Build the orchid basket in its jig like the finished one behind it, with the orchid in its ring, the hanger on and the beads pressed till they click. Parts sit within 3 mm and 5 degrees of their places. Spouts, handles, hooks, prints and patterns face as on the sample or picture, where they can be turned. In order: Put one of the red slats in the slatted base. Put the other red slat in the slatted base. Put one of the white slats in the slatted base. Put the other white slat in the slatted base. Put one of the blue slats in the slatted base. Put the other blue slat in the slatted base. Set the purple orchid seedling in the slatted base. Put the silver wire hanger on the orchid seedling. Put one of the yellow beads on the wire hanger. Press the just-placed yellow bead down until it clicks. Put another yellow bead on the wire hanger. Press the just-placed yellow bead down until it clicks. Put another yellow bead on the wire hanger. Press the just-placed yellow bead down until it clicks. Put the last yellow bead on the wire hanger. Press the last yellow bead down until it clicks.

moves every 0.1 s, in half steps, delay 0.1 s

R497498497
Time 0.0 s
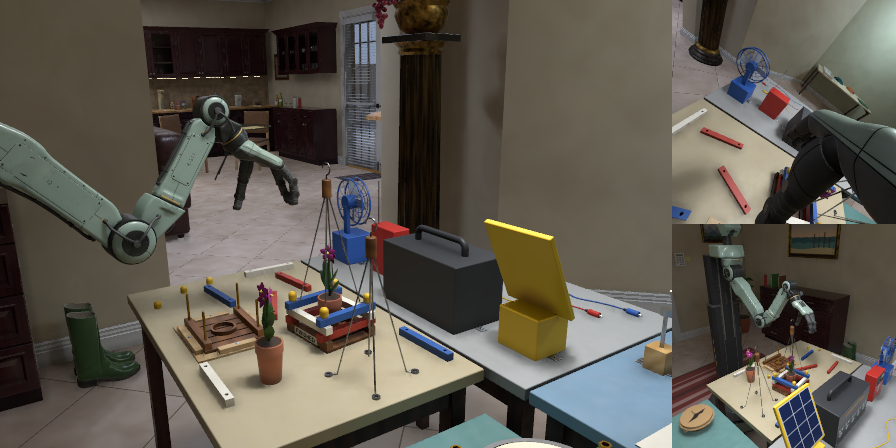C515 R452578596500600500589500545115t519487648i527625649m505626650r484626645e380586543

R495500503
Ri501500500m501500500r500488501
Ri502500500m502500500r500451492
Ri503500500m502500500r501430465
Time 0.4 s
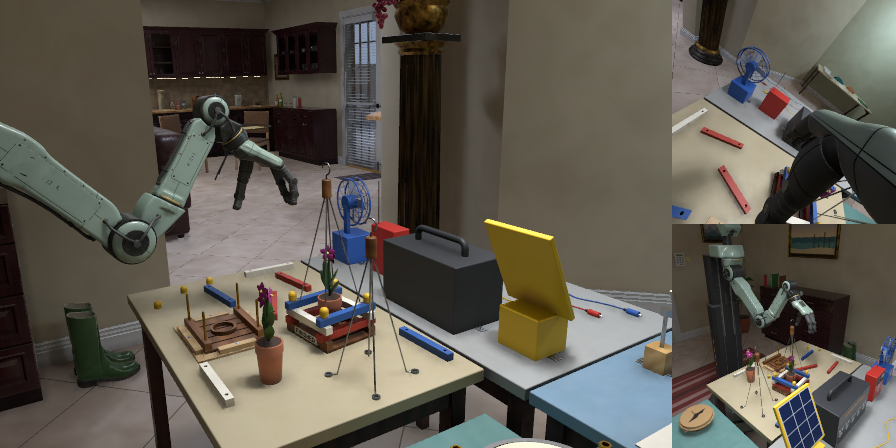C515 R452578596500600500589500546115t519487648i528625649m506626650r484618646e380586543

Rm502500500r503440438
Rr502472445
hold
R498500499r501500491
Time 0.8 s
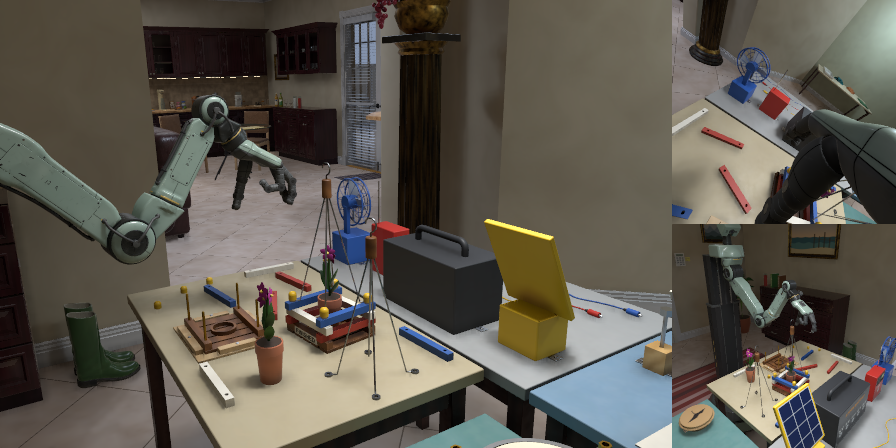C515 R451578596500600500589500546115t520487647i530625649m508626650r486548585e379586543

Ri500499500
R500512497500502500500t500504501i500494501m500496500r500500499
R498530499503506500500t500507501i500491501m500493500
R499552502504512501500t500510501i500489500m500490500
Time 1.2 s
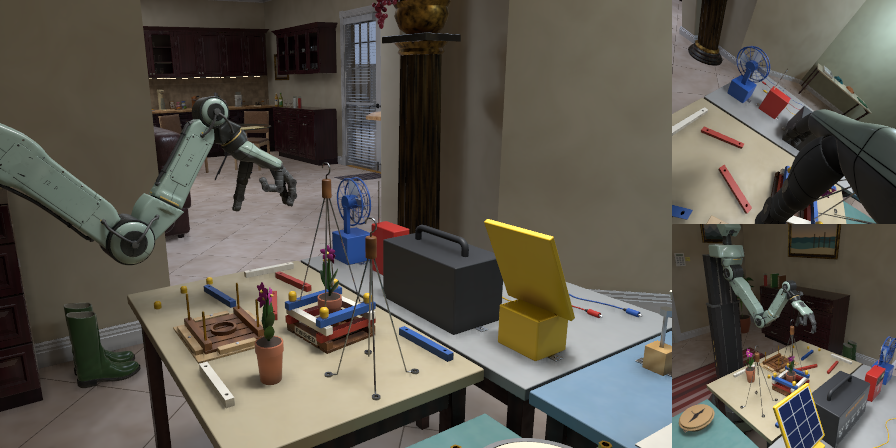C515 R451580596500600500589500545114t520489648i530621650m508624650r487548580e379586542

R499570502503516503500t500510500i500489500m500489500
R500586503504516501500t500510500i500490500m500489500
R500596503506518502500t500510500i501490500m500489500
R499600504506520502500t500511500i500489500m500489500
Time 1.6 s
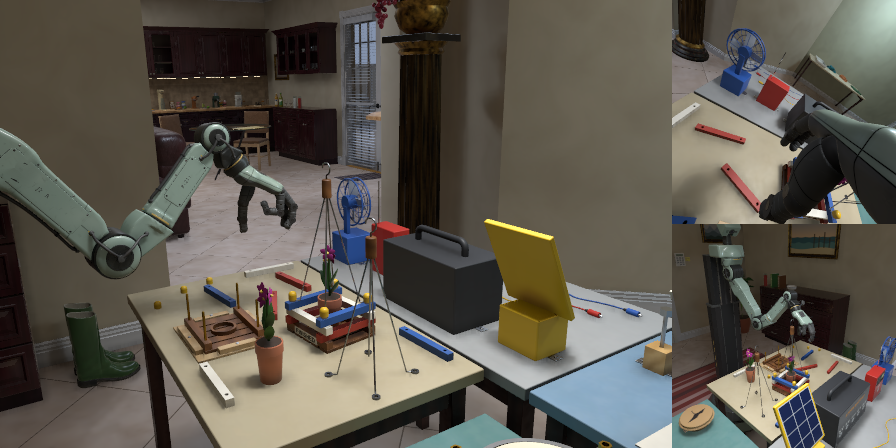C515 R452596597499600504594500534087t520502649i530607650m508610650r487548580e372593538

R501602506507520501500t500511500i500489500m500489500
R501602506507518501500t500511500i500495500m500489500
R499602507507518501500t500503500i500496500m500495500
R499594507506518499500t500503500m500496500
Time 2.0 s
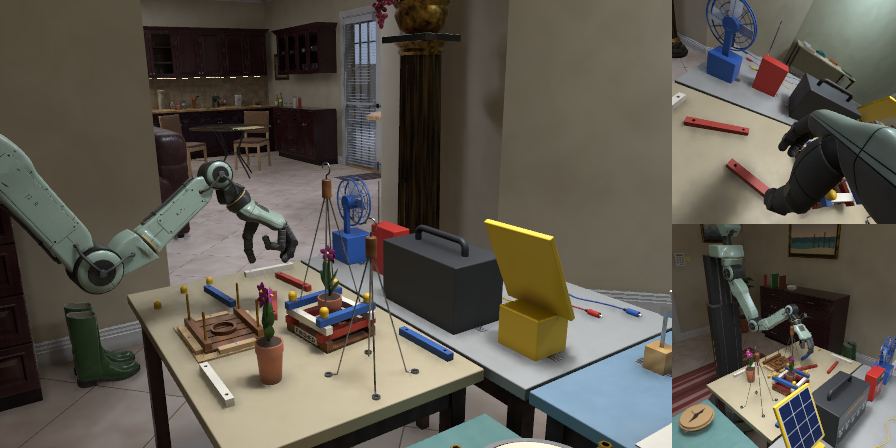C515 R453619599497600509598501520062t520515649i531596650m508596650r487548580e364599533

R499584504504514498500t500503500
R499564502504510498500t500504500i500498500m500497500r500500499
R497546500t501515498i500492499m500492498r500500497
R498526499501502498500t499500500i500499500m500499500r499500500
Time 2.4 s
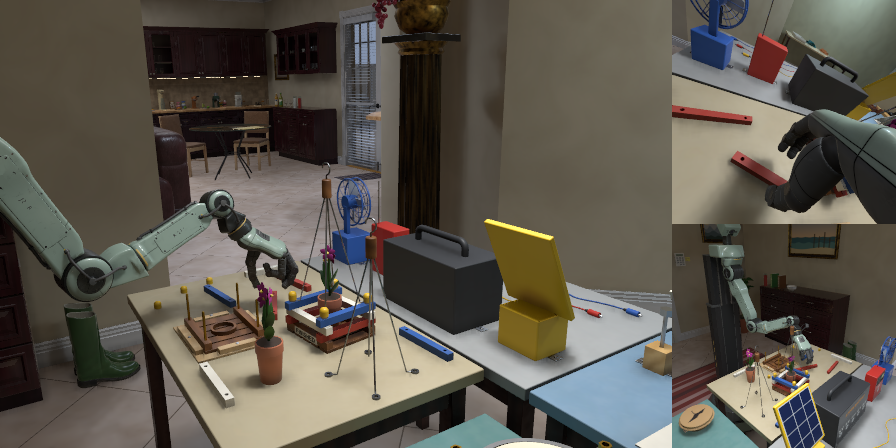C515 R453635600498599512599500511056t520519649i530593650m508593650r487548579e359603530

R498510499t499498500i500502500m500502500r500500501
hold
hold
Rt500499500
hold
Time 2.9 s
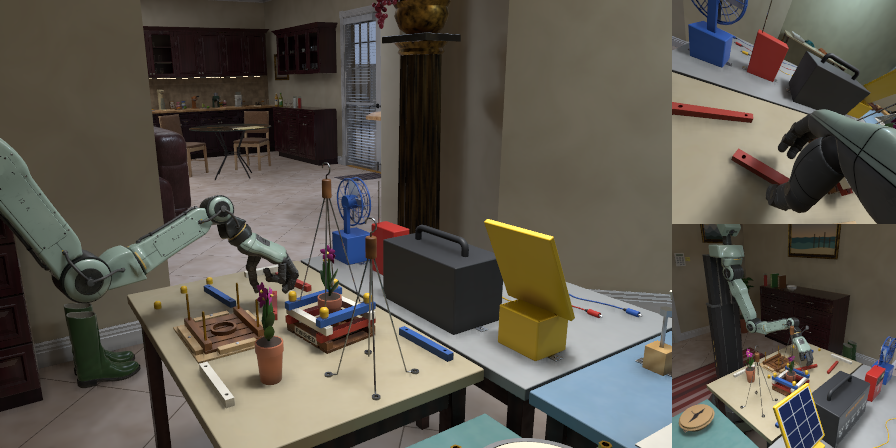C515 R453638600499599512599500510055t519519649i530594650m508593650r487548580e358603530

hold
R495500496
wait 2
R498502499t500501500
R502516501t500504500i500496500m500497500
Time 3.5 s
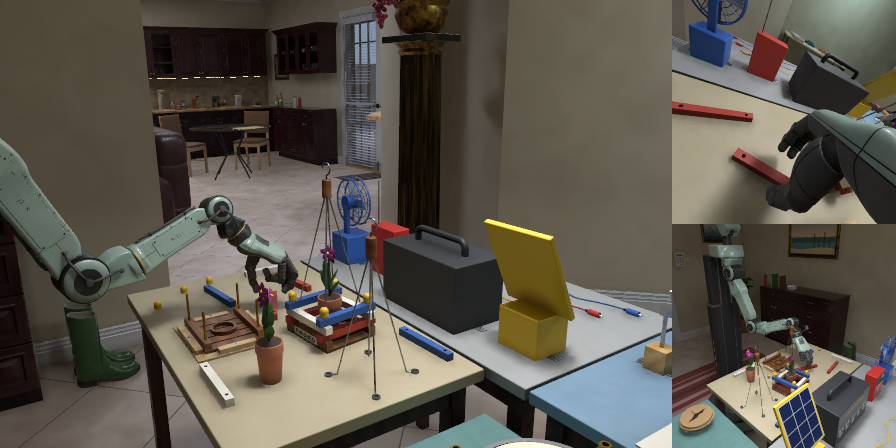C515 R453638600499599512599500510056t519519649i530594650m508593650r487548580e358603529

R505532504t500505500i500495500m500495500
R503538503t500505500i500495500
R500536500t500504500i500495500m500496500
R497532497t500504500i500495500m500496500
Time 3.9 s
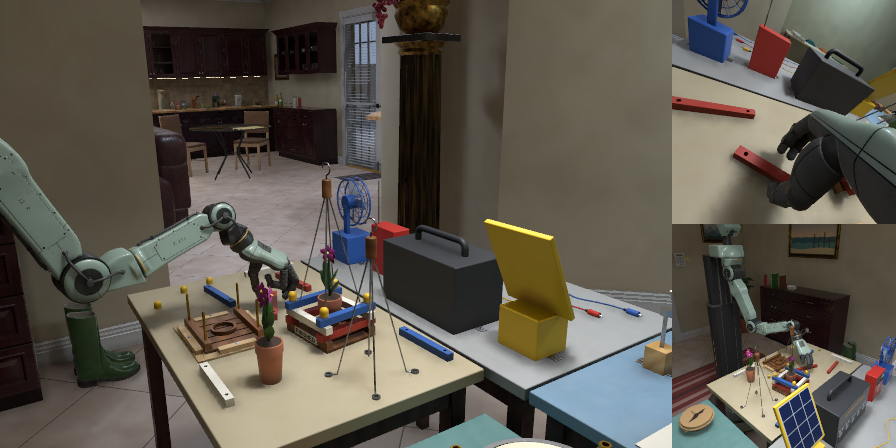C515 R454643601499599512599500511047t519523649i530589650m508589650r487548580e358603529

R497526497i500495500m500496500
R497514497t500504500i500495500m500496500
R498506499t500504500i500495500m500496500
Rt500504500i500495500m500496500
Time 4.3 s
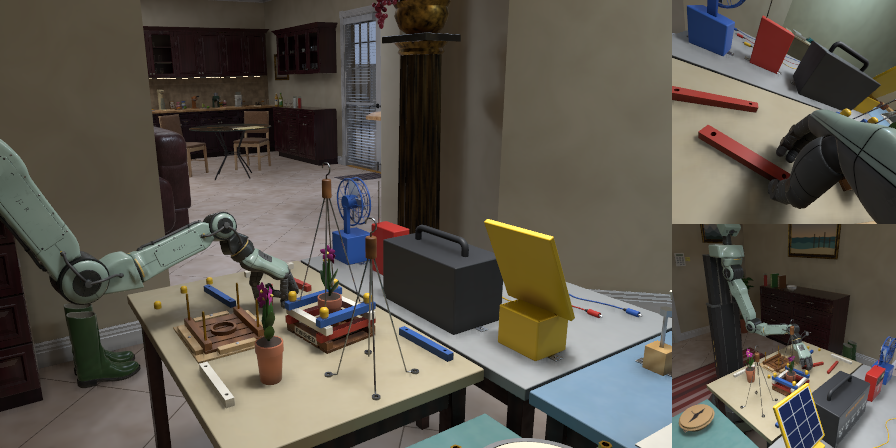C515 R454649601499599512599500511038t519527649i530583650m508584650r487548580e357604529

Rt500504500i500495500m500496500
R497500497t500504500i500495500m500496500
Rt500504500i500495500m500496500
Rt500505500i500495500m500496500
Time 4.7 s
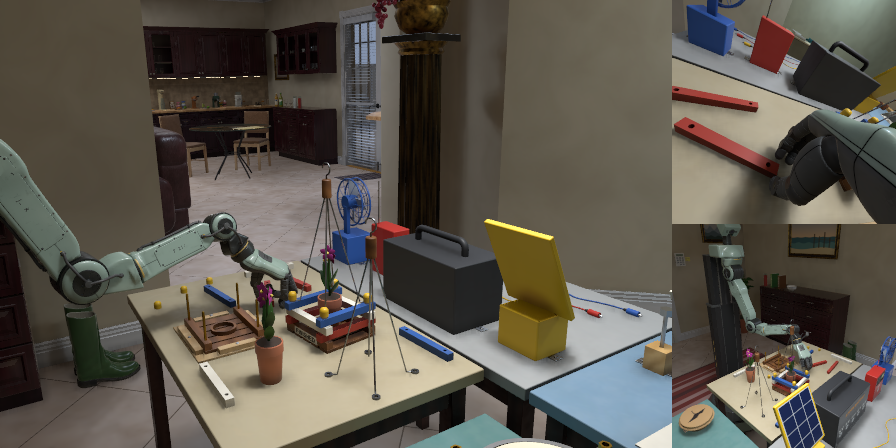C515 R454649601499599512599500511027t520532649i530577650m508579649r487548580e357604529

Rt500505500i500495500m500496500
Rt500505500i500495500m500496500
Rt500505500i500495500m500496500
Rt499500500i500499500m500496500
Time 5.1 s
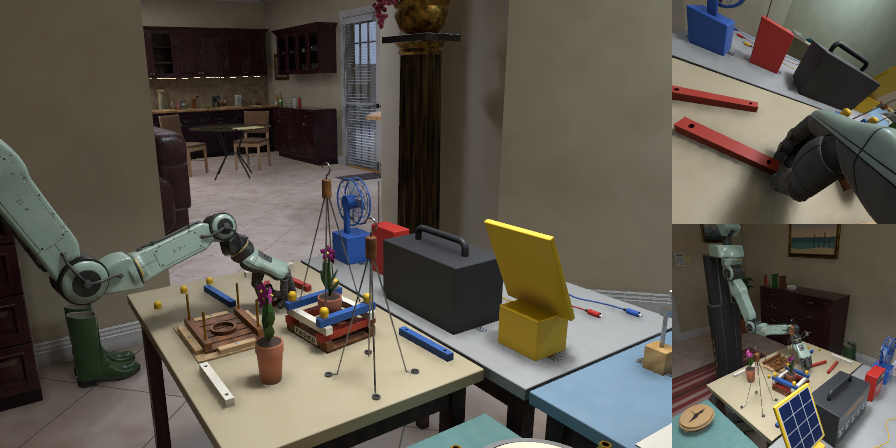C515 R454649601499599512599500511016t520537649i531571650m508574650r487548580e357604529

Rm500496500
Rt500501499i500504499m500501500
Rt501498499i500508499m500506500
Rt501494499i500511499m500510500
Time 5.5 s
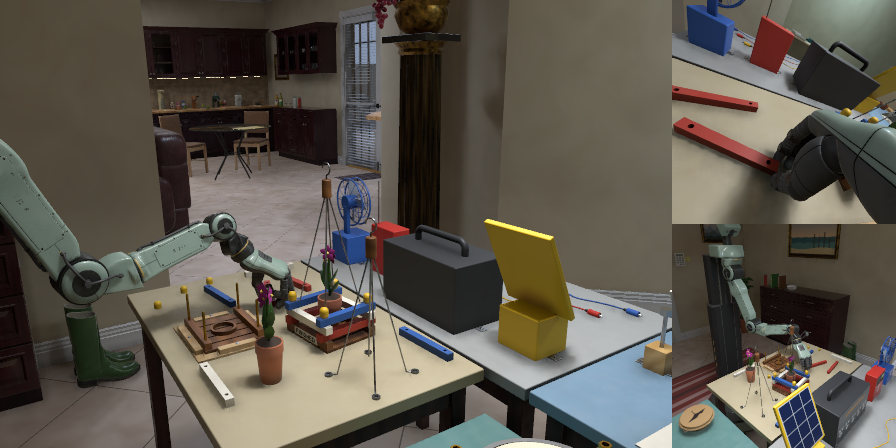C515 R454649601499599512599500511014t519537649i531571650m508570650r487548580e357604529

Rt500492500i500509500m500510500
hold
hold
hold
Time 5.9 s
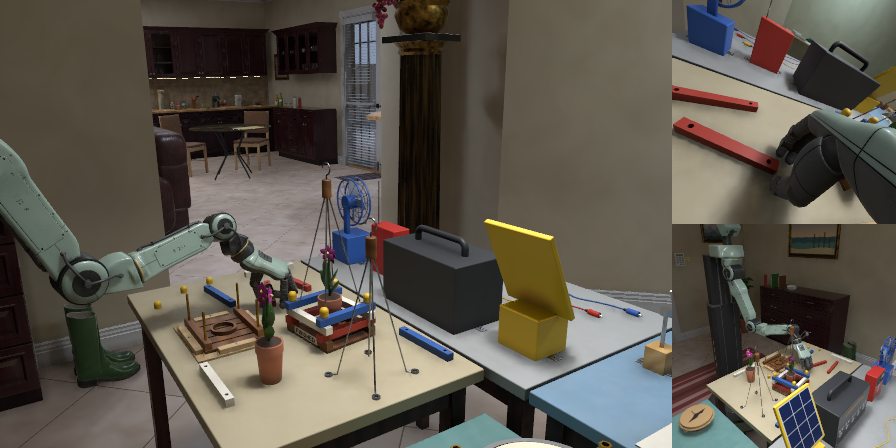C515 R454649601499599512599500511032t519531648i531582650m508582649r487548580e357604529

hold
hold
R497484500t500498500i500502500m500502500
R496468505t500494500i500506500m500506500
R492456519502498501500t500491500i500509500m500509500
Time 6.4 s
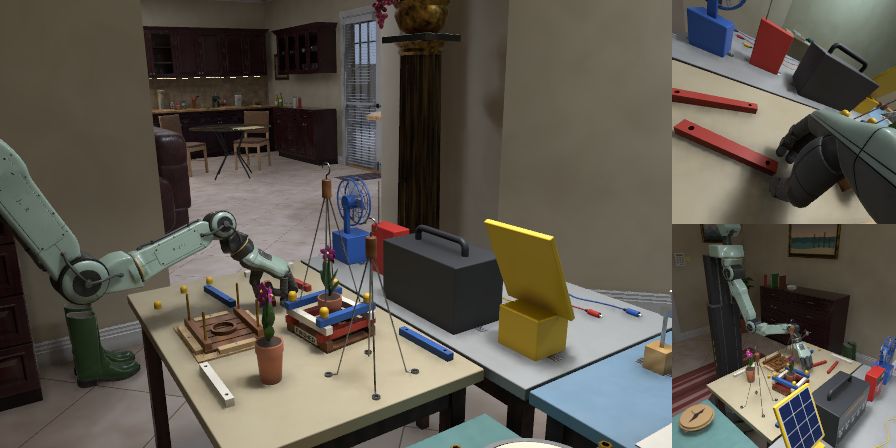C515 R454646601499599512599500510036t519529648i531583650m508584650r487548580e357604529

R488454537502496501500t500491500i500509500m500509500
R482466560500492500500
R478480575499488502500
R479480570499488502500
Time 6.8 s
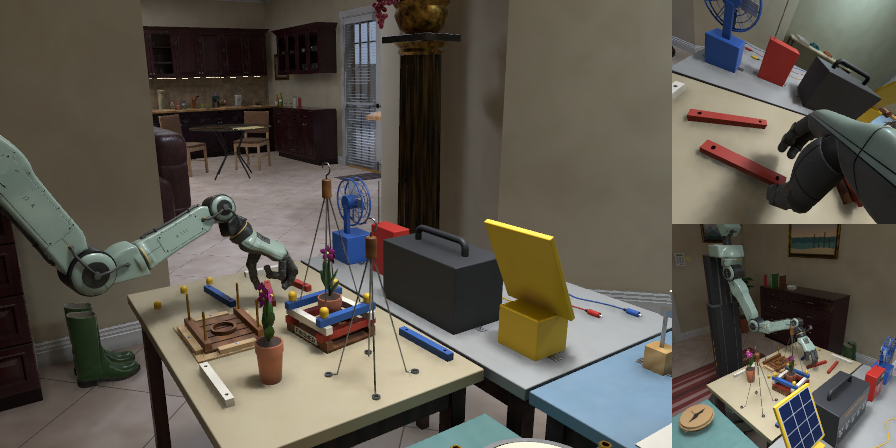C515 R452639609498599513599500514054t519520648i531593650m508593650r487548580e359601534

R483478556500492500500
R489496532
R494514513
R496514502
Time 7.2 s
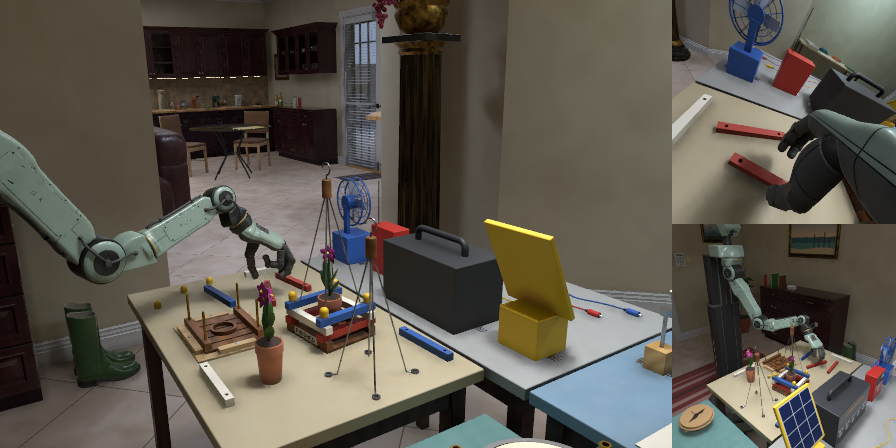C515 R449636622497599512598501520055t519519648i531593650m508594650r487548580e362597541

R498506499500498500500
hold
hold
R496516499501500498500t500502500i500499500m500499500
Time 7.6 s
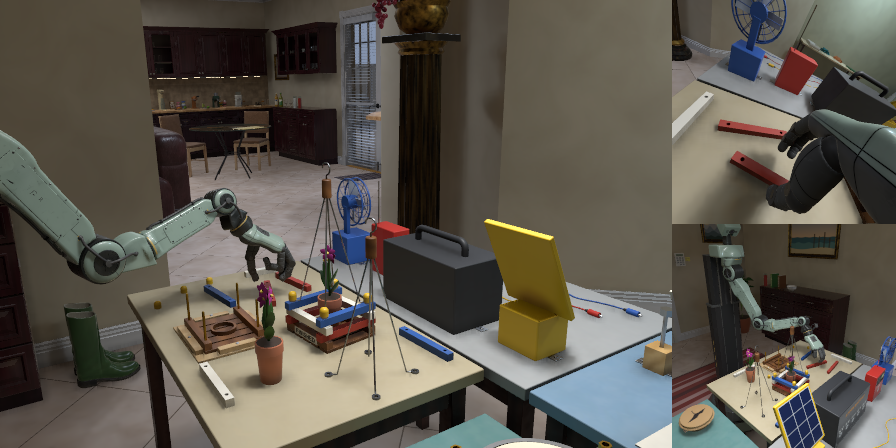C515 R449638622497599512598501521056t519519648i531593650m508594650r487548580e362597541

R496534499t500506500i500495500m500495500
R495542496
R497538497i500496500m500495500
R497532497501500498500t500503500i500496500m500496500
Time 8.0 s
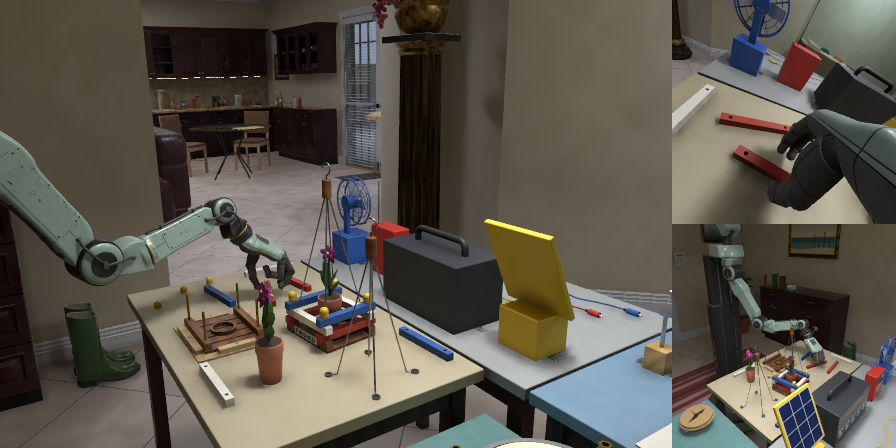C515 R449645622497599512598500521046t519524648i531589650m508589650r487548580e361598540

R498524499t500503500i500496500m500496500
R498514499t500503500i500496500m500496500
Rt500503500i500496500m500496500
R497500497t500503500i500496500m500496500
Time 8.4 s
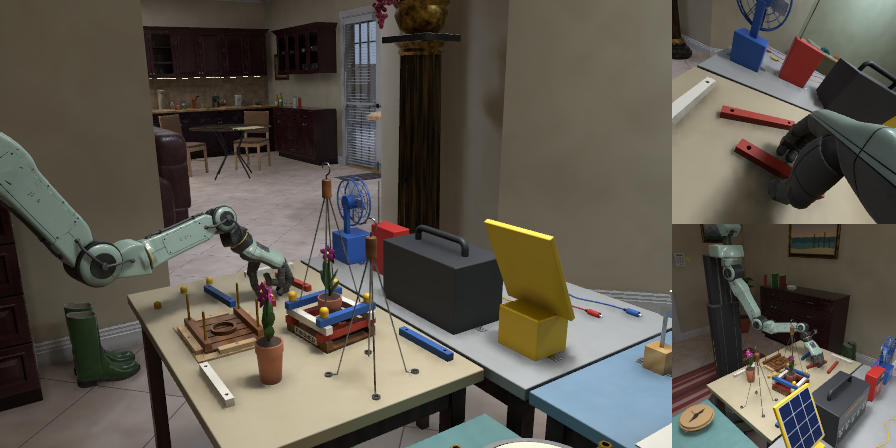C515 R449649623498599512598500521038t519527648i531584650m508585649r487548580e360598540

Rt500503500i500496500m500496500
Rt500504500i500496500m500496500
Rt500504500i500496500m500496500
Rt500504500i500496500m500496500
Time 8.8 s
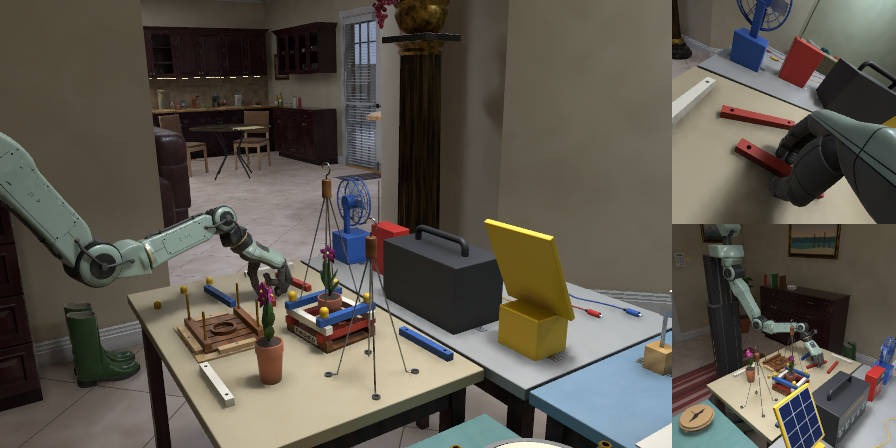C515 R449649622498599512598500521029t519531648i531579650m508580649r487548580e360598540

Rt500504500i500496500m500496500
Rt500504500i500496500m500496500
Rt500504500i500496500m500496500
Rt500504500i500496500m500496500
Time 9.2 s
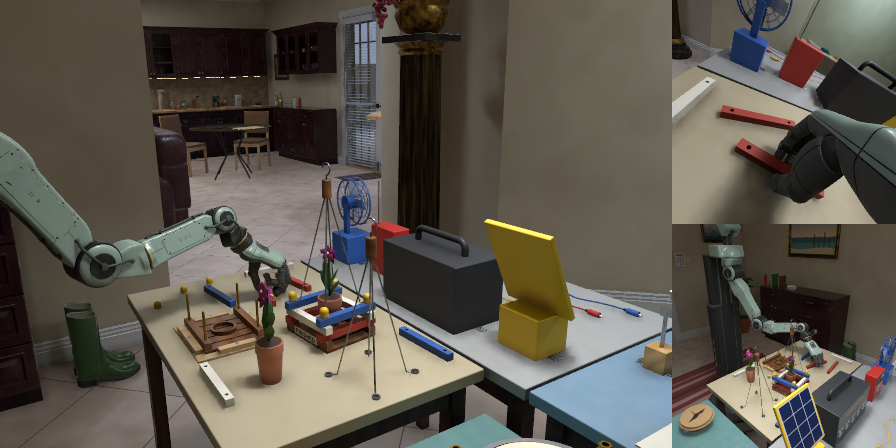C515 R449649622498599512598500521020t520536648i531574650m508575649r487548580e360598540

Rt500504500i500496500m500496500
Rt500499500i500495500m500499500
R497494497t500504499i499499499e520476516
R497482497t501511497i499497498m500497498r500500497e520464516
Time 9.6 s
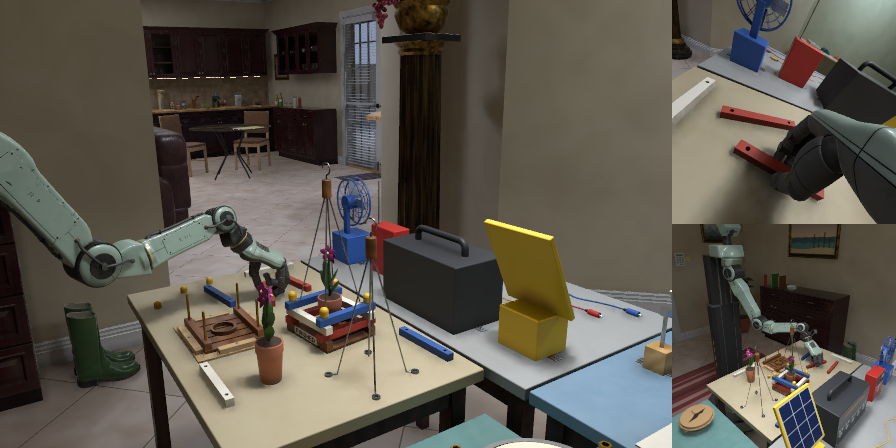C515 R449649623498599512598500521016t520537649i531571650m508572650r487548580e360598540

R498466499t502517495i499495498m500494497r500500496e520452516
R498456499t502516495i499493498m500493497e522446518
R498450499i499492498m500492497r500500496e522444518
R497454497t501514496e520444516
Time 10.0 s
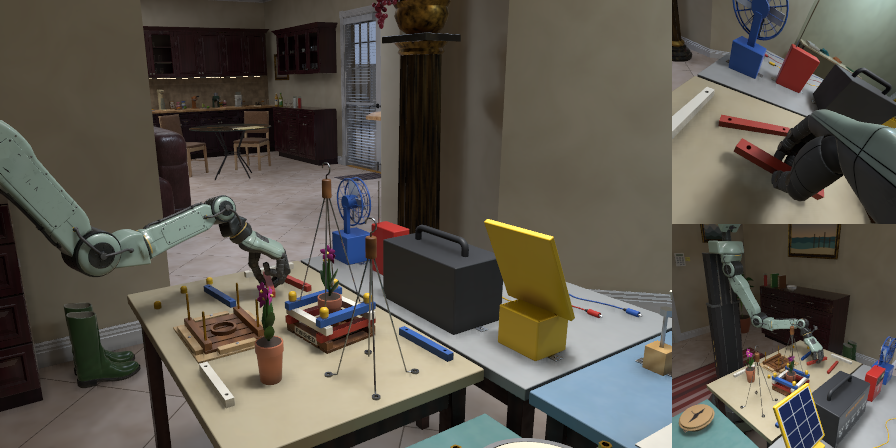C515 R449640623498599512598500521013t520540648i531572650m508572649r487548576e360592540

R496456499r500500497e520442516
R496460499r500501497e520442516
R498460499e522442518
R497462497r500501497e522444518
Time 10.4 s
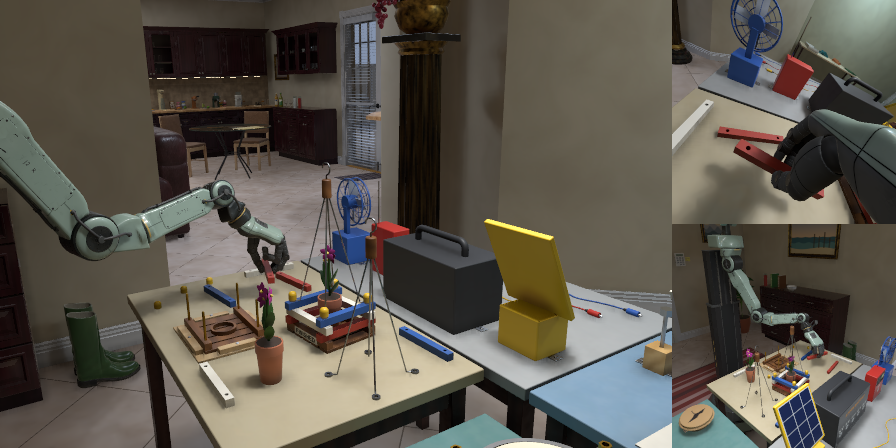C515 R449631623498599512598500521013t520539648i531571650m509572649r487549572e360583540

R497462497e520444516
R497460497r500501497e522442518
R498458499e522442518
R498460499e522442518
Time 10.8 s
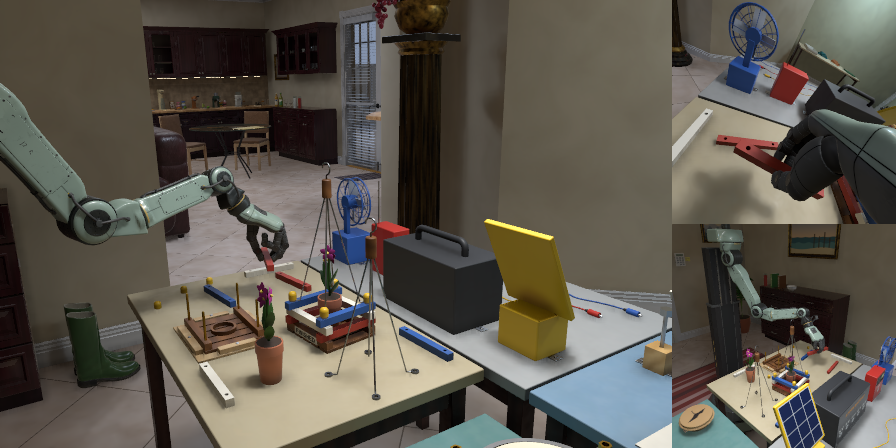C515 R449622623498599512598500521013t520539648i531571650m509572649r487550569e360574539

R497460497r500501499e522442518
R497466497e522442518
R497478497e522446518
R497492497
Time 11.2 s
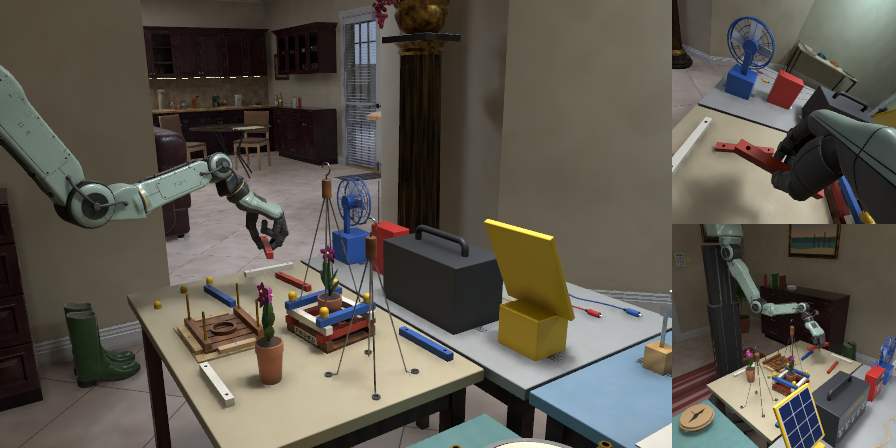C515 R449614623498599512598500521013t520539648i531571650m509572649r487551567e360565539

hold
hold
hold
hold
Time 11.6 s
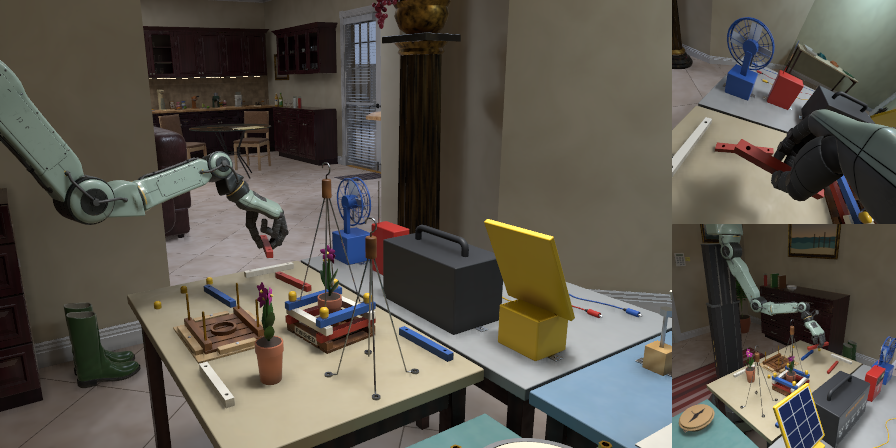C515 R449614622498599512598500521013t520539648i531571650m509572649r487551567e360563539

R494498482500506500500
R492500462500514500500
R490502440500522500500
R487500425500526500500
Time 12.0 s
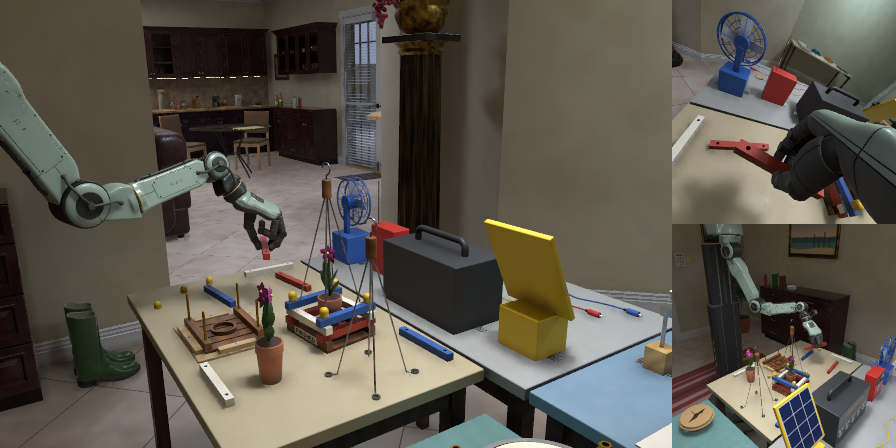C515 R448614617498599513599500514013t520539648i531571650m509572649r487551567e358565537

R485502413500532500500
R484502409500536500500
R485502408499536502500
R485502408497536500500
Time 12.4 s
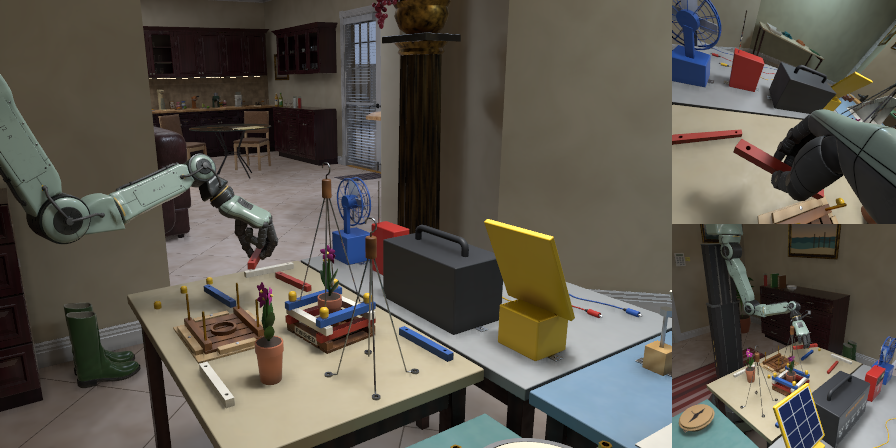C515 R445613601501599514600500492013t520539648i531571650m509572649r487551567e351570528

R485504408497536500500
R485506411499536502500
R485506413499536502500
R486506416497536500500
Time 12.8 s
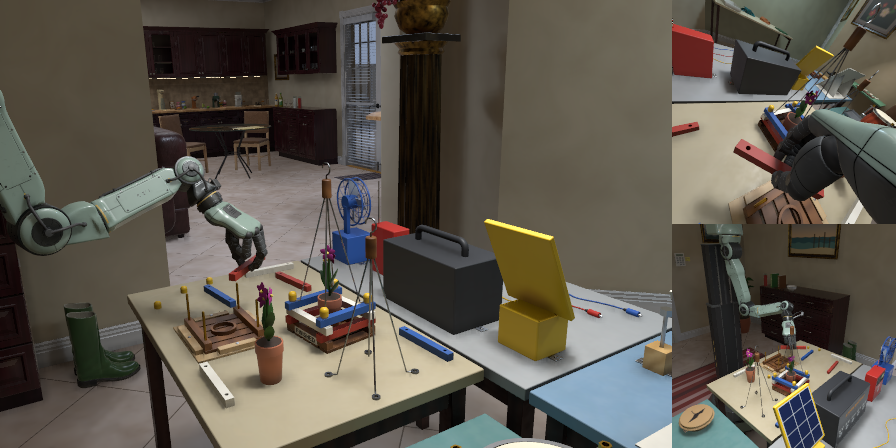C515 R441614579505599513593500462013t520539648i531571650m509572649r487551567e344574520

R487502425497536500500
R486498432497536500500
R489496437499536502500
R490496440499536502500
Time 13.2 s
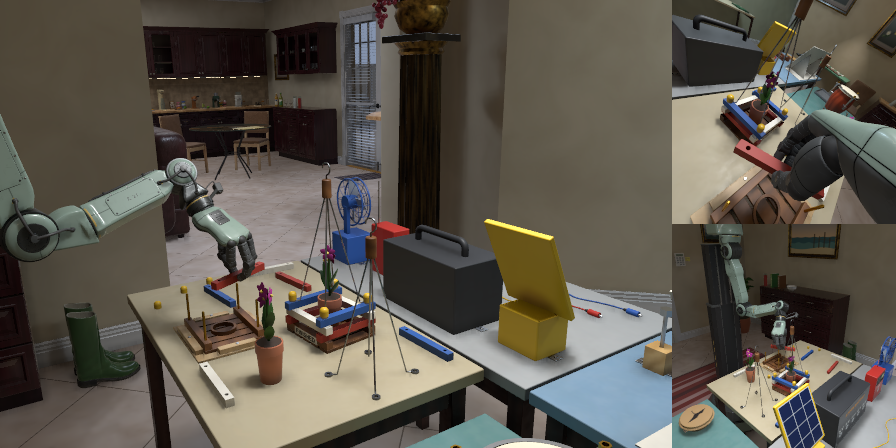C515 R439614563508599510579500439013t520539648i531571650m509572649r487551567e341575515

R490496443497536500500
R489500447497536500500
R491512454500532500500
R492524462500528500500
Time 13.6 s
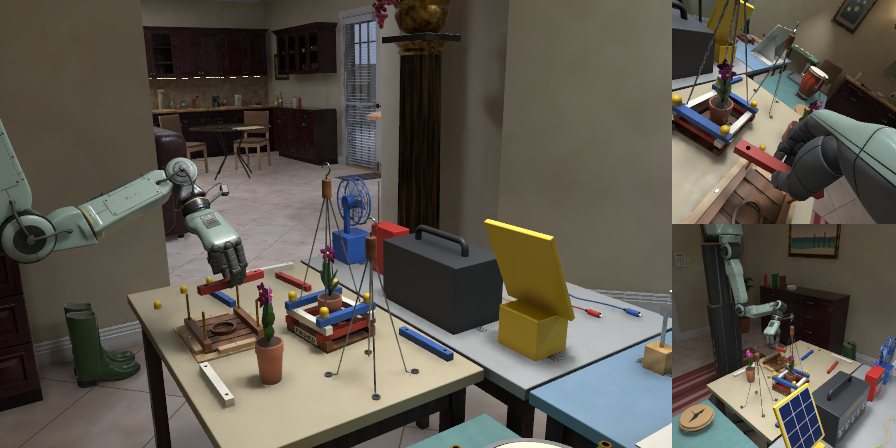C515 R437614551510599508560500420013t520539648i531571650m509572649r487551567e340576514

R495532475499518502500t502515496m499493497
R497532487499508502500
R497522495
hold
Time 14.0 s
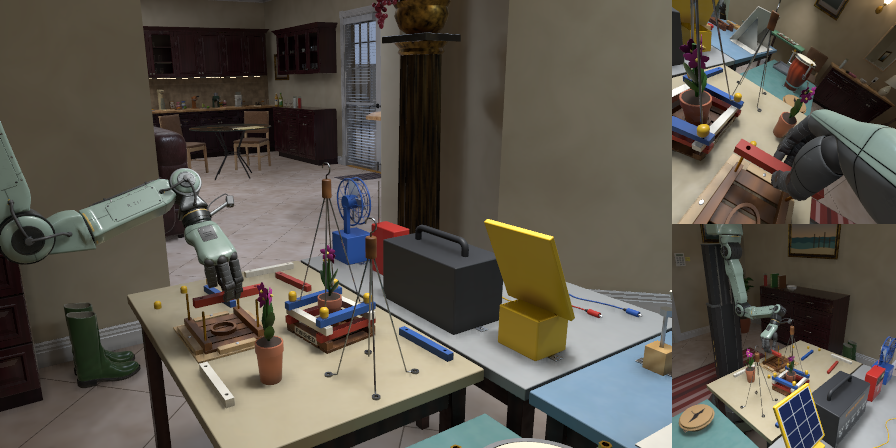C515 R436620546510599506550500413013t520540648i531571650m508572649r487551567e340576513

hold
hold
R497502503500500497500
R498504506499500494500
R497508503
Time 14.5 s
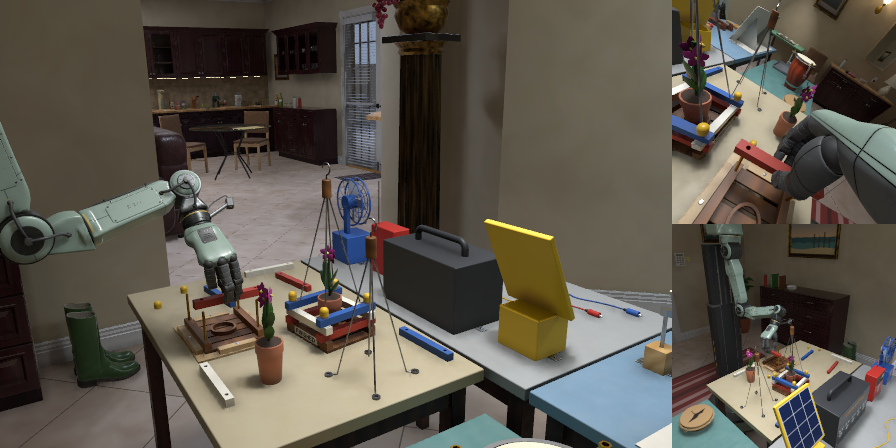C515 R436620546511599506550500413013t520540648i531571650m508572649r487551567e340576513

R497512500
R497516497
R497518497
R497520497
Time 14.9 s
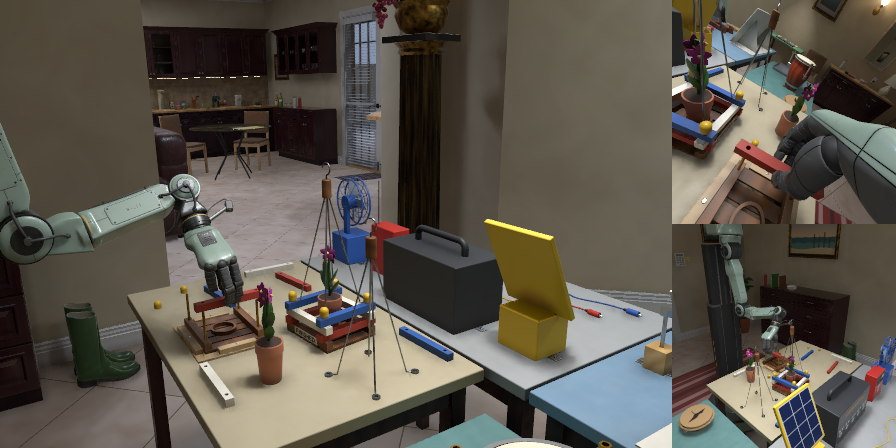C515 R436623547513599506550499413013t520540648i531571650m508572649r487551567e339576513

R498526499
R498538499
R498546499
R497550497
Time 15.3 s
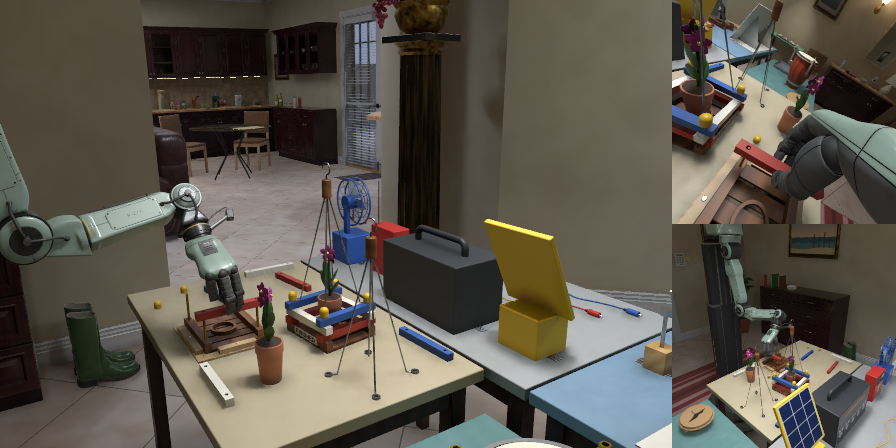C515 R436629547512599506550499413013t520540648i531571650m508572649r487551567e339576512

R496546499
R496536499
R498524499
R498512499
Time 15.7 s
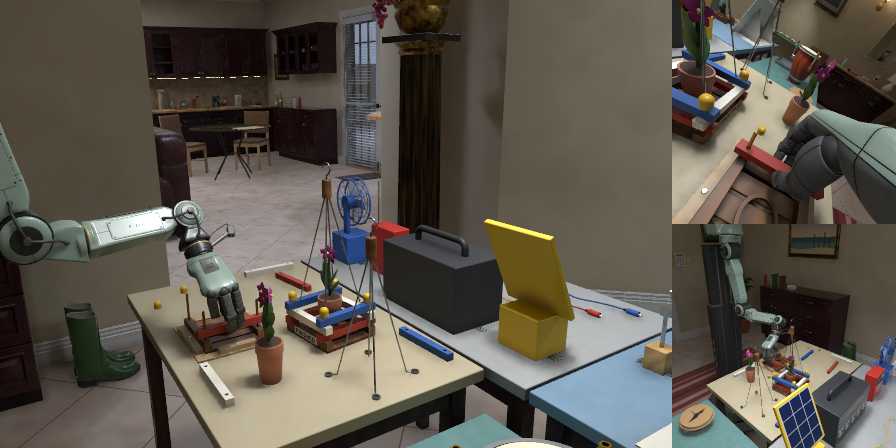C515 R436639547512599506550499413013t520540648i531571650m508572649r487551567e339576512

R498504499
hold
hold
Rt501511497i499494498m500495498
Rt500504499i500498499m500498499
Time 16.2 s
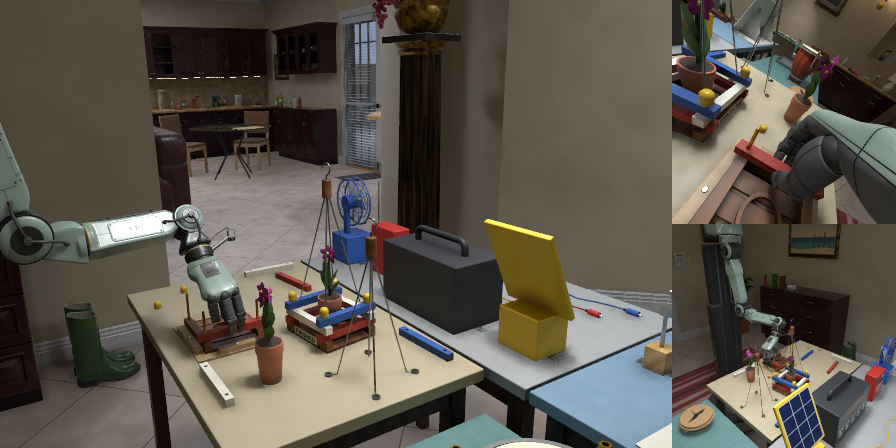C515 R436640547513599506550499413013t520540648i531571650m508572649r487551567e339576513

Rt500499500i500501500m500501500
hold
Rt500499500i500501500m500501500
Ri500501500m500501500
Rt500497500i500503500m500503500
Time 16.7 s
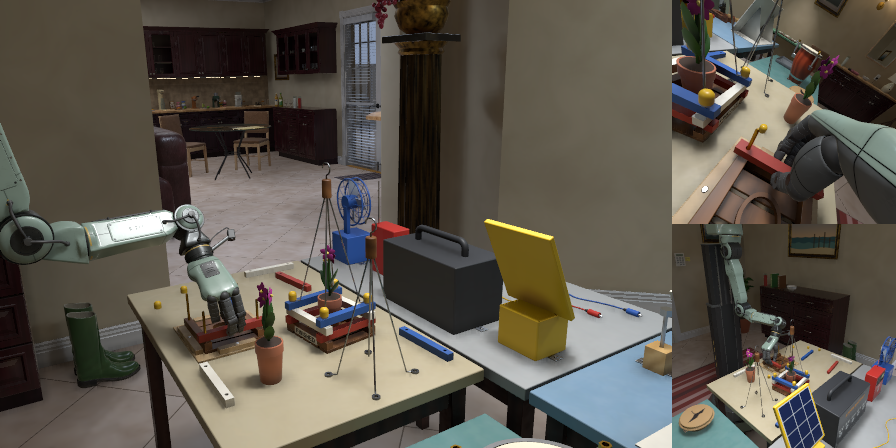C515 R436640547513599506550499413017t520537649i531573650m508573650r487551567e339576513

hold
Ri500503500r500499501
Rm500501500r500498506
Rr500497508
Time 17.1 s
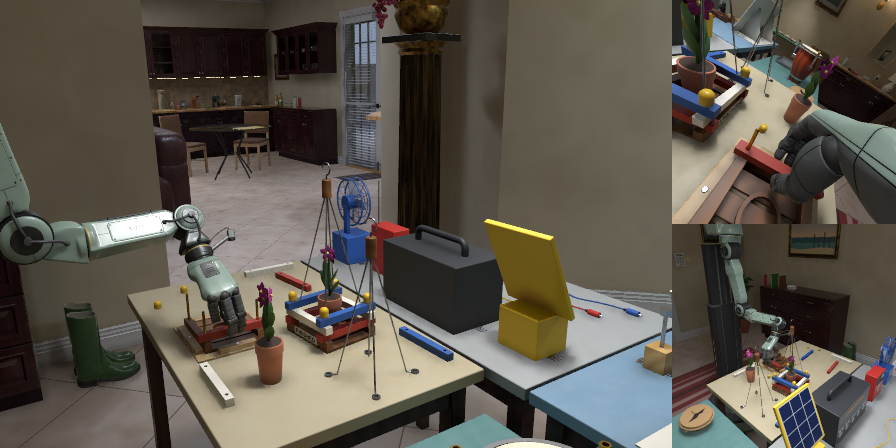C515 R436640547513599506550499413022t520535649i531576650m508576650r487551567e339576513

Rr500498508
Rr500499506
Rr500500504
Rr500500503
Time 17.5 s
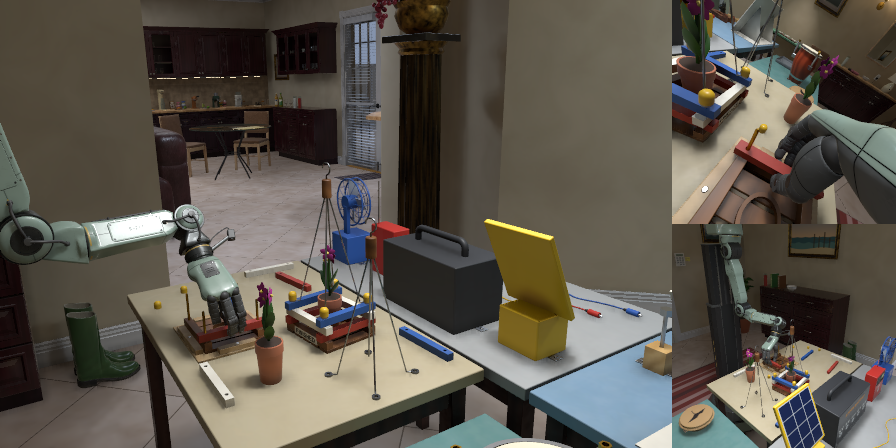C515 R436640547513599506550499413023t520535649i531577650m508577650r487548577e339576513

R497498500t500499500i500502500m500502500
R497482500t500495500i500505500m500506500
R499462502500496500500t500492500i500508500m500509500
R502442507499488502500t500490500i500510500m500510500
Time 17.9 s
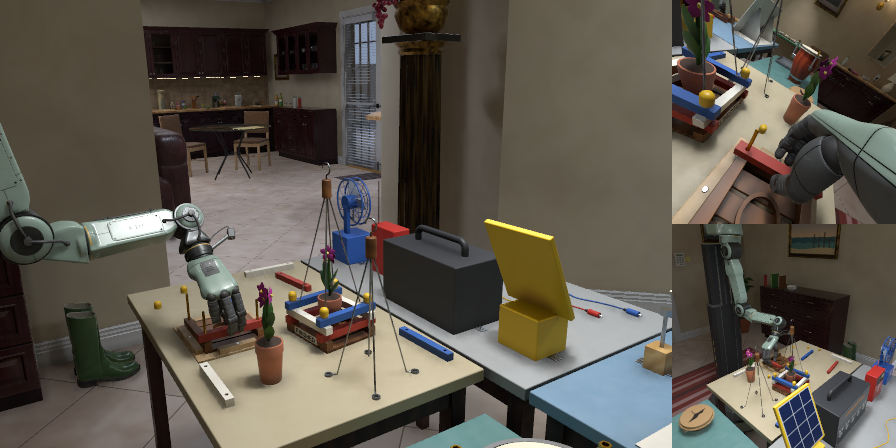C515 R436639547513599506550499413027t520533649i531579650m508579650r487548580e339576513

R504432514497478503500t500489500i500511500m500511500
R508438522497470503500t500491500i500509500m500508500
R508450528499466504500
R508456535497466503500
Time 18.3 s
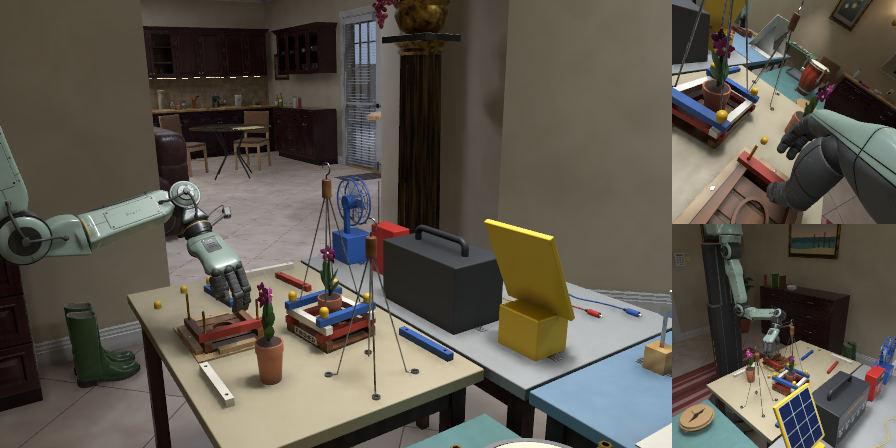C515 R437625550510599506563499422052t519521649i531592650m508592650r487548580e339576512

R506456541497466503500
R504450552497464503500
R501442562496464502500
R498438568496466502500
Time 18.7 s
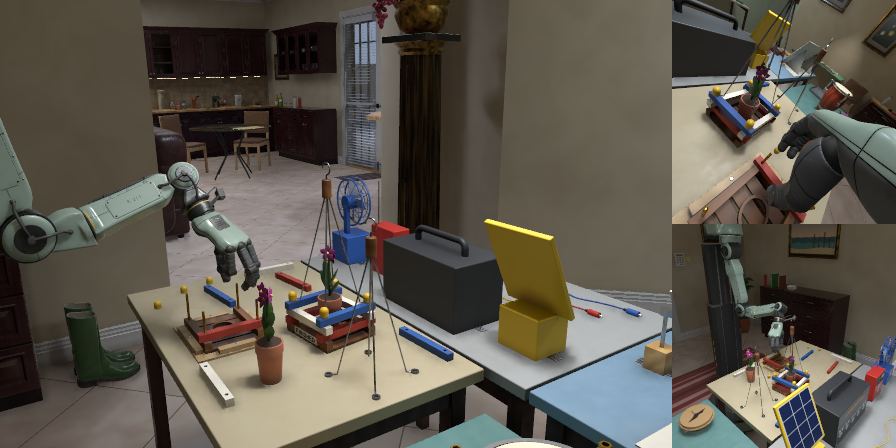C515 R439615560505600506581499442056t519519649i531594650m508593650r487548580e341575514

R499438571496466502500
R499440571497464500500
R498442568497464500500
R499446561496468502500
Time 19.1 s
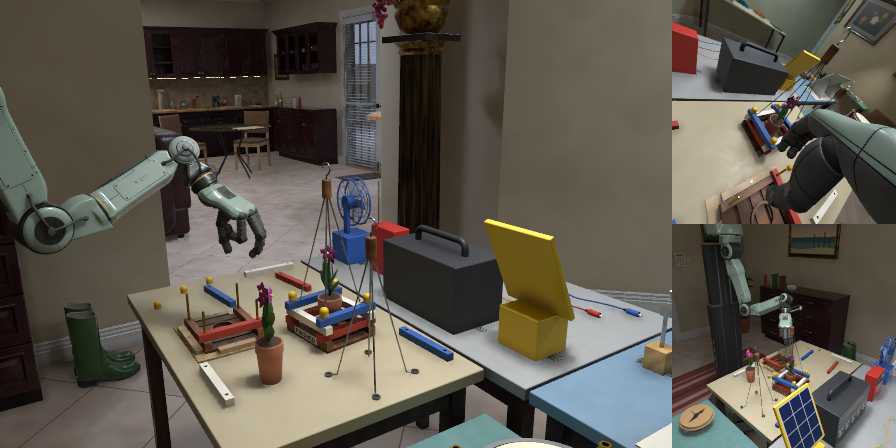C515 R440601575503600503594499466056t519519649i531594650m508593650r487548580e346573522

R499454556496474502500
R497466544499480502500
R497476529499486502500
R497488513
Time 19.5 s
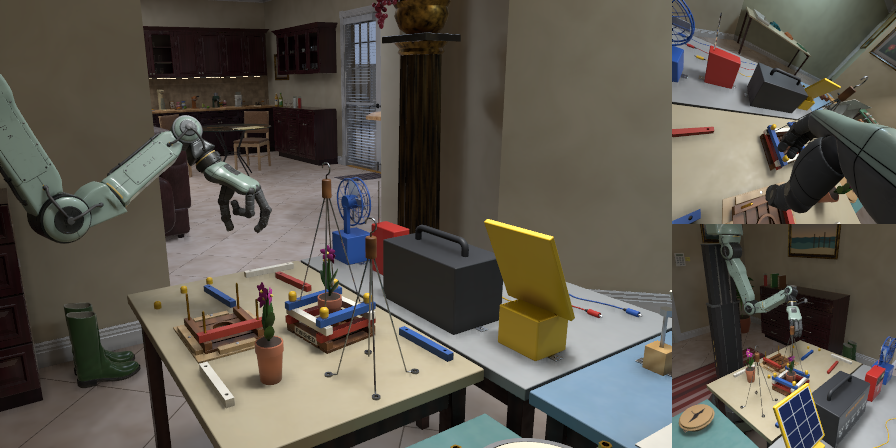C515 R440591588501600500599499486056t519519649i531594650m508593650r487548580e351570529

R497496503500498500500
hold
hold
R498502496 B501500501
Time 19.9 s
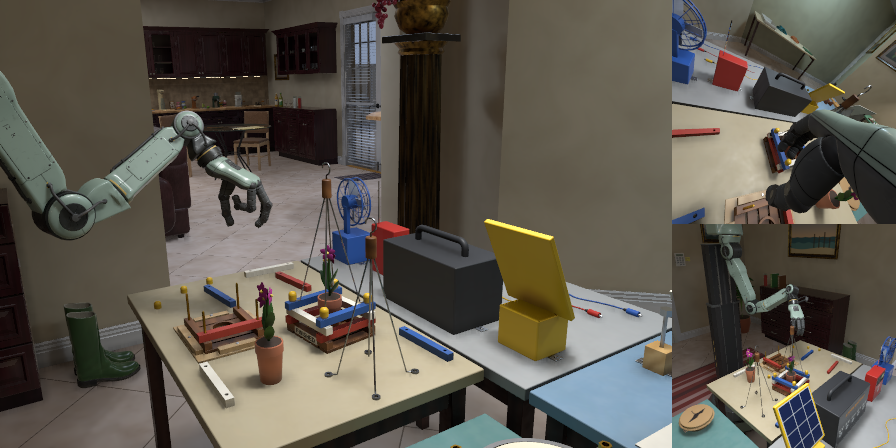C515 R440589590501600500599499489056t519519649i531594650m508593650r487548580e352569530

B508500501
B520500501
B533500501
B544500499
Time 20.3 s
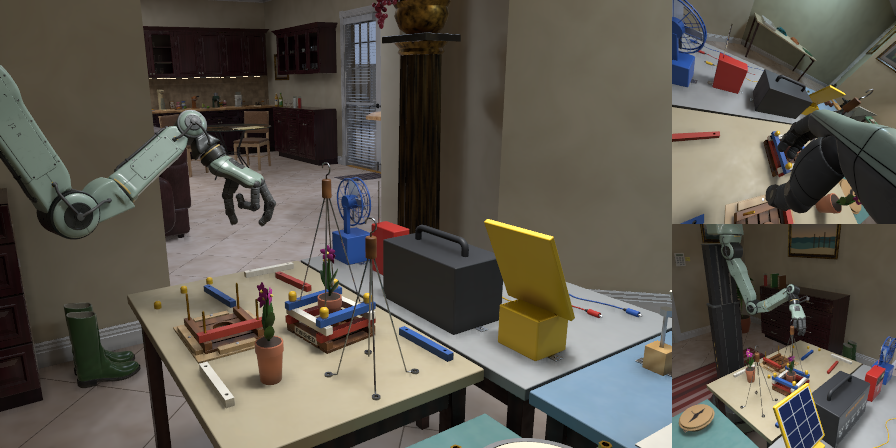C515 R444588592501600500599499489056t519519649i531594650m508593650r487548580e355569532

B550500497
B551500498
B546500499
B536500500
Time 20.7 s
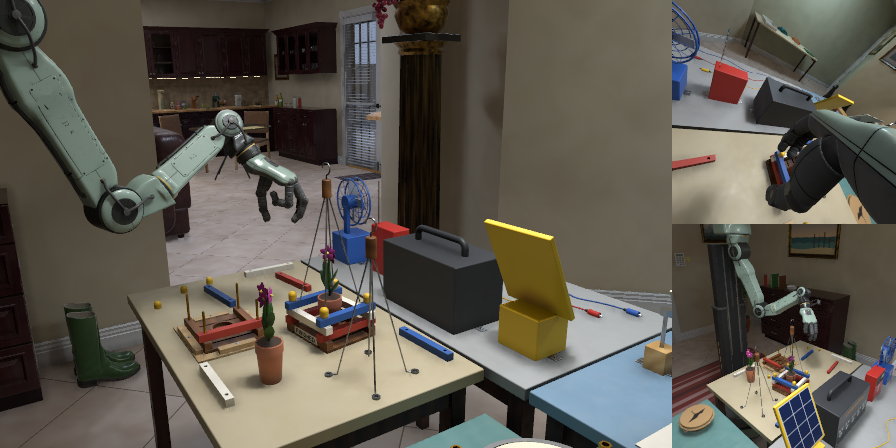C515 R464589602500600500599500489056t519519649i531594650m508593650r487548580e374569541

B523500500
hold
hold
hold
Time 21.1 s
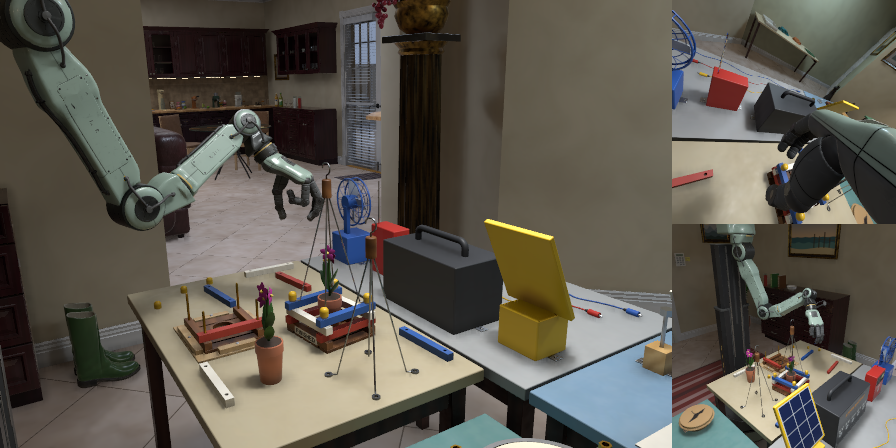C515 R472589606500600500599500489056t519519649i531594650m508593650r487548580e383569546

hold
hold
hold
hold
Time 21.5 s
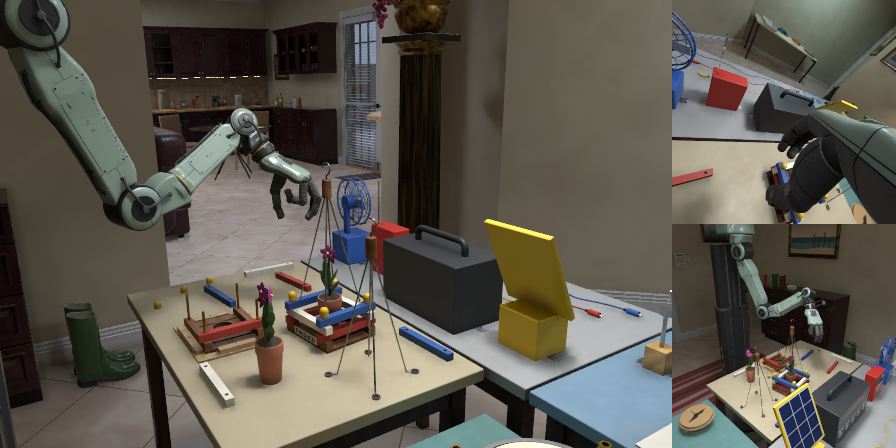C515 R471589606501600500599499489056t519519649i531594650m508593650r487548580e383569546

hold
hold
hold
R497514510500494500500
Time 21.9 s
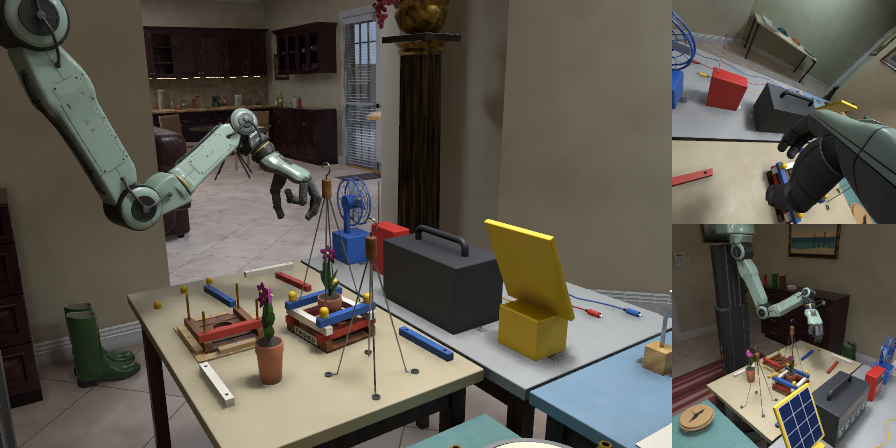C515 R471589605501600500599499489056t519519649i531594650m508593650r487548580e383569546

R494530523497488500500
R489546535497480500500
R485558547497474500500
R484568554496470499500
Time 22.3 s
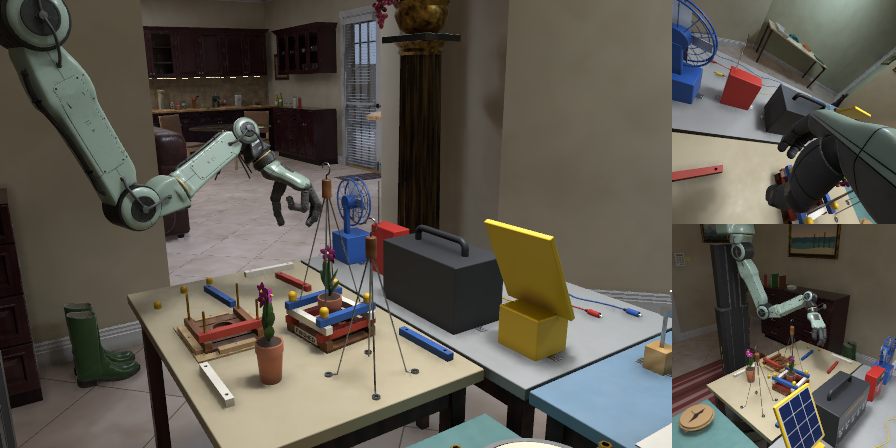C515 R470596612500600498600500501056t519519649i531594650m508593650r487548580e382569546

R485572563496466499500
R485576565497466497500
R484576564497466497500
R482572560497466497500
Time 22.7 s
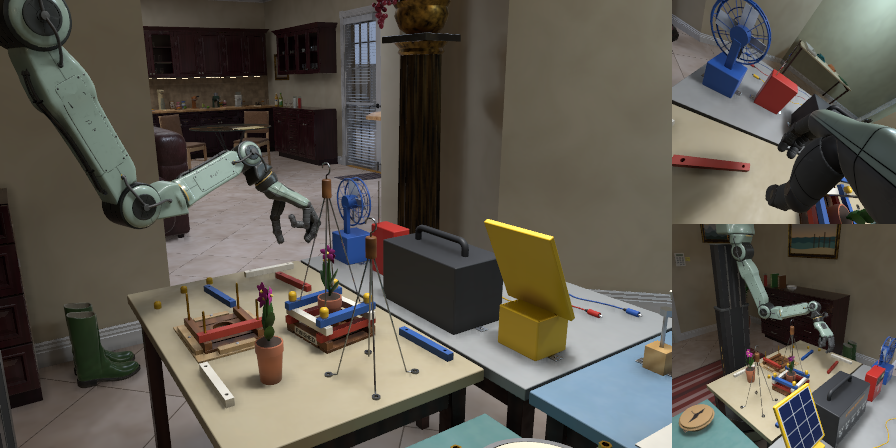C515 R468613625501600494597500525056t519519649i531594650m508593650r487548580e381569549

R484566557498466499500
R484558554498466499500
R484550551498466496500
R485546544498468496500
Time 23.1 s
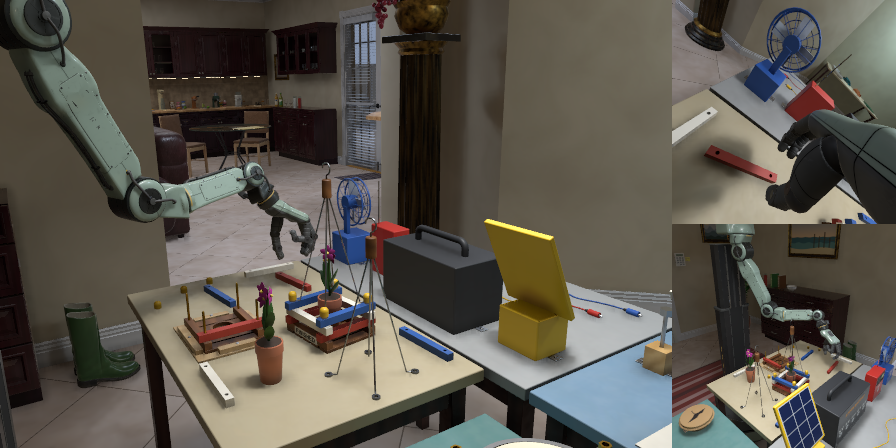C515 R465625637503600491589501546056t519519649i531594650m508593650r487548580e383567553

R487546535500474497500
R492540522501484498500
R494532508501492498500
R496516502
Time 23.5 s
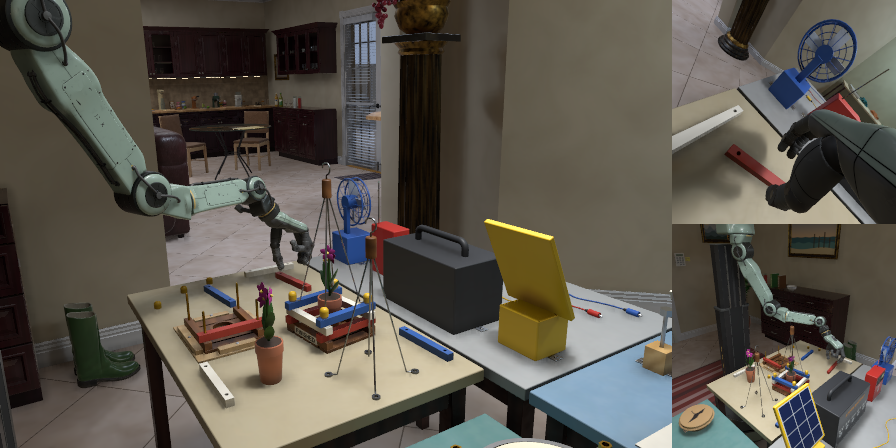C515 R464635645507599490578501562056t519519649i531594650m508593650r487548580e385564557

hold
hold
R497516497t500504500i500498500m500498500
R498532499500498500500t500507500i500495500m500495500
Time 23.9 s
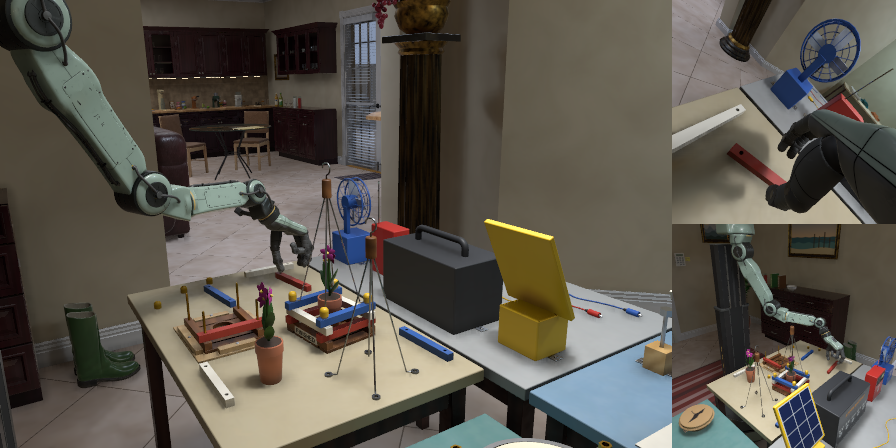C515 R463638646508599491578500563056t519519649i531594650m508593650r487548580e385564558

R498536499
R497534497t500505500i500495500m500495500
R495530496t500504500i500495500m500495500
R495522496i500495500m500495500
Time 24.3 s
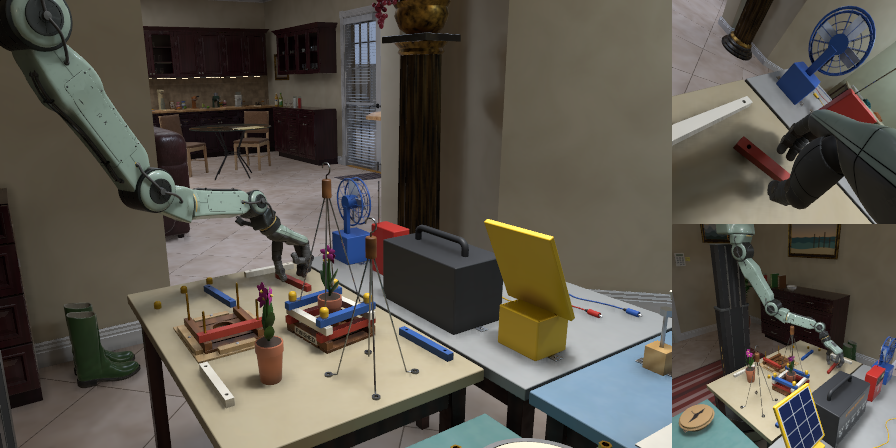C515 R464646646507599490577501564043t520526649i531588650m508588650r487548580e387562560

R495510496t500504500i500495500m500495500
Rt500504500i500494500m500495500
Rt500504500i500494500m500495500
Rt500504500i500494500m500495500
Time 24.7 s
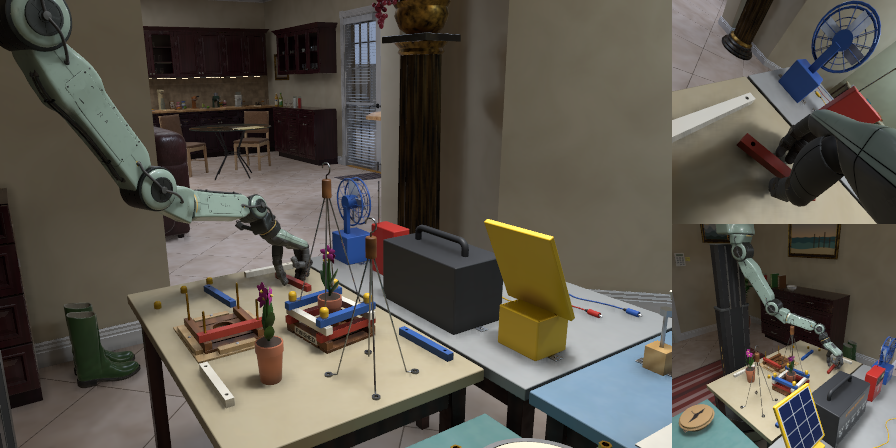C515 R463648646507599491577500564032t520530649i531581650m508581650r487548580e387562561

Rt500504500i500494500m500495500
Rt500505500i500494500m500495500
Rt500505500i500494500m500495500
Rt500505500i499494500m500495500
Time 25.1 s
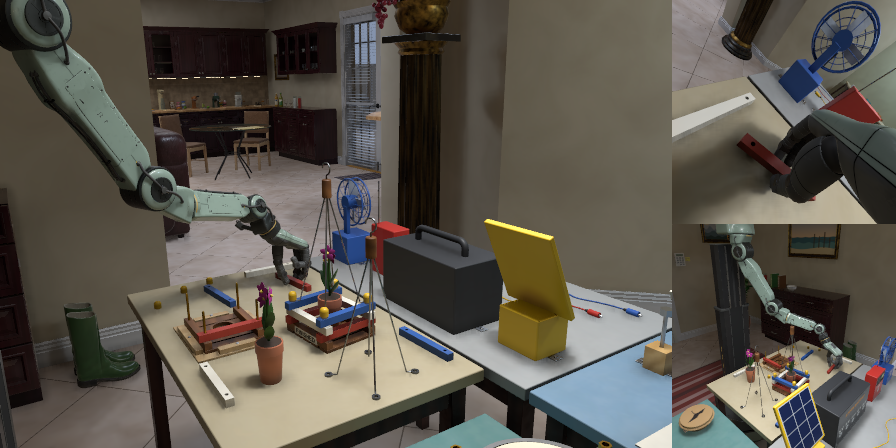C515 R463648646508599491577500564020t520535649i531574650m508575650r487548580e387562560

Rt500505500i499494500m500495500
Rt499500500i500499500m500495500
Rt500505499i500497499m500499499
Rt501512497i499494498m500497498r500501497
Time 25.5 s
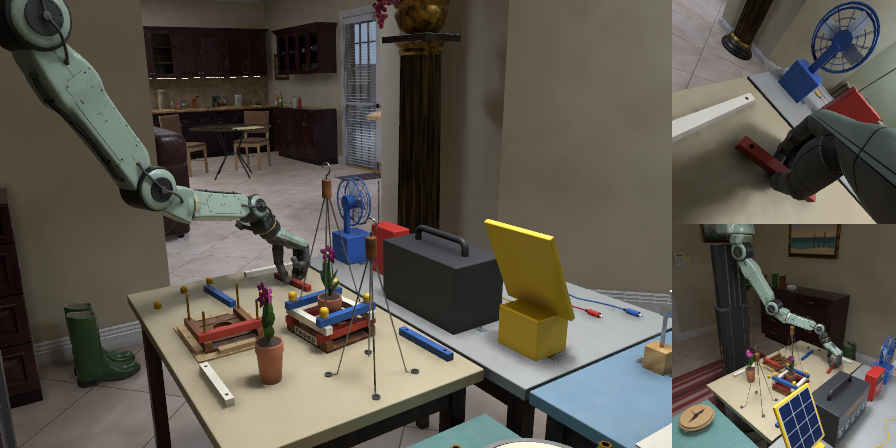C515 R463648646508599491577500564015t519536650i531570651m508570650r487548580e387562560

Rt502518495i498492497m499495497r500500496
Rt502519494i498491497m499493497
R498500496i498490496m499491496r500500497
R500500497r500500497
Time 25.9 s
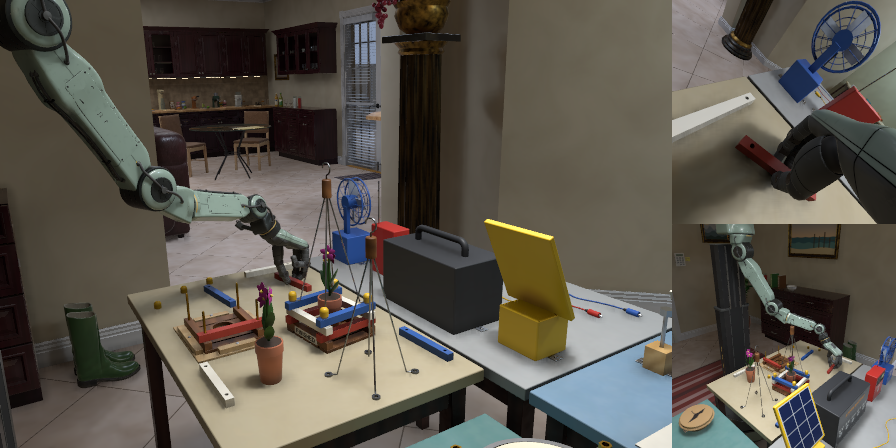C515 R463648646508599491577500564013t519539649i531570650m508571650r487548576e387562560

Rr500500497
Rm500492497r500501497
Rr500501497
hold
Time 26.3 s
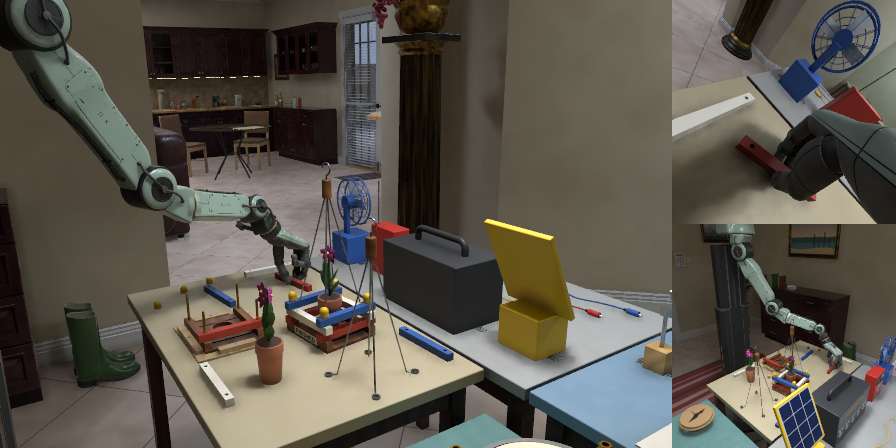C515 R464648646508599491577500564013t519538649i531570650m508570650r487549572e388562561

R495490496i499490497r500501497
R495474496500498500500
R492460491500492500500
R485454477501482498500r500501498
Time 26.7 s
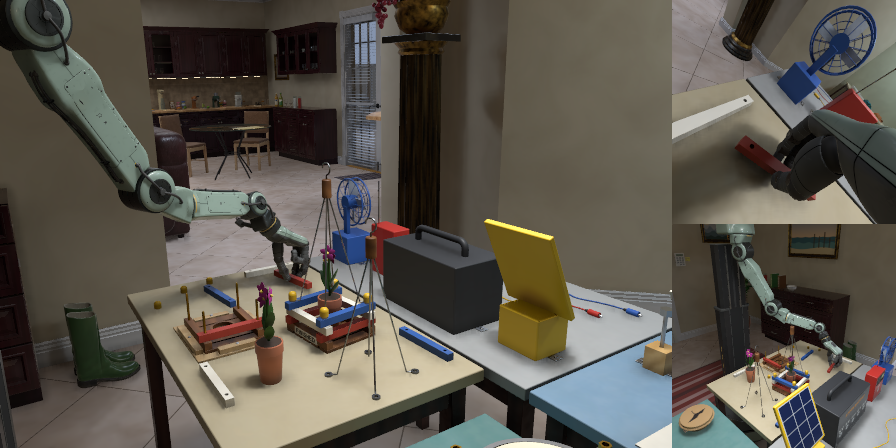C515 R463645645508599491576500565013t519538649i532569650m509571650r487550569e387563559

R478462467500472500500
R475476461500468500500
R473488457500466500500
R471496453499466502500
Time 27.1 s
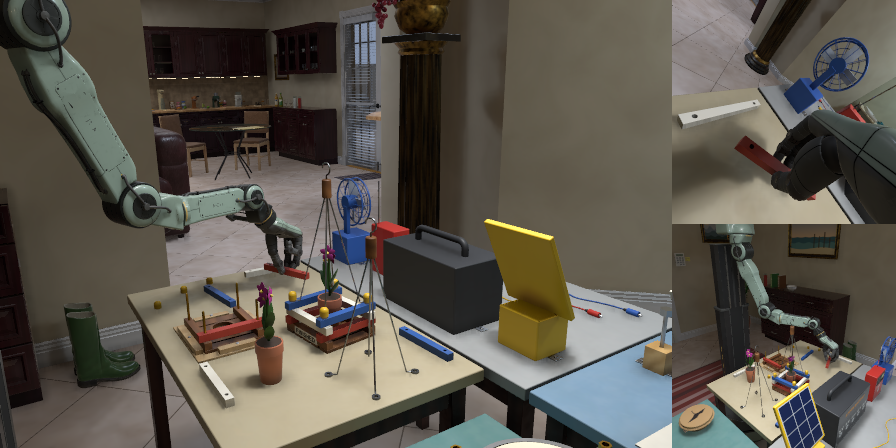C515 R459638639510599493561499579013t519538649i532569650m509571650r487551567e381569549

R467492452499466502500
R465486445500464500500
R462480438500464500500
R459476433499466502500
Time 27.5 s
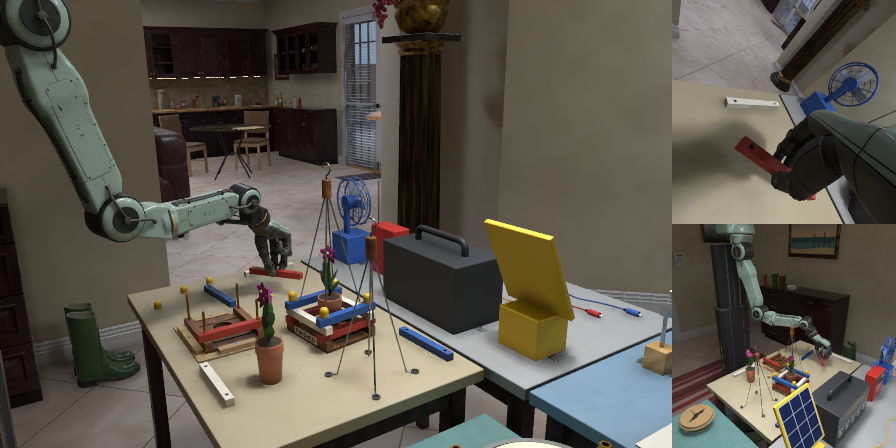C515 R452635628512599495538500593013t519538649i532569650m509571650r487551567e376573538

R457470429499466502500
R455466422499466502500
R453468418499466502500t503518494r500501500
R452472417499466502500
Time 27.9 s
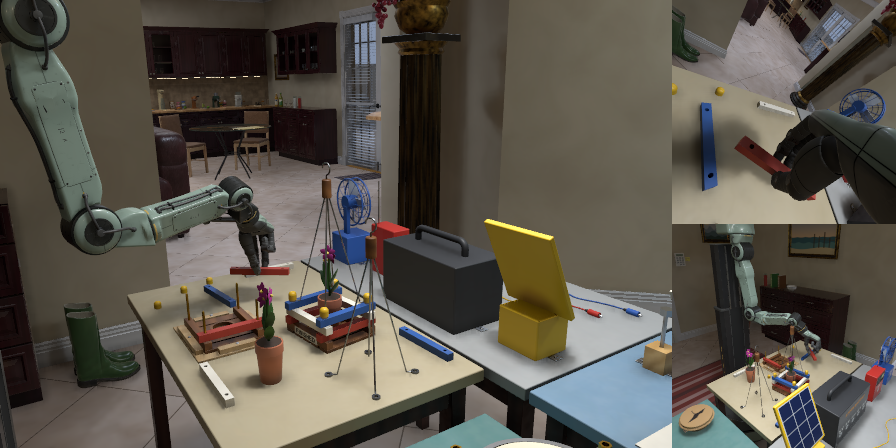C515 R443628614513599498516500599013t519538649i532569650m509571650r487551567e367576527

R453476418499464502500
R455478419497464503500
R458478422497466503500
R460476426499466502500
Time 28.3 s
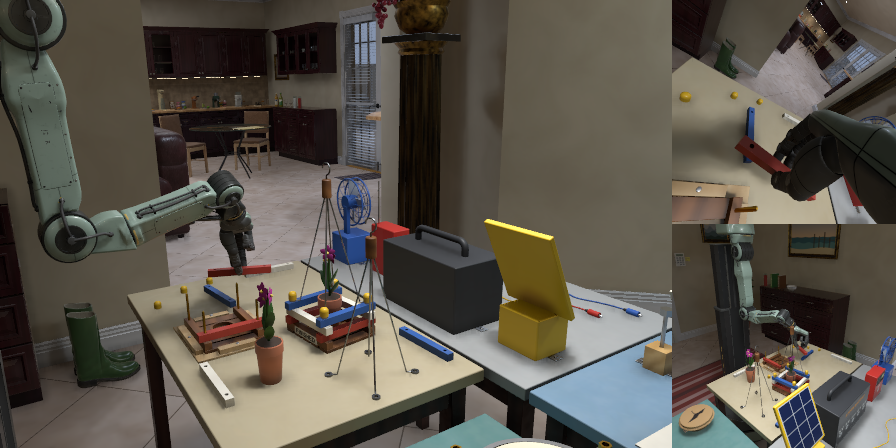C515 R432621595513599502486500599013t520538649i532569650m509571650r487552567e359578519

R460474432499466502500
R464474437499466502500
R467486442497468503500
R474502450497472503500
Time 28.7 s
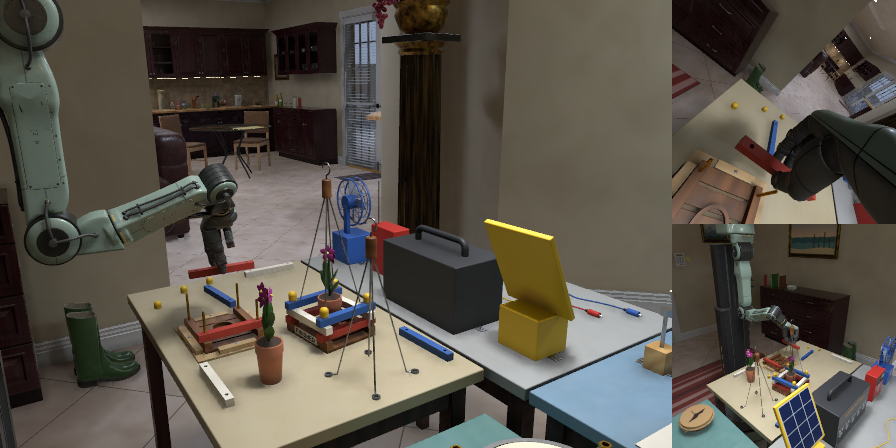C515 R424616583512599506464499593013t520538649i532569650m509571650r487552567e353578516

R481518464499478502500
R488530480497488500500
R494528492t504518495m499491496
R497514497
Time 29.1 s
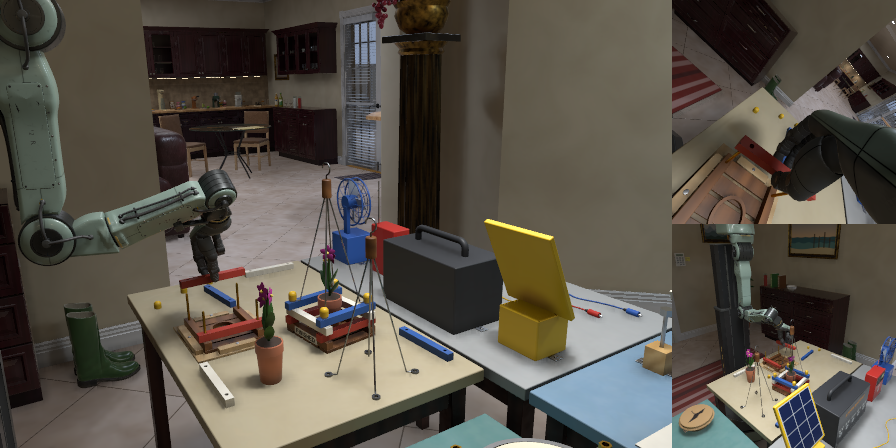C515 R420619575511599507449500586013t520538649i532569650m509571650r487552567e351578515

hold
hold
R495506496500500503500
R494510495500502503500
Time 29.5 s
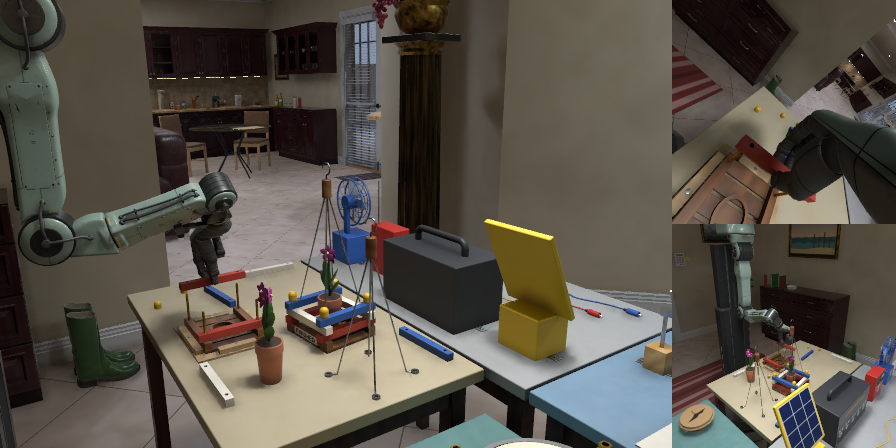C515 R420620575510599506449500586013t520538649i532570650m508570650r487552567e351578515

R495512496
R496514499
R498516499
R498518499
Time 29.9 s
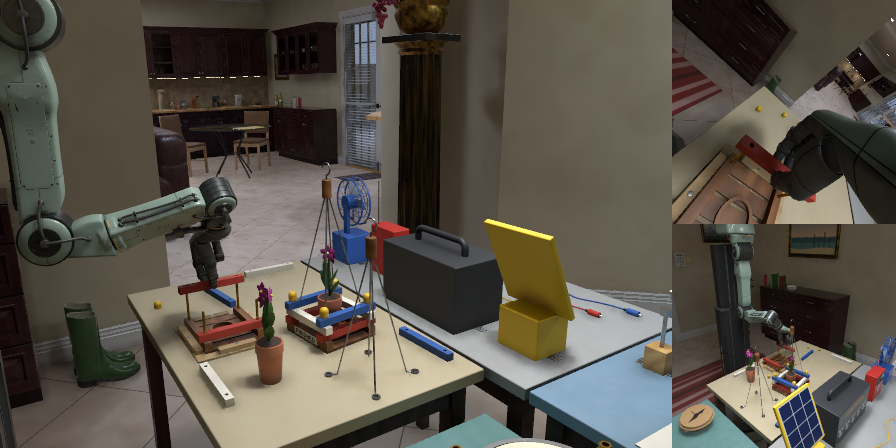C515 R419623575509599506450499586013t520538649i532570650m508570650r487552567e351578515

R497522497
R497528497500500500500
R497538497
R498548499
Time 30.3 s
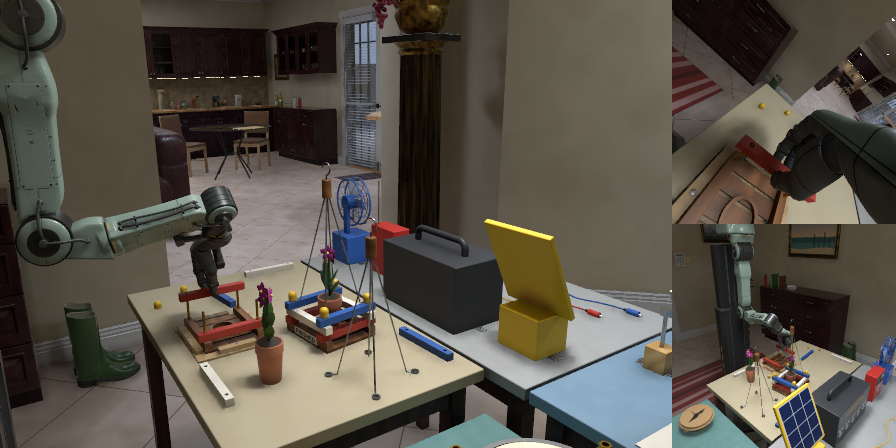C515 R419628575509599506450499586013t520538649i532570650m508570650r487552567e350578515

R498550499
R498546499
R497536497
R497526497
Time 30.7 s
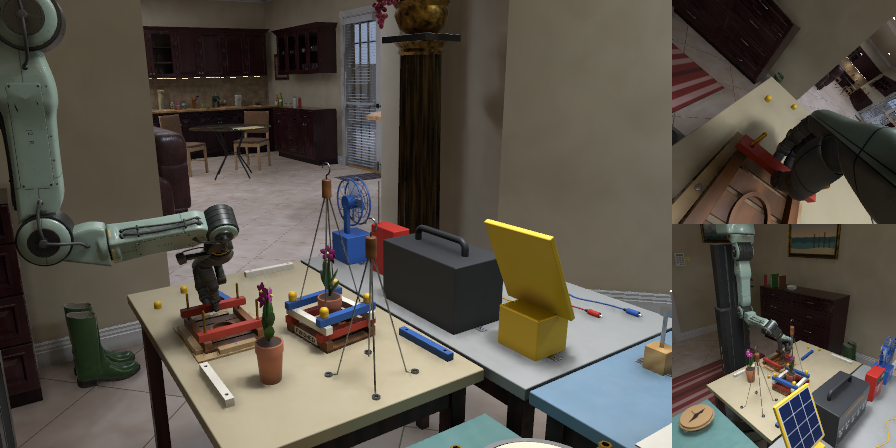C515 R419639575509599506450499586013t520538649i532570650m508570650r487552567e350578515

hold
R498504499
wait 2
Rt501509498i499495499m500496499
Rt499500500i500499500m500499500
Rt500499500i500501500m500501500
hold
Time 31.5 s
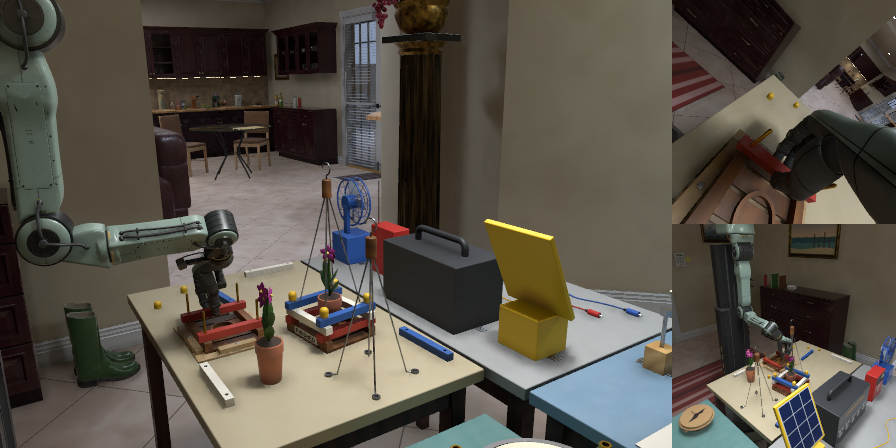C515 R419641575509599506450499586015t520537649i532570651m509571650r487552567e350578515

Rt500500499i500501500m500501500
Rt500499500i500501500m500501500
Rt500496500i500505500m500506500r500500501
Rt500496500i499507499r500498505
Rt500498500i499505499r500498506
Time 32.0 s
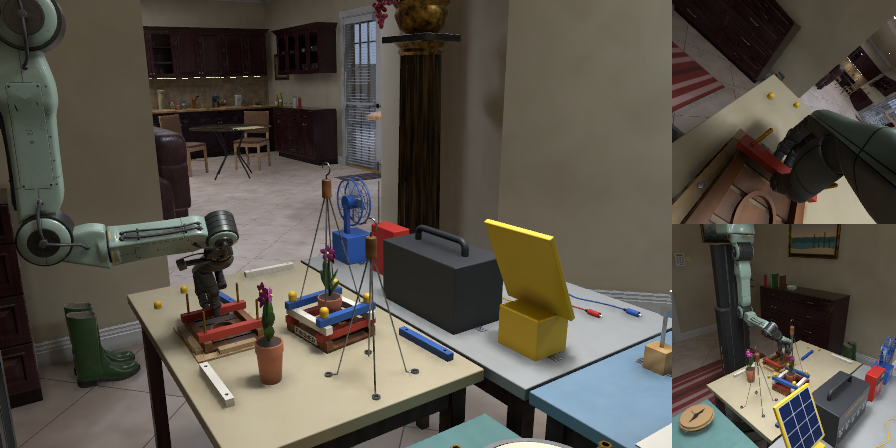C515 R419641575509599506450499586018t520535649i532572651m508572650r487552567e350578515

Rt500501500r500499506
Rt500503500r500499507
Rr500499506
Rr500499505
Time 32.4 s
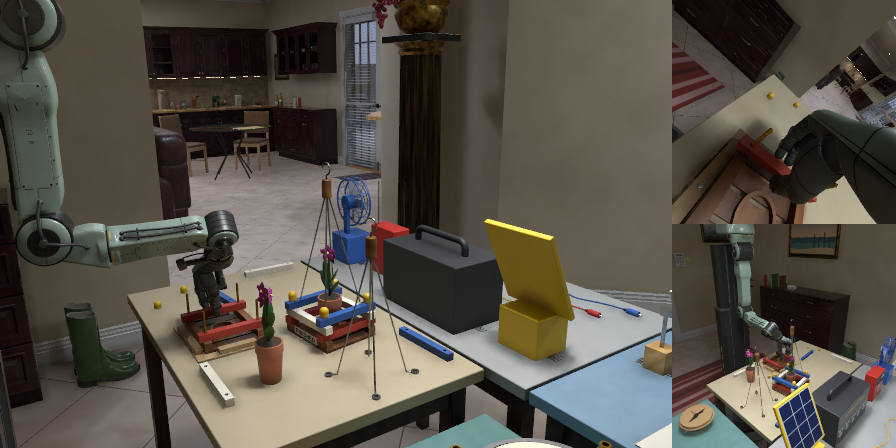C515 R419641575509599506450499586025t520533649i531577650m508577650r487550574e350578515

Rr500499502
hold
hold
hold
R497502497
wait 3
R496484502t499496500i500503500m500503500
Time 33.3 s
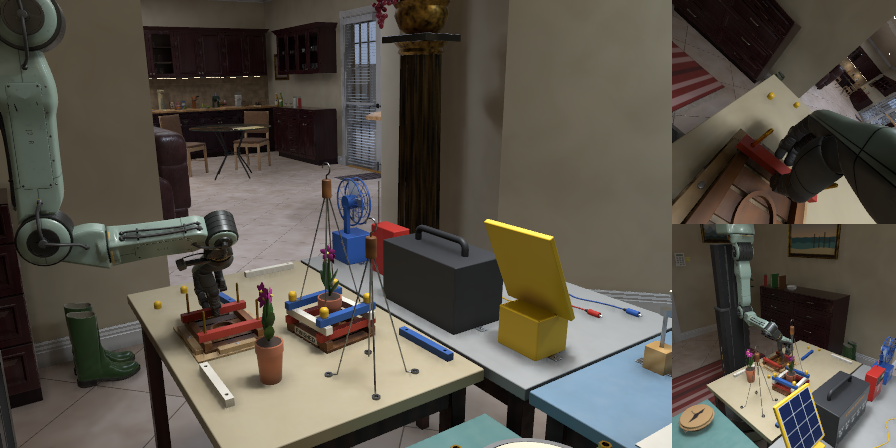C515 R419641574509599506450499586023t520535649i531577650m508577650r487548579e350578515

R496466507500502500500t499493500i500507500m500507500
R497458529500504500500t499490500i500510500m500510500
R499462556500506500500t500489500i500511500m500511500
R504482578500508500500t500490500i500510500m500510500
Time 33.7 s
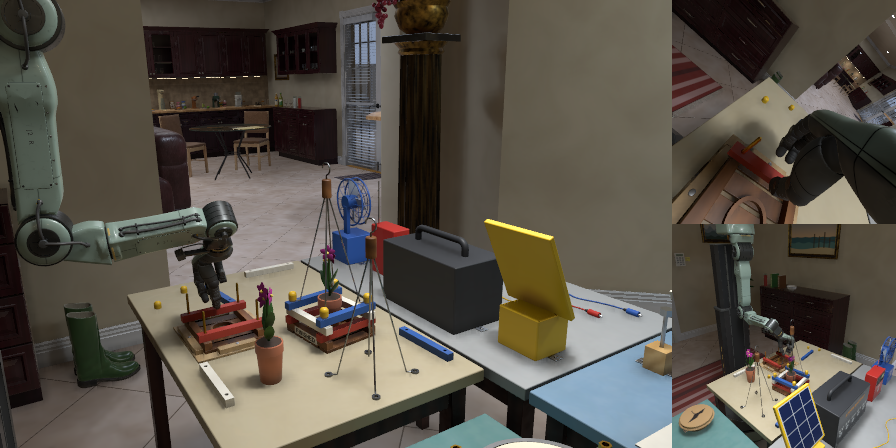C515 R419635577509599506451500587036t519529649i531584650m509584650r487548579e350578515

R509506593500510500500
R518514598500510500500
R528512595501510498500
R539508591501510498500
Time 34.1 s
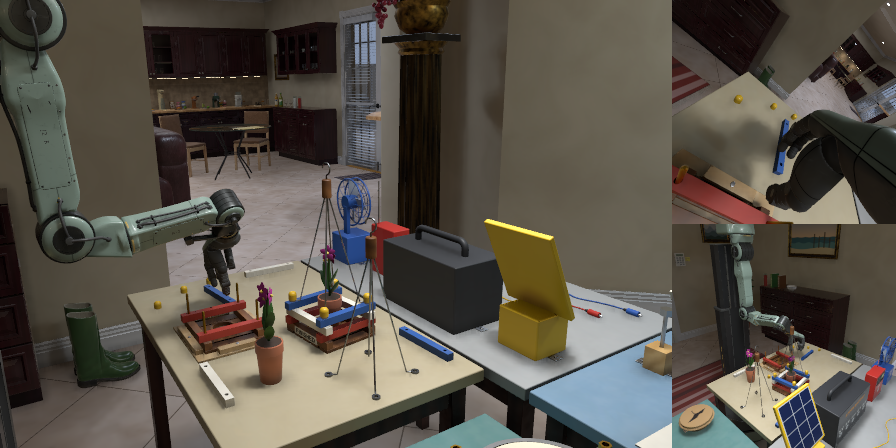C515 R421633594510599504456501590055t519519649i531593650m509593650r487548579e359578519

R547508588501510498500
R549512586503510500500
R547514585503510500500
R541512577503510497500
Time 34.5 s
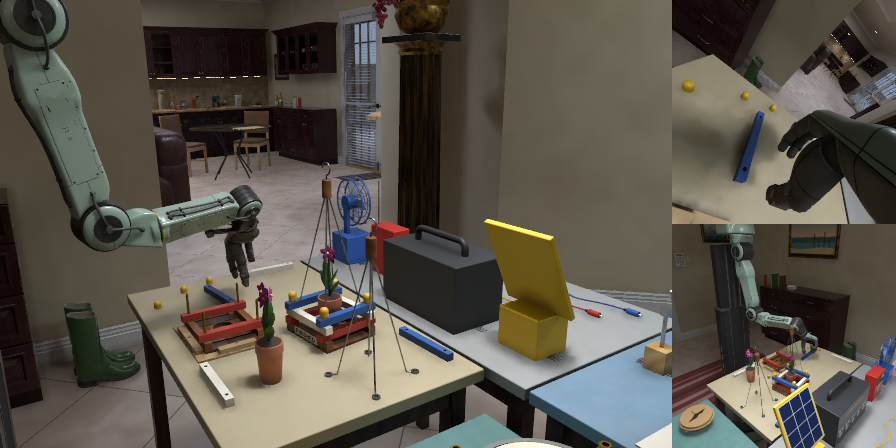C515 R433636616510599503464501593056t519519649i531594650m509594650r487548579e373575531

R532510565503508497500
R523508547
R516504531501502498500
R506502515
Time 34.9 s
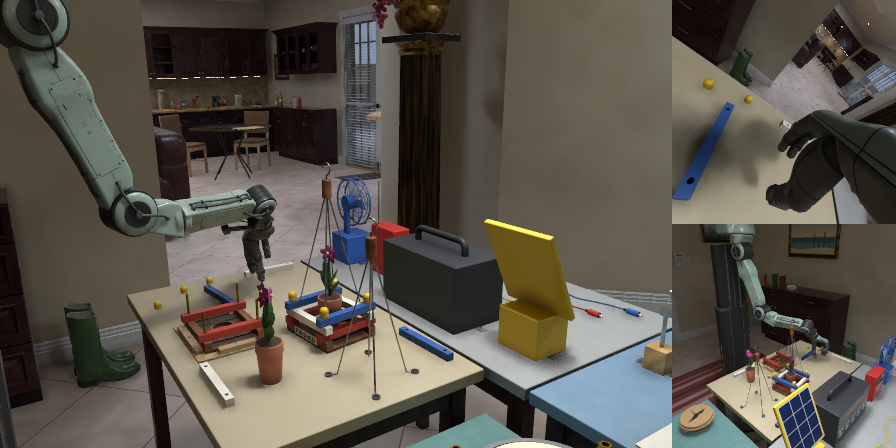C515 R441638631511599503469501595056t519519649i531594650m509594650r487548579e383570542

hold
hold
hold
hold
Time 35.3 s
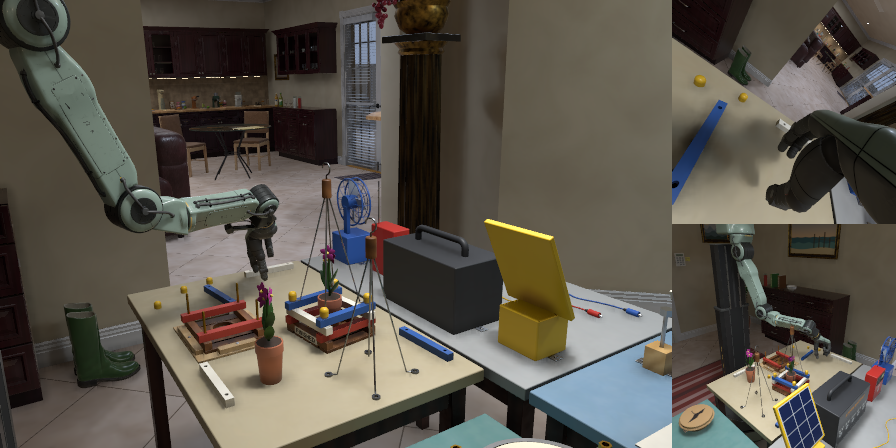C515 R442638633511599503470501595056t519519649i531594650m509594650r487548579e384570544

B500500504
B500500515
B500500530
R494500501 B500500543
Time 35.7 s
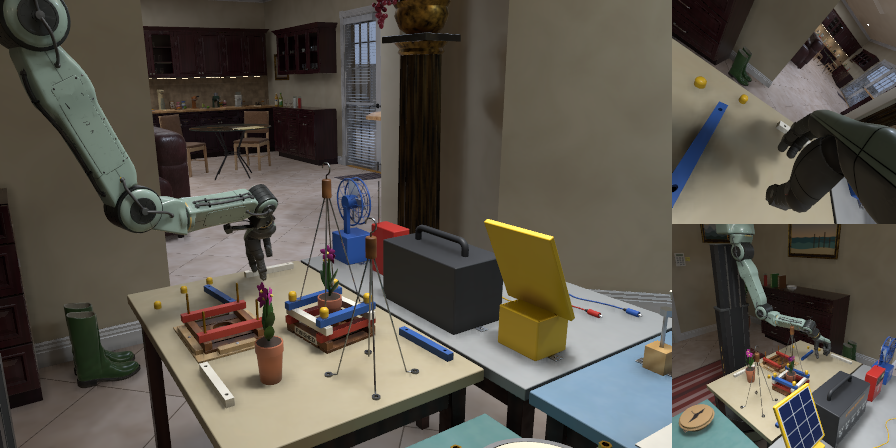C515 R440638635511599504468500595056t519519649i531594650m509594650r487548579e383570544

B500500548
B500500546
B500500538
B500500525
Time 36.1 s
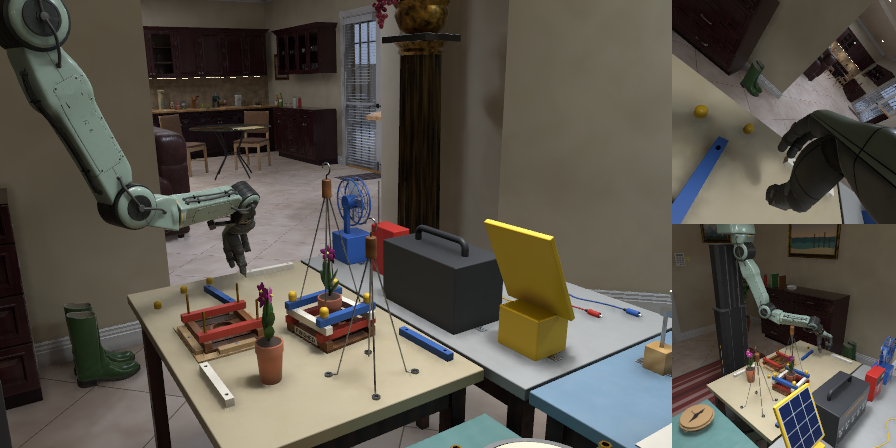C515 R421638648511599505455501589056t519519649i531594650m509594650r487548579e378570550

B501500510
R501500496 B509500501
B522500499
B535500500
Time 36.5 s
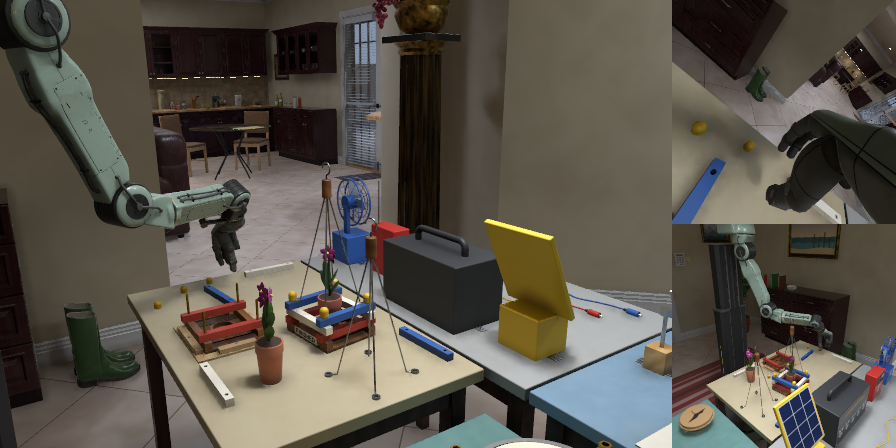C515 R416638652511599506451501587056t519519649i531594650m509594650r487548579e377570553

B544500500
B548500500
B548500501
B543500501
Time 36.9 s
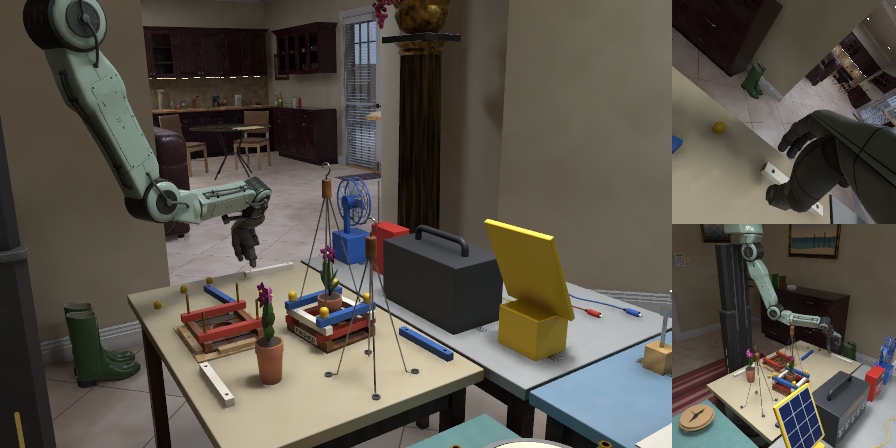C515 R430638664511599506451500587056t519519649i531594650m509594650r487548579e391570564

B533500501
B520500500
hold
hold
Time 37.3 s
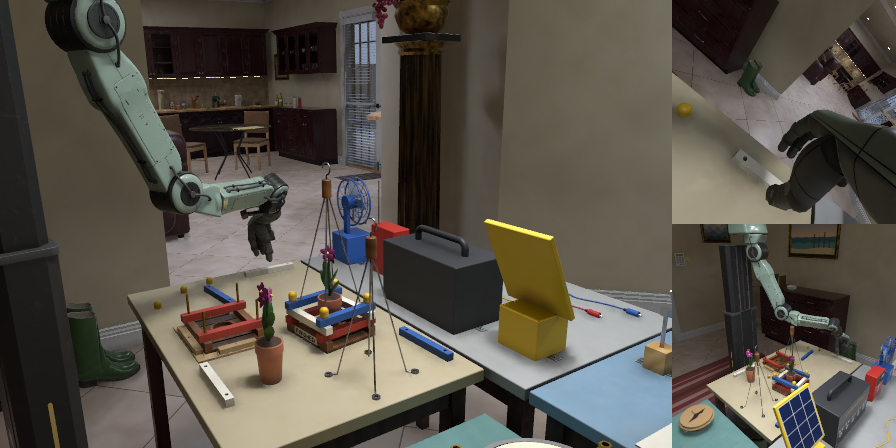C515 R441638673511599505451500587056t519519649i531594650m509594650r487548579e405568577

hold
hold
hold
hold
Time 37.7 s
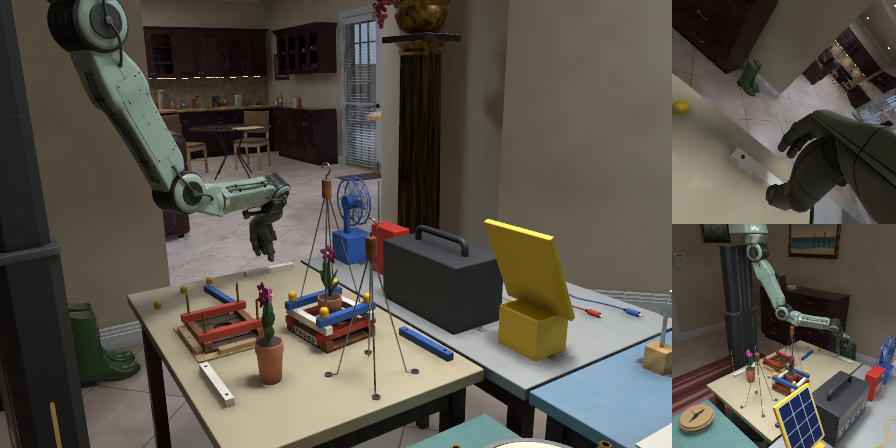C515 R440637672511599506451500587056t519519649i531594650m509594650r487548579e405568577

hold
hold
hold
hold
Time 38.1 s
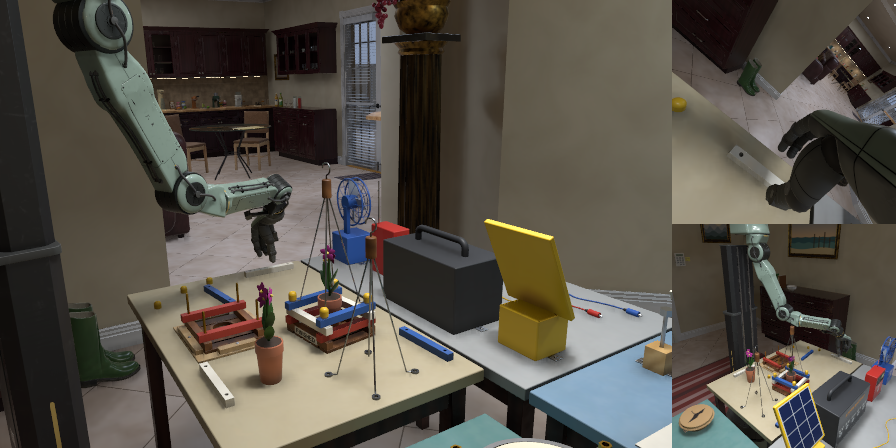C515 R442638673511599505451500587056t519519649i531594650m509594650r487548579e405568577

R506516499t500505500i500498500m500497500
R511532499500502500500t500508500i500495500m500495500
R507536498m500495500
R501532498t500505500i500495500m500495500
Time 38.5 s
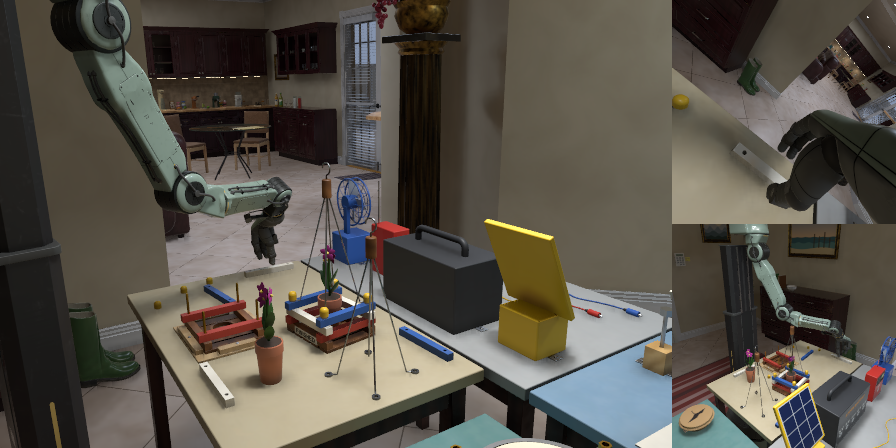C515 R442642673511599505451500587050t519523649i531592650m509591650r487548579e406568577

R500528497t500504500i500495500m500495500
R500524500t500504500m500495500
R500514500t500504500i500496500m500495500
Rt500505500i500496500m500495500
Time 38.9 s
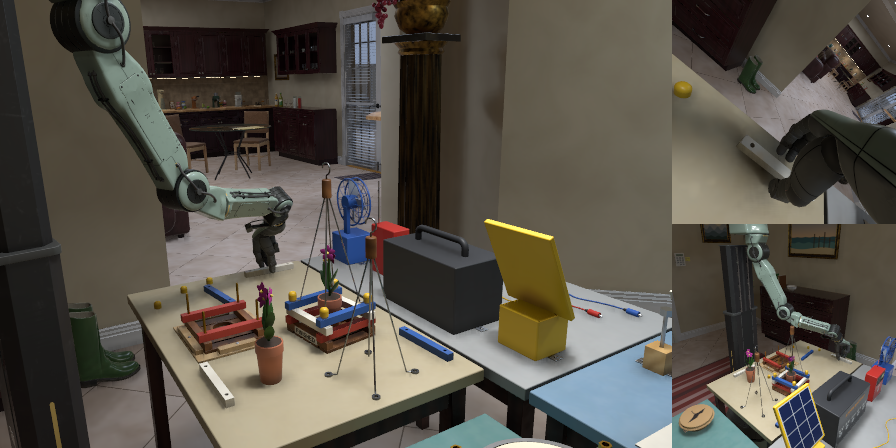C515 R442647672511599505452500588039t519528649i531586650m508586650r487548579e407567579

Rt500505500i500496500m500495500
Rt500505500i500496500m500495500
Rt500505500i500496500m500495500
Rt500505500i500496500m500495500
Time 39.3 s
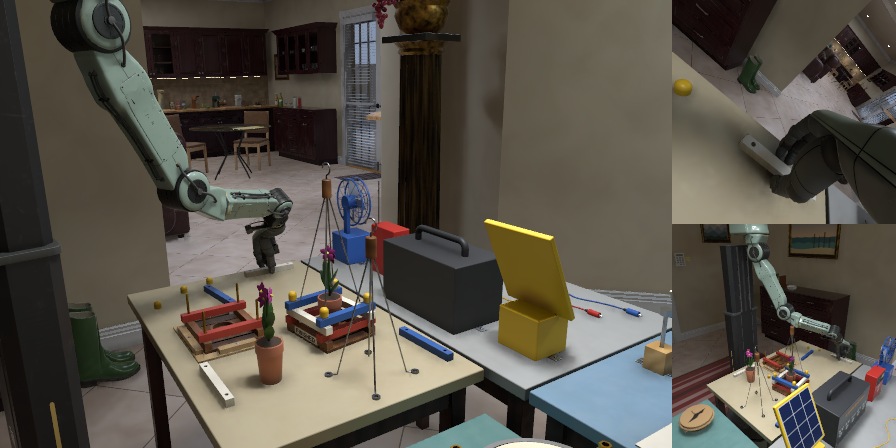C515 R442648672511599506452500588026t519534649i531581650m508579650r487548579e407567578

Rt500505500i500495500m500495500
Rt500505500i500495500m500495500
R500500500t500501500i500495500m500499500
Ri500495500
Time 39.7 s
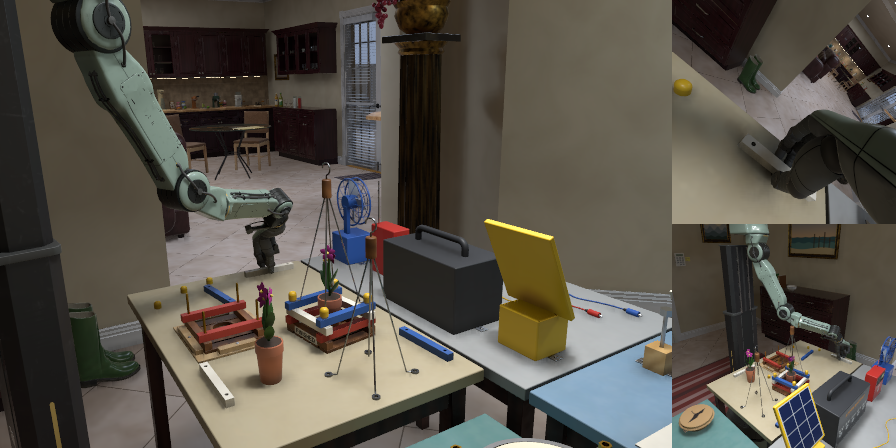C515 R442649672511599506452500588016t520539649i531575650m509574650r487548579e407567578

Rt500504499i499500500m500497499
Rt501511497i499498499m499495498r500500499
Rt501517495i499496498m499492497r500500496
Rt502519494i499492497m499491496
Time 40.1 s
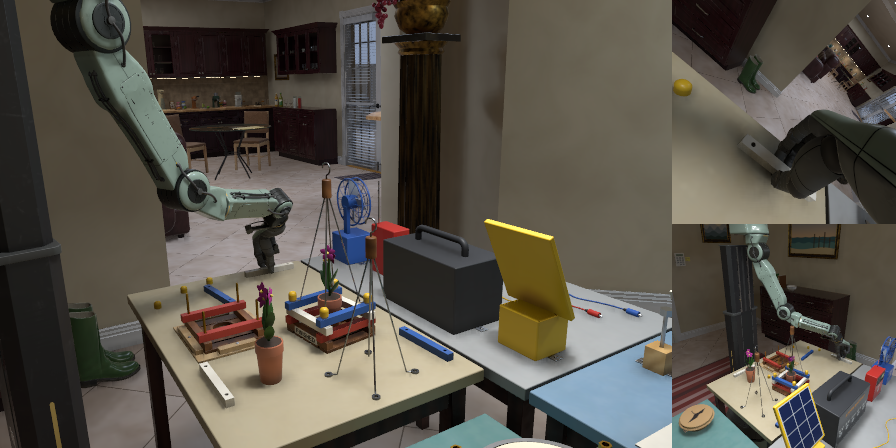C515 R442649672511599506452500588015t519540649i530574650m508573650r487548579e407567578

R502500501r500500496
R503498503r500500497
Rr500500497
Rt501517495r500501497
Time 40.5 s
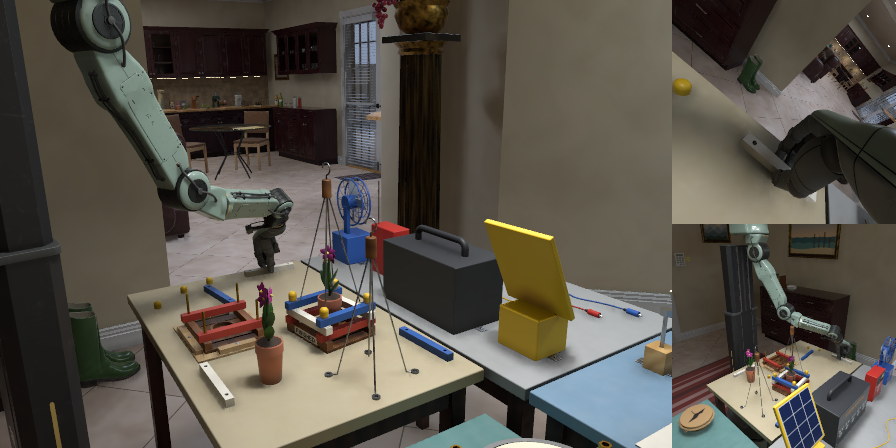C515 R443649673511599506452500588013t520541649i530573650m508573650r487548575e407566579

hold
Rr500501497
R500488500
R501470498500502500500r500501497
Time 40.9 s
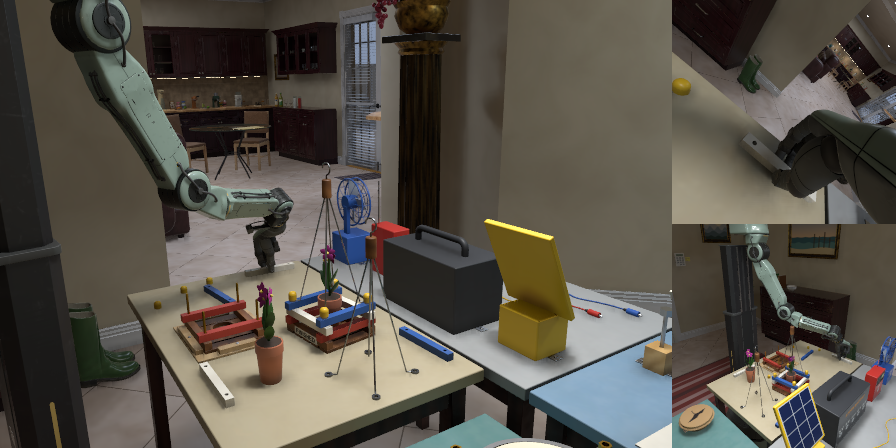C515 R443648673511599506452500588013t520541649i530573650m508573650r487549571e407566579

R506458489500510500500
R516452480500520500500
R523462472500528500500r500502499
R528482469500534500500
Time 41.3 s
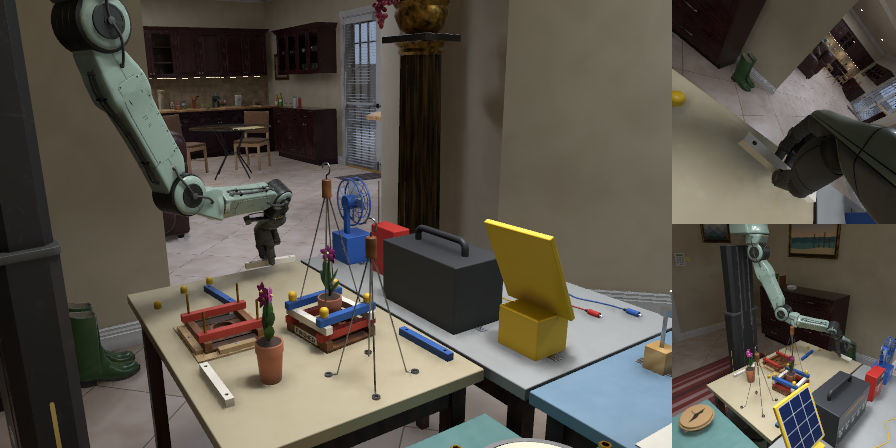C515 R445640670511599505459500591013t520541649i530573650m508573650r487550568e404569574

R534492461499538502500
R544486453500538500500
R549480447500534500500
R550478442500532500500
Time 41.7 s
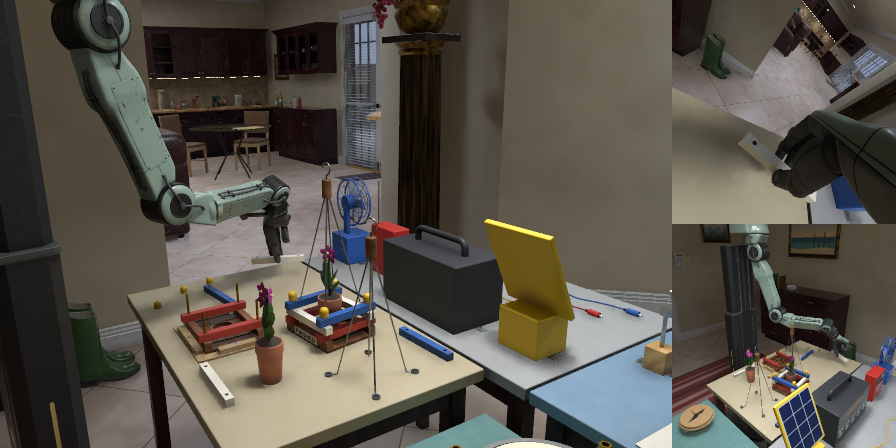C515 R452636662512599502485500599013t520541649i530573650m508573650r487552567e400573565

R542480452498526499500
R529486464498518499500
R518490481498510499500
hold
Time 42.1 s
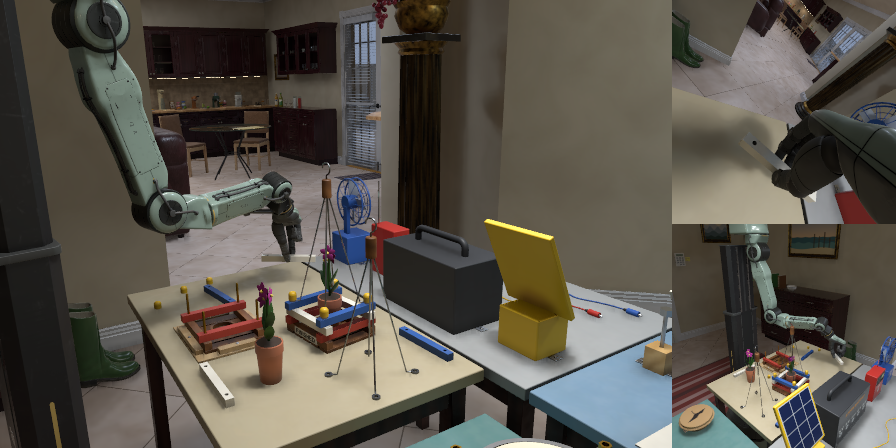C515 R461632650512599500505500600013t520541649i530573650m508573650r487552567e397575559

hold
R500500500
hold
B498500500
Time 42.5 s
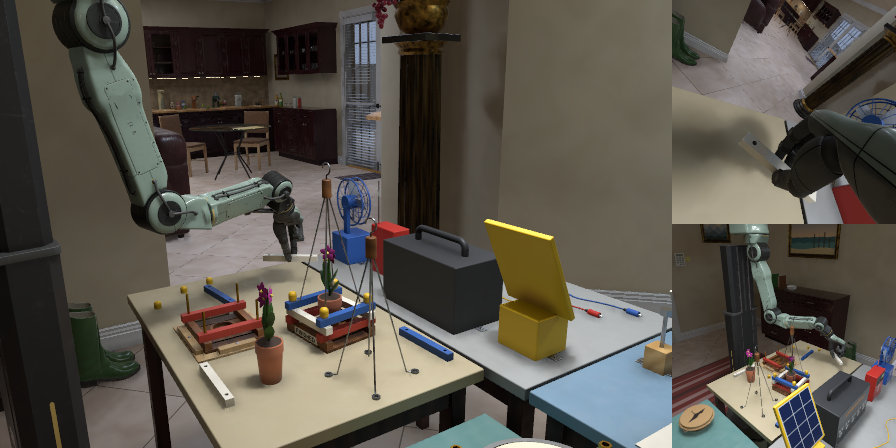C515 R462631650512599499507500600013t520541649i530573650m508573650r487552567e397575559

B492500500
B483500500
Rt500517495 B473500500
B465500500
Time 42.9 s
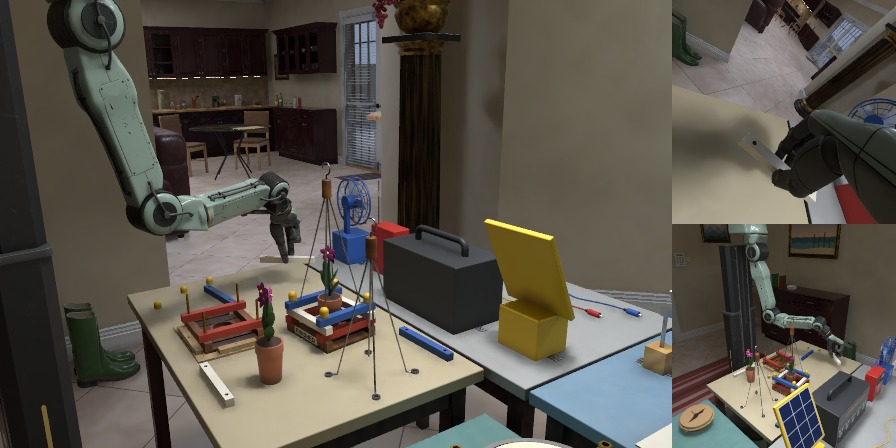C515 R458632647512599499507501600013t520541649i530573650m508573650r487552567e394575557

B458500500
B452500499
B445500500
B442500500
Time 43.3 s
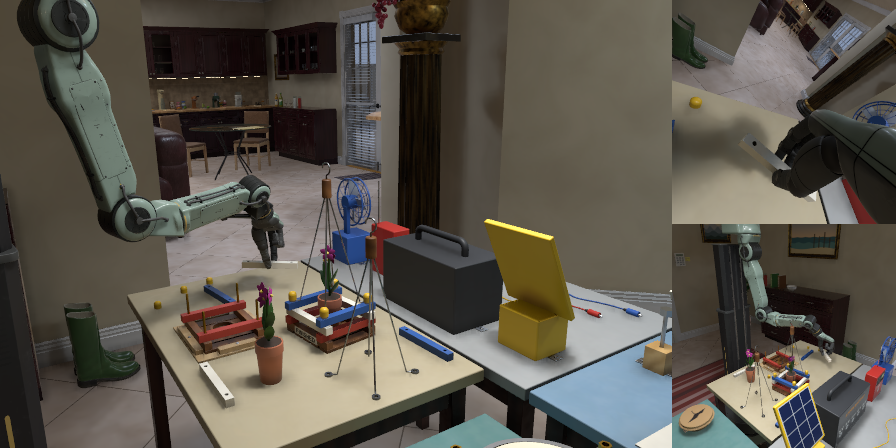C515 R447632637511599499507501600013t519541649i530573650m508573650r487552567e379575544

B440500500
B440500500
B441500499
B443500499
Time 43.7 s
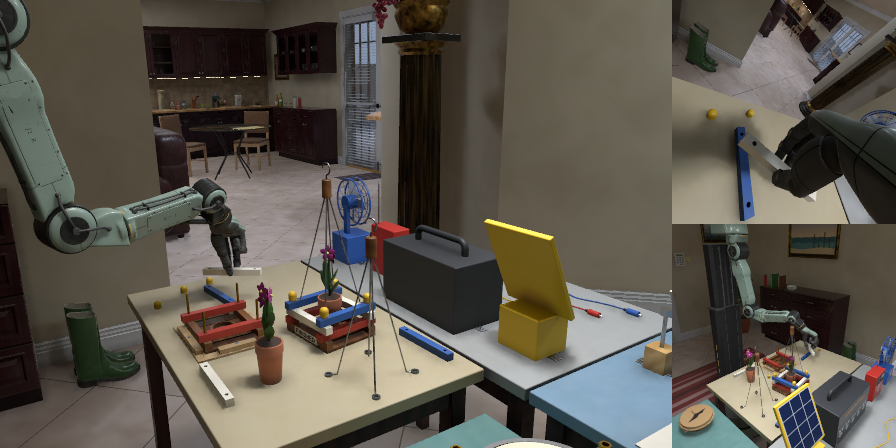C515 R421630617513599499507500600013t519541649i530573650m508573650r487552567e357576526

B447500499
B450500503
B456500501
B464500500
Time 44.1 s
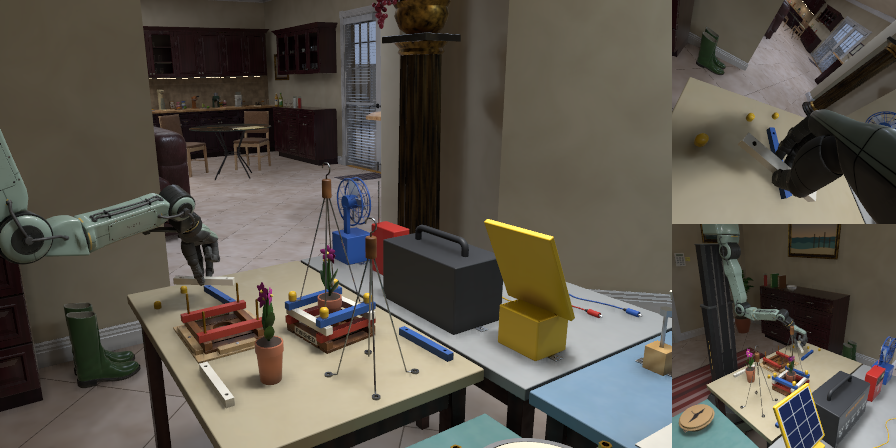C515 R406632605512599499507500600013t519541649i530573650m508573650r487552567e339576511

B471500497
B480500496
B490500498
hold
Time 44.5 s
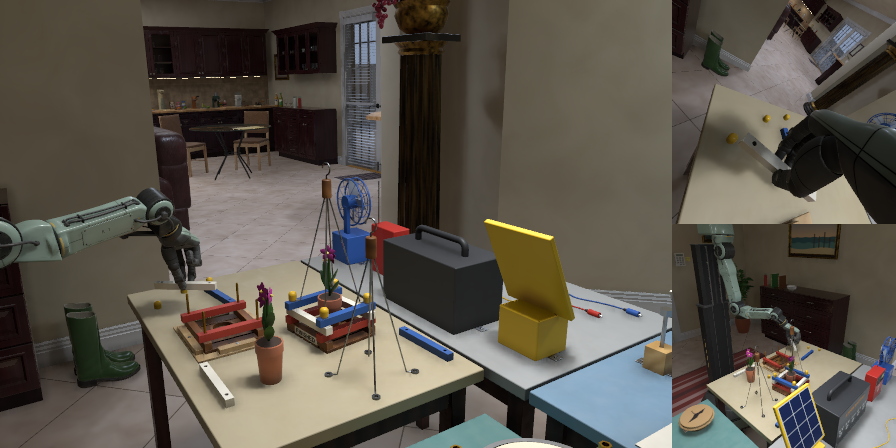C515 R396631596512599499507500600013t519541649i530573650m508573650r487552567e328576503

hold
hold
hold
hold
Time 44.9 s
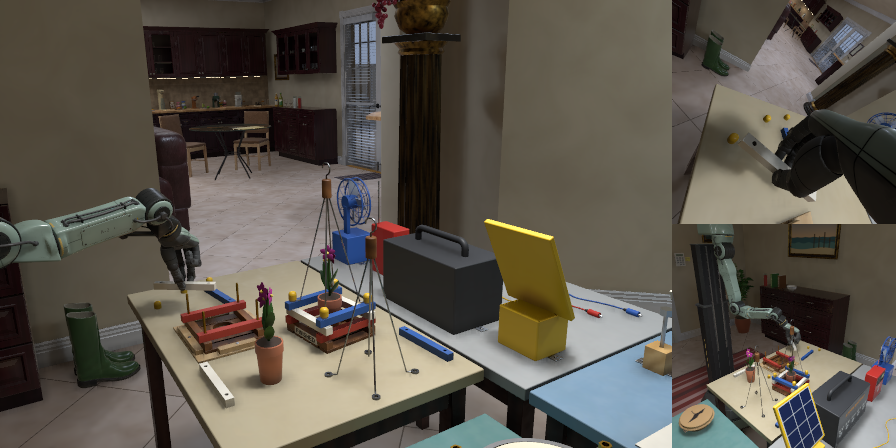C515 R396631596512599499507500600013t519541649i530573650m508573650r487552567e328575502

hold
hold
hold
hold
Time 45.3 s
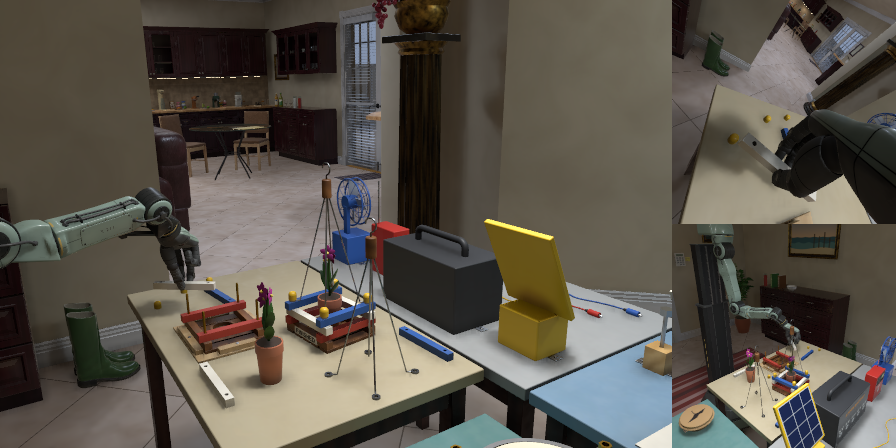C515 R396631596512599499507500600013t519541649i530573650m508573650r487552567e328575503

R503494490500506500500
R506486479500514500500
R511482468500522500500
R518478458498528499500
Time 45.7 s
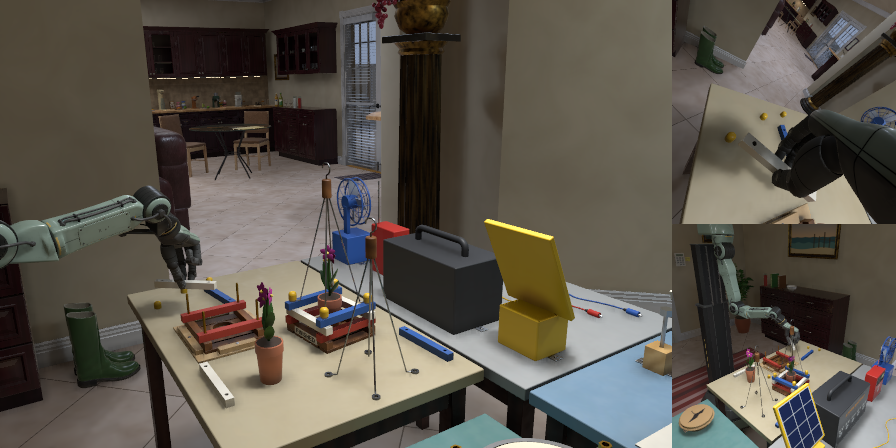C515 R397630594512599498512500599013t519541649i530573650m508573650r487552567e327576501

R525470451498532499500
R530464444500534500500
R534464433500534500500
R535466425498534499500
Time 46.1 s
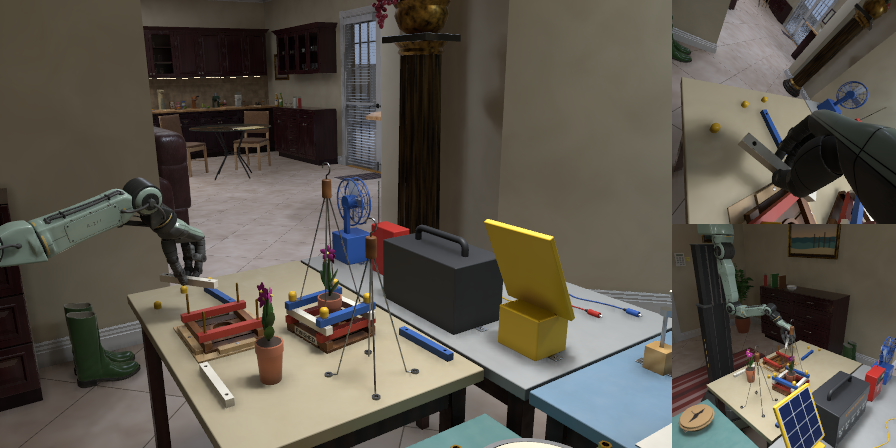C515 R403622582511599495538500593013t519541649i530573650m508573650r487552567e323577497

R533472424498536499500
R530478432500536500500
R525482441500536500500
R520484450498534499500
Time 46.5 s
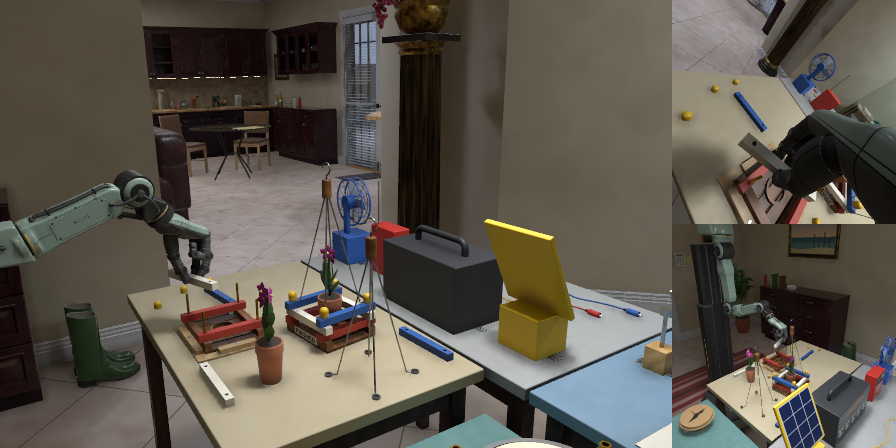C515 R410616566509599493561500579013t519541649i530573650m508573650r487552567e319577492

R515488456498534499500
R512494460498534499500
R511508465497532500500
R507522472497528500500
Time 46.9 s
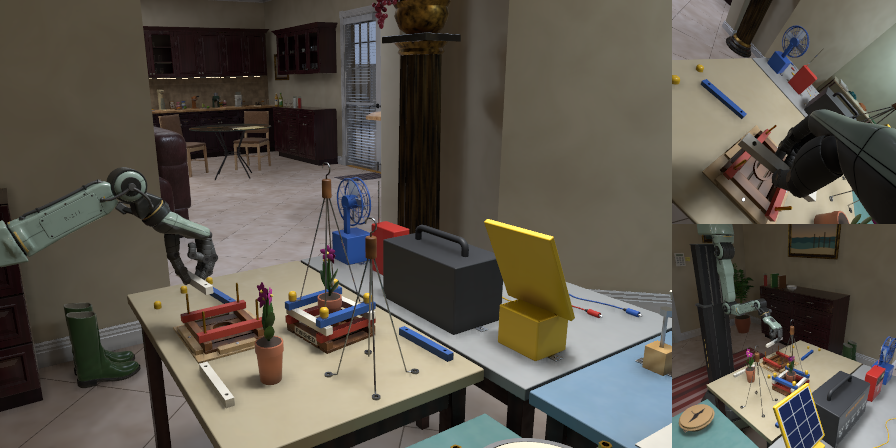C515 R413613556507599491580500560013t519541649i530573650m508573650r487552567e316578490

R504532483498518499500
R500534490
R498520496
hold
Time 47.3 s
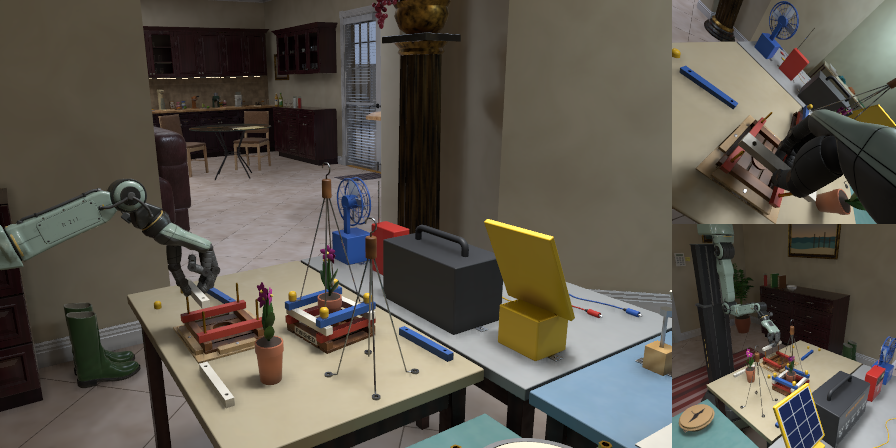C515 R414620553506599489586500551013t519541649i530573650m508573650r487552567e315578489

R498500499
R498502499500502500500
hold
hold
hold
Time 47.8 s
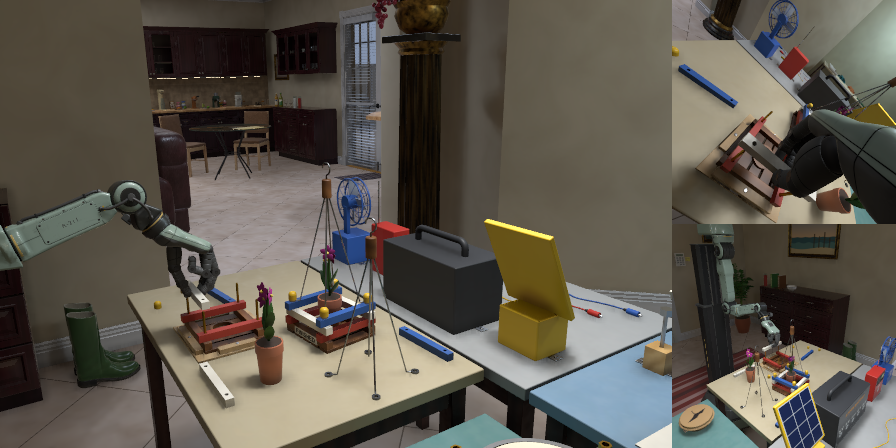C515 R414620553506599489586500550013t519541649i530573650m508573650r487552567e315578489

hold
R497500497
R495500496
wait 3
R496506499500498500500
R496512499499496502500
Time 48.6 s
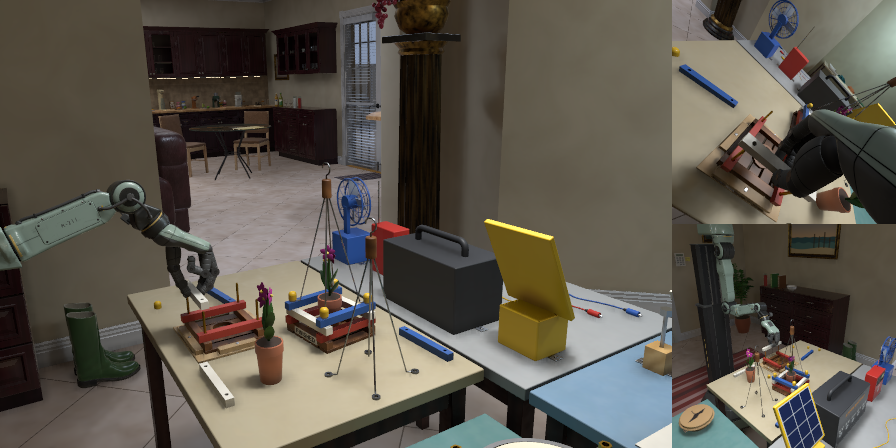C515 R414620553506599489586500551013t519541649i530573650m508573650r487552567e314578489

R496514499
R497514497
R497518497
R498518499
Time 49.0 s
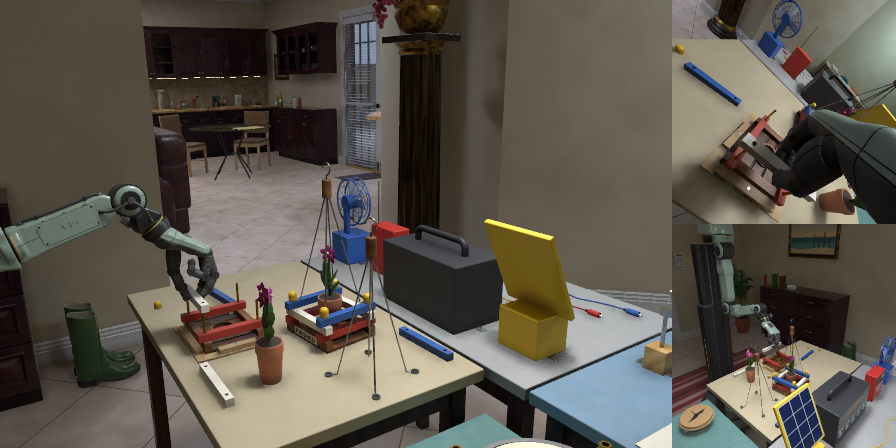C515 R414622553505599489585501552013t519541649i530573650m508573650r487552567e314578489

R498522499
R497530497
R497540497
R498546499
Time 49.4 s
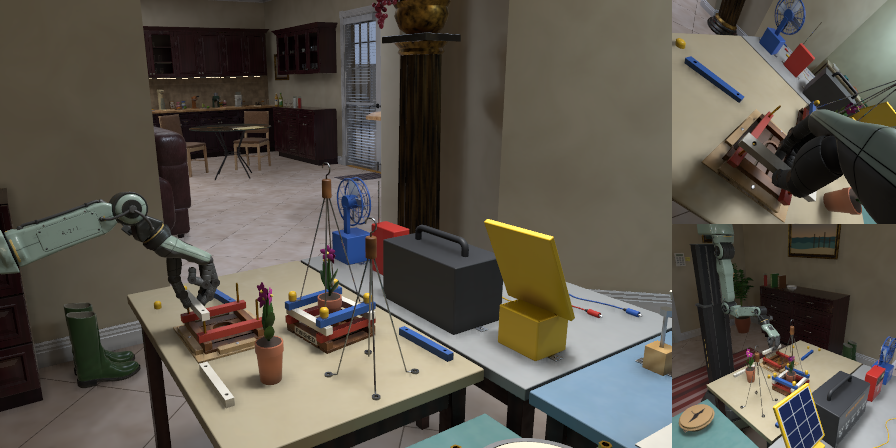C515 R414628553505599489585501552013t519541649i530573650m508573650r487552567e314578488

R498540499
R498528499
R497514497501500498500
hold
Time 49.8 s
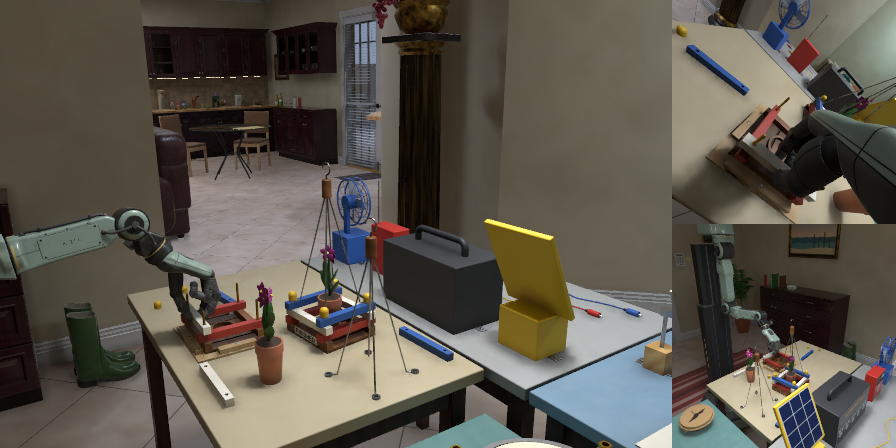C515 R414635553505599488585502552013t519541649i530573650m508573650r487552567e314578488

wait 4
Rt500509498i500496499m500496499
Rt501500500i500499500m500499500
Rt500499500i500501500m500501500
hold
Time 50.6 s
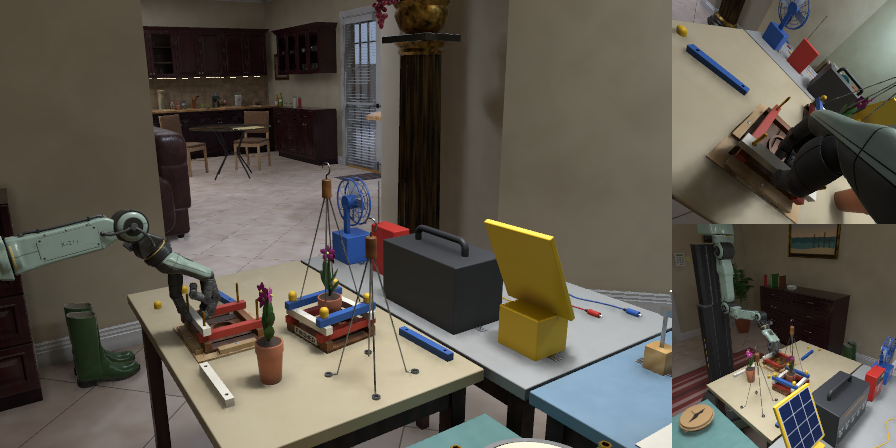C515 R414636553506599489585501552015t519540649i531574650m508573650r487552567e313578488

Rt500500499i500501500m500501500
Rt500499500i500502500m500501500
Rt500496500i500505500m500505500
Rt500496500i500504500m500504500
Rt500496500i500502500m500502500r500498503
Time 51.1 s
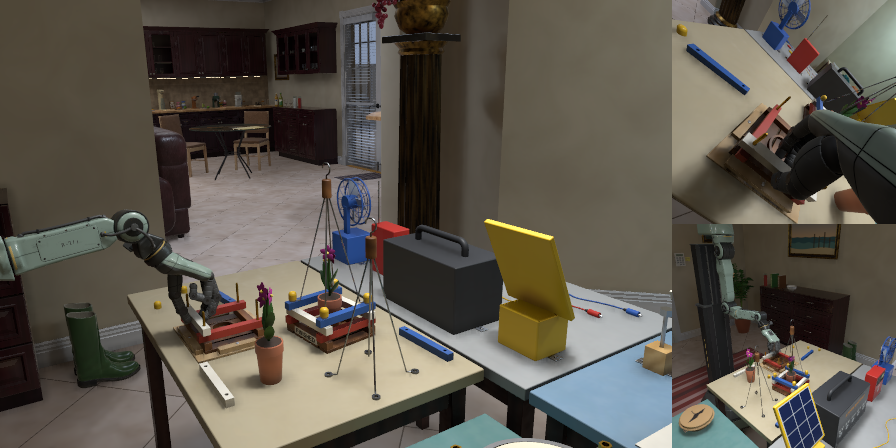C515 R414636553506599489585501552022t519537649i531578650m508577650r487552567e313578488

Rt500499499r500497507
Ri500499500r500497508
Ri500498500r500498507
Rr500499505
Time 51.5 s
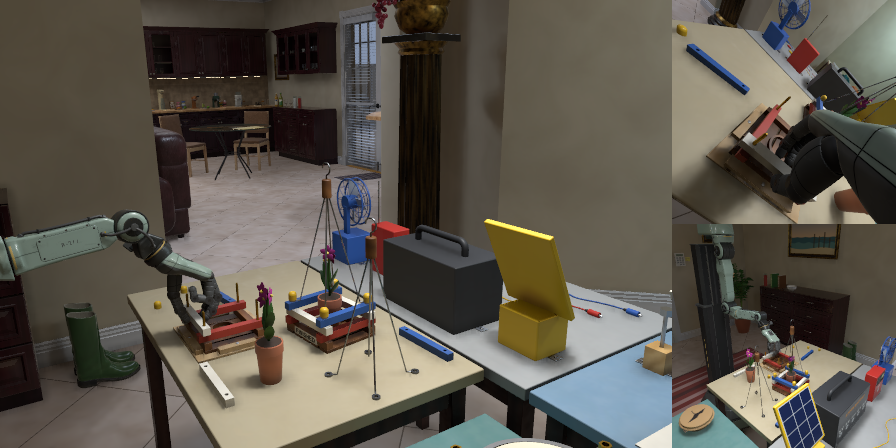C515 R414636553506599489585501552024t519535648i531578650m508578650r487549575e313578488

Rr500500504
hold
R500492497t500496500i500505500m500504499
R501472496t500492500i500508500m500507499
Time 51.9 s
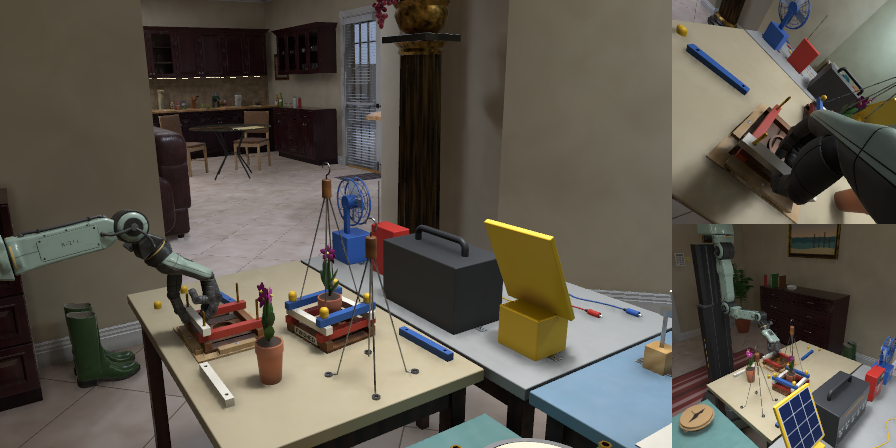C515 R414636553506599489585501552024t519535648i531577650m508578650r487548580e313578488

R511464480t500490500i500511500m500510500
R527468455502500501500t500489500i500511500m500511500
R541484430503500503500t500491500i500509500m500509500
R552502414506500502500
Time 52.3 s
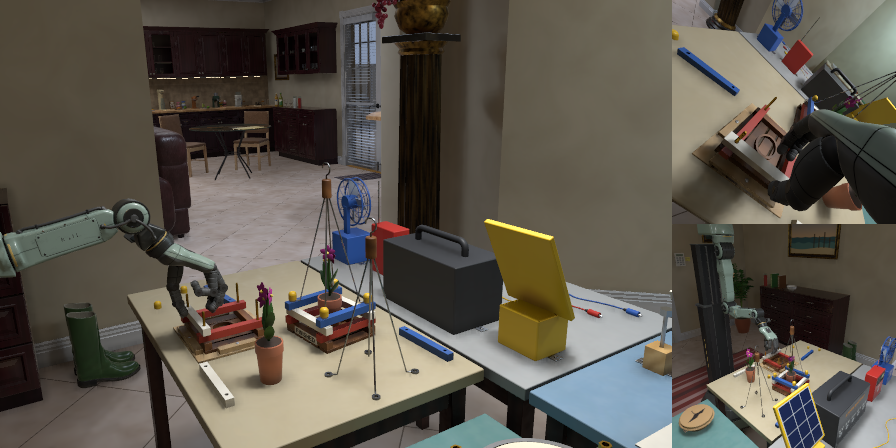C515 R418629547505599490585501552048t519523648i531590650m508590650r487549580e313578488

R551512405507502504500
R544510399507502504500
R536510395505502504500
R532514394505502504500
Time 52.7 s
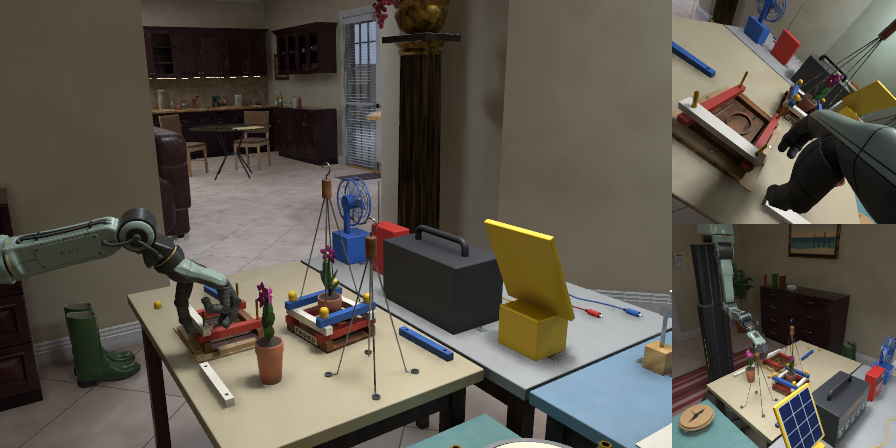C515 R428631526502600496586500552055t519519648i531593650m508593650r487549580e315578488

R531516399505502504500
R532516410
R526520433502500501500
R513528462
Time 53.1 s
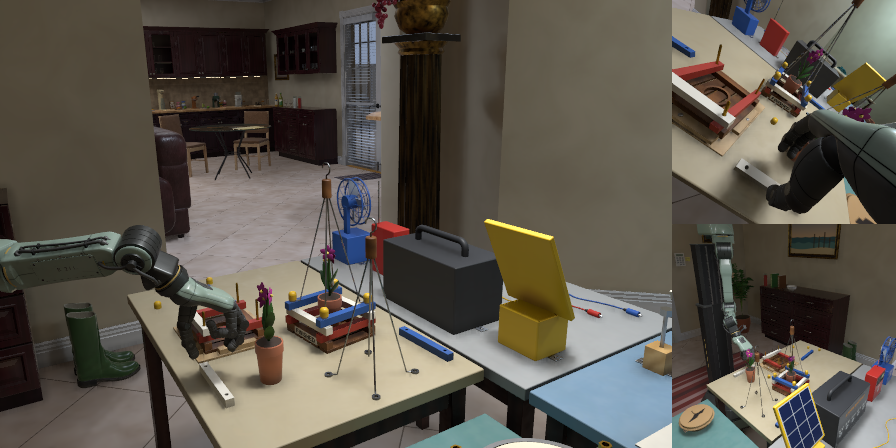C515 R434634505500600499586500551055t519519648i531593650m508593650r487549580e321577488

R504522483
R499512494
hold
hold
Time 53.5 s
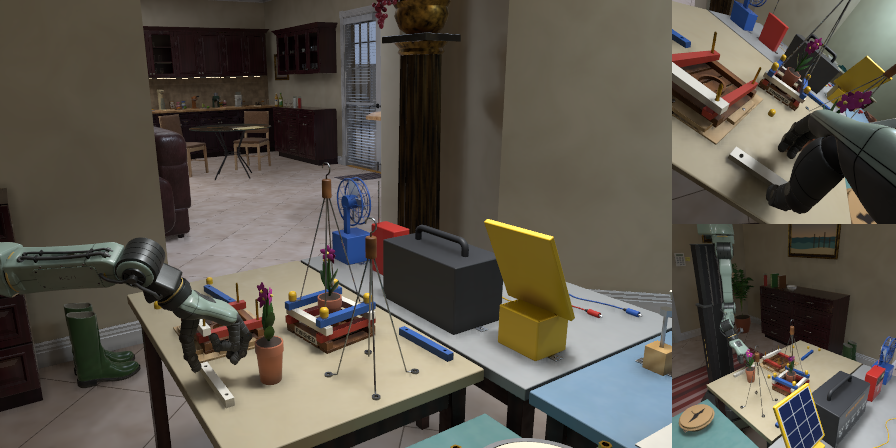C515 R436638502500600500586501551055t519519648i531593650m508593650r487549580e324577487

hold
R497518497t501504500i500497500m500497500
R496534499501502498500t501505500i500495500m500495500
R496540499t500505500
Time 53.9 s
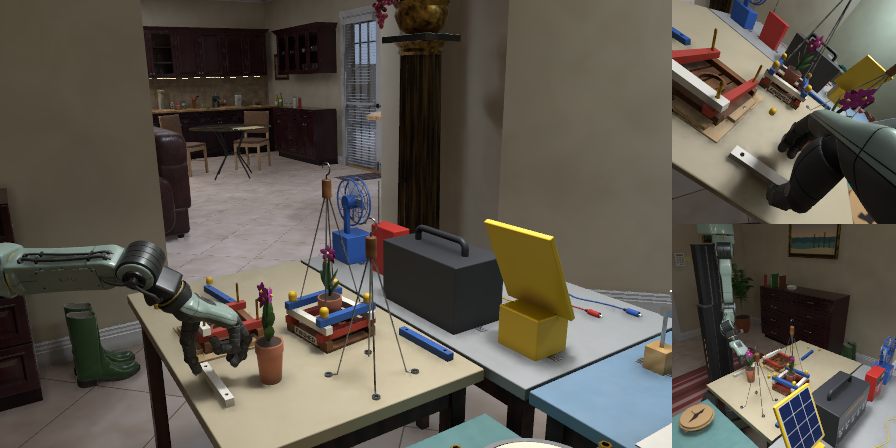C515 R436640502500600500586500551052t519521648i531592650m508592649r487549580e324577487

R497538497t500504500i500496500m500496500
R497532497t500503500i500496500m500496500
R497526497t500503500i500496500m500496500
R497514497t500503500i500496500m500496500
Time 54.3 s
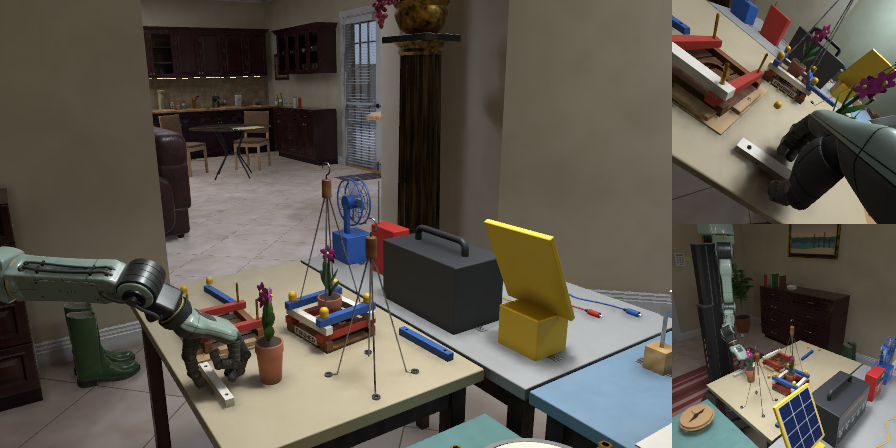C515 R435648502500600500586500550042t520526648i531586650m508586649r487549580e324577487

Rt500503500i500496500m500496500
R498500499t500503500i500496500m500496500
Rt500503500i500496500m500496500
Rt500503500i500496500m500496500
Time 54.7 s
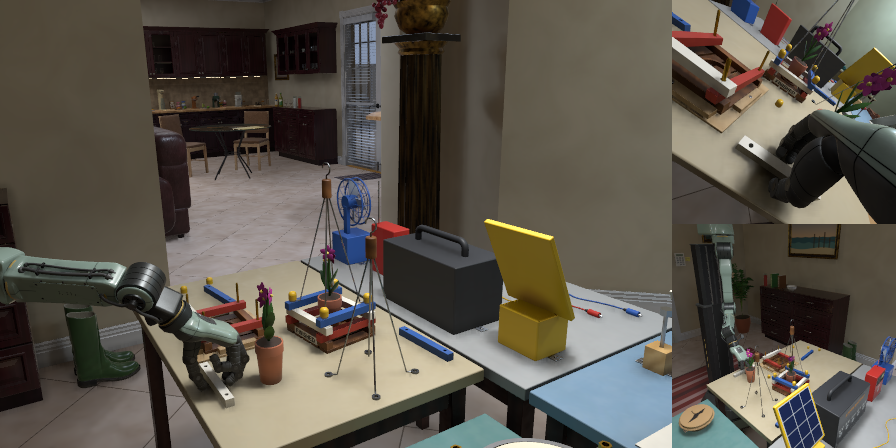C515 R435649502500600500586500550033t520529648i531581650m508581649r487549580e324577487

Rt500504500i500496500m500496500
Rt500504500i500496500m500496500
Rt500504500i500496500m500496500
Rt500504500i500496500m500496500
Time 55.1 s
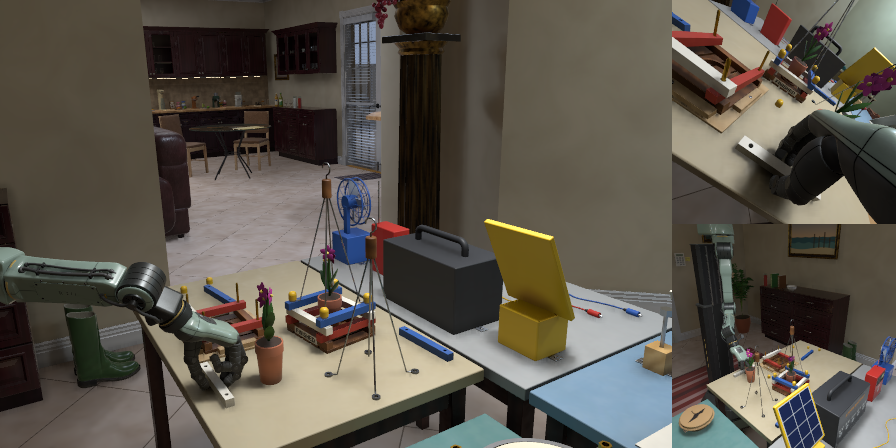C515 R435649502500600500586500550024t520533648i531576650m508576650r487549580e324577487

Rt499504500i500496500m500496500
Rt499504500i500496500m500496500
Rt500504500i500495500m500496500
R497498497t500499500i500498500m500501500
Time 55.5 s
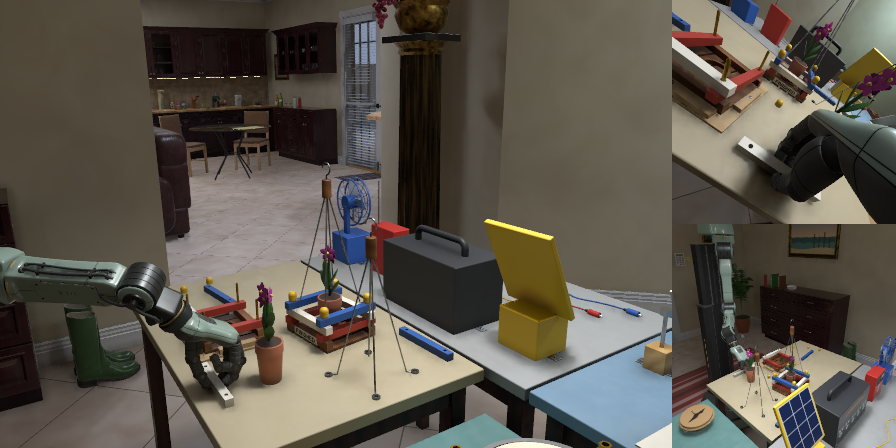C515 R435649502500600500586500550016t519537649i531572650m508572650r487549580e324577487

R497484497t501506498i499498499m500498499r500500499
R494464501t501513496i499496498m500495497r500500496
R484444507t502518495i499494498m500492497
R468430518t501515496i499493498r500500496
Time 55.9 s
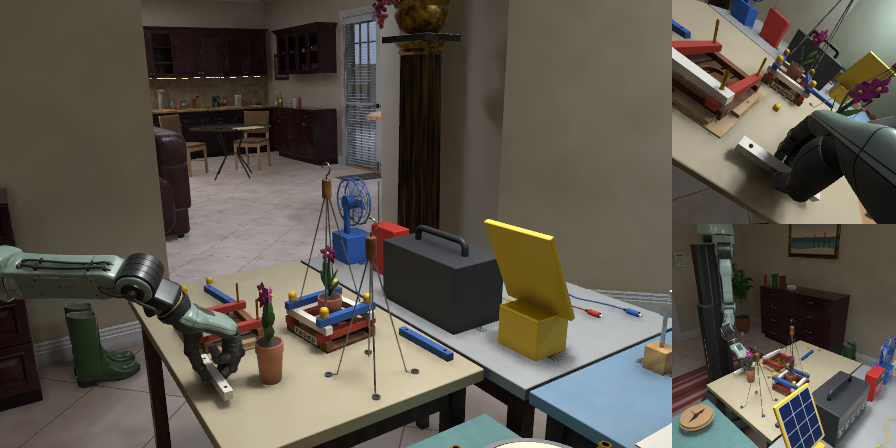C515 R435643503501600500586500550014t520539648i530571650m508572649r487549577e323577487

R454430535t501515496i499492497r500500497
R447436549m499492497r500500497
R454442566r500500497
R470446578r500501497
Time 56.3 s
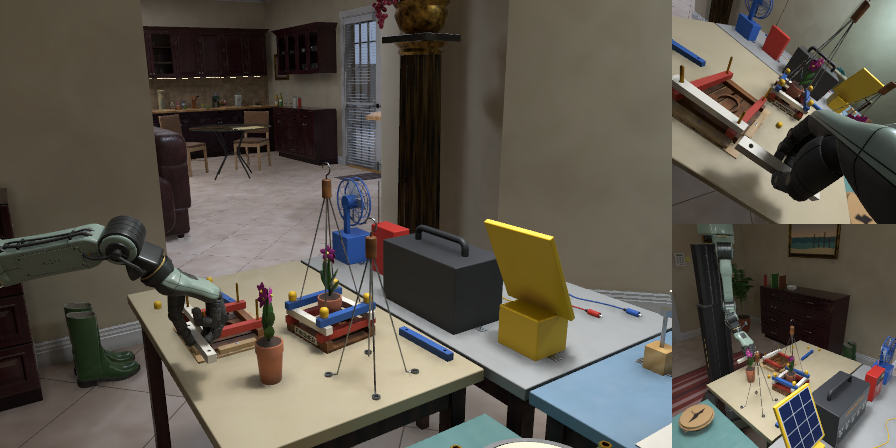C515 R425628512501600500586499550013t520539648i531571649m509571650r487549573e313578488

R490452588
R508458592r500501497
R519466593
R525474595
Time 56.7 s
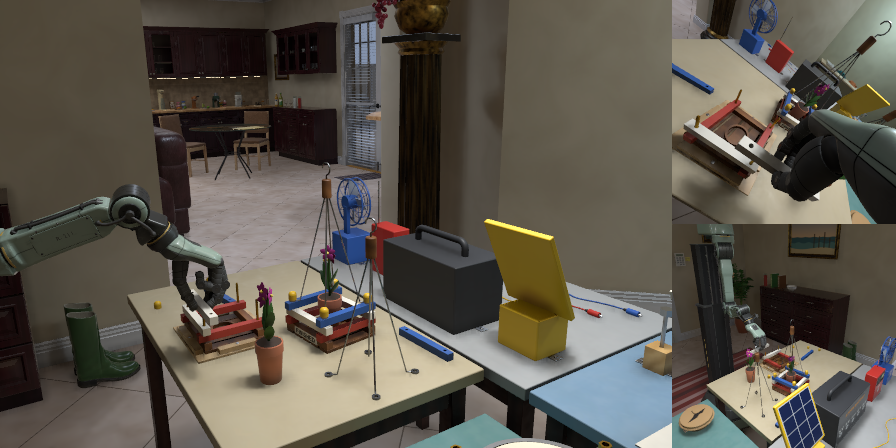C515 R425617532501600499587500550013t520539648i531571649m508571650r487550570e315578488

R531480595r500501498
R535484593
R541490593
R543496589
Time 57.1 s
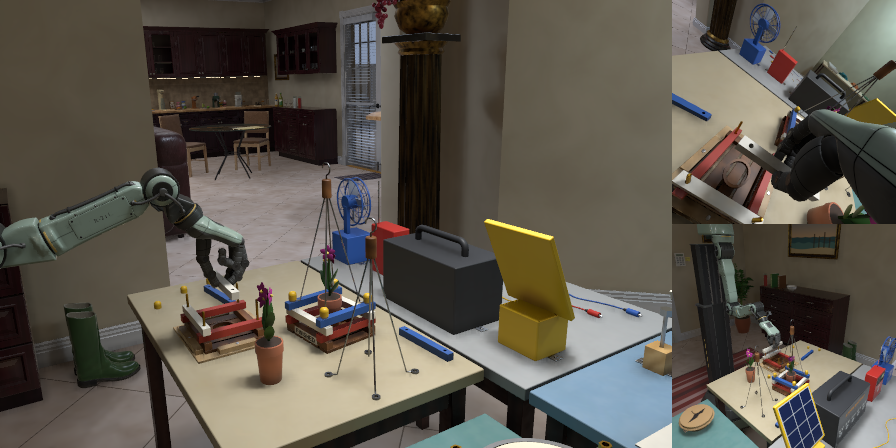C515 R432613550500600499586500550013t520539648i531571649m508571650r487551568e329576495

R536514576
R529530560
R515536533
R504532511
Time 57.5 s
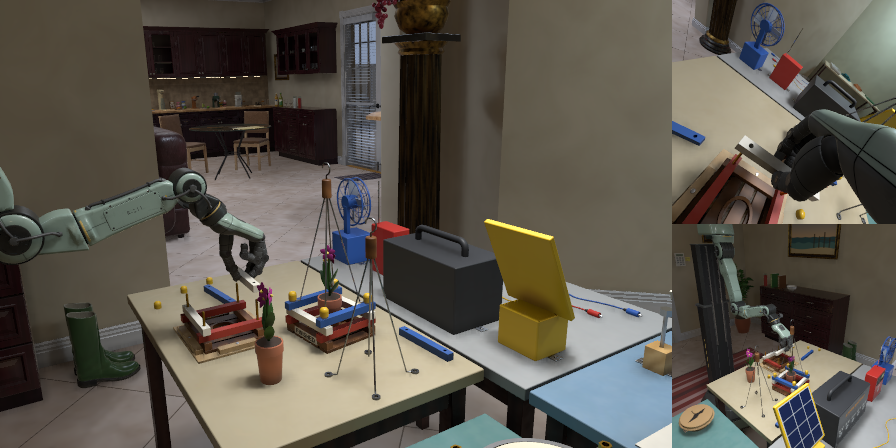C515 R442617569500600499586500550013t520539648i531571649m508571650r487551567e341573504

R500520497
hold
hold
hold
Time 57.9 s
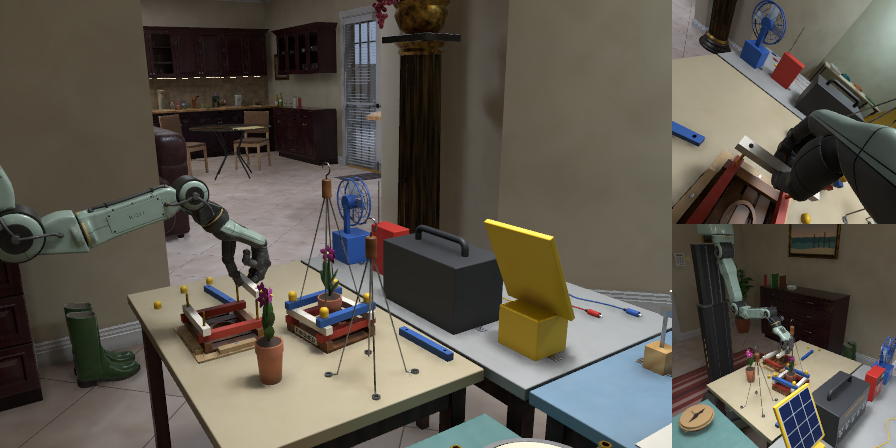C515 R442620569500600500586500550013t520539648i531571649m508571650r487551567e341572504

R497502497498500499500
R497504497497500497500
R497506497497500497500
R497510497497502497500
R496512499
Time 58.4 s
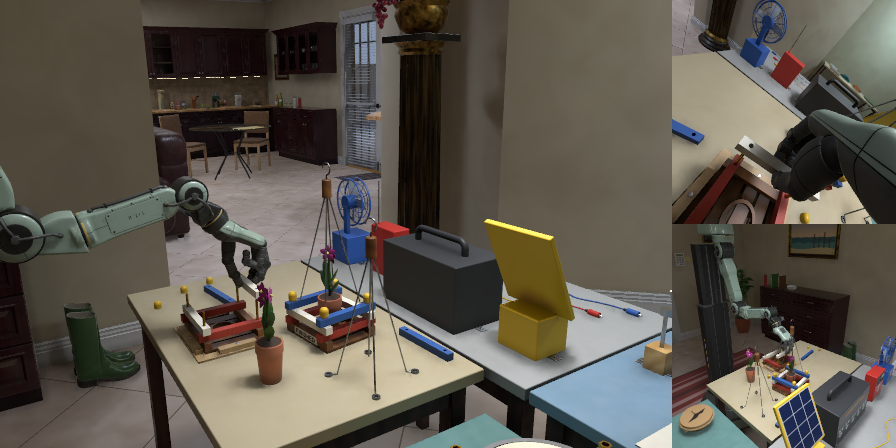C515 R442621569501600498586500550013t520539648i531571649m508571650r487551567e341572504

R496514499
R497516497
R497518497
R497522497
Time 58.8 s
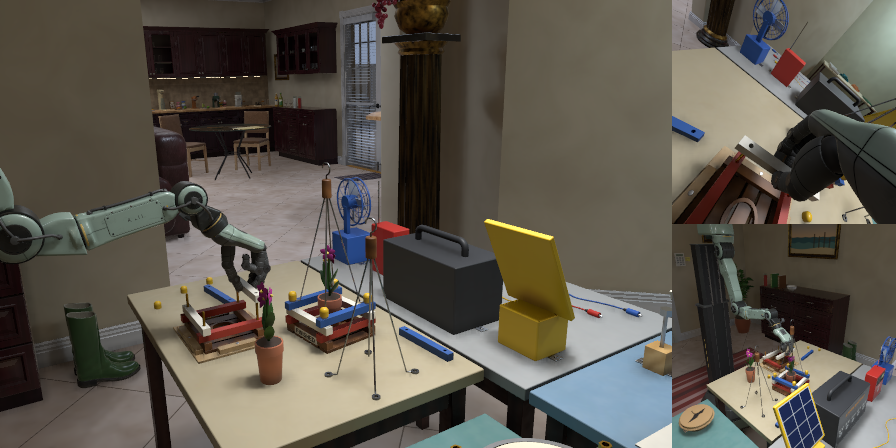C515 R442624569502600497587500550013t520539648i531571649m508571650r487551567e340573504

R497530497
R497540497
R497544497
R500536497
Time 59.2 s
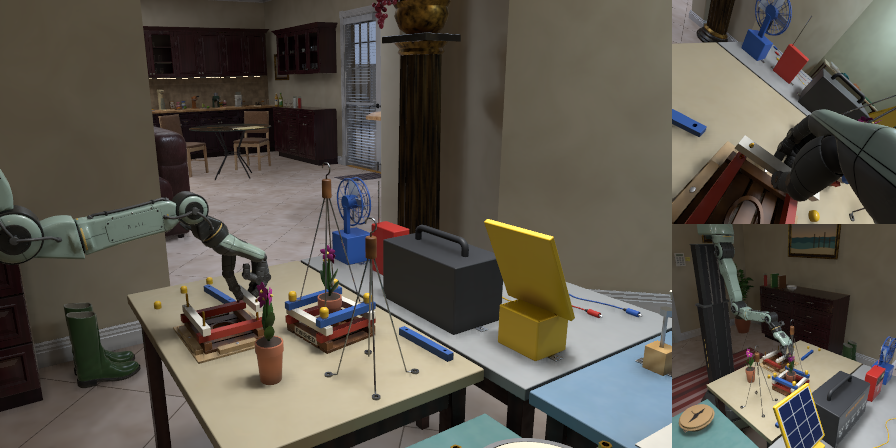C515 R442631569502600497587500550013t520539648i531571649m508571650r487551567e340573504

R500524497
R497512497
hold
hold
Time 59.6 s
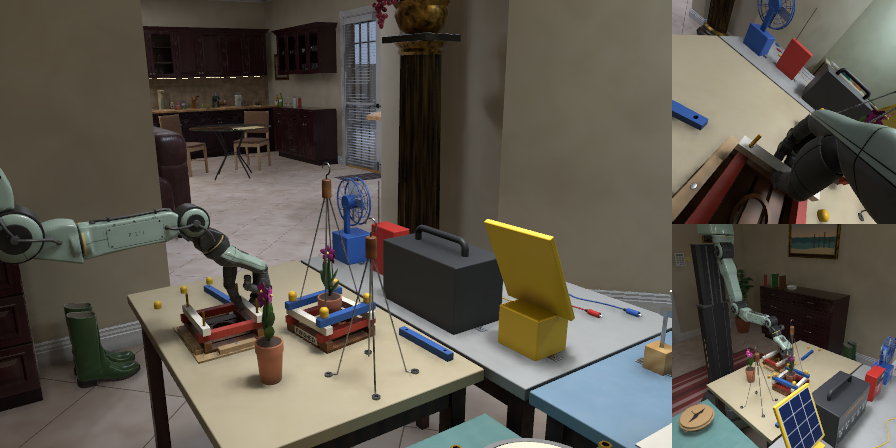C515 R442636569502600497587499550013t520539648i531571649m508571650r487551567e340573504

hold
Rt501512497i499495499m499495498r500501500
Rt500504499i500498499m500498499r500501500
Rt500499500i500501500m500501500r500499500
Rr500499500
Rt500499500i500501500m500501500
Ri500501500m500501500
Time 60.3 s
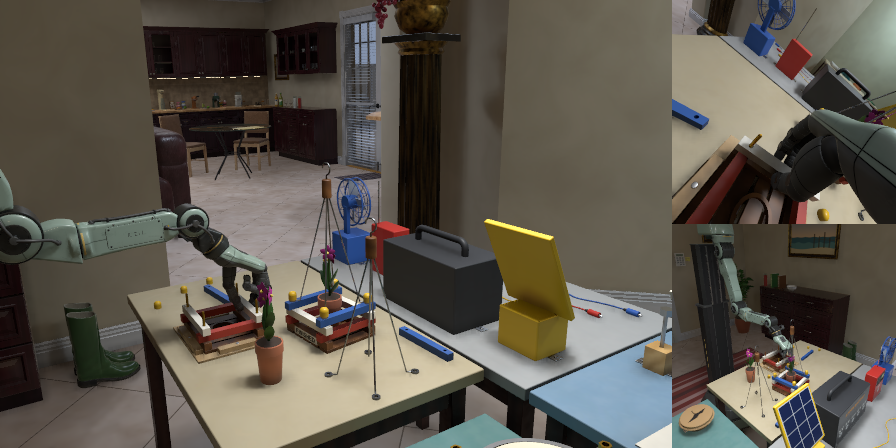C515 R442637569502600497587499550016t519537649i531572650m508572650r487551567e340573504

Rt500497500i500503500m500503500
hold
Rt500498500r500500501
Rt500501500i500502500m500502500r500498506
Rt500501500r500499506
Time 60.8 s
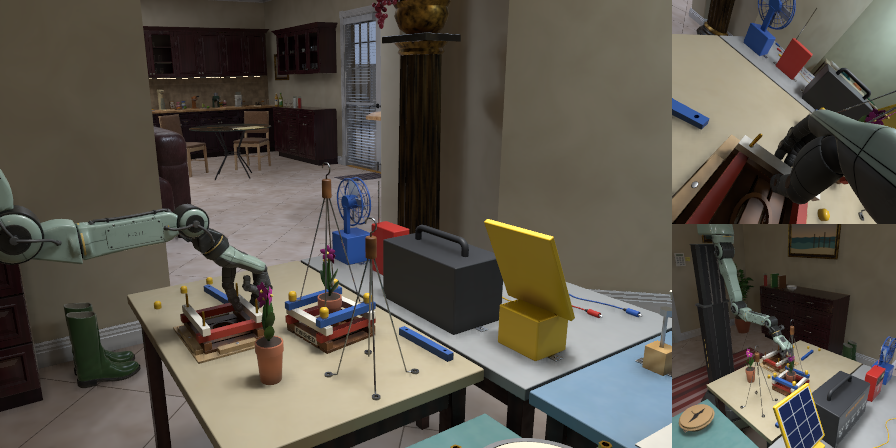C515 R442637569502600497587500550022t519534649i531575650m508575650r487551567e340573504

Rr500499507
Ri500501500r500499507
hold
hold
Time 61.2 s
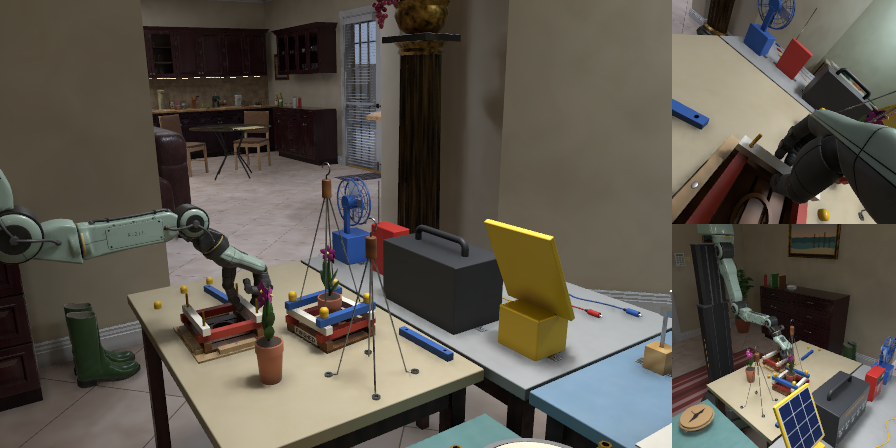C515 R442637569502600497587499550022t519535649i531576650m508577650r487549575e340573504

R497484500t500496500i500504500m500504500r500500501
R495466506t500493500i500507500m500508500
R485458521500498500500t500490500i500510500m500510500r500500501
R473462540500496500500t500489500i500511500m500511500
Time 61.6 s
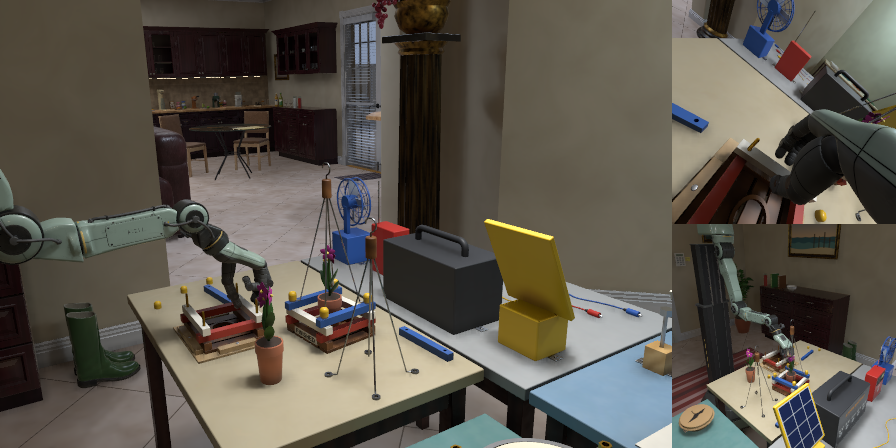C515 R442633570502600498587499550030t519532649i531580650m508581650r487548579e340573504

R461484561500494500500t500490500i500510500m500510500
R452506577502494501500
R449514582502494501500
R449510582502492501500
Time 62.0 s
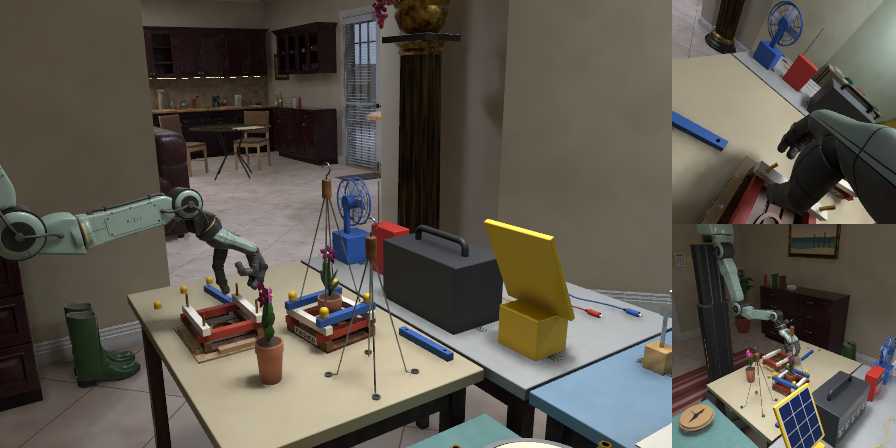C515 R434629583502600498585500553054t519520649i531593650m508593650r487548580e339572508

R447512581502492501500
R447514581503492503500
R448512579503492503500
R448512576502492501500
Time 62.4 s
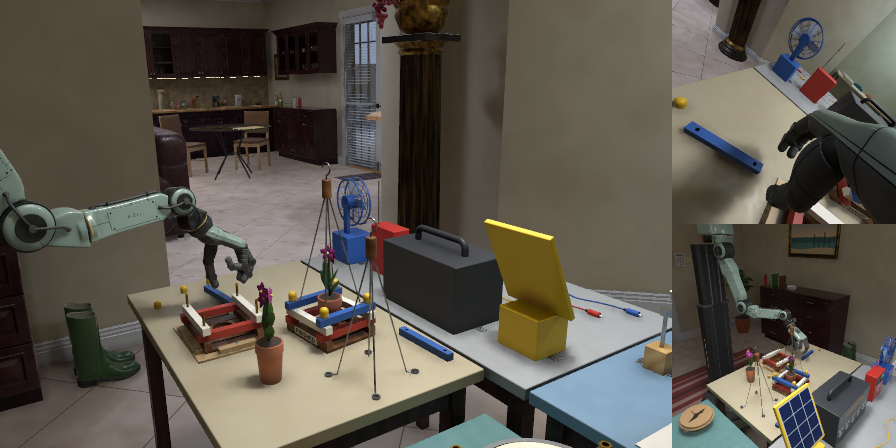C515 R424632602501600499582500558056t519519649i531593650m508594650r487548580e339570516

R454512569502494501500
R460512555502494501500
R475518534
R487522513
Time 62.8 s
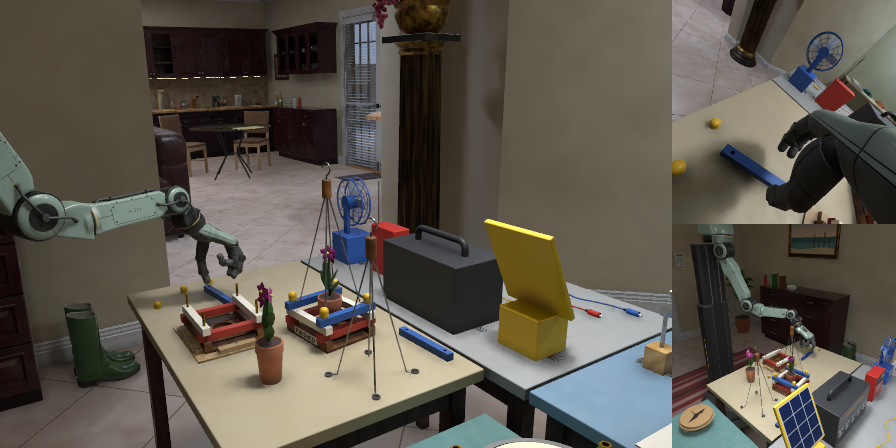C515 R414635618500600499579501562056t519519649i531593650m508594650r487548580e340567524

R494516501
R497506497
hold
hold
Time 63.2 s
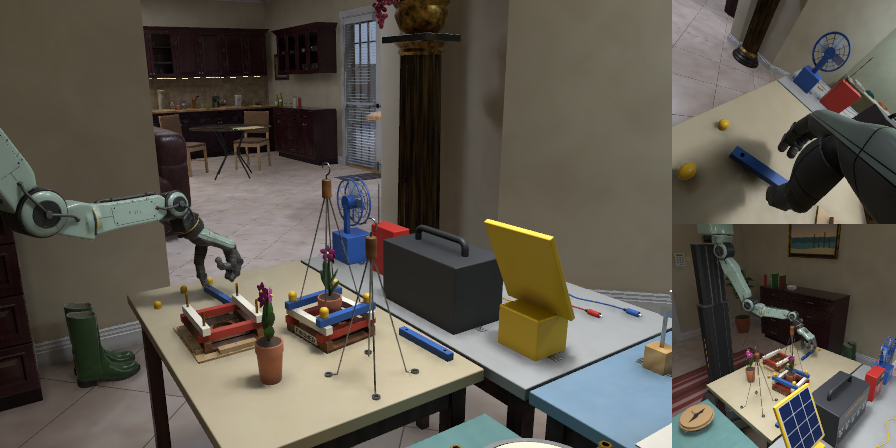C515 R413638620500600499578500562056t519519649i531593650m508594650r487548580e340567526

R497516497t500505500i500497500m500497500
R498532499502500501500t500506500i500495500m500495500
R497536497m500495500
R498532496t500504500i500496500m500495500
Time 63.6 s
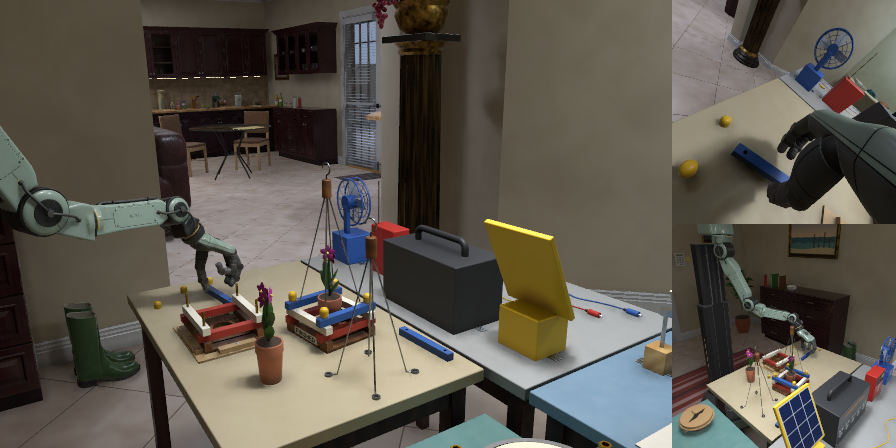C515 R413643620499600500578501562048t519523649i531590650m508590650r487548580e341566526

R497528497t500504500i500496500m500495500
R497522497i500496500m500495500
R497512497t500504500i500496500m500495500
R498504496t500504500i500496500m500495500
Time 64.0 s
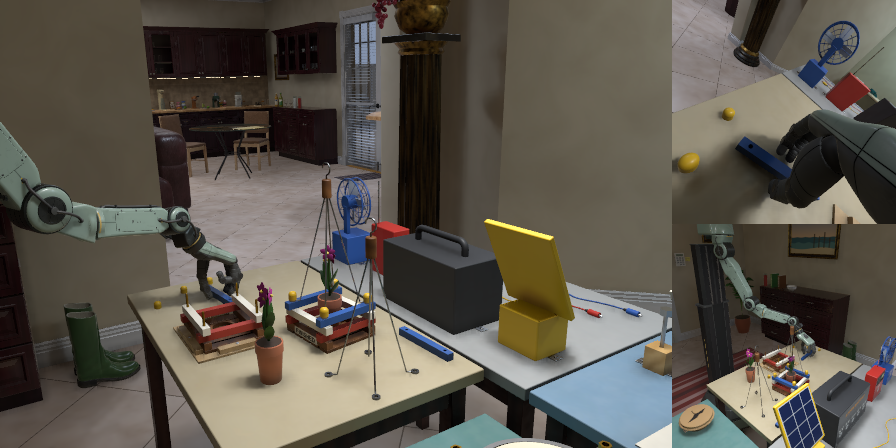C515 R413648620499600500578501562038t519527649i531585650m508584650r487548580e342565528

Rt500504500i500496500m500495500
Rt500504500i500496500m500495500
Rt500504500i500496500m500495500
Rt500504500i500496500m500495500
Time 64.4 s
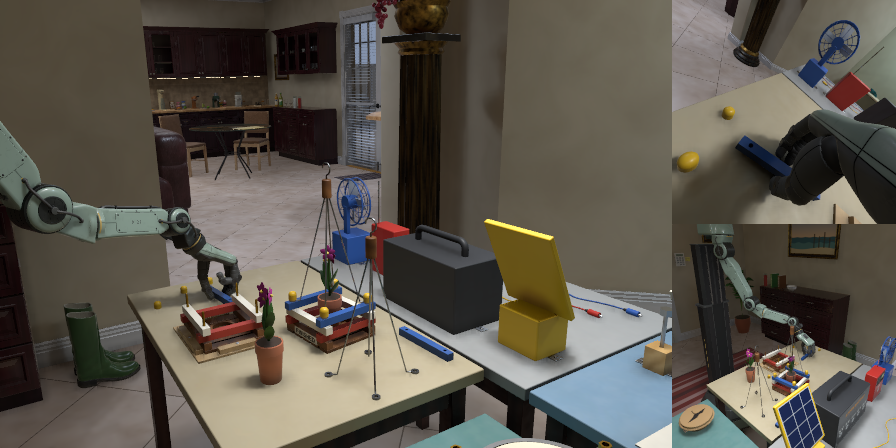C515 R413649620499600500578500562028t519532649i531580650m508578650r487548580e342565528

Rt500504500i500496500m500495500
Rt500504500i500496500m500495500
Rt500504500i500496500m500495500
Rt500505500i500496500m500495500
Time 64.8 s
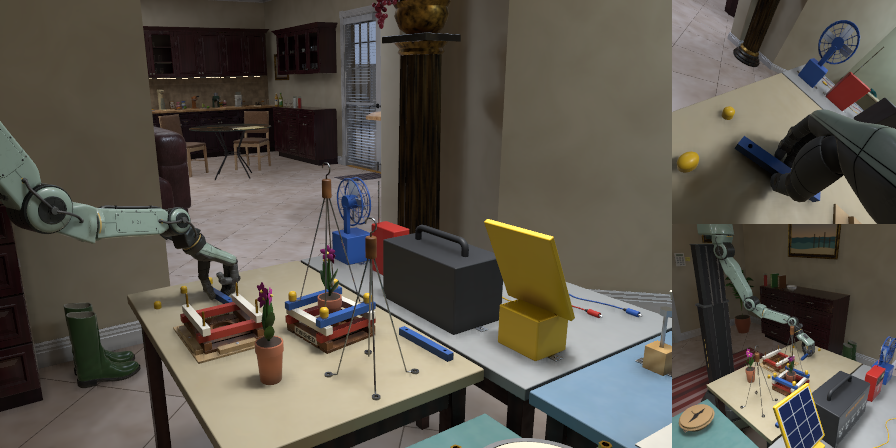C515 R413649620499600500578500562018t520537649i531575650m508572650r487548580e342565528

Rt500500499i500496501m500500499
Rt500500499i500496500m500501499
R497498497i500495500
R498482496501498498500t500506499i499498499m500497499
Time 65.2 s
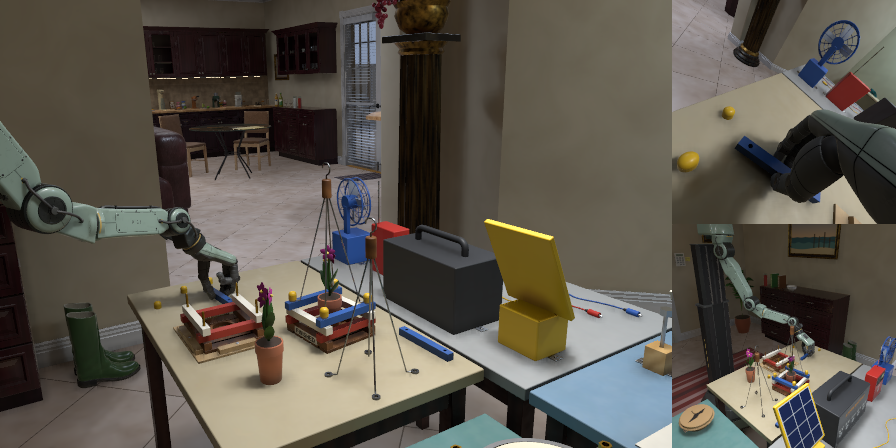C515 R413649620499600500578500562016t520536648i531571650m508572650r487548580e342565528

R498464493501494498500t501513497i499496498m499494498r500501497
R499452486500486500500t502519495i498494497m499491497r500500496
R502448478500478500500i499493497
R503462471499472502500r500500497
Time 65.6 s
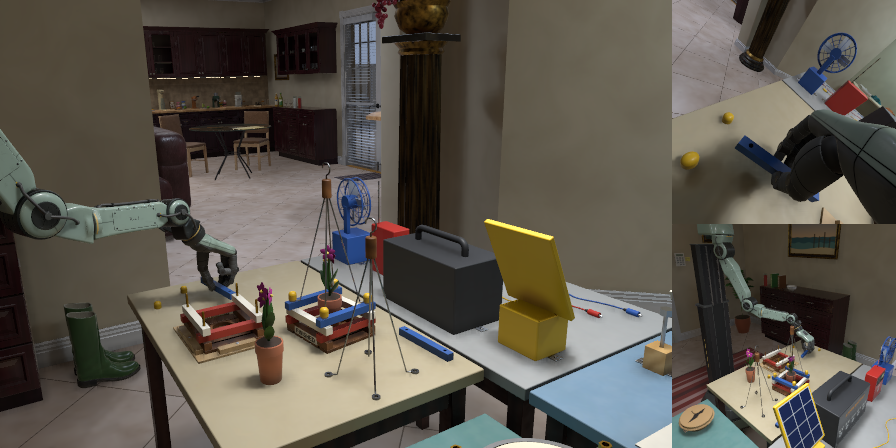C515 R413640618500600500573500568013t520539648i531571650m508571650r487548577e340567524

R502476468499466502500r500500497
R503486464500464500500r500500497
R505486465502466501500r500500497
R503484464502466501500r500501497
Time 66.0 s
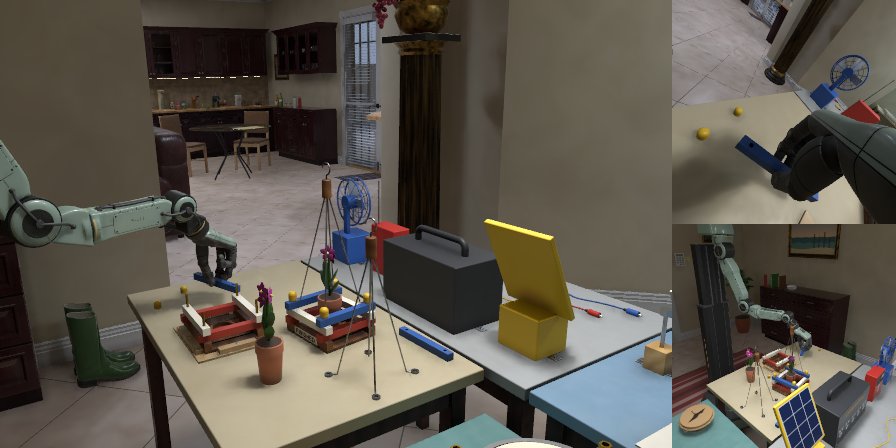C515 R414635612500600500556500583013t520539648i531571650m508571650r487548574e341569518

R505482463500464500500
R505478463500464500500m500491496r500501497
R506472461500466500500
R505474455500466500500
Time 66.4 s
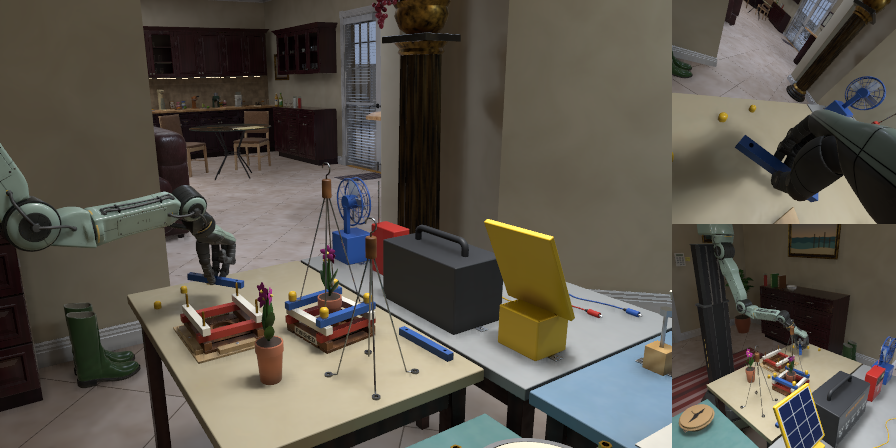C515 R415630604500600501529499596013t520539648i531571650m508571650r487550570e343570514

R505474453500466500500r500502498
R506476451500466500500
R506478451499466502500
R506480451497466503500
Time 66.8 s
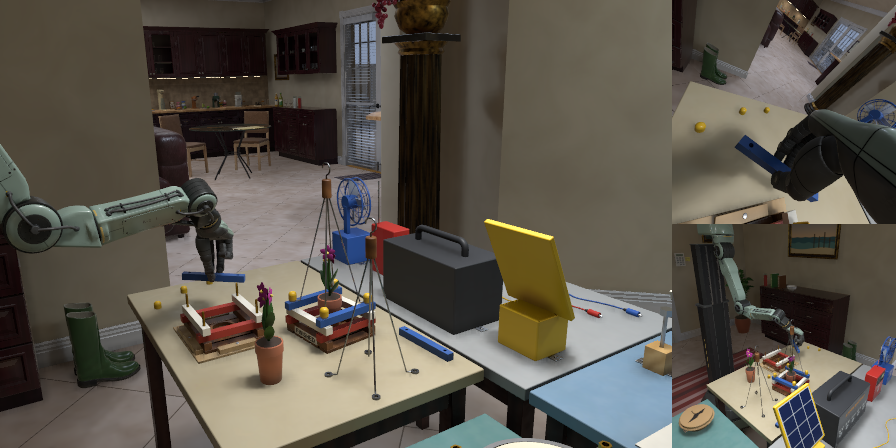C515 R417625593501600501504499600013t520539648i531571649m509571650r487551567e346570511

R507478454499466502500
R505474455499464502500
R506472458499464502500
R506472461497466500500
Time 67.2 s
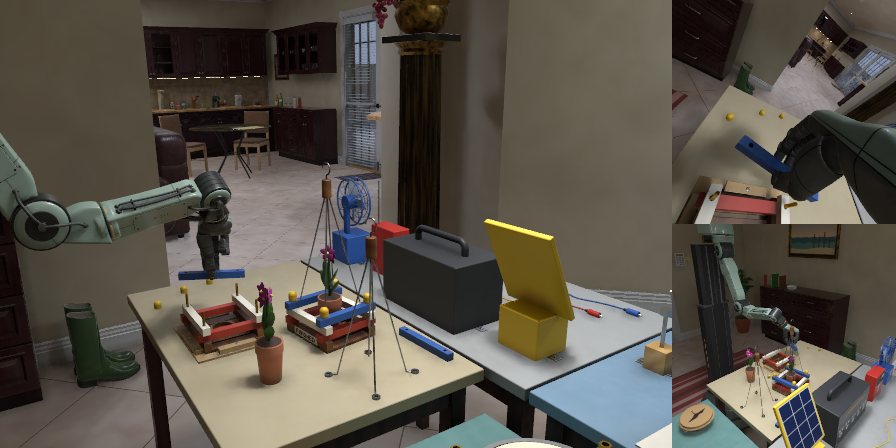C515 R418619584500600501477499597013t520539648i531571649m509571650r487552567e351568510

R506476464497468500500
R505492468499470502500
R503508474499474502500
R501522483497484500500
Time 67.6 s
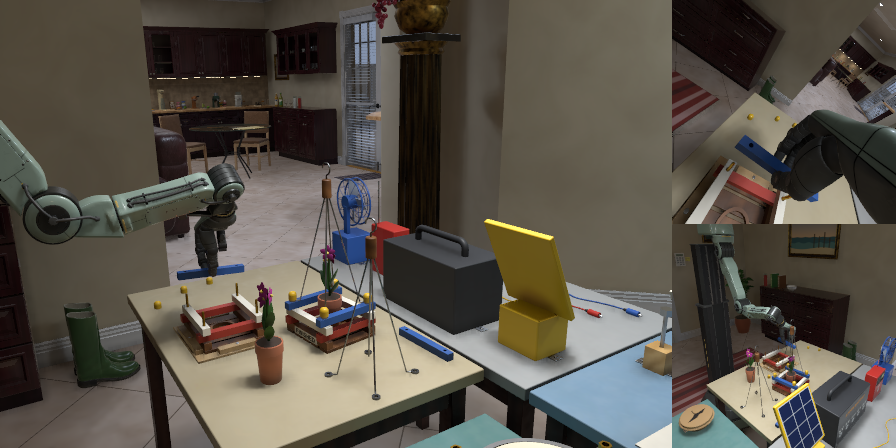C515 R419616577500600501454499589013t520539648i531571649m509571650r487552567e358565510

R499526492498492499500
R497518497
hold
hold
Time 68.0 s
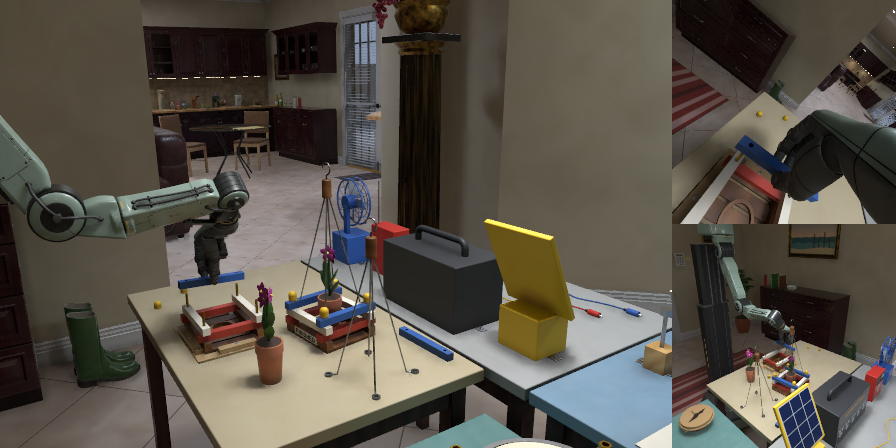C515 R420620575500600500449500586013t520539648i531571649m509571650r487552567e359564510

R497500497
hold
R495502496
R495502496504500498500
R497504495
R497504495503500497500
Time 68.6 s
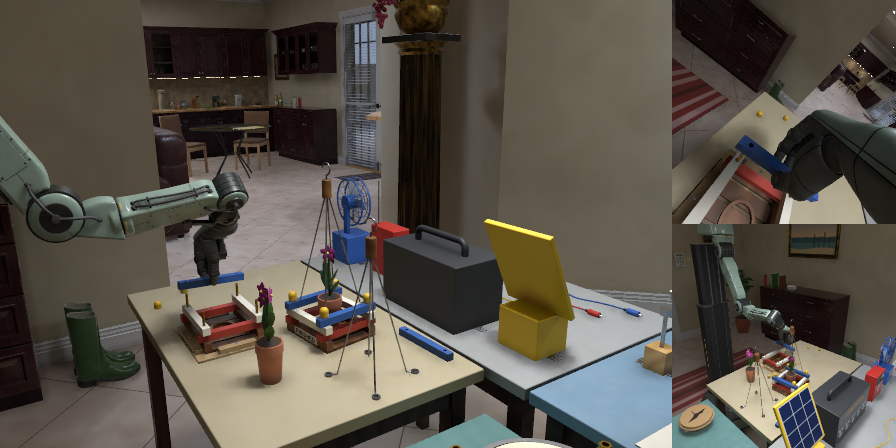C515 R419621575501600501449499586013t520539648i531571649m509571650r487552567e359564510

R495508496503500497500
R497512497
R497514497
R497514497501500498500
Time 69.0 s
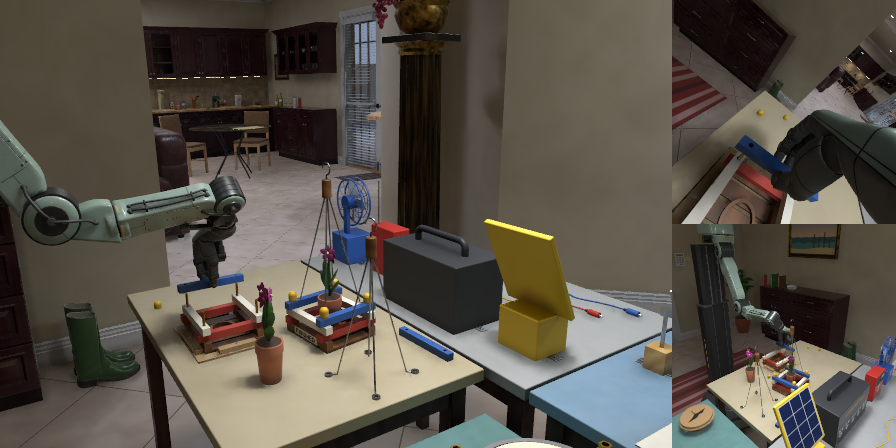C515 R419622574502600503449499586013t520539648i531571649m509571650r487552567e357565509

R497514497
R497516497
R497524497
R497530497
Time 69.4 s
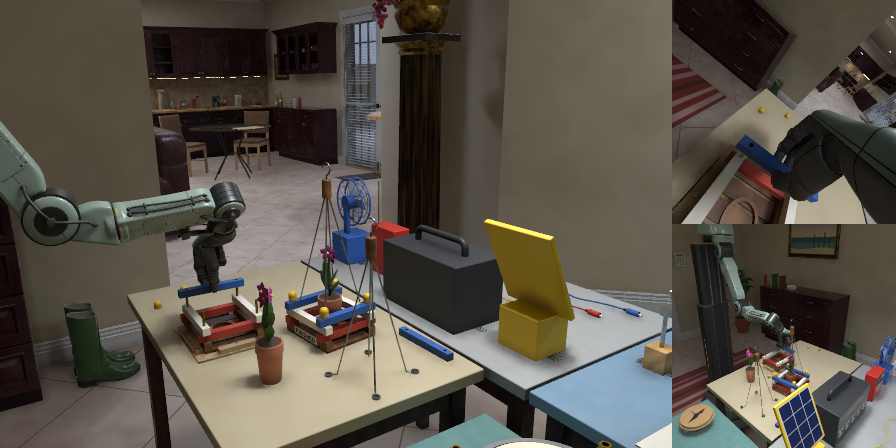C515 R419626574503600503449498586013t520539648i531571650m509571650r487552567e357565509

R497528497
R497520497t500516495m499490496
R497510497
hold
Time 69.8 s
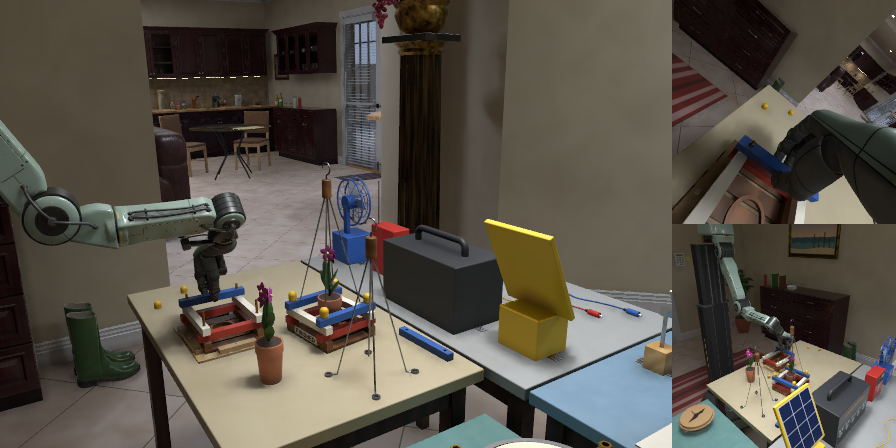C515 R419631574503600503449498586013t520539648i531571649m509571650r487552567e358565509

hold
Rt500508498i499497499m500495498
Rt501500500i500499500m500499500
Rt500499500i500501500m500501500
hold
Rt500499500i500501500m500501500
Ri500501500m500501500
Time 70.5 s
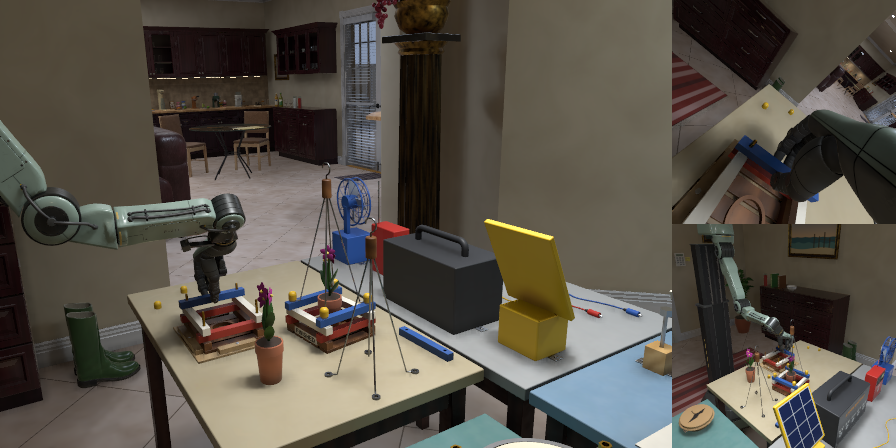C515 R419632574503600503449499586017t520536649i531573650m509572650r487552567e357565509

Rt500497500i500503500m500503500
hold
Rt500499500i500503500m500503500r500499502
Rm500503500r500498506
Rr500497508
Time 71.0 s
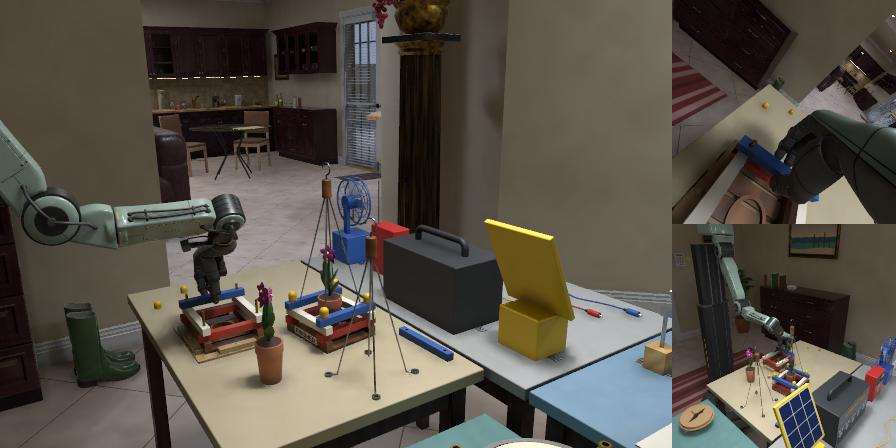C515 R419632574503600503449499586022t520534649i531576650m509576650r487551568e357565509

Ri500501500r500498508
Rr500499506
Rr500500504
hold
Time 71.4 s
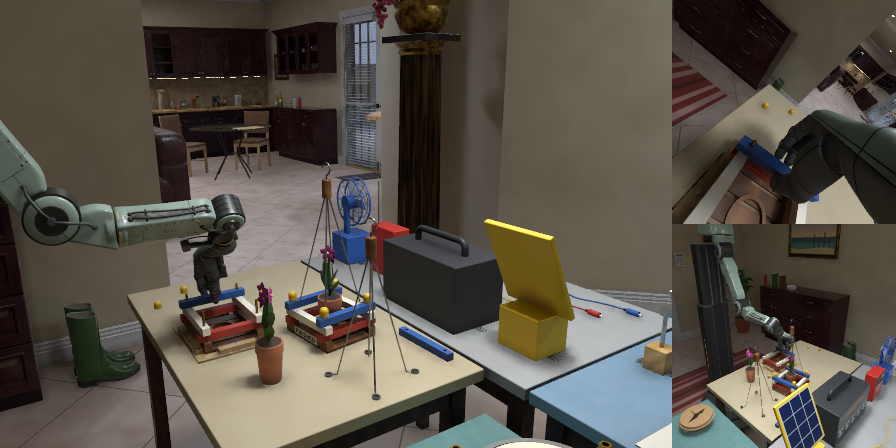C515 R419632574503600503449499586023t520535649i531577650m509577650r487548578e357565509

R498492499t500497500i500504500m500503500
R497478500t500493500i500507500m500507500r500500501
R488462508t500490500i500510500m500510500
R477454522500502500500t500489500i500511500m500511500
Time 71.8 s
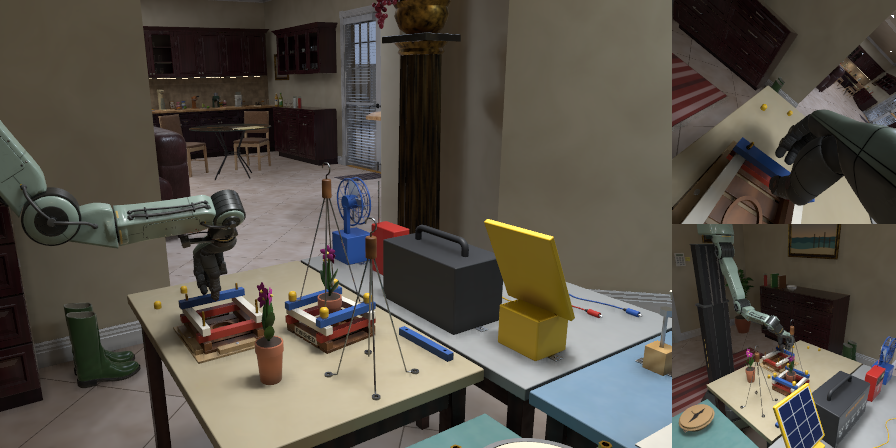C515 R419629575503600503449499586033t520530649i531582650m509582650r487548580e357565509

R462466541497504500500t500490500i500510500m500510500
R446490557
R436502566496504502500
R435502571494508501500
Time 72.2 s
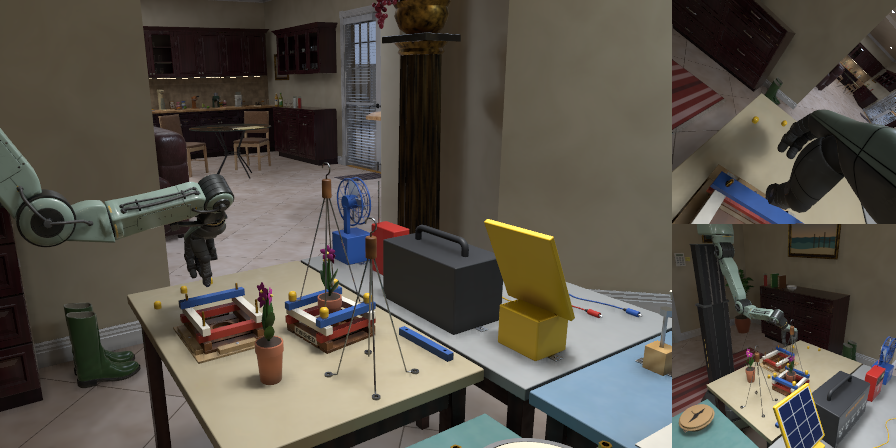C515 R410623585503600501451500587055t520519649i531593650m509593650r487548580e353567511

R440500564494510501500
R447498555496508499500
R460500542497506500500
R470500530497504500500
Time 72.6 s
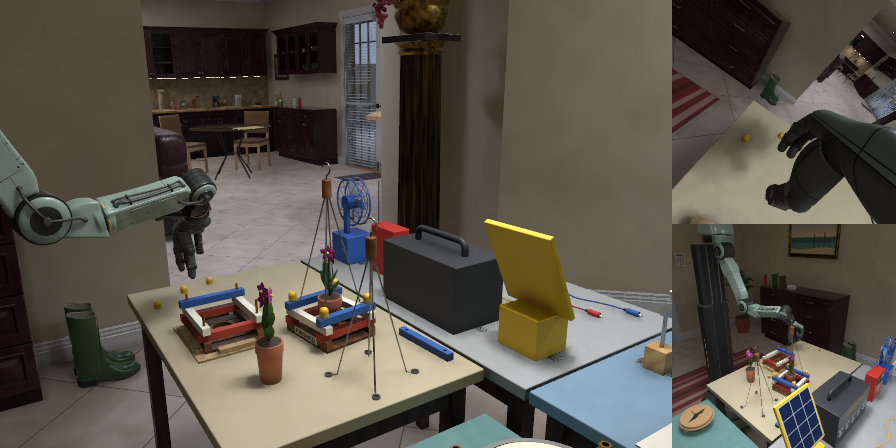C515 R400623598503600497456504590056t520519649i531593650m509594650r487548580e347567517

R482500516
R491498505
hold
R497500497
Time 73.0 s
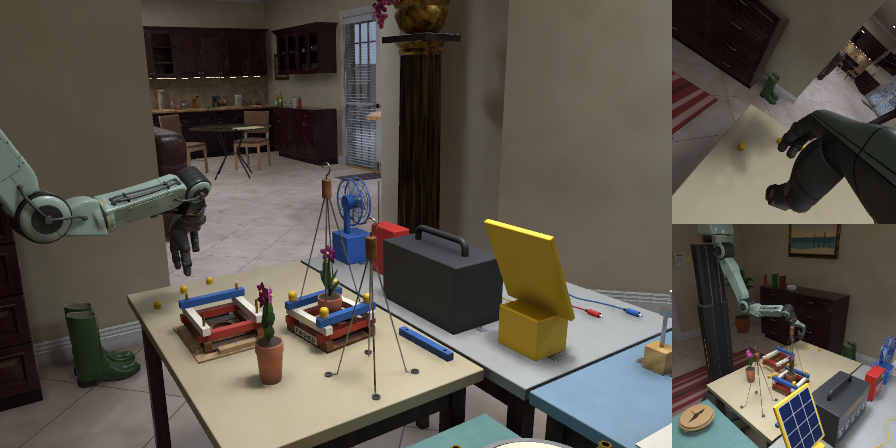C515 R396623603502600495458506590056t520519649i531593650m509594650r487548580e346567519

hold
B502500500
B508500499
B517500499
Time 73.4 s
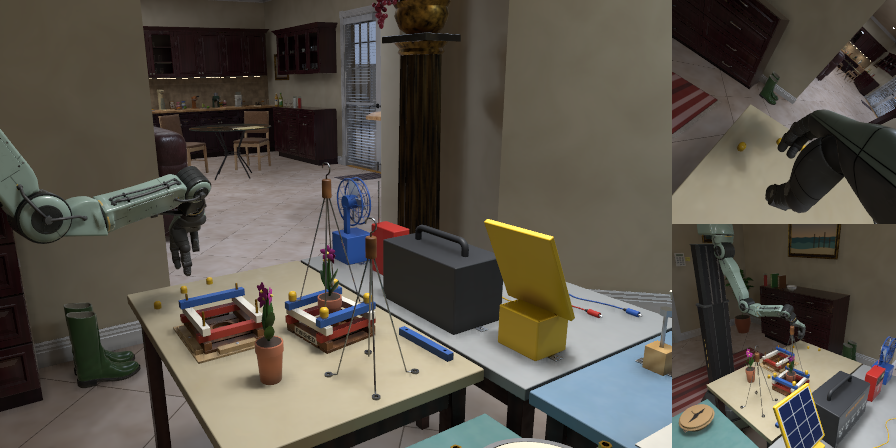C515 R396623603502600495458505590056t520519649i531593650m509594650r487548580e346567519

B525500499
B533500498
B540500497
B546500495
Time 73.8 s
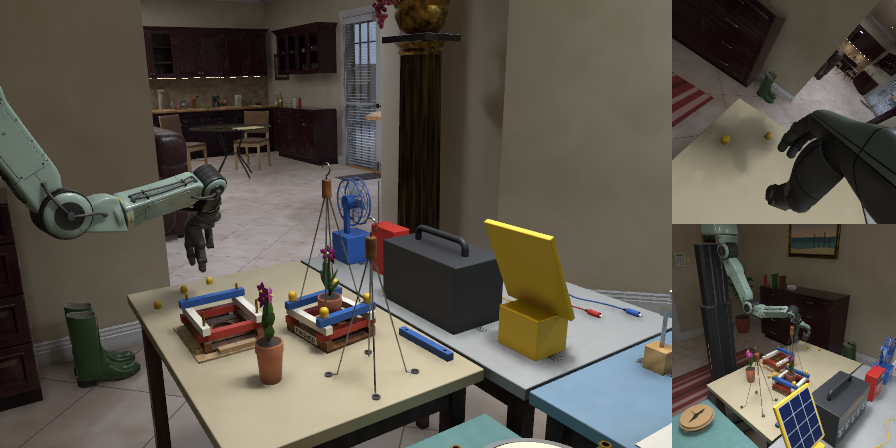C515 R406623611502600496458505591056t520519649i531593650m509594650r487548580e355567525

B552500496
B556500497
B558500498
B560500497
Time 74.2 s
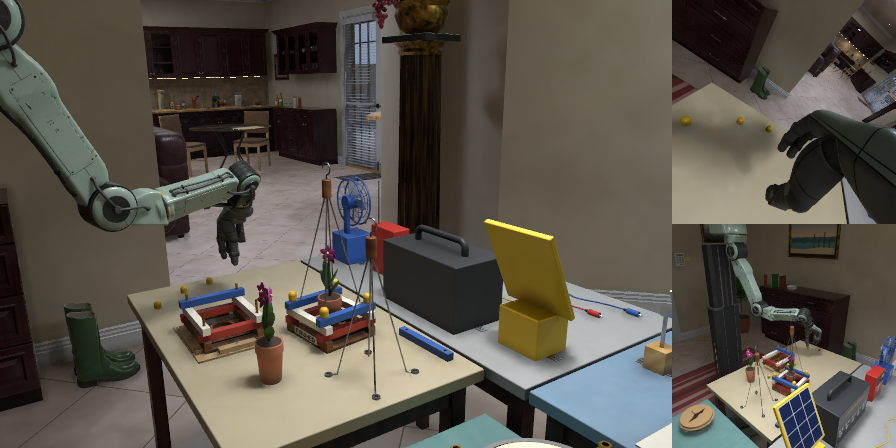C515 R423623622502600495459505591056t520519649i531593650m509594650r487548580e373567538

R498500499500502500500 B562500496
B561500496
B558500496
B554500496
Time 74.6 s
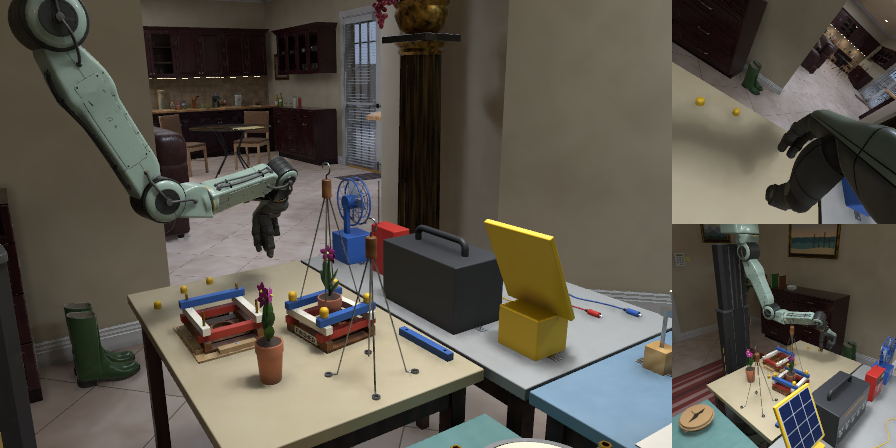C515 R449623639502600495461505592056t520519649i531593650m509594650r487548580e394567554

B550500496
B544500497
B537500497
B530500498
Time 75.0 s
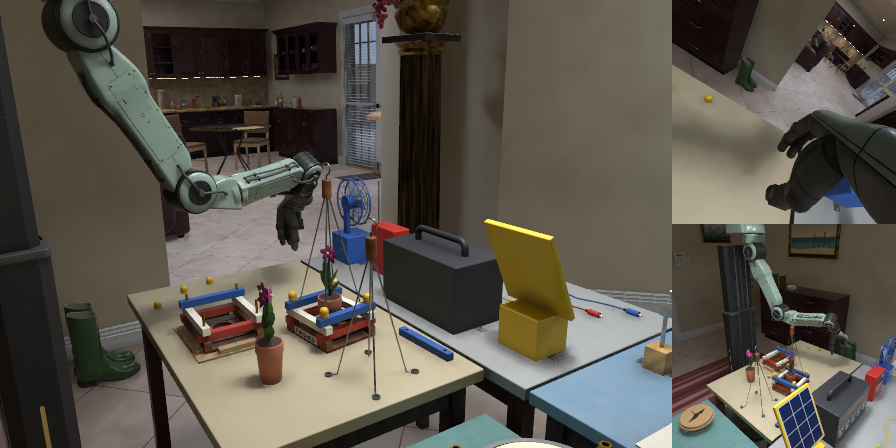C515 R465621649503600496462505592056t520519649i531593650m509594650r487548580e415566569

B522500498
B514500499
B505500498
B500500490
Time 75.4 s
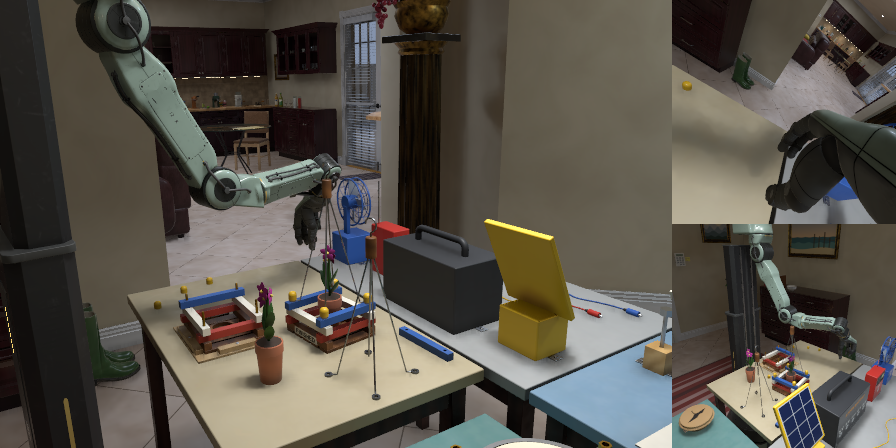C515 R475624656502600495462505592056t520519649i531593650m509594650r487548580e425565576

B499500476
B500500462
R507504501 B500500454
R503500497 B500500453
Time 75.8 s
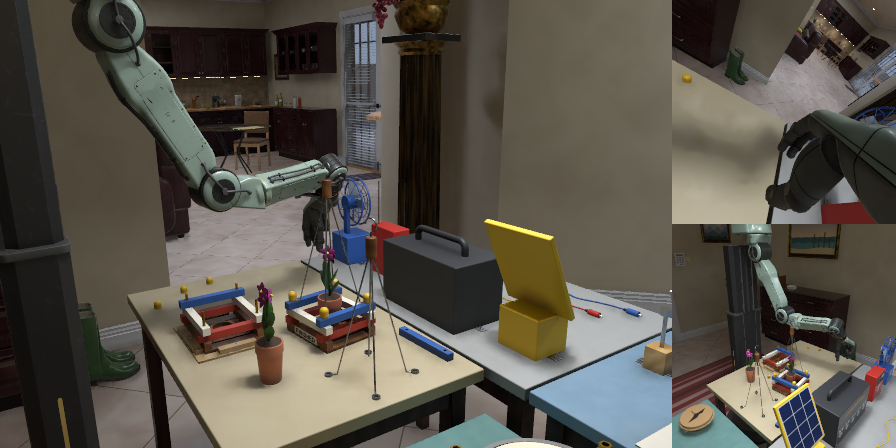C515 R484623646502600495470505595056t520519649i531593650m509594650r487548580e427565572

B500500460
B500500473
B500500489
R499502504
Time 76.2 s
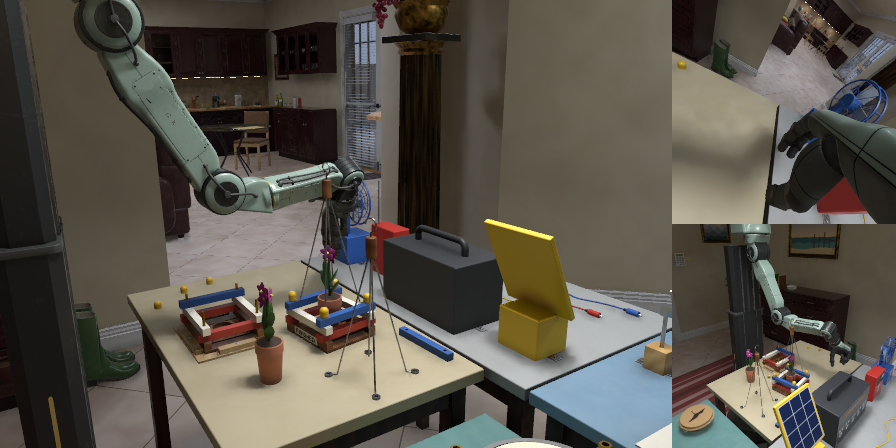C515 R496623632501600495480505598056t520519649i531593650m509594650r487548580e431565565

hold
hold
hold
hold
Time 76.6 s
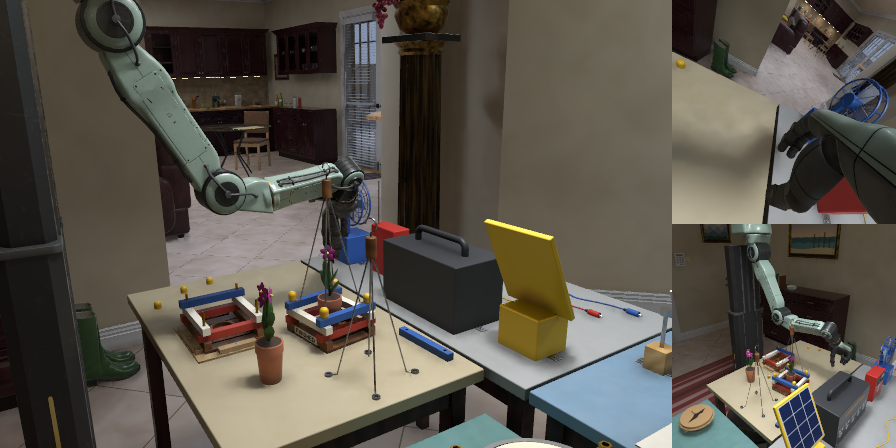C515 R495623633501600495480505598056t520519649i531593650m509594650r487548580e431565564

hold
hold
R501480498
R502456494501504498500
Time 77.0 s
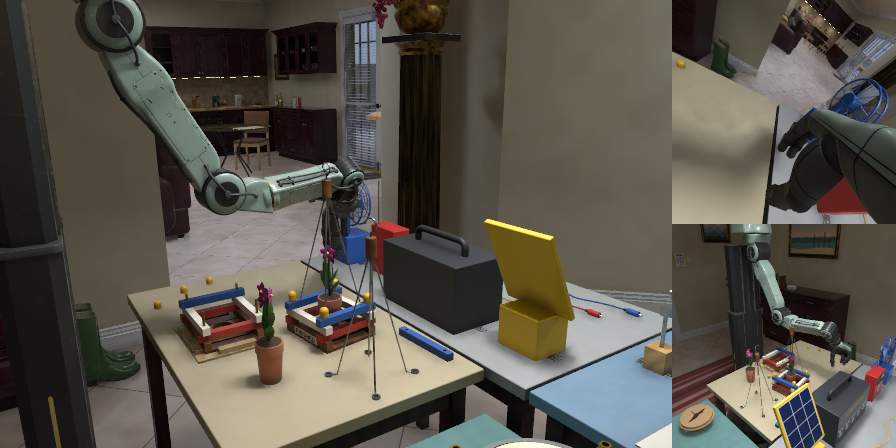C515 R495623633501600495480505598056t520519649i531593650m509594650r487548580e431565564

R506434487503510497500
R507418475505516497500
R515408463507522495500
R521410452506528492500
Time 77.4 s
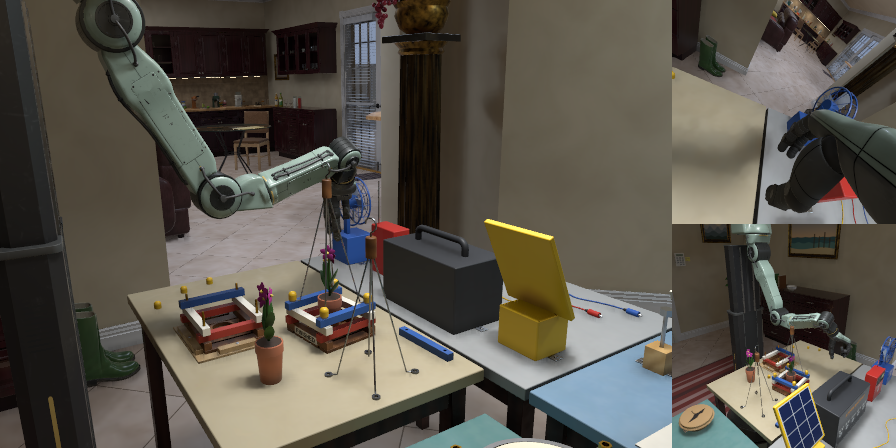C515 R497607629504600498489502599056t520519649i531593650m509594650r487548580e429567562

R524414445508534491500
R525420441508534491500
R529424439506534489500
R531426437506536489500
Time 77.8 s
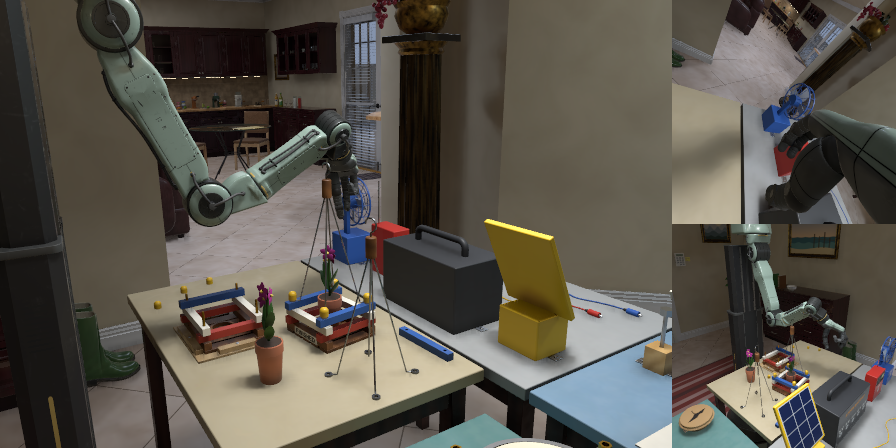C515 R502588617512599502514496599056t520519649i531593650m509594650r487548580e426570556

R533428431505534491500
R535428428504532493500
R541430425504530493500
R543434424504528495500
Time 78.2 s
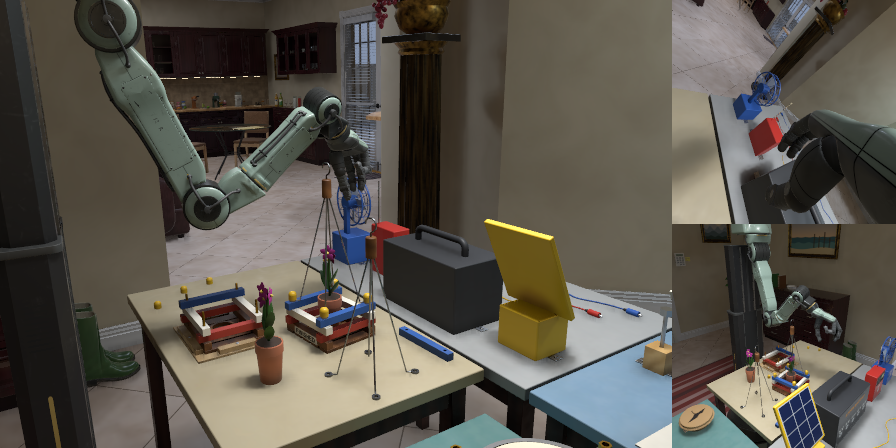C515 R509572602519598503538490592056t520519649i531593650m509594650r487548580e426570552

R546438424503524497500
R552442421501520498500
R559454422503516500500
R566470422503512503500
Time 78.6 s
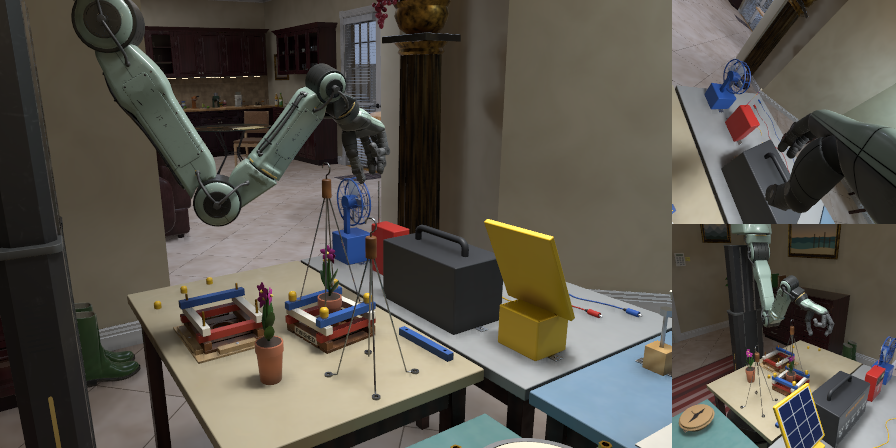C515 R518560586522598502552487584056t520519649i531593650m509594650r487548580e434567547

R571508432499510504500
R571542442493512505500
R561552438491520508500
R548548431490528510500
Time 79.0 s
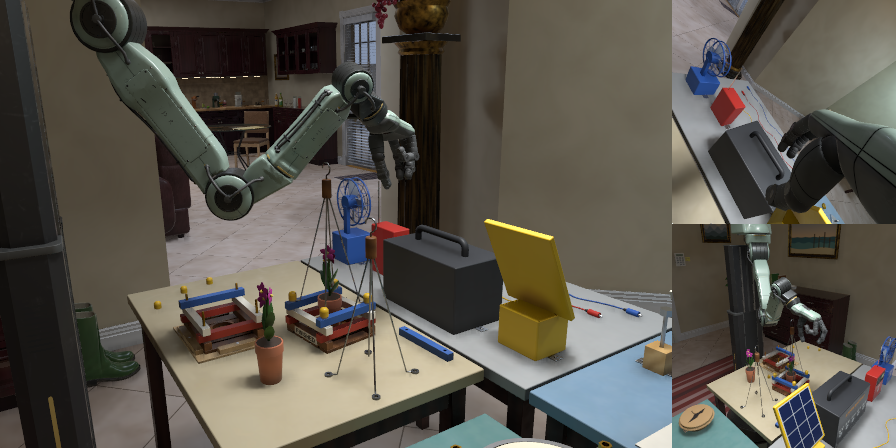C515 R534562569517598499561490578056t520519649i531593650m509594650r487548580e443562542

R538560431491530508500
R528578437491528508500
R519596451492522506500
R512604466496516505500
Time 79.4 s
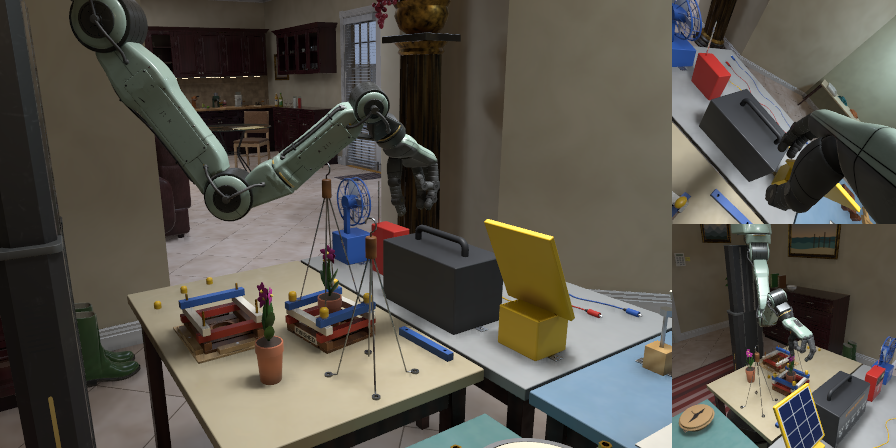C515 R541574555509599491576499565056t520519649i531593650m509594650r487548580e443562538

R509608476497512503500
R504612483497508500500
R503612487497506500500
R500614490497506500500
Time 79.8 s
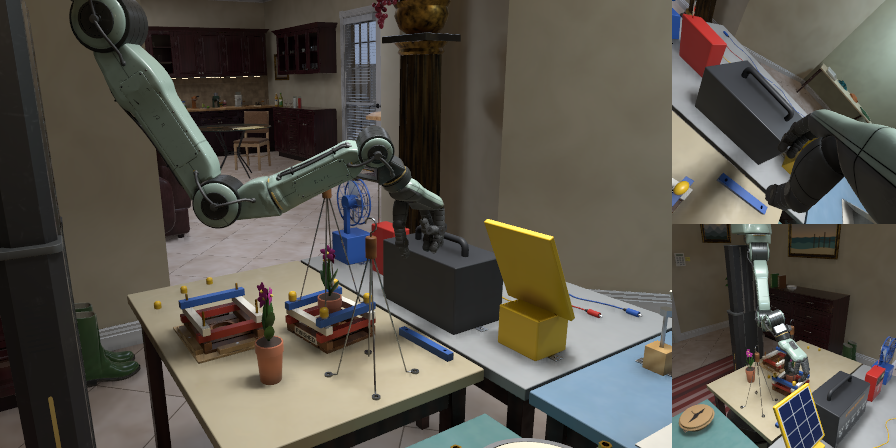C515 R543600548504599489582503557056t520519649i531593650m509594650r487548580e437566538

R502612494
R500612497498502499500
R498602499
R497588500
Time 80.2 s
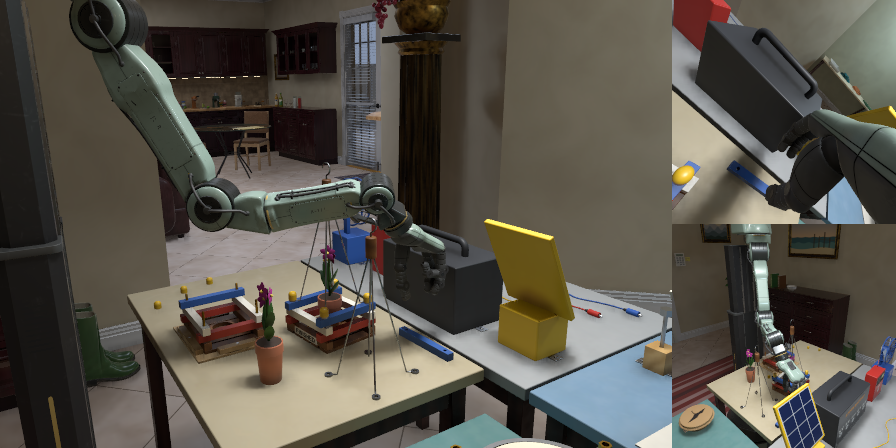C515 R544624546503599488583504555056t520519649i531593650m509594650r487548580e434567537

R496568502
R497548503
R499526502
hold
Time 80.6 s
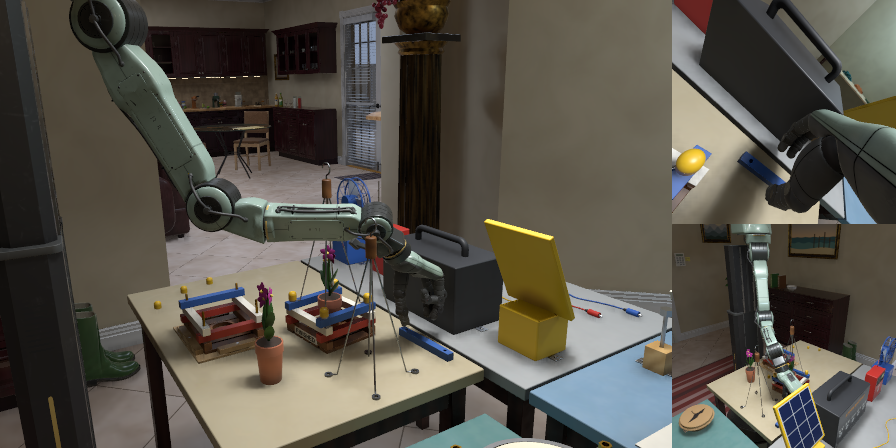C515 R543636546503599487583504555056t520519649i531593650m509594650r487548580e434567537

hold
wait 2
R500500503
R502498504
hold
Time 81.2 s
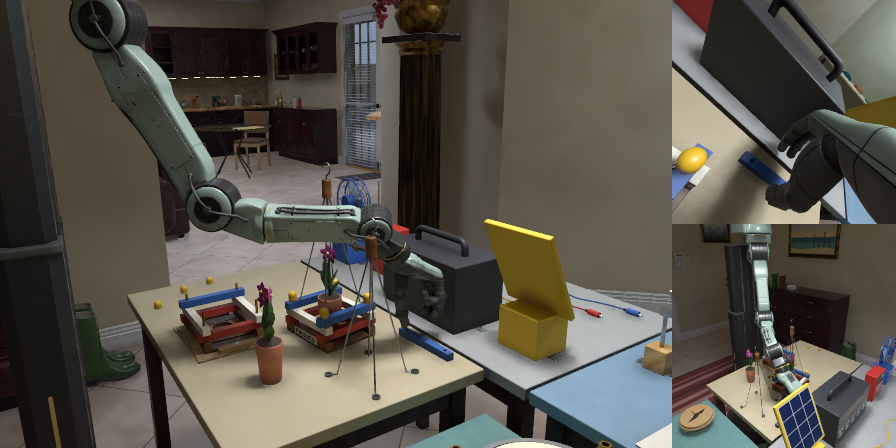C515 R543637546504599487583504555056t520519649i531593650m509594650r487548580e434567538

hold
hold
R498518499502502501500t500506500i500497500m500496500
R498534499t500507500i500495500m500495500
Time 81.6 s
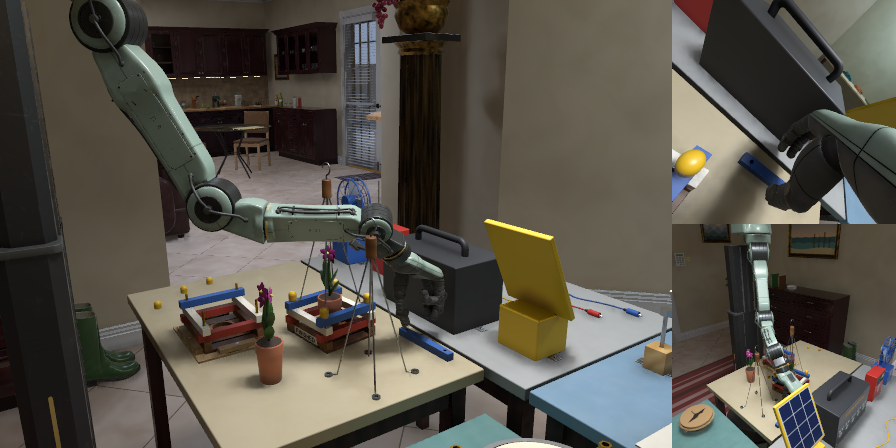C515 R544637546504599488583504555056t520519649i531593650m509594650r487548580e434567538

R498540499m500495500
R498538499t500504500i500495500m500495500
R497534500t500504500i500495500m500495500
R497524500m500495500
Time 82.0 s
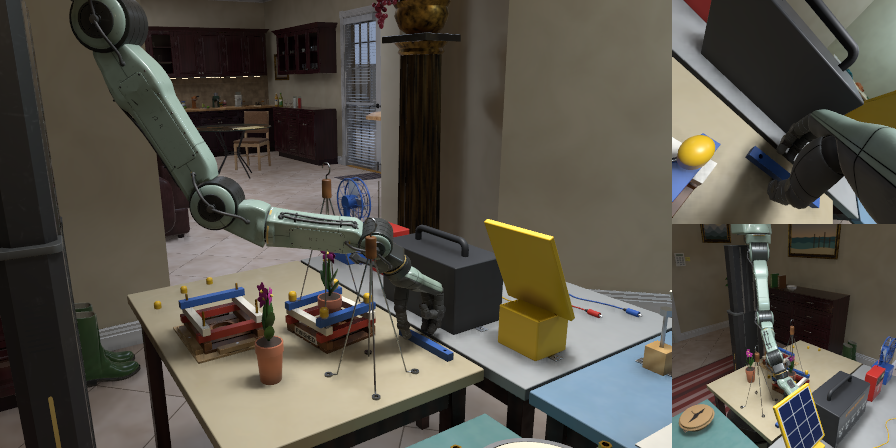C515 R543646546503599488584504554042t520526649i531587650m509587650r487548580e436566537

R500512500t500504500i500495500m500495500
R500504500t500504500i500496500m500495500
Rt500504500i500496500m500495500
Rt499504500i500495500m500495500
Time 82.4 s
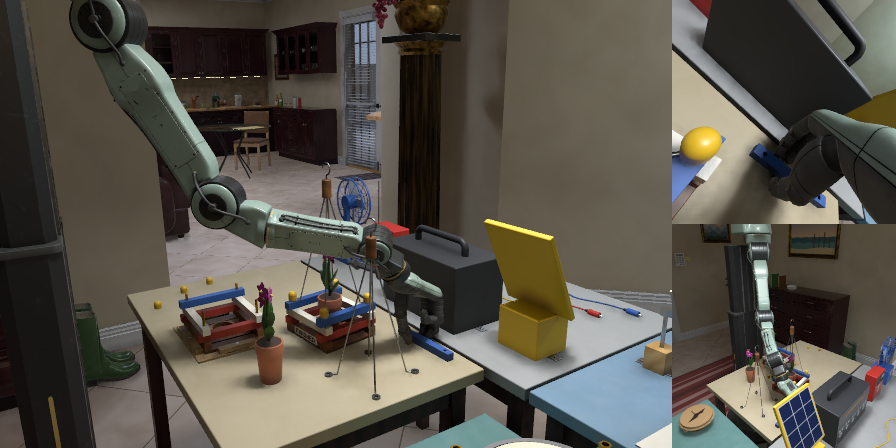C515 R543649546503599488584504554033t520530649i531582650m509582650r487548580e436566537

Rt499505500m500495500
Rt500505500i500495500m500495500
Rt500505500i500495500m500495500
Rt500505500i500495500m500494500
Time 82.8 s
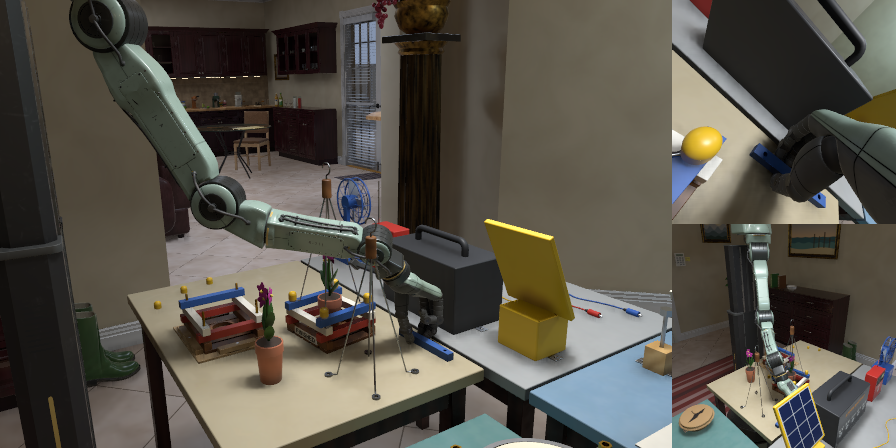C515 R543649546503599488584504554020t519536649i531577650m509575650r487548580e436566537

Rt500505500i500495500m500494500
Rt500500499i500495500m500500499
Rt500500499i499495500
Rt501508498i499498499m499495498r500500499
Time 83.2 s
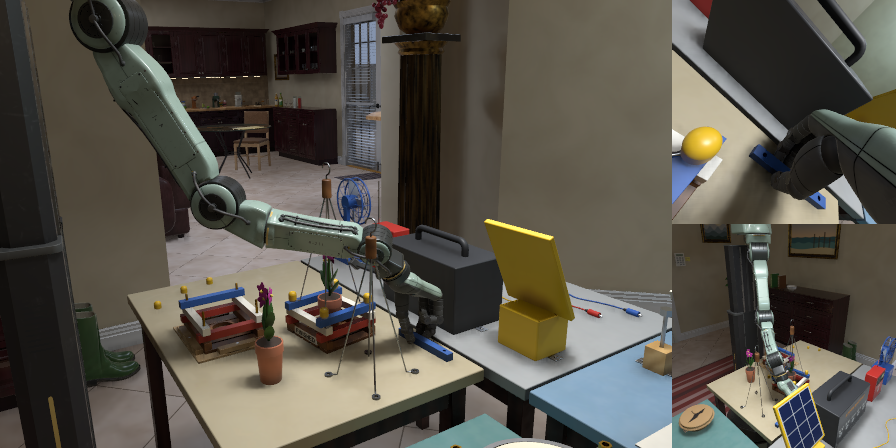C515 R543649546503599488584504554016t519537649i531571650m509572650r487548580e436566537

R500498500t501516496i499496498m499492498r500500496
R500484500t502521494i499494497m499490497
R501462498r500500496
R501440498t501518495r500500497
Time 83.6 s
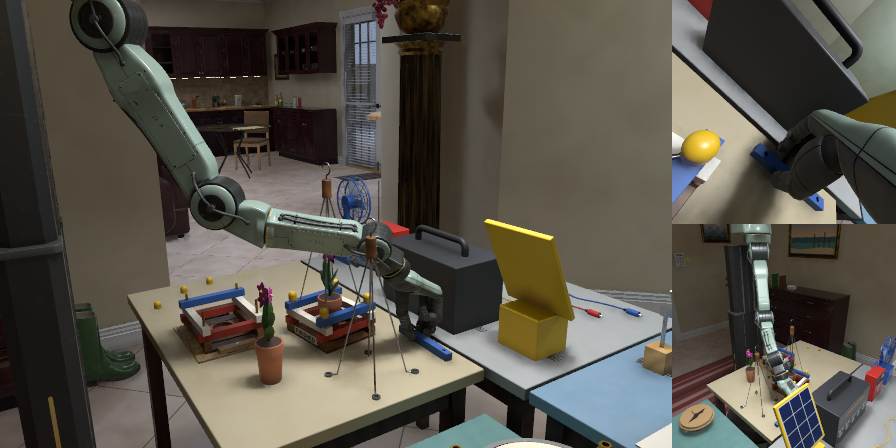C515 R543647546503599488584504554013t520539649i531572650m508571650r487548577e436566537

R501424498t501517495i498492498m499490496r500500497
R501410498r500500497
R503404497500502500500r500501497
R504400495
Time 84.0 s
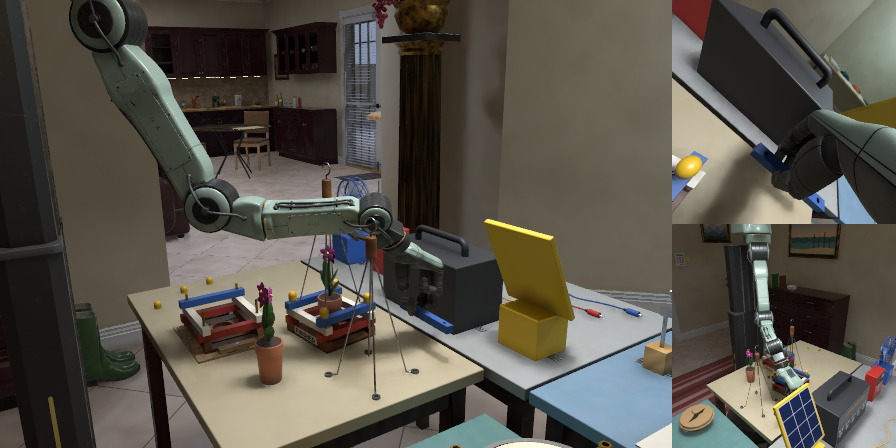C515 R543628546504599488584503554013t520540649i530572650m508571650r487548572e433568537

R502400494500504503500i499492497r500501497
R503398490
R504400488499504502500
R507400485499508502500r500501498
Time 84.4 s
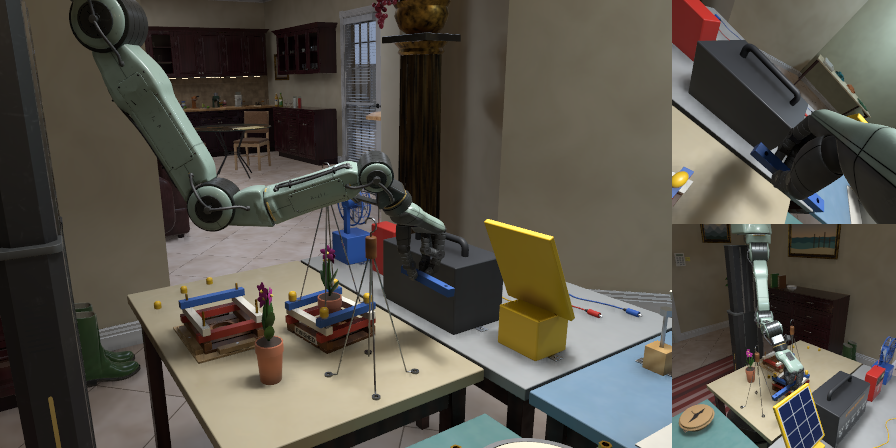C515 R544606544503599488585503552013t520540649i530572650m508571650r487550569e434567537

R507400482499510502500
R509400476499510502500
R511404468499514504500
R517410454499520504500
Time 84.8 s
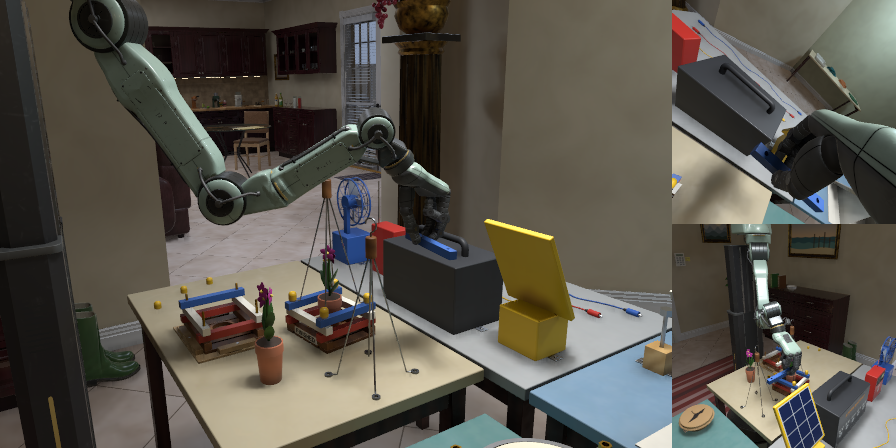C515 R545585540502599487589504545013t520540649i530572650m508571650r487551567e441564536

R524420445499524502500
R535432438500528497500
R546444437501528493500
R550464442504524493500
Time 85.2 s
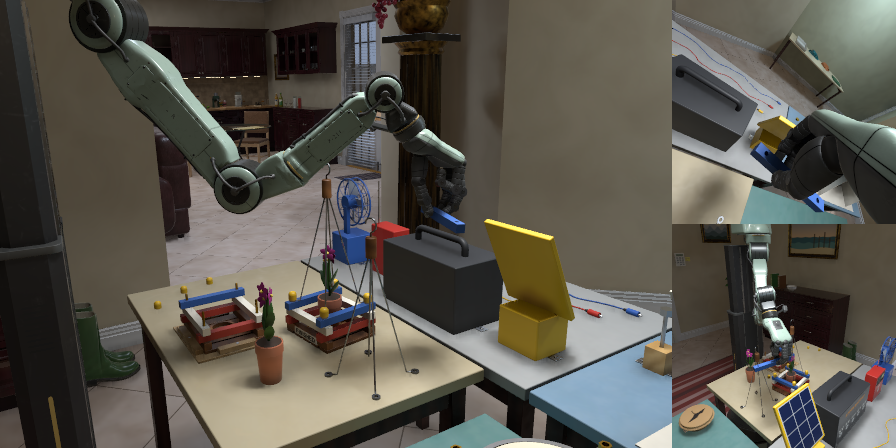C515 R551568527500599487596504527013t520540649i530572650m508571650r487551567e450557532

R547482448505518494500t500517495m500490495r499501500
R537492461507510495500
R526492475505506497500
R513494490
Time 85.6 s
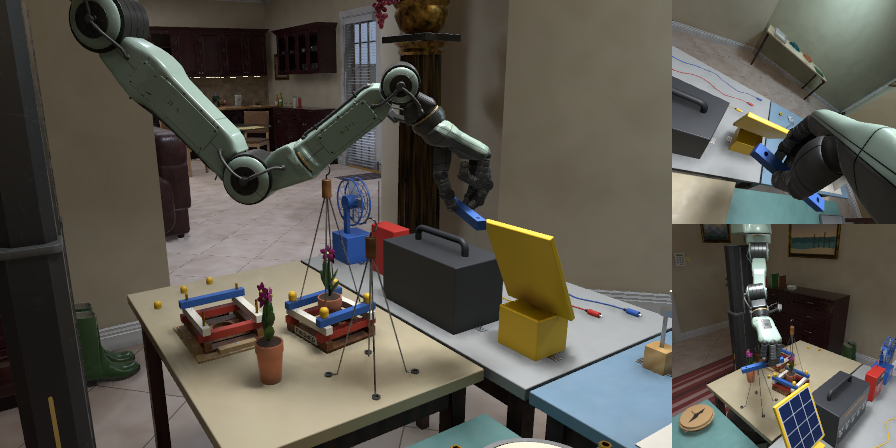C515 R560564517502600492599499516013t519539649i530572650m508571650r486551567e456551527

R504496498501500498500
R499500502
hold
hold
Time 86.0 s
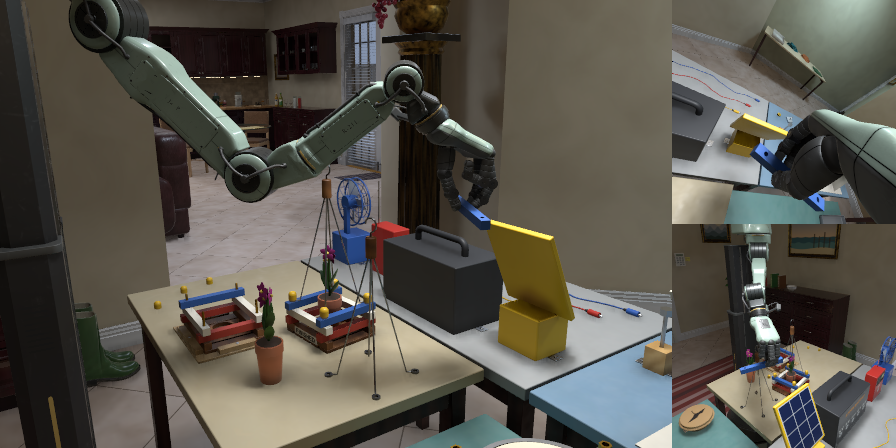C515 R561564516503600493599499515013t519539649i530571650m508571650r486552567e458550526

B495500498
B487500494
B477500490
B469500487
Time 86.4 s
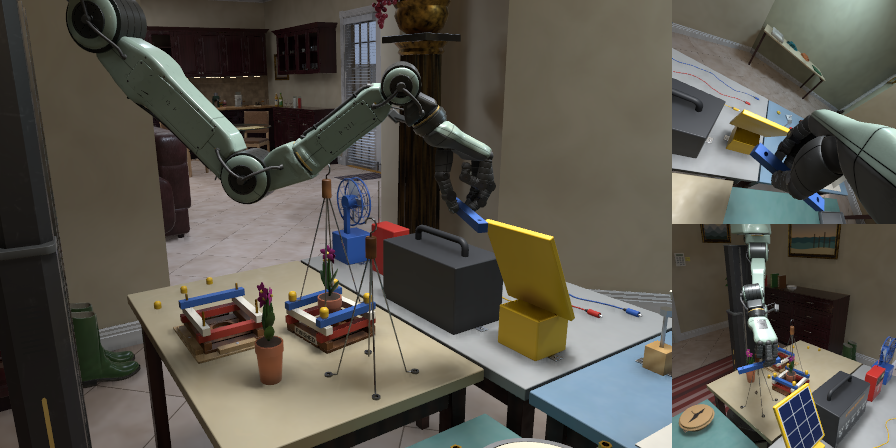C515 R558564513502600492599499514013t519539649i530571650m508571650r486552567e455550524

B461501483
B454501480
B449501479
R498500499 B445501478
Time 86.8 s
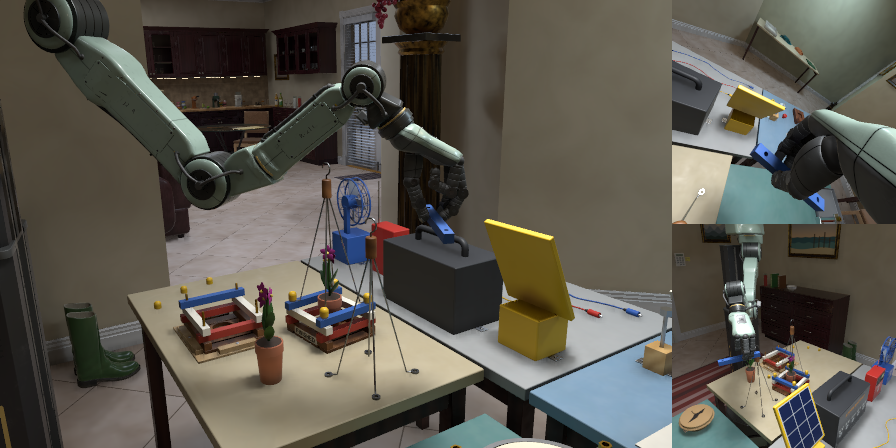C515 R542564497502600493600499510013t519539649i530571650m508571650r486552567e440550513

B440501475
B439501475
Rt499517495i499493498m499489495 B440502474
B441502474
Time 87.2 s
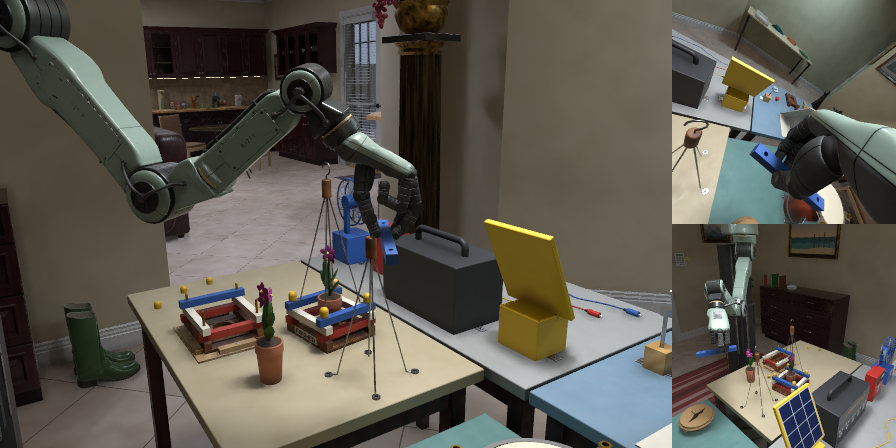C515 R513565472501600492600499502013t519539649i530571650m508571650r486552567e412552498

B445501478
B449501480
B455501479
B462501484
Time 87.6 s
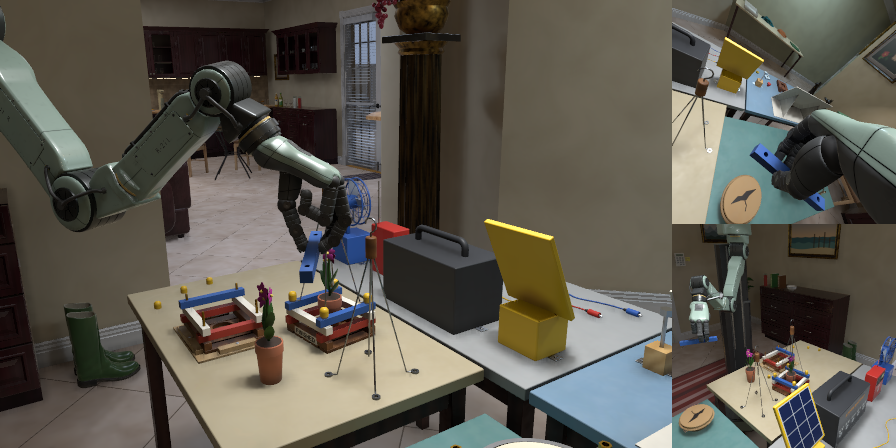C515 R487564453501600492600499495013t519539649i530571650m508571650r486552567e387552485

R488494496 B470501488
B478500492
B487500496
hold
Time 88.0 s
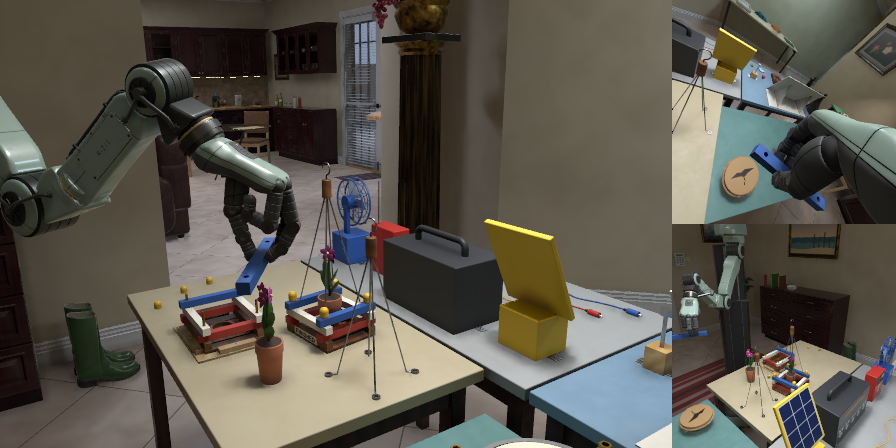C515 R471563443501600493600498491013t519539649i530571650m508571650r486552567e372552478

hold
hold
hold
hold
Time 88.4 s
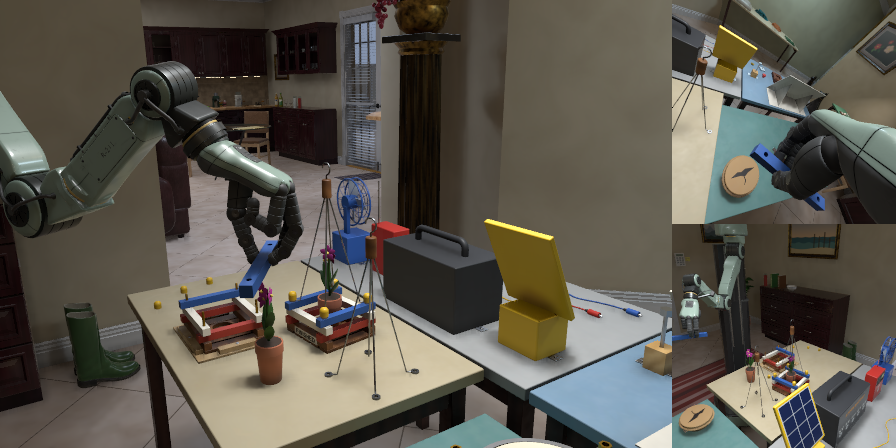C515 R472564443501600492600499491013t519539649i530571650m508571650r486552567e371552478

hold
hold
hold
hold
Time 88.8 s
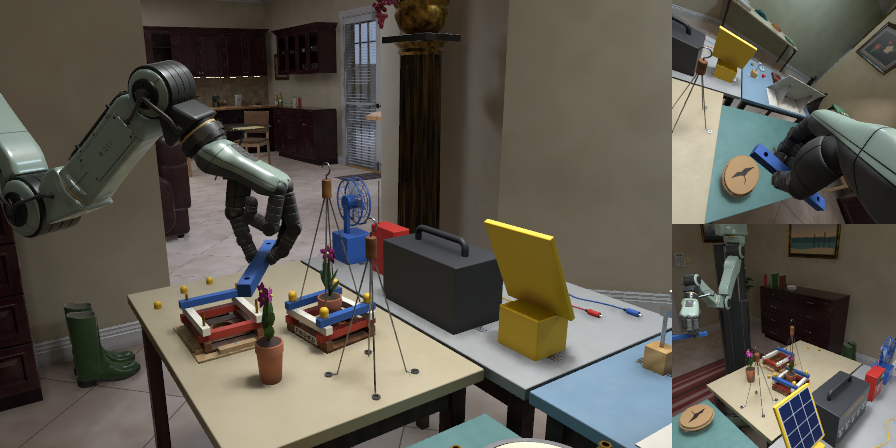C515 R471564443501600492600499491013t519539649i530571650m508571650r486552567e371552478

hold
R489504517500504500500
R484512536500510500500
R479522555499516502500
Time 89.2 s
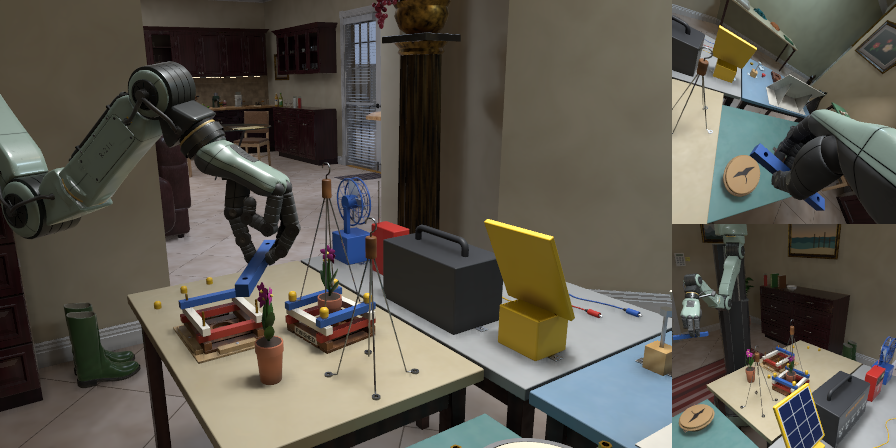C515 R470565446500600492599499489013t519539649i530571650m508571650r486552567e371553479

R473526571499520502500
R470530584499522502500
R466532589499524502500
R465534590499524502500
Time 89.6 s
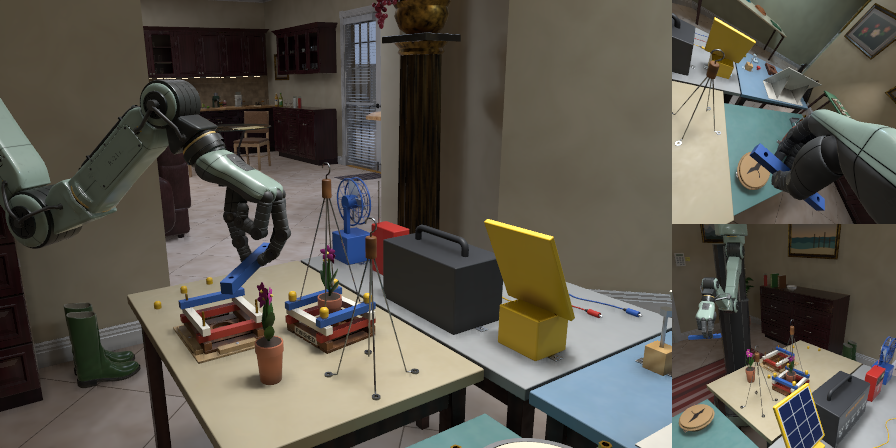C515 R466570462499600492596499473013t519539649i530571650m508571650r486552567e365560490

R468534590500524503500
R468534590500524503500
R468534590500522503500
R468534590500522503500t500516495i499494498m499488494
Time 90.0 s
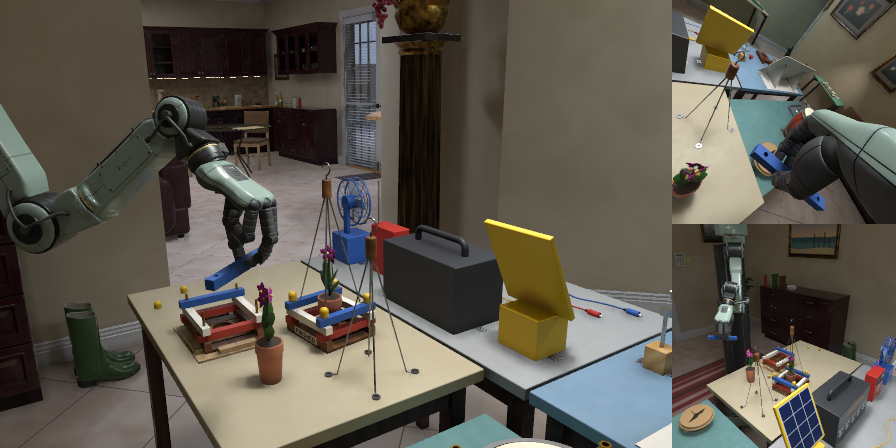C515 R460577480496600492591500458013t519539649i530571650m508571650r486552567e357566502

R468536590500522503500
R468538590500524503500
R471538590500524503500
R471540590499524504500
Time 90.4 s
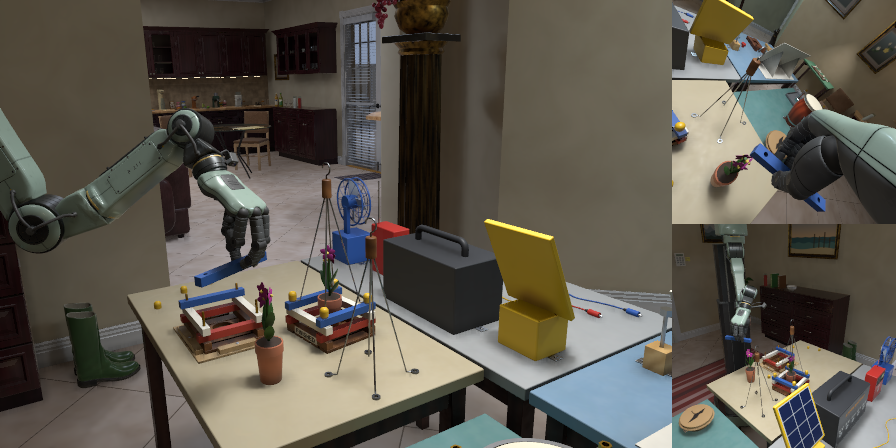C515 R453586503493600493580501440013t519539649i530571650m508570650r486552567e352569512

R472542588500524503500
R472544588500522503500
R472544585500522503500
R475546585500520503500
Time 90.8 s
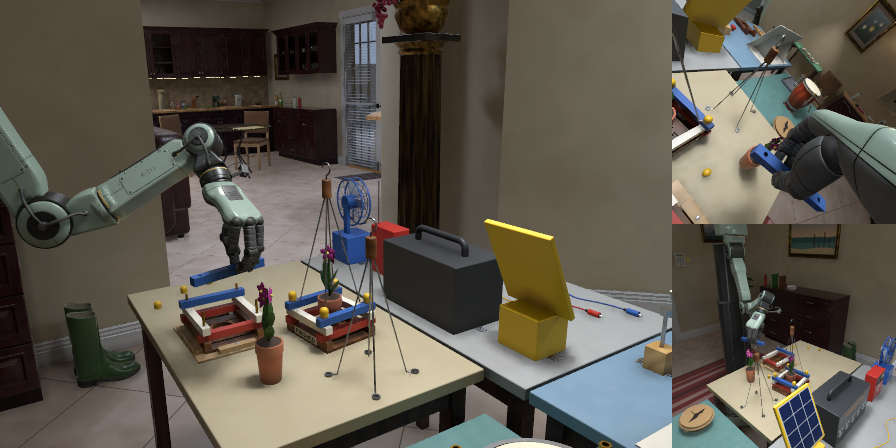C515 R448595523490599494568502427013t519539649i530571650m508570650r486552567e349569520

R475550585502520501500
R476554581502518501500
R478558575502516501500
R482562560502514501500
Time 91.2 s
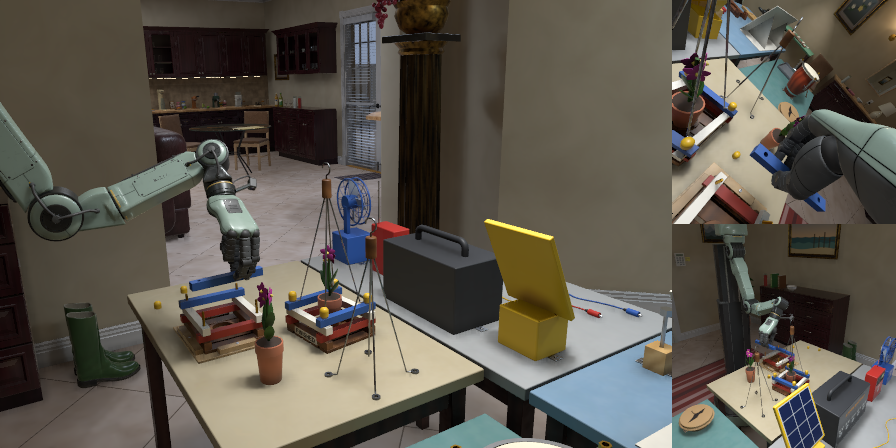C515 R443606542489599495556503417013t519539649i530571650m508570650r486552567e350568528

R486560543502510501500
R491548524
R494534508
R497518500
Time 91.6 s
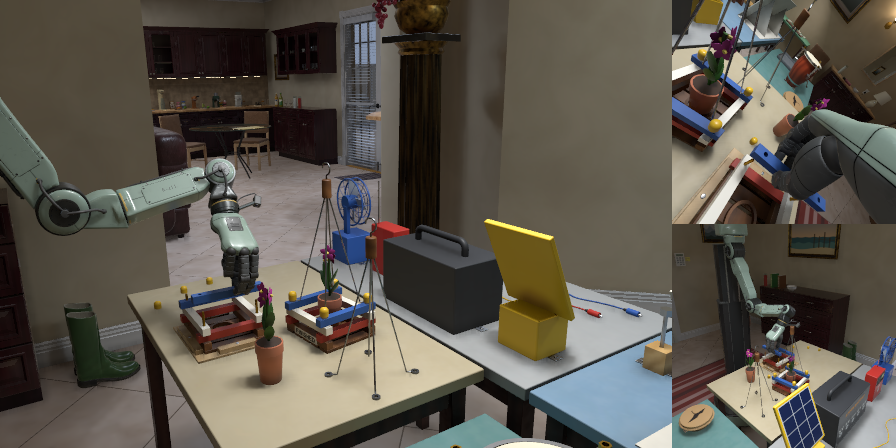C515 R442618550487599496551503414013t519539649i530571650m508570650r486552567e351566532

R496506499
hold
hold
hold
hold
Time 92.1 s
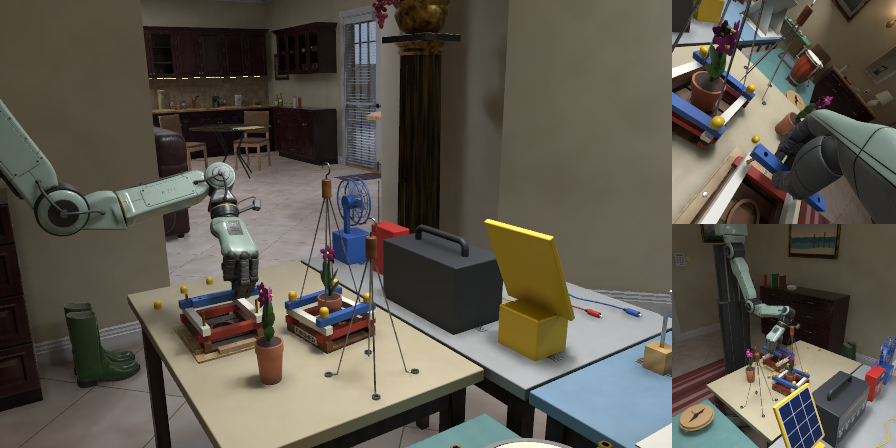C515 R441620550488599497551503414013t519539649i530571650m508570650r486552567e351567532

R497500497
R495500496
hold
R496500499500502500500
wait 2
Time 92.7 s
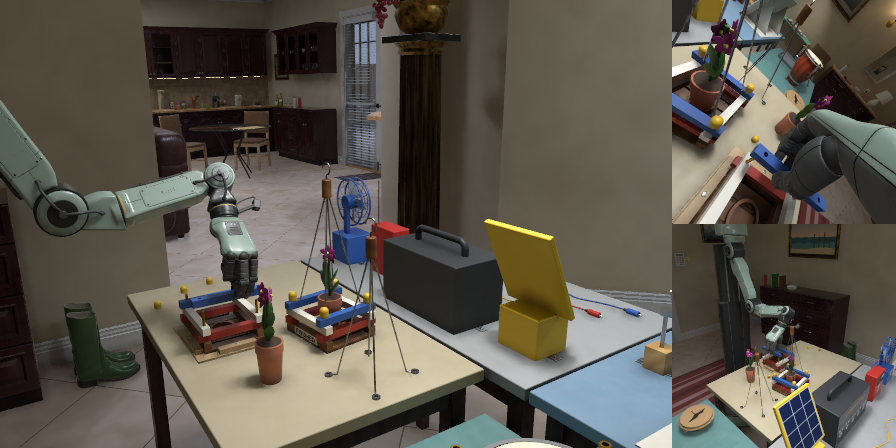C515 R441620550488599497551504414013t519539649i530571650m508570650r486552567e350567532

R500502500500498500500t499516495
R503504500500496500500
R501508498501496498500
R501512498500496497500
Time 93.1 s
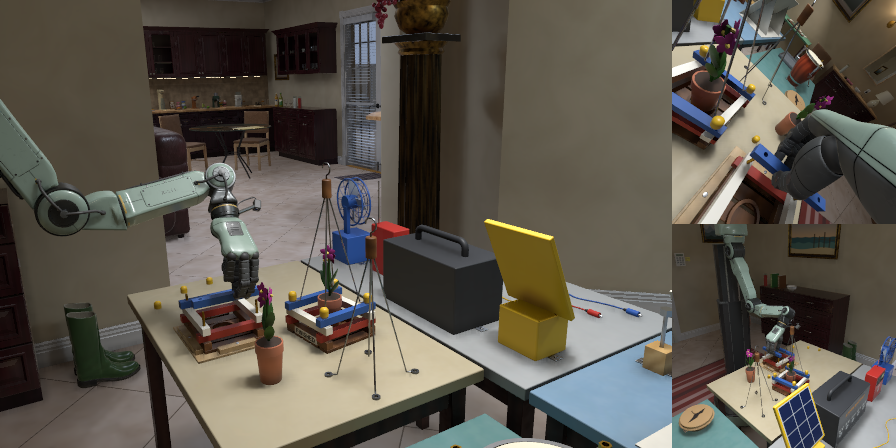C515 R442620550487599497552504415013t519539649i530571650m508570650r486552567e351567532

R498514499
R497514500
R497514500
R498516499
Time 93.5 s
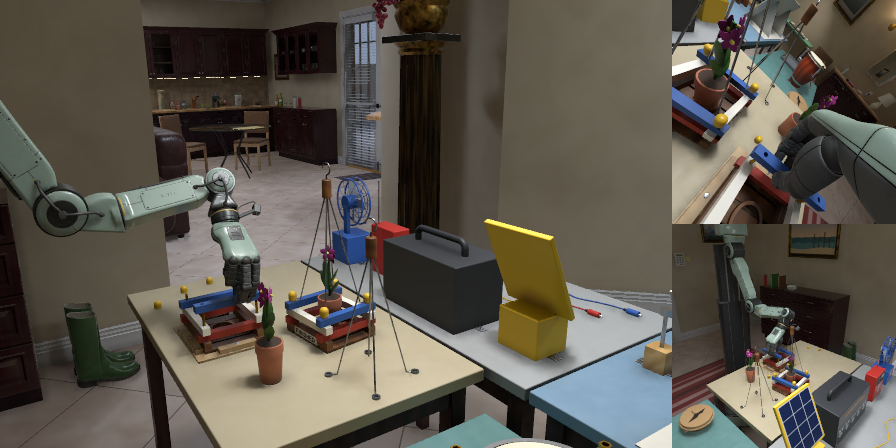C515 R442623550488599496553503415013t519539649i530571650m508570650r486552567e350567532

R497524497
R496532499
R497530500
R497522500
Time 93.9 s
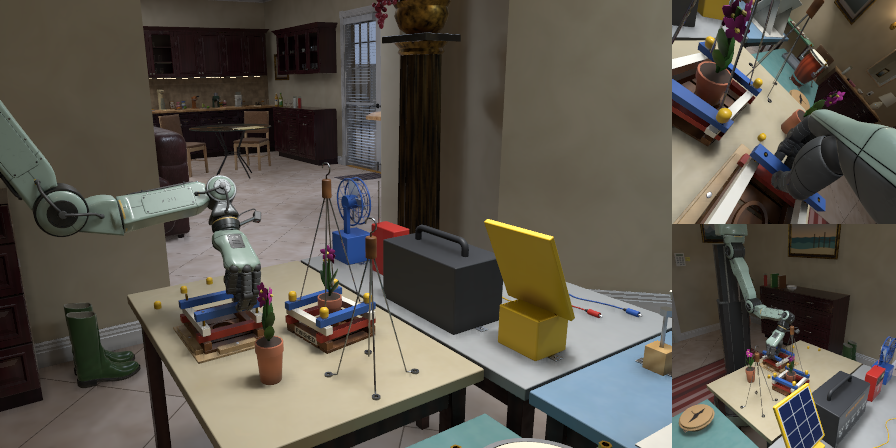C515 R442629550488599496553503415013t519539649i530571650m508570650r486552567e350567532

hold
R496502499
hold
hold
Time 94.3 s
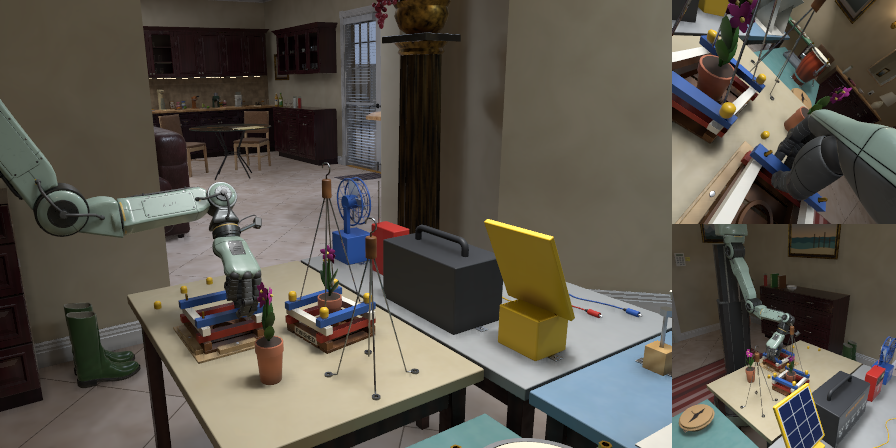C515 R442631550489599496553503415013t519539649i530571650m508570650r486552567e350567532

Rt499512497i500495499m500491496
Rt500504499i500498500m500497499
Rt500499500i500501500m500501500
hold
Rm500501500
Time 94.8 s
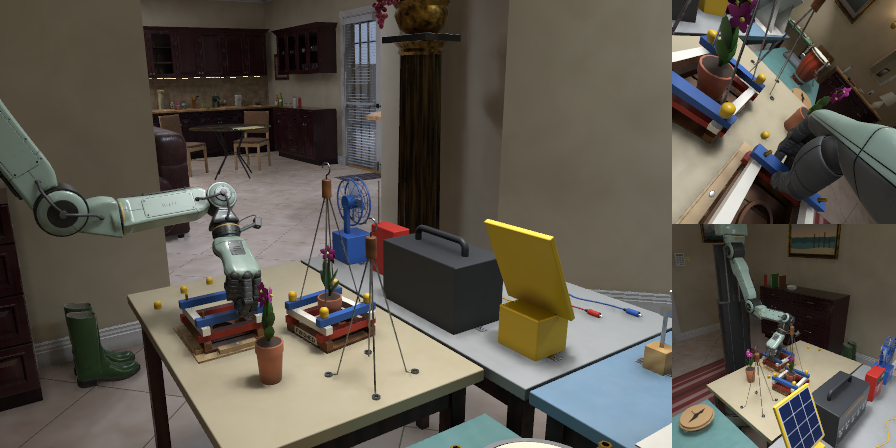C515 R442631550489599496553503415015t519538649i531572650m508571650r486552567e350567532

Rt500499500i500501500
Rt500497500i500503500m500503500
Rt500495500i500505500m500504500
Rt500497500i500503500
Rt500500499m500503500r500498505
Rr500499506
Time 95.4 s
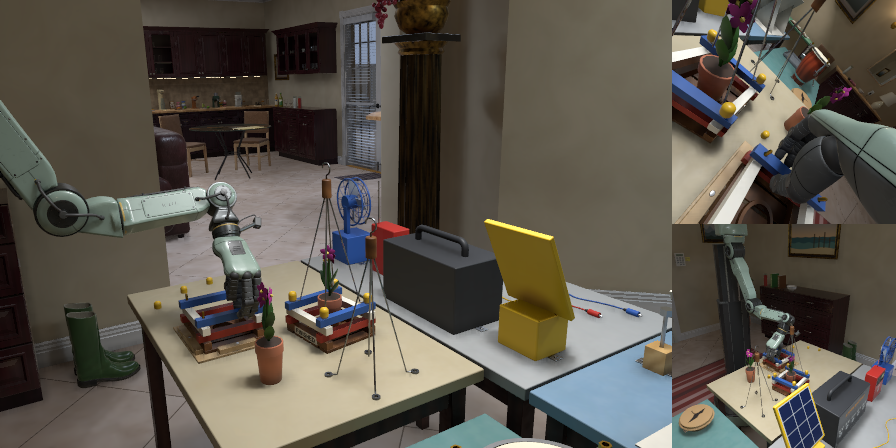C515 R442631550488599496553503415024t519533649i531577650m508576650r486552567e350567532

Rr501499506
Rt500501500r501499506
Rr500499506
Rr500499505
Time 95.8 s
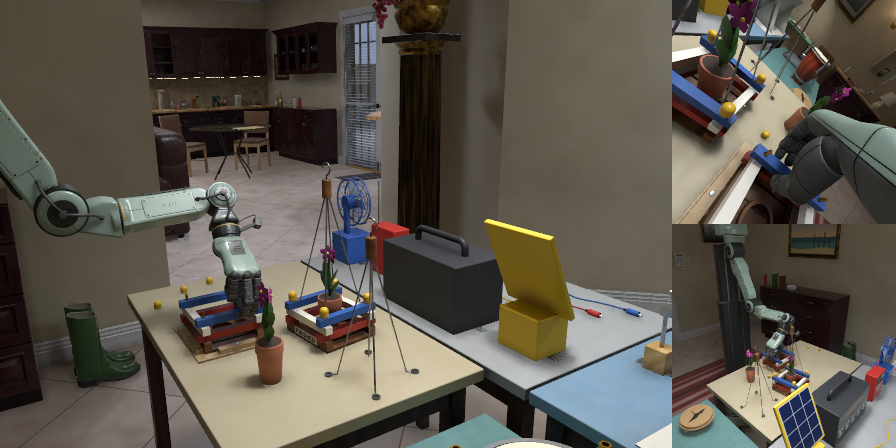C515 R442631550488599496553503415024t519534648i531577650m508577650r487550575e350567532

R497498497t500498500i500502500m500502500
R498482496t500494500i500506500m500505500
R497464495503504497500t500491500i500509500m500509500
R497454487506512492500t500490500i500511500m500510500
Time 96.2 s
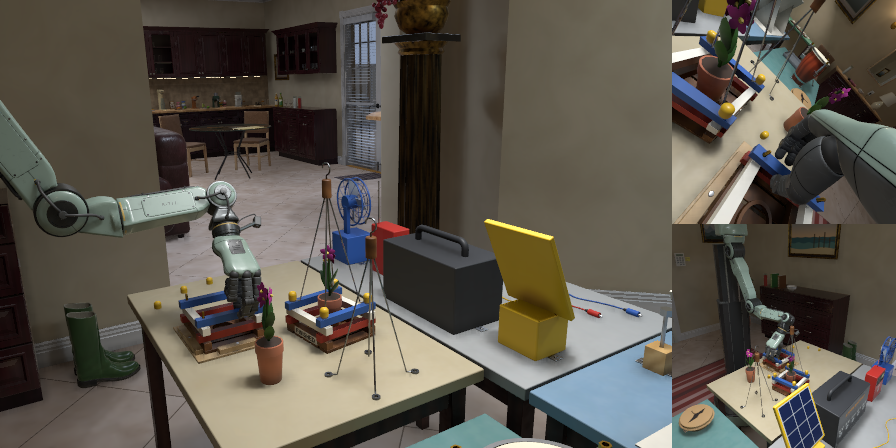C515 R442630550489599496553503416027t519533648i531579650m508579650r487549580e350567532

R498454477507518488500t500489500i500511500m500511500
R498470470508522484500t500489500i500511500m500511500
R497488466508526481500t500488500i500511500m500511500
R497496466506528479500t500489500i500511500m500511500
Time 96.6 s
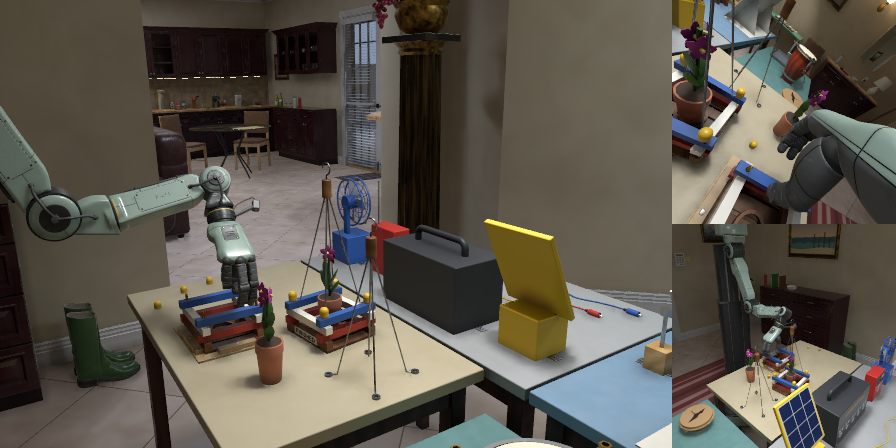C515 R442621546498600502543503410054t519520648i531593650m508593650r487549580e347569529

R497498466506528479500t501489500i500511500m500511500
R495496468506528479500t501489500i500511500m500511500
R492492468505528478500
R492488468502526478500
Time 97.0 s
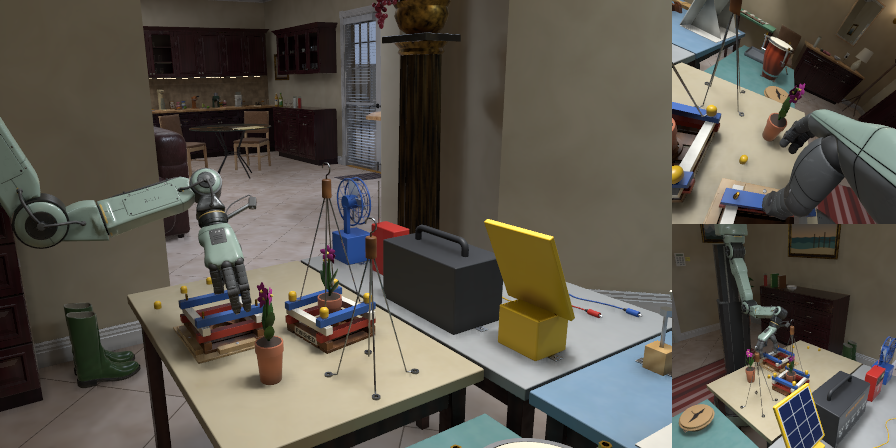C515 R443620539515599506523503403082t520506649i531607650m508607650r487549580e343571525

R494488467502526478500
R497490469501528477500
R498494470501528477500
R498496470499526479500
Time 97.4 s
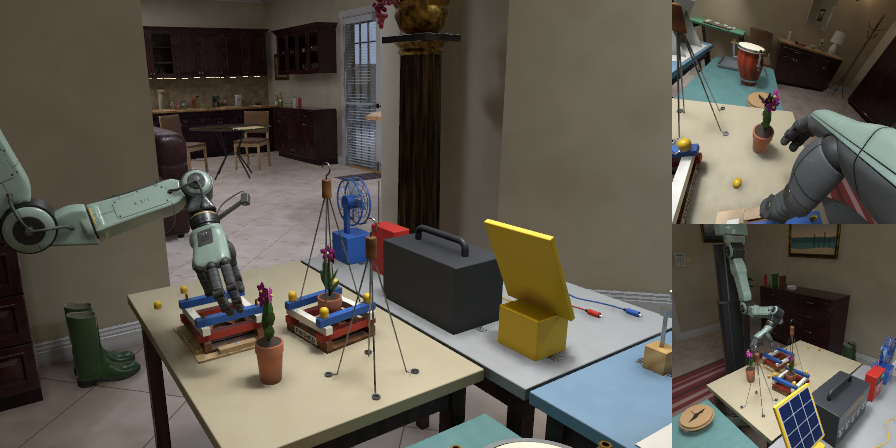C515 R443617532532595503503502400090t520502649i531611650m508611650r487549580e338573523

R497494469496526479500
R496490471495528478500
R493486474495528478500
R492484472494528479500
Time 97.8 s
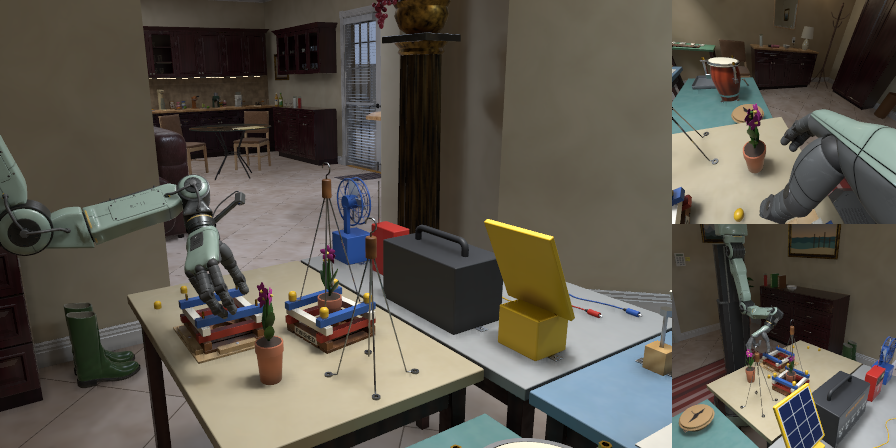C515 R443615525547588493482502402090t520502649i531611650m508611650r487549580e337573522

R494486472494526479500
R507502469494522482500
R518518468494520488500
R522524476496512492500
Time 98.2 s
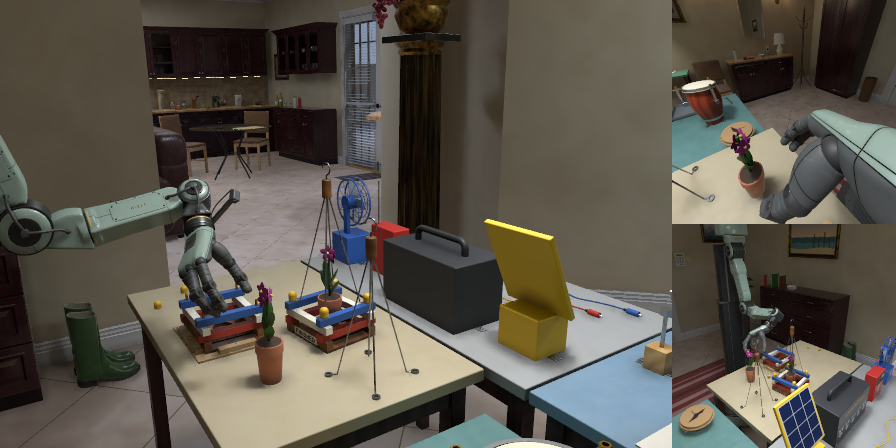C515 R443612518557579479464501407090t520502649i531611650m508611650r487549580e337573522

R520524488498504496500
R508516494
hold
hold
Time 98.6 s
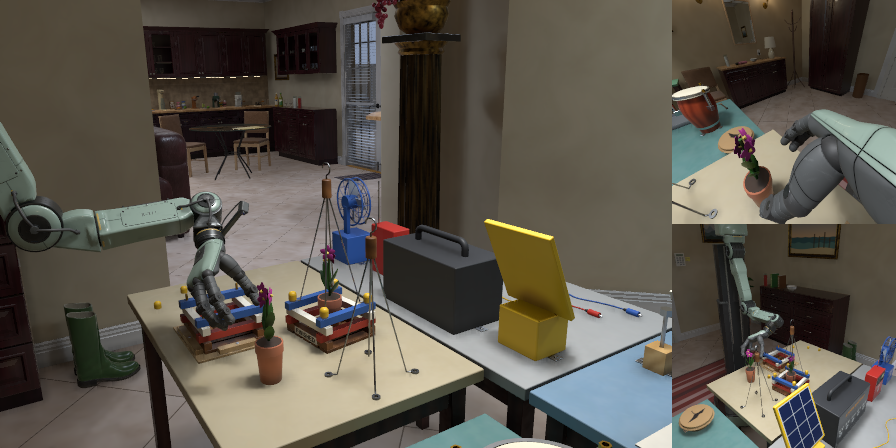C515 R448617514559576474458501409090t520502649i531611650m508611650r487549580e342572523

hold
R507512498t500503500m500498500
R516526493t500506500i500496500m500495500
R524536489
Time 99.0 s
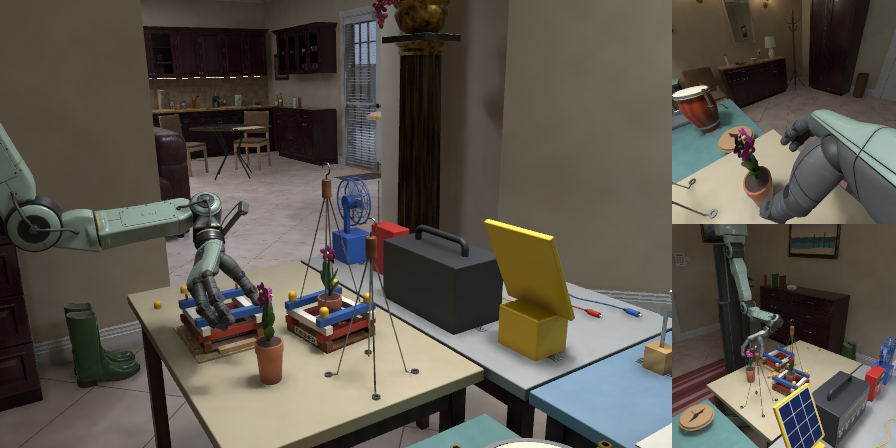C515 R448617514559576474458501409089t520502649i531611650m508610650r487549580e342572523

R530542486m500496500
R533544485i500501500m500499500
R530544486t500506501i500499500m500498500r500500499
R523534488t499500500i500500499m500499500r500499500
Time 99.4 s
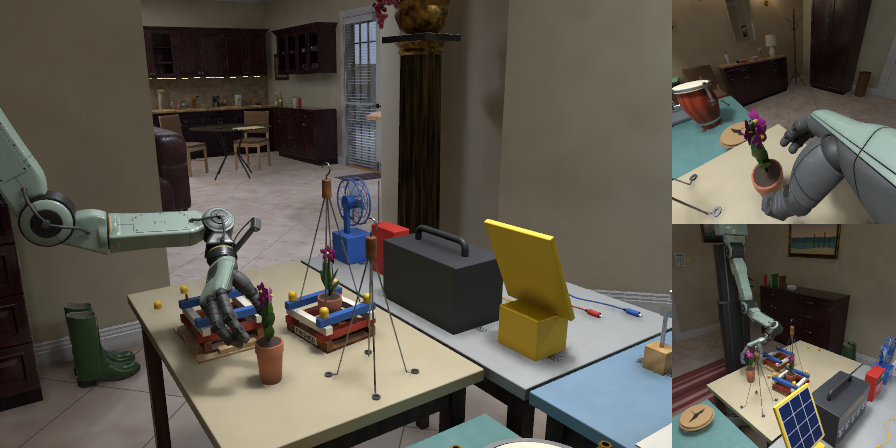C515 R455627511559576473458501409080t520507649i531607650m508605650r487549580e349569524

R516526490t499500500i500501500
R512520492t500497500i500498500r500500501
R508514494
R501506496t500499500
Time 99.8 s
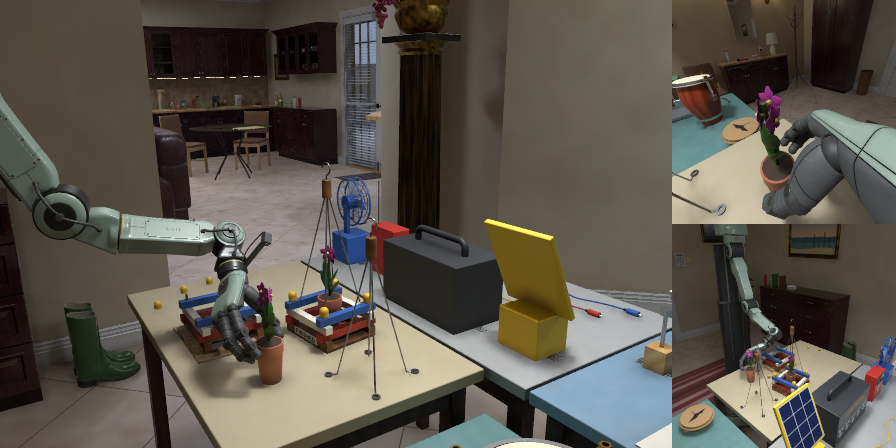C515 R460633509559576474458501409079t519509649i531608650m508605650r487548580e355566525

hold
hold
Rt500502500i500497500m500496500
Rt500504500i500495500m500495500
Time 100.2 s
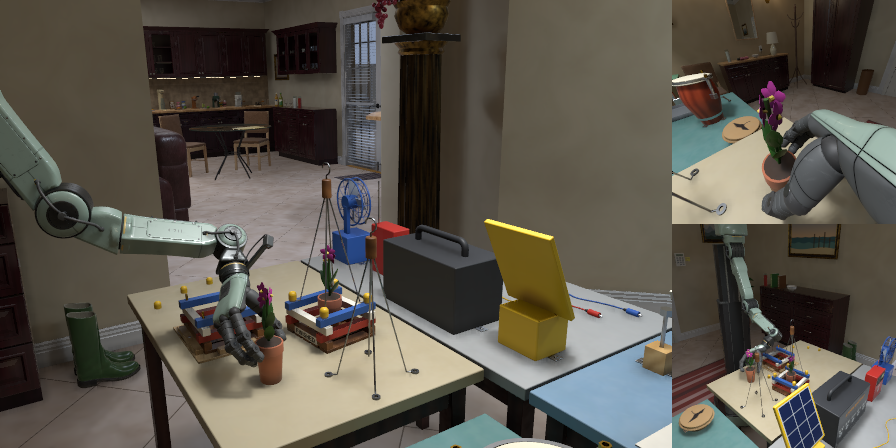C515 R461634509559577474458501409078t519507649i531605650m508604650r487548580e356566525

Rt500504500m500495500
Rt500504500i500495500m500495500
Rt500504500i500495500m500495500
Rt500504500i500495500m500495500
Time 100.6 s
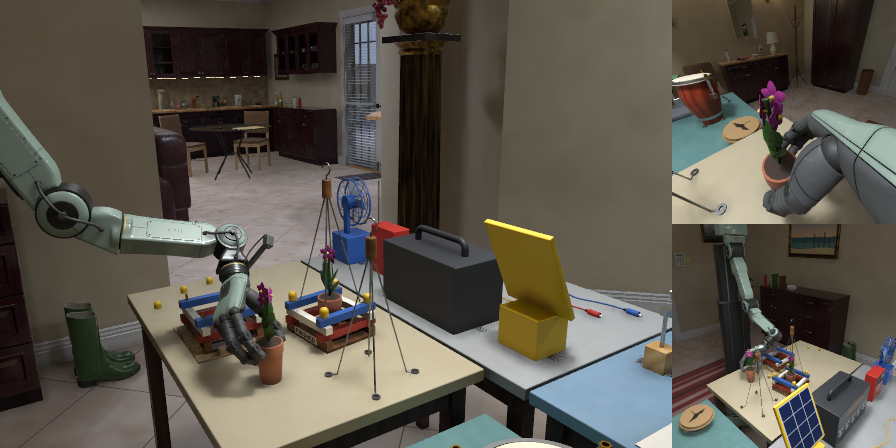C515 R461634509559577474458501409067t520512649i531599650m508598650r487548580e356566525

Rt500504500i500495500m500495500
Rt500504500i500495500m500494500
Rt500504500i500495500m500494500
Rt500504500i500495500m500494500
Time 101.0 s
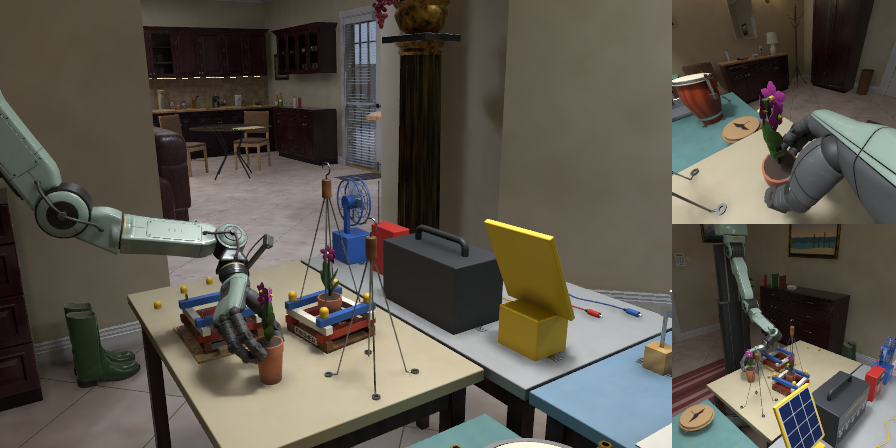C515 R461634509559577474458501409056t520517649i531592650m508591650r487548580e356566525

Rt500499500i500495500m500500499
Ri500495500
Rt500505499i500499499m500497499r500500499
Rt500512499i500498499m500494499r500500496
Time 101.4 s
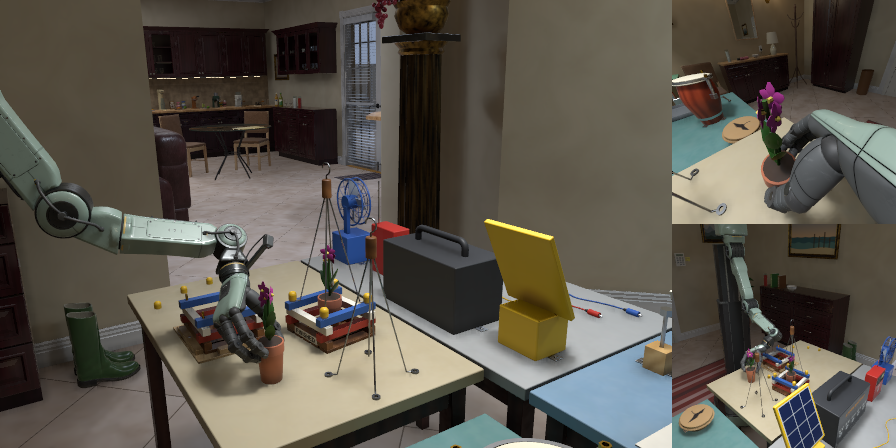C515 R461634509559577474458501409055t520515649i531588650m508590649r487548580e356566525

Rt501516498i499496499m500492499
Rr500500496
Ri499493499r500500497
Rm500492498r500500497
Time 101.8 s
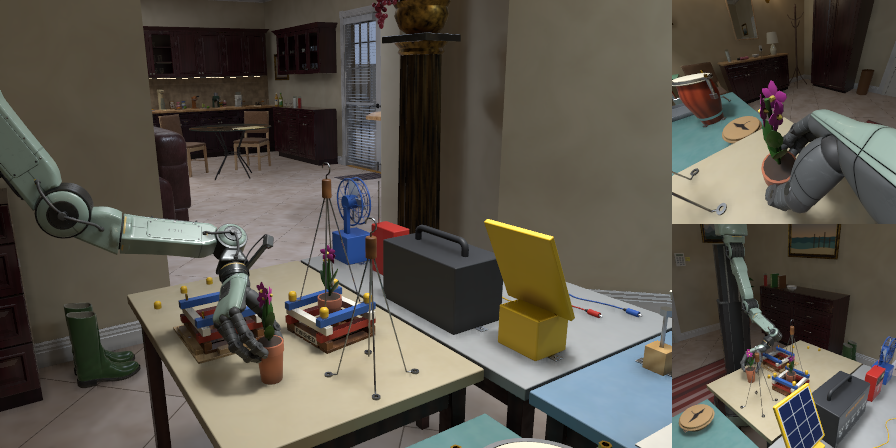C515 R461634509559577474459501409051t520519649i530589650m508589650r487548576e356566525

R497500497r500500497
Rr500501497
hold
Rr500501497
R496496499
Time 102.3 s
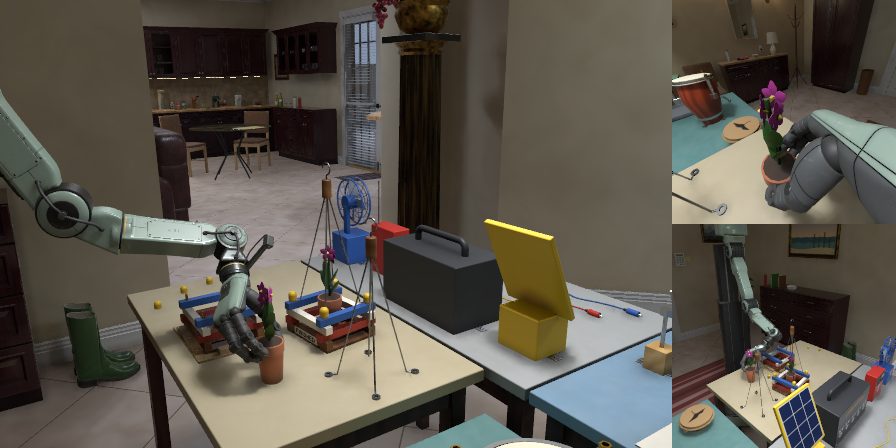C515 R461634508559577474459501409051t520518649i530589650m508588650r487549571e356565525

R496480502r500501497
R493462505500498500500
R482444519499496502500
R471436536498492499500r500501499
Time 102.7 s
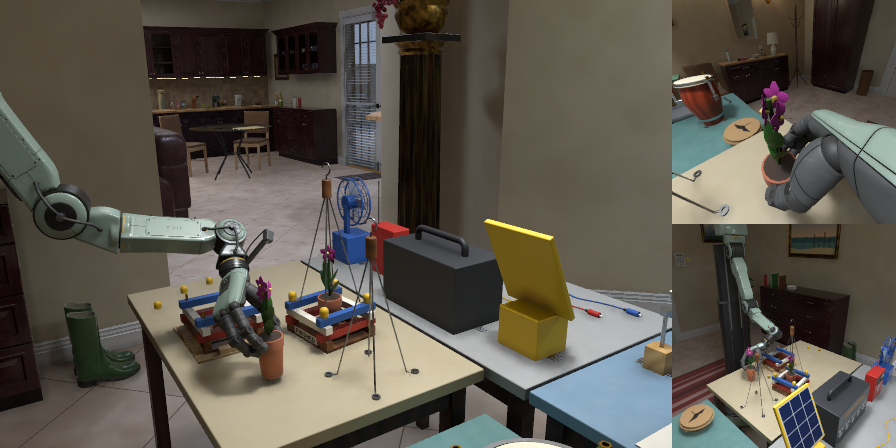C515 R461631509559577474459501409051t520518649i530589650m508588650r487550569e354566525

R457440556498488499500
R446452569499486502500
R441458576499486502500
R440462577500486500500
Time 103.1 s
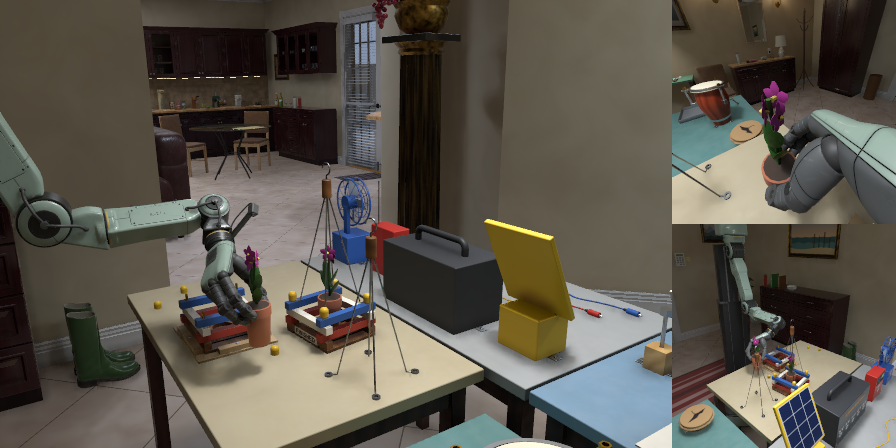C515 R453617521560577479467500406051t520518649i530589650m508588650r487551567e344571525

R440464577500484500500
R440464577500482500500
R439472582500480500500
R440486583500478500500
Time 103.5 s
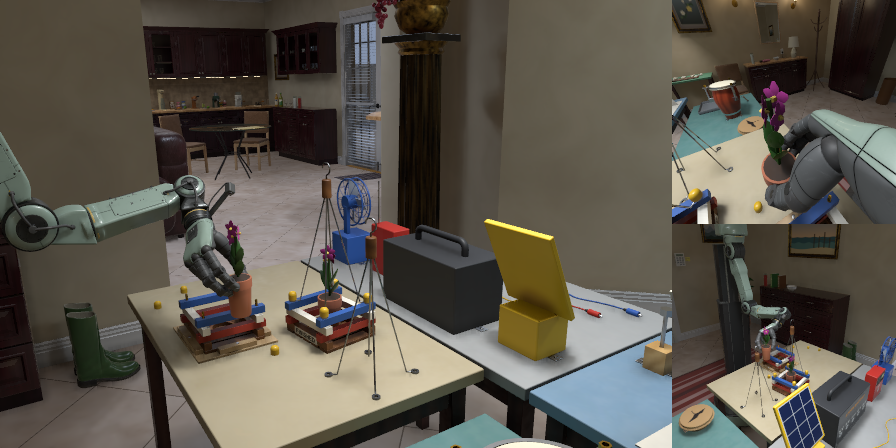C515 R441609539562577486478500402051t520518649i530589650m508588650r487551567e335573527

R441514578501476498500
R448542571501474498500
R461562551501480498500
R474570528501488498500
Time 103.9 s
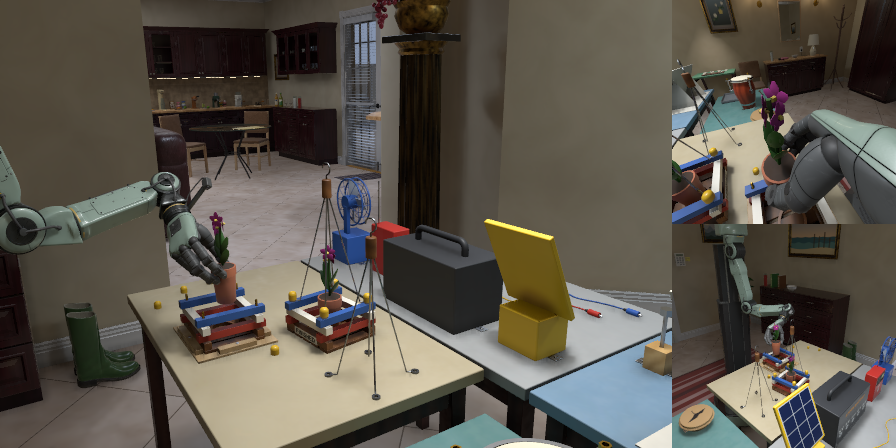C515 R429611556564577497495500400051t520518649i530589650m508588650r487551567e327575526

R487560513
R493542505
R496520502
R496506499500498500500
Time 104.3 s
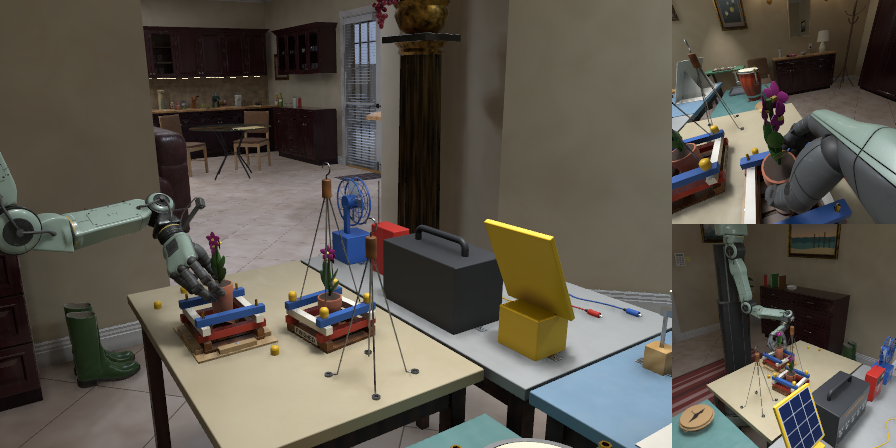C515 R427623561565576500500500400051t520518649i530589650m508588650r487551567e326575526

hold
hold
R497502497500498503500
R498504496
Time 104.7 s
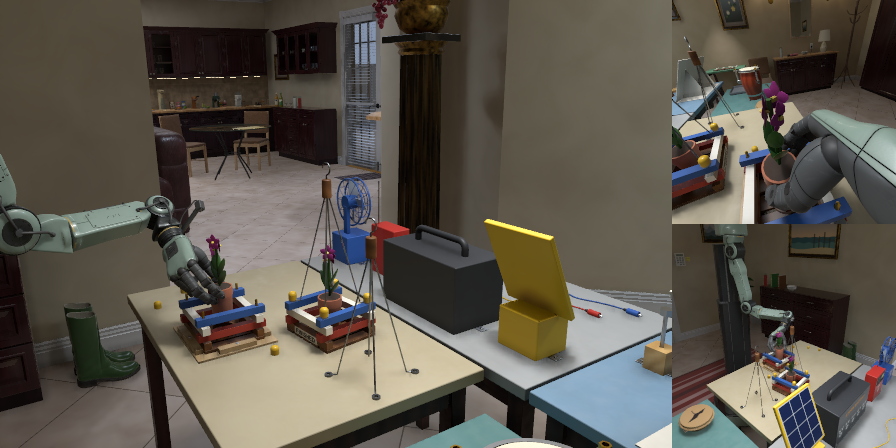C515 R426624561565576501501500400051t520518649i530589650m508588650r487551567e325575526

R497504495500498503500t499513499
R495506496500496503500
R497510497
R498514499
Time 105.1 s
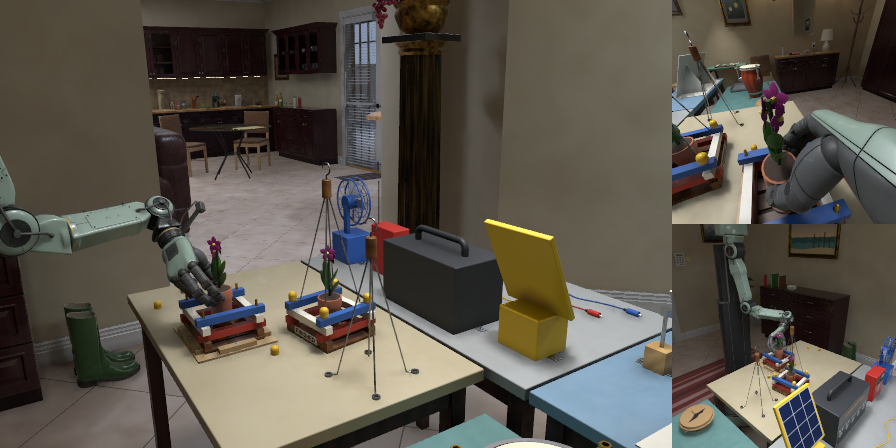C515 R426626560562578503504500400051t519518649i530588650m508588650r487551567e325575525

R498514499t501514498i500495499
R497514497
R496516499
R496516499
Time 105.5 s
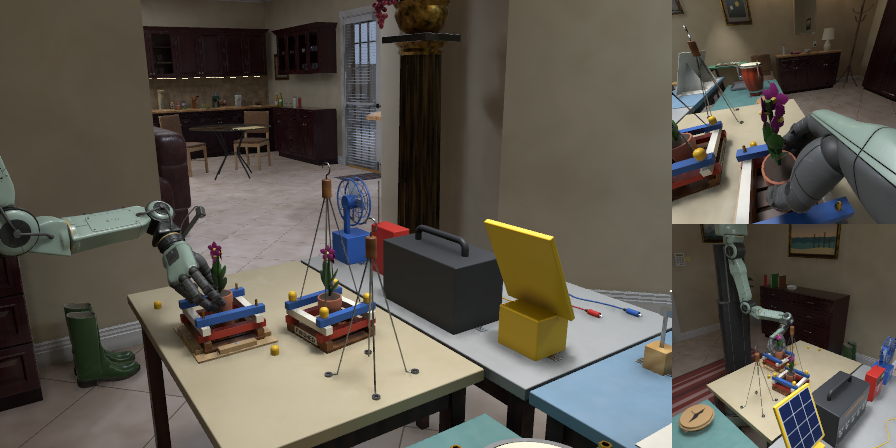C515 R426629560563578503504500400051t519518649i531588650m508588650r487551567e325575525

R497510500
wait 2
Rt501507500i500497500m500496499
Rt499500500i500499500m500499500
Rt500499500i500501500m500501500
hold
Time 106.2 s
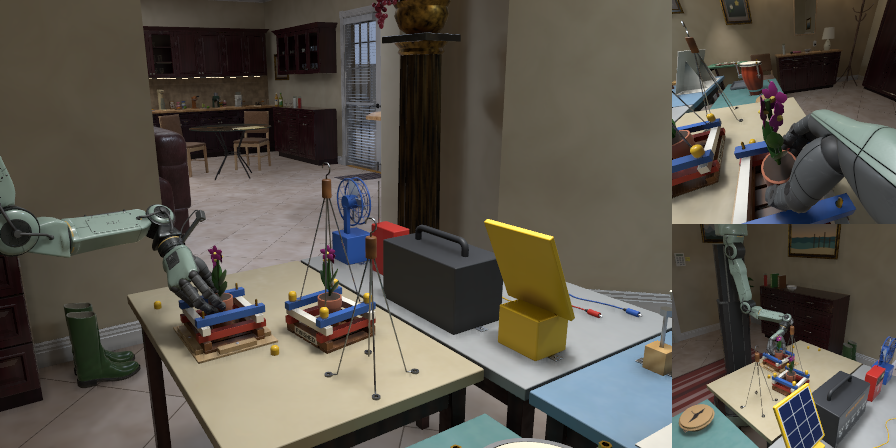C515 R426631560563578503504500400052t520518649i531589650m508589650r487551567e325575525

Rt500499500i500501500m500501500
R498502499i500501500m500501500
Rt500495500i500506500m500505500r500500501
Rt500493500i500510500m500510500r500498506
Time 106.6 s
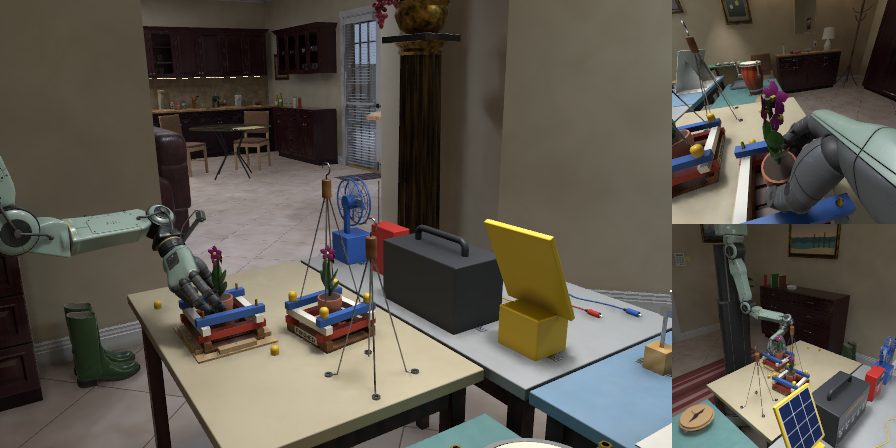C515 R426631560563578503504500400055t519516649i531590650m508590650r487551567e325575525

Rt500495500
Rt500499500r500499506
Rr500499506
Ri499500500r500499506
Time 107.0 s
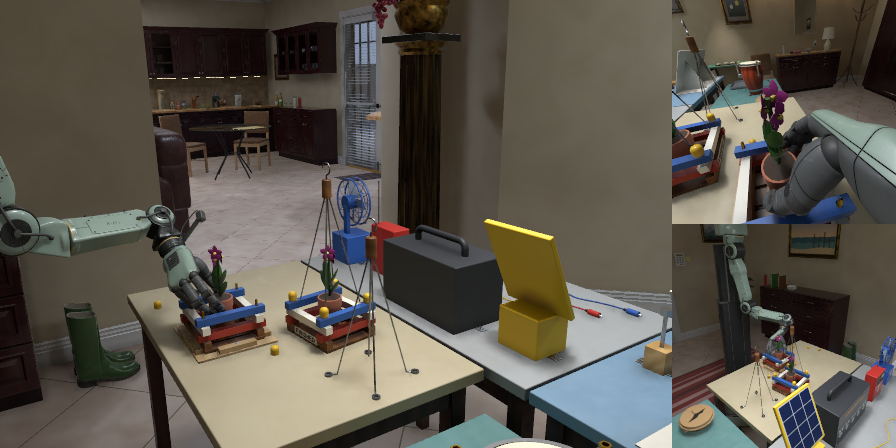C515 R426631560563578503504500400070t519511649i531600650m508600650r487549573e325575525

Rt500501500
hold
Rr500500501
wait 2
R486486499
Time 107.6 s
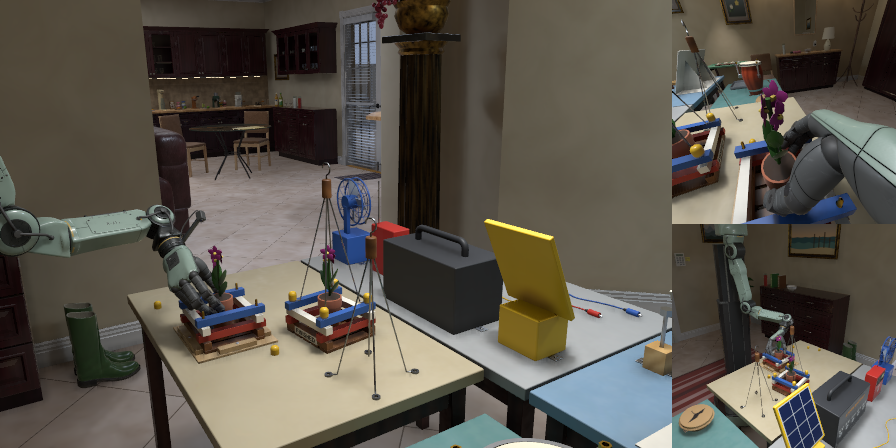C515 R426631560563578503504500400069t519512649i530600650m508600650r487548580e325575525

R473468496
R460452488500498500500
R455442476500494500500
R463440454498488499500i500501500
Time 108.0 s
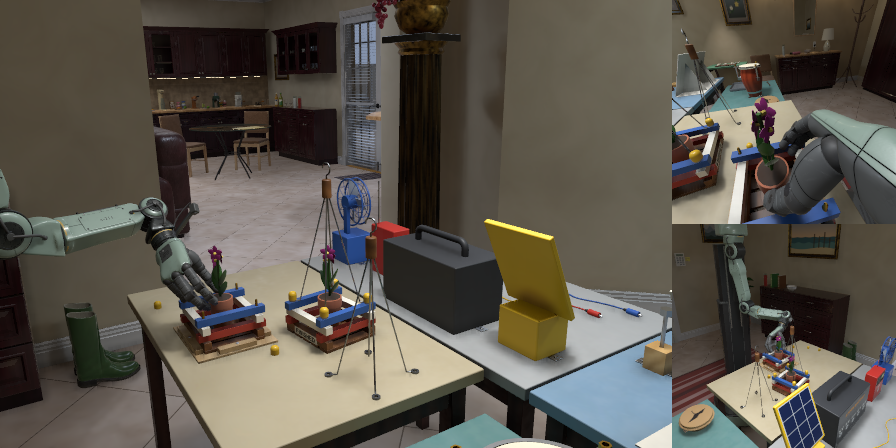C515 R421625559562578503505500400069t519512649i530600650m508600650r487548580e321576522

R476444431500480497500
R506456417500474497500
R534464414499472494500
R553460422499474494500
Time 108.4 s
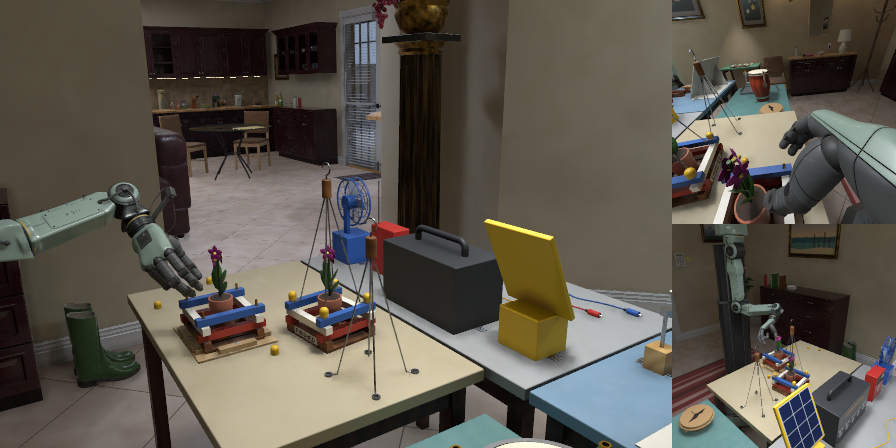C515 R416613549562578510516501401070t519512649i530601650m508600650r487548580e309578507

R566452435499474494500
R574448447499476494500
R578446452499480494500
R581446455501482493500
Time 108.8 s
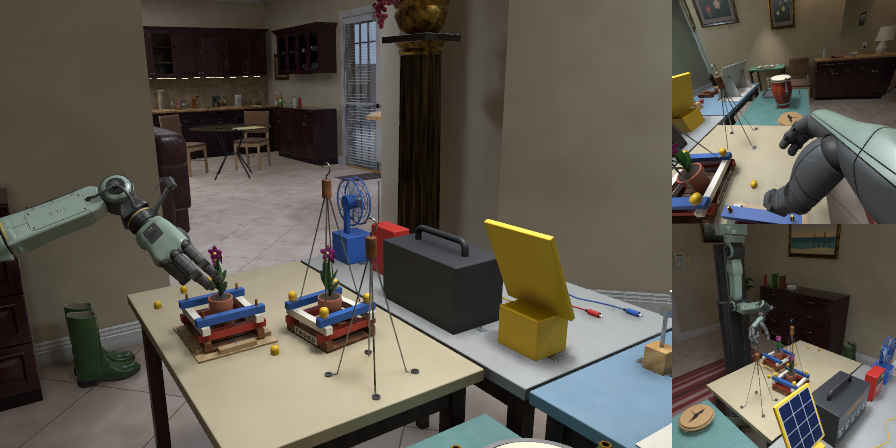C515 R429604533560577523536500407070t519512649i530601650m508600650r487548580e303577505

R583450455502482494500
R586454454501482496500
R588458456501484496500
R589458454503486497500
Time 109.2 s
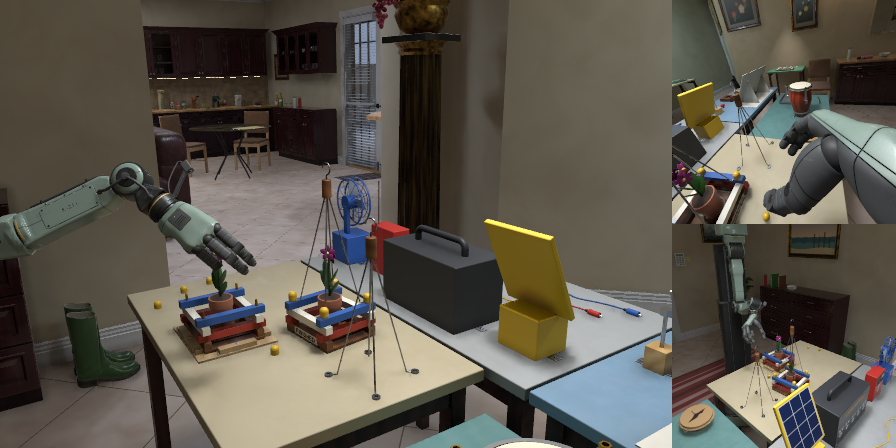C515 R446592524558575533550500413070t519512649i530601650m508600650r487548580e313578510

R588458453503486497500
R586456451503486497500
R584454450503486497500
R583450452503488497500
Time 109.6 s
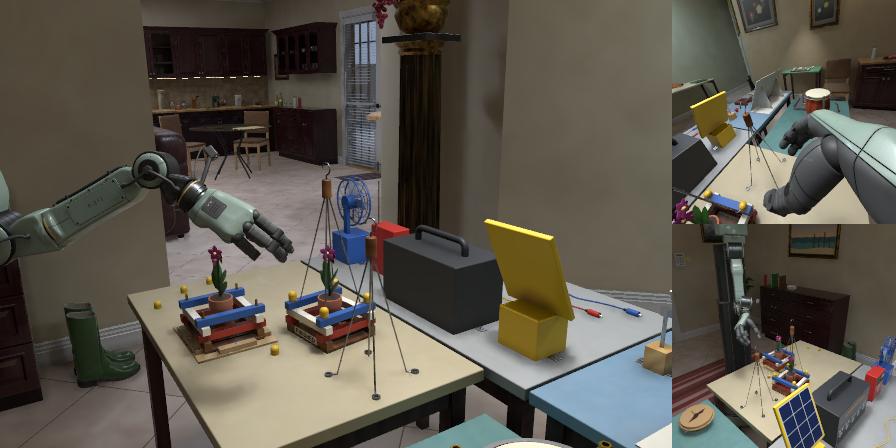C515 R465583514554573541560500420070t519512649i530601650m508600650r487548580e332575509

R582450453501488496500
R583450455500488497500
R584454460501490498500
R581466470503492497500
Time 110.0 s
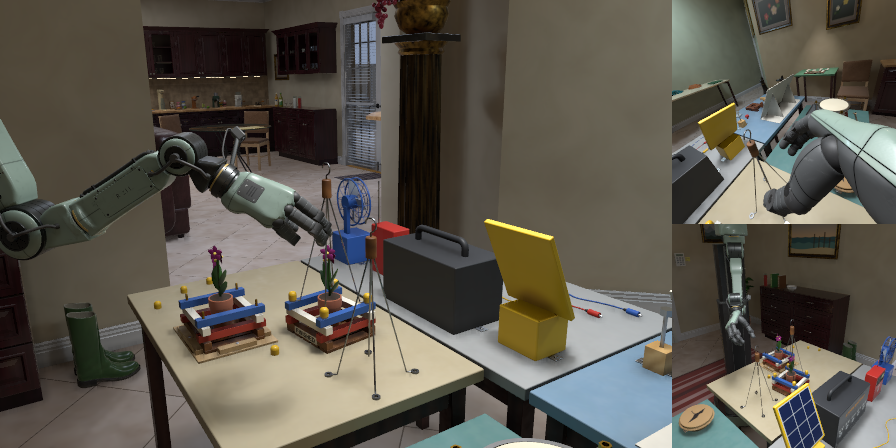C515 R486572503550572548569500428070t519512649i530601650m508600650r487548580e352569504

R574482483503494497500
R555500499501496498500
R531512510
R511510509
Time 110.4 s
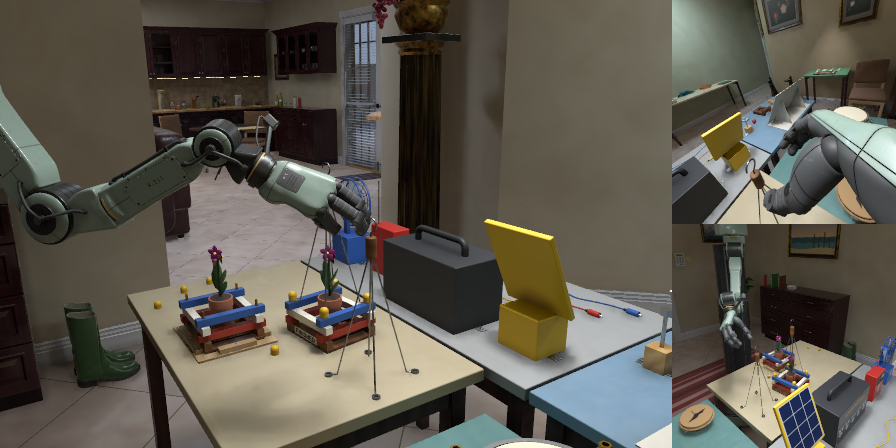C515 R502567499548571552573501432070t519512649i530601650m508600650r487548580e367561500

R500504503
hold
hold
R506514508t500503500i500497500m500497500
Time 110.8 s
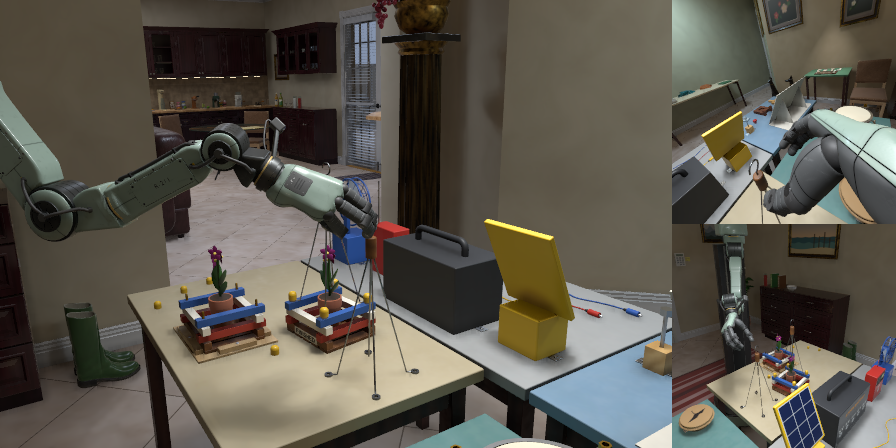C515 R504569500548571552573500432070t519512649i530601650m508600650r487548580e367560500

R515528520t500506500i500493500m500493500
R523542529t500509500i500490500m500490500
R528548533t500511500i500489500m500489500
R524542530i500495500m500495500
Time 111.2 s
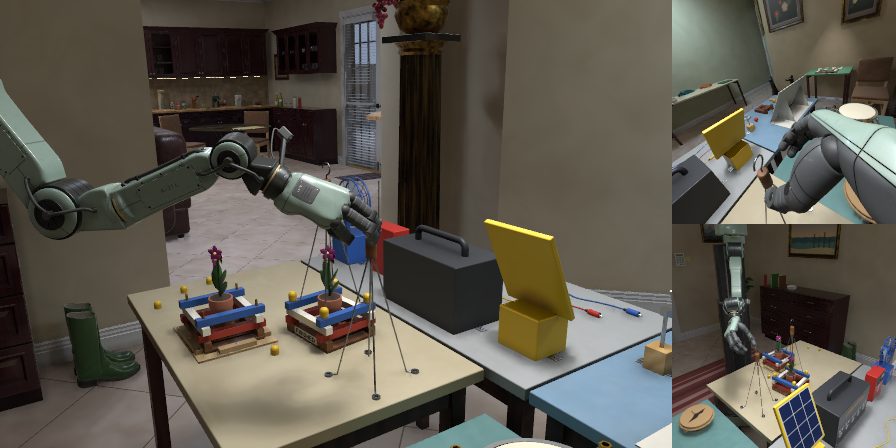C515 R507574504548571552573500432058t519517649i530595650m508594650r487548580e369559502

R518534525t500503500i500496500m500496500
R512526517t500498500i501500500m500499500
R507518513t500503499i500497500m500497499r500500499
R502508507t500501500i500499500m500499500r500500501
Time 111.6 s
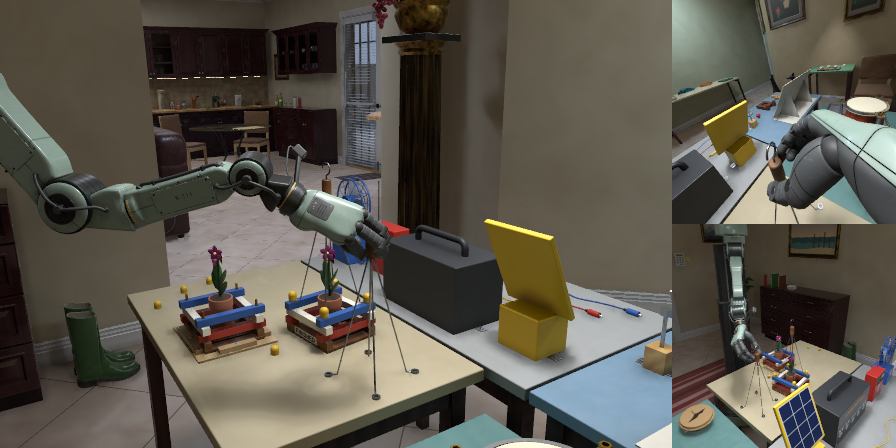C515 R513583510548571552573500432045t519524649i531588650m508587650r487548580e372557504

R499502502t500503500m500499500r500500499
Rt500501500m500501500r500500501
hold
Rt500501500i500499500m500498500
Rt500504500i500495500m500496500
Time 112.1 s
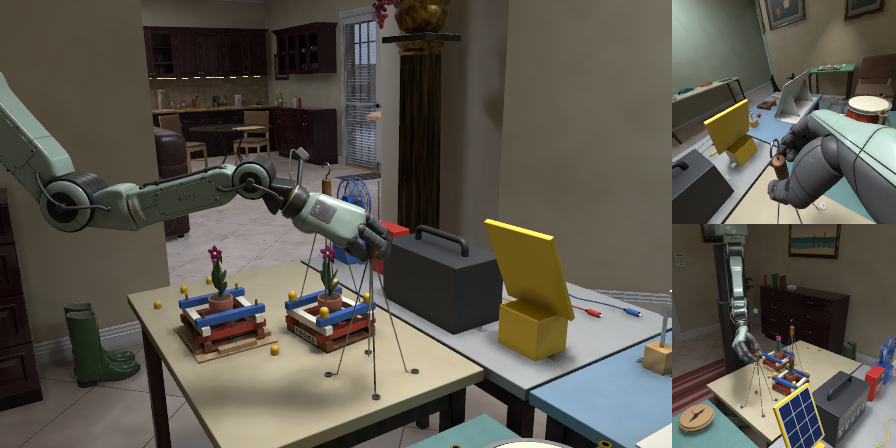C515 R514584511548571552573500432041t520526649i531587650m508587649r487548580e372557505

Rm500496500
Rt500504500i500495500m500496500
Rt500504500i500495500m500496500
Rt500504500i500495500m500496500
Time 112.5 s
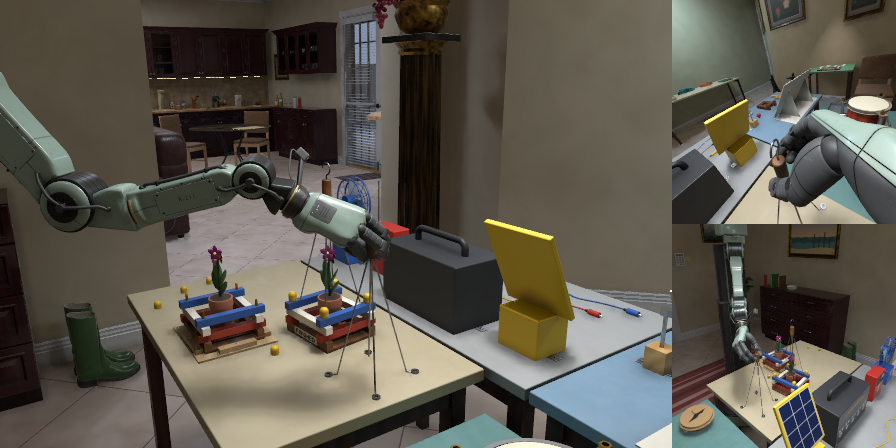C515 R514584511548571552573500432034t520530649i531582650m508583649r487548580e372557505

Rt500504500i500495500m500496500
Rt500504500i500495500m500496500
Rt500504500i500495500m500496500
Rt499504500i500495500m500496500
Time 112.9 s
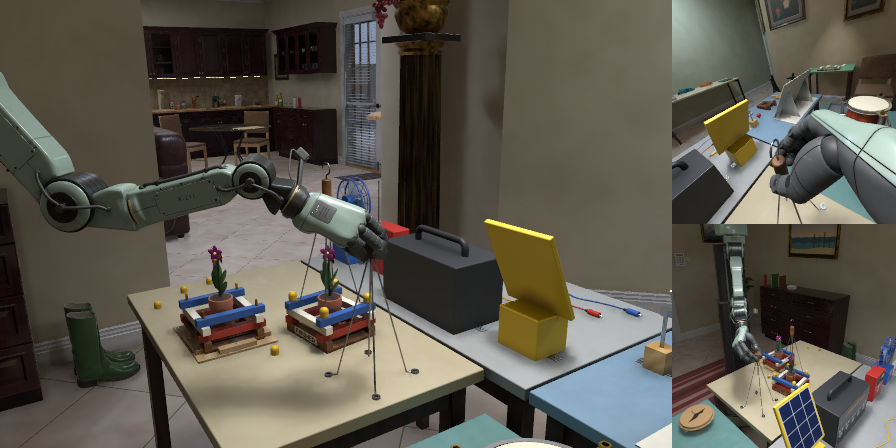C515 R514584511548571552573500432023t520535649i531576650m508577650r487548580e372557505

Rt499504500i500495500m500496500
Rt500499500i500499500m500496500
Rt500502499i500498499m501500500r500500499
Rt501512497i499494498m500497498r500500498
Rt502522494i498490497m499493497r500500496
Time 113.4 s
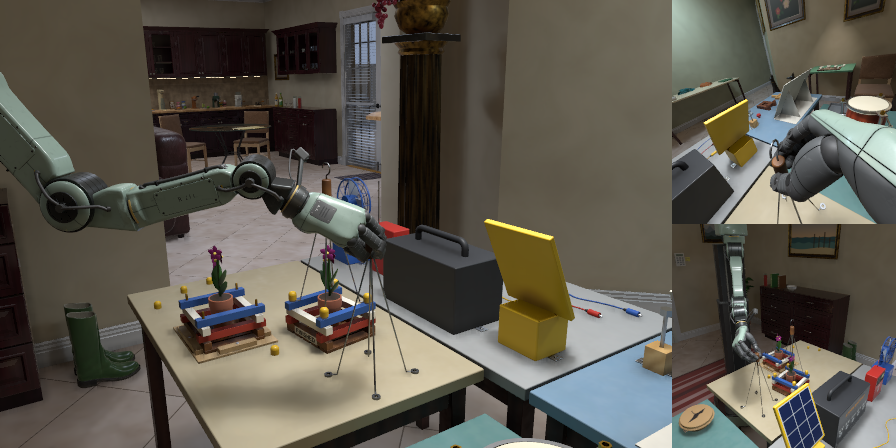C515 R514584511548571552573500432018t520535649i531572650m508573650r487548580e372557505

Rt502527491i498487496m499489495
Rt502525491i498487495r500500496
Rt503525491i498486495m499488495r500500497
Rm499488495r500500497
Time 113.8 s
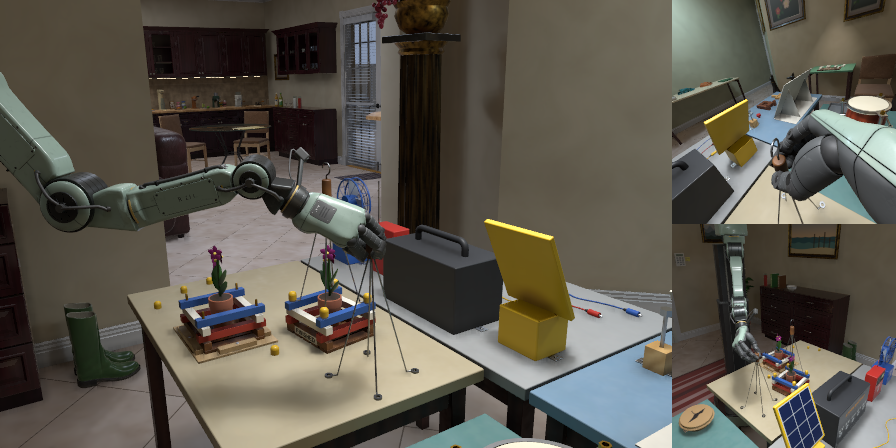C515 R514584511548571552573500432014t519539648i531571650m508573649r487548576e372557505

Rr500500497
hold
R497496497r500501497
R497484497
R497470500r500501497
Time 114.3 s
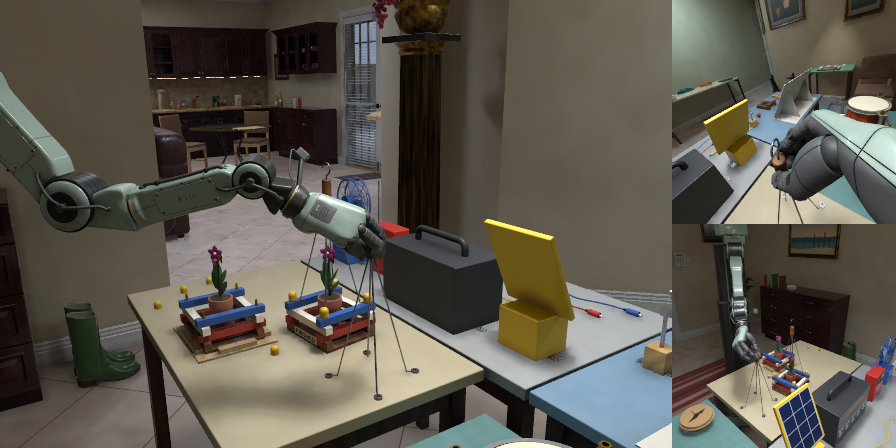C515 R514584511548571552573500432014t519539648i532571650m508573649r487549571e372557505

R497464500
R496466499r500501498
R496480499
hold
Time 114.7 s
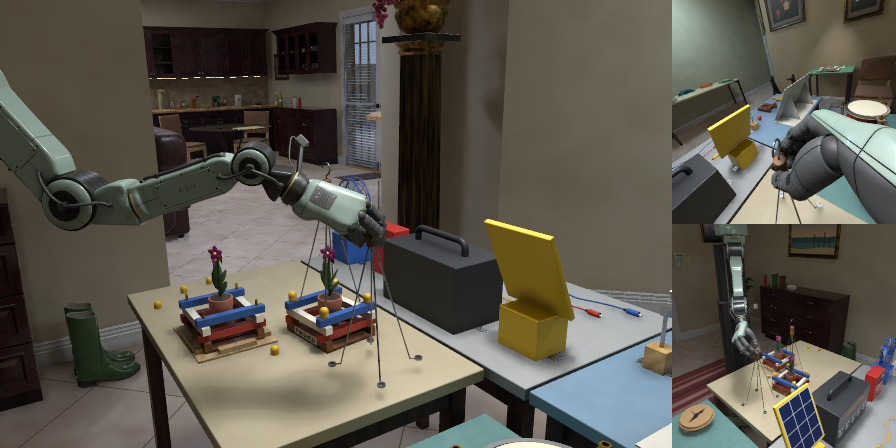C515 R514577511548571552573500431013t519539648i532571650m508573649r487550568e373556505

Rr500501499
hold
R496496499
R493480499
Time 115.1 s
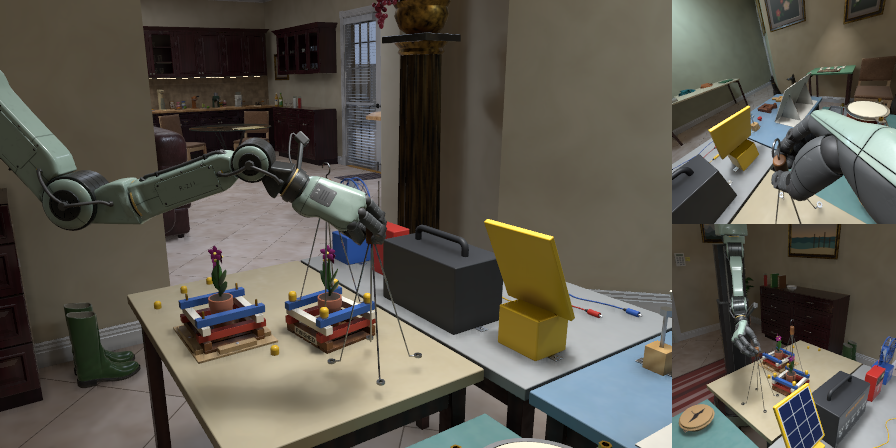C515 R514576511548571552573500432013t519539648i532571650m508573649r487551567e374556505

R489458501498500499500
R477436507497498497500
R460422514494496498500
R444416524493494496500
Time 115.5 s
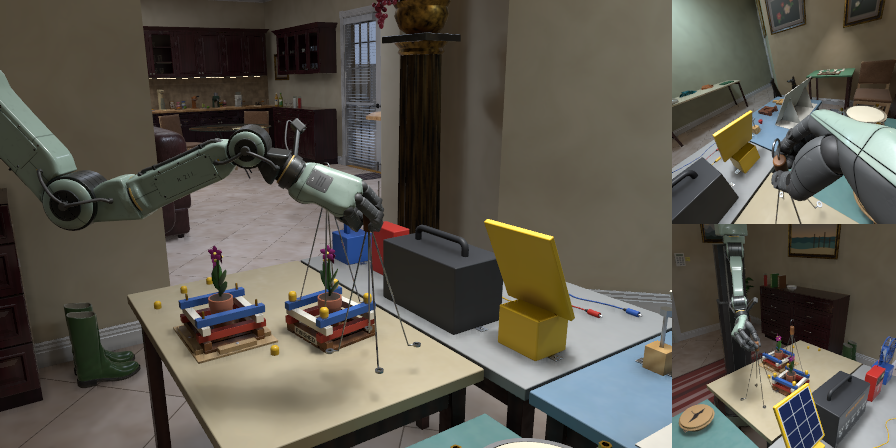C515 R512568511549571551573499432013t519539648i532571650m508573649r487551567e373556505

R432416530490494497500
R424422533490494497500
R420428535488494496500
R417432538487496494500
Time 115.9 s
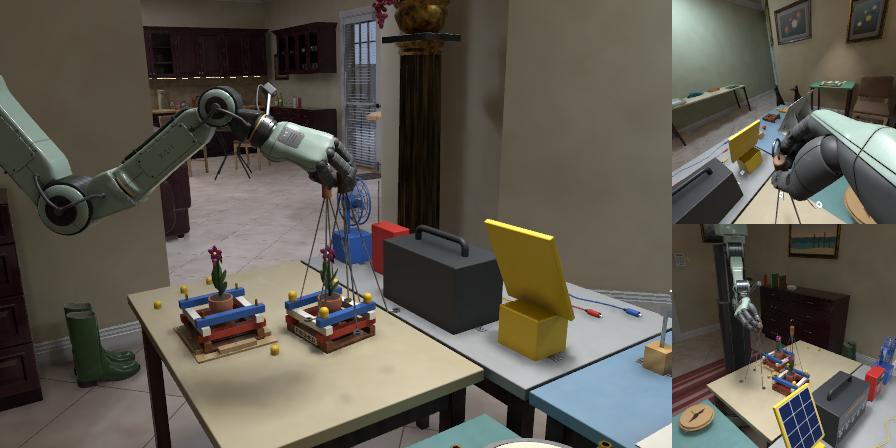C515 R498550517549573547575492435013t519539648i532571650m508573649r487551567e369560508

R415434541485500496500
R415438547485504496500
R413446553485506493500
R412454560486506491500
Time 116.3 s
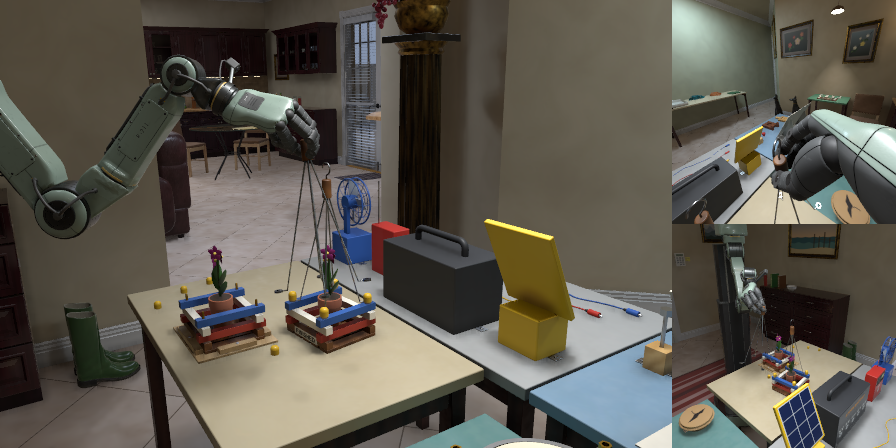C515 R481535526552576539574482435013t519539648i532571650m508573649r487551567e364563514

R411462564488506493500t504524492i496486495
R410468566489502494500
R409476568492498494500
R409480568494496495500
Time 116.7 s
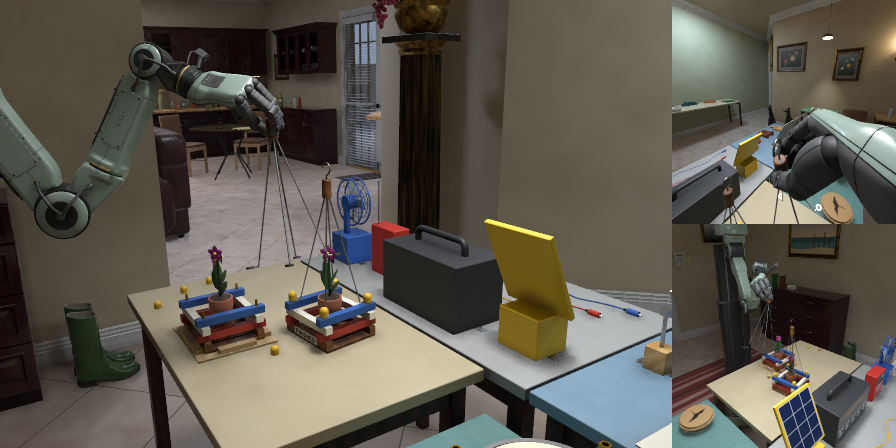C515 R465527538558576529570472434013t520539648i531571650m508572649r487551567e356566524

R407482566495496496500
R406488565500498500500
R407496561507502504500
R418508544514510509500
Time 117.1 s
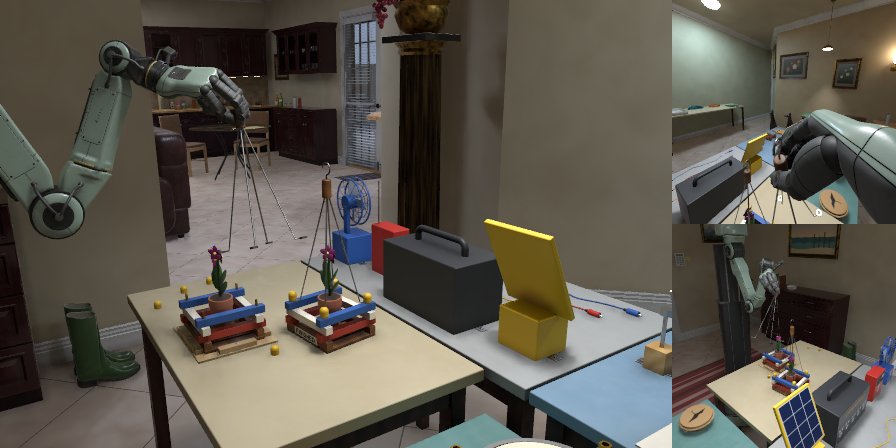C515 R443523554561575528569467436013t520539649i530572650m507572649r487551567e347568532

R433520528520518514500
R453534513524524515500
R470550502524524512500
R479576494522524511500t502524491
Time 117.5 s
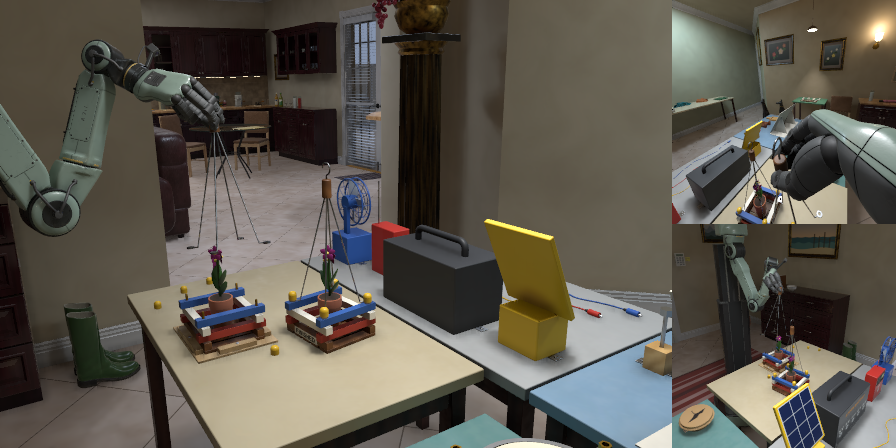C515 R429527561559574531562483424013t521539649i530572650m507572649r487551567e341569538

R484596492521520509500
R488598493513514506500
R492588494507508504500
R494566498503504503500
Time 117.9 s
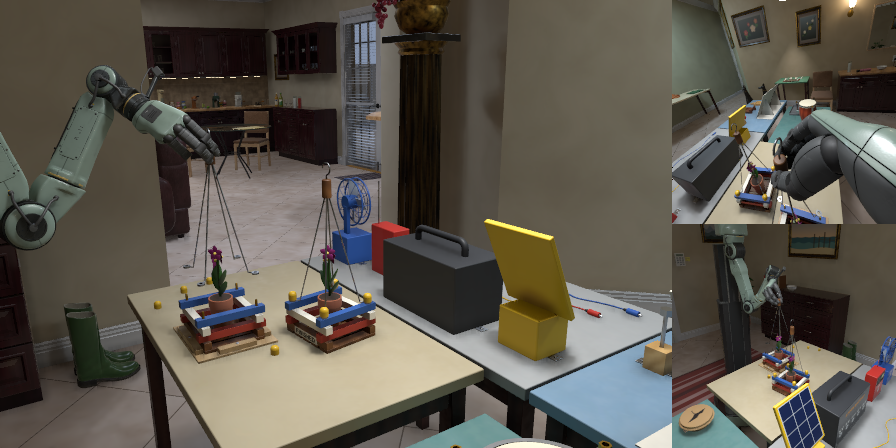C515 R427543560560573533551497414013t520539648i530572650m507572649r487551567e330574528

R496546499
R497524500
Rt501524492m500490496
hold
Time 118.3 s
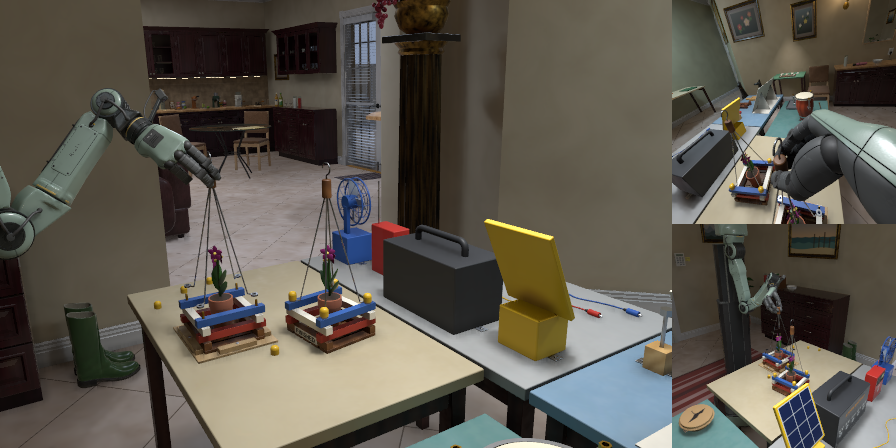C515 R427556560560573533549500413013t520539648i530572650m507572649r487551567e324576522

hold
hold
hold
R496500502
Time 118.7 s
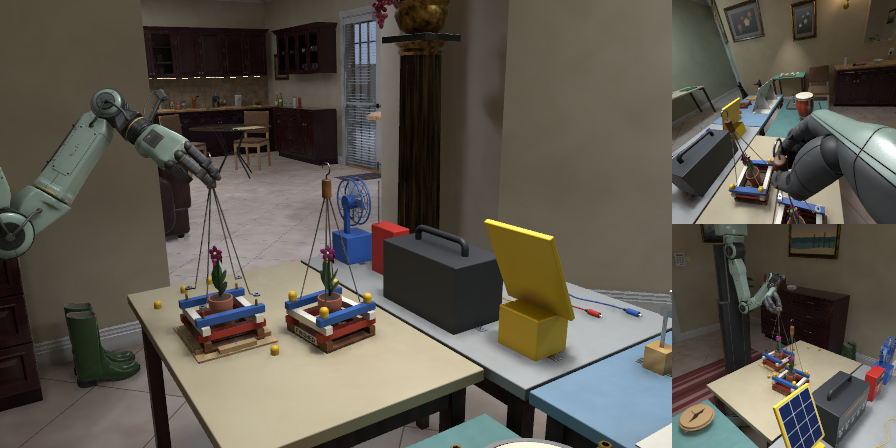C515 R427556560560573533549500413014t519539648i530571650m508572649r487551567e324576522

hold
hold
hold
R497498500499498502500
R497498500497496500500
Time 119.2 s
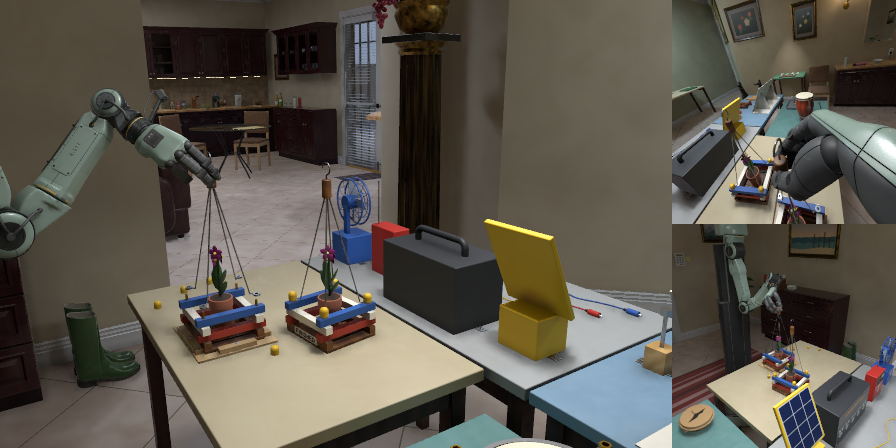C515 R427556560560573533549500413014t519539648i530571650m508572649r487551567e324576522

R498498499494494501500
R498498499494494501500
hold
hold
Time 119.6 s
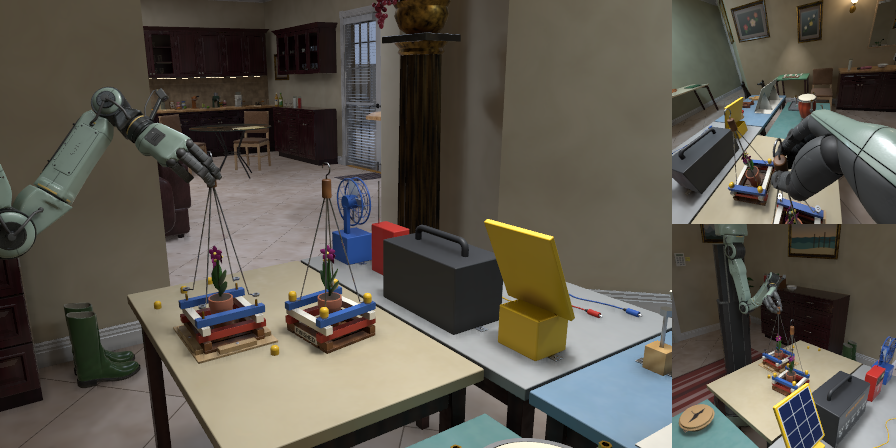C515 R427556560558575533552497415014t519539648i530571650m508572649r487551567e325576522

hold
R496506499
R496510499
R496514499502498501500
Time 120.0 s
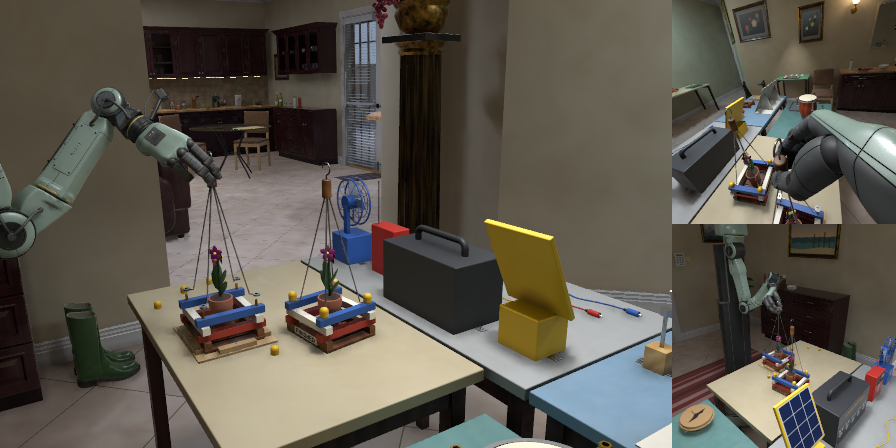C515 R427556560558575533553497415014t519539648i530571650m508572649r487551567e325576522

R496514499
R496514499500500500500
R497516500
R497518500
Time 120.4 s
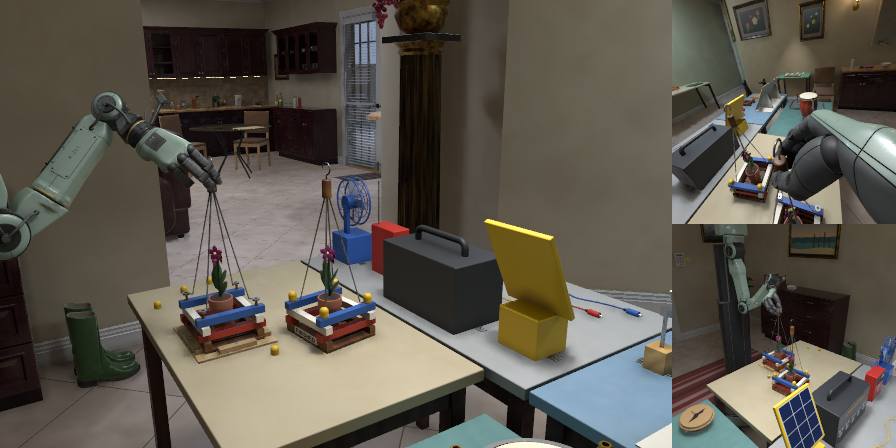C515 R427559560557575534553498415014t519539648i530571650m508572649r487551567e323576520

R496518499
R496510499
hold
hold
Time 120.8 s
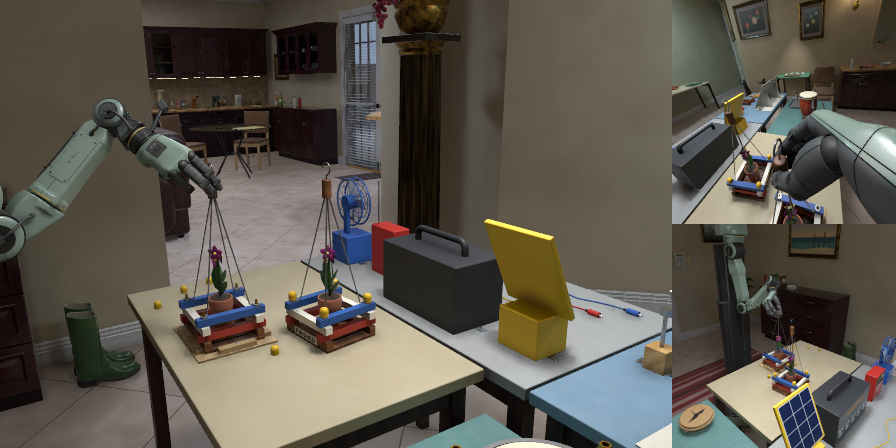C515 R427562560557575534553498415014t519539648i530571650m508572649r487551567e321577519

R497502500t501518494i499489496m500492496
Rt500506498i500496499m500497499
Rt500499500i500501500m500501500
Ri499501500
Ri499501500m500501500
Rt500499500i499501500m500501500
Rt500498500i500503500m500503500
Rt500494500i500508499m500508500r500499504
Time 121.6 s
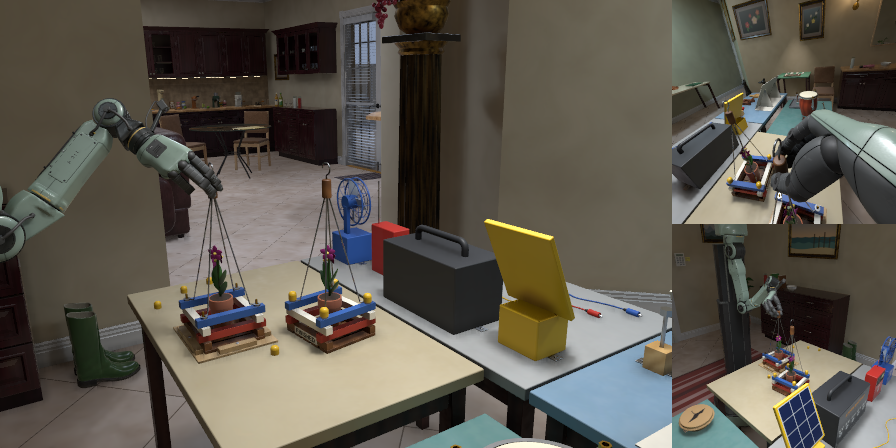C515 R427562560557575534553498415019t519536649i530574650m508574650r487551567e321577519

Rt500491500i500511499m500510500r500499506
Rt500491500i501511500m500510500r500499507
Rr500499507
Rr500499506
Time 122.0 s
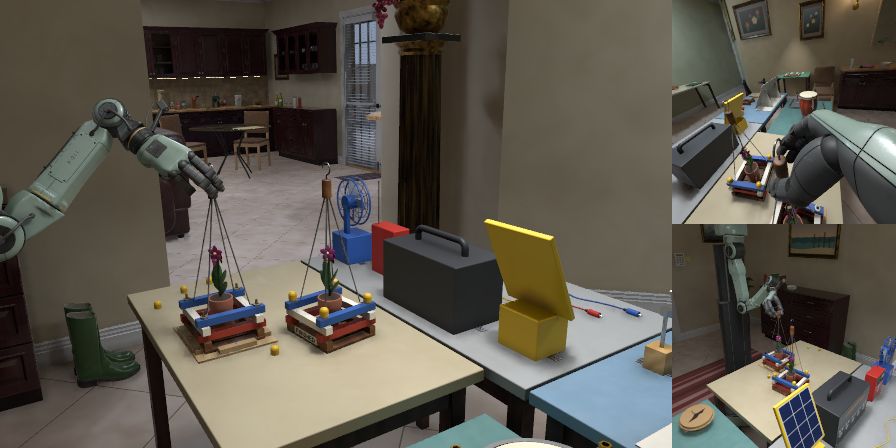C515 R427562560557575534553498415039t519527649i530585650m508585650r487550574e321577519

Rr500499505
hold
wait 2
Rt500499500i499502500m500499500
Rt500491502i498511502m499490496
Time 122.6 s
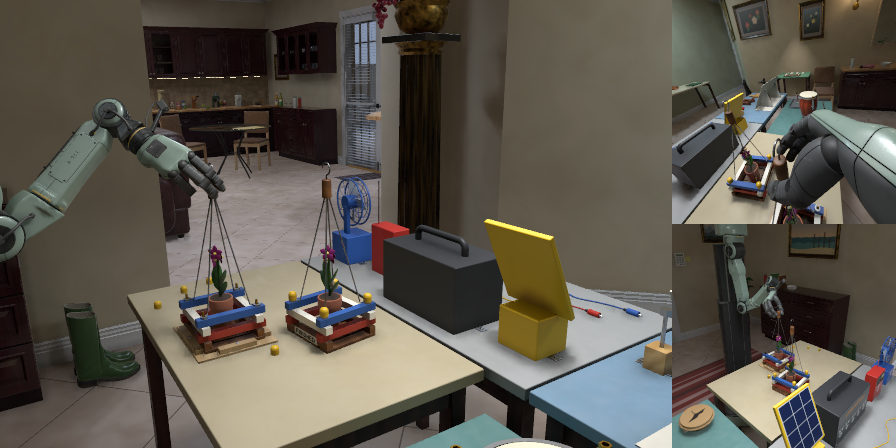C515 R427562560557575534553498415042t519525649i531587650m508587650r487549580e321577519

Rt500478502i495524502m499474476
Rt501469500i494528500m500467452
Rt500471497i493526496m500478452
Ri493515496
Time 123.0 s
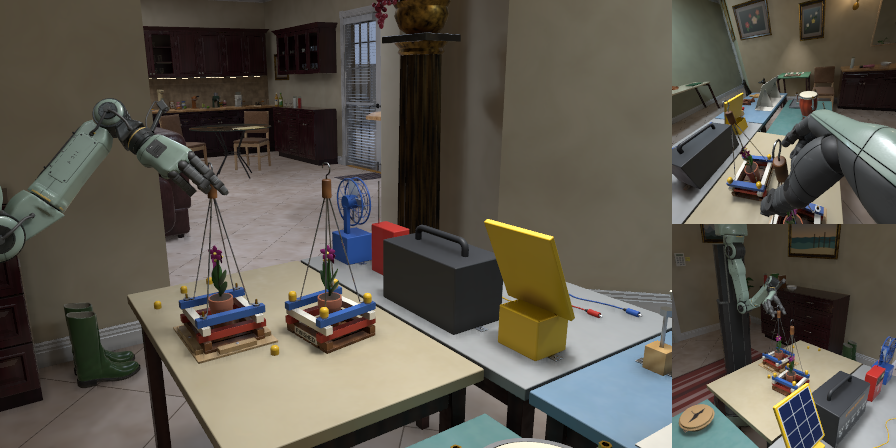C515 R427562560557575534553498415066t519499650i525614652m507555613r487549580e321577519

Rt500492498m501500486
hold
Rm500500496
hold
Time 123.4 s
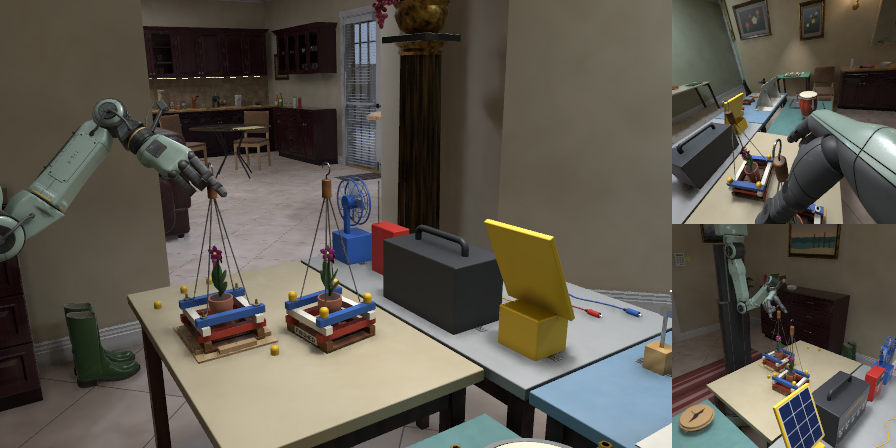C515 R427562560557575534553498415083t519487647i519625648m508552591r487549580e321577519

R491492498t500508501i500497501m500500499
R481478492t500511501i500493502
R473458489497496500500t500513501i500490502
R469436493495492503500t500511500i500490501
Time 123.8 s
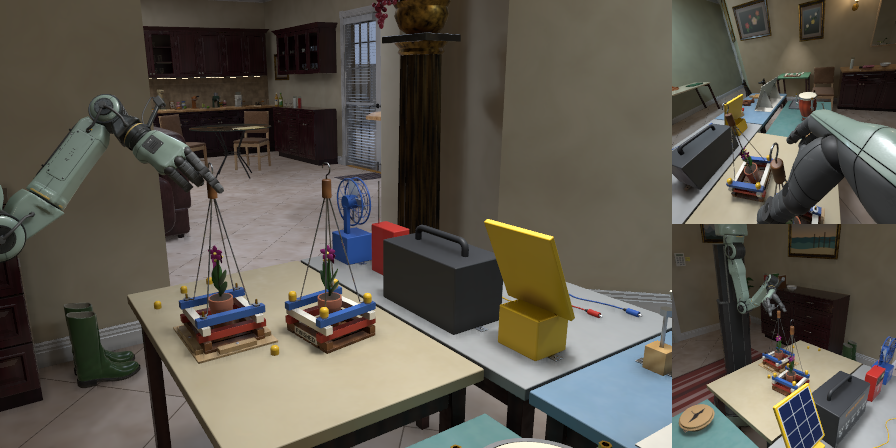C515 R425559559557575534553498415071t520496649i519620650m508552589r487549580e321577519

R481426510492486504500t500511500i500490500
R501430537486476504500t500511500i500491500
R519448556484470507500t500511500i500491500
R528468567484468507500t500505500i500490500
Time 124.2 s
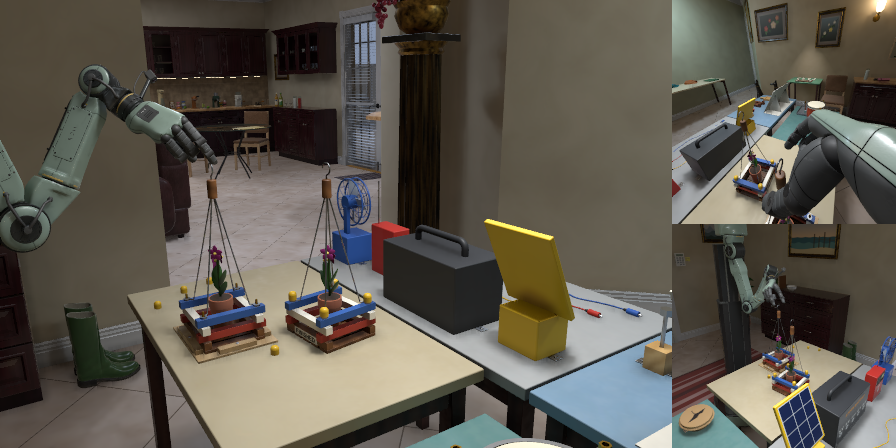C515 R423543563549579535565493424051t520510649i520607650m508552589r487549580e330574528

R527486568485468506500t500503500i500491500
R518500564486468504500t500503500i500492500
R509510562486468504500i500497500
R500520560488468506500t500499500
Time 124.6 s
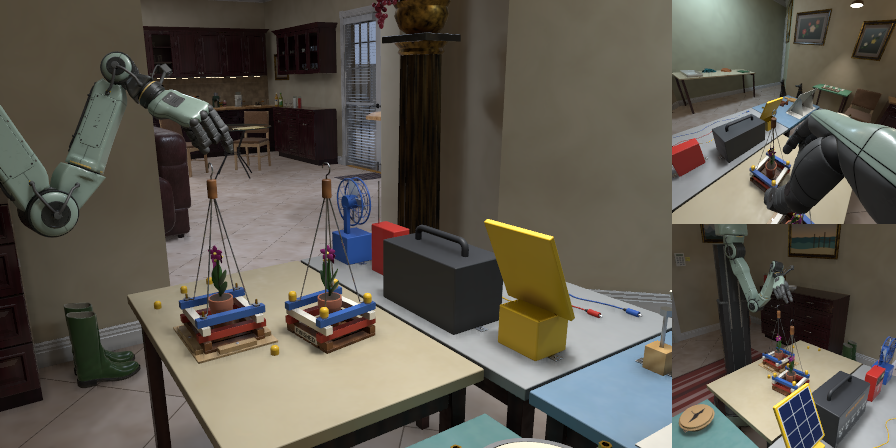C515 R428542578536586535581489443040t520515649i520596651m508552589r487549580e341569538

R492528558488466506500t500507499i500493499m500500499r500500499
R484538557488466506500t500501500i500499500m500500501r500499500
R479546555489468504500t500503500i500496500m501500500
R474552551489468504500t500499500i500503500m500500501
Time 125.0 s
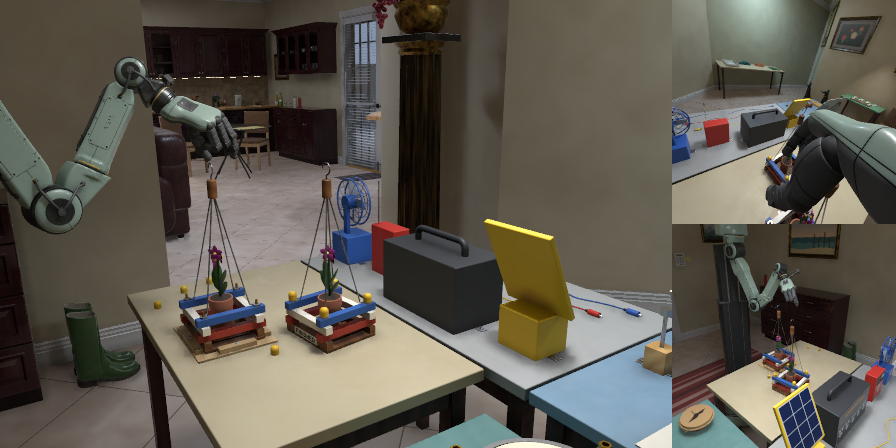C515 R427548591523591534593489466035t520518648i520593650m508552589r487548579e342568540

R470558550489466504500
R468564552489466504500
R468572552487468503500
R467578553486468501500
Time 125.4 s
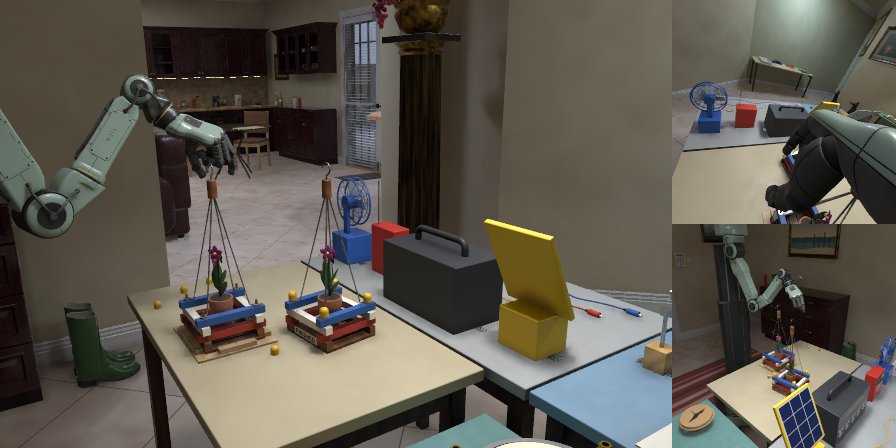C515 R421561602512595529599490492036t520518648i520595650m508552590r487548580e338570538

R467584553487466500500
R465588552488466498500
R464590548488468498500
R461592545488468498500
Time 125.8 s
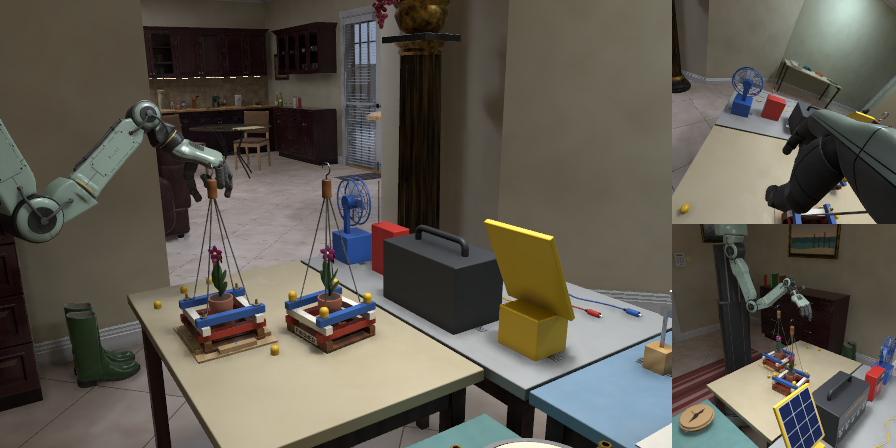C515 R415579614506598521598491518036t520518648i520595650m508552590r487548580e333572536

R459594541490466497500
R457592537493466496500
R452588530493466496500
R450586526493466496500
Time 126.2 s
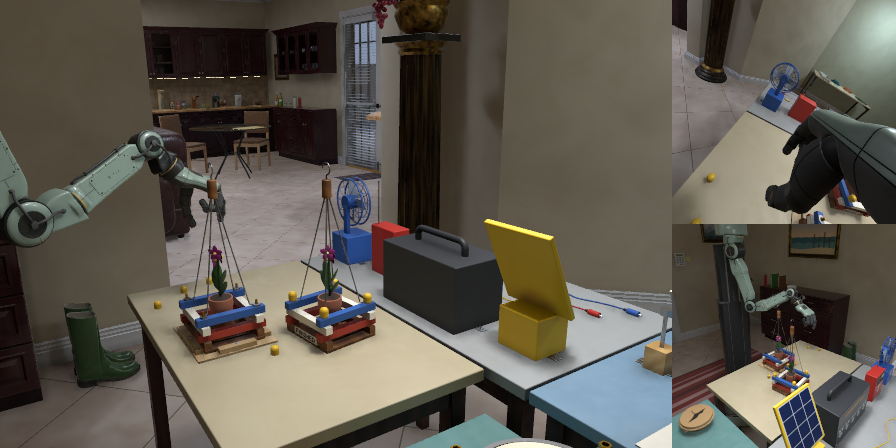C515 R407598623503599513590492543036t520518648i520595650m508552590r487548580e328573533

R448584522494466498500
R447584521494466498500
R446584518494464498500
R443586516494464498500
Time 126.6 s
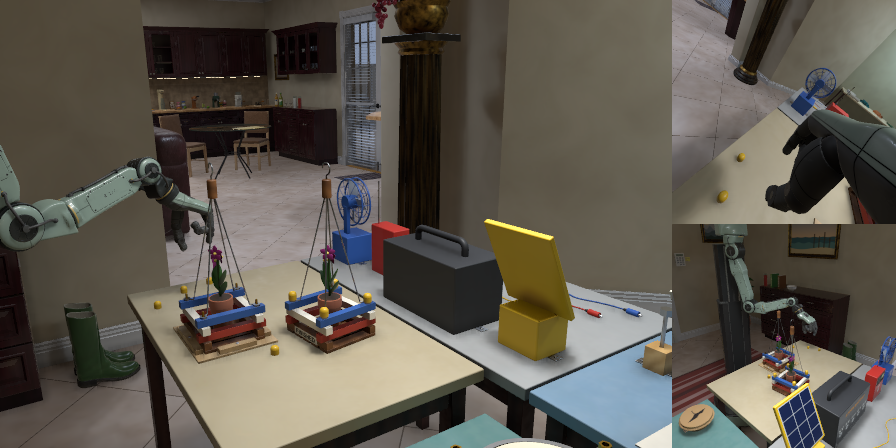C515 R397616629503600507575493566036t520518648i520595650m508552590r487548580e325574530

R447582514497468497500
R453578511498472499500
R461566507498478499500
R475550503498486499500
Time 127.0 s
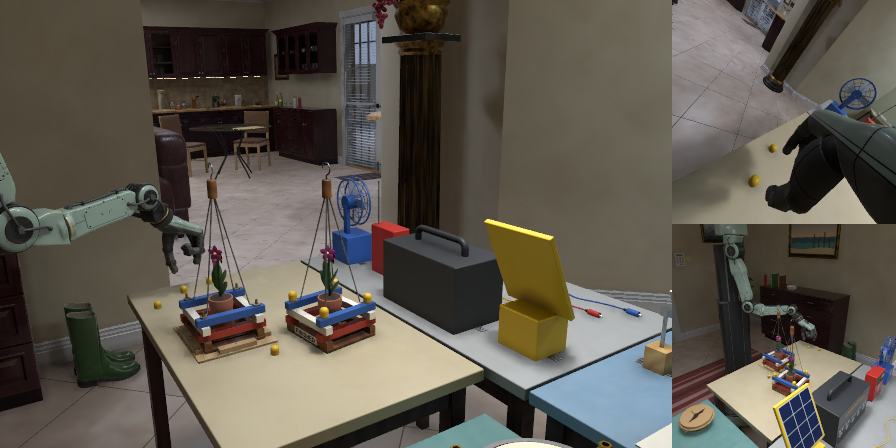C515 R387633632503600504557495582036t520518648i520595650m508552590r487548580e323575528

R486532499
hold
R496504499
hold
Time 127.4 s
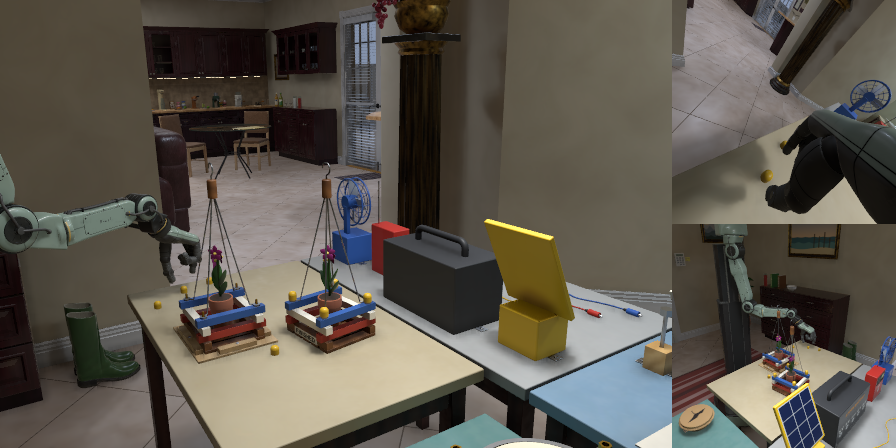C515 R385638633503600504554495584036t520518648i520595650m508552590r487548580e322575528

hold
R497518500t500504500i500496500
R496534502502500501500t500507500i500493500
R494540501t500510500i500490500
R496538499t500511500i501489500
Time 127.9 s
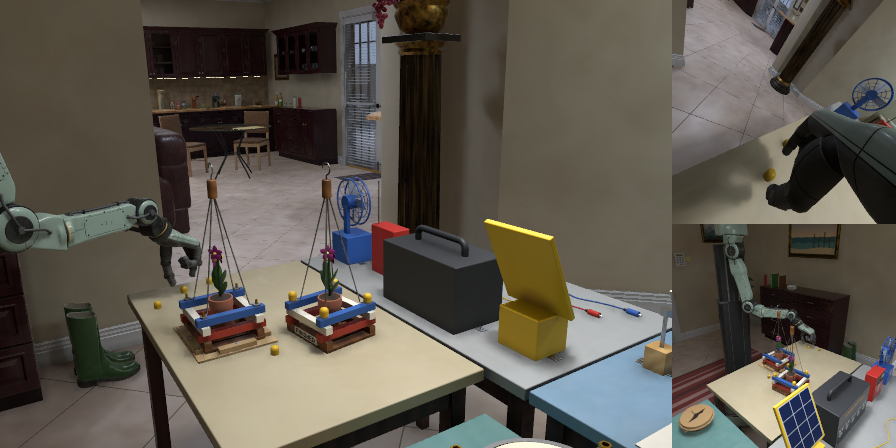C515 R385641633503600504554495584034t520520648i520593650m508552590r487548580e323575529

R498532499t500509500i501489500
R498524499t500509500i501489500
R497514500t500509500i500495500
Rt500502500i500495500
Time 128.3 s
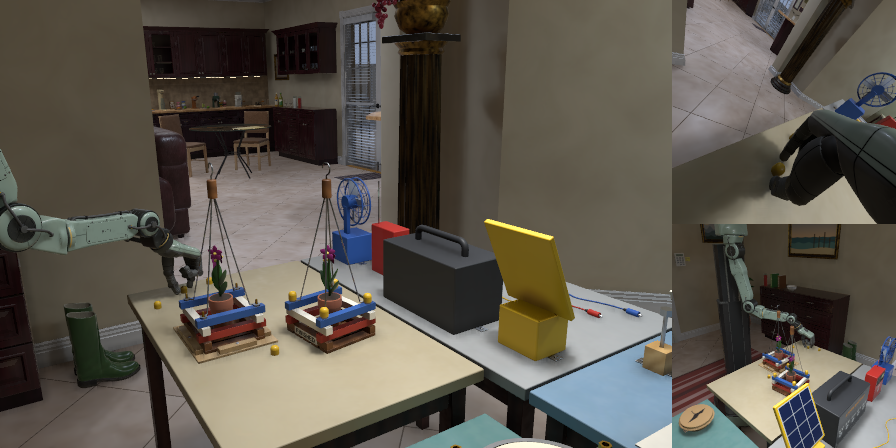C515 R385649633502600505554495584013t520533649i521578650m508552590r487548580e323575530

Rt500504500i500496500
Rt500500499i500499500
Rt500505499i501496499m500500498r500501499
Rt500509498i501492498m500499496r500500496
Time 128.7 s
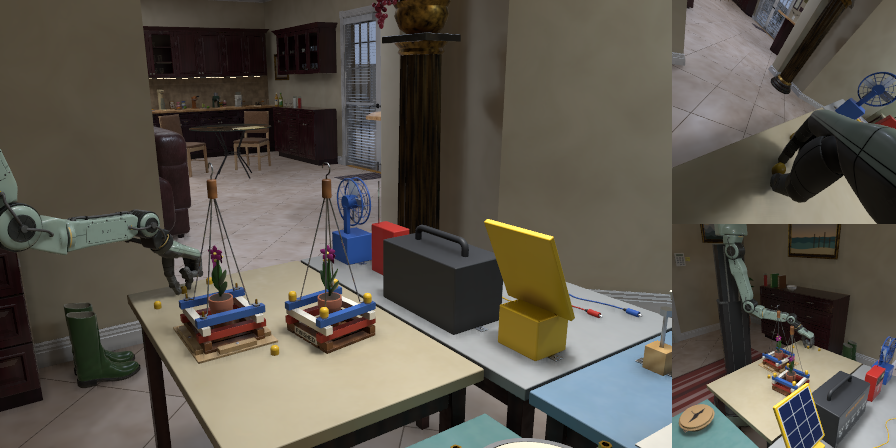C515 R385649633502600505554495584008t520536649i521574650m508552590r487548580e323575530

R496504499
Rt501508498m500500496r500500496
Rm500500496r500500497
Rm500500496r500500497
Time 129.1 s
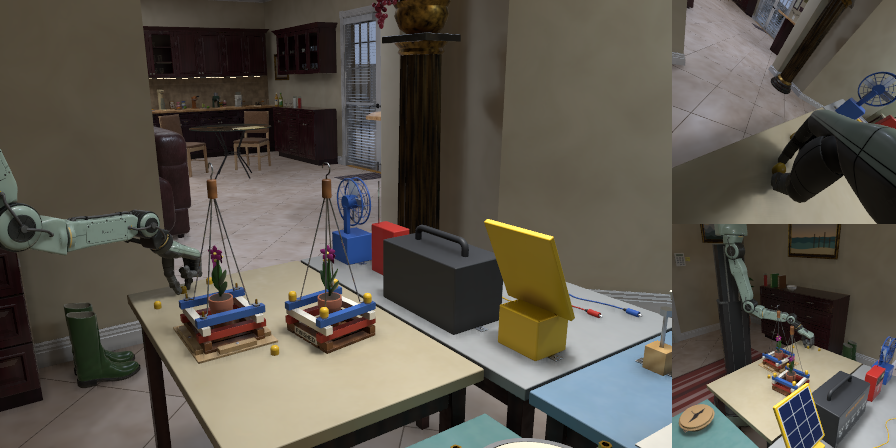C515 R385649633502600505554495584006t519537648i521572650m508552586r487548576e323575530

Rm500500496r500501497
Rm500500496r500501497
R497500500
R498484499m500500496r500501497
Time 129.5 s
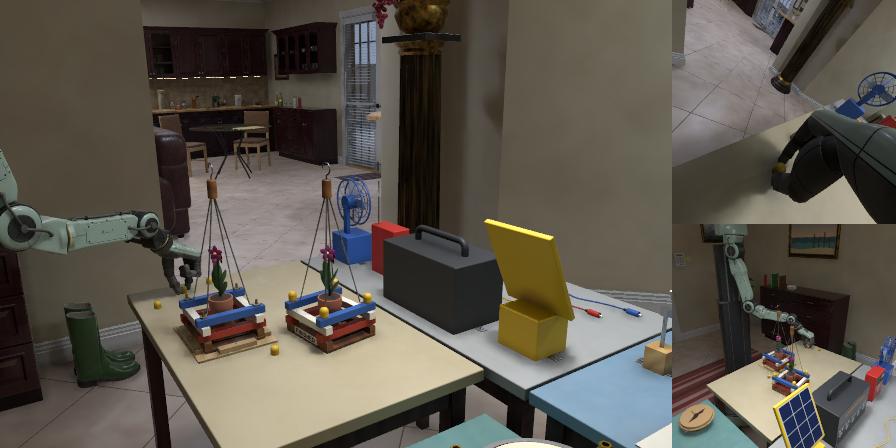C515 R385649633502600505554495584006t519537648i521572650m508552581r487549572e323575530

R501464496500498500500
R510440488
R521422481500498500500m500502498r500501498
R531414474499496502500
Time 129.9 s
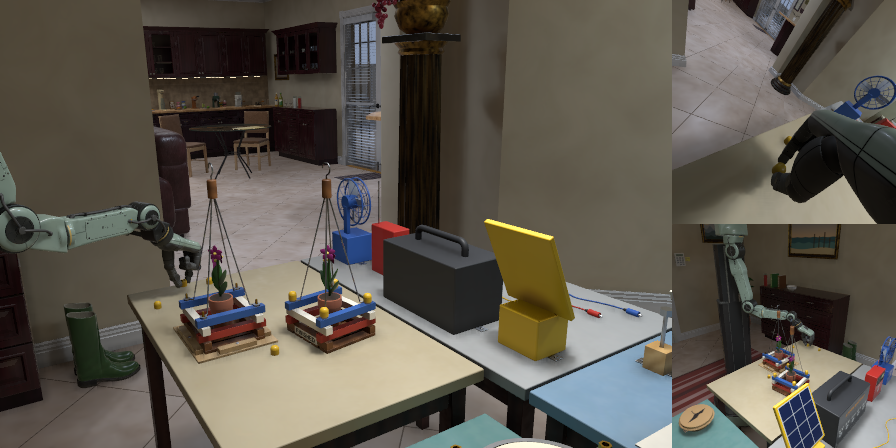C515 R386641632502600505553495584006t519537648i521572650m508552577r487550569e323575528

R541414466499494502500
R547414464499494502500
R551418459497494503500
R554420456497492503500
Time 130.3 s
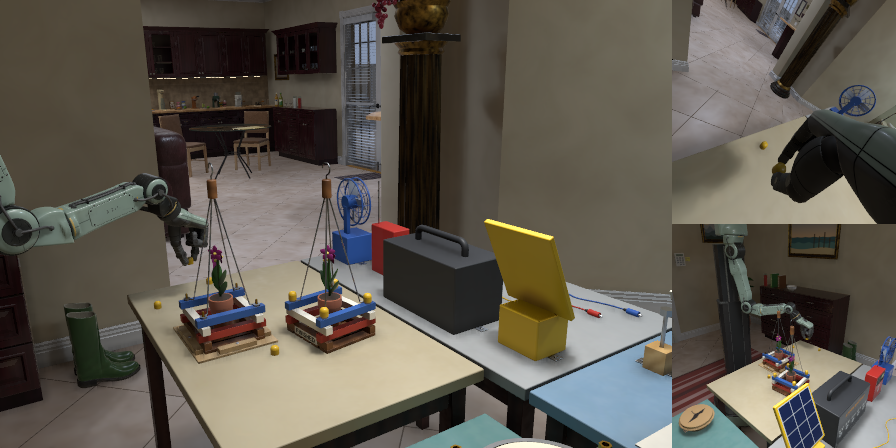C515 R395622625501600505550495586007t519537648i521572650m508554576r487551567e325575526

R555420455499490502500
R555422455497490500500
R555424455496488502500
R556422453496486502500
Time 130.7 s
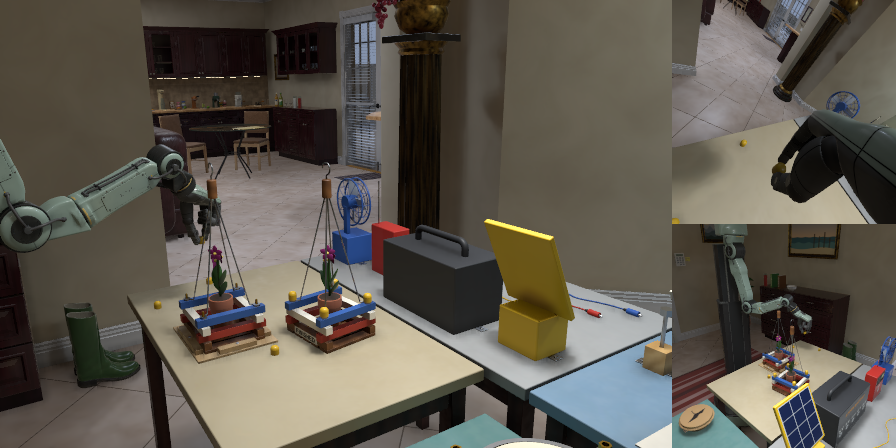C515 R405606616500600505545496589007t519537648i521572650m508554576r487551567e332574528

R556422450496484502500
R556424450494480501500
R556428447494476501500
R560434443496472499500
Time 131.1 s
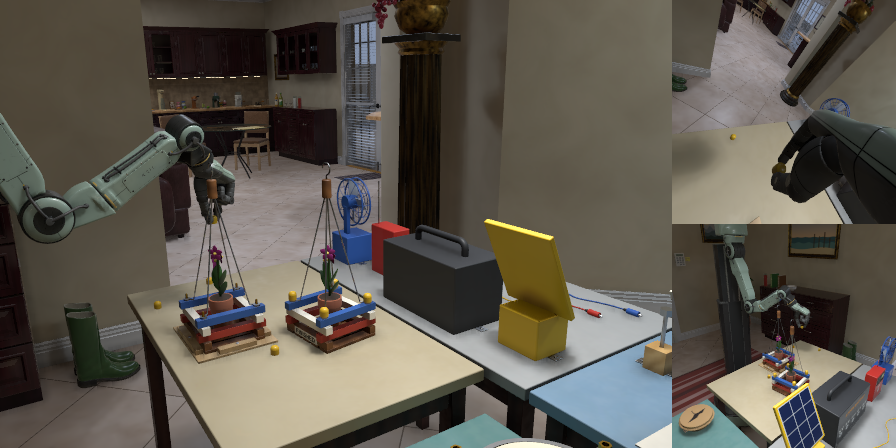C515 R419588604499600502533499594007t519537648i521572650m508554576r487551567e345569531

R565444437496472499500
R568462429498476499500
R569482425500478500500
R566510422503482500500
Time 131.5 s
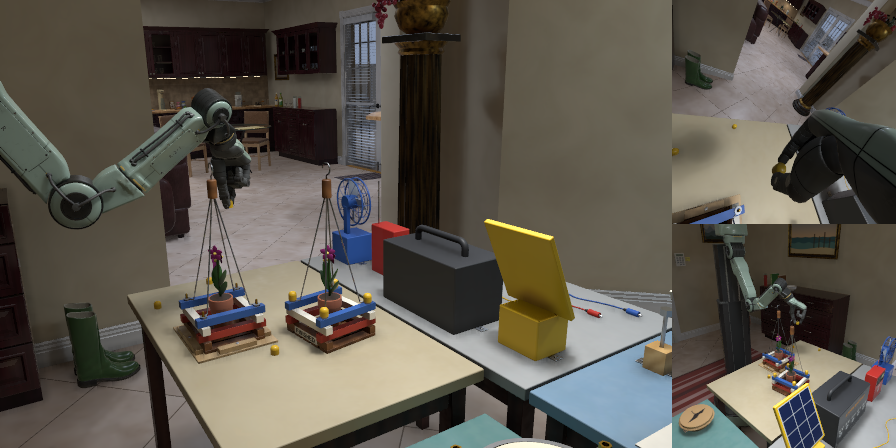C515 R433576590500600499514501599007t519537648i521572650m508554576r487551567e361562530

R559532422504488501500
R545554423504492501500
R533568428503494500500
R522582435503496500500
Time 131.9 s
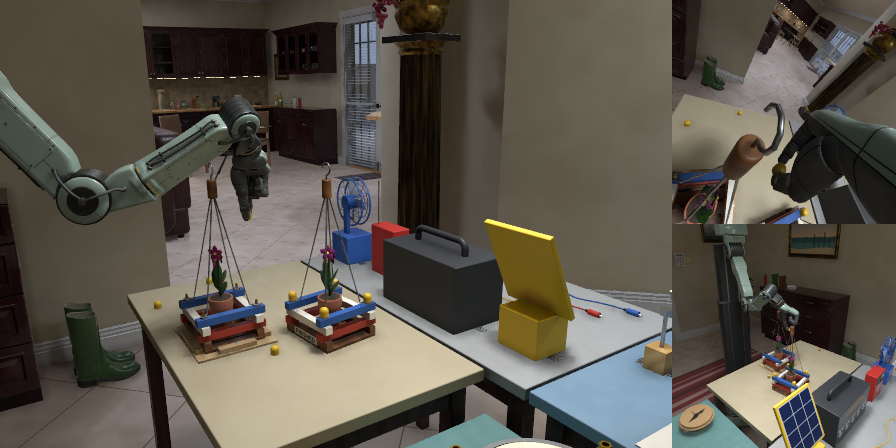C515 R445580575499600502503498600007t519537648i521572650m508554576r487551567e369558522

R513586443504496498500
R506592451
R504596460501498498500
R500592472
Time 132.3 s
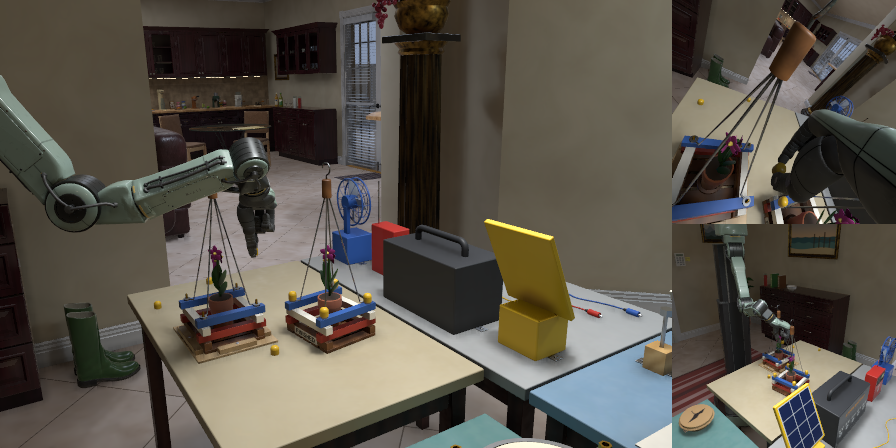C515 R449601560499600505500495600007t519537648i521572650m508554576r487551567e367560516

R500578482500500497500
R498560490
R495540496
R496518499
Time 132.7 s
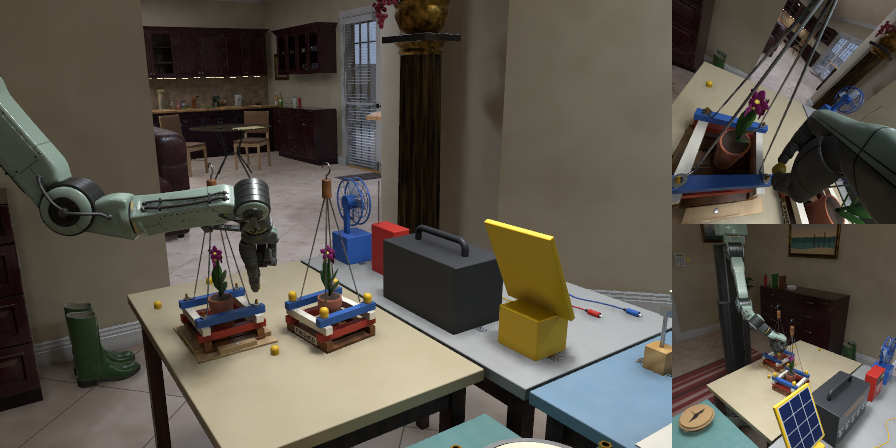C515 R450619555499600506499494600007t519537648i521572650m508554576r487551567e366561514

R496504499
hold
hold
R497504500502500501500
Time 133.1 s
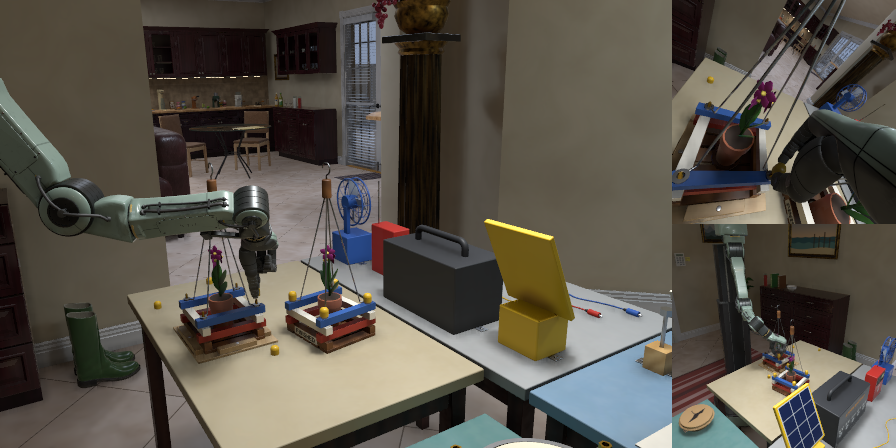C515 R450621555500600505499495600007t519537648i521572650m508554576r487551567e366561514

R497508500
R498510499
R497512497
R496512499
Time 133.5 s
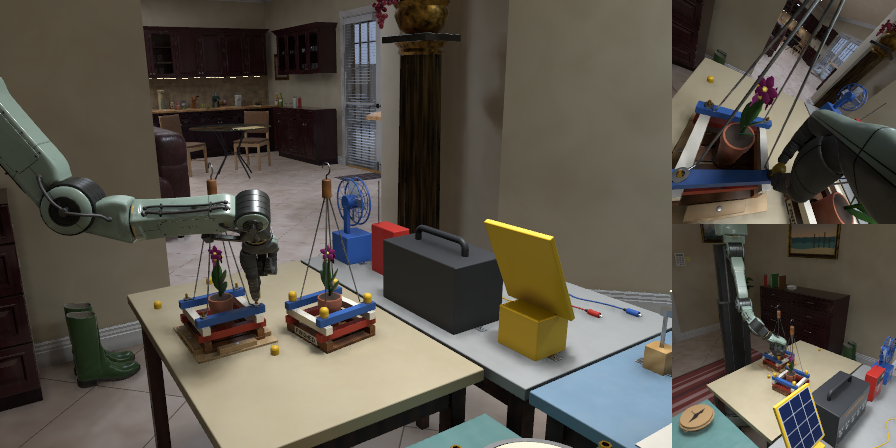C515 R450623555499600506499494600007t519537648i521572650m508554576r487551567e367561514

R496512499
R496512499
R497512500
R497508500500500500500
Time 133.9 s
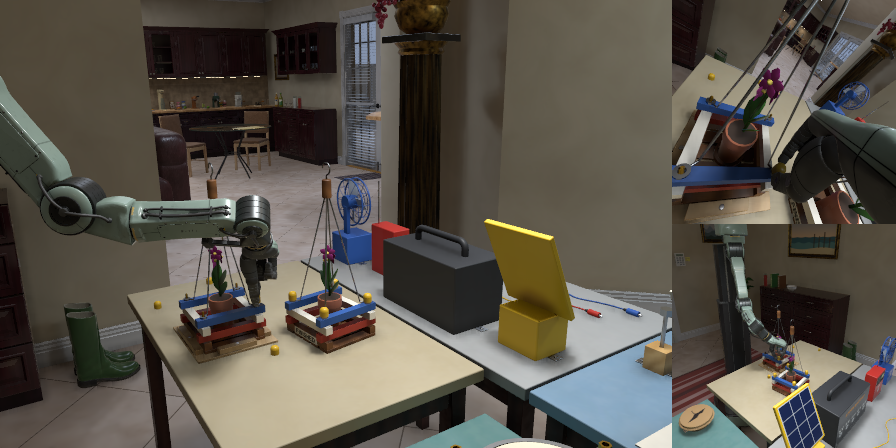C515 R450626555499600506499494600007t519537648i521572650m508554576r487551567e367561514

hold
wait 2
Rt500504499i500497499
Rt500501500i500501500
Rt500499500
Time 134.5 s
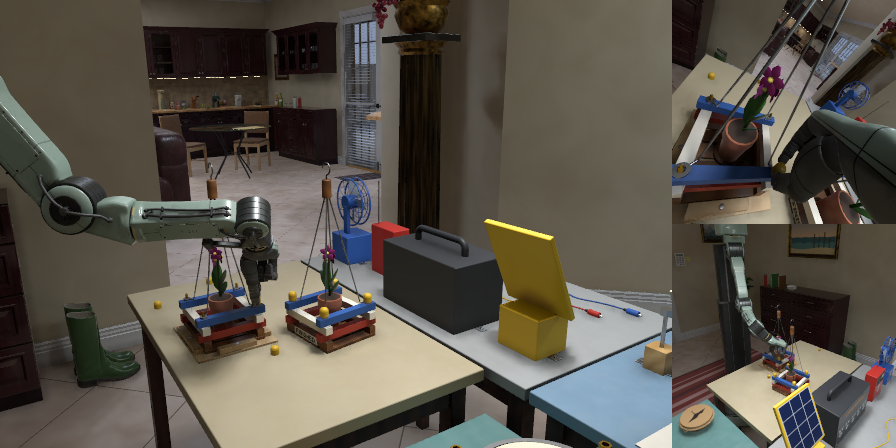C515 R450626555499600506499494600007t520537648i521572650m508554576r487551567e367560514

hold
Rt500499500i500501500
Rt500499500
Rt500496500i499504500
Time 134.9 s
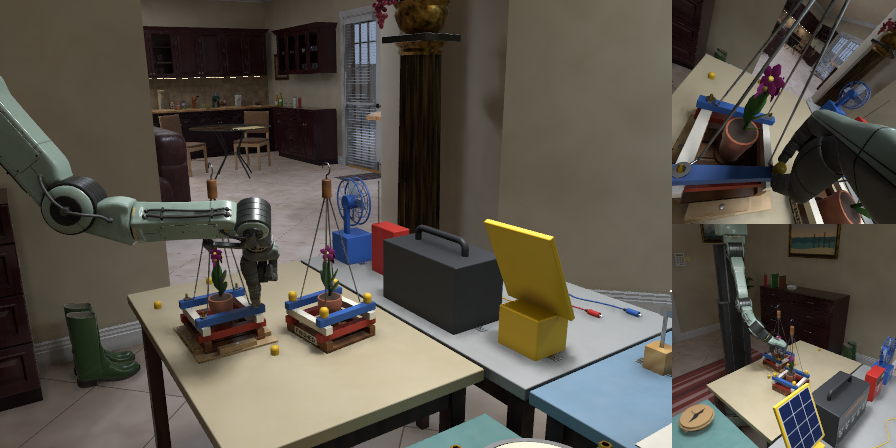C515 R450627555499600506499494600009t520536648i521574650m508554576r487551567e367561514

Rt500496500
Ri499504500m500500502r500499502
Rt500499500i500503500m500499506r500499506
R496498499t500501500m500496507r500499508
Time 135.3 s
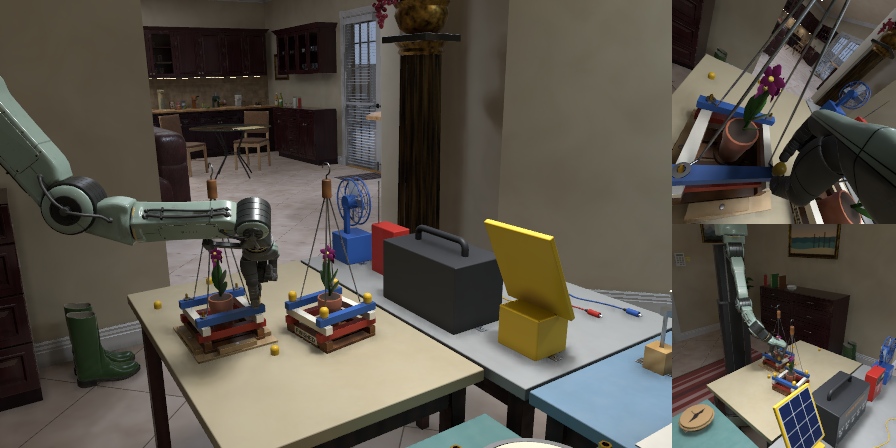C515 R450627555499600506499494600015t519532648i520577650m508554576r487551568e367561514

R494496498497500497500m500500506r500499507
R495492496m500500503r500499506
R494486498m500500503r500499504
R497480495m500500503
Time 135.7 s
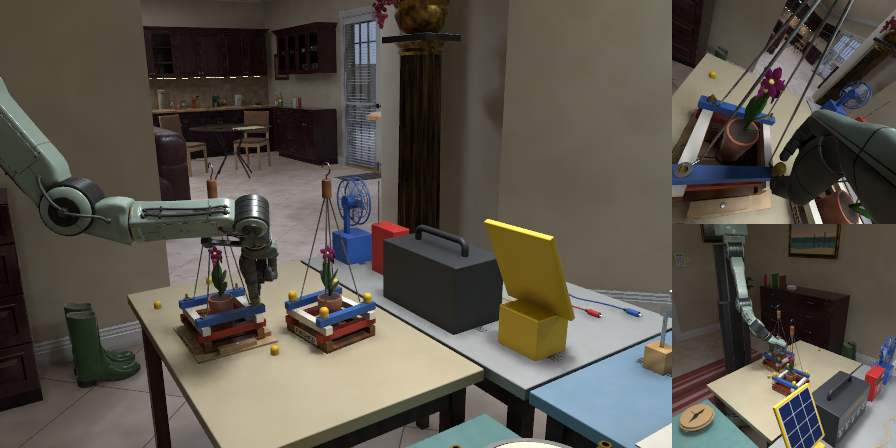C515 R450625555500600504499496600014t519533648i521580650m508552583r487549578e366561514

R499478489
R500480482m500500503r500500501
R499486476m500500503
R497492475
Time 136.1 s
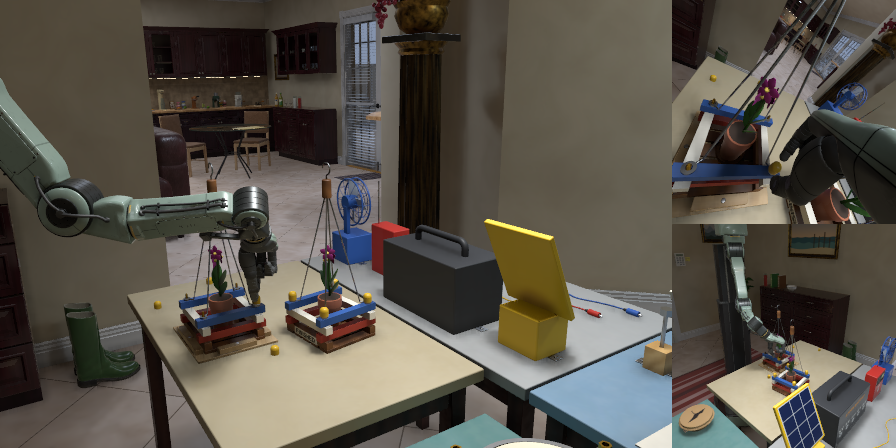C515 R450621552500600504499496600014t519533648i521580650m508552587r487548579e366561513

R496498479m500501502
R499502486
hold
hold
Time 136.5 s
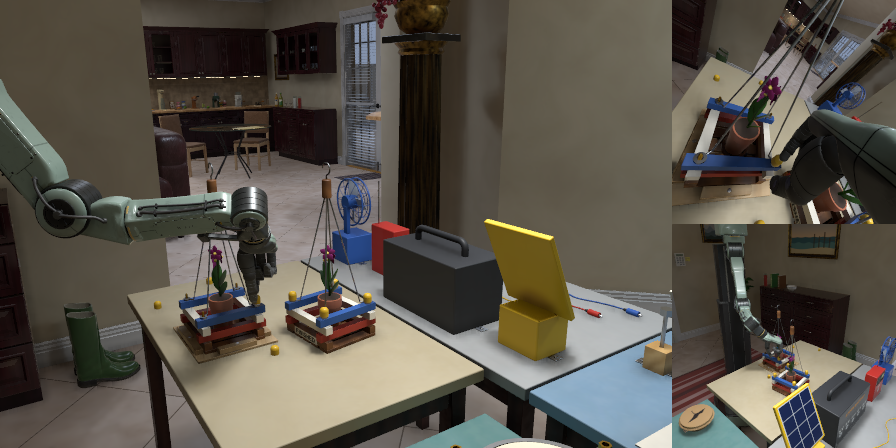C515 R450621548500600505499495600014t519533648i521580650m508553589r487548580e366561511

hold
R494506501501500498500
R494514501
R496520499
R496526499
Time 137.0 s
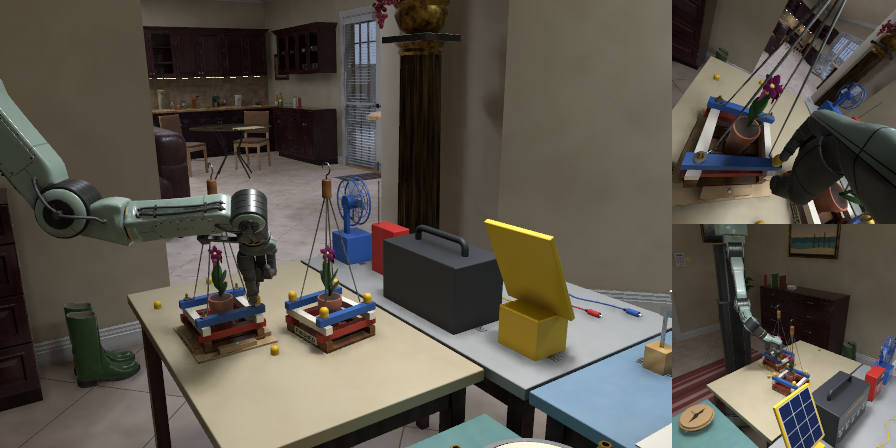C515 R450622549500600505498495600014t519533648i521579650m508553589r487548580e366561511

R496532499i499501500
R497538500i499504501
R496538502i498508502
R496528505i498513503
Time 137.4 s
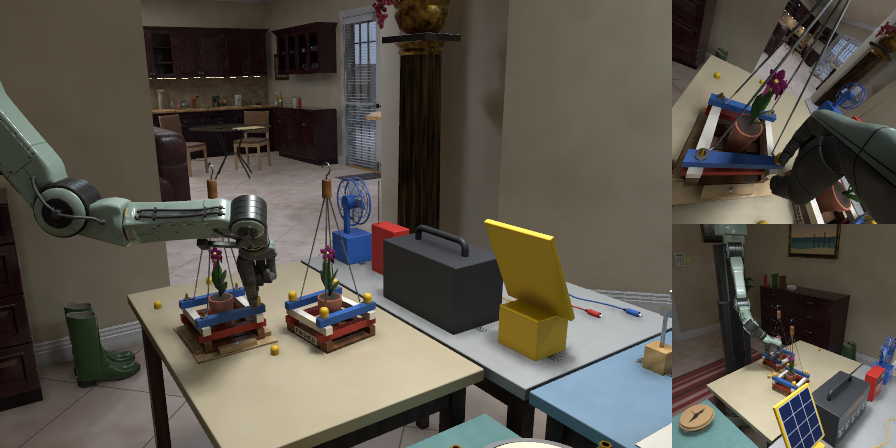C515 R450625548500600506498494600009t519533648i522570647m508553589r487548580e366561511

R495520506i497516504
Ri497519504
Ri496521504
Ri496522504
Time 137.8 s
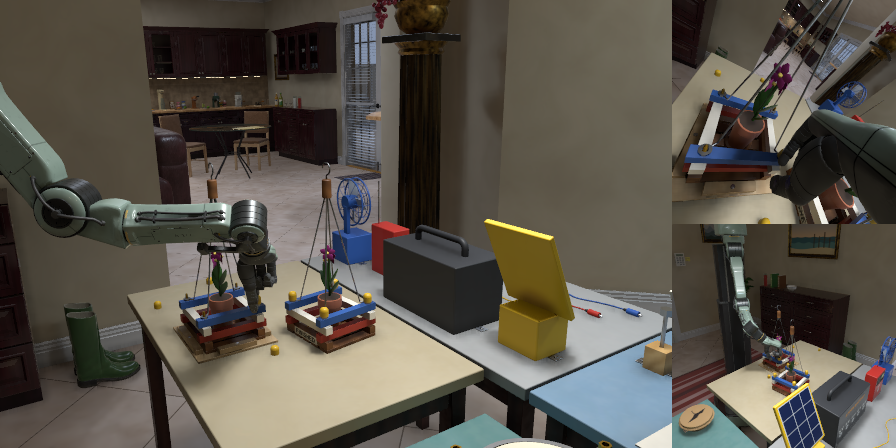C515 R450626548501600506499494600009t519533648i522569648m508553589r487548580e366561511

R495518506i496525504
R497516495i496526504
R497516485i496528503
R500512482i496525502
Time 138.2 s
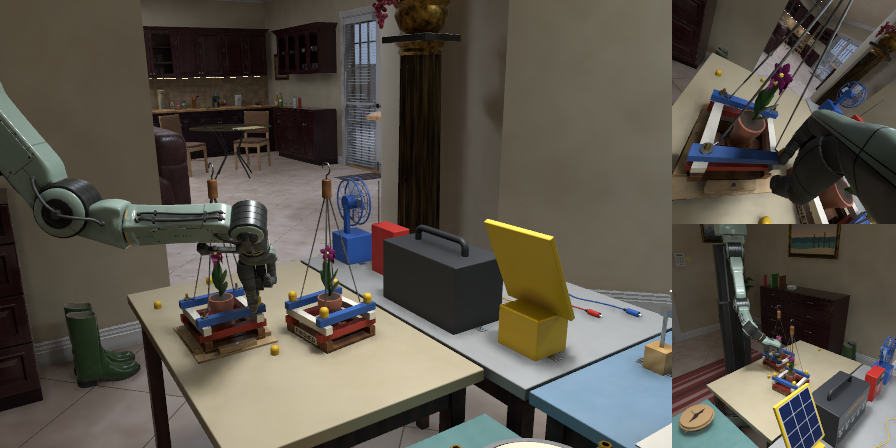C515 R450626546501600506498494600011t519533648i521574649m508553590r487548580e366561510

R500506484i497521501
R499492494
R499480502i498511501
R498472509i498507501
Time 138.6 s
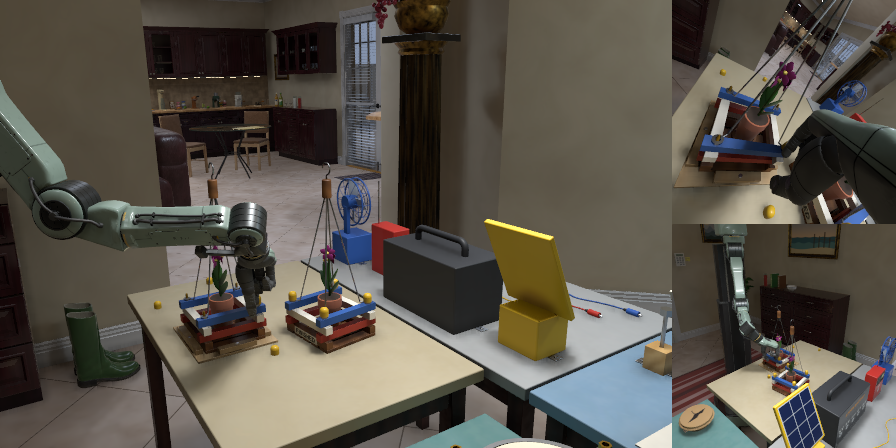C515 R450626543500600506498494600019t519533648i519590651m508553590r487548580e366561509

R496472515i499503500
R494482526i499500500
R494492536i501492499
R495498525i502488499
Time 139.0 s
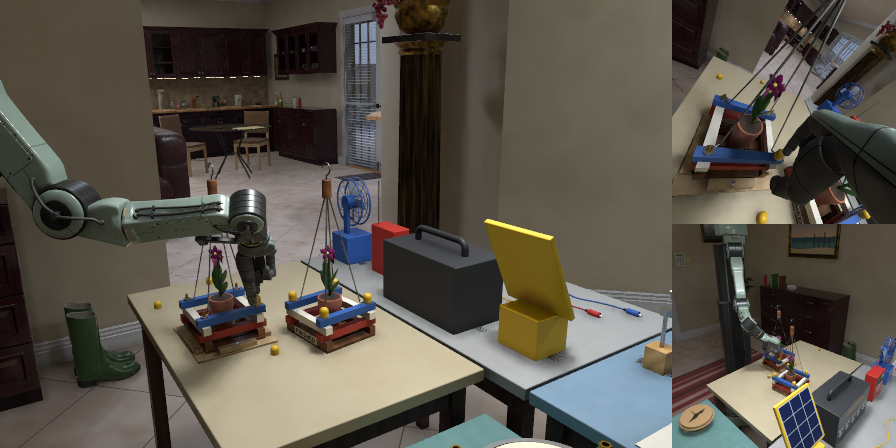C515 R450621545500600505498495600022t519533648i518594652m508553590r487548580e366562510

Ri502489498
Ri501493499
hold
hold
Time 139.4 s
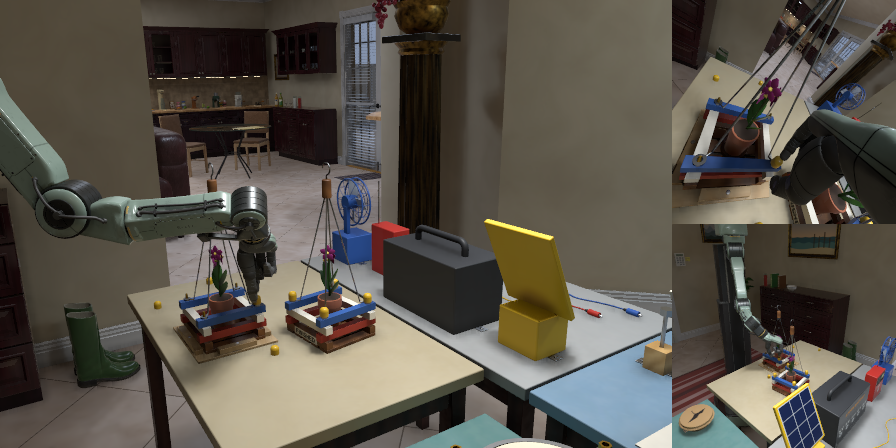C515 R450621549500600505499495600015t519533648i520581650m508553590r487548580e366562511

hold
R498500506
R497502513500498500500
R496506520
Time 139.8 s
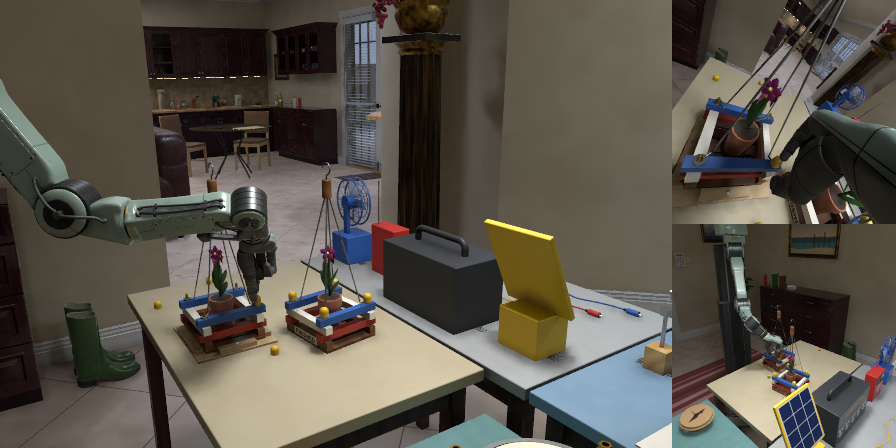C515 R450621549500600505499495600014t519533648i520580650m508553590r487548580e366562511

R495510525
R495516522
R493520515
R495522506
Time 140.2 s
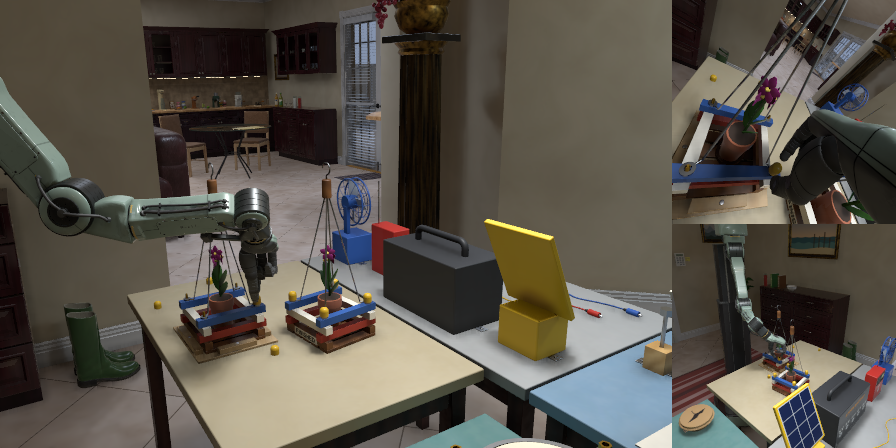C515 R450623554500600505498495600014t519533648i520580650m508553590r487548580e366561513

R496518499
R496510499
hold
hold
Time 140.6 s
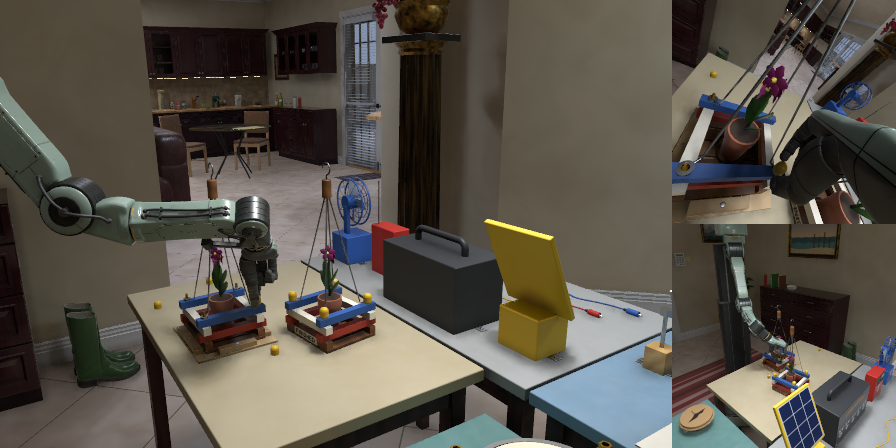C515 R450627555500600505498495600014t519533648i520580650m508553590r487548580e366561514

hold
Rt500501500i500496500
Rt500503500i500495500
Ri501494500
Rt500504500i501495500
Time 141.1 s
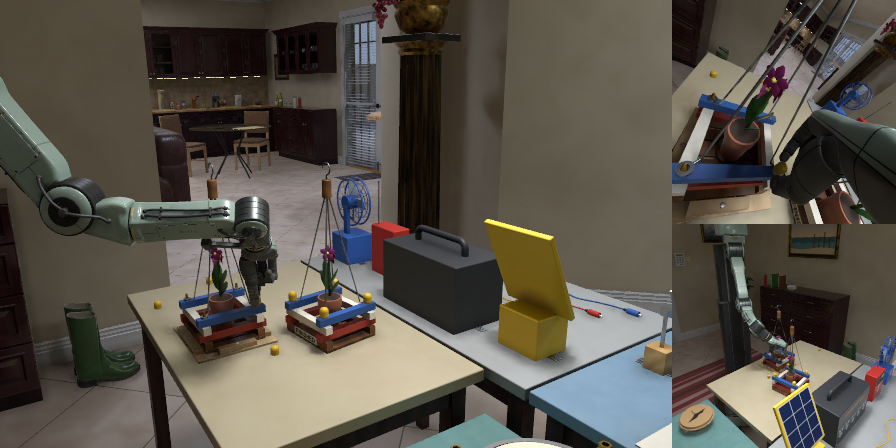C515 R450627555500600505498495600012t520534648i521577650m508553590r487548580e366561514

Rt500503500i500499500
Rt500503500
R497500497t500499500i500497499
Rt500503499i501492498m500500498r500500498
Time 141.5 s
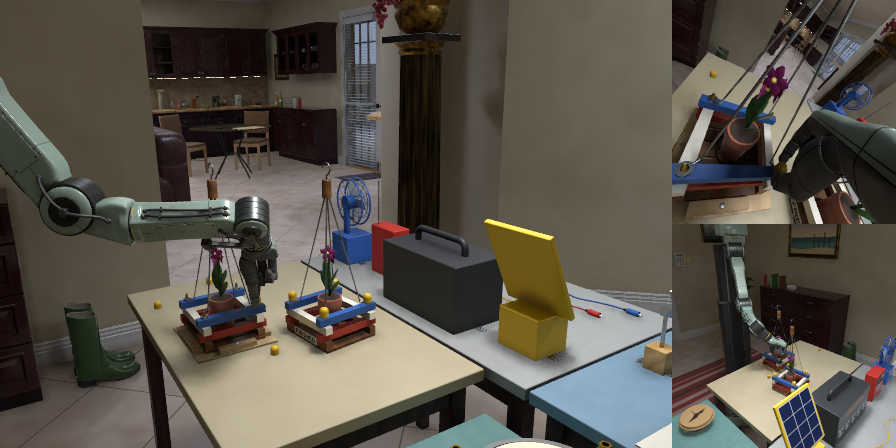C515 R450627555500600505498495600007t520538648i521575650m508553590r487548580e366561514

Rt500505499i501490498m500499496r500500496
hold
Rm500500496r500500496
Ri501493498m500500496r500500497
Rm500500496r500500497
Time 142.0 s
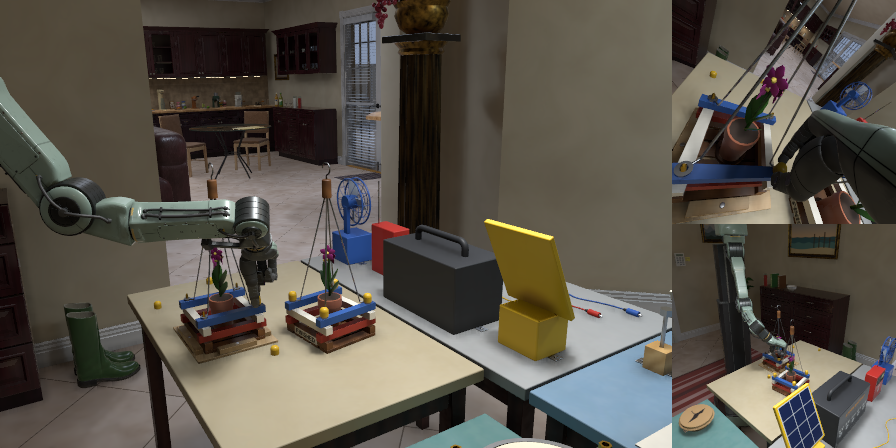C515 R450627555500600505498495600005t520538648i521572650m508552585r487548575e366561514

Rm500500496r500501497
hold
Rm500500496r500501497
R497498497
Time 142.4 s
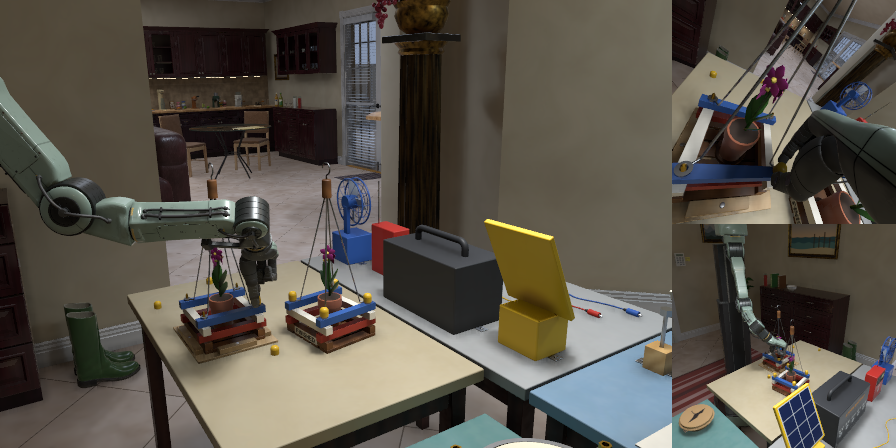C515 R450627555500600505498495600005t520538649i521572650m509553580r487549572e366561514

R497494497
R496492499m500501498r500501498
R497490500
R497490500
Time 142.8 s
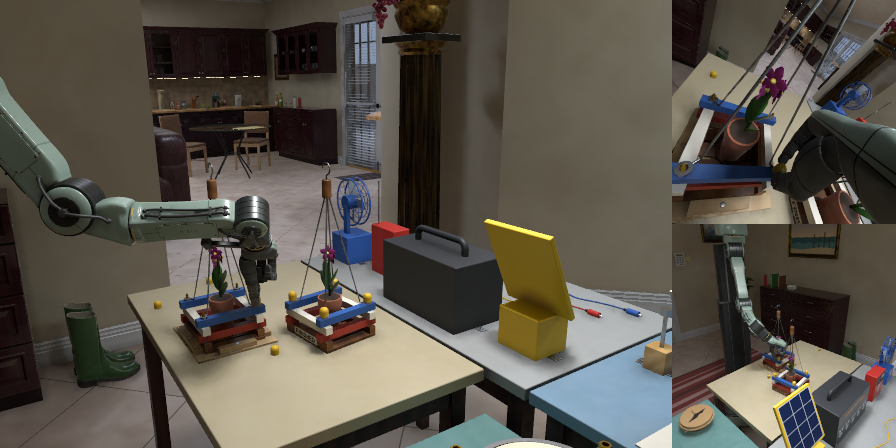C515 R450626555500600505498495600006t520537649i521572650m509553577r487550569e366561514

R497492500
Rt500507498i501493498m500500501
hold
hold
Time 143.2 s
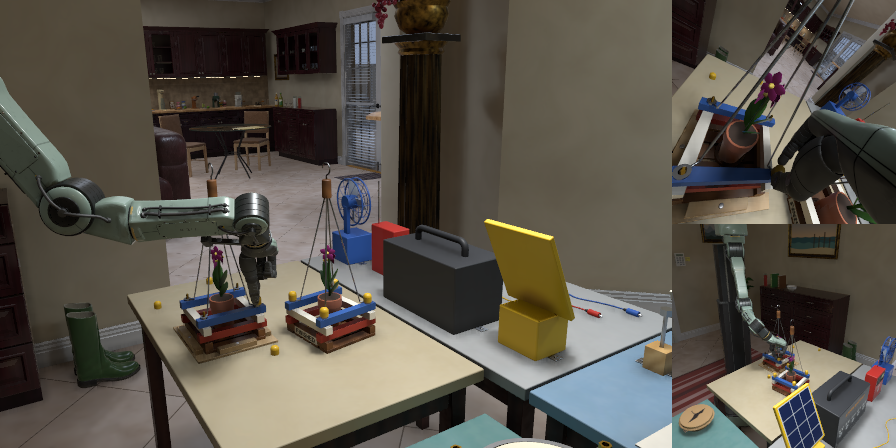C515 R450625555500600505498495600005t520538649i521570650m509554576r487551568e366561514

hold
R498482499501502498500t501505499i501495499
R500466497500504497500t500502500i500498500
R508472494499512494500t500497501i500503501r500500501
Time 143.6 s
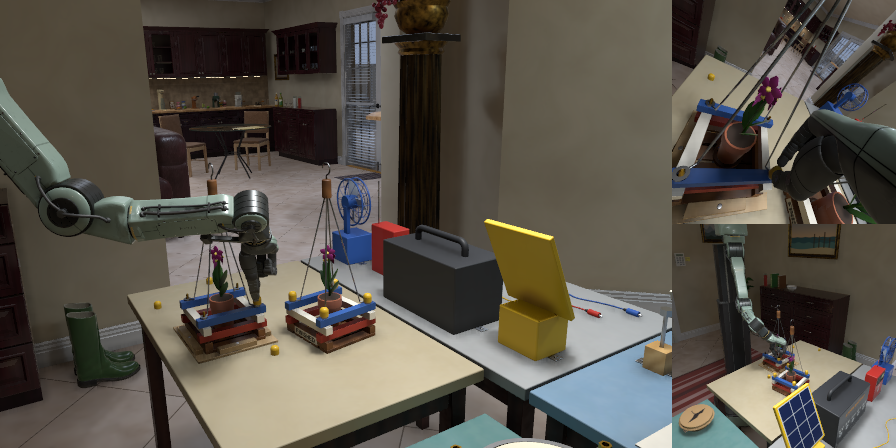C515 R450623555501600505498495600001t520541648i522568649m509554577r487551568e366561514

R519490490502522491500t499492501i498510501m500498504r500498505
R523514485502528488500t500490500i499512500m500497505r500498507
R522532482500530484500t500489500i498513500m499499509r500498508
R519534477498532483500t500488500i499512500r500500506
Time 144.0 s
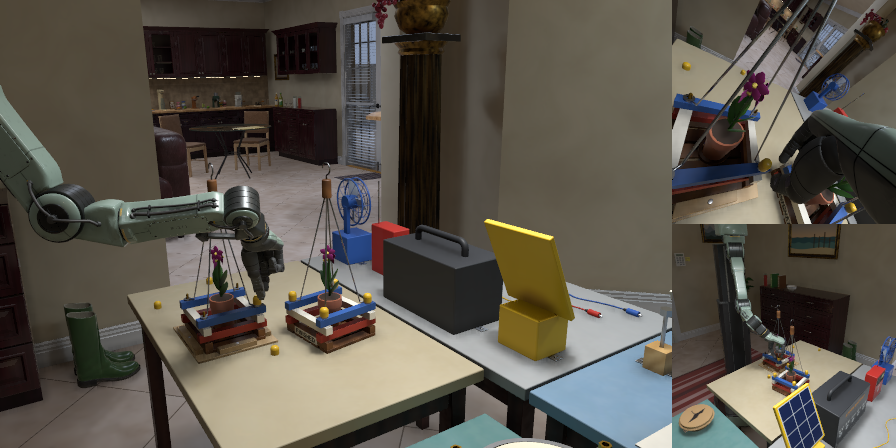C515 R455622552509600504515494599012t520533648i521577650m509551582r487549574e362564512

R515530469497532485500t500488500i499511500m500501505r500500504
R512540453495532483500t500488500i500511500m500500503
R513550443494532485500t500493500m500501502r500500501
R509540448494530488500i500504500m500501502r500500501
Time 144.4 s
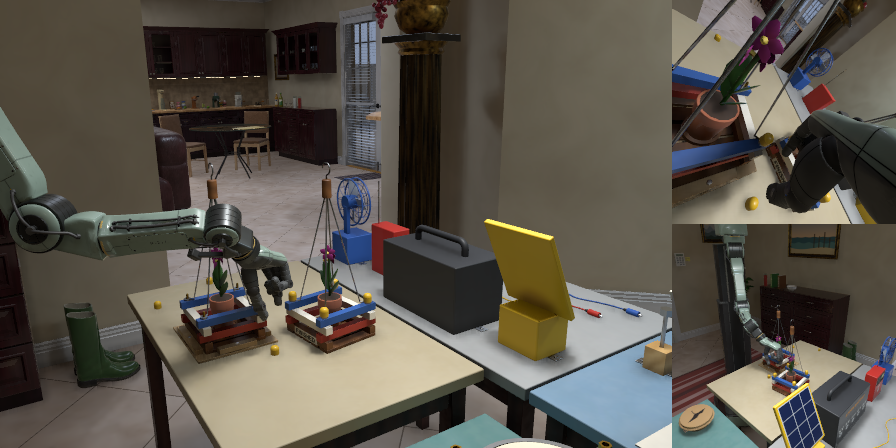C515 R460630544520598498538494592034t520519648i520592650m508552588r487548579e353569511

R505526463495526491500
R501526480495518493500
R496530492495510496500
R497520497
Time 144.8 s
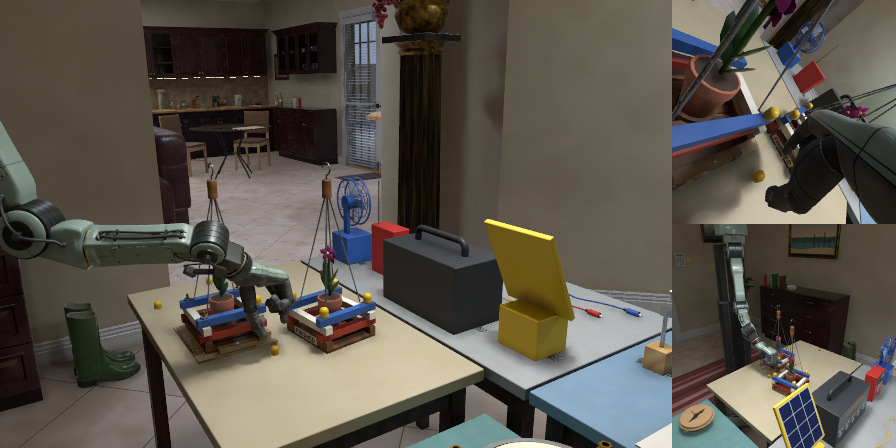C515 R461637537524597491553495585037t519517648i520594650m508553590r487548580e346571510

hold
hold
hold
R494516498t500505500i500497500
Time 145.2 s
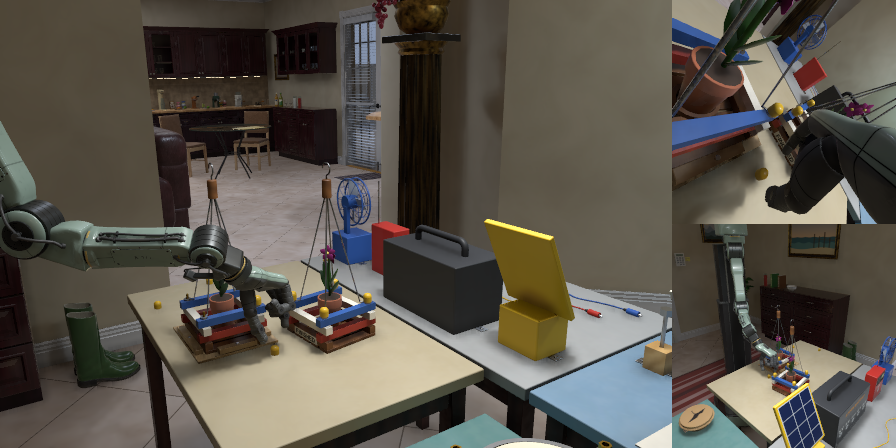C515 R461638536525596490553495584037t519517648i520594650m508553590r487548580e346571510

R494532498t500508500i500493500
R494538498t500511500i500490500
R496536499t500511500i500489500
R496530499t500510500i501489500
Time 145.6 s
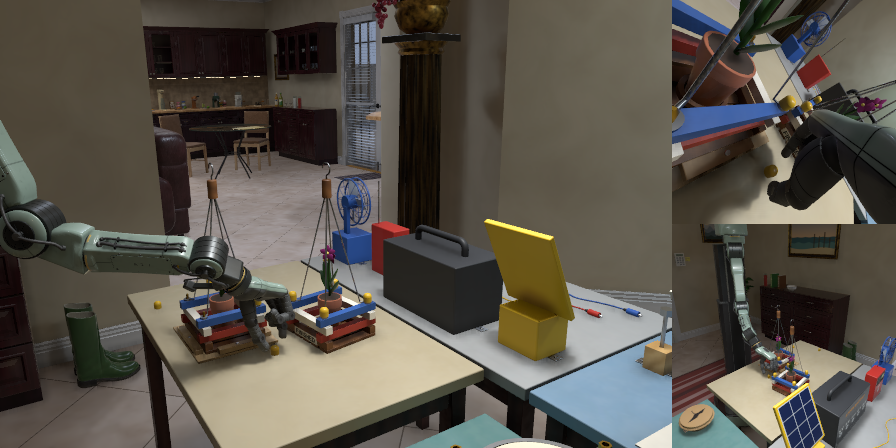C515 R461644536525596490553495584027t519525648i520588650m508553590r487548580e346571510

R497522497t500509500i501489500
R496512499t500509500i501494500
R497504500t500503500i500495500
Rt500503500
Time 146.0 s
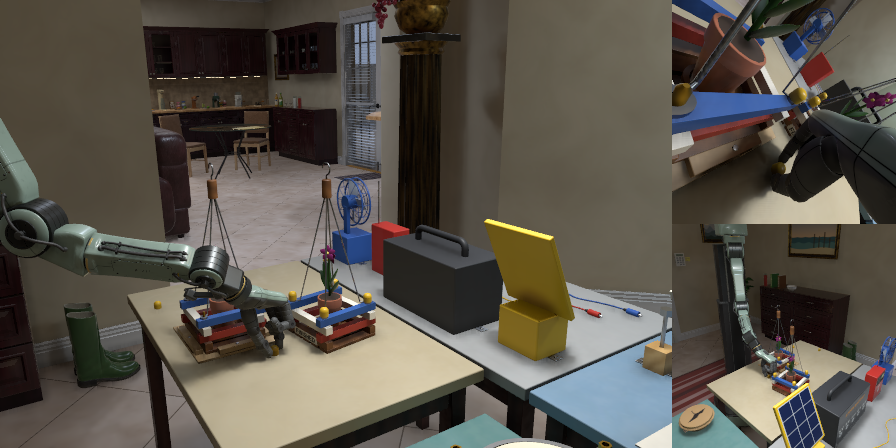C515 R461649536525596490553495584009t519536649i521575650m508553590r487548580e348571510

Rt500501499i500497499
Rt501505498i501494498m500500497r500500498
Rt501507498i501493498m500499496r500500496
hold
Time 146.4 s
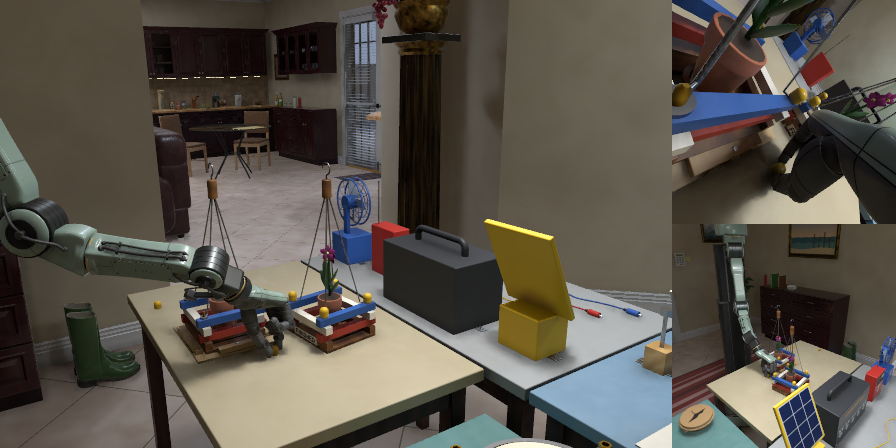C515 R461649536525596490553495584007t519537648i521573650m508553589r487548579e348571510

Rm500500496r500500496
Rm500500496r500500497
Rm500500496r500500497
Rm500500496r500501497
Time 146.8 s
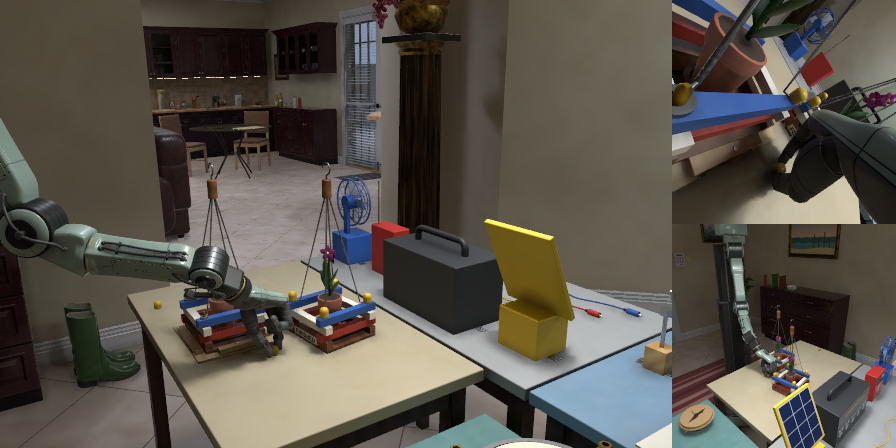C515 R461649536525596490553495584006t519537648i521572650m508553584r487549574e348571510

hold
R497498500t502507499m500500496r500501497
R496482499
R491462498t501506499i501495499m500501497r500501497
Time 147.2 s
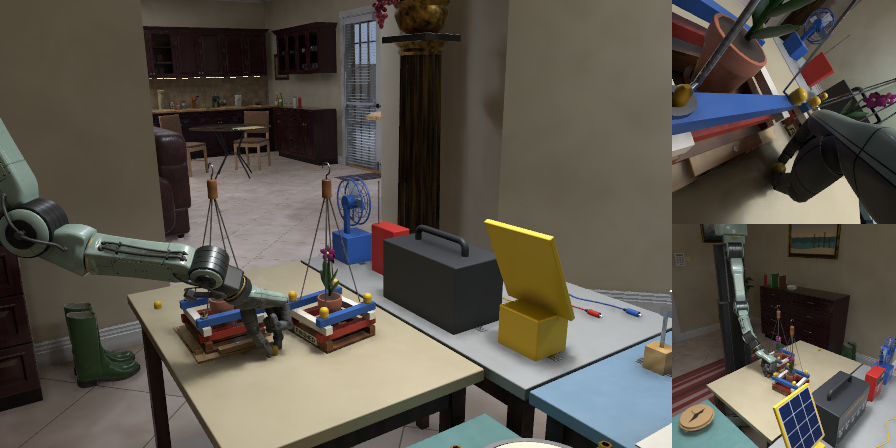C515 R461648536525596490553495584006t519538648i521572650m508553579r487550570e348571510

R476442491501498498500t500504499i500497499m500501499r500501499
R459430484501494498500t500503499i500497499m500500502r500500501
R439432476500492500500t500504499r500500503
R425440472498490499500i501495499
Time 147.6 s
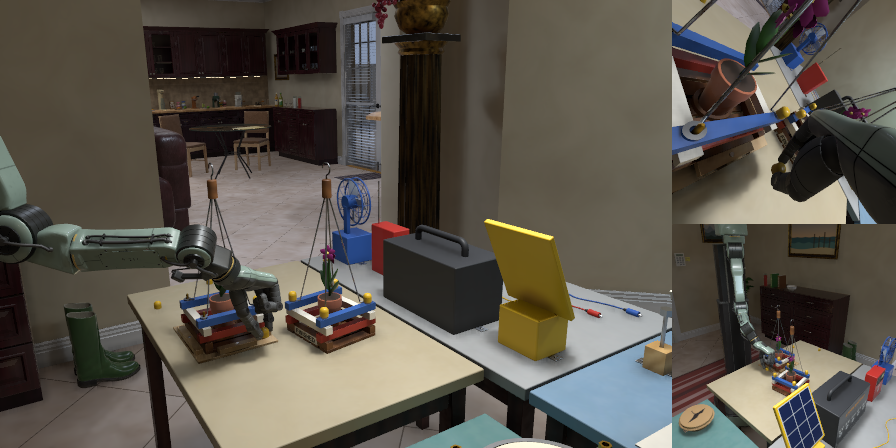C515 R454635534526596491551494586006t519538648i521573650m508553578r487550569e340573509

R413448470498486499500t501506499r500500501
R407452471500484500500i501494498m500501499r500500499
R407454475499484502500t501507498i501493498m500501498r500501498
R407452484499482502500r500501497
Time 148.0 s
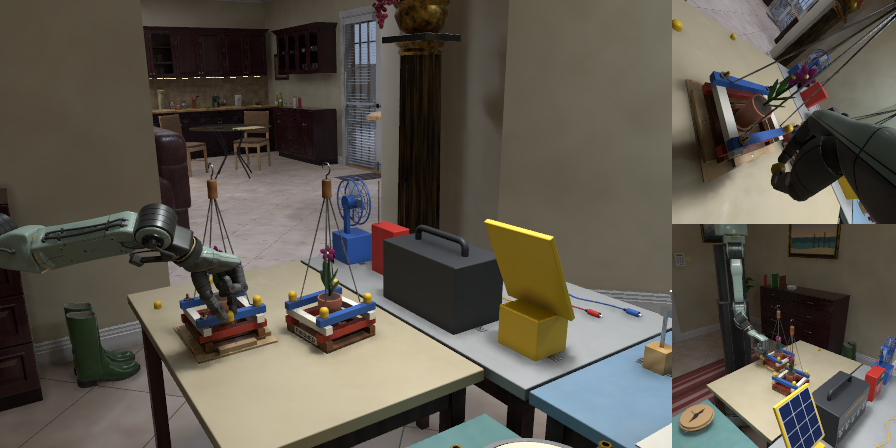C515 R436623529528596493542494591006t520538649i521573650m508553579r487550571e324577508

R408450499500478500500t501508498i501493498m500500498
R408454518500476500500
R412466539499476502500
R416478558499478502500
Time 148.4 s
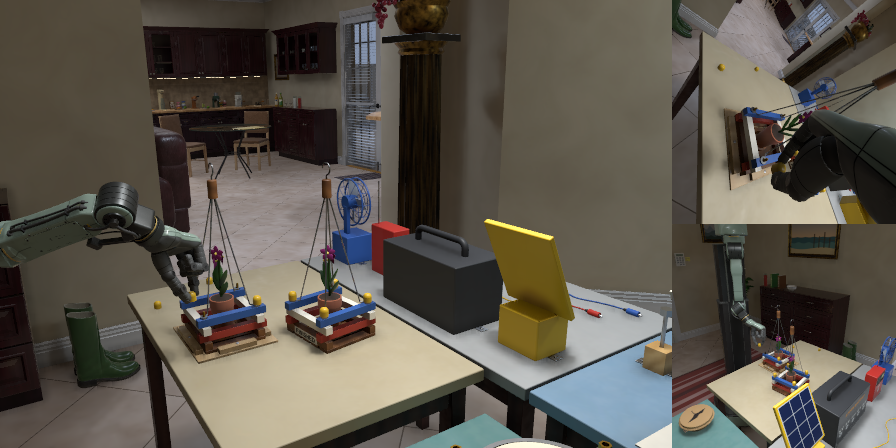C515 R416612531530595497526494596006t520538648i521573650m509554577r487551568e310578509

R428490576500478503500
R442500587500476503500
R467508594500478503500
R490516598502480504500
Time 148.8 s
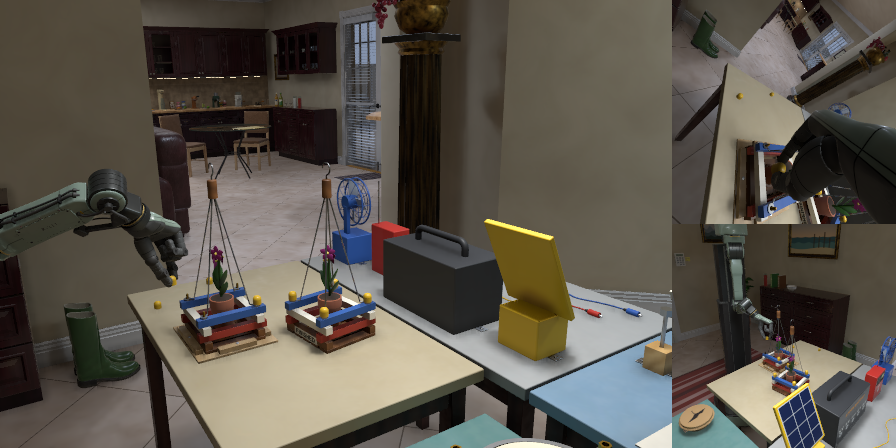C515 R403610549529596501510496599006t520538648i521573650m509554576r487551568e301577508

R507532583502482504500
R513546563503486503500
R509546536
R501538514
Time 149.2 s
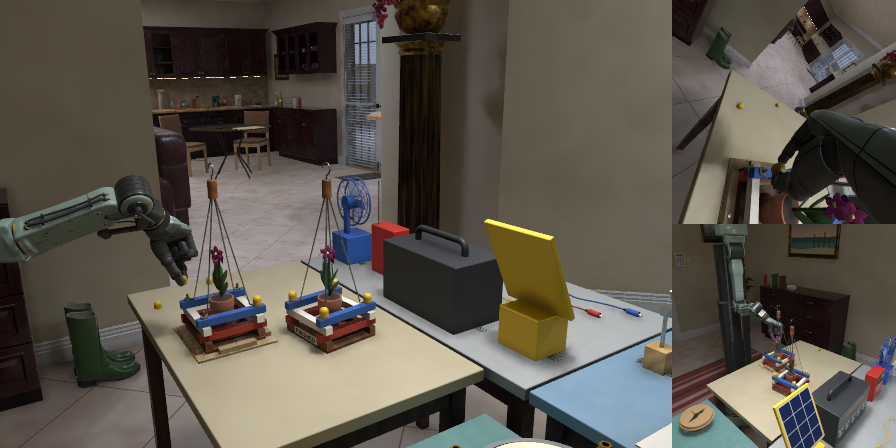C515 R405617565526596504499496600006t520538648i521573650m509554576r487551568e309578509

R499522502
Rt500506499i501494499
Rt500504499i500496499m500500501r500500501
Rt500503499m500500503r500499502
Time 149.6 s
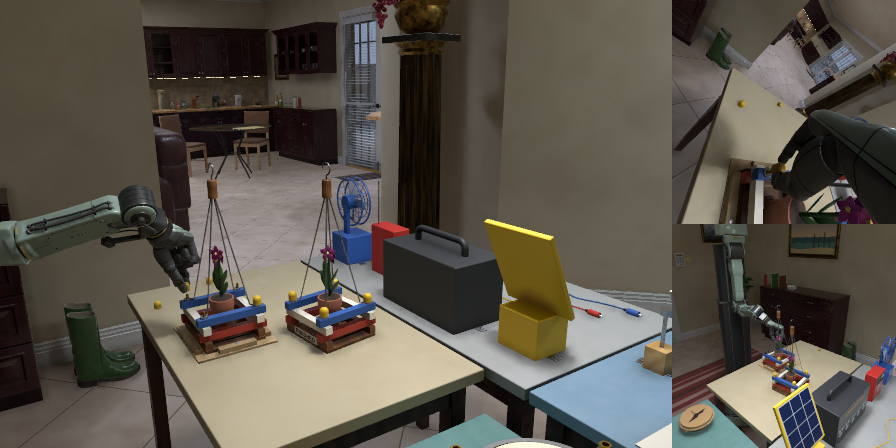C515 R405621566527596505499495600006t519538649i521573650m509554576r487551568e309578509

Rm500499504r500499503
Rr500499503
hold
R498502499i501497499m500500502r500499502
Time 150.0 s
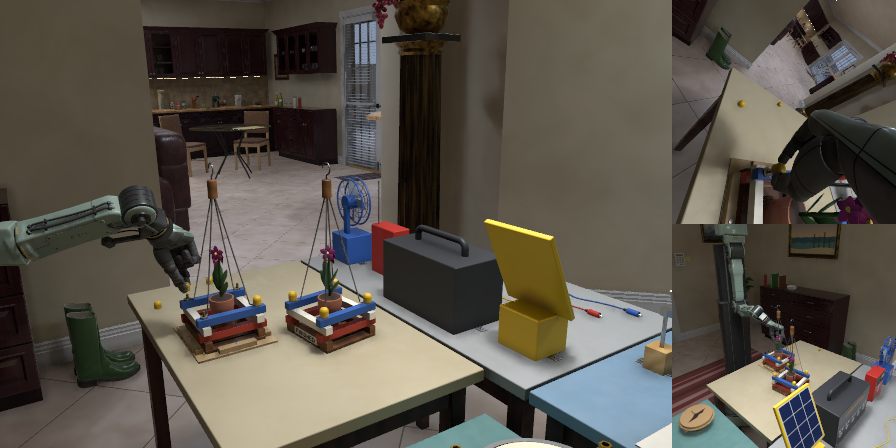C515 R405621566527596505499495600006t519537648i521573650m509553580r487550571e309578509

hold
hold
hold
R499506502
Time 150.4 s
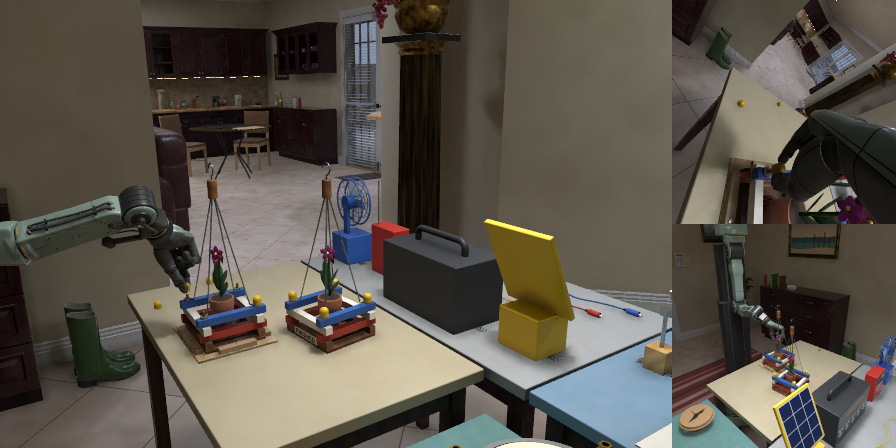C515 R406621566527596505499495600006t519538648i522573650m509553582r487549573e310578509

R500510503499500502500
R500512503
R499512502
R496514499
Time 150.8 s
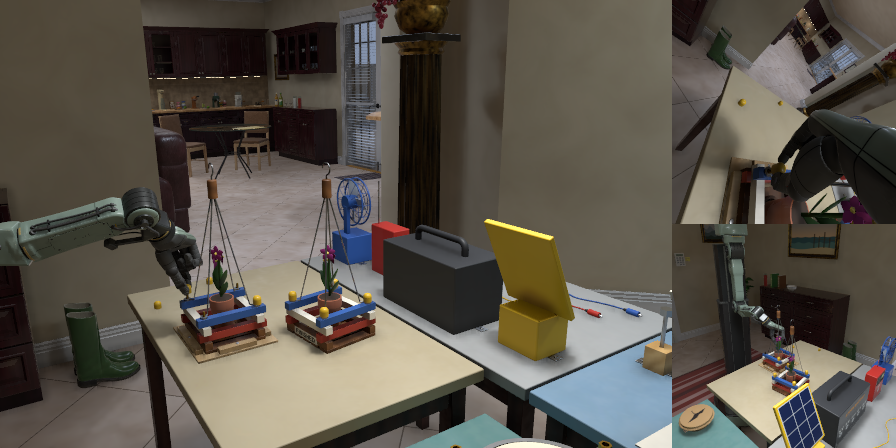C515 R406623566526596505499495600006t519538648i522573650m509553582r487549573e311578509

R497514497
R497514497
R497514500
R497510500
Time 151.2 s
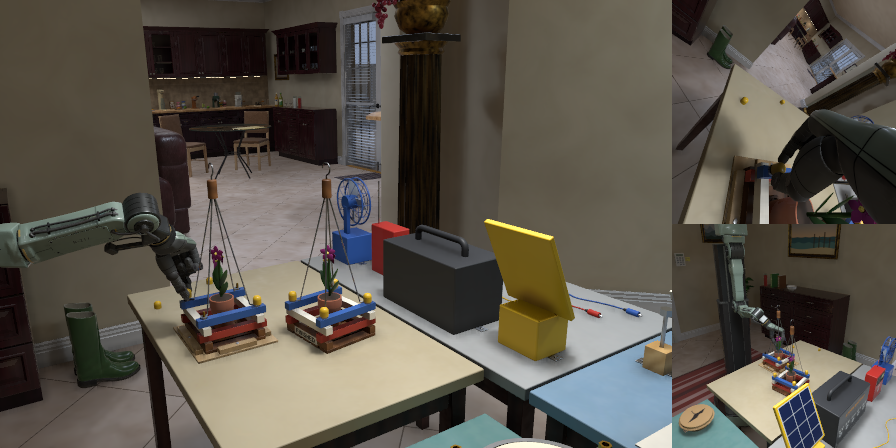C515 R406626566526596505499495600006t519538648i522573650m509553582r487549573e310578509

hold
hold
Rt501502500i500498500
R498504499t500499500i500499500
Ri500501500
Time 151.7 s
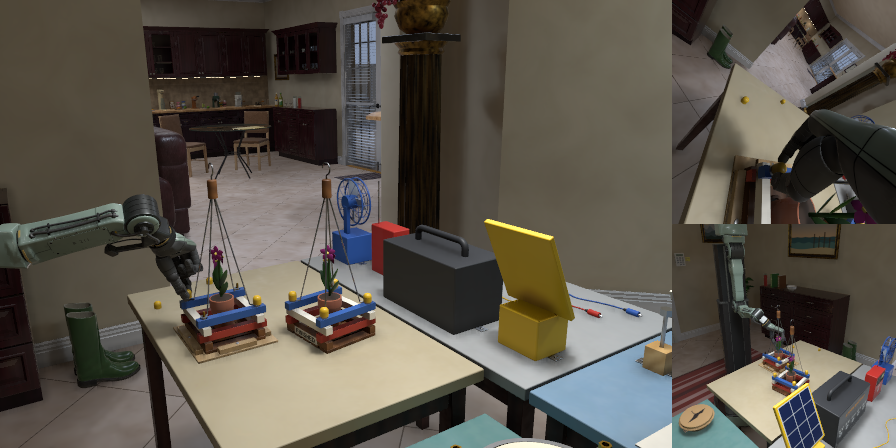C515 R406626566526596505499495600006t519537648i522573650m509553582r487549573e310578509

Rt500499500
Rt500499500i500501500
Rt500499500i500502500
Rt500497500i500504500
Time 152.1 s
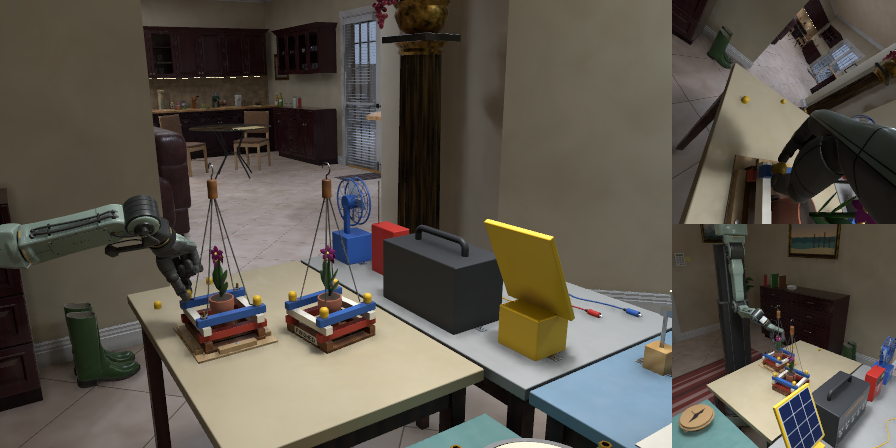C515 R406627566526596505499495600008t519536649i522574650m509553582r487549573e310578509

Ri499504500m500500502r500500502
Ri499504500m500499504r500499504
Rm500499504r500499505
R496500499m499499504r500500504
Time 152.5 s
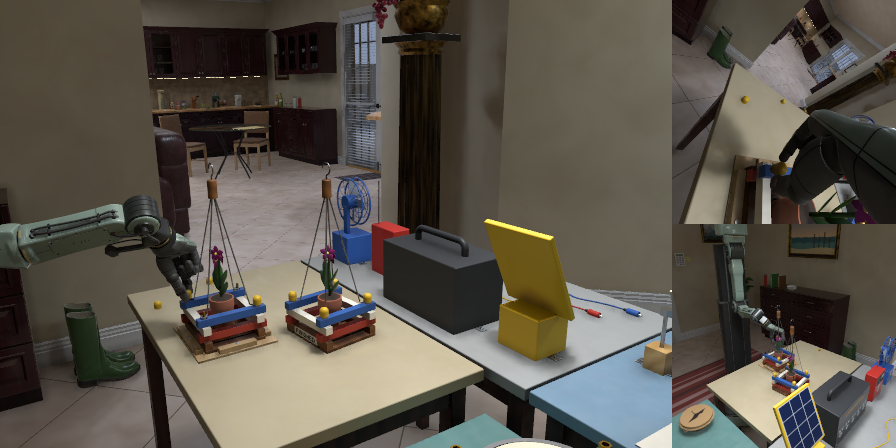C515 R406627566526596505499495600013t519533649i521578650m509553583r487549574e310578509

R497498497m499500503r500500503
R497492497
R497486497m500501502
R497482495
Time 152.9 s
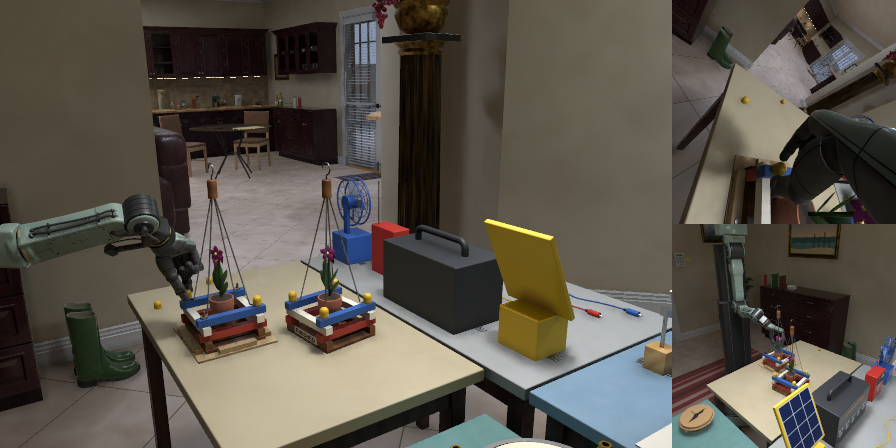C515 R406626566526596505499495600013t519533648i521580650m508551588r487548579e310578509

R497480487
R498482480
R499486476
R499494476
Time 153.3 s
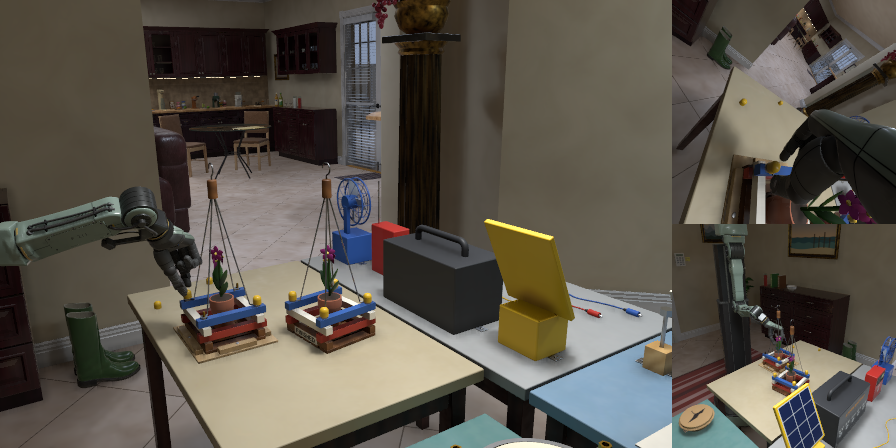C515 R406621564526596505499495600014t519533648i521580650m508552589r487548579e310578509

R498500480
R499502486
hold
hold
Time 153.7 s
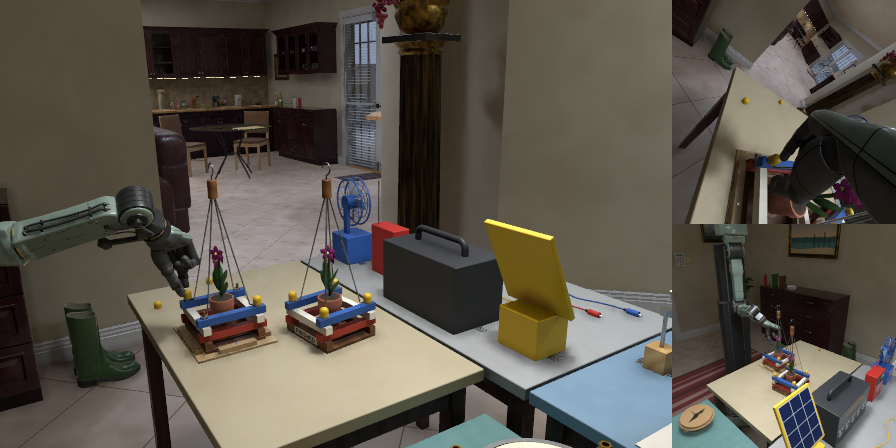C515 R406620560526596505499495600014t519533648i521580650m508552589r487548579e309578509

R497502500
hold
R497506500
R497514503501500498500
R496520505
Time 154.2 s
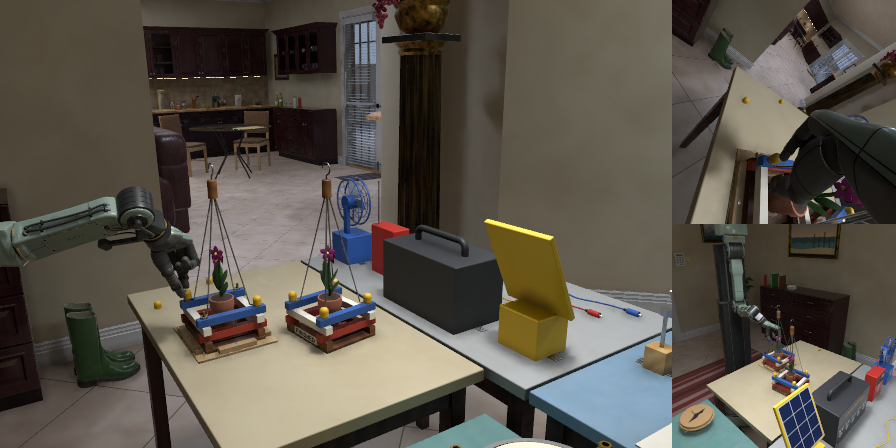C515 R406621559526596505499495600014t519533648i521580650m508552589r487548579e309578509

R496522502
R497526500
R497532500i499503501
R498534499
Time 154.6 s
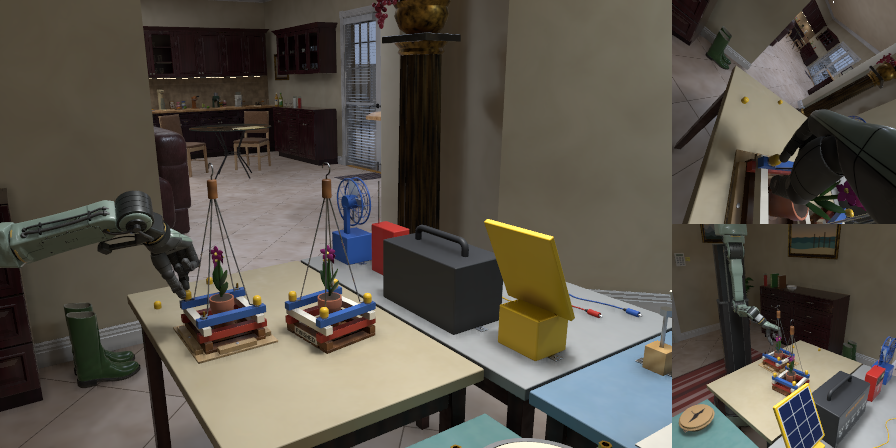C515 R406622560527596507499493600012t519533648i521577649m508552589r487548579e309577509

Ri499505502
Ri499506502
hold
Ri499507502
R497536497i499508503
R497542500
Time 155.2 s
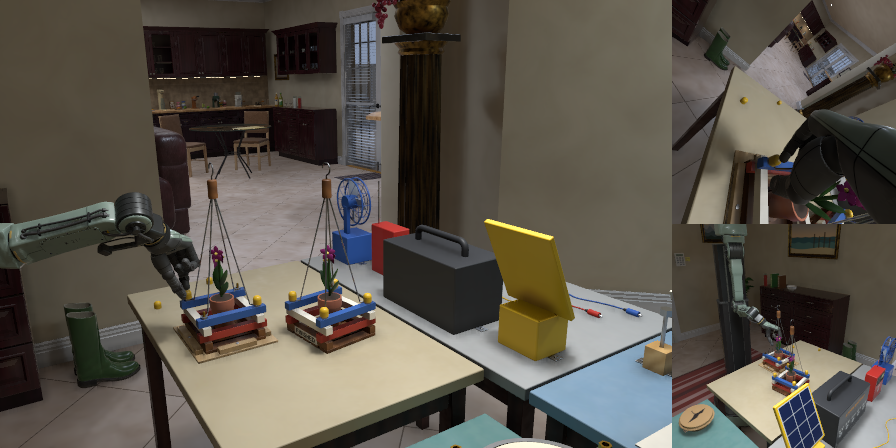C515 R406622560528596508498492600012t519533649i521577649m508552589r487548579e308578509

R497546500i498509503
R497550500i498510503
Ri498511503
R497552500i498512503
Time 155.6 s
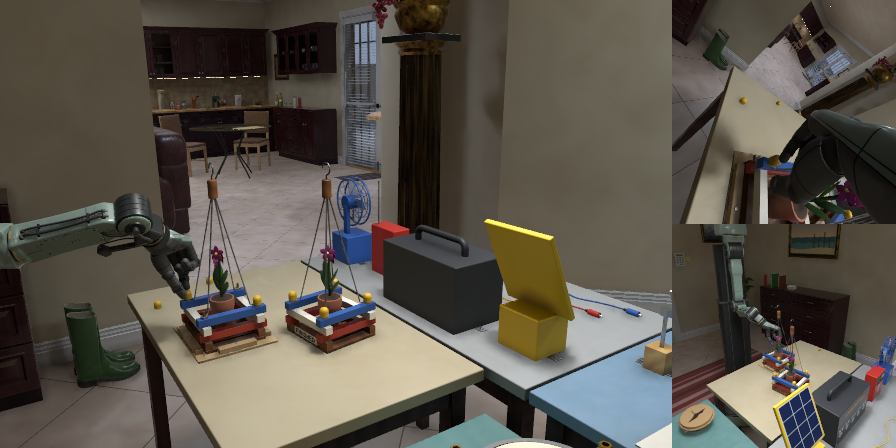C515 R406622561528595509498491600012t519533649i521575649m508552589r487548579e308578509

Ri498513503
Ri498515503
hold
R498544496i498516503
R498530490i497517503
R498518493i498516502
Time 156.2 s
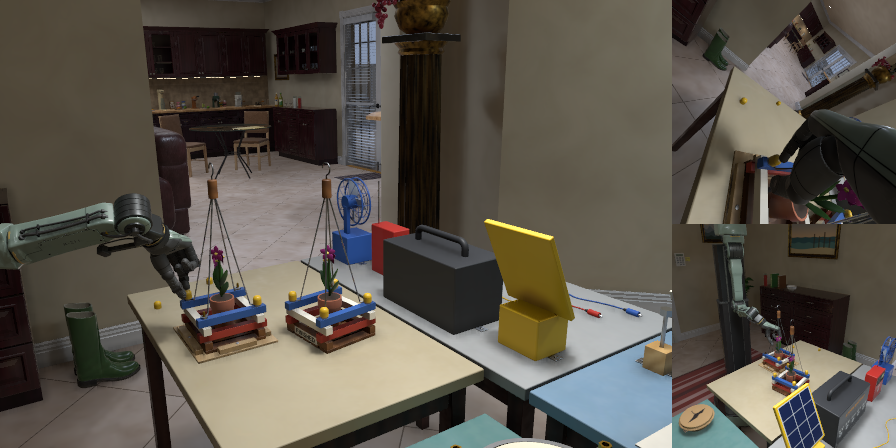C515 R406622560528596509498491600013t519533649i520578650m508552590r487548579e308578509

R500504497i498514502
R499498504
R497492513i500499500
R495494519i501490498
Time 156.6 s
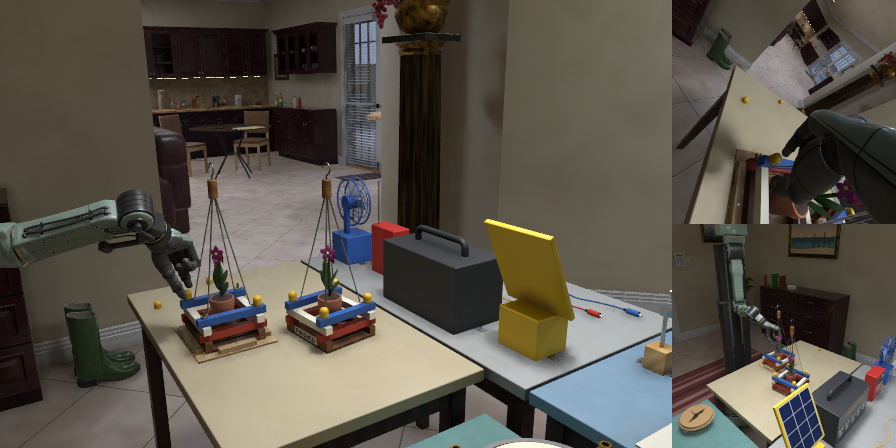C515 R406621560526596506499494600020t519533648i519592652m508552590r487548579e309578509

R494504523i501489498
R497514523i501492498
R498522519
R497526510i500498500
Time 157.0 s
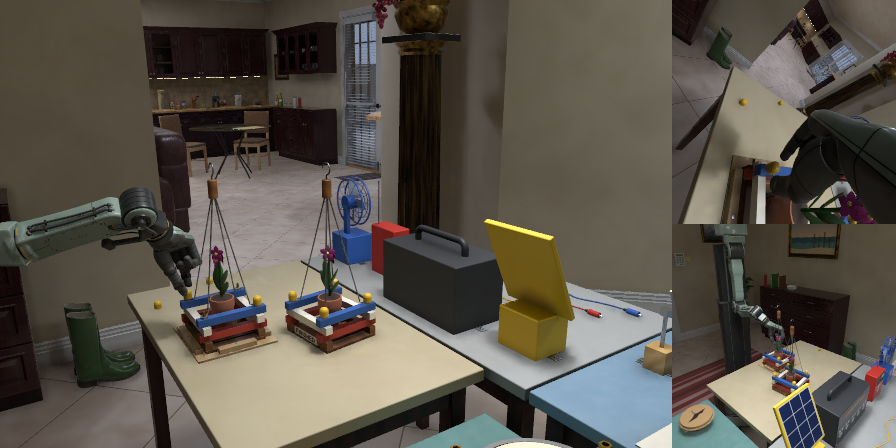C515 R406622565526596505499495600014t519533649i520581650m508552589r487548579e310578509

R497524503
R496516499
hold
hold
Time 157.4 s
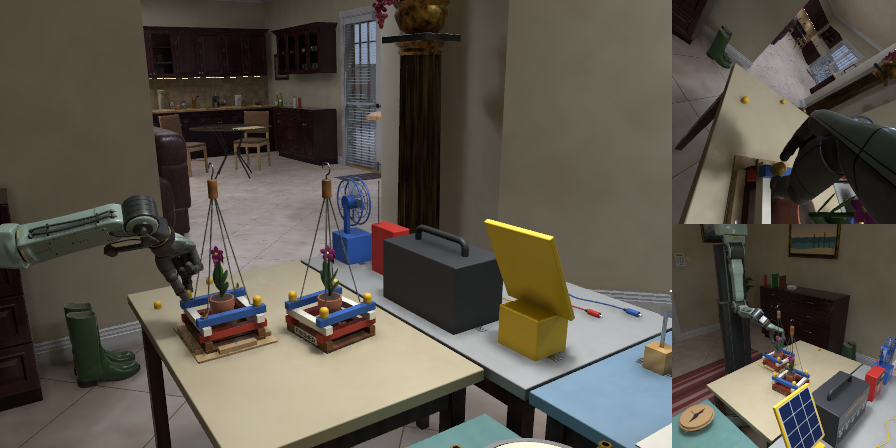C515 R406626566526596505499495600014t519533649i520580650m508552589r487548579e310578509

R498504499
hold
Rt501503500i501496500
Rt501504500i501494500
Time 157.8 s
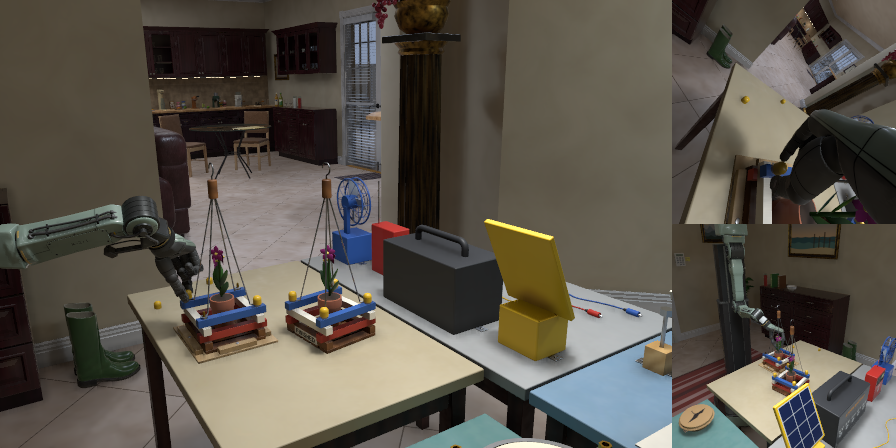C515 R406627566526596505499495600014t519533649i520580650m508552589r487548579e309578509

Ri501494500
Rt500504500i500496500
R497502500t500499500
Rt500503499i501494498m500500498r500500499
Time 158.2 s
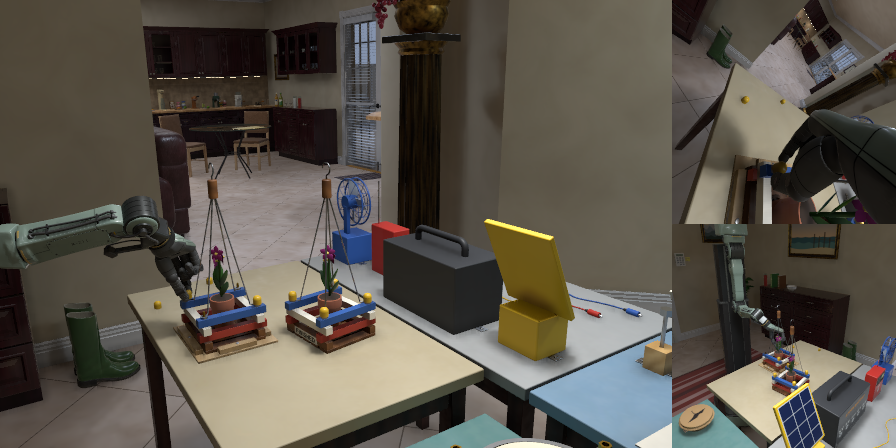C515 R406627566526596505499495600007t520538649i521575651m508552589r487548579e309578509

Rm500500496r500500496
hold
Ri500496499m500500496r500500496
Rm500500497r500501497
Rm500500497
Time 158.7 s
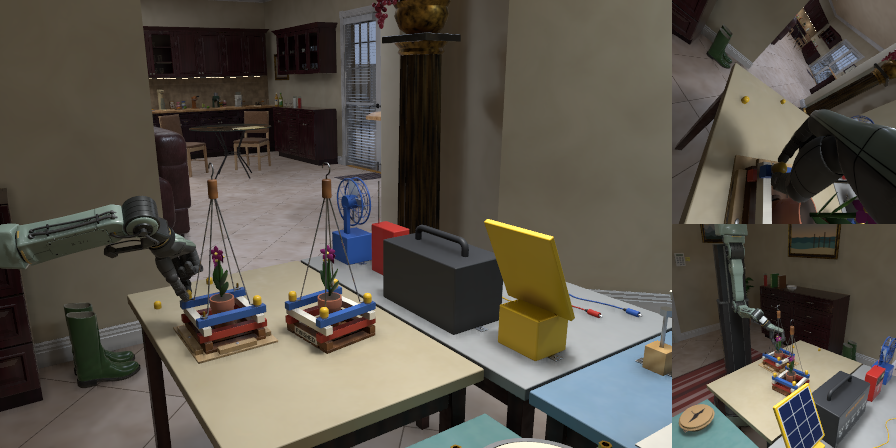C515 R406627566526596505499495600006t520538648i521573650m508552585r487548575e309578509

hold
R498498499
R498496499
R498492499
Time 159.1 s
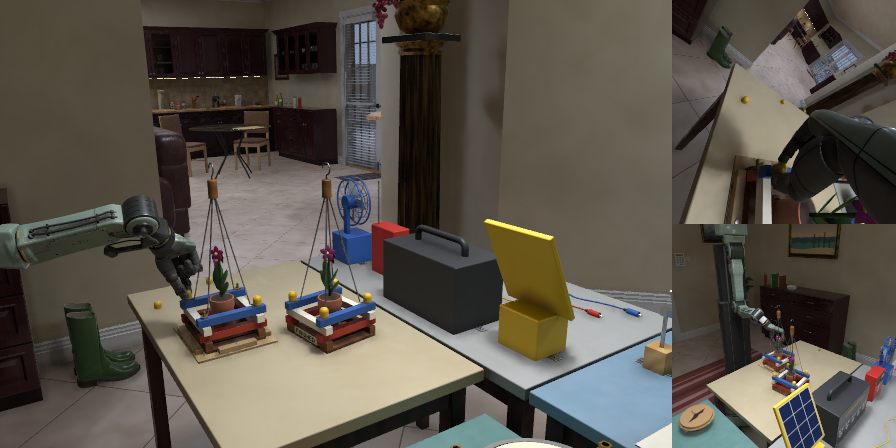C515 R406626566526596505499495600006t520538648i521573650m508553583r487549573e310578509

R498492499t500504500i501495499m500500499r500500499
R496494499t500503499i501496499
hold
Rt500503499i500496499
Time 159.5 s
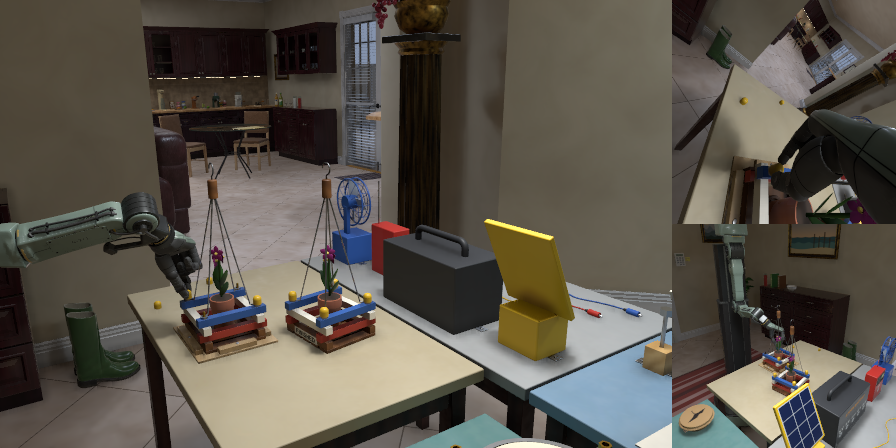C515 R406625566526596505499495600005t520539648i522572650m508553582r487549573e310578509

R498502499
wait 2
R497482500t500501500i500498500
R492466504500502500500i500499500
R475468524497512500500t500498500i500504500m500500501r500500501
R455480546494522501500t500493500i499508500m500500503r500499504
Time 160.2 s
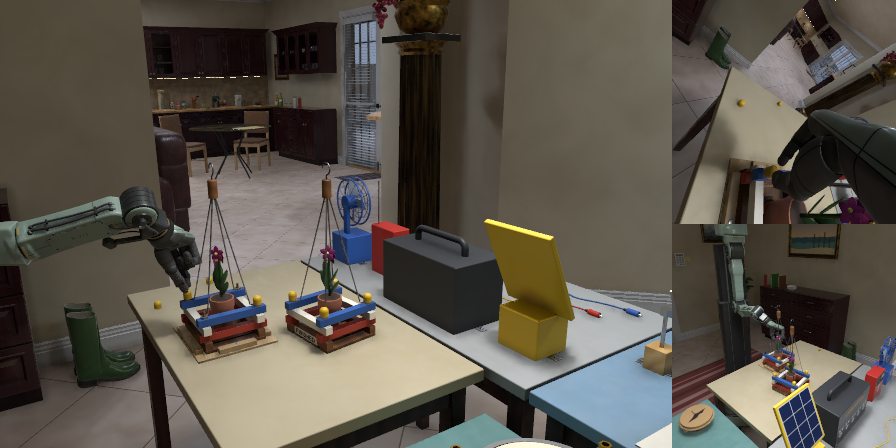C515 R405621567527596505499495600002t520540648i521570650m508552582r487549572e310578509

R445500558497526500500t500490501i499511500m500501504r500499505
R441518563498526499500t500488501i498512500m500501504r500499505
R443526564500528500500t500488500i499512500m500500503
R445528564500528500500t500488500i499511500m500500502r500500502
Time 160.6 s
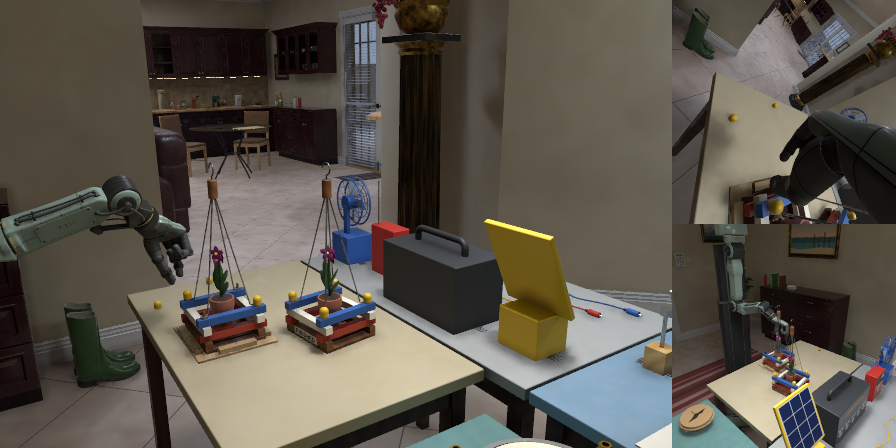C515 R397619576526596498515498599015t520532648i521579650m508553585r487548577e303577504

R445532564501526498500t500490500i500510500m500500502
R444536565504524498500t500494500m500500502
R444540565504524498500i500503500
R445542561504524498500
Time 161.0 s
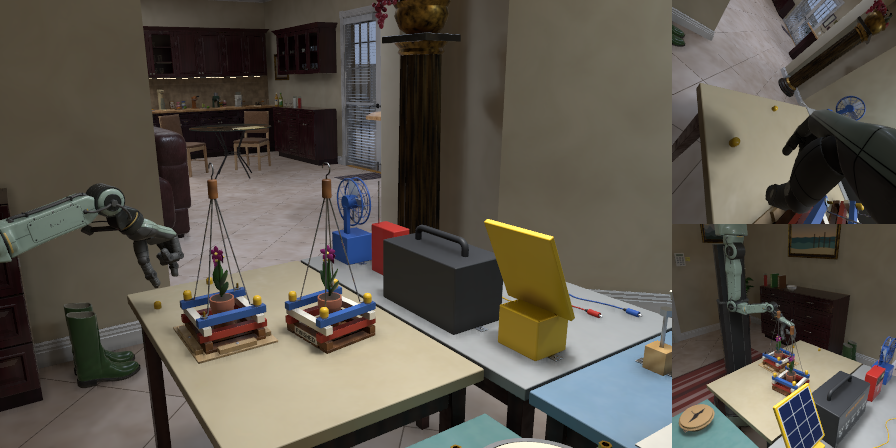C515 R385626592526596492538498593036t519518649i520594650m508553588r487548579e304577501

R445544555504522501500
R457544540504518501500
R475540521503510500500
R488528506
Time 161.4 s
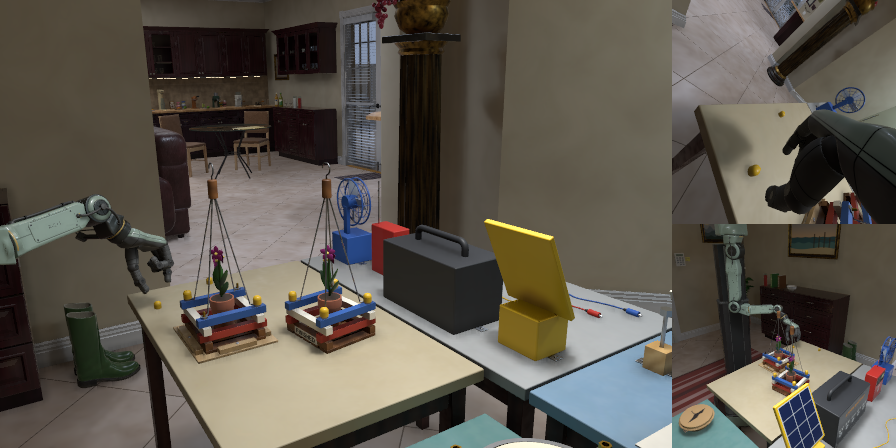C515 R375635605525596490552495585037t519518648i520595650m508553589r487548579e308577503

hold
hold
R496502499
Rt500501500
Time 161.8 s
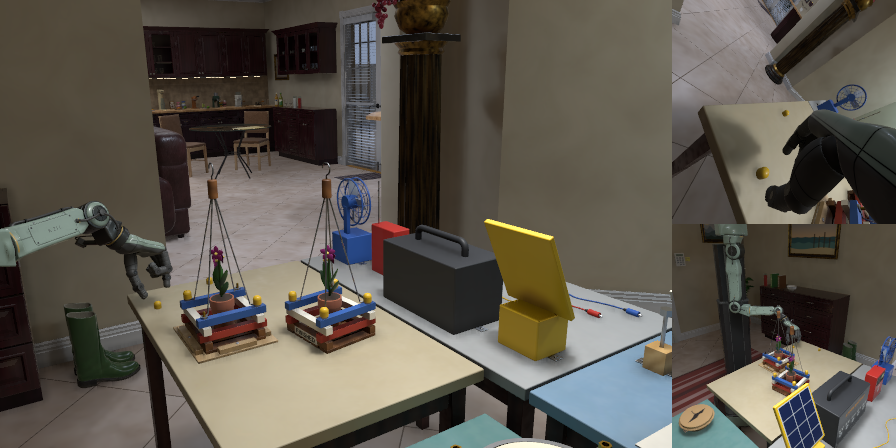C515 R374638605525596490553495584037t519518648i520595650m508553589r487548579e308577504

R497512500t500505500i500496500
R497526500499502502500t500508500i500493500
R497536500t500510500i500490500
R497538500t500510500i500489500
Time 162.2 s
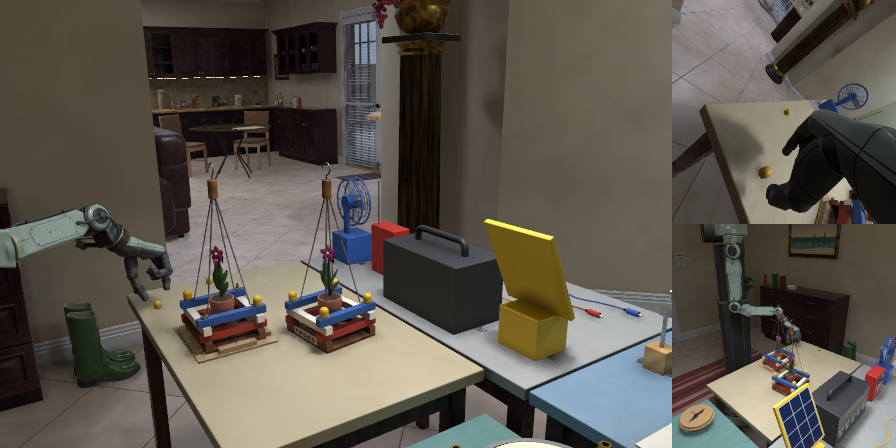C515 R373641605525596490554495584031t519522648i520591650m508553589r487548579e309578504

R497534500t500509500i501489500
R497528500t500509500i501489500
R496518499t500509500i501495500
R496508499t500503500i501495500
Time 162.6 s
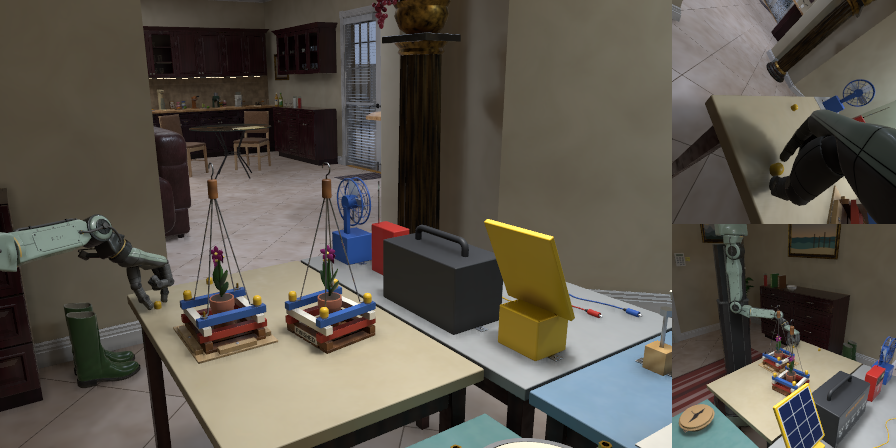C515 R374648606524596490554495584015t520532648i520579650m508553589r487548579e309578505

Rt500503500
Rt501500500i500499500
Rt501505499i500496499m500499499r500500499
Rt501508498i500493498m500500496r500500496
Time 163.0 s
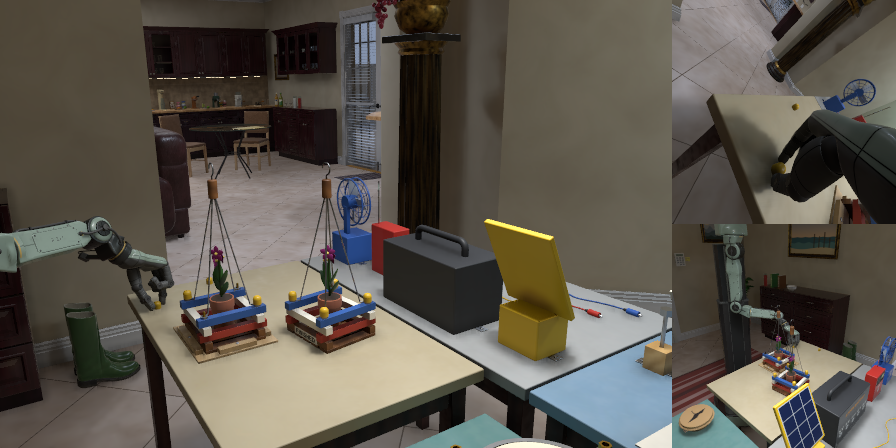C515 R373649606524596490554495584008t519536649i521574650m508553589r487548579e309578506

hold
Rt501508498i501494498m500500496r500500496
Rm500500496r500500497
Rm500500496r500500497
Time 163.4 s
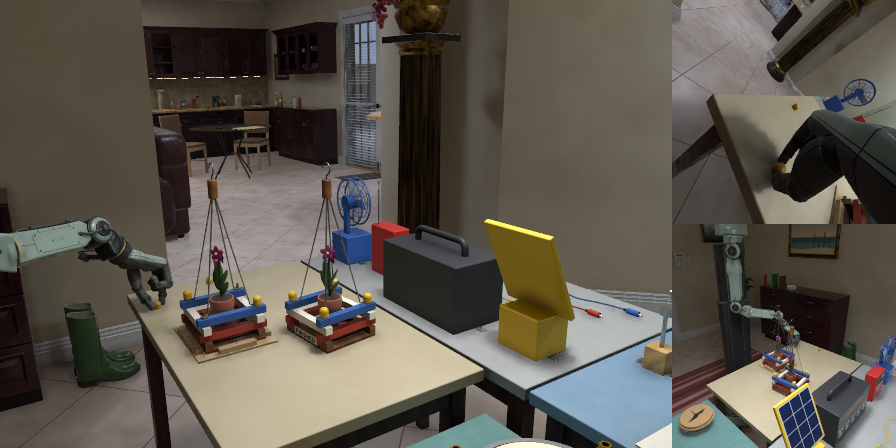C515 R373649606524596490554495584006t519538648i521572650m508553584r487548575e309578506

Rm500500496r500501497
Rm500500496r500501497
hold
R497492500m500500497r500501497
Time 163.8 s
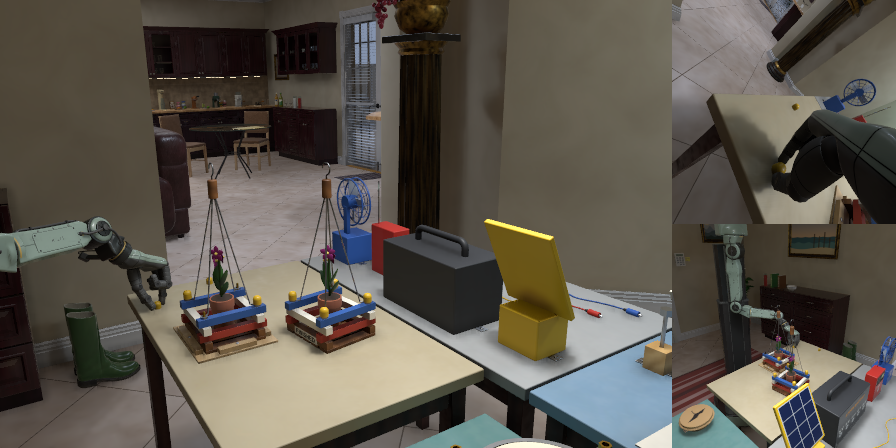C515 R374649606524596490554495584006t519538648i521572649m508553580r487549571e309578506

R500476500
R511460496500508500500t502506499i501495499m500501498r500501498
R526454490500518500500t501503500i500498500m500501500r500501500
R540462486500526500500m500500503r500500502
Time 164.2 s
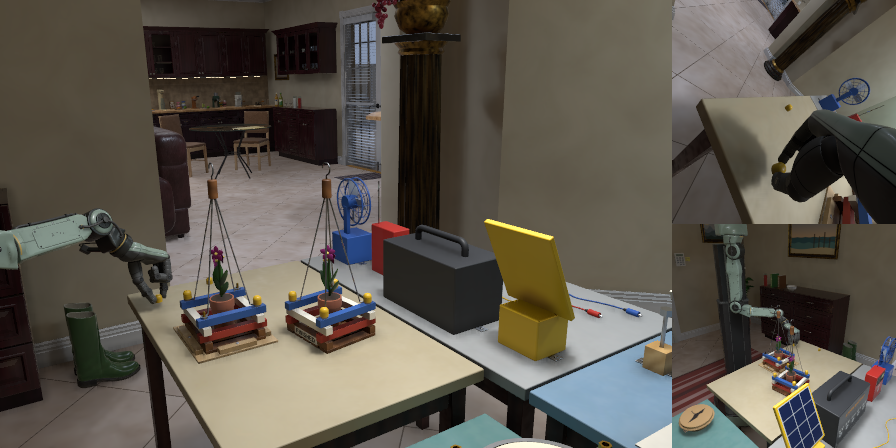C515 R375644605524596489556495583006t519538648i521572650m509553577r487550568e309578505

R551480482500532500500i500497499r500500503
R559488481500534500500t501504499i501495499
R563486479498534499500
R567478477498534499500t501506498i501494498m500500499r500500499
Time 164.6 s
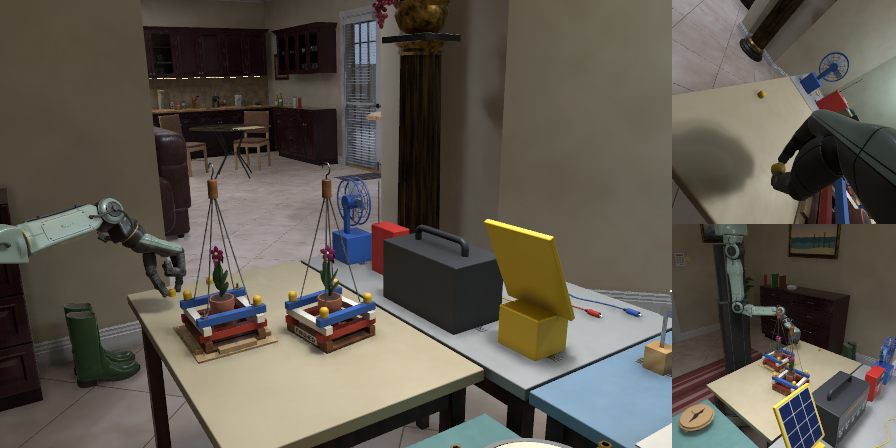C515 R388637600520597484575495566006t519538649i521573650m509553580r487550571e311578509

R574466475498534499500i501493498m500500498
R578460474498534499500t501507498m500500497r500501498
R583462475498534499500t500507498r500501498
R583464475497534497500m500501498
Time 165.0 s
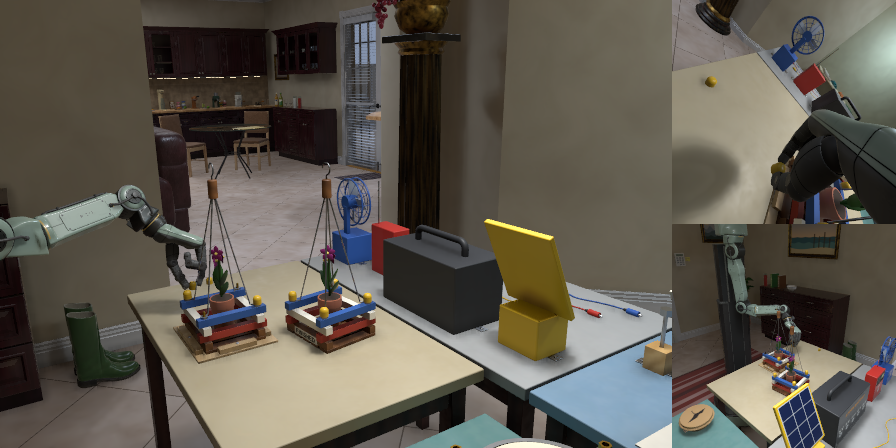C515 R402631595515597480588496547006t520538648i521572650m509553578r487551570e316577517

R583462475497534497500
R580458475500534497500
R578452474500534497500
R570462474498532499500
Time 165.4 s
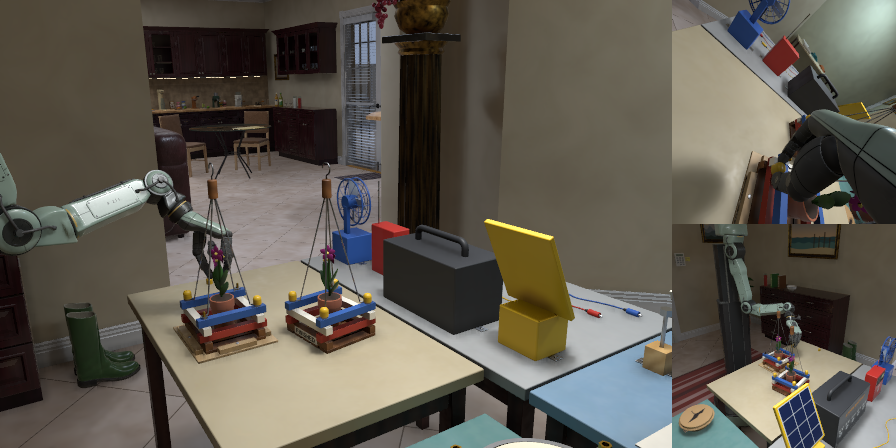C515 R423621588509597476598495519006t519538648i521573650m509554576r487551568e326575526

R557482477498526499500
R538504485498518499500
R516522493t501505499i501494498
R503522497500502497500i500495498m500500501
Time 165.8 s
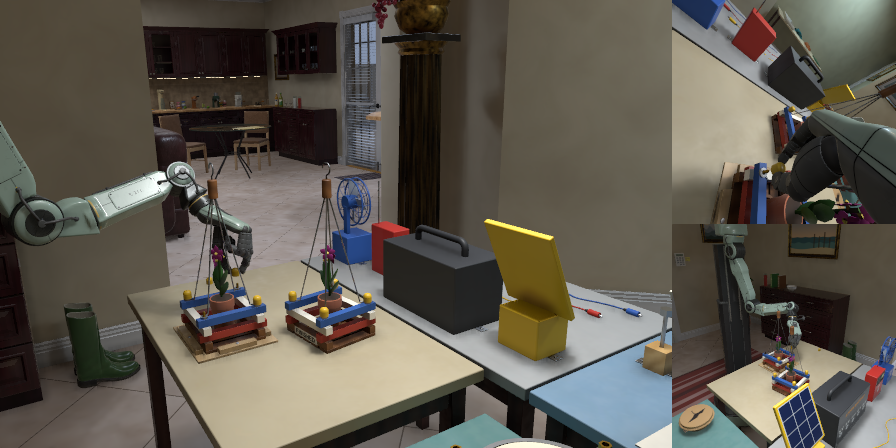C515 R433618583505596474600496502006t519538648i521573650m509554576r487551568e335572532

Rt501504500i500496499m500499502r500500501
Rt501503499i500498499m500499503r500499502
R497500500500500500500m499499504r500499503
Rr500499503
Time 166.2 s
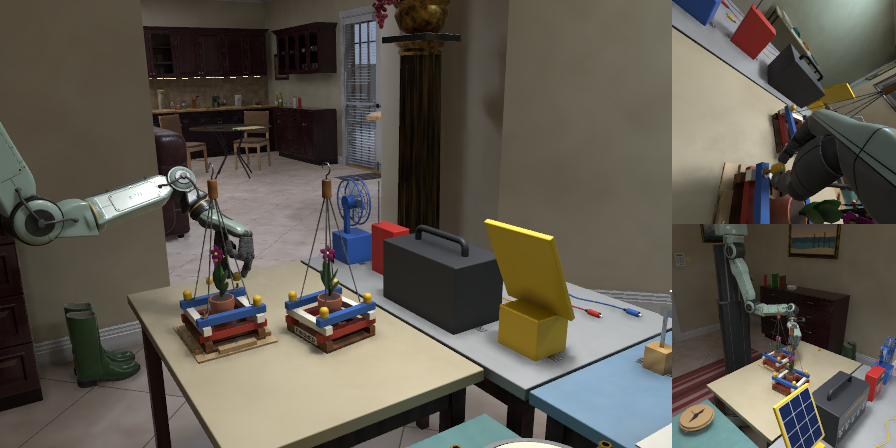C515 R434621583505596474600495501006t519538649i521573650m509553578r487551570e335572532

R498504499501500498500m500500503
R500506497
R498510496501500498500
R498512499
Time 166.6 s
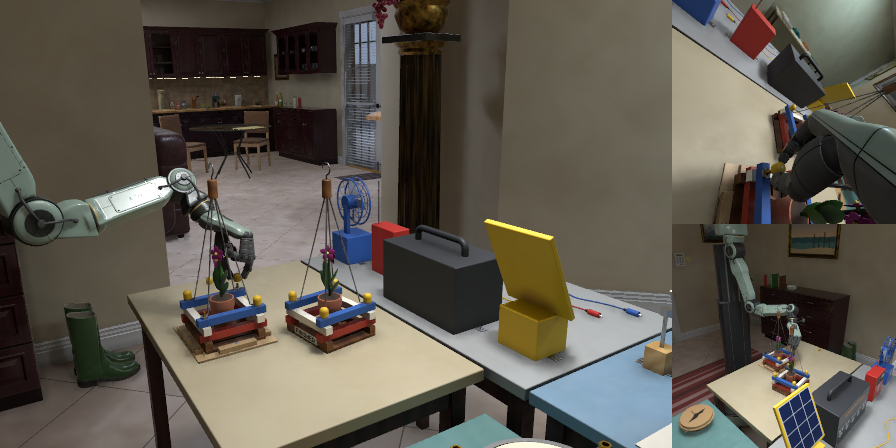C515 R434622583506597474600494501006t519538648i521574650m508553582r487550572e335572532

R497514500
R497512500
R497514500t500502500i501496500r500499501
R497516497
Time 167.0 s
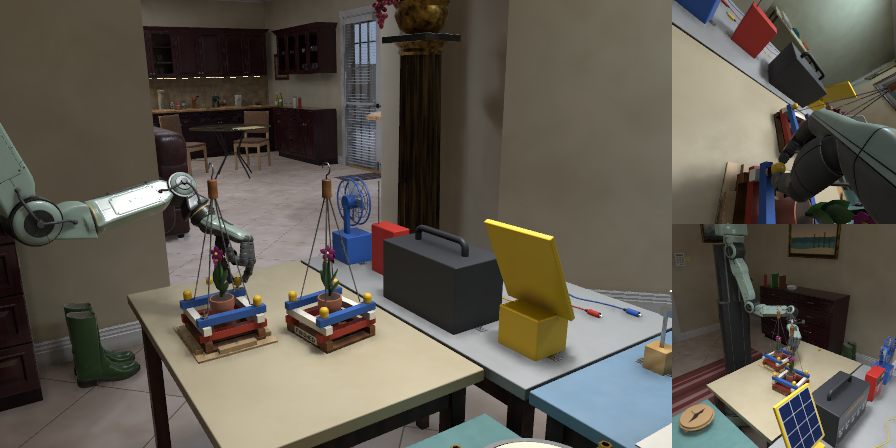C515 R434624583506597475600494501006t519538648i521573650m509553582r487550572e335572532

R498512499
hold
R497502500t500505499i500497499
hold
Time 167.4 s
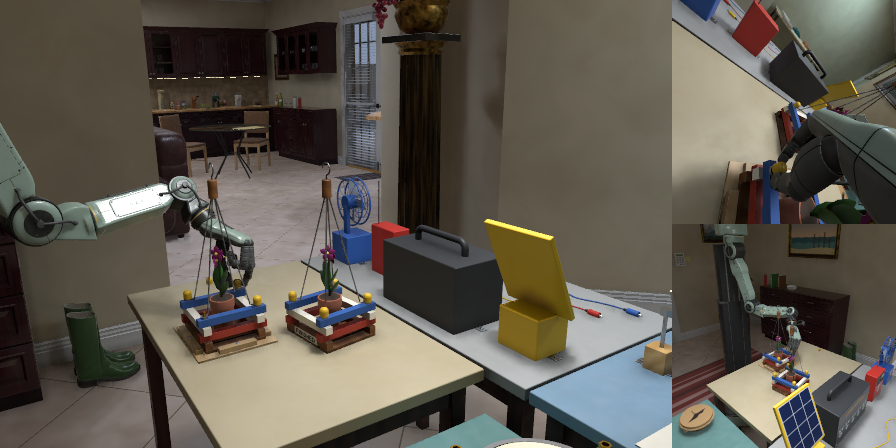C515 R434626583506597475600494501006t519537649i522572650m508553582r487549573e335572532

hold
Rt500502500i500499500
Rt500499500i501500500
Ri500501500
Rt500499500
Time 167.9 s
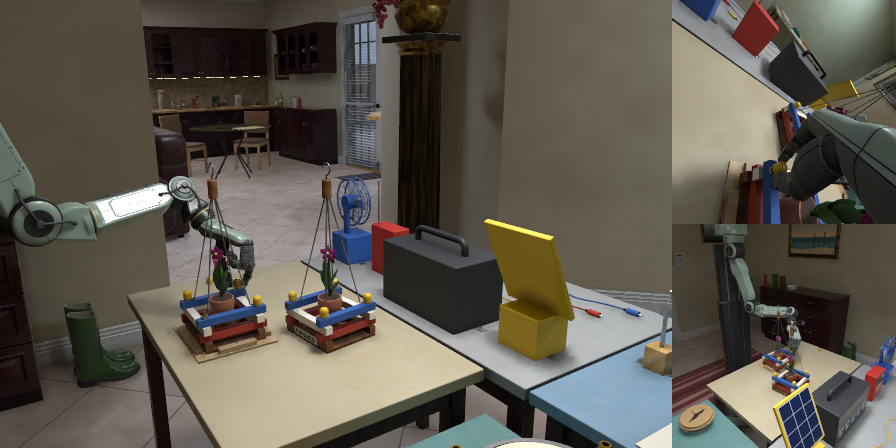C515 R434626583506597475600494501006t519537649i522572650m508553582r487549573e334572532

Rt501499500i500501500
Rt501498500i500502500
Rt500495500i499504500
Rt500496500i499505500m500500502r500500502
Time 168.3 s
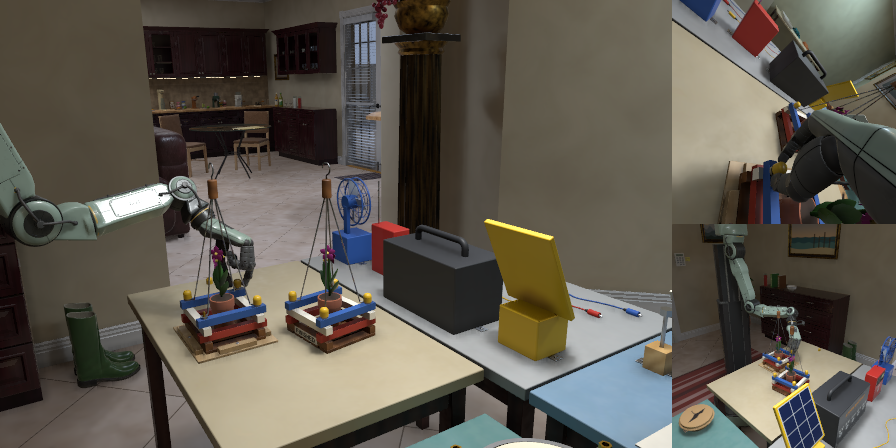C515 R434626583506597475600494501009t519536649i522574650m508553582r487549573e335572532

Rt500498500i499504500m500499504r500499504
Ri499503500m500498505r500499505
Rm499499504
Rr500500503
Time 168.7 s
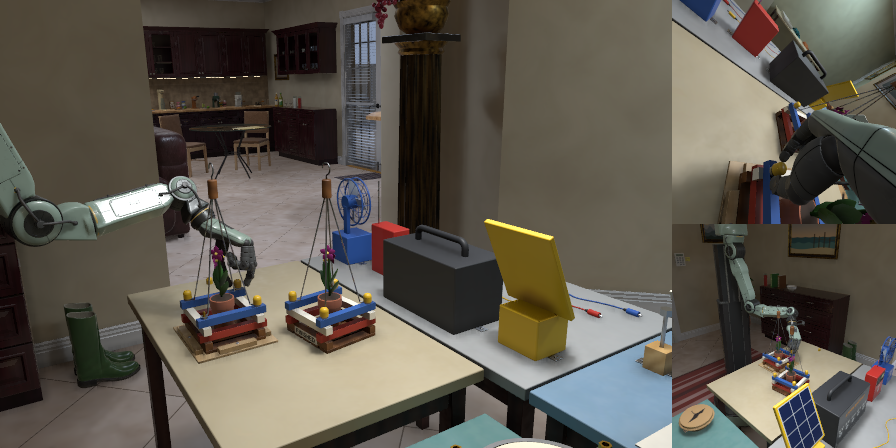C515 R434626583506597475600494501014t519532649i521579650m509552586r487548577e335572532

R496498499m500501502
R494496501m500501502
R494490501
R496484499
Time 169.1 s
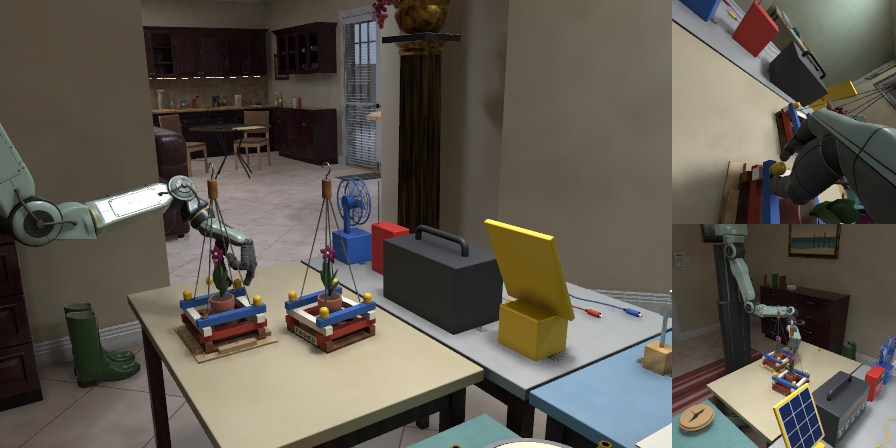C515 R434626583506597475600494501015t519532649i520580650m508552589r487548580e334572532

R493480499
R486478499
R477482499
R471488497
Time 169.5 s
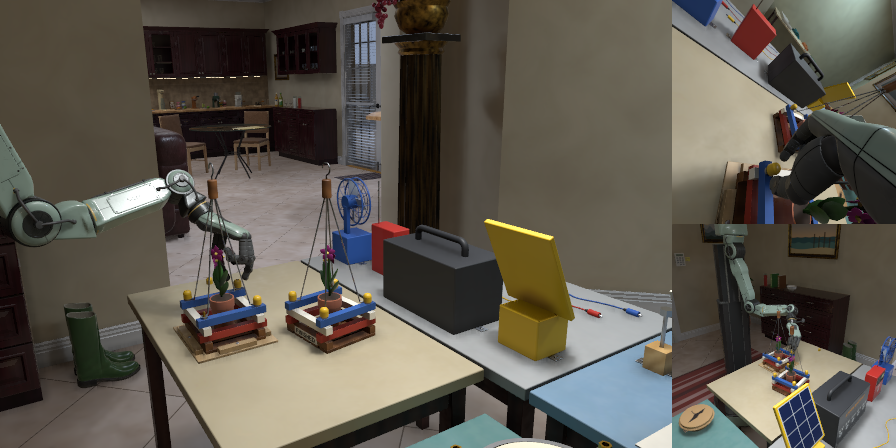C515 R433622583506597475600494501015t519532649i520580650m508553589r487548580e334572532

R473494499
R477500499
R486504499
hold
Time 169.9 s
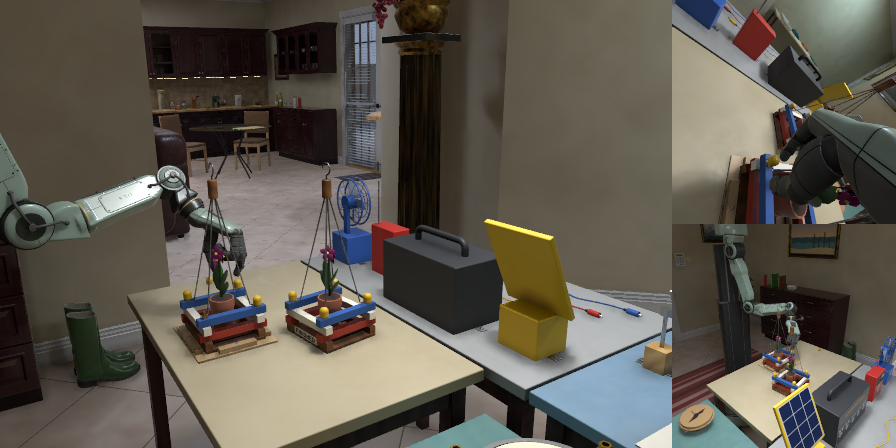C515 R428620583506597475600494501015t519532649i520580650m508553589r487548580e331574530

hold
hold
R500508500499500502500
R503516500
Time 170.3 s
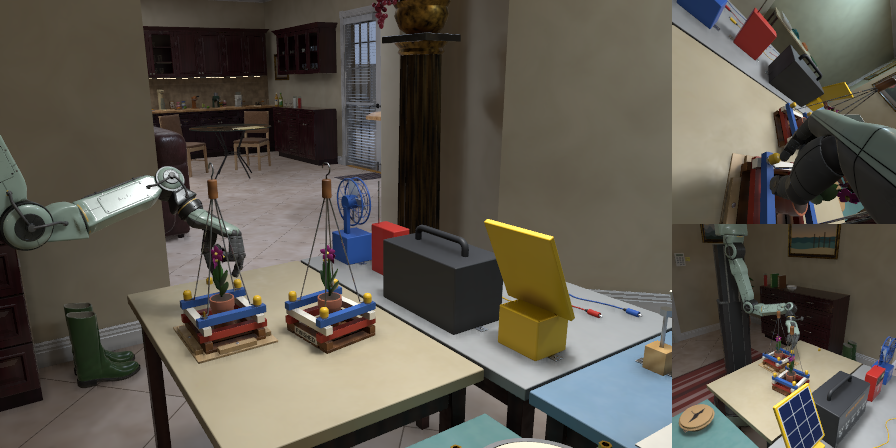C515 R427620583506597475600494501015t519532649i520580650m508553589r487548580e330574530

R503520500
R498526499
R498534499
R498540499i499503501
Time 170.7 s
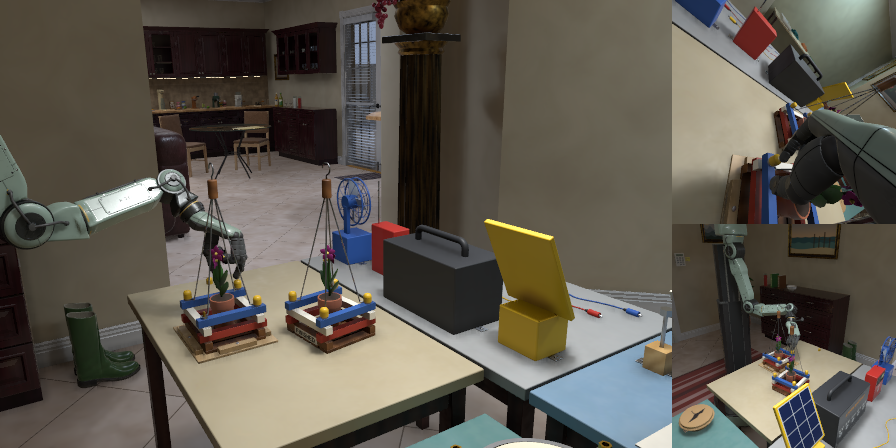C515 R428622583507596475600493501013t519532649i521577649m508553589r487548580e331573530

R497544497i499505502
R497548497
R496550499i499508503
Ri498510503
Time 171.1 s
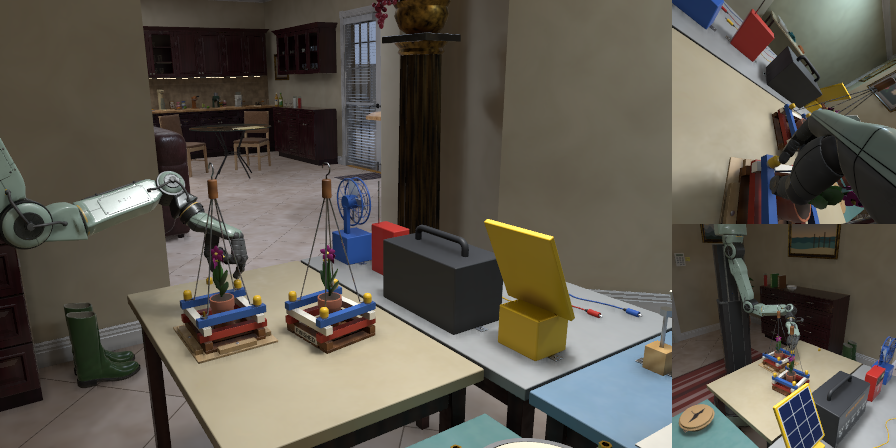C515 R429622583509596475600490501012t519532649i521574648m508553589r487548580e331573530

Ri498511503
Ri498512503
R494546498i498514504
R488534498i498514504
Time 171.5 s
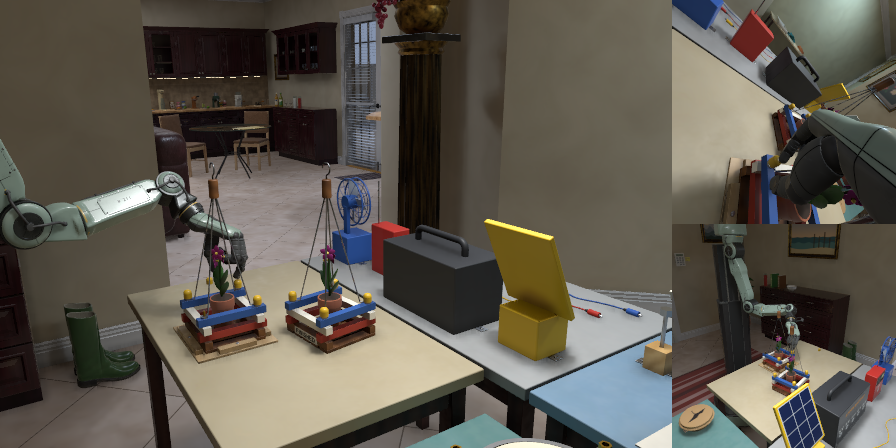C515 R429622583510596475599490501012t519532649i521575648m508553589r487548580e331573530

R486520499i498514504
R490510497i498513502
R498498496
R508494496
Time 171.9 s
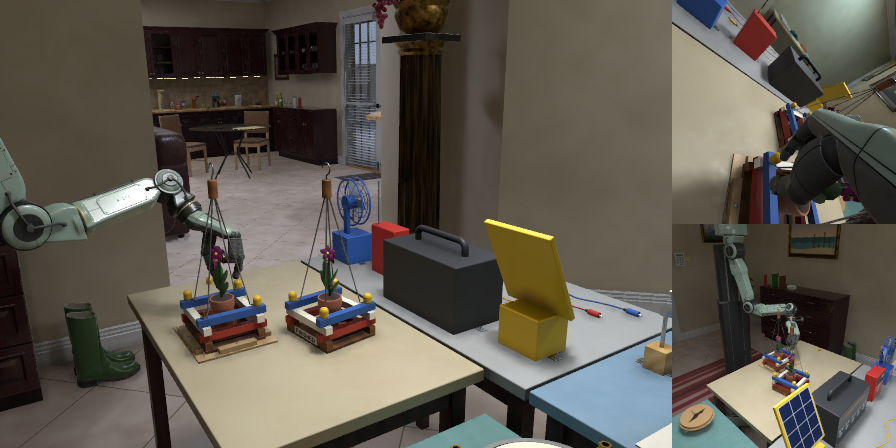C515 R427621583508596475600492501016t519532649i520581651m508553589r487548580e330574530

R516492500i500498499
R518498500i501492498
R523506501i501491498
R519518502i501494499
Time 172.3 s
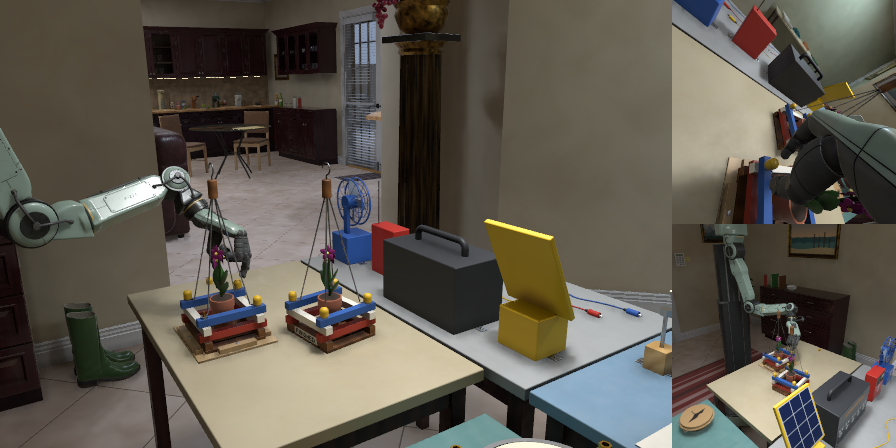C515 R431621583505596474600495501017t519532649i520584651m508553589r487548580e333573531

R513524500
R506524499
R498518499
R496510499
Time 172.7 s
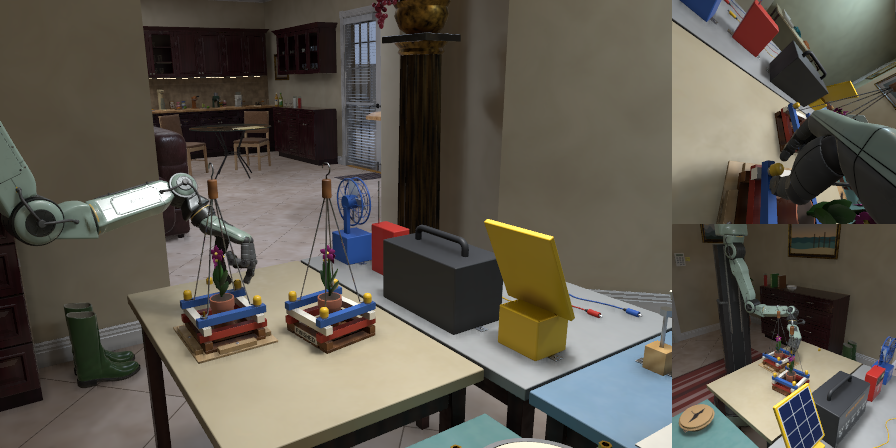C515 R434625583505596474600495501015t519532649i520580650m508553589r487548580e335572532

hold
hold
Rt500501500i500498500
Rt500505500i500495500
hold
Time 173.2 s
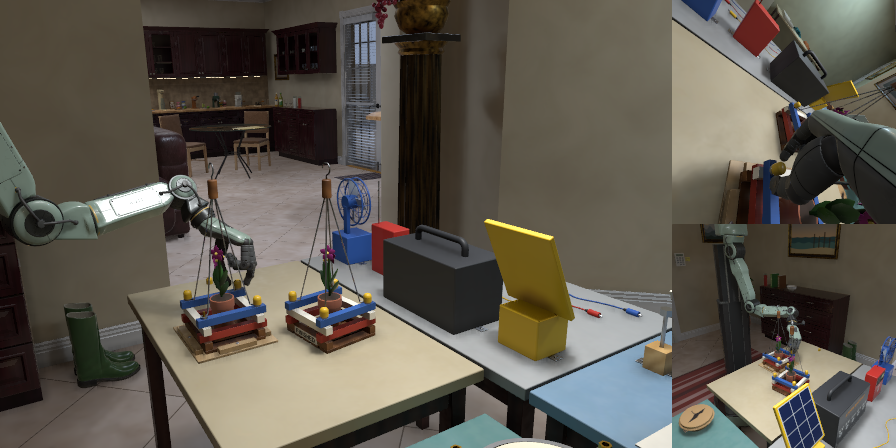C515 R434626583505596474600495501015t519532649i520580650m508553589r487548580e335572532

Rt500505500i500495500
Rt500501500i500499500
R498502499t501504499i501495499m500500498r500500498
Rt501506498i501493498m500500496r500500496
hold
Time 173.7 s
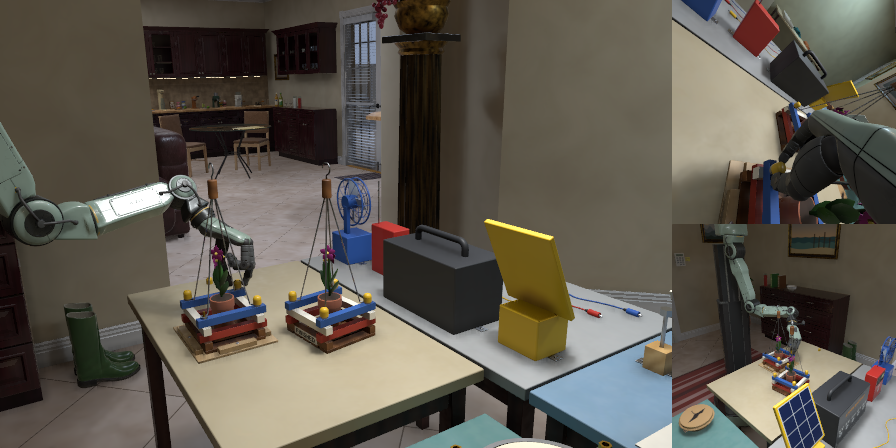C515 R434626583505596474600495501007t519538649i521574650m508553589r487548579e335572532

R496502499t501506498i501494498m500500496r500500496
Rm500500496r500500497
R497500500t500506499m500500496r500500497
R497496500m500500496r500501497
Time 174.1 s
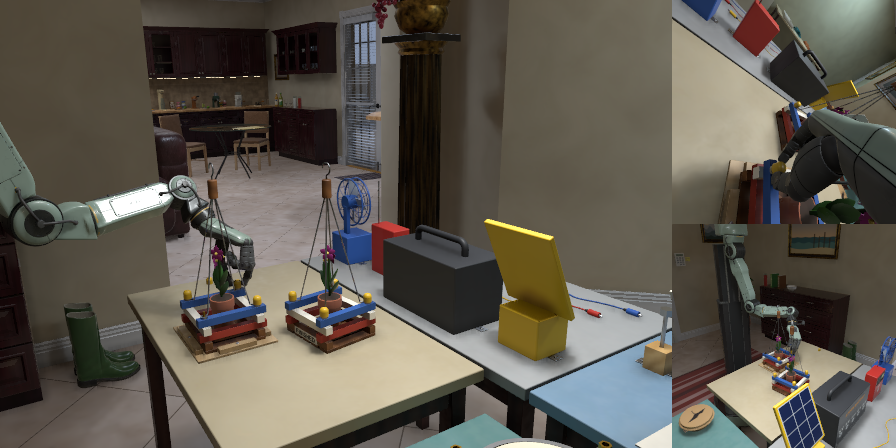C515 R434626583505596474600495501005t520539648i521573650m508553585r487548575e335572532

R497494500
R497492500m500500496r500501497
R497490500
hold
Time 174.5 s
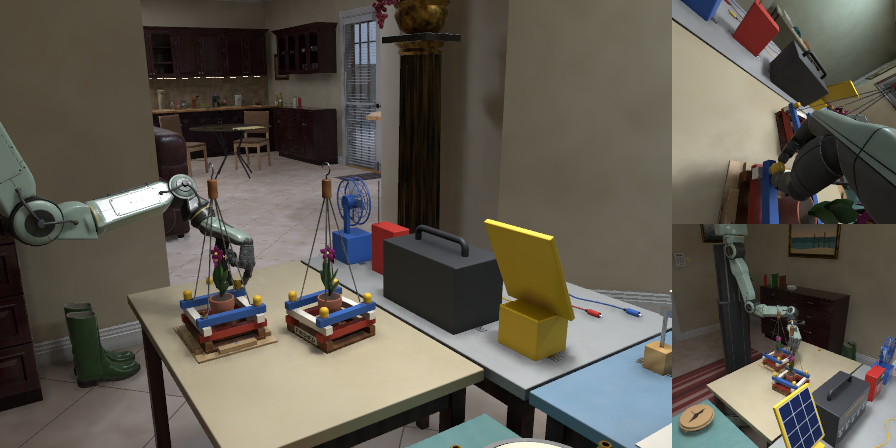C515 R434626583505596474600495501005t519539648i521573650m508553580r487549571e335572532

Rt501505499m500501499r500501498
Rt501503499i500497500r500502499
Rt501501500i500499500m500500501r500501501
R496498499
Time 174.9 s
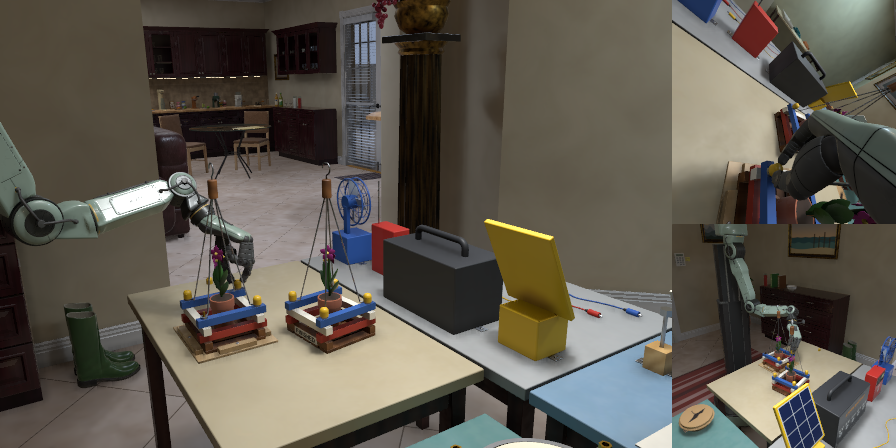C515 R434624583505596474600495501003t519541648i521571649m508554577r487551568e335572532

R494484501500498500500t500501500i500500499m500500501r500499500
R492470506500496500500t499500500m500500499
R483472525503488500500t500496500i500503500m500500502r500499501
R472488544506478499500t500492500i499508501m500501504r500498506
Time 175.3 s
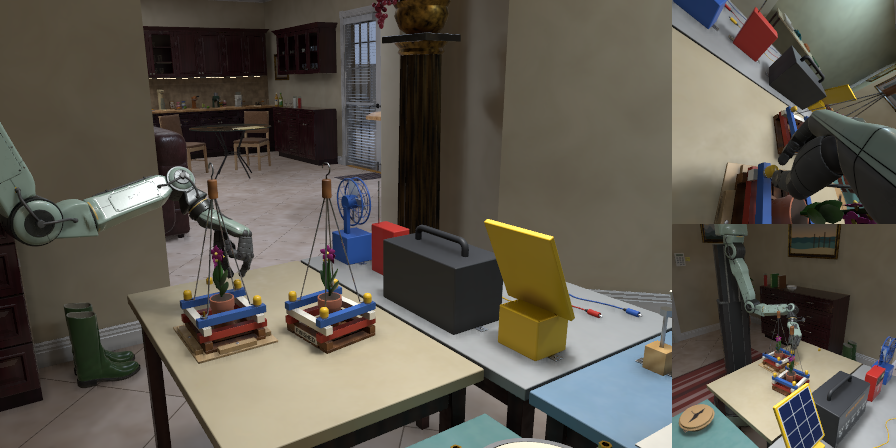C515 R433620585506597475600495504002t519541648i522571649m508553578r487550569e334572532

R462512559507470501500t500489500i498511501m500501505r500499507
R458532567509468502500t500488501i498513501m500501505r500499507
R455536571510468503500t500488500i499513500r500500505
R454532576510466503500t500488500i499512500m500498505
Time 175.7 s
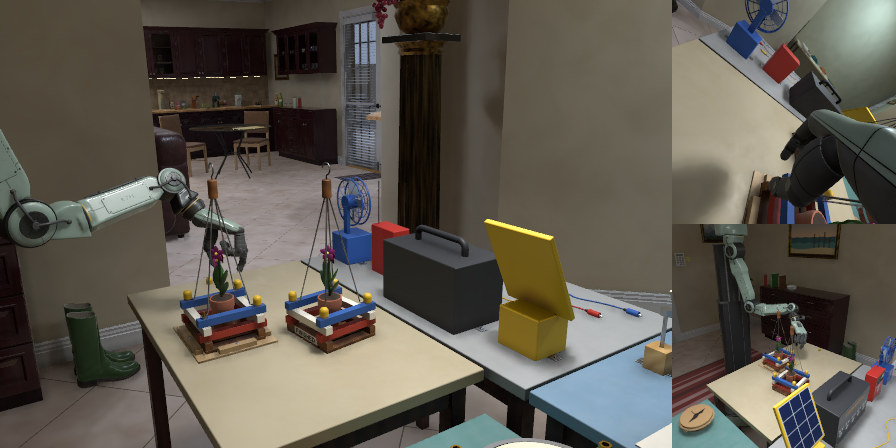C515 R426623599510598482597495526022t519528649i520584650m508554584r487548577e331573532

R451522579510466503500m500498505
R451516582509466505500t500495500i500504500r500500501
R452516585509466505500
R453520583509466508500
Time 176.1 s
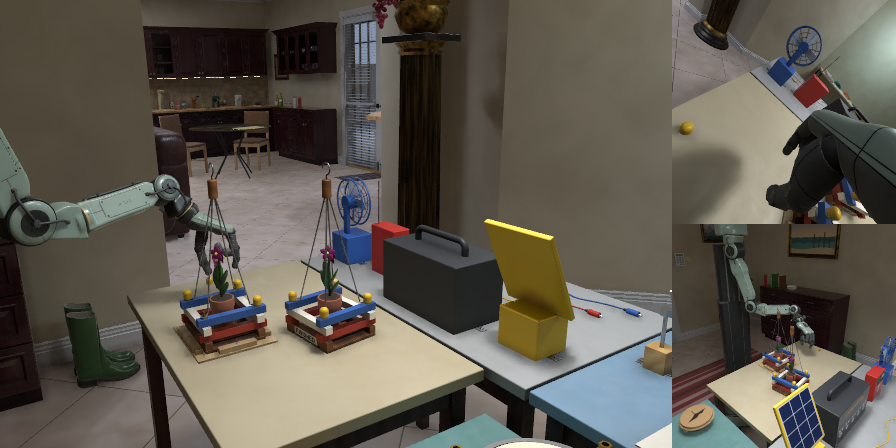C515 R417628617511599491587495549035t519519648i519594650m508552589r487549579e330573534

R453522580509466508500
R456520580508466506500
R455518577508466506500
R459510572509468508500
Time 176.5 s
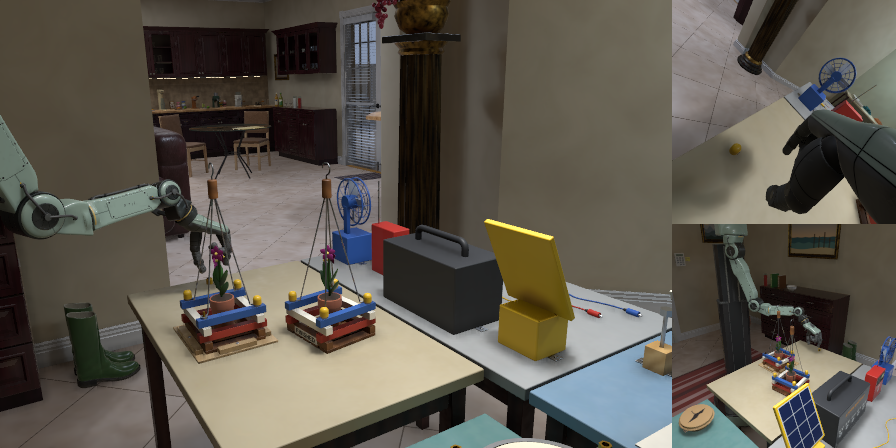C515 R408632633508600497574496567036t519518648i520594650m508552589r487548580e332571540

R461510564508470506500
R467512553506474505500
R478520534505482504500
R486524517503490503500
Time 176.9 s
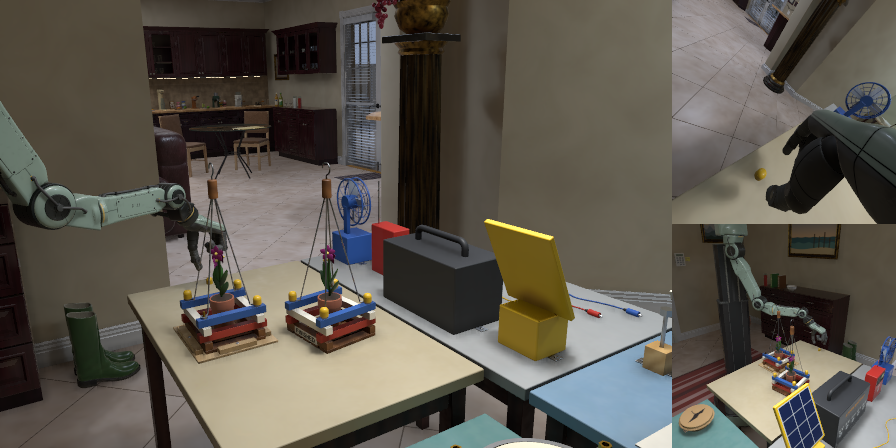C515 R400635649504600503556495583036t519518648i520594650m508552589r487549580e335567546

R492516506
R496506499
hold
hold
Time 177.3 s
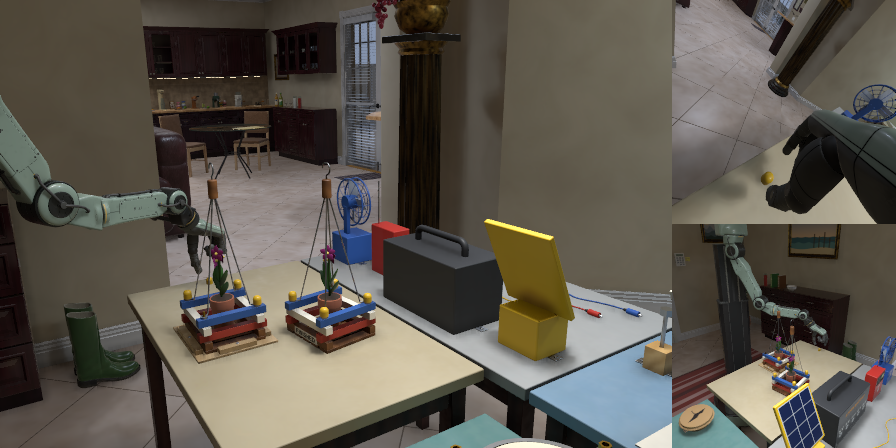C515 R399638651503600504553495584036t519518648i520594650m508552589r487549580e336566548

R498518499t501503500i500499500
R498534499t501506500i500495500
R497540497500500503500t500509500i500492500
R497536497t500511500i501489500
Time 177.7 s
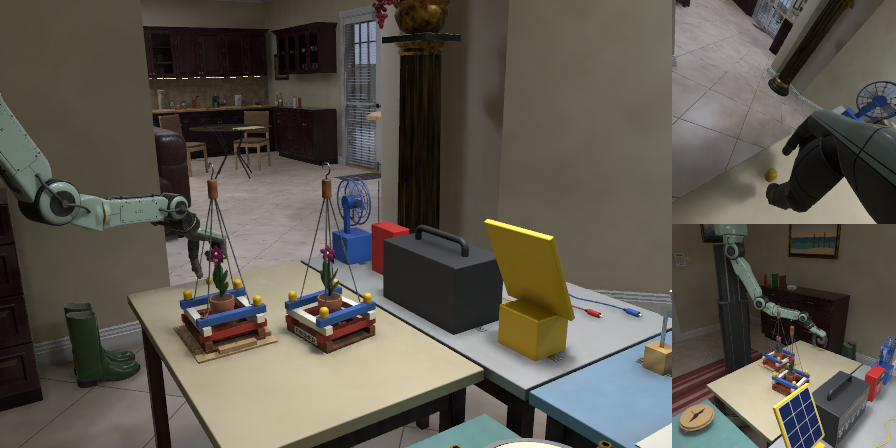C515 R400643651503600504553495584031t520522648i520592650m508552589r487549580e336566549

R497530497t500510500i501489500
R495524496t500509500i501489500
R495512496t500509500i501489500
R496502499t500500499i500498500
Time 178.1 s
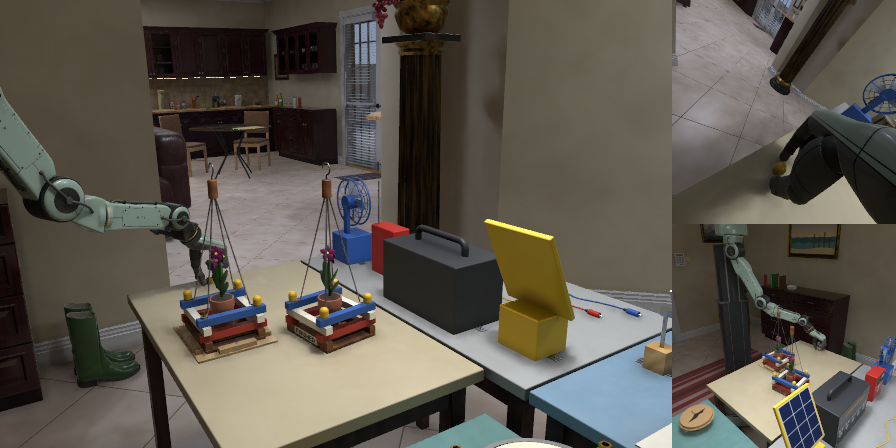C515 R400649651502600504554495584012t520534649i521578650m508552589r487548580e338565551

Rt500505499i500495499m500500497r500500497
Rt501507498i501493498m500500496r500500496
Rt500507499
Ri501495499m500500496r500500497
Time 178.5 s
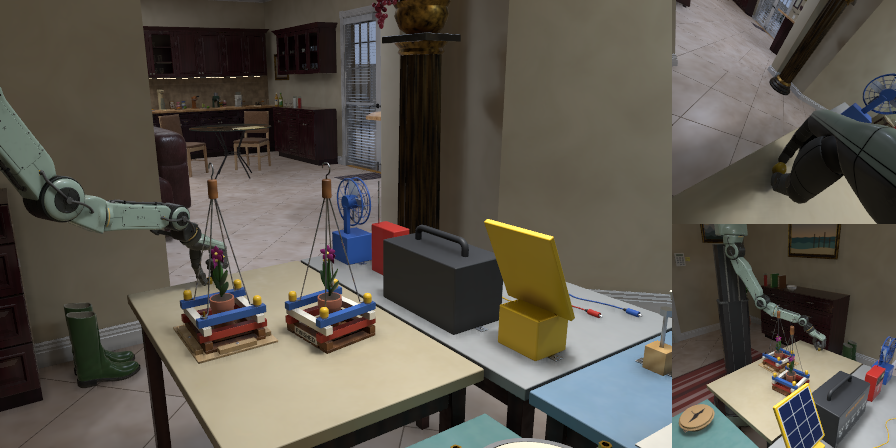C515 R400649651502600504554495584006t520537648i521573649m508553586r487549577e338565551

Rm500500496r500500497
Rm500500496r500500497
Rt501506499m500500496r500500497
Ri501494499m500500496r500501497
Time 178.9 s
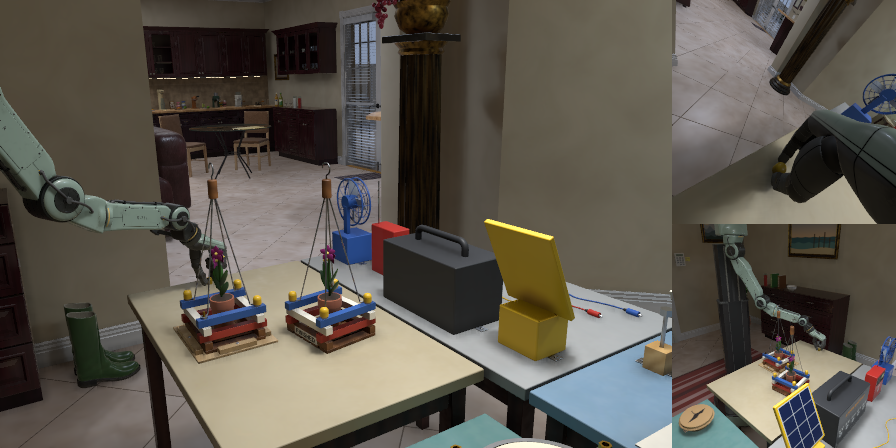C515 R399649651502600504554495584006t520538648i521573650m508553582r487549573e338565551

hold
Rm500501497r500501497
R497498497
R497484495500502500500
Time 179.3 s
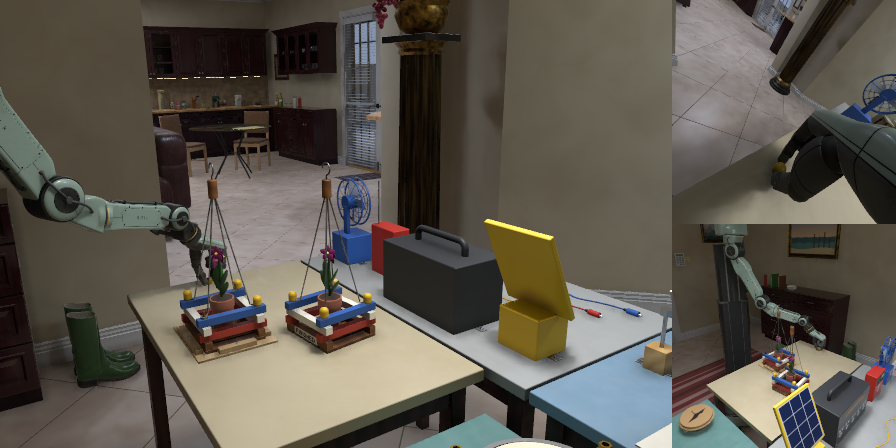C515 R399649651502600504554495584006t520538648i522573650m509553578r487550570e338565551

R496466489501504498500t500507499m500501499r499501498
R495452475501508498500i501493498
R493448461500514500500
R492452447499520502500
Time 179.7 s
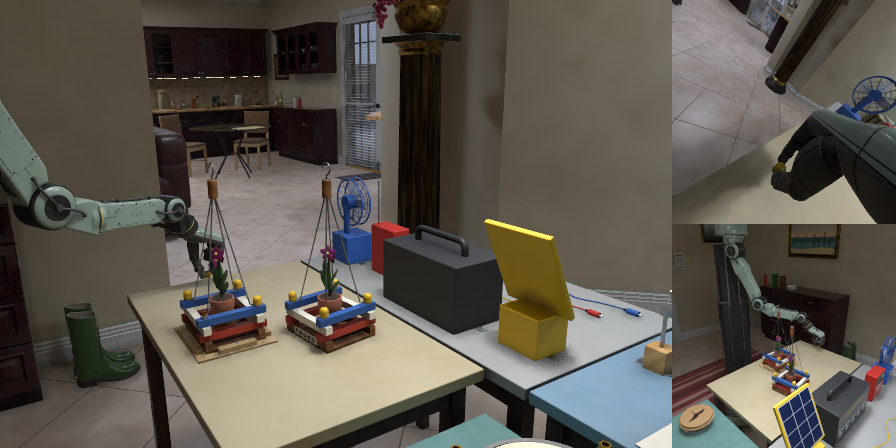C515 R399642648502600505556494582006t519538649i522573650m509554576r486551567e335568546

R490458433499524502500
R489462419500528500500t501507498i500493498r500501500
R486466409500532500500
R486468403497536500500
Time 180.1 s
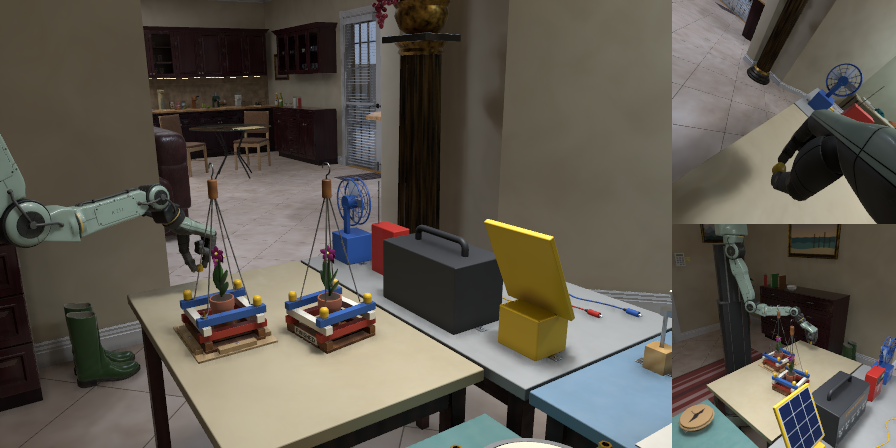C515 R397631631503600505572494569006t519538649i521573650m509555576r486551567e327573533

R484470402497536500500
R483470404497536500500
R484472402497536500500
R486470403496536499500
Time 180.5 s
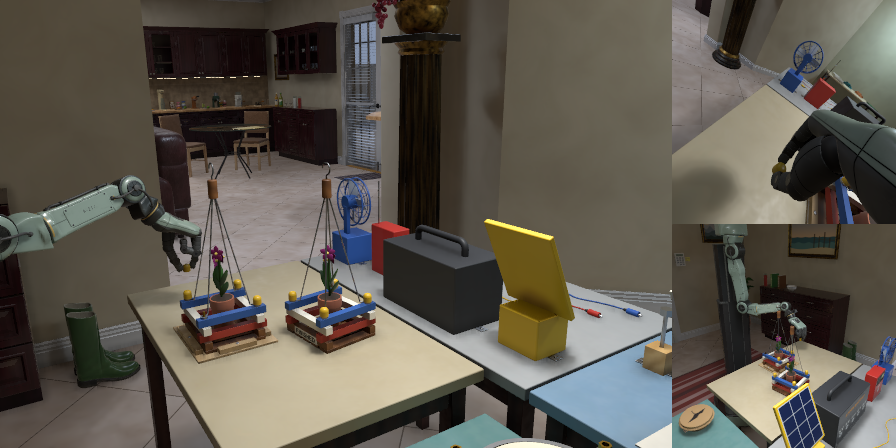C515 R394625612503600504587495549006t519538649i521572650m509555576r486552567e317577518

R489470403496536499500
R493470404496536499500
R500474402496536499500
R506476401494536501500
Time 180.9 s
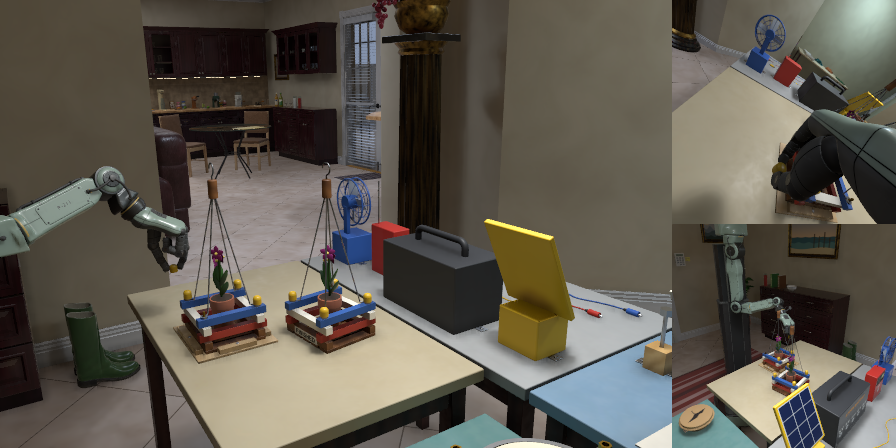C515 R392617588505600502598495521006t519538649i521572650m509555576r486552567e309578507

R514480400496536502500
R524482401497536500500
R534486404497536500500
R543490409497536500500
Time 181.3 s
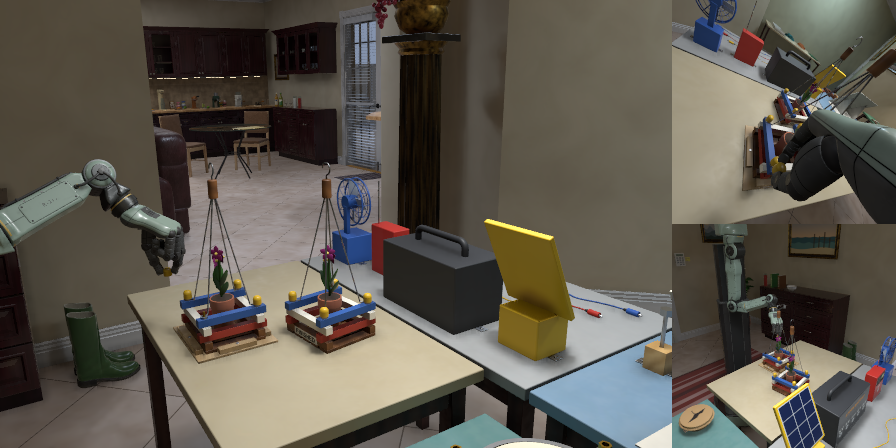C515 R396612566504600500600496494006t519538649i521573650m509555576r486552567e304577501

R555492416497536500500
R566498422498536499500t502508498
R575506430498536499500
R578518439498534499500
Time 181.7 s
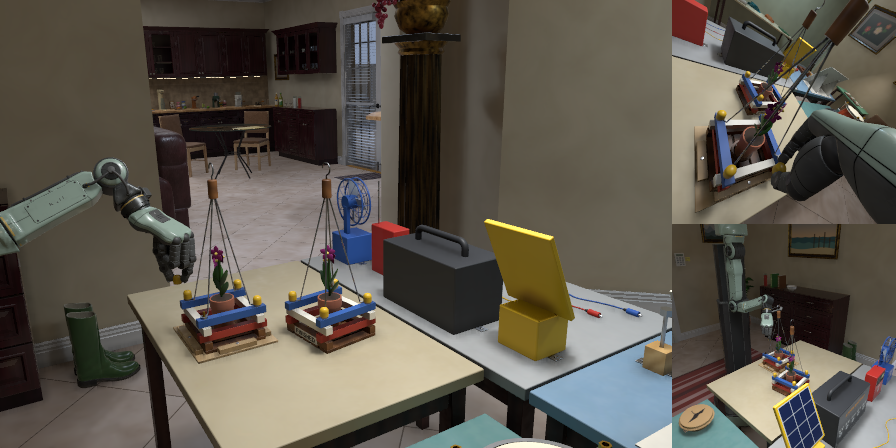C515 R408610548503600499595497468006t520538649i521573650m509555576r486552567e304577504

R568534455498526496500
R552544470498520496500
R528542484
R511532493500504497500
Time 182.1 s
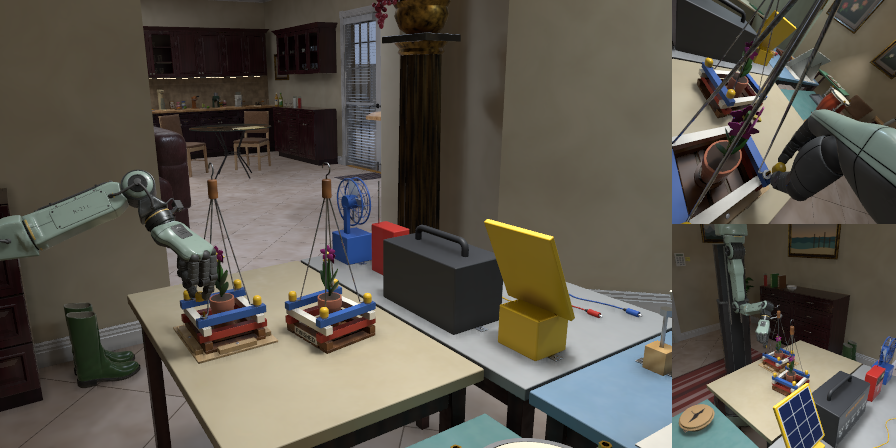C515 R422618539503600498587496452006t520538649i521573650m509555576r486552567e312578510

R501518498
hold
hold
R497506497
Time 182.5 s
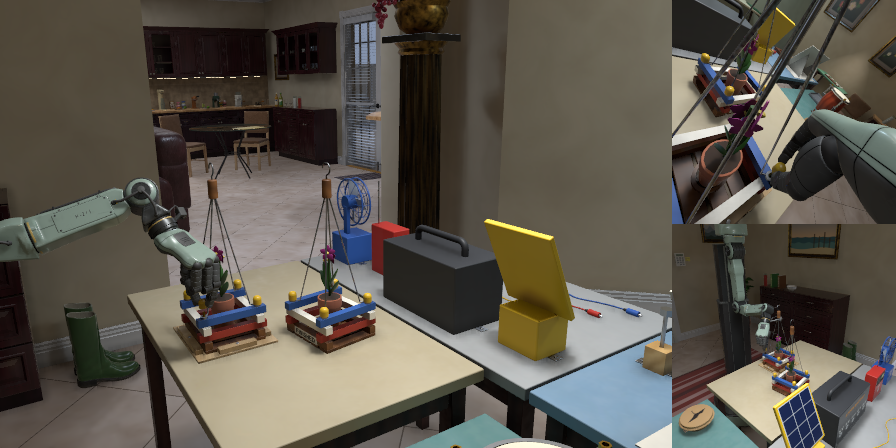C515 R423621539504600498587495451006t520538649i521573650m509555576r486552567e313578510

R497510497500500497500
R497512497
R498514499501500498500
R498516499
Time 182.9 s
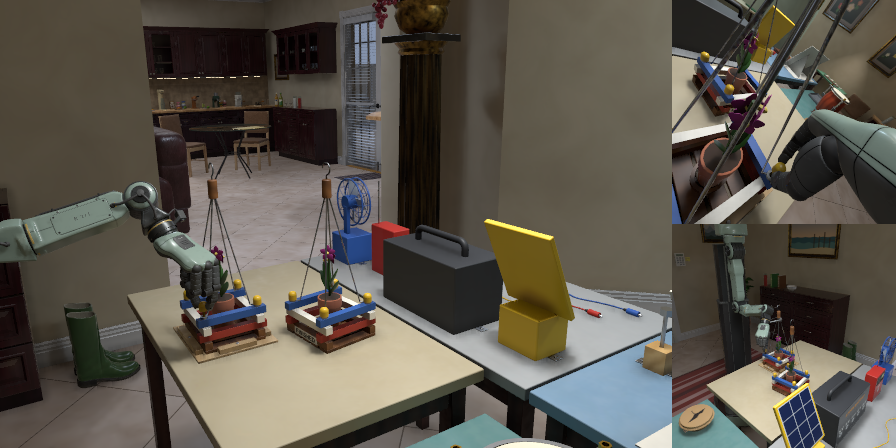C515 R423623538505600498587494451006t520538649i521573650m509555576r486552567e312578510

R497516500
R497516500
R498516499
R497510497
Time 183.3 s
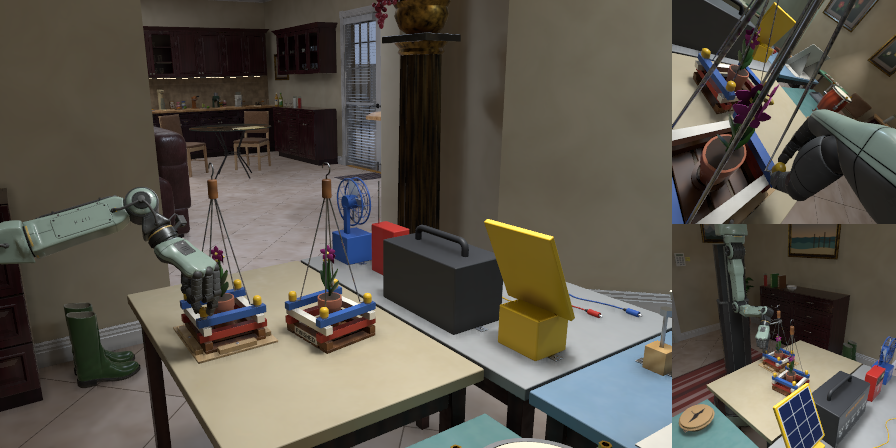C515 R423625538505600498587494451006t521538649i521573650m509555576r486552567e311578509

hold
hold
Rt500505499i501495499
Rt500502500i500498500
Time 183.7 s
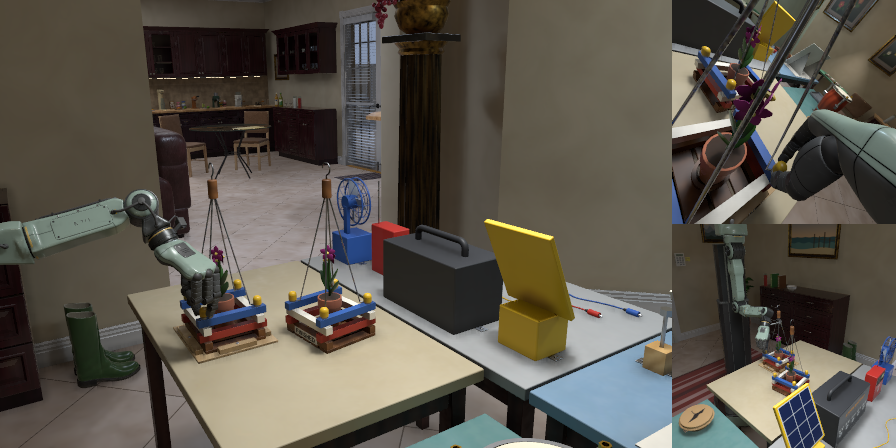C515 R423627538505600498587494451005t521539648i521572650m509554576r486552567e311578509

Rt500499500i500501500
hold
Rt500499500i500501500
Ri500501500
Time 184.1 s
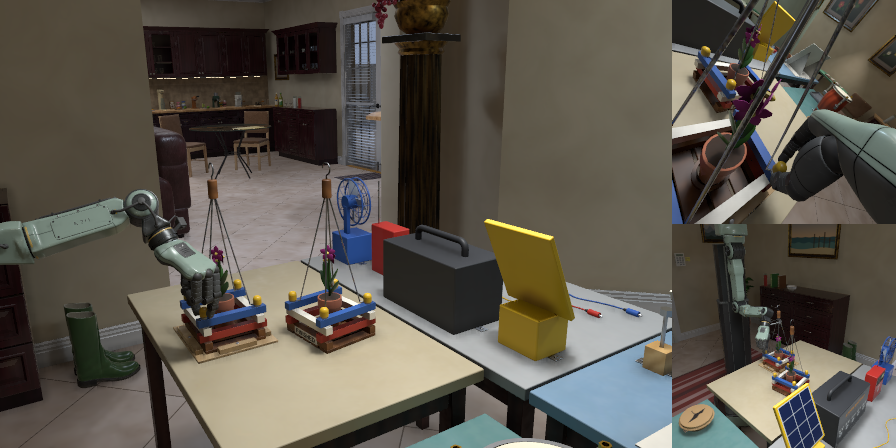C515 R423627538505600498587494451008t521537649i521573650m509554576r486552567e311578509

Rt500497500i499503500
Rt500495500i499505500m500498503r500499503
Rt499496500i499505500m500499504r501497507
Rt499498500m500499509r501497508
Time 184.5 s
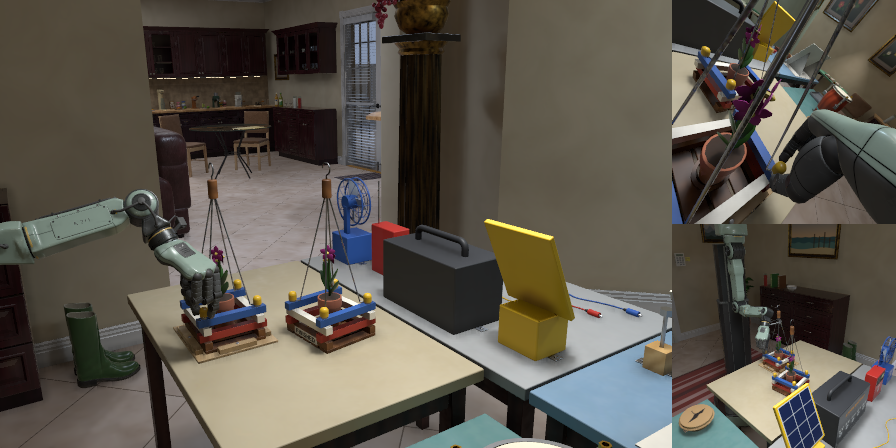C515 R423627538506600498587494451013t520533649i521577650m509553578r486551569e311578509

Rm499501506r500498508
Rm499500504r500500506
R497500500m500500503
R497498503m500500503r500500502
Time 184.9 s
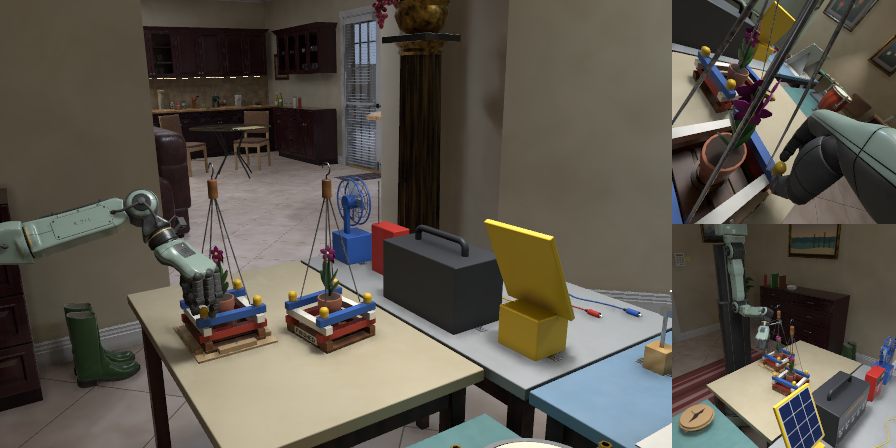C515 R423627538505600498587494451015t520532649i520579650m508553584r486548578e311578509

R497494503499500502500
R497488503m500500503
R496482502
R492480504
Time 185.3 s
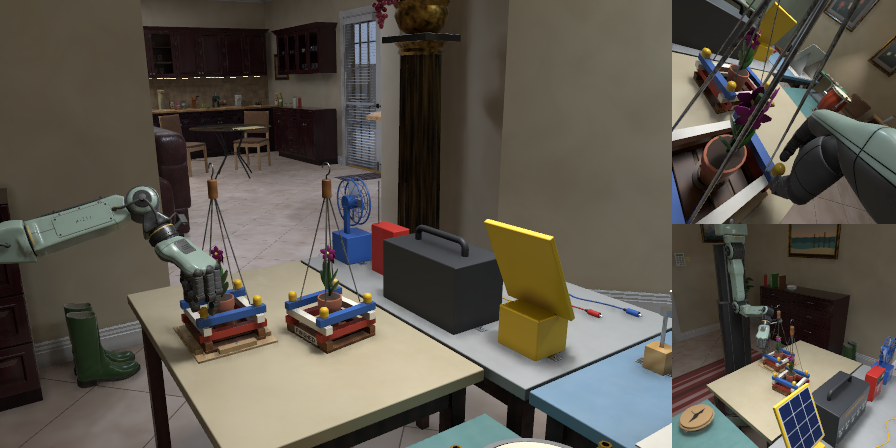C515 R423625539505600497587495451015t520532649i520579650m508553587r486548580e312578510

R485480506
R478484508
R474490510
R477498509
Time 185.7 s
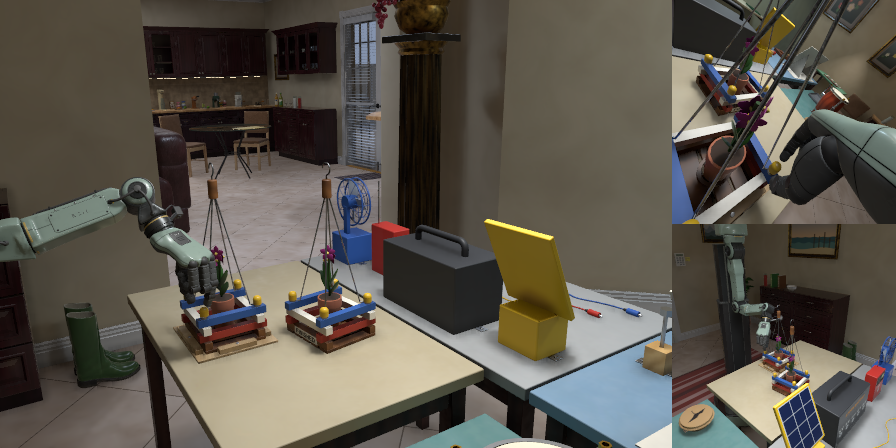C515 R420620540505600497587495451015t520532649i520579650m508553589r486548580e311578509

R481502508
R487504503
R494502501
hold
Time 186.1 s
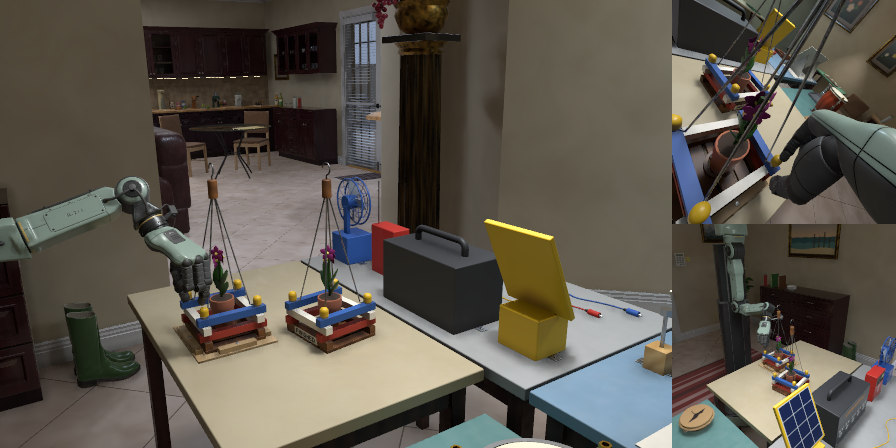C515 R417620542505600497587495451015t520532649i520579650m508553589r486548580e309578508

hold
hold
R501510498
R503518497
R500522497
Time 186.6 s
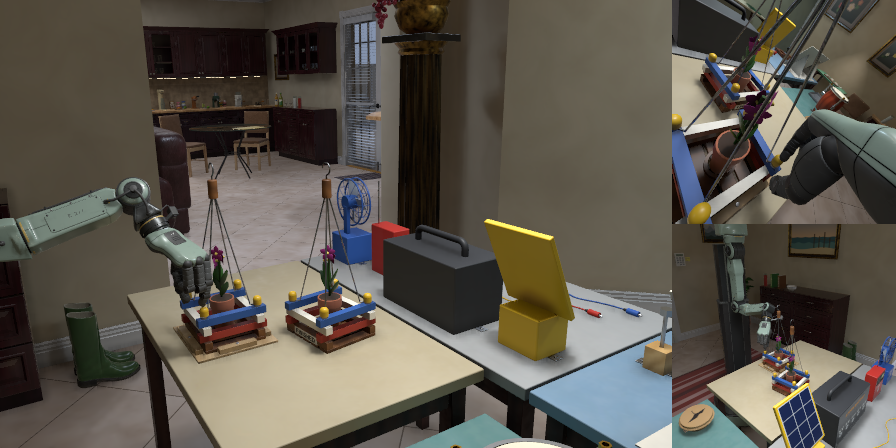C515 R417621542505600497587495451015t520532649i520579650m508553589r486548580e309578508

R497526497i500501500
R497532497
R497540497i500503501
R497544497501498506500i499505502
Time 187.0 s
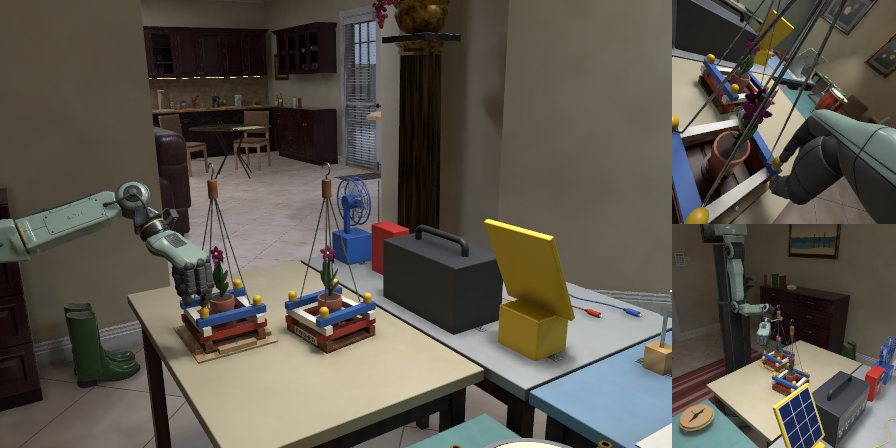C515 R418622541508600497587492451013t520532649i521576649m508553589r486548580e309577508

R496546499i499507502
R494548501i499509503
Ri498511503
Ri498512504
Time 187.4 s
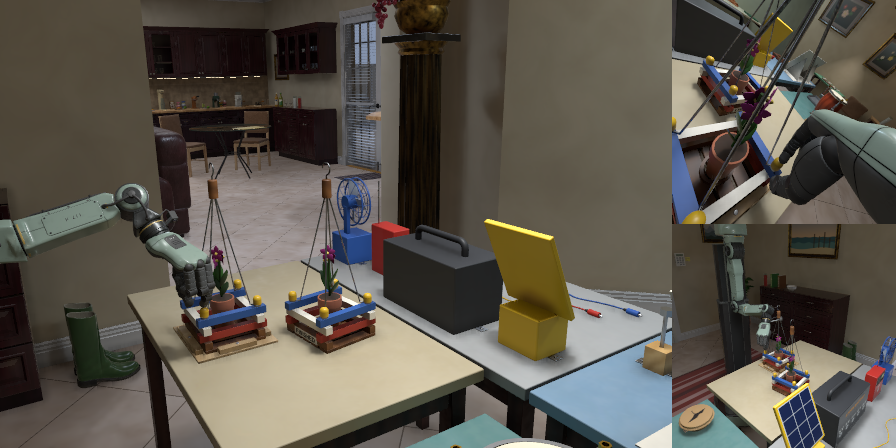C515 R419622541509600498587491451012t520532649i521574648m508553589r486548580e309577508

Ri498513504
Ri498515505
Ri498516505
R494546501i498517504
R490534502i498518503
R489522504i498519503
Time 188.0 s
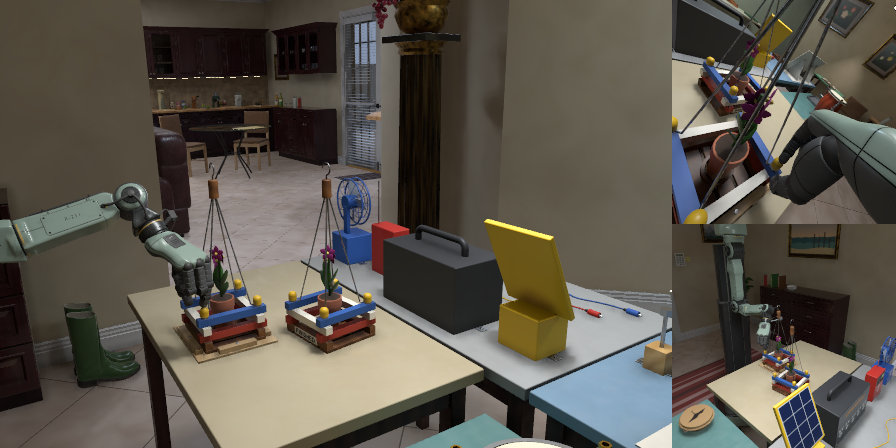C515 R418622541510600498587490451012t520532649i521574650m508553589r486548580e309578508

R492508501
R496498499i498515502
R504492495i499503500
R511490493i501491498
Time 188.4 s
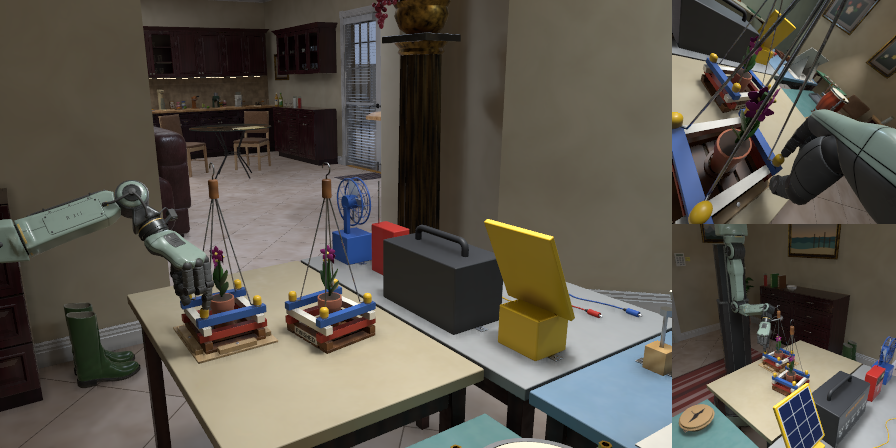C515 R417622542506600497587494451021t520532649i519592652m508553589r486548580e309578508

R516498490i502488498
R522510489i501491498
R519520490
R512524492
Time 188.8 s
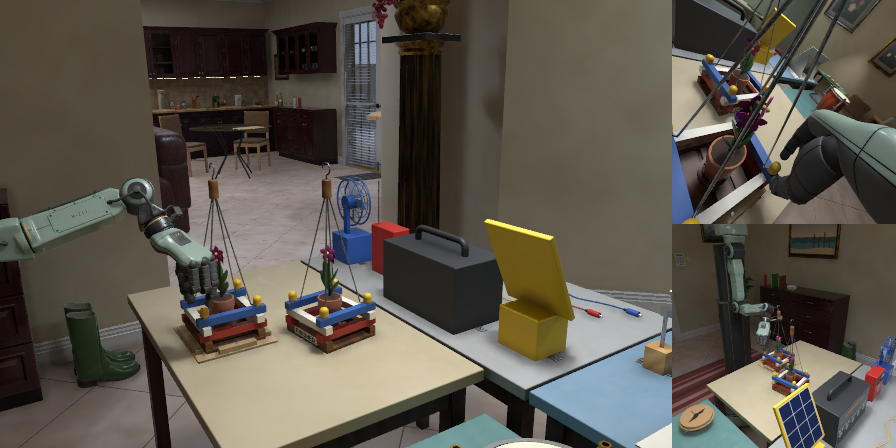C515 R421621540505600498587495451016t520532649i520582650m508553589r486548580e311578509

R503522497
R498520499
hold
hold
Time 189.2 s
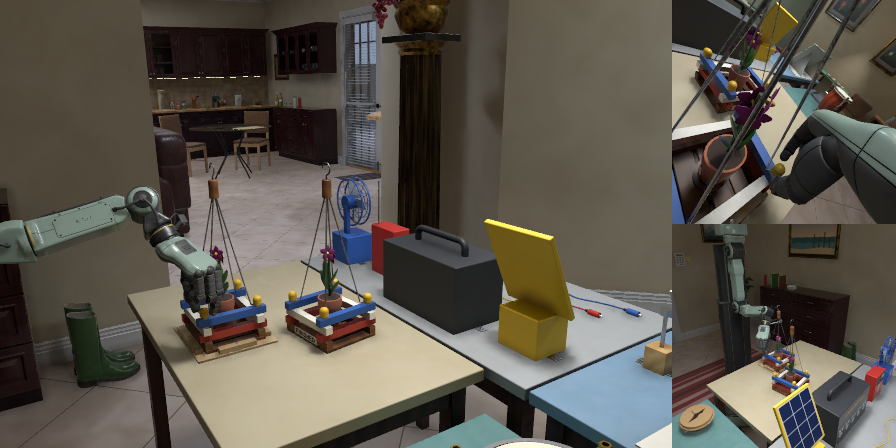C515 R423626539504600498587495451015t520532649i520580650m508553589r486548580e312578510

R497502500
hold
R496502499t500501500i500499500
Rt500505500i501496500
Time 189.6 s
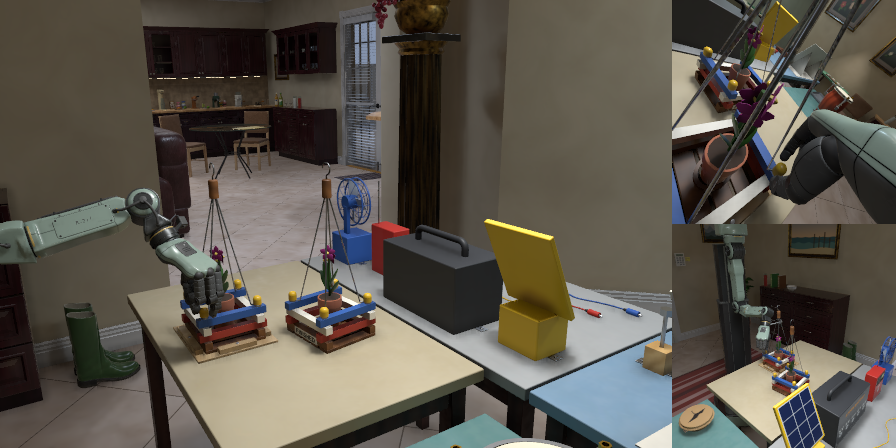C515 R423626539505600498587495451015t520532649i520580650m508553589r486548580e312578510

hold
Rt500505500i500496500
Rt500504500i500496500
Rt500501500i499500500
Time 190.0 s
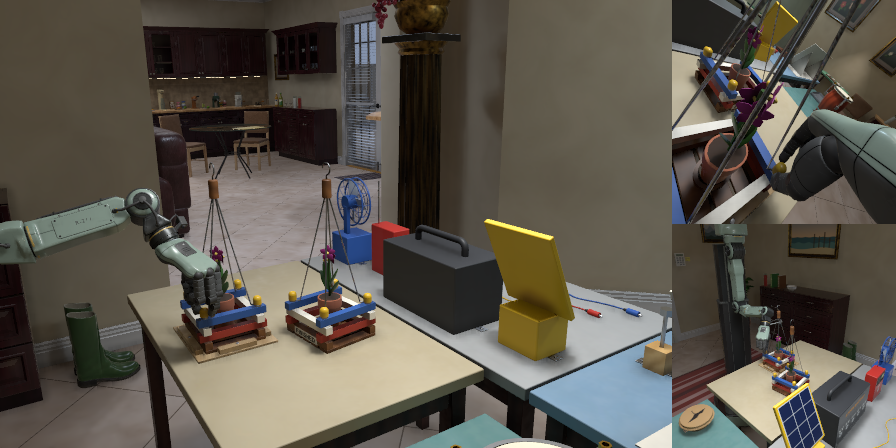C515 R423626539505600498587495451009t520537649i521576650m508553589r486548580e312578510

Rt500504499i500497499m500500499r500500499
Rt501507498i501495499m500500496r500500496
Ri501495499
Rt501507498i501495499m500500496r500500496
Rt500507498m500500496r500500497
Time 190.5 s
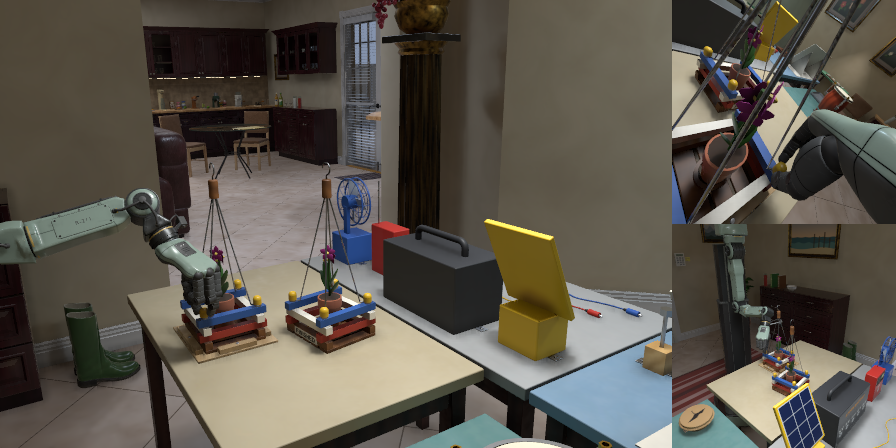C515 R423626539505600498587495451006t520539649i521574650m508553586r486548576e312578510

Rm500500496r500500497
Rm500500496r500501497
R498498499m500500496r500501497
R498494499
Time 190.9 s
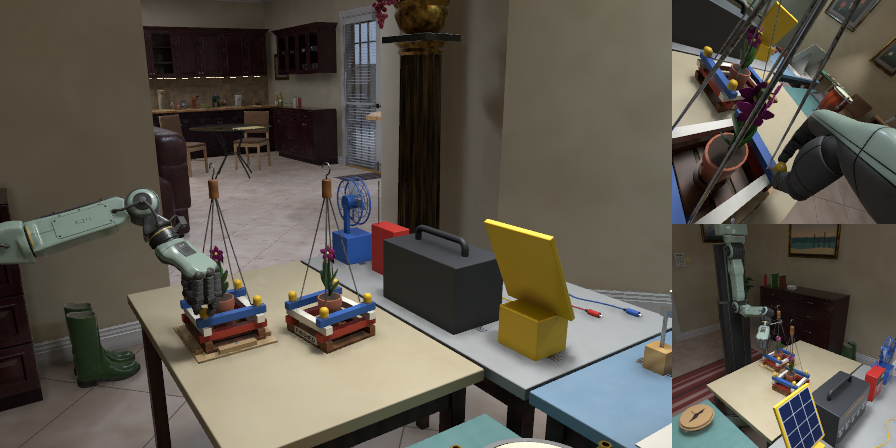C515 R423626539505600498587495451006t520539649i521573650m508553581r486549573e312578510

R498492499m500500497r500501497
R498492499
R498496499r500501498
Ri500496499r500501499
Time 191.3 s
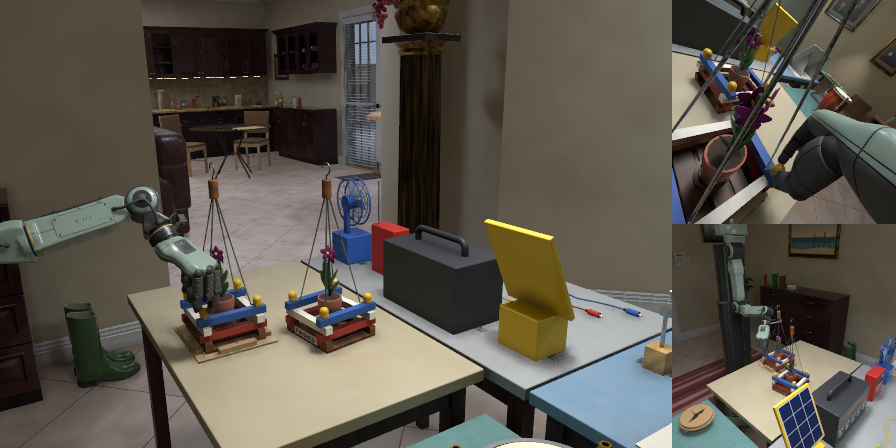C515 R423625539505600498587495451005t520539648i522572650m508553577r486550569e312578510

Ri500497499
Rr500500501
R497500500t500505499i500498499r500500501
R497486497t500502500i500499500r500500501
R498468496500498500500t500499500i500501500r500500499
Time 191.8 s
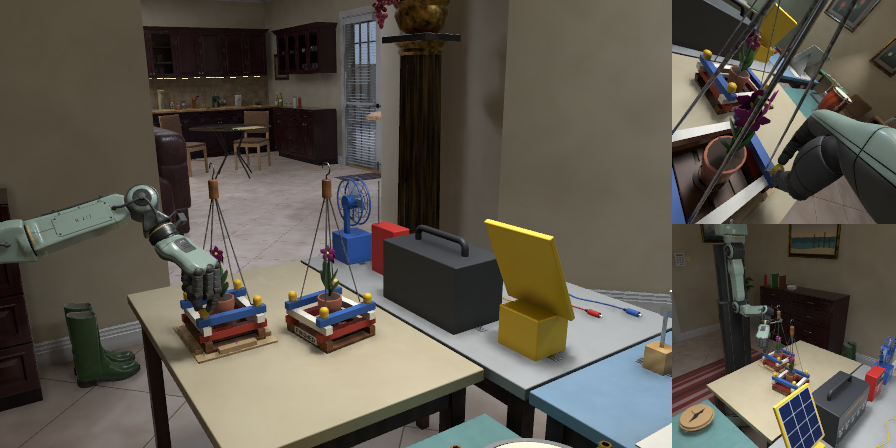C515 R423624539505600498587495451002t520541648i522571649m508553577r486551569e312578510

R499452486500490500500t500497500
R499448479500482500500t500493501i499506501m500500502r500498504
R497460472500478500500t500491501i499510501m500499509r500499506
R497474466500476500500t500488501i498512501r500499507
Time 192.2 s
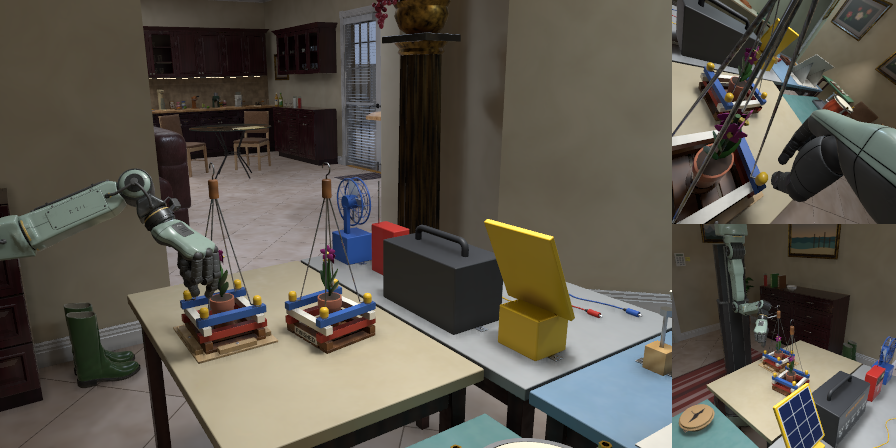C515 R423615536505600498591495458005t520539648i521573649m508553577r486550569e311578509

R499484463500474500500t500488500i499513500m500500505r500499507
R500486462500472500500t500488500i499512500m499500503
R497478456500472500500t500488500i500512500m499500503
R495466449501474498500t500488500i500511500m500500504r500500501
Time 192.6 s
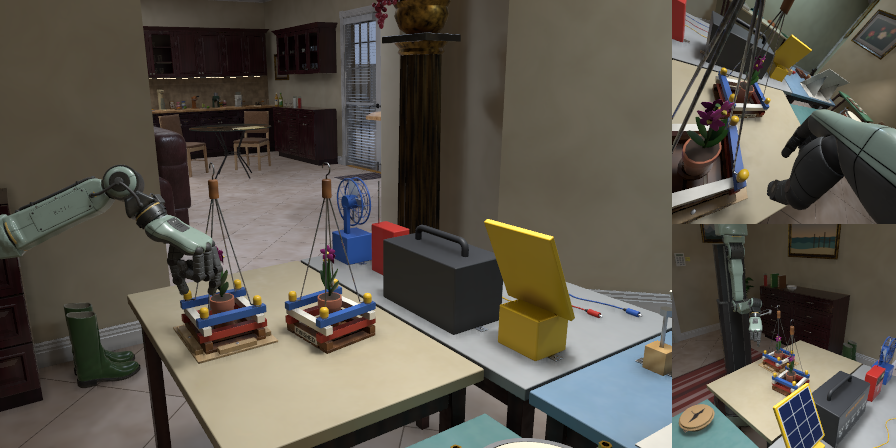C515 R423609527505600499598495479029t520523649i520590650m508552586r486548579e306578508

R493464445500476497500t500488500i500511500
R495470447498478499500
R494478459500482500500
R496484473500488500500
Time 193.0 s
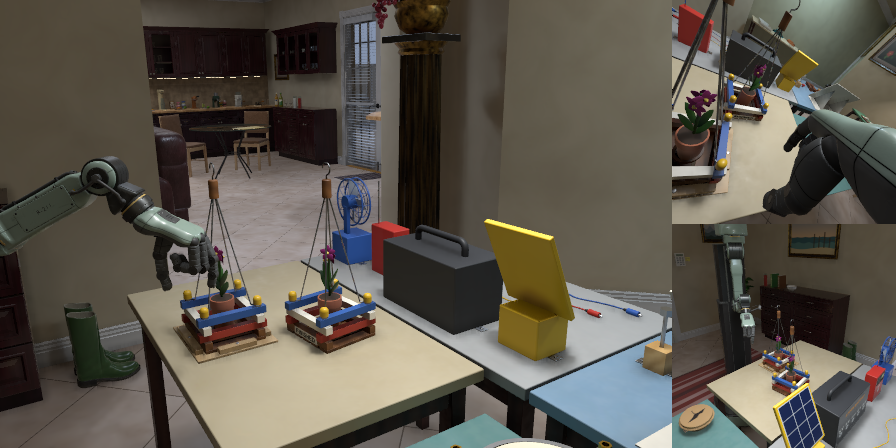C515 R422601516506600500600494497048t519510649i520602650m508552590r486548579e304577509

R497492485
R497498495
hold
hold
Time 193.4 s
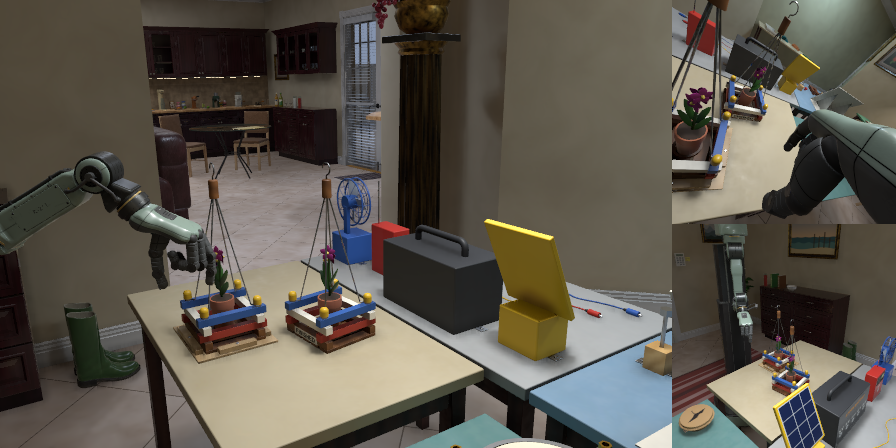C515 R422600514506600501600494501050t520509649i520603650m508552590r486548579e305577509

R497502500500498500500
hold
R497502497500500500500
hold
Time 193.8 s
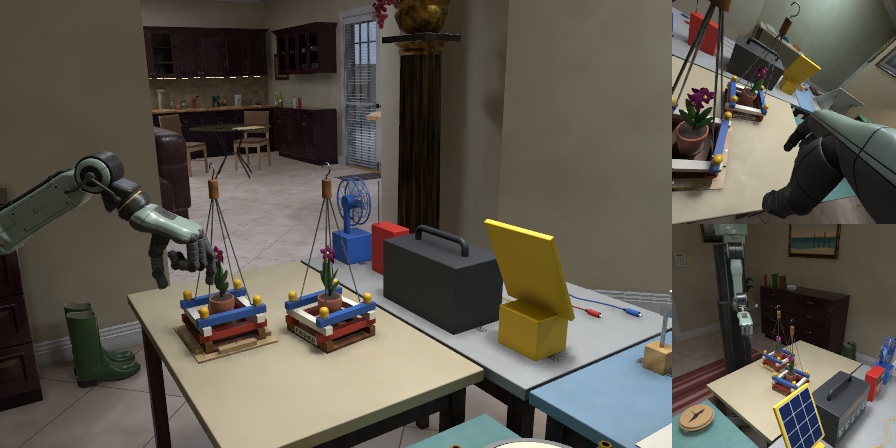C515 R422600514506600500600494502050t520509649i520603650m508552590r486548579e305577509

hold
hold
hold
hold
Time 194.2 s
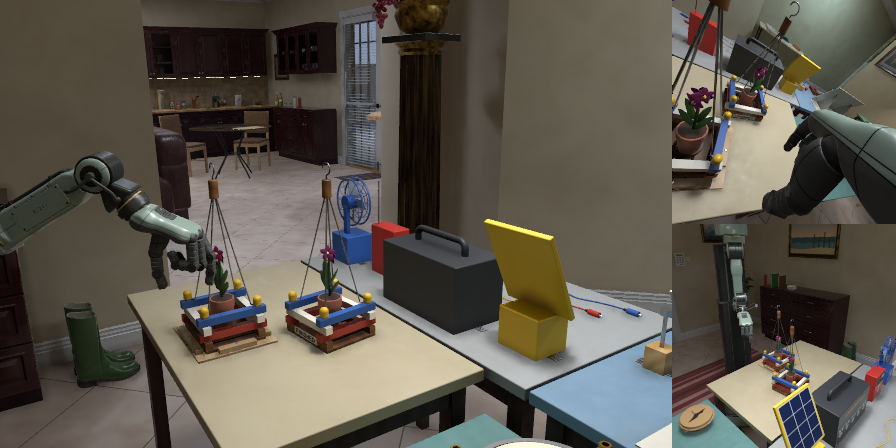C515 R422600514505600500600495501050t520509649i520603650m508552590r486548579e305577509

hold
hold
hold
hold
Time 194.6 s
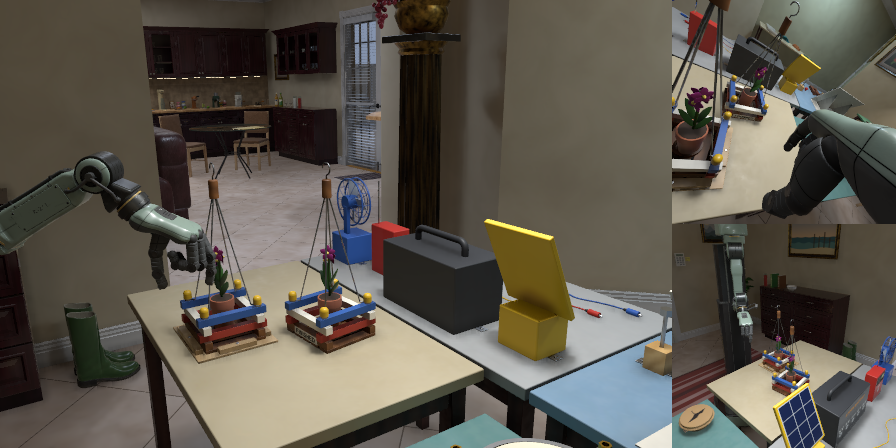C515 R422600514505600500600495501050t520509649i520603650m508552590r486548579e305577509

done
